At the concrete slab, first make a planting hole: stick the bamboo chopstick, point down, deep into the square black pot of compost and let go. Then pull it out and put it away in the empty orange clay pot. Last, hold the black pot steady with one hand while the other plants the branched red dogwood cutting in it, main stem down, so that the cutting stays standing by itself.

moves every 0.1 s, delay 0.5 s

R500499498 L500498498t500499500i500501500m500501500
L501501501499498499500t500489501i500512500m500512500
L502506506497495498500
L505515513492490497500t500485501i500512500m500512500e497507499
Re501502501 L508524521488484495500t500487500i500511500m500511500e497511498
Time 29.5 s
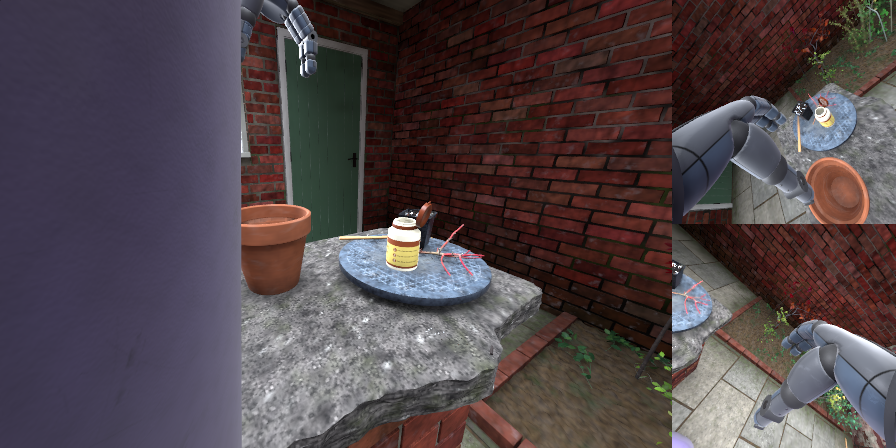C517 R553472265500600499586500550083t517489604i526592607m507592607e572434187 L477466350500600499414500450083t517511604i526408607m507408607e406476337 E560517

L511531528485480494500t500487500i500512500m500512500e497511497
L512535531483478492500t500487500i500512500m500512500e497510496
L512538532482477492500t500495500i500511500m500511500e499510498
L513537532483476492500t500497500i500505500m500505500e501506500
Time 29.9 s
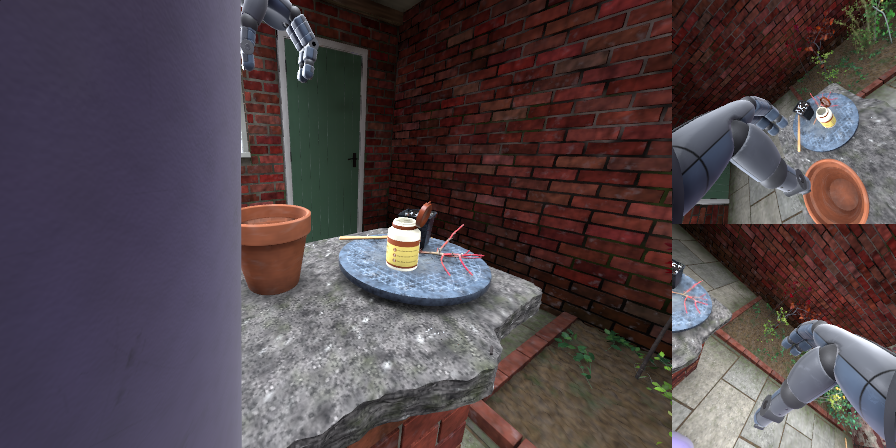C517 R553472265500600499586501550083t517489604i526592607m507592607e572434187 L478468352502600495416500445067t517501605i526418607m507418607e406477336 E560517

L513538532483476492500t500498500i500504500m500504500
L512538531482476492500t500497500
L512537531482476492500t500500499
L512537530483476492500t500494499i500506498m500503499
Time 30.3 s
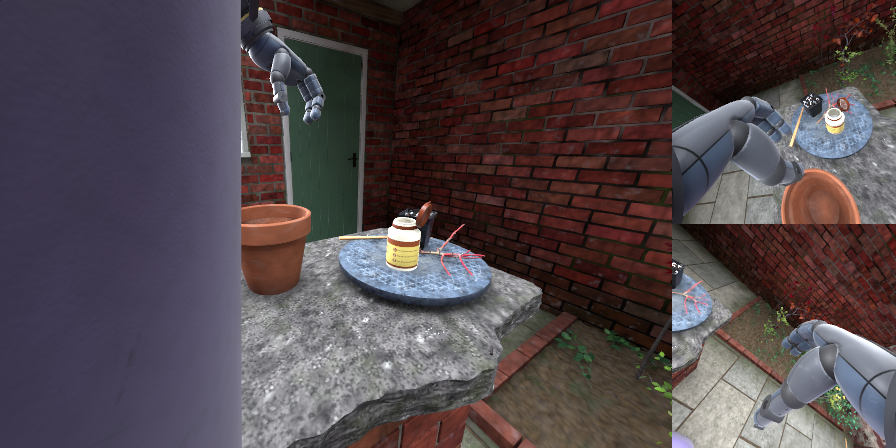C517 R553472265500600499586500551083t517489604i526592607m507592607e573434187 L484483364517595474436490424039t517487606i526432607m507432607e404481335 E560517

L513537530483477492500t500499500i500500499m500500499
L513537530482477492500
L512535528483477493500i500498501m500498501
L511533525485479493500
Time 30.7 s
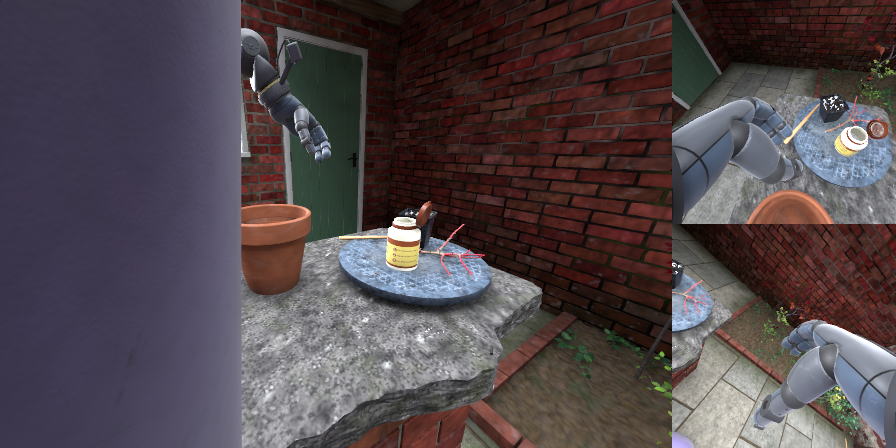C517 R553472265500600499586500551083t517489604i526592607m507592607e573434187 L490499379540582459465472411032t517484606i526437607m507437607e405483335 E560517

L508525520489483494500
L505516514492488497500e516491508
L503507506496494498500e511493505
R499499498 L501501501499498499500e505496502
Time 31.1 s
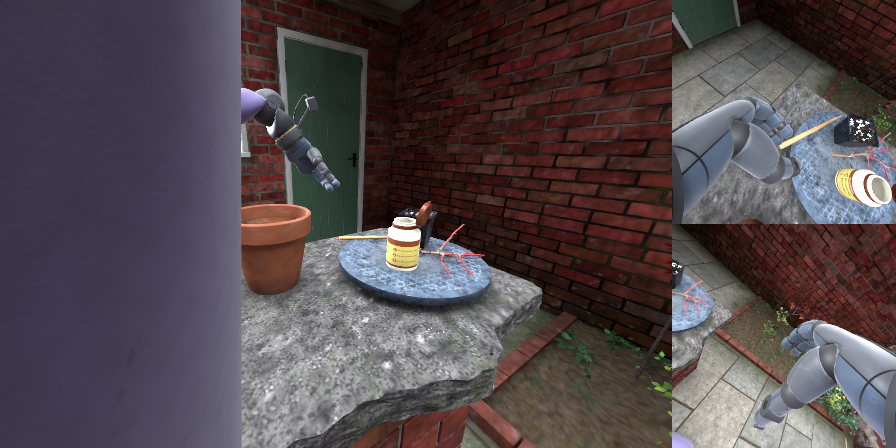C517 R553472265500600499586500551083t517489604i526592607m507592607e573434187 L498518394567561457495447415030t517483605i526437606m507437606e412479340 E560517

Le502499501
hold
hold
hold
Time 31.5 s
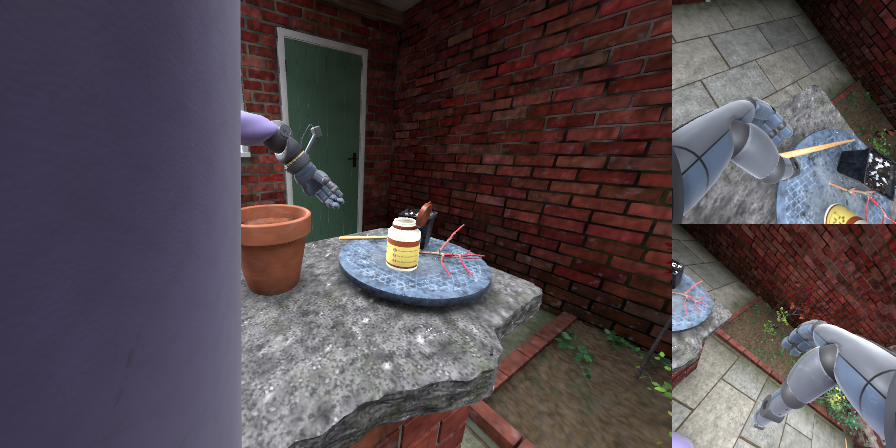C517 R553472265500600499586500551083t517489604i526592607m507592607e572434187 L501526401578551463506436424030t517483605i526437607m507437607e418476343 E560517

hold
hold
L500497496
L500496496
hold
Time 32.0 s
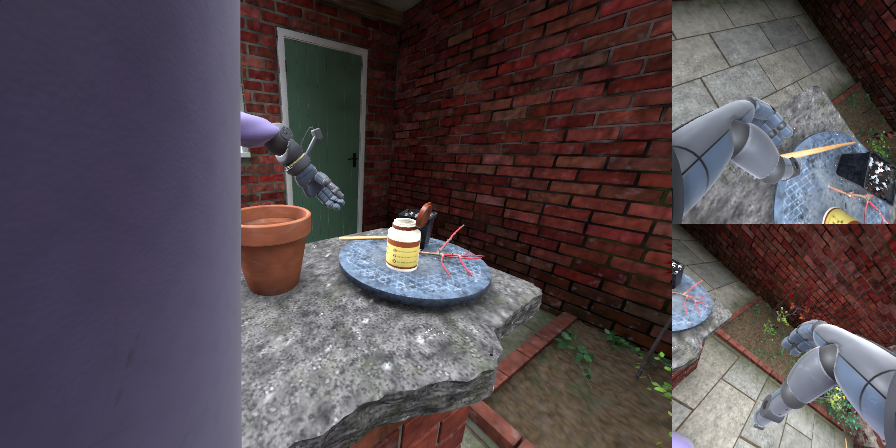C517 R553473265500600499586501550083t517489604i526592607m507592607e573435187 L501527402578551464506436424030t517483605i526437607m507437607e419477343 E560517

hold
L499499498
L499502498
L499508497
L500516496
L500523496
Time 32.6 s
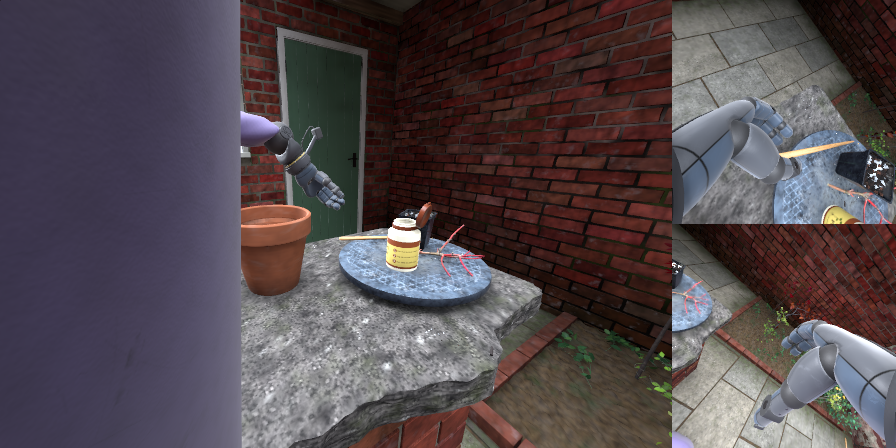C517 R553473265500600499586500551083t517489604i526592607m507592607e572435187 L501526401578551463506436424030t517483605i526437607m507437607e418477343 E560517

Re500501501 L499526496e512494504
L499526496e514492505
L499518497501500500500e512494505
L498512497
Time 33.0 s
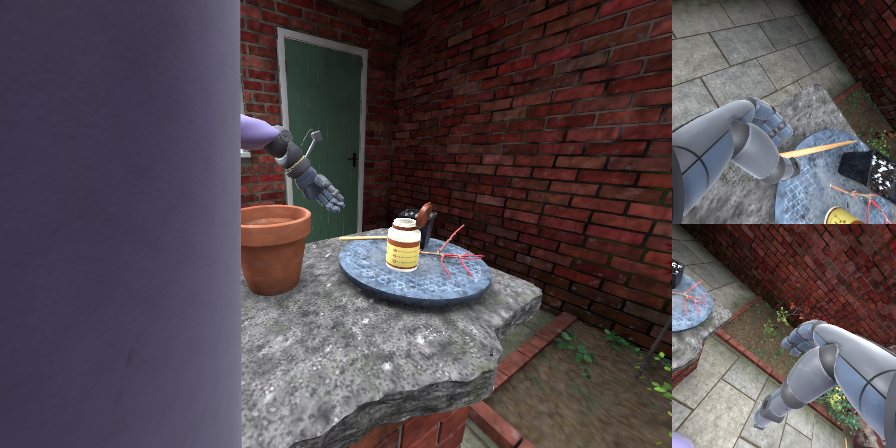C517 R553473265500600499586500551083t517489604i526592607m507592607e572435187 L501529401578551464506436424030t517483605i526437607m507437607e418477343 E560517

L499503498
hold
hold
hold
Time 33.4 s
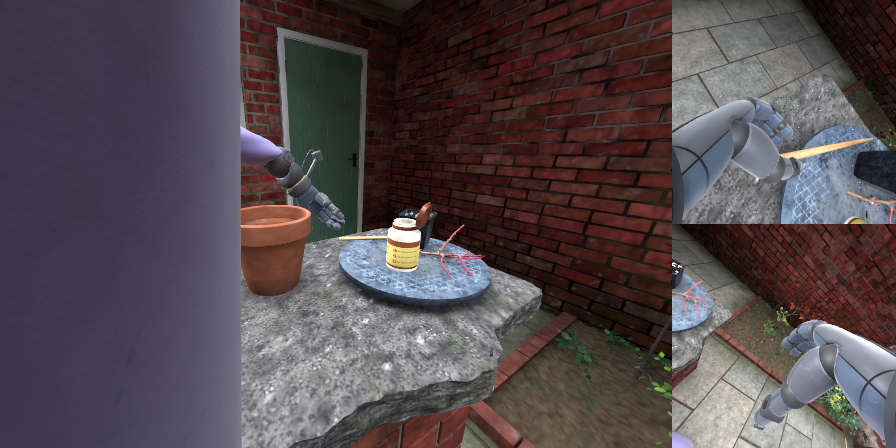C517 R553473265500600499586500551083t517489604i526592607m507592607e572435187 L501541400578551463506436424030t517483605i526437607m507437607e422476344 E560517

hold
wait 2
L501499497
L503502495
L505507493500501500500
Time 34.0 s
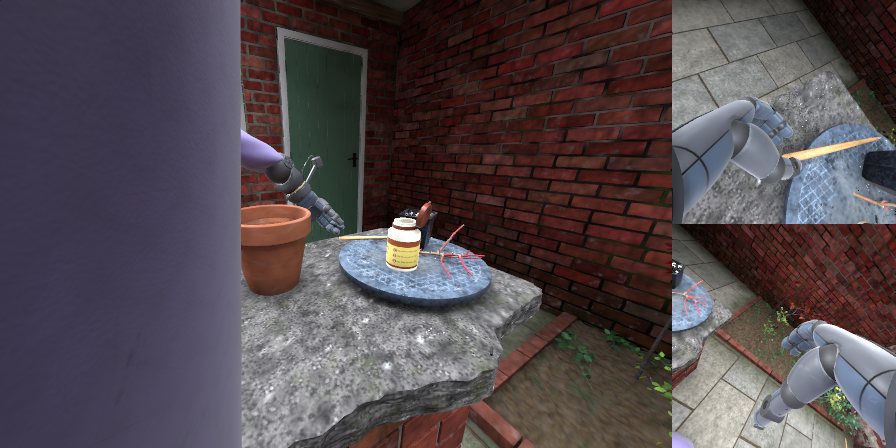C517 R553472265500600499586500550083t517489604i526592607m507592607e572434187 L501543400578551464506436424030t517483605i526437607m507437607e424475345 E560517

L507510491
L507509491
L507507491500500500500
L504504493
L502502495
hold
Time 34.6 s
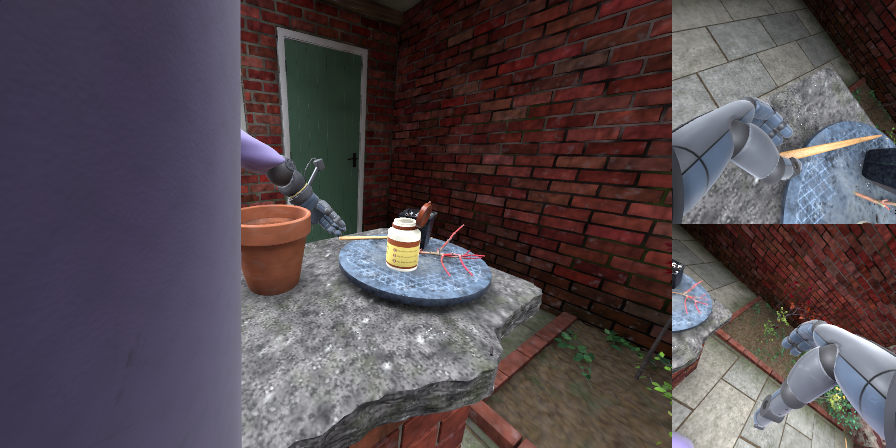C517 R553472265500600499586500551083t517489604i526592607m507592607e572434187 L503545398577551463506436424030t517483605i526437607m507437607e425475345 E560517

hold
L500497498
hold
Lt500495500i500506500m500506500
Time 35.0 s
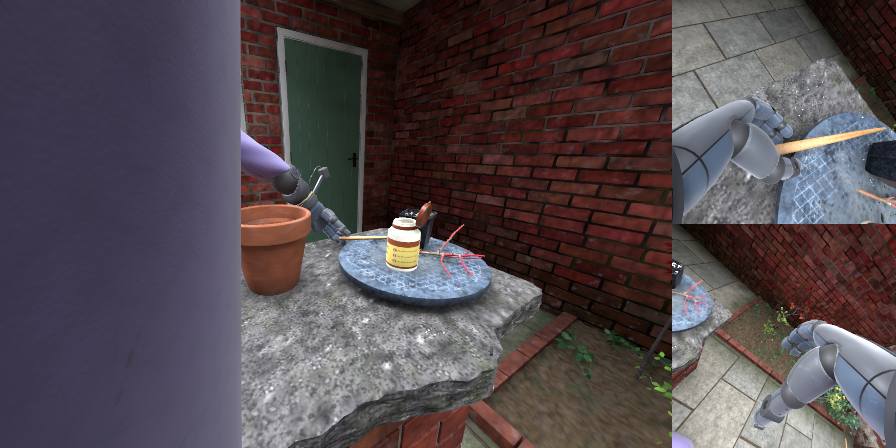C517 R553472265500600499586501550083t517489604i526592607m507592607e572434187 L506550395577551463506436424030t517483605i526437607m507437607e428475346 E560517

hold
Lt500495500i500506500m500506500
Lt500496500i500506500m500506500
Lt500496500i500506500m500506500
Li500506500m500506500
Lt500496500i500506500m500506500
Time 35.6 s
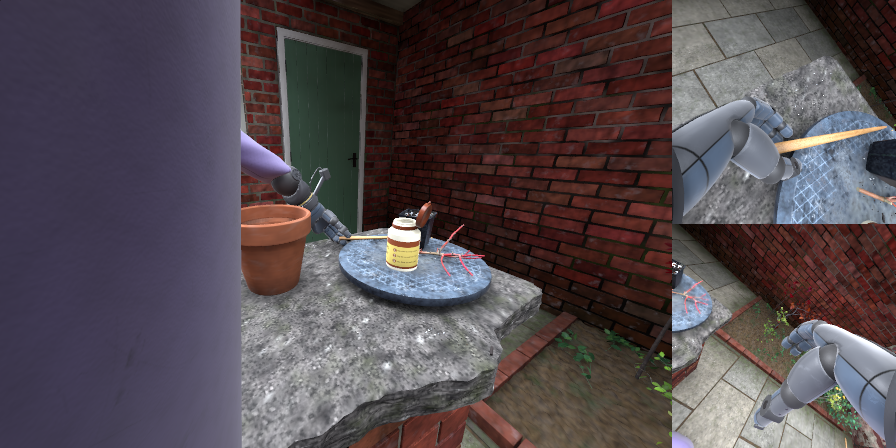C517 R553472265500600499586500551083t517489604i526592607m507592607e572434187 L506550395577551463506436424029t517482606i526438607m507438607e428475346 E560517

Lt500496500i500506500m500506500
Lt500496500i500506500m500506500
Lt500495500i500505500m500505500
Lt500497499i500502499m500501499
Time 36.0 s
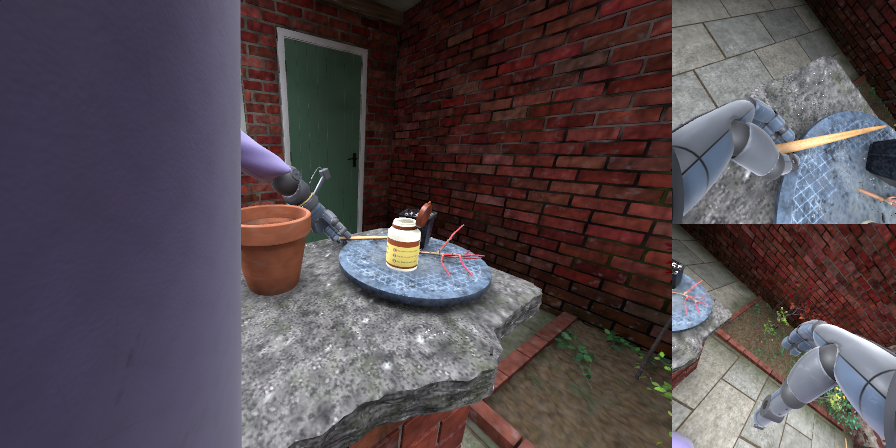C517 R553472265500600499586501551083t517489604i526592607m507592607e572434187 L506550395577551463506436424015t517477606i526446607m507446607e428475346 E560517

Lt500494498i500503497m500501498
Lt500491497i500505497m500502498
Li500505497
Lt500492498i500507498m500504499
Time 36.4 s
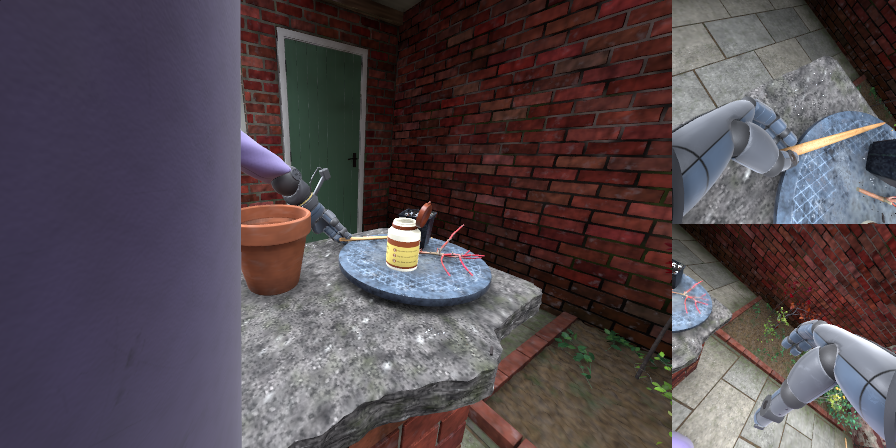C517 R553472265500600499586501551083t517489604i526592607m507592607e572434187 L506550395577551463506436424004t517473606i526453607m507453607e428475346 E560517

hold
Lt500492498i500507497
hold
Lt499491497
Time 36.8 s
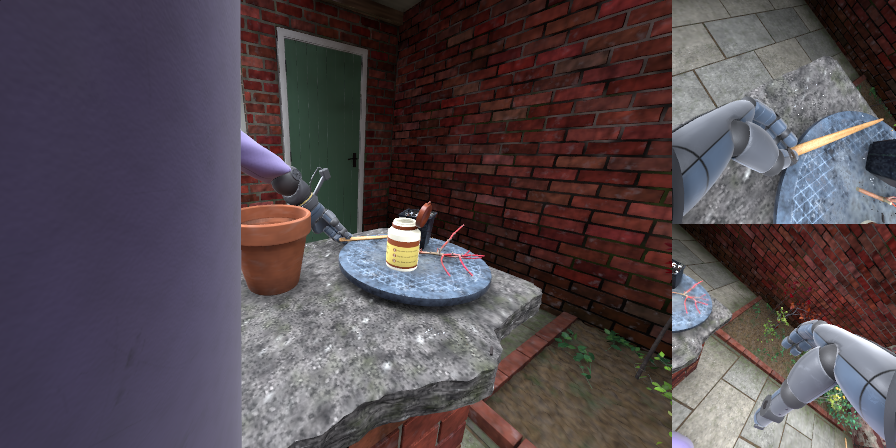C517 R553472265500600499586501550083t517489604i526592607m507592607e572434187 L506550395577551463506436424002t518471605i526454606m507454606e428475346 E560517

L499498499
hold
hold
hold
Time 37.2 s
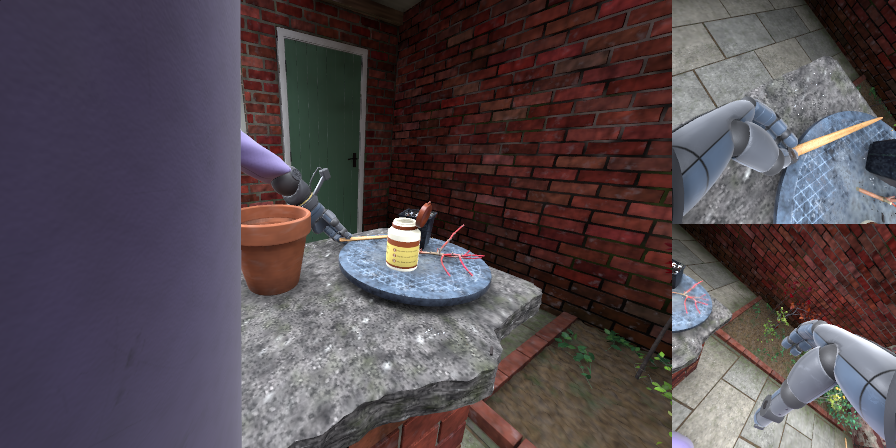C517 R553472265500600499586500550083t517489604i526592607m507592607e572434187 L506550395577551463506436424000t518470605i526455607m507455607e428475346 E560517

Lt499496499i500503498m500502499
Lt500501500i500501500m500501500
Lt500502500i500498500m500498500
Lt500504500i500496500m500496500
Lt499510500i500487500m500487500
Lt499514500i500486500m500486500
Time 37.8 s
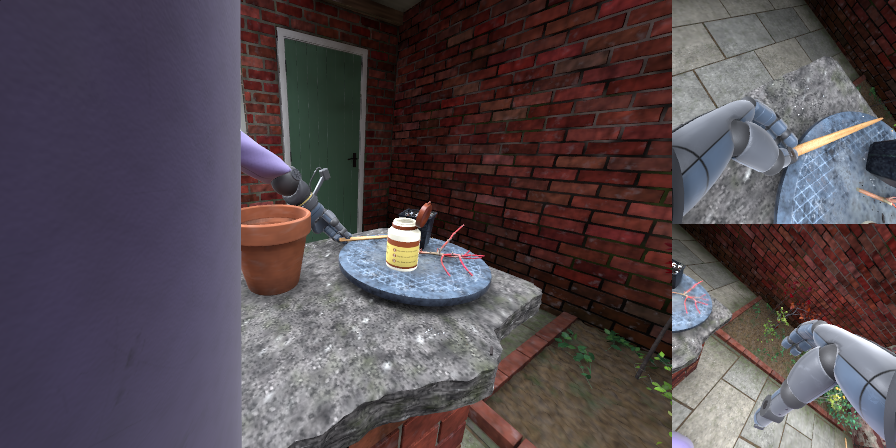C517 R553472265500600499586501551083t517489604i526592607m507592607e572434187 L506550395577551463506436424000t518470605i526455607m507455607e428475346 E560517

Lt499510500
Lt499502500
hold
Lt500497500
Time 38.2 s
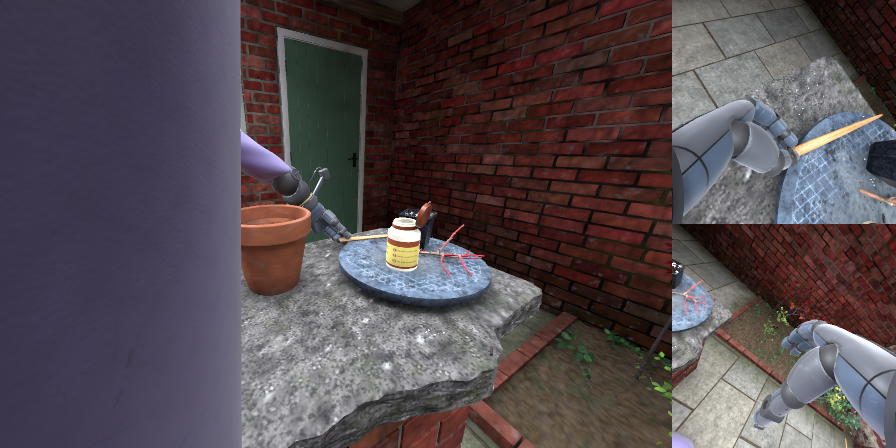C517 R553472265500600499586501551083t517489604i526592607m507592607e572434187 L506550395577551463506436424004t518473605i526453607m507453607e428475346 E560517

Lt500498500
hold
hold
hold
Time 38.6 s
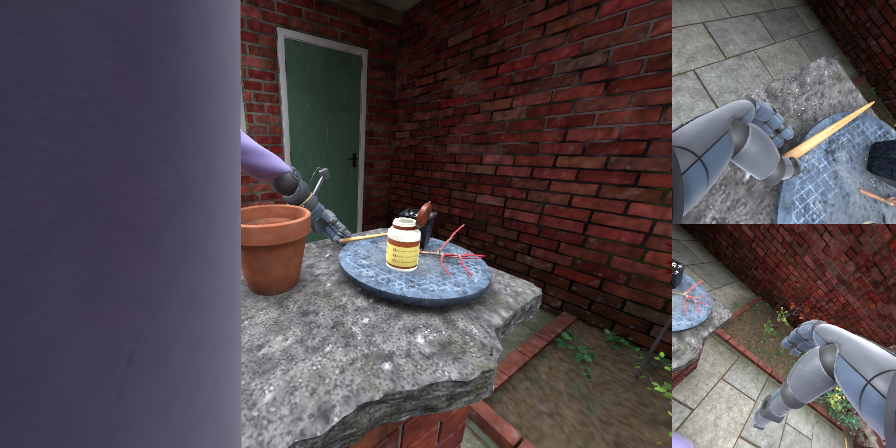C517 R553472265500600499586500551083t517489604i526592607m507592607e572434187 L506550395577551463506436424026t517481606i526439607m507439607e428475346 E560517

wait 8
L499498497499499500500
L499498496498497500500
L499499495496495499500
L499499495494493499500
L499499494493492500500
L500498493492491500500
L499499492492491499500
L499499493493492499500
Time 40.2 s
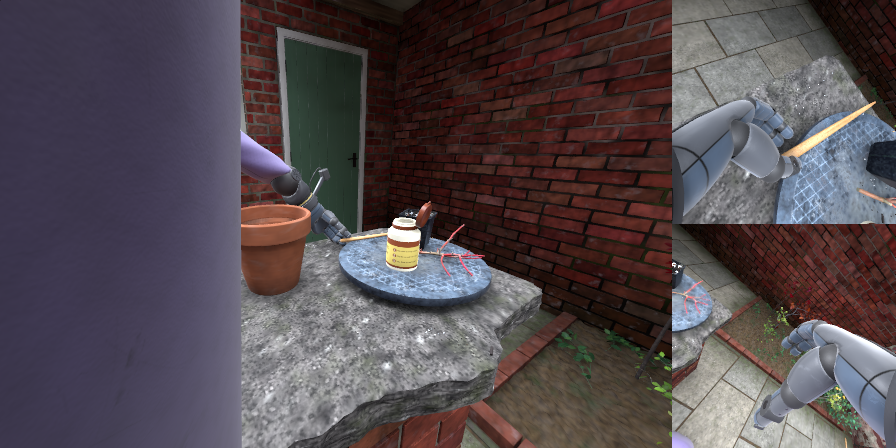C517 R553472265500600499586501551083t517489604i526592607m507592607e572434187 L506550395578551463507434425026t517481606i526439607m507439607e428475346 E560517

L499498495495495499500
L499498496497497500500
L499498497499498500500
hold
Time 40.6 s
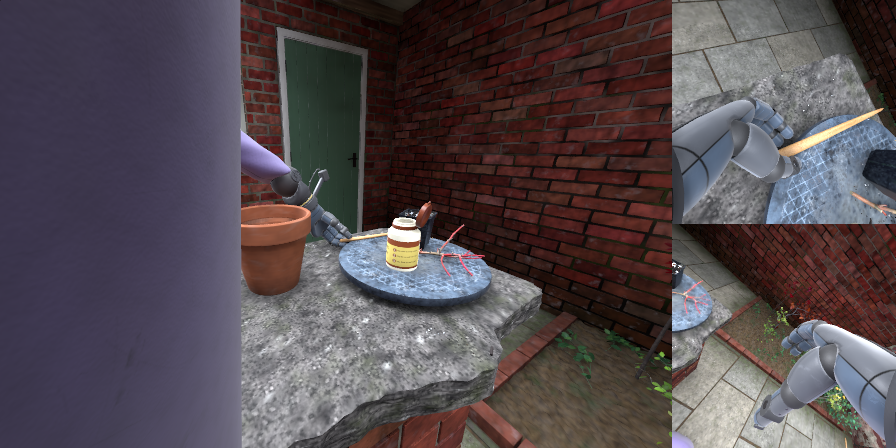C517 R553472265500600499586501551083t517489604i526592607m507592607e572434187 L506551393583546468515427434026t517481606i526439607m507439607e428474346 E560517

hold
Lt500495500i500506500m500506500
hold
Li500506500m500506500
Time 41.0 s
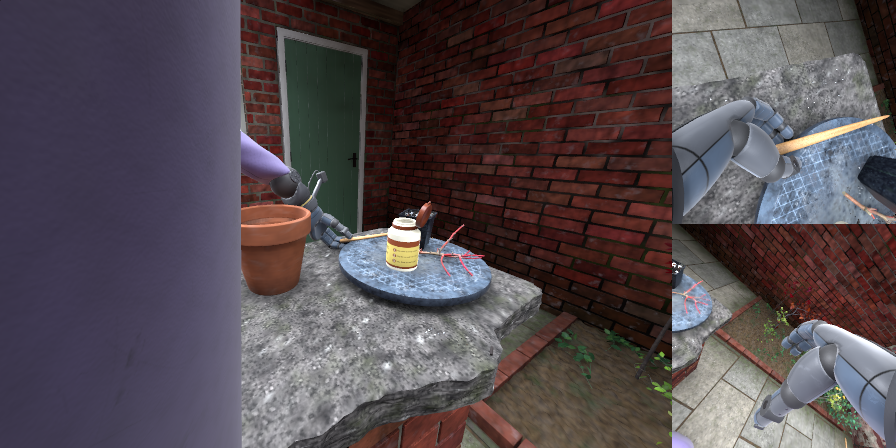C517 R553472265500600499586501550083t517489604i526592607m507592607e572434187 L506551392586543471520421442026t517481606i526439607m507439607e427473346 E560517

Lt500496500i500506500m500506500
Lt500496500i500506500m500506500
Lt500496500i500506500m500506500
Lt499496500i500506500m500506500
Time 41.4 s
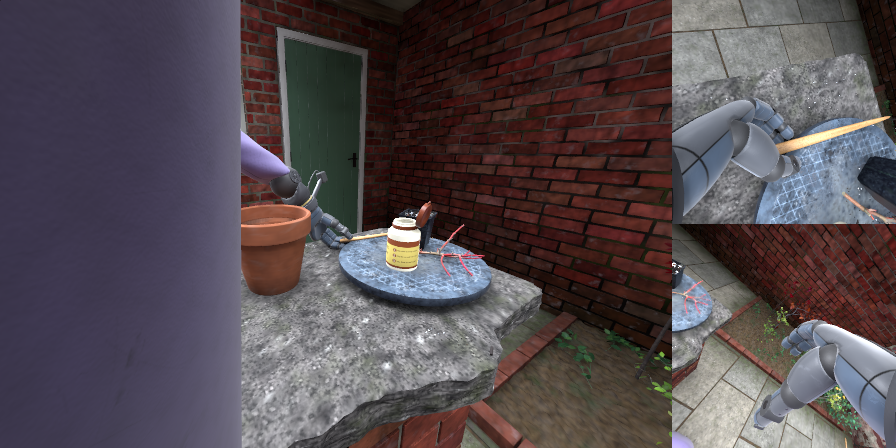C517 R553472265500600499586501551083t517489604i526592607m507592607e572434187 L506551391586543472520421442022t517479606i526441607m507441607e427473346 E560517

Lt499496500i500506500m500506500
Lt500499500i500501500m500501500
Lt501495499i500502499m500501499
Lt501492497i500504497m500502498
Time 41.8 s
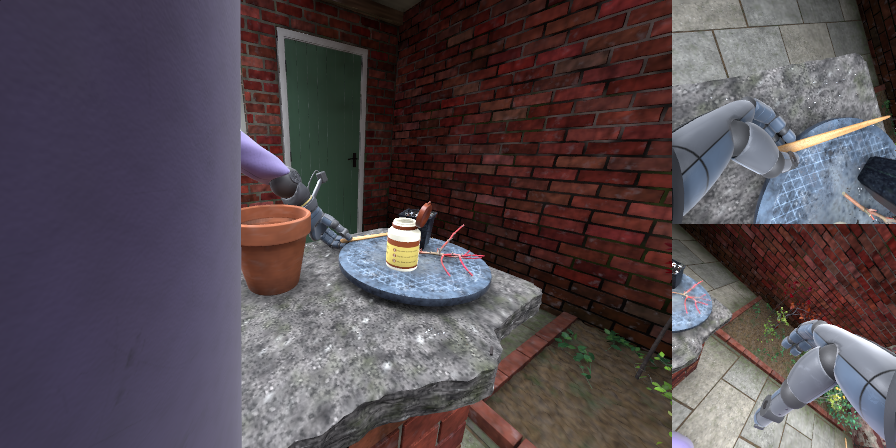C517 R553472265500600499586501551083t517489604i526592607m507592607e572434187 L506551392586543472520421442009t517474606i526449607m507449607e427473346 E560517

Lt501491497
Lt501490497i500506497m500504498
Lt501491498m500504499
hold
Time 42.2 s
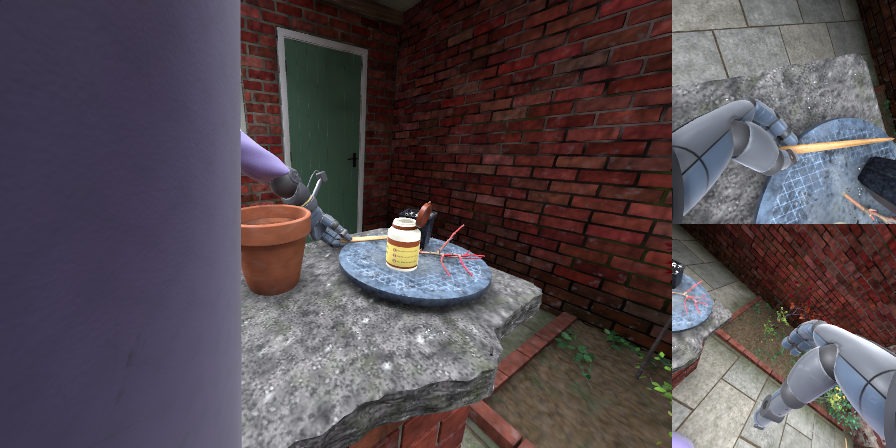C517 R553472265500600499586500551083t517489604i526592607m507592607e572434187 L506551392586543472520421442004t517473606i526453607m507453607e427473346 E560517

hold
hold
L499496500t501490497i500506497
L498493504
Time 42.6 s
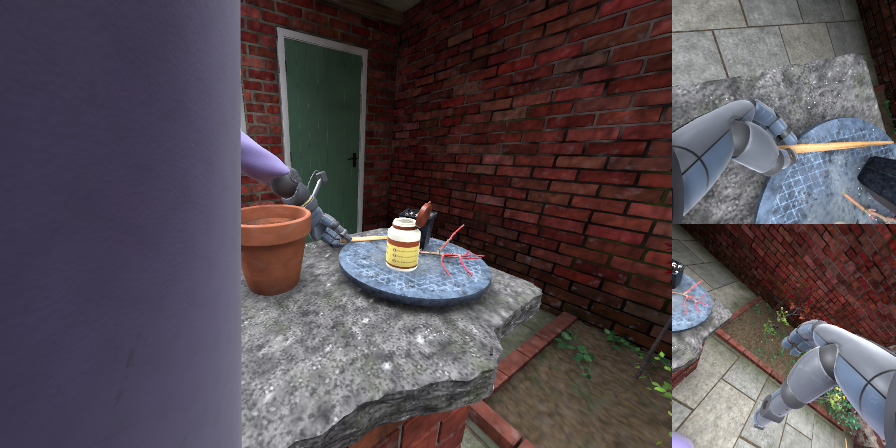C517 R553472265500600499586501550083t517489604i526592607m507592607e572434187 L506551392586543472520421442002t517471605i526453606m507453606e427473346 E560517

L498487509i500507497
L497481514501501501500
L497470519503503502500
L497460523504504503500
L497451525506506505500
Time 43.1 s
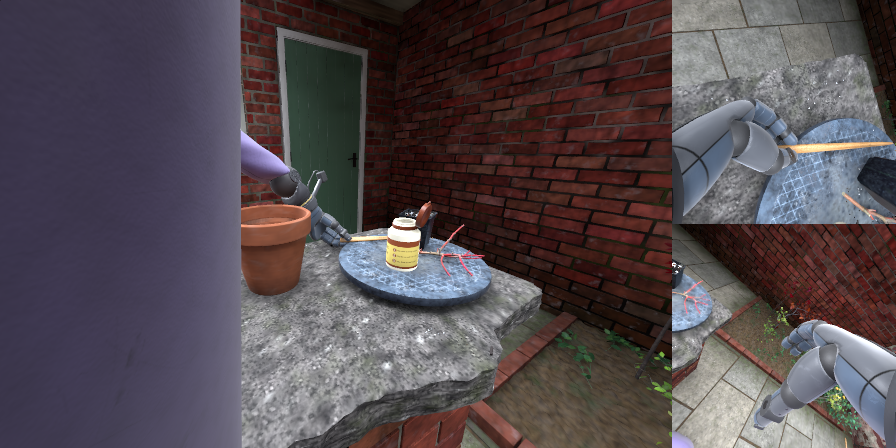C517 R553472265500600499586501551083t517489604i526592607m507592607e572434187 L506550392586543472520421442001t517471606i526454607m507454607e427473346 E560517

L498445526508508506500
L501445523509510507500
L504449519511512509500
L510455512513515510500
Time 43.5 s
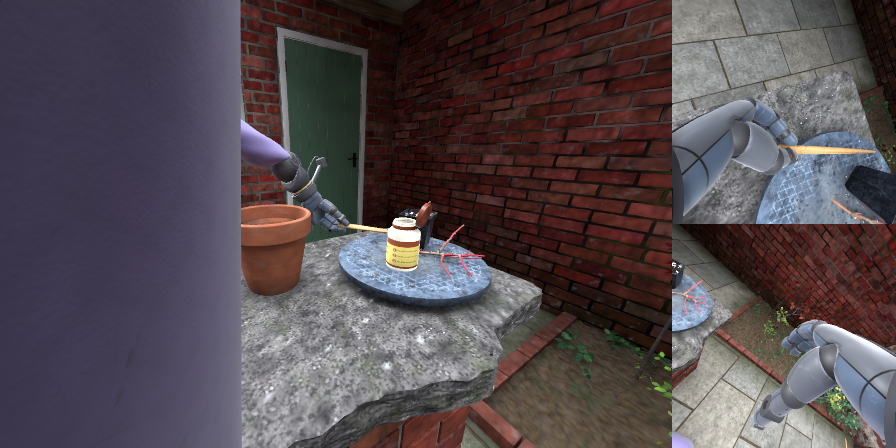C517 R553472265500600499586501551083t517489604i526592607m507592607e572434187 L504541400584545470520423439001t517470606i526454607m507454607e427472346 E560517

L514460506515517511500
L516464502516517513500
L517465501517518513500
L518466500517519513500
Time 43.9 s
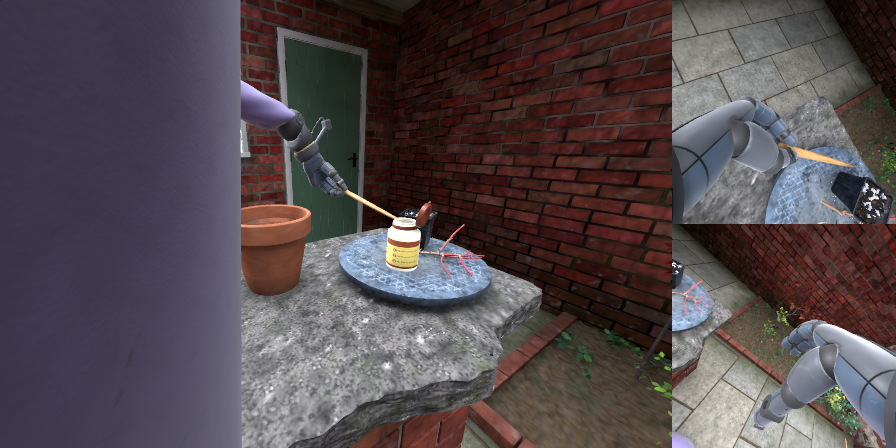C517 R553472265500600499586500551083t517489604i526592607m507592607e573434187 L504517412573559465517435426000t517470606i526454607m507454607e435462346 E560517

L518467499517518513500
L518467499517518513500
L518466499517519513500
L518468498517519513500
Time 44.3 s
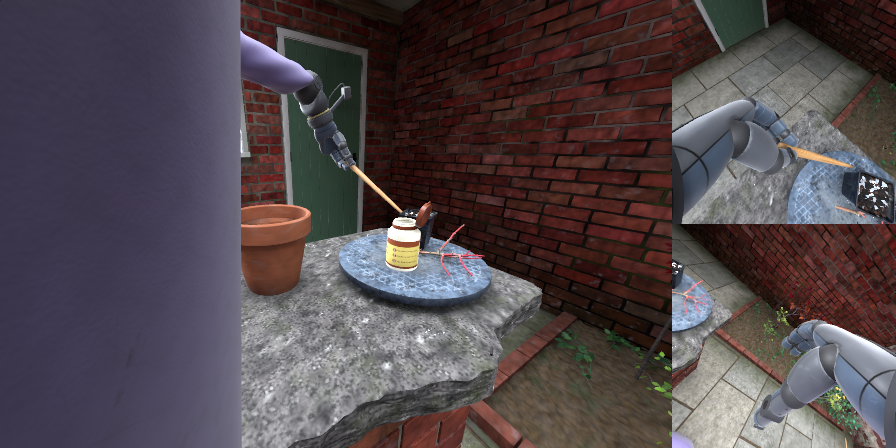C517 R553472265500600499586501550083t517489604i526592607m507592607e572434187 L509503414554577465508454411000t517470605i526454607m507454607e443456346 E560517

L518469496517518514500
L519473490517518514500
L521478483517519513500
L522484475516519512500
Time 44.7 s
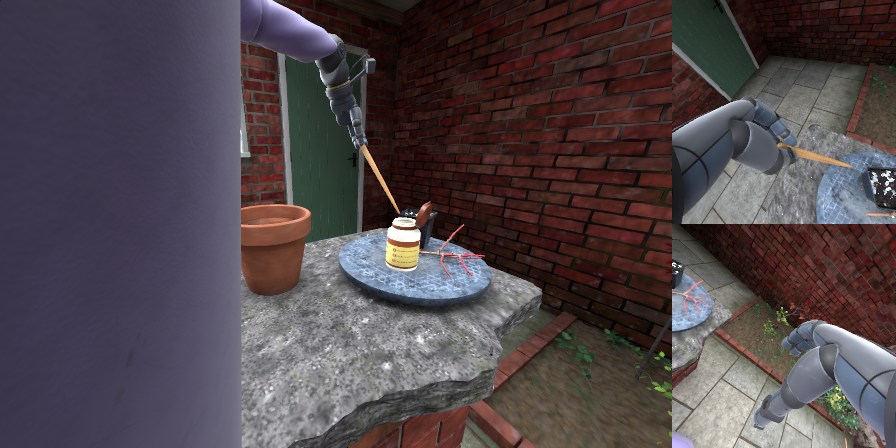C517 R553472265500600499586500550083t517489604i526592607m507592607e572434187 L517488416525594477485481403000t517470605i526454607m507454607e457447342 E560517

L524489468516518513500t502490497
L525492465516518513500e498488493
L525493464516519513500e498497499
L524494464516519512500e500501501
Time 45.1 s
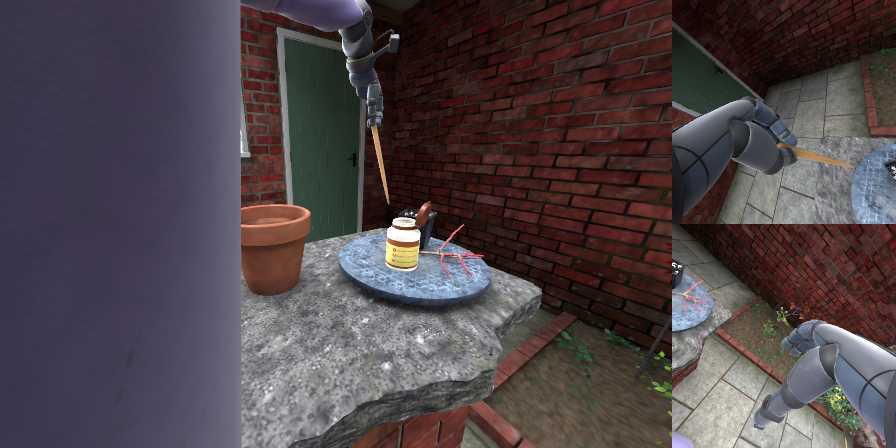C517 R553472265500600499586501550083t517489604i526592607m507592607e572434187 L524478414503600496463498407000t517470605i526454607m507454607e463443339 E560517

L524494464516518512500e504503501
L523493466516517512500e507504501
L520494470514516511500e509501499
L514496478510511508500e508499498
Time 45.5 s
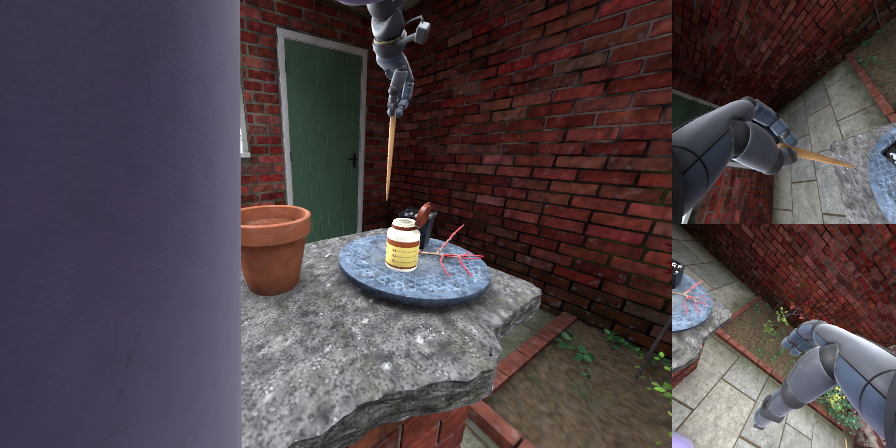C517 R553473265500600499586500551083t517489604i526592607m507592607e572434187 L536474400485595526435510425000t517470606i526454607m507454607e461435335 E560517

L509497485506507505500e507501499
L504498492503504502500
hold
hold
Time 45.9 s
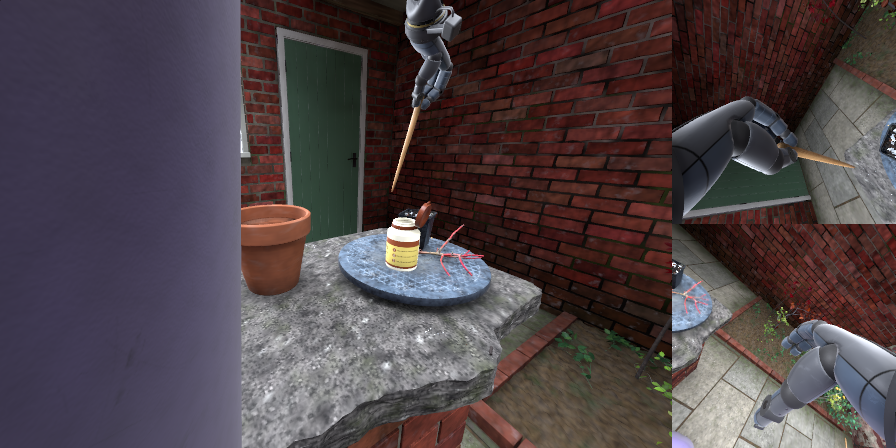C517 R553472265500600499586501551083t517489604i526592607m507592607e572434187 L545472388479584549418512445000t517470606i526454607m507454607e462435335 E560517

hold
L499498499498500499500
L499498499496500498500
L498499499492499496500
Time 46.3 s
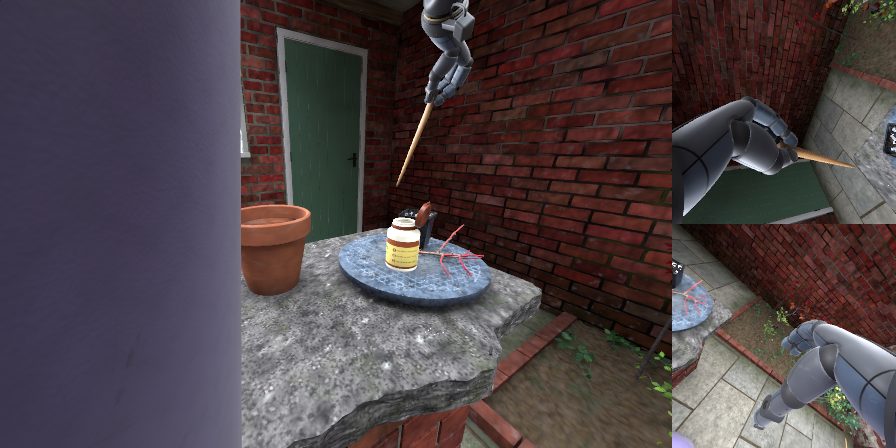C517 R553473265500600499586501550083t517489604i526592607m507592607e572434187 L548471384479578558412510454000t517470606i526454607m507454607e463435335 E560517

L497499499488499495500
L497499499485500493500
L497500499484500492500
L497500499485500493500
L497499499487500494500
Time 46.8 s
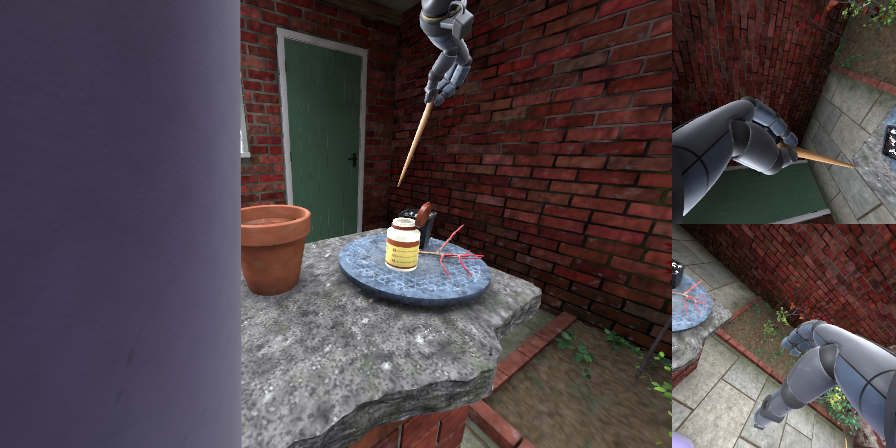C517 R553472265500600499586500551083t517489604i526592607m507592607e572434187 L548471384480581556412510453000t517470606i526454607m507454607e463436335 E560517

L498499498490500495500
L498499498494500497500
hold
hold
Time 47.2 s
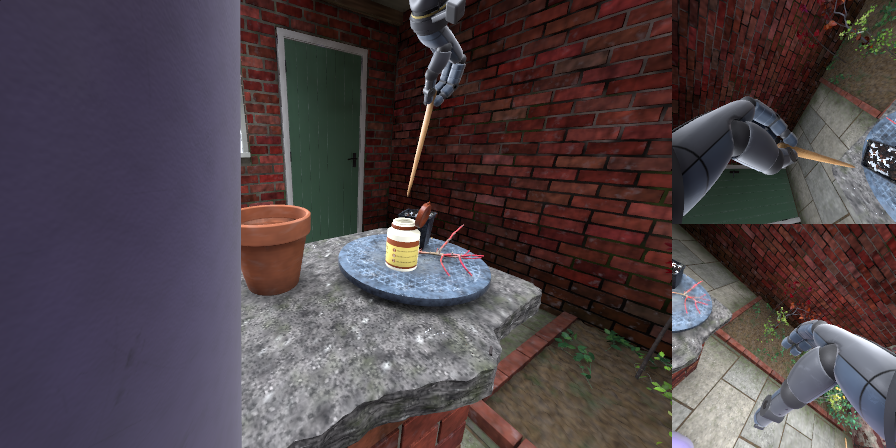C517 R553472265500600499586500551083t517489604i526592607m507592607e572434187 L547472383490593535413509451000t517470605i526454607m507454607e460439338 E560517

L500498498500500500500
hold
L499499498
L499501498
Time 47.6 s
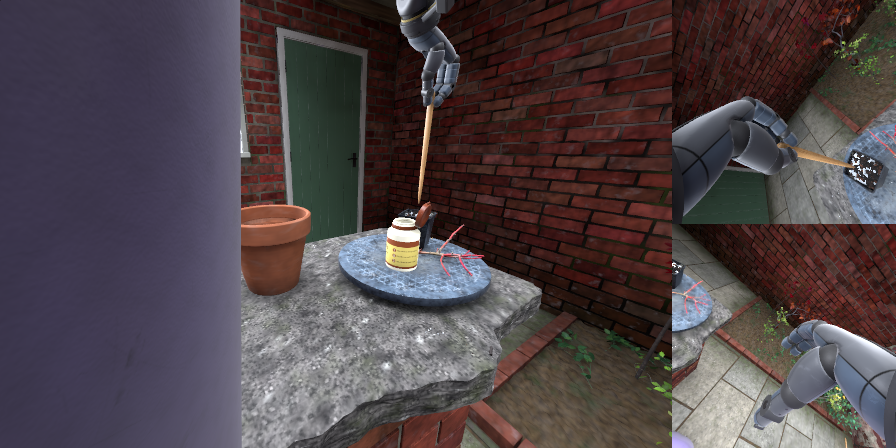C517 R553472265500600499586500551083t517489604i526592607m507592607e572434187 L547472383496597523414508450000t517470606i526454607m507454607e459441339 E560517

L499504498
L499509497
L499514497
L499518497
L499521497
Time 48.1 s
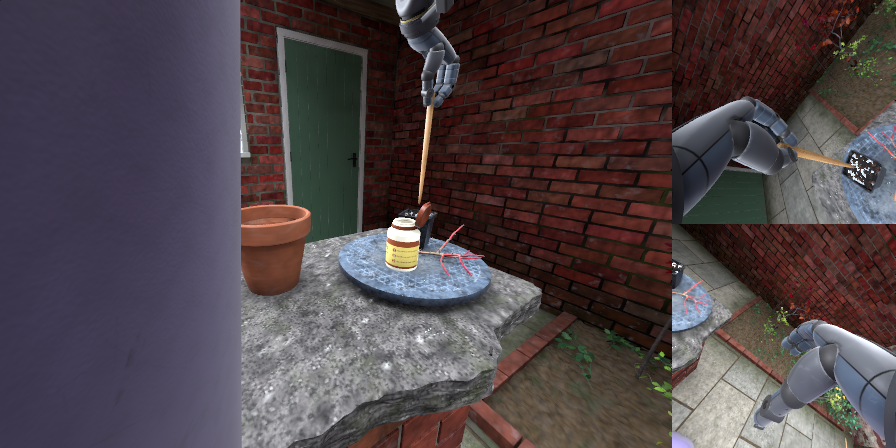C517 R553472265500600499586501550083t517489604i526592607m507592607e572434187 L547472383496597522414508450000t517470605i526454607m507454607e459441339 E560517

L499521498
L499521498
L499520498
L499518498
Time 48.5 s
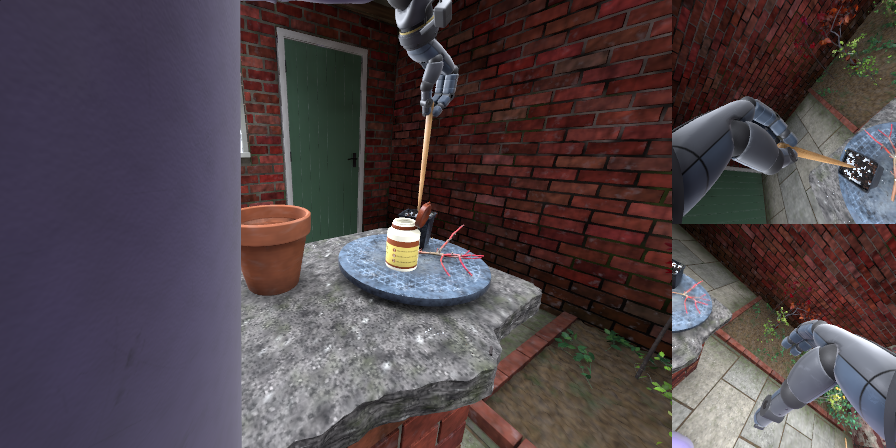C517 R553472265500600499586501550083t517489604i526592607m507592607e572434187 L547478383496597522414508450000t517470605i526454607m507454607e458442340 E560517

L500512498
L499507498
L499502498
hold
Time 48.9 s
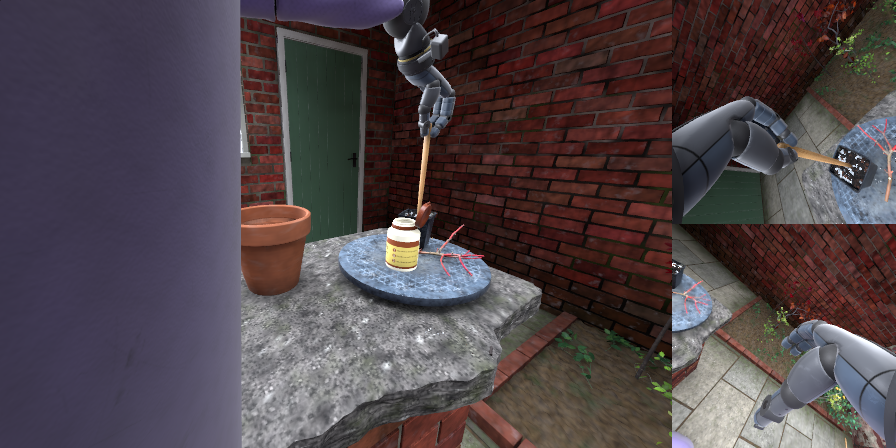C517 R553472265500600499586501551083t517489604i526592607m507592607e572434187 L547488382495597522414507450000t517470605i526454607m507454607e457445341 E560517

hold
Lt501494498i500504498m500501499
Lt500499500i500501500m500501500
Lt500502500i500498500m500498500
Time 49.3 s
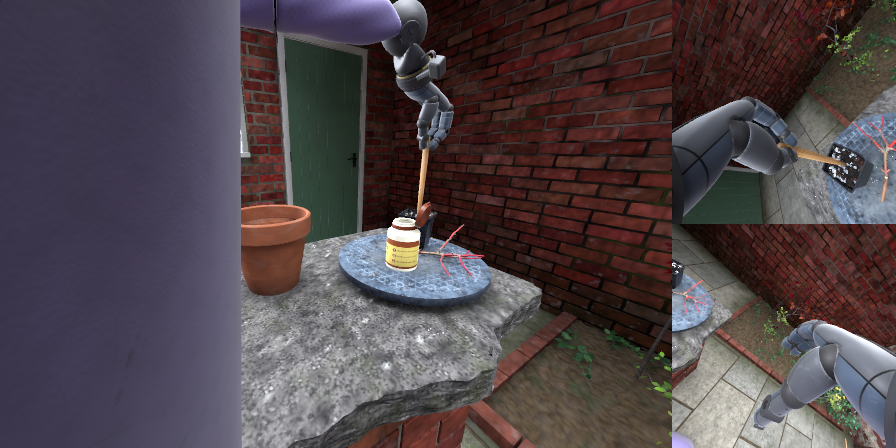C517 R553472265500600499586501551083t517489604i526592607m507592607e572434187 L547493382495597522414508450000t517470605i526454607m507454607e456447342 E560517

Lt500504500i500496500m500496500
Lt500508500i500490500m500490500
Lt500515500i500483500m500485500
Lt500510500i500486500m500486500
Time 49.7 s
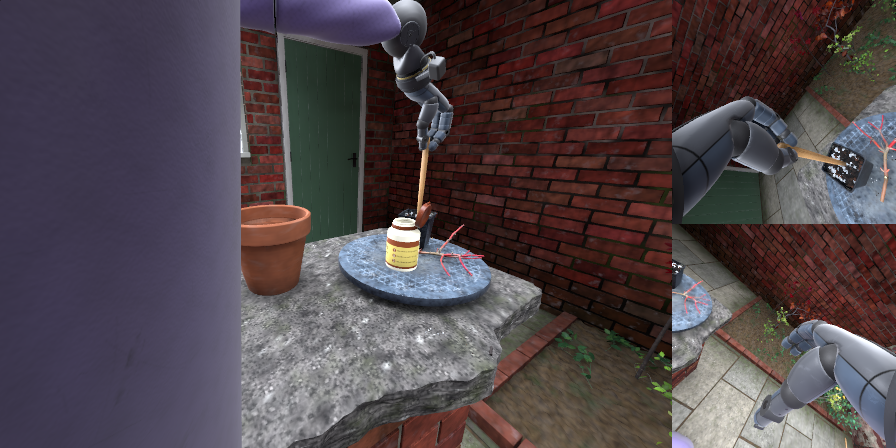C517 R553472265500600499586500551083t517489604i526592607m507592607e572434187 L547493382496597522414508450001t517470606i526454607m507454607e457447342 E560517

hold
Lt500501500
hold
hold
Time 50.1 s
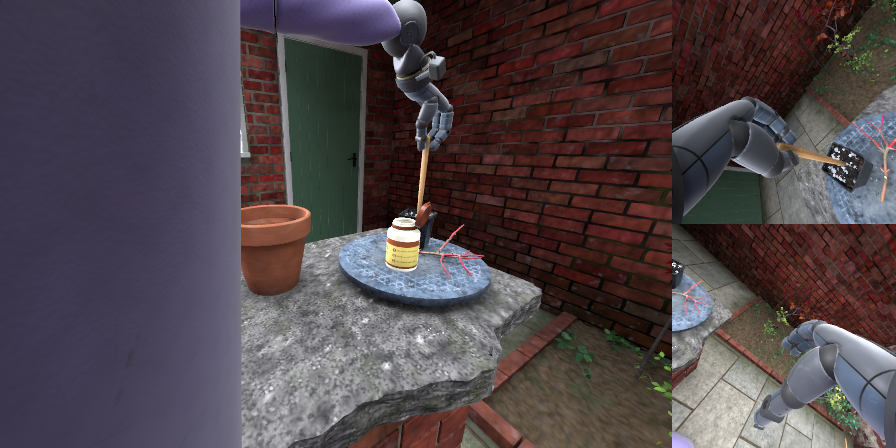C517 R553472265500600499586501550083t517489604i526592607m507592607e572434187 L547493382495597522414508450013t517476606i526447607m507447607e457447342 E560517

hold
hold
hold
hold
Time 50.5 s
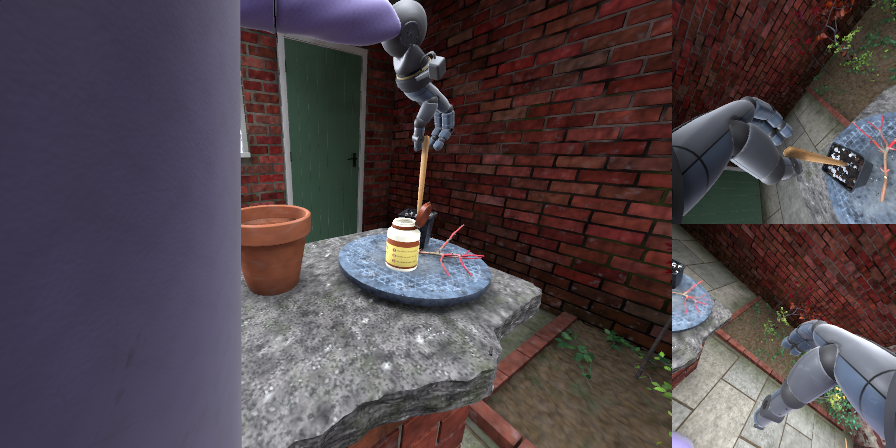C517 R553472265500600499586501551083t517489604i526592607m507592607e572434187 L547493382496597522414508450032t517484606i526436607m507436607e457447342 E560517

hold
hold
hold
hold
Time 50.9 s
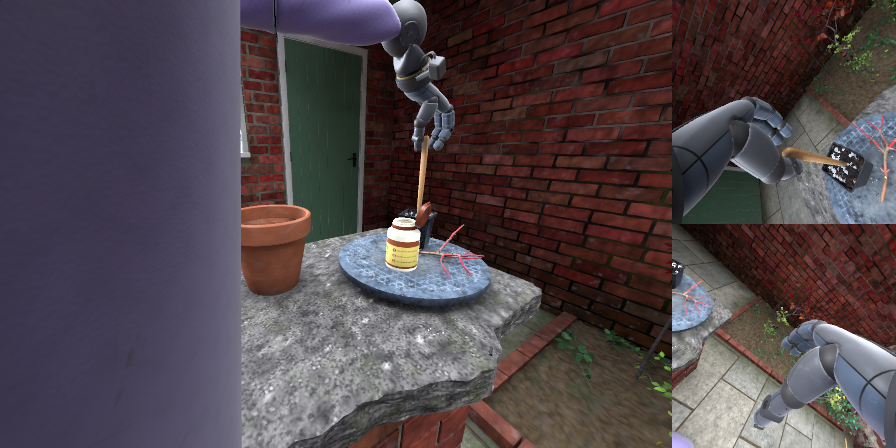C517 R553472265500600499586501551083t517489604i526592607m507592607e572434187 L547493382496597522414508450032t517484606i526436607m507436607e457447342 E560517

hold
hold
hold
hold
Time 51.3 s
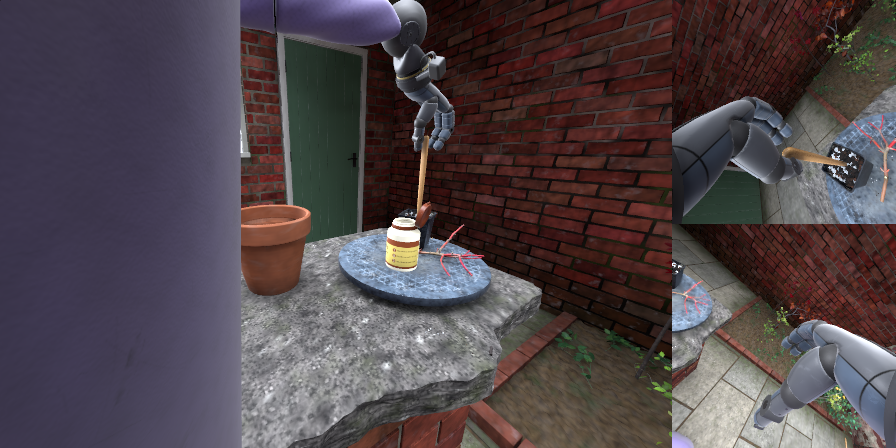C517 R553472265500600499586501551083t517489604i526592607m507592607e572434187 L547493382496597522414508450032t517484606i526436607m507436607e457447342 E560517

hold
hold
hold
hold
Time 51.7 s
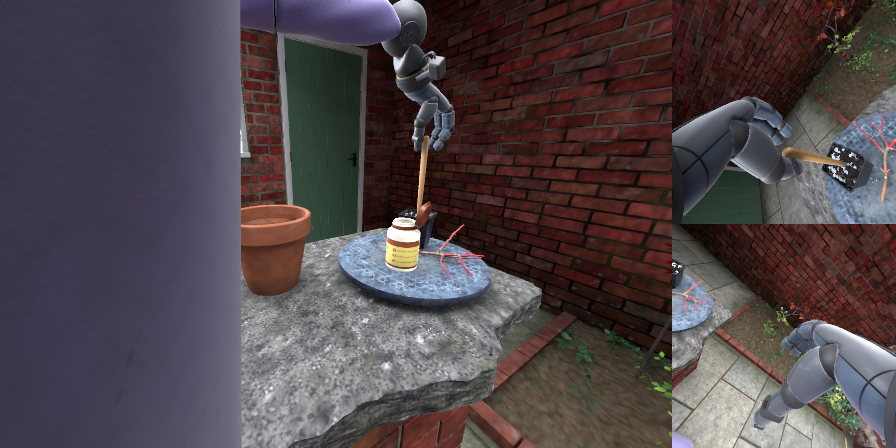C517 R553472265500600499586501551083t517489604i526592607m507592607e572434187 L547493382496597522414508450032t517484606i526436607m507436607e457447342 E560517

hold
hold
hold
hold
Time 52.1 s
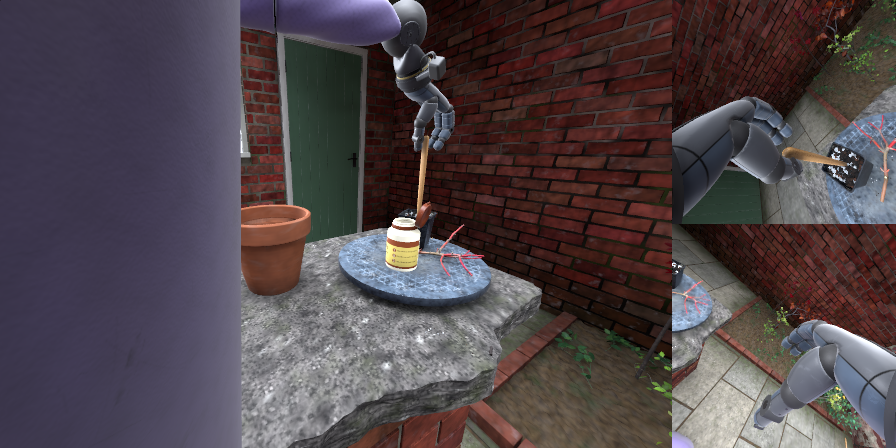C517 R553472265500600499586501551083t517489604i526592607m507592607e572434187 L547493382496597522414508450032t517484606i526436607m507436607e457447342 E560517

hold
hold
hold
hold
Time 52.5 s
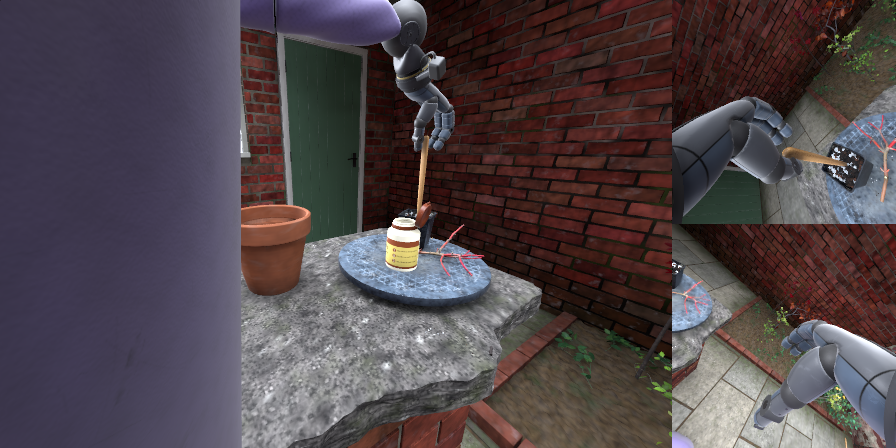C517 R553472265500600499586501551083t517489604i526592607m507592607e572434187 L547493382496597522414508450032t517484606i526436607m507436607e457447342 E560517

hold
hold
hold
hold
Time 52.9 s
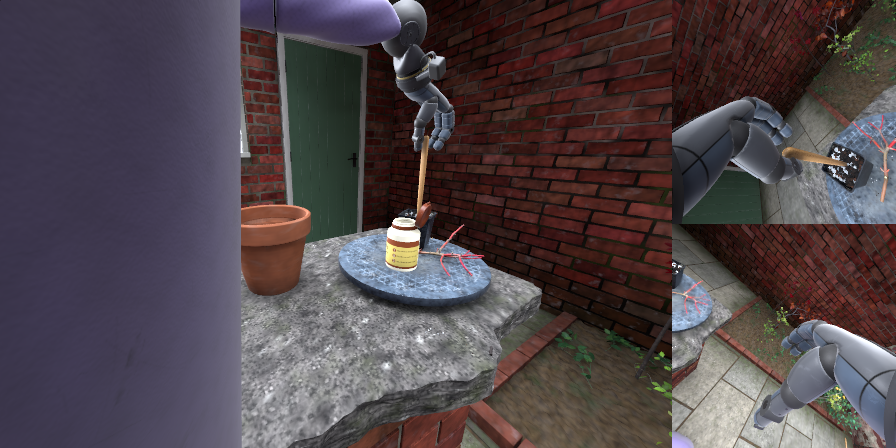C517 R553472265500600499586501551083t517489604i526592607m507592607e572434187 L547493382496597522414508450032t517484606i526436607m507436607e457447342 E560517

hold
hold
hold
hold
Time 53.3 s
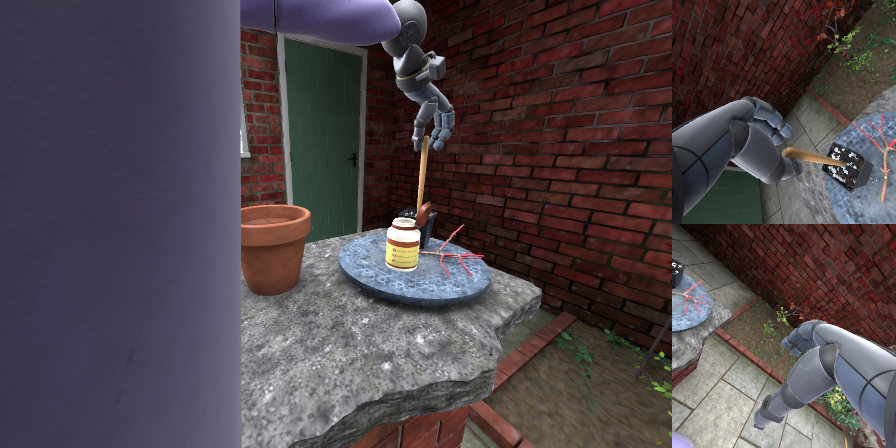C517 R553472265500600499586501551083t517489604i526592607m507592607e572434187 L547493382496597522414508450032t517484606i526436607m507436607e457447342 E560517

hold
hold
hold
hold
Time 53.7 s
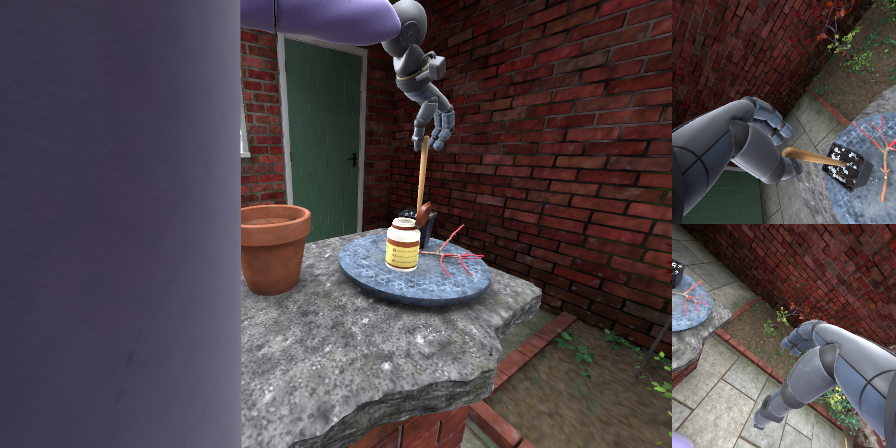C517 R553472265500600499586501551083t517489604i526592607m507592607e572434187 L547493382496597522414508450032t517484606i526436607m507436607e457447342 E560517

hold
hold
hold
hold
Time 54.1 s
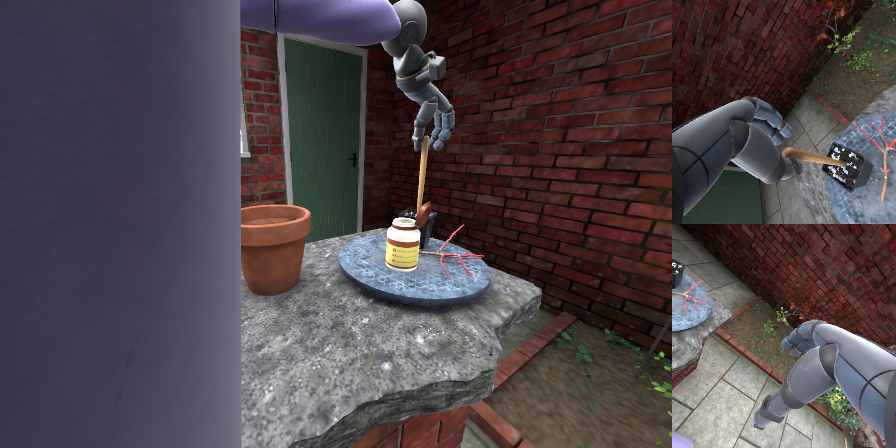C517 R553472265500600499586501551083t517489604i526592607m507592607e572434187 L547493382496597522414508450032t517484606i526436607m507436607e457447342 E560517

hold
hold
hold
hold
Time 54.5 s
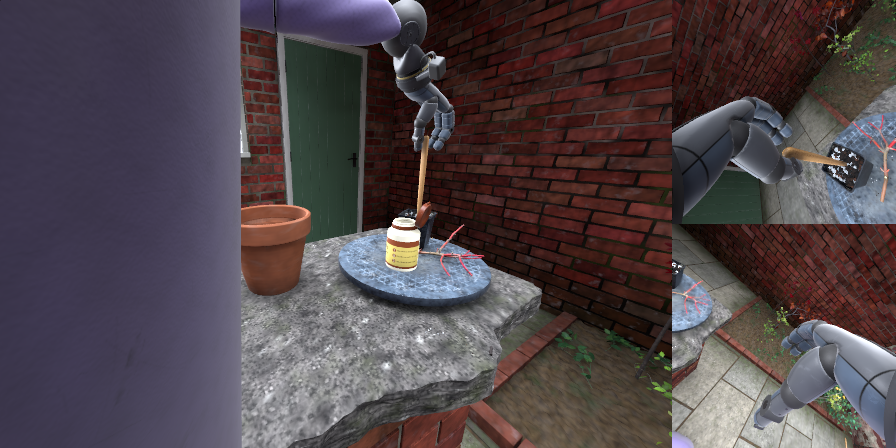C517 R553472265500600499586501551083t517489604i526592607m507592607e572434187 L547493382496597522414508450032t517484606i526436607m507436607e457447342 E560517

hold
hold
hold
hold
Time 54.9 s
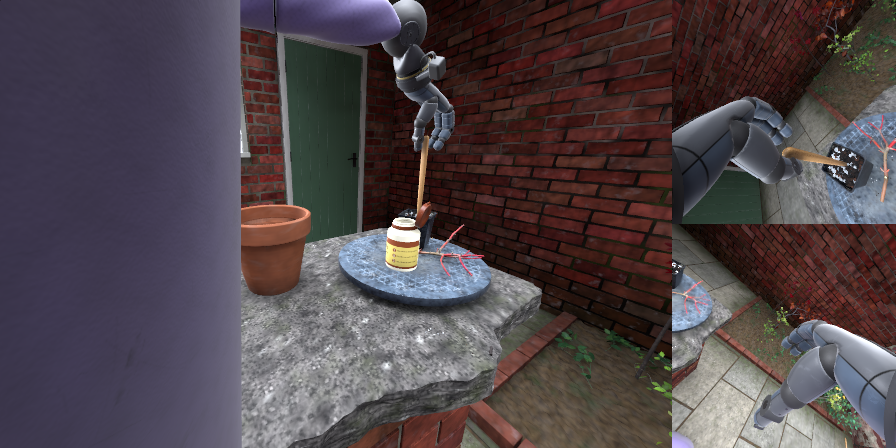C517 R553472265500600499586501551083t517489604i526592607m507592607e572434187 L547493382496597522414508450032t517484606i526436607m507436607e457447342 E560517

hold
hold
hold
hold
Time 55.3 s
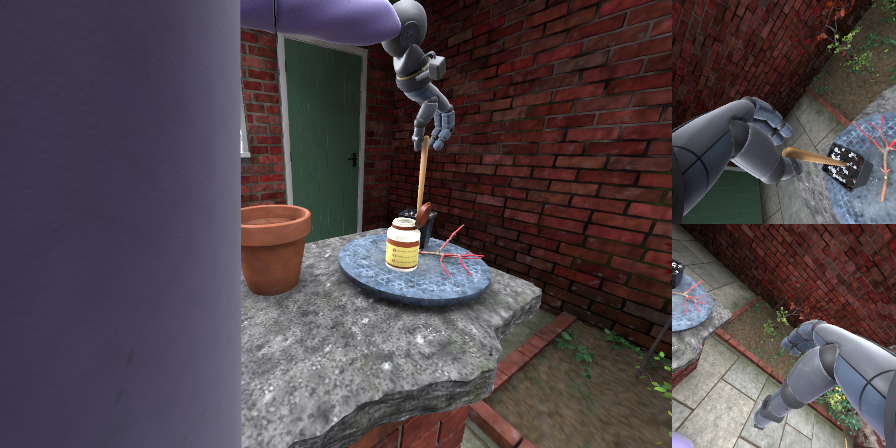C517 R553472265500600499586501551083t517489604i526592607m507592607e572434187 L547493382496597522414508450032t517484606i526436607m507436607e457447342 E560517

hold
hold
hold
hold
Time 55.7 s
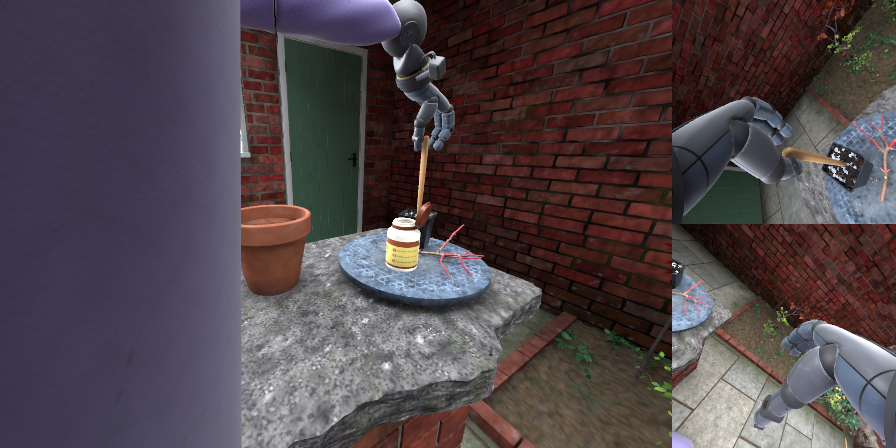C517 R553472265500600499586501551083t517489604i526592607m507592607e572434187 L547493382496597522414508450032t517484606i526436607m507436607e457447342 E560517

hold
hold
hold
hold
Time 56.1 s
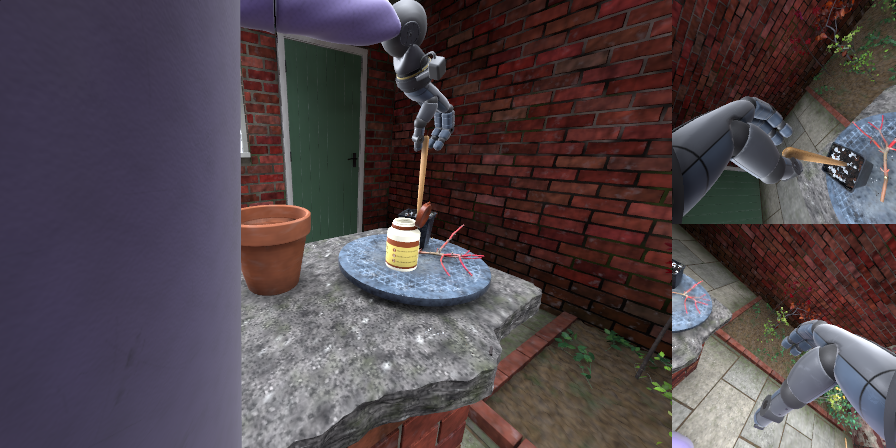C517 R553472265500600499586501551083t517489604i526592607m507592607e572434187 L547493382496597522414508450032t517484606i526436607m507436607e457447342 E560517

hold
hold
hold
hold
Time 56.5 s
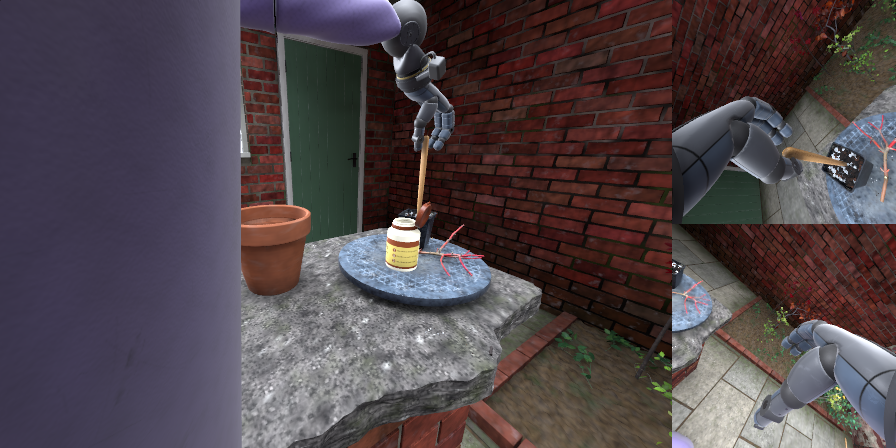C517 R553472265500600499586500551083t517489604i526592607m507592607e572434187 L547493382496597522414508450032t517484606i526436607m507436607e457447342 E560517

hold
hold
hold
hold
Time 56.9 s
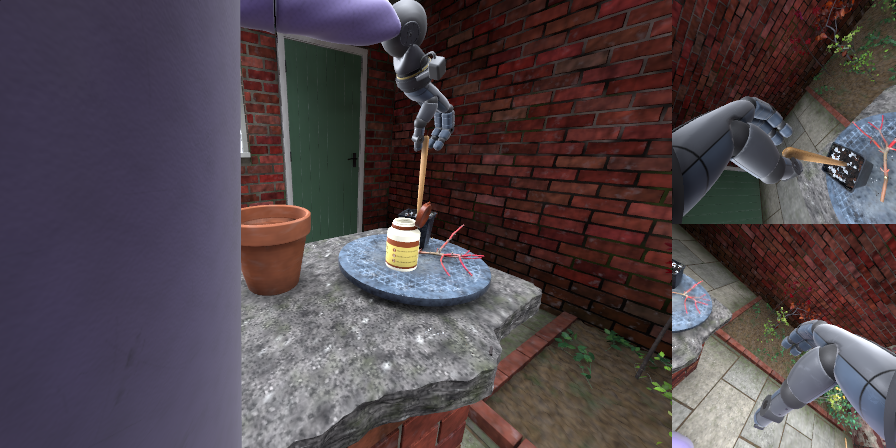C517 R553472265500600499586501551083t517489604i526592607m507592607e572434187 L547493382496597522414508450032t517484606i526436607m507436607e457447342 E560517

hold
hold
hold
hold
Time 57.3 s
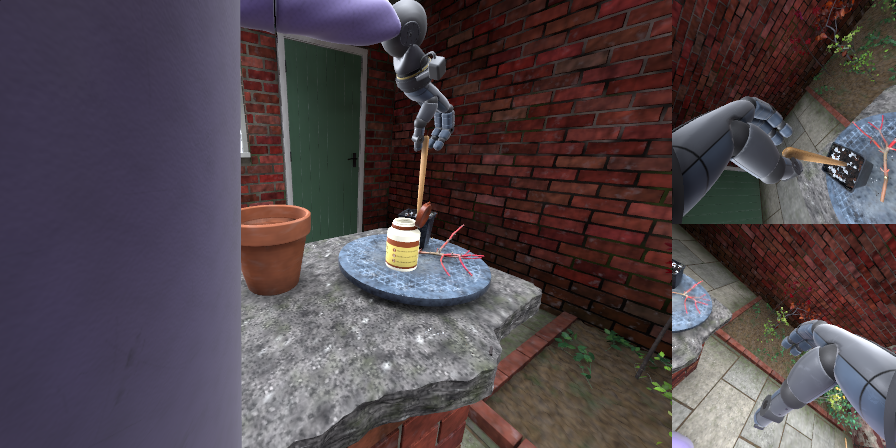C517 R553472265500600499586501551083t517489604i526592607m507592607e572434187 L547493382496597522414508450032t517484606i526436607m507436607e457447342 E560517

hold
hold
hold
hold
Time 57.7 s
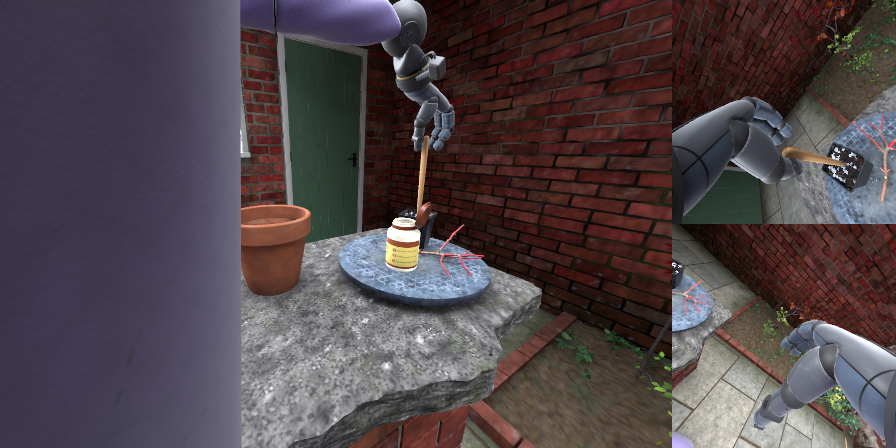C517 R553472265500600499586501551083t517489604i526592607m507592607e572434187 L547493382496597522414508450032t517484606i526436607m507436607e457447342 E560517

hold
hold
hold
hold
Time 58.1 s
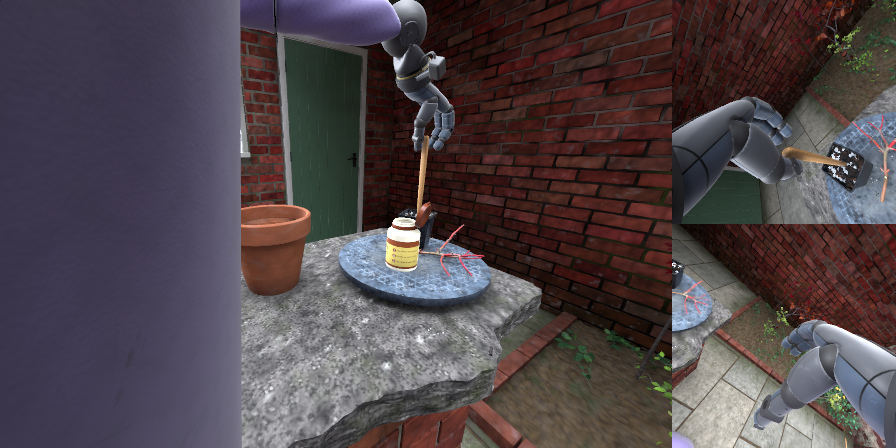C517 R553472265500600499586500551083t517489604i526592607m507592607e572434187 L547493382496597522414508450032t517484606i526436607m507436607e457447342 E560517

hold
hold
hold
hold
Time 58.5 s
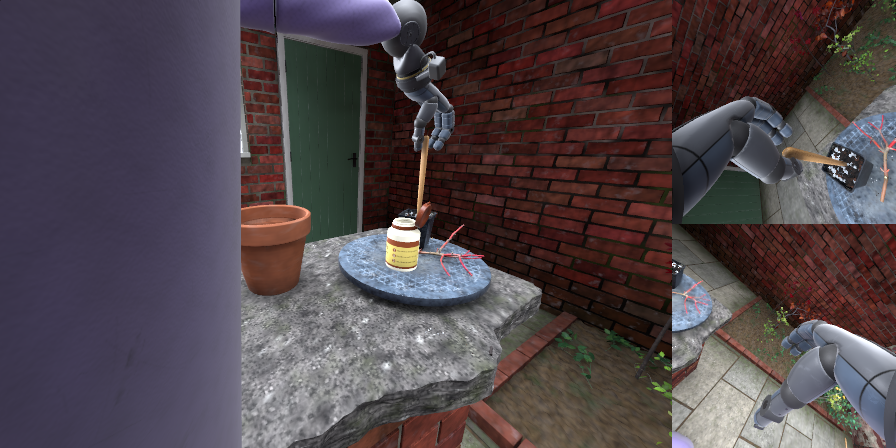C517 R553472265500600499586501551083t517489604i526592607m507592607e572434187 L547493382496597522414508450032t517484606i526436607m507436607e457447342 E560517

hold
hold
hold
hold
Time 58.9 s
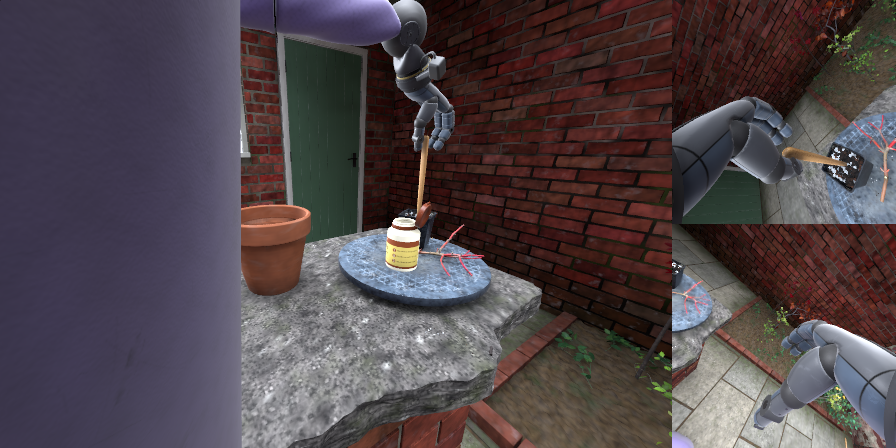C517 R553472265500600499586501551083t517489604i526592607m507592607e572434187 L547493382496597522414508450032t517484606i526436607m507436607e457447342 E560517

hold
hold
hold
L499499498t500503500i500497500m500497500
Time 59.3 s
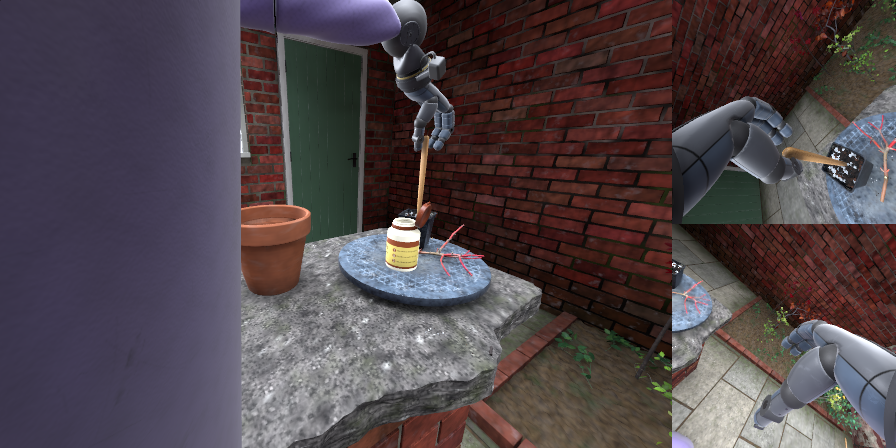C517 R553472265500600499586501551083t517489604i526592607m507592607e572434187 L547493382496597522414508450032t517484606i526436607m507436607e457447342 E560517

L498500497
L497502496
L497503495
L497503495
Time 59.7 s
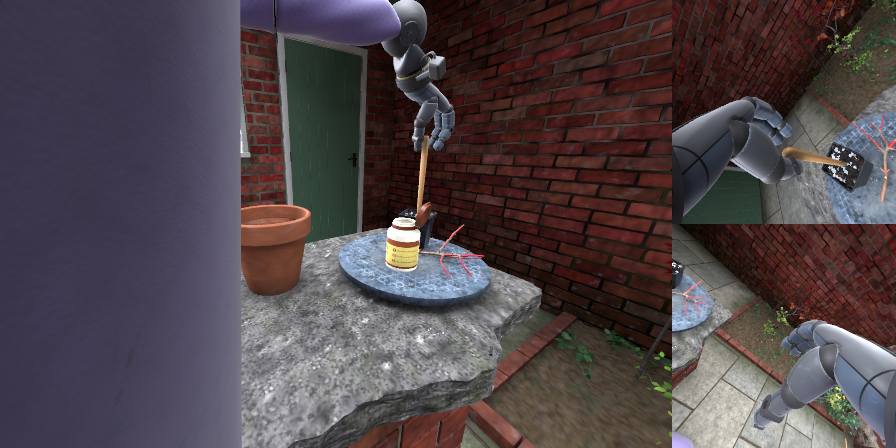C517 R553472265500600499586500551083t517489604i526592607m507592607e572434187 L547493382496597522414508450032t517484606i526436607m507436607e457447342 E560517

L497502496
L498501497
hold
L499499498
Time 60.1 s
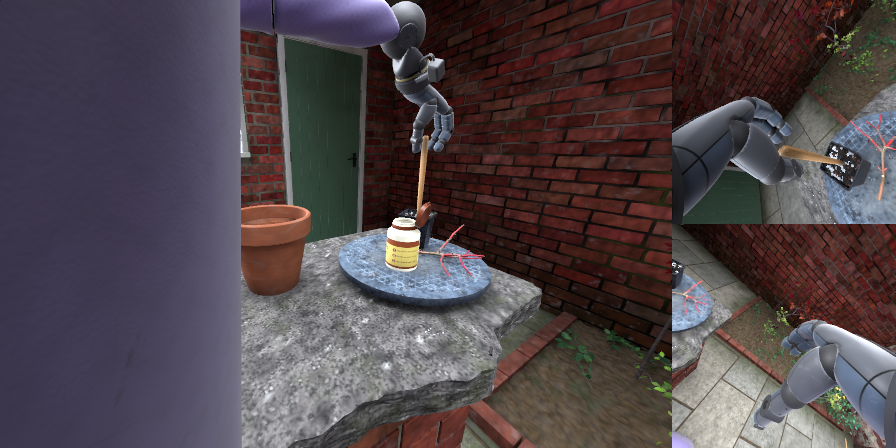C517 R553472265500600499586501551083t517489604i526592607m507592607e572434187 L546494382496597522414508450038t517486606i526433607m507433607e456447343 E560517

hold
hold
L499498498
hold
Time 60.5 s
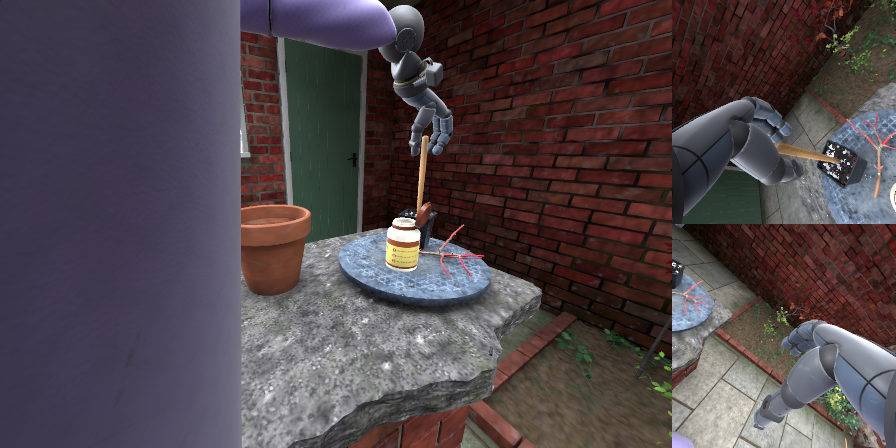C517 R553472265500600499586500551083t517489604i526592607m507592607e572434187 L546496381496597522414508450038t517487606i526433607m507433607e455448343 E560517

hold
hold
hold
hold
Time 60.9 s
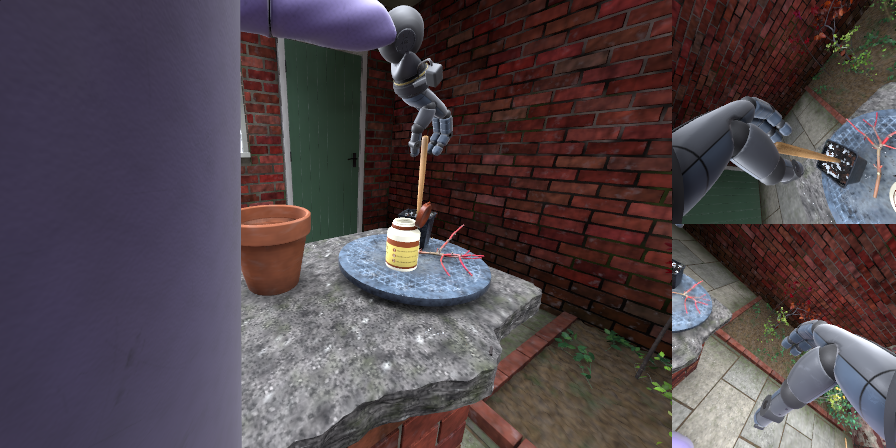C517 R553472265500600499586501551083t517489604i526592607m507592607e572434187 L546496381496597522414508450038t517487606i526433607m507433607e455448343 E560517

hold
hold
hold
hold
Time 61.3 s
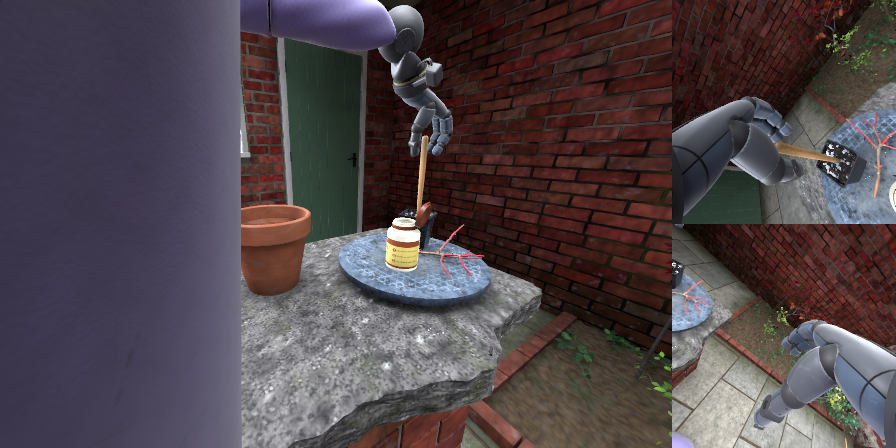C517 R553472265500600499586501551083t517489604i526592607m507592607e572434187 L545496381495597522414508449038t517487606i526433607m507433607e455448343 E560517

hold
hold
hold
hold
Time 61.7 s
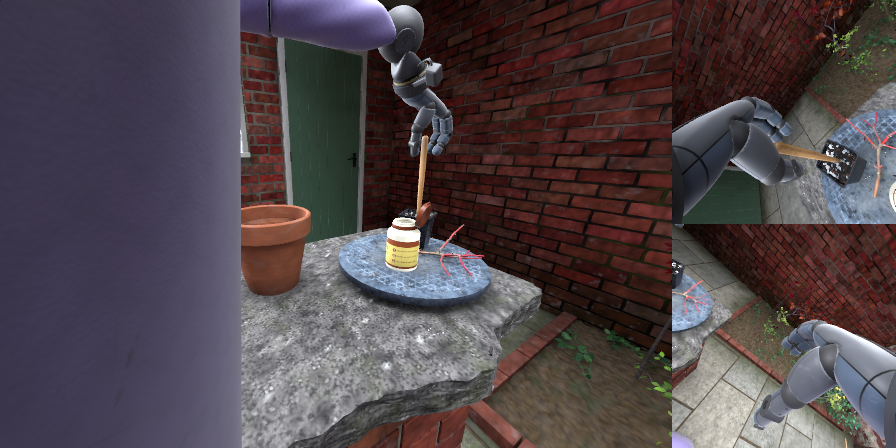C517 R553472265500600499586500551083t517489604i526592607m507592607e572434187 L545496381496597522414508449038t517487606i526433607m507433607e455448343 E560517

hold
hold
hold
hold
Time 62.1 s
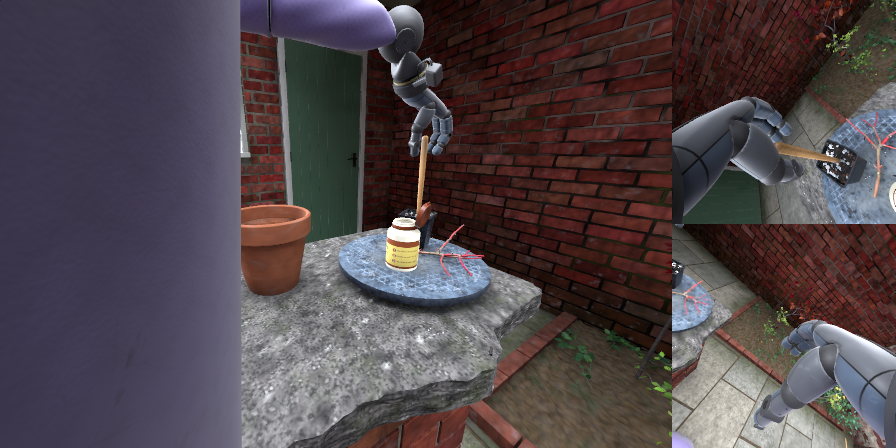C517 R553472265500600499586501551083t517489604i526592607m507592607e572434187 L545496381495597522414508449038t517487606i526433607m507433607e455448343 E560517

hold
hold
hold
hold
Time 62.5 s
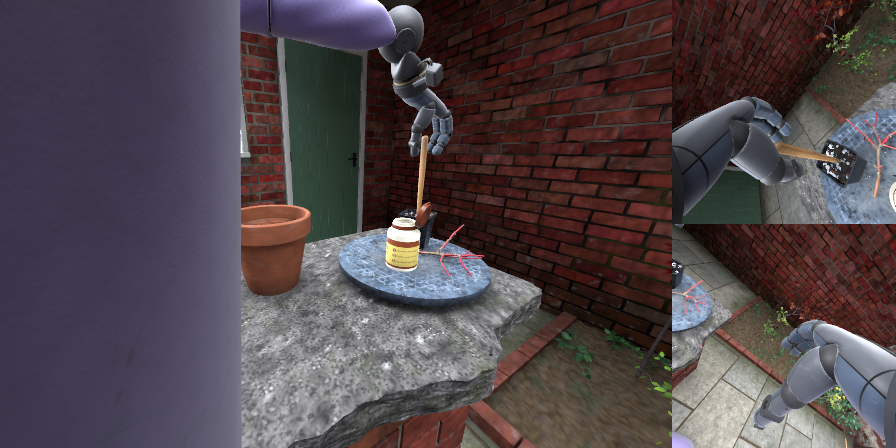C517 R553472265500600499586501551083t517489604i526592607m507592607e572434187 L545496381495597522414508449038t517487606i526433607m507433607e455448343 E560517

hold
hold
hold
hold
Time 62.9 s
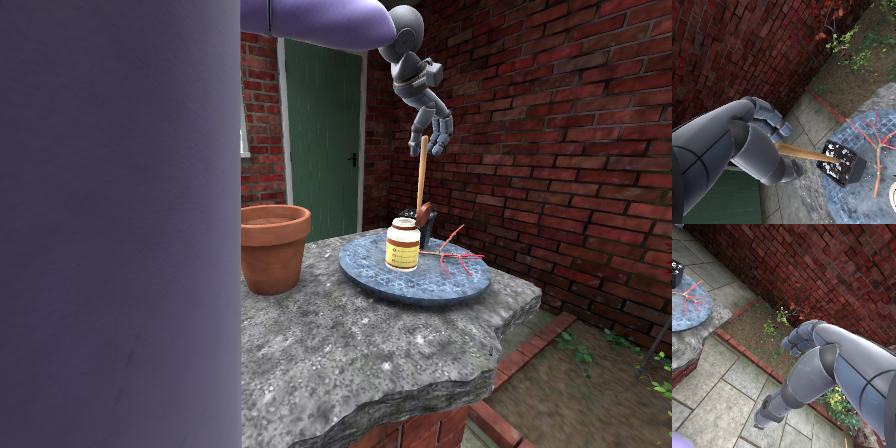C517 R553472265500600499586501551083t517489604i526592607m507592607e572434187 L545496381495597522414508450038t517487606i526433607m507433607e455448343 E560517

hold
hold
L499498497t500494500i500505500m500505500
L498499495
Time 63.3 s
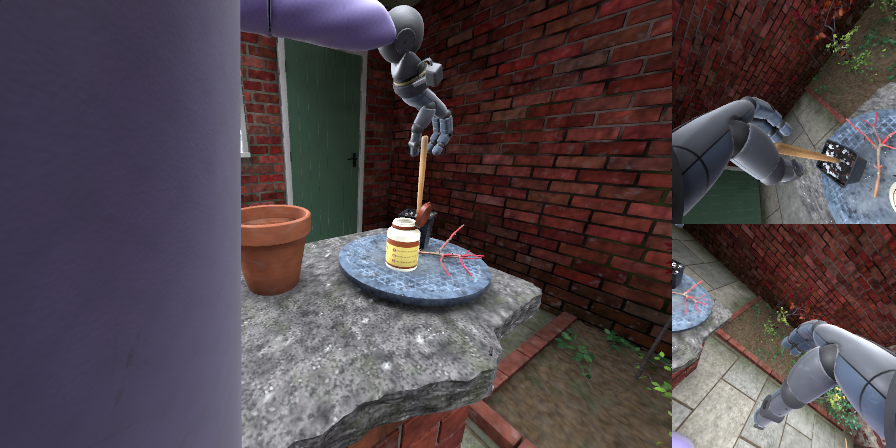C517 R553472265500600499586501551083t517489604i526592607m507592607e572434187 L545496381495597522414508450038t517487606i526433607m507433607e455448343 E560517

L497499493t500498500i500503500m500503500
L497499493t500491498i500506498m500503499
L497499493t500499500i500501500m500501500
L498499495t500493498i500506498m500503499
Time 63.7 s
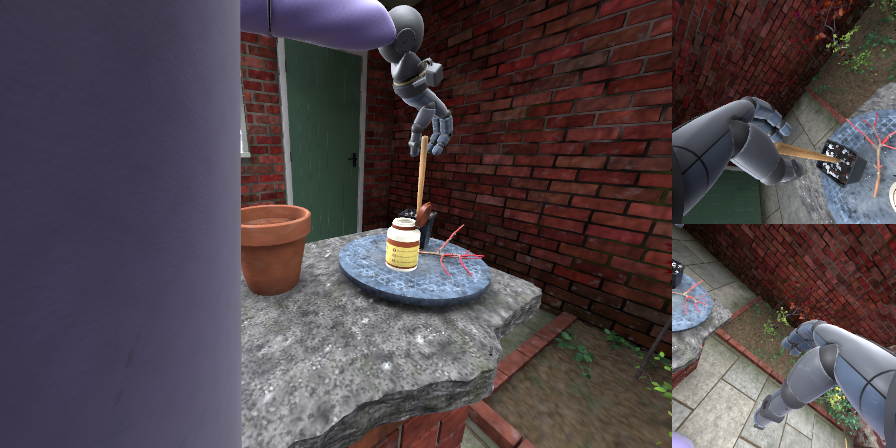C517 R553472265500600499586501551083t517489604i526592607m507592607e572434187 L545496381496597522414508450038t517486606i526433607m507433607e455448343 E560517

L499499497t500502500i500500501m500500501
hold
Li500499501m500499501
L499498498t500502501
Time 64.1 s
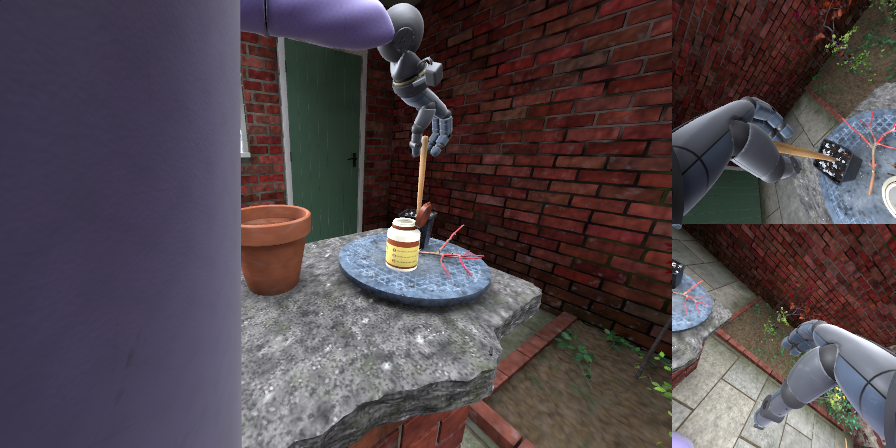C517 R553472265500600499586501551083t517489604i526592607m507592607e572434187 L544496378495597522414508449024t517478605i526439606m507439606e453448343 E560517

Lt500497501i500506500m500506500
hold
Lt500495500i500506500m500506500
Lt500495500i500506500m500506500
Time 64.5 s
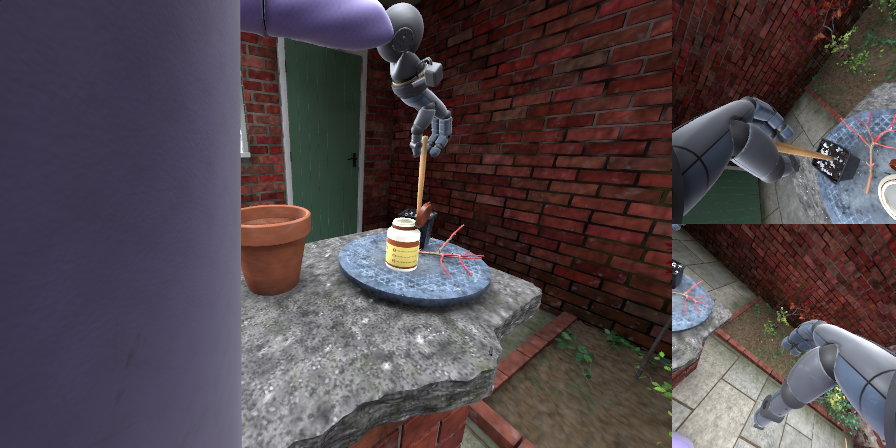C517 R553472265500600499586501551083t517489604i526592607m507592607e572434187 L544497378495597522414508449024t517479605i526439607m507439607e453448343 E560517

Lt500495500i500506500m500506500
Lt500495500i500506500m500506500
Lt500495500i500506500m500506500
Lt500495500i500506500m500506500
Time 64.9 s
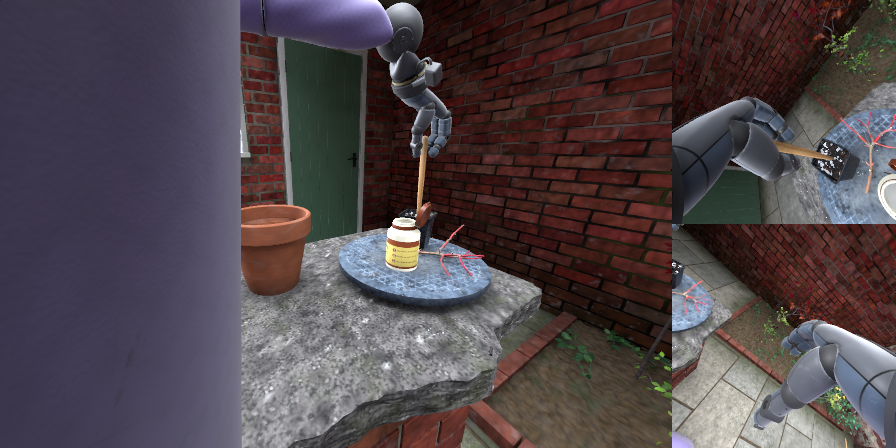C517 R553472265500600499586501551083t517489604i526592607m507592607e572434187 L544497378495597522414508449018t517478606i526444607m507444607e453448343 E560517

Lt500495500
Lt500497499i500502499m500501499
Lt500493497i500504497m500502498
Lt501489496i500506496m500503498
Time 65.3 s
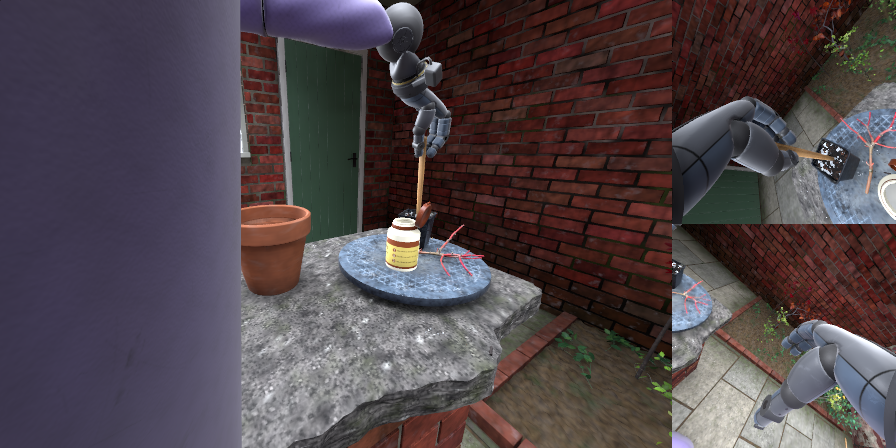C517 R553472265500600499586501551083t517489604i526592607m507592607e572434187 L544497378495597522414508449006t517472606i526451607m507451607e453448343 E560517

Lm500503498
Lt500491497m500504498
Lt499494498i500505498m500503499
hold
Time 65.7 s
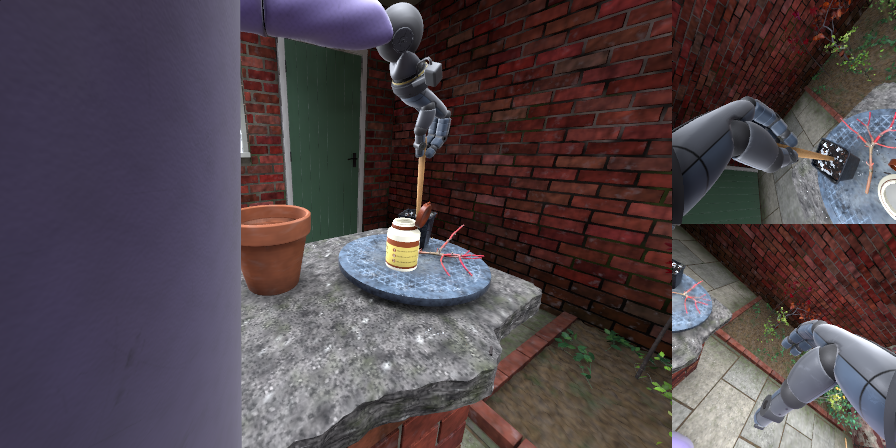C517 R553472265500600499586500551083t517489604i526592607m507592607e572434187 L544497378495597522414508449002t517471606i526453607m507453607e453448343 E560517

hold
hold
hold
hold
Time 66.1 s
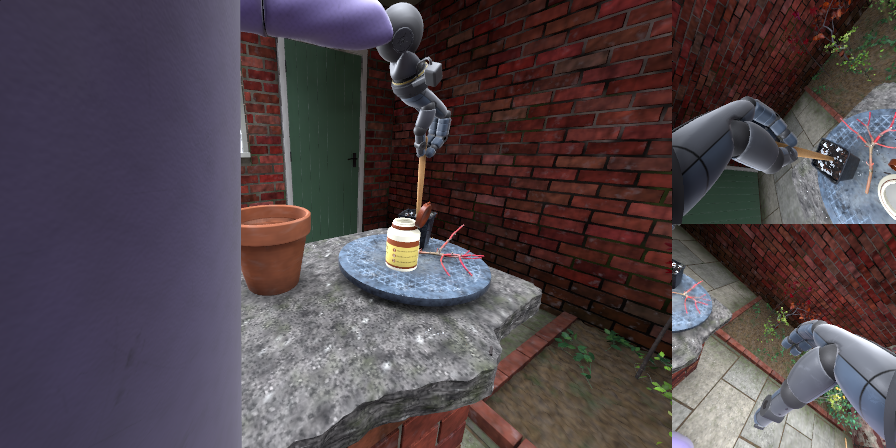C517 R553472265500600499586501551083t517489604i526592607m507592607e572434187 L544497378495597522414508449000t518469605i526454606m507454606e453448343 E560517

hold
hold
hold
hold
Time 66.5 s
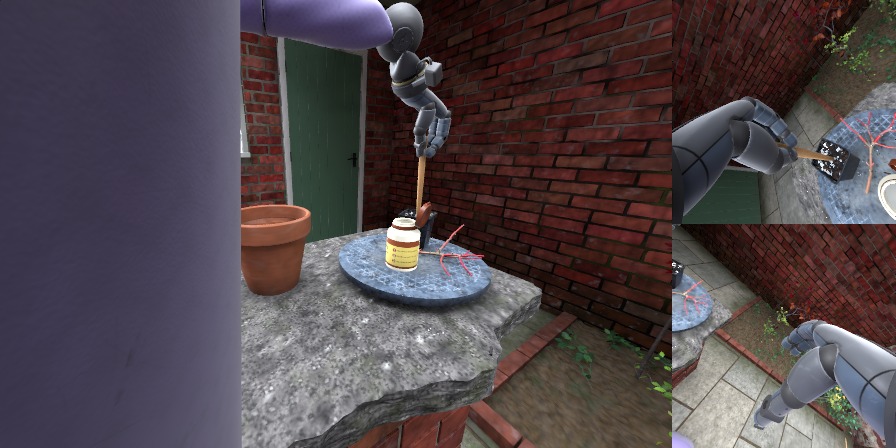C517 R553472265500600499586500551083t517489604i526592607m507592607e572434187 L544497378495597522414508449000t518469605i526454607m507454607e453448343 E560517

hold
hold
hold
hold
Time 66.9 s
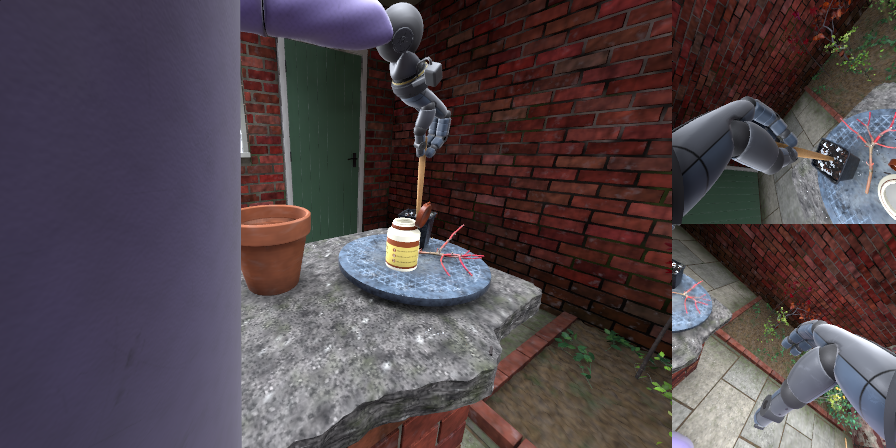C517 R553472265500600499586500551083t517489604i526592607m507592607e572434187 L544497378495597522414508449000t518469605i526454607m507454607e453448343 E560517

hold
hold
hold
hold
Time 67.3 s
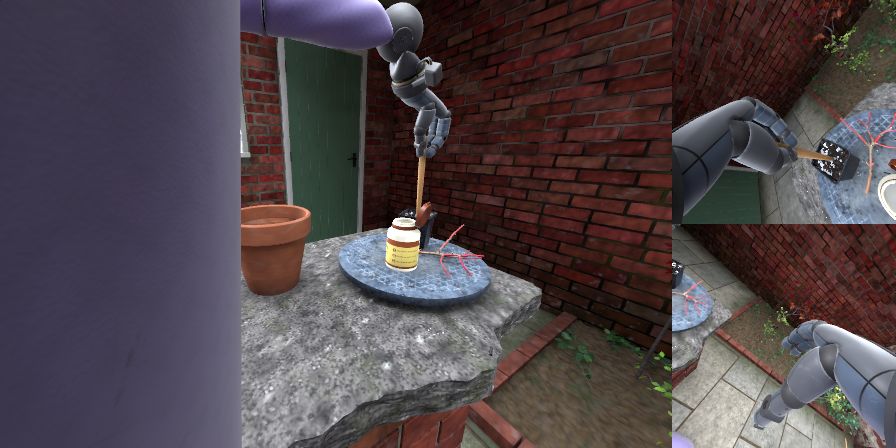C517 R553472265500600499586500551083t517489604i526592607m507592607e572434187 L544497378495597522414508449000t518469605i526454607m507454607e453448343 E560517

hold
hold
hold
hold
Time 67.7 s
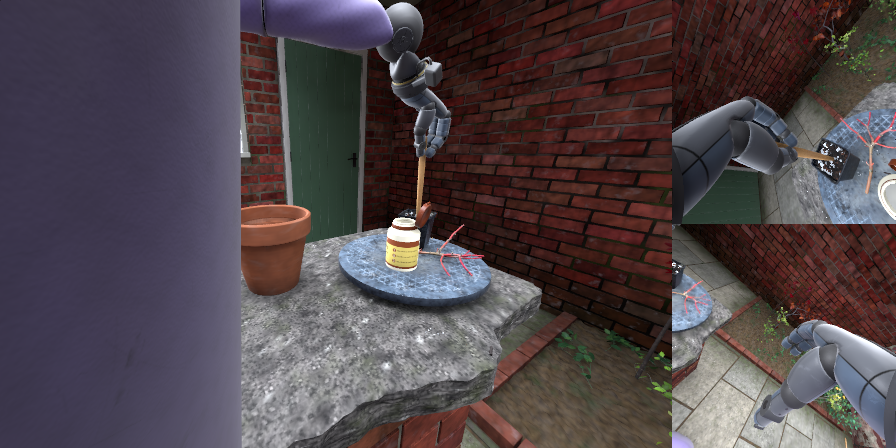C517 R553472265500600499586501551083t517489604i526592607m507592607e572434187 L544497378495597522414508449000t518469605i526454607m507454607e453448343 E560517

Lt498493498
hold
hold
hold
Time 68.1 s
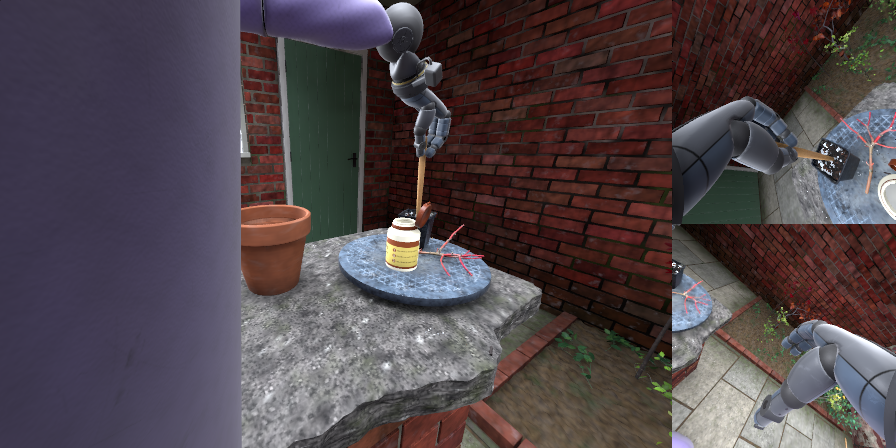C517 R553472265500600499586501551083t517489604i526592607m507592607e572434187 L544497378495597522414508449000t518469605i526454607m507454607e453448343 E560517

hold
L500497498
L499493498
L499488498
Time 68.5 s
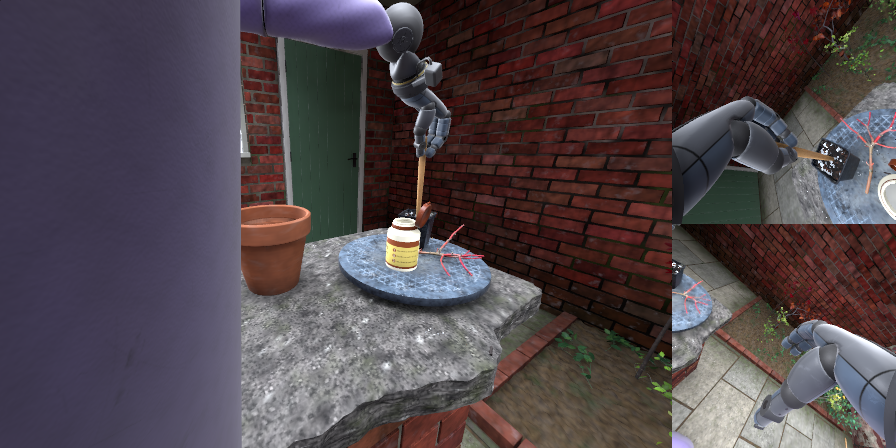C517 R553472265500600499586501551083t517489604i526592607m507592607e572434187 L544497378495597522414508449000t517469605i526454607m507454607e453448343 E560517

L498479497
L498471496e500495498
L498465496
L496464496
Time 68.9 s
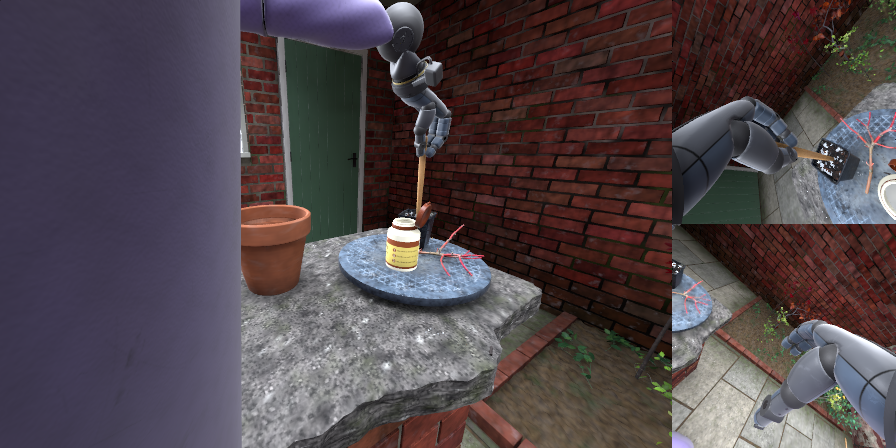C517 R553472265500600499586501551083t517489604i526592607m507592607e572434187 L544496378495597522414508450000t517469605i526454607m507454607e453447343 E560517

L491464494500497500500
L482465492500494500500
L467469488500490500500
L453473485500485500500
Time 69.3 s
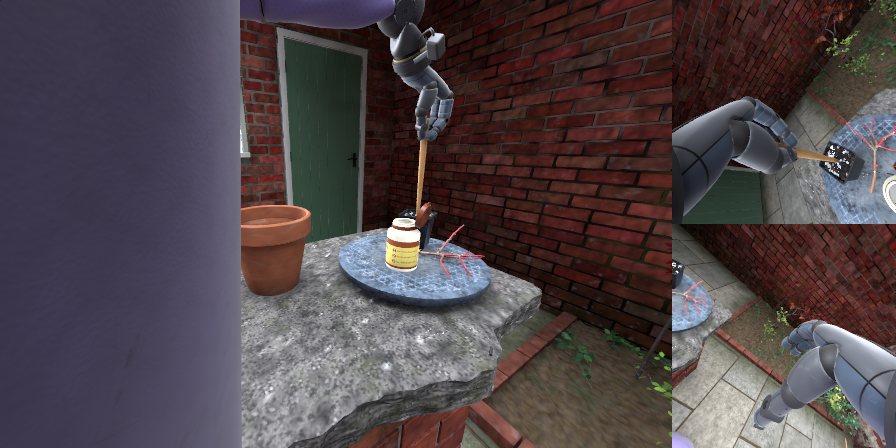C517 R553472265500600499586500551083t517489604i526592607m507592607e572434187 L544487377496597522414508450000t517469605i526454607m507454607e452446342 E560517

L443480482500482500500
L439487479500481500500t498492497i500506497e459512499
L437494478500480500500t498491497m500504498e461521501
L436500478500480500500t498490497i500507497
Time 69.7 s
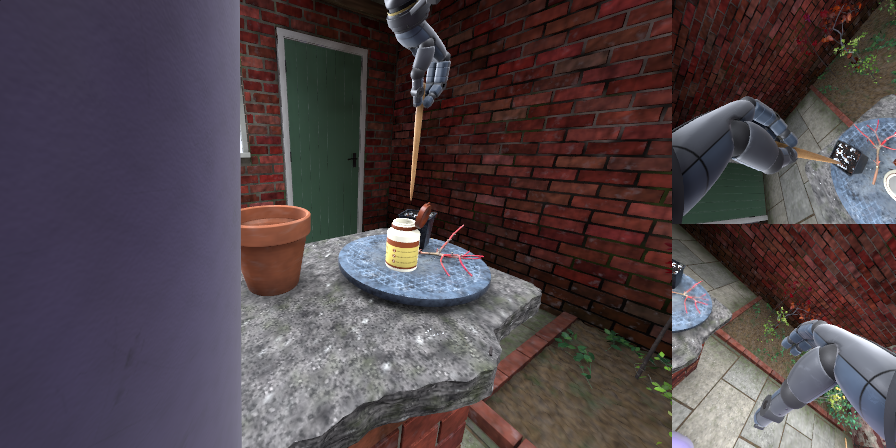C517 R553473265500600499586501551083t517489604i526592607m507592607e572435187 L535471374494597522418507443000t517469605i526454607m507454607e445440339 E560517

L436503477499480500500t498491497
L439503478499481501500
L457502484500486501500
L477500491500492501500
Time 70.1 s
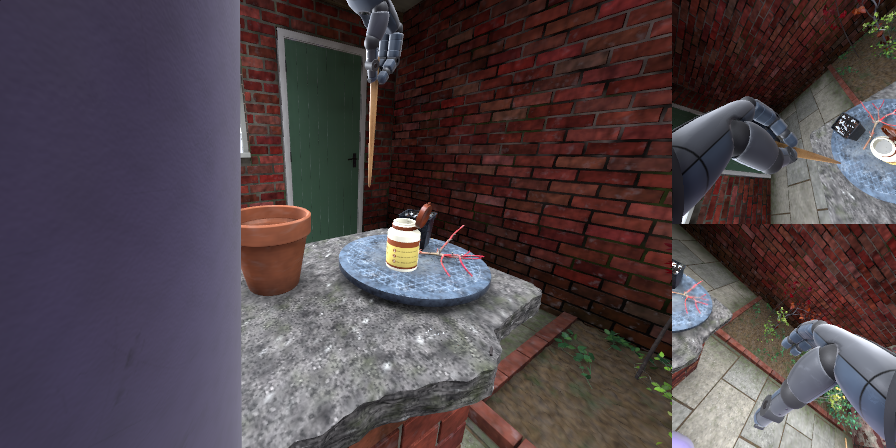C517 R553473265500600499586501551083t517489604i526592607m507592607e572435187 L513465367489597520434508425000t517469605i526454607m507454607e432442339 E560517

L487499494500496501500
L488499494500496501500e495503499
L487500495500496500500e491498495
L486499495500496500500e488496493
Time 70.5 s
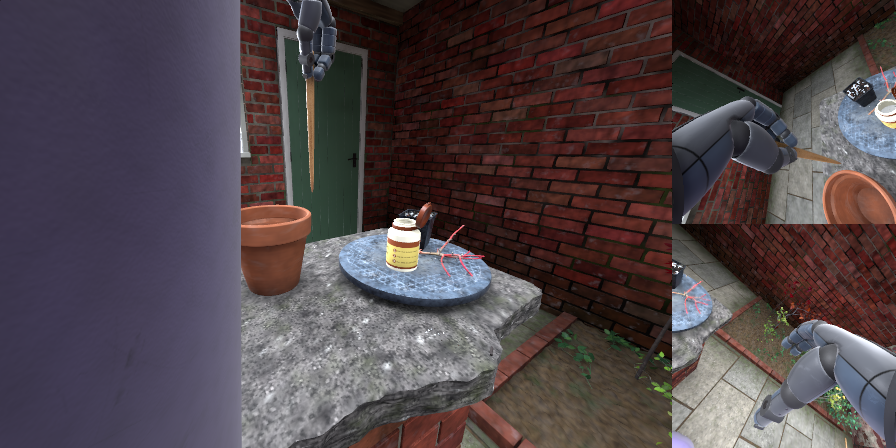C517 R553473265500600499586500551083t517489604i526592607m507592607e573435187 L486467357485598515459508409000t517469605i526454607m507454607e416459339 E560517

L486499494500496500500e488494492
L487499494500496500500e488494492
L486499494500496500500e488496492
L483500493500495500500e485495489
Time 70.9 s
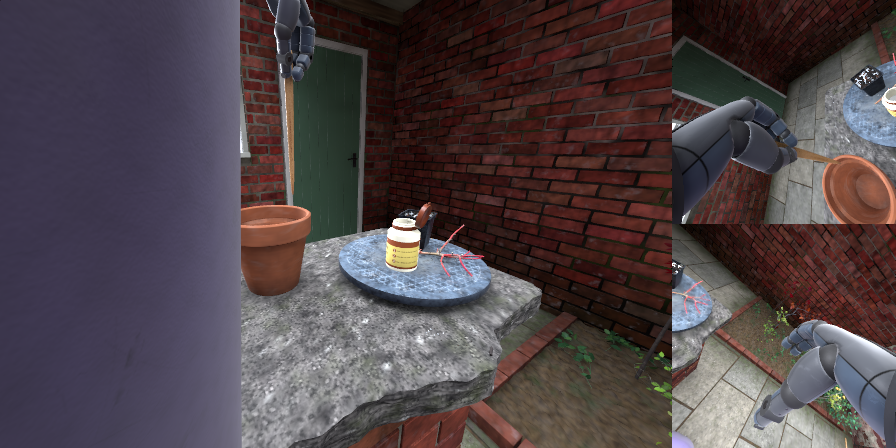C517 R553473265500600499586501550083t517489604i526592607m507592607e572435187 L481468355483597514464508407000t517469605i526454607m507454607e414461339 E560517

L483500493500495500500e485495489
L488499495e492497493
hold
hold
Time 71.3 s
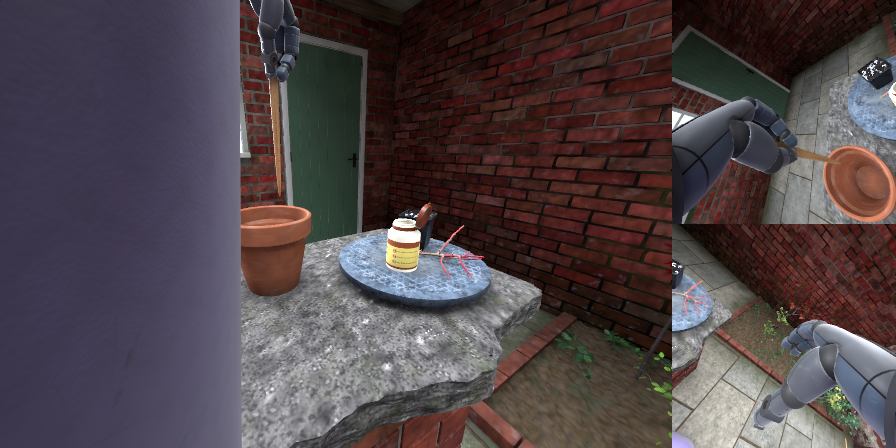C517 R553473265500600499586500551083t517489604i526592607m507592607e572435187 L476468354482597514470508405000t517469605i526454607m507454607e409460336 E560517

L500499499500499500500
hold
L499498498500500500500
L499498499
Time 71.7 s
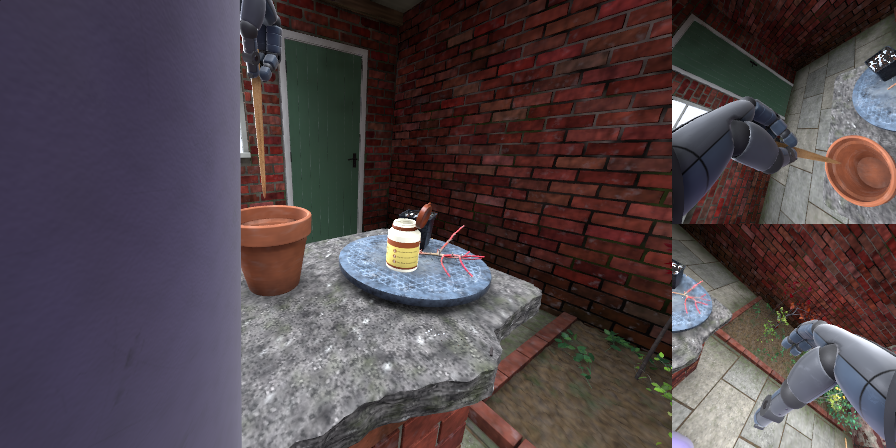C517 R553473265500600499586500551083t517489604i526592607m507592607e573435187 L470469352482597513474508404000t517469605i526454607m507454607e404458332 E560517

L497501503497500498500e497504499
L494505507494500496500e491506495
L490510512491500494500e482501486
L488513516489500493500e477495479
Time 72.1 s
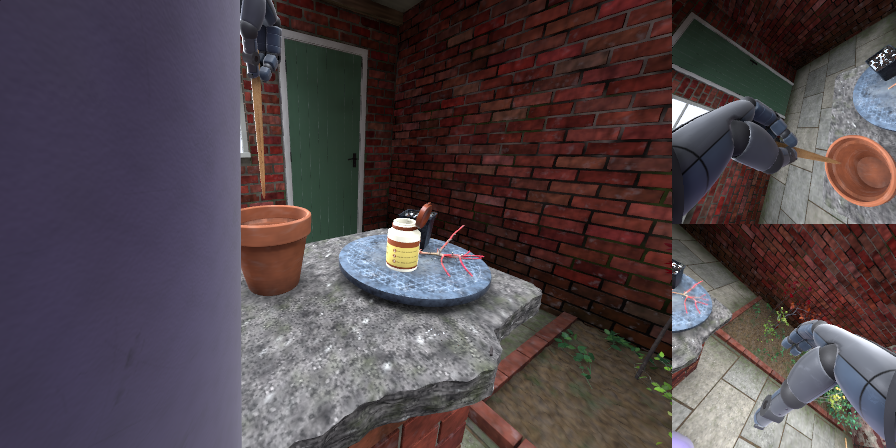C517 R553473265500600499586501550083t517489604i526592607m507592607e573435187 L470469352481597512475507403000t517469605i526454607m507454607e404458332 E560517

L487519517488500492500e478496478
L487526517488500492500
L487530515489500493500
L488533513490500493500
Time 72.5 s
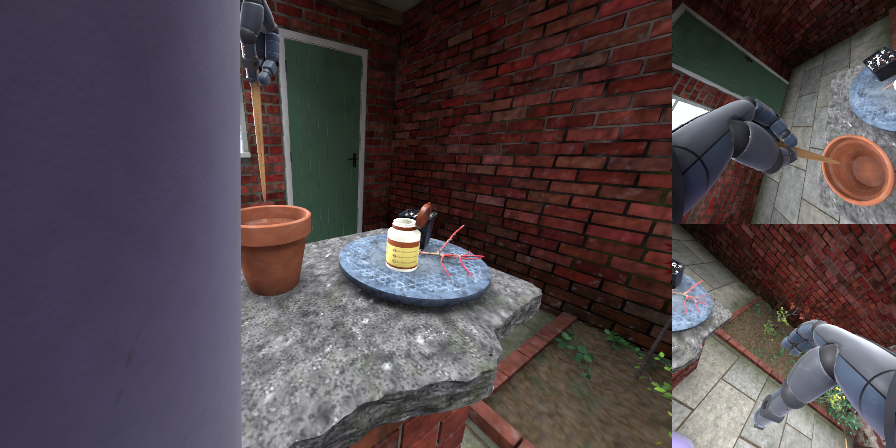C517 R553473265500600499586501551083t517489604i526592607m507592607e572435187 L469470354485599506475502403000t517469605i526454607m507454607e402459331 E560517

L490533510492500494500
L492530509493500495500
L493526507493500495500
L494523506494500496500
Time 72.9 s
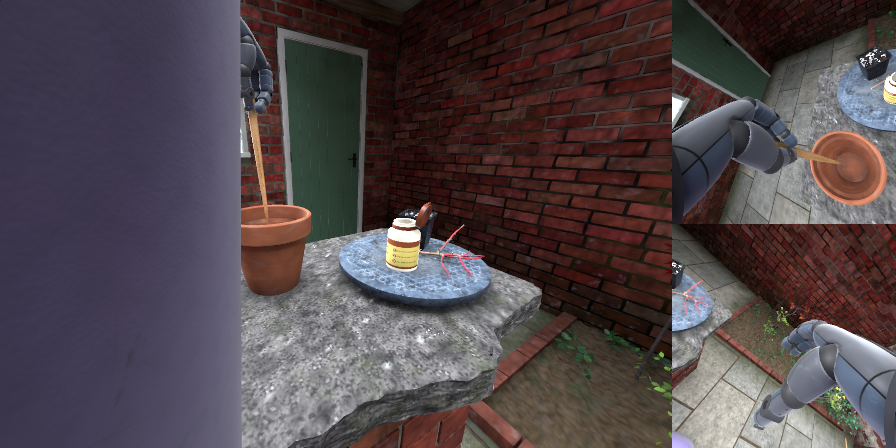C517 R553473265500600499586501550083t517489604i526592607m507592607e573435187 L465480362497599487474487404000t517469605i526454607m507454607e392458322 E560517

L495521504495500496500
L495520504495500496500
L495519503495500496500
L496518503496500497500
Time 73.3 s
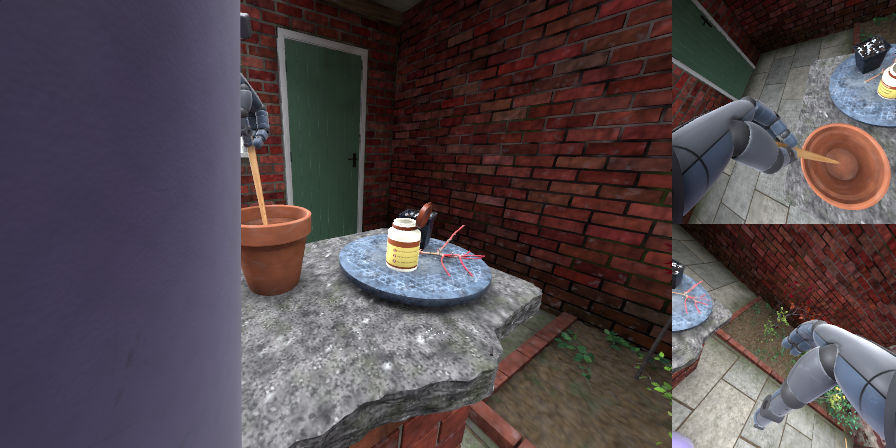C517 R553472265500600499586500551083t517489604i526592607m507592607e573435187 L461495366506597474472477407000t517469605i526454607m507454607e388460317 E560517

L497513502497500498500
L498508501497500498500
L499504500
hold
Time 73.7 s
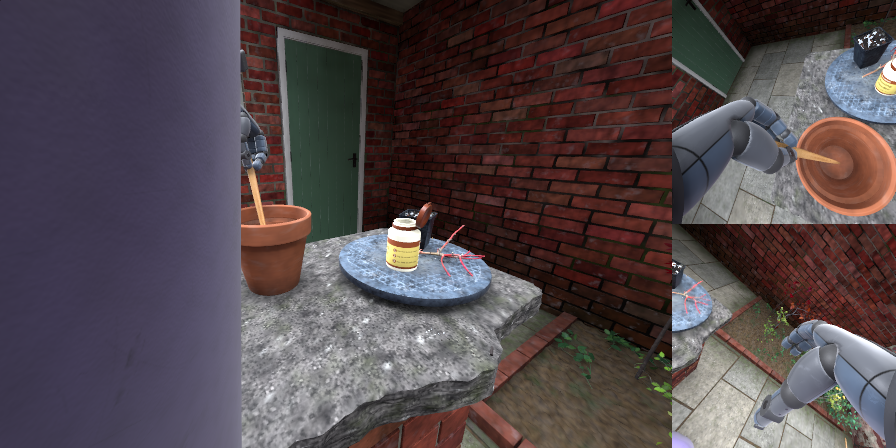C517 R553473265500600499586501551083t517489604i526592607m507592607e573435187 L459504369512593466471471409000t517469605i526454607m507454607e387462316 E560517

hold
Lt497492497i500506497
Lt499496499i500503499m500502499
Lt500501500i500499500m500499500
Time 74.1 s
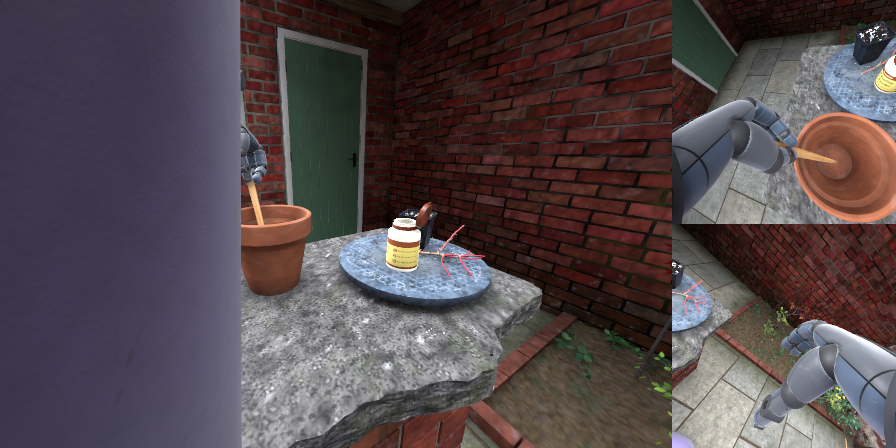C517 R553473265500600499586501551083t517489604i526592607m507592607e573435187 L459510370515591461470467411000t517469605i526454607m507454607e386463316 E560517

Lt500503500i500497500m500497500
Lt500504500i500495500m500495500
Lt500513500i500485500m500487500
Lt500520500i500478500m500477500
Lt500516500i500482500m500482500
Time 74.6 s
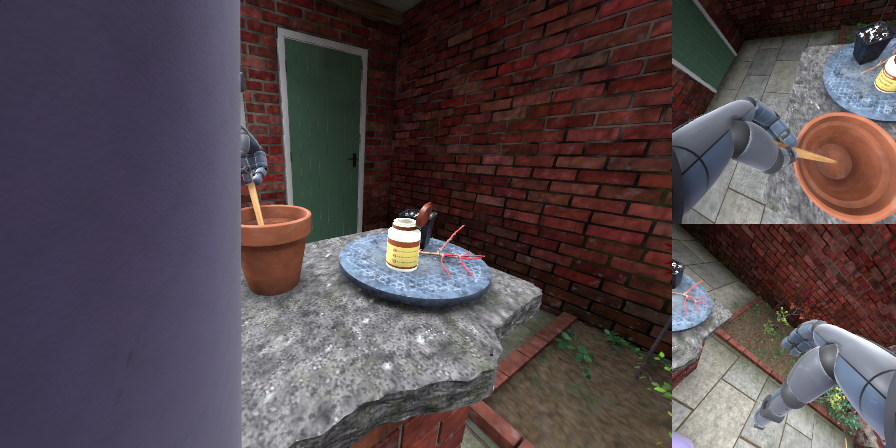C517 R553473265500600499586501550083t517489604i526592607m507592607e573435187 L459510370515591461469467411000t517469605i526454607m507454607e387463316 E560517

hold
Lt500503500
hold
hold
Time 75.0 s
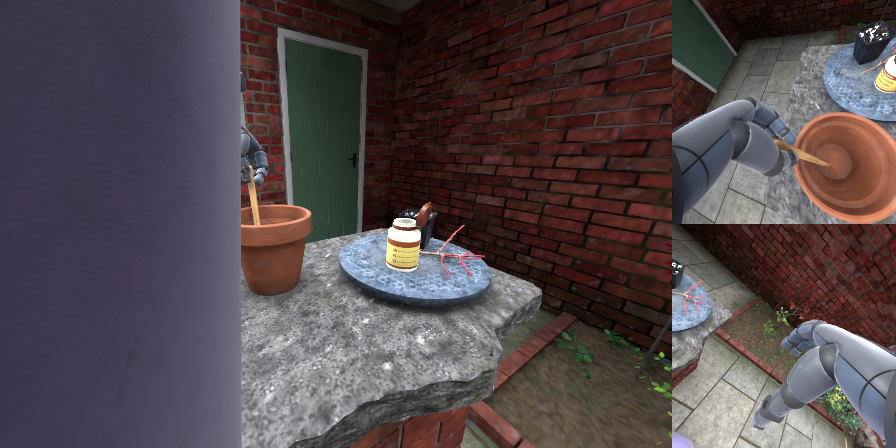C517 R553473265500600499586501550083t517489604i526592607m507592607e573435187 L459510370515591461469467411011t517474606i526448607m507448607e387463316 E560517

hold
hold
hold
hold
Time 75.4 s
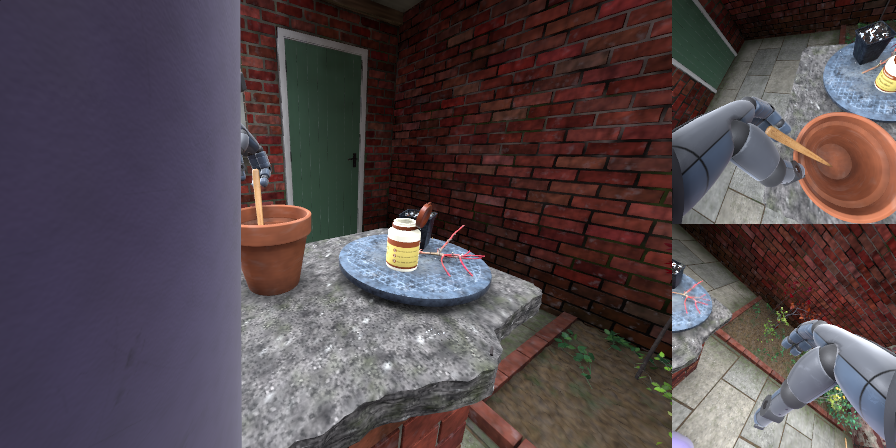C517 R553473265500600499586501551083t517489604i526592607m507592607e573435187 L459510370515591461469467411044t517490606i526430607m507430607e387463316 E560517

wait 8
R501502502503500501500 L499494500t500507500i500492500m500492500
R502507507506500503500 L498489501t500519499i500480500m500480500
R505514514510500506500 L498482503t500520498i500479499m500480499
R507520520515501508500 L498477506i500485499m500485499
R509525525518501510500 L501473508501498500500
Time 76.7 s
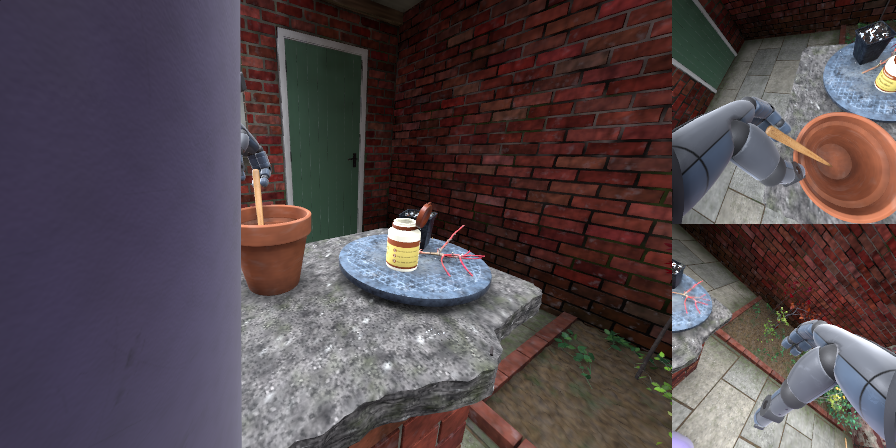C517 R553473265500600499586501551083t517489604i526592607m507592607e573435187 L459510370515591461469467411044t517490606i526430607m507430607e387463316 E560517

R509528527520500510500 L507472507501496501500
R509528528520500510500 L522476506502490502500e516504520
R510528528520501511500 L537481505504485502500
R510528528520501511500 L549485504505480503500
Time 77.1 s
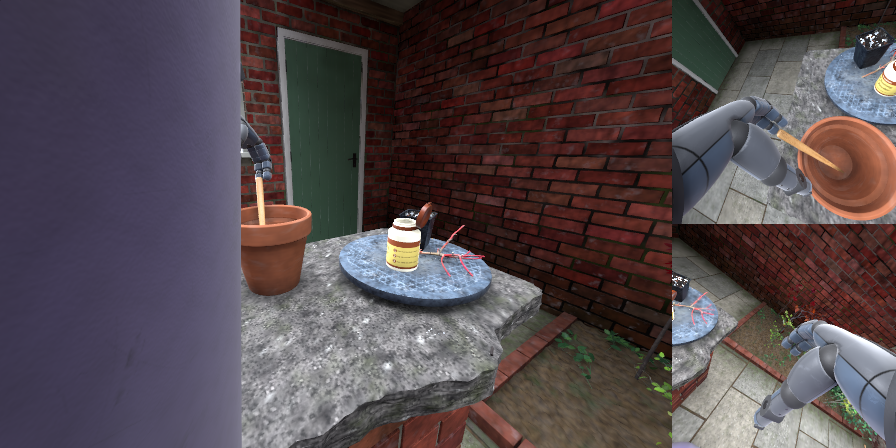C517 R555479272492599514587500550083t517489604i526592607m507592607e577441187 L458504372515591461469467411082t517508605i526410607m507410607e387463317 E560517

R509527526519501510500e507539502 L555489503506477503500
R508525524518501509500 L554492502506478503500
R506523521516500508500 L549494502505480503500
R506520520515500507500 L545496501505481503500e565531528
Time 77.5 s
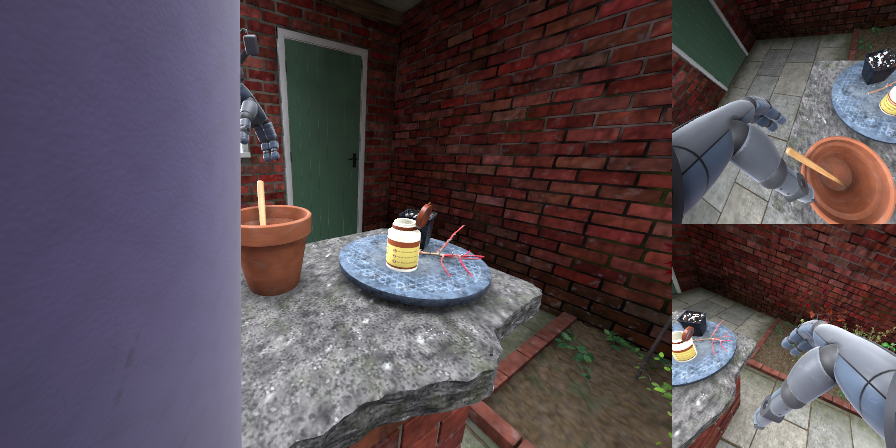C517 R558489284478590538587500550083t517489604i526592607m507592607e582453187 L465495376517592465480469407083t517511604i526408606m507408606e391463322 E560517

R505517518513501507500 L539499500504483502500e557515518
R504515515511501506500 L533501499504486502500e541502510
R504515514511500505500 L530503500503488502500e533493506
R505516516512500506500 L533505501503487502500e537487505
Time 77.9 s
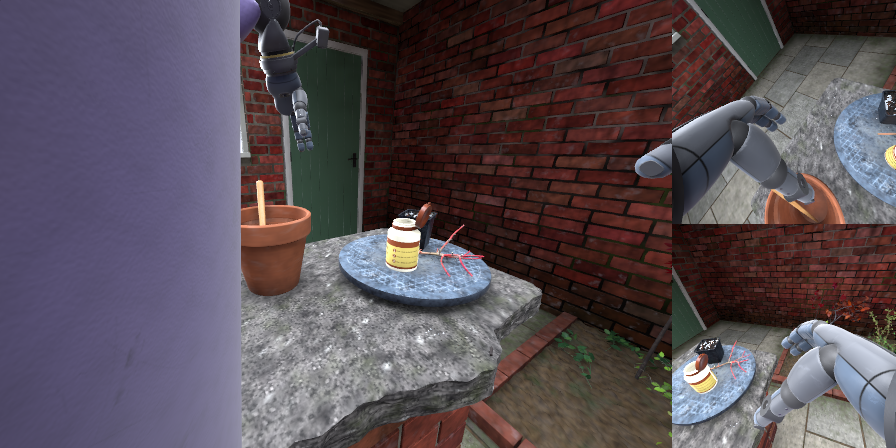C517 R561502297465570563587500549083t517489604i526592607m507592607e586475188 L490491378521596481516477404083t517511604i526408606m507408606e417475342 E560517

R506522522515501508500 L543512502505483503500e548485503
R508527526518501509500 L552518503506479503500e561487499
R507524523517500509500 L556520503506478503500e571490493
R505520517513500507500 L552520502506479503500e571494486
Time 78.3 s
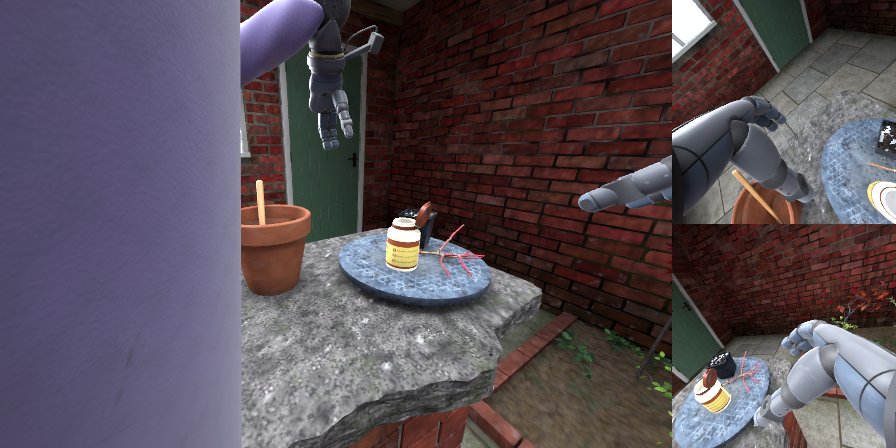C517 R563508305460556573588500548083t517489604i526592607m507592607e584486190 L504491379521597490536483408083t517511604i526408606m507408606e433479347 E560517

R503511510508501504500 L545516502505482503500e564494480
R500504503 L537513502504485502500e561497477
R500502500501501501500 L528510501504488502500e551502476
L522507500503491501500
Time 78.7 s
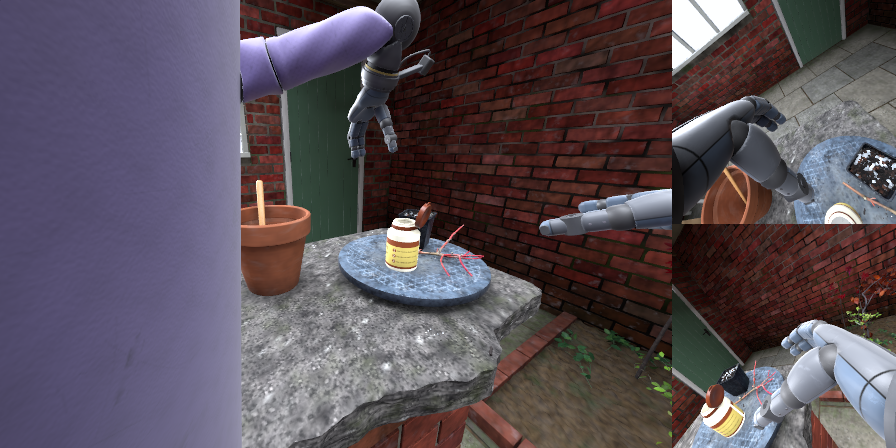C517 R566518315455532583588500548083t517489604i526592607m507592607e578505193 L524497381518598502560490421083t517511604i526408606m507408606e454473348 E560517

R499498499501500500500 L512504499502494501500
hold
hold
hold
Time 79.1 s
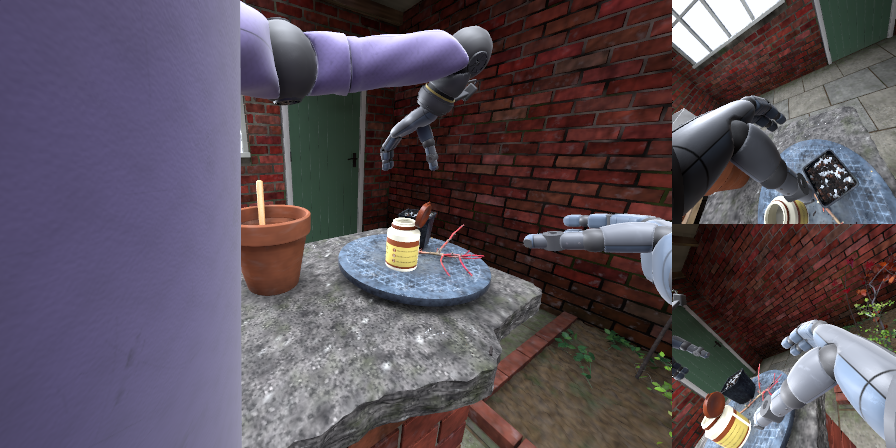C517 R567523320454521586588500547083t517489604i526592607m507592607e570516197 L544505383511599513580499440083t517511604i526408606m507408606e486471338 E560517

hold
hold
R500497498
R499496497
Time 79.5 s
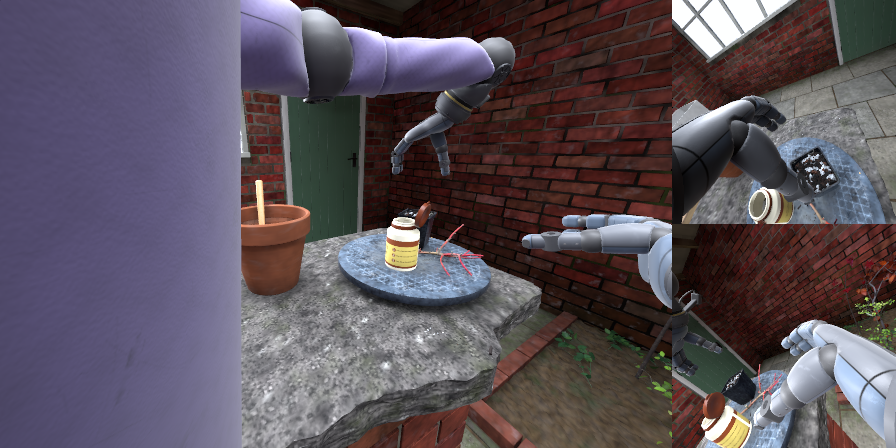C517 R567523320454521586588500547083t517489604i526592607m507592607e569517197 L547506384509598515583501445083t517511604i526408606m507408606e493471334 E560517

hold
hold
hold
R500500499e496506501 L499501498e503507498
R500508499e487527502 L500508498e504522500
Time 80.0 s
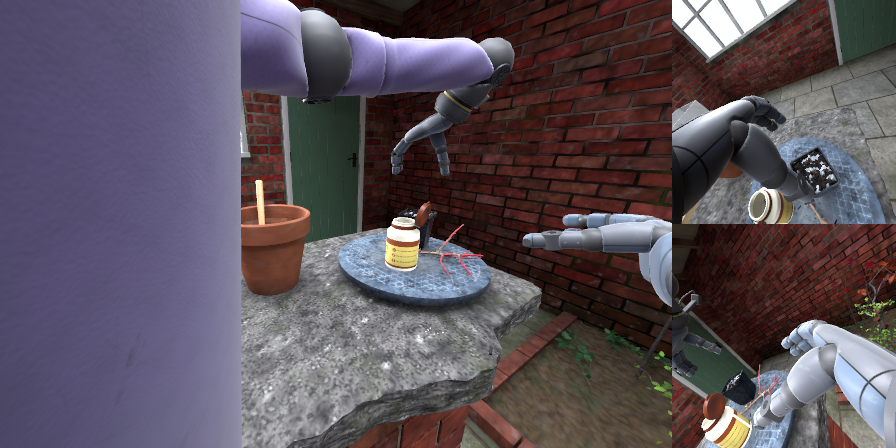C517 R567522320454521586588500547083t517489604i526592607m507592607e569516196 L547506384509598515583501445083t517511604i526408606m507408606e492471335 E560517

R499518499e480546503 L500518498e504530503
R500524499499500501500e476552505 L500524499e501526506
R500523499e475549507 L499522499500500500500e499519507
R498520498e475544508 L498518498e498515508
R498513498501500499500e476538509 L498512497e499512507
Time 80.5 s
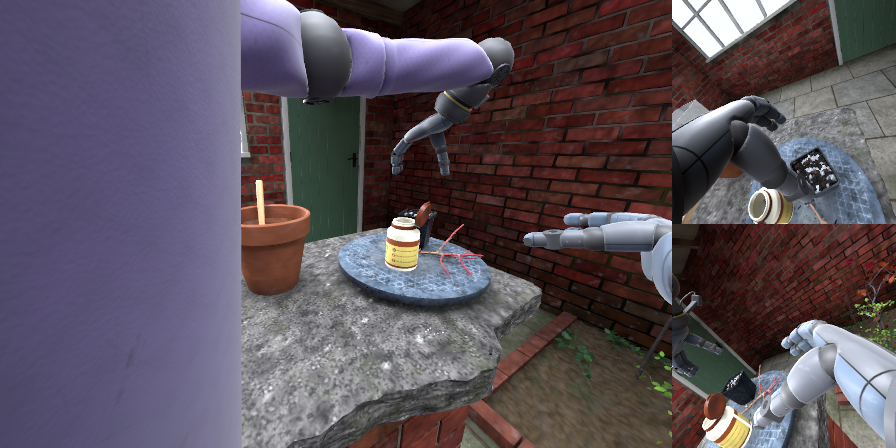C517 R567522320454521586588500547083t517489604i526592607m507592607e567521197 L547507384509598515583500445083t517511604i526408606m507408606e493475335 E560517

R499504498e477524509 L498503497
Re485509506
R498497498500500499500
hold
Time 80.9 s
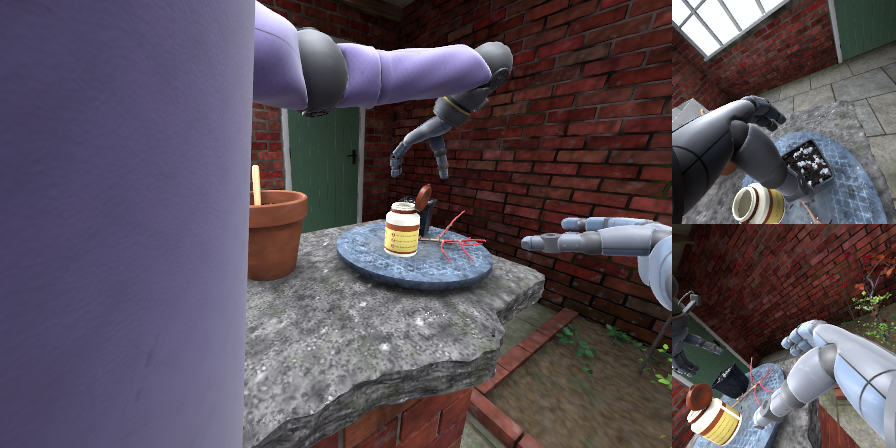C516 R565520321455521587589501546083t517489604i526592607m507592607e556527199 L547505385509599515583501444083t517511604i526408606m507408606e490471339 E560517

hold
E457500
hold
hold
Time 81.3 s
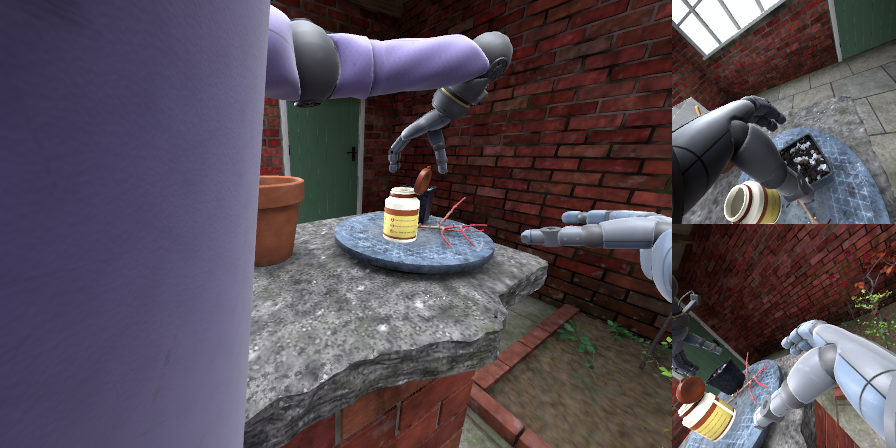C517 R565522318454520587588500547083t517489604i526592607m507592607e547537199 L546507382509599515583501444083t517511604i526408606m507408606e489473339 E560517

hold
hold
hold
hold
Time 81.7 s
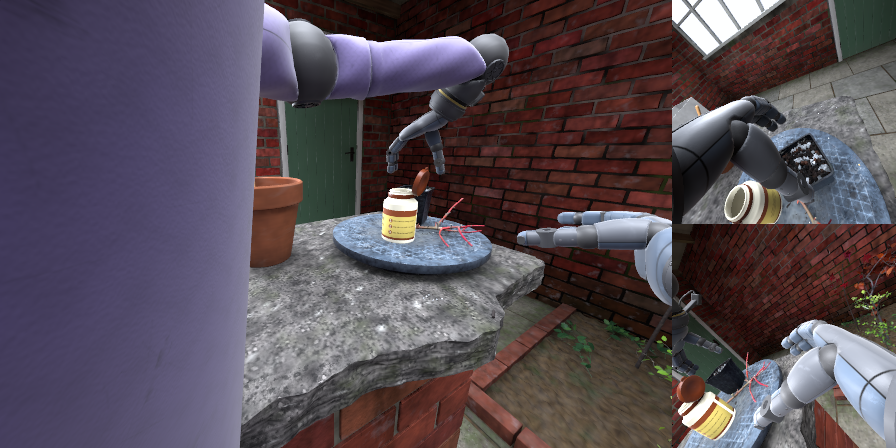C517 R565523319454521586588500547083t517489604i526592607m507592607e547537200 L545507382509599515583501445083t517511604i526408606m507408606e488473339 E558517

hold
hold
hold
hold
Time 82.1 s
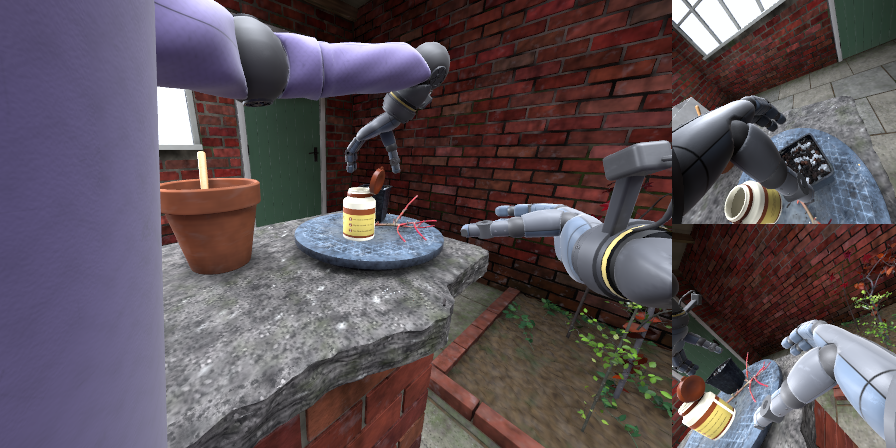C517 R551524325441521578580500560083t517489604i526592607m507592607e551538205 L521508385507599516591501458083t517511604i526408606m507408606e472474334 E552517

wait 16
Lt500497501i500503500m500503500
L500501498
L500505498i500503500m500503500
L501510498500501499500
L501515498
L500519498
L500519498
L500516498501501500500
L500512498
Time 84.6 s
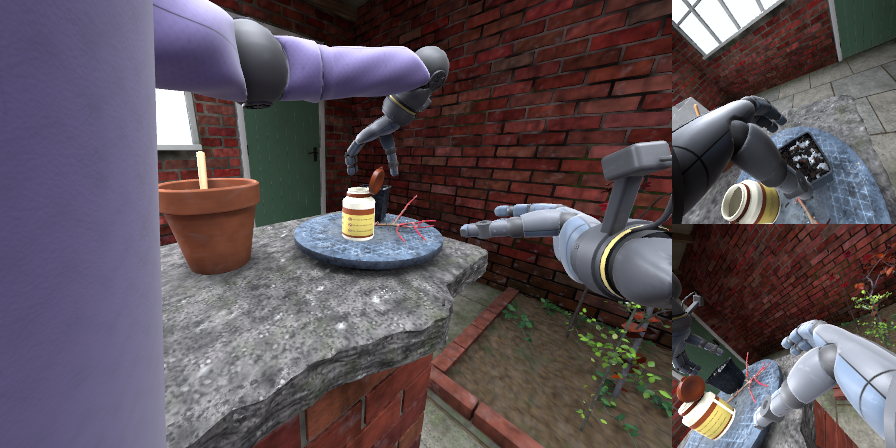C517 R550524326441521578580500560083t517489604i526592607m507592607e551538206 L521510385507599516591500458082t517508605i526411606m507411606e472475334 E552517

L500508498
L500504498
L500501498
hold
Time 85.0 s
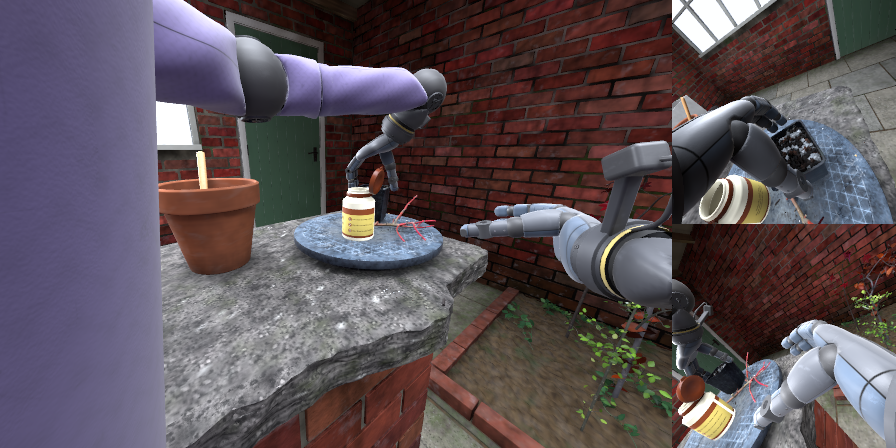C517 R550524326441521578580500560083t517489604i526592607m507592607e551538206 L522518385508598516590500457081t517508605i526411606m507411606e472479334 E552517

hold
Lt500493501i500506500m500506500
hold
Lt500493500i500506500m500506500
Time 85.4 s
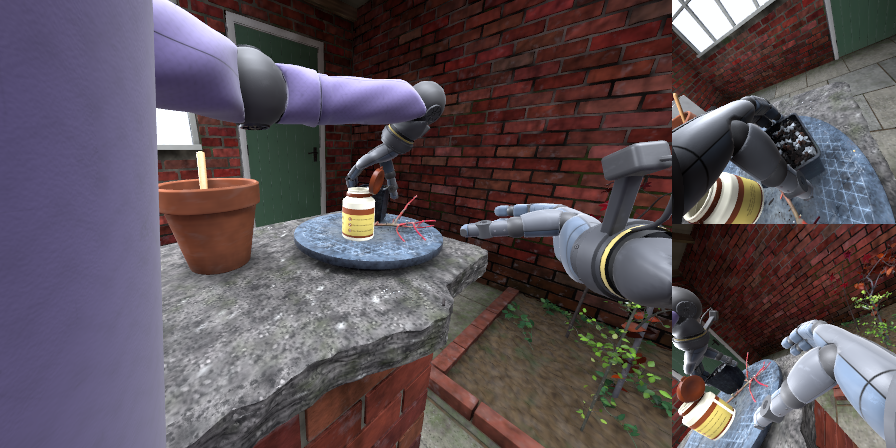C517 R550524325441521578580500560083t517489604i526592607m507592607e551538206 L522522385508598516590500457081t517508605i526411606m507411606e471481334 E552517

Lt499495500i500506500m500506500
Lt499496500i500506500m500506500
Lt500495500i500506500m500506500
Lt500499500i500501500m500505500
Li500501500m500501500
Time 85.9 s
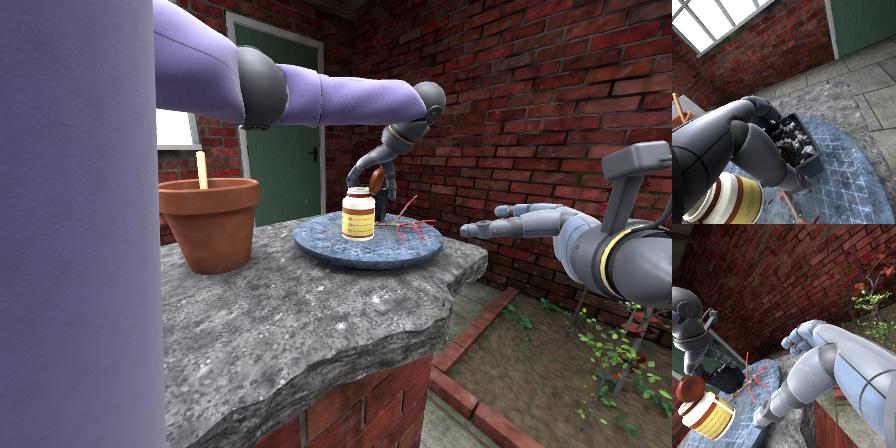C517 R550524325441521578580500560083t517489604i526592607m507592607e551538206 L522522385508598516590500457069t517502606i526417606m507417606e471482334 E552517

Lt500496500i500503500m500502500
Lt500491500i500506500m500503500
hold
Lt500492500i500507500m500505500
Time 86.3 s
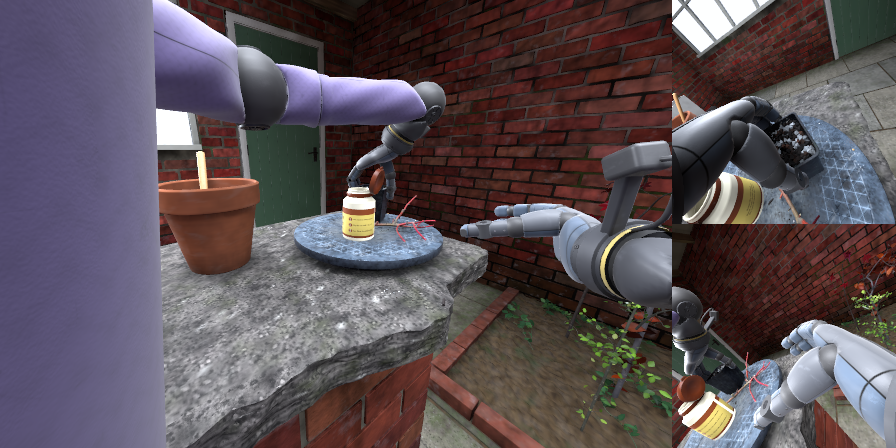C517 R550524326441521578580500560083t517489604i526592607m507592607e551538206 L522522385508598516590500457061t517498606i526421606m507421606e471482334 E552517

hold
Li500507500
hold
hold
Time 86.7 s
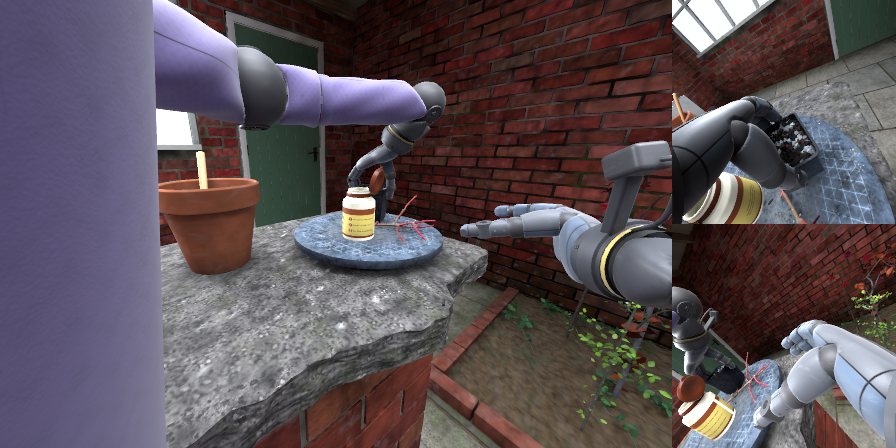C517 R550524325441521578580500560083t517489604i526592607m507592607e551538206 L522522385508598516590500457059t517497605i526422606m507422606e471482334 E552517

L499499498
hold
L499500498
hold
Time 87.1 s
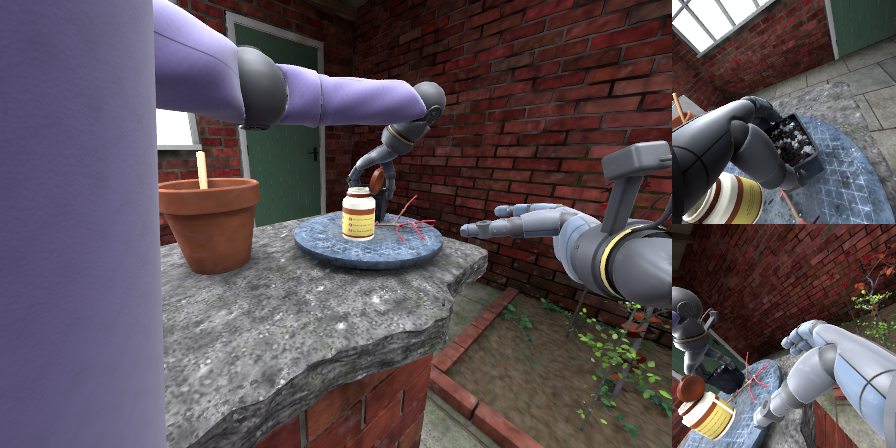C517 R550524325441521578580500560083t517489604i526592607m507592607e551538206 L522522385508598516590500457058t516496605i526423606m507423606e471482334 E552517

L500500498500501500500t501491501i500507500m500504500
L501500498500503500500
L503500497500506500500
L505500496500509500500
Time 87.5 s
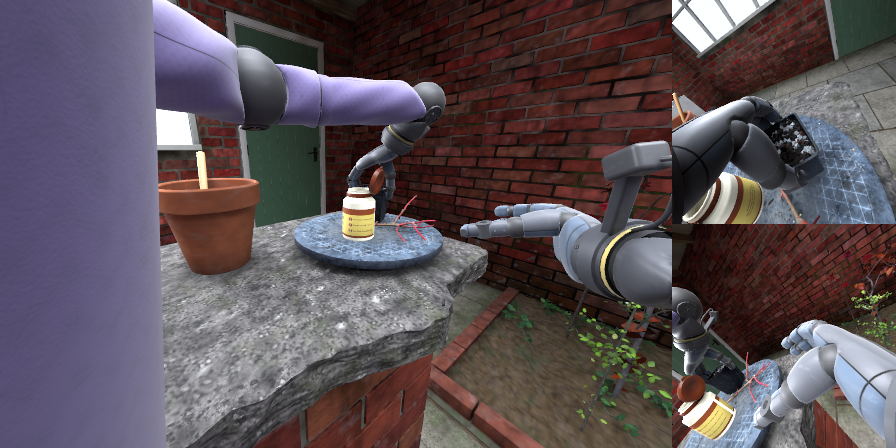C517 R550524325441521578580500560083t517489604i526592607m507592607e551538206 L522523385508598516590500457058t516496605i526423606m507423606e471482334 E552517

L506501495499513500500
L507500495499516499500
L508500494500517499500
L508500492500517500500
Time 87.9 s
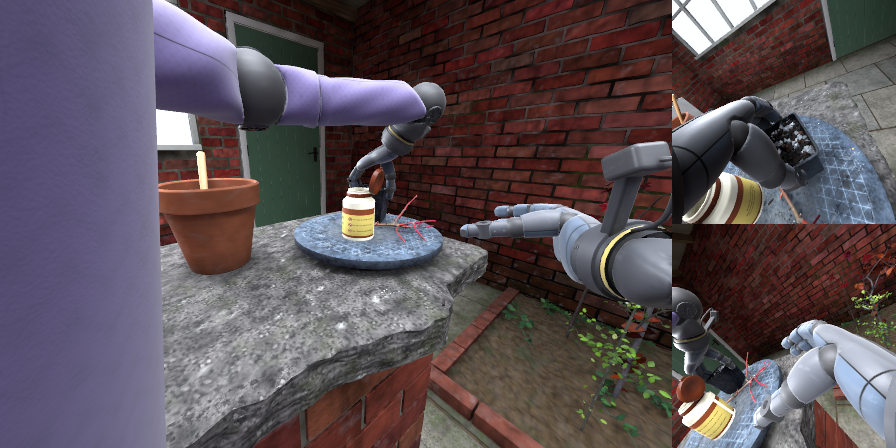C517 R550524326441521578580500560083t517489604i526592607m507592607e551538206 L523523385508598516588500453057t517496606i526423606m507423606e471482335 E552517

L508500492500518500500
L508500492500518500500
L507500491499518500500
L506501491499518500500
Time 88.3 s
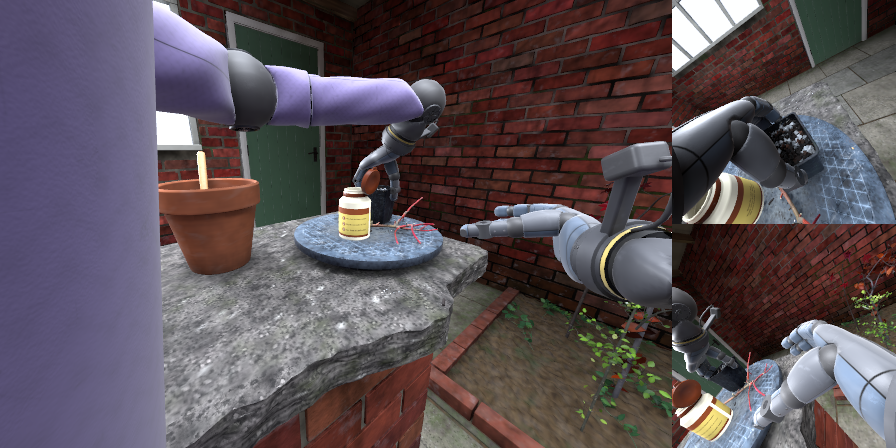C517 R550524326441521578580500560083t517489604i526592607m507592607e551538206 L526523384512598514578500437057t517496606i526423607m507423607e467482336 E552517

L506500491500517500500
L505500490500517500500
L505500489499518500500
L504500489499518500500
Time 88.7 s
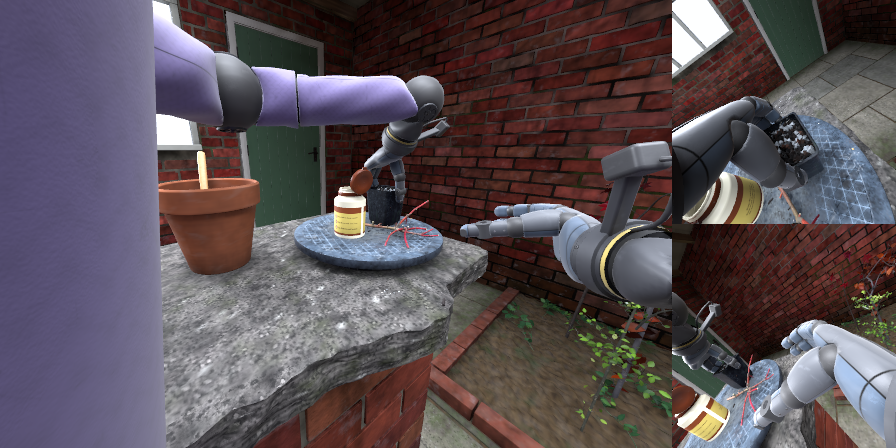C517 R550524326441521578580500560083t517489604i526592607m507592607e551538206 L529523381515598511559500419057t517496606i526423607m507423607e462482337 E552517

L503500489500518500500
L503500489500518500500
L502501489500517500500
L502501489500518500500
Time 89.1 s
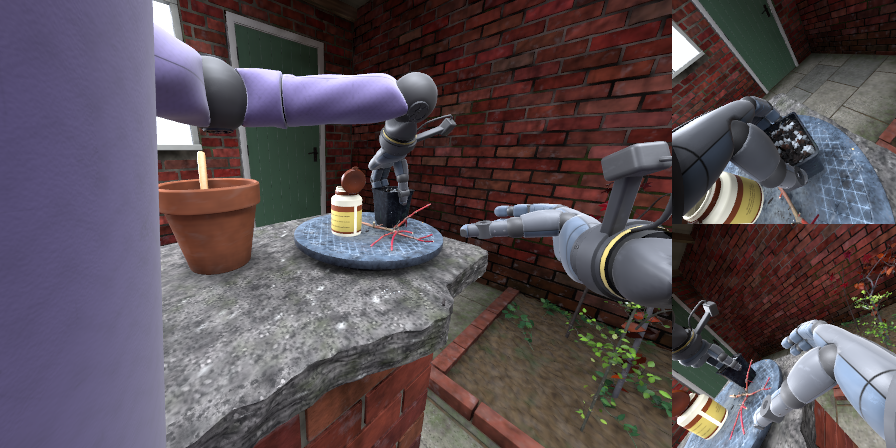C517 R550524326441521578580500560083t517489604i526592607m507592607e551538206 L532523377517598507536500407057t517496606i526423607m507423607e457482338 E552517

L501500489499518500500
L500500488499518500500
L500501488500517500500
L499501488500517500500
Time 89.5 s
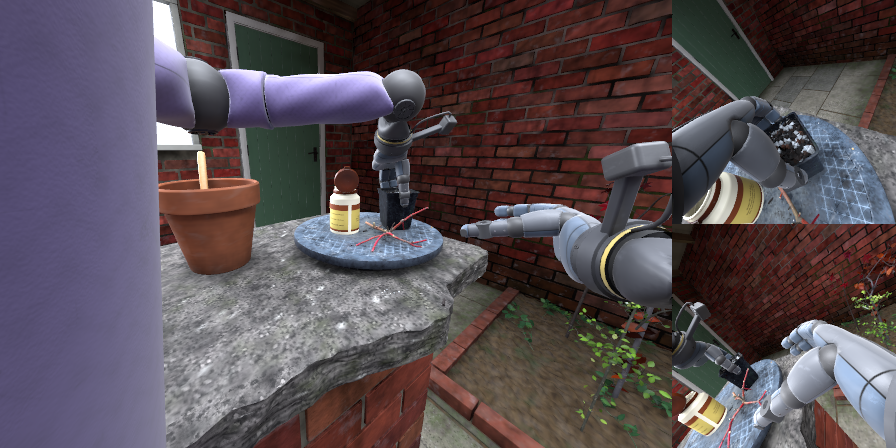C517 R550524326441521578580500560083t517489604i526592607m507592607e551538206 L533523373518598502511500401057t517496606i526423607m507423607e451483339 E552517

L498500488499518501500
L497501489499518501500
L497501489500518500500
L496501489500517500500
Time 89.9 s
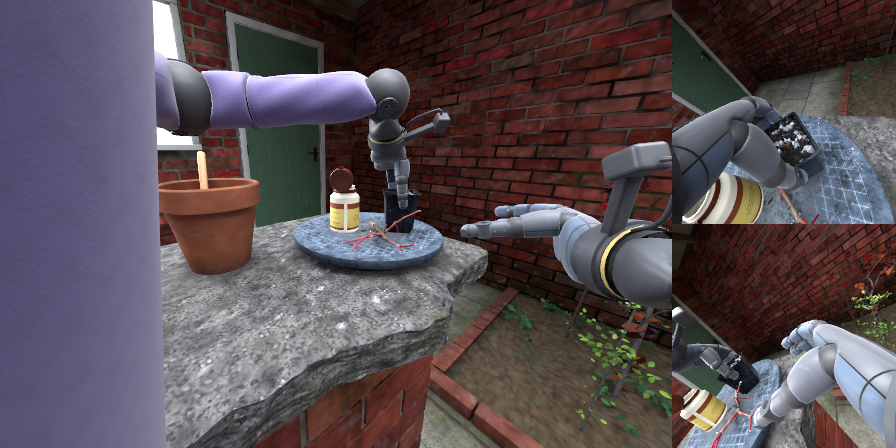C517 R550524326441521578580500560083t517489604i526592607m507592607e551538206 L533523369518598498485500401057t517496606i526423607m507423607e445483339 E552517

L496500489500517500500
L495501490499518501500
L494501490499518501500
L494501490500517500500
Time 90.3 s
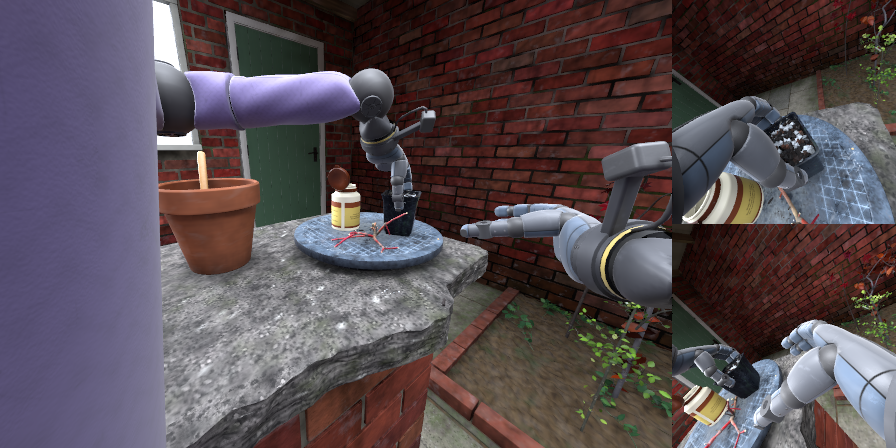C517 R550524326441521578580500560083t517489604i526592607m507592607e551538206 L533523364517598493457501410057t517496606i526423607m507423607e438484339 E552517

L493501490500517500500
L493501491500518501500
L493501492500517501500
L493501493500514501500
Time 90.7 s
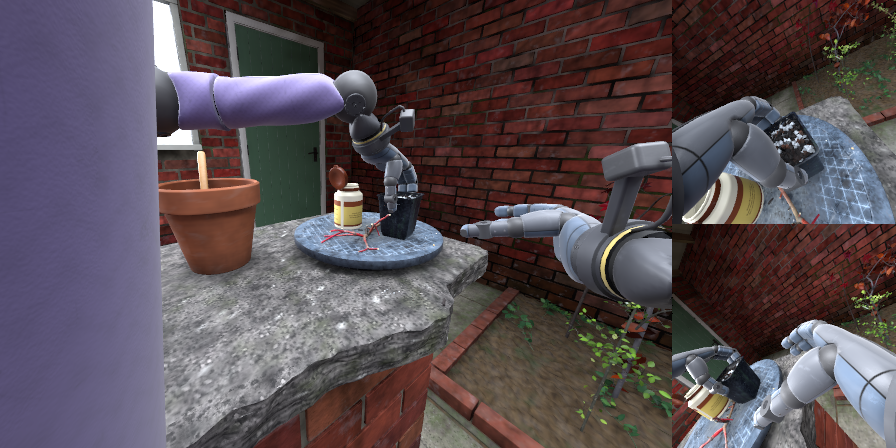C517 R551524326441521578580500560083t517489604i526592607m507592607e552538206 L531523361515598489438500422057t517496606i526423607m507423607e434483339 E552517

L494501495499511500500
L496501496499508500500
L497501497500505501500
hold
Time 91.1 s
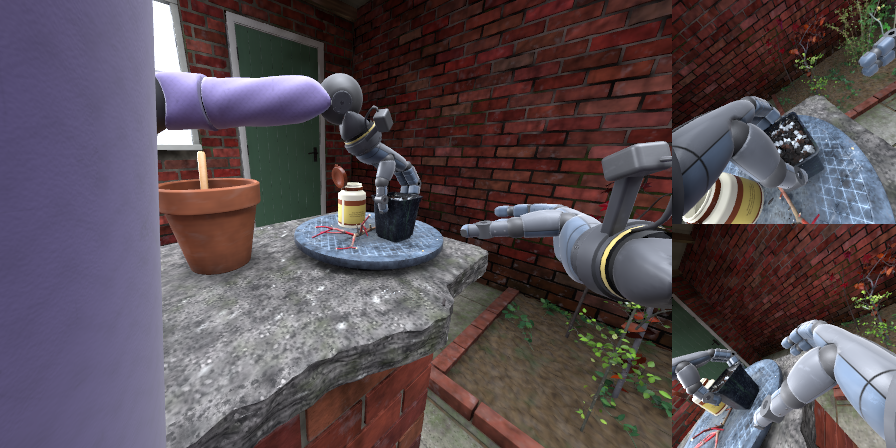C517 R551524326441521578580500560083t517489604i526592607m507592607e552538206 L528523357511598486420501440057t517496606i526423607m507423607e429484338 E552517

hold
hold
hold
hold
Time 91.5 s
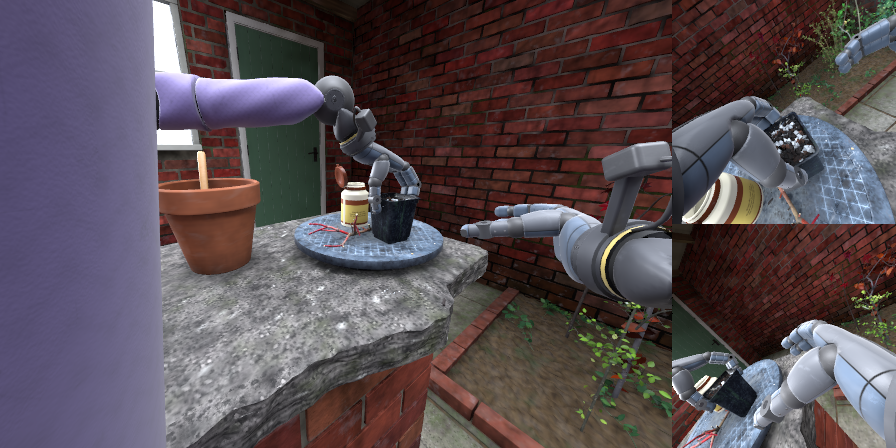C517 R551524326441521578580500560083t517489604i526592607m507592607e552538206 L526523355510598484412501453057t517496606i526423607m507423607e427484338 E552517

hold
L500499499
L500498498
L501497497
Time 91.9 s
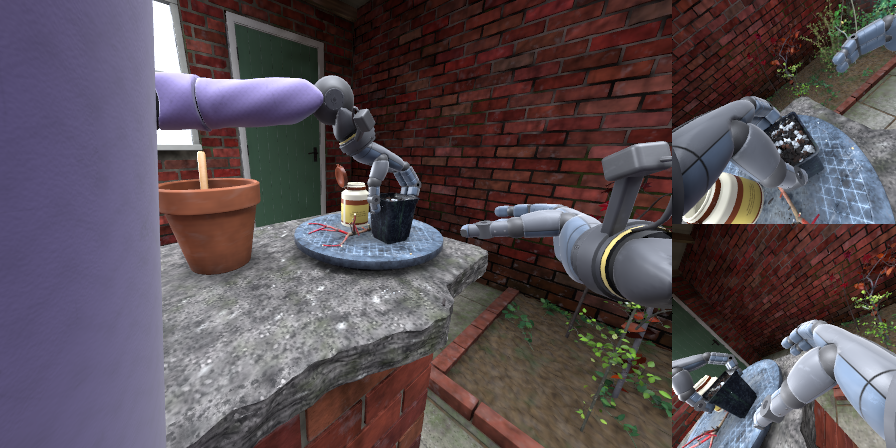C517 R551524326441521578580500560083t517489604i526592607m507592607e552538206 L526523355509598484411501454057t517496606i526423607m507423607e427484338 E552517

L502495496500499500500
L505493494500497500500
L508493491500496500500
L511496488500495500500
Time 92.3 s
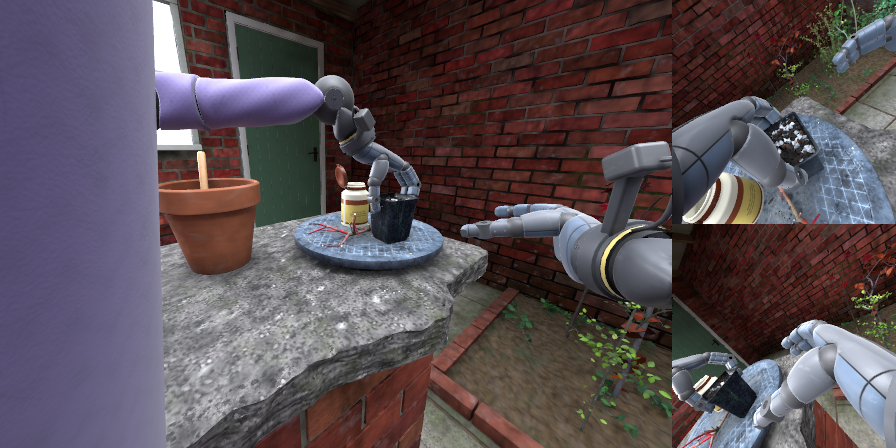C517 R551524326441521578580500560083t517489604i526592607m507592607e552538206 L526522355509598484411501454057t517496606i526423607m507423607e427484338 E552517

L512498487500494500500
L511499488500494500500
L509500490501495499500
L506501492501497499500
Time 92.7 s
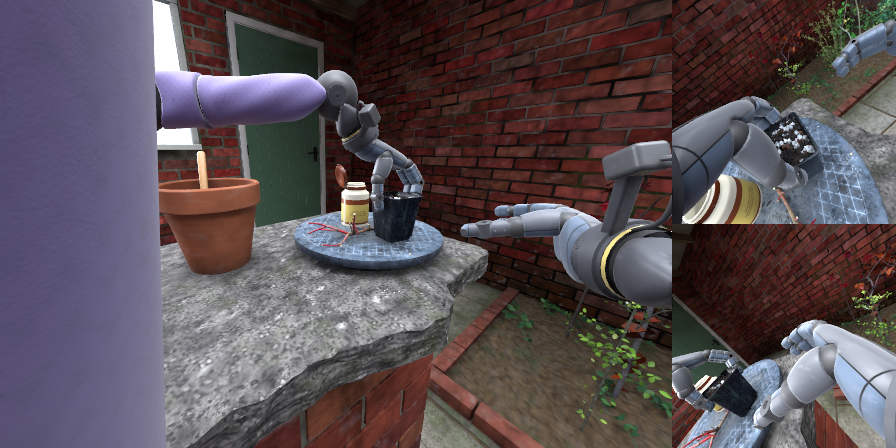C517 R550523325441521578580500560083t517489604i526592607m507592607e552538206 L528521353509598484413500450057t517496606i526423607m507423607e429483338 E552517

L503503495500498500500
L501502497
L500501498
hold
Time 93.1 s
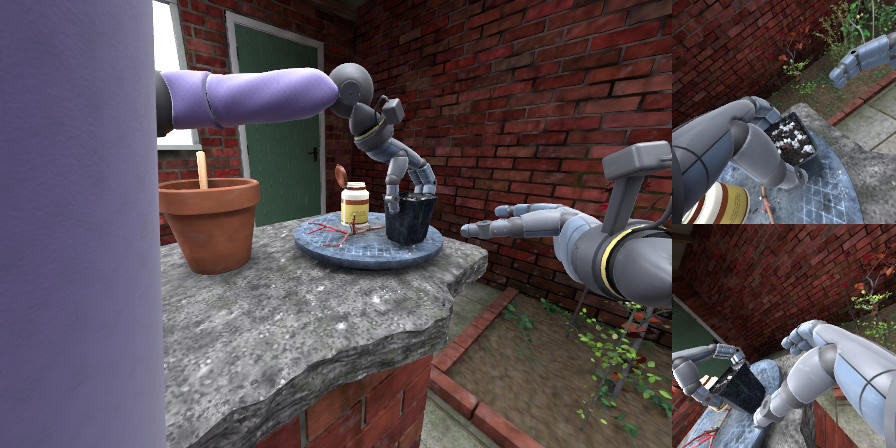C517 R550524325441521578580500560083t517489604i526592607m507592607e551538206 L533521349511598485418501443057t517496606i526423607m507423607e433484338 E552517

hold
Lt500494500i500505500m500503500
Lt500502501i500497501m500496501
Lt500512499i500488500m500489500
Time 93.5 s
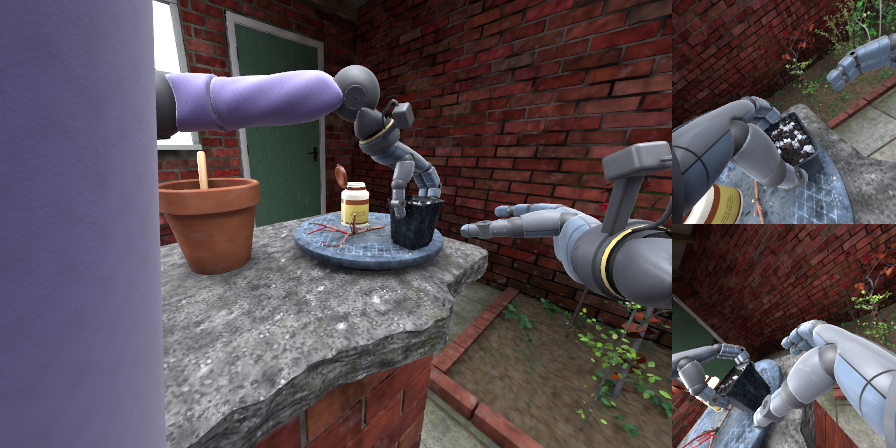C517 R550524325441521578580500560083t517489604i526592607m507592607e551538206 L534523348511598485419501442057t517496606i526423607m507423607e433484339 E552517

Lt500514499i500486500m500488500
Lt500513498i500487499m500489499
Lt500506498i500494499
hold
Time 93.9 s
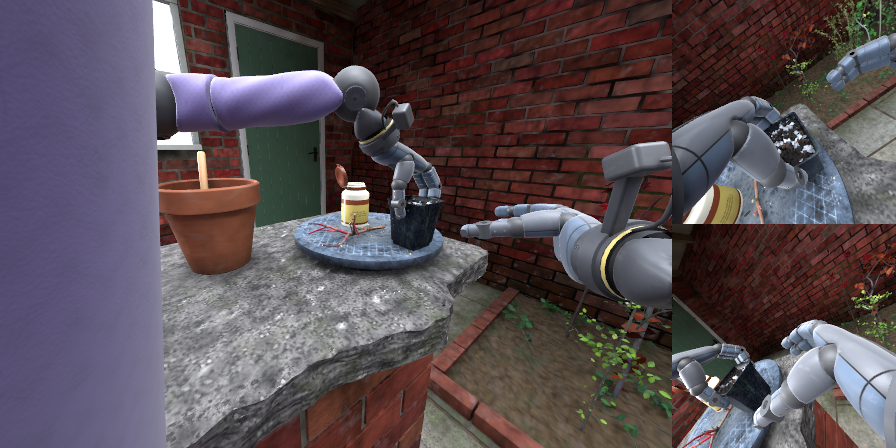C517 R551524326441521578580500560083t517489604i526592607m507592607e552538206 L534523348511598486419501442059t517497606i526422607m507422607e433484339 E552517

hold
hold
hold
hold
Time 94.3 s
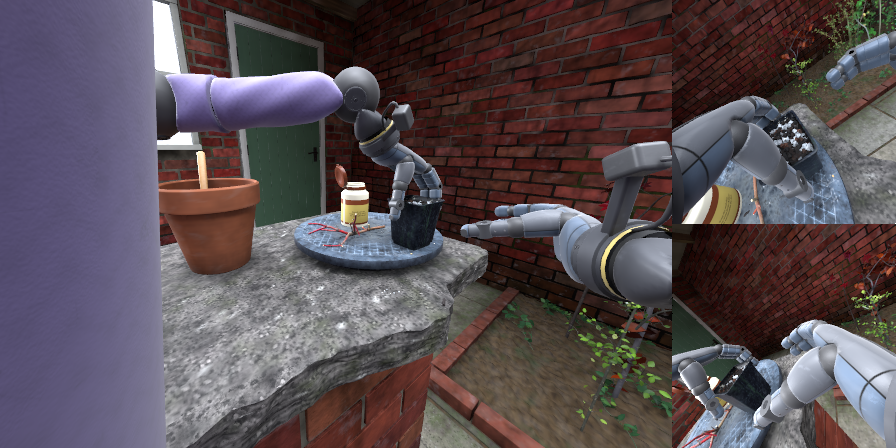C517 R551524326441521578580500560083t517489604i526592607m507592607e551538206 L534523348511598485419500442083t517510604i526409607m507409607e433485339 E552517

L499499499
hold
hold
hold
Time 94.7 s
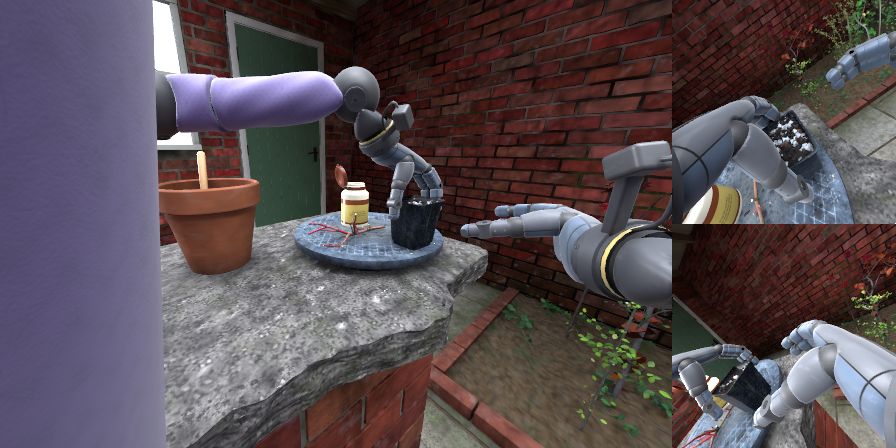C517 R550524326441521578580500560083t517489604i526592607m507592607e551538206 L534523348511598485419500442083t517511604i526408606m507408606e433485339 E552517

hold
hold
L500498499
hold
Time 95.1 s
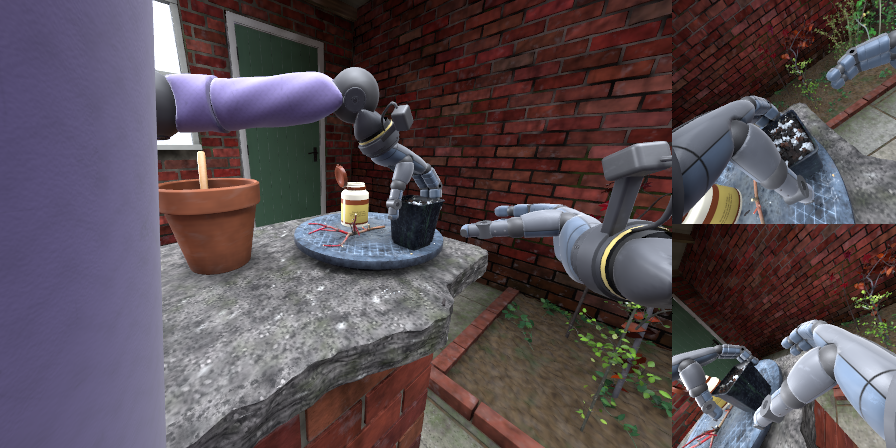C517 R550524326441521578580500560083t517489604i526592607m507592607e551538206 L534523348511598485419500442083t517511604i526408606m507408606e433485339 E552517

hold
hold
hold
hold
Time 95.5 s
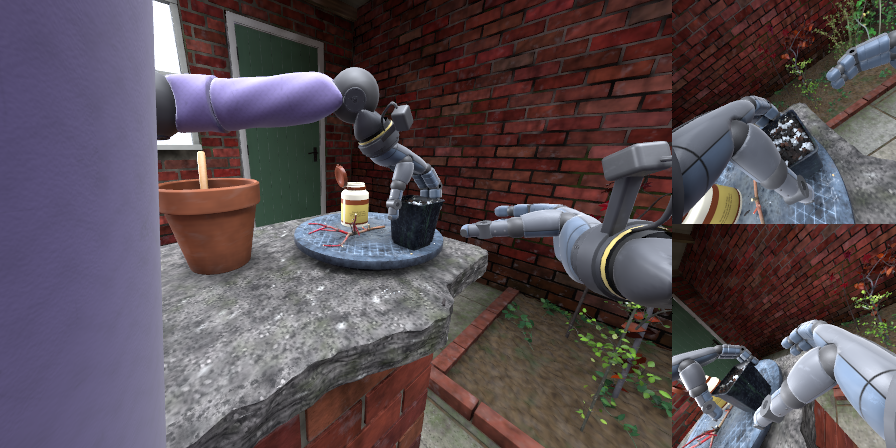C517 R550524326441521578580500560083t517489604i526592607m507592607e551538206 L534523348511598485419500442083t517511604i526408606m507408606e433485339 E552517

hold
hold
hold
hold
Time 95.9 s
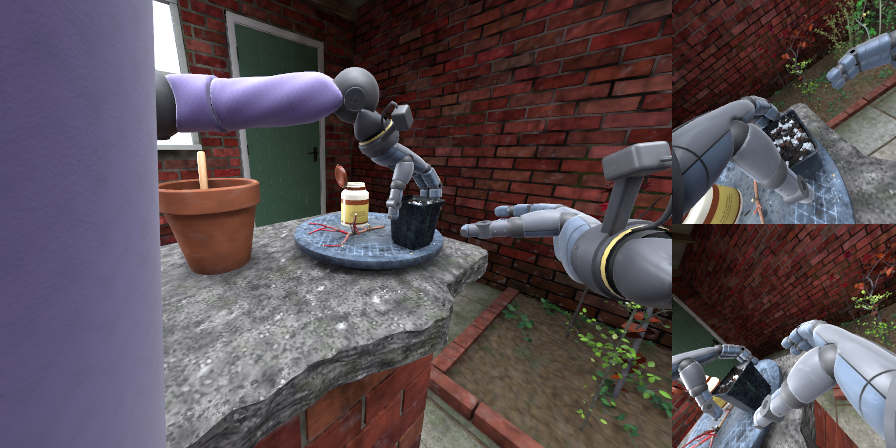C517 R550524326441521578580500560083t517489604i526592607m507592607e551538206 L534523348511598485419500442083t517511604i526408606m507408606e433485339 E552517

hold
hold
hold
hold
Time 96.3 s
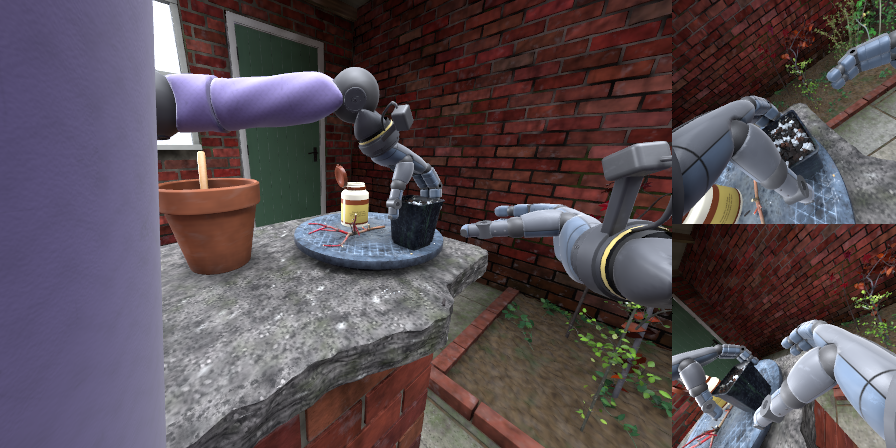C517 R550524326441521578580500560083t517489604i526592607m507592607e551538206 L534523348511598485419500442083t517511604i526408606m507408606e433485339 E552517

hold
hold
hold
hold
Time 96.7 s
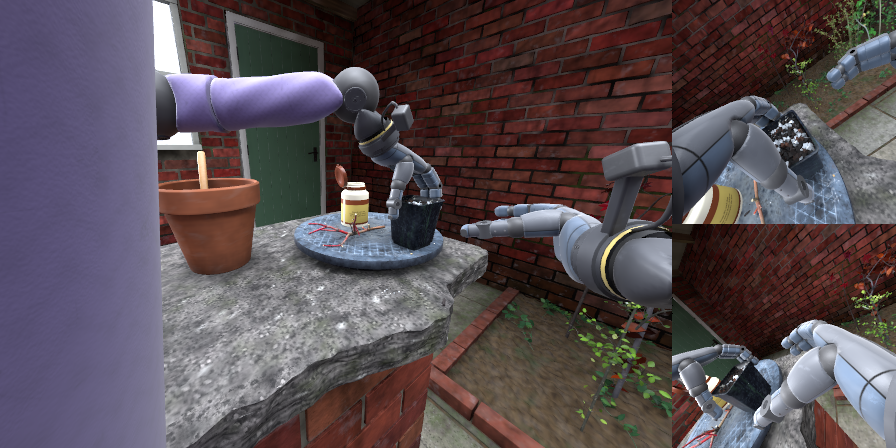C517 R550524326441521578580500560083t517489604i526592607m507592607e551538206 L534523348511598485419500442083t517511604i526408606m507408606e433485339 E552517

hold
hold
hold
hold
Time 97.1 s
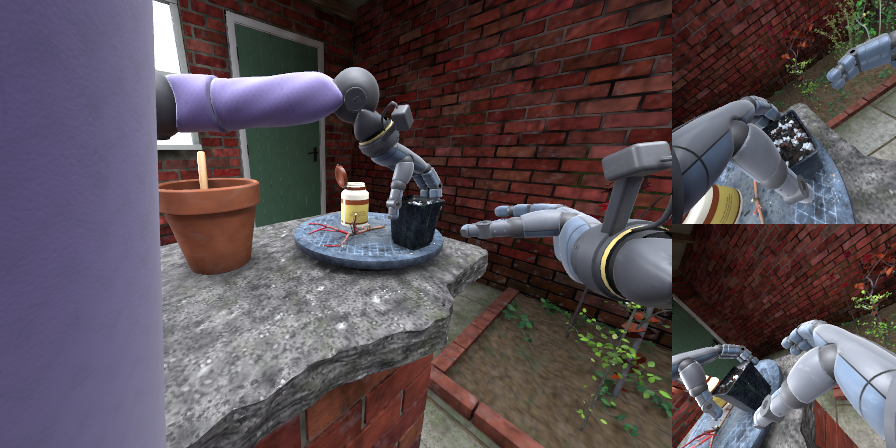C517 R550524326441521578580500560083t517489604i526592607m507592607e551538206 L534523348511598485419500442083t517511604i526408606m507408606e433485339 E552517

hold
hold
hold
hold
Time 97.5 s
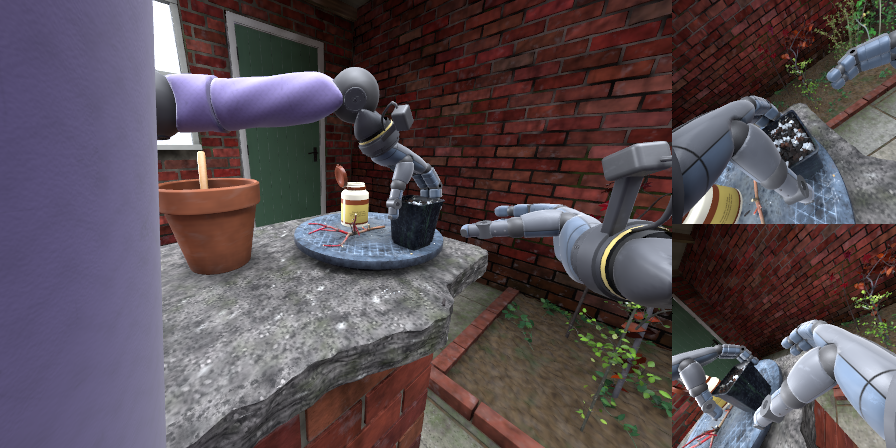C517 R550524326441521578580500560083t517489604i526592607m507592607e551538206 L534523348511598485419500442083t517511604i526408606m507408606e433485339 E552517

hold
hold
hold
hold
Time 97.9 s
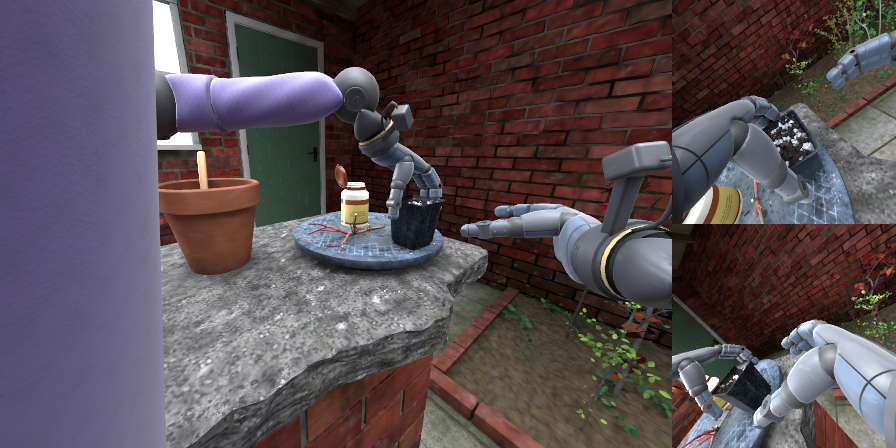C517 R550524326441521578580500560083t517489604i526592607m507592607e551538206 L534523348511598485419500442083t517511604i526408606m507408606e433485339 E552517

hold
hold
hold
hold
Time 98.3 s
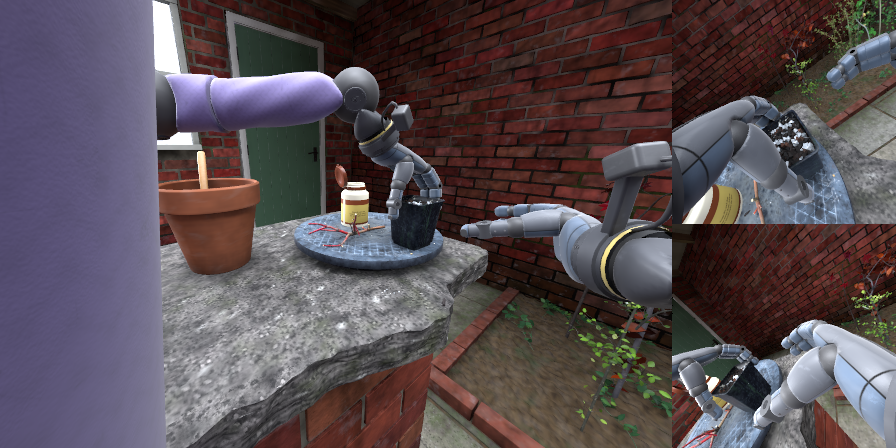C517 R550524326441521578580500560083t517489604i526592607m507592607e551538206 L534523348511598485419500442083t517511604i526408606m507408606e433485339 E552517

hold
hold
hold
hold
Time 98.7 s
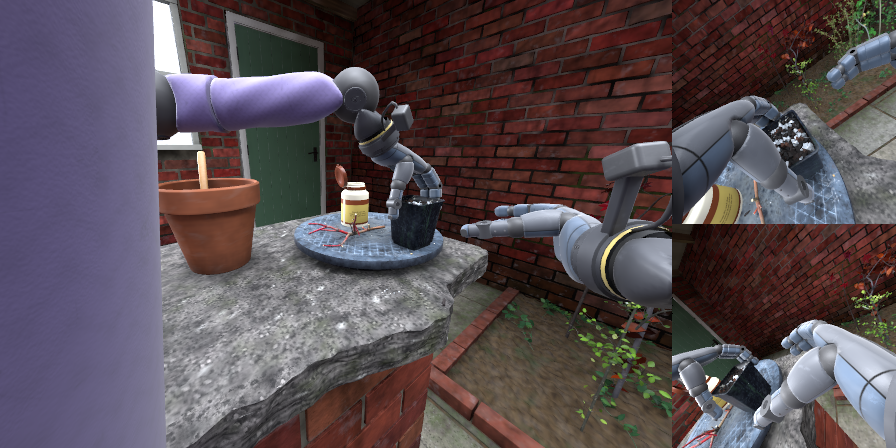C517 R550524326441521578580500560083t517489604i526592607m507592607e551538206 L534523348511598485419500442083t517511604i526408606m507408606e433485339 E552517

hold
hold
hold
hold
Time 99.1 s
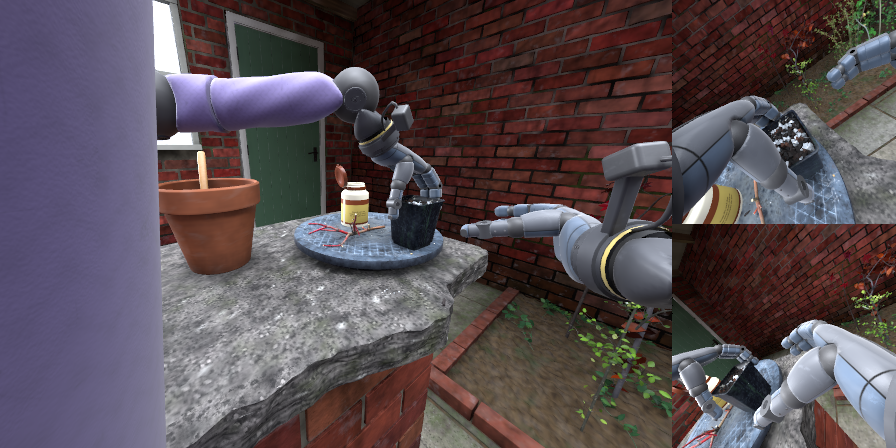C517 R550524326441521578580500560083t517489604i526592607m507592607e551538206 L534523348511598485419500442083t517511604i526408606m507408606e433485339 E552517

hold
hold
hold
hold
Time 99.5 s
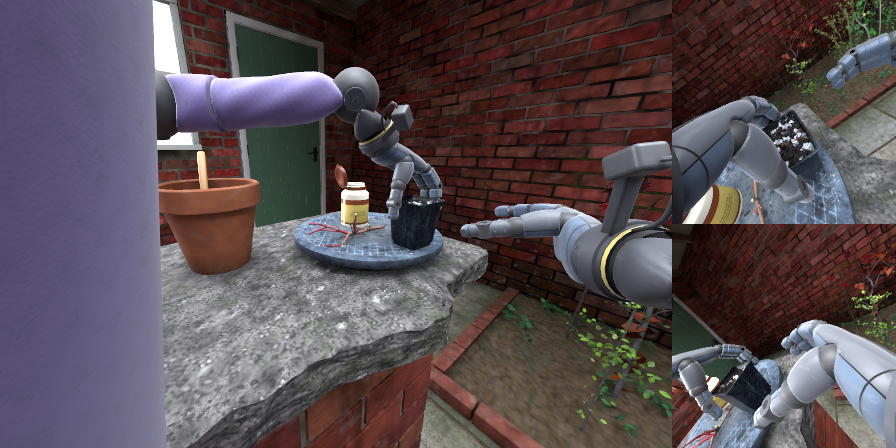C517 R550524326441521578580500560083t517489604i526592607m507592607e551538206 L534523348511598485419500442083t517511604i526408606m507408606e433485339 E552517

hold
hold
hold
hold
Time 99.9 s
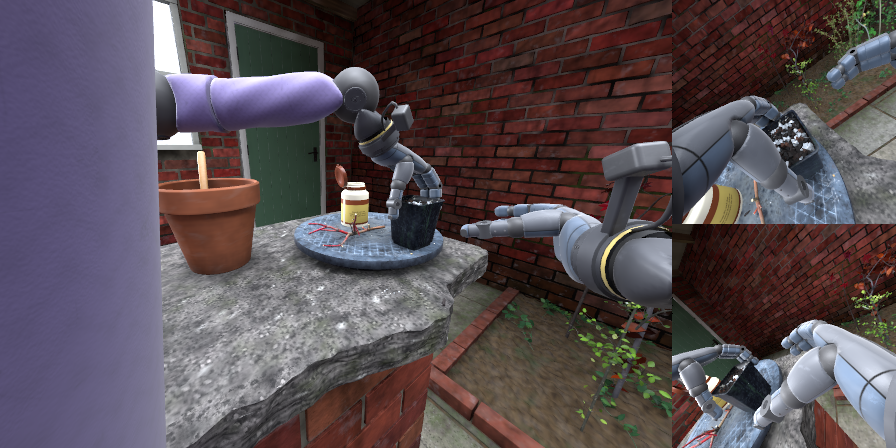C517 R550524326441521578580500560083t517489604i526592607m507592607e551538206 L534523348511598485419500442083t517511604i526408606m507408606e433485339 E552517

hold
hold
Rt500501500i500498500m500498500 L500494499
Rt500504501i500497500 L500489499
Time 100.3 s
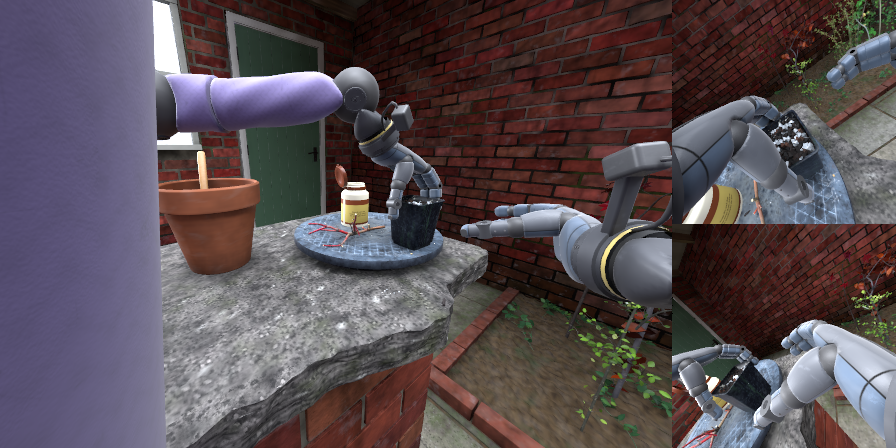C517 R550524326441521578580500560083t517489604i526592607m507592607e551538206 L534523348511598485419500442083t517511604i526408606m507408606e433485339 E552517

Rt500501500i500499500m500499500 L500482498
L499477498500498500500
Rt500499500 L498476499500493501500
L496479500500488502500
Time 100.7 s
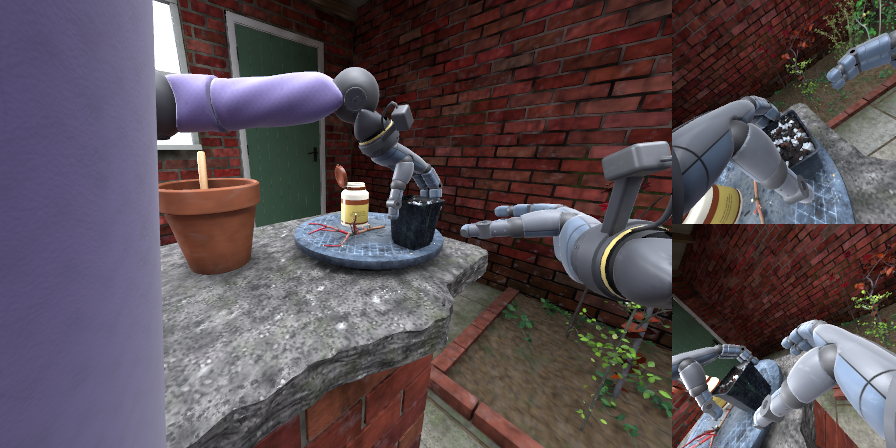C517 R550524326441521578580500560083t517489604i526592607m507592607e551538206 L534523348511598485419500442083t517511604i526408606m507408606e433485339 E552517

L493484501500482502500
R499498500e505497501 L491488502500477502500e505492501
R496499503e504495504 L490491502501474503500e508491501
R492499507e500494508 L490492502501473503500
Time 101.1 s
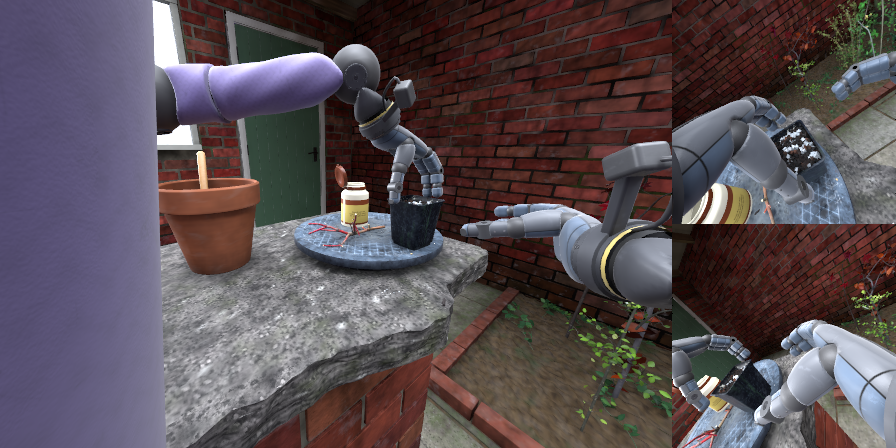C517 R550524326441521578580500560083t517491604i526590607m507590607e551538206 L533515348511598486420500440083t517511604i526408606m507408606e434483339 E552517

R487500513500501500500e496492513 L490492502500473503500
R484501518e493489517 L489492502500473503500
R484500520501501500500e491487519 L490492502500473503500
R484501519e491487519 L490493501500473504500
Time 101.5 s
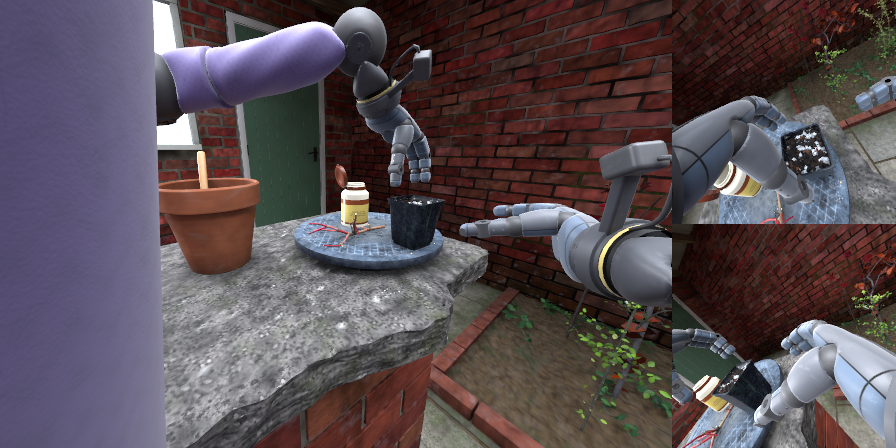C517 R550524326441521578580500560083t517491605i526590607m507590607e552537206 L530509350511599490445497416083t517511604i526408606m507408606e436478339 E552517

R485501517500501500500e493487517 L490493502500473504500
R487502514e494487515 L490492502500474503500e518492499
R489502513e495487514 L490492501500474503500e516485498
R490503511e495487513 L490492501500473503500e516481497
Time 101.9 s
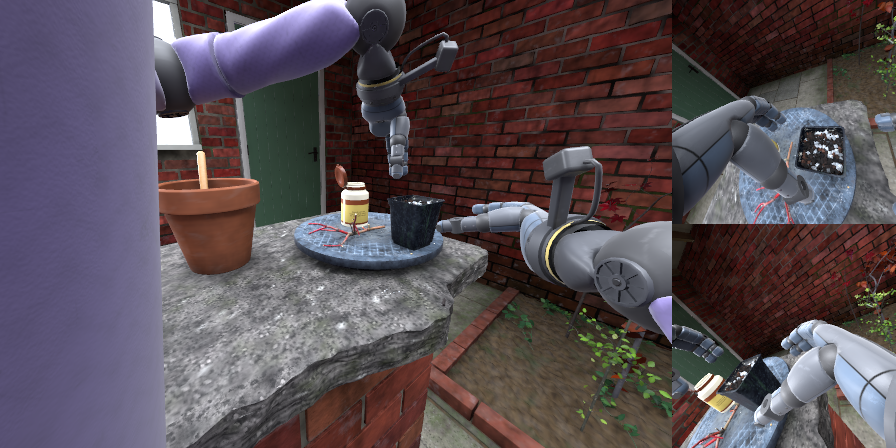C517 R545524333442521579581500559083t517491605i526590607m507590607e550535210 L526507351510599494479496402083t517511604i526408606m507408606e439477339 E552517

R492502510e494488512 L490493502500473503500e515476496
R493501509e494489511 L490493502500474503500e514470494
R494500506e496491509 L491492502500475503500e514470492
R497500502e499493505 L492492502501478503500e513475492
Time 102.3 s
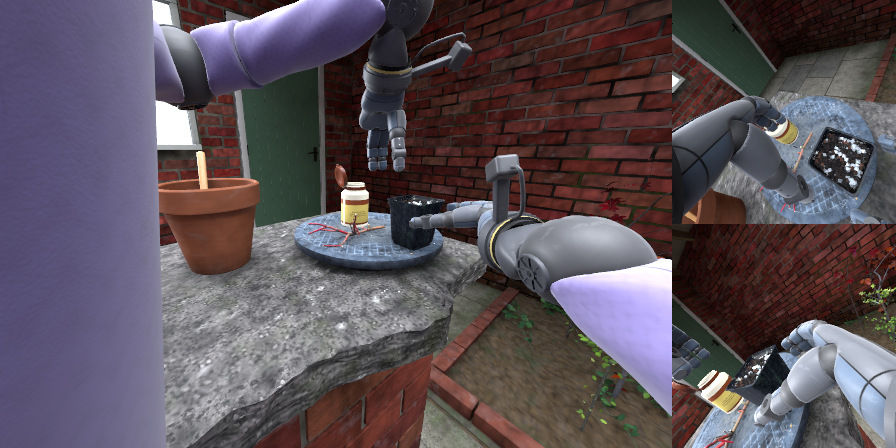C517 R538526341443521579581500559083t517491605i526590607m507590607e547529217 L521504353507600497519496402083t517511604i526408606m507408606e446474339 E552517

R499499500e500496503 L494494501501484502500e510483494
Re500497502 L496496500500490501500e507490496
Le505496498
L499498499500499500500
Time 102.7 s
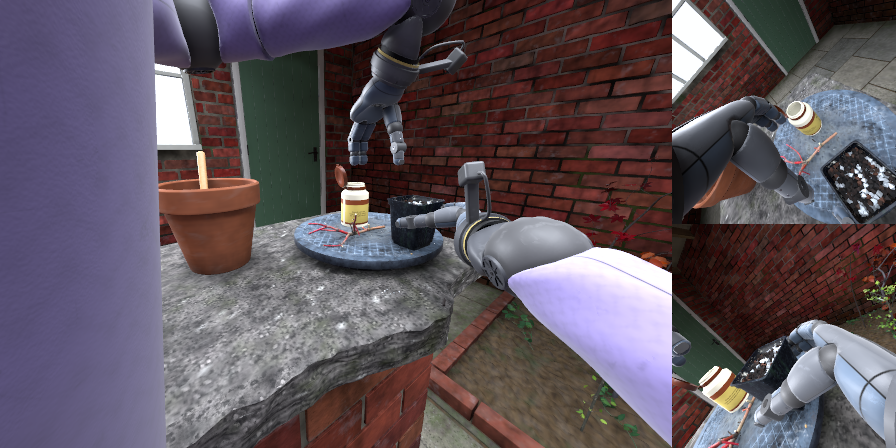C517 R535527346443521579581500559083t517491605i526590607m507590607e544524223 L516501354502600499560498420083t517511604i526408606m507408606e453460337 E552517

hold
hold
L500499498
hold
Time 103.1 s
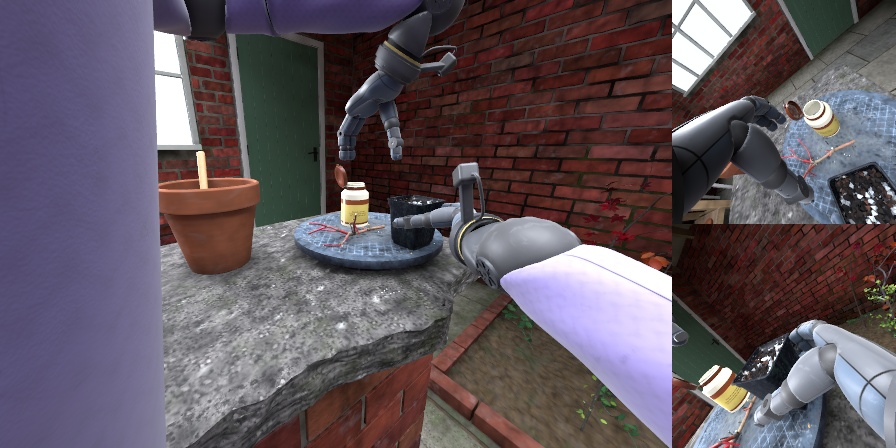C517 R534528346443521579581500559083t517491605i526590607m507590607e544524223 L514500355500600500573500432083t517511604i526408606m507408606e456455335 E552517

hold
hold
hold
hold
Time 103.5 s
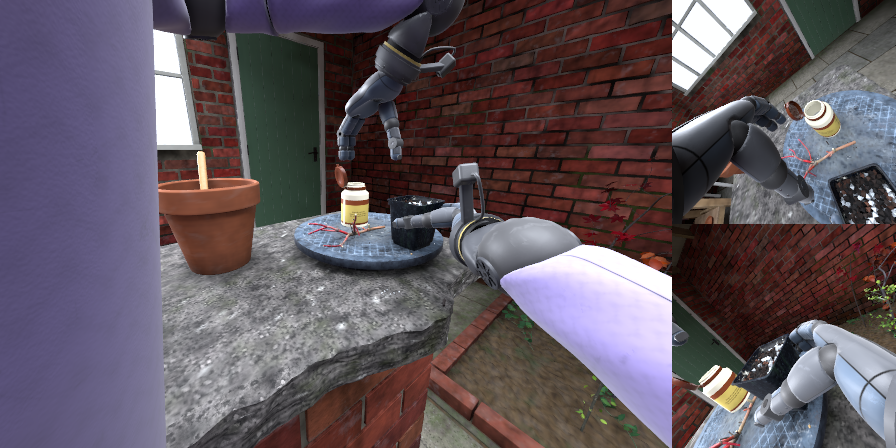C517 R534528346443521579581500559083t517491605i526590607m507590607e544524223 L514500355500600500573500432083t517511604i526408606m507408606e456455335 E552517

hold
hold
hold
hold
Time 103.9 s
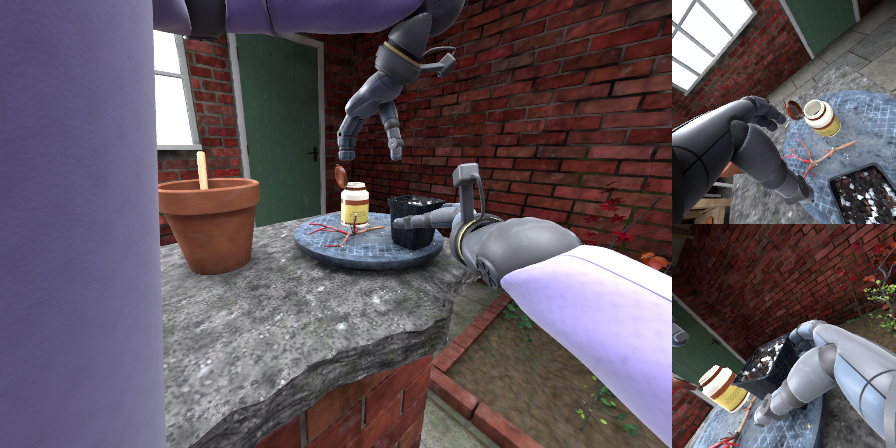C517 R535528346443521579581500558083t517491605i526590607m507590607e544524223 L514500355500600500573500432083t517511604i526408606m507408606e456455335 E552517

hold
hold
hold
hold
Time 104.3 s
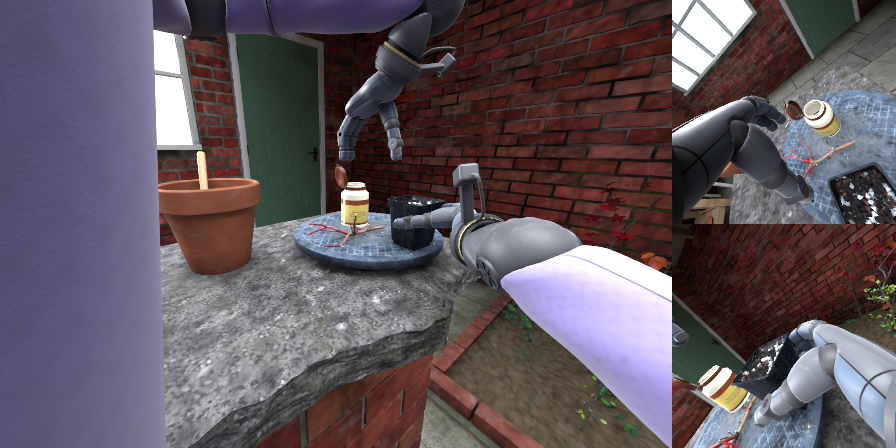C517 R535528346443521579581500558083t517491605i526590607m507590607e544524223 L514500355500600500573500432083t517511604i526408606m507408606e456455335 E552517

hold
hold
hold
hold
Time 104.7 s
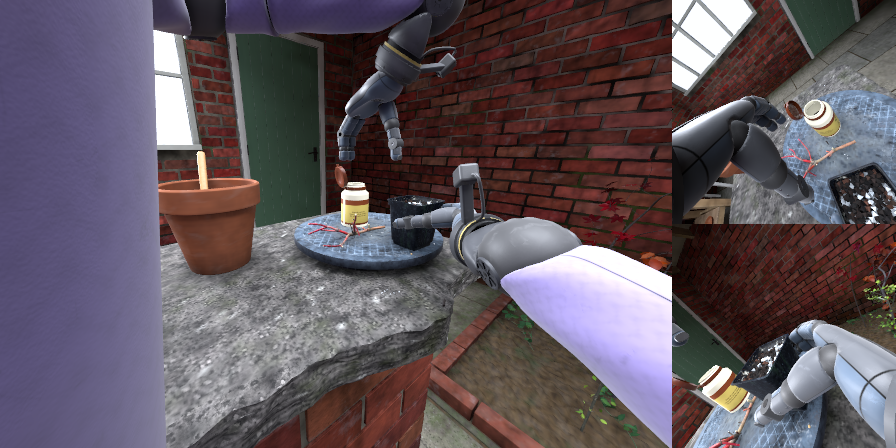C517 R535528346443521579581500558083t517491605i526590607m507590607e544524223 L514500355500600500573500432083t517511604i526408606m507408606e456455335 E552517

hold
hold
hold
hold
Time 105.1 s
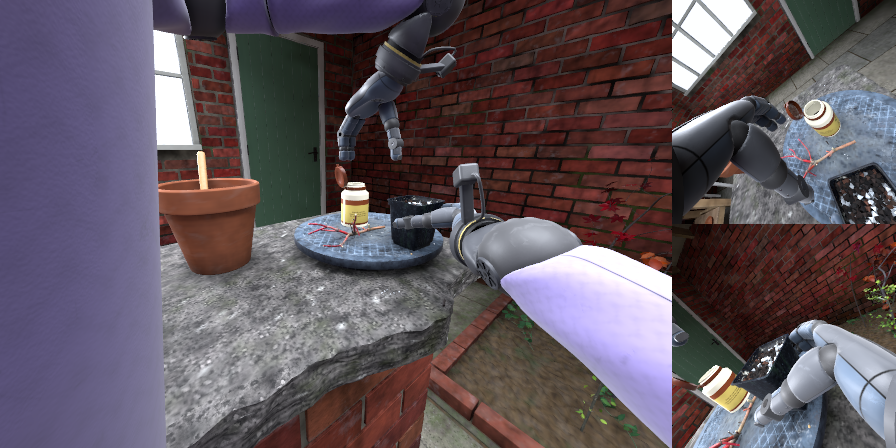C517 R535528346443521579581500558083t517491605i526590607m507590607e544524223 L514500355500600500573500432083t517511604i526408606m507408606e456455335 E552517

hold
hold
hold
Rt500505501i500495500m500495500 Lt500488502i500508500m500508500
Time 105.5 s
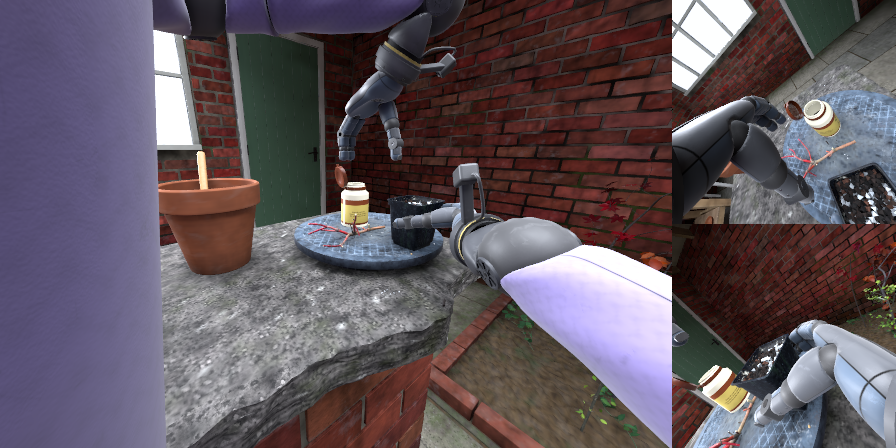C517 R535528346443521579581500558083t517491605i526590607m507590607e544524223 L514500355500600500573500432083t517511604i526408606m507408606e456455335 E552517

Lt500481502i500513500m500513500
Rt500506501i500495500m500495500 Li500513500m500513500
Rt500505500i500495500m500495500 Lt500487500i500512500m500512500
Rt500504500i500495500m500495500 Lt500489500i500512500m500512500
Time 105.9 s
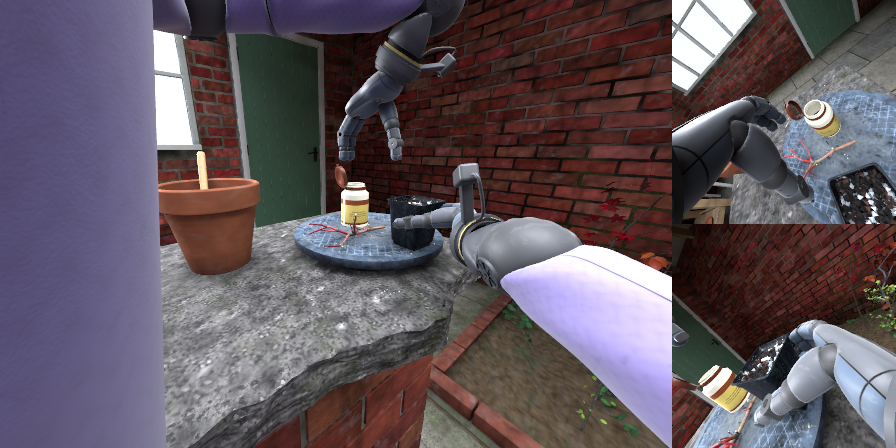C517 R535528346443521579581500558083t517491605i526590607m507590607e544524223 L514500355500600500573500432083t517511604i526408606m507408606e456455335 E552517

Rt500504500i500495500m500495500 Lt500490500i500512500m500512500
Rt500504500i500495500m500495500 Lt500490500i500512500m500512500
Rt500504500i500495500m500495500 Lt500491500i500512500m500512500
Rt500504500i500495500m500495500 Lt500502500i500501500m500501500
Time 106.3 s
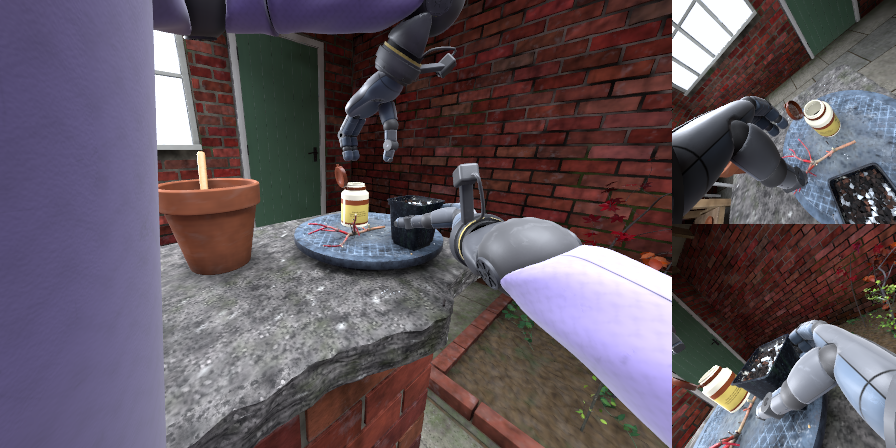C517 R535528346443521579581500558072t517497606i526585607m507585607e544524223 L514500355500600500573500432056t517493606i526422606m507422606e456455335 E552517

Rt500504500i500495500m500495500 Lt500497499i500503499m500501499
Rt500499500i500499500m500495500 Lt500498500i500504500m500504500
R499498498i500501500m500495500 Li500505500m500505500
Rm500495500 Lt500497500
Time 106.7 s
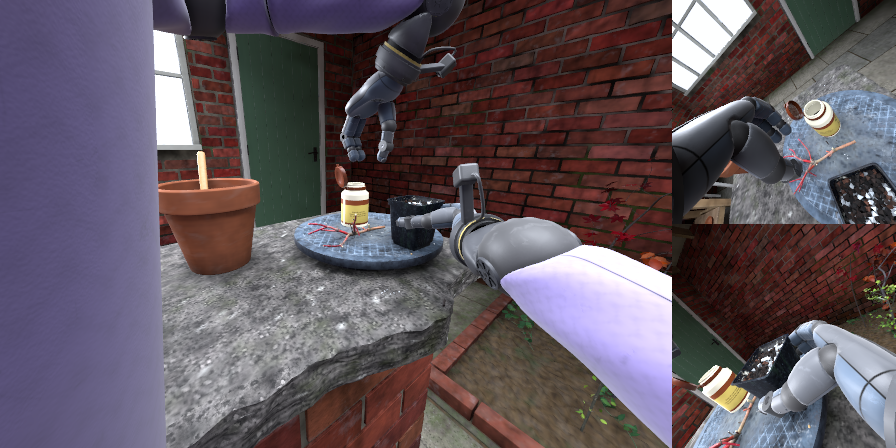C517 R535528346443521579581500558063t517501606i526580607m507580607e544524223 L514500355500600500573500432033t517483606i526434606m507434606e456455335 E552517

Lm500501500
Lt500494499i500503499m500501500
Rm500495500 Lt500499500i500501500
Rt500502500i500498500m500499500 Lt500496499i500504499m500502499
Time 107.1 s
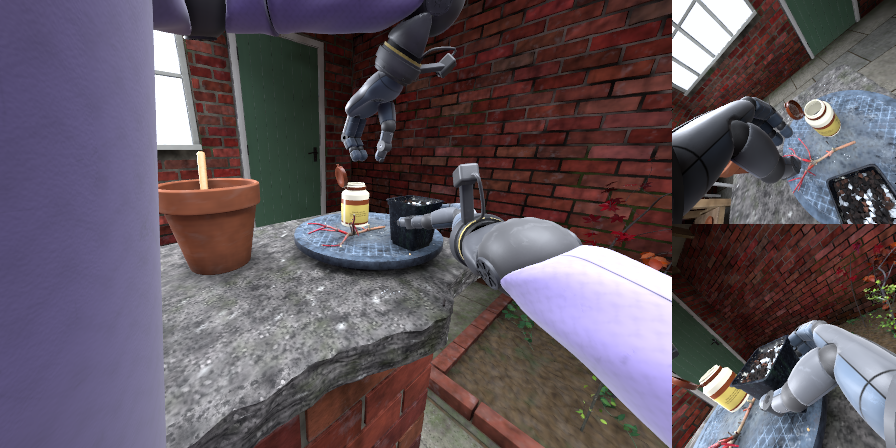C517 R535528346443521579581500558058t517502606i526576607m507576607e544524223 L514500355500600500573500432025t517480605i526439606m507439606e456455335 E552517

Rt500506501i500496500m500498500 Lt500501500i500501500m500501500
Rt500508501i500494500m500497500 Lt500496499i500503499m500502500
Rt500508500 Lt500502501i500499501m500499501
hold
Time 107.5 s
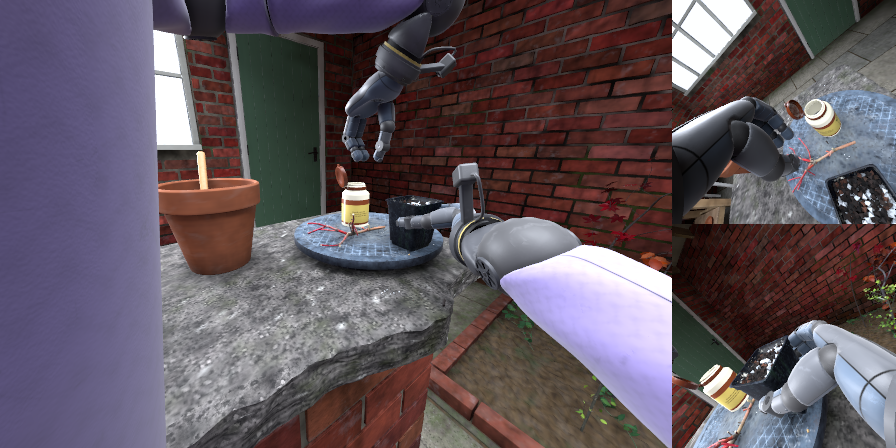C517 R534528346443521579581500558059t517501606i526576607m507576607e544524223 L514500355500600500573500432019t517476605i526442606m507442606e456455335 E552517

Ri500495499
Rt500507500i500494499m500497499
Rm500496499
hold
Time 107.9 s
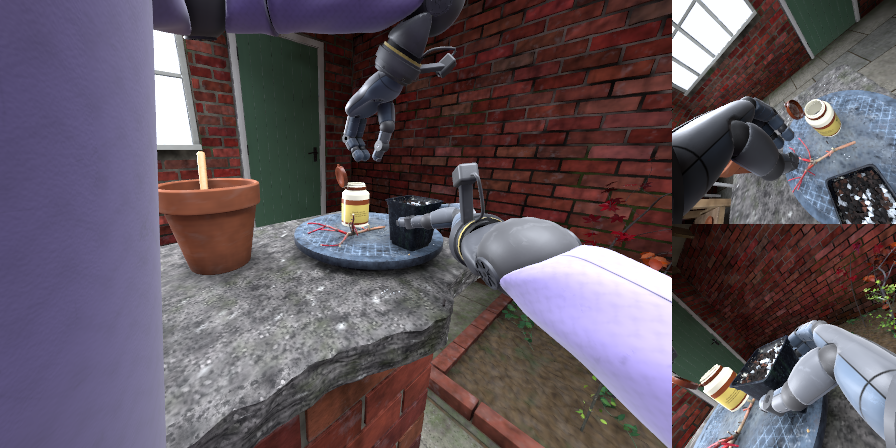C517 R534528346443521579581500558057t517503606i526575607m507575607e544524223 L514500355500600500573500432015t517475605i526444606m507444606e456455335 E552517

hold
hold
hold
hold
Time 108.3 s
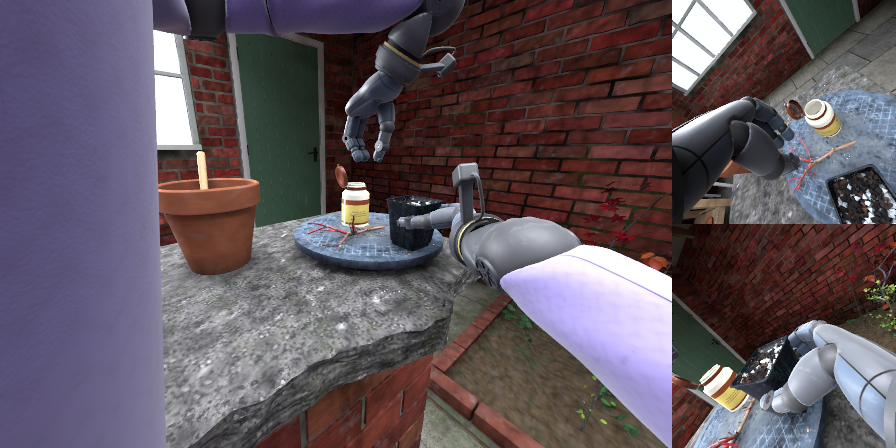C517 R534528346443521579581500558056t517503606i526574606m507574606e544524223 L514500355500600500573499432019t517477606i526443607m507443607e456455335 E552517

L500499498
L499502499e501495498
L498508500e502495498
L497514501e502498499
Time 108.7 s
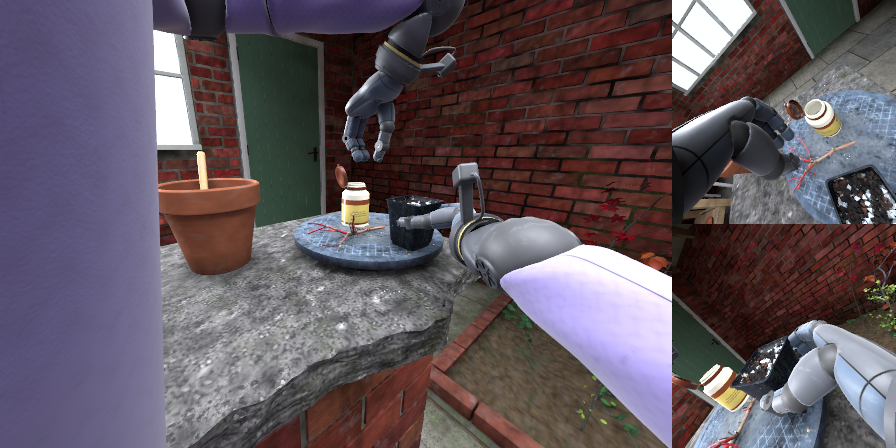C517 R534528346443521579581500558055t516503606i526574606m507574606e544524223 L514500355500600500573500432019t517477606i526443607m507443607e456455335 E552517

L496522503500499500500e502501500
L494526504e501506502
L494526503500499500500
L495523503
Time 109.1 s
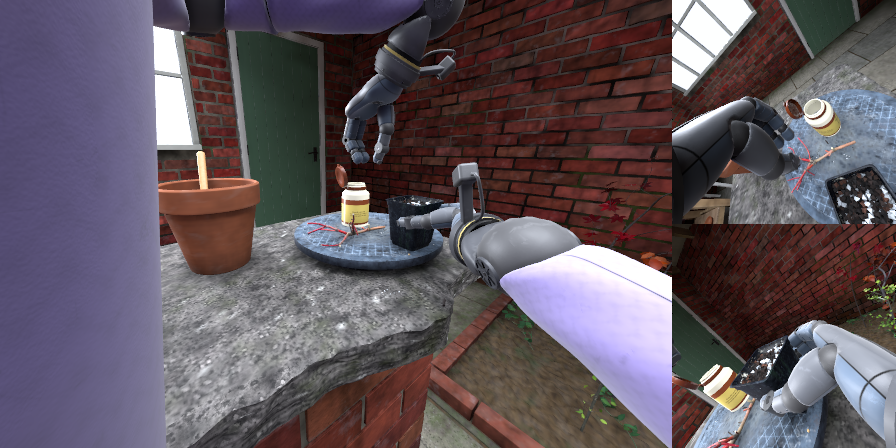C517 R534528346443521579581500558055t516503606i526574606m507574606e544524223 L514502356500600500573500432019t517477606i526443607m507443607e456454334 E552517

L497516502
L498509500
L498503499
hold
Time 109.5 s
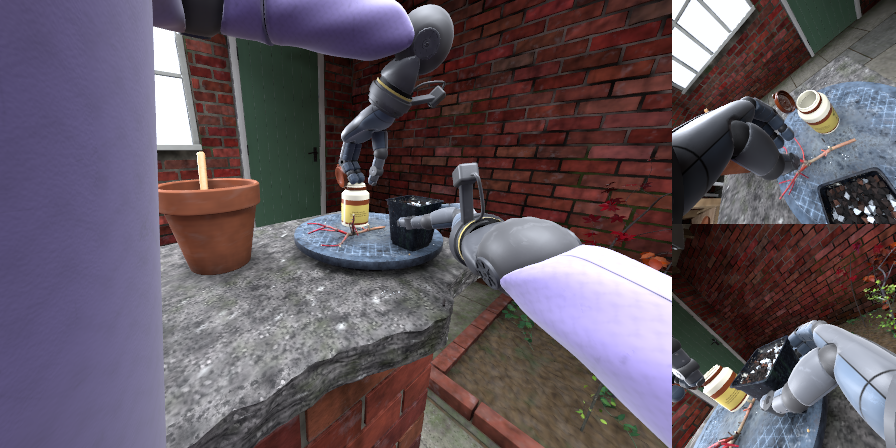C517 R534528346443521579581500558055t516503606i526574606m507574606e543524223 L512514358500600500574499433019t517477606i526443607m507443607e455456335 E552517

hold
hold
hold
hold
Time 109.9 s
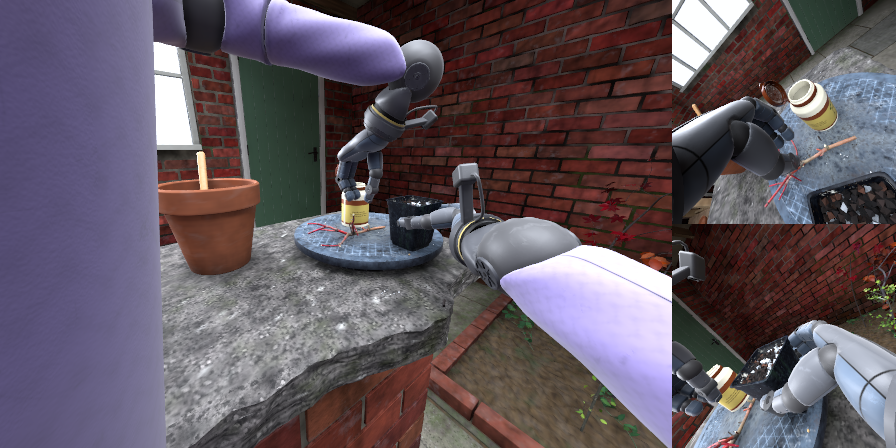C517 R534528346443521579581500558055t516503606i526574606m507574606e544524223 L511519359500600500574499433019t517477606i526443607m507443607e455458336 E552517

hold
hold
hold
hold
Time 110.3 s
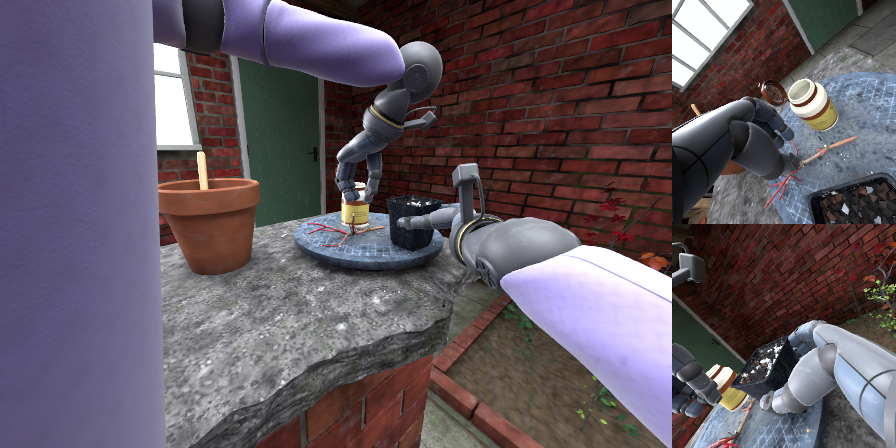C517 R534528346443521579581500558055t516503606i526574606m507574606e544524223 L511519359500600499574499433019t517477606i526443607m507443607e455459336 E552517

hold
hold
hold
hold
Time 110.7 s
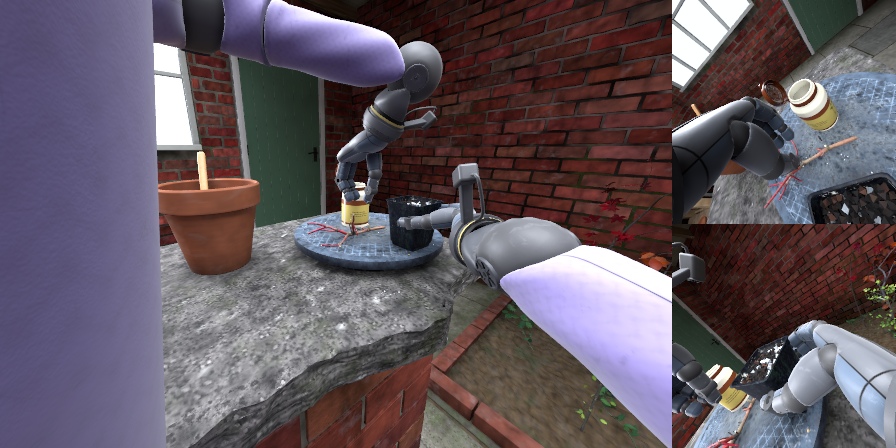C517 R534528346443521579581500558055t516503606i526574606m507574606e544524223 L511519359500600499574499433019t517477606i526443607m507443607e455458336 E552517

hold
hold
hold
hold
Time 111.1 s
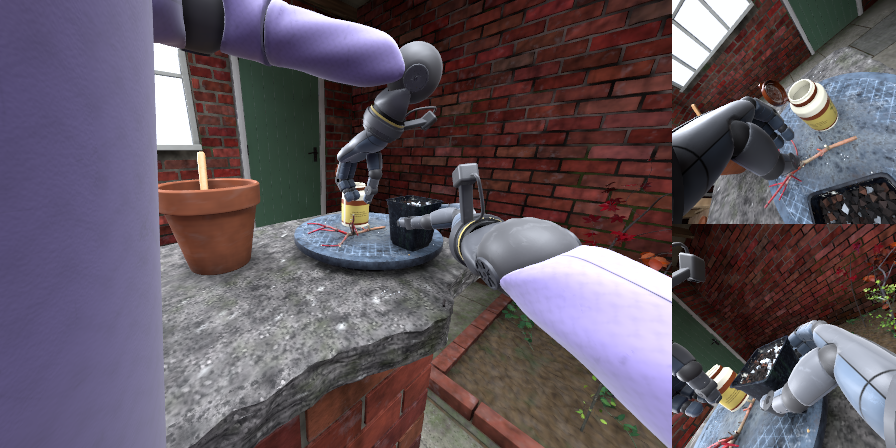C517 R534528346443521579581500558055t516503606i526574606m507574606e544524223 L511519359500600500574499433019t517477606i526443607m507443607e455458336 E552517

hold
hold
hold
hold
hold
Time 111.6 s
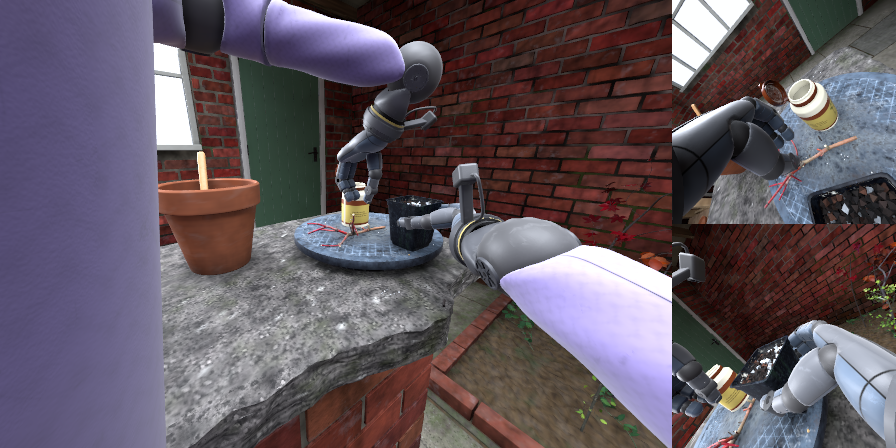C517 R534528346443521579581500558055t516503606i526574606m507574606e544524223 L511519359500600500574499433019t517477606i526443607m507443607e455458336 E552517

hold
hold
hold
hold
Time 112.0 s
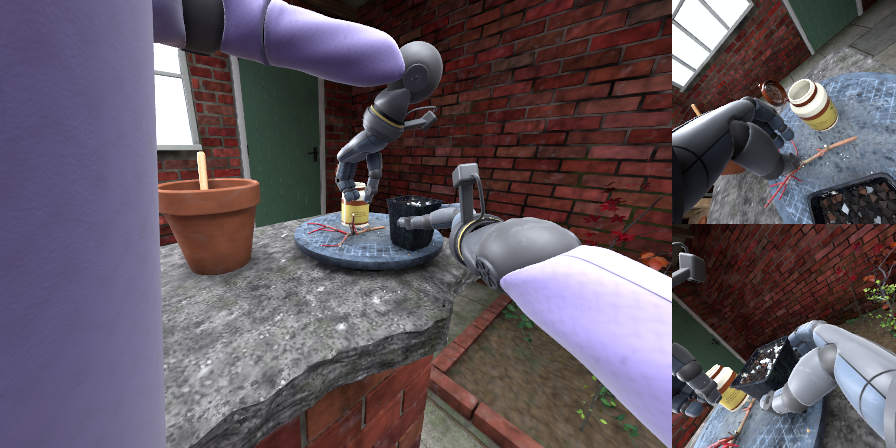C517 R534528346443521579581500558055t516503606i526574606m507574606e544524223 L511519359500600500574499433019t517477606i526443607m507443607e455458336 E552517

hold
L500502498
L500507499
L500514499501501501500
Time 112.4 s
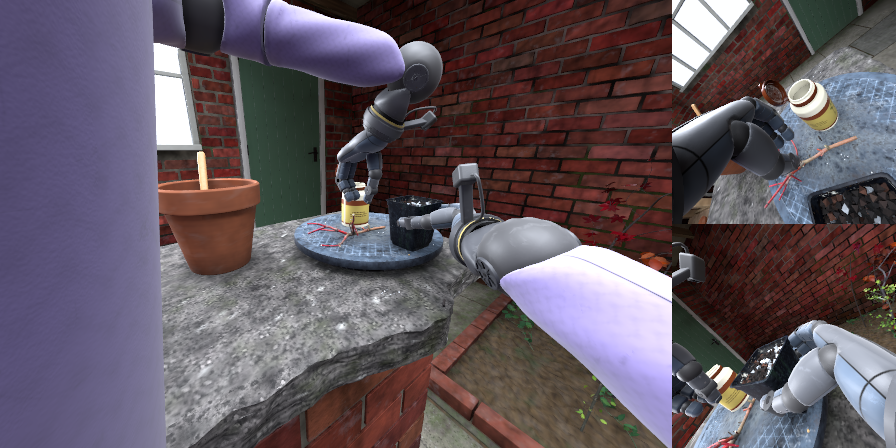C517 R534528346443521579581500558055t516503606i526574606m507574606e544524223 L511519359500600499574499433019t517477606i526443607m507443607e455458336 E552517

L500518499501502501500
L500519498500502500500
L499517498
L499513499e506504500
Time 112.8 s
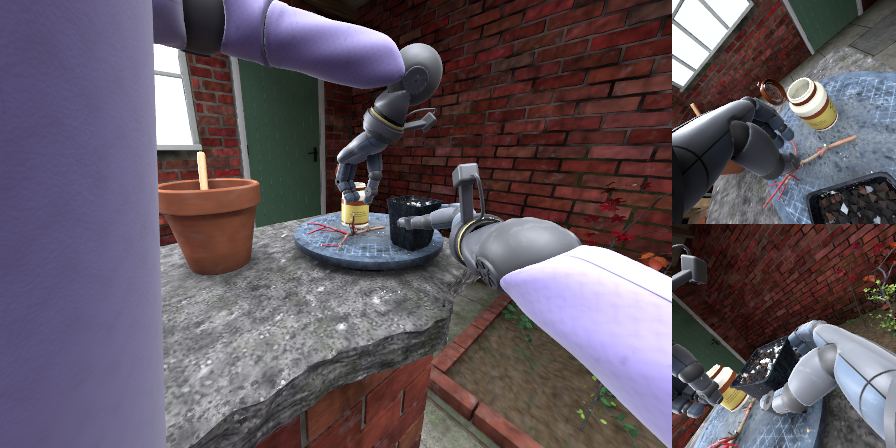C517 R534528346443521579581500558055t516503606i526574606m507574606e544524223 L511520359500600499574499433019t517477606i526443607m507443607e455459336 E552517

L499507499
hold
hold
hold
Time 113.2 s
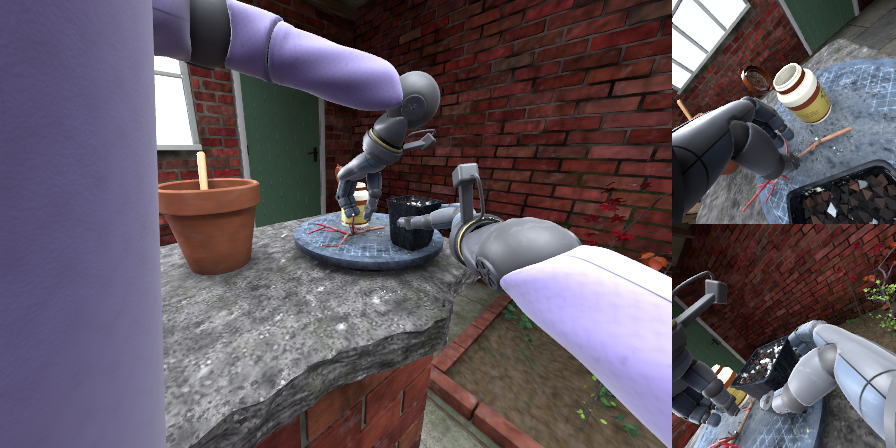C517 R534528346443521579581500558055t517503606i526574606m507574606e544524223 L511528359500600500573500431019t517477606i526443607m507443607e456462337 E552517

hold
hold
L500499499
L500501499501501500500
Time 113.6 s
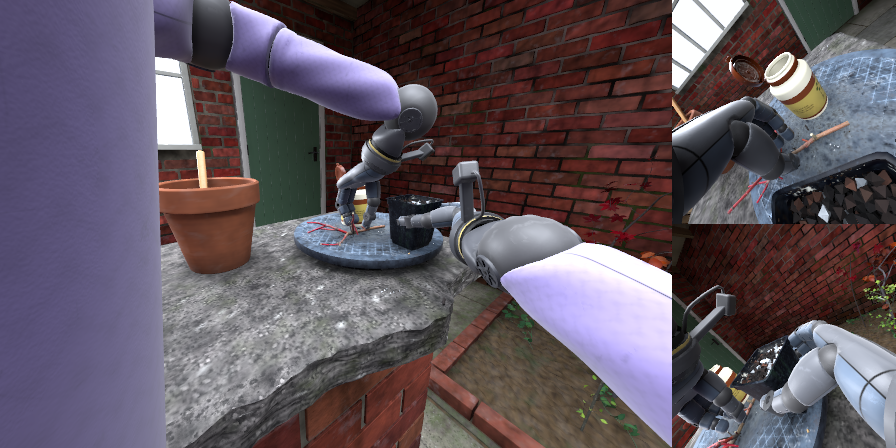C517 R534527346443521579581500558055t517503606i526574606m507574606e544524223 L511531359500600500573500431019t517477606i526443607m507443607e457463337 E552517

L500503499
L499504499
L499504499
L500504498
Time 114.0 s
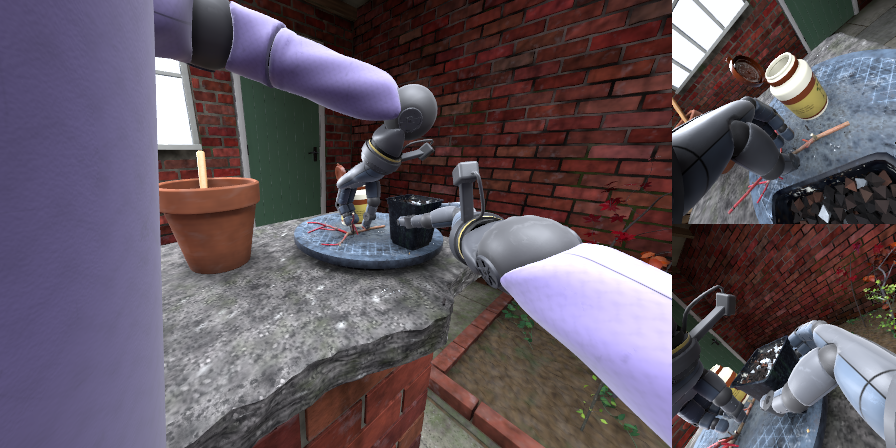C517 R534527346443521579581500558055t517503606i526574606m507574606e544524223 L511531359500600500573500431019t517477606i526443607m507443607e457463337 E552517

L500504498
L500504499
L499504499
L499504498
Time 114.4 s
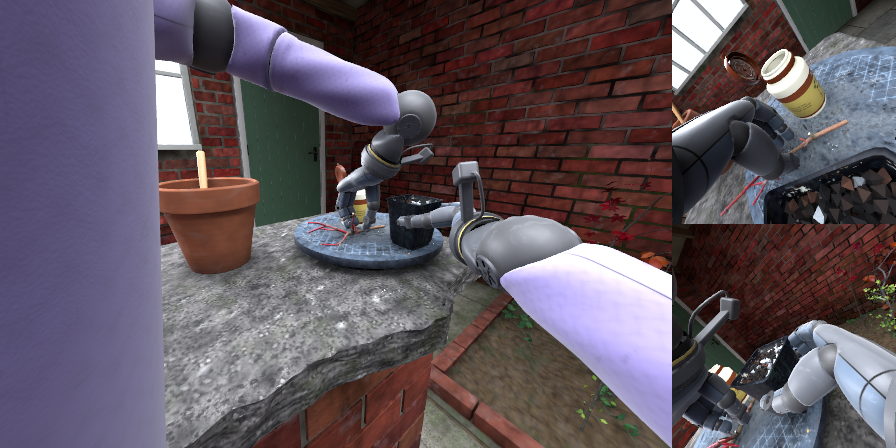C517 R534527346443521579581500558055t517503606i526574606m507574606e544524223 L511533359500600501572500431019t517477606i526443607m507443607e457463337 E552517

L500498499
hold
hold
L499498498
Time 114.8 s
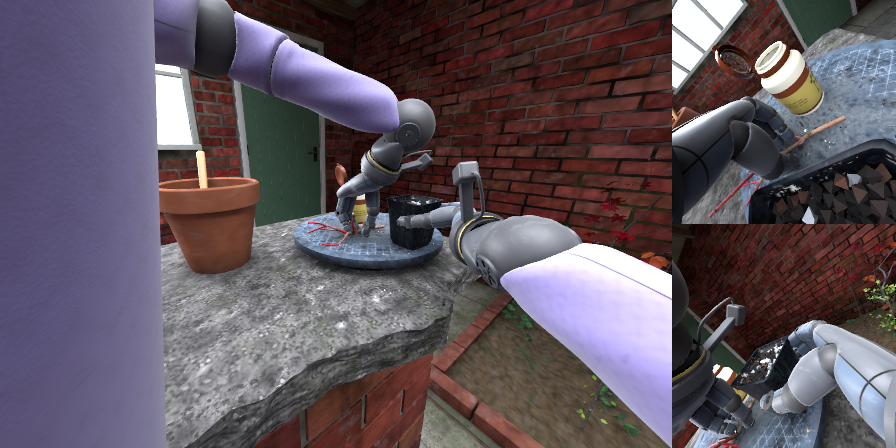C517 R534527346443521579581500558055t517503606i526574606m507574606e544524223 L511536359500600500572500431019t517477606i526443607m507443607e458465337 E552517

hold
hold
L500502498
L500504498
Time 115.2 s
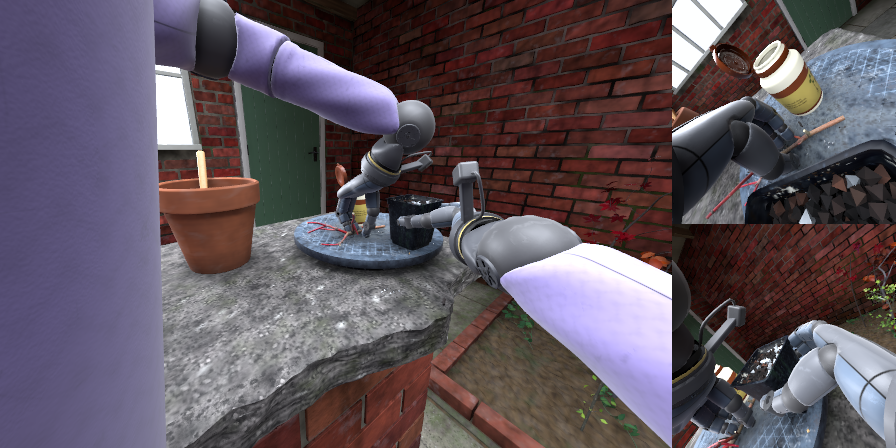C517 R534527346443521579581500558055t517503606i526574606m507574606e544524223 L511536359500600500572500431019t517477606i526443607m507443607e458465337 E552517

L499505498
hold
hold
Lt500495500i500505500m500505500
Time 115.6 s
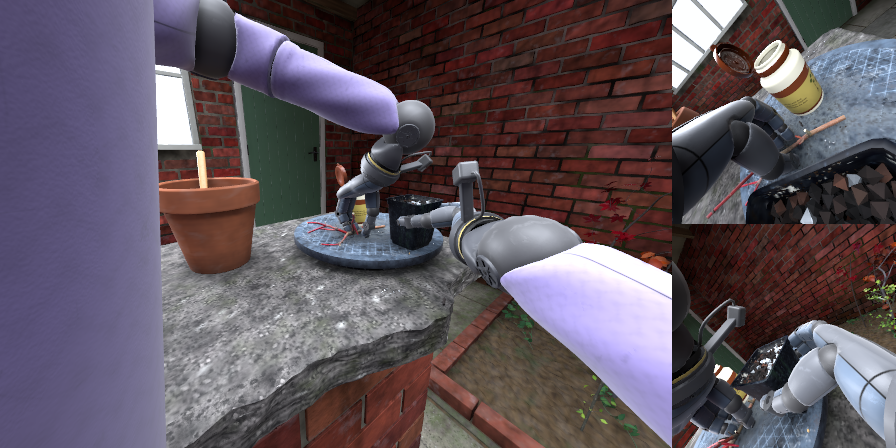C517 R534527346443521579581500559055t516503606i526574606m507574606e544524223 L511536359500600501572500431019t517477606i526443607m507443607e457465337 E552517

hold
Li500505500m500505500
Lt500494500i500505500m500505500
L498505499i500505500m500505500
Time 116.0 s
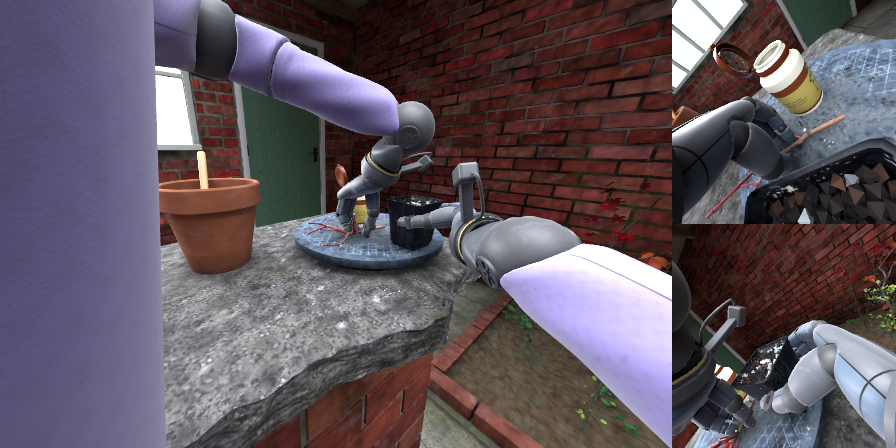C517 R534527346443521579581500558055t516503606i526574606m507574606e544524224 L511536359500600501572500431019t517477606i526443607m507443607e458466337 E552517

Lt501494500i500505500m500505500
Lt501494500i500505500m500505500
Lt502497499i500501499m500501499
L498505499500500501500t502493498i500503498m500501499
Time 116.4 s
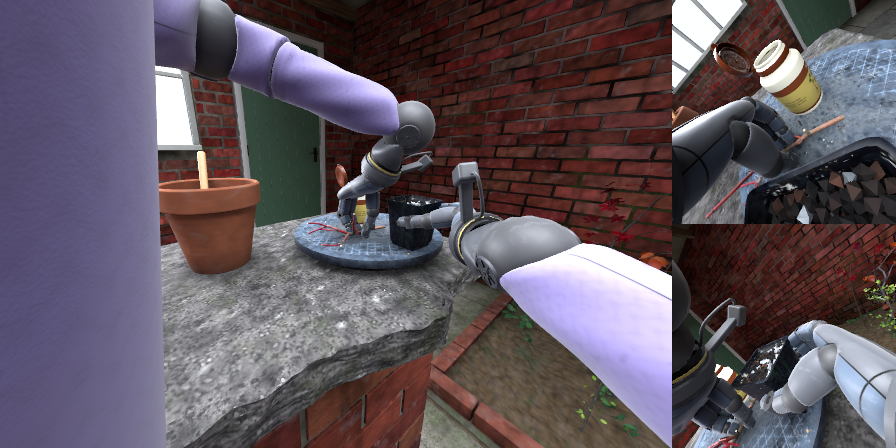C517 R534527346443521579581500559055t516503606i526574606m507574606e544524224 L512536359501600501572500431012t516475606i526447607m507447607e458466337 E552517

Lt502488496i500506497m500503498
Lt503486495i500508496
hold
Lt503487496i500508496m500504498
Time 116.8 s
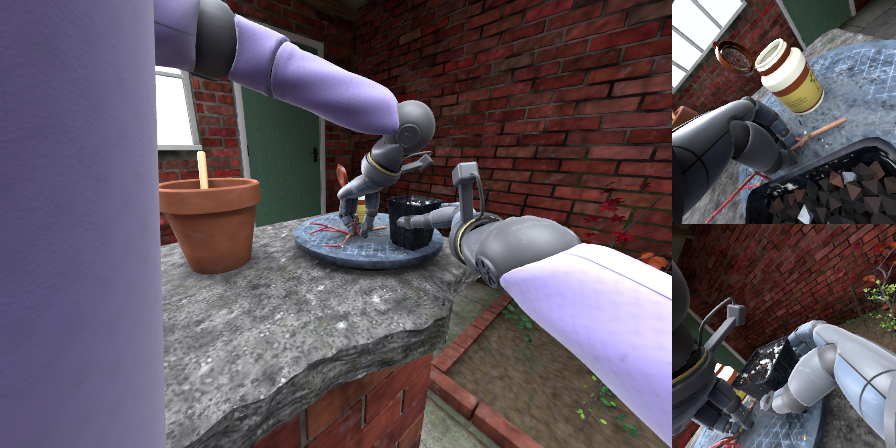C517 R534527346443521579581500559055t516503606i526574606m507574606e544524224 L512536359501600500572500431004t515472606i526452607m507452607e458466337 E552517

hold
hold
L498503499
L498501499
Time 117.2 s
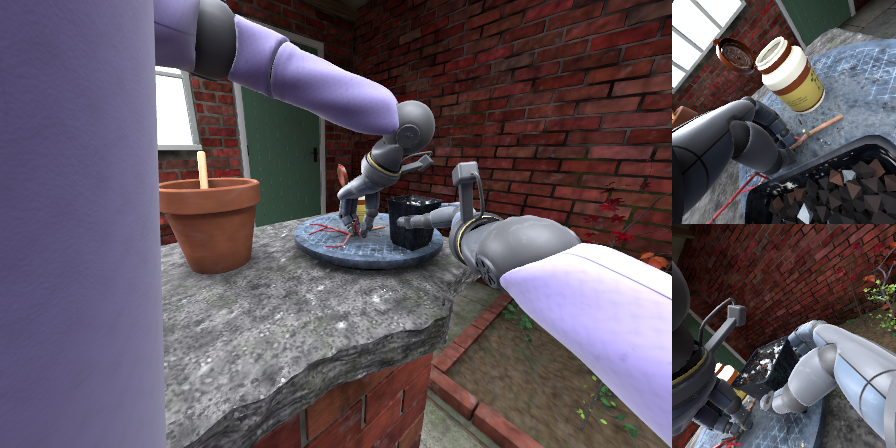C517 R534527346443521579581500559055t516503606i526574606m507574606e544524224 L512536359501600500572500430002t515470605i526452606m507452606e458466337 E552517

L498497499
L498492499
L497486497
L496483495
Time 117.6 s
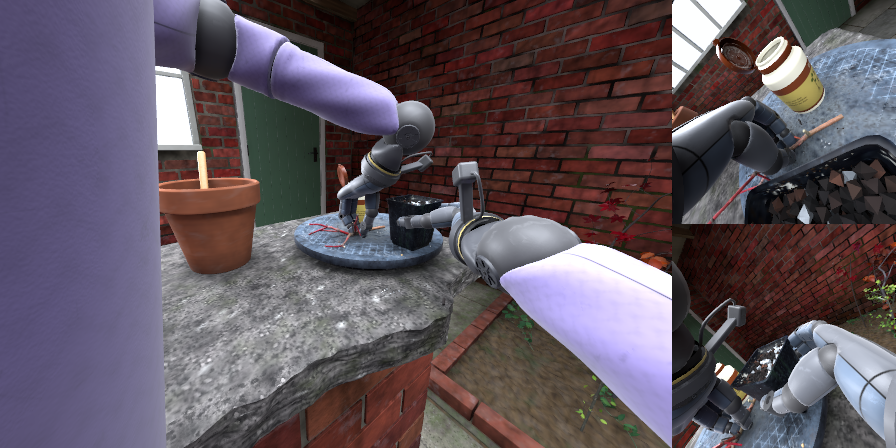C517 R534527346443521579581500559055t516503606i526574606m507574606e544524224 L512536359501600500572500430001t515470605i526453606m507453606e458466337 E552517

L496483494
L495485494
L496489496
L497493496
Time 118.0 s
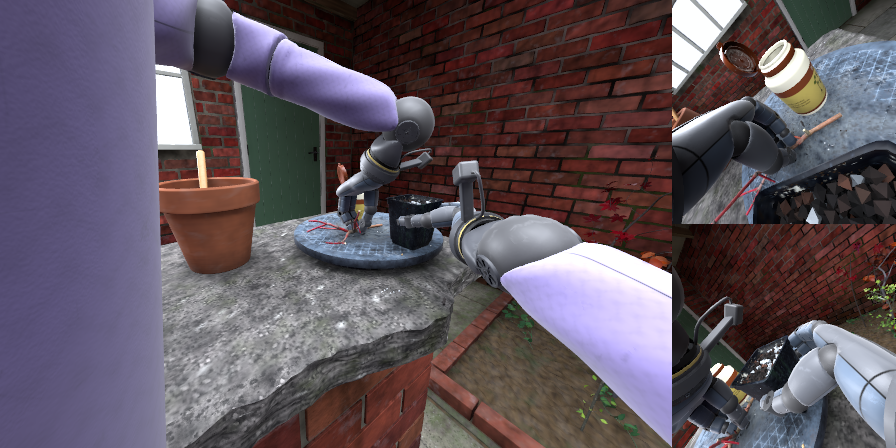C517 R534527346443521579581500559055t517503606i526574606m507574606e544524223 L511534359500600500572500430001t516469605i526453606m507453606e457465337 E552517

L499495497
hold
hold
L500499499
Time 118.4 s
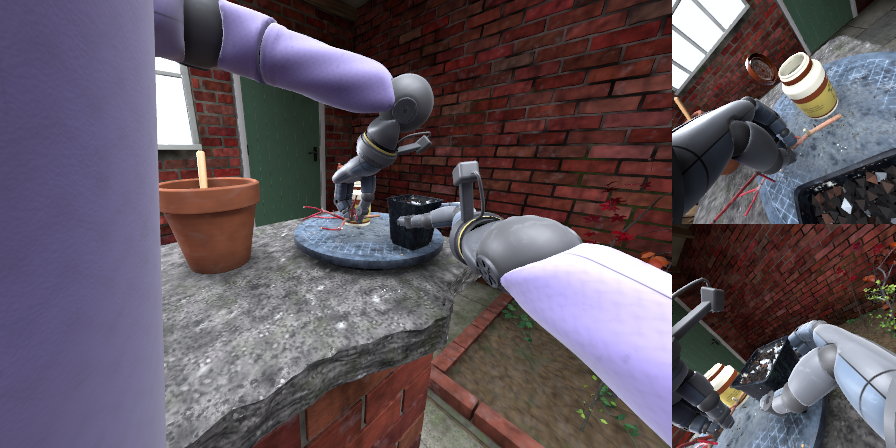C517 R534527346443521579581500558055t516503606i526574606m507574606e544524223 L509528357500600501572500430001t516469605i526453606m507453606e453462337 E552517

hold
hold
Li500505498m500501500
hold
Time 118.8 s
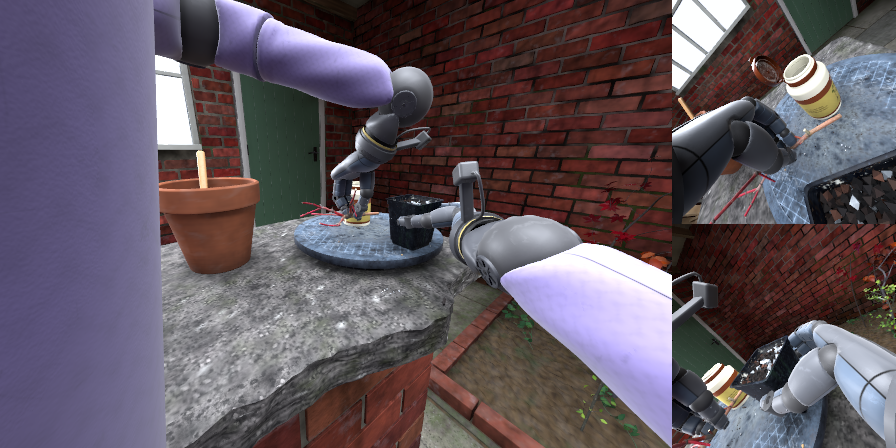C517 R534527346443521579581500558055t516503606i526574606m507574606e544524223 L508527357500600500572500430001t516469605i526453606m507453606e453462337 E552517

hold
hold
Li500505498m500502500
hold
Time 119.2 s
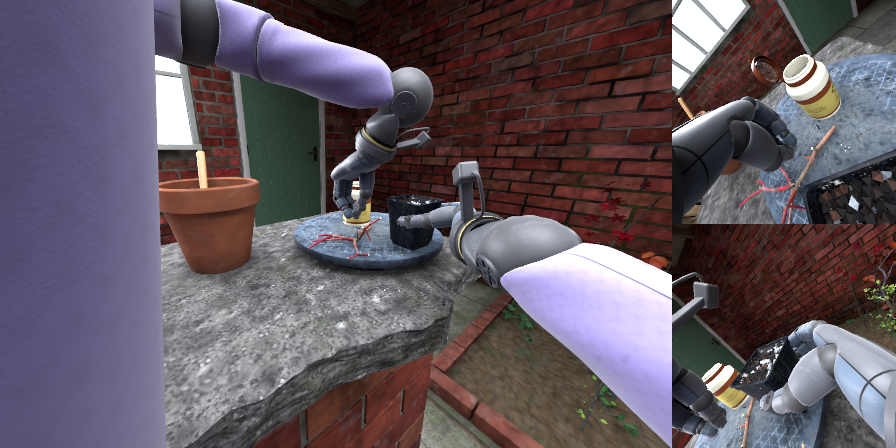C517 R534527346443521579581500558055t516503606i526574606m507574606e544524223 L509527357500600500572500430000t517463604i526455605m507455605e453462337 E552517

Lt501498499i500502499m500500501
Lt500501501i500500501m500499501
hold
hold
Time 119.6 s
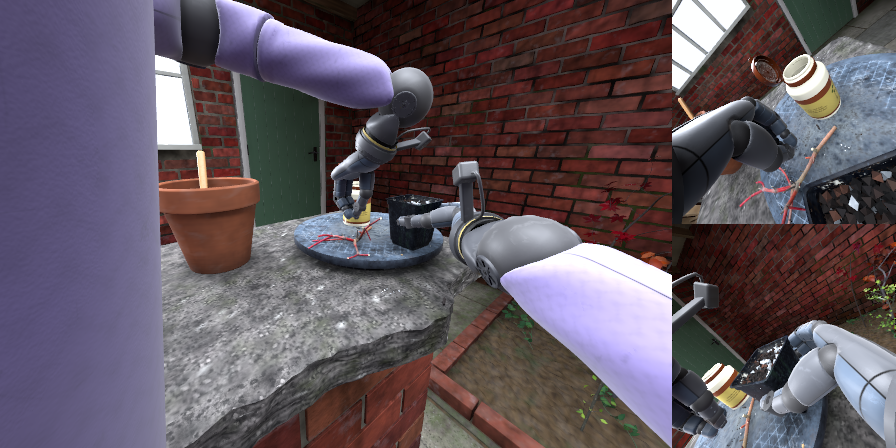C517 R534527346443521579581500558055t516503606i526574606m507574606e544524223 L509527357500600500572500430000t517463604i526456605m507456605e453462337 E552517

Lt500499500i500501500
Lt500497499i500503499m500501500
Lt500498499i500502499
hold
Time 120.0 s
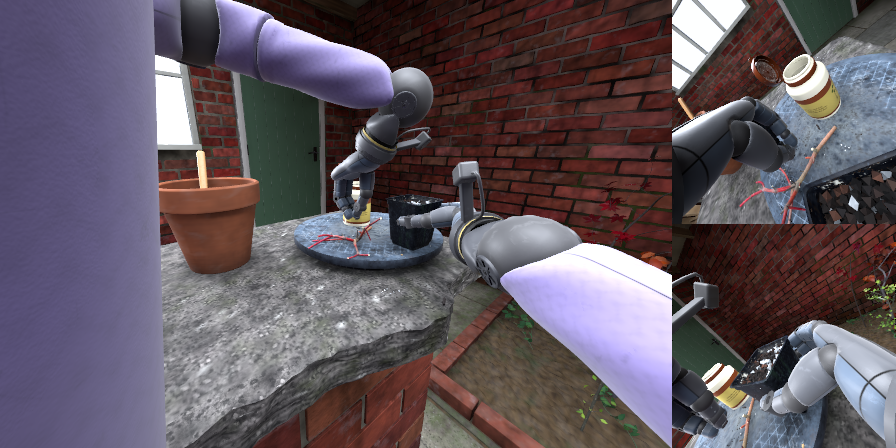C517 R534527346443521579581500558055t516503606i526574606m507574606e544524223 L509527357500600500572500430000t517465605i526455606m507455606e453462337 E552517

hold
hold
hold
hold
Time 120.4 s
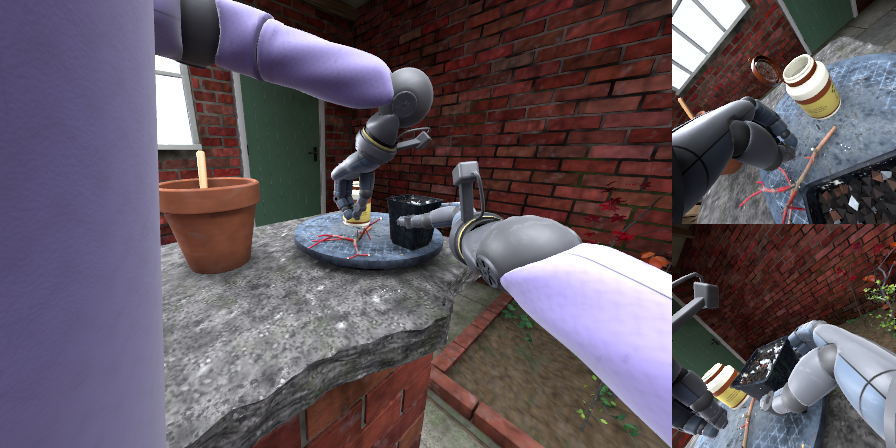C517 R534527346443521579581500558055t516503606i526574606m507574606e544524223 L509527357500600500572500430000t517465605i526455606m507455606e453462337 E552517

hold
hold
hold
hold
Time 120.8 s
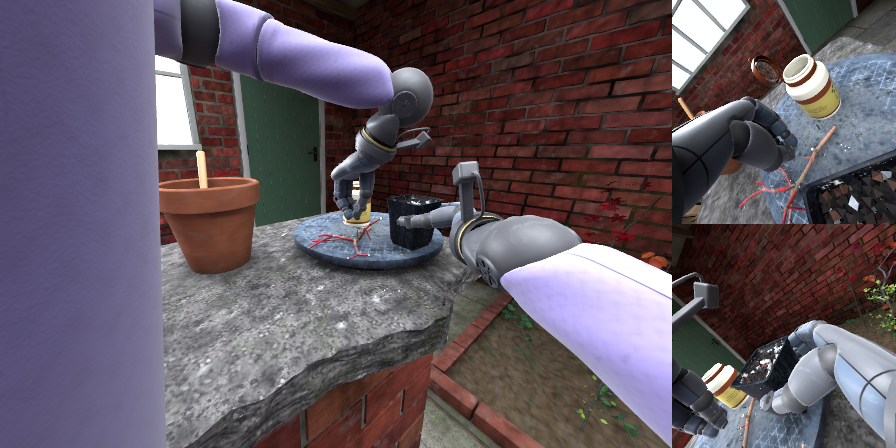C517 R534527346443521579581500558055t516503606i526574606m507574606e544524223 L509527357500600500572500430000t517465605i526456606m507456606e453462337 E552517

hold
hold
hold
hold
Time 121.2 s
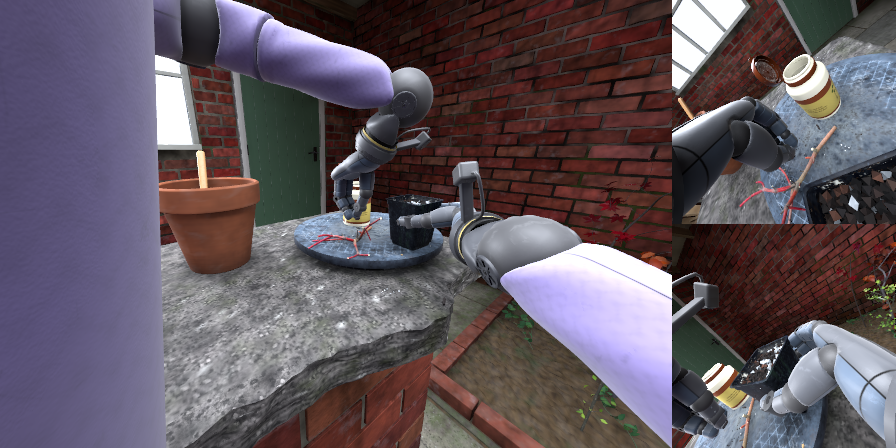C517 R534527346443521579581500558055t516503606i526574606m507574606e544524223 L509527357500600500572500430000t517465605i526456606m507456606e453462337 E552517

hold
hold
hold
hold
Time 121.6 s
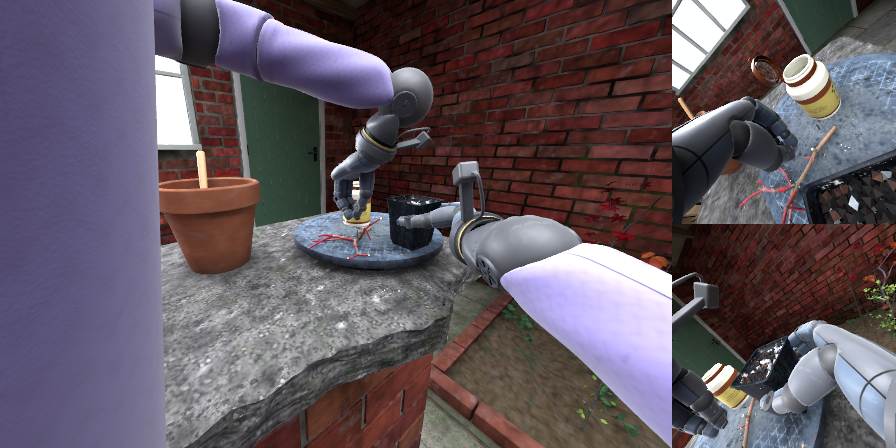C517 R534527346443521579581500558055t516503606i526574606m507574606e544524223 L509527357500600500572500430000t517465605i526456606m507456606e453462337 E552517

hold
hold
hold
hold
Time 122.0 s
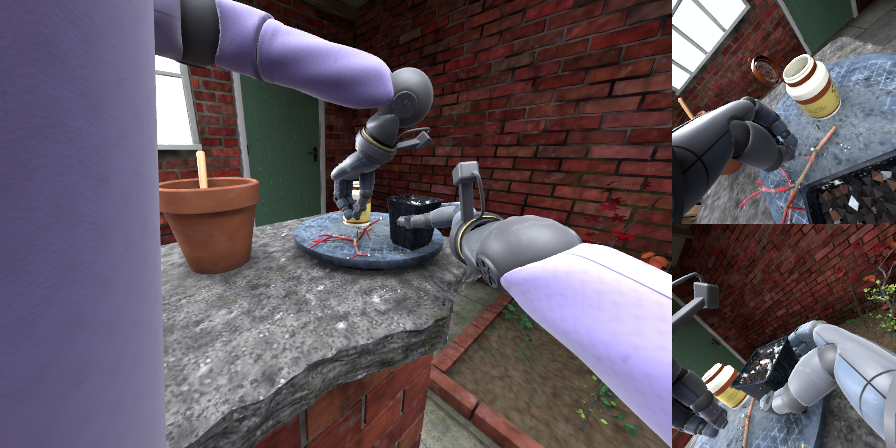C517 R534527346443521579581500558055t516503606i526574606m507574606e544524223 L509527357500600500572500430000t517465605i526456606m507456606e453462337 E552517

hold
hold
hold
hold
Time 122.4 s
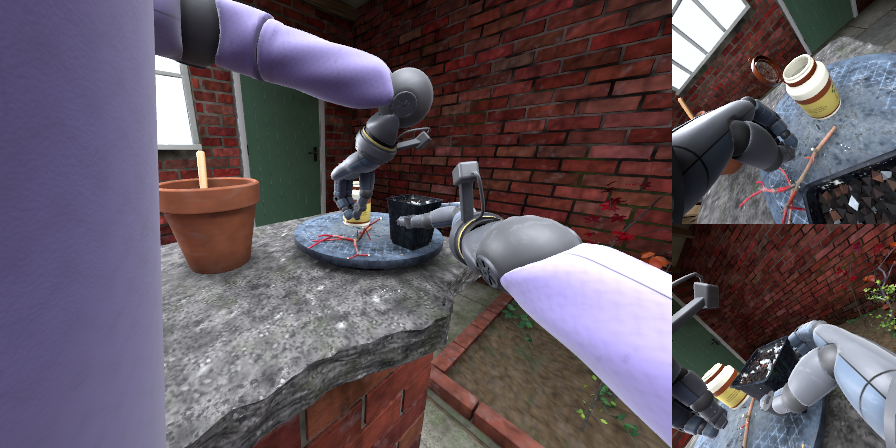C517 R534527346443521579581500558055t516503606i526574606m507574606e544524223 L509527357500600500572500430000t517465605i526456606m507456606e453462337 E552517

hold
hold
hold
hold
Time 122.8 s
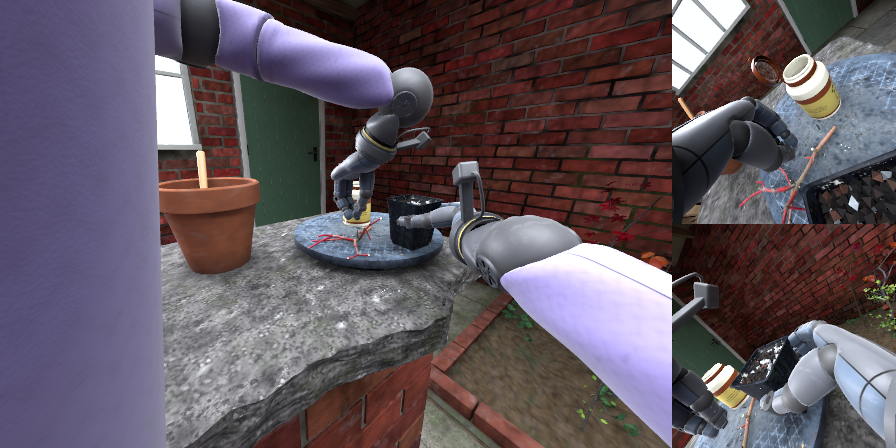C517 R534527346443521579581500558055t516503606i526574606m507574606e544524223 L509527357500600500572500430000t517465605i526456606m507456606e453462337 E552517

hold
hold
hold
hold
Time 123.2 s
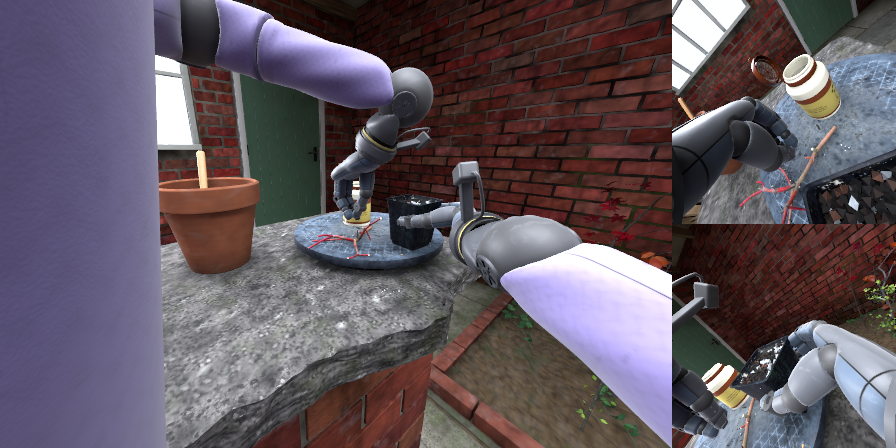C517 R534527346443521579581500558055t516503606i526574606m507574606e544524223 L509527357500600500572500430000t517465605i526456606m507456606e453462337 E552517

hold
hold
hold
hold
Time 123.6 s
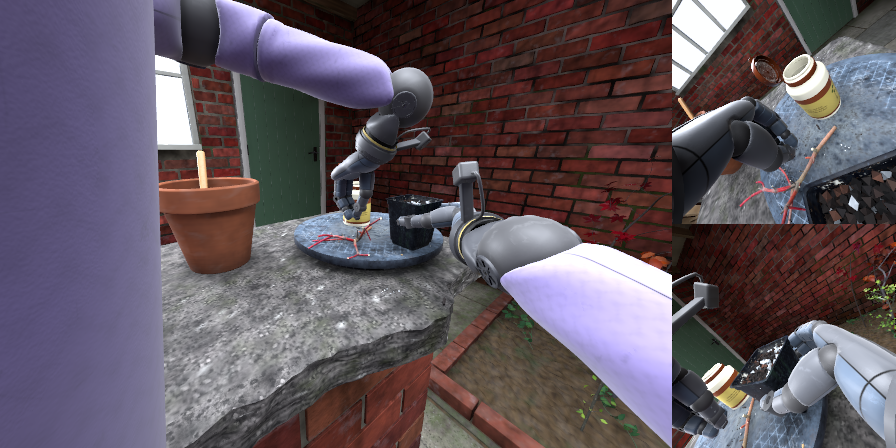C517 R534527346443521579581500558055t516503606i526574606m507574606e544524223 L509527357500600500572500430000t517465605i526456606m507456606e453462337 E552517

hold
hold
hold
hold
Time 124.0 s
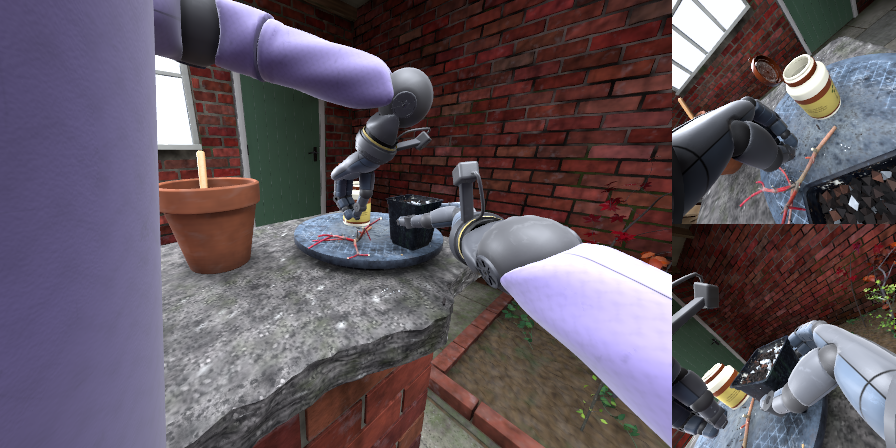C517 R534527346443521579581500558055t516503606i526574606m507574606e544524223 L509527357500600500572500430000t517465605i526456606m507456606e453462337 E552517

hold
hold
hold
hold
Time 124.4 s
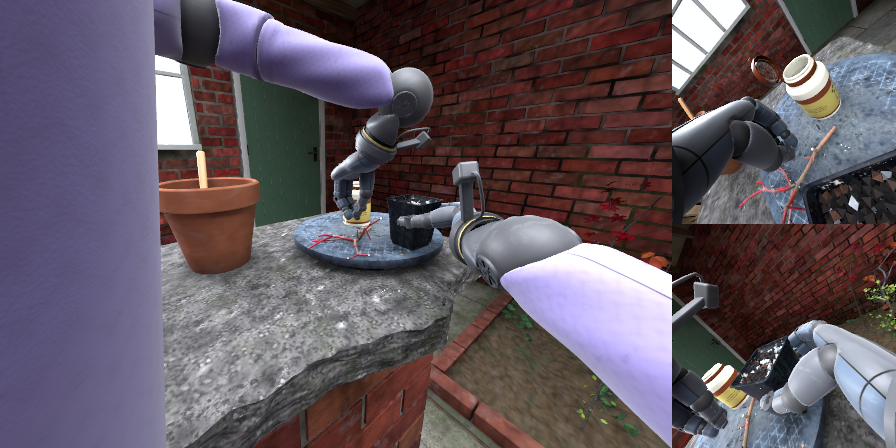C517 R534527346443521579581500558055t516503606i526574606m507574606e544524223 L509527357500600500572500430000t517465605i526456606m507456606e453462337 E552517

hold
hold
hold
hold
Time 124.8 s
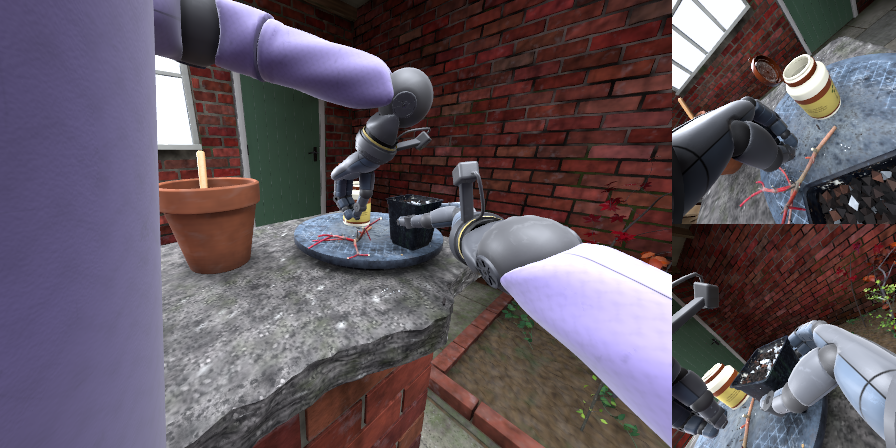C517 R534527346443521579581500558055t516503606i526574606m507574606e544524223 L509527357500600500572500430000t517465605i526456606m507456606e453462337 E552517

hold
hold
hold
hold
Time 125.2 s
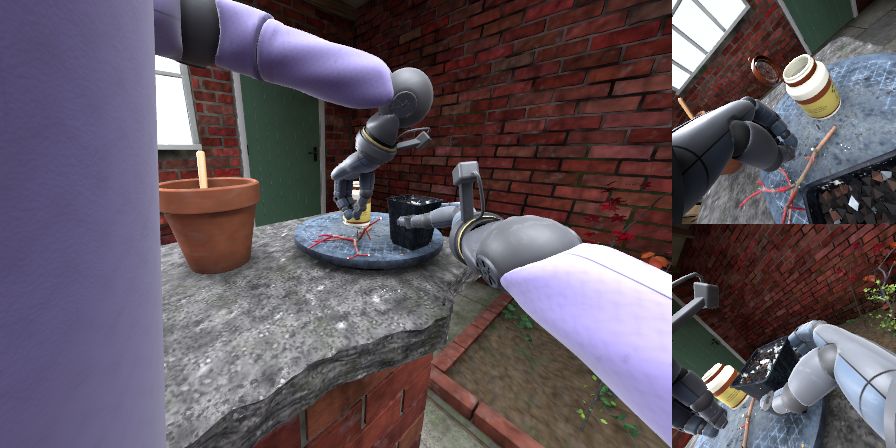C517 R534527346443521579581500558055t516503606i526574606m507574606e544524223 L509527357500600500572500430000t517465605i526456606m507456606e453462337 E552517

hold
hold
hold
hold
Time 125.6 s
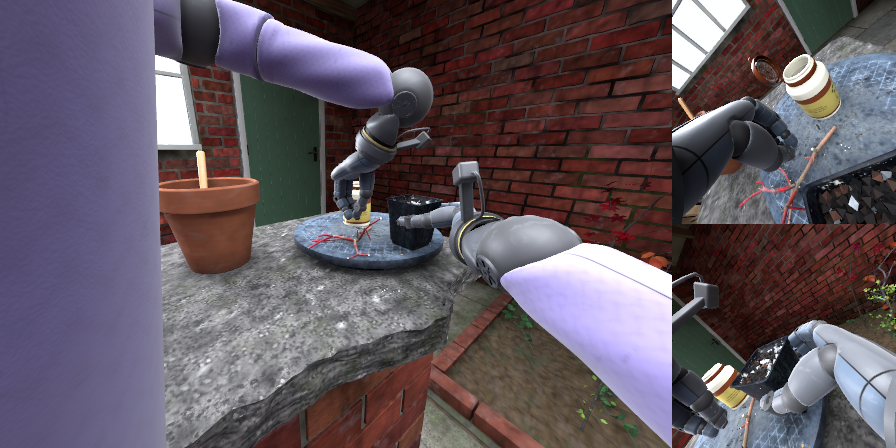C517 R534527346443521579581500558055t516503606i526574606m507574606e544524223 L509527357500600500572500430000t517465605i526456606m507456606e453462337 E552517

hold
hold
hold
hold
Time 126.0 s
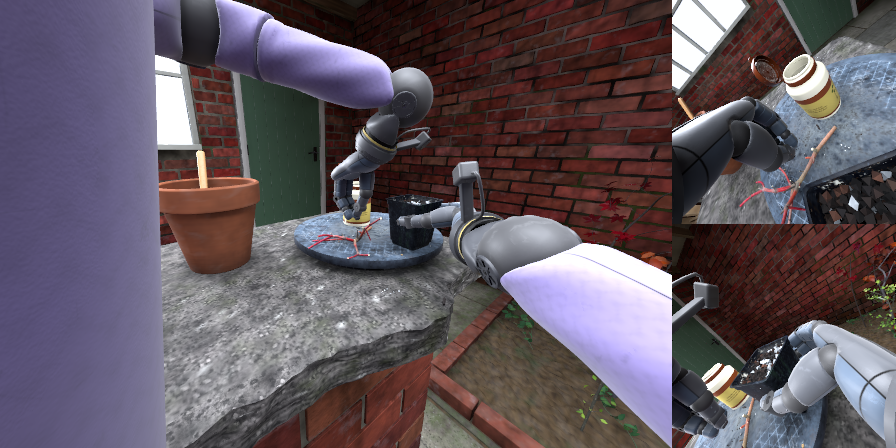C517 R534527346443521579581500558055t516503606i526574606m507574606e544524223 L509527357500600500572500430000t517465605i526456606m507456606e453462337 E552517

hold
hold
hold
hold
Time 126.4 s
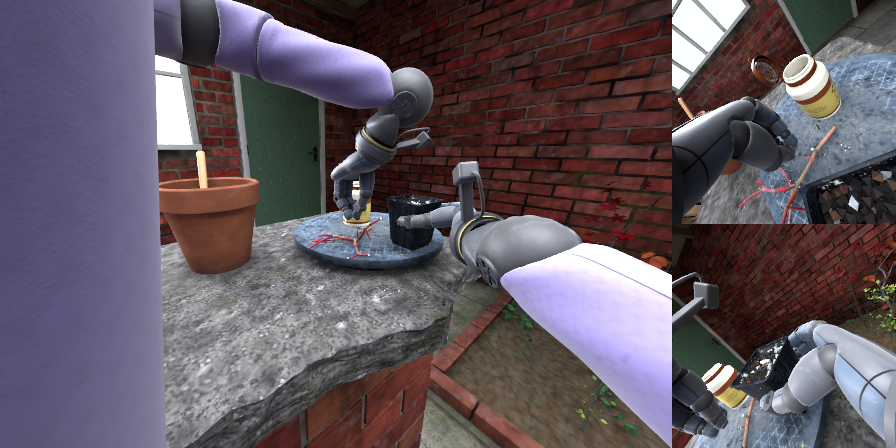C517 R534527346443521579581500558055t516503606i526574606m507574606e544524223 L509527357500600500572500430000t517465605i526456606m507456606e453462337 E552517

hold
hold
hold
hold
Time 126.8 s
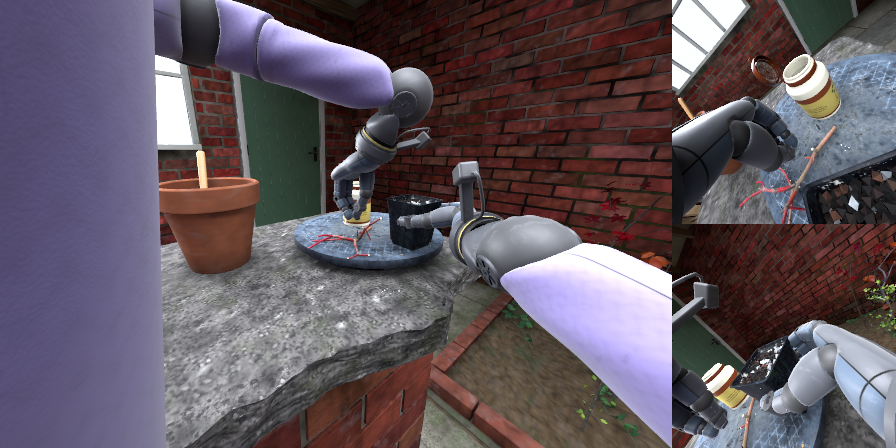C517 R534527346443521579581500558055t516503606i526574606m507574606e544524223 L509527357500600500572500430000t517465605i526456606m507456606e453462337 E552517

hold
hold
hold
hold
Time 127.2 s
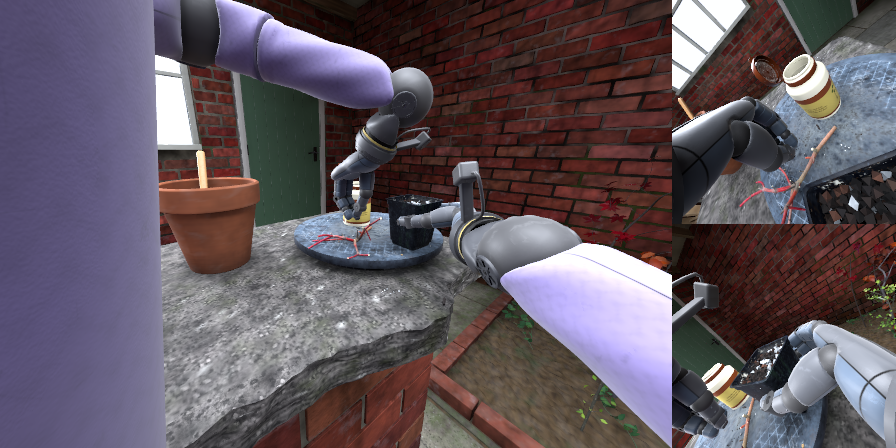C517 R534527346443521579581500558055t516503606i526574606m507574606e544524223 L509527357500600500572500430000t517465605i526456606m507456606e453462337 E552517

hold
hold
hold
hold
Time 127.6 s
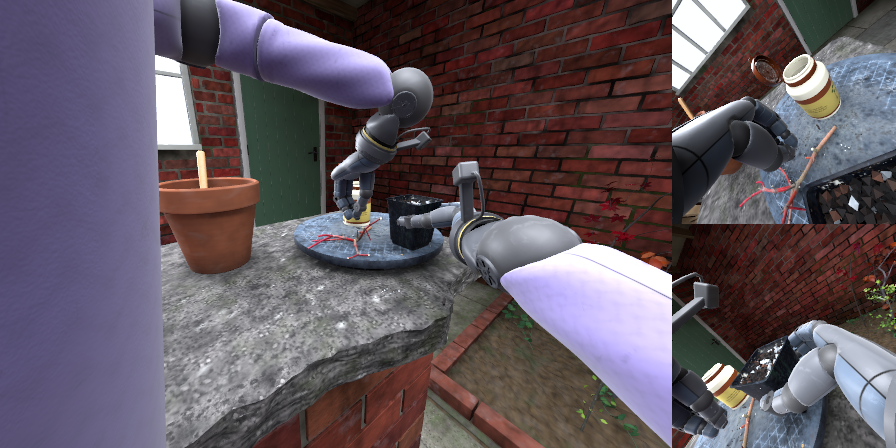C517 R534527346443521579581500558055t516503606i526574606m507574606e544524223 L509527357500600500572500430000t517465605i526456606m507456606e453462337 E552517

hold
hold
hold
hold
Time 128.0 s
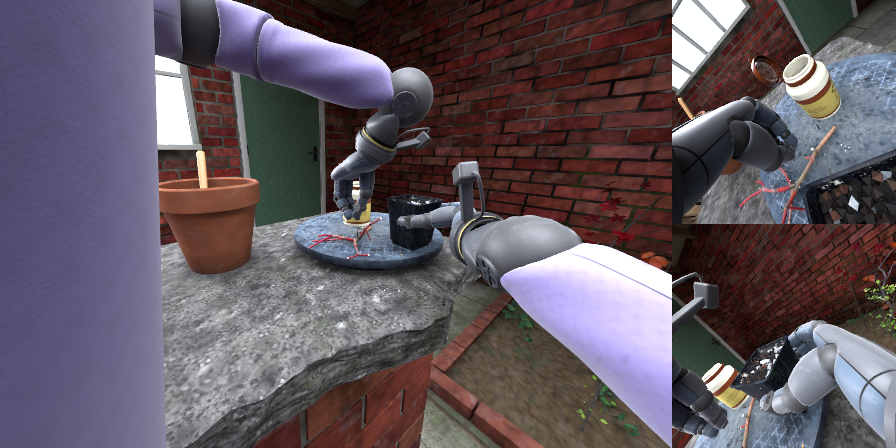C517 R534527346443521579581500558055t516503606i526574606m507574606e544524223 L509527357500600500572500430000t517465605i526456606m507456606e453462337 E552517

hold
hold
hold
hold
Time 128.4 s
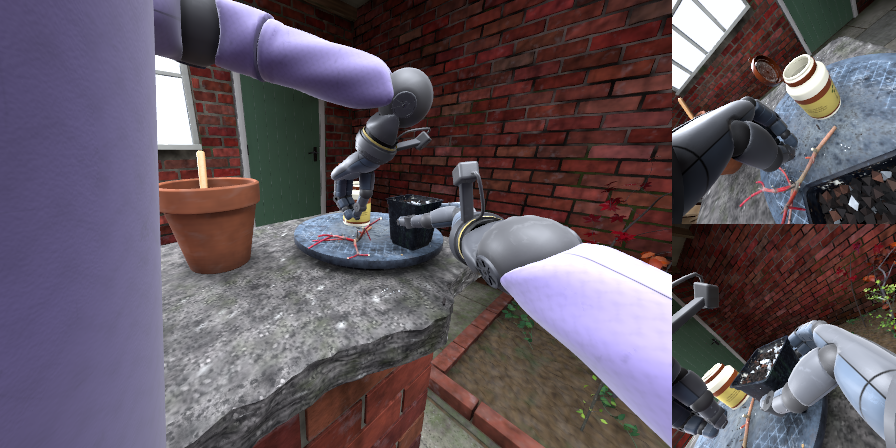C517 R534527346443521579581500558055t516503606i526574606m507574606e544524223 L509527357500600500572500430000t517465605i526456606m507456606e453462337 E552517

hold
hold
hold
hold
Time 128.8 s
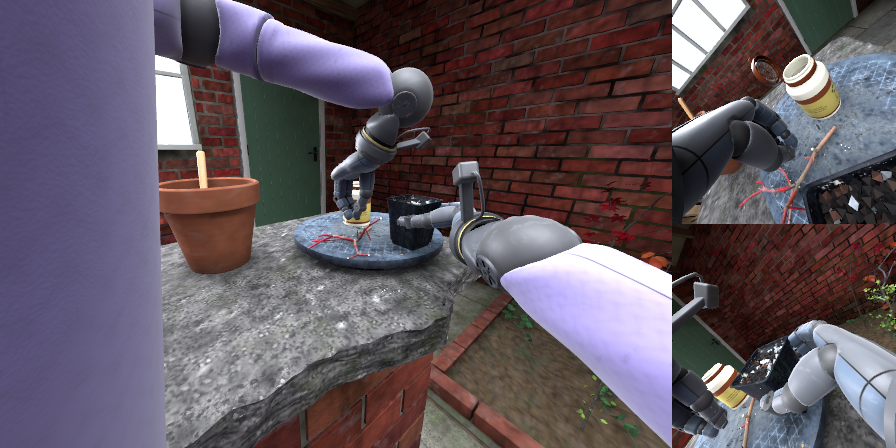C517 R534527346443521579581500558055t516503606i526574606m507574606e544524223 L509527357500600500572500430000t517465605i526456606m507456606e453462337 E552517

hold
hold
hold
hold
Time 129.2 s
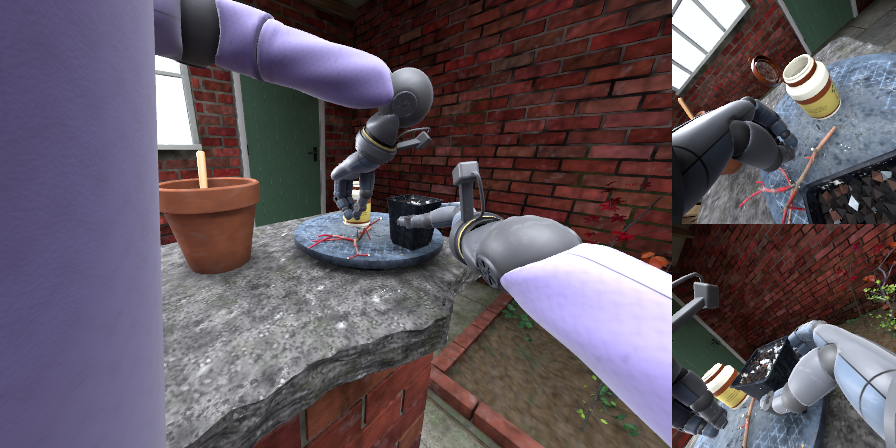C517 R534527346443521579581500558055t516503606i526574606m507574606e544524223 L509527357500600500572500430000t517465605i526456606m507456606e453462337 E552517

hold
hold
hold
hold
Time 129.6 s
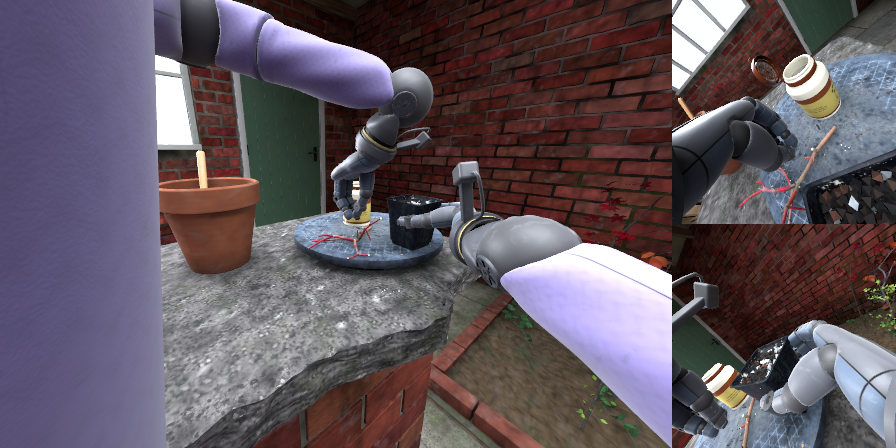C517 R534527346443521579581500558055t516503606i526574606m507574606e544524223 L509527357500600500572500430000t517465605i526456606m507456606e453462337 E552517

hold
hold
hold
hold
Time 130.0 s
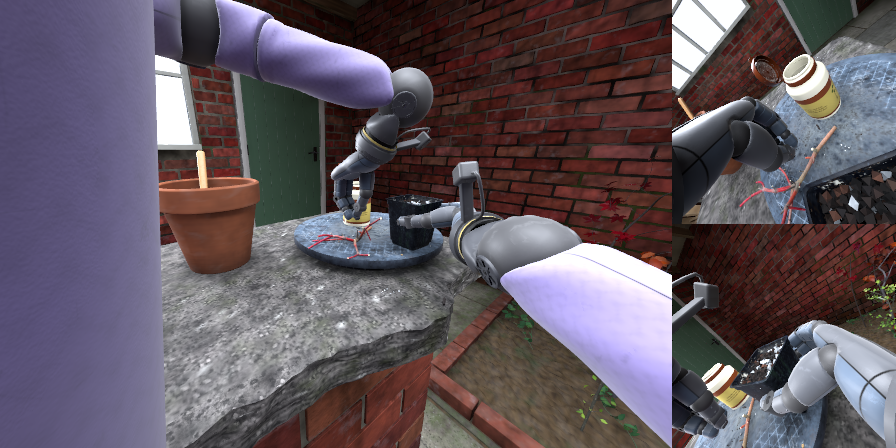C517 R534527346443521579581500558055t516503606i526574606m507574606e544524223 L509527357500600500572500430000t517465605i526456606m507456606e453462337 E552517

hold
hold
hold
hold
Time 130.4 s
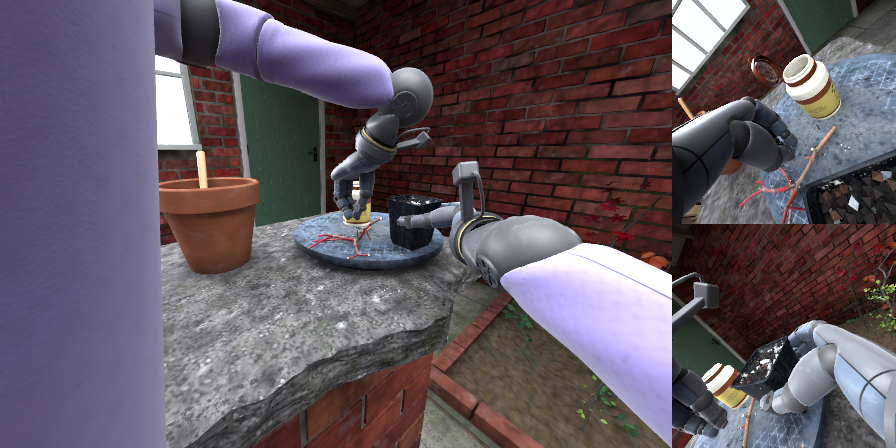C517 R534527346443521579581500558055t516503606i526574606m507574606e544524223 L509527357500600500572500430000t517465605i526456606m507456606e453462337 E552517

hold
hold
hold
hold
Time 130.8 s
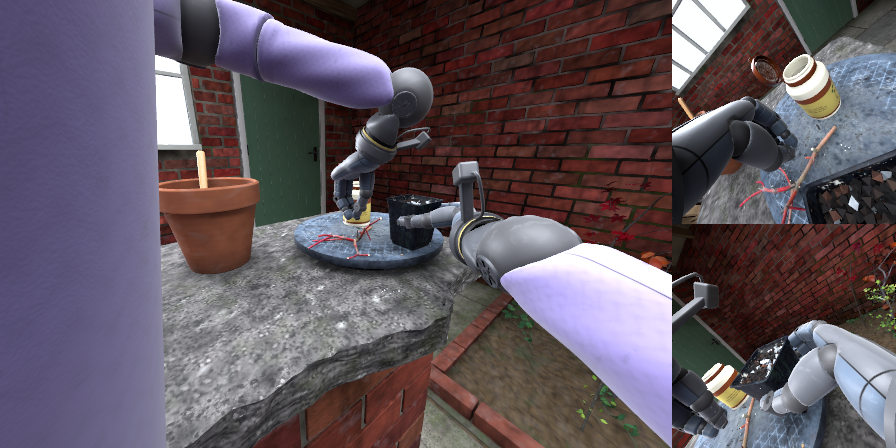C517 R534527346443521579581500558055t516503606i526574606m507574606e544524223 L509527357500600500572500430000t517465605i526456606m507456606e453462337 E552517

hold
hold
hold
R500497498 L500498497500498500500t500499500i500500499m500499500
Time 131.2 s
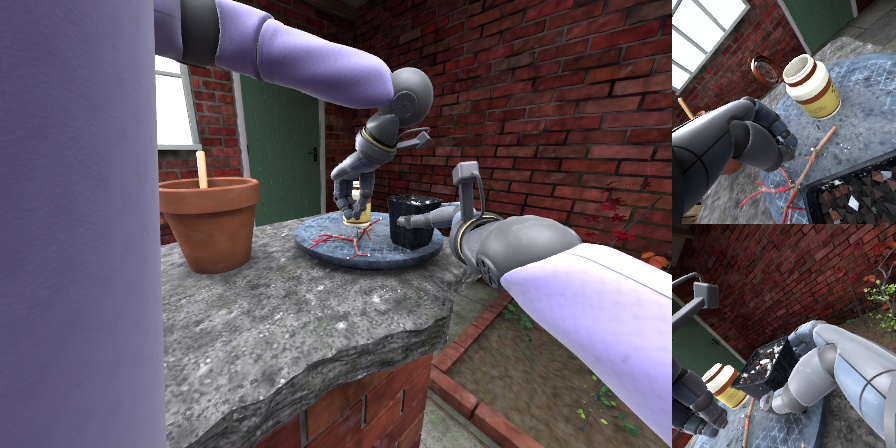C517 R534527346443521579581500558055t516503606i526574606m507574606e544524223 L509527357500600500572500430000t517465605i526456606m507456606e453462337 E552517

R501496498 L501499496500495500500t500505500i500495500m500494500
R502494496e508496500 L503499494500491500500t500510501i500489500m500490500
R504494495e511497498 L504500492500488499500t500512501i500488501m500488501
R505496494e510498498 L504500490500486499500e515500497
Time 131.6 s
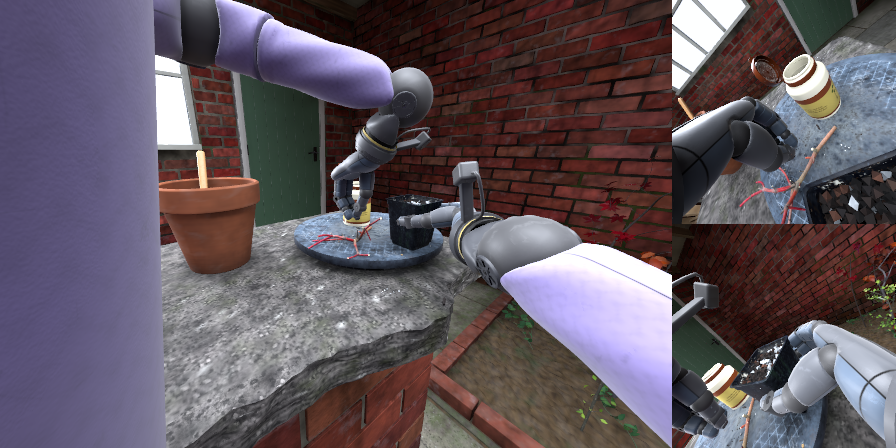C517 R534527346443521579581500558055t516503606i526574606m507574606e544524223 L509527357500600500572500430000t517465605i526456606m507456606e453462337 E552517

R505499494e509499498 L504500490500485500500
R504500495e506498499 L503500491501484500500
R502502497e504497500 L502504492500485500500
Re503497501 L501505495500487500500
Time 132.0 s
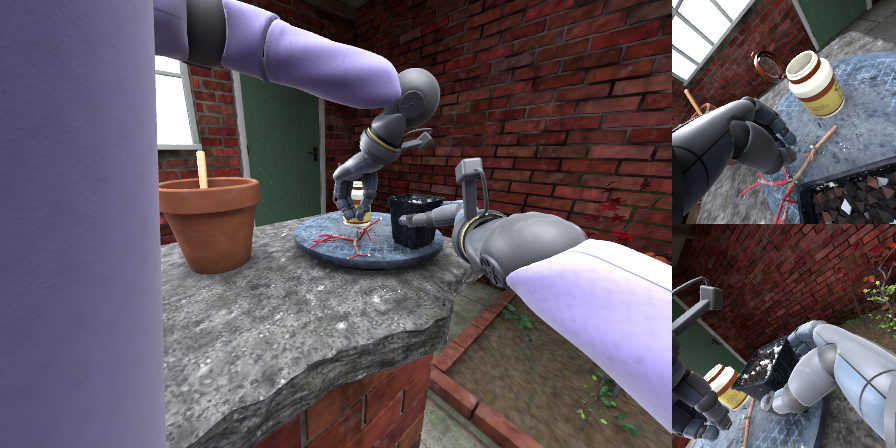C517 R536524347443521579581500558055t516503606i526574606m507574606e546521224 L511525357500600500578500438006t517471605i526449606m507449606e456460338 E552517

L501506497500489500500
R500499498 L500504499500492499500
L499502499500495499500
L499500499500497500500
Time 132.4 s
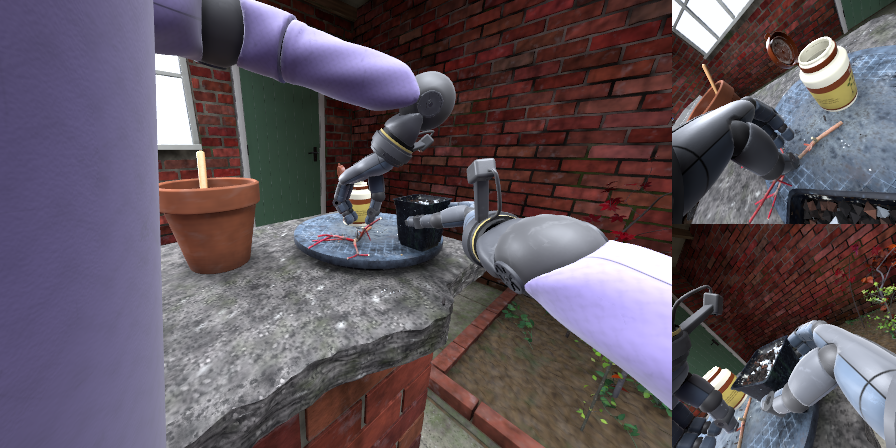C517 R537527344443521579581500558055t516503606i526574606m507574606e549524221 L511528352501600501590500457019t517477606i526443607m507443607e460462336 E552517

hold
L500499498
hold
hold
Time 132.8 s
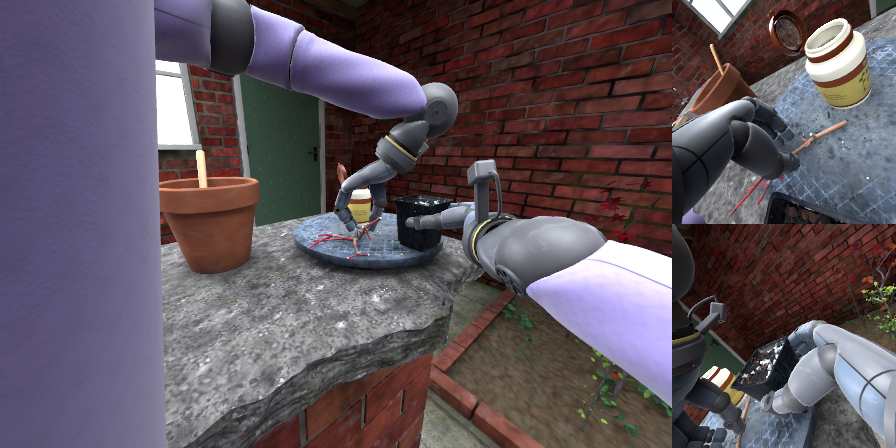C517 R537527344443521579581500559055t516503606i526574606m507574606e550523221 L512531351501600500596499471019t517477606i526443607m507443607e463465336 E552517

hold
hold
R499499498
hold
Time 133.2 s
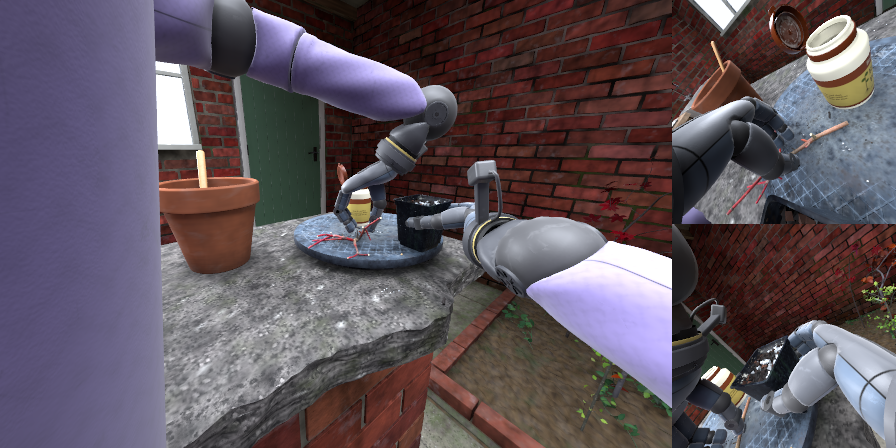C517 R537527344443521579581500559055t516503606i526574606m507574606e550523221 L511531351501600500596499473019t517477606i526443607m507443607e464465336 E552517

hold
hold
hold
L500500499
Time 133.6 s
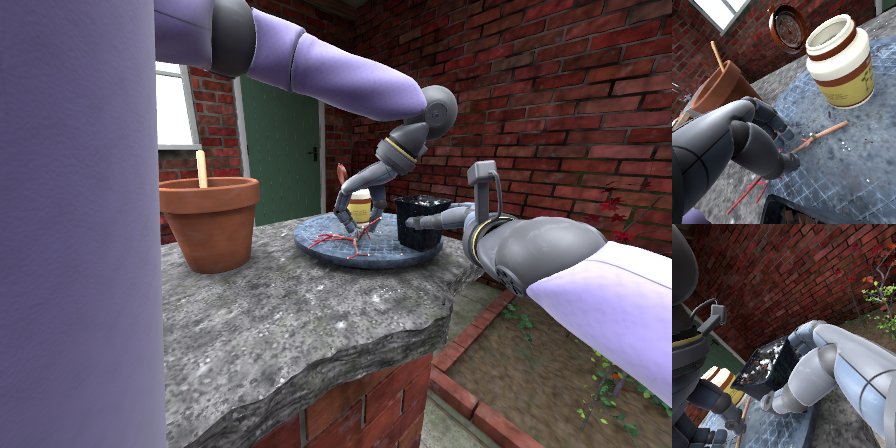C517 R537527344443521579581500559055t516503606i526574606m507574606e550523221 L512531351501600500596499473019t517477606i526443607m507443607e464465336 E552517

L500503499
L500504499
L500504499500499500500
L500504498
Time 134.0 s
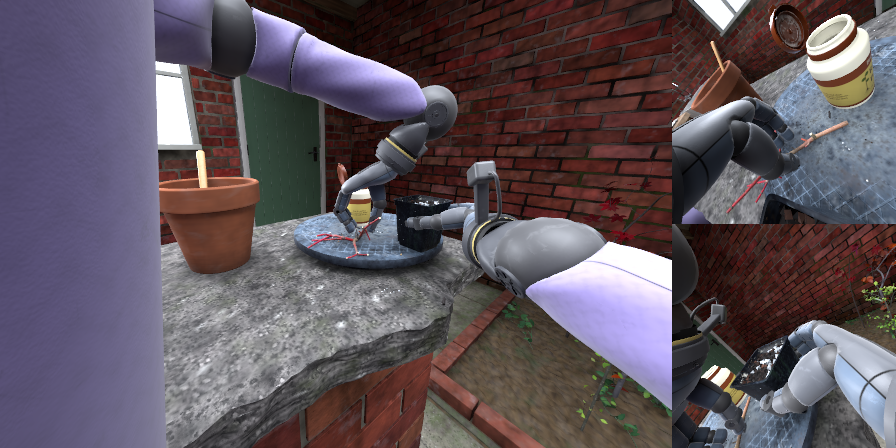C517 R537527344443521579581500559055t516503606i526574606m507574606e550523221 L512531351501600500596499473019t517477606i526443607m507443607e464465336 E552517

L499504498
L499504499
L500504499
L500504499
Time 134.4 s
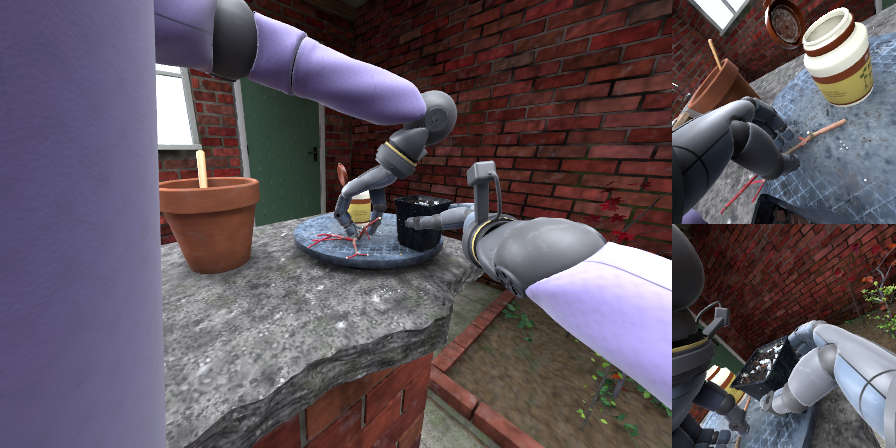C517 R537527344443521579581500559055t516503606i526574606m507574606e550523221 L512533351501600500596499473019t517477606i526443607m507443607e464466336 E552517

L500498499
Li500499500m500499500
hold
hold
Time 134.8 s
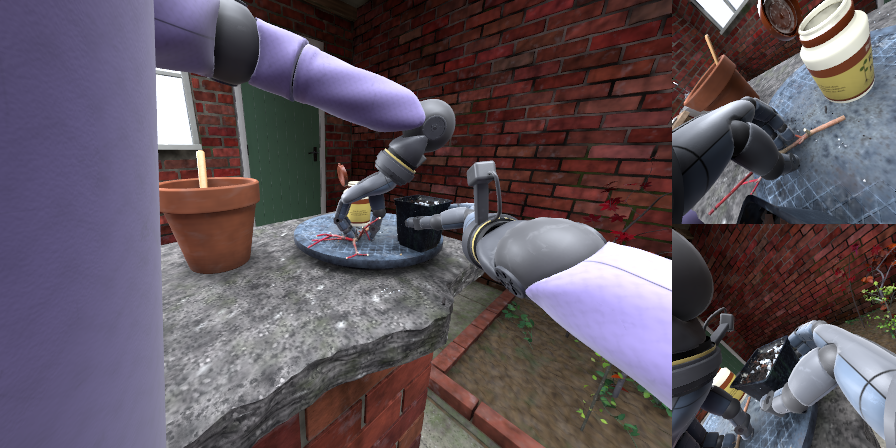C517 R537527344443521579581500559055t516503606i526574606m507574606e550523221 L512535351501600500596499474019t517477606i526443607m507443607e464467336 E552517

hold
hold
L500502498
L500504498
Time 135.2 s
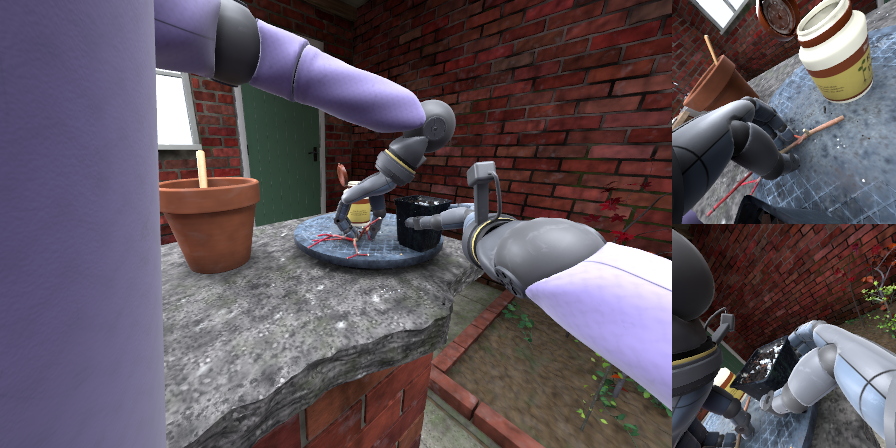C517 R537527344443521579581500559055t517503606i526574606m507574606e550523221 L512535352501600500596499474019t517477606i526442607m507442607e464467336 E552517

L500504498
hold
hold
L499504498t500494500i500505500m500505500
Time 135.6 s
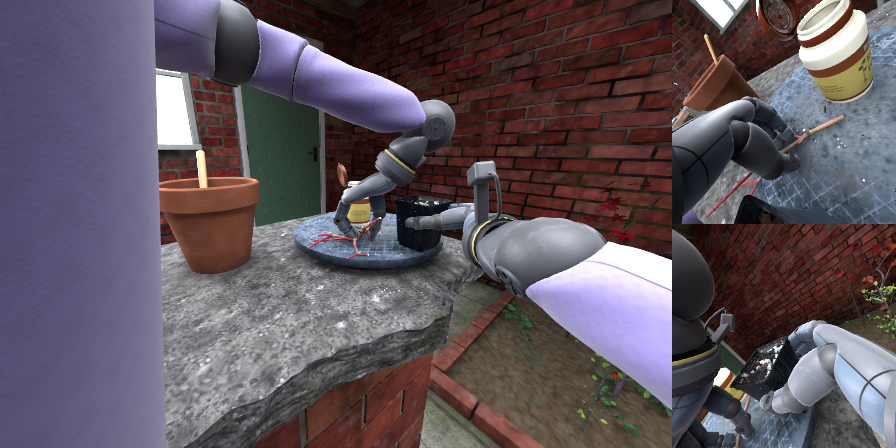C517 R537527344443521579581500559055t517503606i526574606m507574606e550523221 L512536352501600500596499474020t517478606i526442607m507442607e464467336 E552517

hold
hold
Lt500494499i500505500m500505500
Lt500495500i500504500m500504500
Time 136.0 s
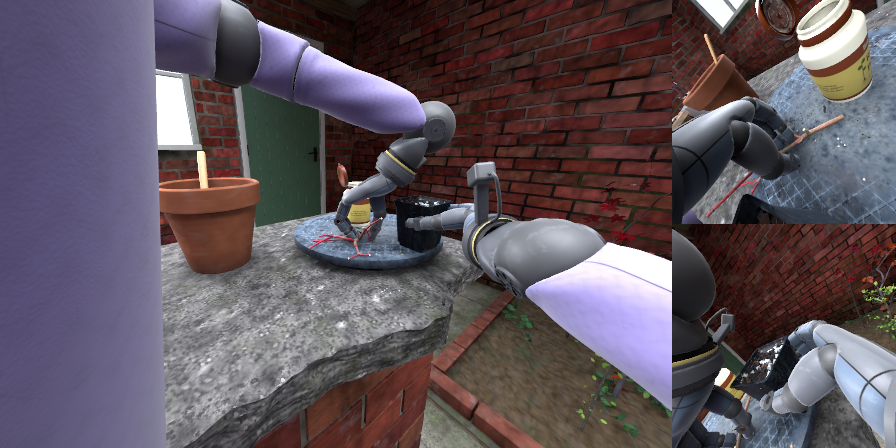C517 R537527344443521579581500559055t516503606i526574606m507574606e550523222 L512536352501600500596499474020t517478606i526442606m507442606e465468336 E552517

Lt500495500i500504500m500504500
L498504499500500501500t500495500i500504500m500504500
Lt501500500i500505500m500499500
Li500505500
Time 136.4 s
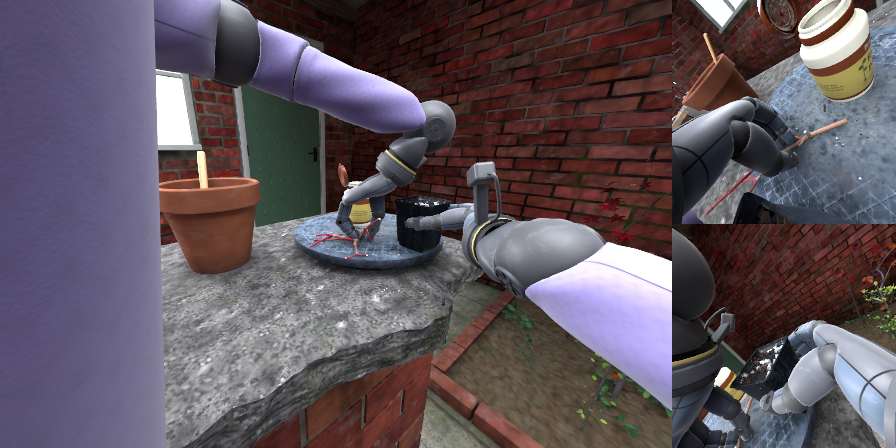C517 R537527344443521579581500559055t516503606i526574606m507574606e550523222 L512536352502600500596498474011t517473606i526447606m507447606e465468336 E552517

Lt501495499i500501500m500501500
Lt501490497i500504498m500502499
Lt502485496i500507497m500503499
Lt502484495i500508496m500504498
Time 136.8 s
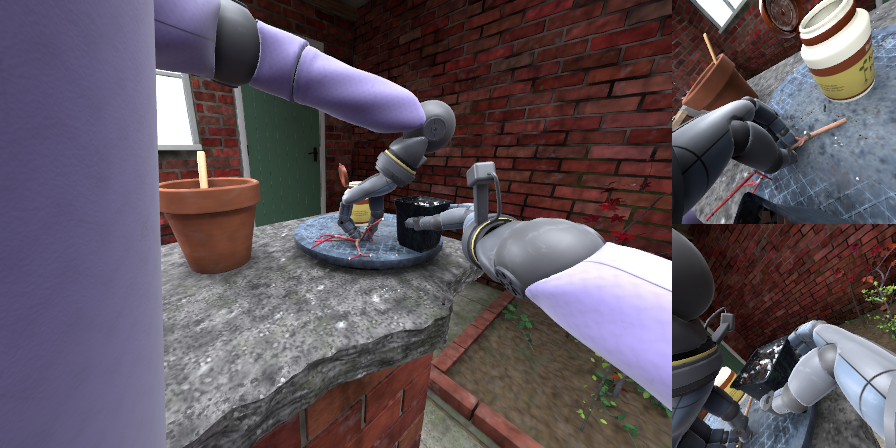C517 R537527344443521579581500559055t516503606i526574606m507574606e550523222 L512536352502600500596498473005t516471606i526451607m507451607e464468336 E552517

hold
Li500508496m500504498
hold
hold
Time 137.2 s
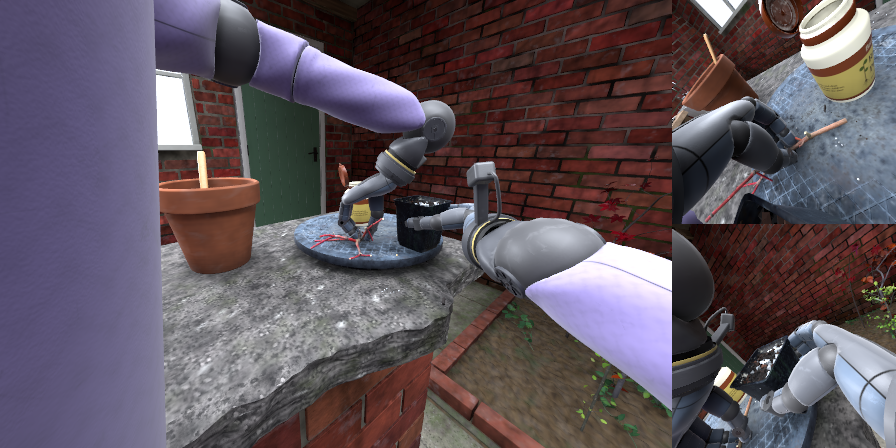C517 R537527344443521579581500559055t516503606i526574606m507574606e550523222 L512536352502600500596499473002t516470606i526452606m507452606e464468336 E552517

L498503499
L498501499
L498497498
L499492497
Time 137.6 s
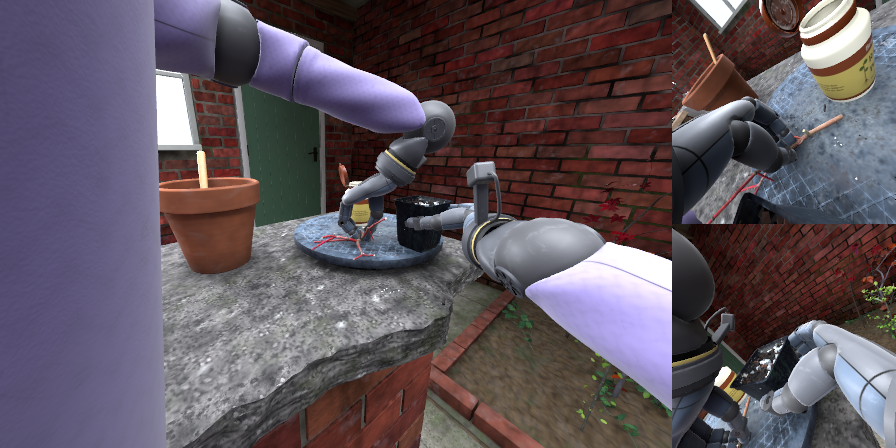C517 R537527344443521579581500559055t516503606i526574606m507574606e550523222 L512536352502600500596499473001t516469606i526452606m507452606e464468336 E552517

L499486496
L498483494
L498483493
L498485493
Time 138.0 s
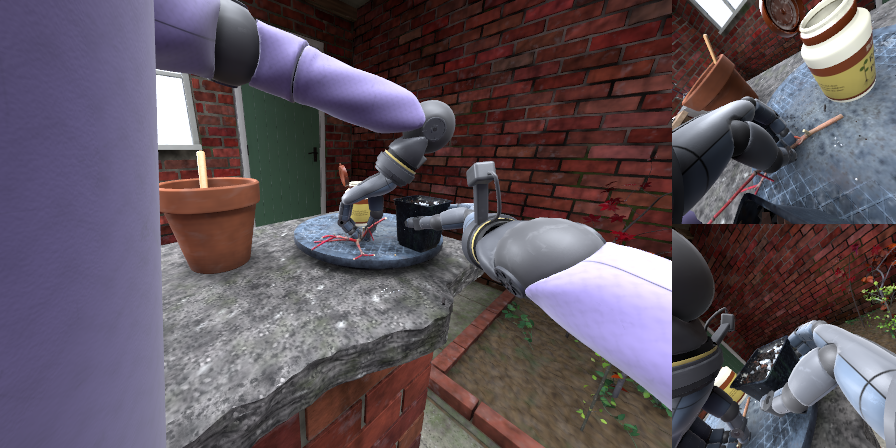C517 R537527344443521579581500559055t517503606i526574606m507574606e550523222 L512536352501600500596499473001t516469606i526452606m507452606e464468336 E552517

L498489494t501488495
L498493495
L499496497
hold
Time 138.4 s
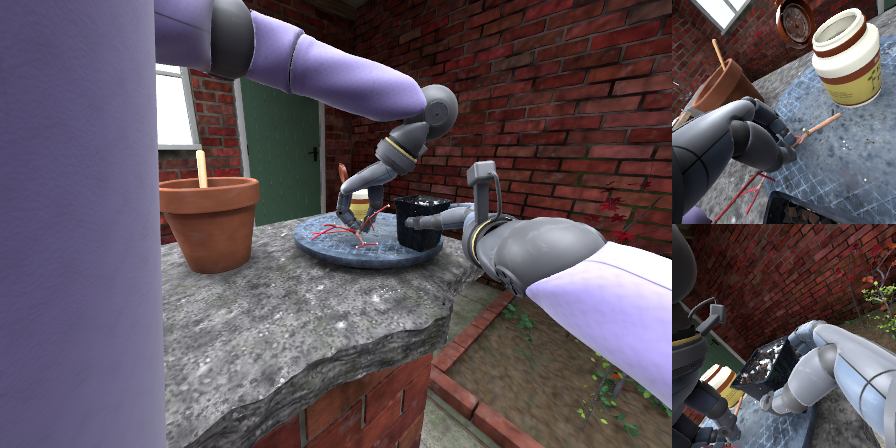C517 R537527344443521579581500559055t516503606i526574606m507574606e550523221 L511530350501600500596499473001t517468606i526452606m507452606e463466336 E552517

L500498498
hold
Lt501493498i500505498m500501500
Lt500504503i500500502m500500502
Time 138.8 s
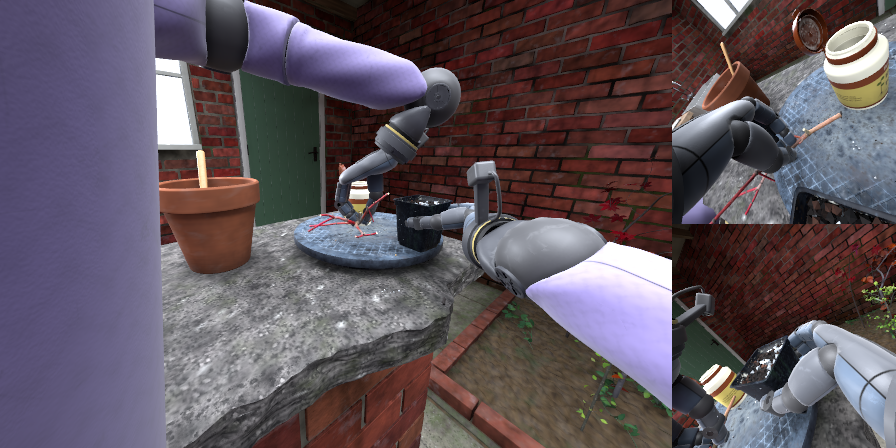C517 R537527344443521579581500559055t517503606i526574606m507574606e550523221 L510527348501600500596499474001t517468605i526452606m507452606e462464336 E552517

Lt500502503i500501502m500501502
Li500500501m500500501
Lt500496498i500503498m500502499
Lt501490496i500507497m500504498
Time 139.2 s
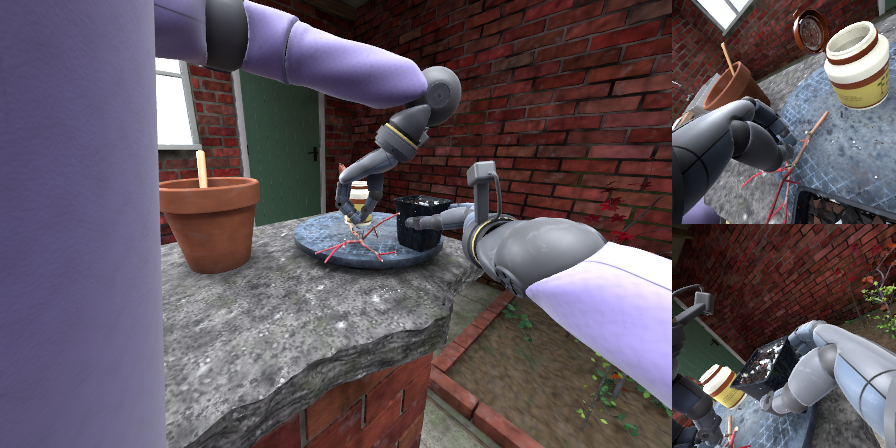C517 R537527344443521579581500559055t516503606i526574606m507574606e550523221 L510526348501600500596499474000t517463603i526455605m507455605e462464336 E552517

Lt501490496i500508497m500505498
Lt500498499i500503499m500502500
Lm500501500
hold
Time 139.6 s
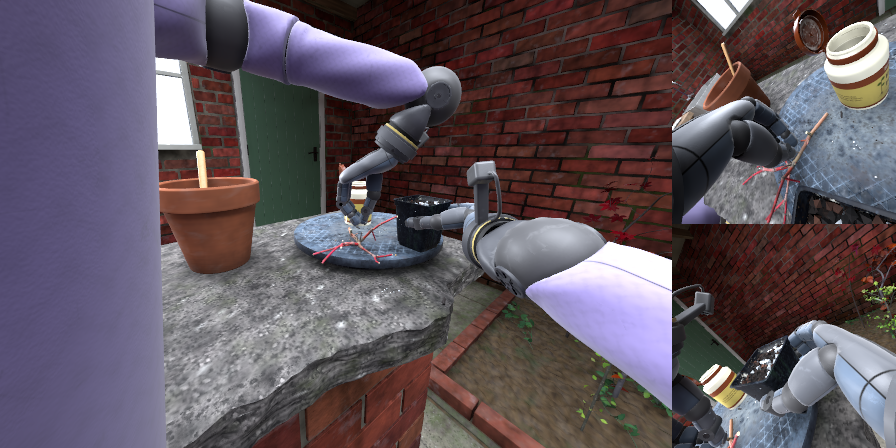C517 R537527344443521579581500559055t517503606i526574606m507574606e550523221 L510527348501600500596499473000t517465606i526454607m507454607e462464336 E552517

hold
hold
hold
hold
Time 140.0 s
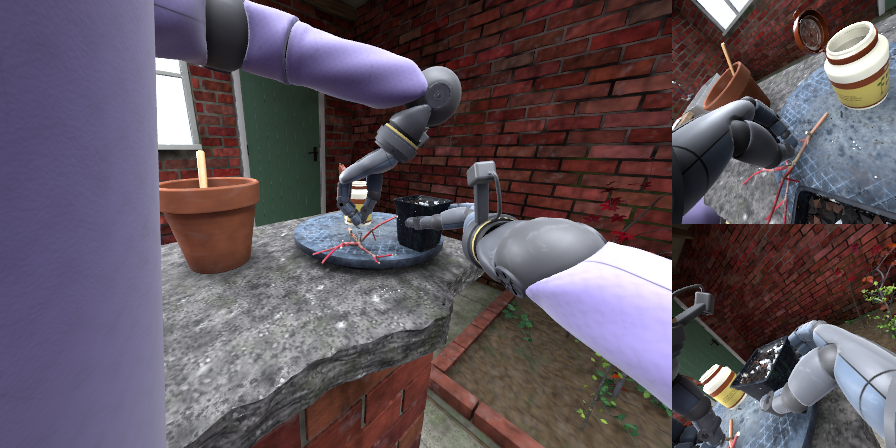C517 R537527344443521579581500559055t517503606i526574606m507574606e550523221 L510527348501600500596499473000t517464605i526456606m507456606e462464336 E552517

hold
hold
hold
hold
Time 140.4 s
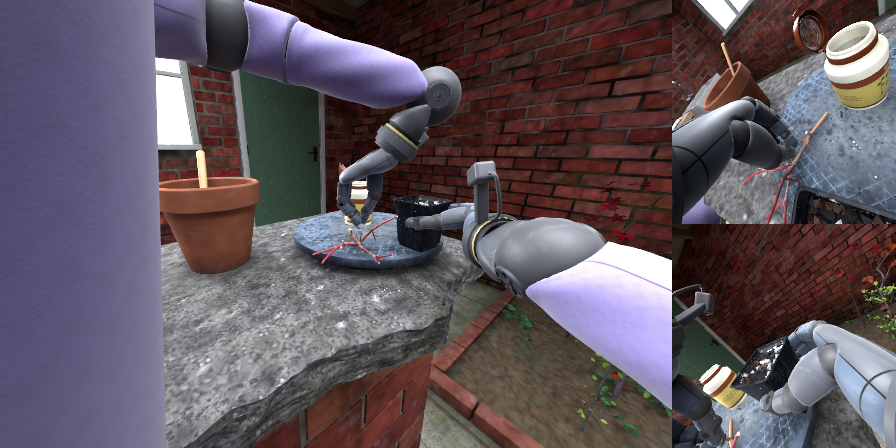C517 R537527344443521579581500559055t517503606i526574606m507574606e550523221 L510527348501600500596499473000t517464605i526456606m507456606e462464336 E552517

hold
hold
hold
hold
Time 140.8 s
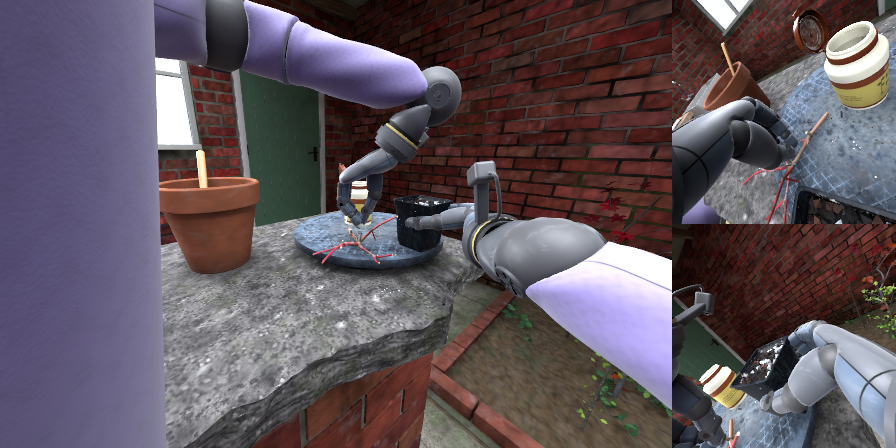C517 R537527344443521579581500559055t517503606i526574606m507574606e550523221 L510527348501600500596499473000t517464605i526456606m507456606e462464336 E552517

hold
hold
hold
hold
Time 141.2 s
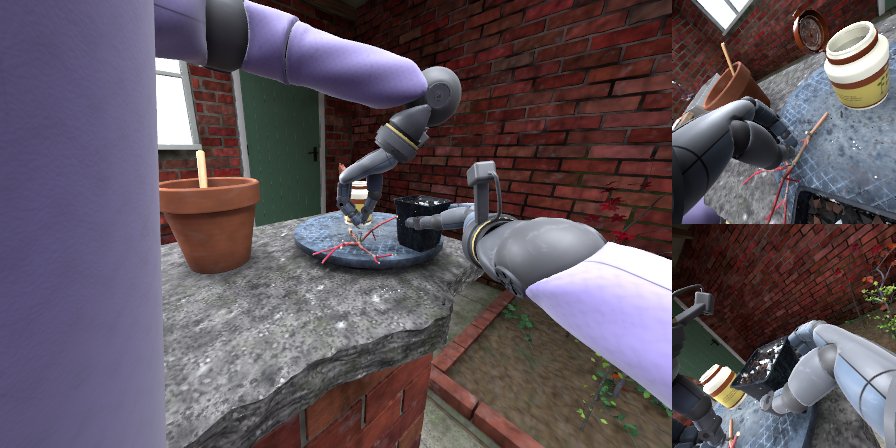C517 R537527344443521579581500559055t517503606i526574606m507574606e550523221 L510527348501600500596499473000t517464605i526456606m507456606e462464336 E552517

hold
hold
hold
hold
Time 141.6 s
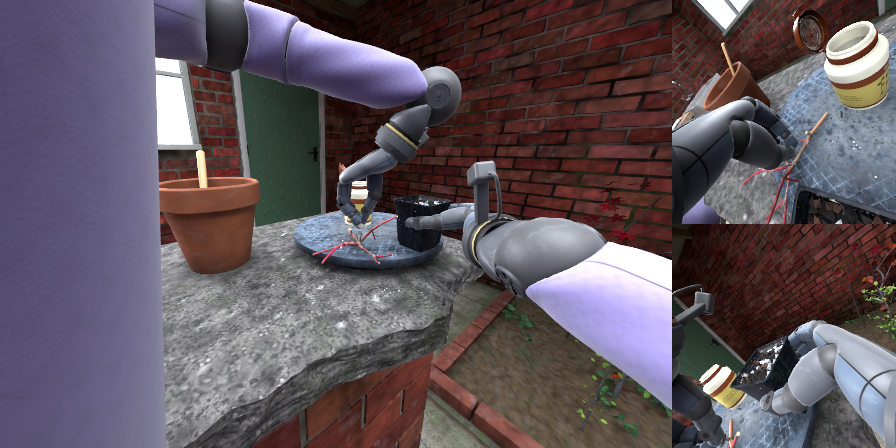C517 R537527344443521579581500559055t517503606i526574606m507574606e550523221 L510527348501600500596499473000t517464605i526456606m507456606e462464336 E552517

hold
hold
hold
hold
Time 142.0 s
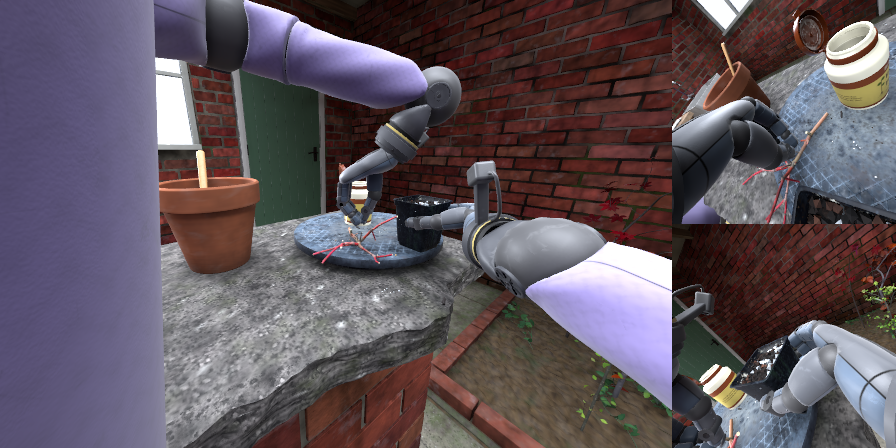C517 R537527344443521579581500559055t517503606i526574606m507574606e550523221 L510527348501600500596499473000t517464605i526456606m507456606e462464336 E552517

hold
hold
hold
hold
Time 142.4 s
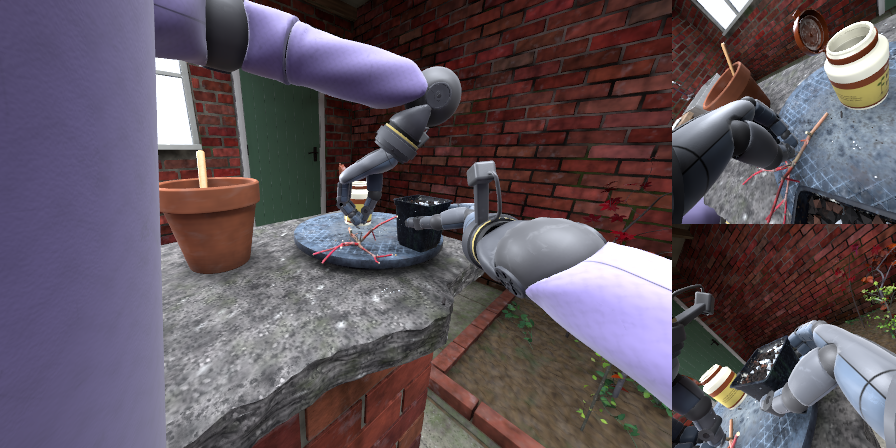C517 R537527344443521579581500559055t517503606i526574606m507574606e550523221 L510527348501600500596499473000t517464605i526456606m507456606e462464336 E552517

hold
hold
hold
hold
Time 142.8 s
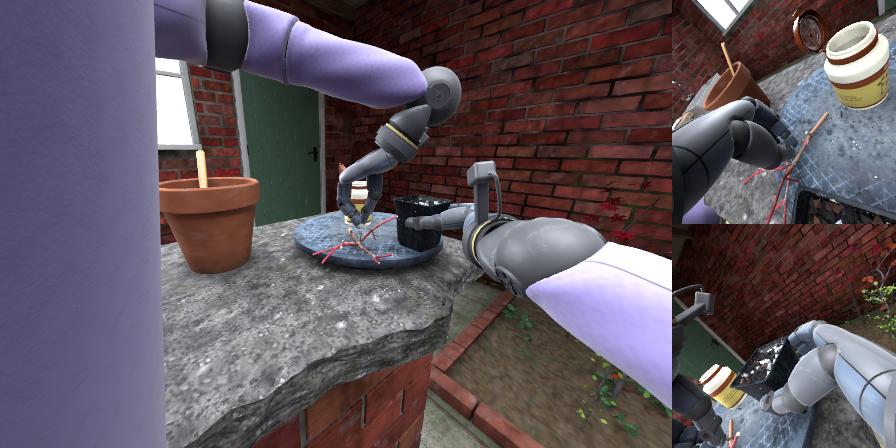C517 R537527344443521579581500559055t517503606i526574606m507574606e550523221 L510527348501600500596499473000t517464605i526456606m507456606e462464336 E552517

hold
hold
hold
hold
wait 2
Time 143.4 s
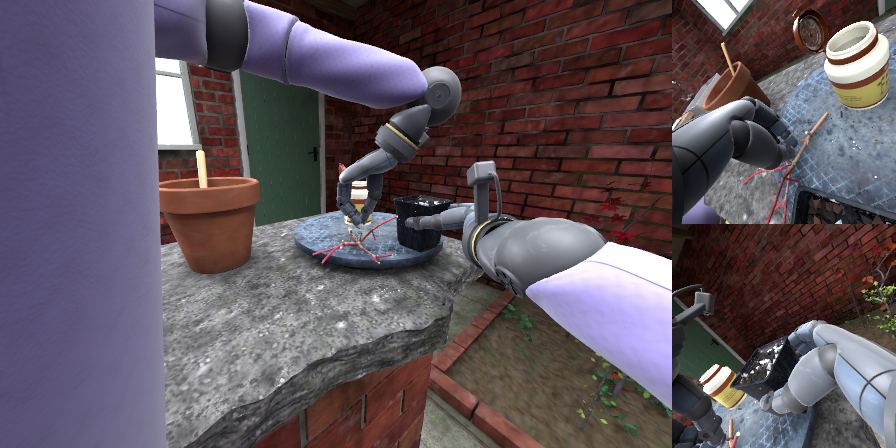C517 R537527344443521579581500559055t517503606i526574606m507574606e550523221 L510527348501600500596499473000t517464605i526456606m507456606e462464336 E552517

hold
hold
hold
hold
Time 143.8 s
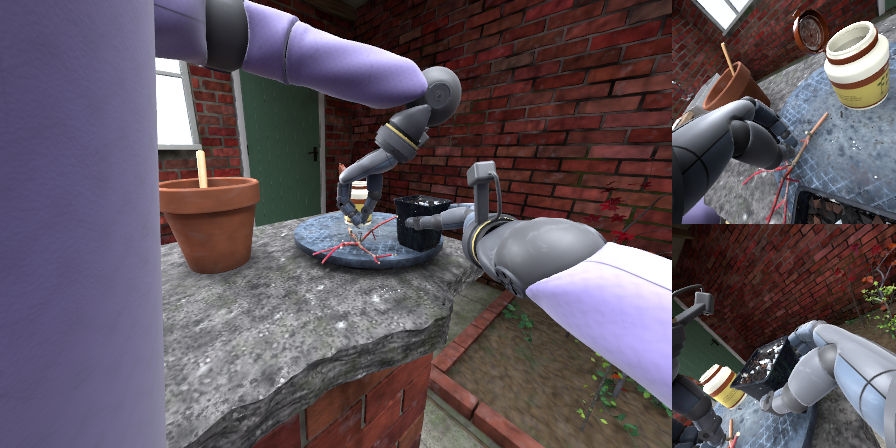C517 R537527344443521579581500559055t517503606i526574606m507574606e550523221 L510527348501600500596499473000t517464605i526456606m507456606e462464336 E552517

hold
hold
hold
hold
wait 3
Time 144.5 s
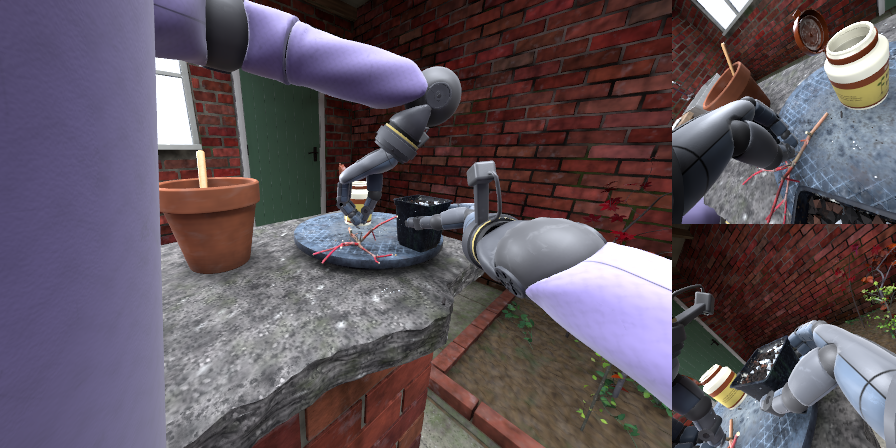C517 R537527344443521579581500559055t517503606i526574606m507574606e550523221 L510527348501600500596499473000t517464605i526456606m507456606e462464336 E552517

hold
hold
hold
hold
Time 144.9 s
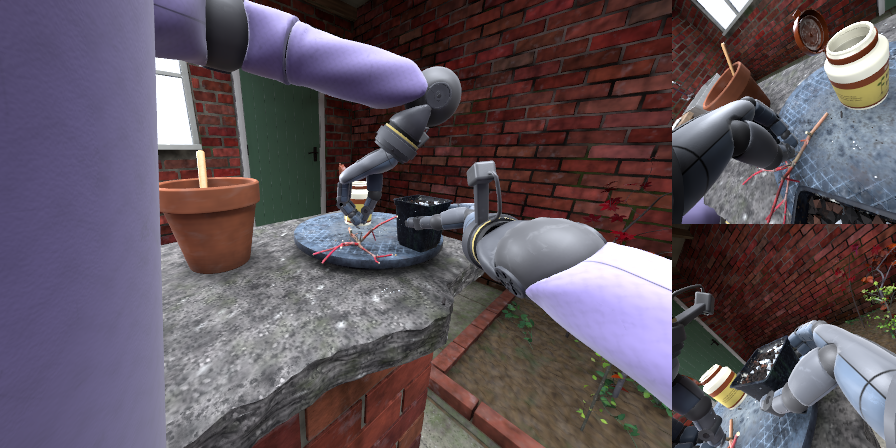C517 R537527344443521579581500559055t517503606i526574606m507574606e550523221 L510527348501600500596499473000t517464605i526456606m507456606e462464336 E552517

hold
hold
hold
hold
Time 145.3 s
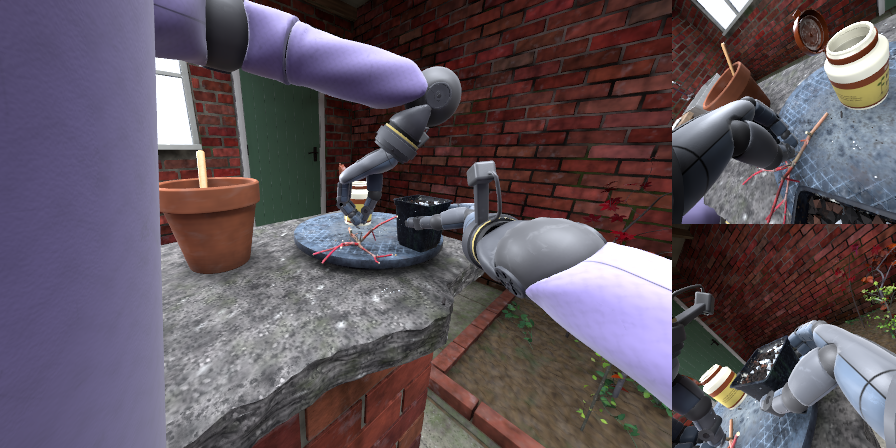C517 R537527344443521579581500559055t517503606i526574606m507574606e550523221 L510527348501600500596499473000t517464605i526456606m507456606e462464336 E552517

hold
hold
hold
hold
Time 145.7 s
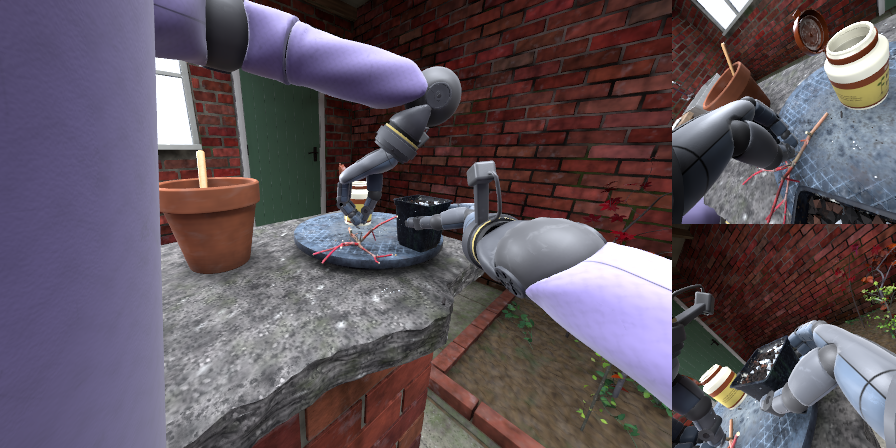C517 R537527344443521579581500559055t517503606i526574606m507574606e550523221 L510527348501600500596499473000t517464605i526456606m507456606e462464336 E552517

hold
hold
hold
hold
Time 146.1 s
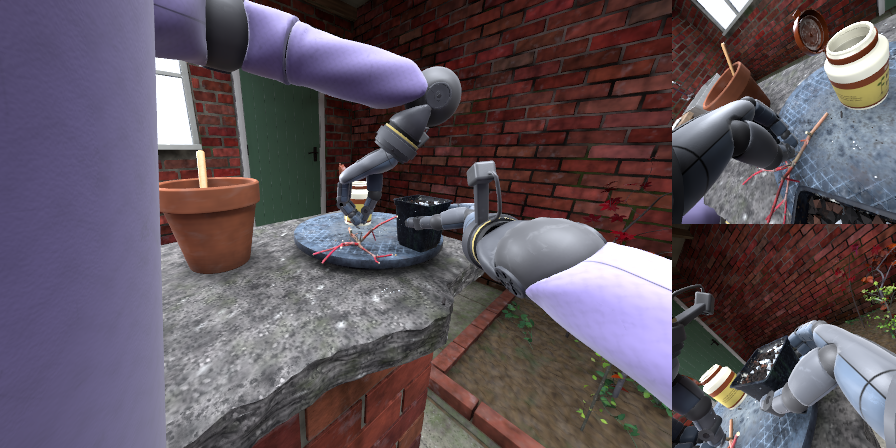C517 R537527344443521579581500559055t517503606i526574606m507574606e550523221 L510527348501600500596499473000t517464605i526456606m507456606e462464336 E552517

hold
hold
hold
hold
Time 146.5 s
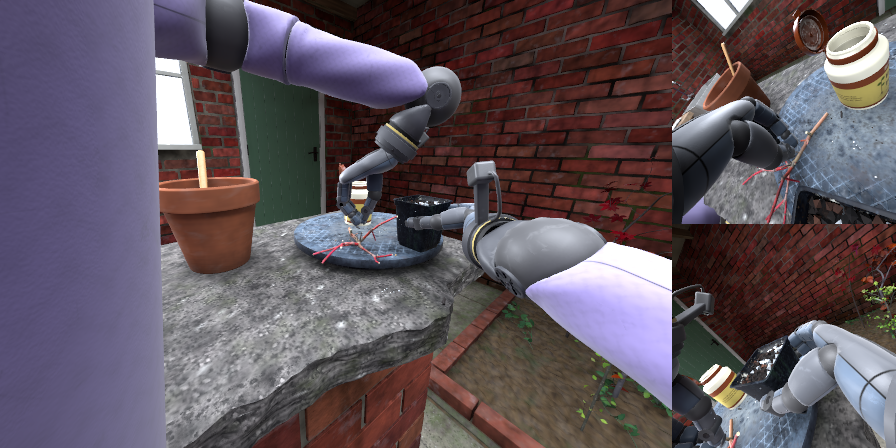C517 R537527344443521579581500559055t517503606i526574606m507574606e550523221 L510527348501600500596499473000t517464605i526456606m507456606e462464336 E552517

hold
hold
hold
hold
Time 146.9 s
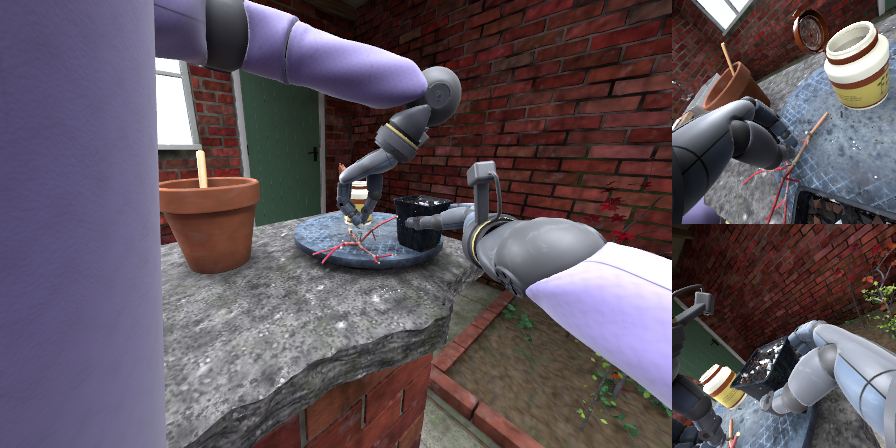C517 R537527344443521579581500559055t517503606i526574606m507574606e550523221 L510527348501600500596499473000t517464605i526456606m507456606e462464336 E552517

hold
hold
hold
hold
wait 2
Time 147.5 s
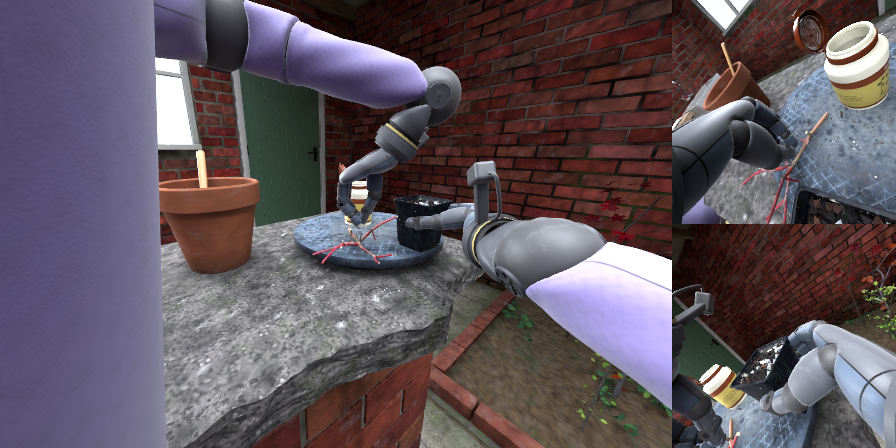C517 R537527344443521579581500559055t517503606i526574606m507574606e550523221 L510527348501600500596499473000t517464605i526456606m507456606e462464336 E552517

hold
hold
hold
hold
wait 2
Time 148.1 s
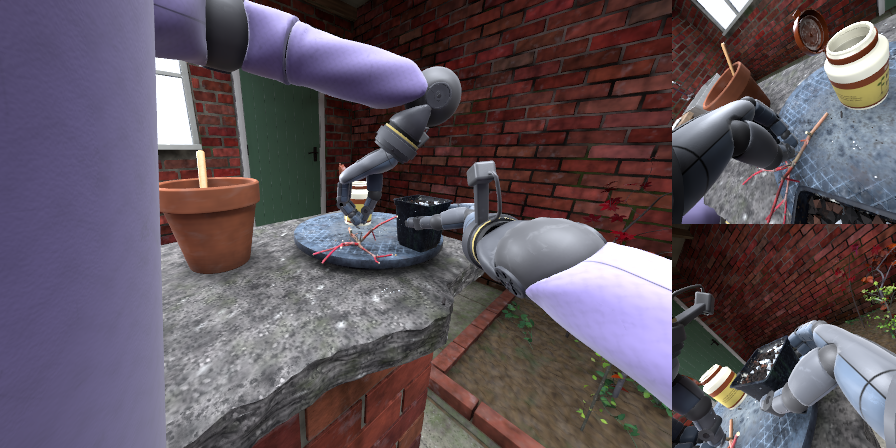C517 R537527344443521579581500559055t517503606i526574606m507574606e550523221 L510527348501600500596499473000t517464605i526456606m507456606e462464336 E552517

hold
hold
hold
hold
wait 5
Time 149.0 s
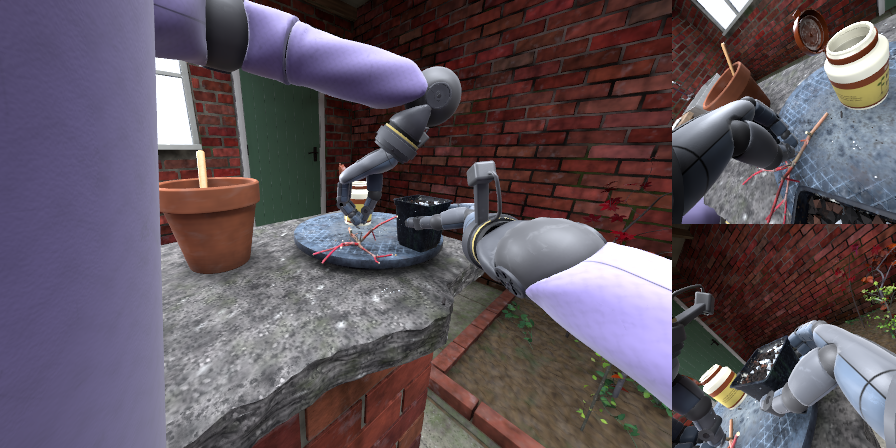C517 R537527344443521579581500559055t517503606i526574606m507574606e550523221 L510527348501600500596499473000t517464605i526456606m507456606e462464336 E552517

hold
hold
hold
hold
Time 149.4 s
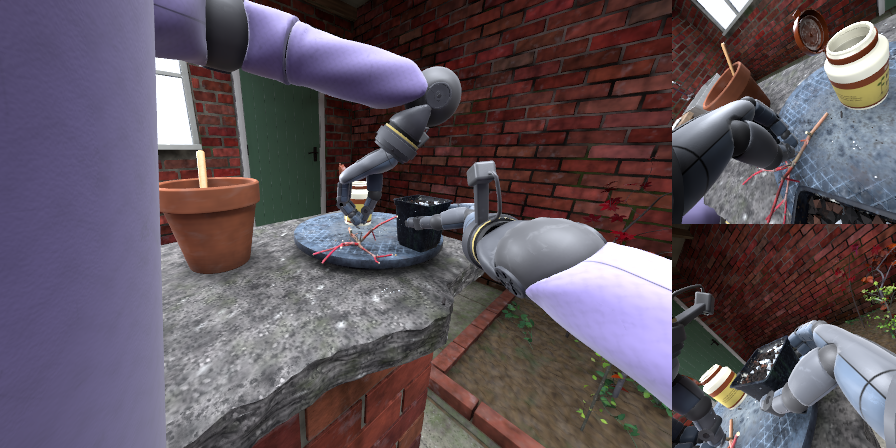C517 R537527344443521579581500559055t517503606i526574606m507574606e550523221 L510527348501600500596499473000t517464605i526456606m507456606e462464336 E552517

hold
hold
hold
hold
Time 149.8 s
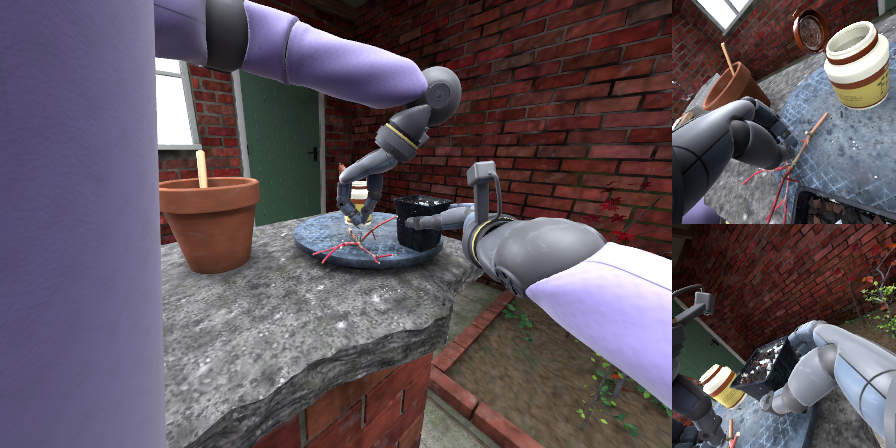C517 R537527344443521579581500559055t517503606i526574606m507574606e550523221 L510527348501600500596499473000t517464605i526456606m507456606e462464336 E552517

hold
hold
hold
hold
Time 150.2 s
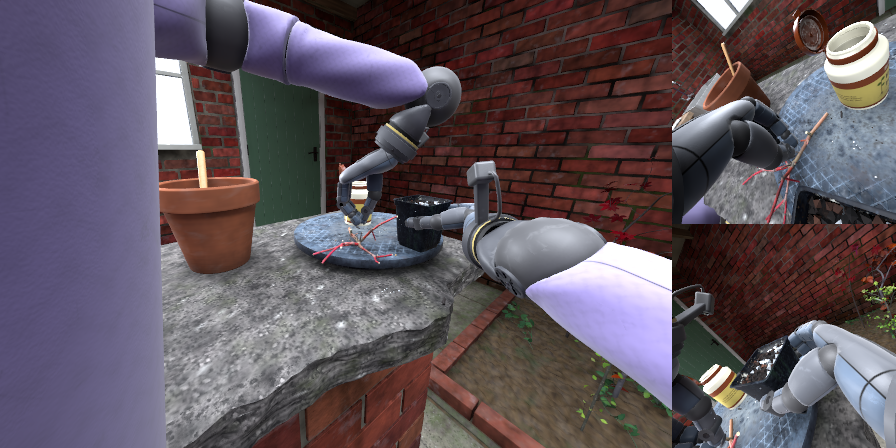C517 R537527344443521579581500559055t517503606i526574606m507574606e550523221 L510527348501600500596499473000t517464605i526456606m507456606e462464336 E552517

hold
hold
hold
hold
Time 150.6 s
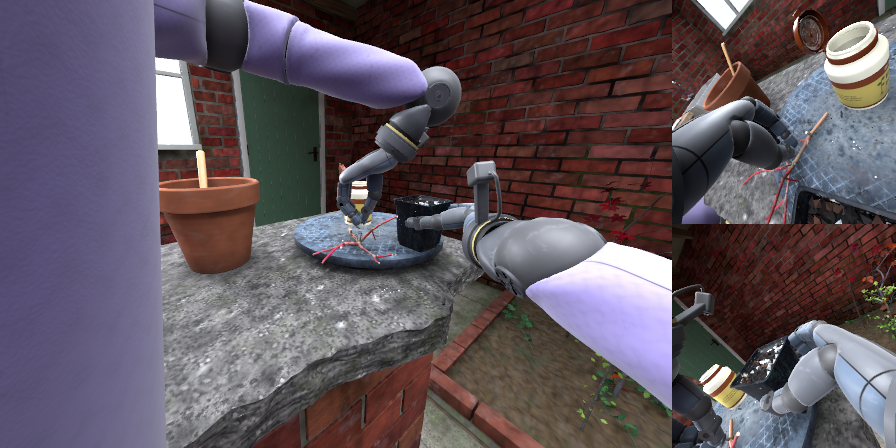C517 R537527344443521579581500559055t517503606i526574606m507574606e550523221 L510527348501600500596499473000t517464605i526456606m507456606e462464336 E552517

hold
hold
hold
hold
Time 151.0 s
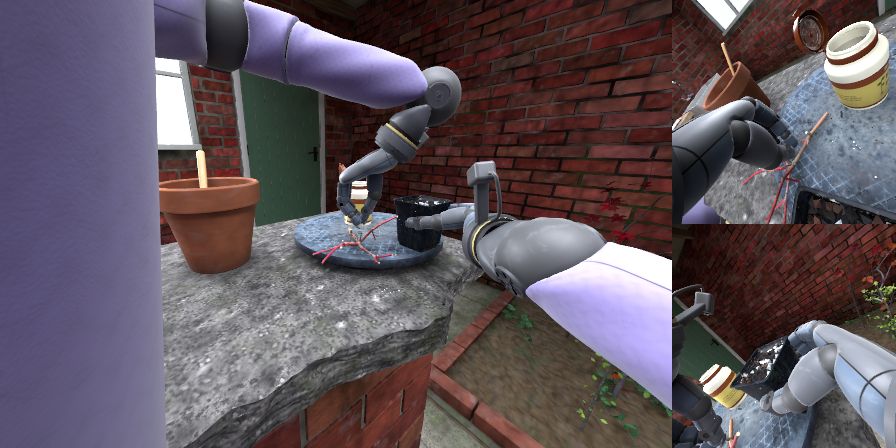C517 R537527344443521579581500559055t517503606i526574606m507574606e550523221 L510527348501600500596499473000t517464605i526456606m507456606e462464336 E552517

hold
R500498498e506494502
Re507493502
hold
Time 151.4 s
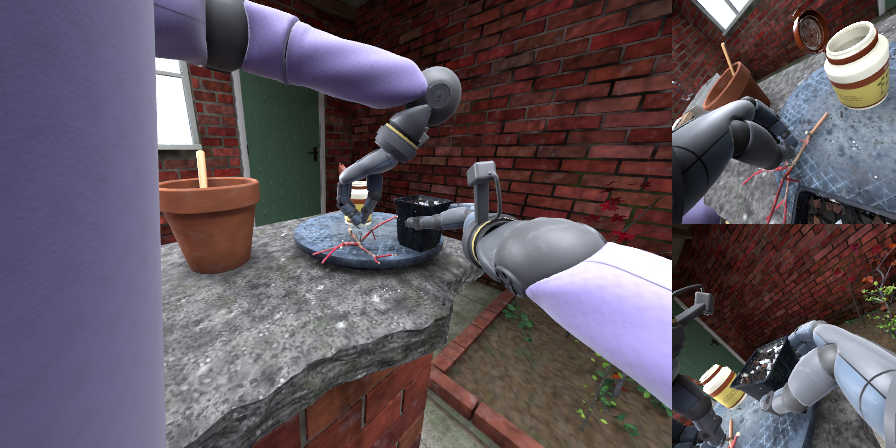C517 R537527344443521579581500559055t517503606i526574606m507574606e550523221 L510527348501600500596499473000t517464605i526456606m507456606e462464336 E552517

hold
hold
hold
hold
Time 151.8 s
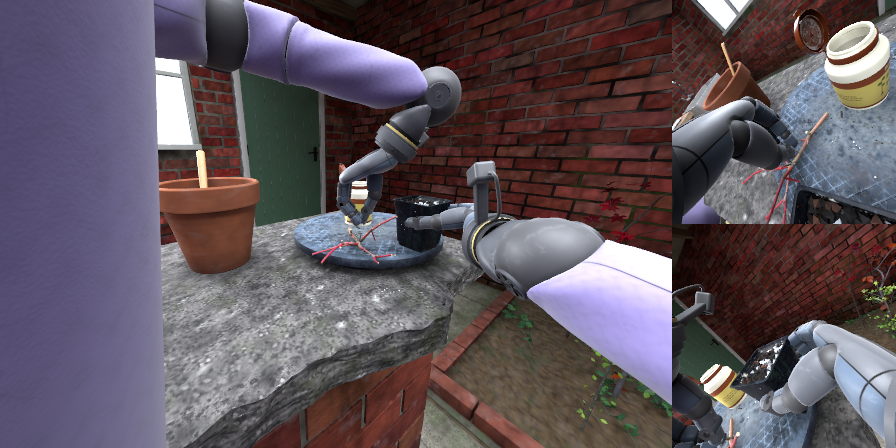C517 R537527344443521579581500559055t516503606i526574606m507574606e551523221 L510527348501600500596499473000t517464605i526456606m507456606e462464336 E552517

hold
hold
hold
hold
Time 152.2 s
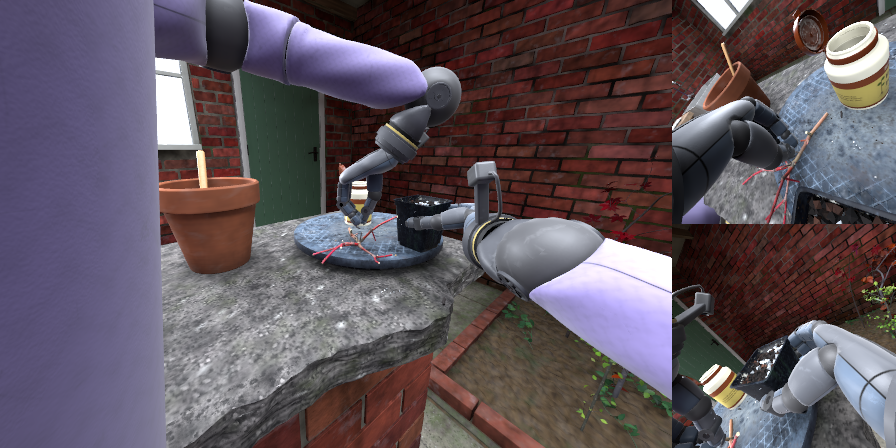C517 R537527344443521579581500559055t516503606i526574606m507574606e551522221 L510527348501600500596499473000t517464605i526456606m507456606e462464336 E552517

hold
hold
hold
hold
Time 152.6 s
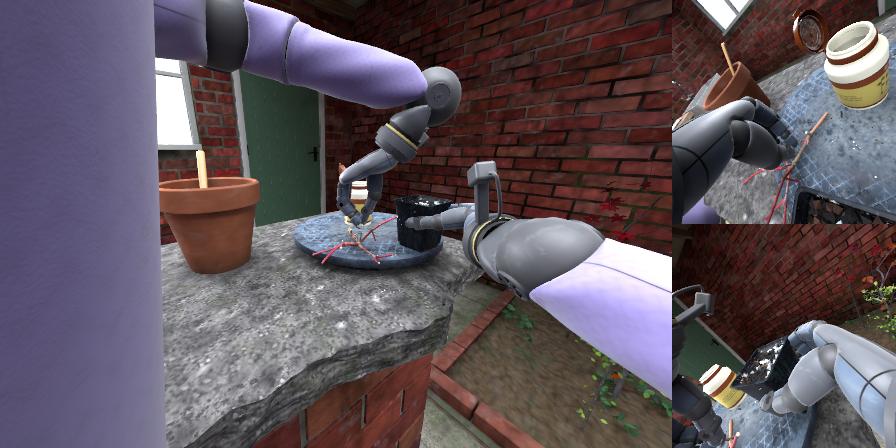C517 R537527344443521579581500559055t516503606i526574606m507574606e551522221 L510527348501600500596499473000t517464605i526456606m507456606e462464336 E552517

hold
hold
hold
hold
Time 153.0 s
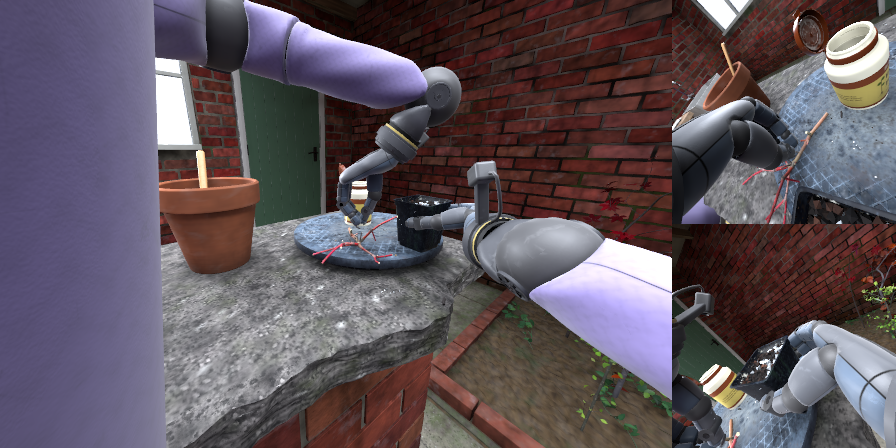C517 R537527344443521579581500559055t516503606i526574606m507574606e551522221 L510527348501600500596499473000t517464605i526456606m507456606e462464336 E552517

hold
hold
hold
hold
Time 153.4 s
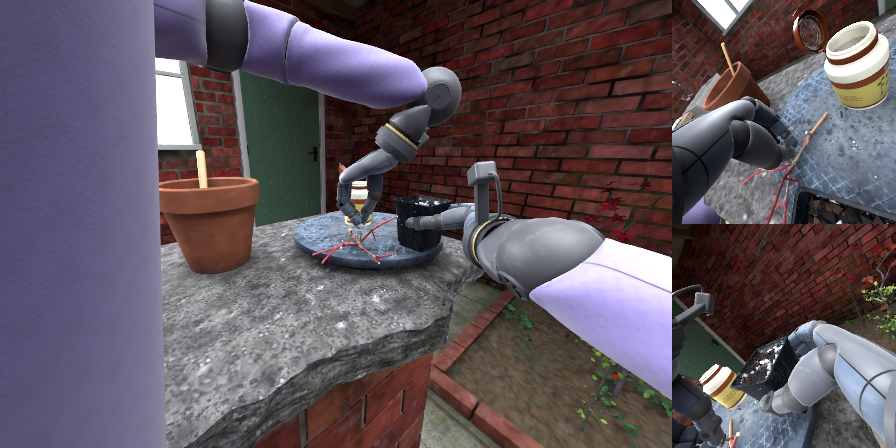C517 R537527344443521579581500559055t516503606i526574606m507574606e551522221 L510527348501600500596499473000t517464605i526456606m507456606e462464336 E552517

hold
hold
hold
hold
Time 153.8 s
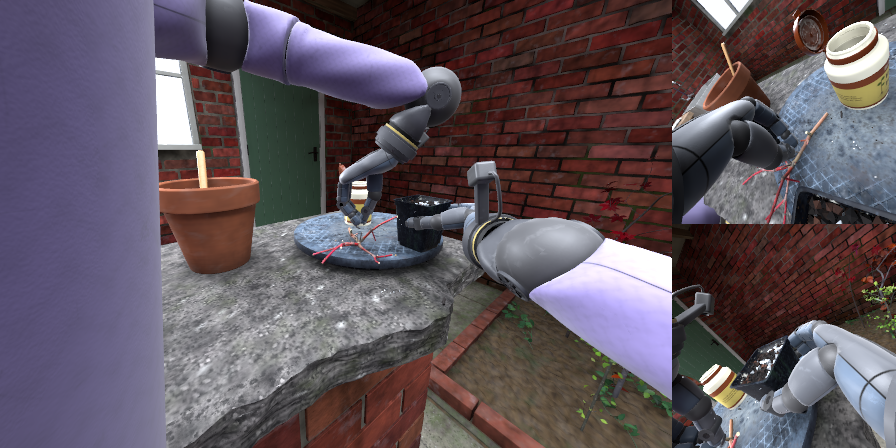C517 R537527344443521579581500559055t516503606i526574606m507574606e551522221 L510527348501600500596499473000t517464605i526456606m507456606e462464336 E552517

hold
hold
hold
Re505493502
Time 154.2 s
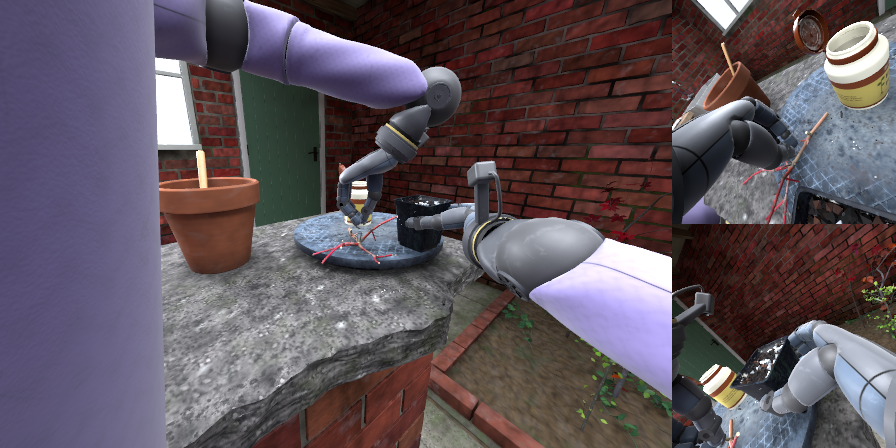C517 R537527344443521579581500559055t516503606i526574606m507574606e551522221 L510527348501600500596499473000t517464605i526456606m507456606e462464336 E552517

Re509490503
Re510489503
R500498498e508489503
Re507489503
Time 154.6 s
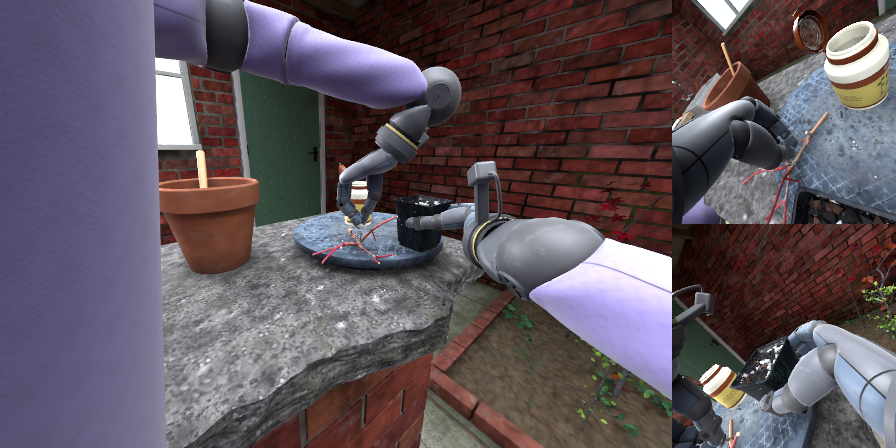C517 R537527344443521579581500559055t516503606i526574606m507574606e551522221 L510527348501600500596499473000t517464605i526456606m507456606e462464336 E552517

Lt500498500i500501500m500500499
R498498498500502500500e501498502 L498499499t500503500i500496500m500495500
R496499496500504500500e498503500 L496499499500499500500t500510500i500489500m500491500e500496499
R493500494500506500500e494507499 L493499500499499499500t500512500i500487500m500491500e498493499
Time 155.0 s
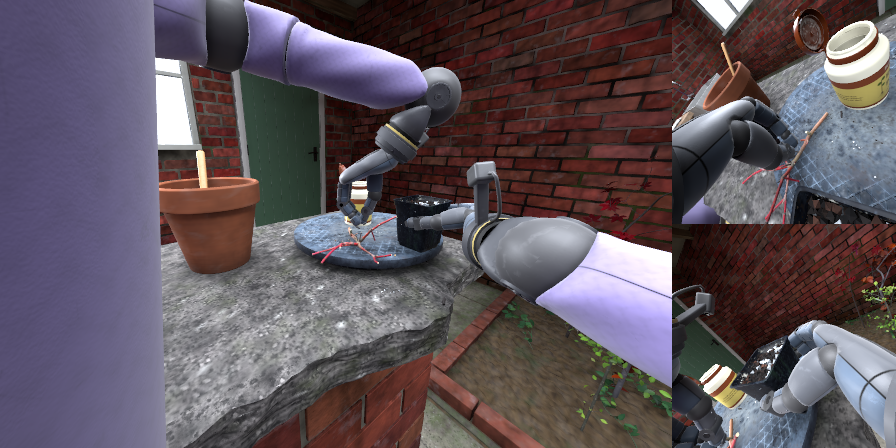C517 R537527344443521579581500559055t516503606i526574606m507574606e555519222 L510527348501600500596499473000t517464605i526456606m507456606e462464336 E552517

R490500492500508500500e492508499 L493498500499499499500m500490500e495495500
R488499492501510500500e491506500 L491499501499498499500t500506500e494500501
R488499492501511500500e492503502 L491500502499498499500
R488499493500511500500e490502504 L491500503499498499500
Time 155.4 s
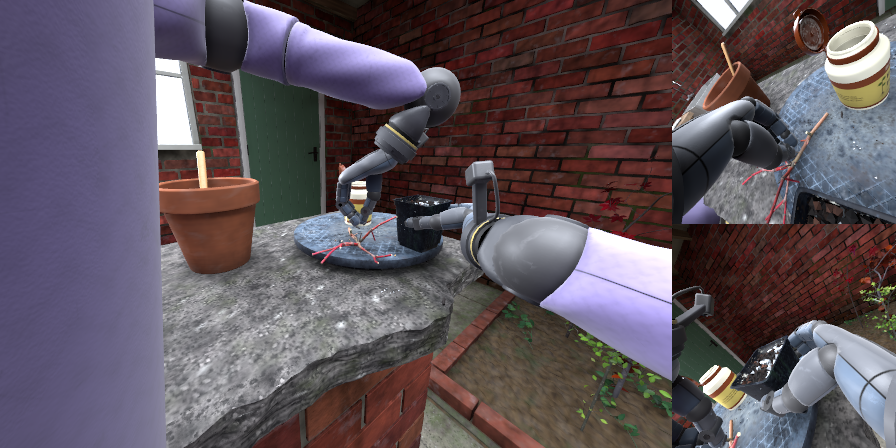C517 R537527344444521580582500557055t516503606i526574606m507574606e557517222 L510527348501600500596499474000t517465605i526454606m507454606e461464336 E552517

R488499493500511500500e488502505 L492500503499498499500
R487499493500511500500e488499506 L492500503499498499500
R488498494500509500500e488497507 L493501502499498499500
R491499496500508499500e488498506 L494503502
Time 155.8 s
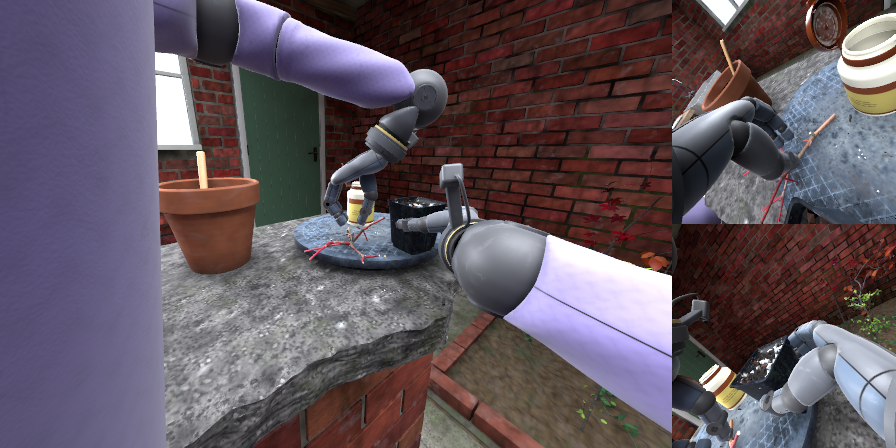C517 R533528341455520587589500546056t517503606i526574606m507574606e554520222 L507527349502600499597498476018t517476605i526443606m507443606e459462336 E552517

R494499497500506499500 L496504501499499500500
R496499497 L498505500
L499504499
L499503498
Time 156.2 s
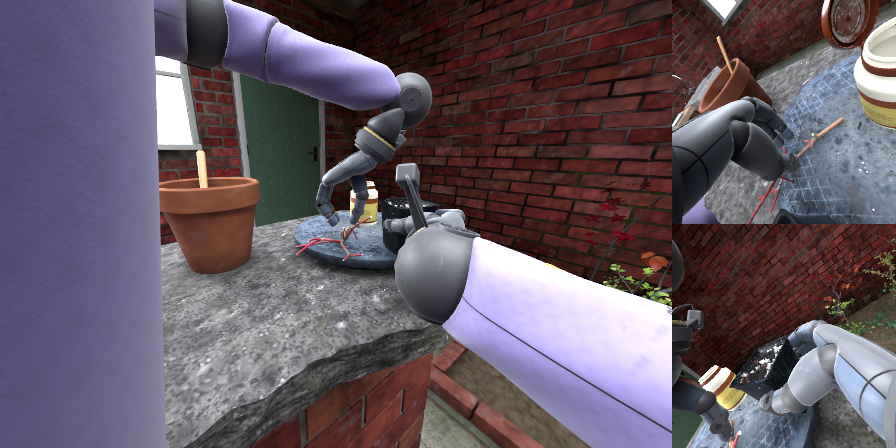C517 R528528339470520593595500531056t517503606i526574606m507574606e550520223 L503528351504600497598496479019t517477605i526442606m507442606e455462337 E552517

L500501498
hold
hold
hold
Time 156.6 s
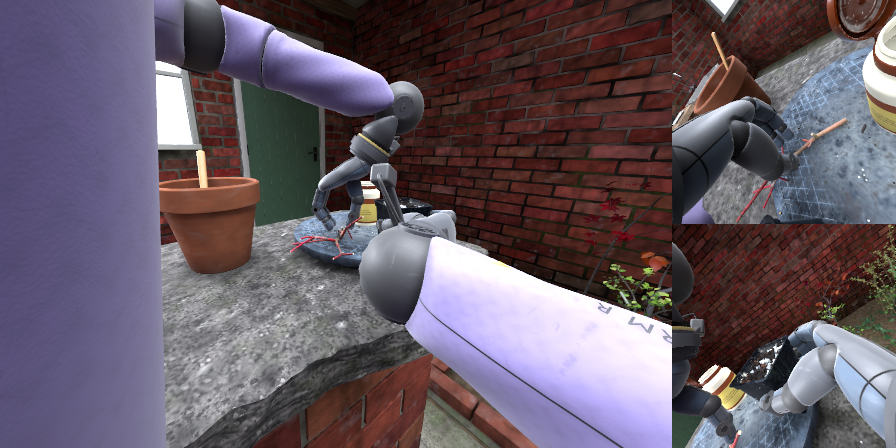C517 R526528338476521595597500524056t517503606i526574606m507574606e547520225 L502531352504600496598495480019t517477605i526442606m507442606e454464337 E552517

hold
L500500499
L501502499
L501504498
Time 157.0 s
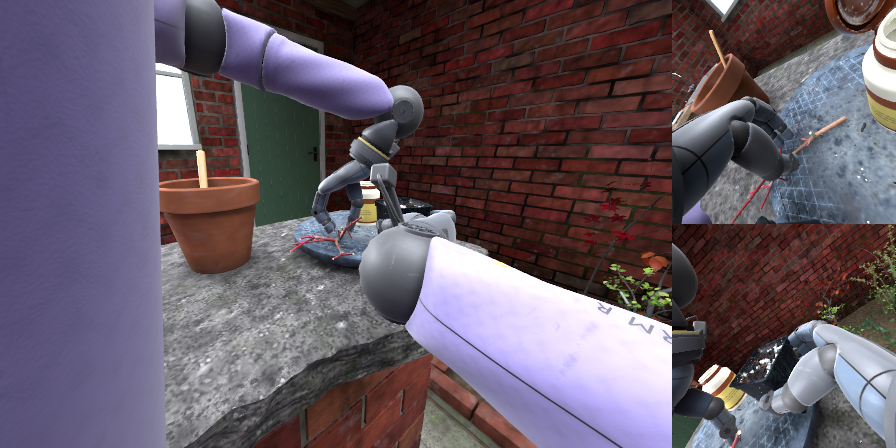C517 R526528338476521595597500524056t517503606i526574606m507574606e547520225 L502531352504600496598495480019t517477605i526442606m507442606e454464338 E552517

L501504498500500499500
L500504498
L500503499
L500504499
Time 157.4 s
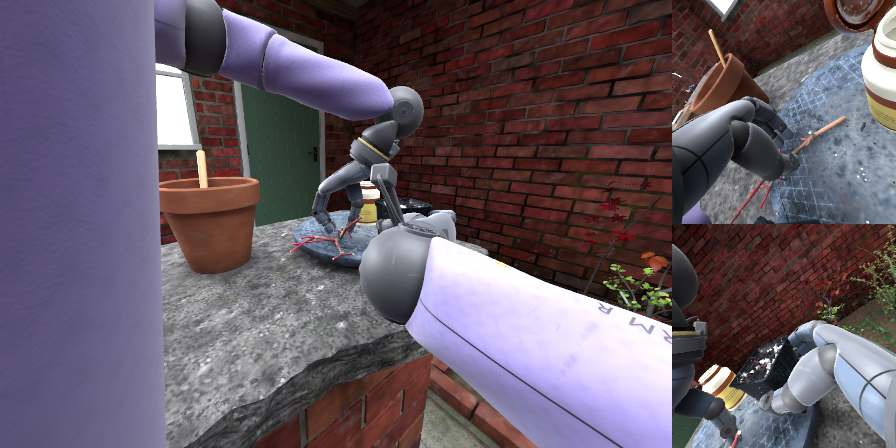C517 R526528338476521595597500524056t517503606i526574606m507574606e547520225 L502532352504600496598495480019t517477605i526442606m507442606e454464338 E552517

L500504499
L500504499
L500498499
R500498499
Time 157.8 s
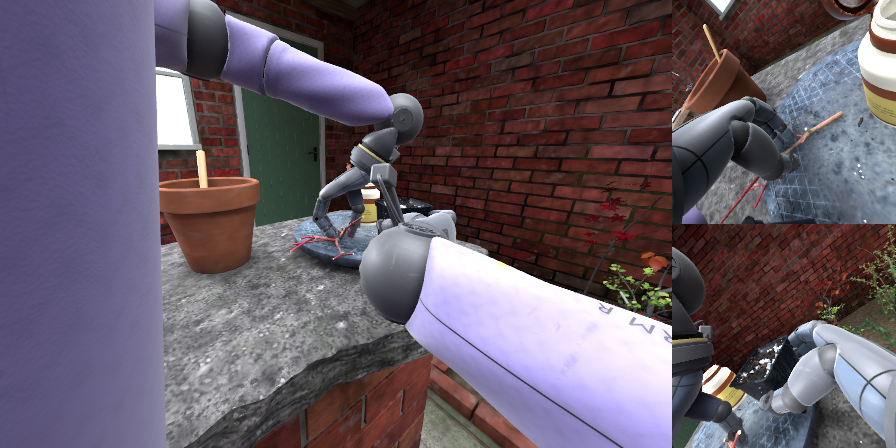C517 R526528338476521595597500524056t517503606i526574606m507574606e547520225 L503534351505600495598494480019t517477605i526442606m507442606e454465338 E552517

hold
hold
hold
hold
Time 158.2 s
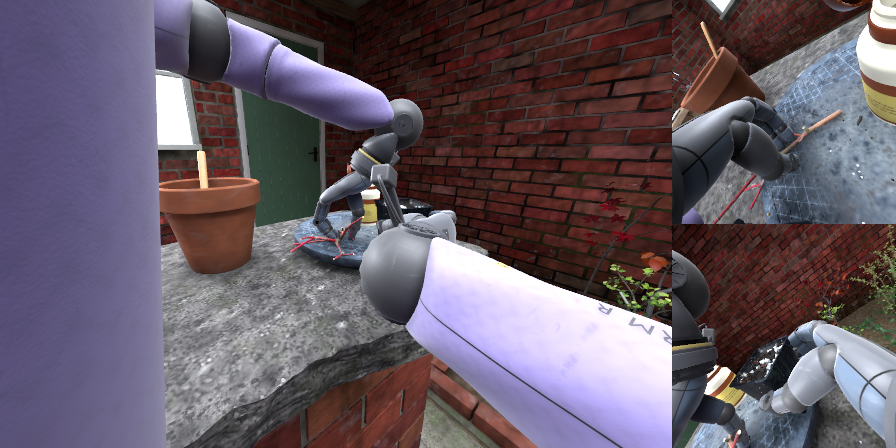C517 R526528338476521595597500524056t517503606i526574606m507574606e547520225 L503536352505600496598494480019t517477605i526443606m507443606e455466338 E552517

L499502498
L499504498
L500504498i500500501
L500504499m500499501
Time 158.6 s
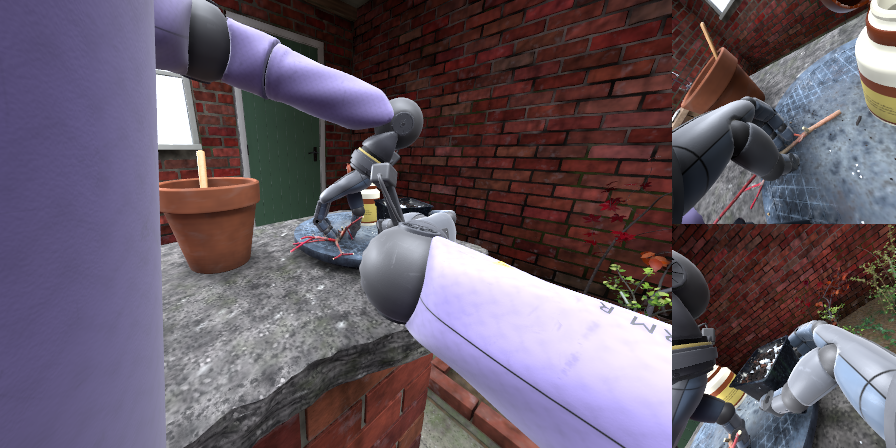C517 R526528338476521595597500524056t517503606i526574606m507574606e547520225 L503535352505600495598494480019t517477605i526442606m507442606e455466338 E552517

L500504499
Li500498502
Lt500497501i500501502m500502501
R500499499 Lt500496501i500503501m500503501
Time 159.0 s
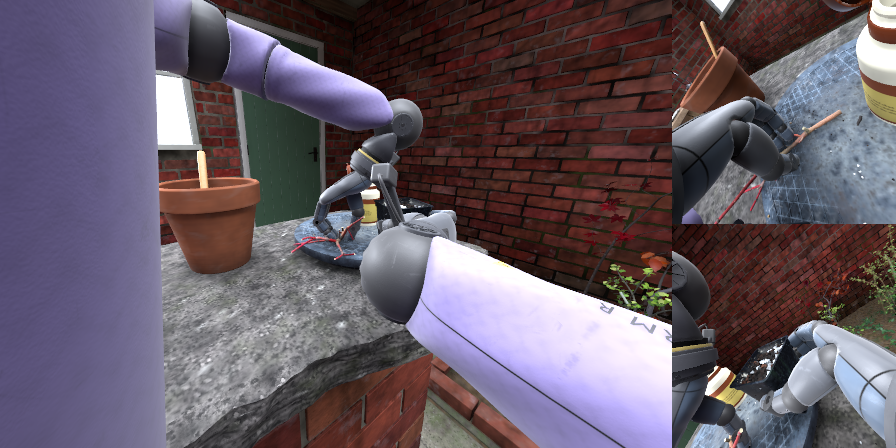C517 R526528338476521595597500524055t517503606i526574606m507574606e547520225 L503536352505600496598494480018t517477605i526443606m507443606e455466338 E552517

Lt500496500i500504500m500504500
Lt500494499i500504500m500504500
Lt500494500i500504501m500504501
Li500503501m500503501
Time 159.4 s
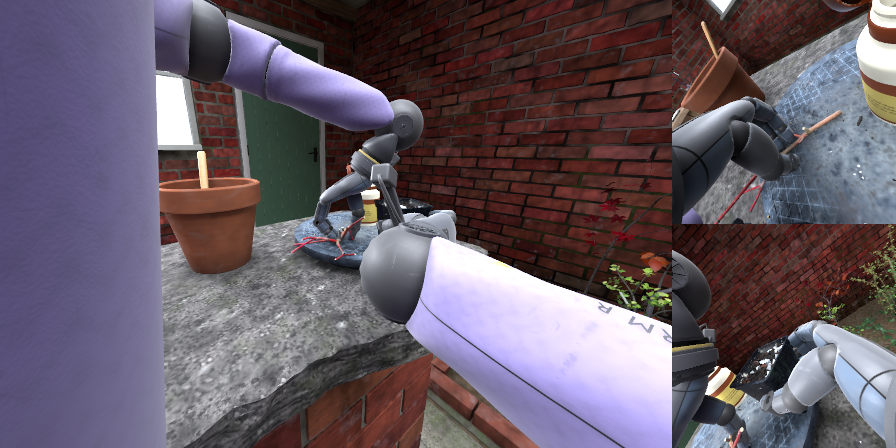C517 R526528338476521595597500524055t517503606i526574606m507574606e547520225 L503536352505600496598495480018t517477605i526444606m507444606e455466338 E552517

Lt500496500i500503501m500503501
Lt500501500i500498501m500504501
Lt500501499
Li500497500m500504500
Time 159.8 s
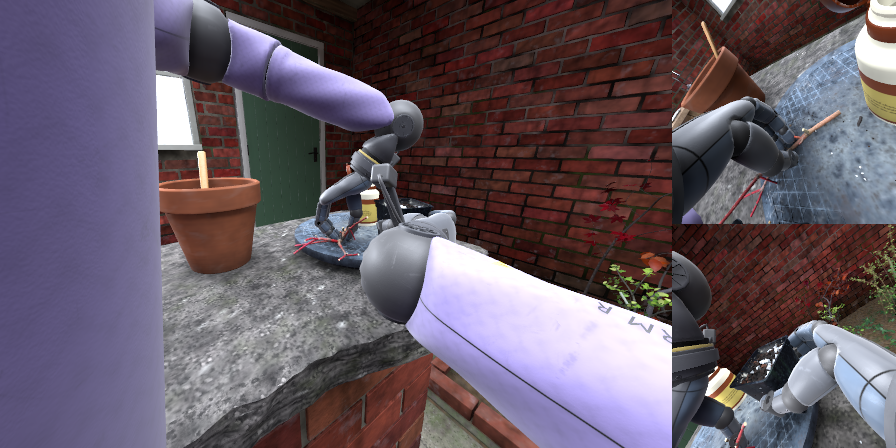C517 R526528338476521595597500524055t517503606i526574606m507574606e547520225 L503536352504600496598495481008t517472605i526449606m507449606e455466338 E552517

Lt500493498i500501499m500501499
Lt501488497i500504498m500502499
Lt501485496i500506498m500503499
Li500506498
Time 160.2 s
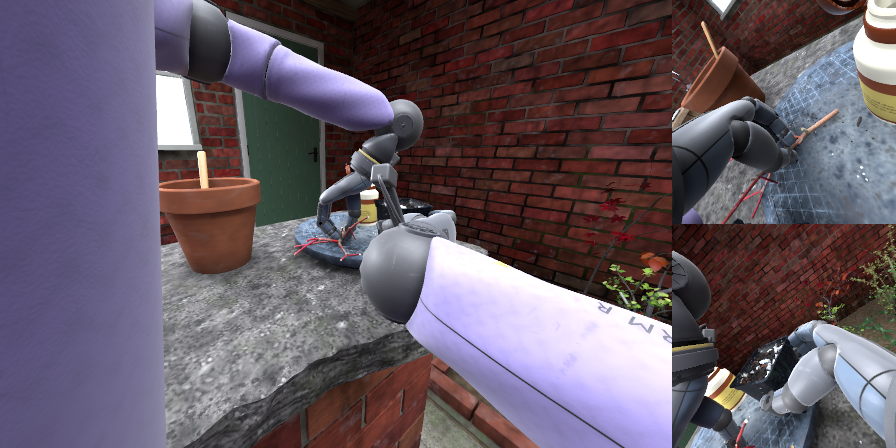C517 R526528338476521595597500524055t517503606i526574606m507574606e547520225 L503536352505600496598495481004t517471606i526451606m507451606e455466338 E552517

hold
Lm500504499
hold
hold
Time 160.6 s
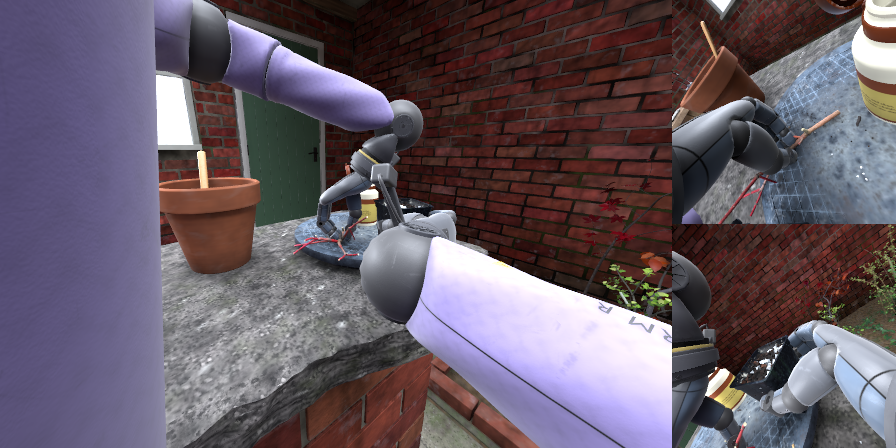C517 R526528338476521595597500524055t517503606i526574606m507574606e547520225 L503536352505600496598495481002t517470606i526452605m507452605e455466338 E552517

L500501499498500500500
L500499499496500501500
L500497499496500501500
L500496499496500501500
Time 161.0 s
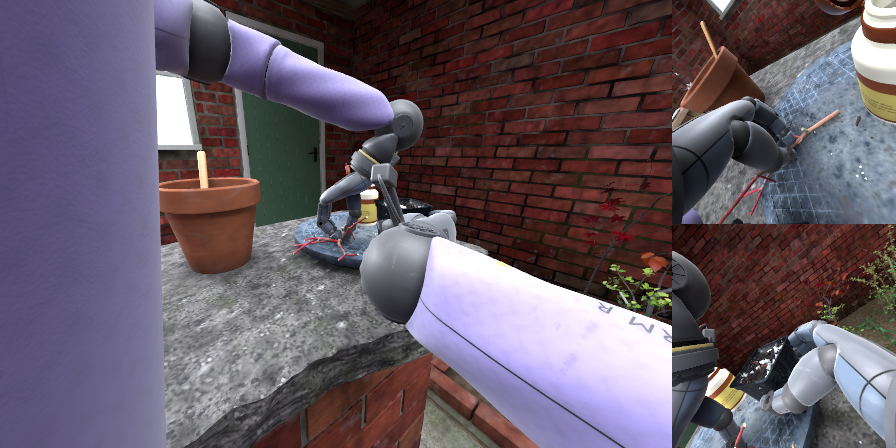C517 R526528338476521595597500524055t517503606i526574606m507574606e547520225 L503536352505600496598494481001t517469606i526452606m507452606e455466338 E552517

hold
Lt501496499i500504498m500502499
L499500498i500502499m500499500
hold
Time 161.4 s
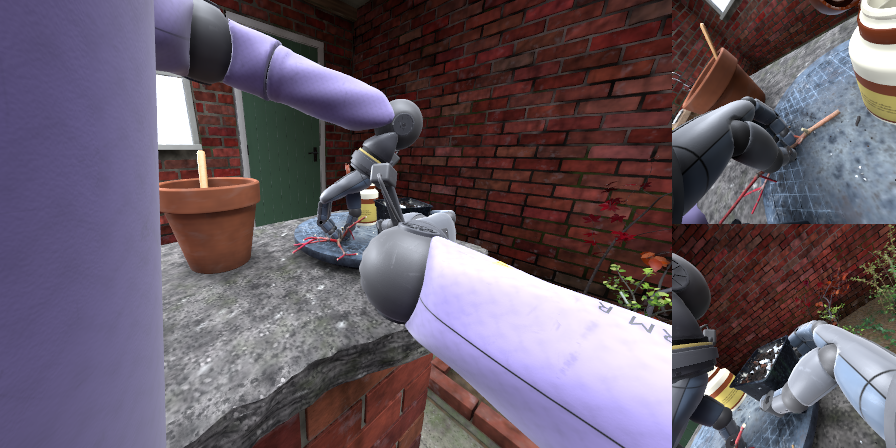C517 R526528338476521595597500524056t517503606i526574606m507574606e547520225 L503535352504600493598495481001t517468606i526452606m507452606e455467338 E552517

hold
hold
hold
hold
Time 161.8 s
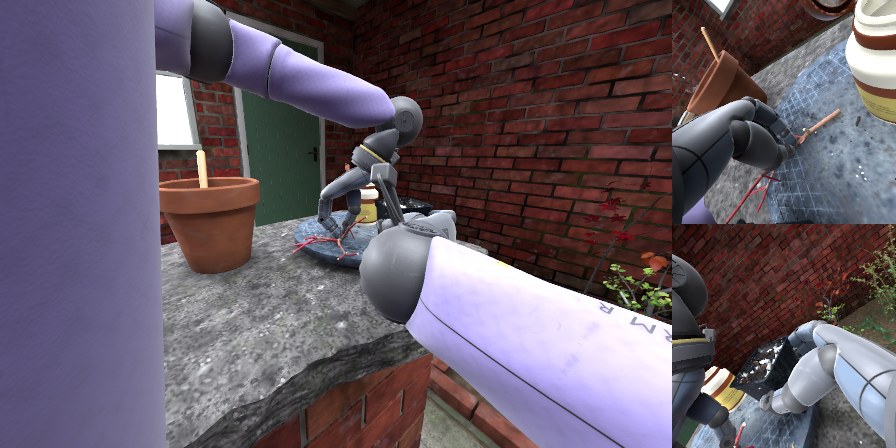C517 R526528338476521595597500524056t517503606i526574606m507574606e547520225 L503534352504599490598495481000t517464604i526454605m507454605e455466338 E552517

hold
hold
hold
hold
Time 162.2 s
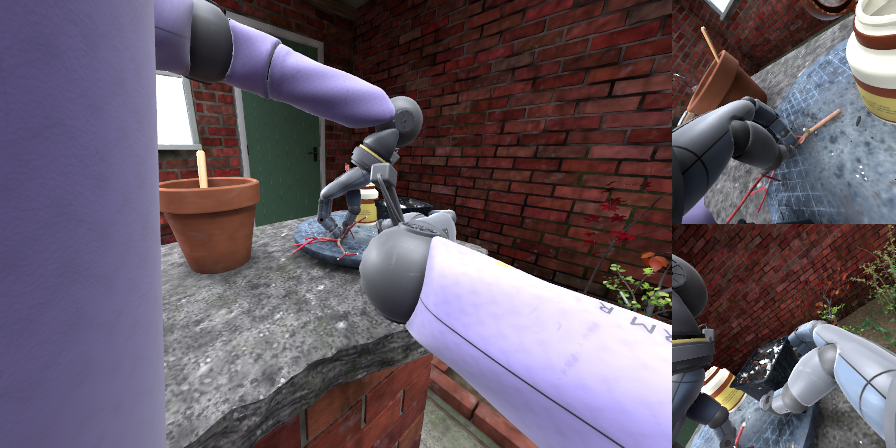C517 R526528338476521595597500524056t517503606i526574606m507574606e547520225 L503534352504599490598495481000t517464604i526454605m507454605e455466338 E552517

hold
hold
hold
hold
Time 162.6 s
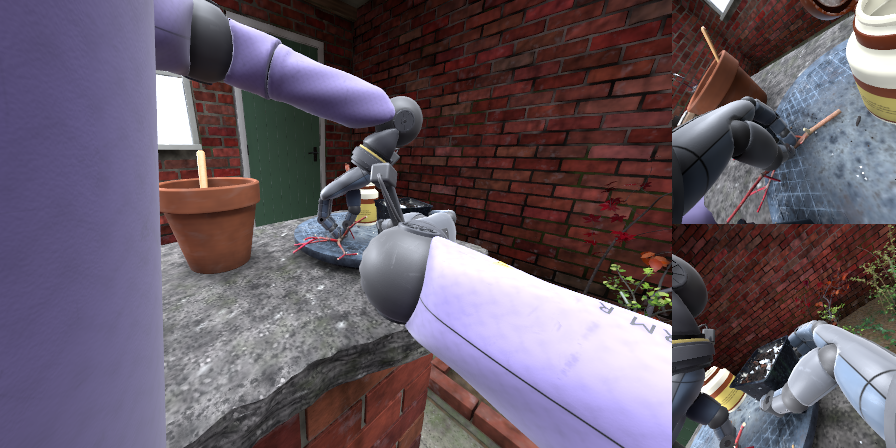C517 R526528338476521595597500524056t517503606i526574606m507574606e547520225 L503534352504599490598495481000t517464604i526454605m507454605e455466338 E552517

hold
hold
hold
hold
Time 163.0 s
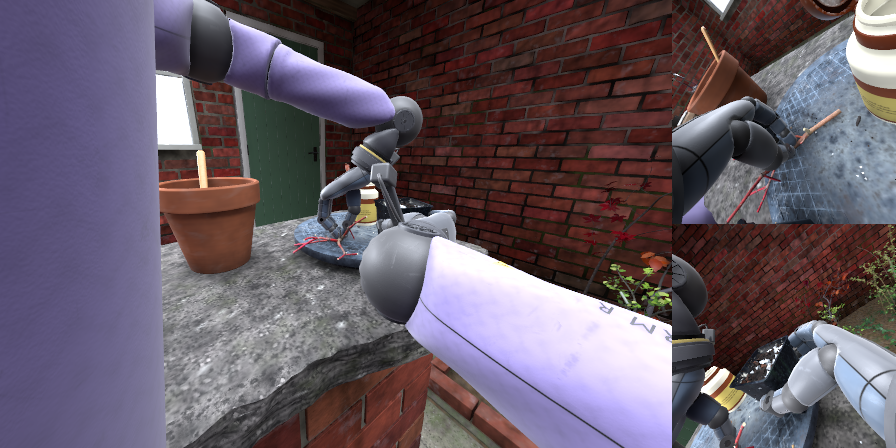C517 R526528338476521595597500524056t517503606i526574606m507574606e547520225 L503534352504599490598495481000t517464604i526454605m507454605e455466338 E552517

hold
hold
hold
hold
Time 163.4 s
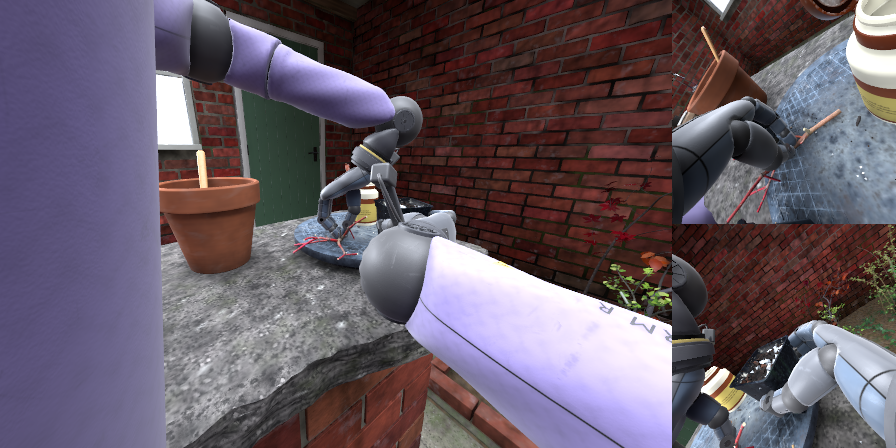C517 R526528338476521595597500524056t517503606i526574606m507574606e547520225 L503534352504599490598494481000t517464604i526454605m507454605e455466338 E552517

hold
hold
hold
hold
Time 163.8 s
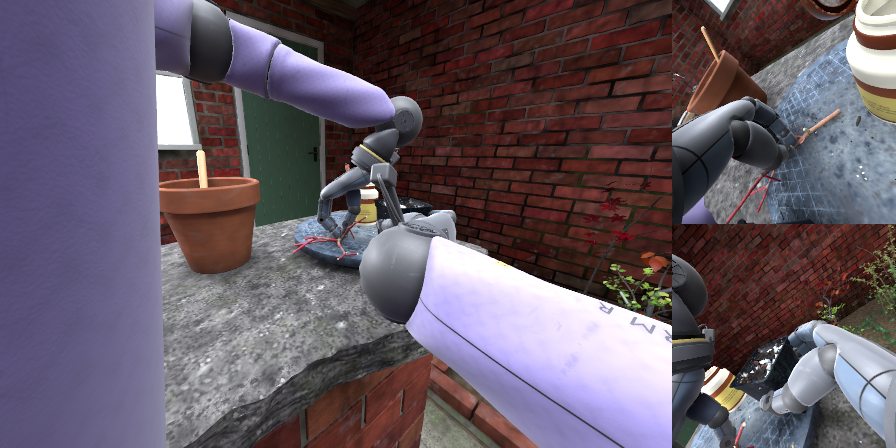C517 R526528338476521595597500524056t517503606i526574606m507574606e547520225 L503534352504599490598495481000t517464604i526454605m507454605e455466338 E552517

hold
hold
hold
hold
hold
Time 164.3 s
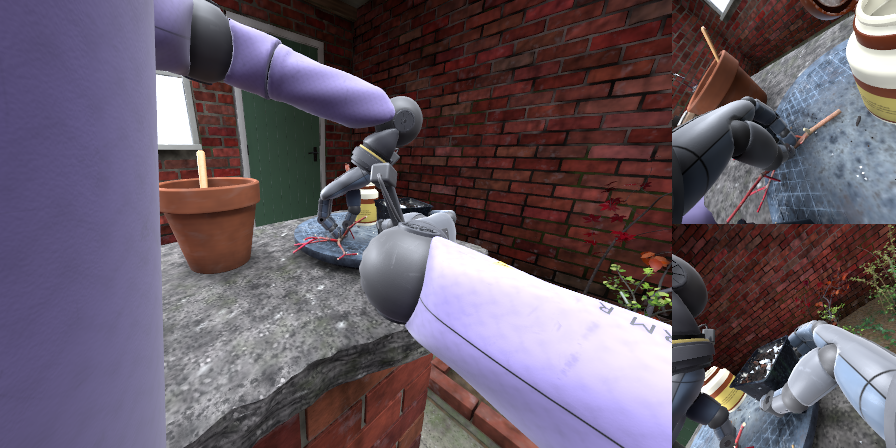C517 R526528338476521595597500524056t517503606i526574606m507574606e547520225 L503534352504599490598495481000t517464604i526454605m507454605e455466338 E552517

hold
hold
hold
hold
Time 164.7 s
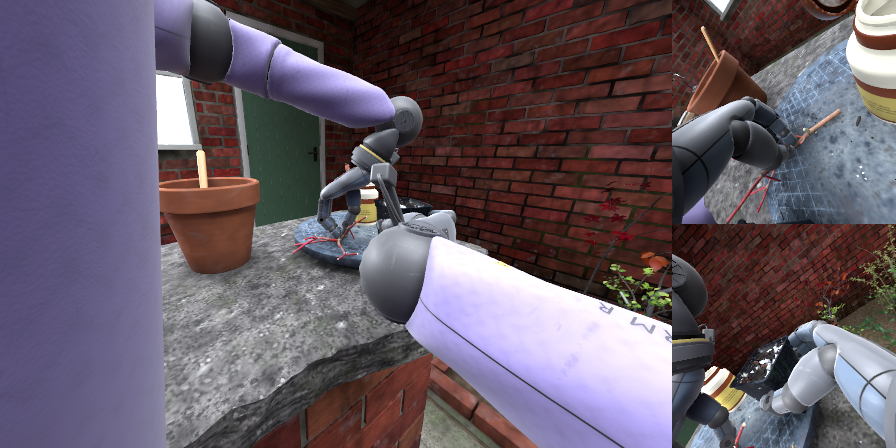C517 R526528338476521595597500524056t517503606i526574606m507574606e547520225 L503534352504599490598495481000t517464604i526454605m507454605e455466338 E552517

hold
hold
hold
hold
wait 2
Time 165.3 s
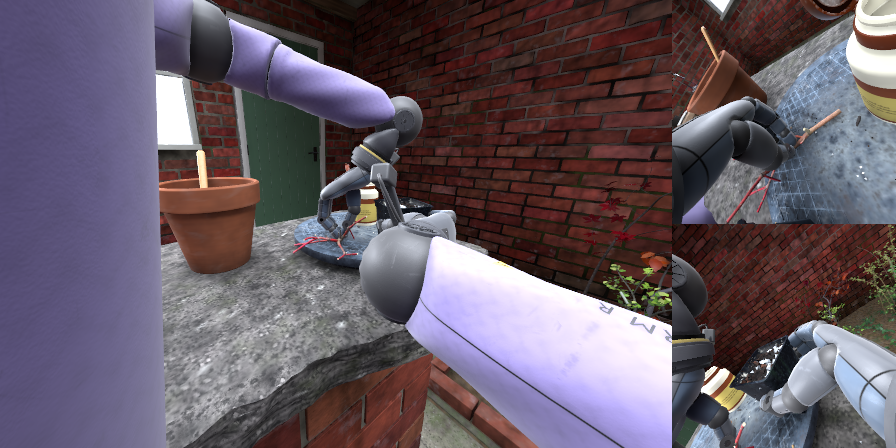C517 R526528338476521595597500524056t517503606i526574606m507574606e547520225 L503534352504599490598495481000t517464604i526454605m507454605e455466338 E552517

hold
hold
hold
hold
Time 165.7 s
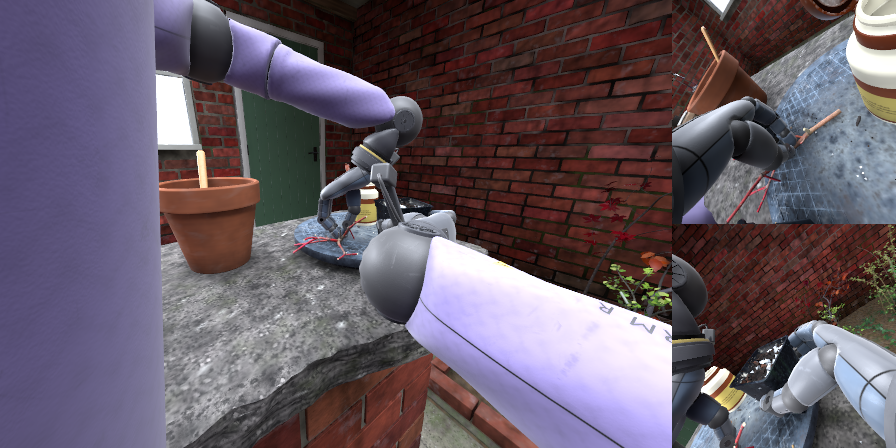C517 R526528338476521595597500524056t517503606i526574606m507574606e547520225 L503534352504599490598495481000t517464604i526454605m507454605e455466338 E552517

hold
hold
hold
hold
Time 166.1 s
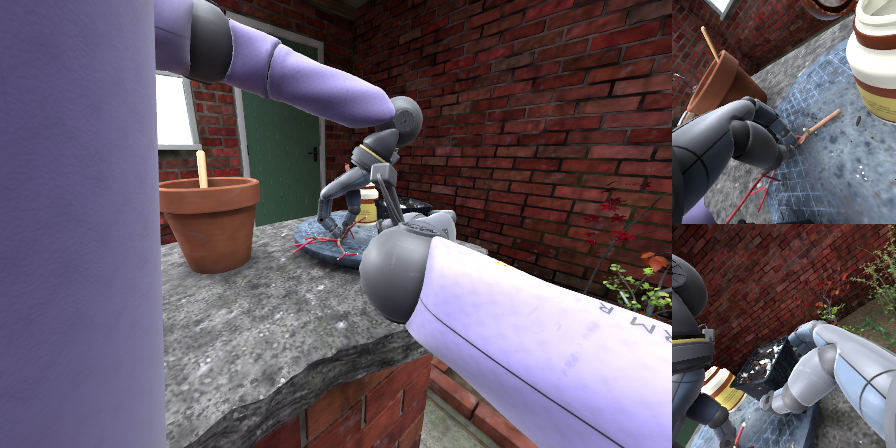C517 R526528338476521595597500524056t517503606i526574606m507574606e547520225 L503534352504599490598495481000t517464604i526454605m507454605e455466338 E552517

hold
hold
hold
hold
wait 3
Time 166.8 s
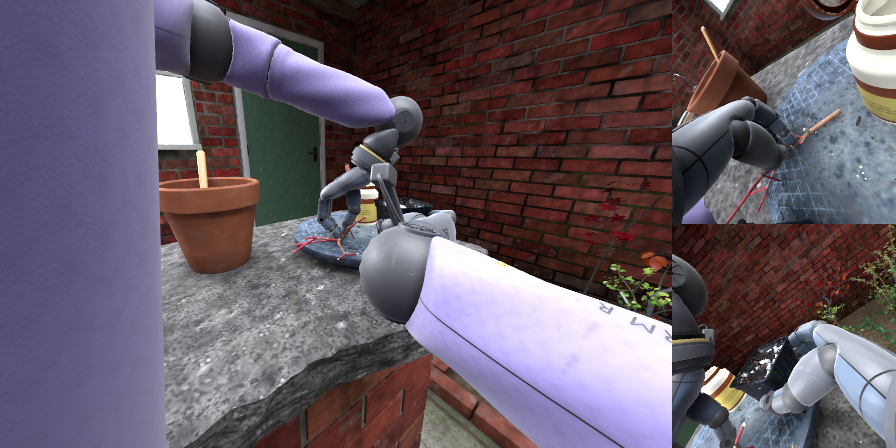C517 R526528338476521595597500524056t517503606i526574606m507574606e547520225 L503534352504599490598495481000t517464604i526454605m507454605e455466338 E552517

hold
hold
hold
hold
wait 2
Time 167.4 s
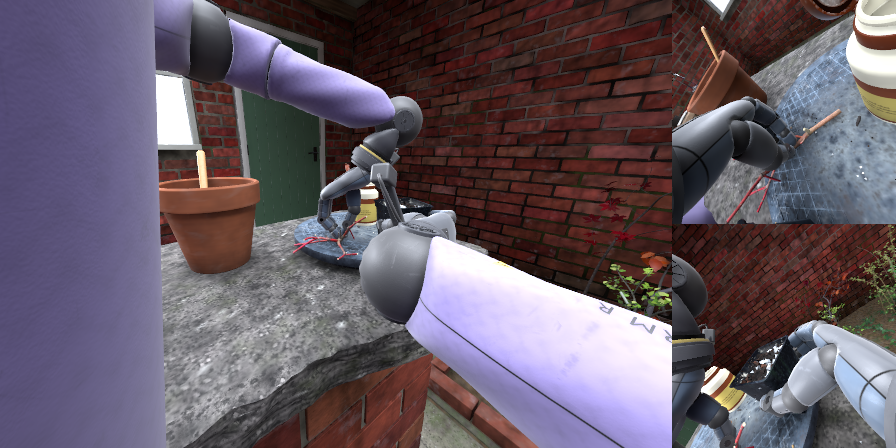C517 R526528338476521595597500524056t517503606i526574606m507574606e547520225 L503534352504599490598495481000t517464604i526454605m507454605e455466338 E552517

hold
hold
hold
hold
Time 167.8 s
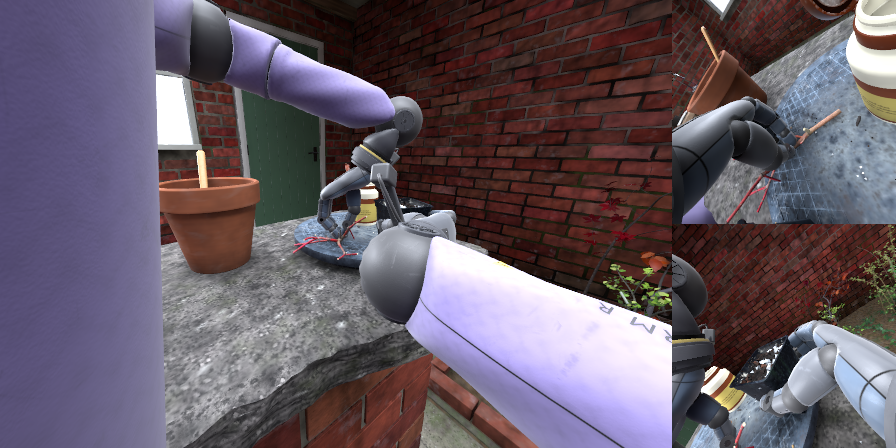C517 R526528338476521595597500524056t517503606i526574606m507574606e547520225 L503534352504599490598495481000t517464604i526454605m507454605e455466338 E552517

hold
hold
hold
hold
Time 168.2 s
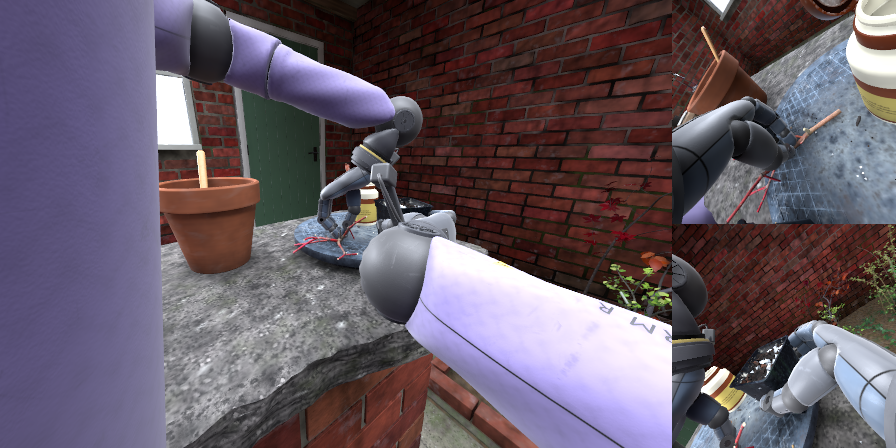C517 R526528338476521595597500524056t517503606i526574606m507574606e547520225 L503534352504599490598495481000t517464604i526454605m507454605e455466338 E552517

hold
hold
hold
hold
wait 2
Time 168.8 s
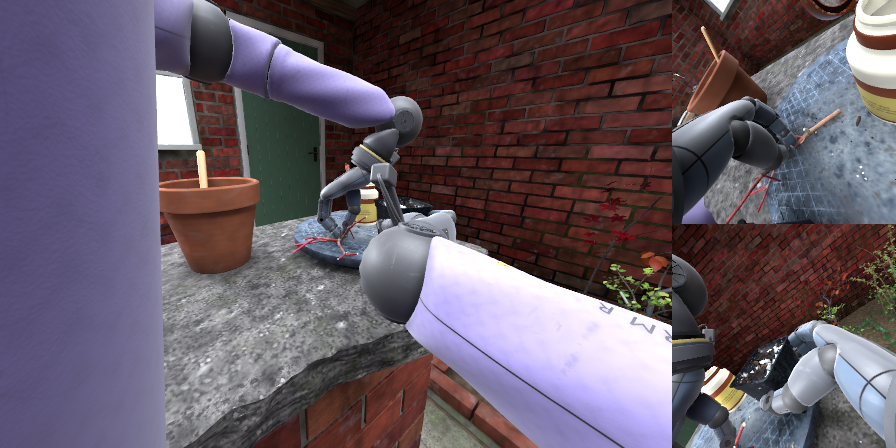C517 R526528338476521595597500524056t517503606i526574606m507574606e547520225 L503534352504599490598495481000t517464604i526454605m507454605e455466338 E552517

hold
hold
hold
hold
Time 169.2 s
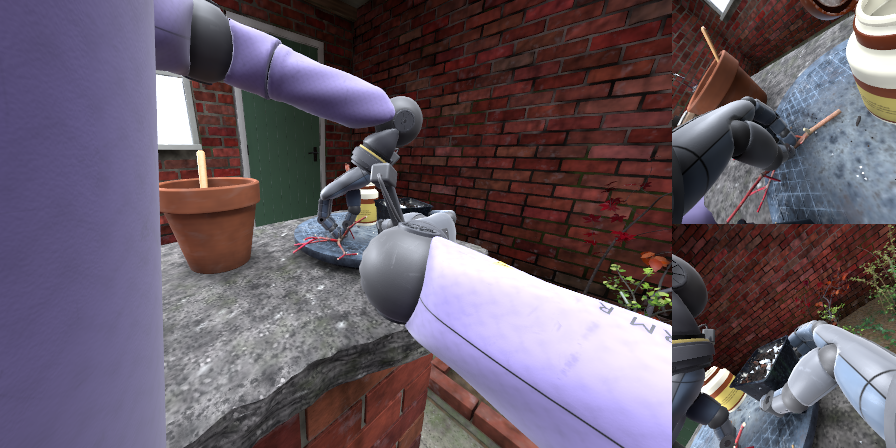C517 R526528338476521595597500524056t517503606i526574606m507574606e547520225 L503534352504599490598495481000t517464604i526454605m507454605e455466338 E552517

hold
hold
hold
hold
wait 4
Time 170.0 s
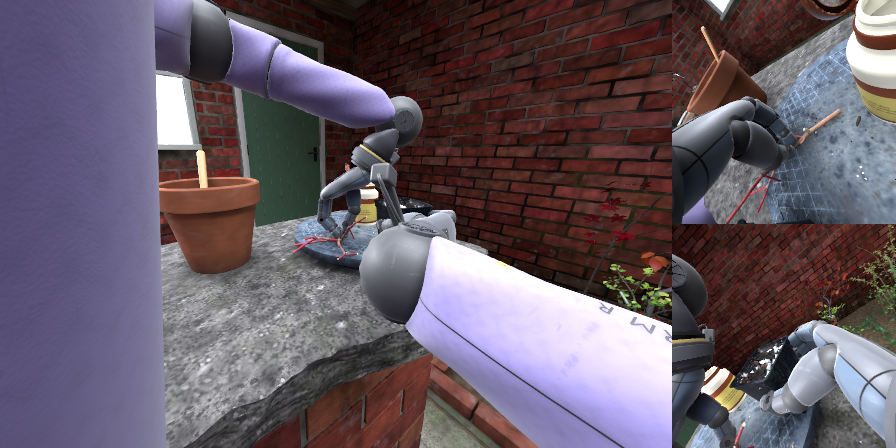C517 R526528338476521595597500524056t517503606i526574606m507574606e547520225 L503534352504599490598495481000t517464604i526454605m507454605e455466338 E552517

hold
hold
hold
hold
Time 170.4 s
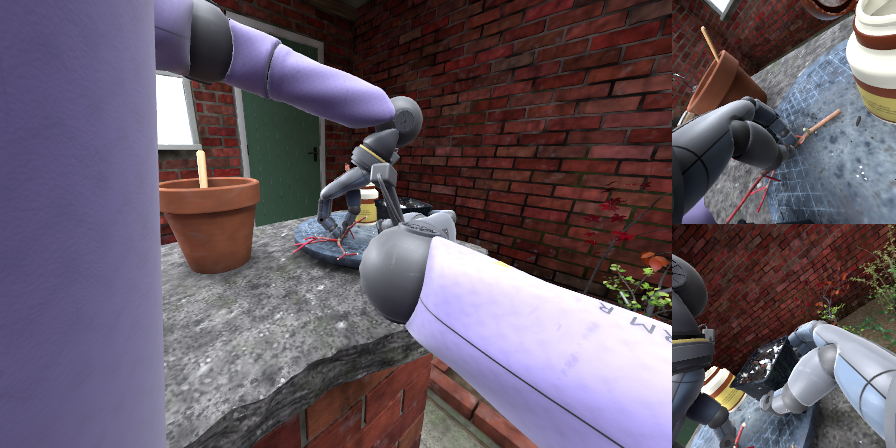C517 R526528338476521595597500524056t517503606i526574606m507574606e547520225 L503534352504599490598495481000t517464604i526454605m507454605e455466338 E552517

hold
hold
hold
hold
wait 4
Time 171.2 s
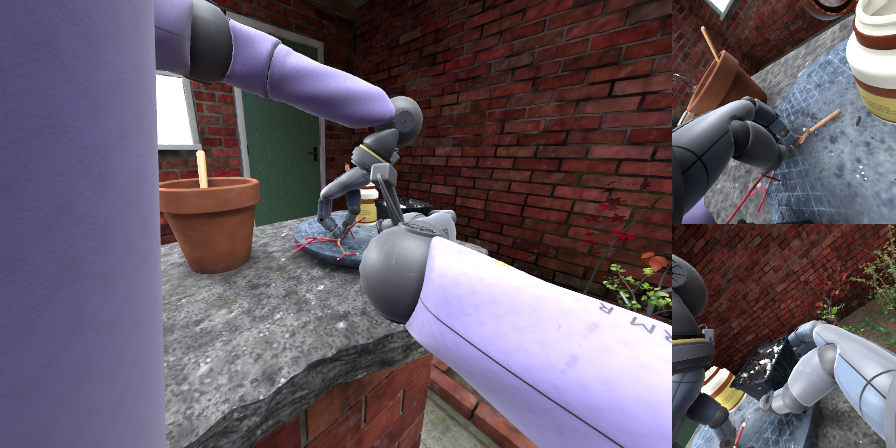C517 R526528338476521595597500524056t517503606i526574606m507574606e547520225 L503534352504599490598495481000t517464604i526454605m507454605e455466338 E552517

hold
hold
hold
hold
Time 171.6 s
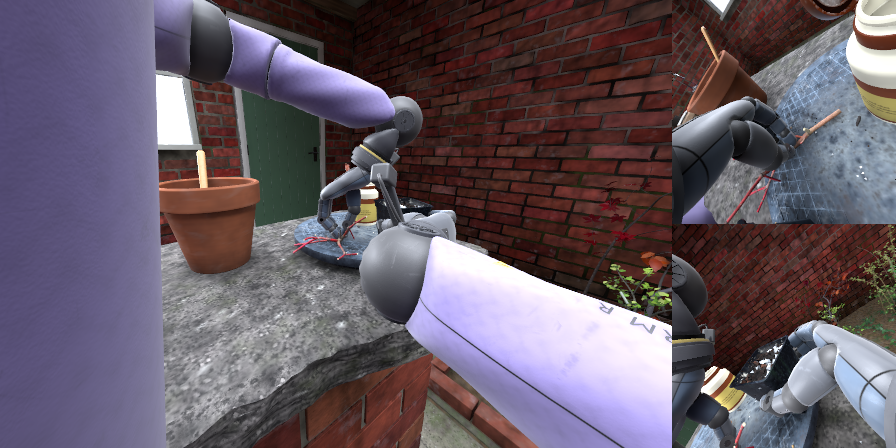C517 R526528338476521595597500524056t517503606i526574606m507574606e547520225 L503534352504599490598495481000t517464604i526454605m507454605e455466338 E552517

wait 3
Li500501499
Lt500504500i500497500m500496501
Lt500511501i500490501m500490501
Lt500515501i500488501m500487501
Lt500515501i500490501
Lt500509500
Lt500503500m500498500
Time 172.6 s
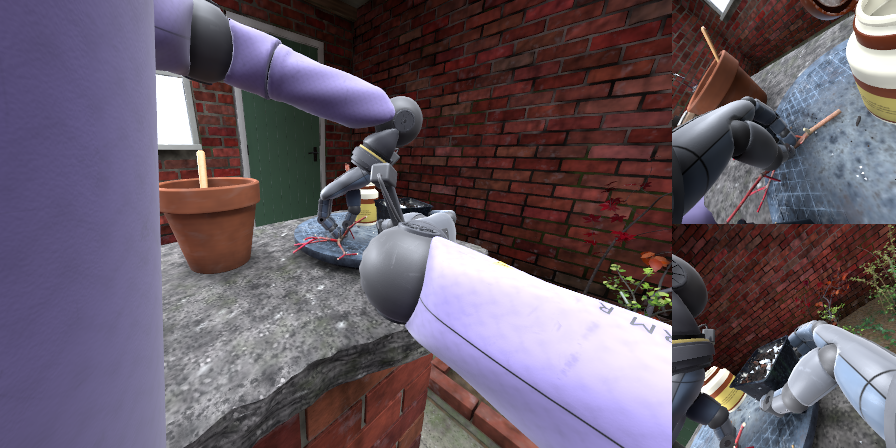C517 R526528338476521595597500524056t517503606i526574606m507574606e547520225 L503534352504599490598495481000t517464604i526453605m507453605e455466338 E552517

hold
hold
L500497499
L500494499
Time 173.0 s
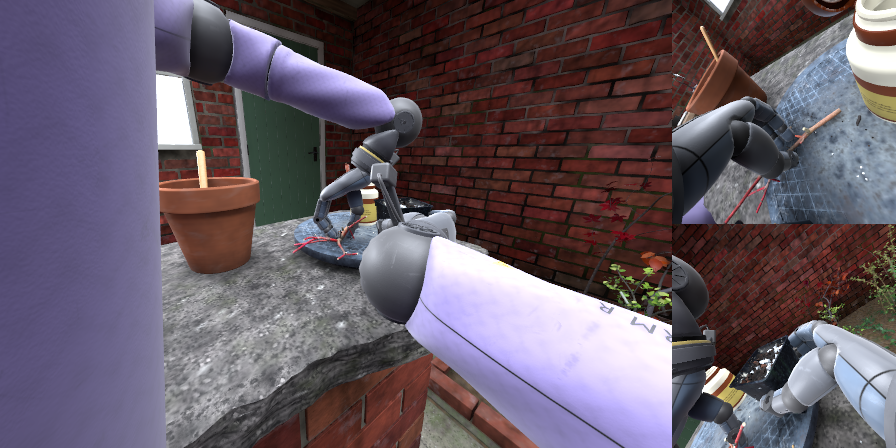C517 R526528338476521595597500524056t517503606i526574606m507574606e547520225 L503535352503599490598495481021t517478605i526441606m507441606e455467338 E552517

L499491499
L498488499500501500500
L496484500501504500500
L495482501502510500500
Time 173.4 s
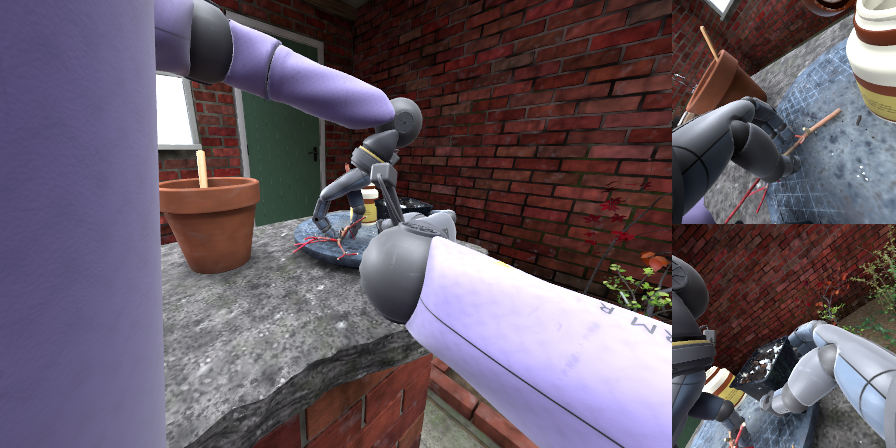C517 R526528338476521595597500524056t517503606i526574606m507574606e547520225 L503535352503599490598495481023t517479605i526440607m507440607e455466338 E552517

L496484501502518499500
L497488501503526500500
L498491500505533500500e486490498
L500493499505537499500
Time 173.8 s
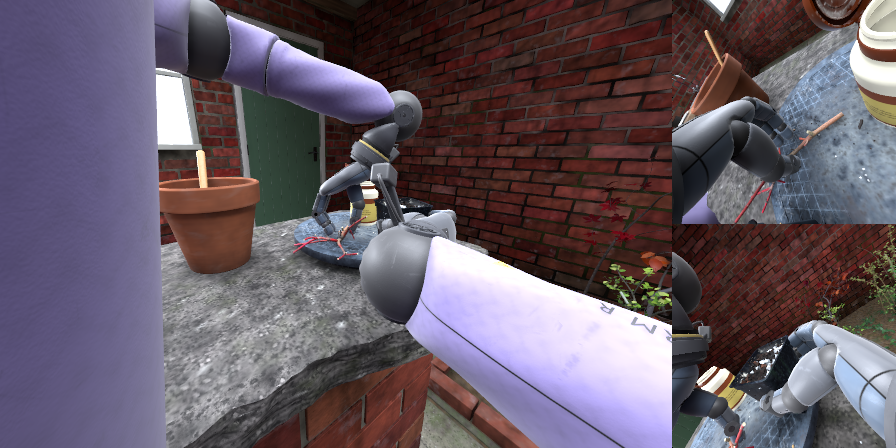C517 R526528338476521595597500524056t517503606i526574606m507574606e547520225 L502532352503599490598495480023t517479605i526440607m507440607e454465338 E552517

L500494499504538499500
L499496499504538500500
L499497499503537500500
L500498498501537500500
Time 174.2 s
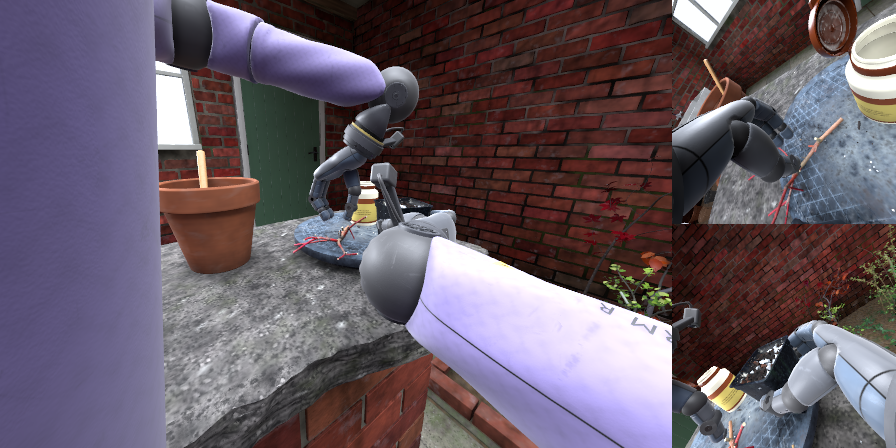C517 R526528338476521595597500524056t517503606i526574606m507574606e547520225 L500526353502600493590495456023t517479605i526440607m507440607e449462338 E552517

L500498498500538500500e464520499
L499498499500538500500
L499499500500537500500
L500498499500537500500
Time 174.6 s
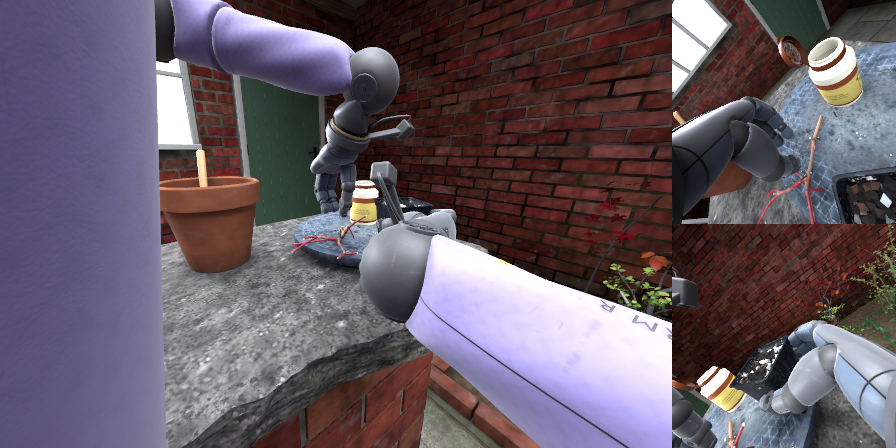C517 R526527338476521595597500524056t517503606i526574606m507574606e547520225 L500524354500600499552499414023t517479605i526440607m507440607e439460337 E552517

L500498498500538500500
L499499498501538500500
L499500499501538500500
L500500499500537500500
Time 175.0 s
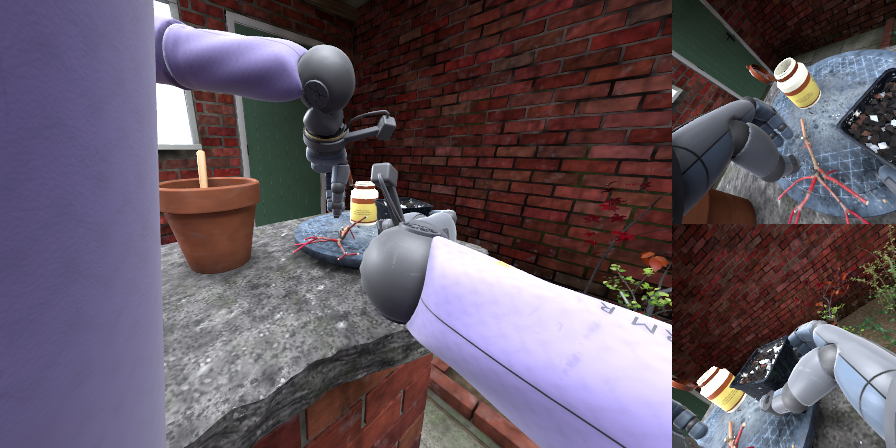C517 R526528338476521595597500524056t517503606i526574606m507574606e547520225 L500524354500600500497500400023t517479605i526440607m507440607e423467336 E552517

L500501499500536500500
L500502499501535500500
L501503498501534500500
L501503498500533501500
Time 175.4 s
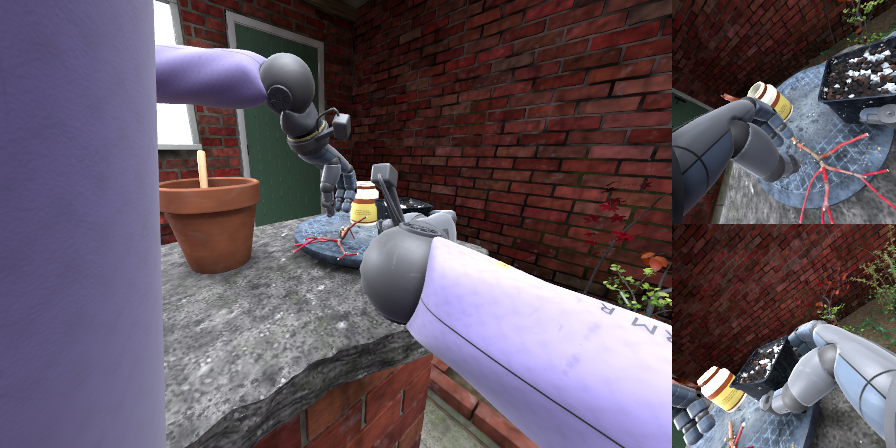C517 R527525339476521595597500524056t517503606i526574606m507574606e548518226 L502521355500600500444500417023t517479605i526440607m507440607e411471333 E552517

L502504498501529501500
L503506497501525500500
L504508496500518500500
L505509495500510500500
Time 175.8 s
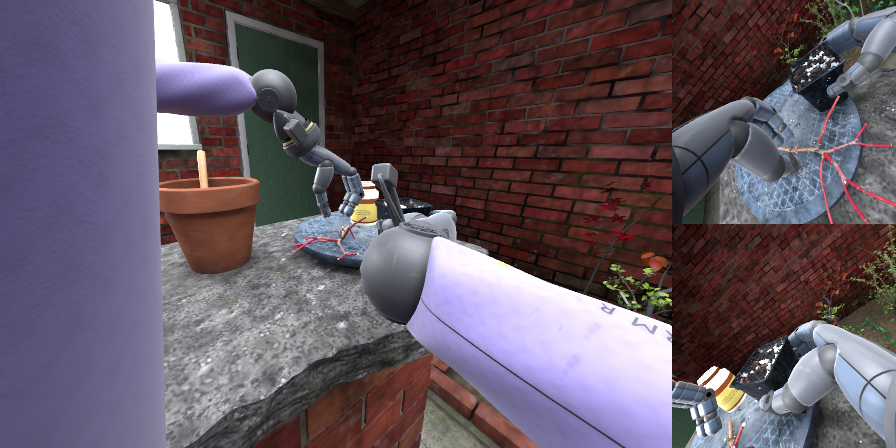C517 R527525339476521595597500524056t517503606i526574606m507574606e548518226 L502523355501600500407500464023t517479605i526440607m507440607e407474331 E552517

L504508496500504500500
L503505496
hold
hold
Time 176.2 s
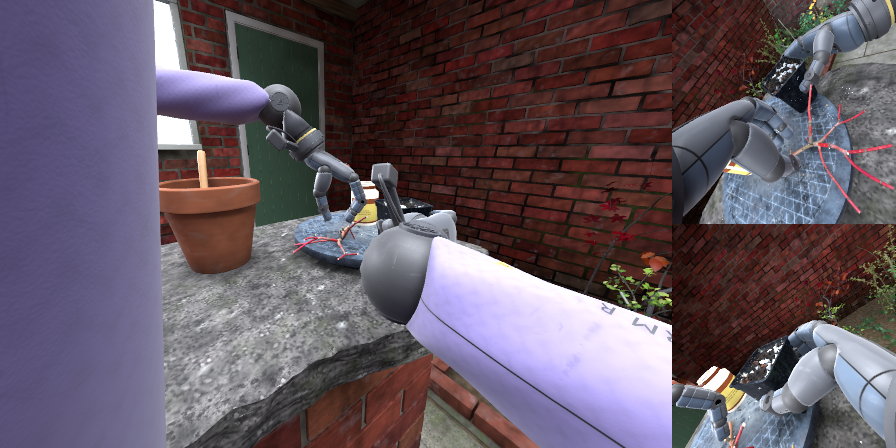C517 R527525339476521595597500524056t517503606i526574606m507574606e548518226 L503525354500600500400500501023t517479605i526440607m507440607e410473332 E552517

hold
hold
hold
hold
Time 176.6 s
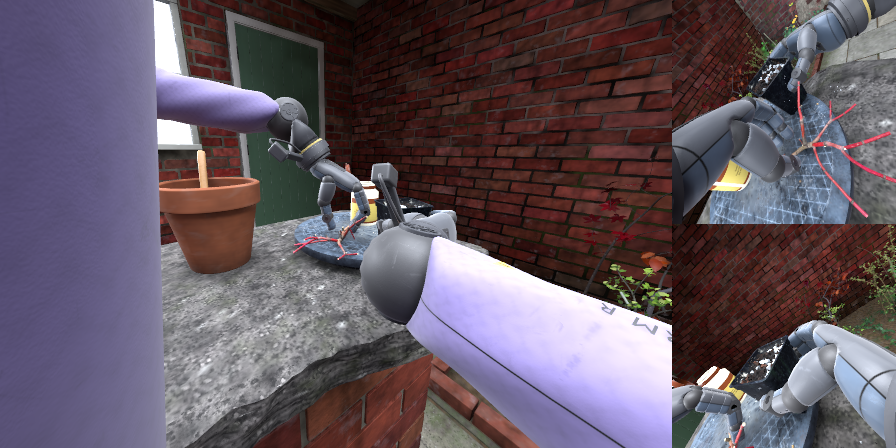C517 R527525339476521595597500524056t517503606i526574606m507574606e548518226 L505529353500600500401501510023t517479605i526440607m507440607e413473334 E552517

L500499499
hold
hold
hold
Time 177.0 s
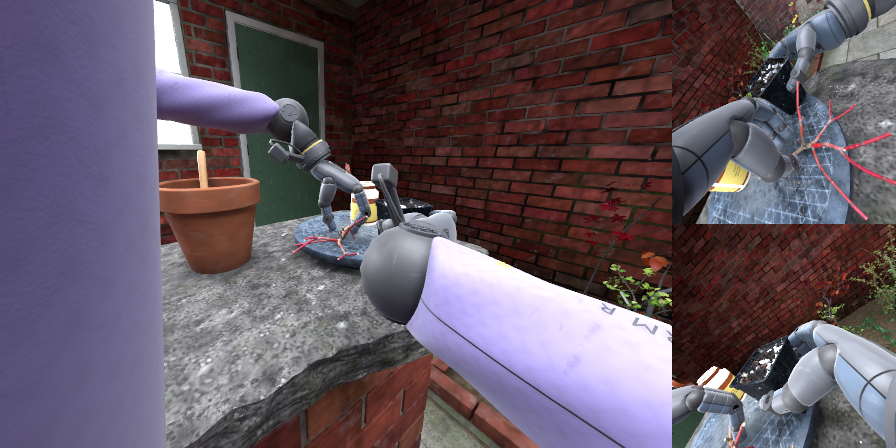C517 R527525339476521595597500524056t517503606i526574606m507574606e548518226 L505529353500600500401500510023t517479605i526440607m507440607e413473334 E552517

L500498498
hold
hold
hold
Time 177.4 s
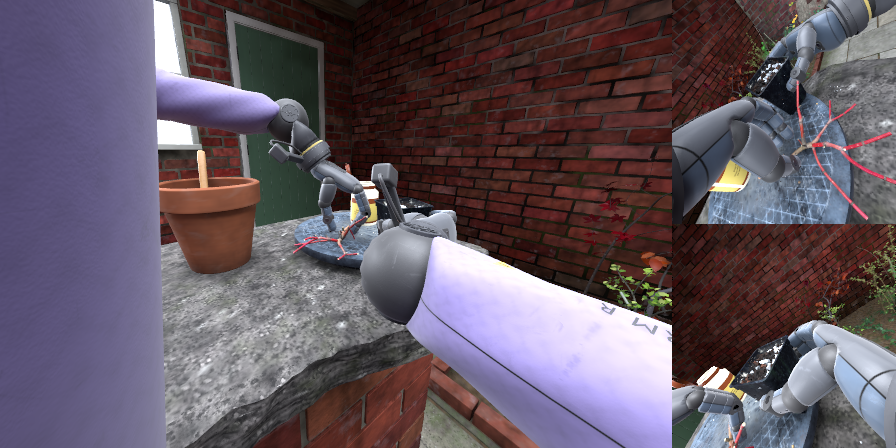C517 R527525339476521595597500524056t517503606i526574606m507574606e548518226 L505529353500600500401500510023t517479605i526440607m507440607e413473334 E552517

hold
hold
hold
hold
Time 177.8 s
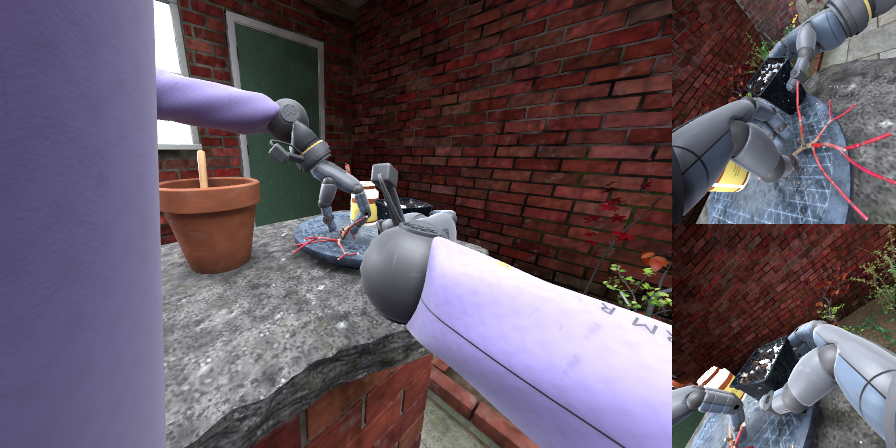C517 R527525339476521595597500524056t517503606i526574606m507574606e548518226 L505529353500600500401500510023t517479605i526440607m507440607e413473334 E552517

hold
hold
hold
hold
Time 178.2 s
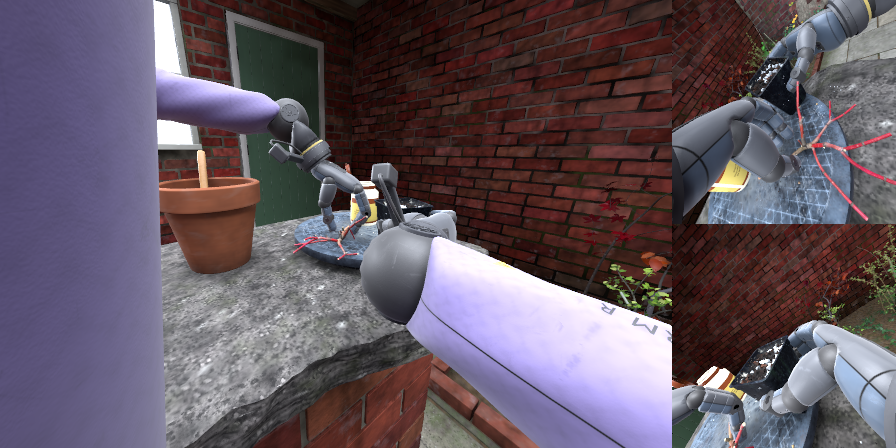C517 R527525339476521595597500524056t517503606i526574606m507574606e548518226 L505529353500600500401500510023t517479605i526440607m507440607e413473334 E552517

hold
hold
hold
hold
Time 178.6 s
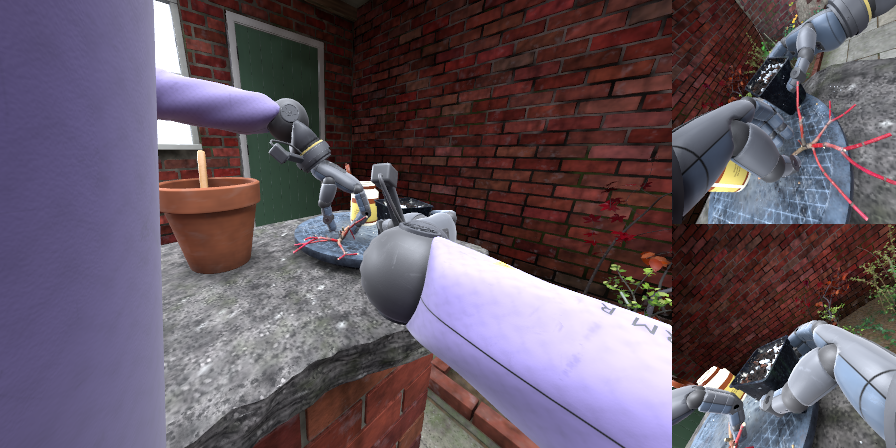C517 R527525339476521595597500524056t517503606i526574606m507574606e548518226 L505529353500600500401500510023t517479605i526440607m507440607e413473334 E552517

hold
hold
L500499498501501500500
L500501498
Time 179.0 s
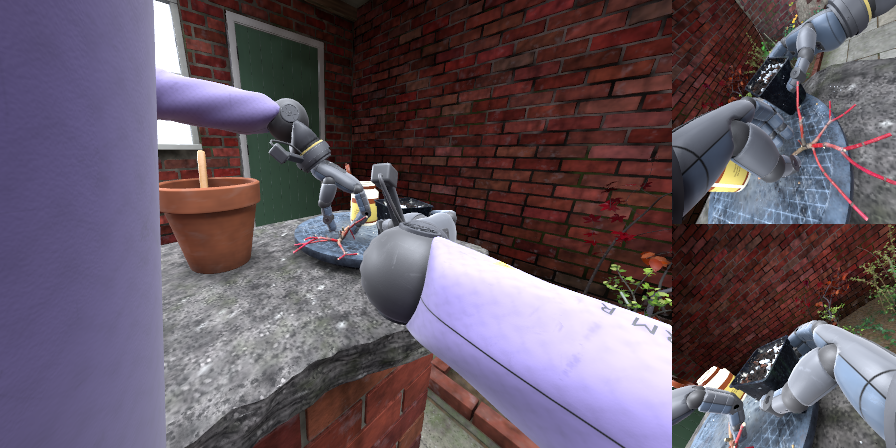C517 R527525339476521595597500524056t517503606i526574606m507574606e548518226 L505529353500600500401500510023t517479605i526440607m507440607e413473334 E552517

L500503497
L500505496500501501500
L500505495
L500503495
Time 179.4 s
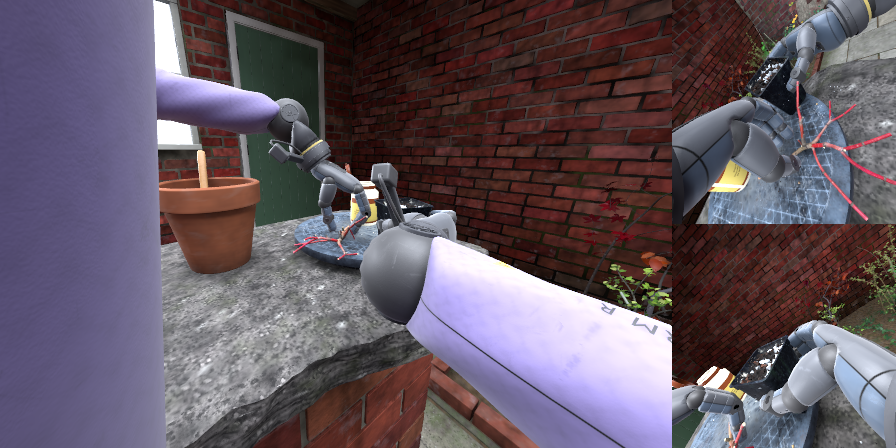C517 R527525339476521595597500524056t517503606i526574606m507574606e548518226 L505529353500600500401500510023t517479605i526440607m507440607e413473334 E552517

L500501496
L499500497
hold
L500499498
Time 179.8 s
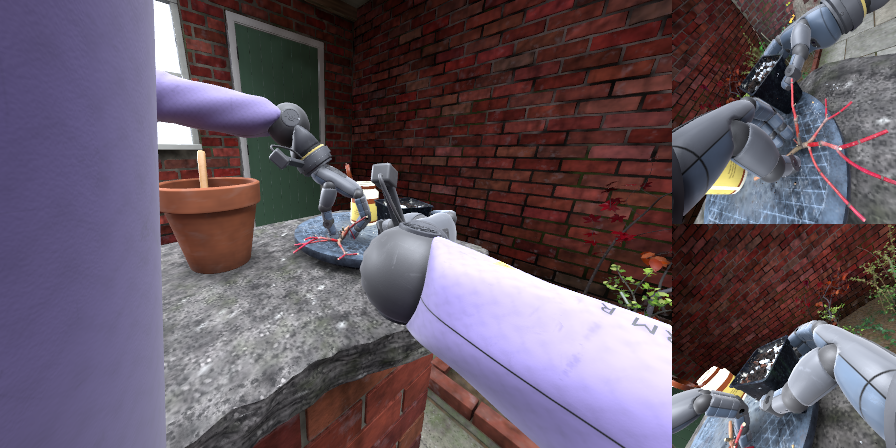C517 R527525339476521595597500524056t517503606i526574606m507574606e548518226 L505532352499600500401499512023t517479605i526440607m507440607e414474334 E552517

hold
hold
hold
L500499499
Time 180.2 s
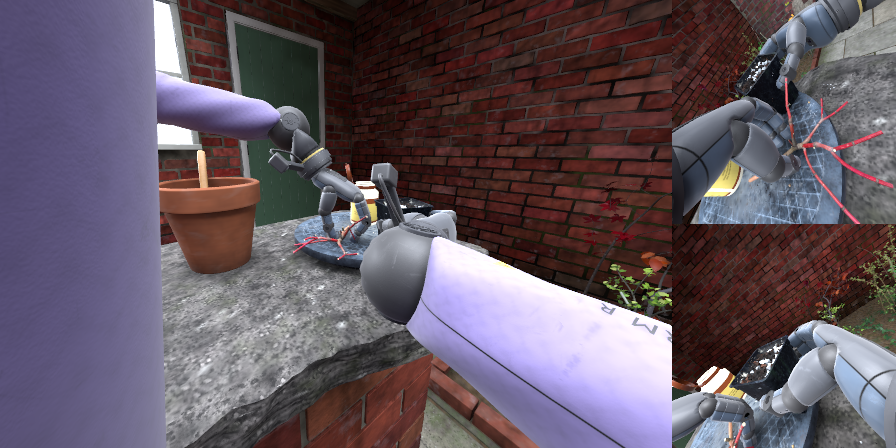C517 R527525339476521595597500524056t517503606i526574606m507574606e548518226 L505533351500600500401499512023t517479605i526440607m507440607e413474334 E552517

L499501498
L499502497
L499503498
L500498499
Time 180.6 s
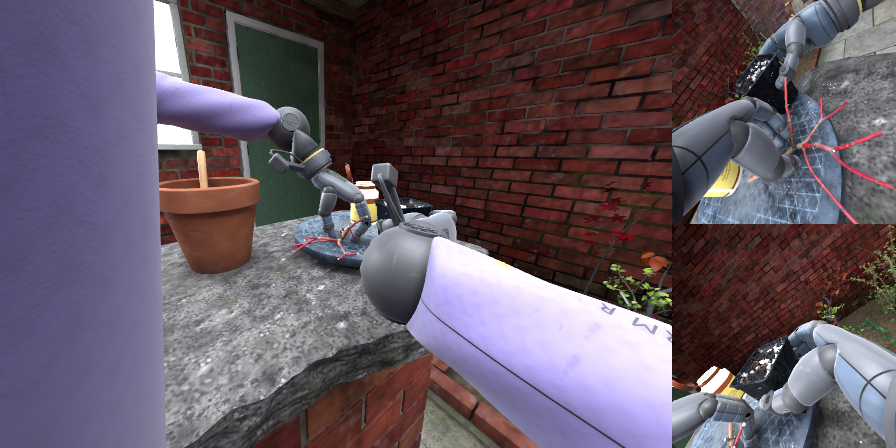C517 R527525339476521595597500524056t517503606i526574606m507574606e548518226 L505533351499600500401499512023t517479605i526440607m507440607e414474334 E552517

hold
hold
hold
hold
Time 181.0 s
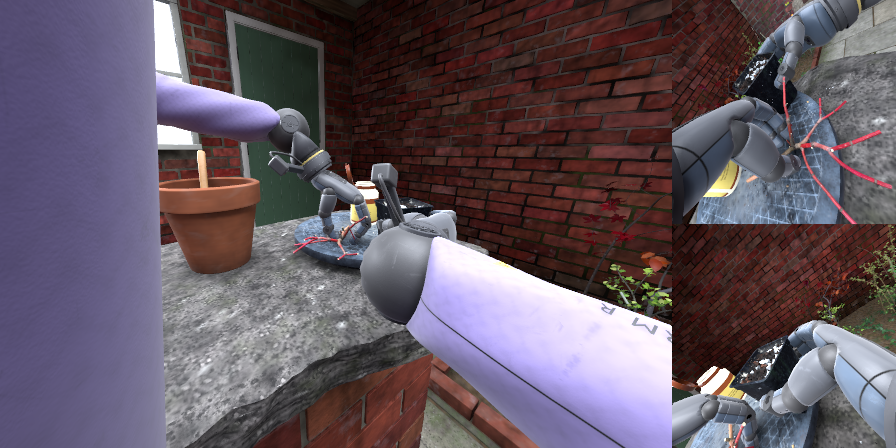C517 R527525339476521595597500524056t517503606i526574606m507574606e548518226 L505533351500600500401500512023t517479605i526441606m507441606e413474334 E552517

hold
L499502498
L499505498
hold
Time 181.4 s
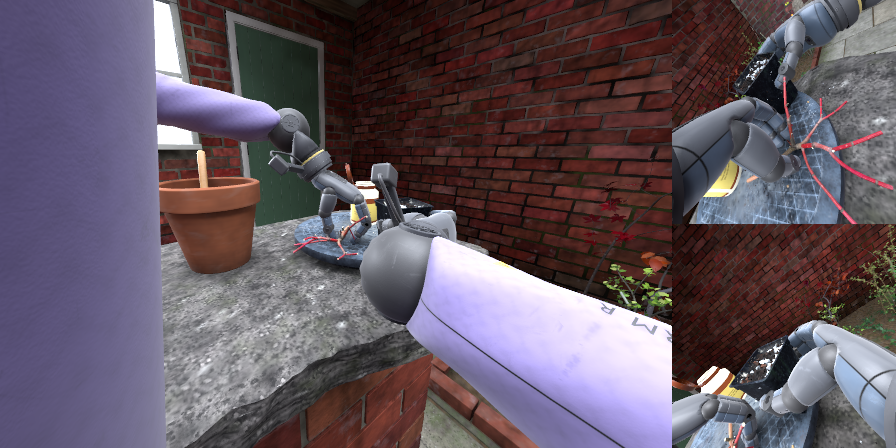C517 R527525339476521595597500524056t517503606i526574606m507574606e548518226 L505533351500600500401500512023t517479605i526440606m507440606e414474334 E552517

hold
Lt500495500i500504500m500504500
L498505498
Li500504500m500504500
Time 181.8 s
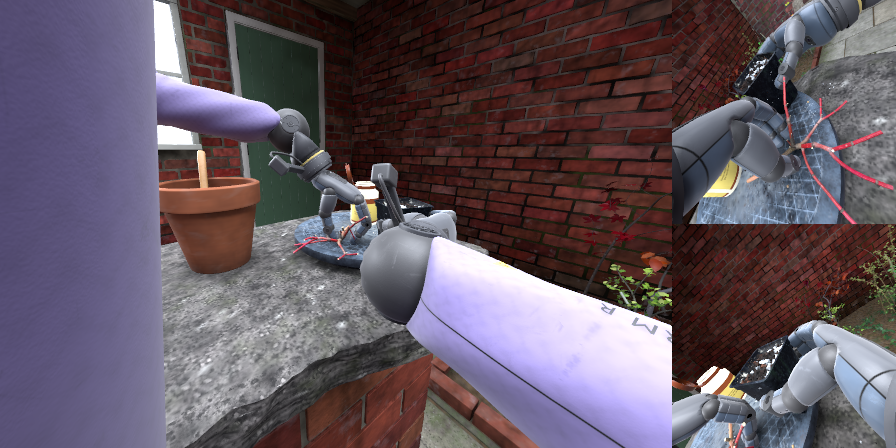C517 R527525339476521595597500524056t517503606i526574606m507574606e548518226 L505533351500600500401500512023t517479605i526441606m507441606e414474334 E552517

Lt500495500i500504500m500504500
Li500504500m500504500
Lt499496500i500504500m500504500
Lt499495500i500504500m500504500
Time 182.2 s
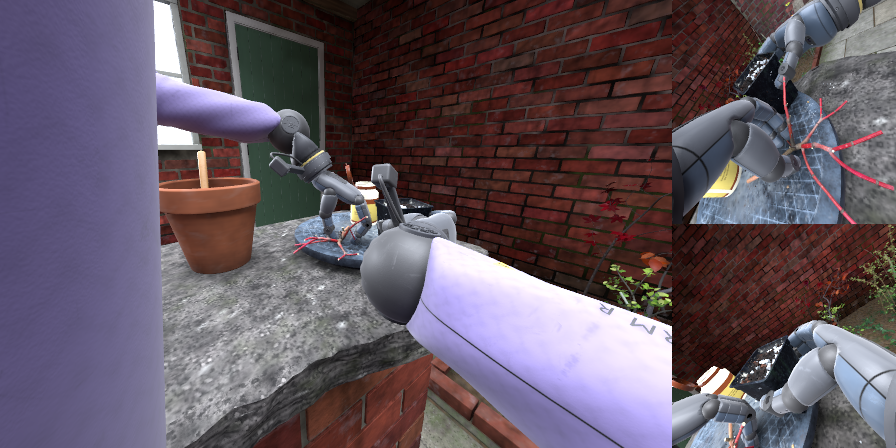C517 R526528338476521595597500524056t517503606i526574606m507574606e547520225 L504536350500600500401500512022t517479606i526442606m507442606e412477333 E552517

Li500504500m500504500
Lt498495500i500504500m500504500
Lt498495500i500504500m500504500
Lt498500500i500499500m500504500
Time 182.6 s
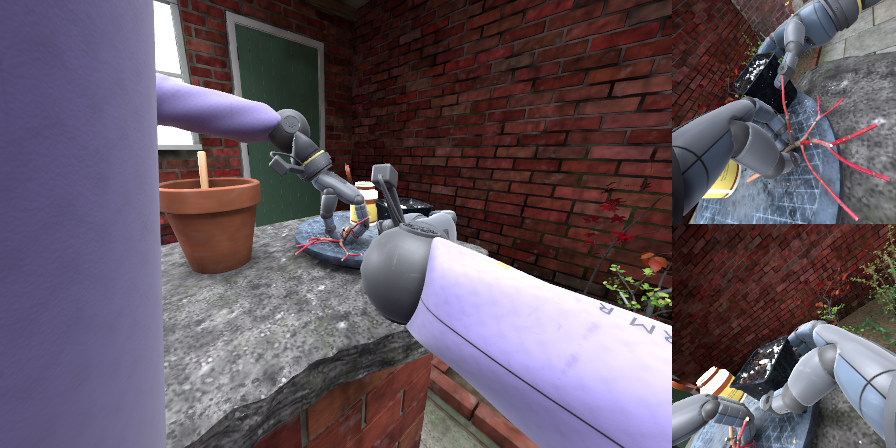C517 R526528338476521595597500524055t517503606i526574606m507574606e547520225 L504536350500600500401500512013t518476606i526447606m507447606e413477333 E552517

Lt498498499i500501500m500500499
Lt499494498i500503498m500501499
Lt499489497i500505498m500503499
Lt500487496i500507497
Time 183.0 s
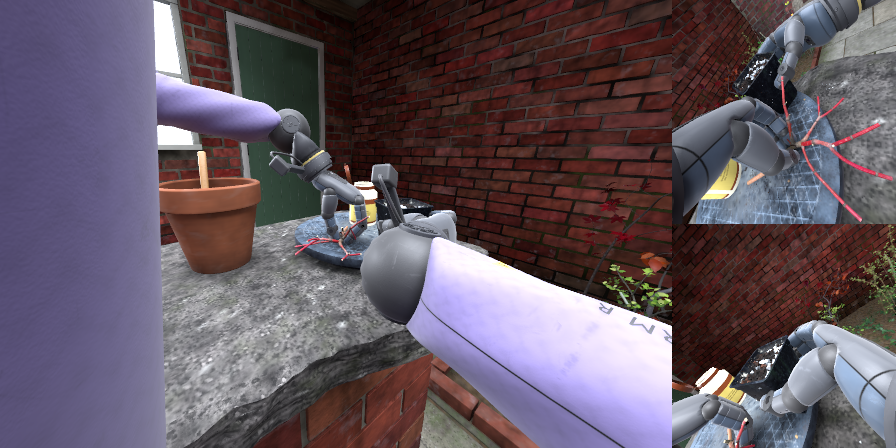C517 R526528338476521595597500524055t517503606i526574606m507574606e547520225 L504536350499600500401499512006t519472606i526451606m507451606e413477333 E552517

L499505499
Lm500503499
hold
hold
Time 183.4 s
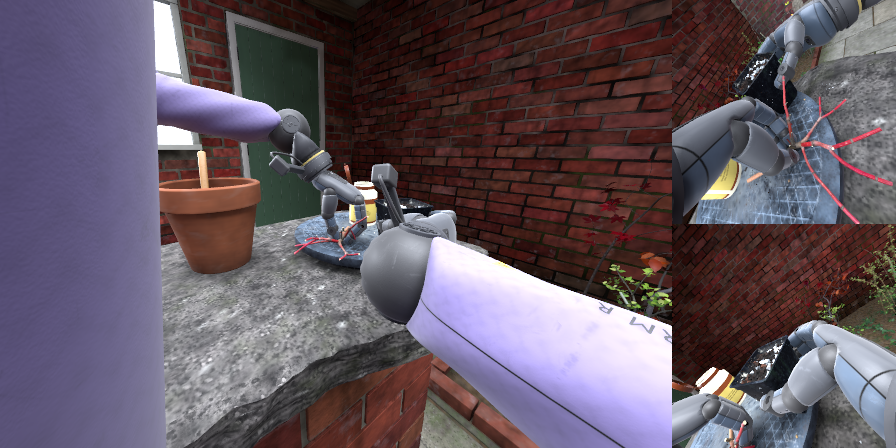C517 R526528338476521595597500524055t517503606i526574606m507574606e547520225 L504536350499600500401499512004t519472606i526452606m507452606e413477333 E552517

L499503499
L499500499
L499498499
L499496499
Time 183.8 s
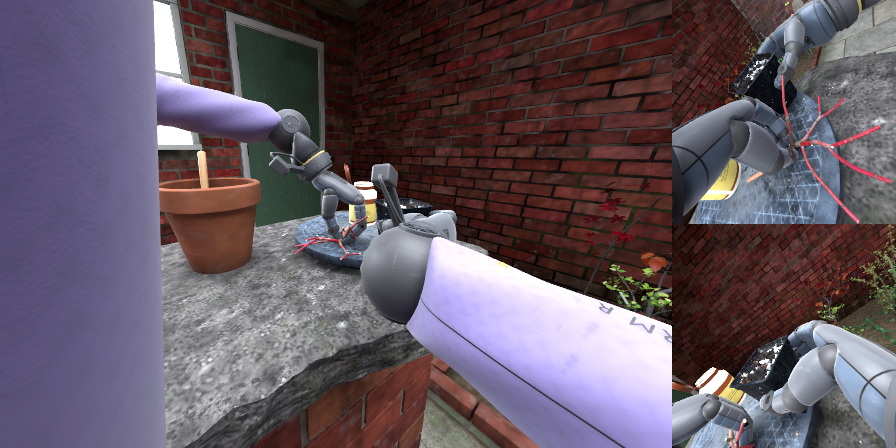C517 R526528338476521595597500524055t517503606i526574606m507574606e547520225 L504536350500600500401500512002t518470605i526452606m507452606e413477333 E552517

L500495498
hold
hold
hold
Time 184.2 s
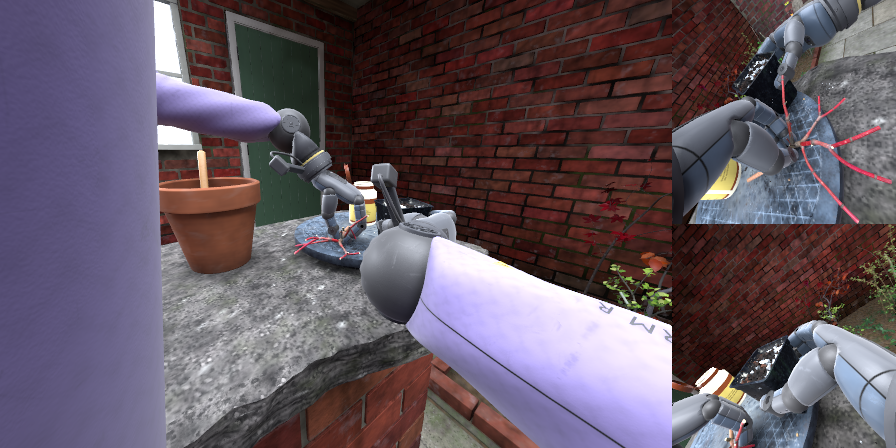C517 R526528338476521595597500524056t517503606i526574606m507574606e547520225 L504536350499600500401499512002t518470605i526452606m507452606e412477333 E552517

hold
hold
hold
hold
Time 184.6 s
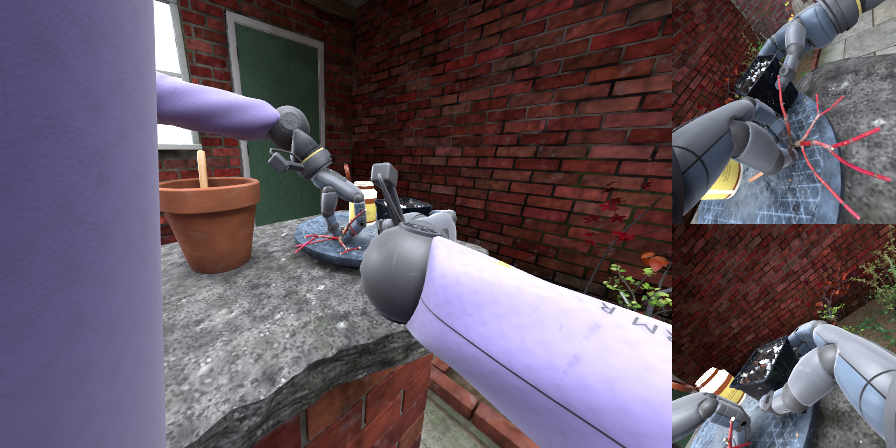C517 R527525339476521595597500524056t517503606i526574606m507574606e548518226 L505532351499600500401499512002t518470605i526452606m507452606e413474334 E552517

Lt501490497i500507497m500504498
hold
hold
hold
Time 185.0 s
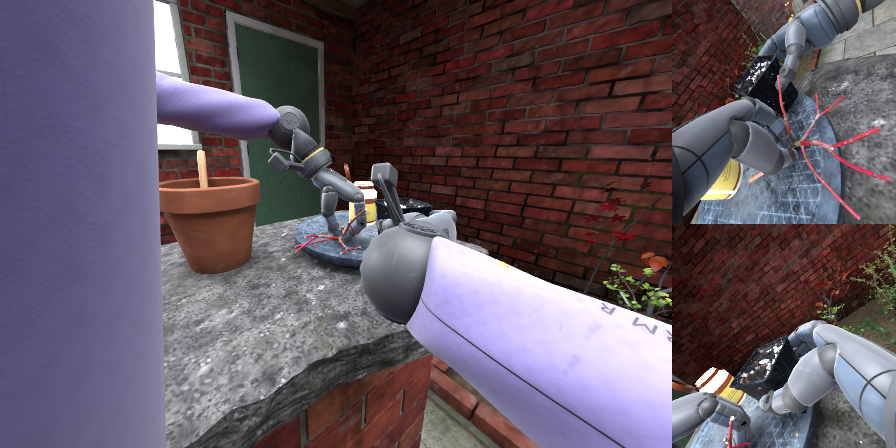C517 R527525339476521595597500524056t517503606i526574606m507574606e548518226 L505532351500600500401500512002t518470605i526452606m507452606e413474334 E552517

hold
hold
hold
hold
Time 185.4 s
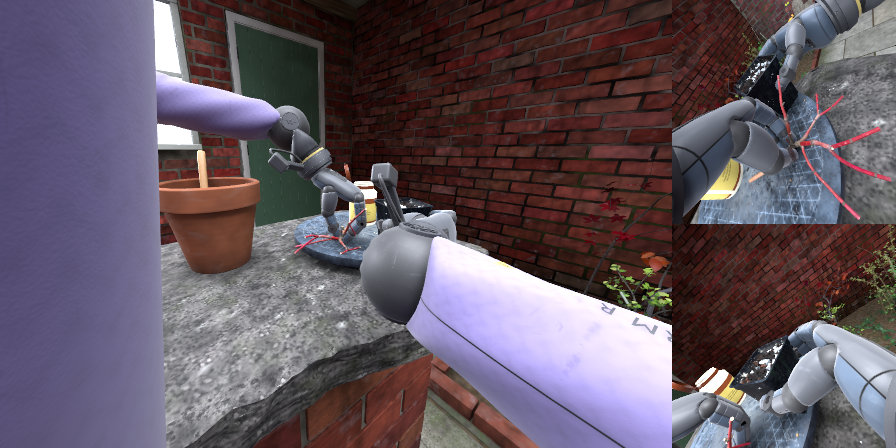C517 R527525339476521595597500524056t517503606i526574606m507574606e548518226 L505532351500600500401500512002t518470605i526452606m507452606e413474334 E552517

hold
hold
hold
hold
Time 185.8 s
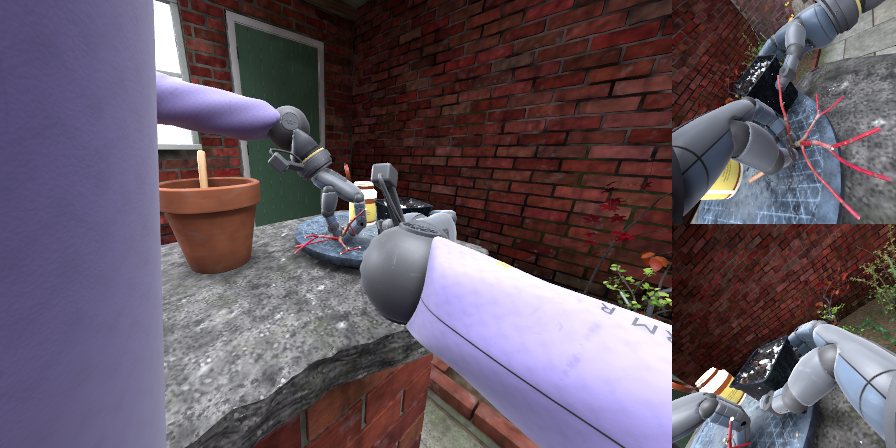C517 R527525339476521595597500524056t517503606i526574606m507574606e548518226 L505532351500600500401499512002t518470605i526452606m507452606e413474334 E552517

hold
hold
hold
hold
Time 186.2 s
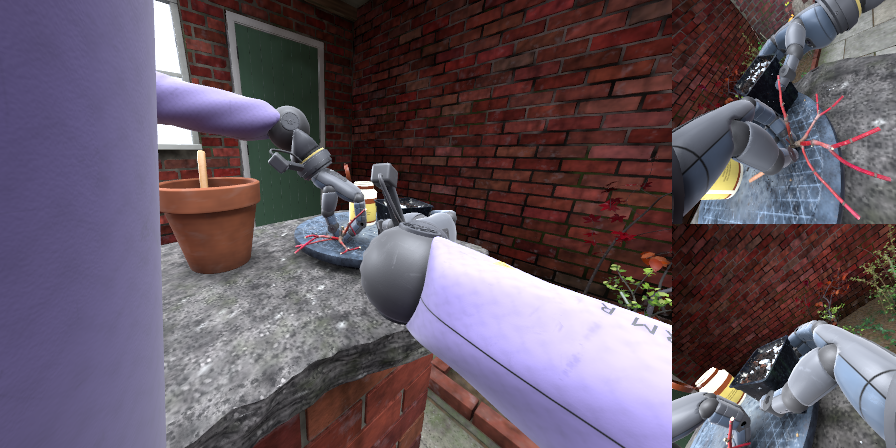C517 R527525339476521595597500524056t517503606i526574606m507574606e548518226 L505532351500600500401499512002t518470605i526452606m507452606e413474334 E552517

hold
hold
hold
hold
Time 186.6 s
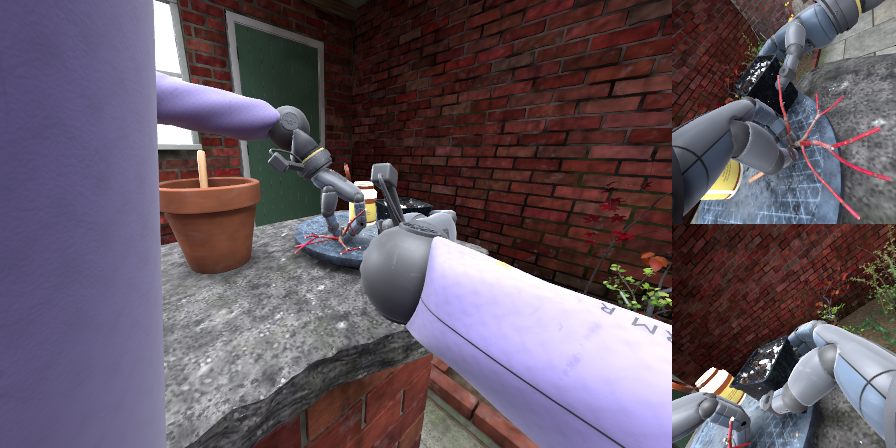C517 R527525339476521595597500524056t517503606i526574606m507574606e548518226 L505532351500600500401499512002t518470605i526452606m507452606e413474334 E552517

hold
L499497499
L499496499
L500494499
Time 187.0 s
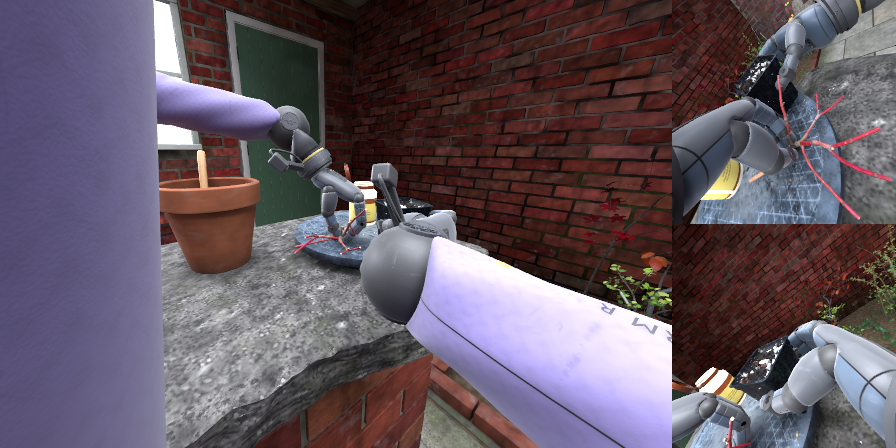C517 R527525339476521595597500524056t517503606i526574606m507574606e548518226 L505532351500600500401499512002t518470605i526452606m507452606e413474334 E552517

L500492498
L500493498
L500495499
hold
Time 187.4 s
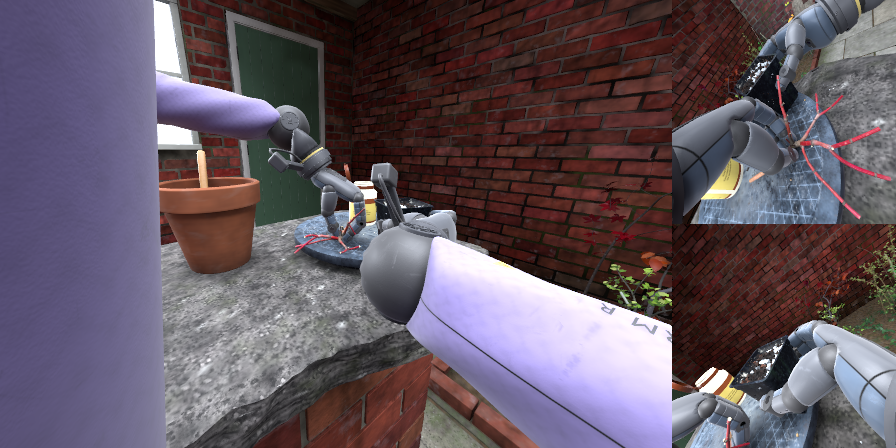C517 R527525339476521595597500524056t517503606i526574606m507574606e548518226 L505532351499600500401499512002t518470605i526452606m507452606e413474334 E552517

hold
L500498498
hold
hold
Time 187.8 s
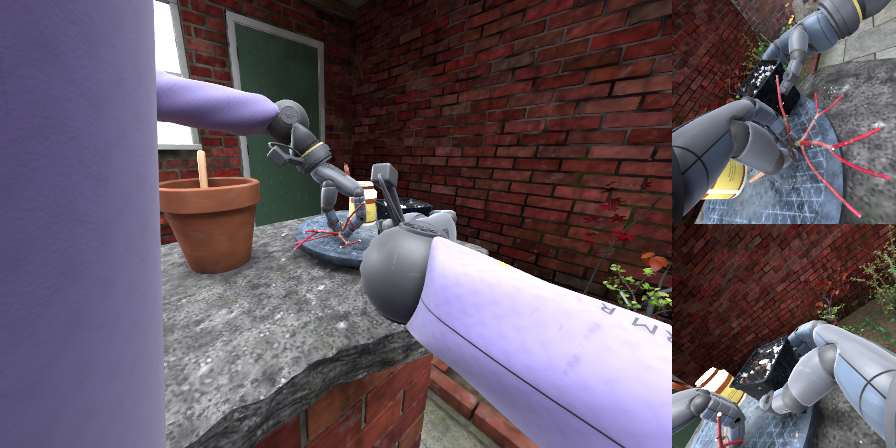C517 R527525339476521595597500524056t517503606i526574606m507574606e548518226 L505530351500600500401500512002t518470605i526452606m507452606e413474334 E552517

hold
hold
hold
hold
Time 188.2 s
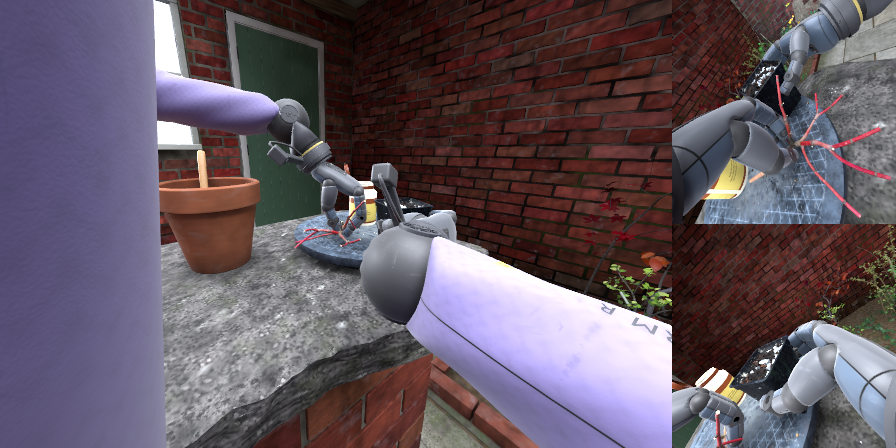C517 R527525339476521595597500524056t517503606i526574606m507574606e548518226 L505530351500600500401499512002t518470605i526452606m507452606e413474334 E552517

hold
hold
hold
hold
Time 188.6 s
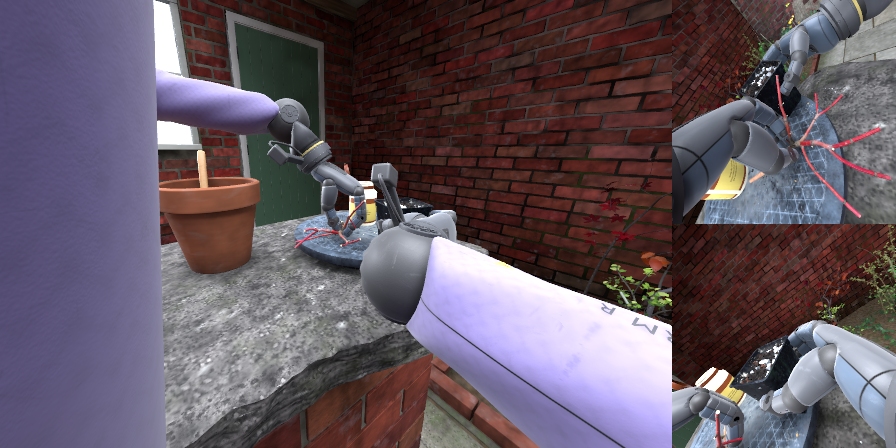C517 R527525339476521595597500524056t517503606i526574606m507574606e548518226 L505530351500600500401499512002t518470605i526452606m507452606e413474334 E552517

hold
hold
hold
hold
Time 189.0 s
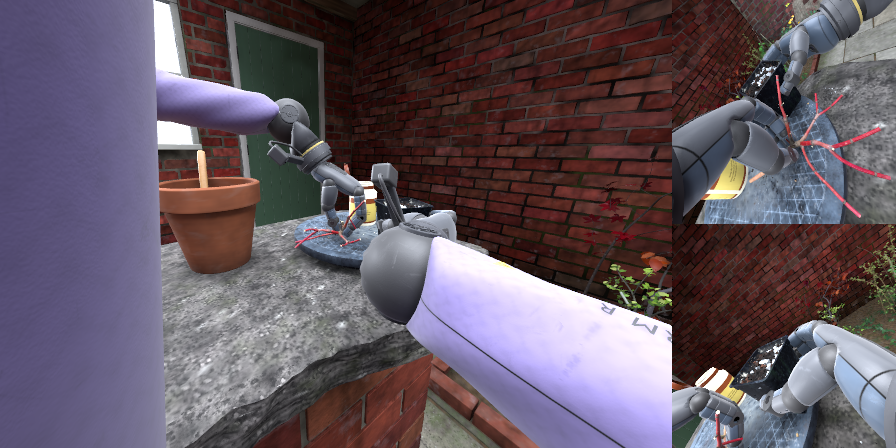C517 R527525339476521595597500524056t517503606i526574606m507574606e548518226 L505530351500600500401499512002t518470605i526452606m507452606e413474334 E552517

hold
Lt502491498m500505498
hold
hold
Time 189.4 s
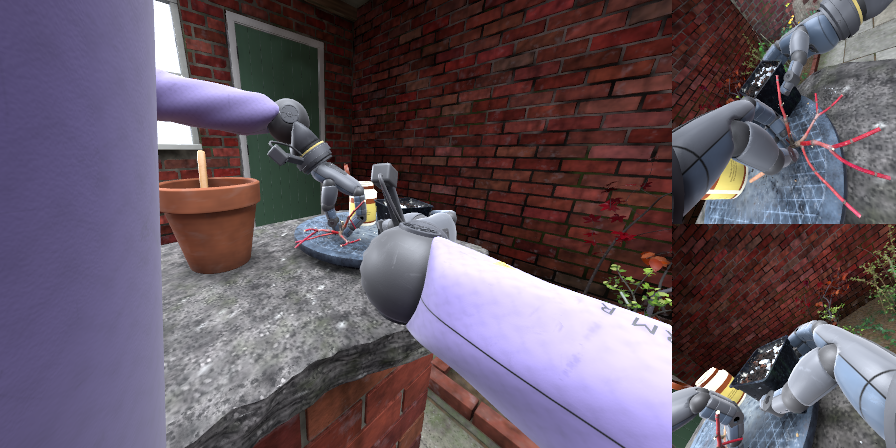C517 R527525339476521595597500524056t517503606i526574606m507574606e548518226 L505530351499600500401499512002t518470605i526452606m507452606e413474334 E552517

Lt501489496m500504498
hold
hold
hold
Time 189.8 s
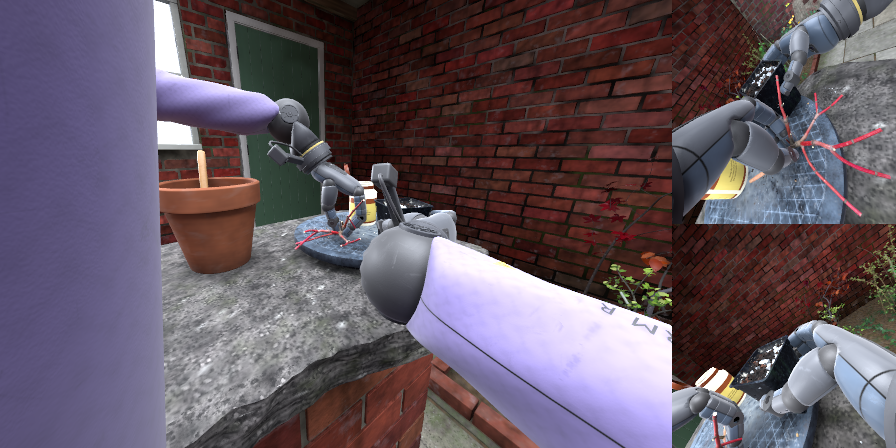C517 R527525339476521595597500524056t517503606i526574606m507574606e548518226 L505530351499600500401499512002t519470606i526453606m507453606e413474334 E552517

hold
hold
hold
hold
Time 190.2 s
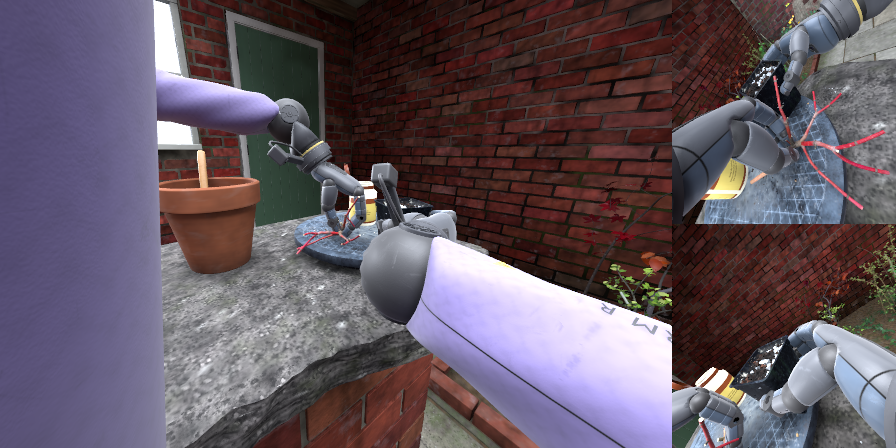C517 R527525339476521595597500524056t517503606i526574606m507574606e548518226 L505530351499600500401499512002t519470606i526453606m507453606e413474334 E552517

hold
hold
hold
hold
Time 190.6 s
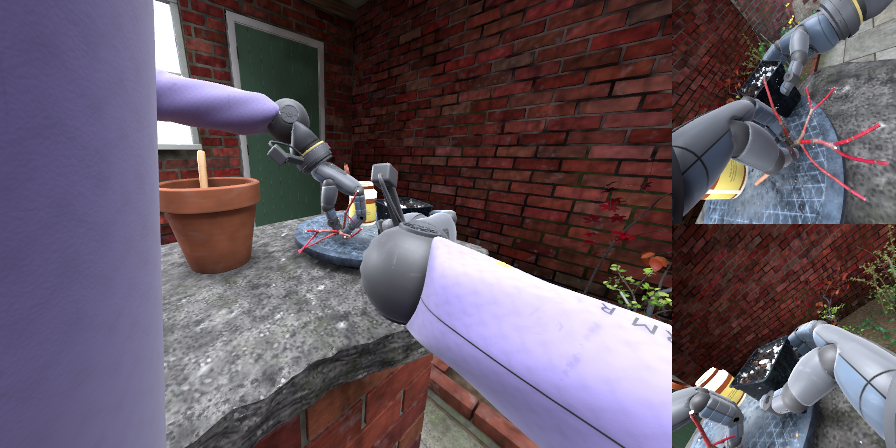C517 R527525339476521595597500524056t517503606i526574606m507574606e548518226 L505530351499600500401499512001t519470605i526453606m507453606e413474334 E552517

Lt500490497
hold
hold
hold
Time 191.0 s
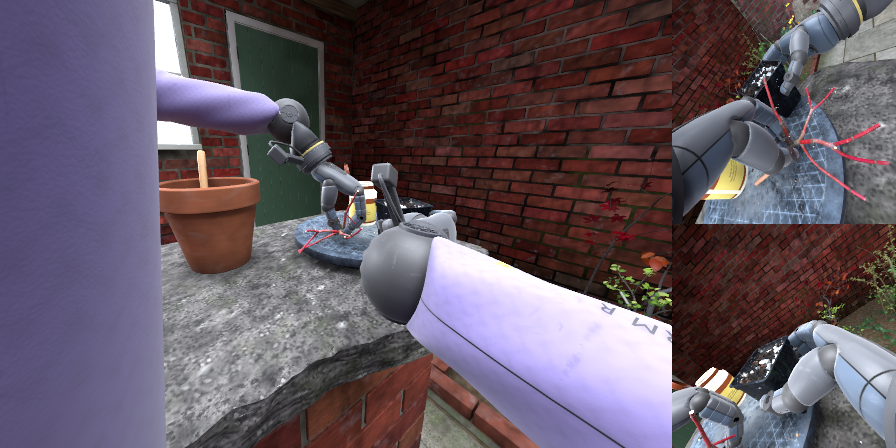C517 R527525339476521595597500524056t517503606i526574606m507574606e548518226 L505530351499600500401499512001t519470605i526453606m507453606e413474334 E552517

hold
hold
hold
hold
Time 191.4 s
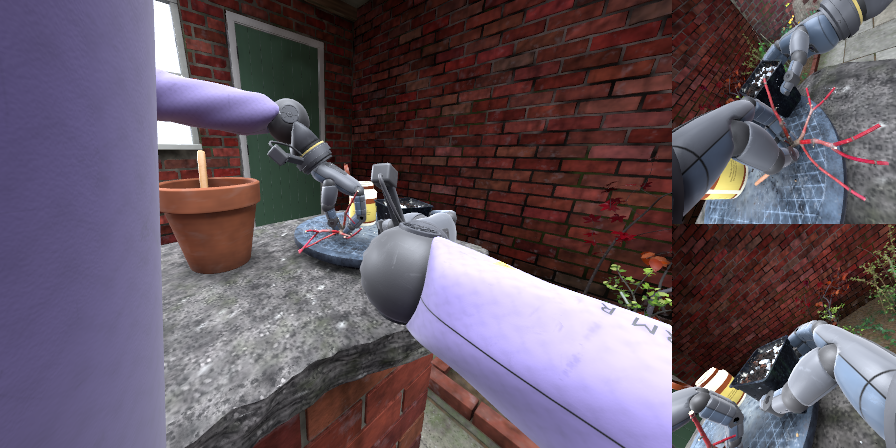C517 R527525339476521595597500524056t517503606i526574606m507574606e548518226 L505530351499600500401499512001t519470605i526453606m507453606e413474334 E552517

hold
hold
hold
hold
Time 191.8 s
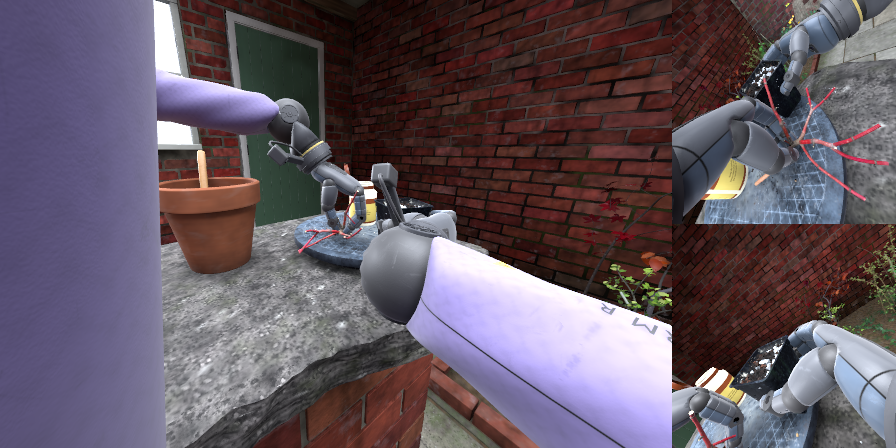C517 R527525339476521595597500524056t517503606i526574606m507574606e548518226 L505530351499600500401499512001t519470605i526453606m507453606e413474334 E552517

hold
hold
hold
hold
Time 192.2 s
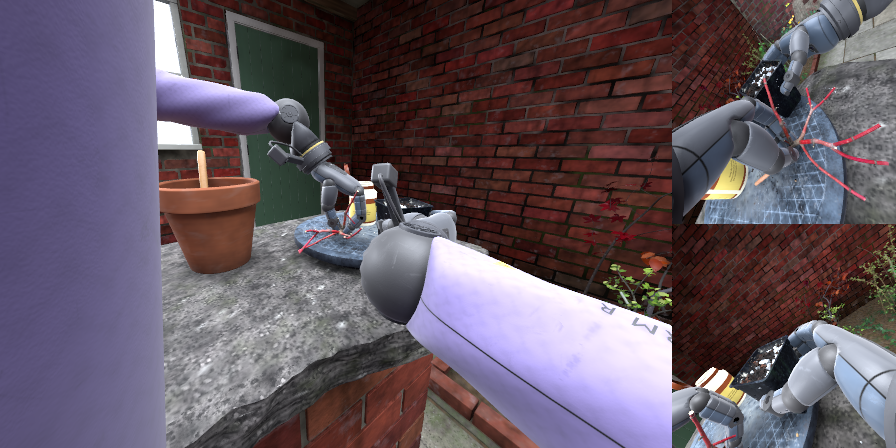C517 R527525339476521595597500524056t517503606i526574606m507574606e548518226 L505530351499600500401499512001t519470605i526453606m507453606e413474334 E552517

Lt499490497
hold
hold
hold
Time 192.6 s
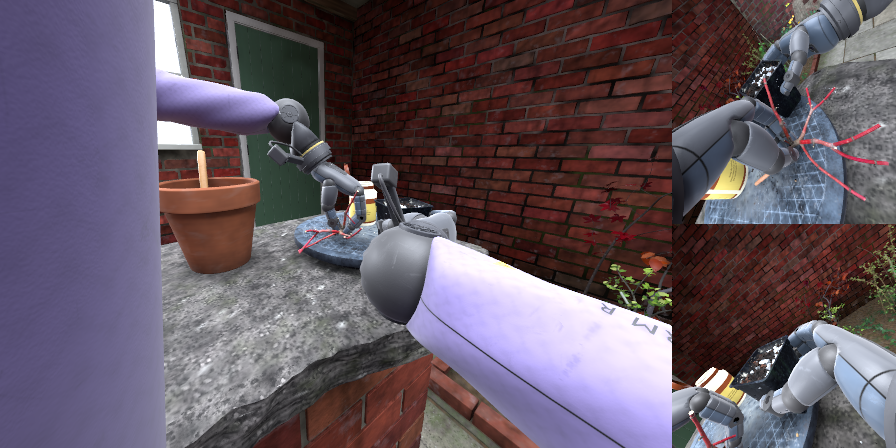C517 R527525339476521595597500524056t517503606i526574606m507574606e548518226 L505530351499600500401499512001t519470605i526453606m507453606e413474334 E552517

hold
hold
hold
hold
L500499499
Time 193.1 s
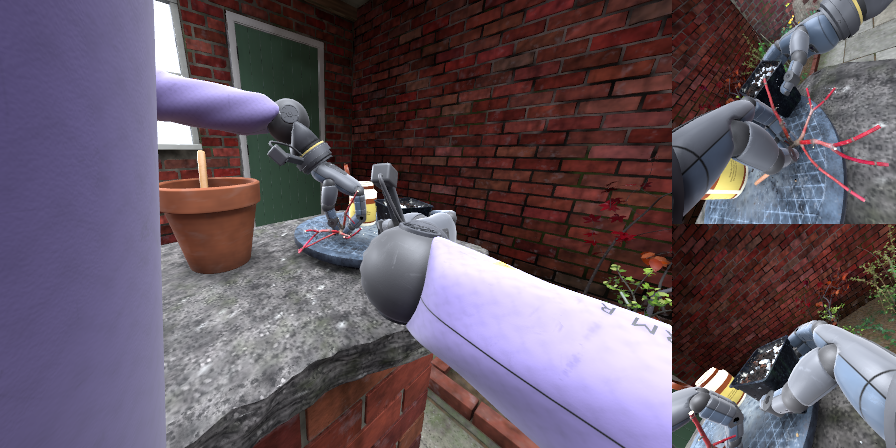C517 R527525339476521595597500524056t517503606i526574606m507574606e548518226 L505530351499600500401499512001t519470606i526453606m507453606e413474334 E552517

L500501499t499492498i500504498m500503498
L500503498499500500500t499494498
L499504498t499495499i500503499m500502499
L499504499499500500500t499496499i500502499
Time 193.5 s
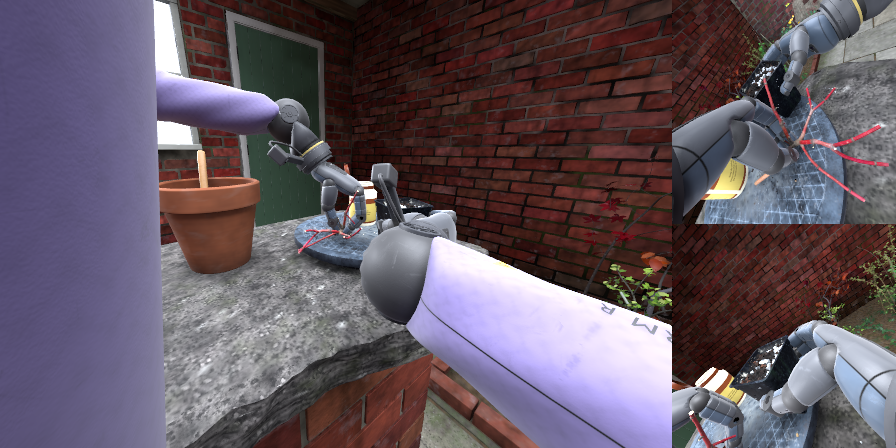C517 R527525339476521595597500524056t517503606i526574606m507574606e548518226 L505530351499600500401499512001t519470606i526453606m507453606e413474334 E552517

L499504499498500500500m500502499
L500503499
L500502499m500502499
Lt500496499
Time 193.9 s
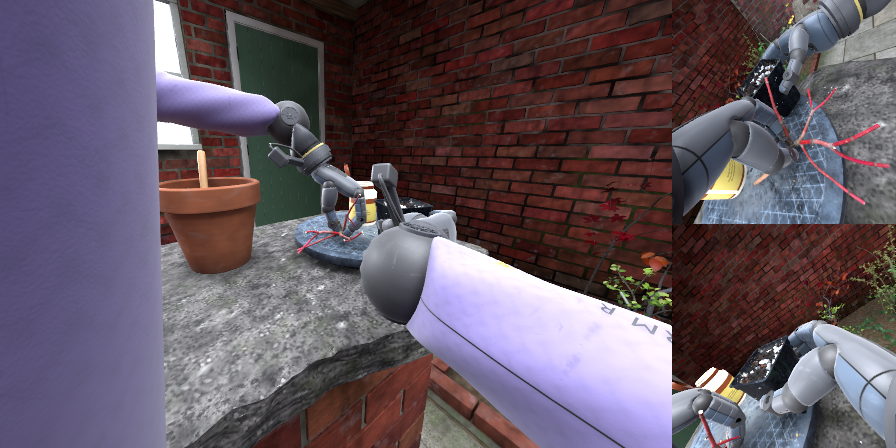C517 R527525339476521595597500524056t517503606i526574606m507574606e548518226 L505531351499600500401500512002t519470606i526453606m507453606e413474334 E552517

Li500502500
hold
hold
hold
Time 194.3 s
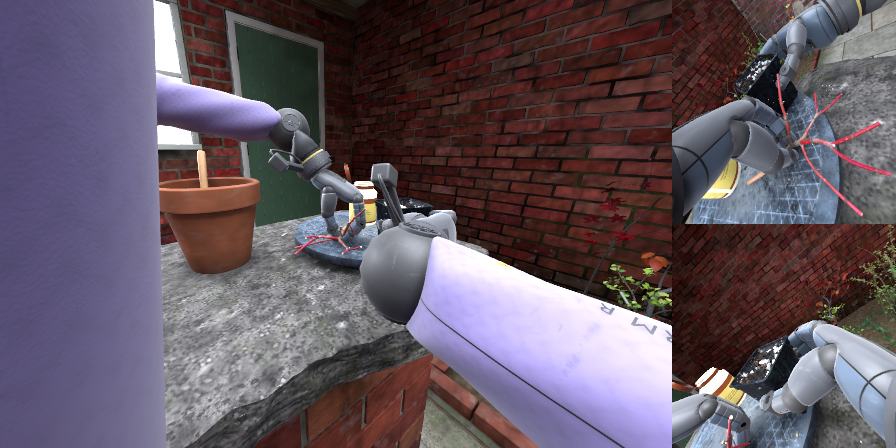C517 R527525339476521595597500524056t517503606i526574606m507574606e548518226 L505533351499600497401500512003t518471606i526453606m507453606e414474334 E552517

Lt500497499
Lm500501499
hold
Li500501499
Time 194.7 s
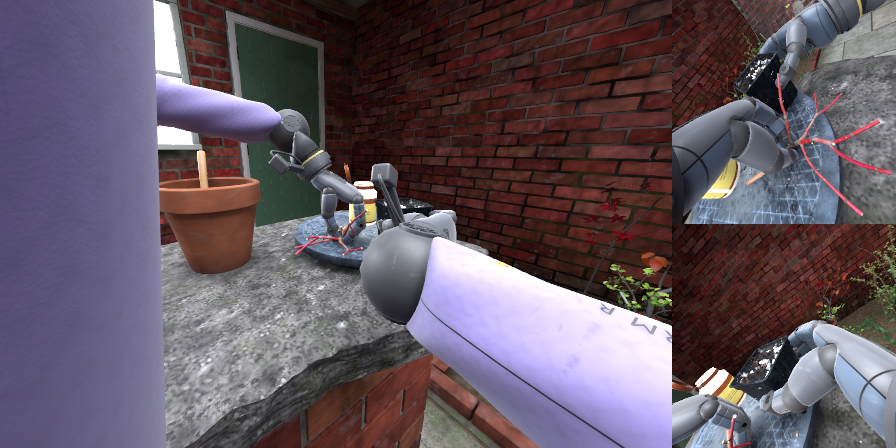C516 R527525339476521595597500524056t517503606i526574606m507574606e548518226 L505533351499600497401500512003t518471606i526452606m507452606e414474334 E552517

hold
hold
L500496498
L500491498
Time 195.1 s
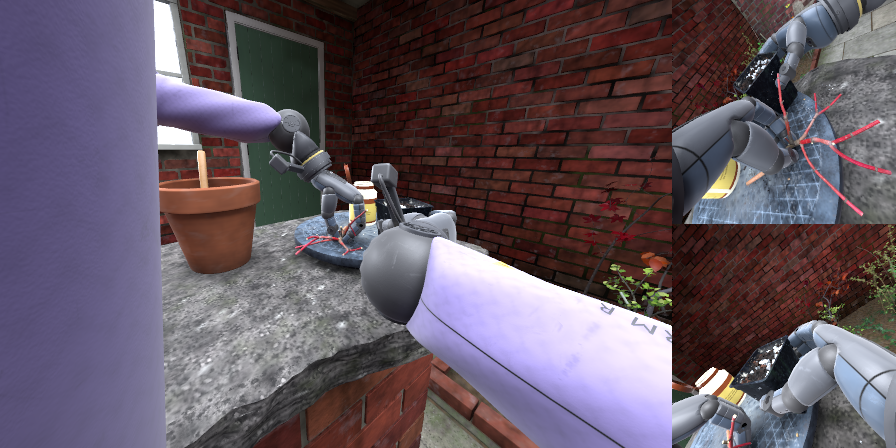C517 R526528338476521595597500524056t517503606i526574606m507574606e547520225 L504536350499600497401500512003t518471606i526453606m507453606e413477333 E552517

L498481497
L495472495
L493462493499500500500
L494454492498499500500
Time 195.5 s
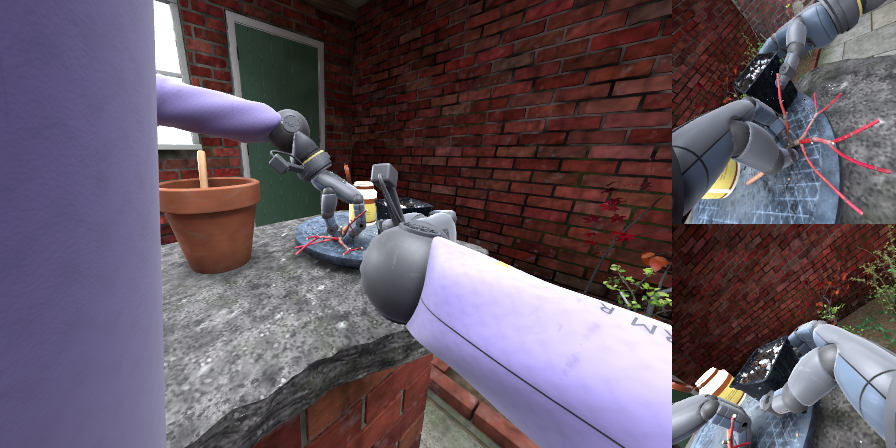C516 R527525339476521595597500524056t517503606i526574606m507574606e548518226 L505533351499600497401500512003t518471606i526452606m507452606e414474334 E552517

R502498499500498500500 L498450493495495500500
R504499500500497500500 L504452495492491500500
R508499501500494500500e503499500 L511459498486486501500e512486505
R510499502500492500500e514496497 L516467500481481500500
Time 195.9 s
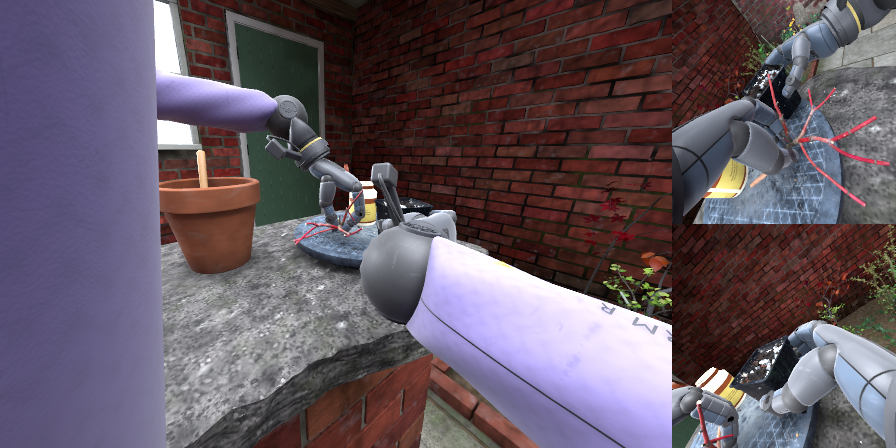C517 R527525339476521595597500524056t517503606i526574606m507574606e548518226 L504526350499600497401500512003t518471605i526452606m507452606e412474333 E552517

R512499503501490500500e518493498 L519476502479478499500
R513499504500489500500 L521485503478478498500
R513498504500489500500 L523490502478479497500
R511498504500489500500 L523495501478479496500e510497502
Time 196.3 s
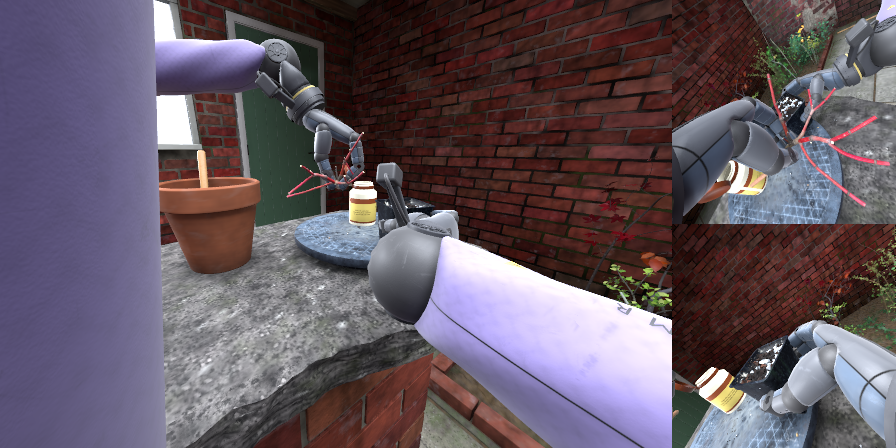C517 R528525339474521594596500526056t517503606i526574606m507574606e549518225 L503506348500600490400500505003t518471605i526452606m507452606e410472332 E552517

R511498505500490500500 L523496501478480494500e508498502
R510498505500490499500 L524496501479480493500
R509499504500492499500 L525498501479480492500
R507499503500494500500 L525497500479481491500
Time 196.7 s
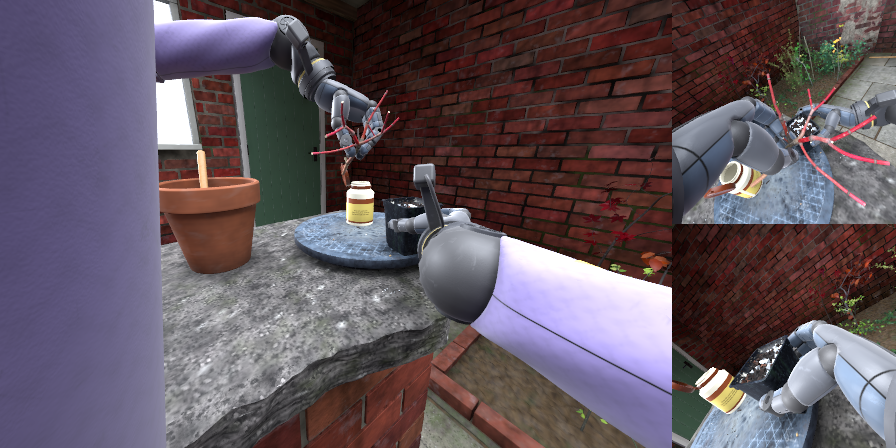C517 R533525342459521589591500542056t517503606i526574606m507574606e557515224 L512495348510590458404497471003t518471605i526452606m507452606e417468335 E552517

L526497499479481489500
R501498499501499500500e497505501 L527497499480481488500
Re497506500 L526498499481483488500e510503503
L524498499484485489500
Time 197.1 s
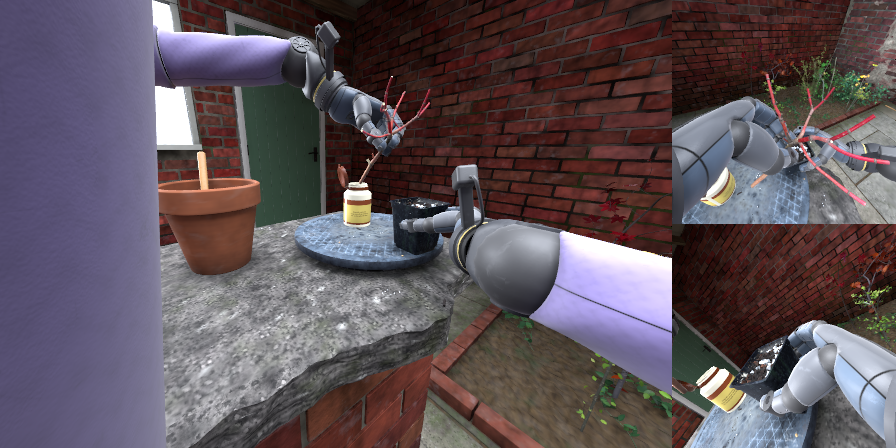C517 R537526344447521582584500554056t517503606i526574606m507574606e560512224 L522494348530573439415492448003t518471605i526452606m507452606e419468336 E552517

L518497499489489491500
L511498497493493494500
L505498498496496497500
hold
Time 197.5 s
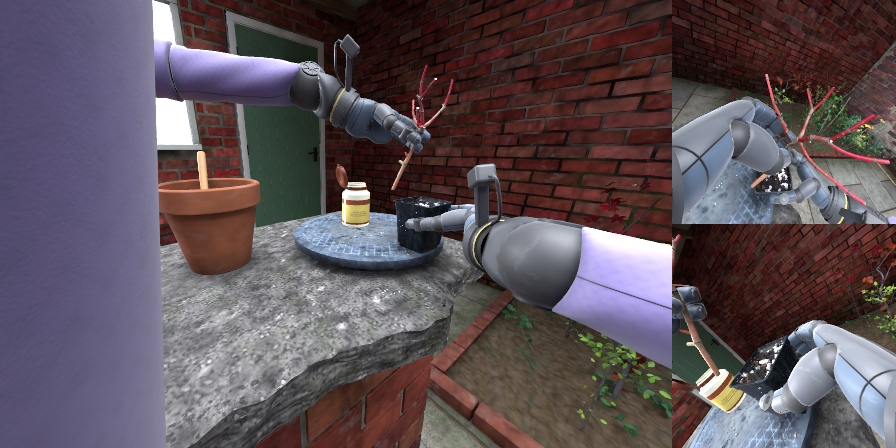C517 R539526345443521579581500559056t517503606i526574606m507574606e560512224 L536493349561541432432482428003t518470605i526452606m507452606e423470337 E552517

hold
hold
hold
hold
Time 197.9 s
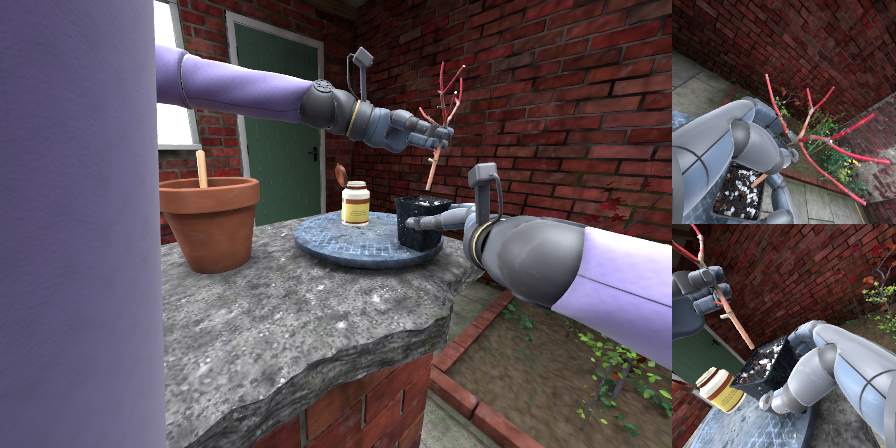C517 R537528344443521579581500559056t517503606i526574606m507574606e559514223 L542494348574524437441478423003t518470605i526452606m507452606e423473336 E552517

hold
L500497497
hold
hold
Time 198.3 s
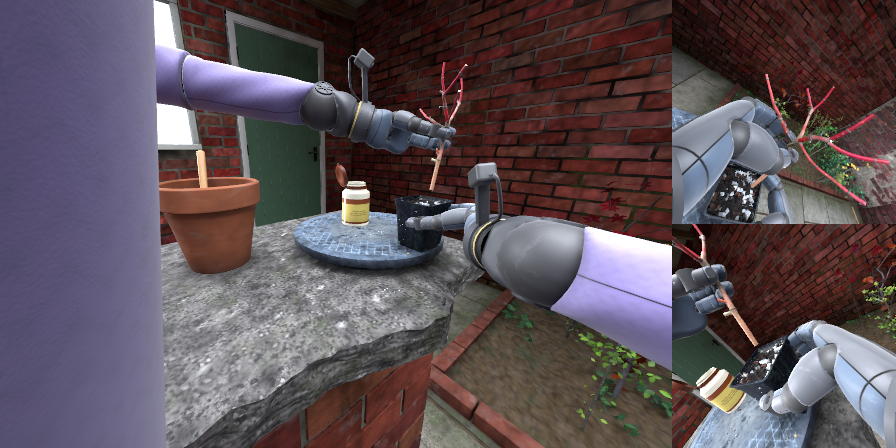C517 R537528344443521579581500559056t517503606i526574606m507574606e559514223 L542494348575522437442477422003t518470605i526452606m507452606e424473337 E552517

hold
hold
hold
hold
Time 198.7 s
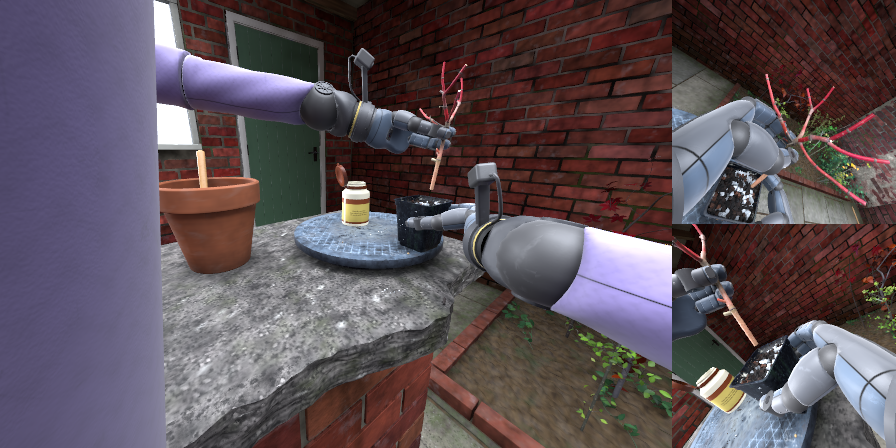C517 R537528344443521579581500559056t517503606i526574606m507574606e559514223 L542494348575522437442477422003t518470605i526452606m507452606e424473337 E552517

hold
hold
hold
hold
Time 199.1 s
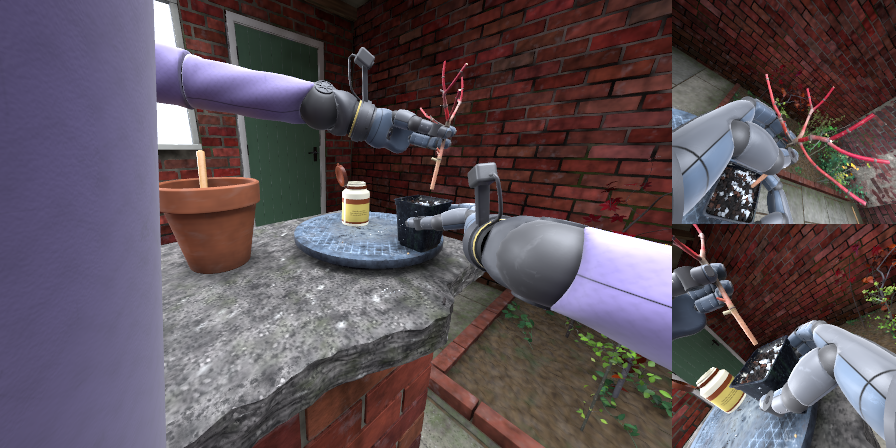C517 R537528344443521579581500559056t517503606i526574606m507574606e559514223 L543493348575522437442477422003t518470605i526452606m507452606e424472337 E552517

hold
hold
hold
hold
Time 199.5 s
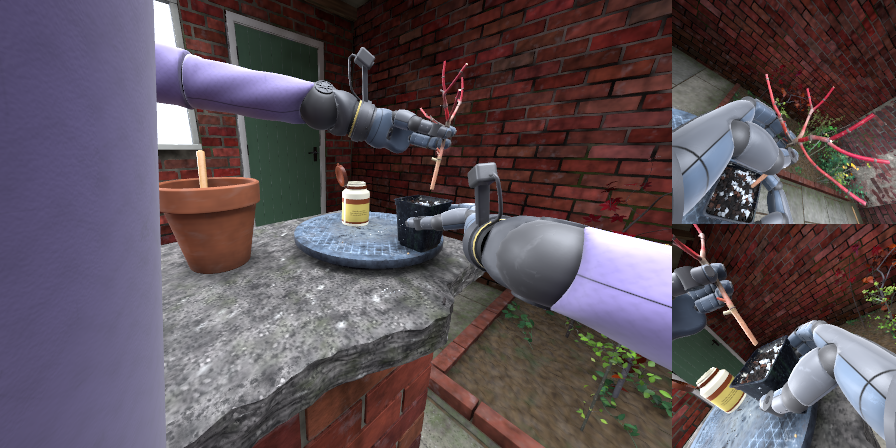C517 R537528344443521579581500559056t517503606i526574606m507574606e559514223 L543493348575522437441477422003t518470605i526452606m507452606e424472337 E552517

hold
hold
hold
hold
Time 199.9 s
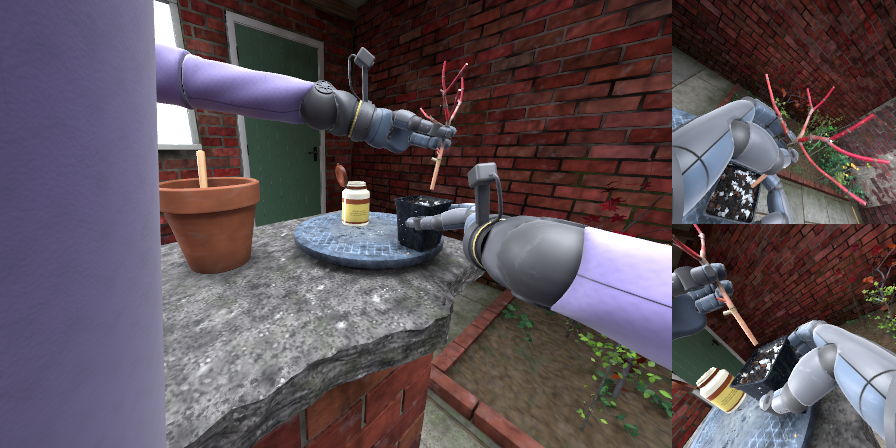C517 R537528344443521579581500559056t517503606i526574606m507574606e559514223 L543493348575522437441477422003t518470605i526452606m507452606e424472337 E552517

hold
hold
hold
hold
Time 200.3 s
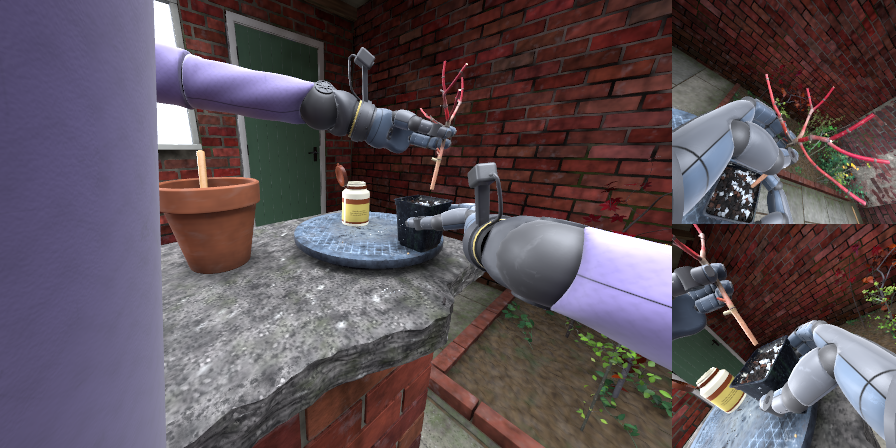C517 R537528344443521579581500559056t517503606i526574606m507574606e559514223 L543493348575522437441477422003t518470605i526452606m507452606e424472337 E552517

hold
hold
hold
hold
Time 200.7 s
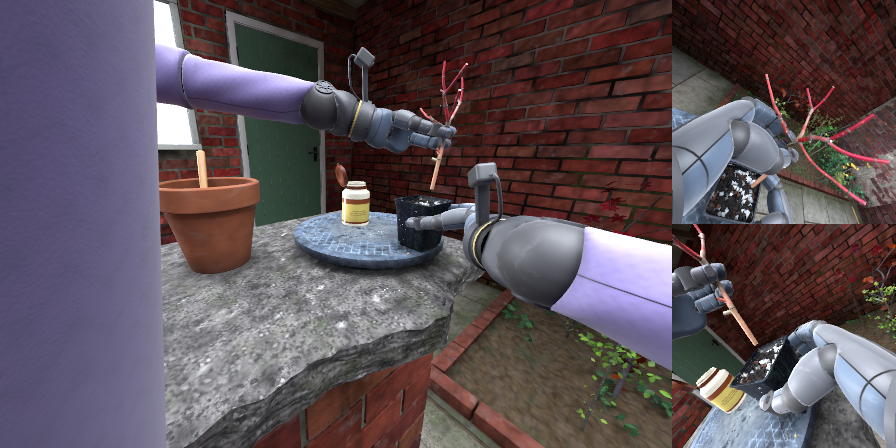C517 R537528344443521579581500559056t517503606i526574606m507574606e559514223 L543493348575522437441477422003t518470605i526452606m507452606e424472337 E552517

hold
L498499499501499499500
L497500500501499498500t501494498i500503499m500502499
L495502500502498497500t502493498i500504499
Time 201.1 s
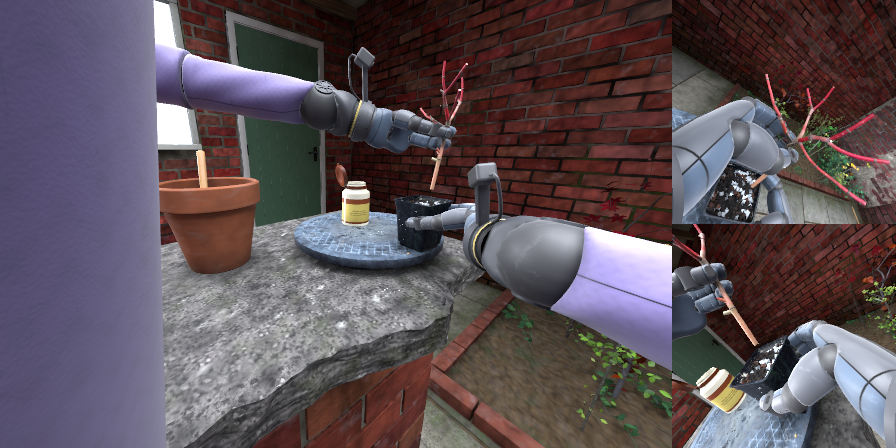C517 R537528344443521579581500559056t517503606i526574606m507574606e559514223 L543493348575522437442477422003t518470605i526452606m507452606e424472337 E552517

L494505501502497496500m500503499
L494507501502497495500
L494509501502498496500t500495499
L495510500t498495499m500501500
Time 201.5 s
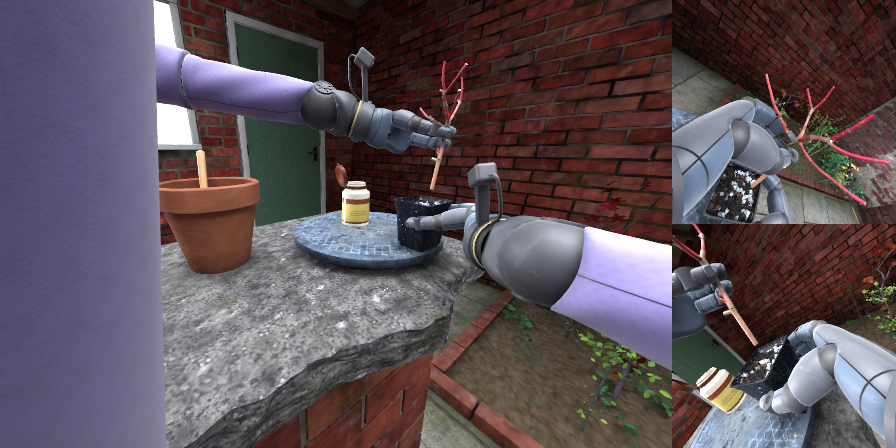C517 R537528344443521579581500559056t517503606i526574606m507574606e559514223 L542494348575522438442478422003t518470605i526452606m507452606e423473336 E552517

L497511498i500502499
L498513497t498500501i500501501m500501501
L498513498t499499501e500516499
L498512498e500515499
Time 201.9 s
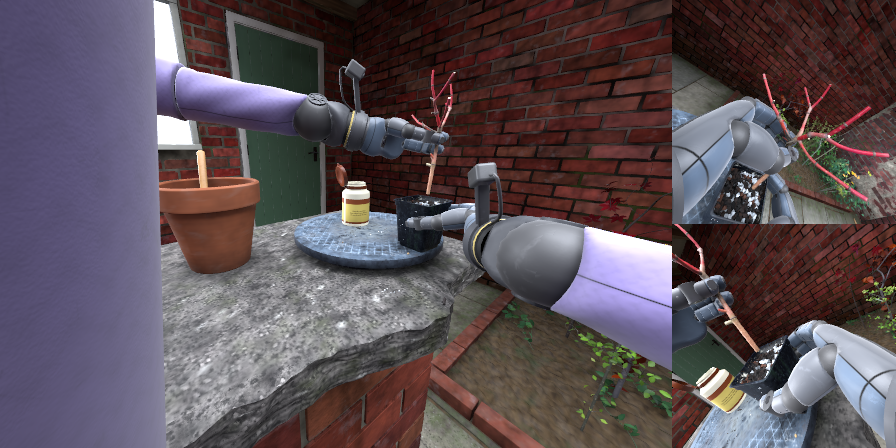C517 R537528344443521579581500559056t517503606i526574606m507574606e559514223 L540496349579519441443483419000t519468605i526454606m507454606e421477336 E552517

L499511497e500512499
L500506497t500494498i500505498m500503499
L500503498t500493498
Li500505498
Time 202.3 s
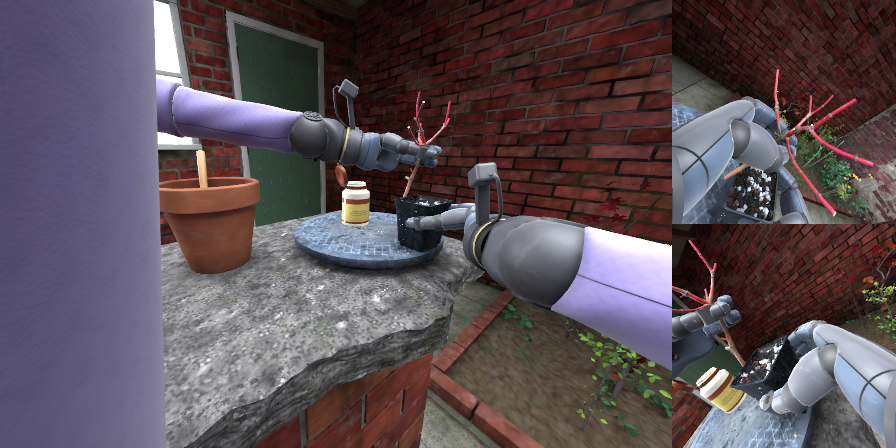C517 R537528344443521579581500559056t517503606i526574606m507574606e559514223 L539502349579518442444485419000t518465605i526455606m507455606e419482335 E552517

L500499498t500494498
hold
Li500505498
hold
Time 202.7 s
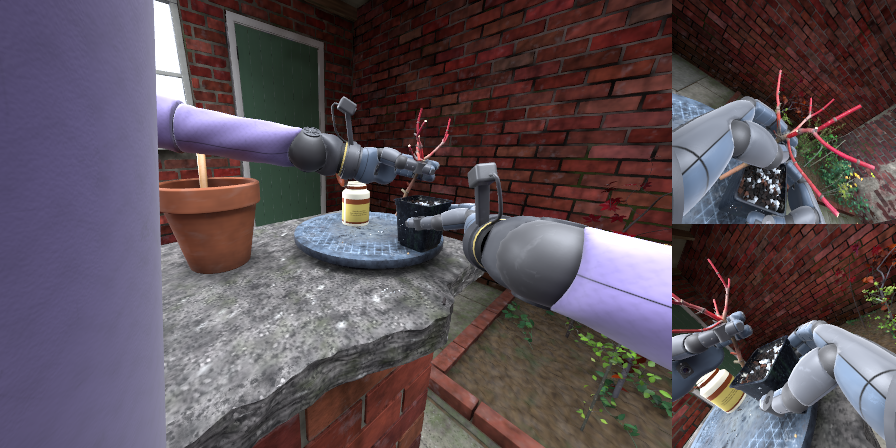C517 R537528344443520579581500559056t517503606i526574606m507574606e559514223 L538507349579518442444485419000t517465606i526455606m507455606e419487335 E552517

hold
Lm500502499
hold
hold
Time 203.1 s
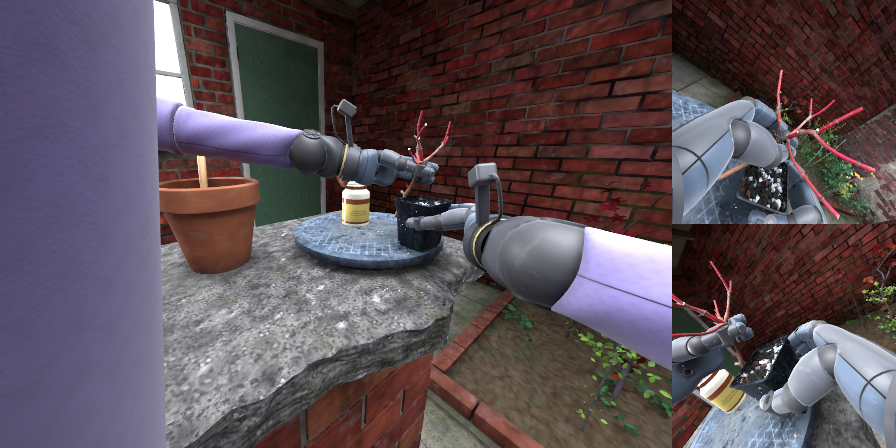C517 R537528344443521579581500559056t517503606i526574606m507574606e559514223 L538508349579518442444485419000t517464605i526456606m507456606e419487335 E552517

hold
hold
hold
hold
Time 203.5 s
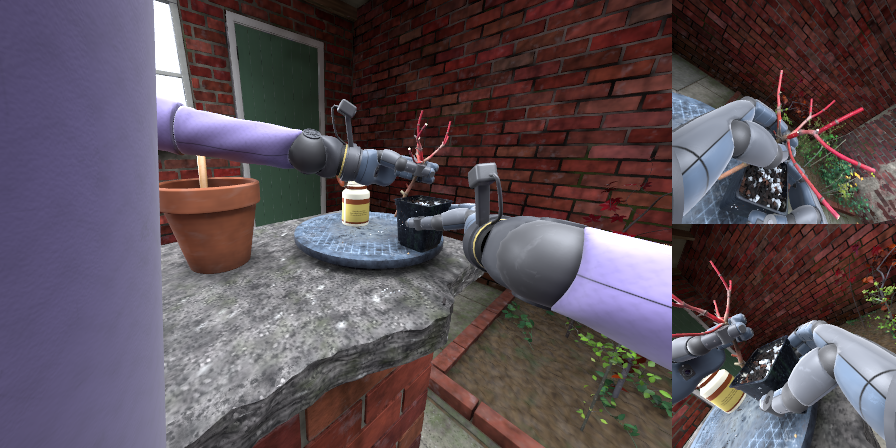C517 R537528344443521579581500559056t517503606i526574606m507574606e559514223 L538508349579518442444485419000t517464605i526456606m507456606e419487335 E552517

hold
hold
hold
hold
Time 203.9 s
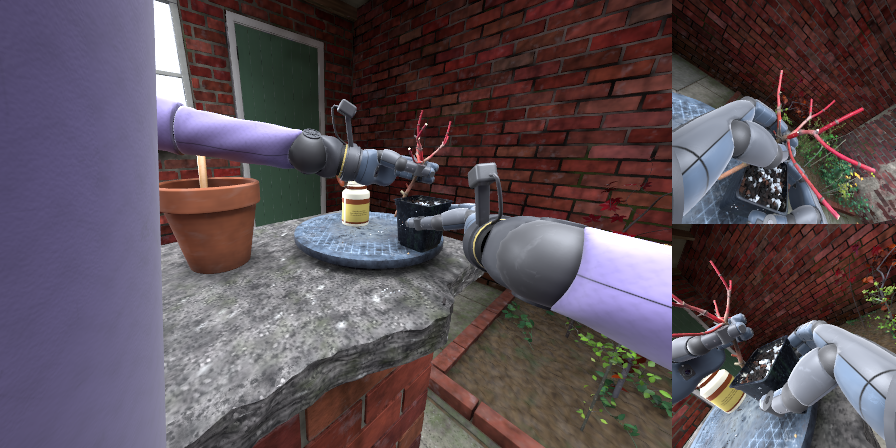C517 R537528344443521579581500559056t517503606i526574606m507574606e559514223 L538508349579518442444485419000t517464605i526456606m507456606e419487335 E552517

hold
hold
hold
hold
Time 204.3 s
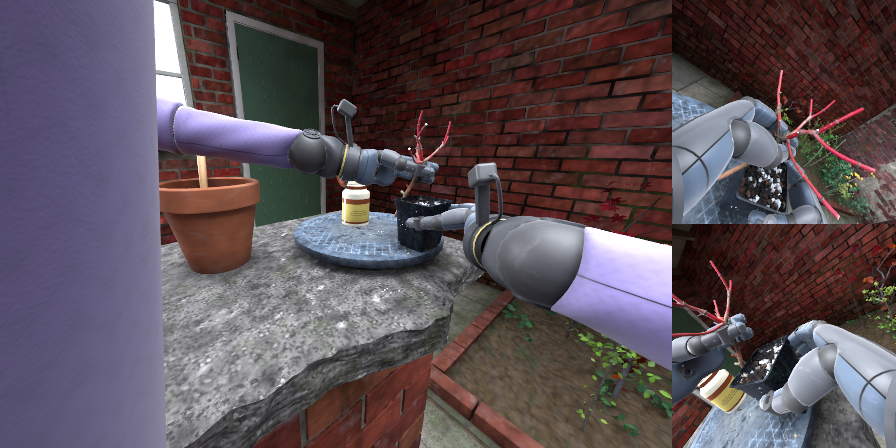C517 R537528344443521579581500559056t517503606i526574606m507574606e559514223 L538508349579518442444485419000t517464605i526456606m507456606e419487335 E552517

hold
hold
hold
hold
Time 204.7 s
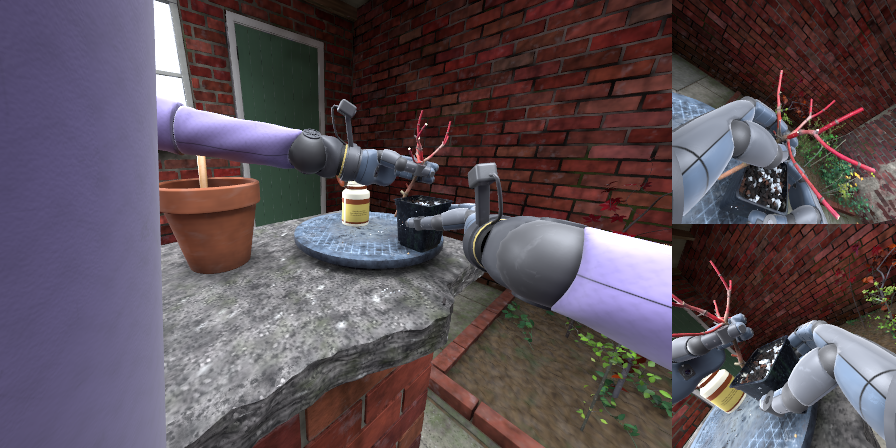C517 R537528344443521579581500559056t517503606i526574606m507574606e559514223 L538508349579518442444485419000t517464605i526456606m507456606e419487335 E552517

hold
hold
hold
hold
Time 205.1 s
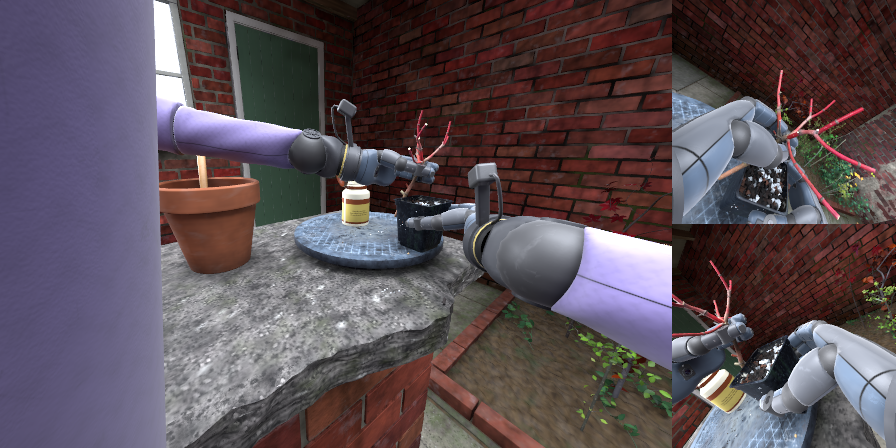C517 R537528344443521579581500559056t517503606i526574606m507574606e559514223 L538508349579518442444485419000t517464605i526456606m507456606e419487335 E552517

L499497499
L499494499
L499490500
L499486500
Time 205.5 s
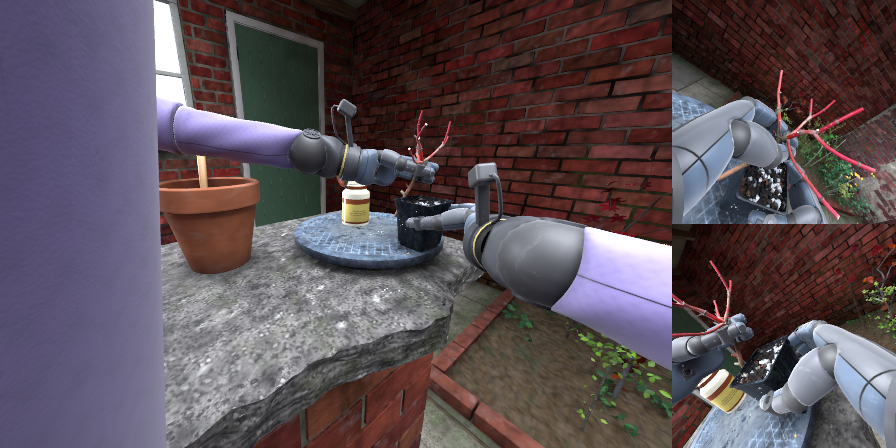C517 R537528344443521579581500559056t517503606i526574606m507574606e559514223 L538508349579518442444485419000t517464605i526456606m507456606e419487335 E552517

L498482499
L498478498
L498476498
L497476497501500501500
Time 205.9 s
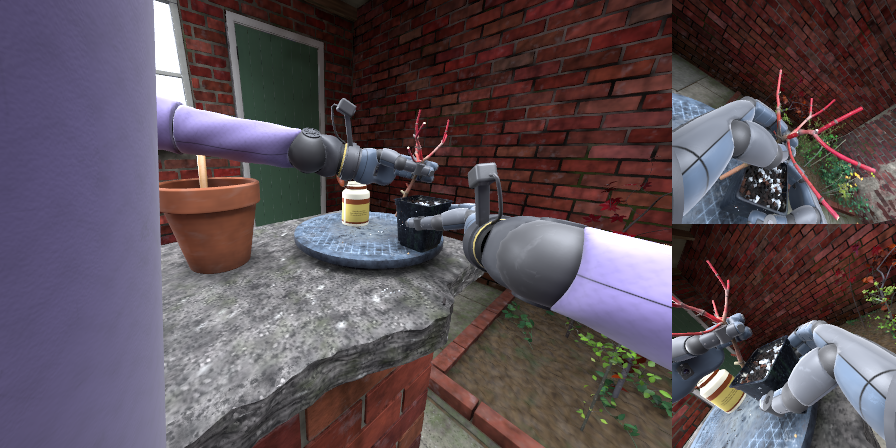C517 R537528344443521579581500559056t517503606i526574606m507574606e559514223 L538506349579518442444485419000t517464605i526456606m507456606e419486335 E552517

L495479496503502503500
L493484495505505505500
L490491495507507509500
L487495494508508511500
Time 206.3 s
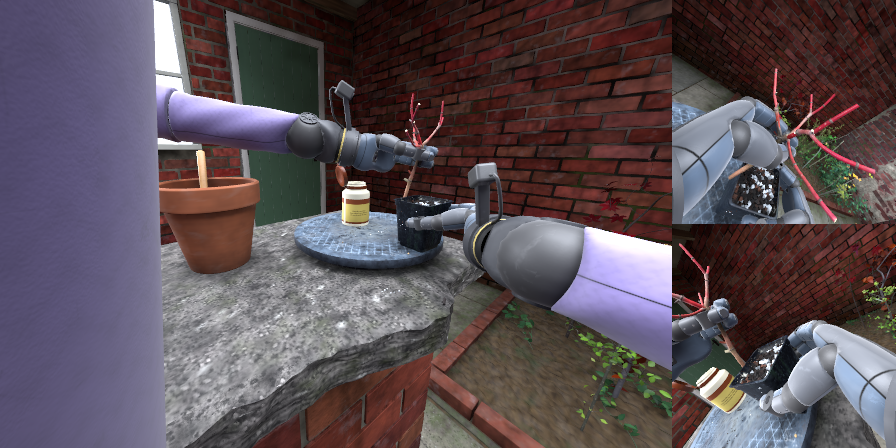C517 R537528344443521579581500559056t517503606i526574606m507574606e559514223 L537500350579518442444485419000t517464605i526456606m507456606e418483335 E552517

L486497494509509511500
L486498494509509511500
L486500495509509512500
L485500495510509512500
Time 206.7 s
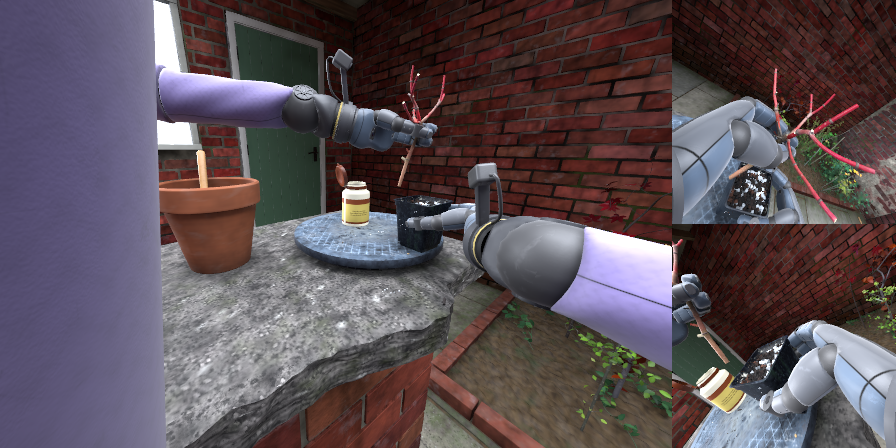C517 R537528344443520579581500559056t517503606i526574606m507574606e559514223 L535492349575526439441486421000t517464605i526456606m507456606e415478334 E552517

L484501495510509512500
L483503496509509512500
L483504496509509512500
L483505496509509512500e501493501
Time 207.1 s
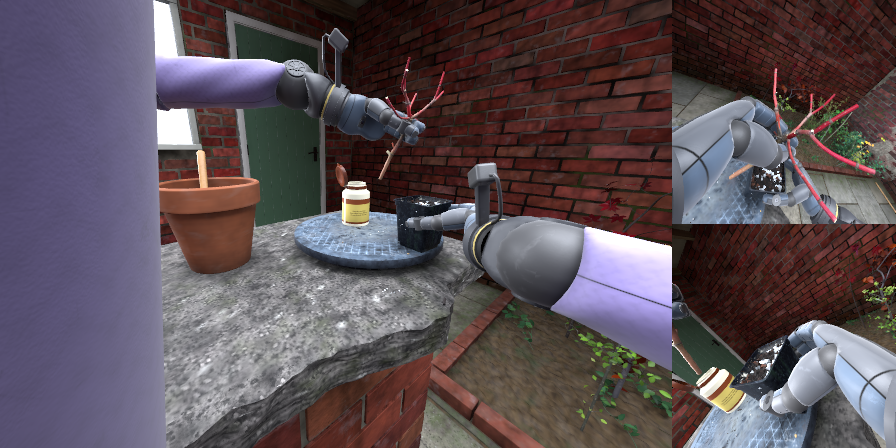C517 R537528344443520579581500559056t517503606i526574606m507574606e559514223 L528492347561546435433485427000t517464605i526456606m507456606e414476333 E552517

L482505496509510512500
L483506497510510512500
L485509498510509512500
L488511499509509512500
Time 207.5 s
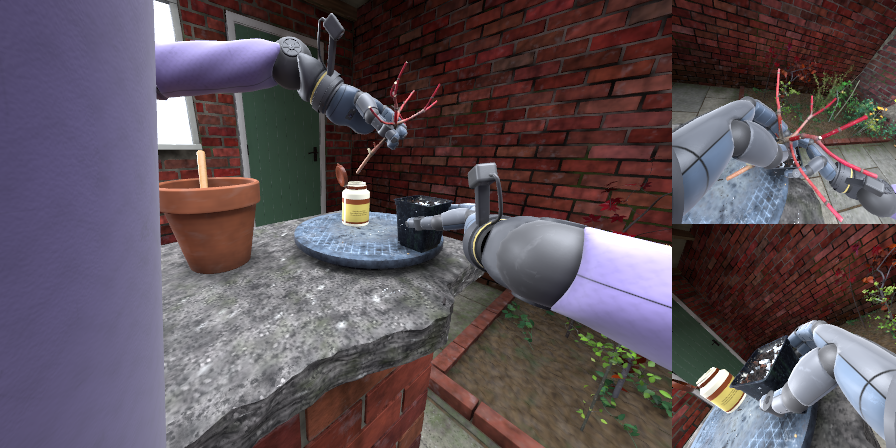C517 R537528344443521579581500559056t517503606i526574606m507574606e559514223 L521494346544563436427483433000t517464605i526456606m507456606e414475333 E552517

L491514500509509512500
L492517501509509512500
L493519501509509511500
L494519501509508511500
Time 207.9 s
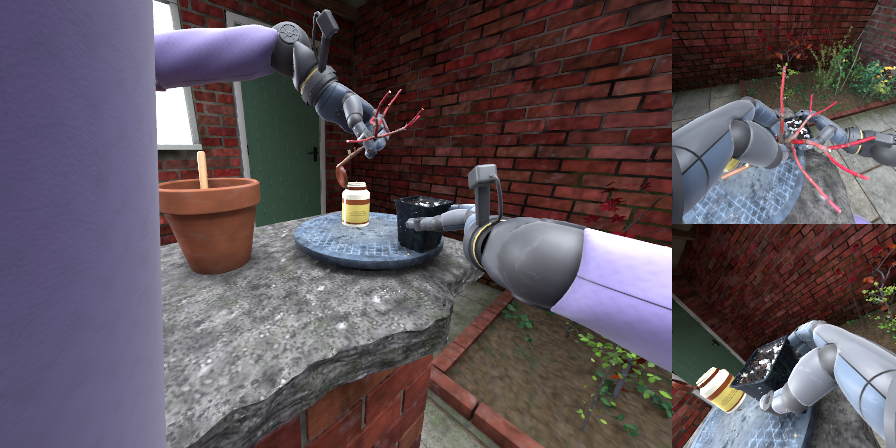C517 R537528344443521579581500559056t517503606i526574606m507574606e559514223 L513498345523578442422479441000t517464605i526456606m507456606e414473333 E552517

L495519501507507509500
L497519502505505506500
L499520502503502503500
L500519502502501501500
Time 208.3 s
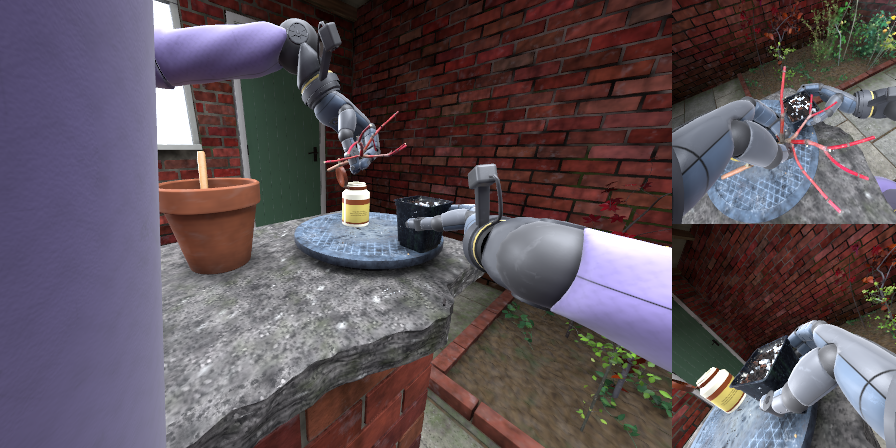C517 R537528344443520579581500559056t517503606i526574606m507574606e559514223 L508505346500588452419472449000t517464605i526456606m507456606e417472334 E552517

L500518501
L500516501
L501511500
L501506500
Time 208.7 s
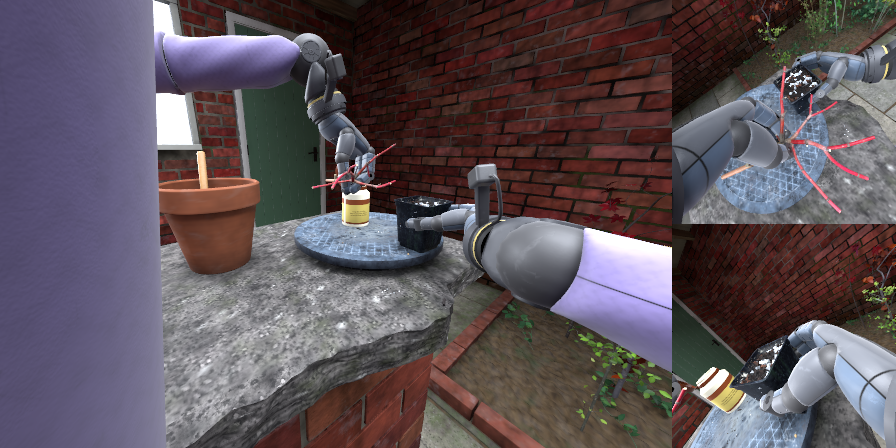C517 R537528344443521579581500559056t517503606i526574606m507574606e559514223 L506514348484591462418466454000t517464605i526456606m507456606e420473335 E552517

L500502499
hold
hold
hold
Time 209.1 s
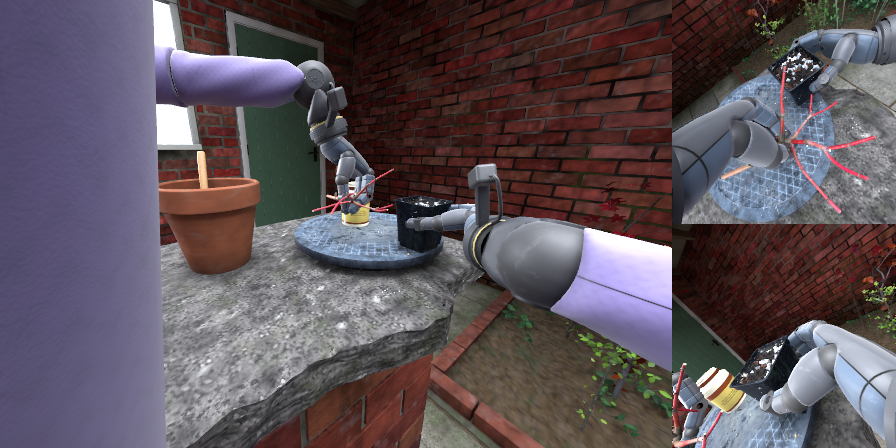C517 R537528344443521579581500559056t517503606i526574606m507574606e559514223 L506523349483591463418466454000t517464605i526456606m507456606e420475336 E552517

hold
hold
hold
hold
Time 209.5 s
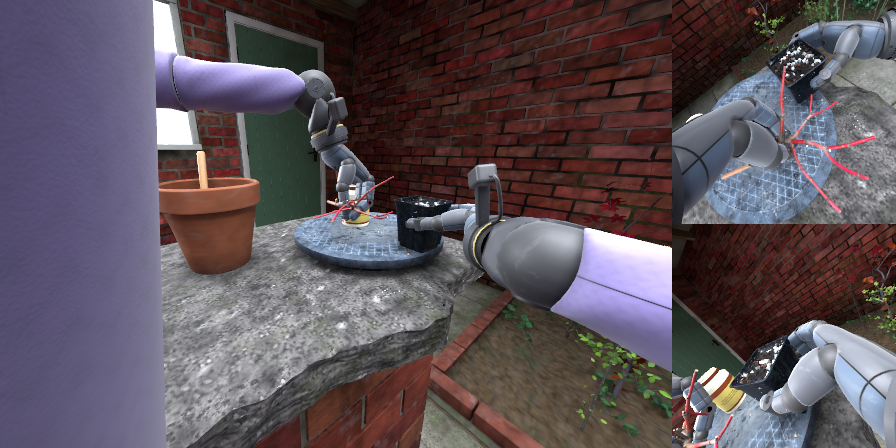C517 R537528344443521579581500559056t517503606i526574606m507574606e559514223 L506525349483591463418466454000t517464605i526456606m507456606e421475336 E552517

hold
hold
hold
hold
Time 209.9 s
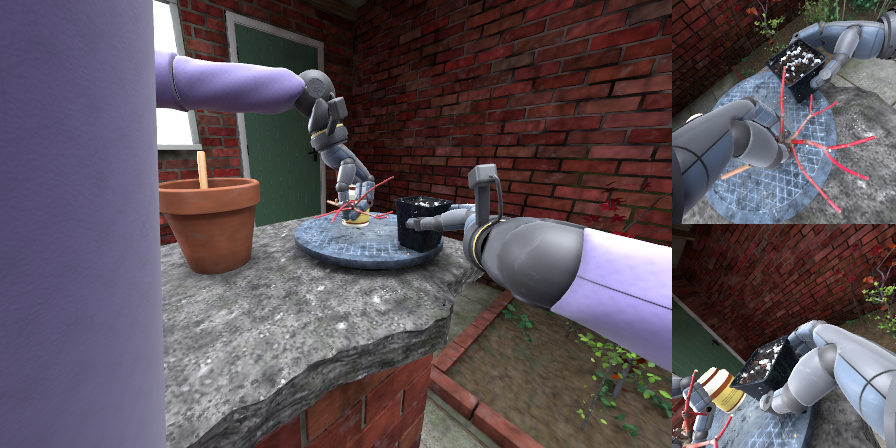C517 R537528344443521579581500559056t517503606i526574606m507574606e559514223 L506525349483591463418466454000t517464605i526456606m507456606e421475336 E552517

hold
hold
hold
hold
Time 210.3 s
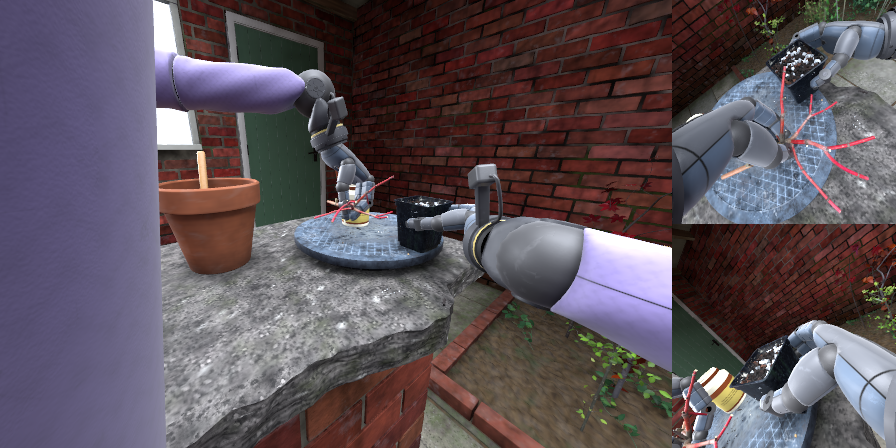C517 R537528344443521579581500559056t517503606i526574606m507574606e559514223 L506525349483591463418466454000t517464605i526456606m507456606e421475336 E552517

hold
hold
hold
hold
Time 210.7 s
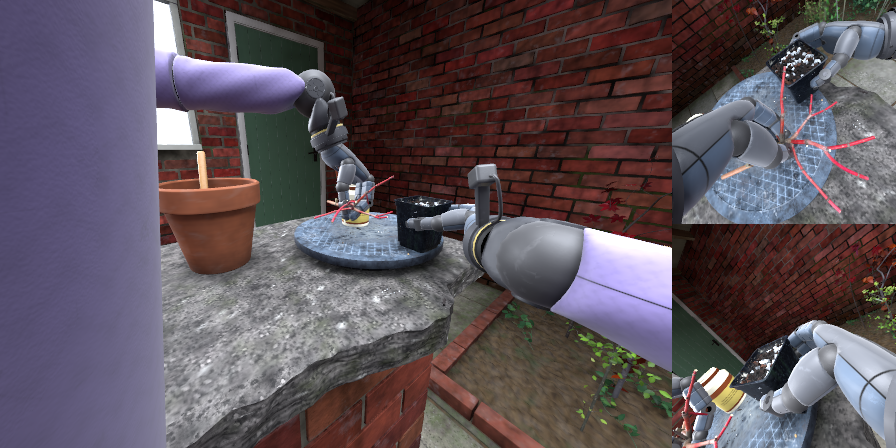C517 R537528344443521579581500559056t517503606i526574606m507574606e559514223 L506525349483591463418466454000t517464605i526456606m507456606e421475336 E552517

hold
hold
hold
hold
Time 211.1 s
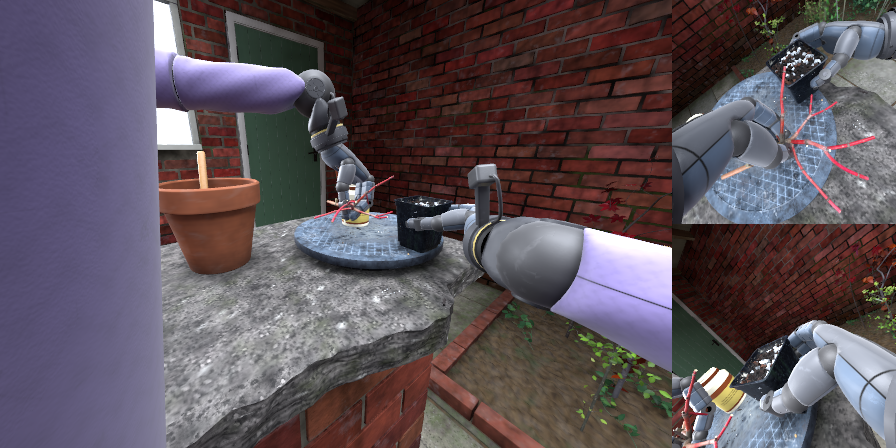C517 R537528344443521579581500559056t517503606i526574606m507574606e559514223 L506525349483591463418466454000t517464605i526456606m507456606e421475336 E552517

hold
hold
hold
L500500499502500500500
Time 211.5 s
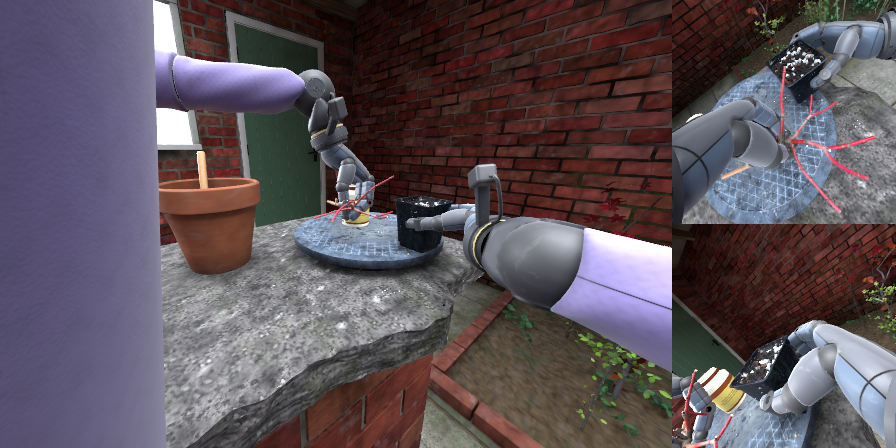C517 R537528344443521579581500559056t517503606i526574606m507574606e559514223 L506525349483591463418466454000t517464605i526456606m507456606e421475336 E552517

L500501499503500499500
L500504498506501497500
L500506498509502495500
L501508498511502494500
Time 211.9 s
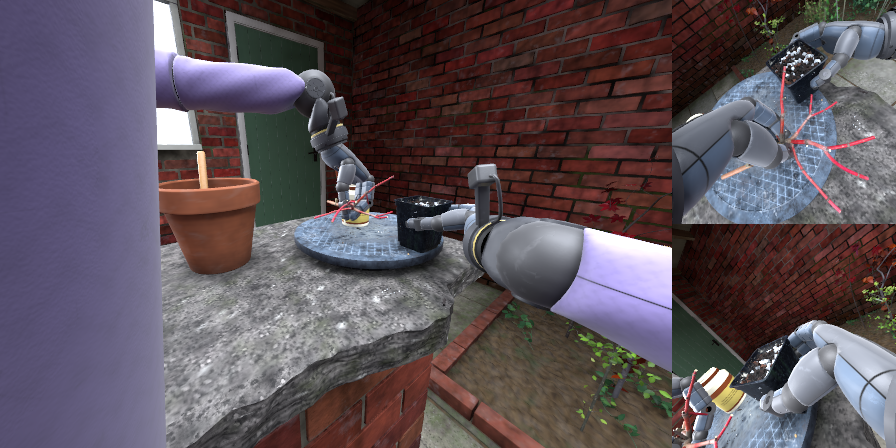C517 R537528344443521579581500559056t517503606i526574606m507574606e559514223 L506525349483591463418466454000t517464605i526456606m507456606e421475336 E552517

L501510499512501494500
L501510499512501494500
L500508498512501495500
L500507497510502495500
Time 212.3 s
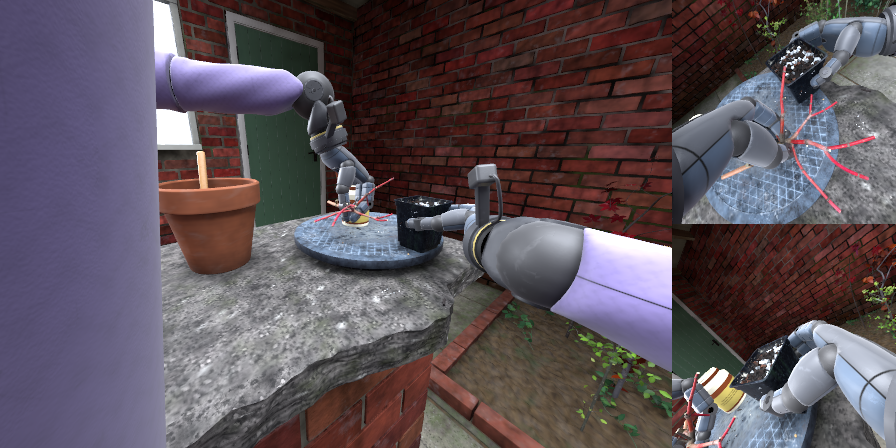C517 R537528344443521579581500559056t517503606i526574606m507574606e559514223 L506527349486594470416472453000t517464605i526456606m507456606e418476335 E552517

L500506498509502495500
L500504499506501497500
L500502498504500498500
hold
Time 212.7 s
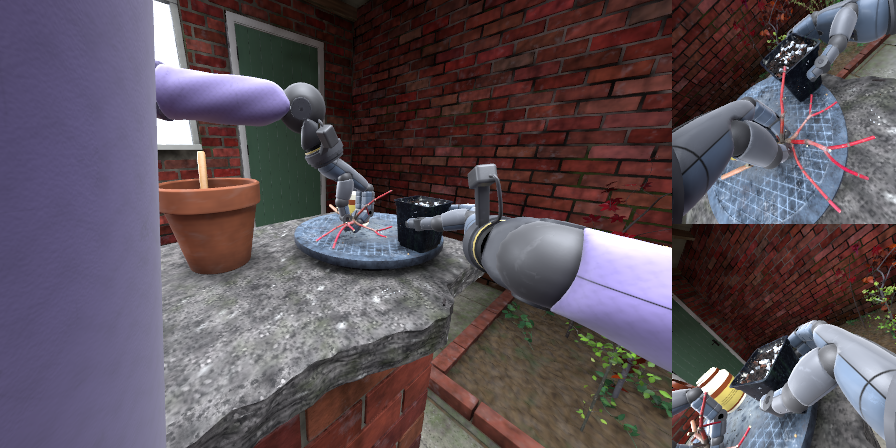C517 R537528344443521579581500559056t517503606i526574606m507574606e559514223 L507532350494599487414488451000t517464605i526456606m507456606e414478334 E552517

hold
hold
hold
hold
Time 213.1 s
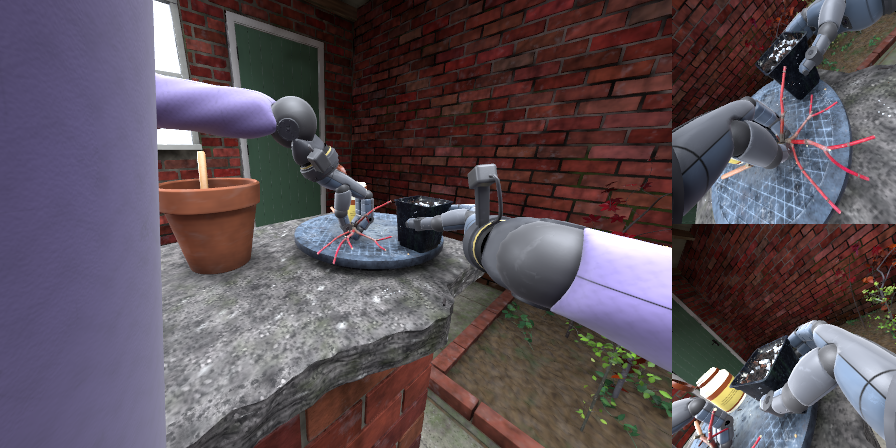C517 R539526345443521579581500559056t517503606i526574606m507574606e560511224 L509532351499600498412498452000t517464605i526456606m507456606e414477334 E552517

L500499500
hold
hold
hold
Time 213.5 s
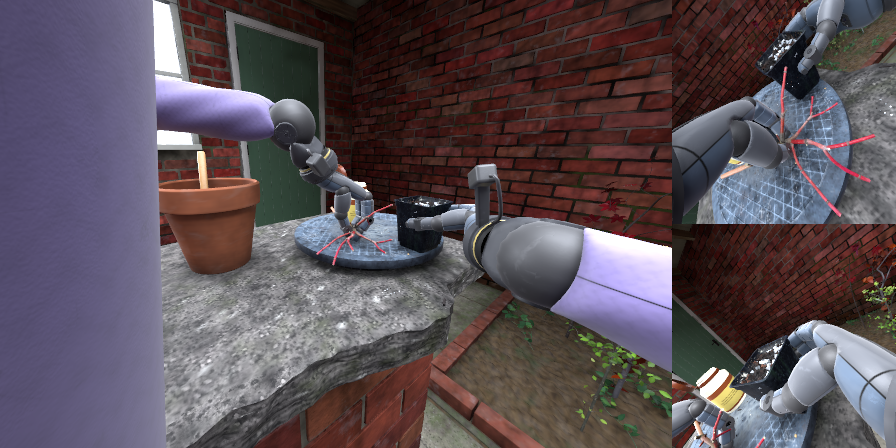C517 R537528344443521579581500559056t517503606i526574606m507574606e559514223 L507535350500600500413500451000t517464605i526456606m507456606e412479333 E552517

Lt500495498i500503498m500501499
Lt500503499i500496499m500495500
Lt500512500i500488500m500488500
Lt500515501i500485501m500490500
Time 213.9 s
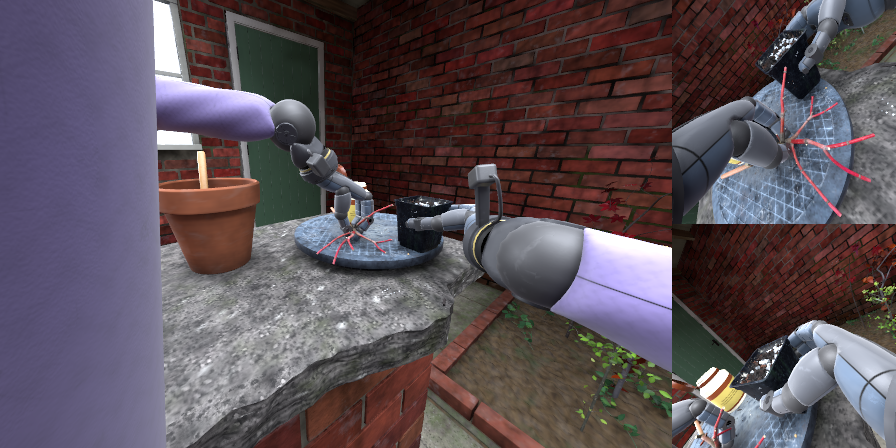C517 R537528344443521579581500559056t517503606i526574606m507574606e559514223 L507535351500600500413500451000t517464605i526456606m507456606e412479333 E552517

Lt500513501m500488501
Li500493500
hold
hold
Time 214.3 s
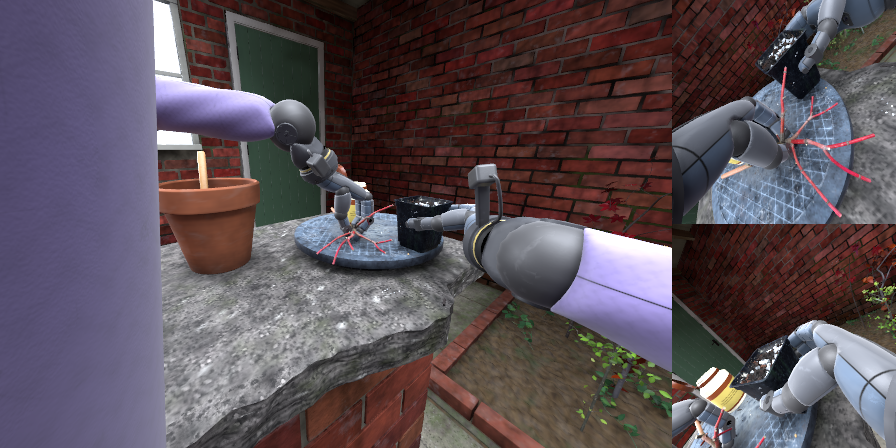C517 R537528344443521579581500559056t517503606i526574606m507574606e559514223 L507535351500600500413500451000t517465605i526454606m507454606e412479333 E552517

hold
hold
hold
hold
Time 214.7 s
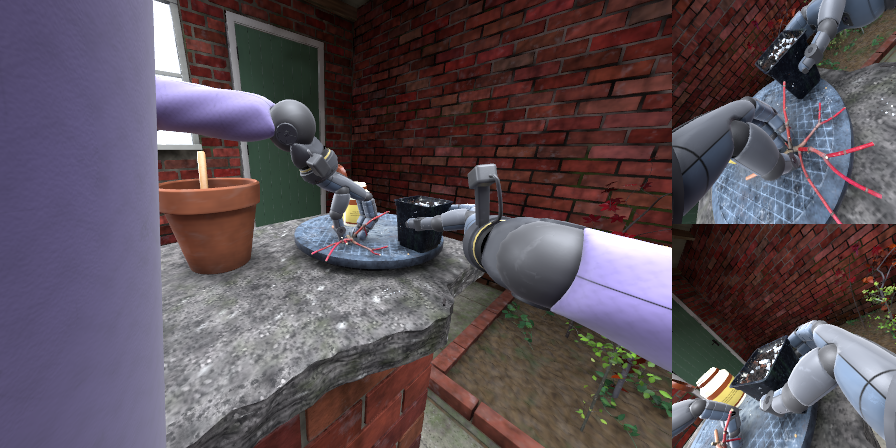C517 R537528344443521579581500559056t517503606i526574606m507574606e559514223 L507535350500600500413500451021t517478606i526441607m507441607e412479333 E552517

hold
hold
hold
hold
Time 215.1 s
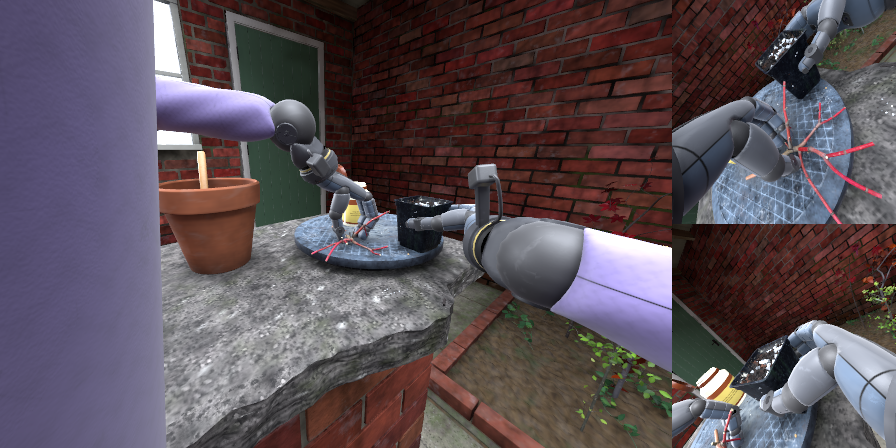C517 R537528344443521579581500559056t517503606i526574606m507574606e559514223 L507535351500600500413500451024t517479606i526440607m507440607e412479333 E552517

hold
hold
hold
hold
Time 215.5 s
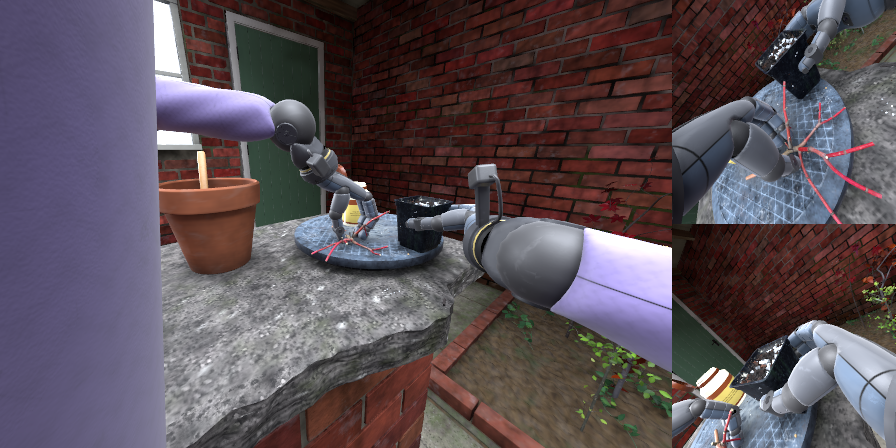C517 R537528344443521579581500559056t517503606i526574606m507574606e559514223 L507535351500600500413500451024t517479606i526440607m507440607e412479333 E552517

hold
hold
hold
hold
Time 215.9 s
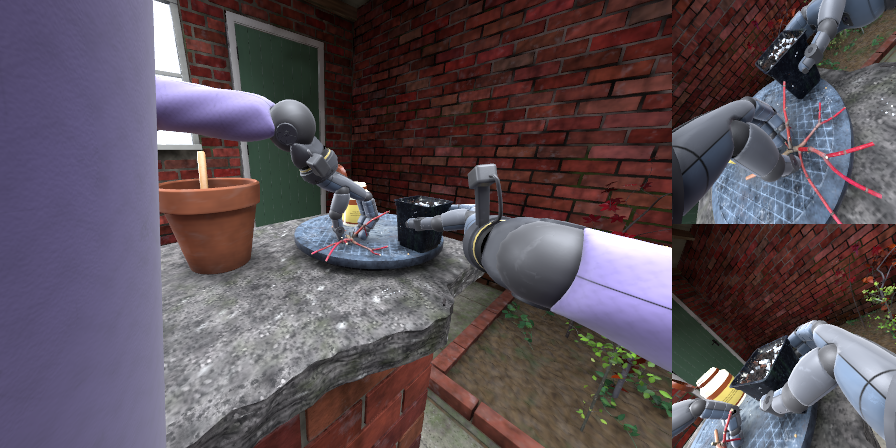C517 R537528344443521579581500559056t517503606i526574606m507574606e559514223 L507535351500600500413500451024t517479606i526440607m507440607e412479333 E552517

hold
hold
hold
hold
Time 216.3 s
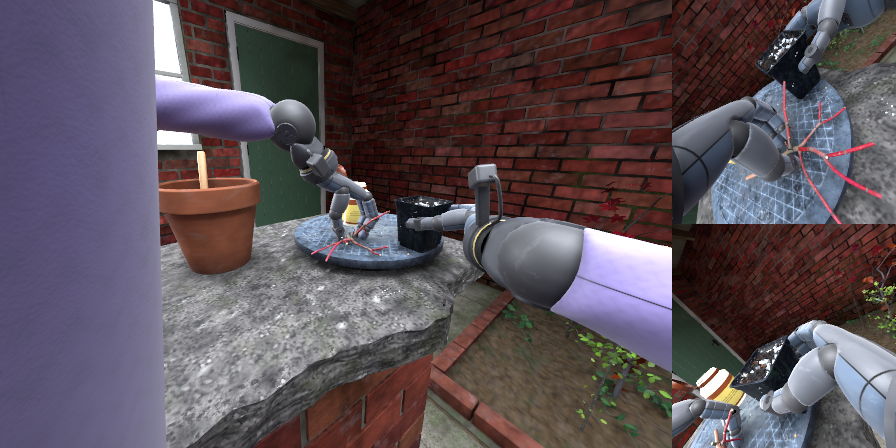C517 R537528344443521579581500559056t517503606i526574606m507574606e559514223 L507535351500600500413500451024t517479606i526440607m507440607e412479333 E552517

hold
hold
hold
hold
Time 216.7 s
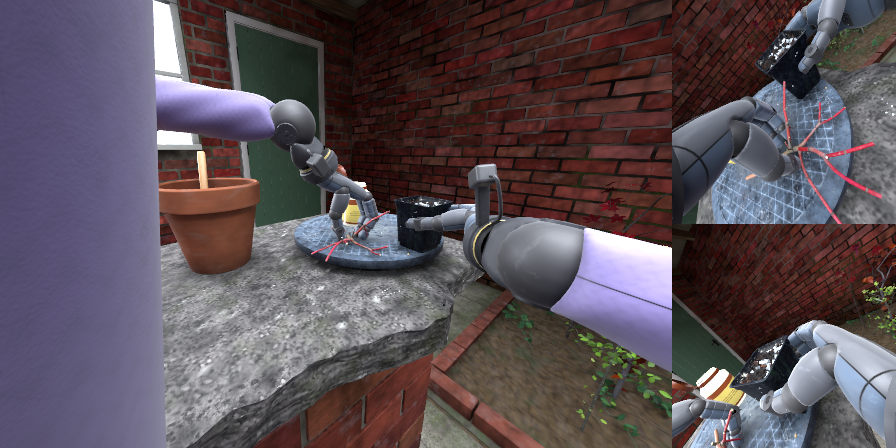C517 R537528344443521579581500559056t517503606i526574606m507574606e559514223 L507535351500600500413500451024t517479606i526440607m507440607e412479333 E552517

hold
hold
hold
hold
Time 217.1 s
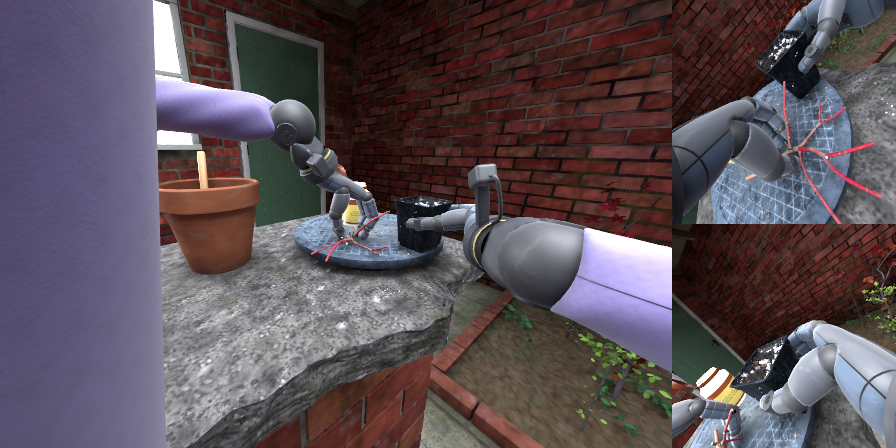C517 R537528344443521579581500559056t517503606i526574606m507574606e559514223 L507535351500600500413500451024t517479606i526440607m507440607e412479333 E552517

L499498499500501500500
L499499500501502500500
L499499501501504500500
L499500501500505500500
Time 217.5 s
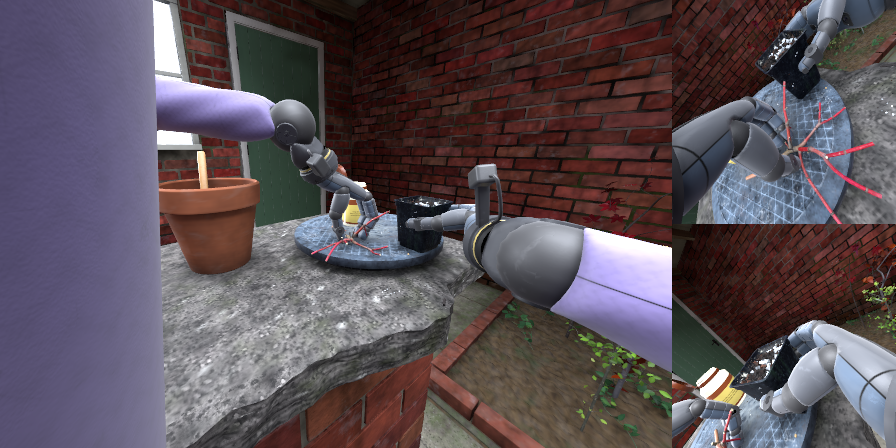C517 R537528344443521579581500559056t517503606i526574606m507574606e559514223 L507535351500600500413500451024t517479606i526440607m507440607e412479333 E552517

L499500501500504500500
hold
L500499499500501500500
L500498499
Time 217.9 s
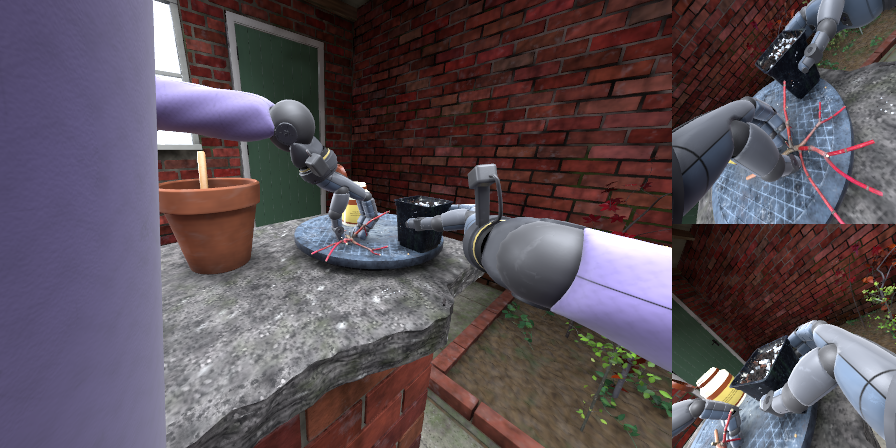C517 R537528344443521579581500559056t517503606i526574606m507574606e559514223 L507535351500600500412500453024t517479606i526440607m507440607e412479333 E552517

hold
hold
Lt500493500i500505500m500505500
hold
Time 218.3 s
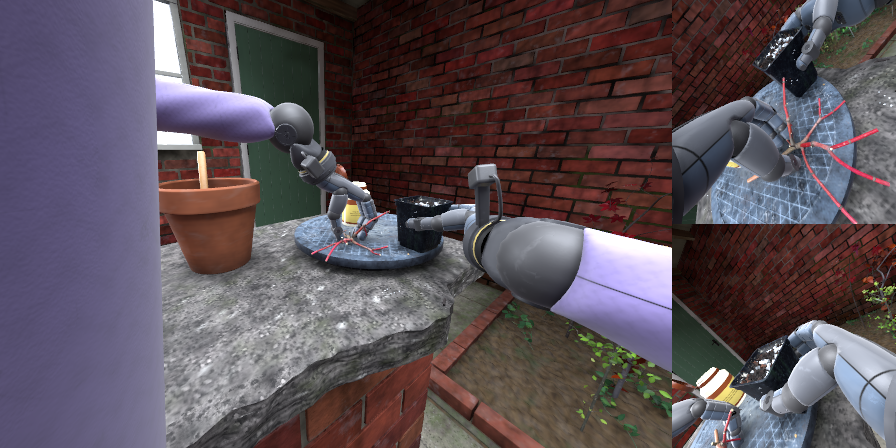C517 R539526345443521579581500559056t517503606i526574606m507574606e560511224 L508533353500600500409500458024t517479606i526440607m507440607e413477334 E552517

Li500505500m500505500
Lt500495500i500505500m500505500
Lt500496500i500505500m500505500
Lt500496500i500505500m500505500
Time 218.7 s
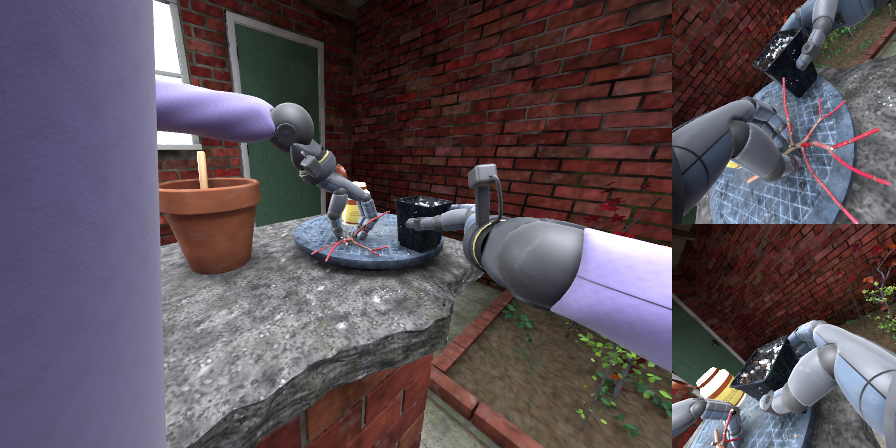C517 R537528344443521579581500559056t517503606i526574606m507574606e559514223 L507536352500600500409500458024t517479606i526440607m507440607e412479332 E552517

Lt500495500i500505500m500505500
Lt499500500i500501500m500506500
Lm500506500
Lt500495499i500503499m500502499
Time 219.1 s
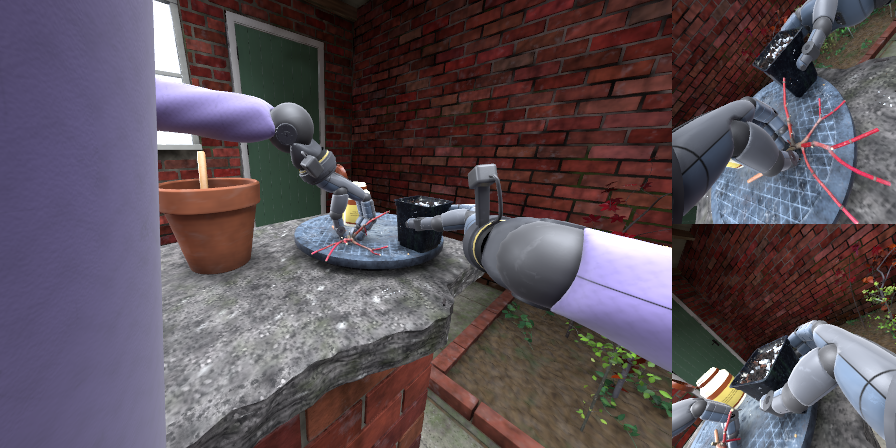C517 R537528344443521579581500559056t517503606i526574606m507574606e559514223 L507536352500600500409500458011t517473606i526446607m507446607e412479332 E552517

Lt501490497i500504497m500503498
Lt502486496i500506497m500504498
Li500507497
Lt501489496
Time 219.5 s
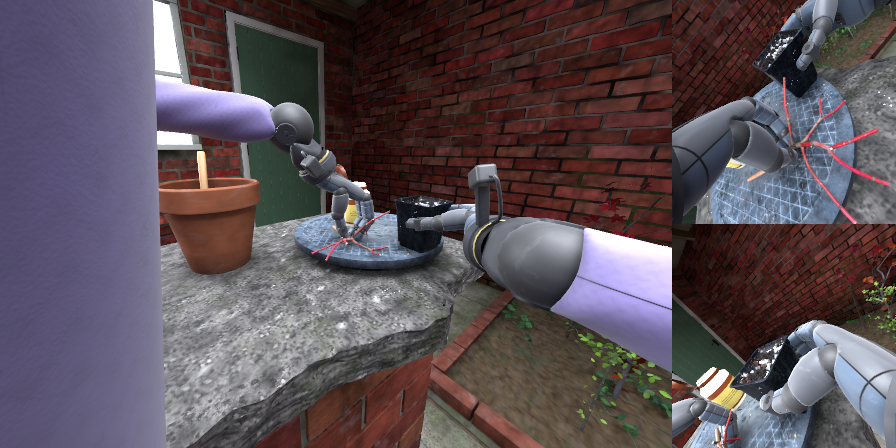C517 R537528344443521579581500559056t517503606i526574606m507574606e559514223 L507536352500600500409500458005t517471606i526450607m507450607e412479332 E552517

hold
hold
hold
hold
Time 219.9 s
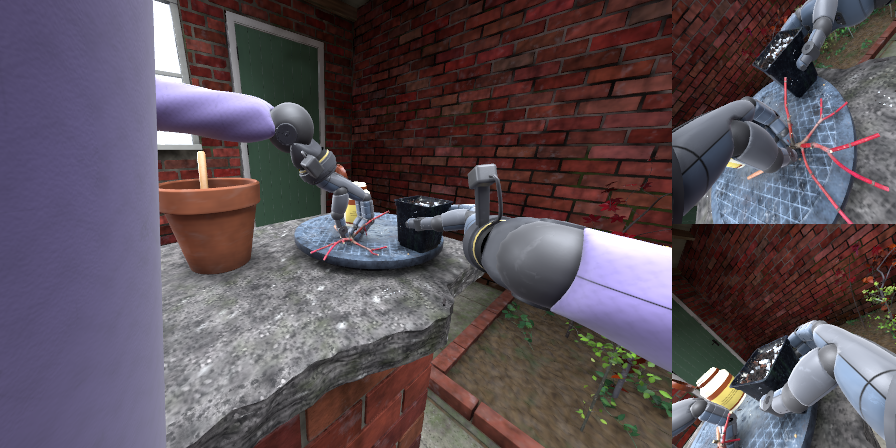C517 R537528344443521579581500559056t517503606i526574606m507574606e559514223 L507536352500600500409500458003t517469606i526451607m507451607e412479332 E552517

hold
hold
L500496499
L499492499t502491497i500506497
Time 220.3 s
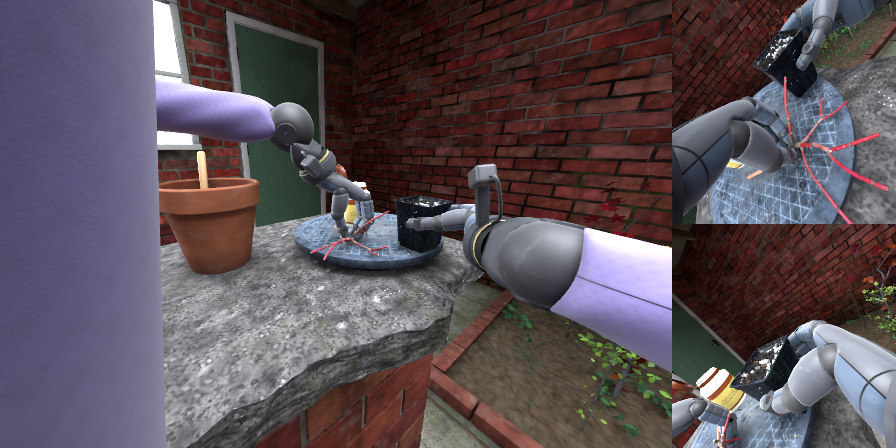C517 R537528344443521579581500559056t517503606i526574606m507574606e559514223 L507536352500600500409500458002t516469605i526451607m507451607e412479332 E552517

L497483497t502493498
L495473495i500505498m500503499
L494461493t501495499i500504498
L494453492499499500500
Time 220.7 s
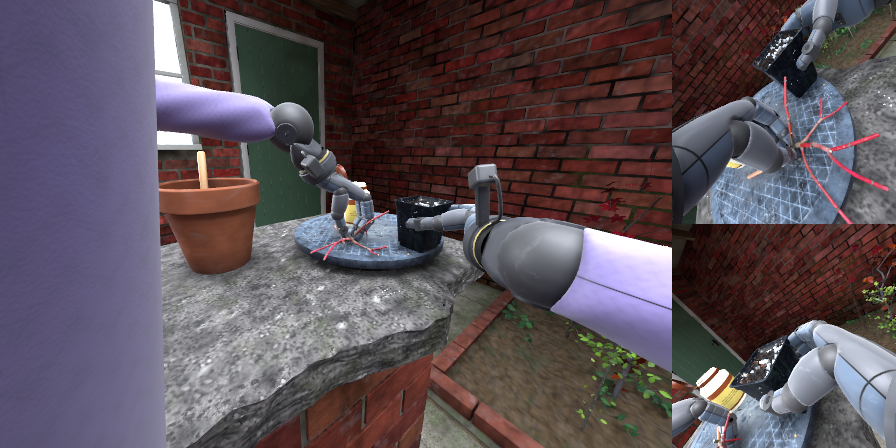C517 R537528344443521579581500559056t517503606i526574606m507574606e559514223 L507536352500600500409500458002t516469605i526451607m507451607e412479332 E552517

L498449493495497498500i500503498m500502499
Re499500501 L504449495490494495500t501496499i500502499e503489501
L511456497485490492500m500501499
L516465499481487490500t502497499
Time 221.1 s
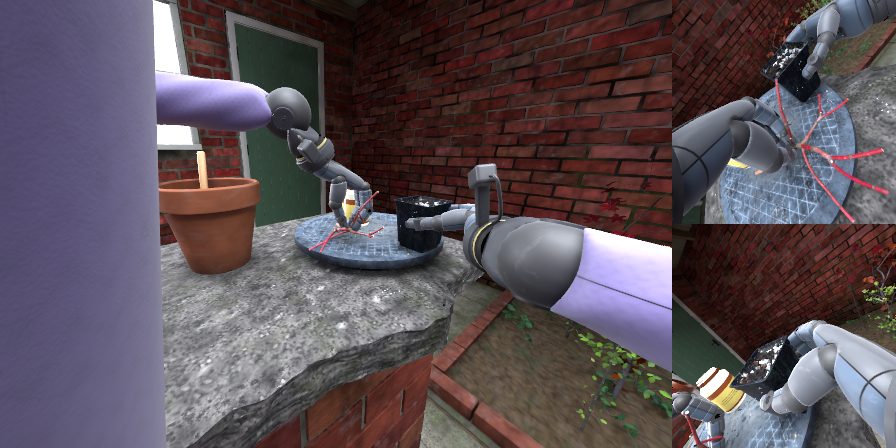C517 R538526345443520579581500559056t517503606i526574606m507574606e560511224 L507527352500600500409500458001t517468605i526452606m507452606e411476333 E552517

L520477501478486488500
L522486501477486486500
L524492500477486486500
L525495500477486485500
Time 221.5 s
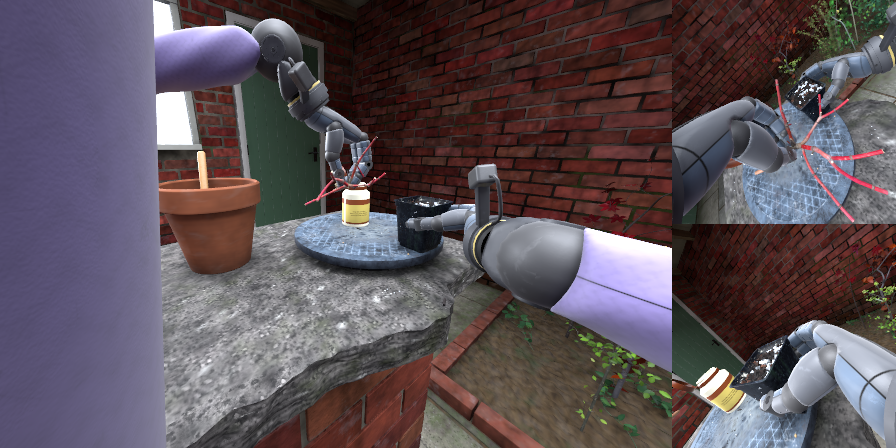C517 R537528344443520579581500559056t517503606i526574606m507574606e559514223 L505508348504600493411500454001t517468606i526452606m507452606e408475331 E552517

L527496500478487485500
L527497499478488484500
L528497499478488483500
L528497499479488483500e513502505
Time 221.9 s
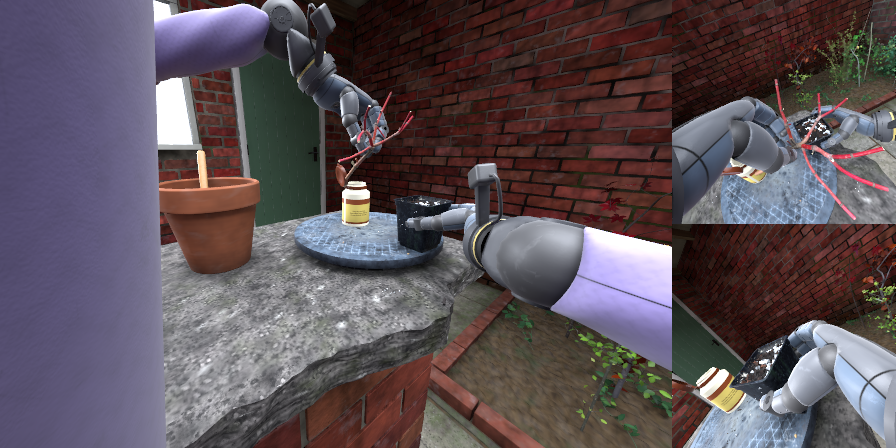C517 R537528344443521579581500559056t517503606i526574606m507574606e559514223 L514497348525590465422497438001t517468605i526451606m507451606e412473332 E552517

L527497498481490484500
L524497498483491485500
L518499498487493489500
L512498497492496493500
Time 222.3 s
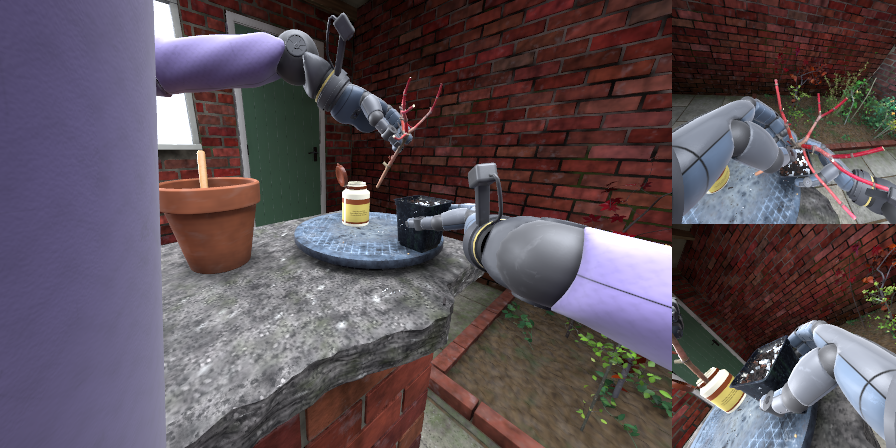C517 R539525345443521579581500559056t517503606i526574606m507574606e560511224 L528493349552565444434489426002t517468605i526451606m507451606e417472335 E552517

L506498497497498496500
hold
L500498498500500500500
hold
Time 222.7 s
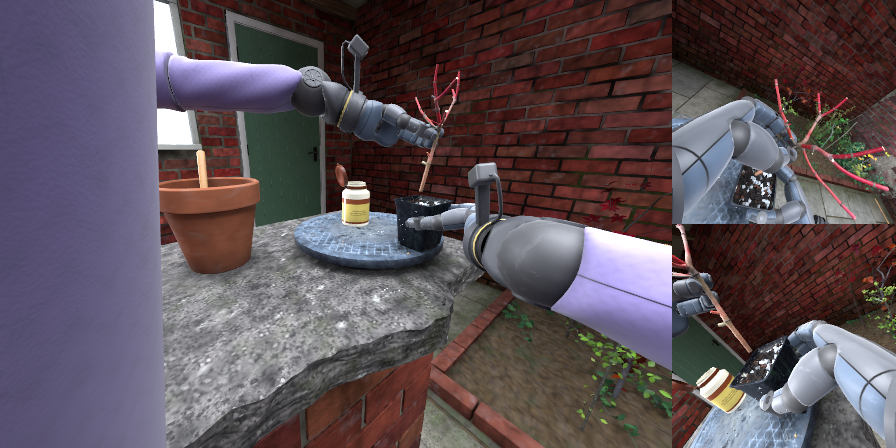C517 R537528344443521579581500559056t517503606i526574606m507574606e559514223 L540494348574529439443479420002t517468605i526451606m507451606e421477336 E552517

hold
hold
hold
L500498497
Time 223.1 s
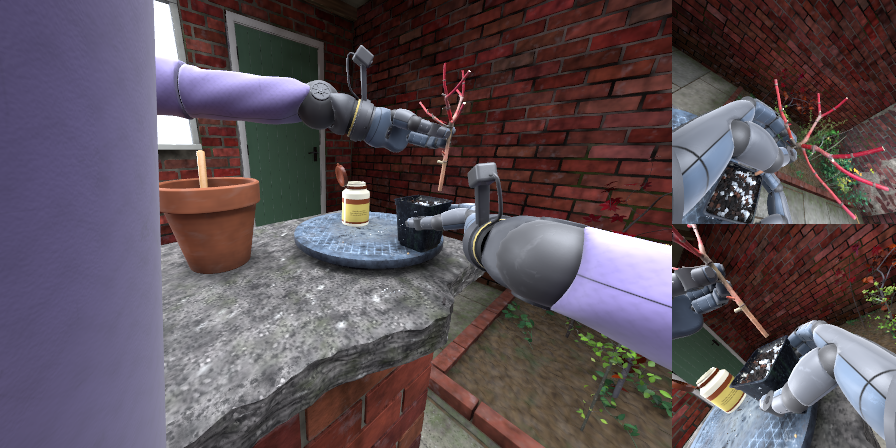C517 R537528344443521579581500559056t517503606i526574606m507574606e559514223 L542493348577522440444478420002t517468605i526451606m507451606e422477336 E552517

hold
hold
hold
hold
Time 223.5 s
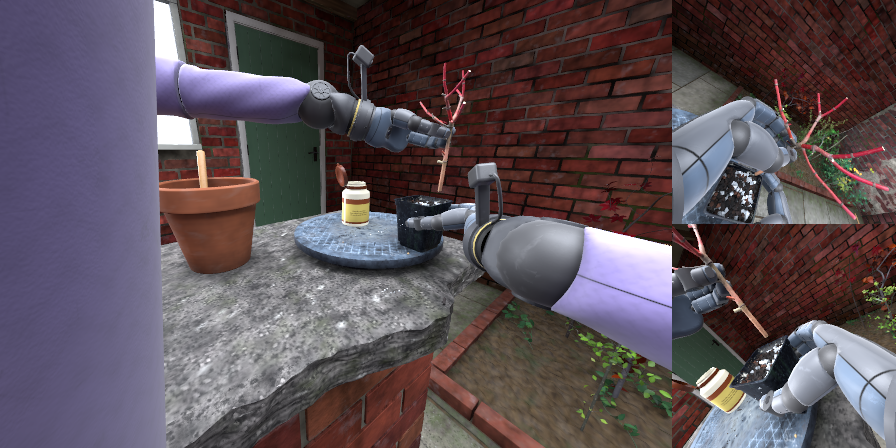C517 R537528344443521579581500559056t517503606i526574606m507574606e559514223 L542493348577522440444478420002t517468605i526451606m507451606e422477336 E552517

hold
hold
hold
hold
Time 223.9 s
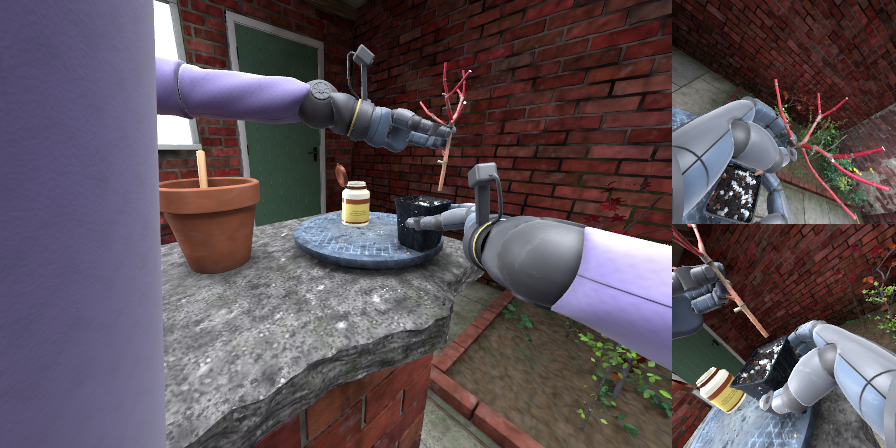C517 R537528344443521579581500559056t517503606i526574606m507574606e559514223 L542493348577522440444478420002t517468605i526451606m507451606e422477336 E552517

hold
hold
hold
hold
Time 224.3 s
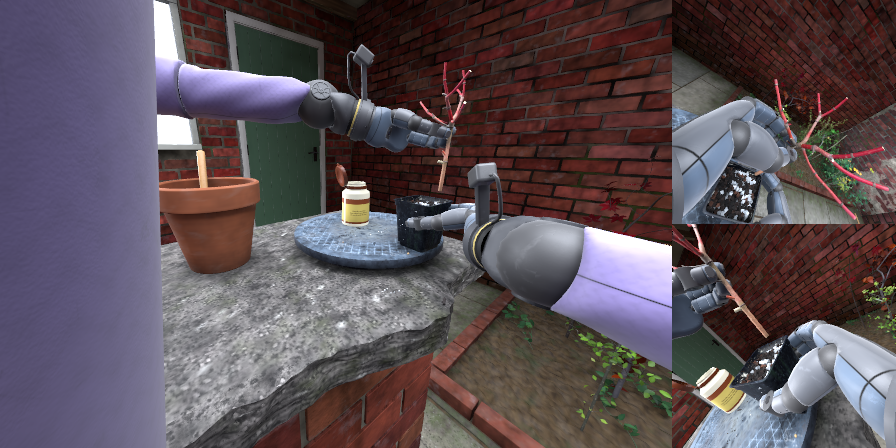C517 R537528344443521579581500559056t517503606i526574606m507574606e559514223 L542493348577522440444478420002t517468605i526451606m507451606e422477336 E552517

hold
hold
hold
hold
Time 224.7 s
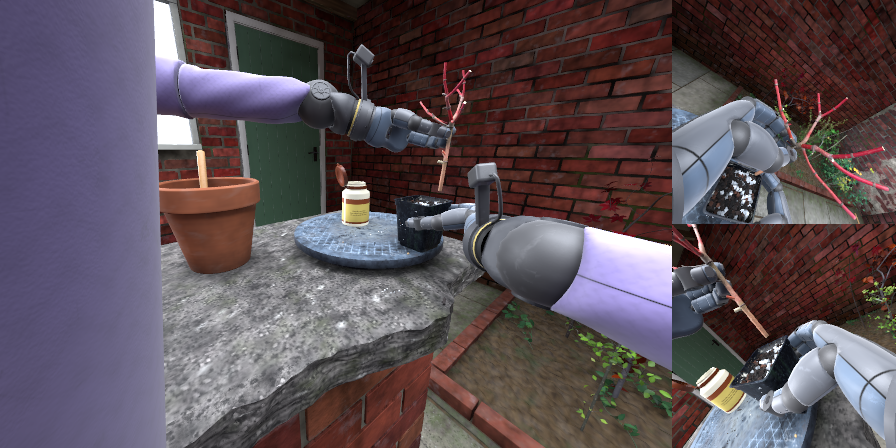C517 R537528344443521579581500559056t517503606i526574606m507574606e559514223 L542493348577522440444478420002t517468605i526451606m507451606e422477336 E552517

hold
hold
hold
hold
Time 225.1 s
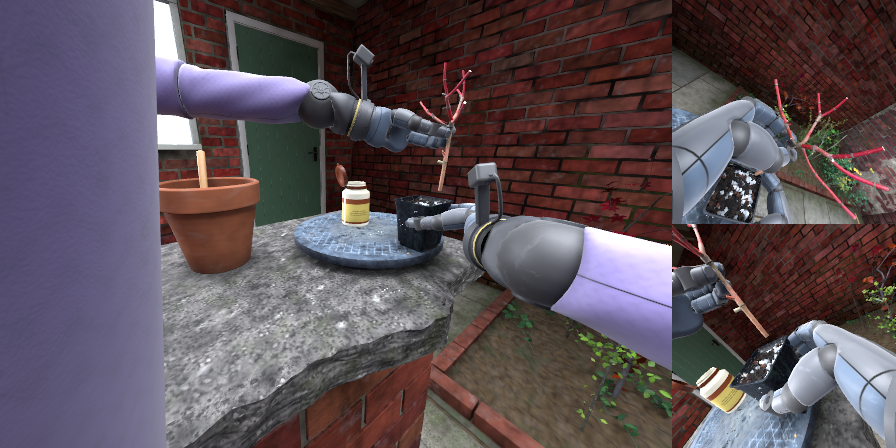C517 R537528344443521579581500559056t517503606i526574606m507574606e559514223 L542493348577522440444478420002t517468605i526451606m507451606e422477336 E552517

hold
hold
hold
hold
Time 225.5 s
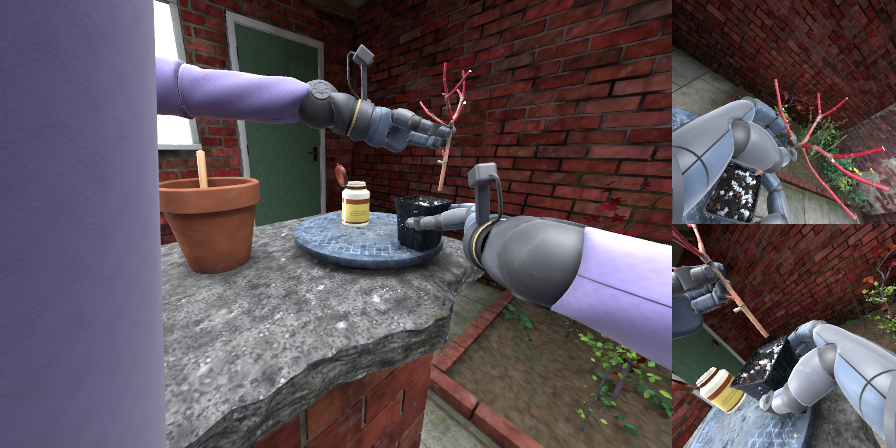C517 R537528344443521579581500559056t517503606i526574606m507574606e559514223 L542493348577522440444478420002t517468605i526451606m507451606e422477336 E552517

hold
hold
hold
hold
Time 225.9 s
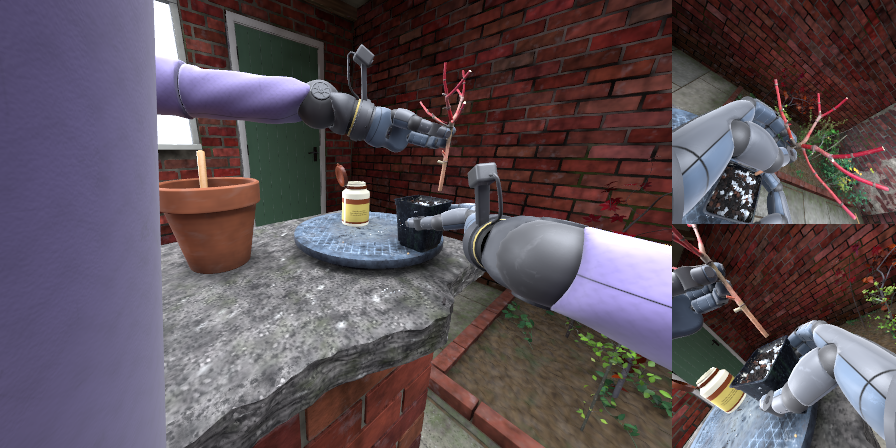C517 R537528344443521579581500559056t517503606i526574606m507574606e559514223 L542493348577522440444478420002t517468605i526451606m507451606e422477336 E552517

hold
hold
hold
hold
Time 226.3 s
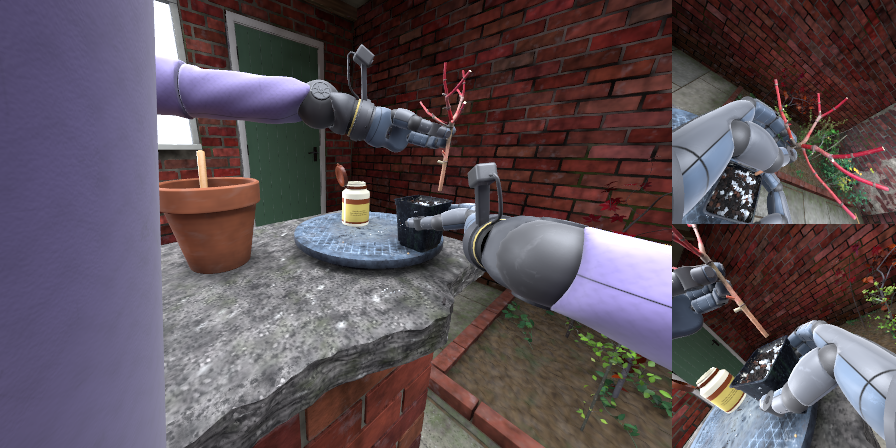C517 R537528344443521579581500559056t517503606i526574606m507574606e559514223 L542493348577522440444478420002t517468605i526451606m507451606e422477336 E552517

hold
hold
hold
hold
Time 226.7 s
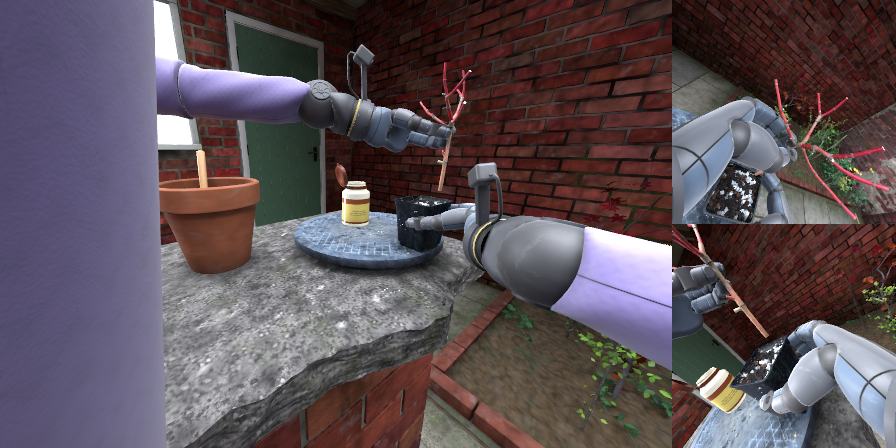C517 R537528344443521579581500559056t517503606i526574606m507574606e559514223 L542493348577522440444478420002t517468605i526451606m507451606e422477336 E552517

L498499497
L496500496
L494502495
L493504495
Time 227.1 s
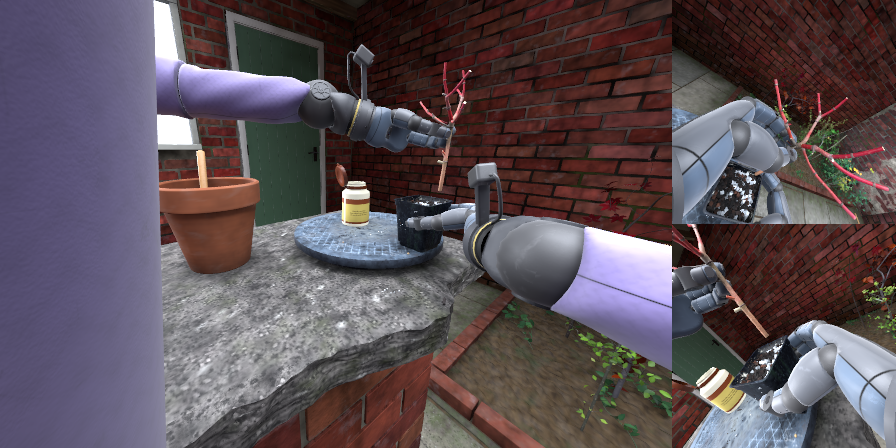C517 R537528344443521579581500559056t517503606i526574606m507574606e559514223 L542493348577522440444478420002t517468605i526451606m507451606e422477336 E552517

L494508497
L496510498
L497511499
L497512499
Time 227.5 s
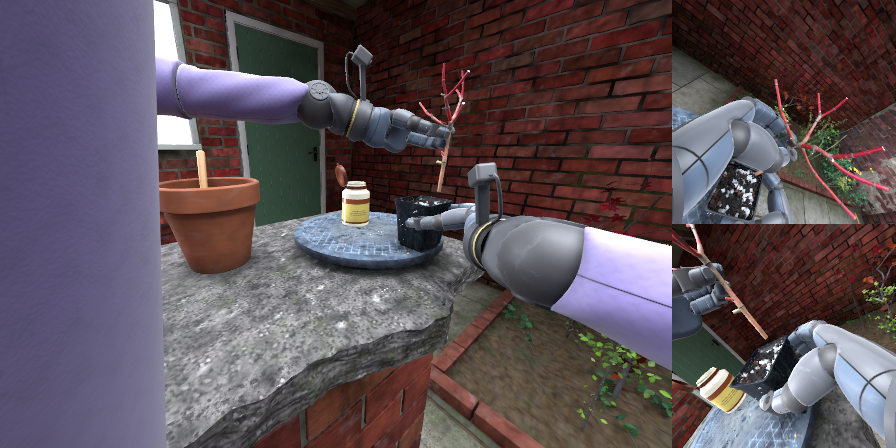C517 R537528344443521579581500559056t517503606i526574606m507574606e559514223 L541494347577522440444478420002t517468605i526451606m507451606e421477336 E552517

L497513499
L497512500
L497513500
L497512499
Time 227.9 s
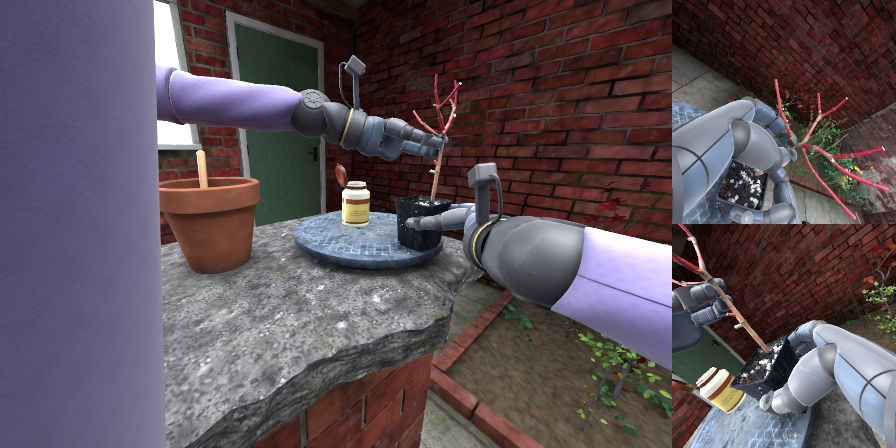C517 R537528344443521579581500559056t517503606i526574606m507574606e559514223 L539497347577522440444478420002t517468605i526451606m507451606e419479335 E552517

L498511499
L498510500
L498507499
L499503498
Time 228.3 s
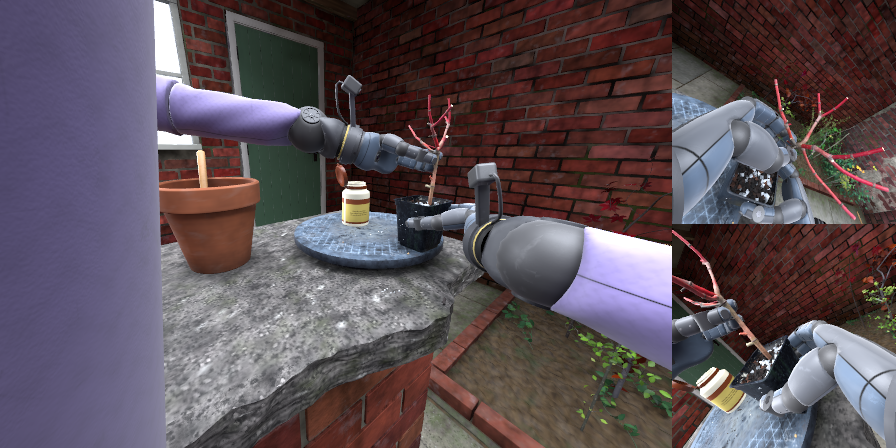C517 R537528344443521579581500559056t517503606i526574606m507574606e559514223 L538503347577522440444478420001t517468605i526451606m507451606e419482335 E552517

L500500498
hold
L500499498501500501500
hold
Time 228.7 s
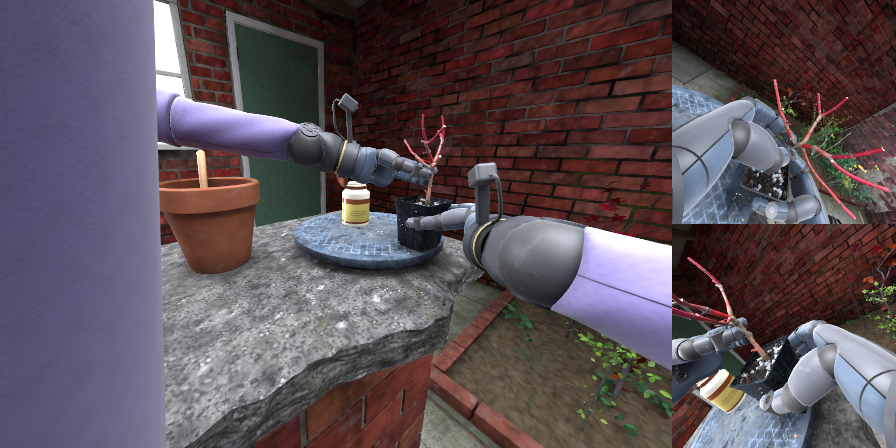C517 R537528344443521579581500559056t517503606i526574606m507574606e559514223 L537509348577522440444478420001t517468605i526451606m507451606e418485335 E552517

L500497498500500500500
hold
hold
hold
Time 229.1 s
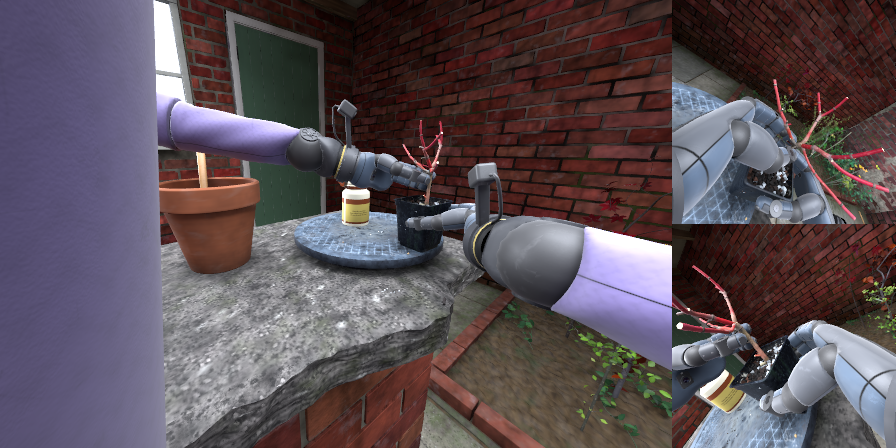C517 R537528344443521579581500559056t517503606i526574606m507574606e559514223 L537511348577522440444478420001t517468605i526451606m507451606e418485335 E552517

hold
hold
hold
hold
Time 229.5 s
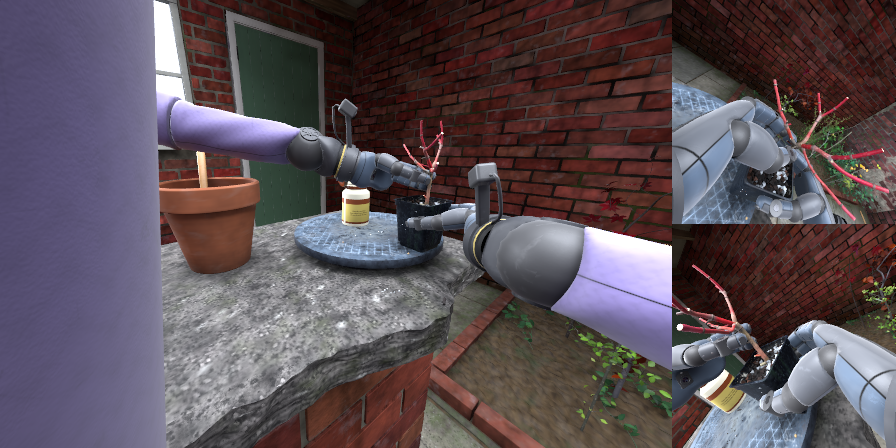C517 R537528344443521579581500559056t517503606i526574606m507574606e559514223 L537510348577523440444478420001t517468605i526451606m507451606e418485335 E552517

hold
hold
hold
hold
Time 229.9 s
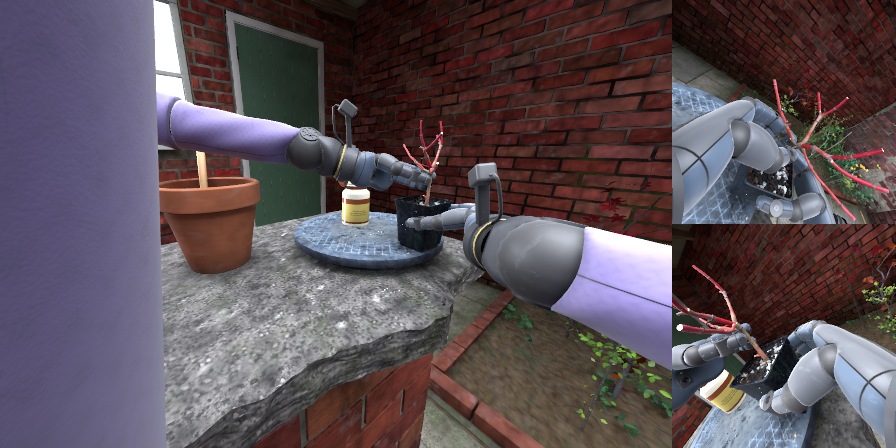C517 R537528344443521579581500559056t517503606i526574606m507574606e559514223 L537510348577523440444478420001t517468605i526451606m507451606e418485335 E552517

hold
Lt500496499
hold
hold
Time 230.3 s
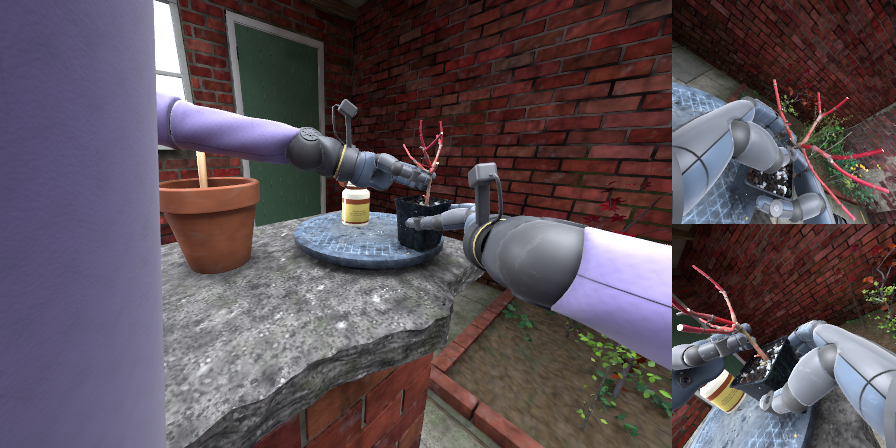C517 R537528344443521579581500559056t517503606i526574606m507574606e559514223 L537510348577523440444478420001t517468605i526451606m507451606e418485335 E552517

hold
hold
hold
hold
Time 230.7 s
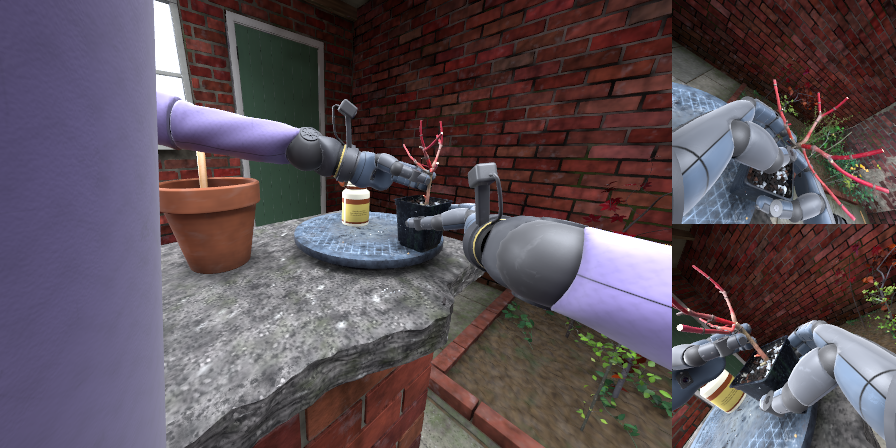C517 R537528344443521579581500559056t517503606i526574606m507574606e559514223 L537510348577523440444478420001t517468605i526451606m507451606e418485335 E552517

hold
hold
hold
hold
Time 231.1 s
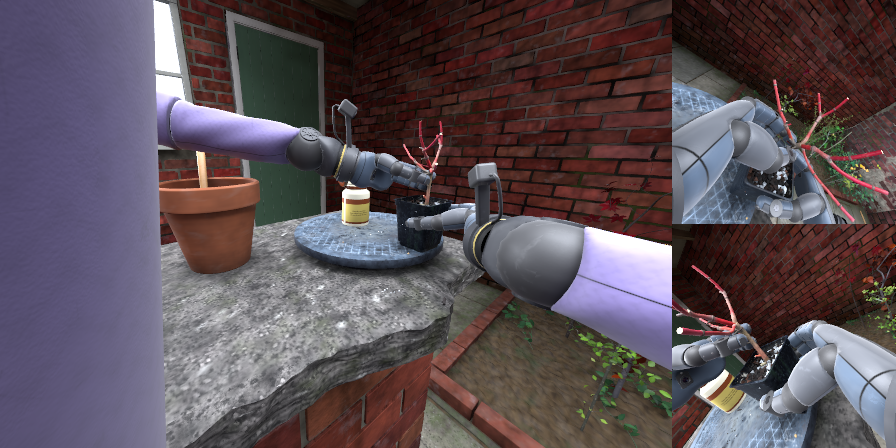C517 R537528344443521579581500559056t517503606i526574606m507574606e559514223 L537510348577523440444478420001t516468605i526451606m507451606e418485335 E552517

hold
hold
hold
hold
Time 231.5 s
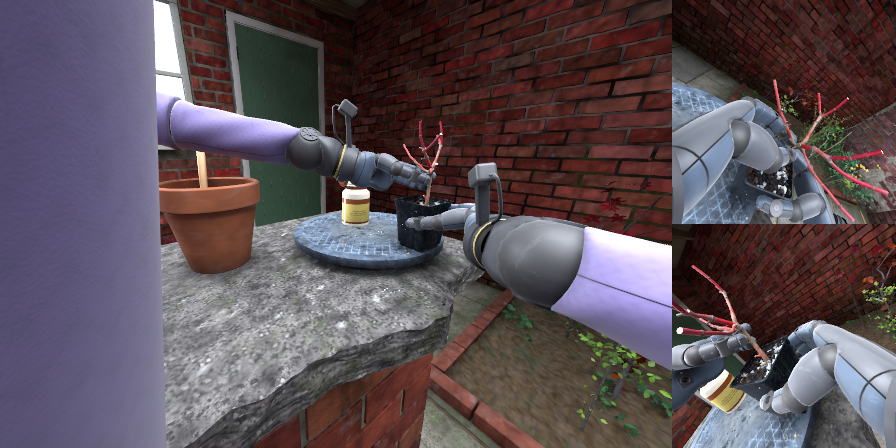C517 R537528344443521579581500559056t517503606i526574606m507574606e559514223 L537510348577523440444478420001t516468605i526451606m507451606e418485335 E552517

hold
hold
hold
hold
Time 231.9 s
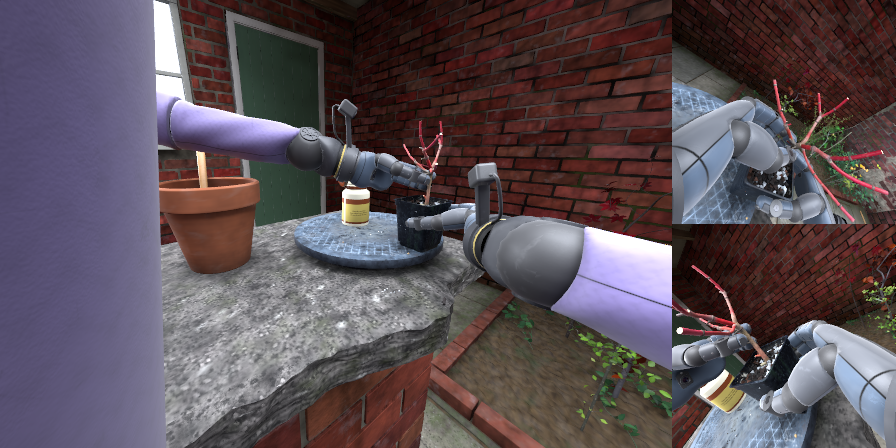C517 R537528344443521579581500559056t517503606i526574606m507574606e559514223 L537510348577523440444478420001t516468605i526451606m507451606e418485335 E552517

hold
hold
hold
hold
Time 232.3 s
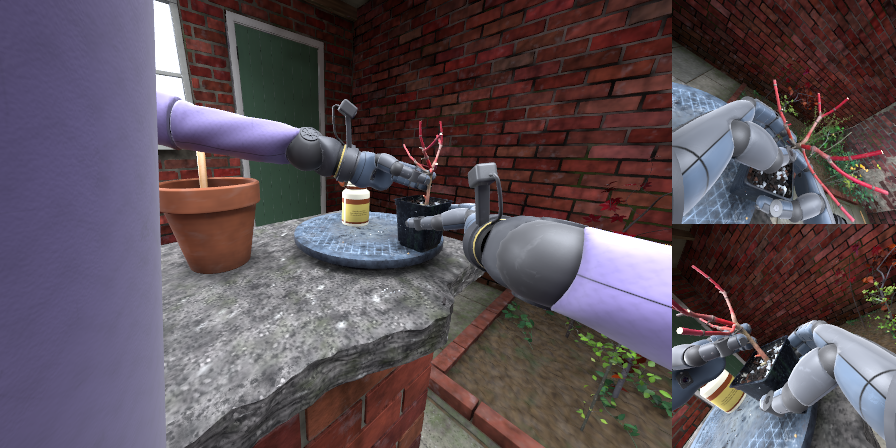C517 R537528344443521579581500559056t517503606i526574606m507574606e559514223 L537510348577523440444478420001t516468605i526451606m507451606e418485335 E552517

hold
hold
hold
hold
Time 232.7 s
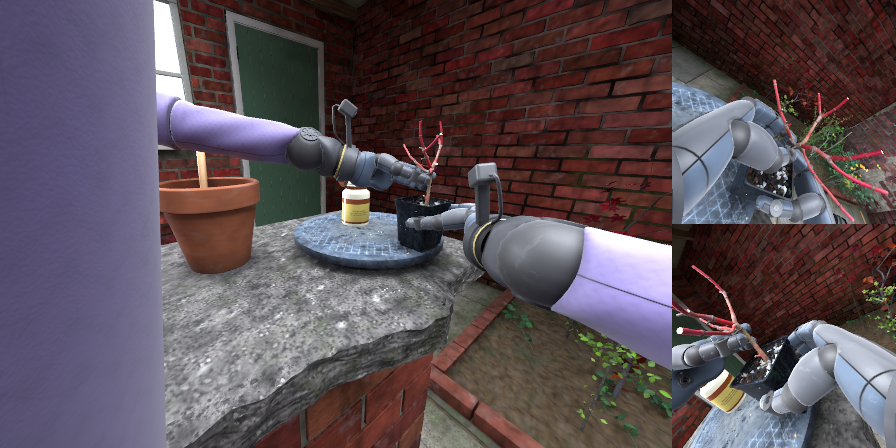C517 R537528344443521579581500559056t517503606i526574606m507574606e559514223 L537510348577523440444478420001t516468605i526451606m507451606e418485335 E552517

hold
hold
hold
hold
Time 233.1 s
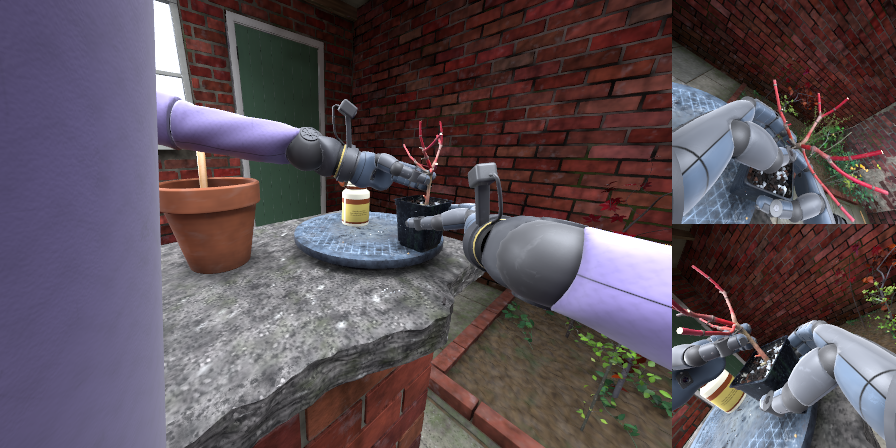C517 R537528344443521579581500559056t517503606i526574606m507574606e559514223 L537510348577523440444478420001t516468605i526451606m507451606e418485335 E552517

hold
hold
hold
Lt502497499m500502499
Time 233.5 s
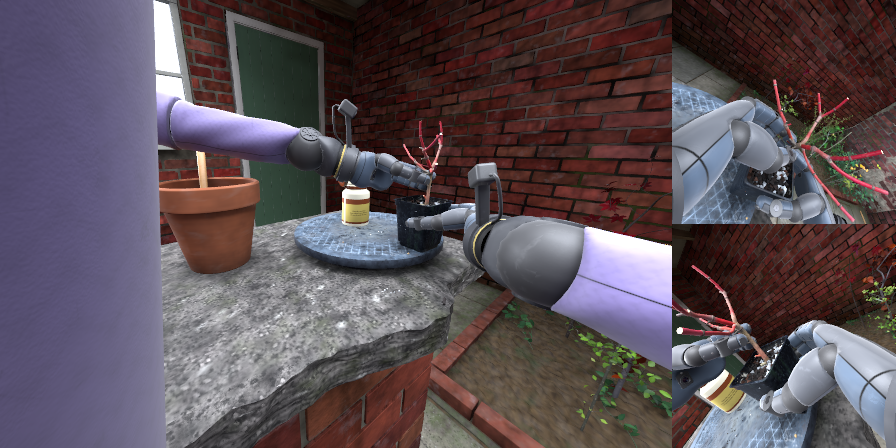C517 R537528344443521579581500559056t517503606i526574606m507574606e559514223 L537510348577523440444478420001t516468605i526451606m507451606e418485335 E552517

hold
hold
hold
hold
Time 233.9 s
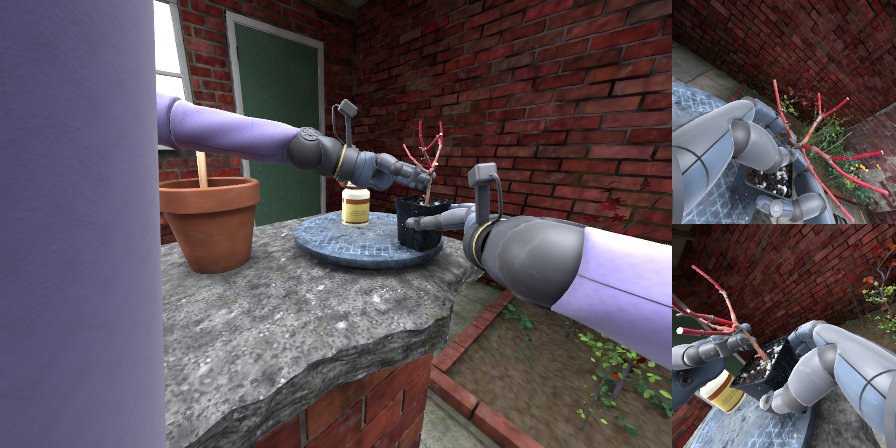C517 R537528344443521579581500559056t517503606i526574606m507574606e559514223 L537510348577523440444478420001t516468605i526451606m507451606e418485335 E552517

hold
Lt501498500i500501500m500501500
Lt500499500i500501500m500501500
Lt500502500i500498500m500498500
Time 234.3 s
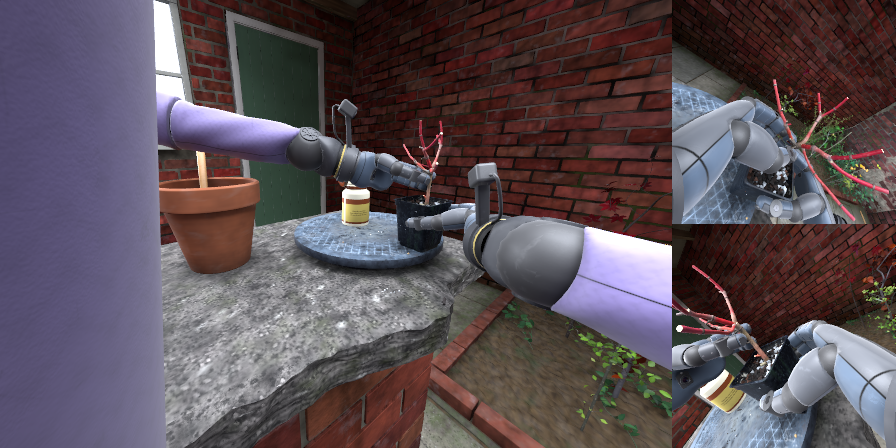C517 R537528344443521579581500559056t517503606i526574606m507574606e559514223 L537510348577523440444478420001t517468605i526451606m507451606e418485335 E552517

Lt500504500i500496500m500496500
Lt500510500i500490500m500490500
Lt500517500i500484500m500485500
Lt500513500i500487500
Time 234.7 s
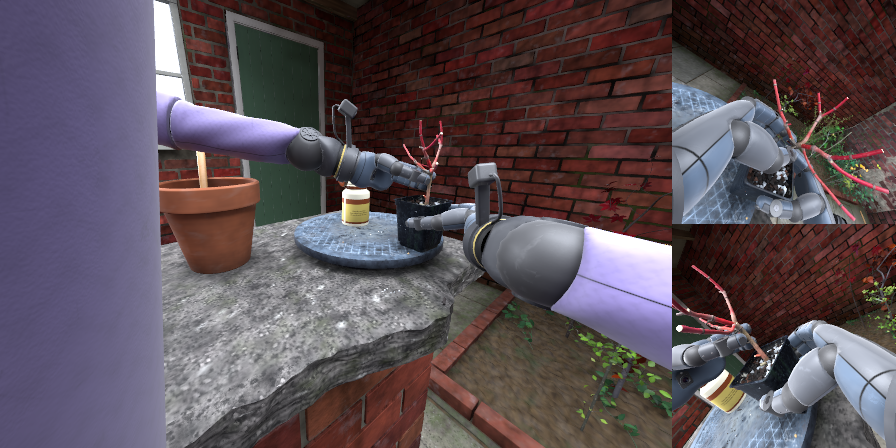C517 R537528344443521579581500559056t517503606i526574606m507574606e559514223 L537510348577523440444478420002t517469606i526451607m507451607e418485335 E552517

hold
hold
hold
hold
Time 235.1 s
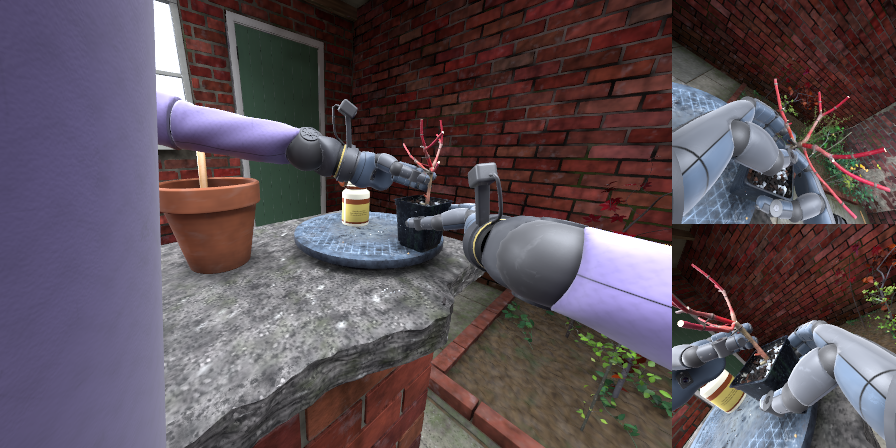C517 R537528344443521579581500559056t517503606i526574606m507574606e559514223 L537511348577523440444478420014t517475606i526445607m507445607e418485335 E552517

hold
hold
hold
hold
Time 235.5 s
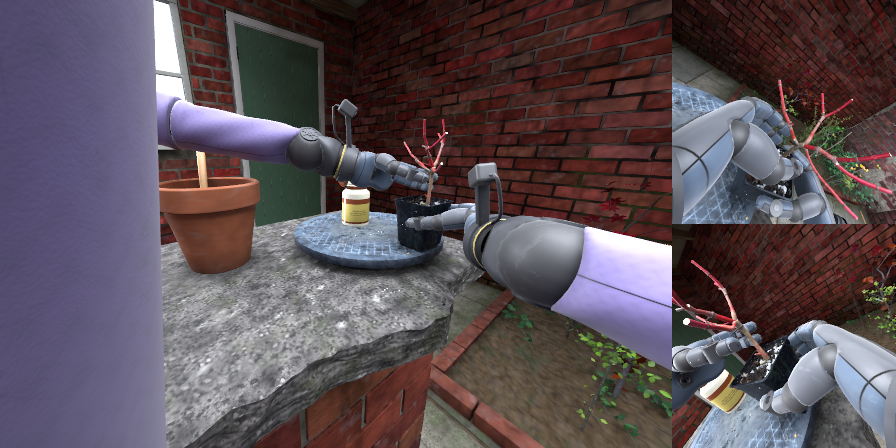C517 R537528344443521579581500559056t517503606i526574606m507574606e559514223 L537510348577523440444478420035t517485606i526434607m507434607e418485335 E552517

hold
hold
hold
L499498499
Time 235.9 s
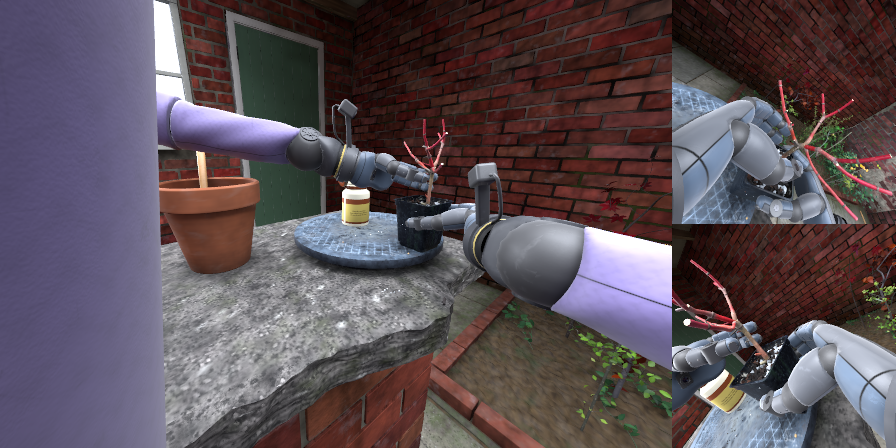C517 R537528344443521579581500559056t517503606i526574606m507574606e559514223 L537510348577523440444478420035t517485606i526434607m507434607e418485335 E552517

L497498500
L494497502
L490496504
L487496505
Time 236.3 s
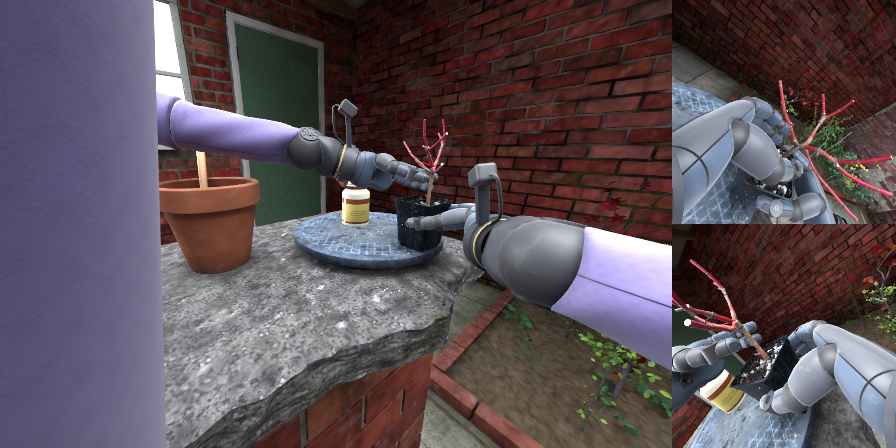C517 R537528344443521579581500559056t517503606i526574606m507574606e559514223 L537510348577523440444478420035t517485606i526434607m507434607e418485335 E552517

L485495505
L482494501
L479493495501500501500
L477491491503500503500
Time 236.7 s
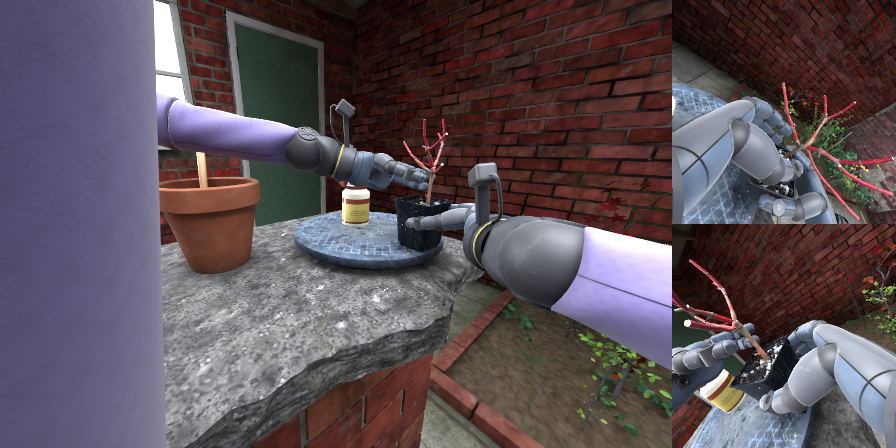C517 R537528344443521579581500559056t517503606i526574606m507574606e559514223 L535510349577522440444478420035t517485606i526434607m507434607e417485334 E552517

L475489489505501506500
L473490490509501511500
L472493492513502516500
L473496495516502519500
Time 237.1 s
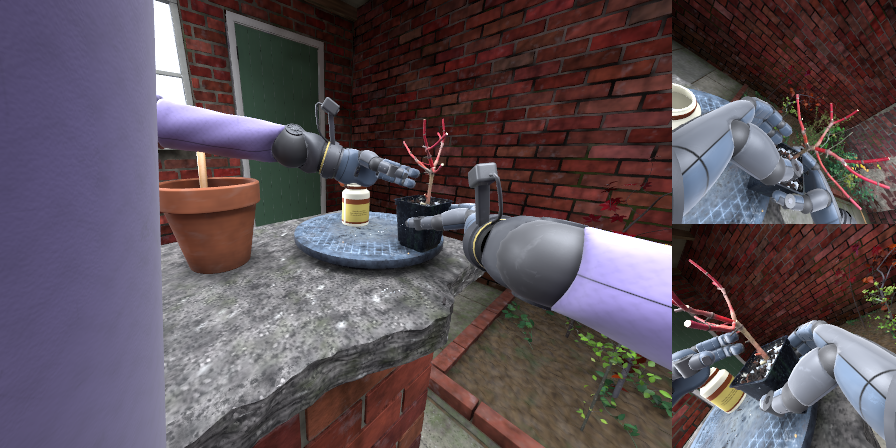C517 R539525345443521579581500559056t517503606i526574606m507574606e560511224 L530507352577522440444478420035t517485606i526434607m507434607e413483333 E552517

L476500498517501520500
L479504500518501521500
L480508501519501522500
L481510502519502522500
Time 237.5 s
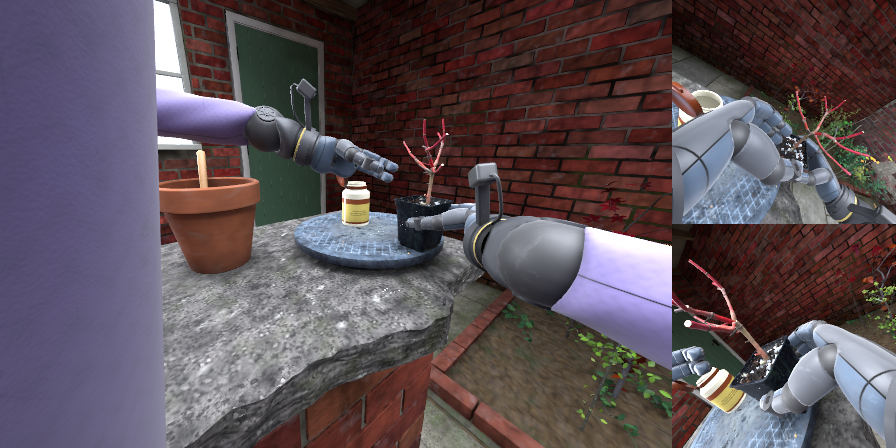C517 R539525345443521579581500559056t517503606i526574606m507574606e560511224 L517504348572539443446480418035t517485606i526434607m507434607e401477327 E552517

L483512502518502522500
L484516501517502521500
L485521501517501520500
L487525501516501519500
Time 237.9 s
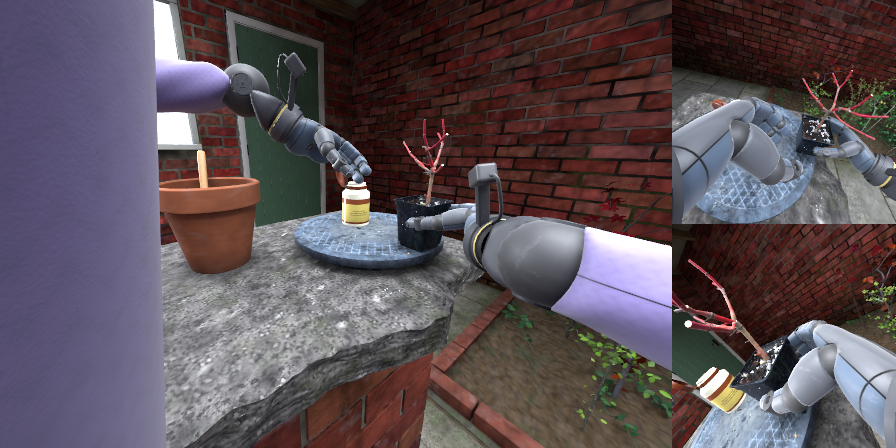C517 R539525345443520579581500559056t517503606i526574606m507574606e560511224 L508506348557568454450485415035t517485606i526434607m507434607e398475325 E552517

L489528500514501517500
L491525500511501514500
L494517500508501509500
L496509499505501505500
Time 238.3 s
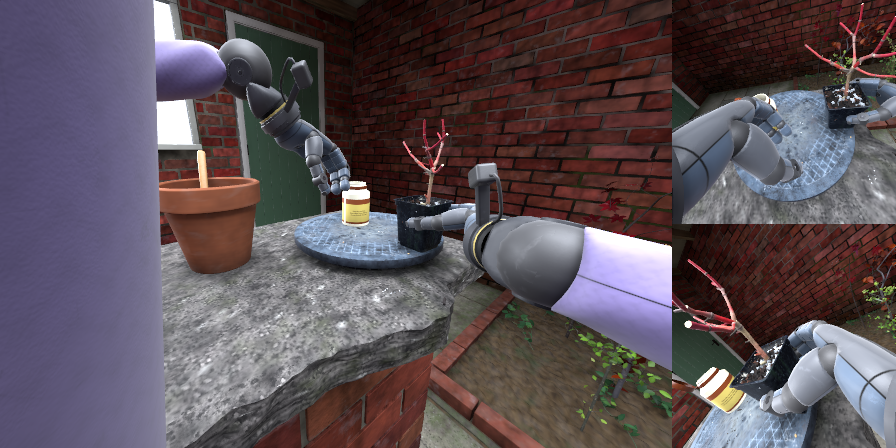C517 R539525345443520579581500559056t517503606i526574606m507574606e560511224 L499513350530592475452492413035t517485606i526434607m507434607e399475326 E552517

L499502499
L500499499500500501500
hold
hold
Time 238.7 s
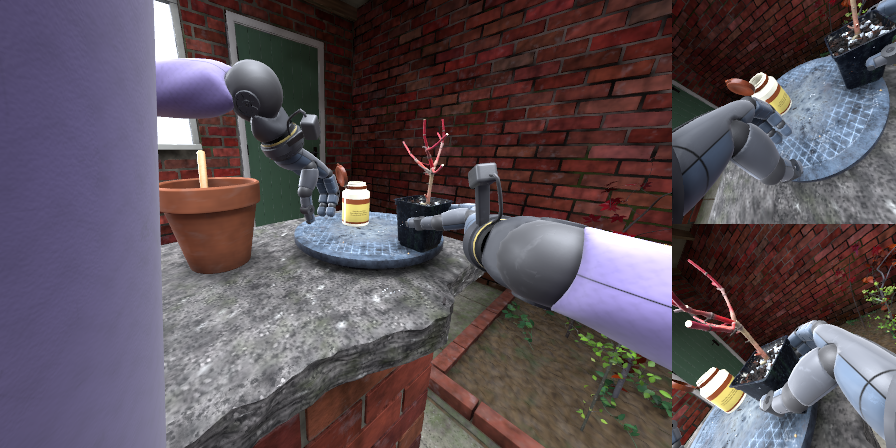C517 R537528344443521579581500559056t517503606i526574606m507574606e559514223 L492527351505600496452499412035t517485606i526434607m507434607e401479327 E552517

hold
hold
L500499499
hold
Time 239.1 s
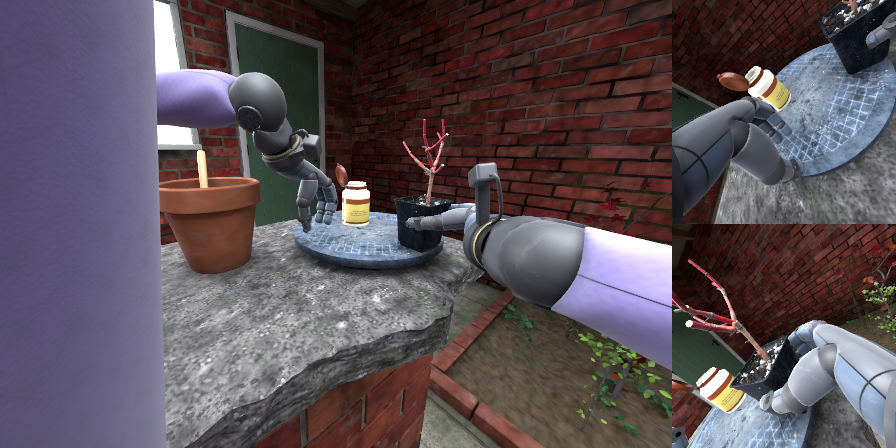C517 R537528344443521579581500559056t517503606i526574606m507574606e559514223 L491530351500600500451500413035t517485606i526434607m507434607e402480328 E552517

hold
hold
hold
hold
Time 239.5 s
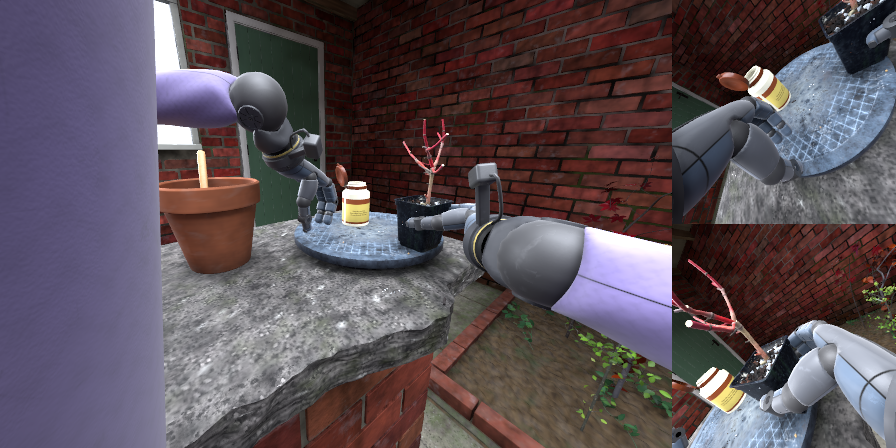C517 R537528344443521579581500559056t517503606i526574606m507574606e559514223 L491530351500600500451500413035t517485606i526434607m507434607e403480328 E552517

hold
hold
hold
hold
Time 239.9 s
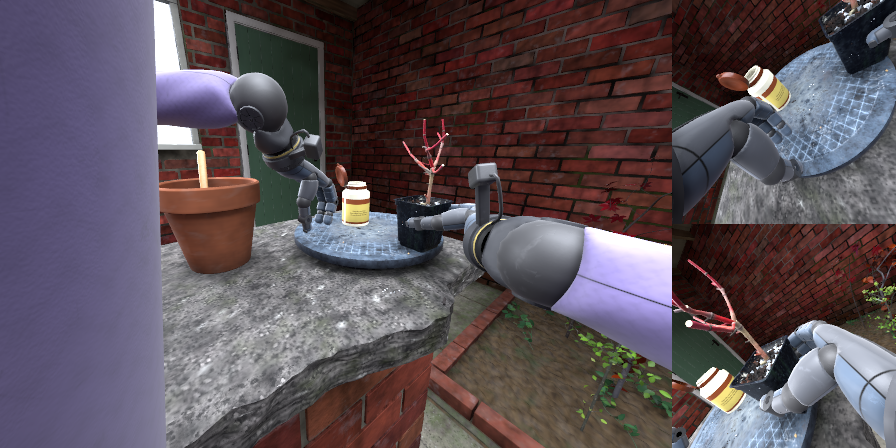C517 R537528344443521579581500559056t517503606i526574606m507574606e559514223 L491530351500600500451500413035t517485606i526434607m507434607e403480328 E552517

hold
hold
hold
hold
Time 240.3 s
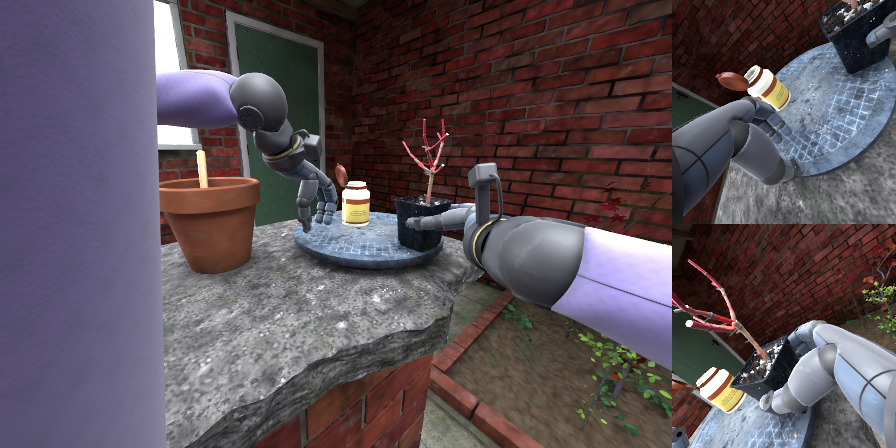C517 R537528344443521579581500559056t517503606i526574606m507574606e559514223 L491530351500600499451500413035t517485606i526434607m507434607e403480328 E552517

hold
hold
hold
hold
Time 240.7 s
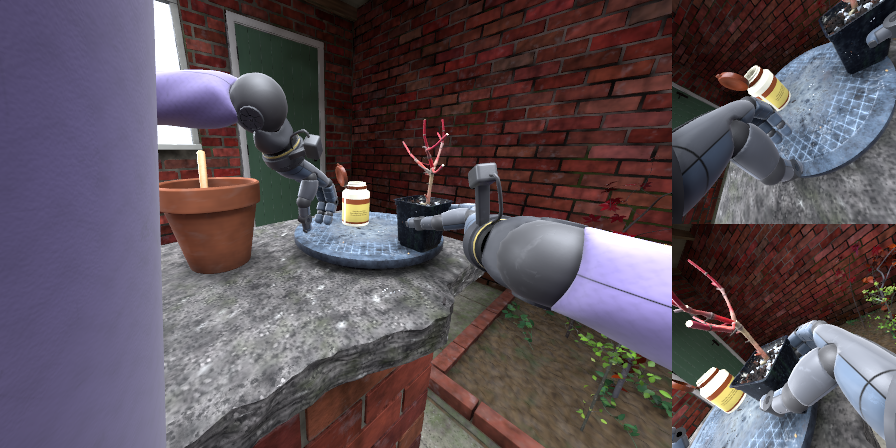C517 R537528344443521579581500559056t517503606i526574606m507574606e559514223 L491530351500600499451500413035t517485606i526434607m507434607e403480328 E552517

hold
hold
hold
hold
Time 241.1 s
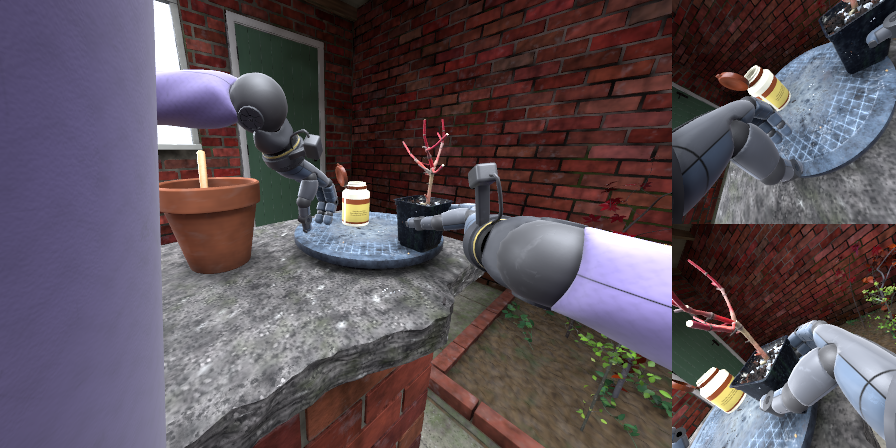C517 R537528344443521579581500559056t517503606i526574606m507574606e559514223 L491530351500600499451500413035t517485606i526434607m507434607e403480328 E552517

hold
hold
hold
hold
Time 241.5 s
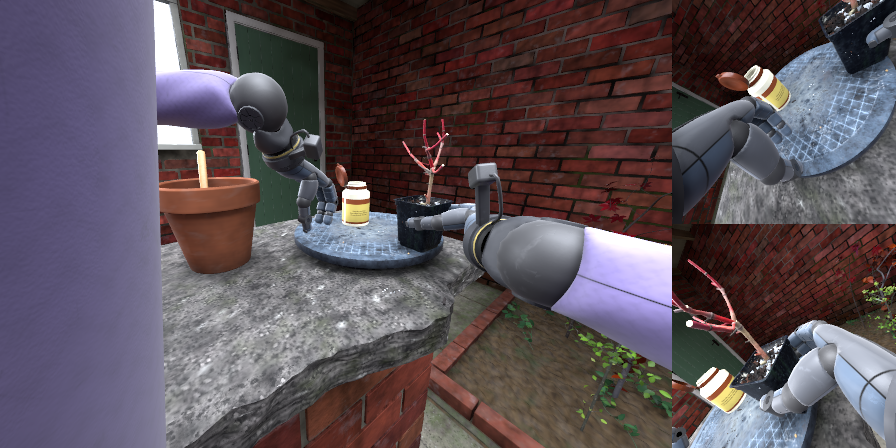C517 R537528344443521579581500559056t517503606i526574606m507574606e559514223 L491530351500600499451500413035t517485606i526434607m507434607e403480328 E552517

hold
hold
L500499499t500496500i500503500m500503500
R499497499 L500500499t500494500i500506500m500506500
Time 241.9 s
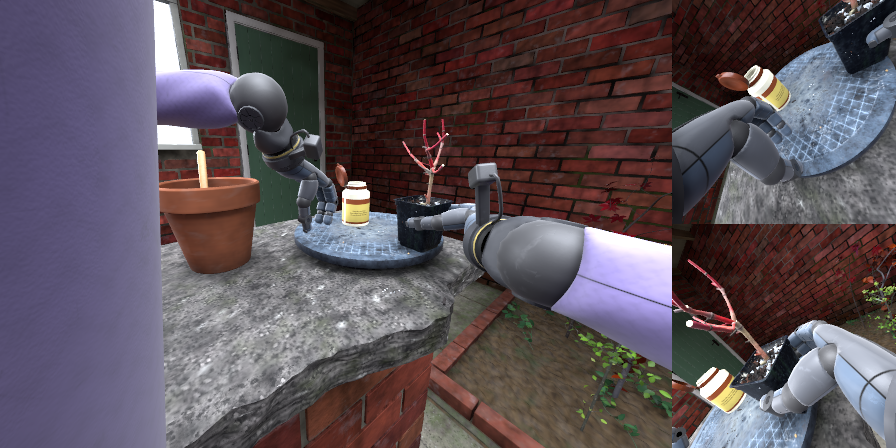C517 R537528344443521579581500559056t517503606i526574606m507574606e559514223 L491530351500600499451500413035t517485606i526434607m507434607e403480328 E552517

R497495501 L500502499t500494499i500503499m500502499
R494494503 L499504498t500496500i500504500m500504500
R491496505 L499505498501500500500t500496500i500505500m500505500
R490497507 L500505498i500504500m500504500
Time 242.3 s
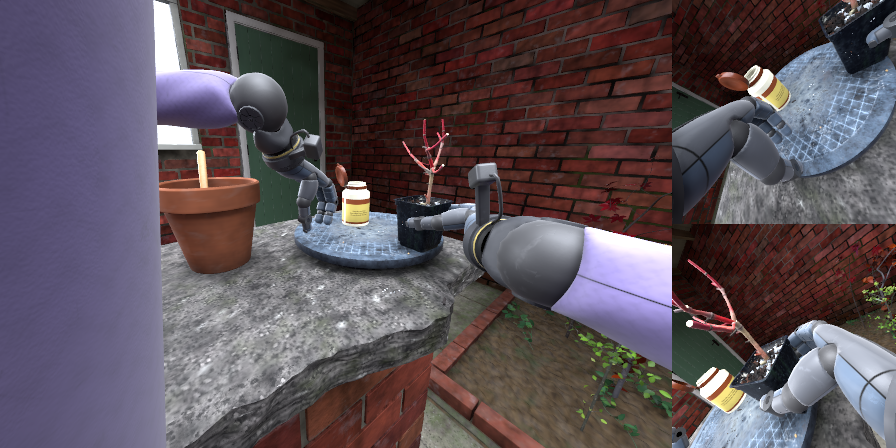C517 R537528344443521579581500559056t517503606i526574606m507574606e559514223 L491530351500600500451500413035t517485606i526434607m507434607e403480328 E552517

R490498507 L500505498t500497500i500505500m500505500
R491499506500500500500 L500504499t500496500
R493500504 L500502499t500498500m500501500
R496501502 L500501498t500498500m500501500
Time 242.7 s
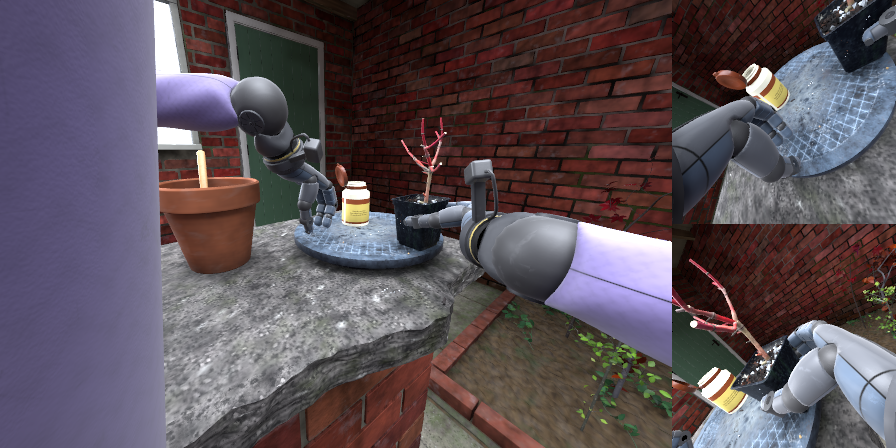C517 R536527345443521579581500559055t516503605i526574606m507574606e556513225 L491532351500600500451500413025t517479605i526439606m507439606e403481328 E552517

L500500498t500498499i500502499m500501499
R500500498 Lt500501500i500501500m500499500
Lt500497499i500502499m500501500
hold
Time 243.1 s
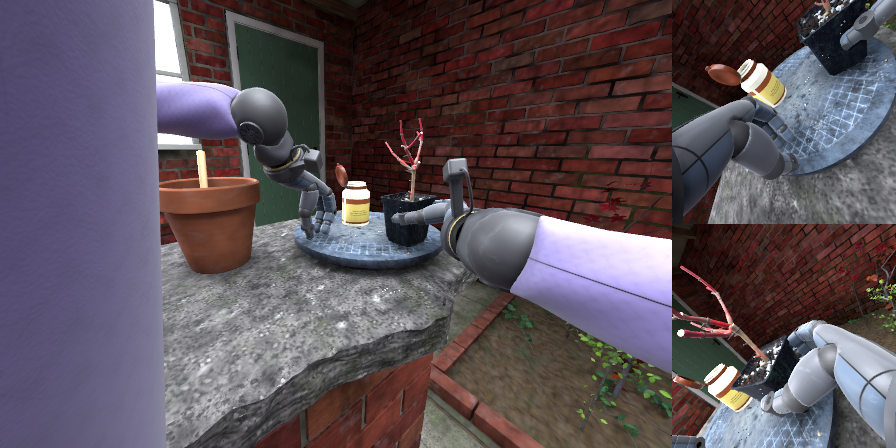C517 R533525350443521579581500559055t516503605i526574606m507574606e552510229 L493532353500600500451500413016t517476606i526445606m507445606e404479329 E552517

Li500502500
Lt500498500
Rt500508500i500494500m500497500 Li500502500
Rt500503501i500500501m500502501 Lt500502501i500499500m500499500
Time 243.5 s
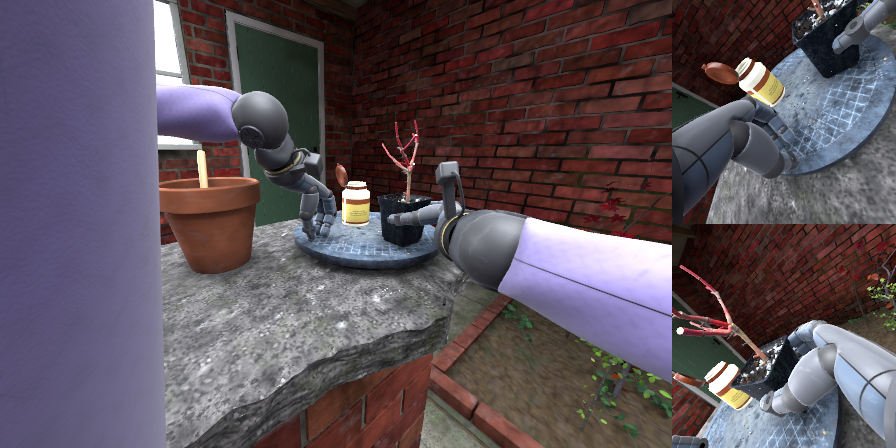C517 R532525351443521579581500559056t517503606i526574606m507574606e551510230 L493533352500600500451500413014t517475605i526445606m507445606e404479329 E552517

Rt500493500i500510501m500510501
Rt499487499i500517500m500516500
Rt499486498i500516500m500516500
R499498498t500491498i500510499m500510499
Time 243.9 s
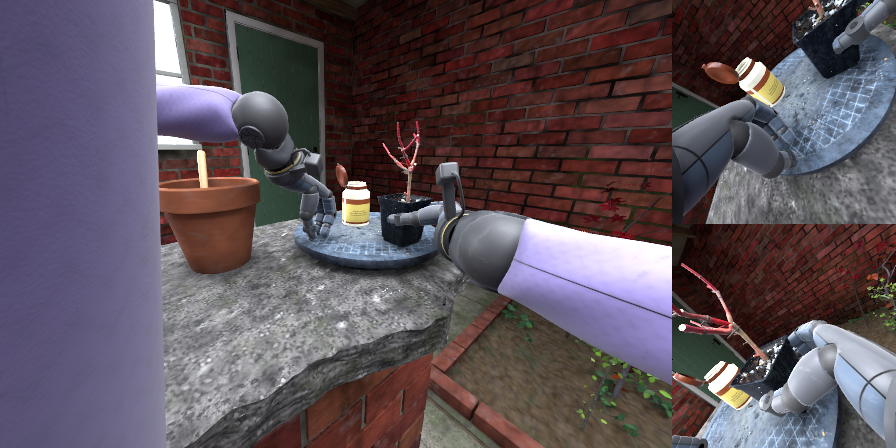C517 R531528350443521579581500559056t517503606i526574606m507574606e549512228 L491535351500600500452500413010t517472605i526446606m507446606e403481328 E552517

Rt500497499
hold
hold
hold
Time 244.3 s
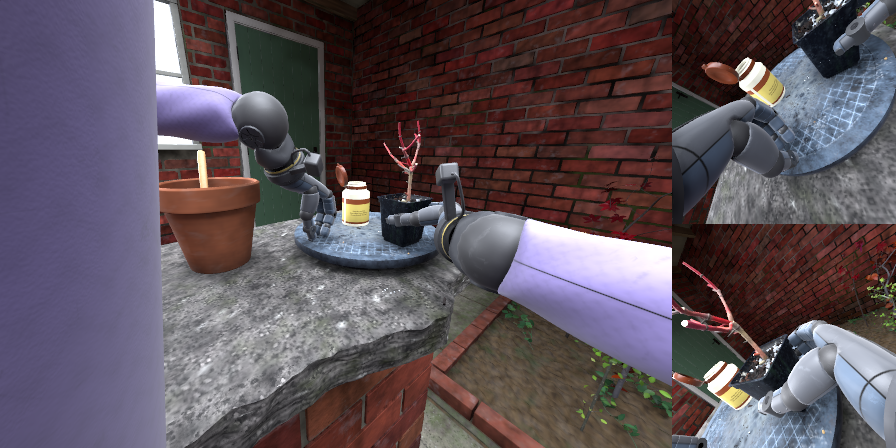C517 R531528350443521579581500559069t517497606i526582607m507582607e549512228 L491535351500600500452500413012t517473605i526446606m507446606e403481328 E552517

hold
hold
hold
hold
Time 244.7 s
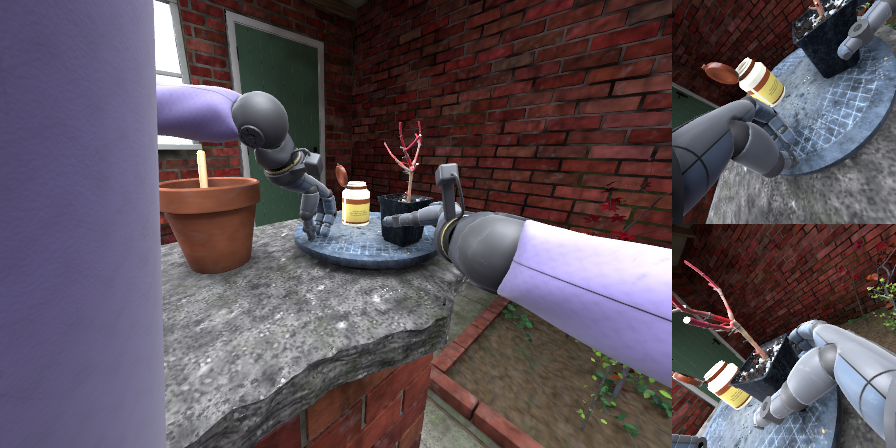C517 R532526351443521579581500559083t517489604i526592606m507592606e551510229 L493533352500600500451500413012t517474606i526446606m507446606e404479329 E552517

hold
hold
hold
hold
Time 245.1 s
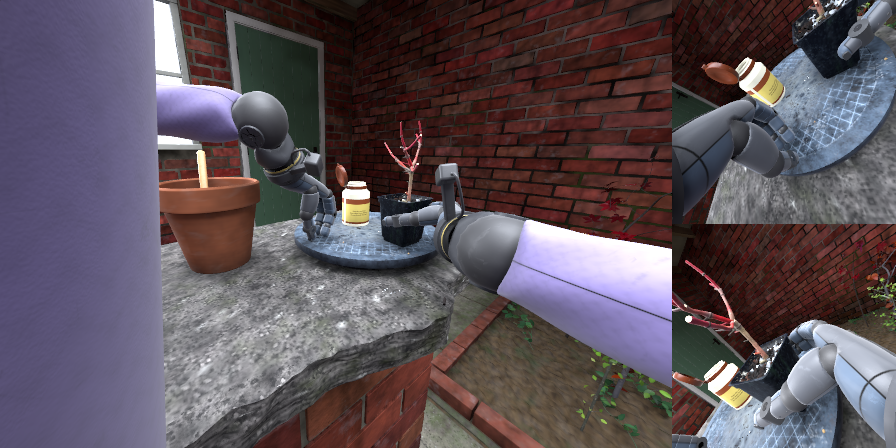C517 R532526351443521579581500559083t517489604i526592606m507592606e551510229 L493533352500600500451500413012t517474606i526446606m507446606e404479329 E552517

hold
hold
hold
hold
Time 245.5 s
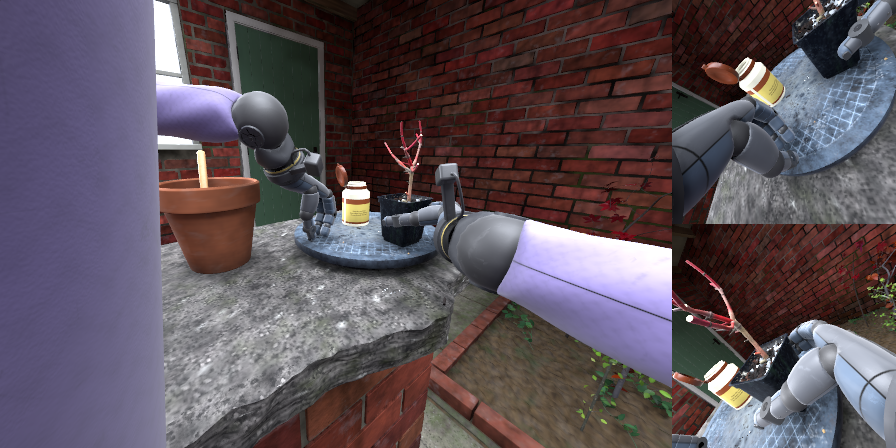C517 R532526351443521579581500559083t517489604i526592606m507592606e551510229 L493533352500600500451500413012t517474606i526446606m507446606e404479329 E552517

hold
hold
hold
hold
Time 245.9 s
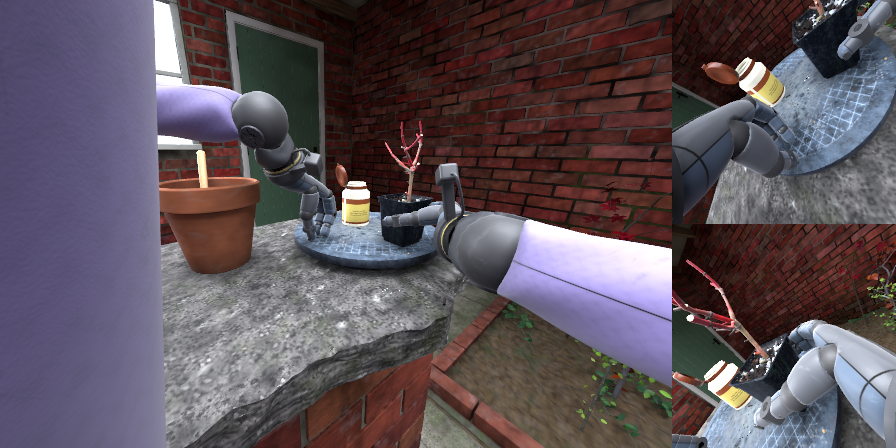C517 R532526351443521579581500559083t517489604i526592606m507592606e551510229 L493533352500600500451500413012t517474606i526446606m507446606e404479329 E552517

hold
hold
R502497495
R505495491
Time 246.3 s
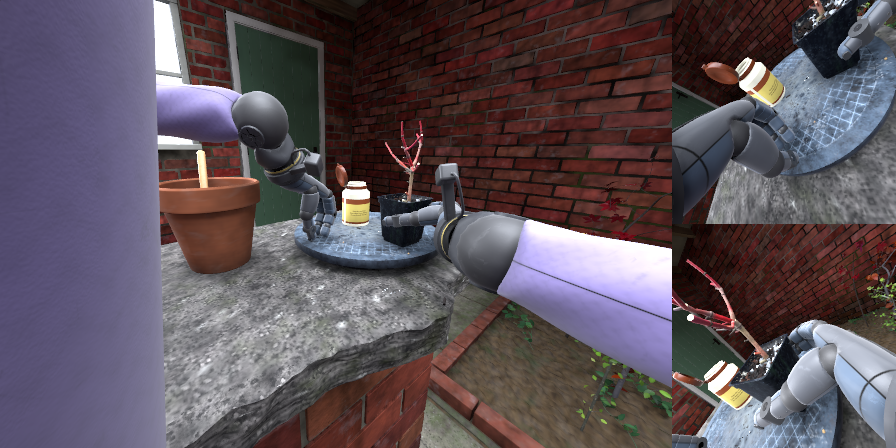C517 R532526351443521579581500559083t517489604i526592606m507592606e551510229 L493533352500600500451500413012t517474606i526446606m507446606e404479329 E552517

R510493485
R514492479e530499485
R517490473e535498480
R517488469e537498476
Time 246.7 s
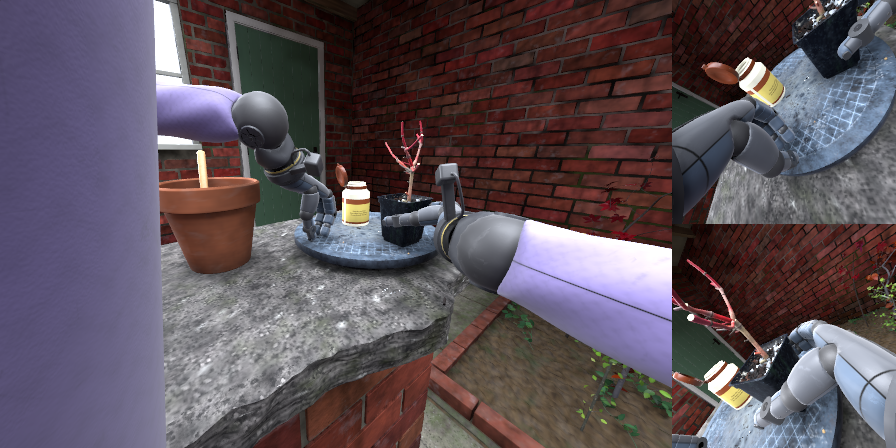C517 R532526351443521579581500559083t517489604i526592606m507592606e551510229 L493533352500600500451500413012t517474606i526446606m507446606e404479329 E552517

R517485463e537498472
R517483459e534504466
R516482458e527510464
R514484461e523507467
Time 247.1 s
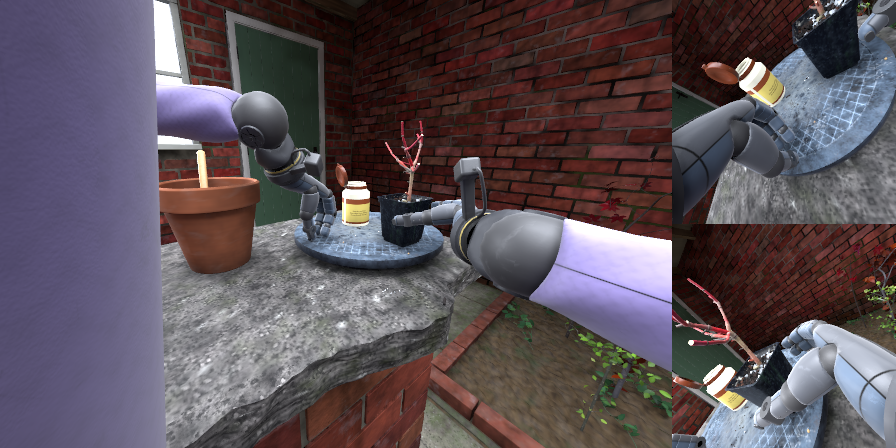C517 R536524345443521579581500558083t517489604i526592606m507592606e560511225 L493533352500600500451500413012t517474606i526446606m507446606e404479329 E552517

R510486470
R506491481
R502495491
hold
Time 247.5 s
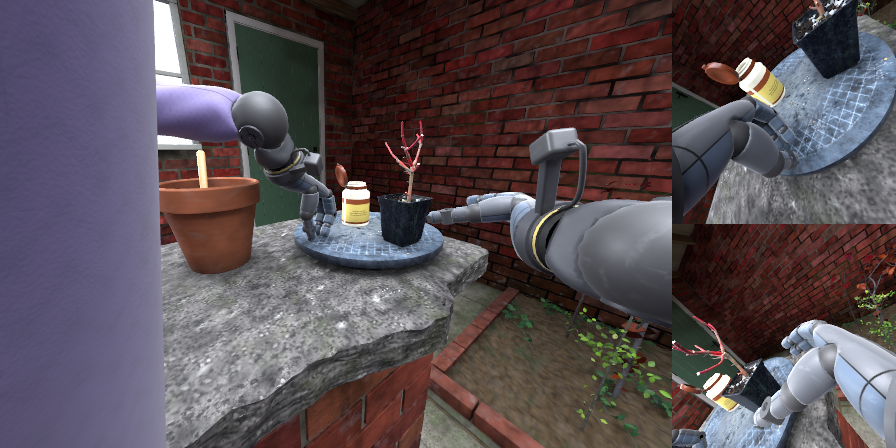C517 R543520329443521579581500558083t517489604i526592606m507592606e575513211 L491535351500600500451500413012t517474606i526446606m507446606e403481328 E552517

hold
R500499498
hold
hold
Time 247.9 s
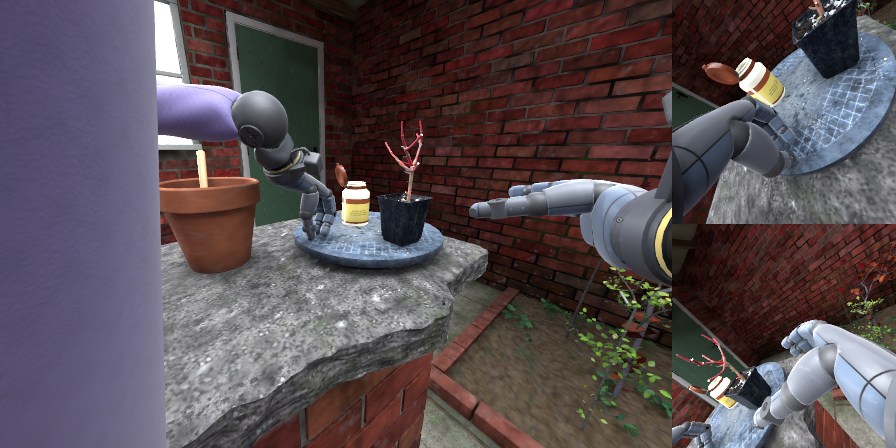C517 R548515316443521579581500559083t517489604i526592606m507592606e583515200 L491535351500600500451500413012t517474606i526446606m507446606e403481328 E552517

hold
hold
hold
hold
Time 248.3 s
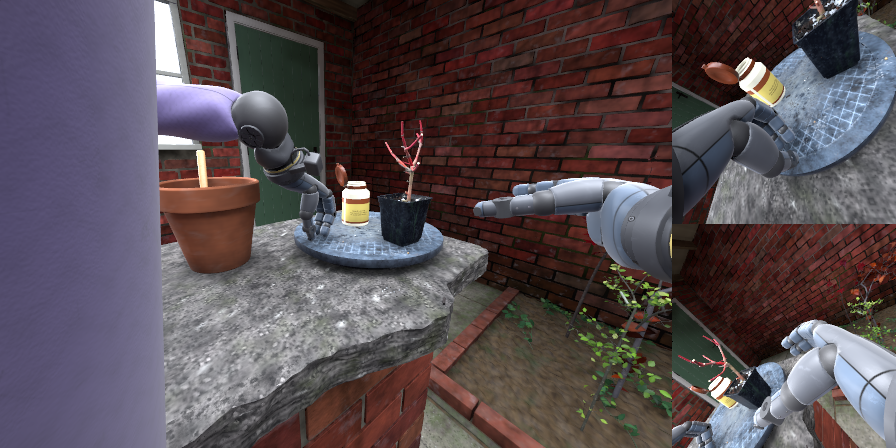C517 R548515316443521579581500559083t517489604i526592606m507592606e583515199 L491535351500600500452500413012t517474606i526446606m507446606e403481328 E552517

hold
hold
hold
hold
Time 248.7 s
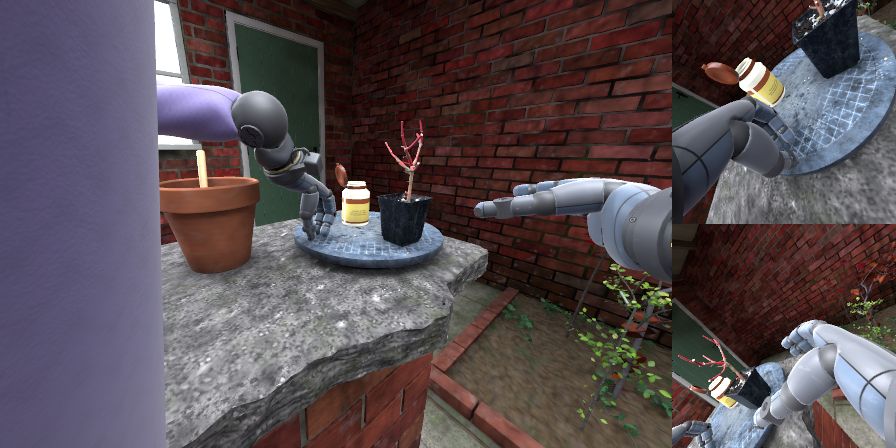C517 R548515316443521579581500559083t517489604i526592606m507592606e583515199 L491535351500600500452500413012t517474606i526446606m507446606e403481328 E552517

hold
hold
hold
hold
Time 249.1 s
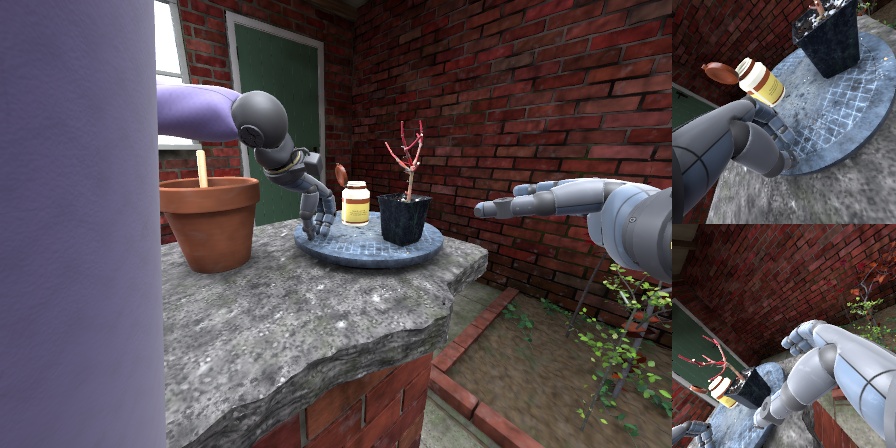C517 R548515316443521579581500559083t517489604i526592606m507592606e583515199 L491535351500600500452500413012t517474606i526446606m507446606e403481328 E552517

hold
hold
hold
hold
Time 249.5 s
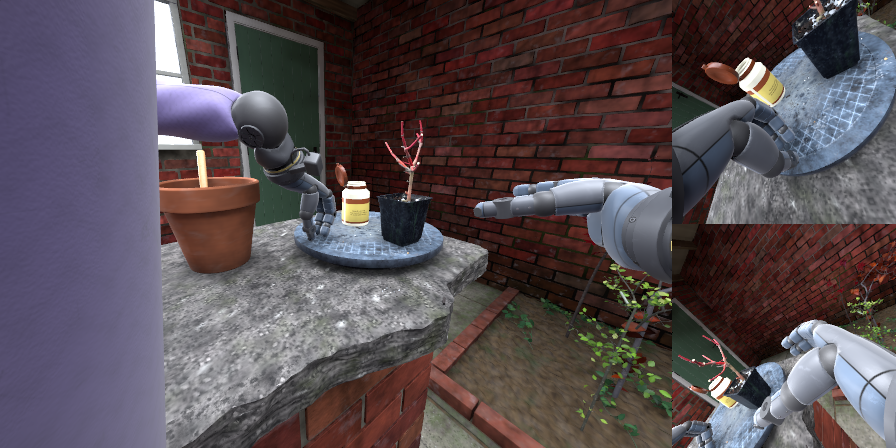C517 R548515316443521579581500559083t517489604i526592606m507592606e583515199 L491535351500600500452500413012t517474606i526446606m507446606e403481328 E552517

hold
hold
hold
hold
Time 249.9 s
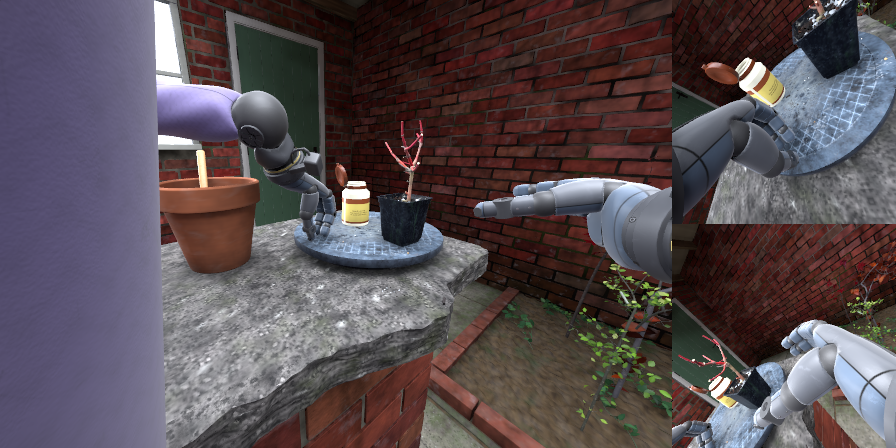C517 R548515316443521579581500559083t517489604i526592606m507592606e583515199 L491535351500600500452500413012t517474606i526446606m507446606e403481328 E552517

hold
hold
hold
R503497492
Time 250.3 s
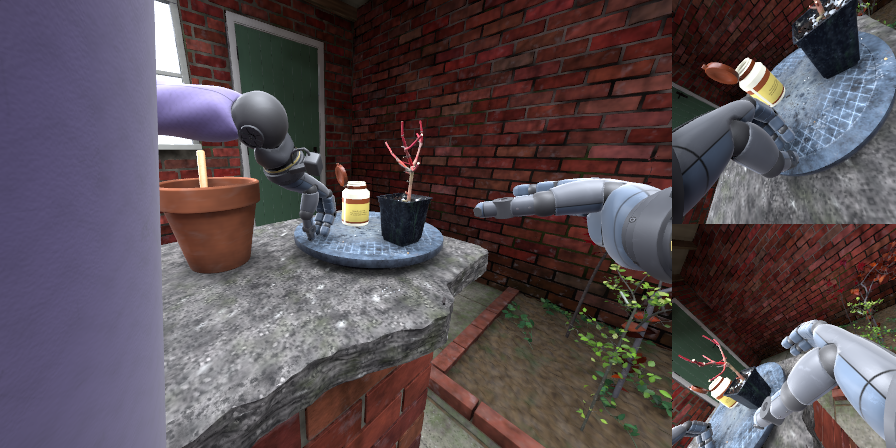C517 R548515316443521579581500559083t517489604i526592606m507592606e583515199 L491535351500600500452500413012t517474606i526446606m507446606e403481328 E552517

R506496484 L499499499
R511495472e514496475 L500500498
R515493461e518494465 L500500498
R518492456e519494459
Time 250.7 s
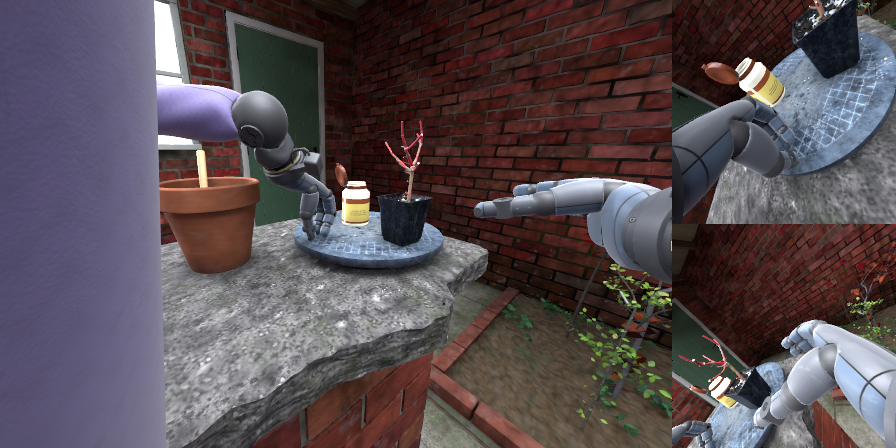C517 R548515316443521579581500559083t517489604i526592606m507592606e583515199 L491535351500600500452500413012t517474606i526446606m507446606e403481328 E552517

R517494458e516494460
R512494469
R507495480
R503498490
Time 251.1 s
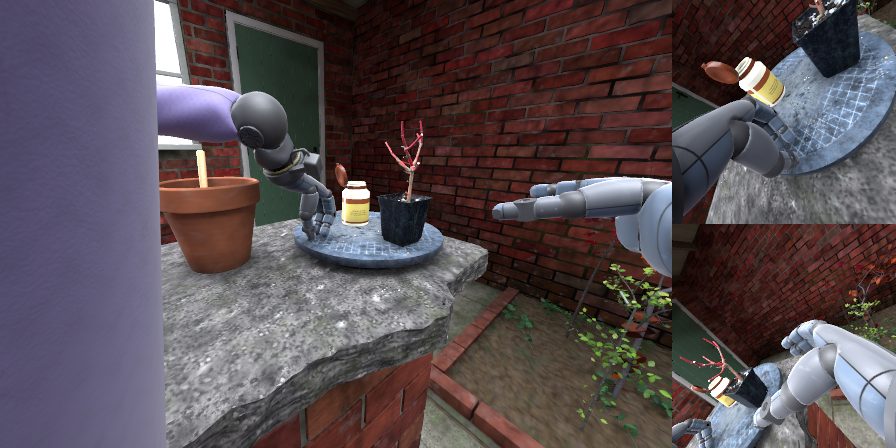C517 R551514309443521579581500559083t517489604i526592606m507592606e587514193 L491535351500600500452500413012t517474606i526446606m507446606e403481328 E552517

hold
hold
hold
hold
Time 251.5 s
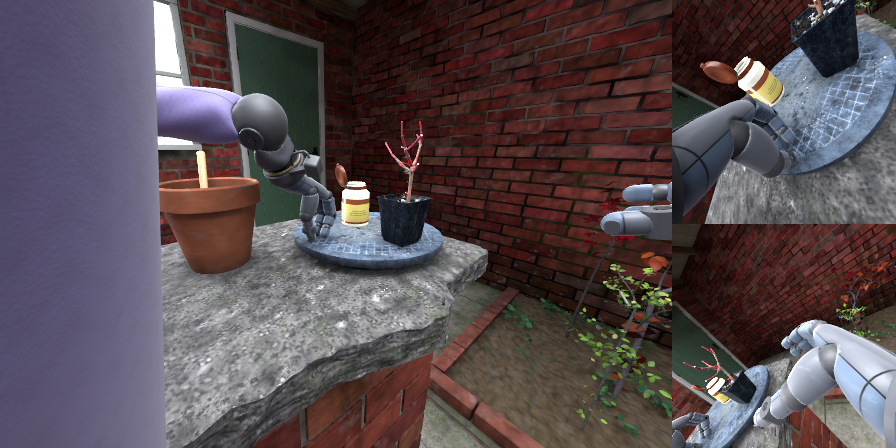C517 R558512293443521579581500559083t517489604i526592606m507592606e594512177 L491535351500600500452500413012t517474606i526446606m507446606e403481328 E552517

hold
L499499499
R500498498 L499500499
L499501499
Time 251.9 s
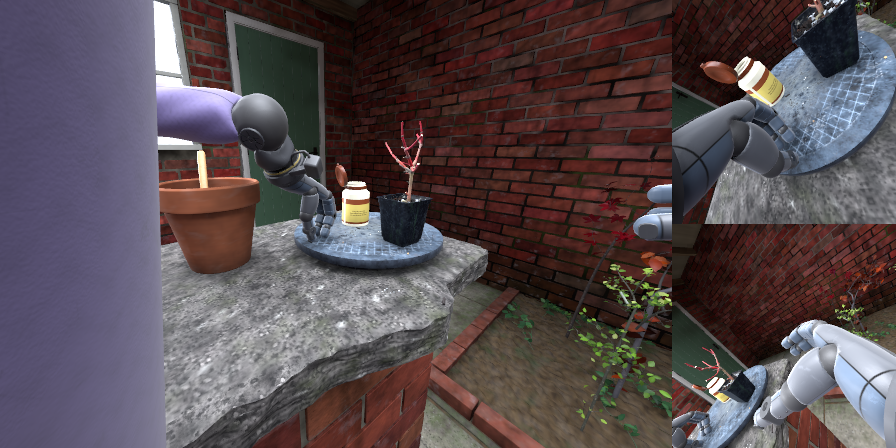C517 R559512291443521579581500559083t517489604i526592606m507592606e594512174 L491535351500600500452500413012t517474606i526446606m507446606e403481328 E552517

L500501498
L501500497
L502501496
L504501494500499500500
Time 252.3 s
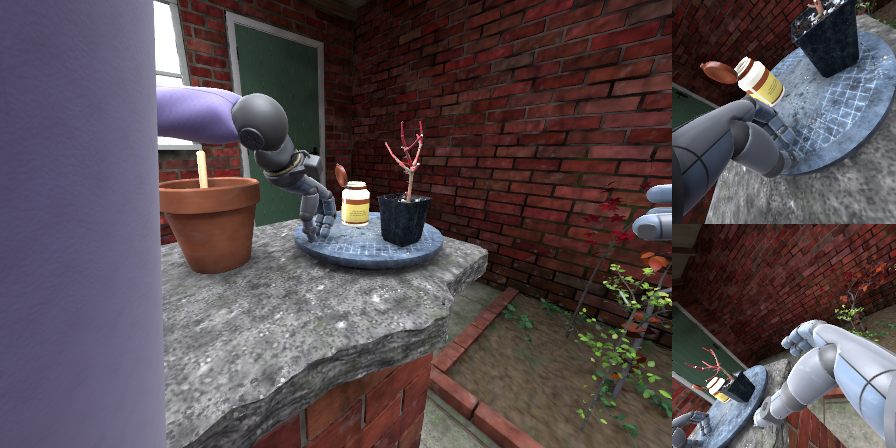C517 R559512291443521579581500559083t517489604i526592606m507592606e594512174 L491535351500600500451500413012t517474606i526446606m507446606e403481328 E552517

L506501491500498501500t500501500
L508501489500498501500
R499499499 L510501488500498500500t499501500
L513500487500498500500
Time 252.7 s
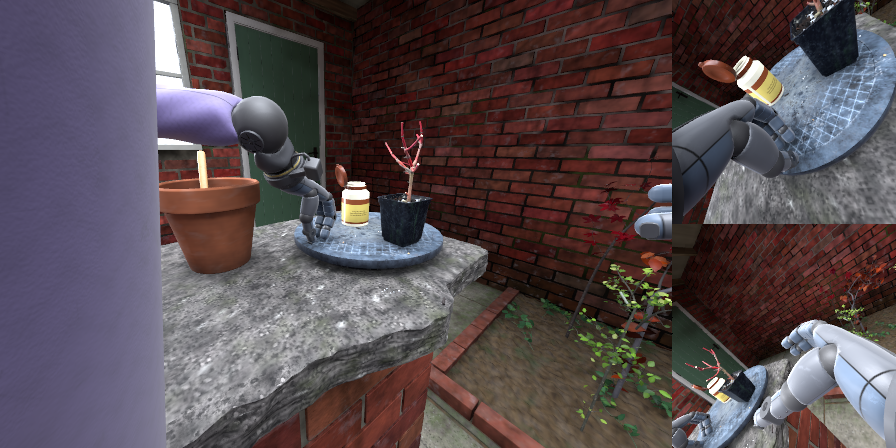C517 R559512291443521579581500559083t517489604i526592606m507592606e594511174 L492536351500600500452500413013t517474605i526446606m507446606e403482328 E552517

L515500487500498500500
L516501487500498500500
L516501488500497500500
L517501490500497500500t500502501
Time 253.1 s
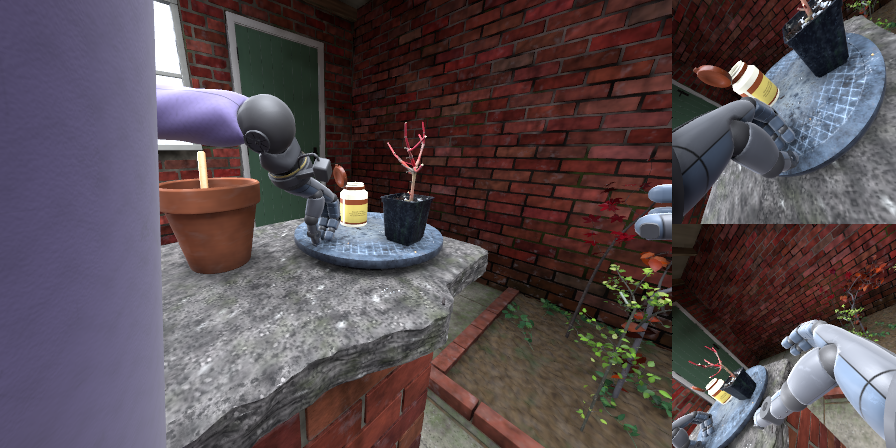C517 R559512291443521579581500559083t517489604i526592606m507592606e594512174 L494536348499600500453500411012t517474605i526446606m507446606e406483330 E552517

L517500491500498500500
L517501492500498500500t501502501
L518501493500497500500
L519501494500497500500
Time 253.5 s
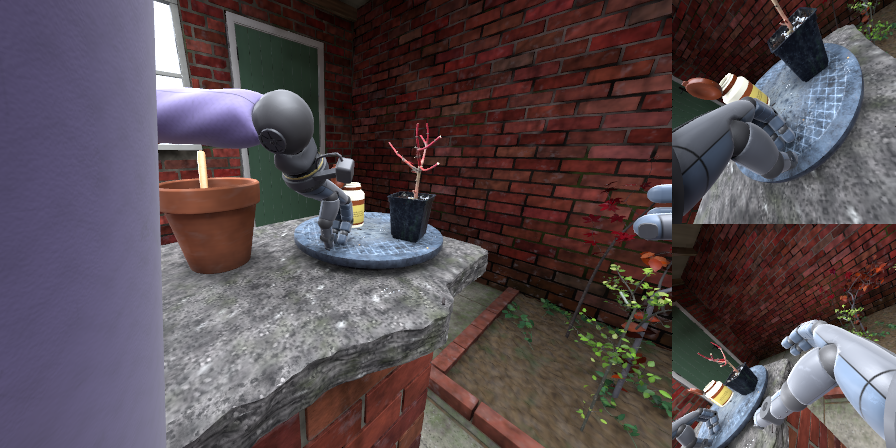C517 R559512291443521579581500559083t517489604i526592606m507592606e594512174 L500536344500600500456500410012t516474605i526446606m507446606e413486333 E552517

L519501496501498500500t501503501
L518501497501498500500
L518501498500497500500
L519501500500497500500
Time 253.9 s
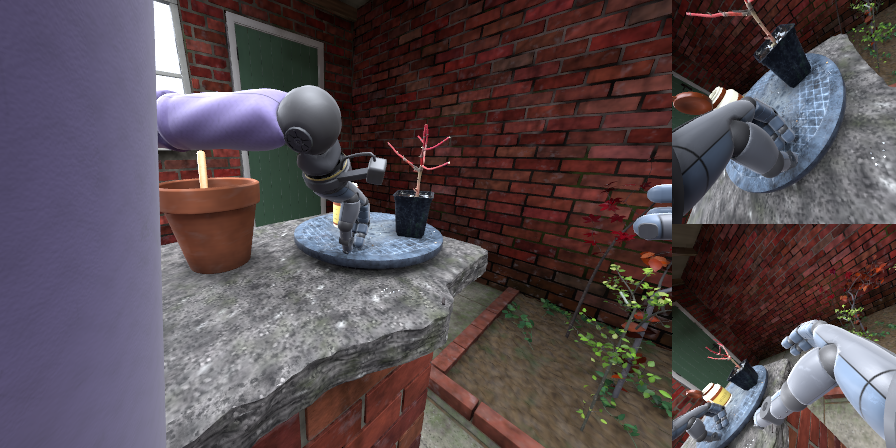C517 R559512291443521579581500559083t517489604i526592606m507592606e594512174 L508536340500600500460500408012t516473605i526446606m507446606e422489336 E552517

L519501501500498500500
L518501502500498500500
L517501503500497501500t500502500
L517501505
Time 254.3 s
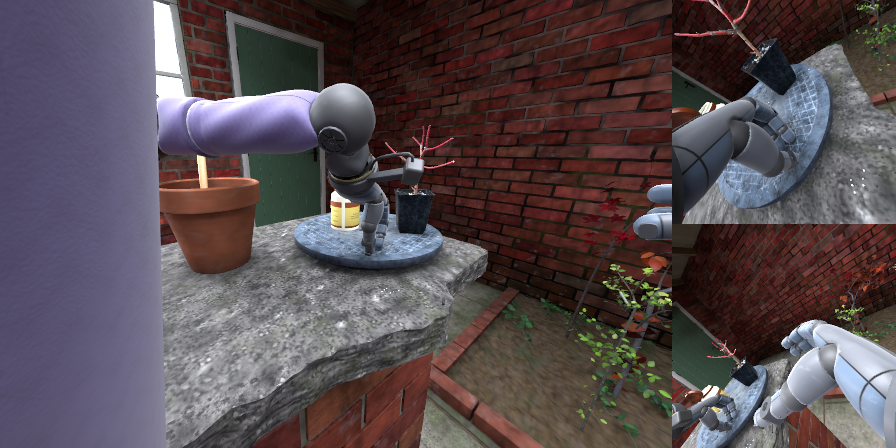C517 R559512291443521579581500559083t517489604i526592606m507592606e594512174 L517536339500600500464500407013t517474606i526446606m507446606e435493338 E552517

L517501506501498500500
L517501508501497500500
L516501509500497500500
L515501510500498500500t499499500
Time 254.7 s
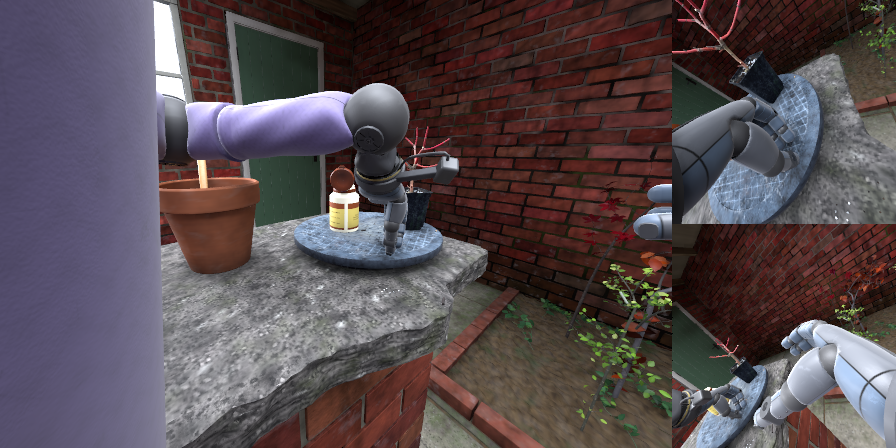C517 R559512291443521579581500559083t517489604i526592606m507592606e594512174 L524536340500600500467500406013t517475606i526446606m507446606e441494338 E552517

L514501511501498500500
L513501512501497500500t499498499
L512501514501497500500
L511501515500498500500t498497499
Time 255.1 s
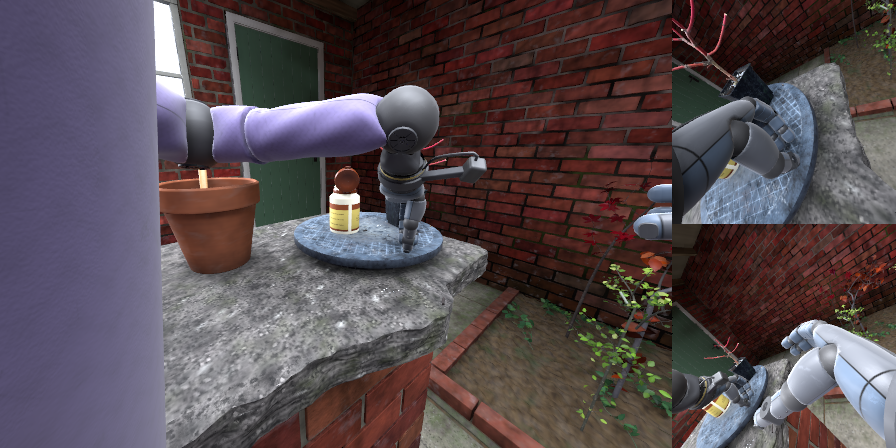C517 R559512291443521579581500559083t517489604i526592606m507592606e594512174 L532536343500600500471500404015t517476606i526446606m507446606e449495338 E552517

L509501515500498500500
L508500515501497500500
L507500514t499499500i500501500
L505501513501498500500t500497500i500502500m500501500
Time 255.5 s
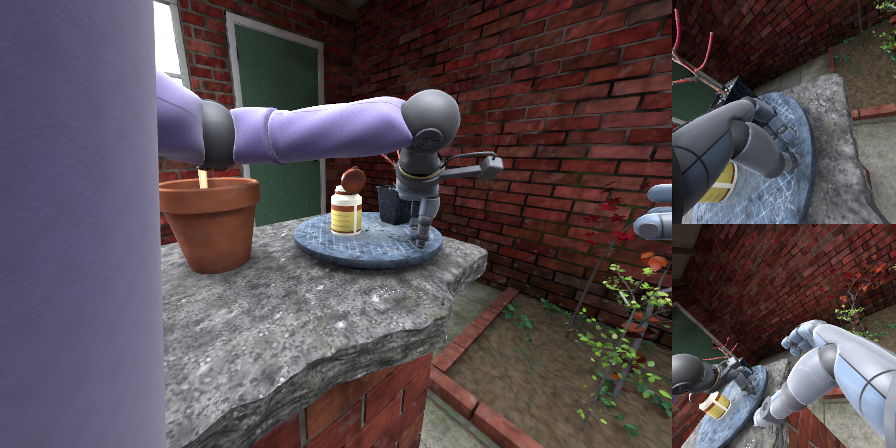C517 R559512291443521579581500559083t517489604i526592606m507592606e594512174 L539536349500600500475500403015t518476606i526446606m507446606e457496337 E552517

L504501511500498500500
L503501509t499501500i500499500m500499500
L501501507t499503501
L500501504501499501500t499504501
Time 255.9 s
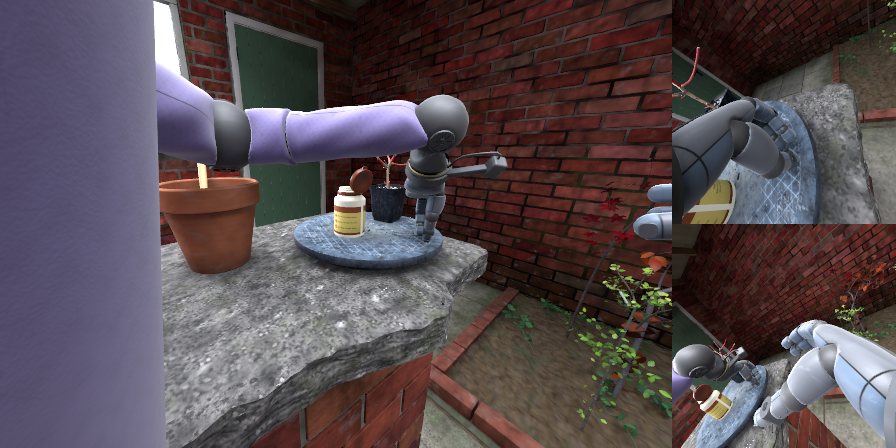C517 R559512291443521579581500559083t517489604i526592606m507592606e594512174 L544536356500600500478500402012t517474605i526446606m507446606e461495336 E552517

L499501503t498504501
hold
L499502500500500500500
hold
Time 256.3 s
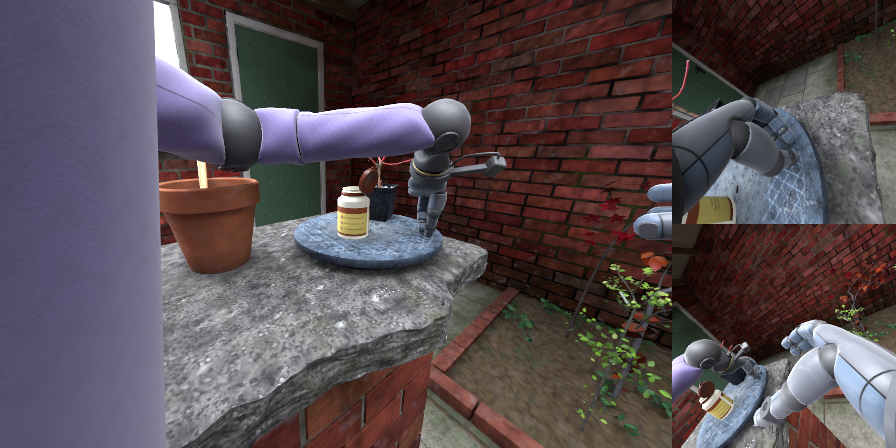C517 R559512291443521579581500559083t517489604i526592606m507592606e594512174 L546536360500600500480500402009t518471605i526447606m507447606e463495336 E552517

Lt498501500
hold
hold
hold
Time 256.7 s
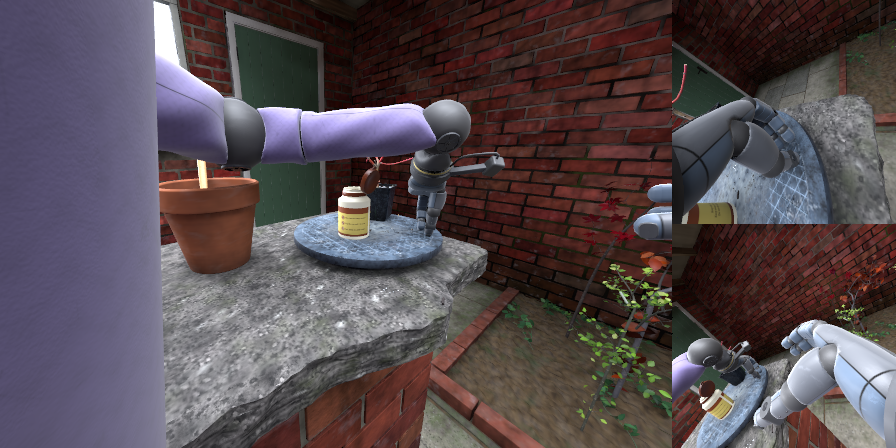C517 R559512291443521579581500559083t517489604i526592606m507592606e594512174 L546535362500600500481500402014t518474606i526445606m507445606e464495335 E552517

hold
hold
Lt498500500
hold
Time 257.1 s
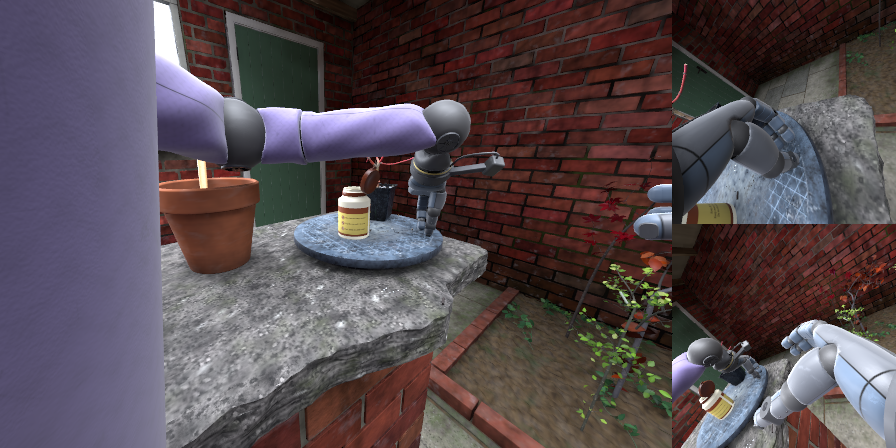C517 R559512291443521579581500559083t517489604i526592606m507592606e594512174 L546535362500600500481500402014t517475606i526445606m507445606e464495335 E552517

hold
hold
Lt498500500
hold
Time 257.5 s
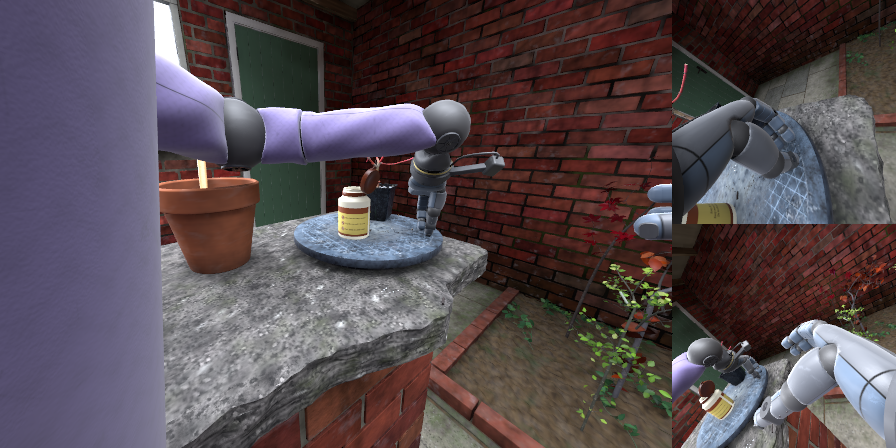C517 R559512291443521579581500559083t517489604i526592606m507592606e594512174 L546535362500600500481500402014t517475606i526445606m507445606e464495335 E552517

hold
Lt498500500
hold
hold
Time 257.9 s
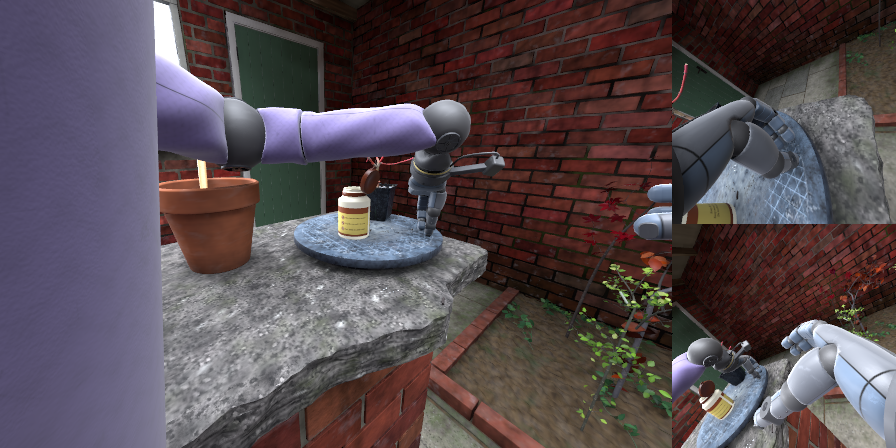C517 R559512291443521579581500559083t517489604i526592606m507592606e594512174 L546535362500600500481500402014t517475606i526445606m507445606e464495335 E552517

Lt498499500
hold
hold
Lt498500500
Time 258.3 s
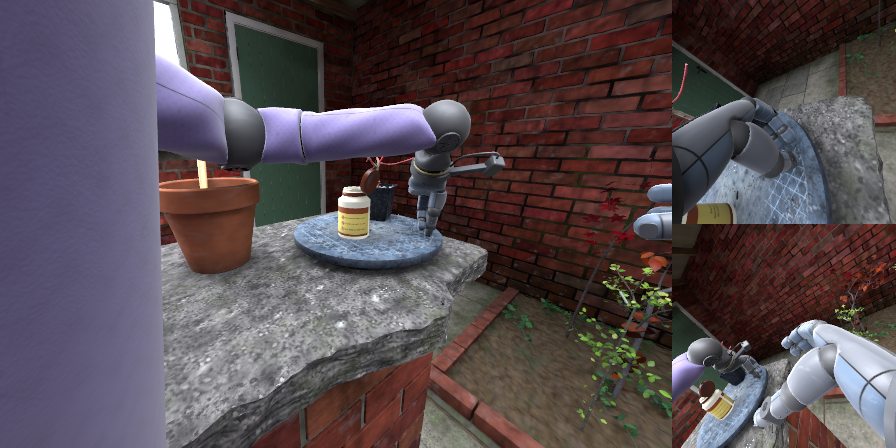C517 R559512291443521579581500559083t517489604i526592606m507592606e594512174 L546535362500600500481500402014t517475606i526445606m507445606e464495335 E552517

Lt498501500
hold
hold
hold
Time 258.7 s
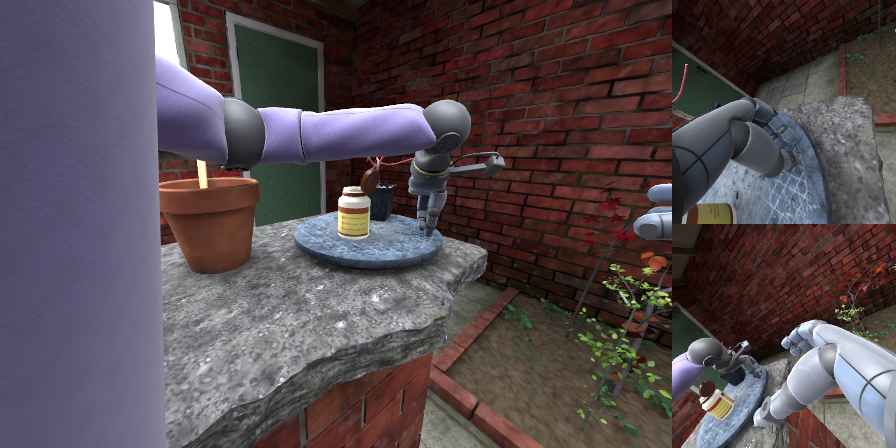C517 R559512291443521579581500559083t517489604i526592606m507592606e594512174 L546535362500600500481500402013t517474606i526445606m507445606e464495335 E552517

Lt499502500
hold
hold
L499499499500500500500t499504500i500498500m500498500
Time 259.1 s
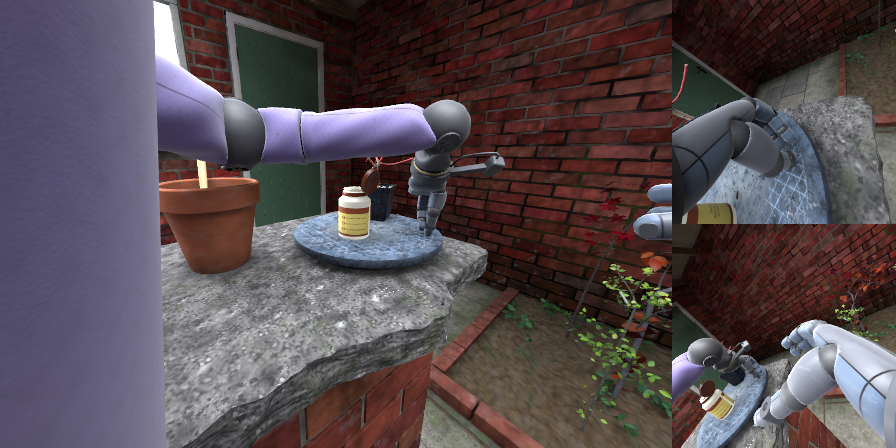C517 R559512291443521579581500559083t517489604i526592606m507592606e594512174 L546535362500600500481500402013t516473605i526445606m507445606e464495335 E552517

Lt500517500i500486500m500486500
L498497499t500526499i500481500m500482500
L498492497t501526498i500484500m500484500
L499485496t501514499
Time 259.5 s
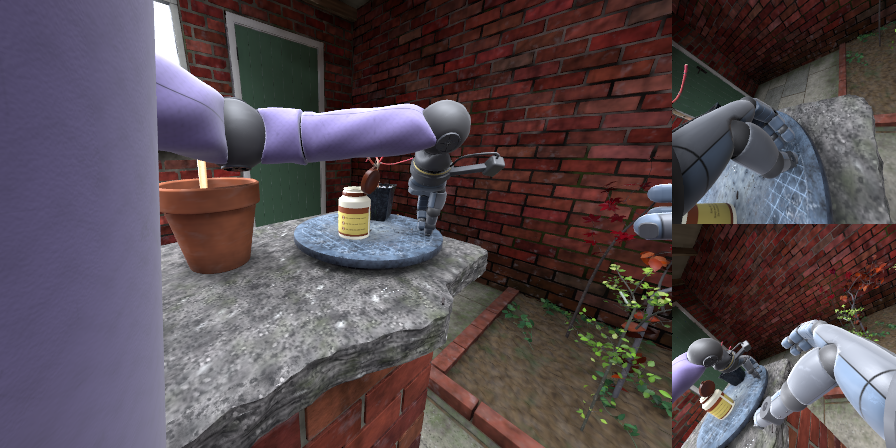C517 R559512291443521579581500559083t517489604i526592606m507592606e594512174 L546536362500600500481500402013t516474605i526445606m507445606e464495335 E552517

L500477493t501500500
L499471489500501500500t500494501
L496467483500503500500t500494501
L493465478500505500500
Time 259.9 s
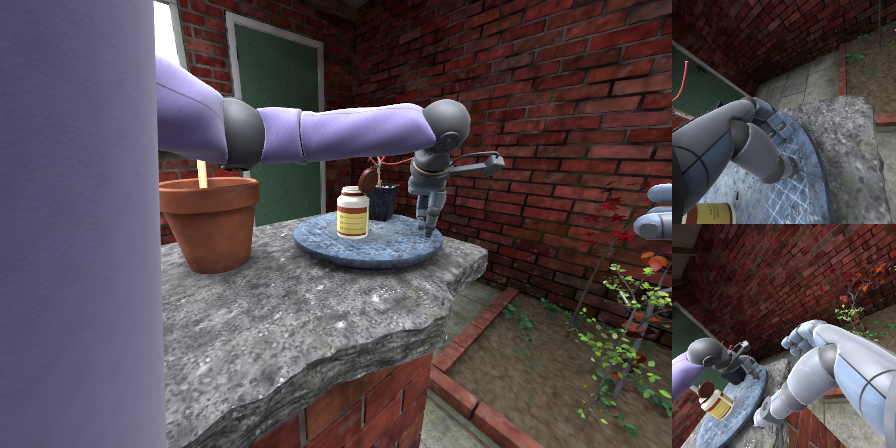C517 R559512291443521579581500559083t517489604i526592606m507592606e594512174 L546535362500600500481500402037t516487606i526434606m507434606e464495335 E552517

L489463472500508500500
L485463468499511500500e488484505
L484466469499512501500
L485470472500511501500
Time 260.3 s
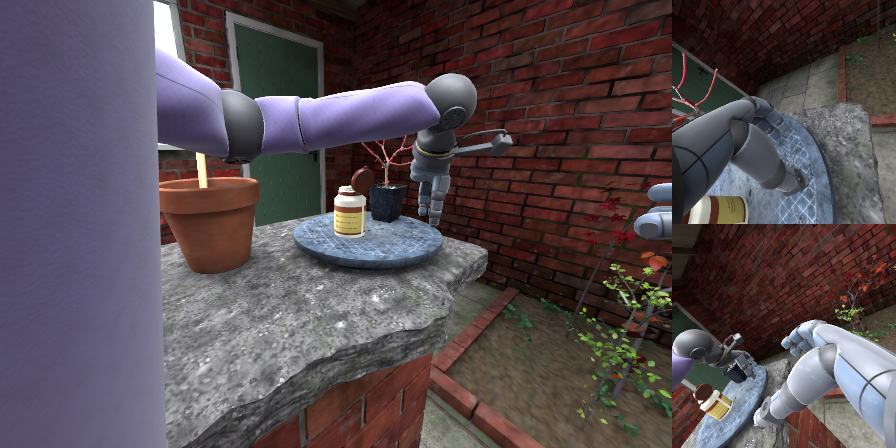C517 R559512290443521579581500559083t517489604i526592606m507592606e594512174 L546525358500600500480500402055t517496605i526426606m507426606e463491336 E552517

L489477479500508500500
L493485487499505500500
L497492493499503500500
L499497497
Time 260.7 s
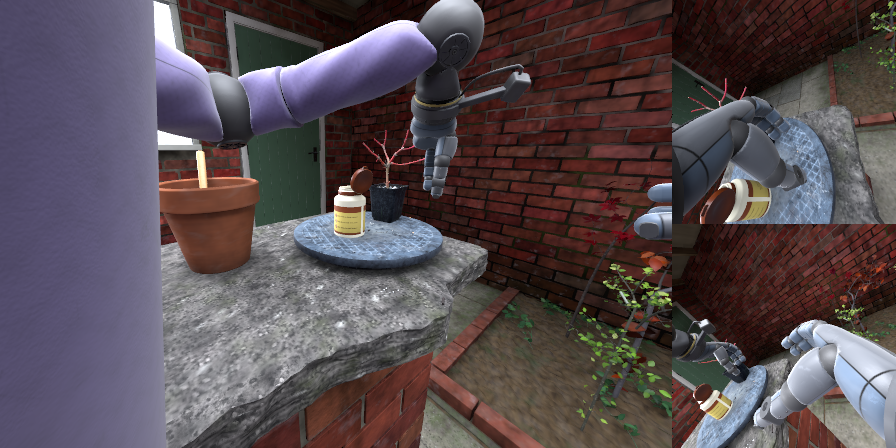C517 R559512290442521579581500559083t517489604i526592606m507592606e594512174 L541512347500600500469500405053t516494606i526426606m507426606e459486338 E552517

hold
hold
hold
hold
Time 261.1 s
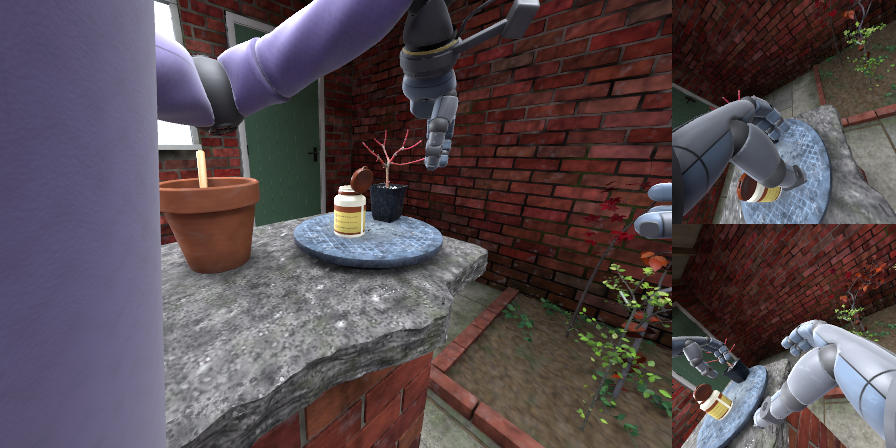C517 R559511291443521579581500559083t517489604i526592606m507592606e594511174 L536502339500600500457500410053t516494606i526426606m507426606e456482339 E552517

hold
hold
hold
hold
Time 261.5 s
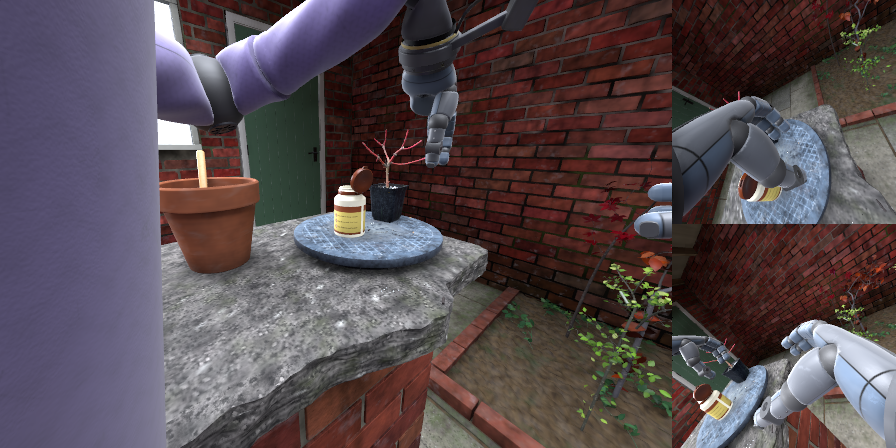C517 R559511291443521579581500559083t517489604i526592606m507592606e594511174 L536501338500600500456500410053t516494606i526426606m507426606e456482339 E552517

hold
hold
hold
hold
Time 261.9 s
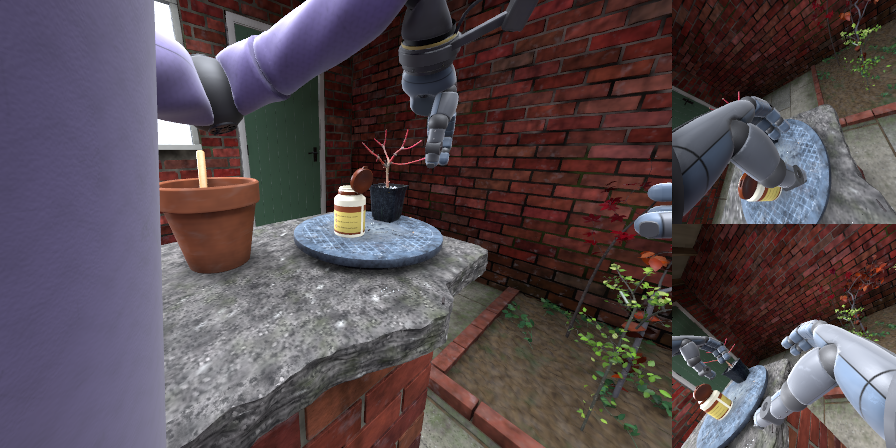C517 R559511291443521579581500559083t517489604i526592606m507592606e594511174 L536501338500600500456500410053t516494606i526426606m507426606e456482339 E552517

hold
hold
hold
hold
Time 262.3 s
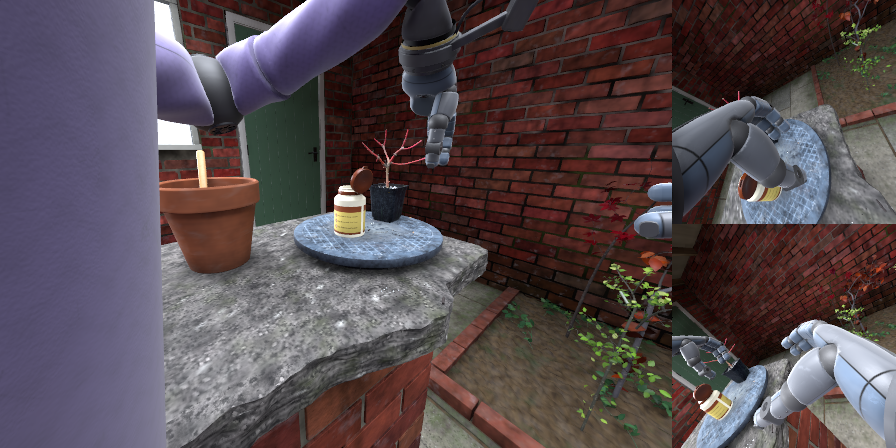C517 R559511291443521579581500559083t517489604i526592606m507592606e594511174 L536501338500600500456500410053t516494606i526426606m507426606e456482339 E552517

hold
hold
hold
hold
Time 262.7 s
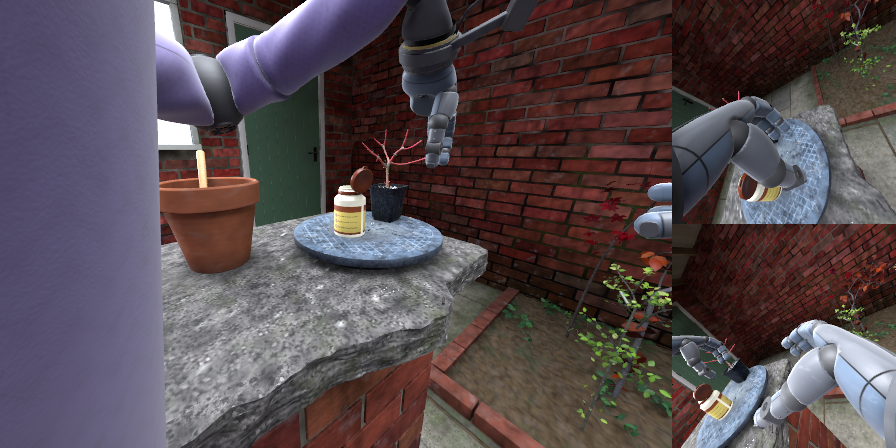C517 R559511291443521579581500559083t517489604i526592606m507592606e594511174 L536501338500600500456500410053t516494606i526426606m507426606e456482339 E552517

hold
hold
hold
hold
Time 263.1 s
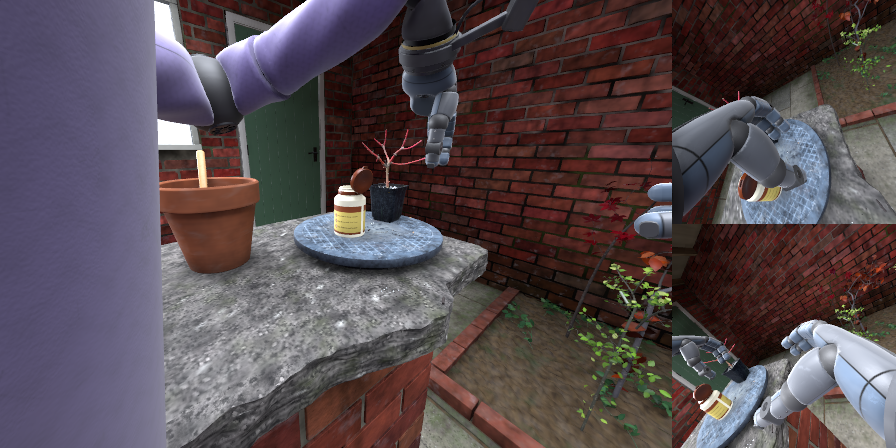C517 R559511291443521579581500559083t517489604i526592606m507592606e594511174 L536501338500600500456500410053t516494606i526426606m507426606e456482339 E552517

hold
hold
hold
hold
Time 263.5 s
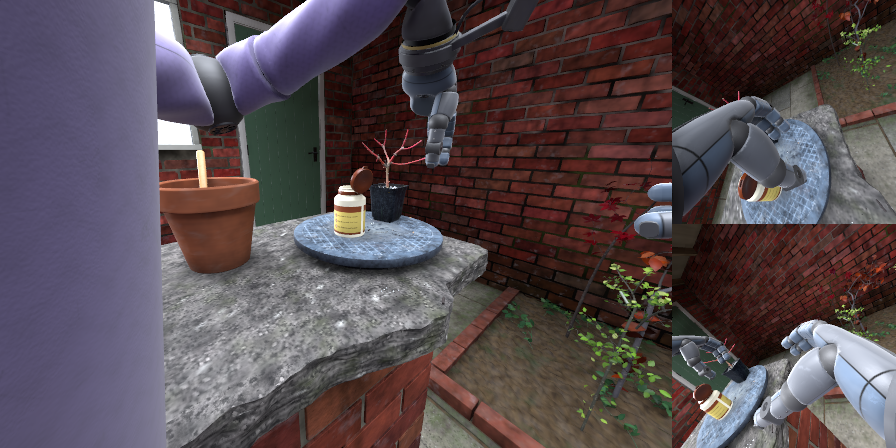C517 R559511291443521579581500559083t517489604i526592606m507592606e594511174 L536501338500600500456500410053t516494606i526426606m507426606e456482339 E552517

L500504502498501502500
L501512507495503504500
L502523513490506506500
L503532518486508508500
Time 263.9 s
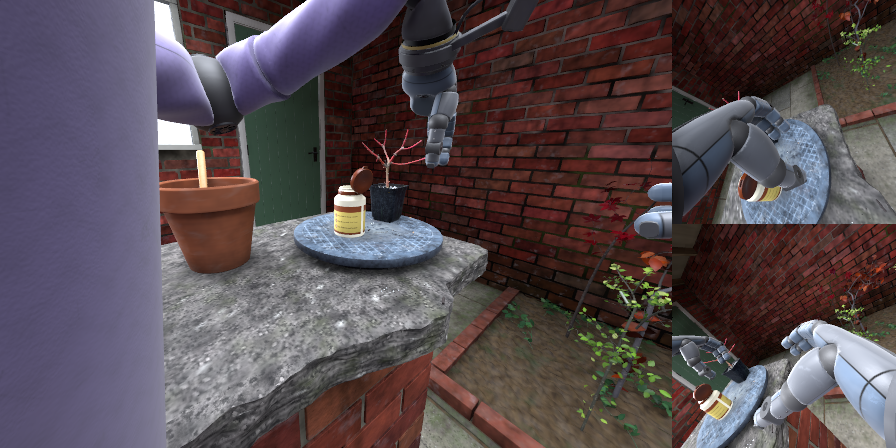C517 R559511291443521579581500559083t517489604i526592606m507592606e594511174 L536501338500600500456500410053t516494606i526426606m507426606e456482339 E552517

L504537519485508509500
L504538516487507508500
L502534510491505505500
L500529504495503502500
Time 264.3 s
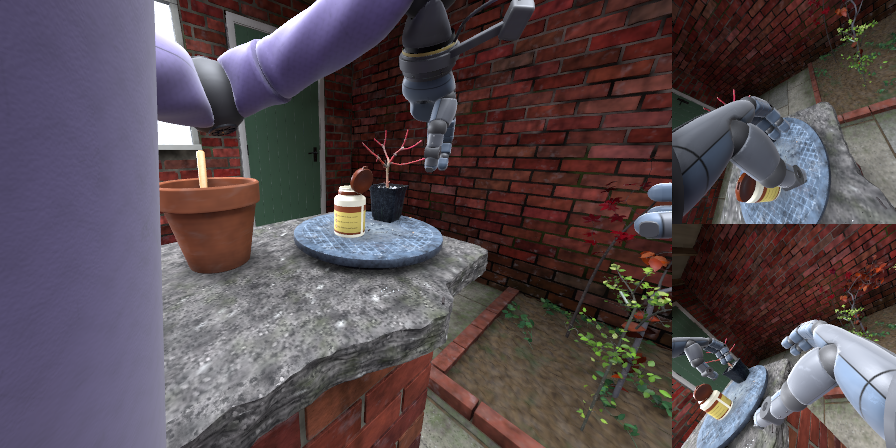C517 R559511291443521579581500559083t517489604i526592606m507592606e594511174 L537506340495600494453493412053t516494606i526426606m507426606e456484339 E552517

L499523501e501506499
L499518500e500504499
L499511500501500500500
L499507499
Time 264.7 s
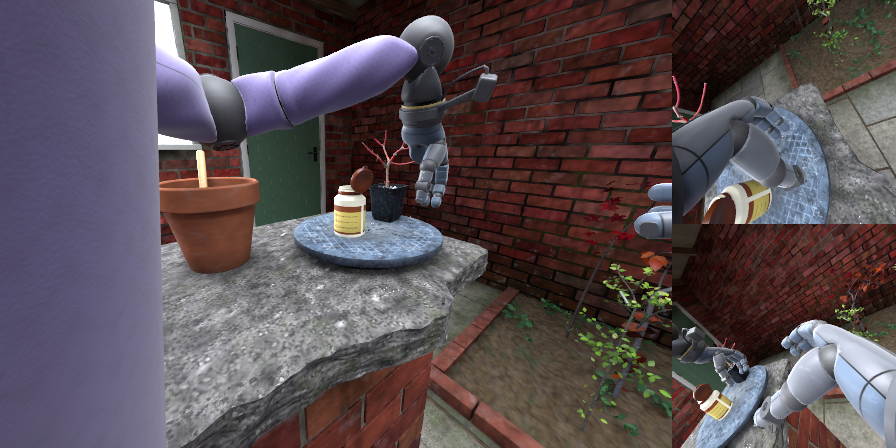C517 R559511291443521579581500559083t517489604i526592606m507592606e594511174 L538520347483596476446470421053t516494606i526426606m507426606e458489338 E552517

L501503501500499500500
L503502503500497500500
L504502506500495500500
L505501508500494501500i500498501
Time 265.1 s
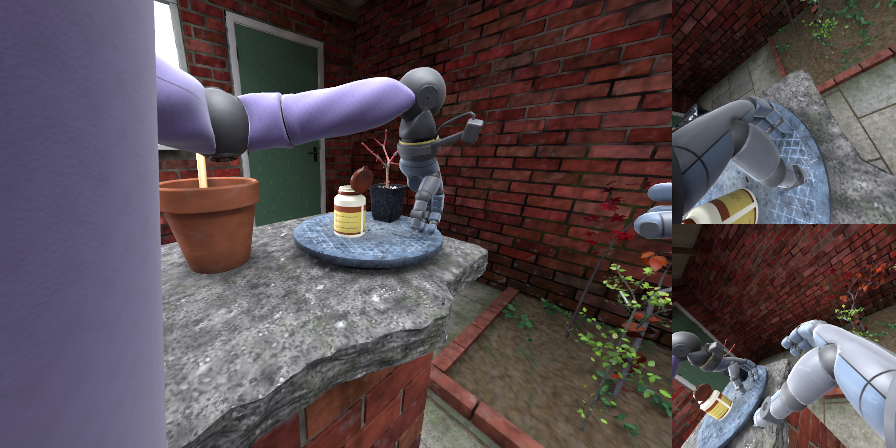C517 R559511290443521579581500559083t517489604i526592606m507592606e594511174 L538531348480594472445466424053t516494606i526426606m507426606e458492337 E552517

L505501510500494501500i500497501m500497501
L505501511500494501500
L504502511500494500500i500496501m500498501
L503502511499494500500m500499500
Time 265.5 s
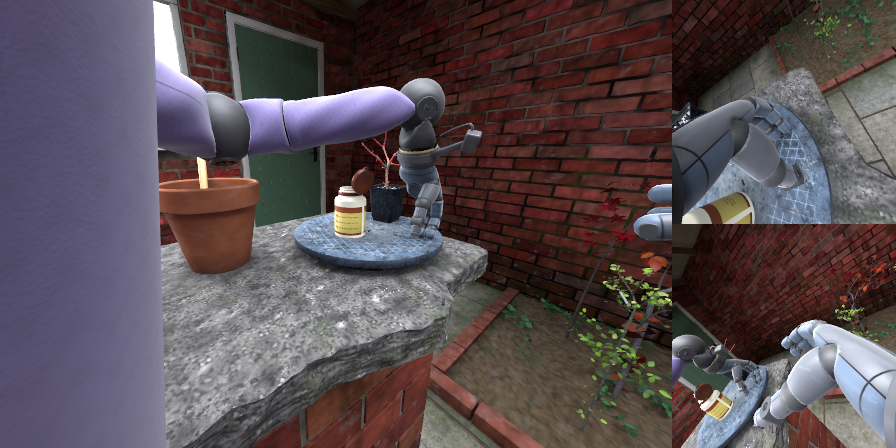C517 R559512291443521579581500559083t517489604i526592606m507592606e594512174 L540533350481594472447466422051t516494606i526428606m507427606e459493337 E552517

L503502510499494501500
L502502509500494501500m500498500
L501502506500496501500i500496501
L500502504500498501500i500495501m500497500
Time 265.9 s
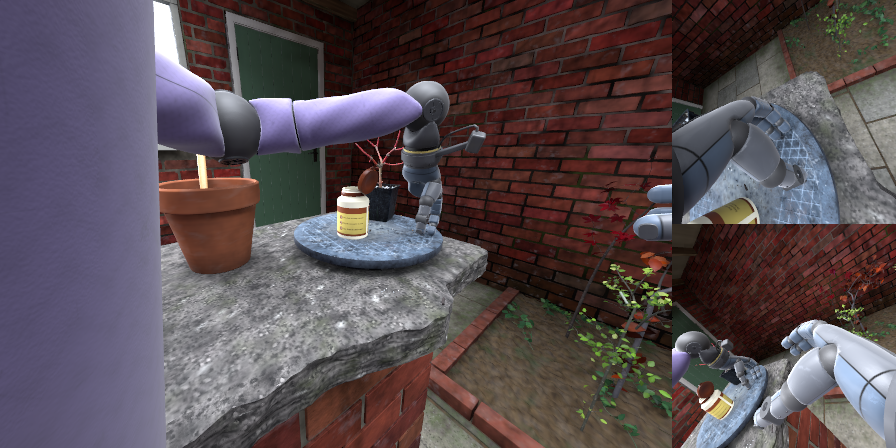C517 R559512291443521579581500559083t517489604i526592606m507592606e594512174 L542533355484594471454467418051t517494606i526427606m507427606e463493336 E552517

hold
L499501499
L499499498i500495500m500499500
L500496498
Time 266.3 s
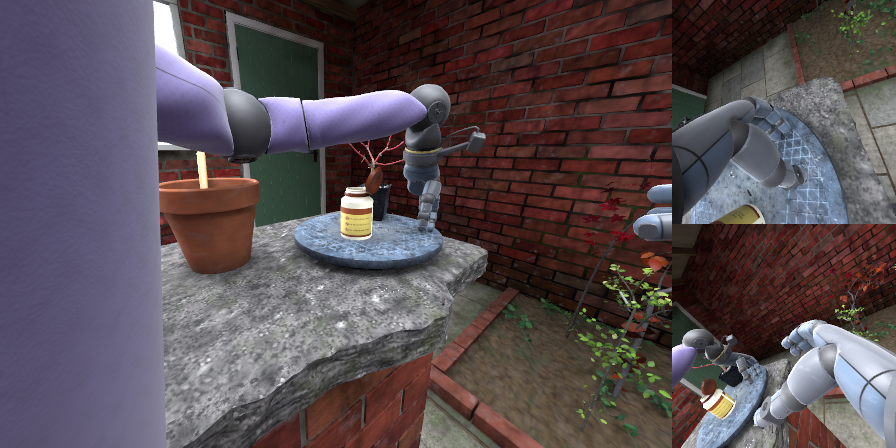C517 R559512291443521579581500559083t517489604i526592606m507592606e594512174 L544533359486594470461467414051t517494606i526427606m507427606e465492336 E552517

L500489497499500500500
L501480496i500498500
L501472493i500501500
L502467489
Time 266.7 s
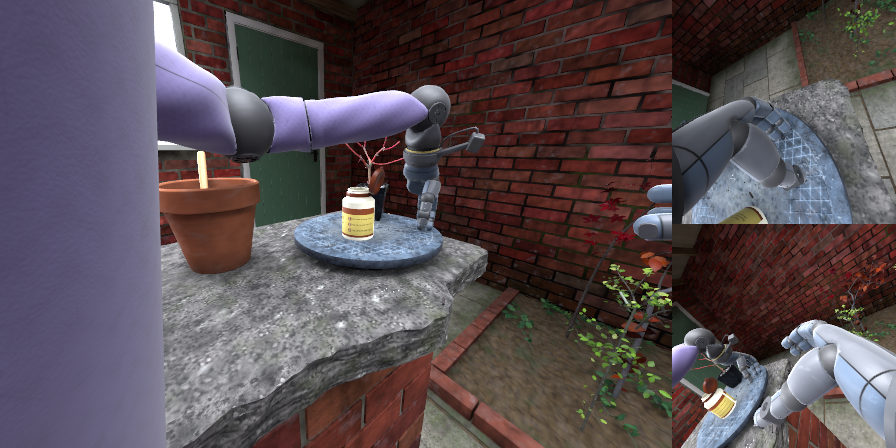C517 R559512291443521579581500559083t517489604i526592606m507592606e594512174 L544533361487594470463467413052t517494606i526426607m507426607e466492335 E552517

L501466481
L499466474i500501500
L497468468e500488501
L495473465e500489501
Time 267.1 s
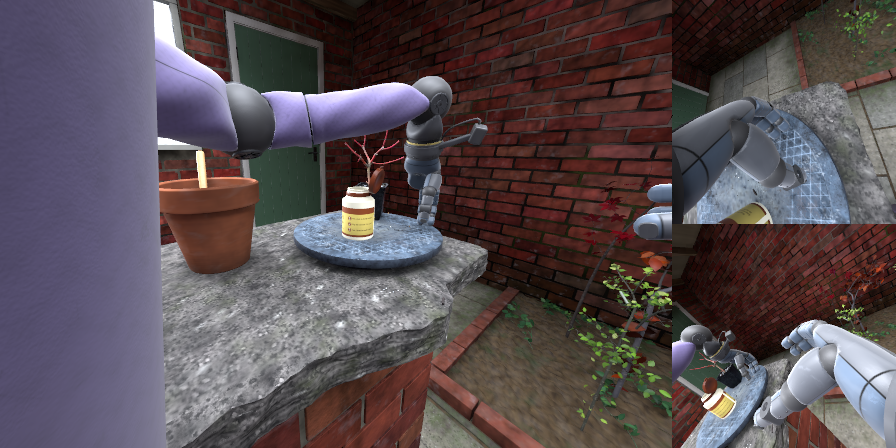C517 R559512290443521579581500559083t517489604i526592606m507592606e594512174 L544529360486594469463466414054t517494606i526424607m507424607e467490335 E552517

L495481471
L497487481499499500500
L498493491
hold
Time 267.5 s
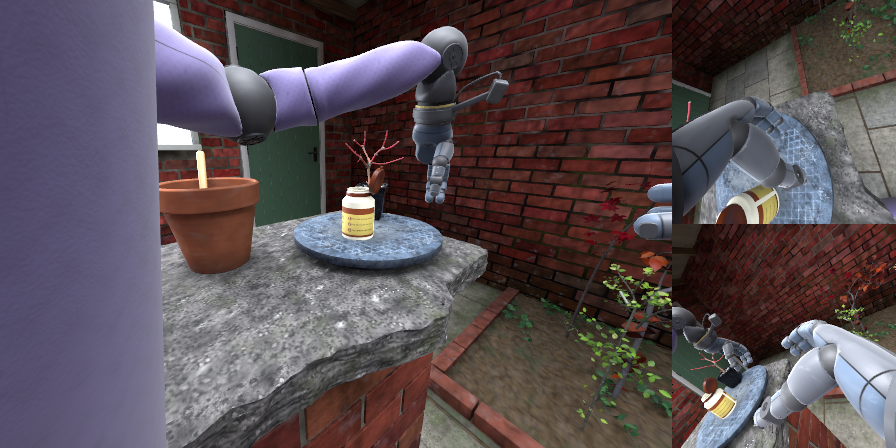C517 R559512290443521579581500559083t517489604i526592606m507592606e594512174 L545515353486594469462466414053t517494606i526425607m507425607e467486336 E552517

hold
hold
hold
hold
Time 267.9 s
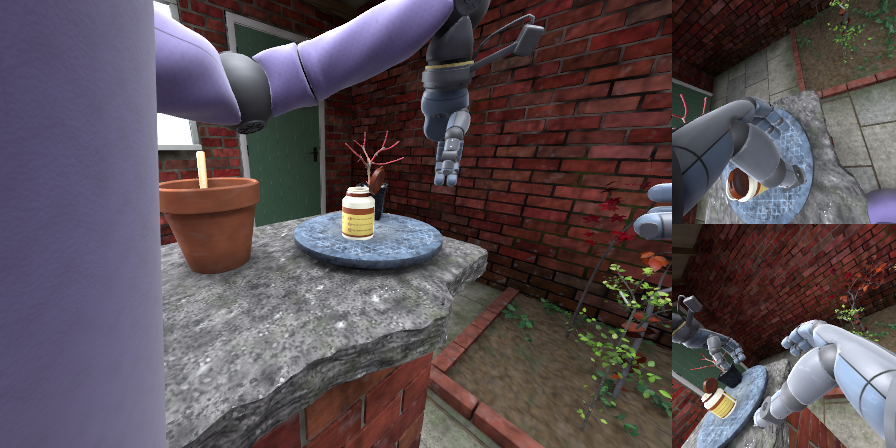C517 R559512291443521579581500559083t517489604i526592606m507592606e594512174 L543507341486594469463466413053t517494606i526425607m507425607e467482336 E552517

hold
hold
hold
hold
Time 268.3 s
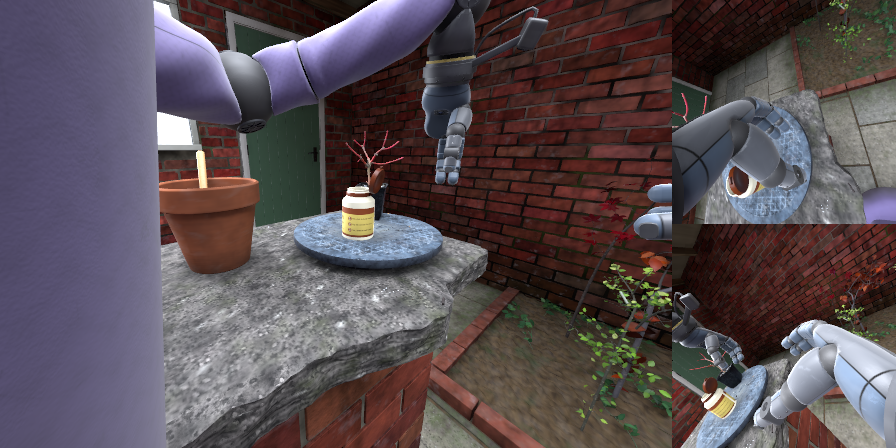C517 R559512290443521579581500559083t517489604i526592606m507592606e594512174 L543506340486594469463466413053t517494606i526425607m507425607e467482336 E552517

hold
hold
hold
hold
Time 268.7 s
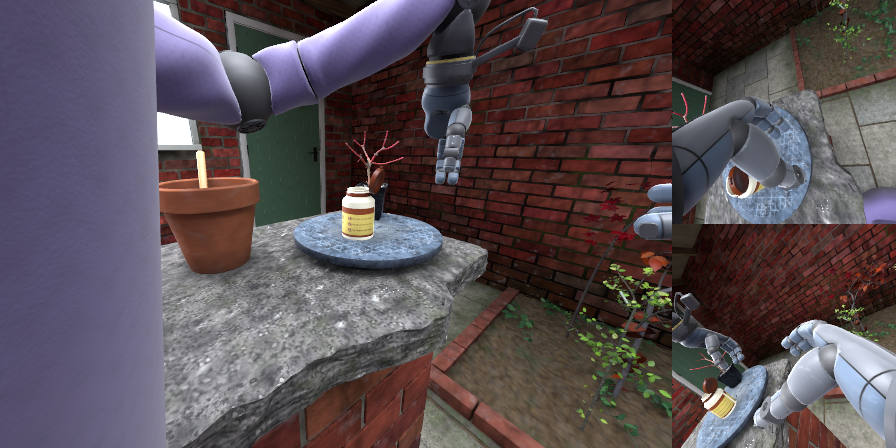C517 R559512290443521579581500559083t517489604i526592606m507592606e594512174 L543506340486594469463466414053t517494606i526425607m507425607e467482336 E552517

hold
hold
hold
hold
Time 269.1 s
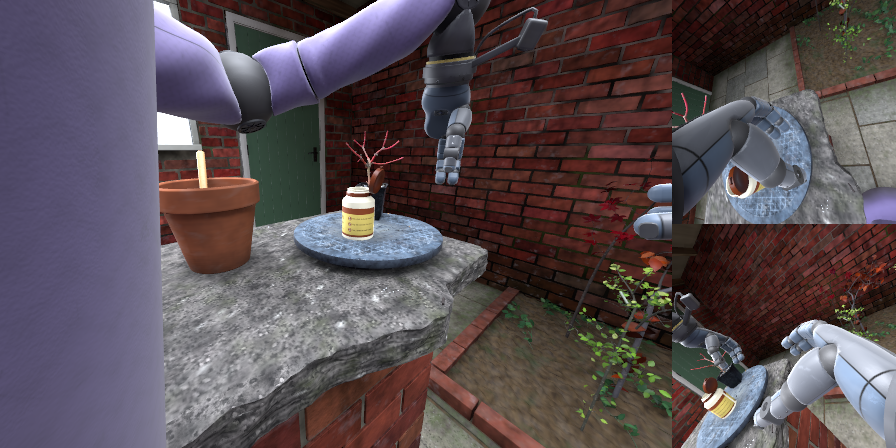C517 R559512290443521579581500559083t517489604i526592606m507592606e594512174 L543506340486594469463466414053t517494606i526425607m507425607e467482336 E552517

hold
hold
hold
hold
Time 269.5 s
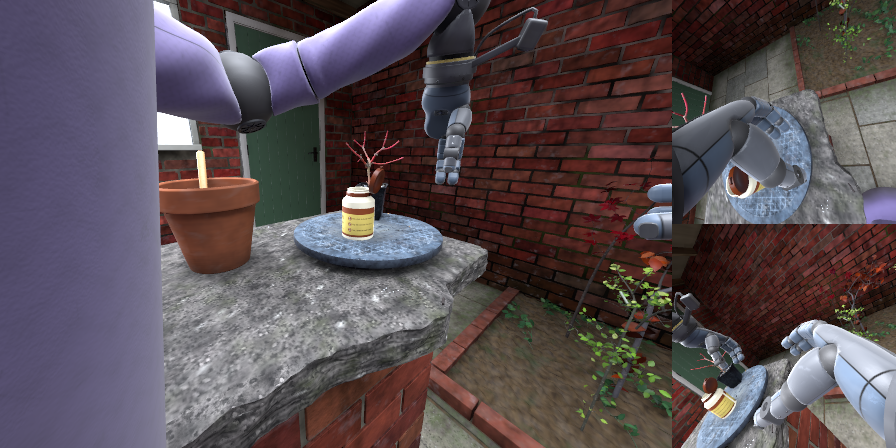C517 R559512290443521579581500559083t517489604i526592606m507592606e594512174 L543506340486594469463466414053t517494606i526425607m507425607e467482336 E552517

done
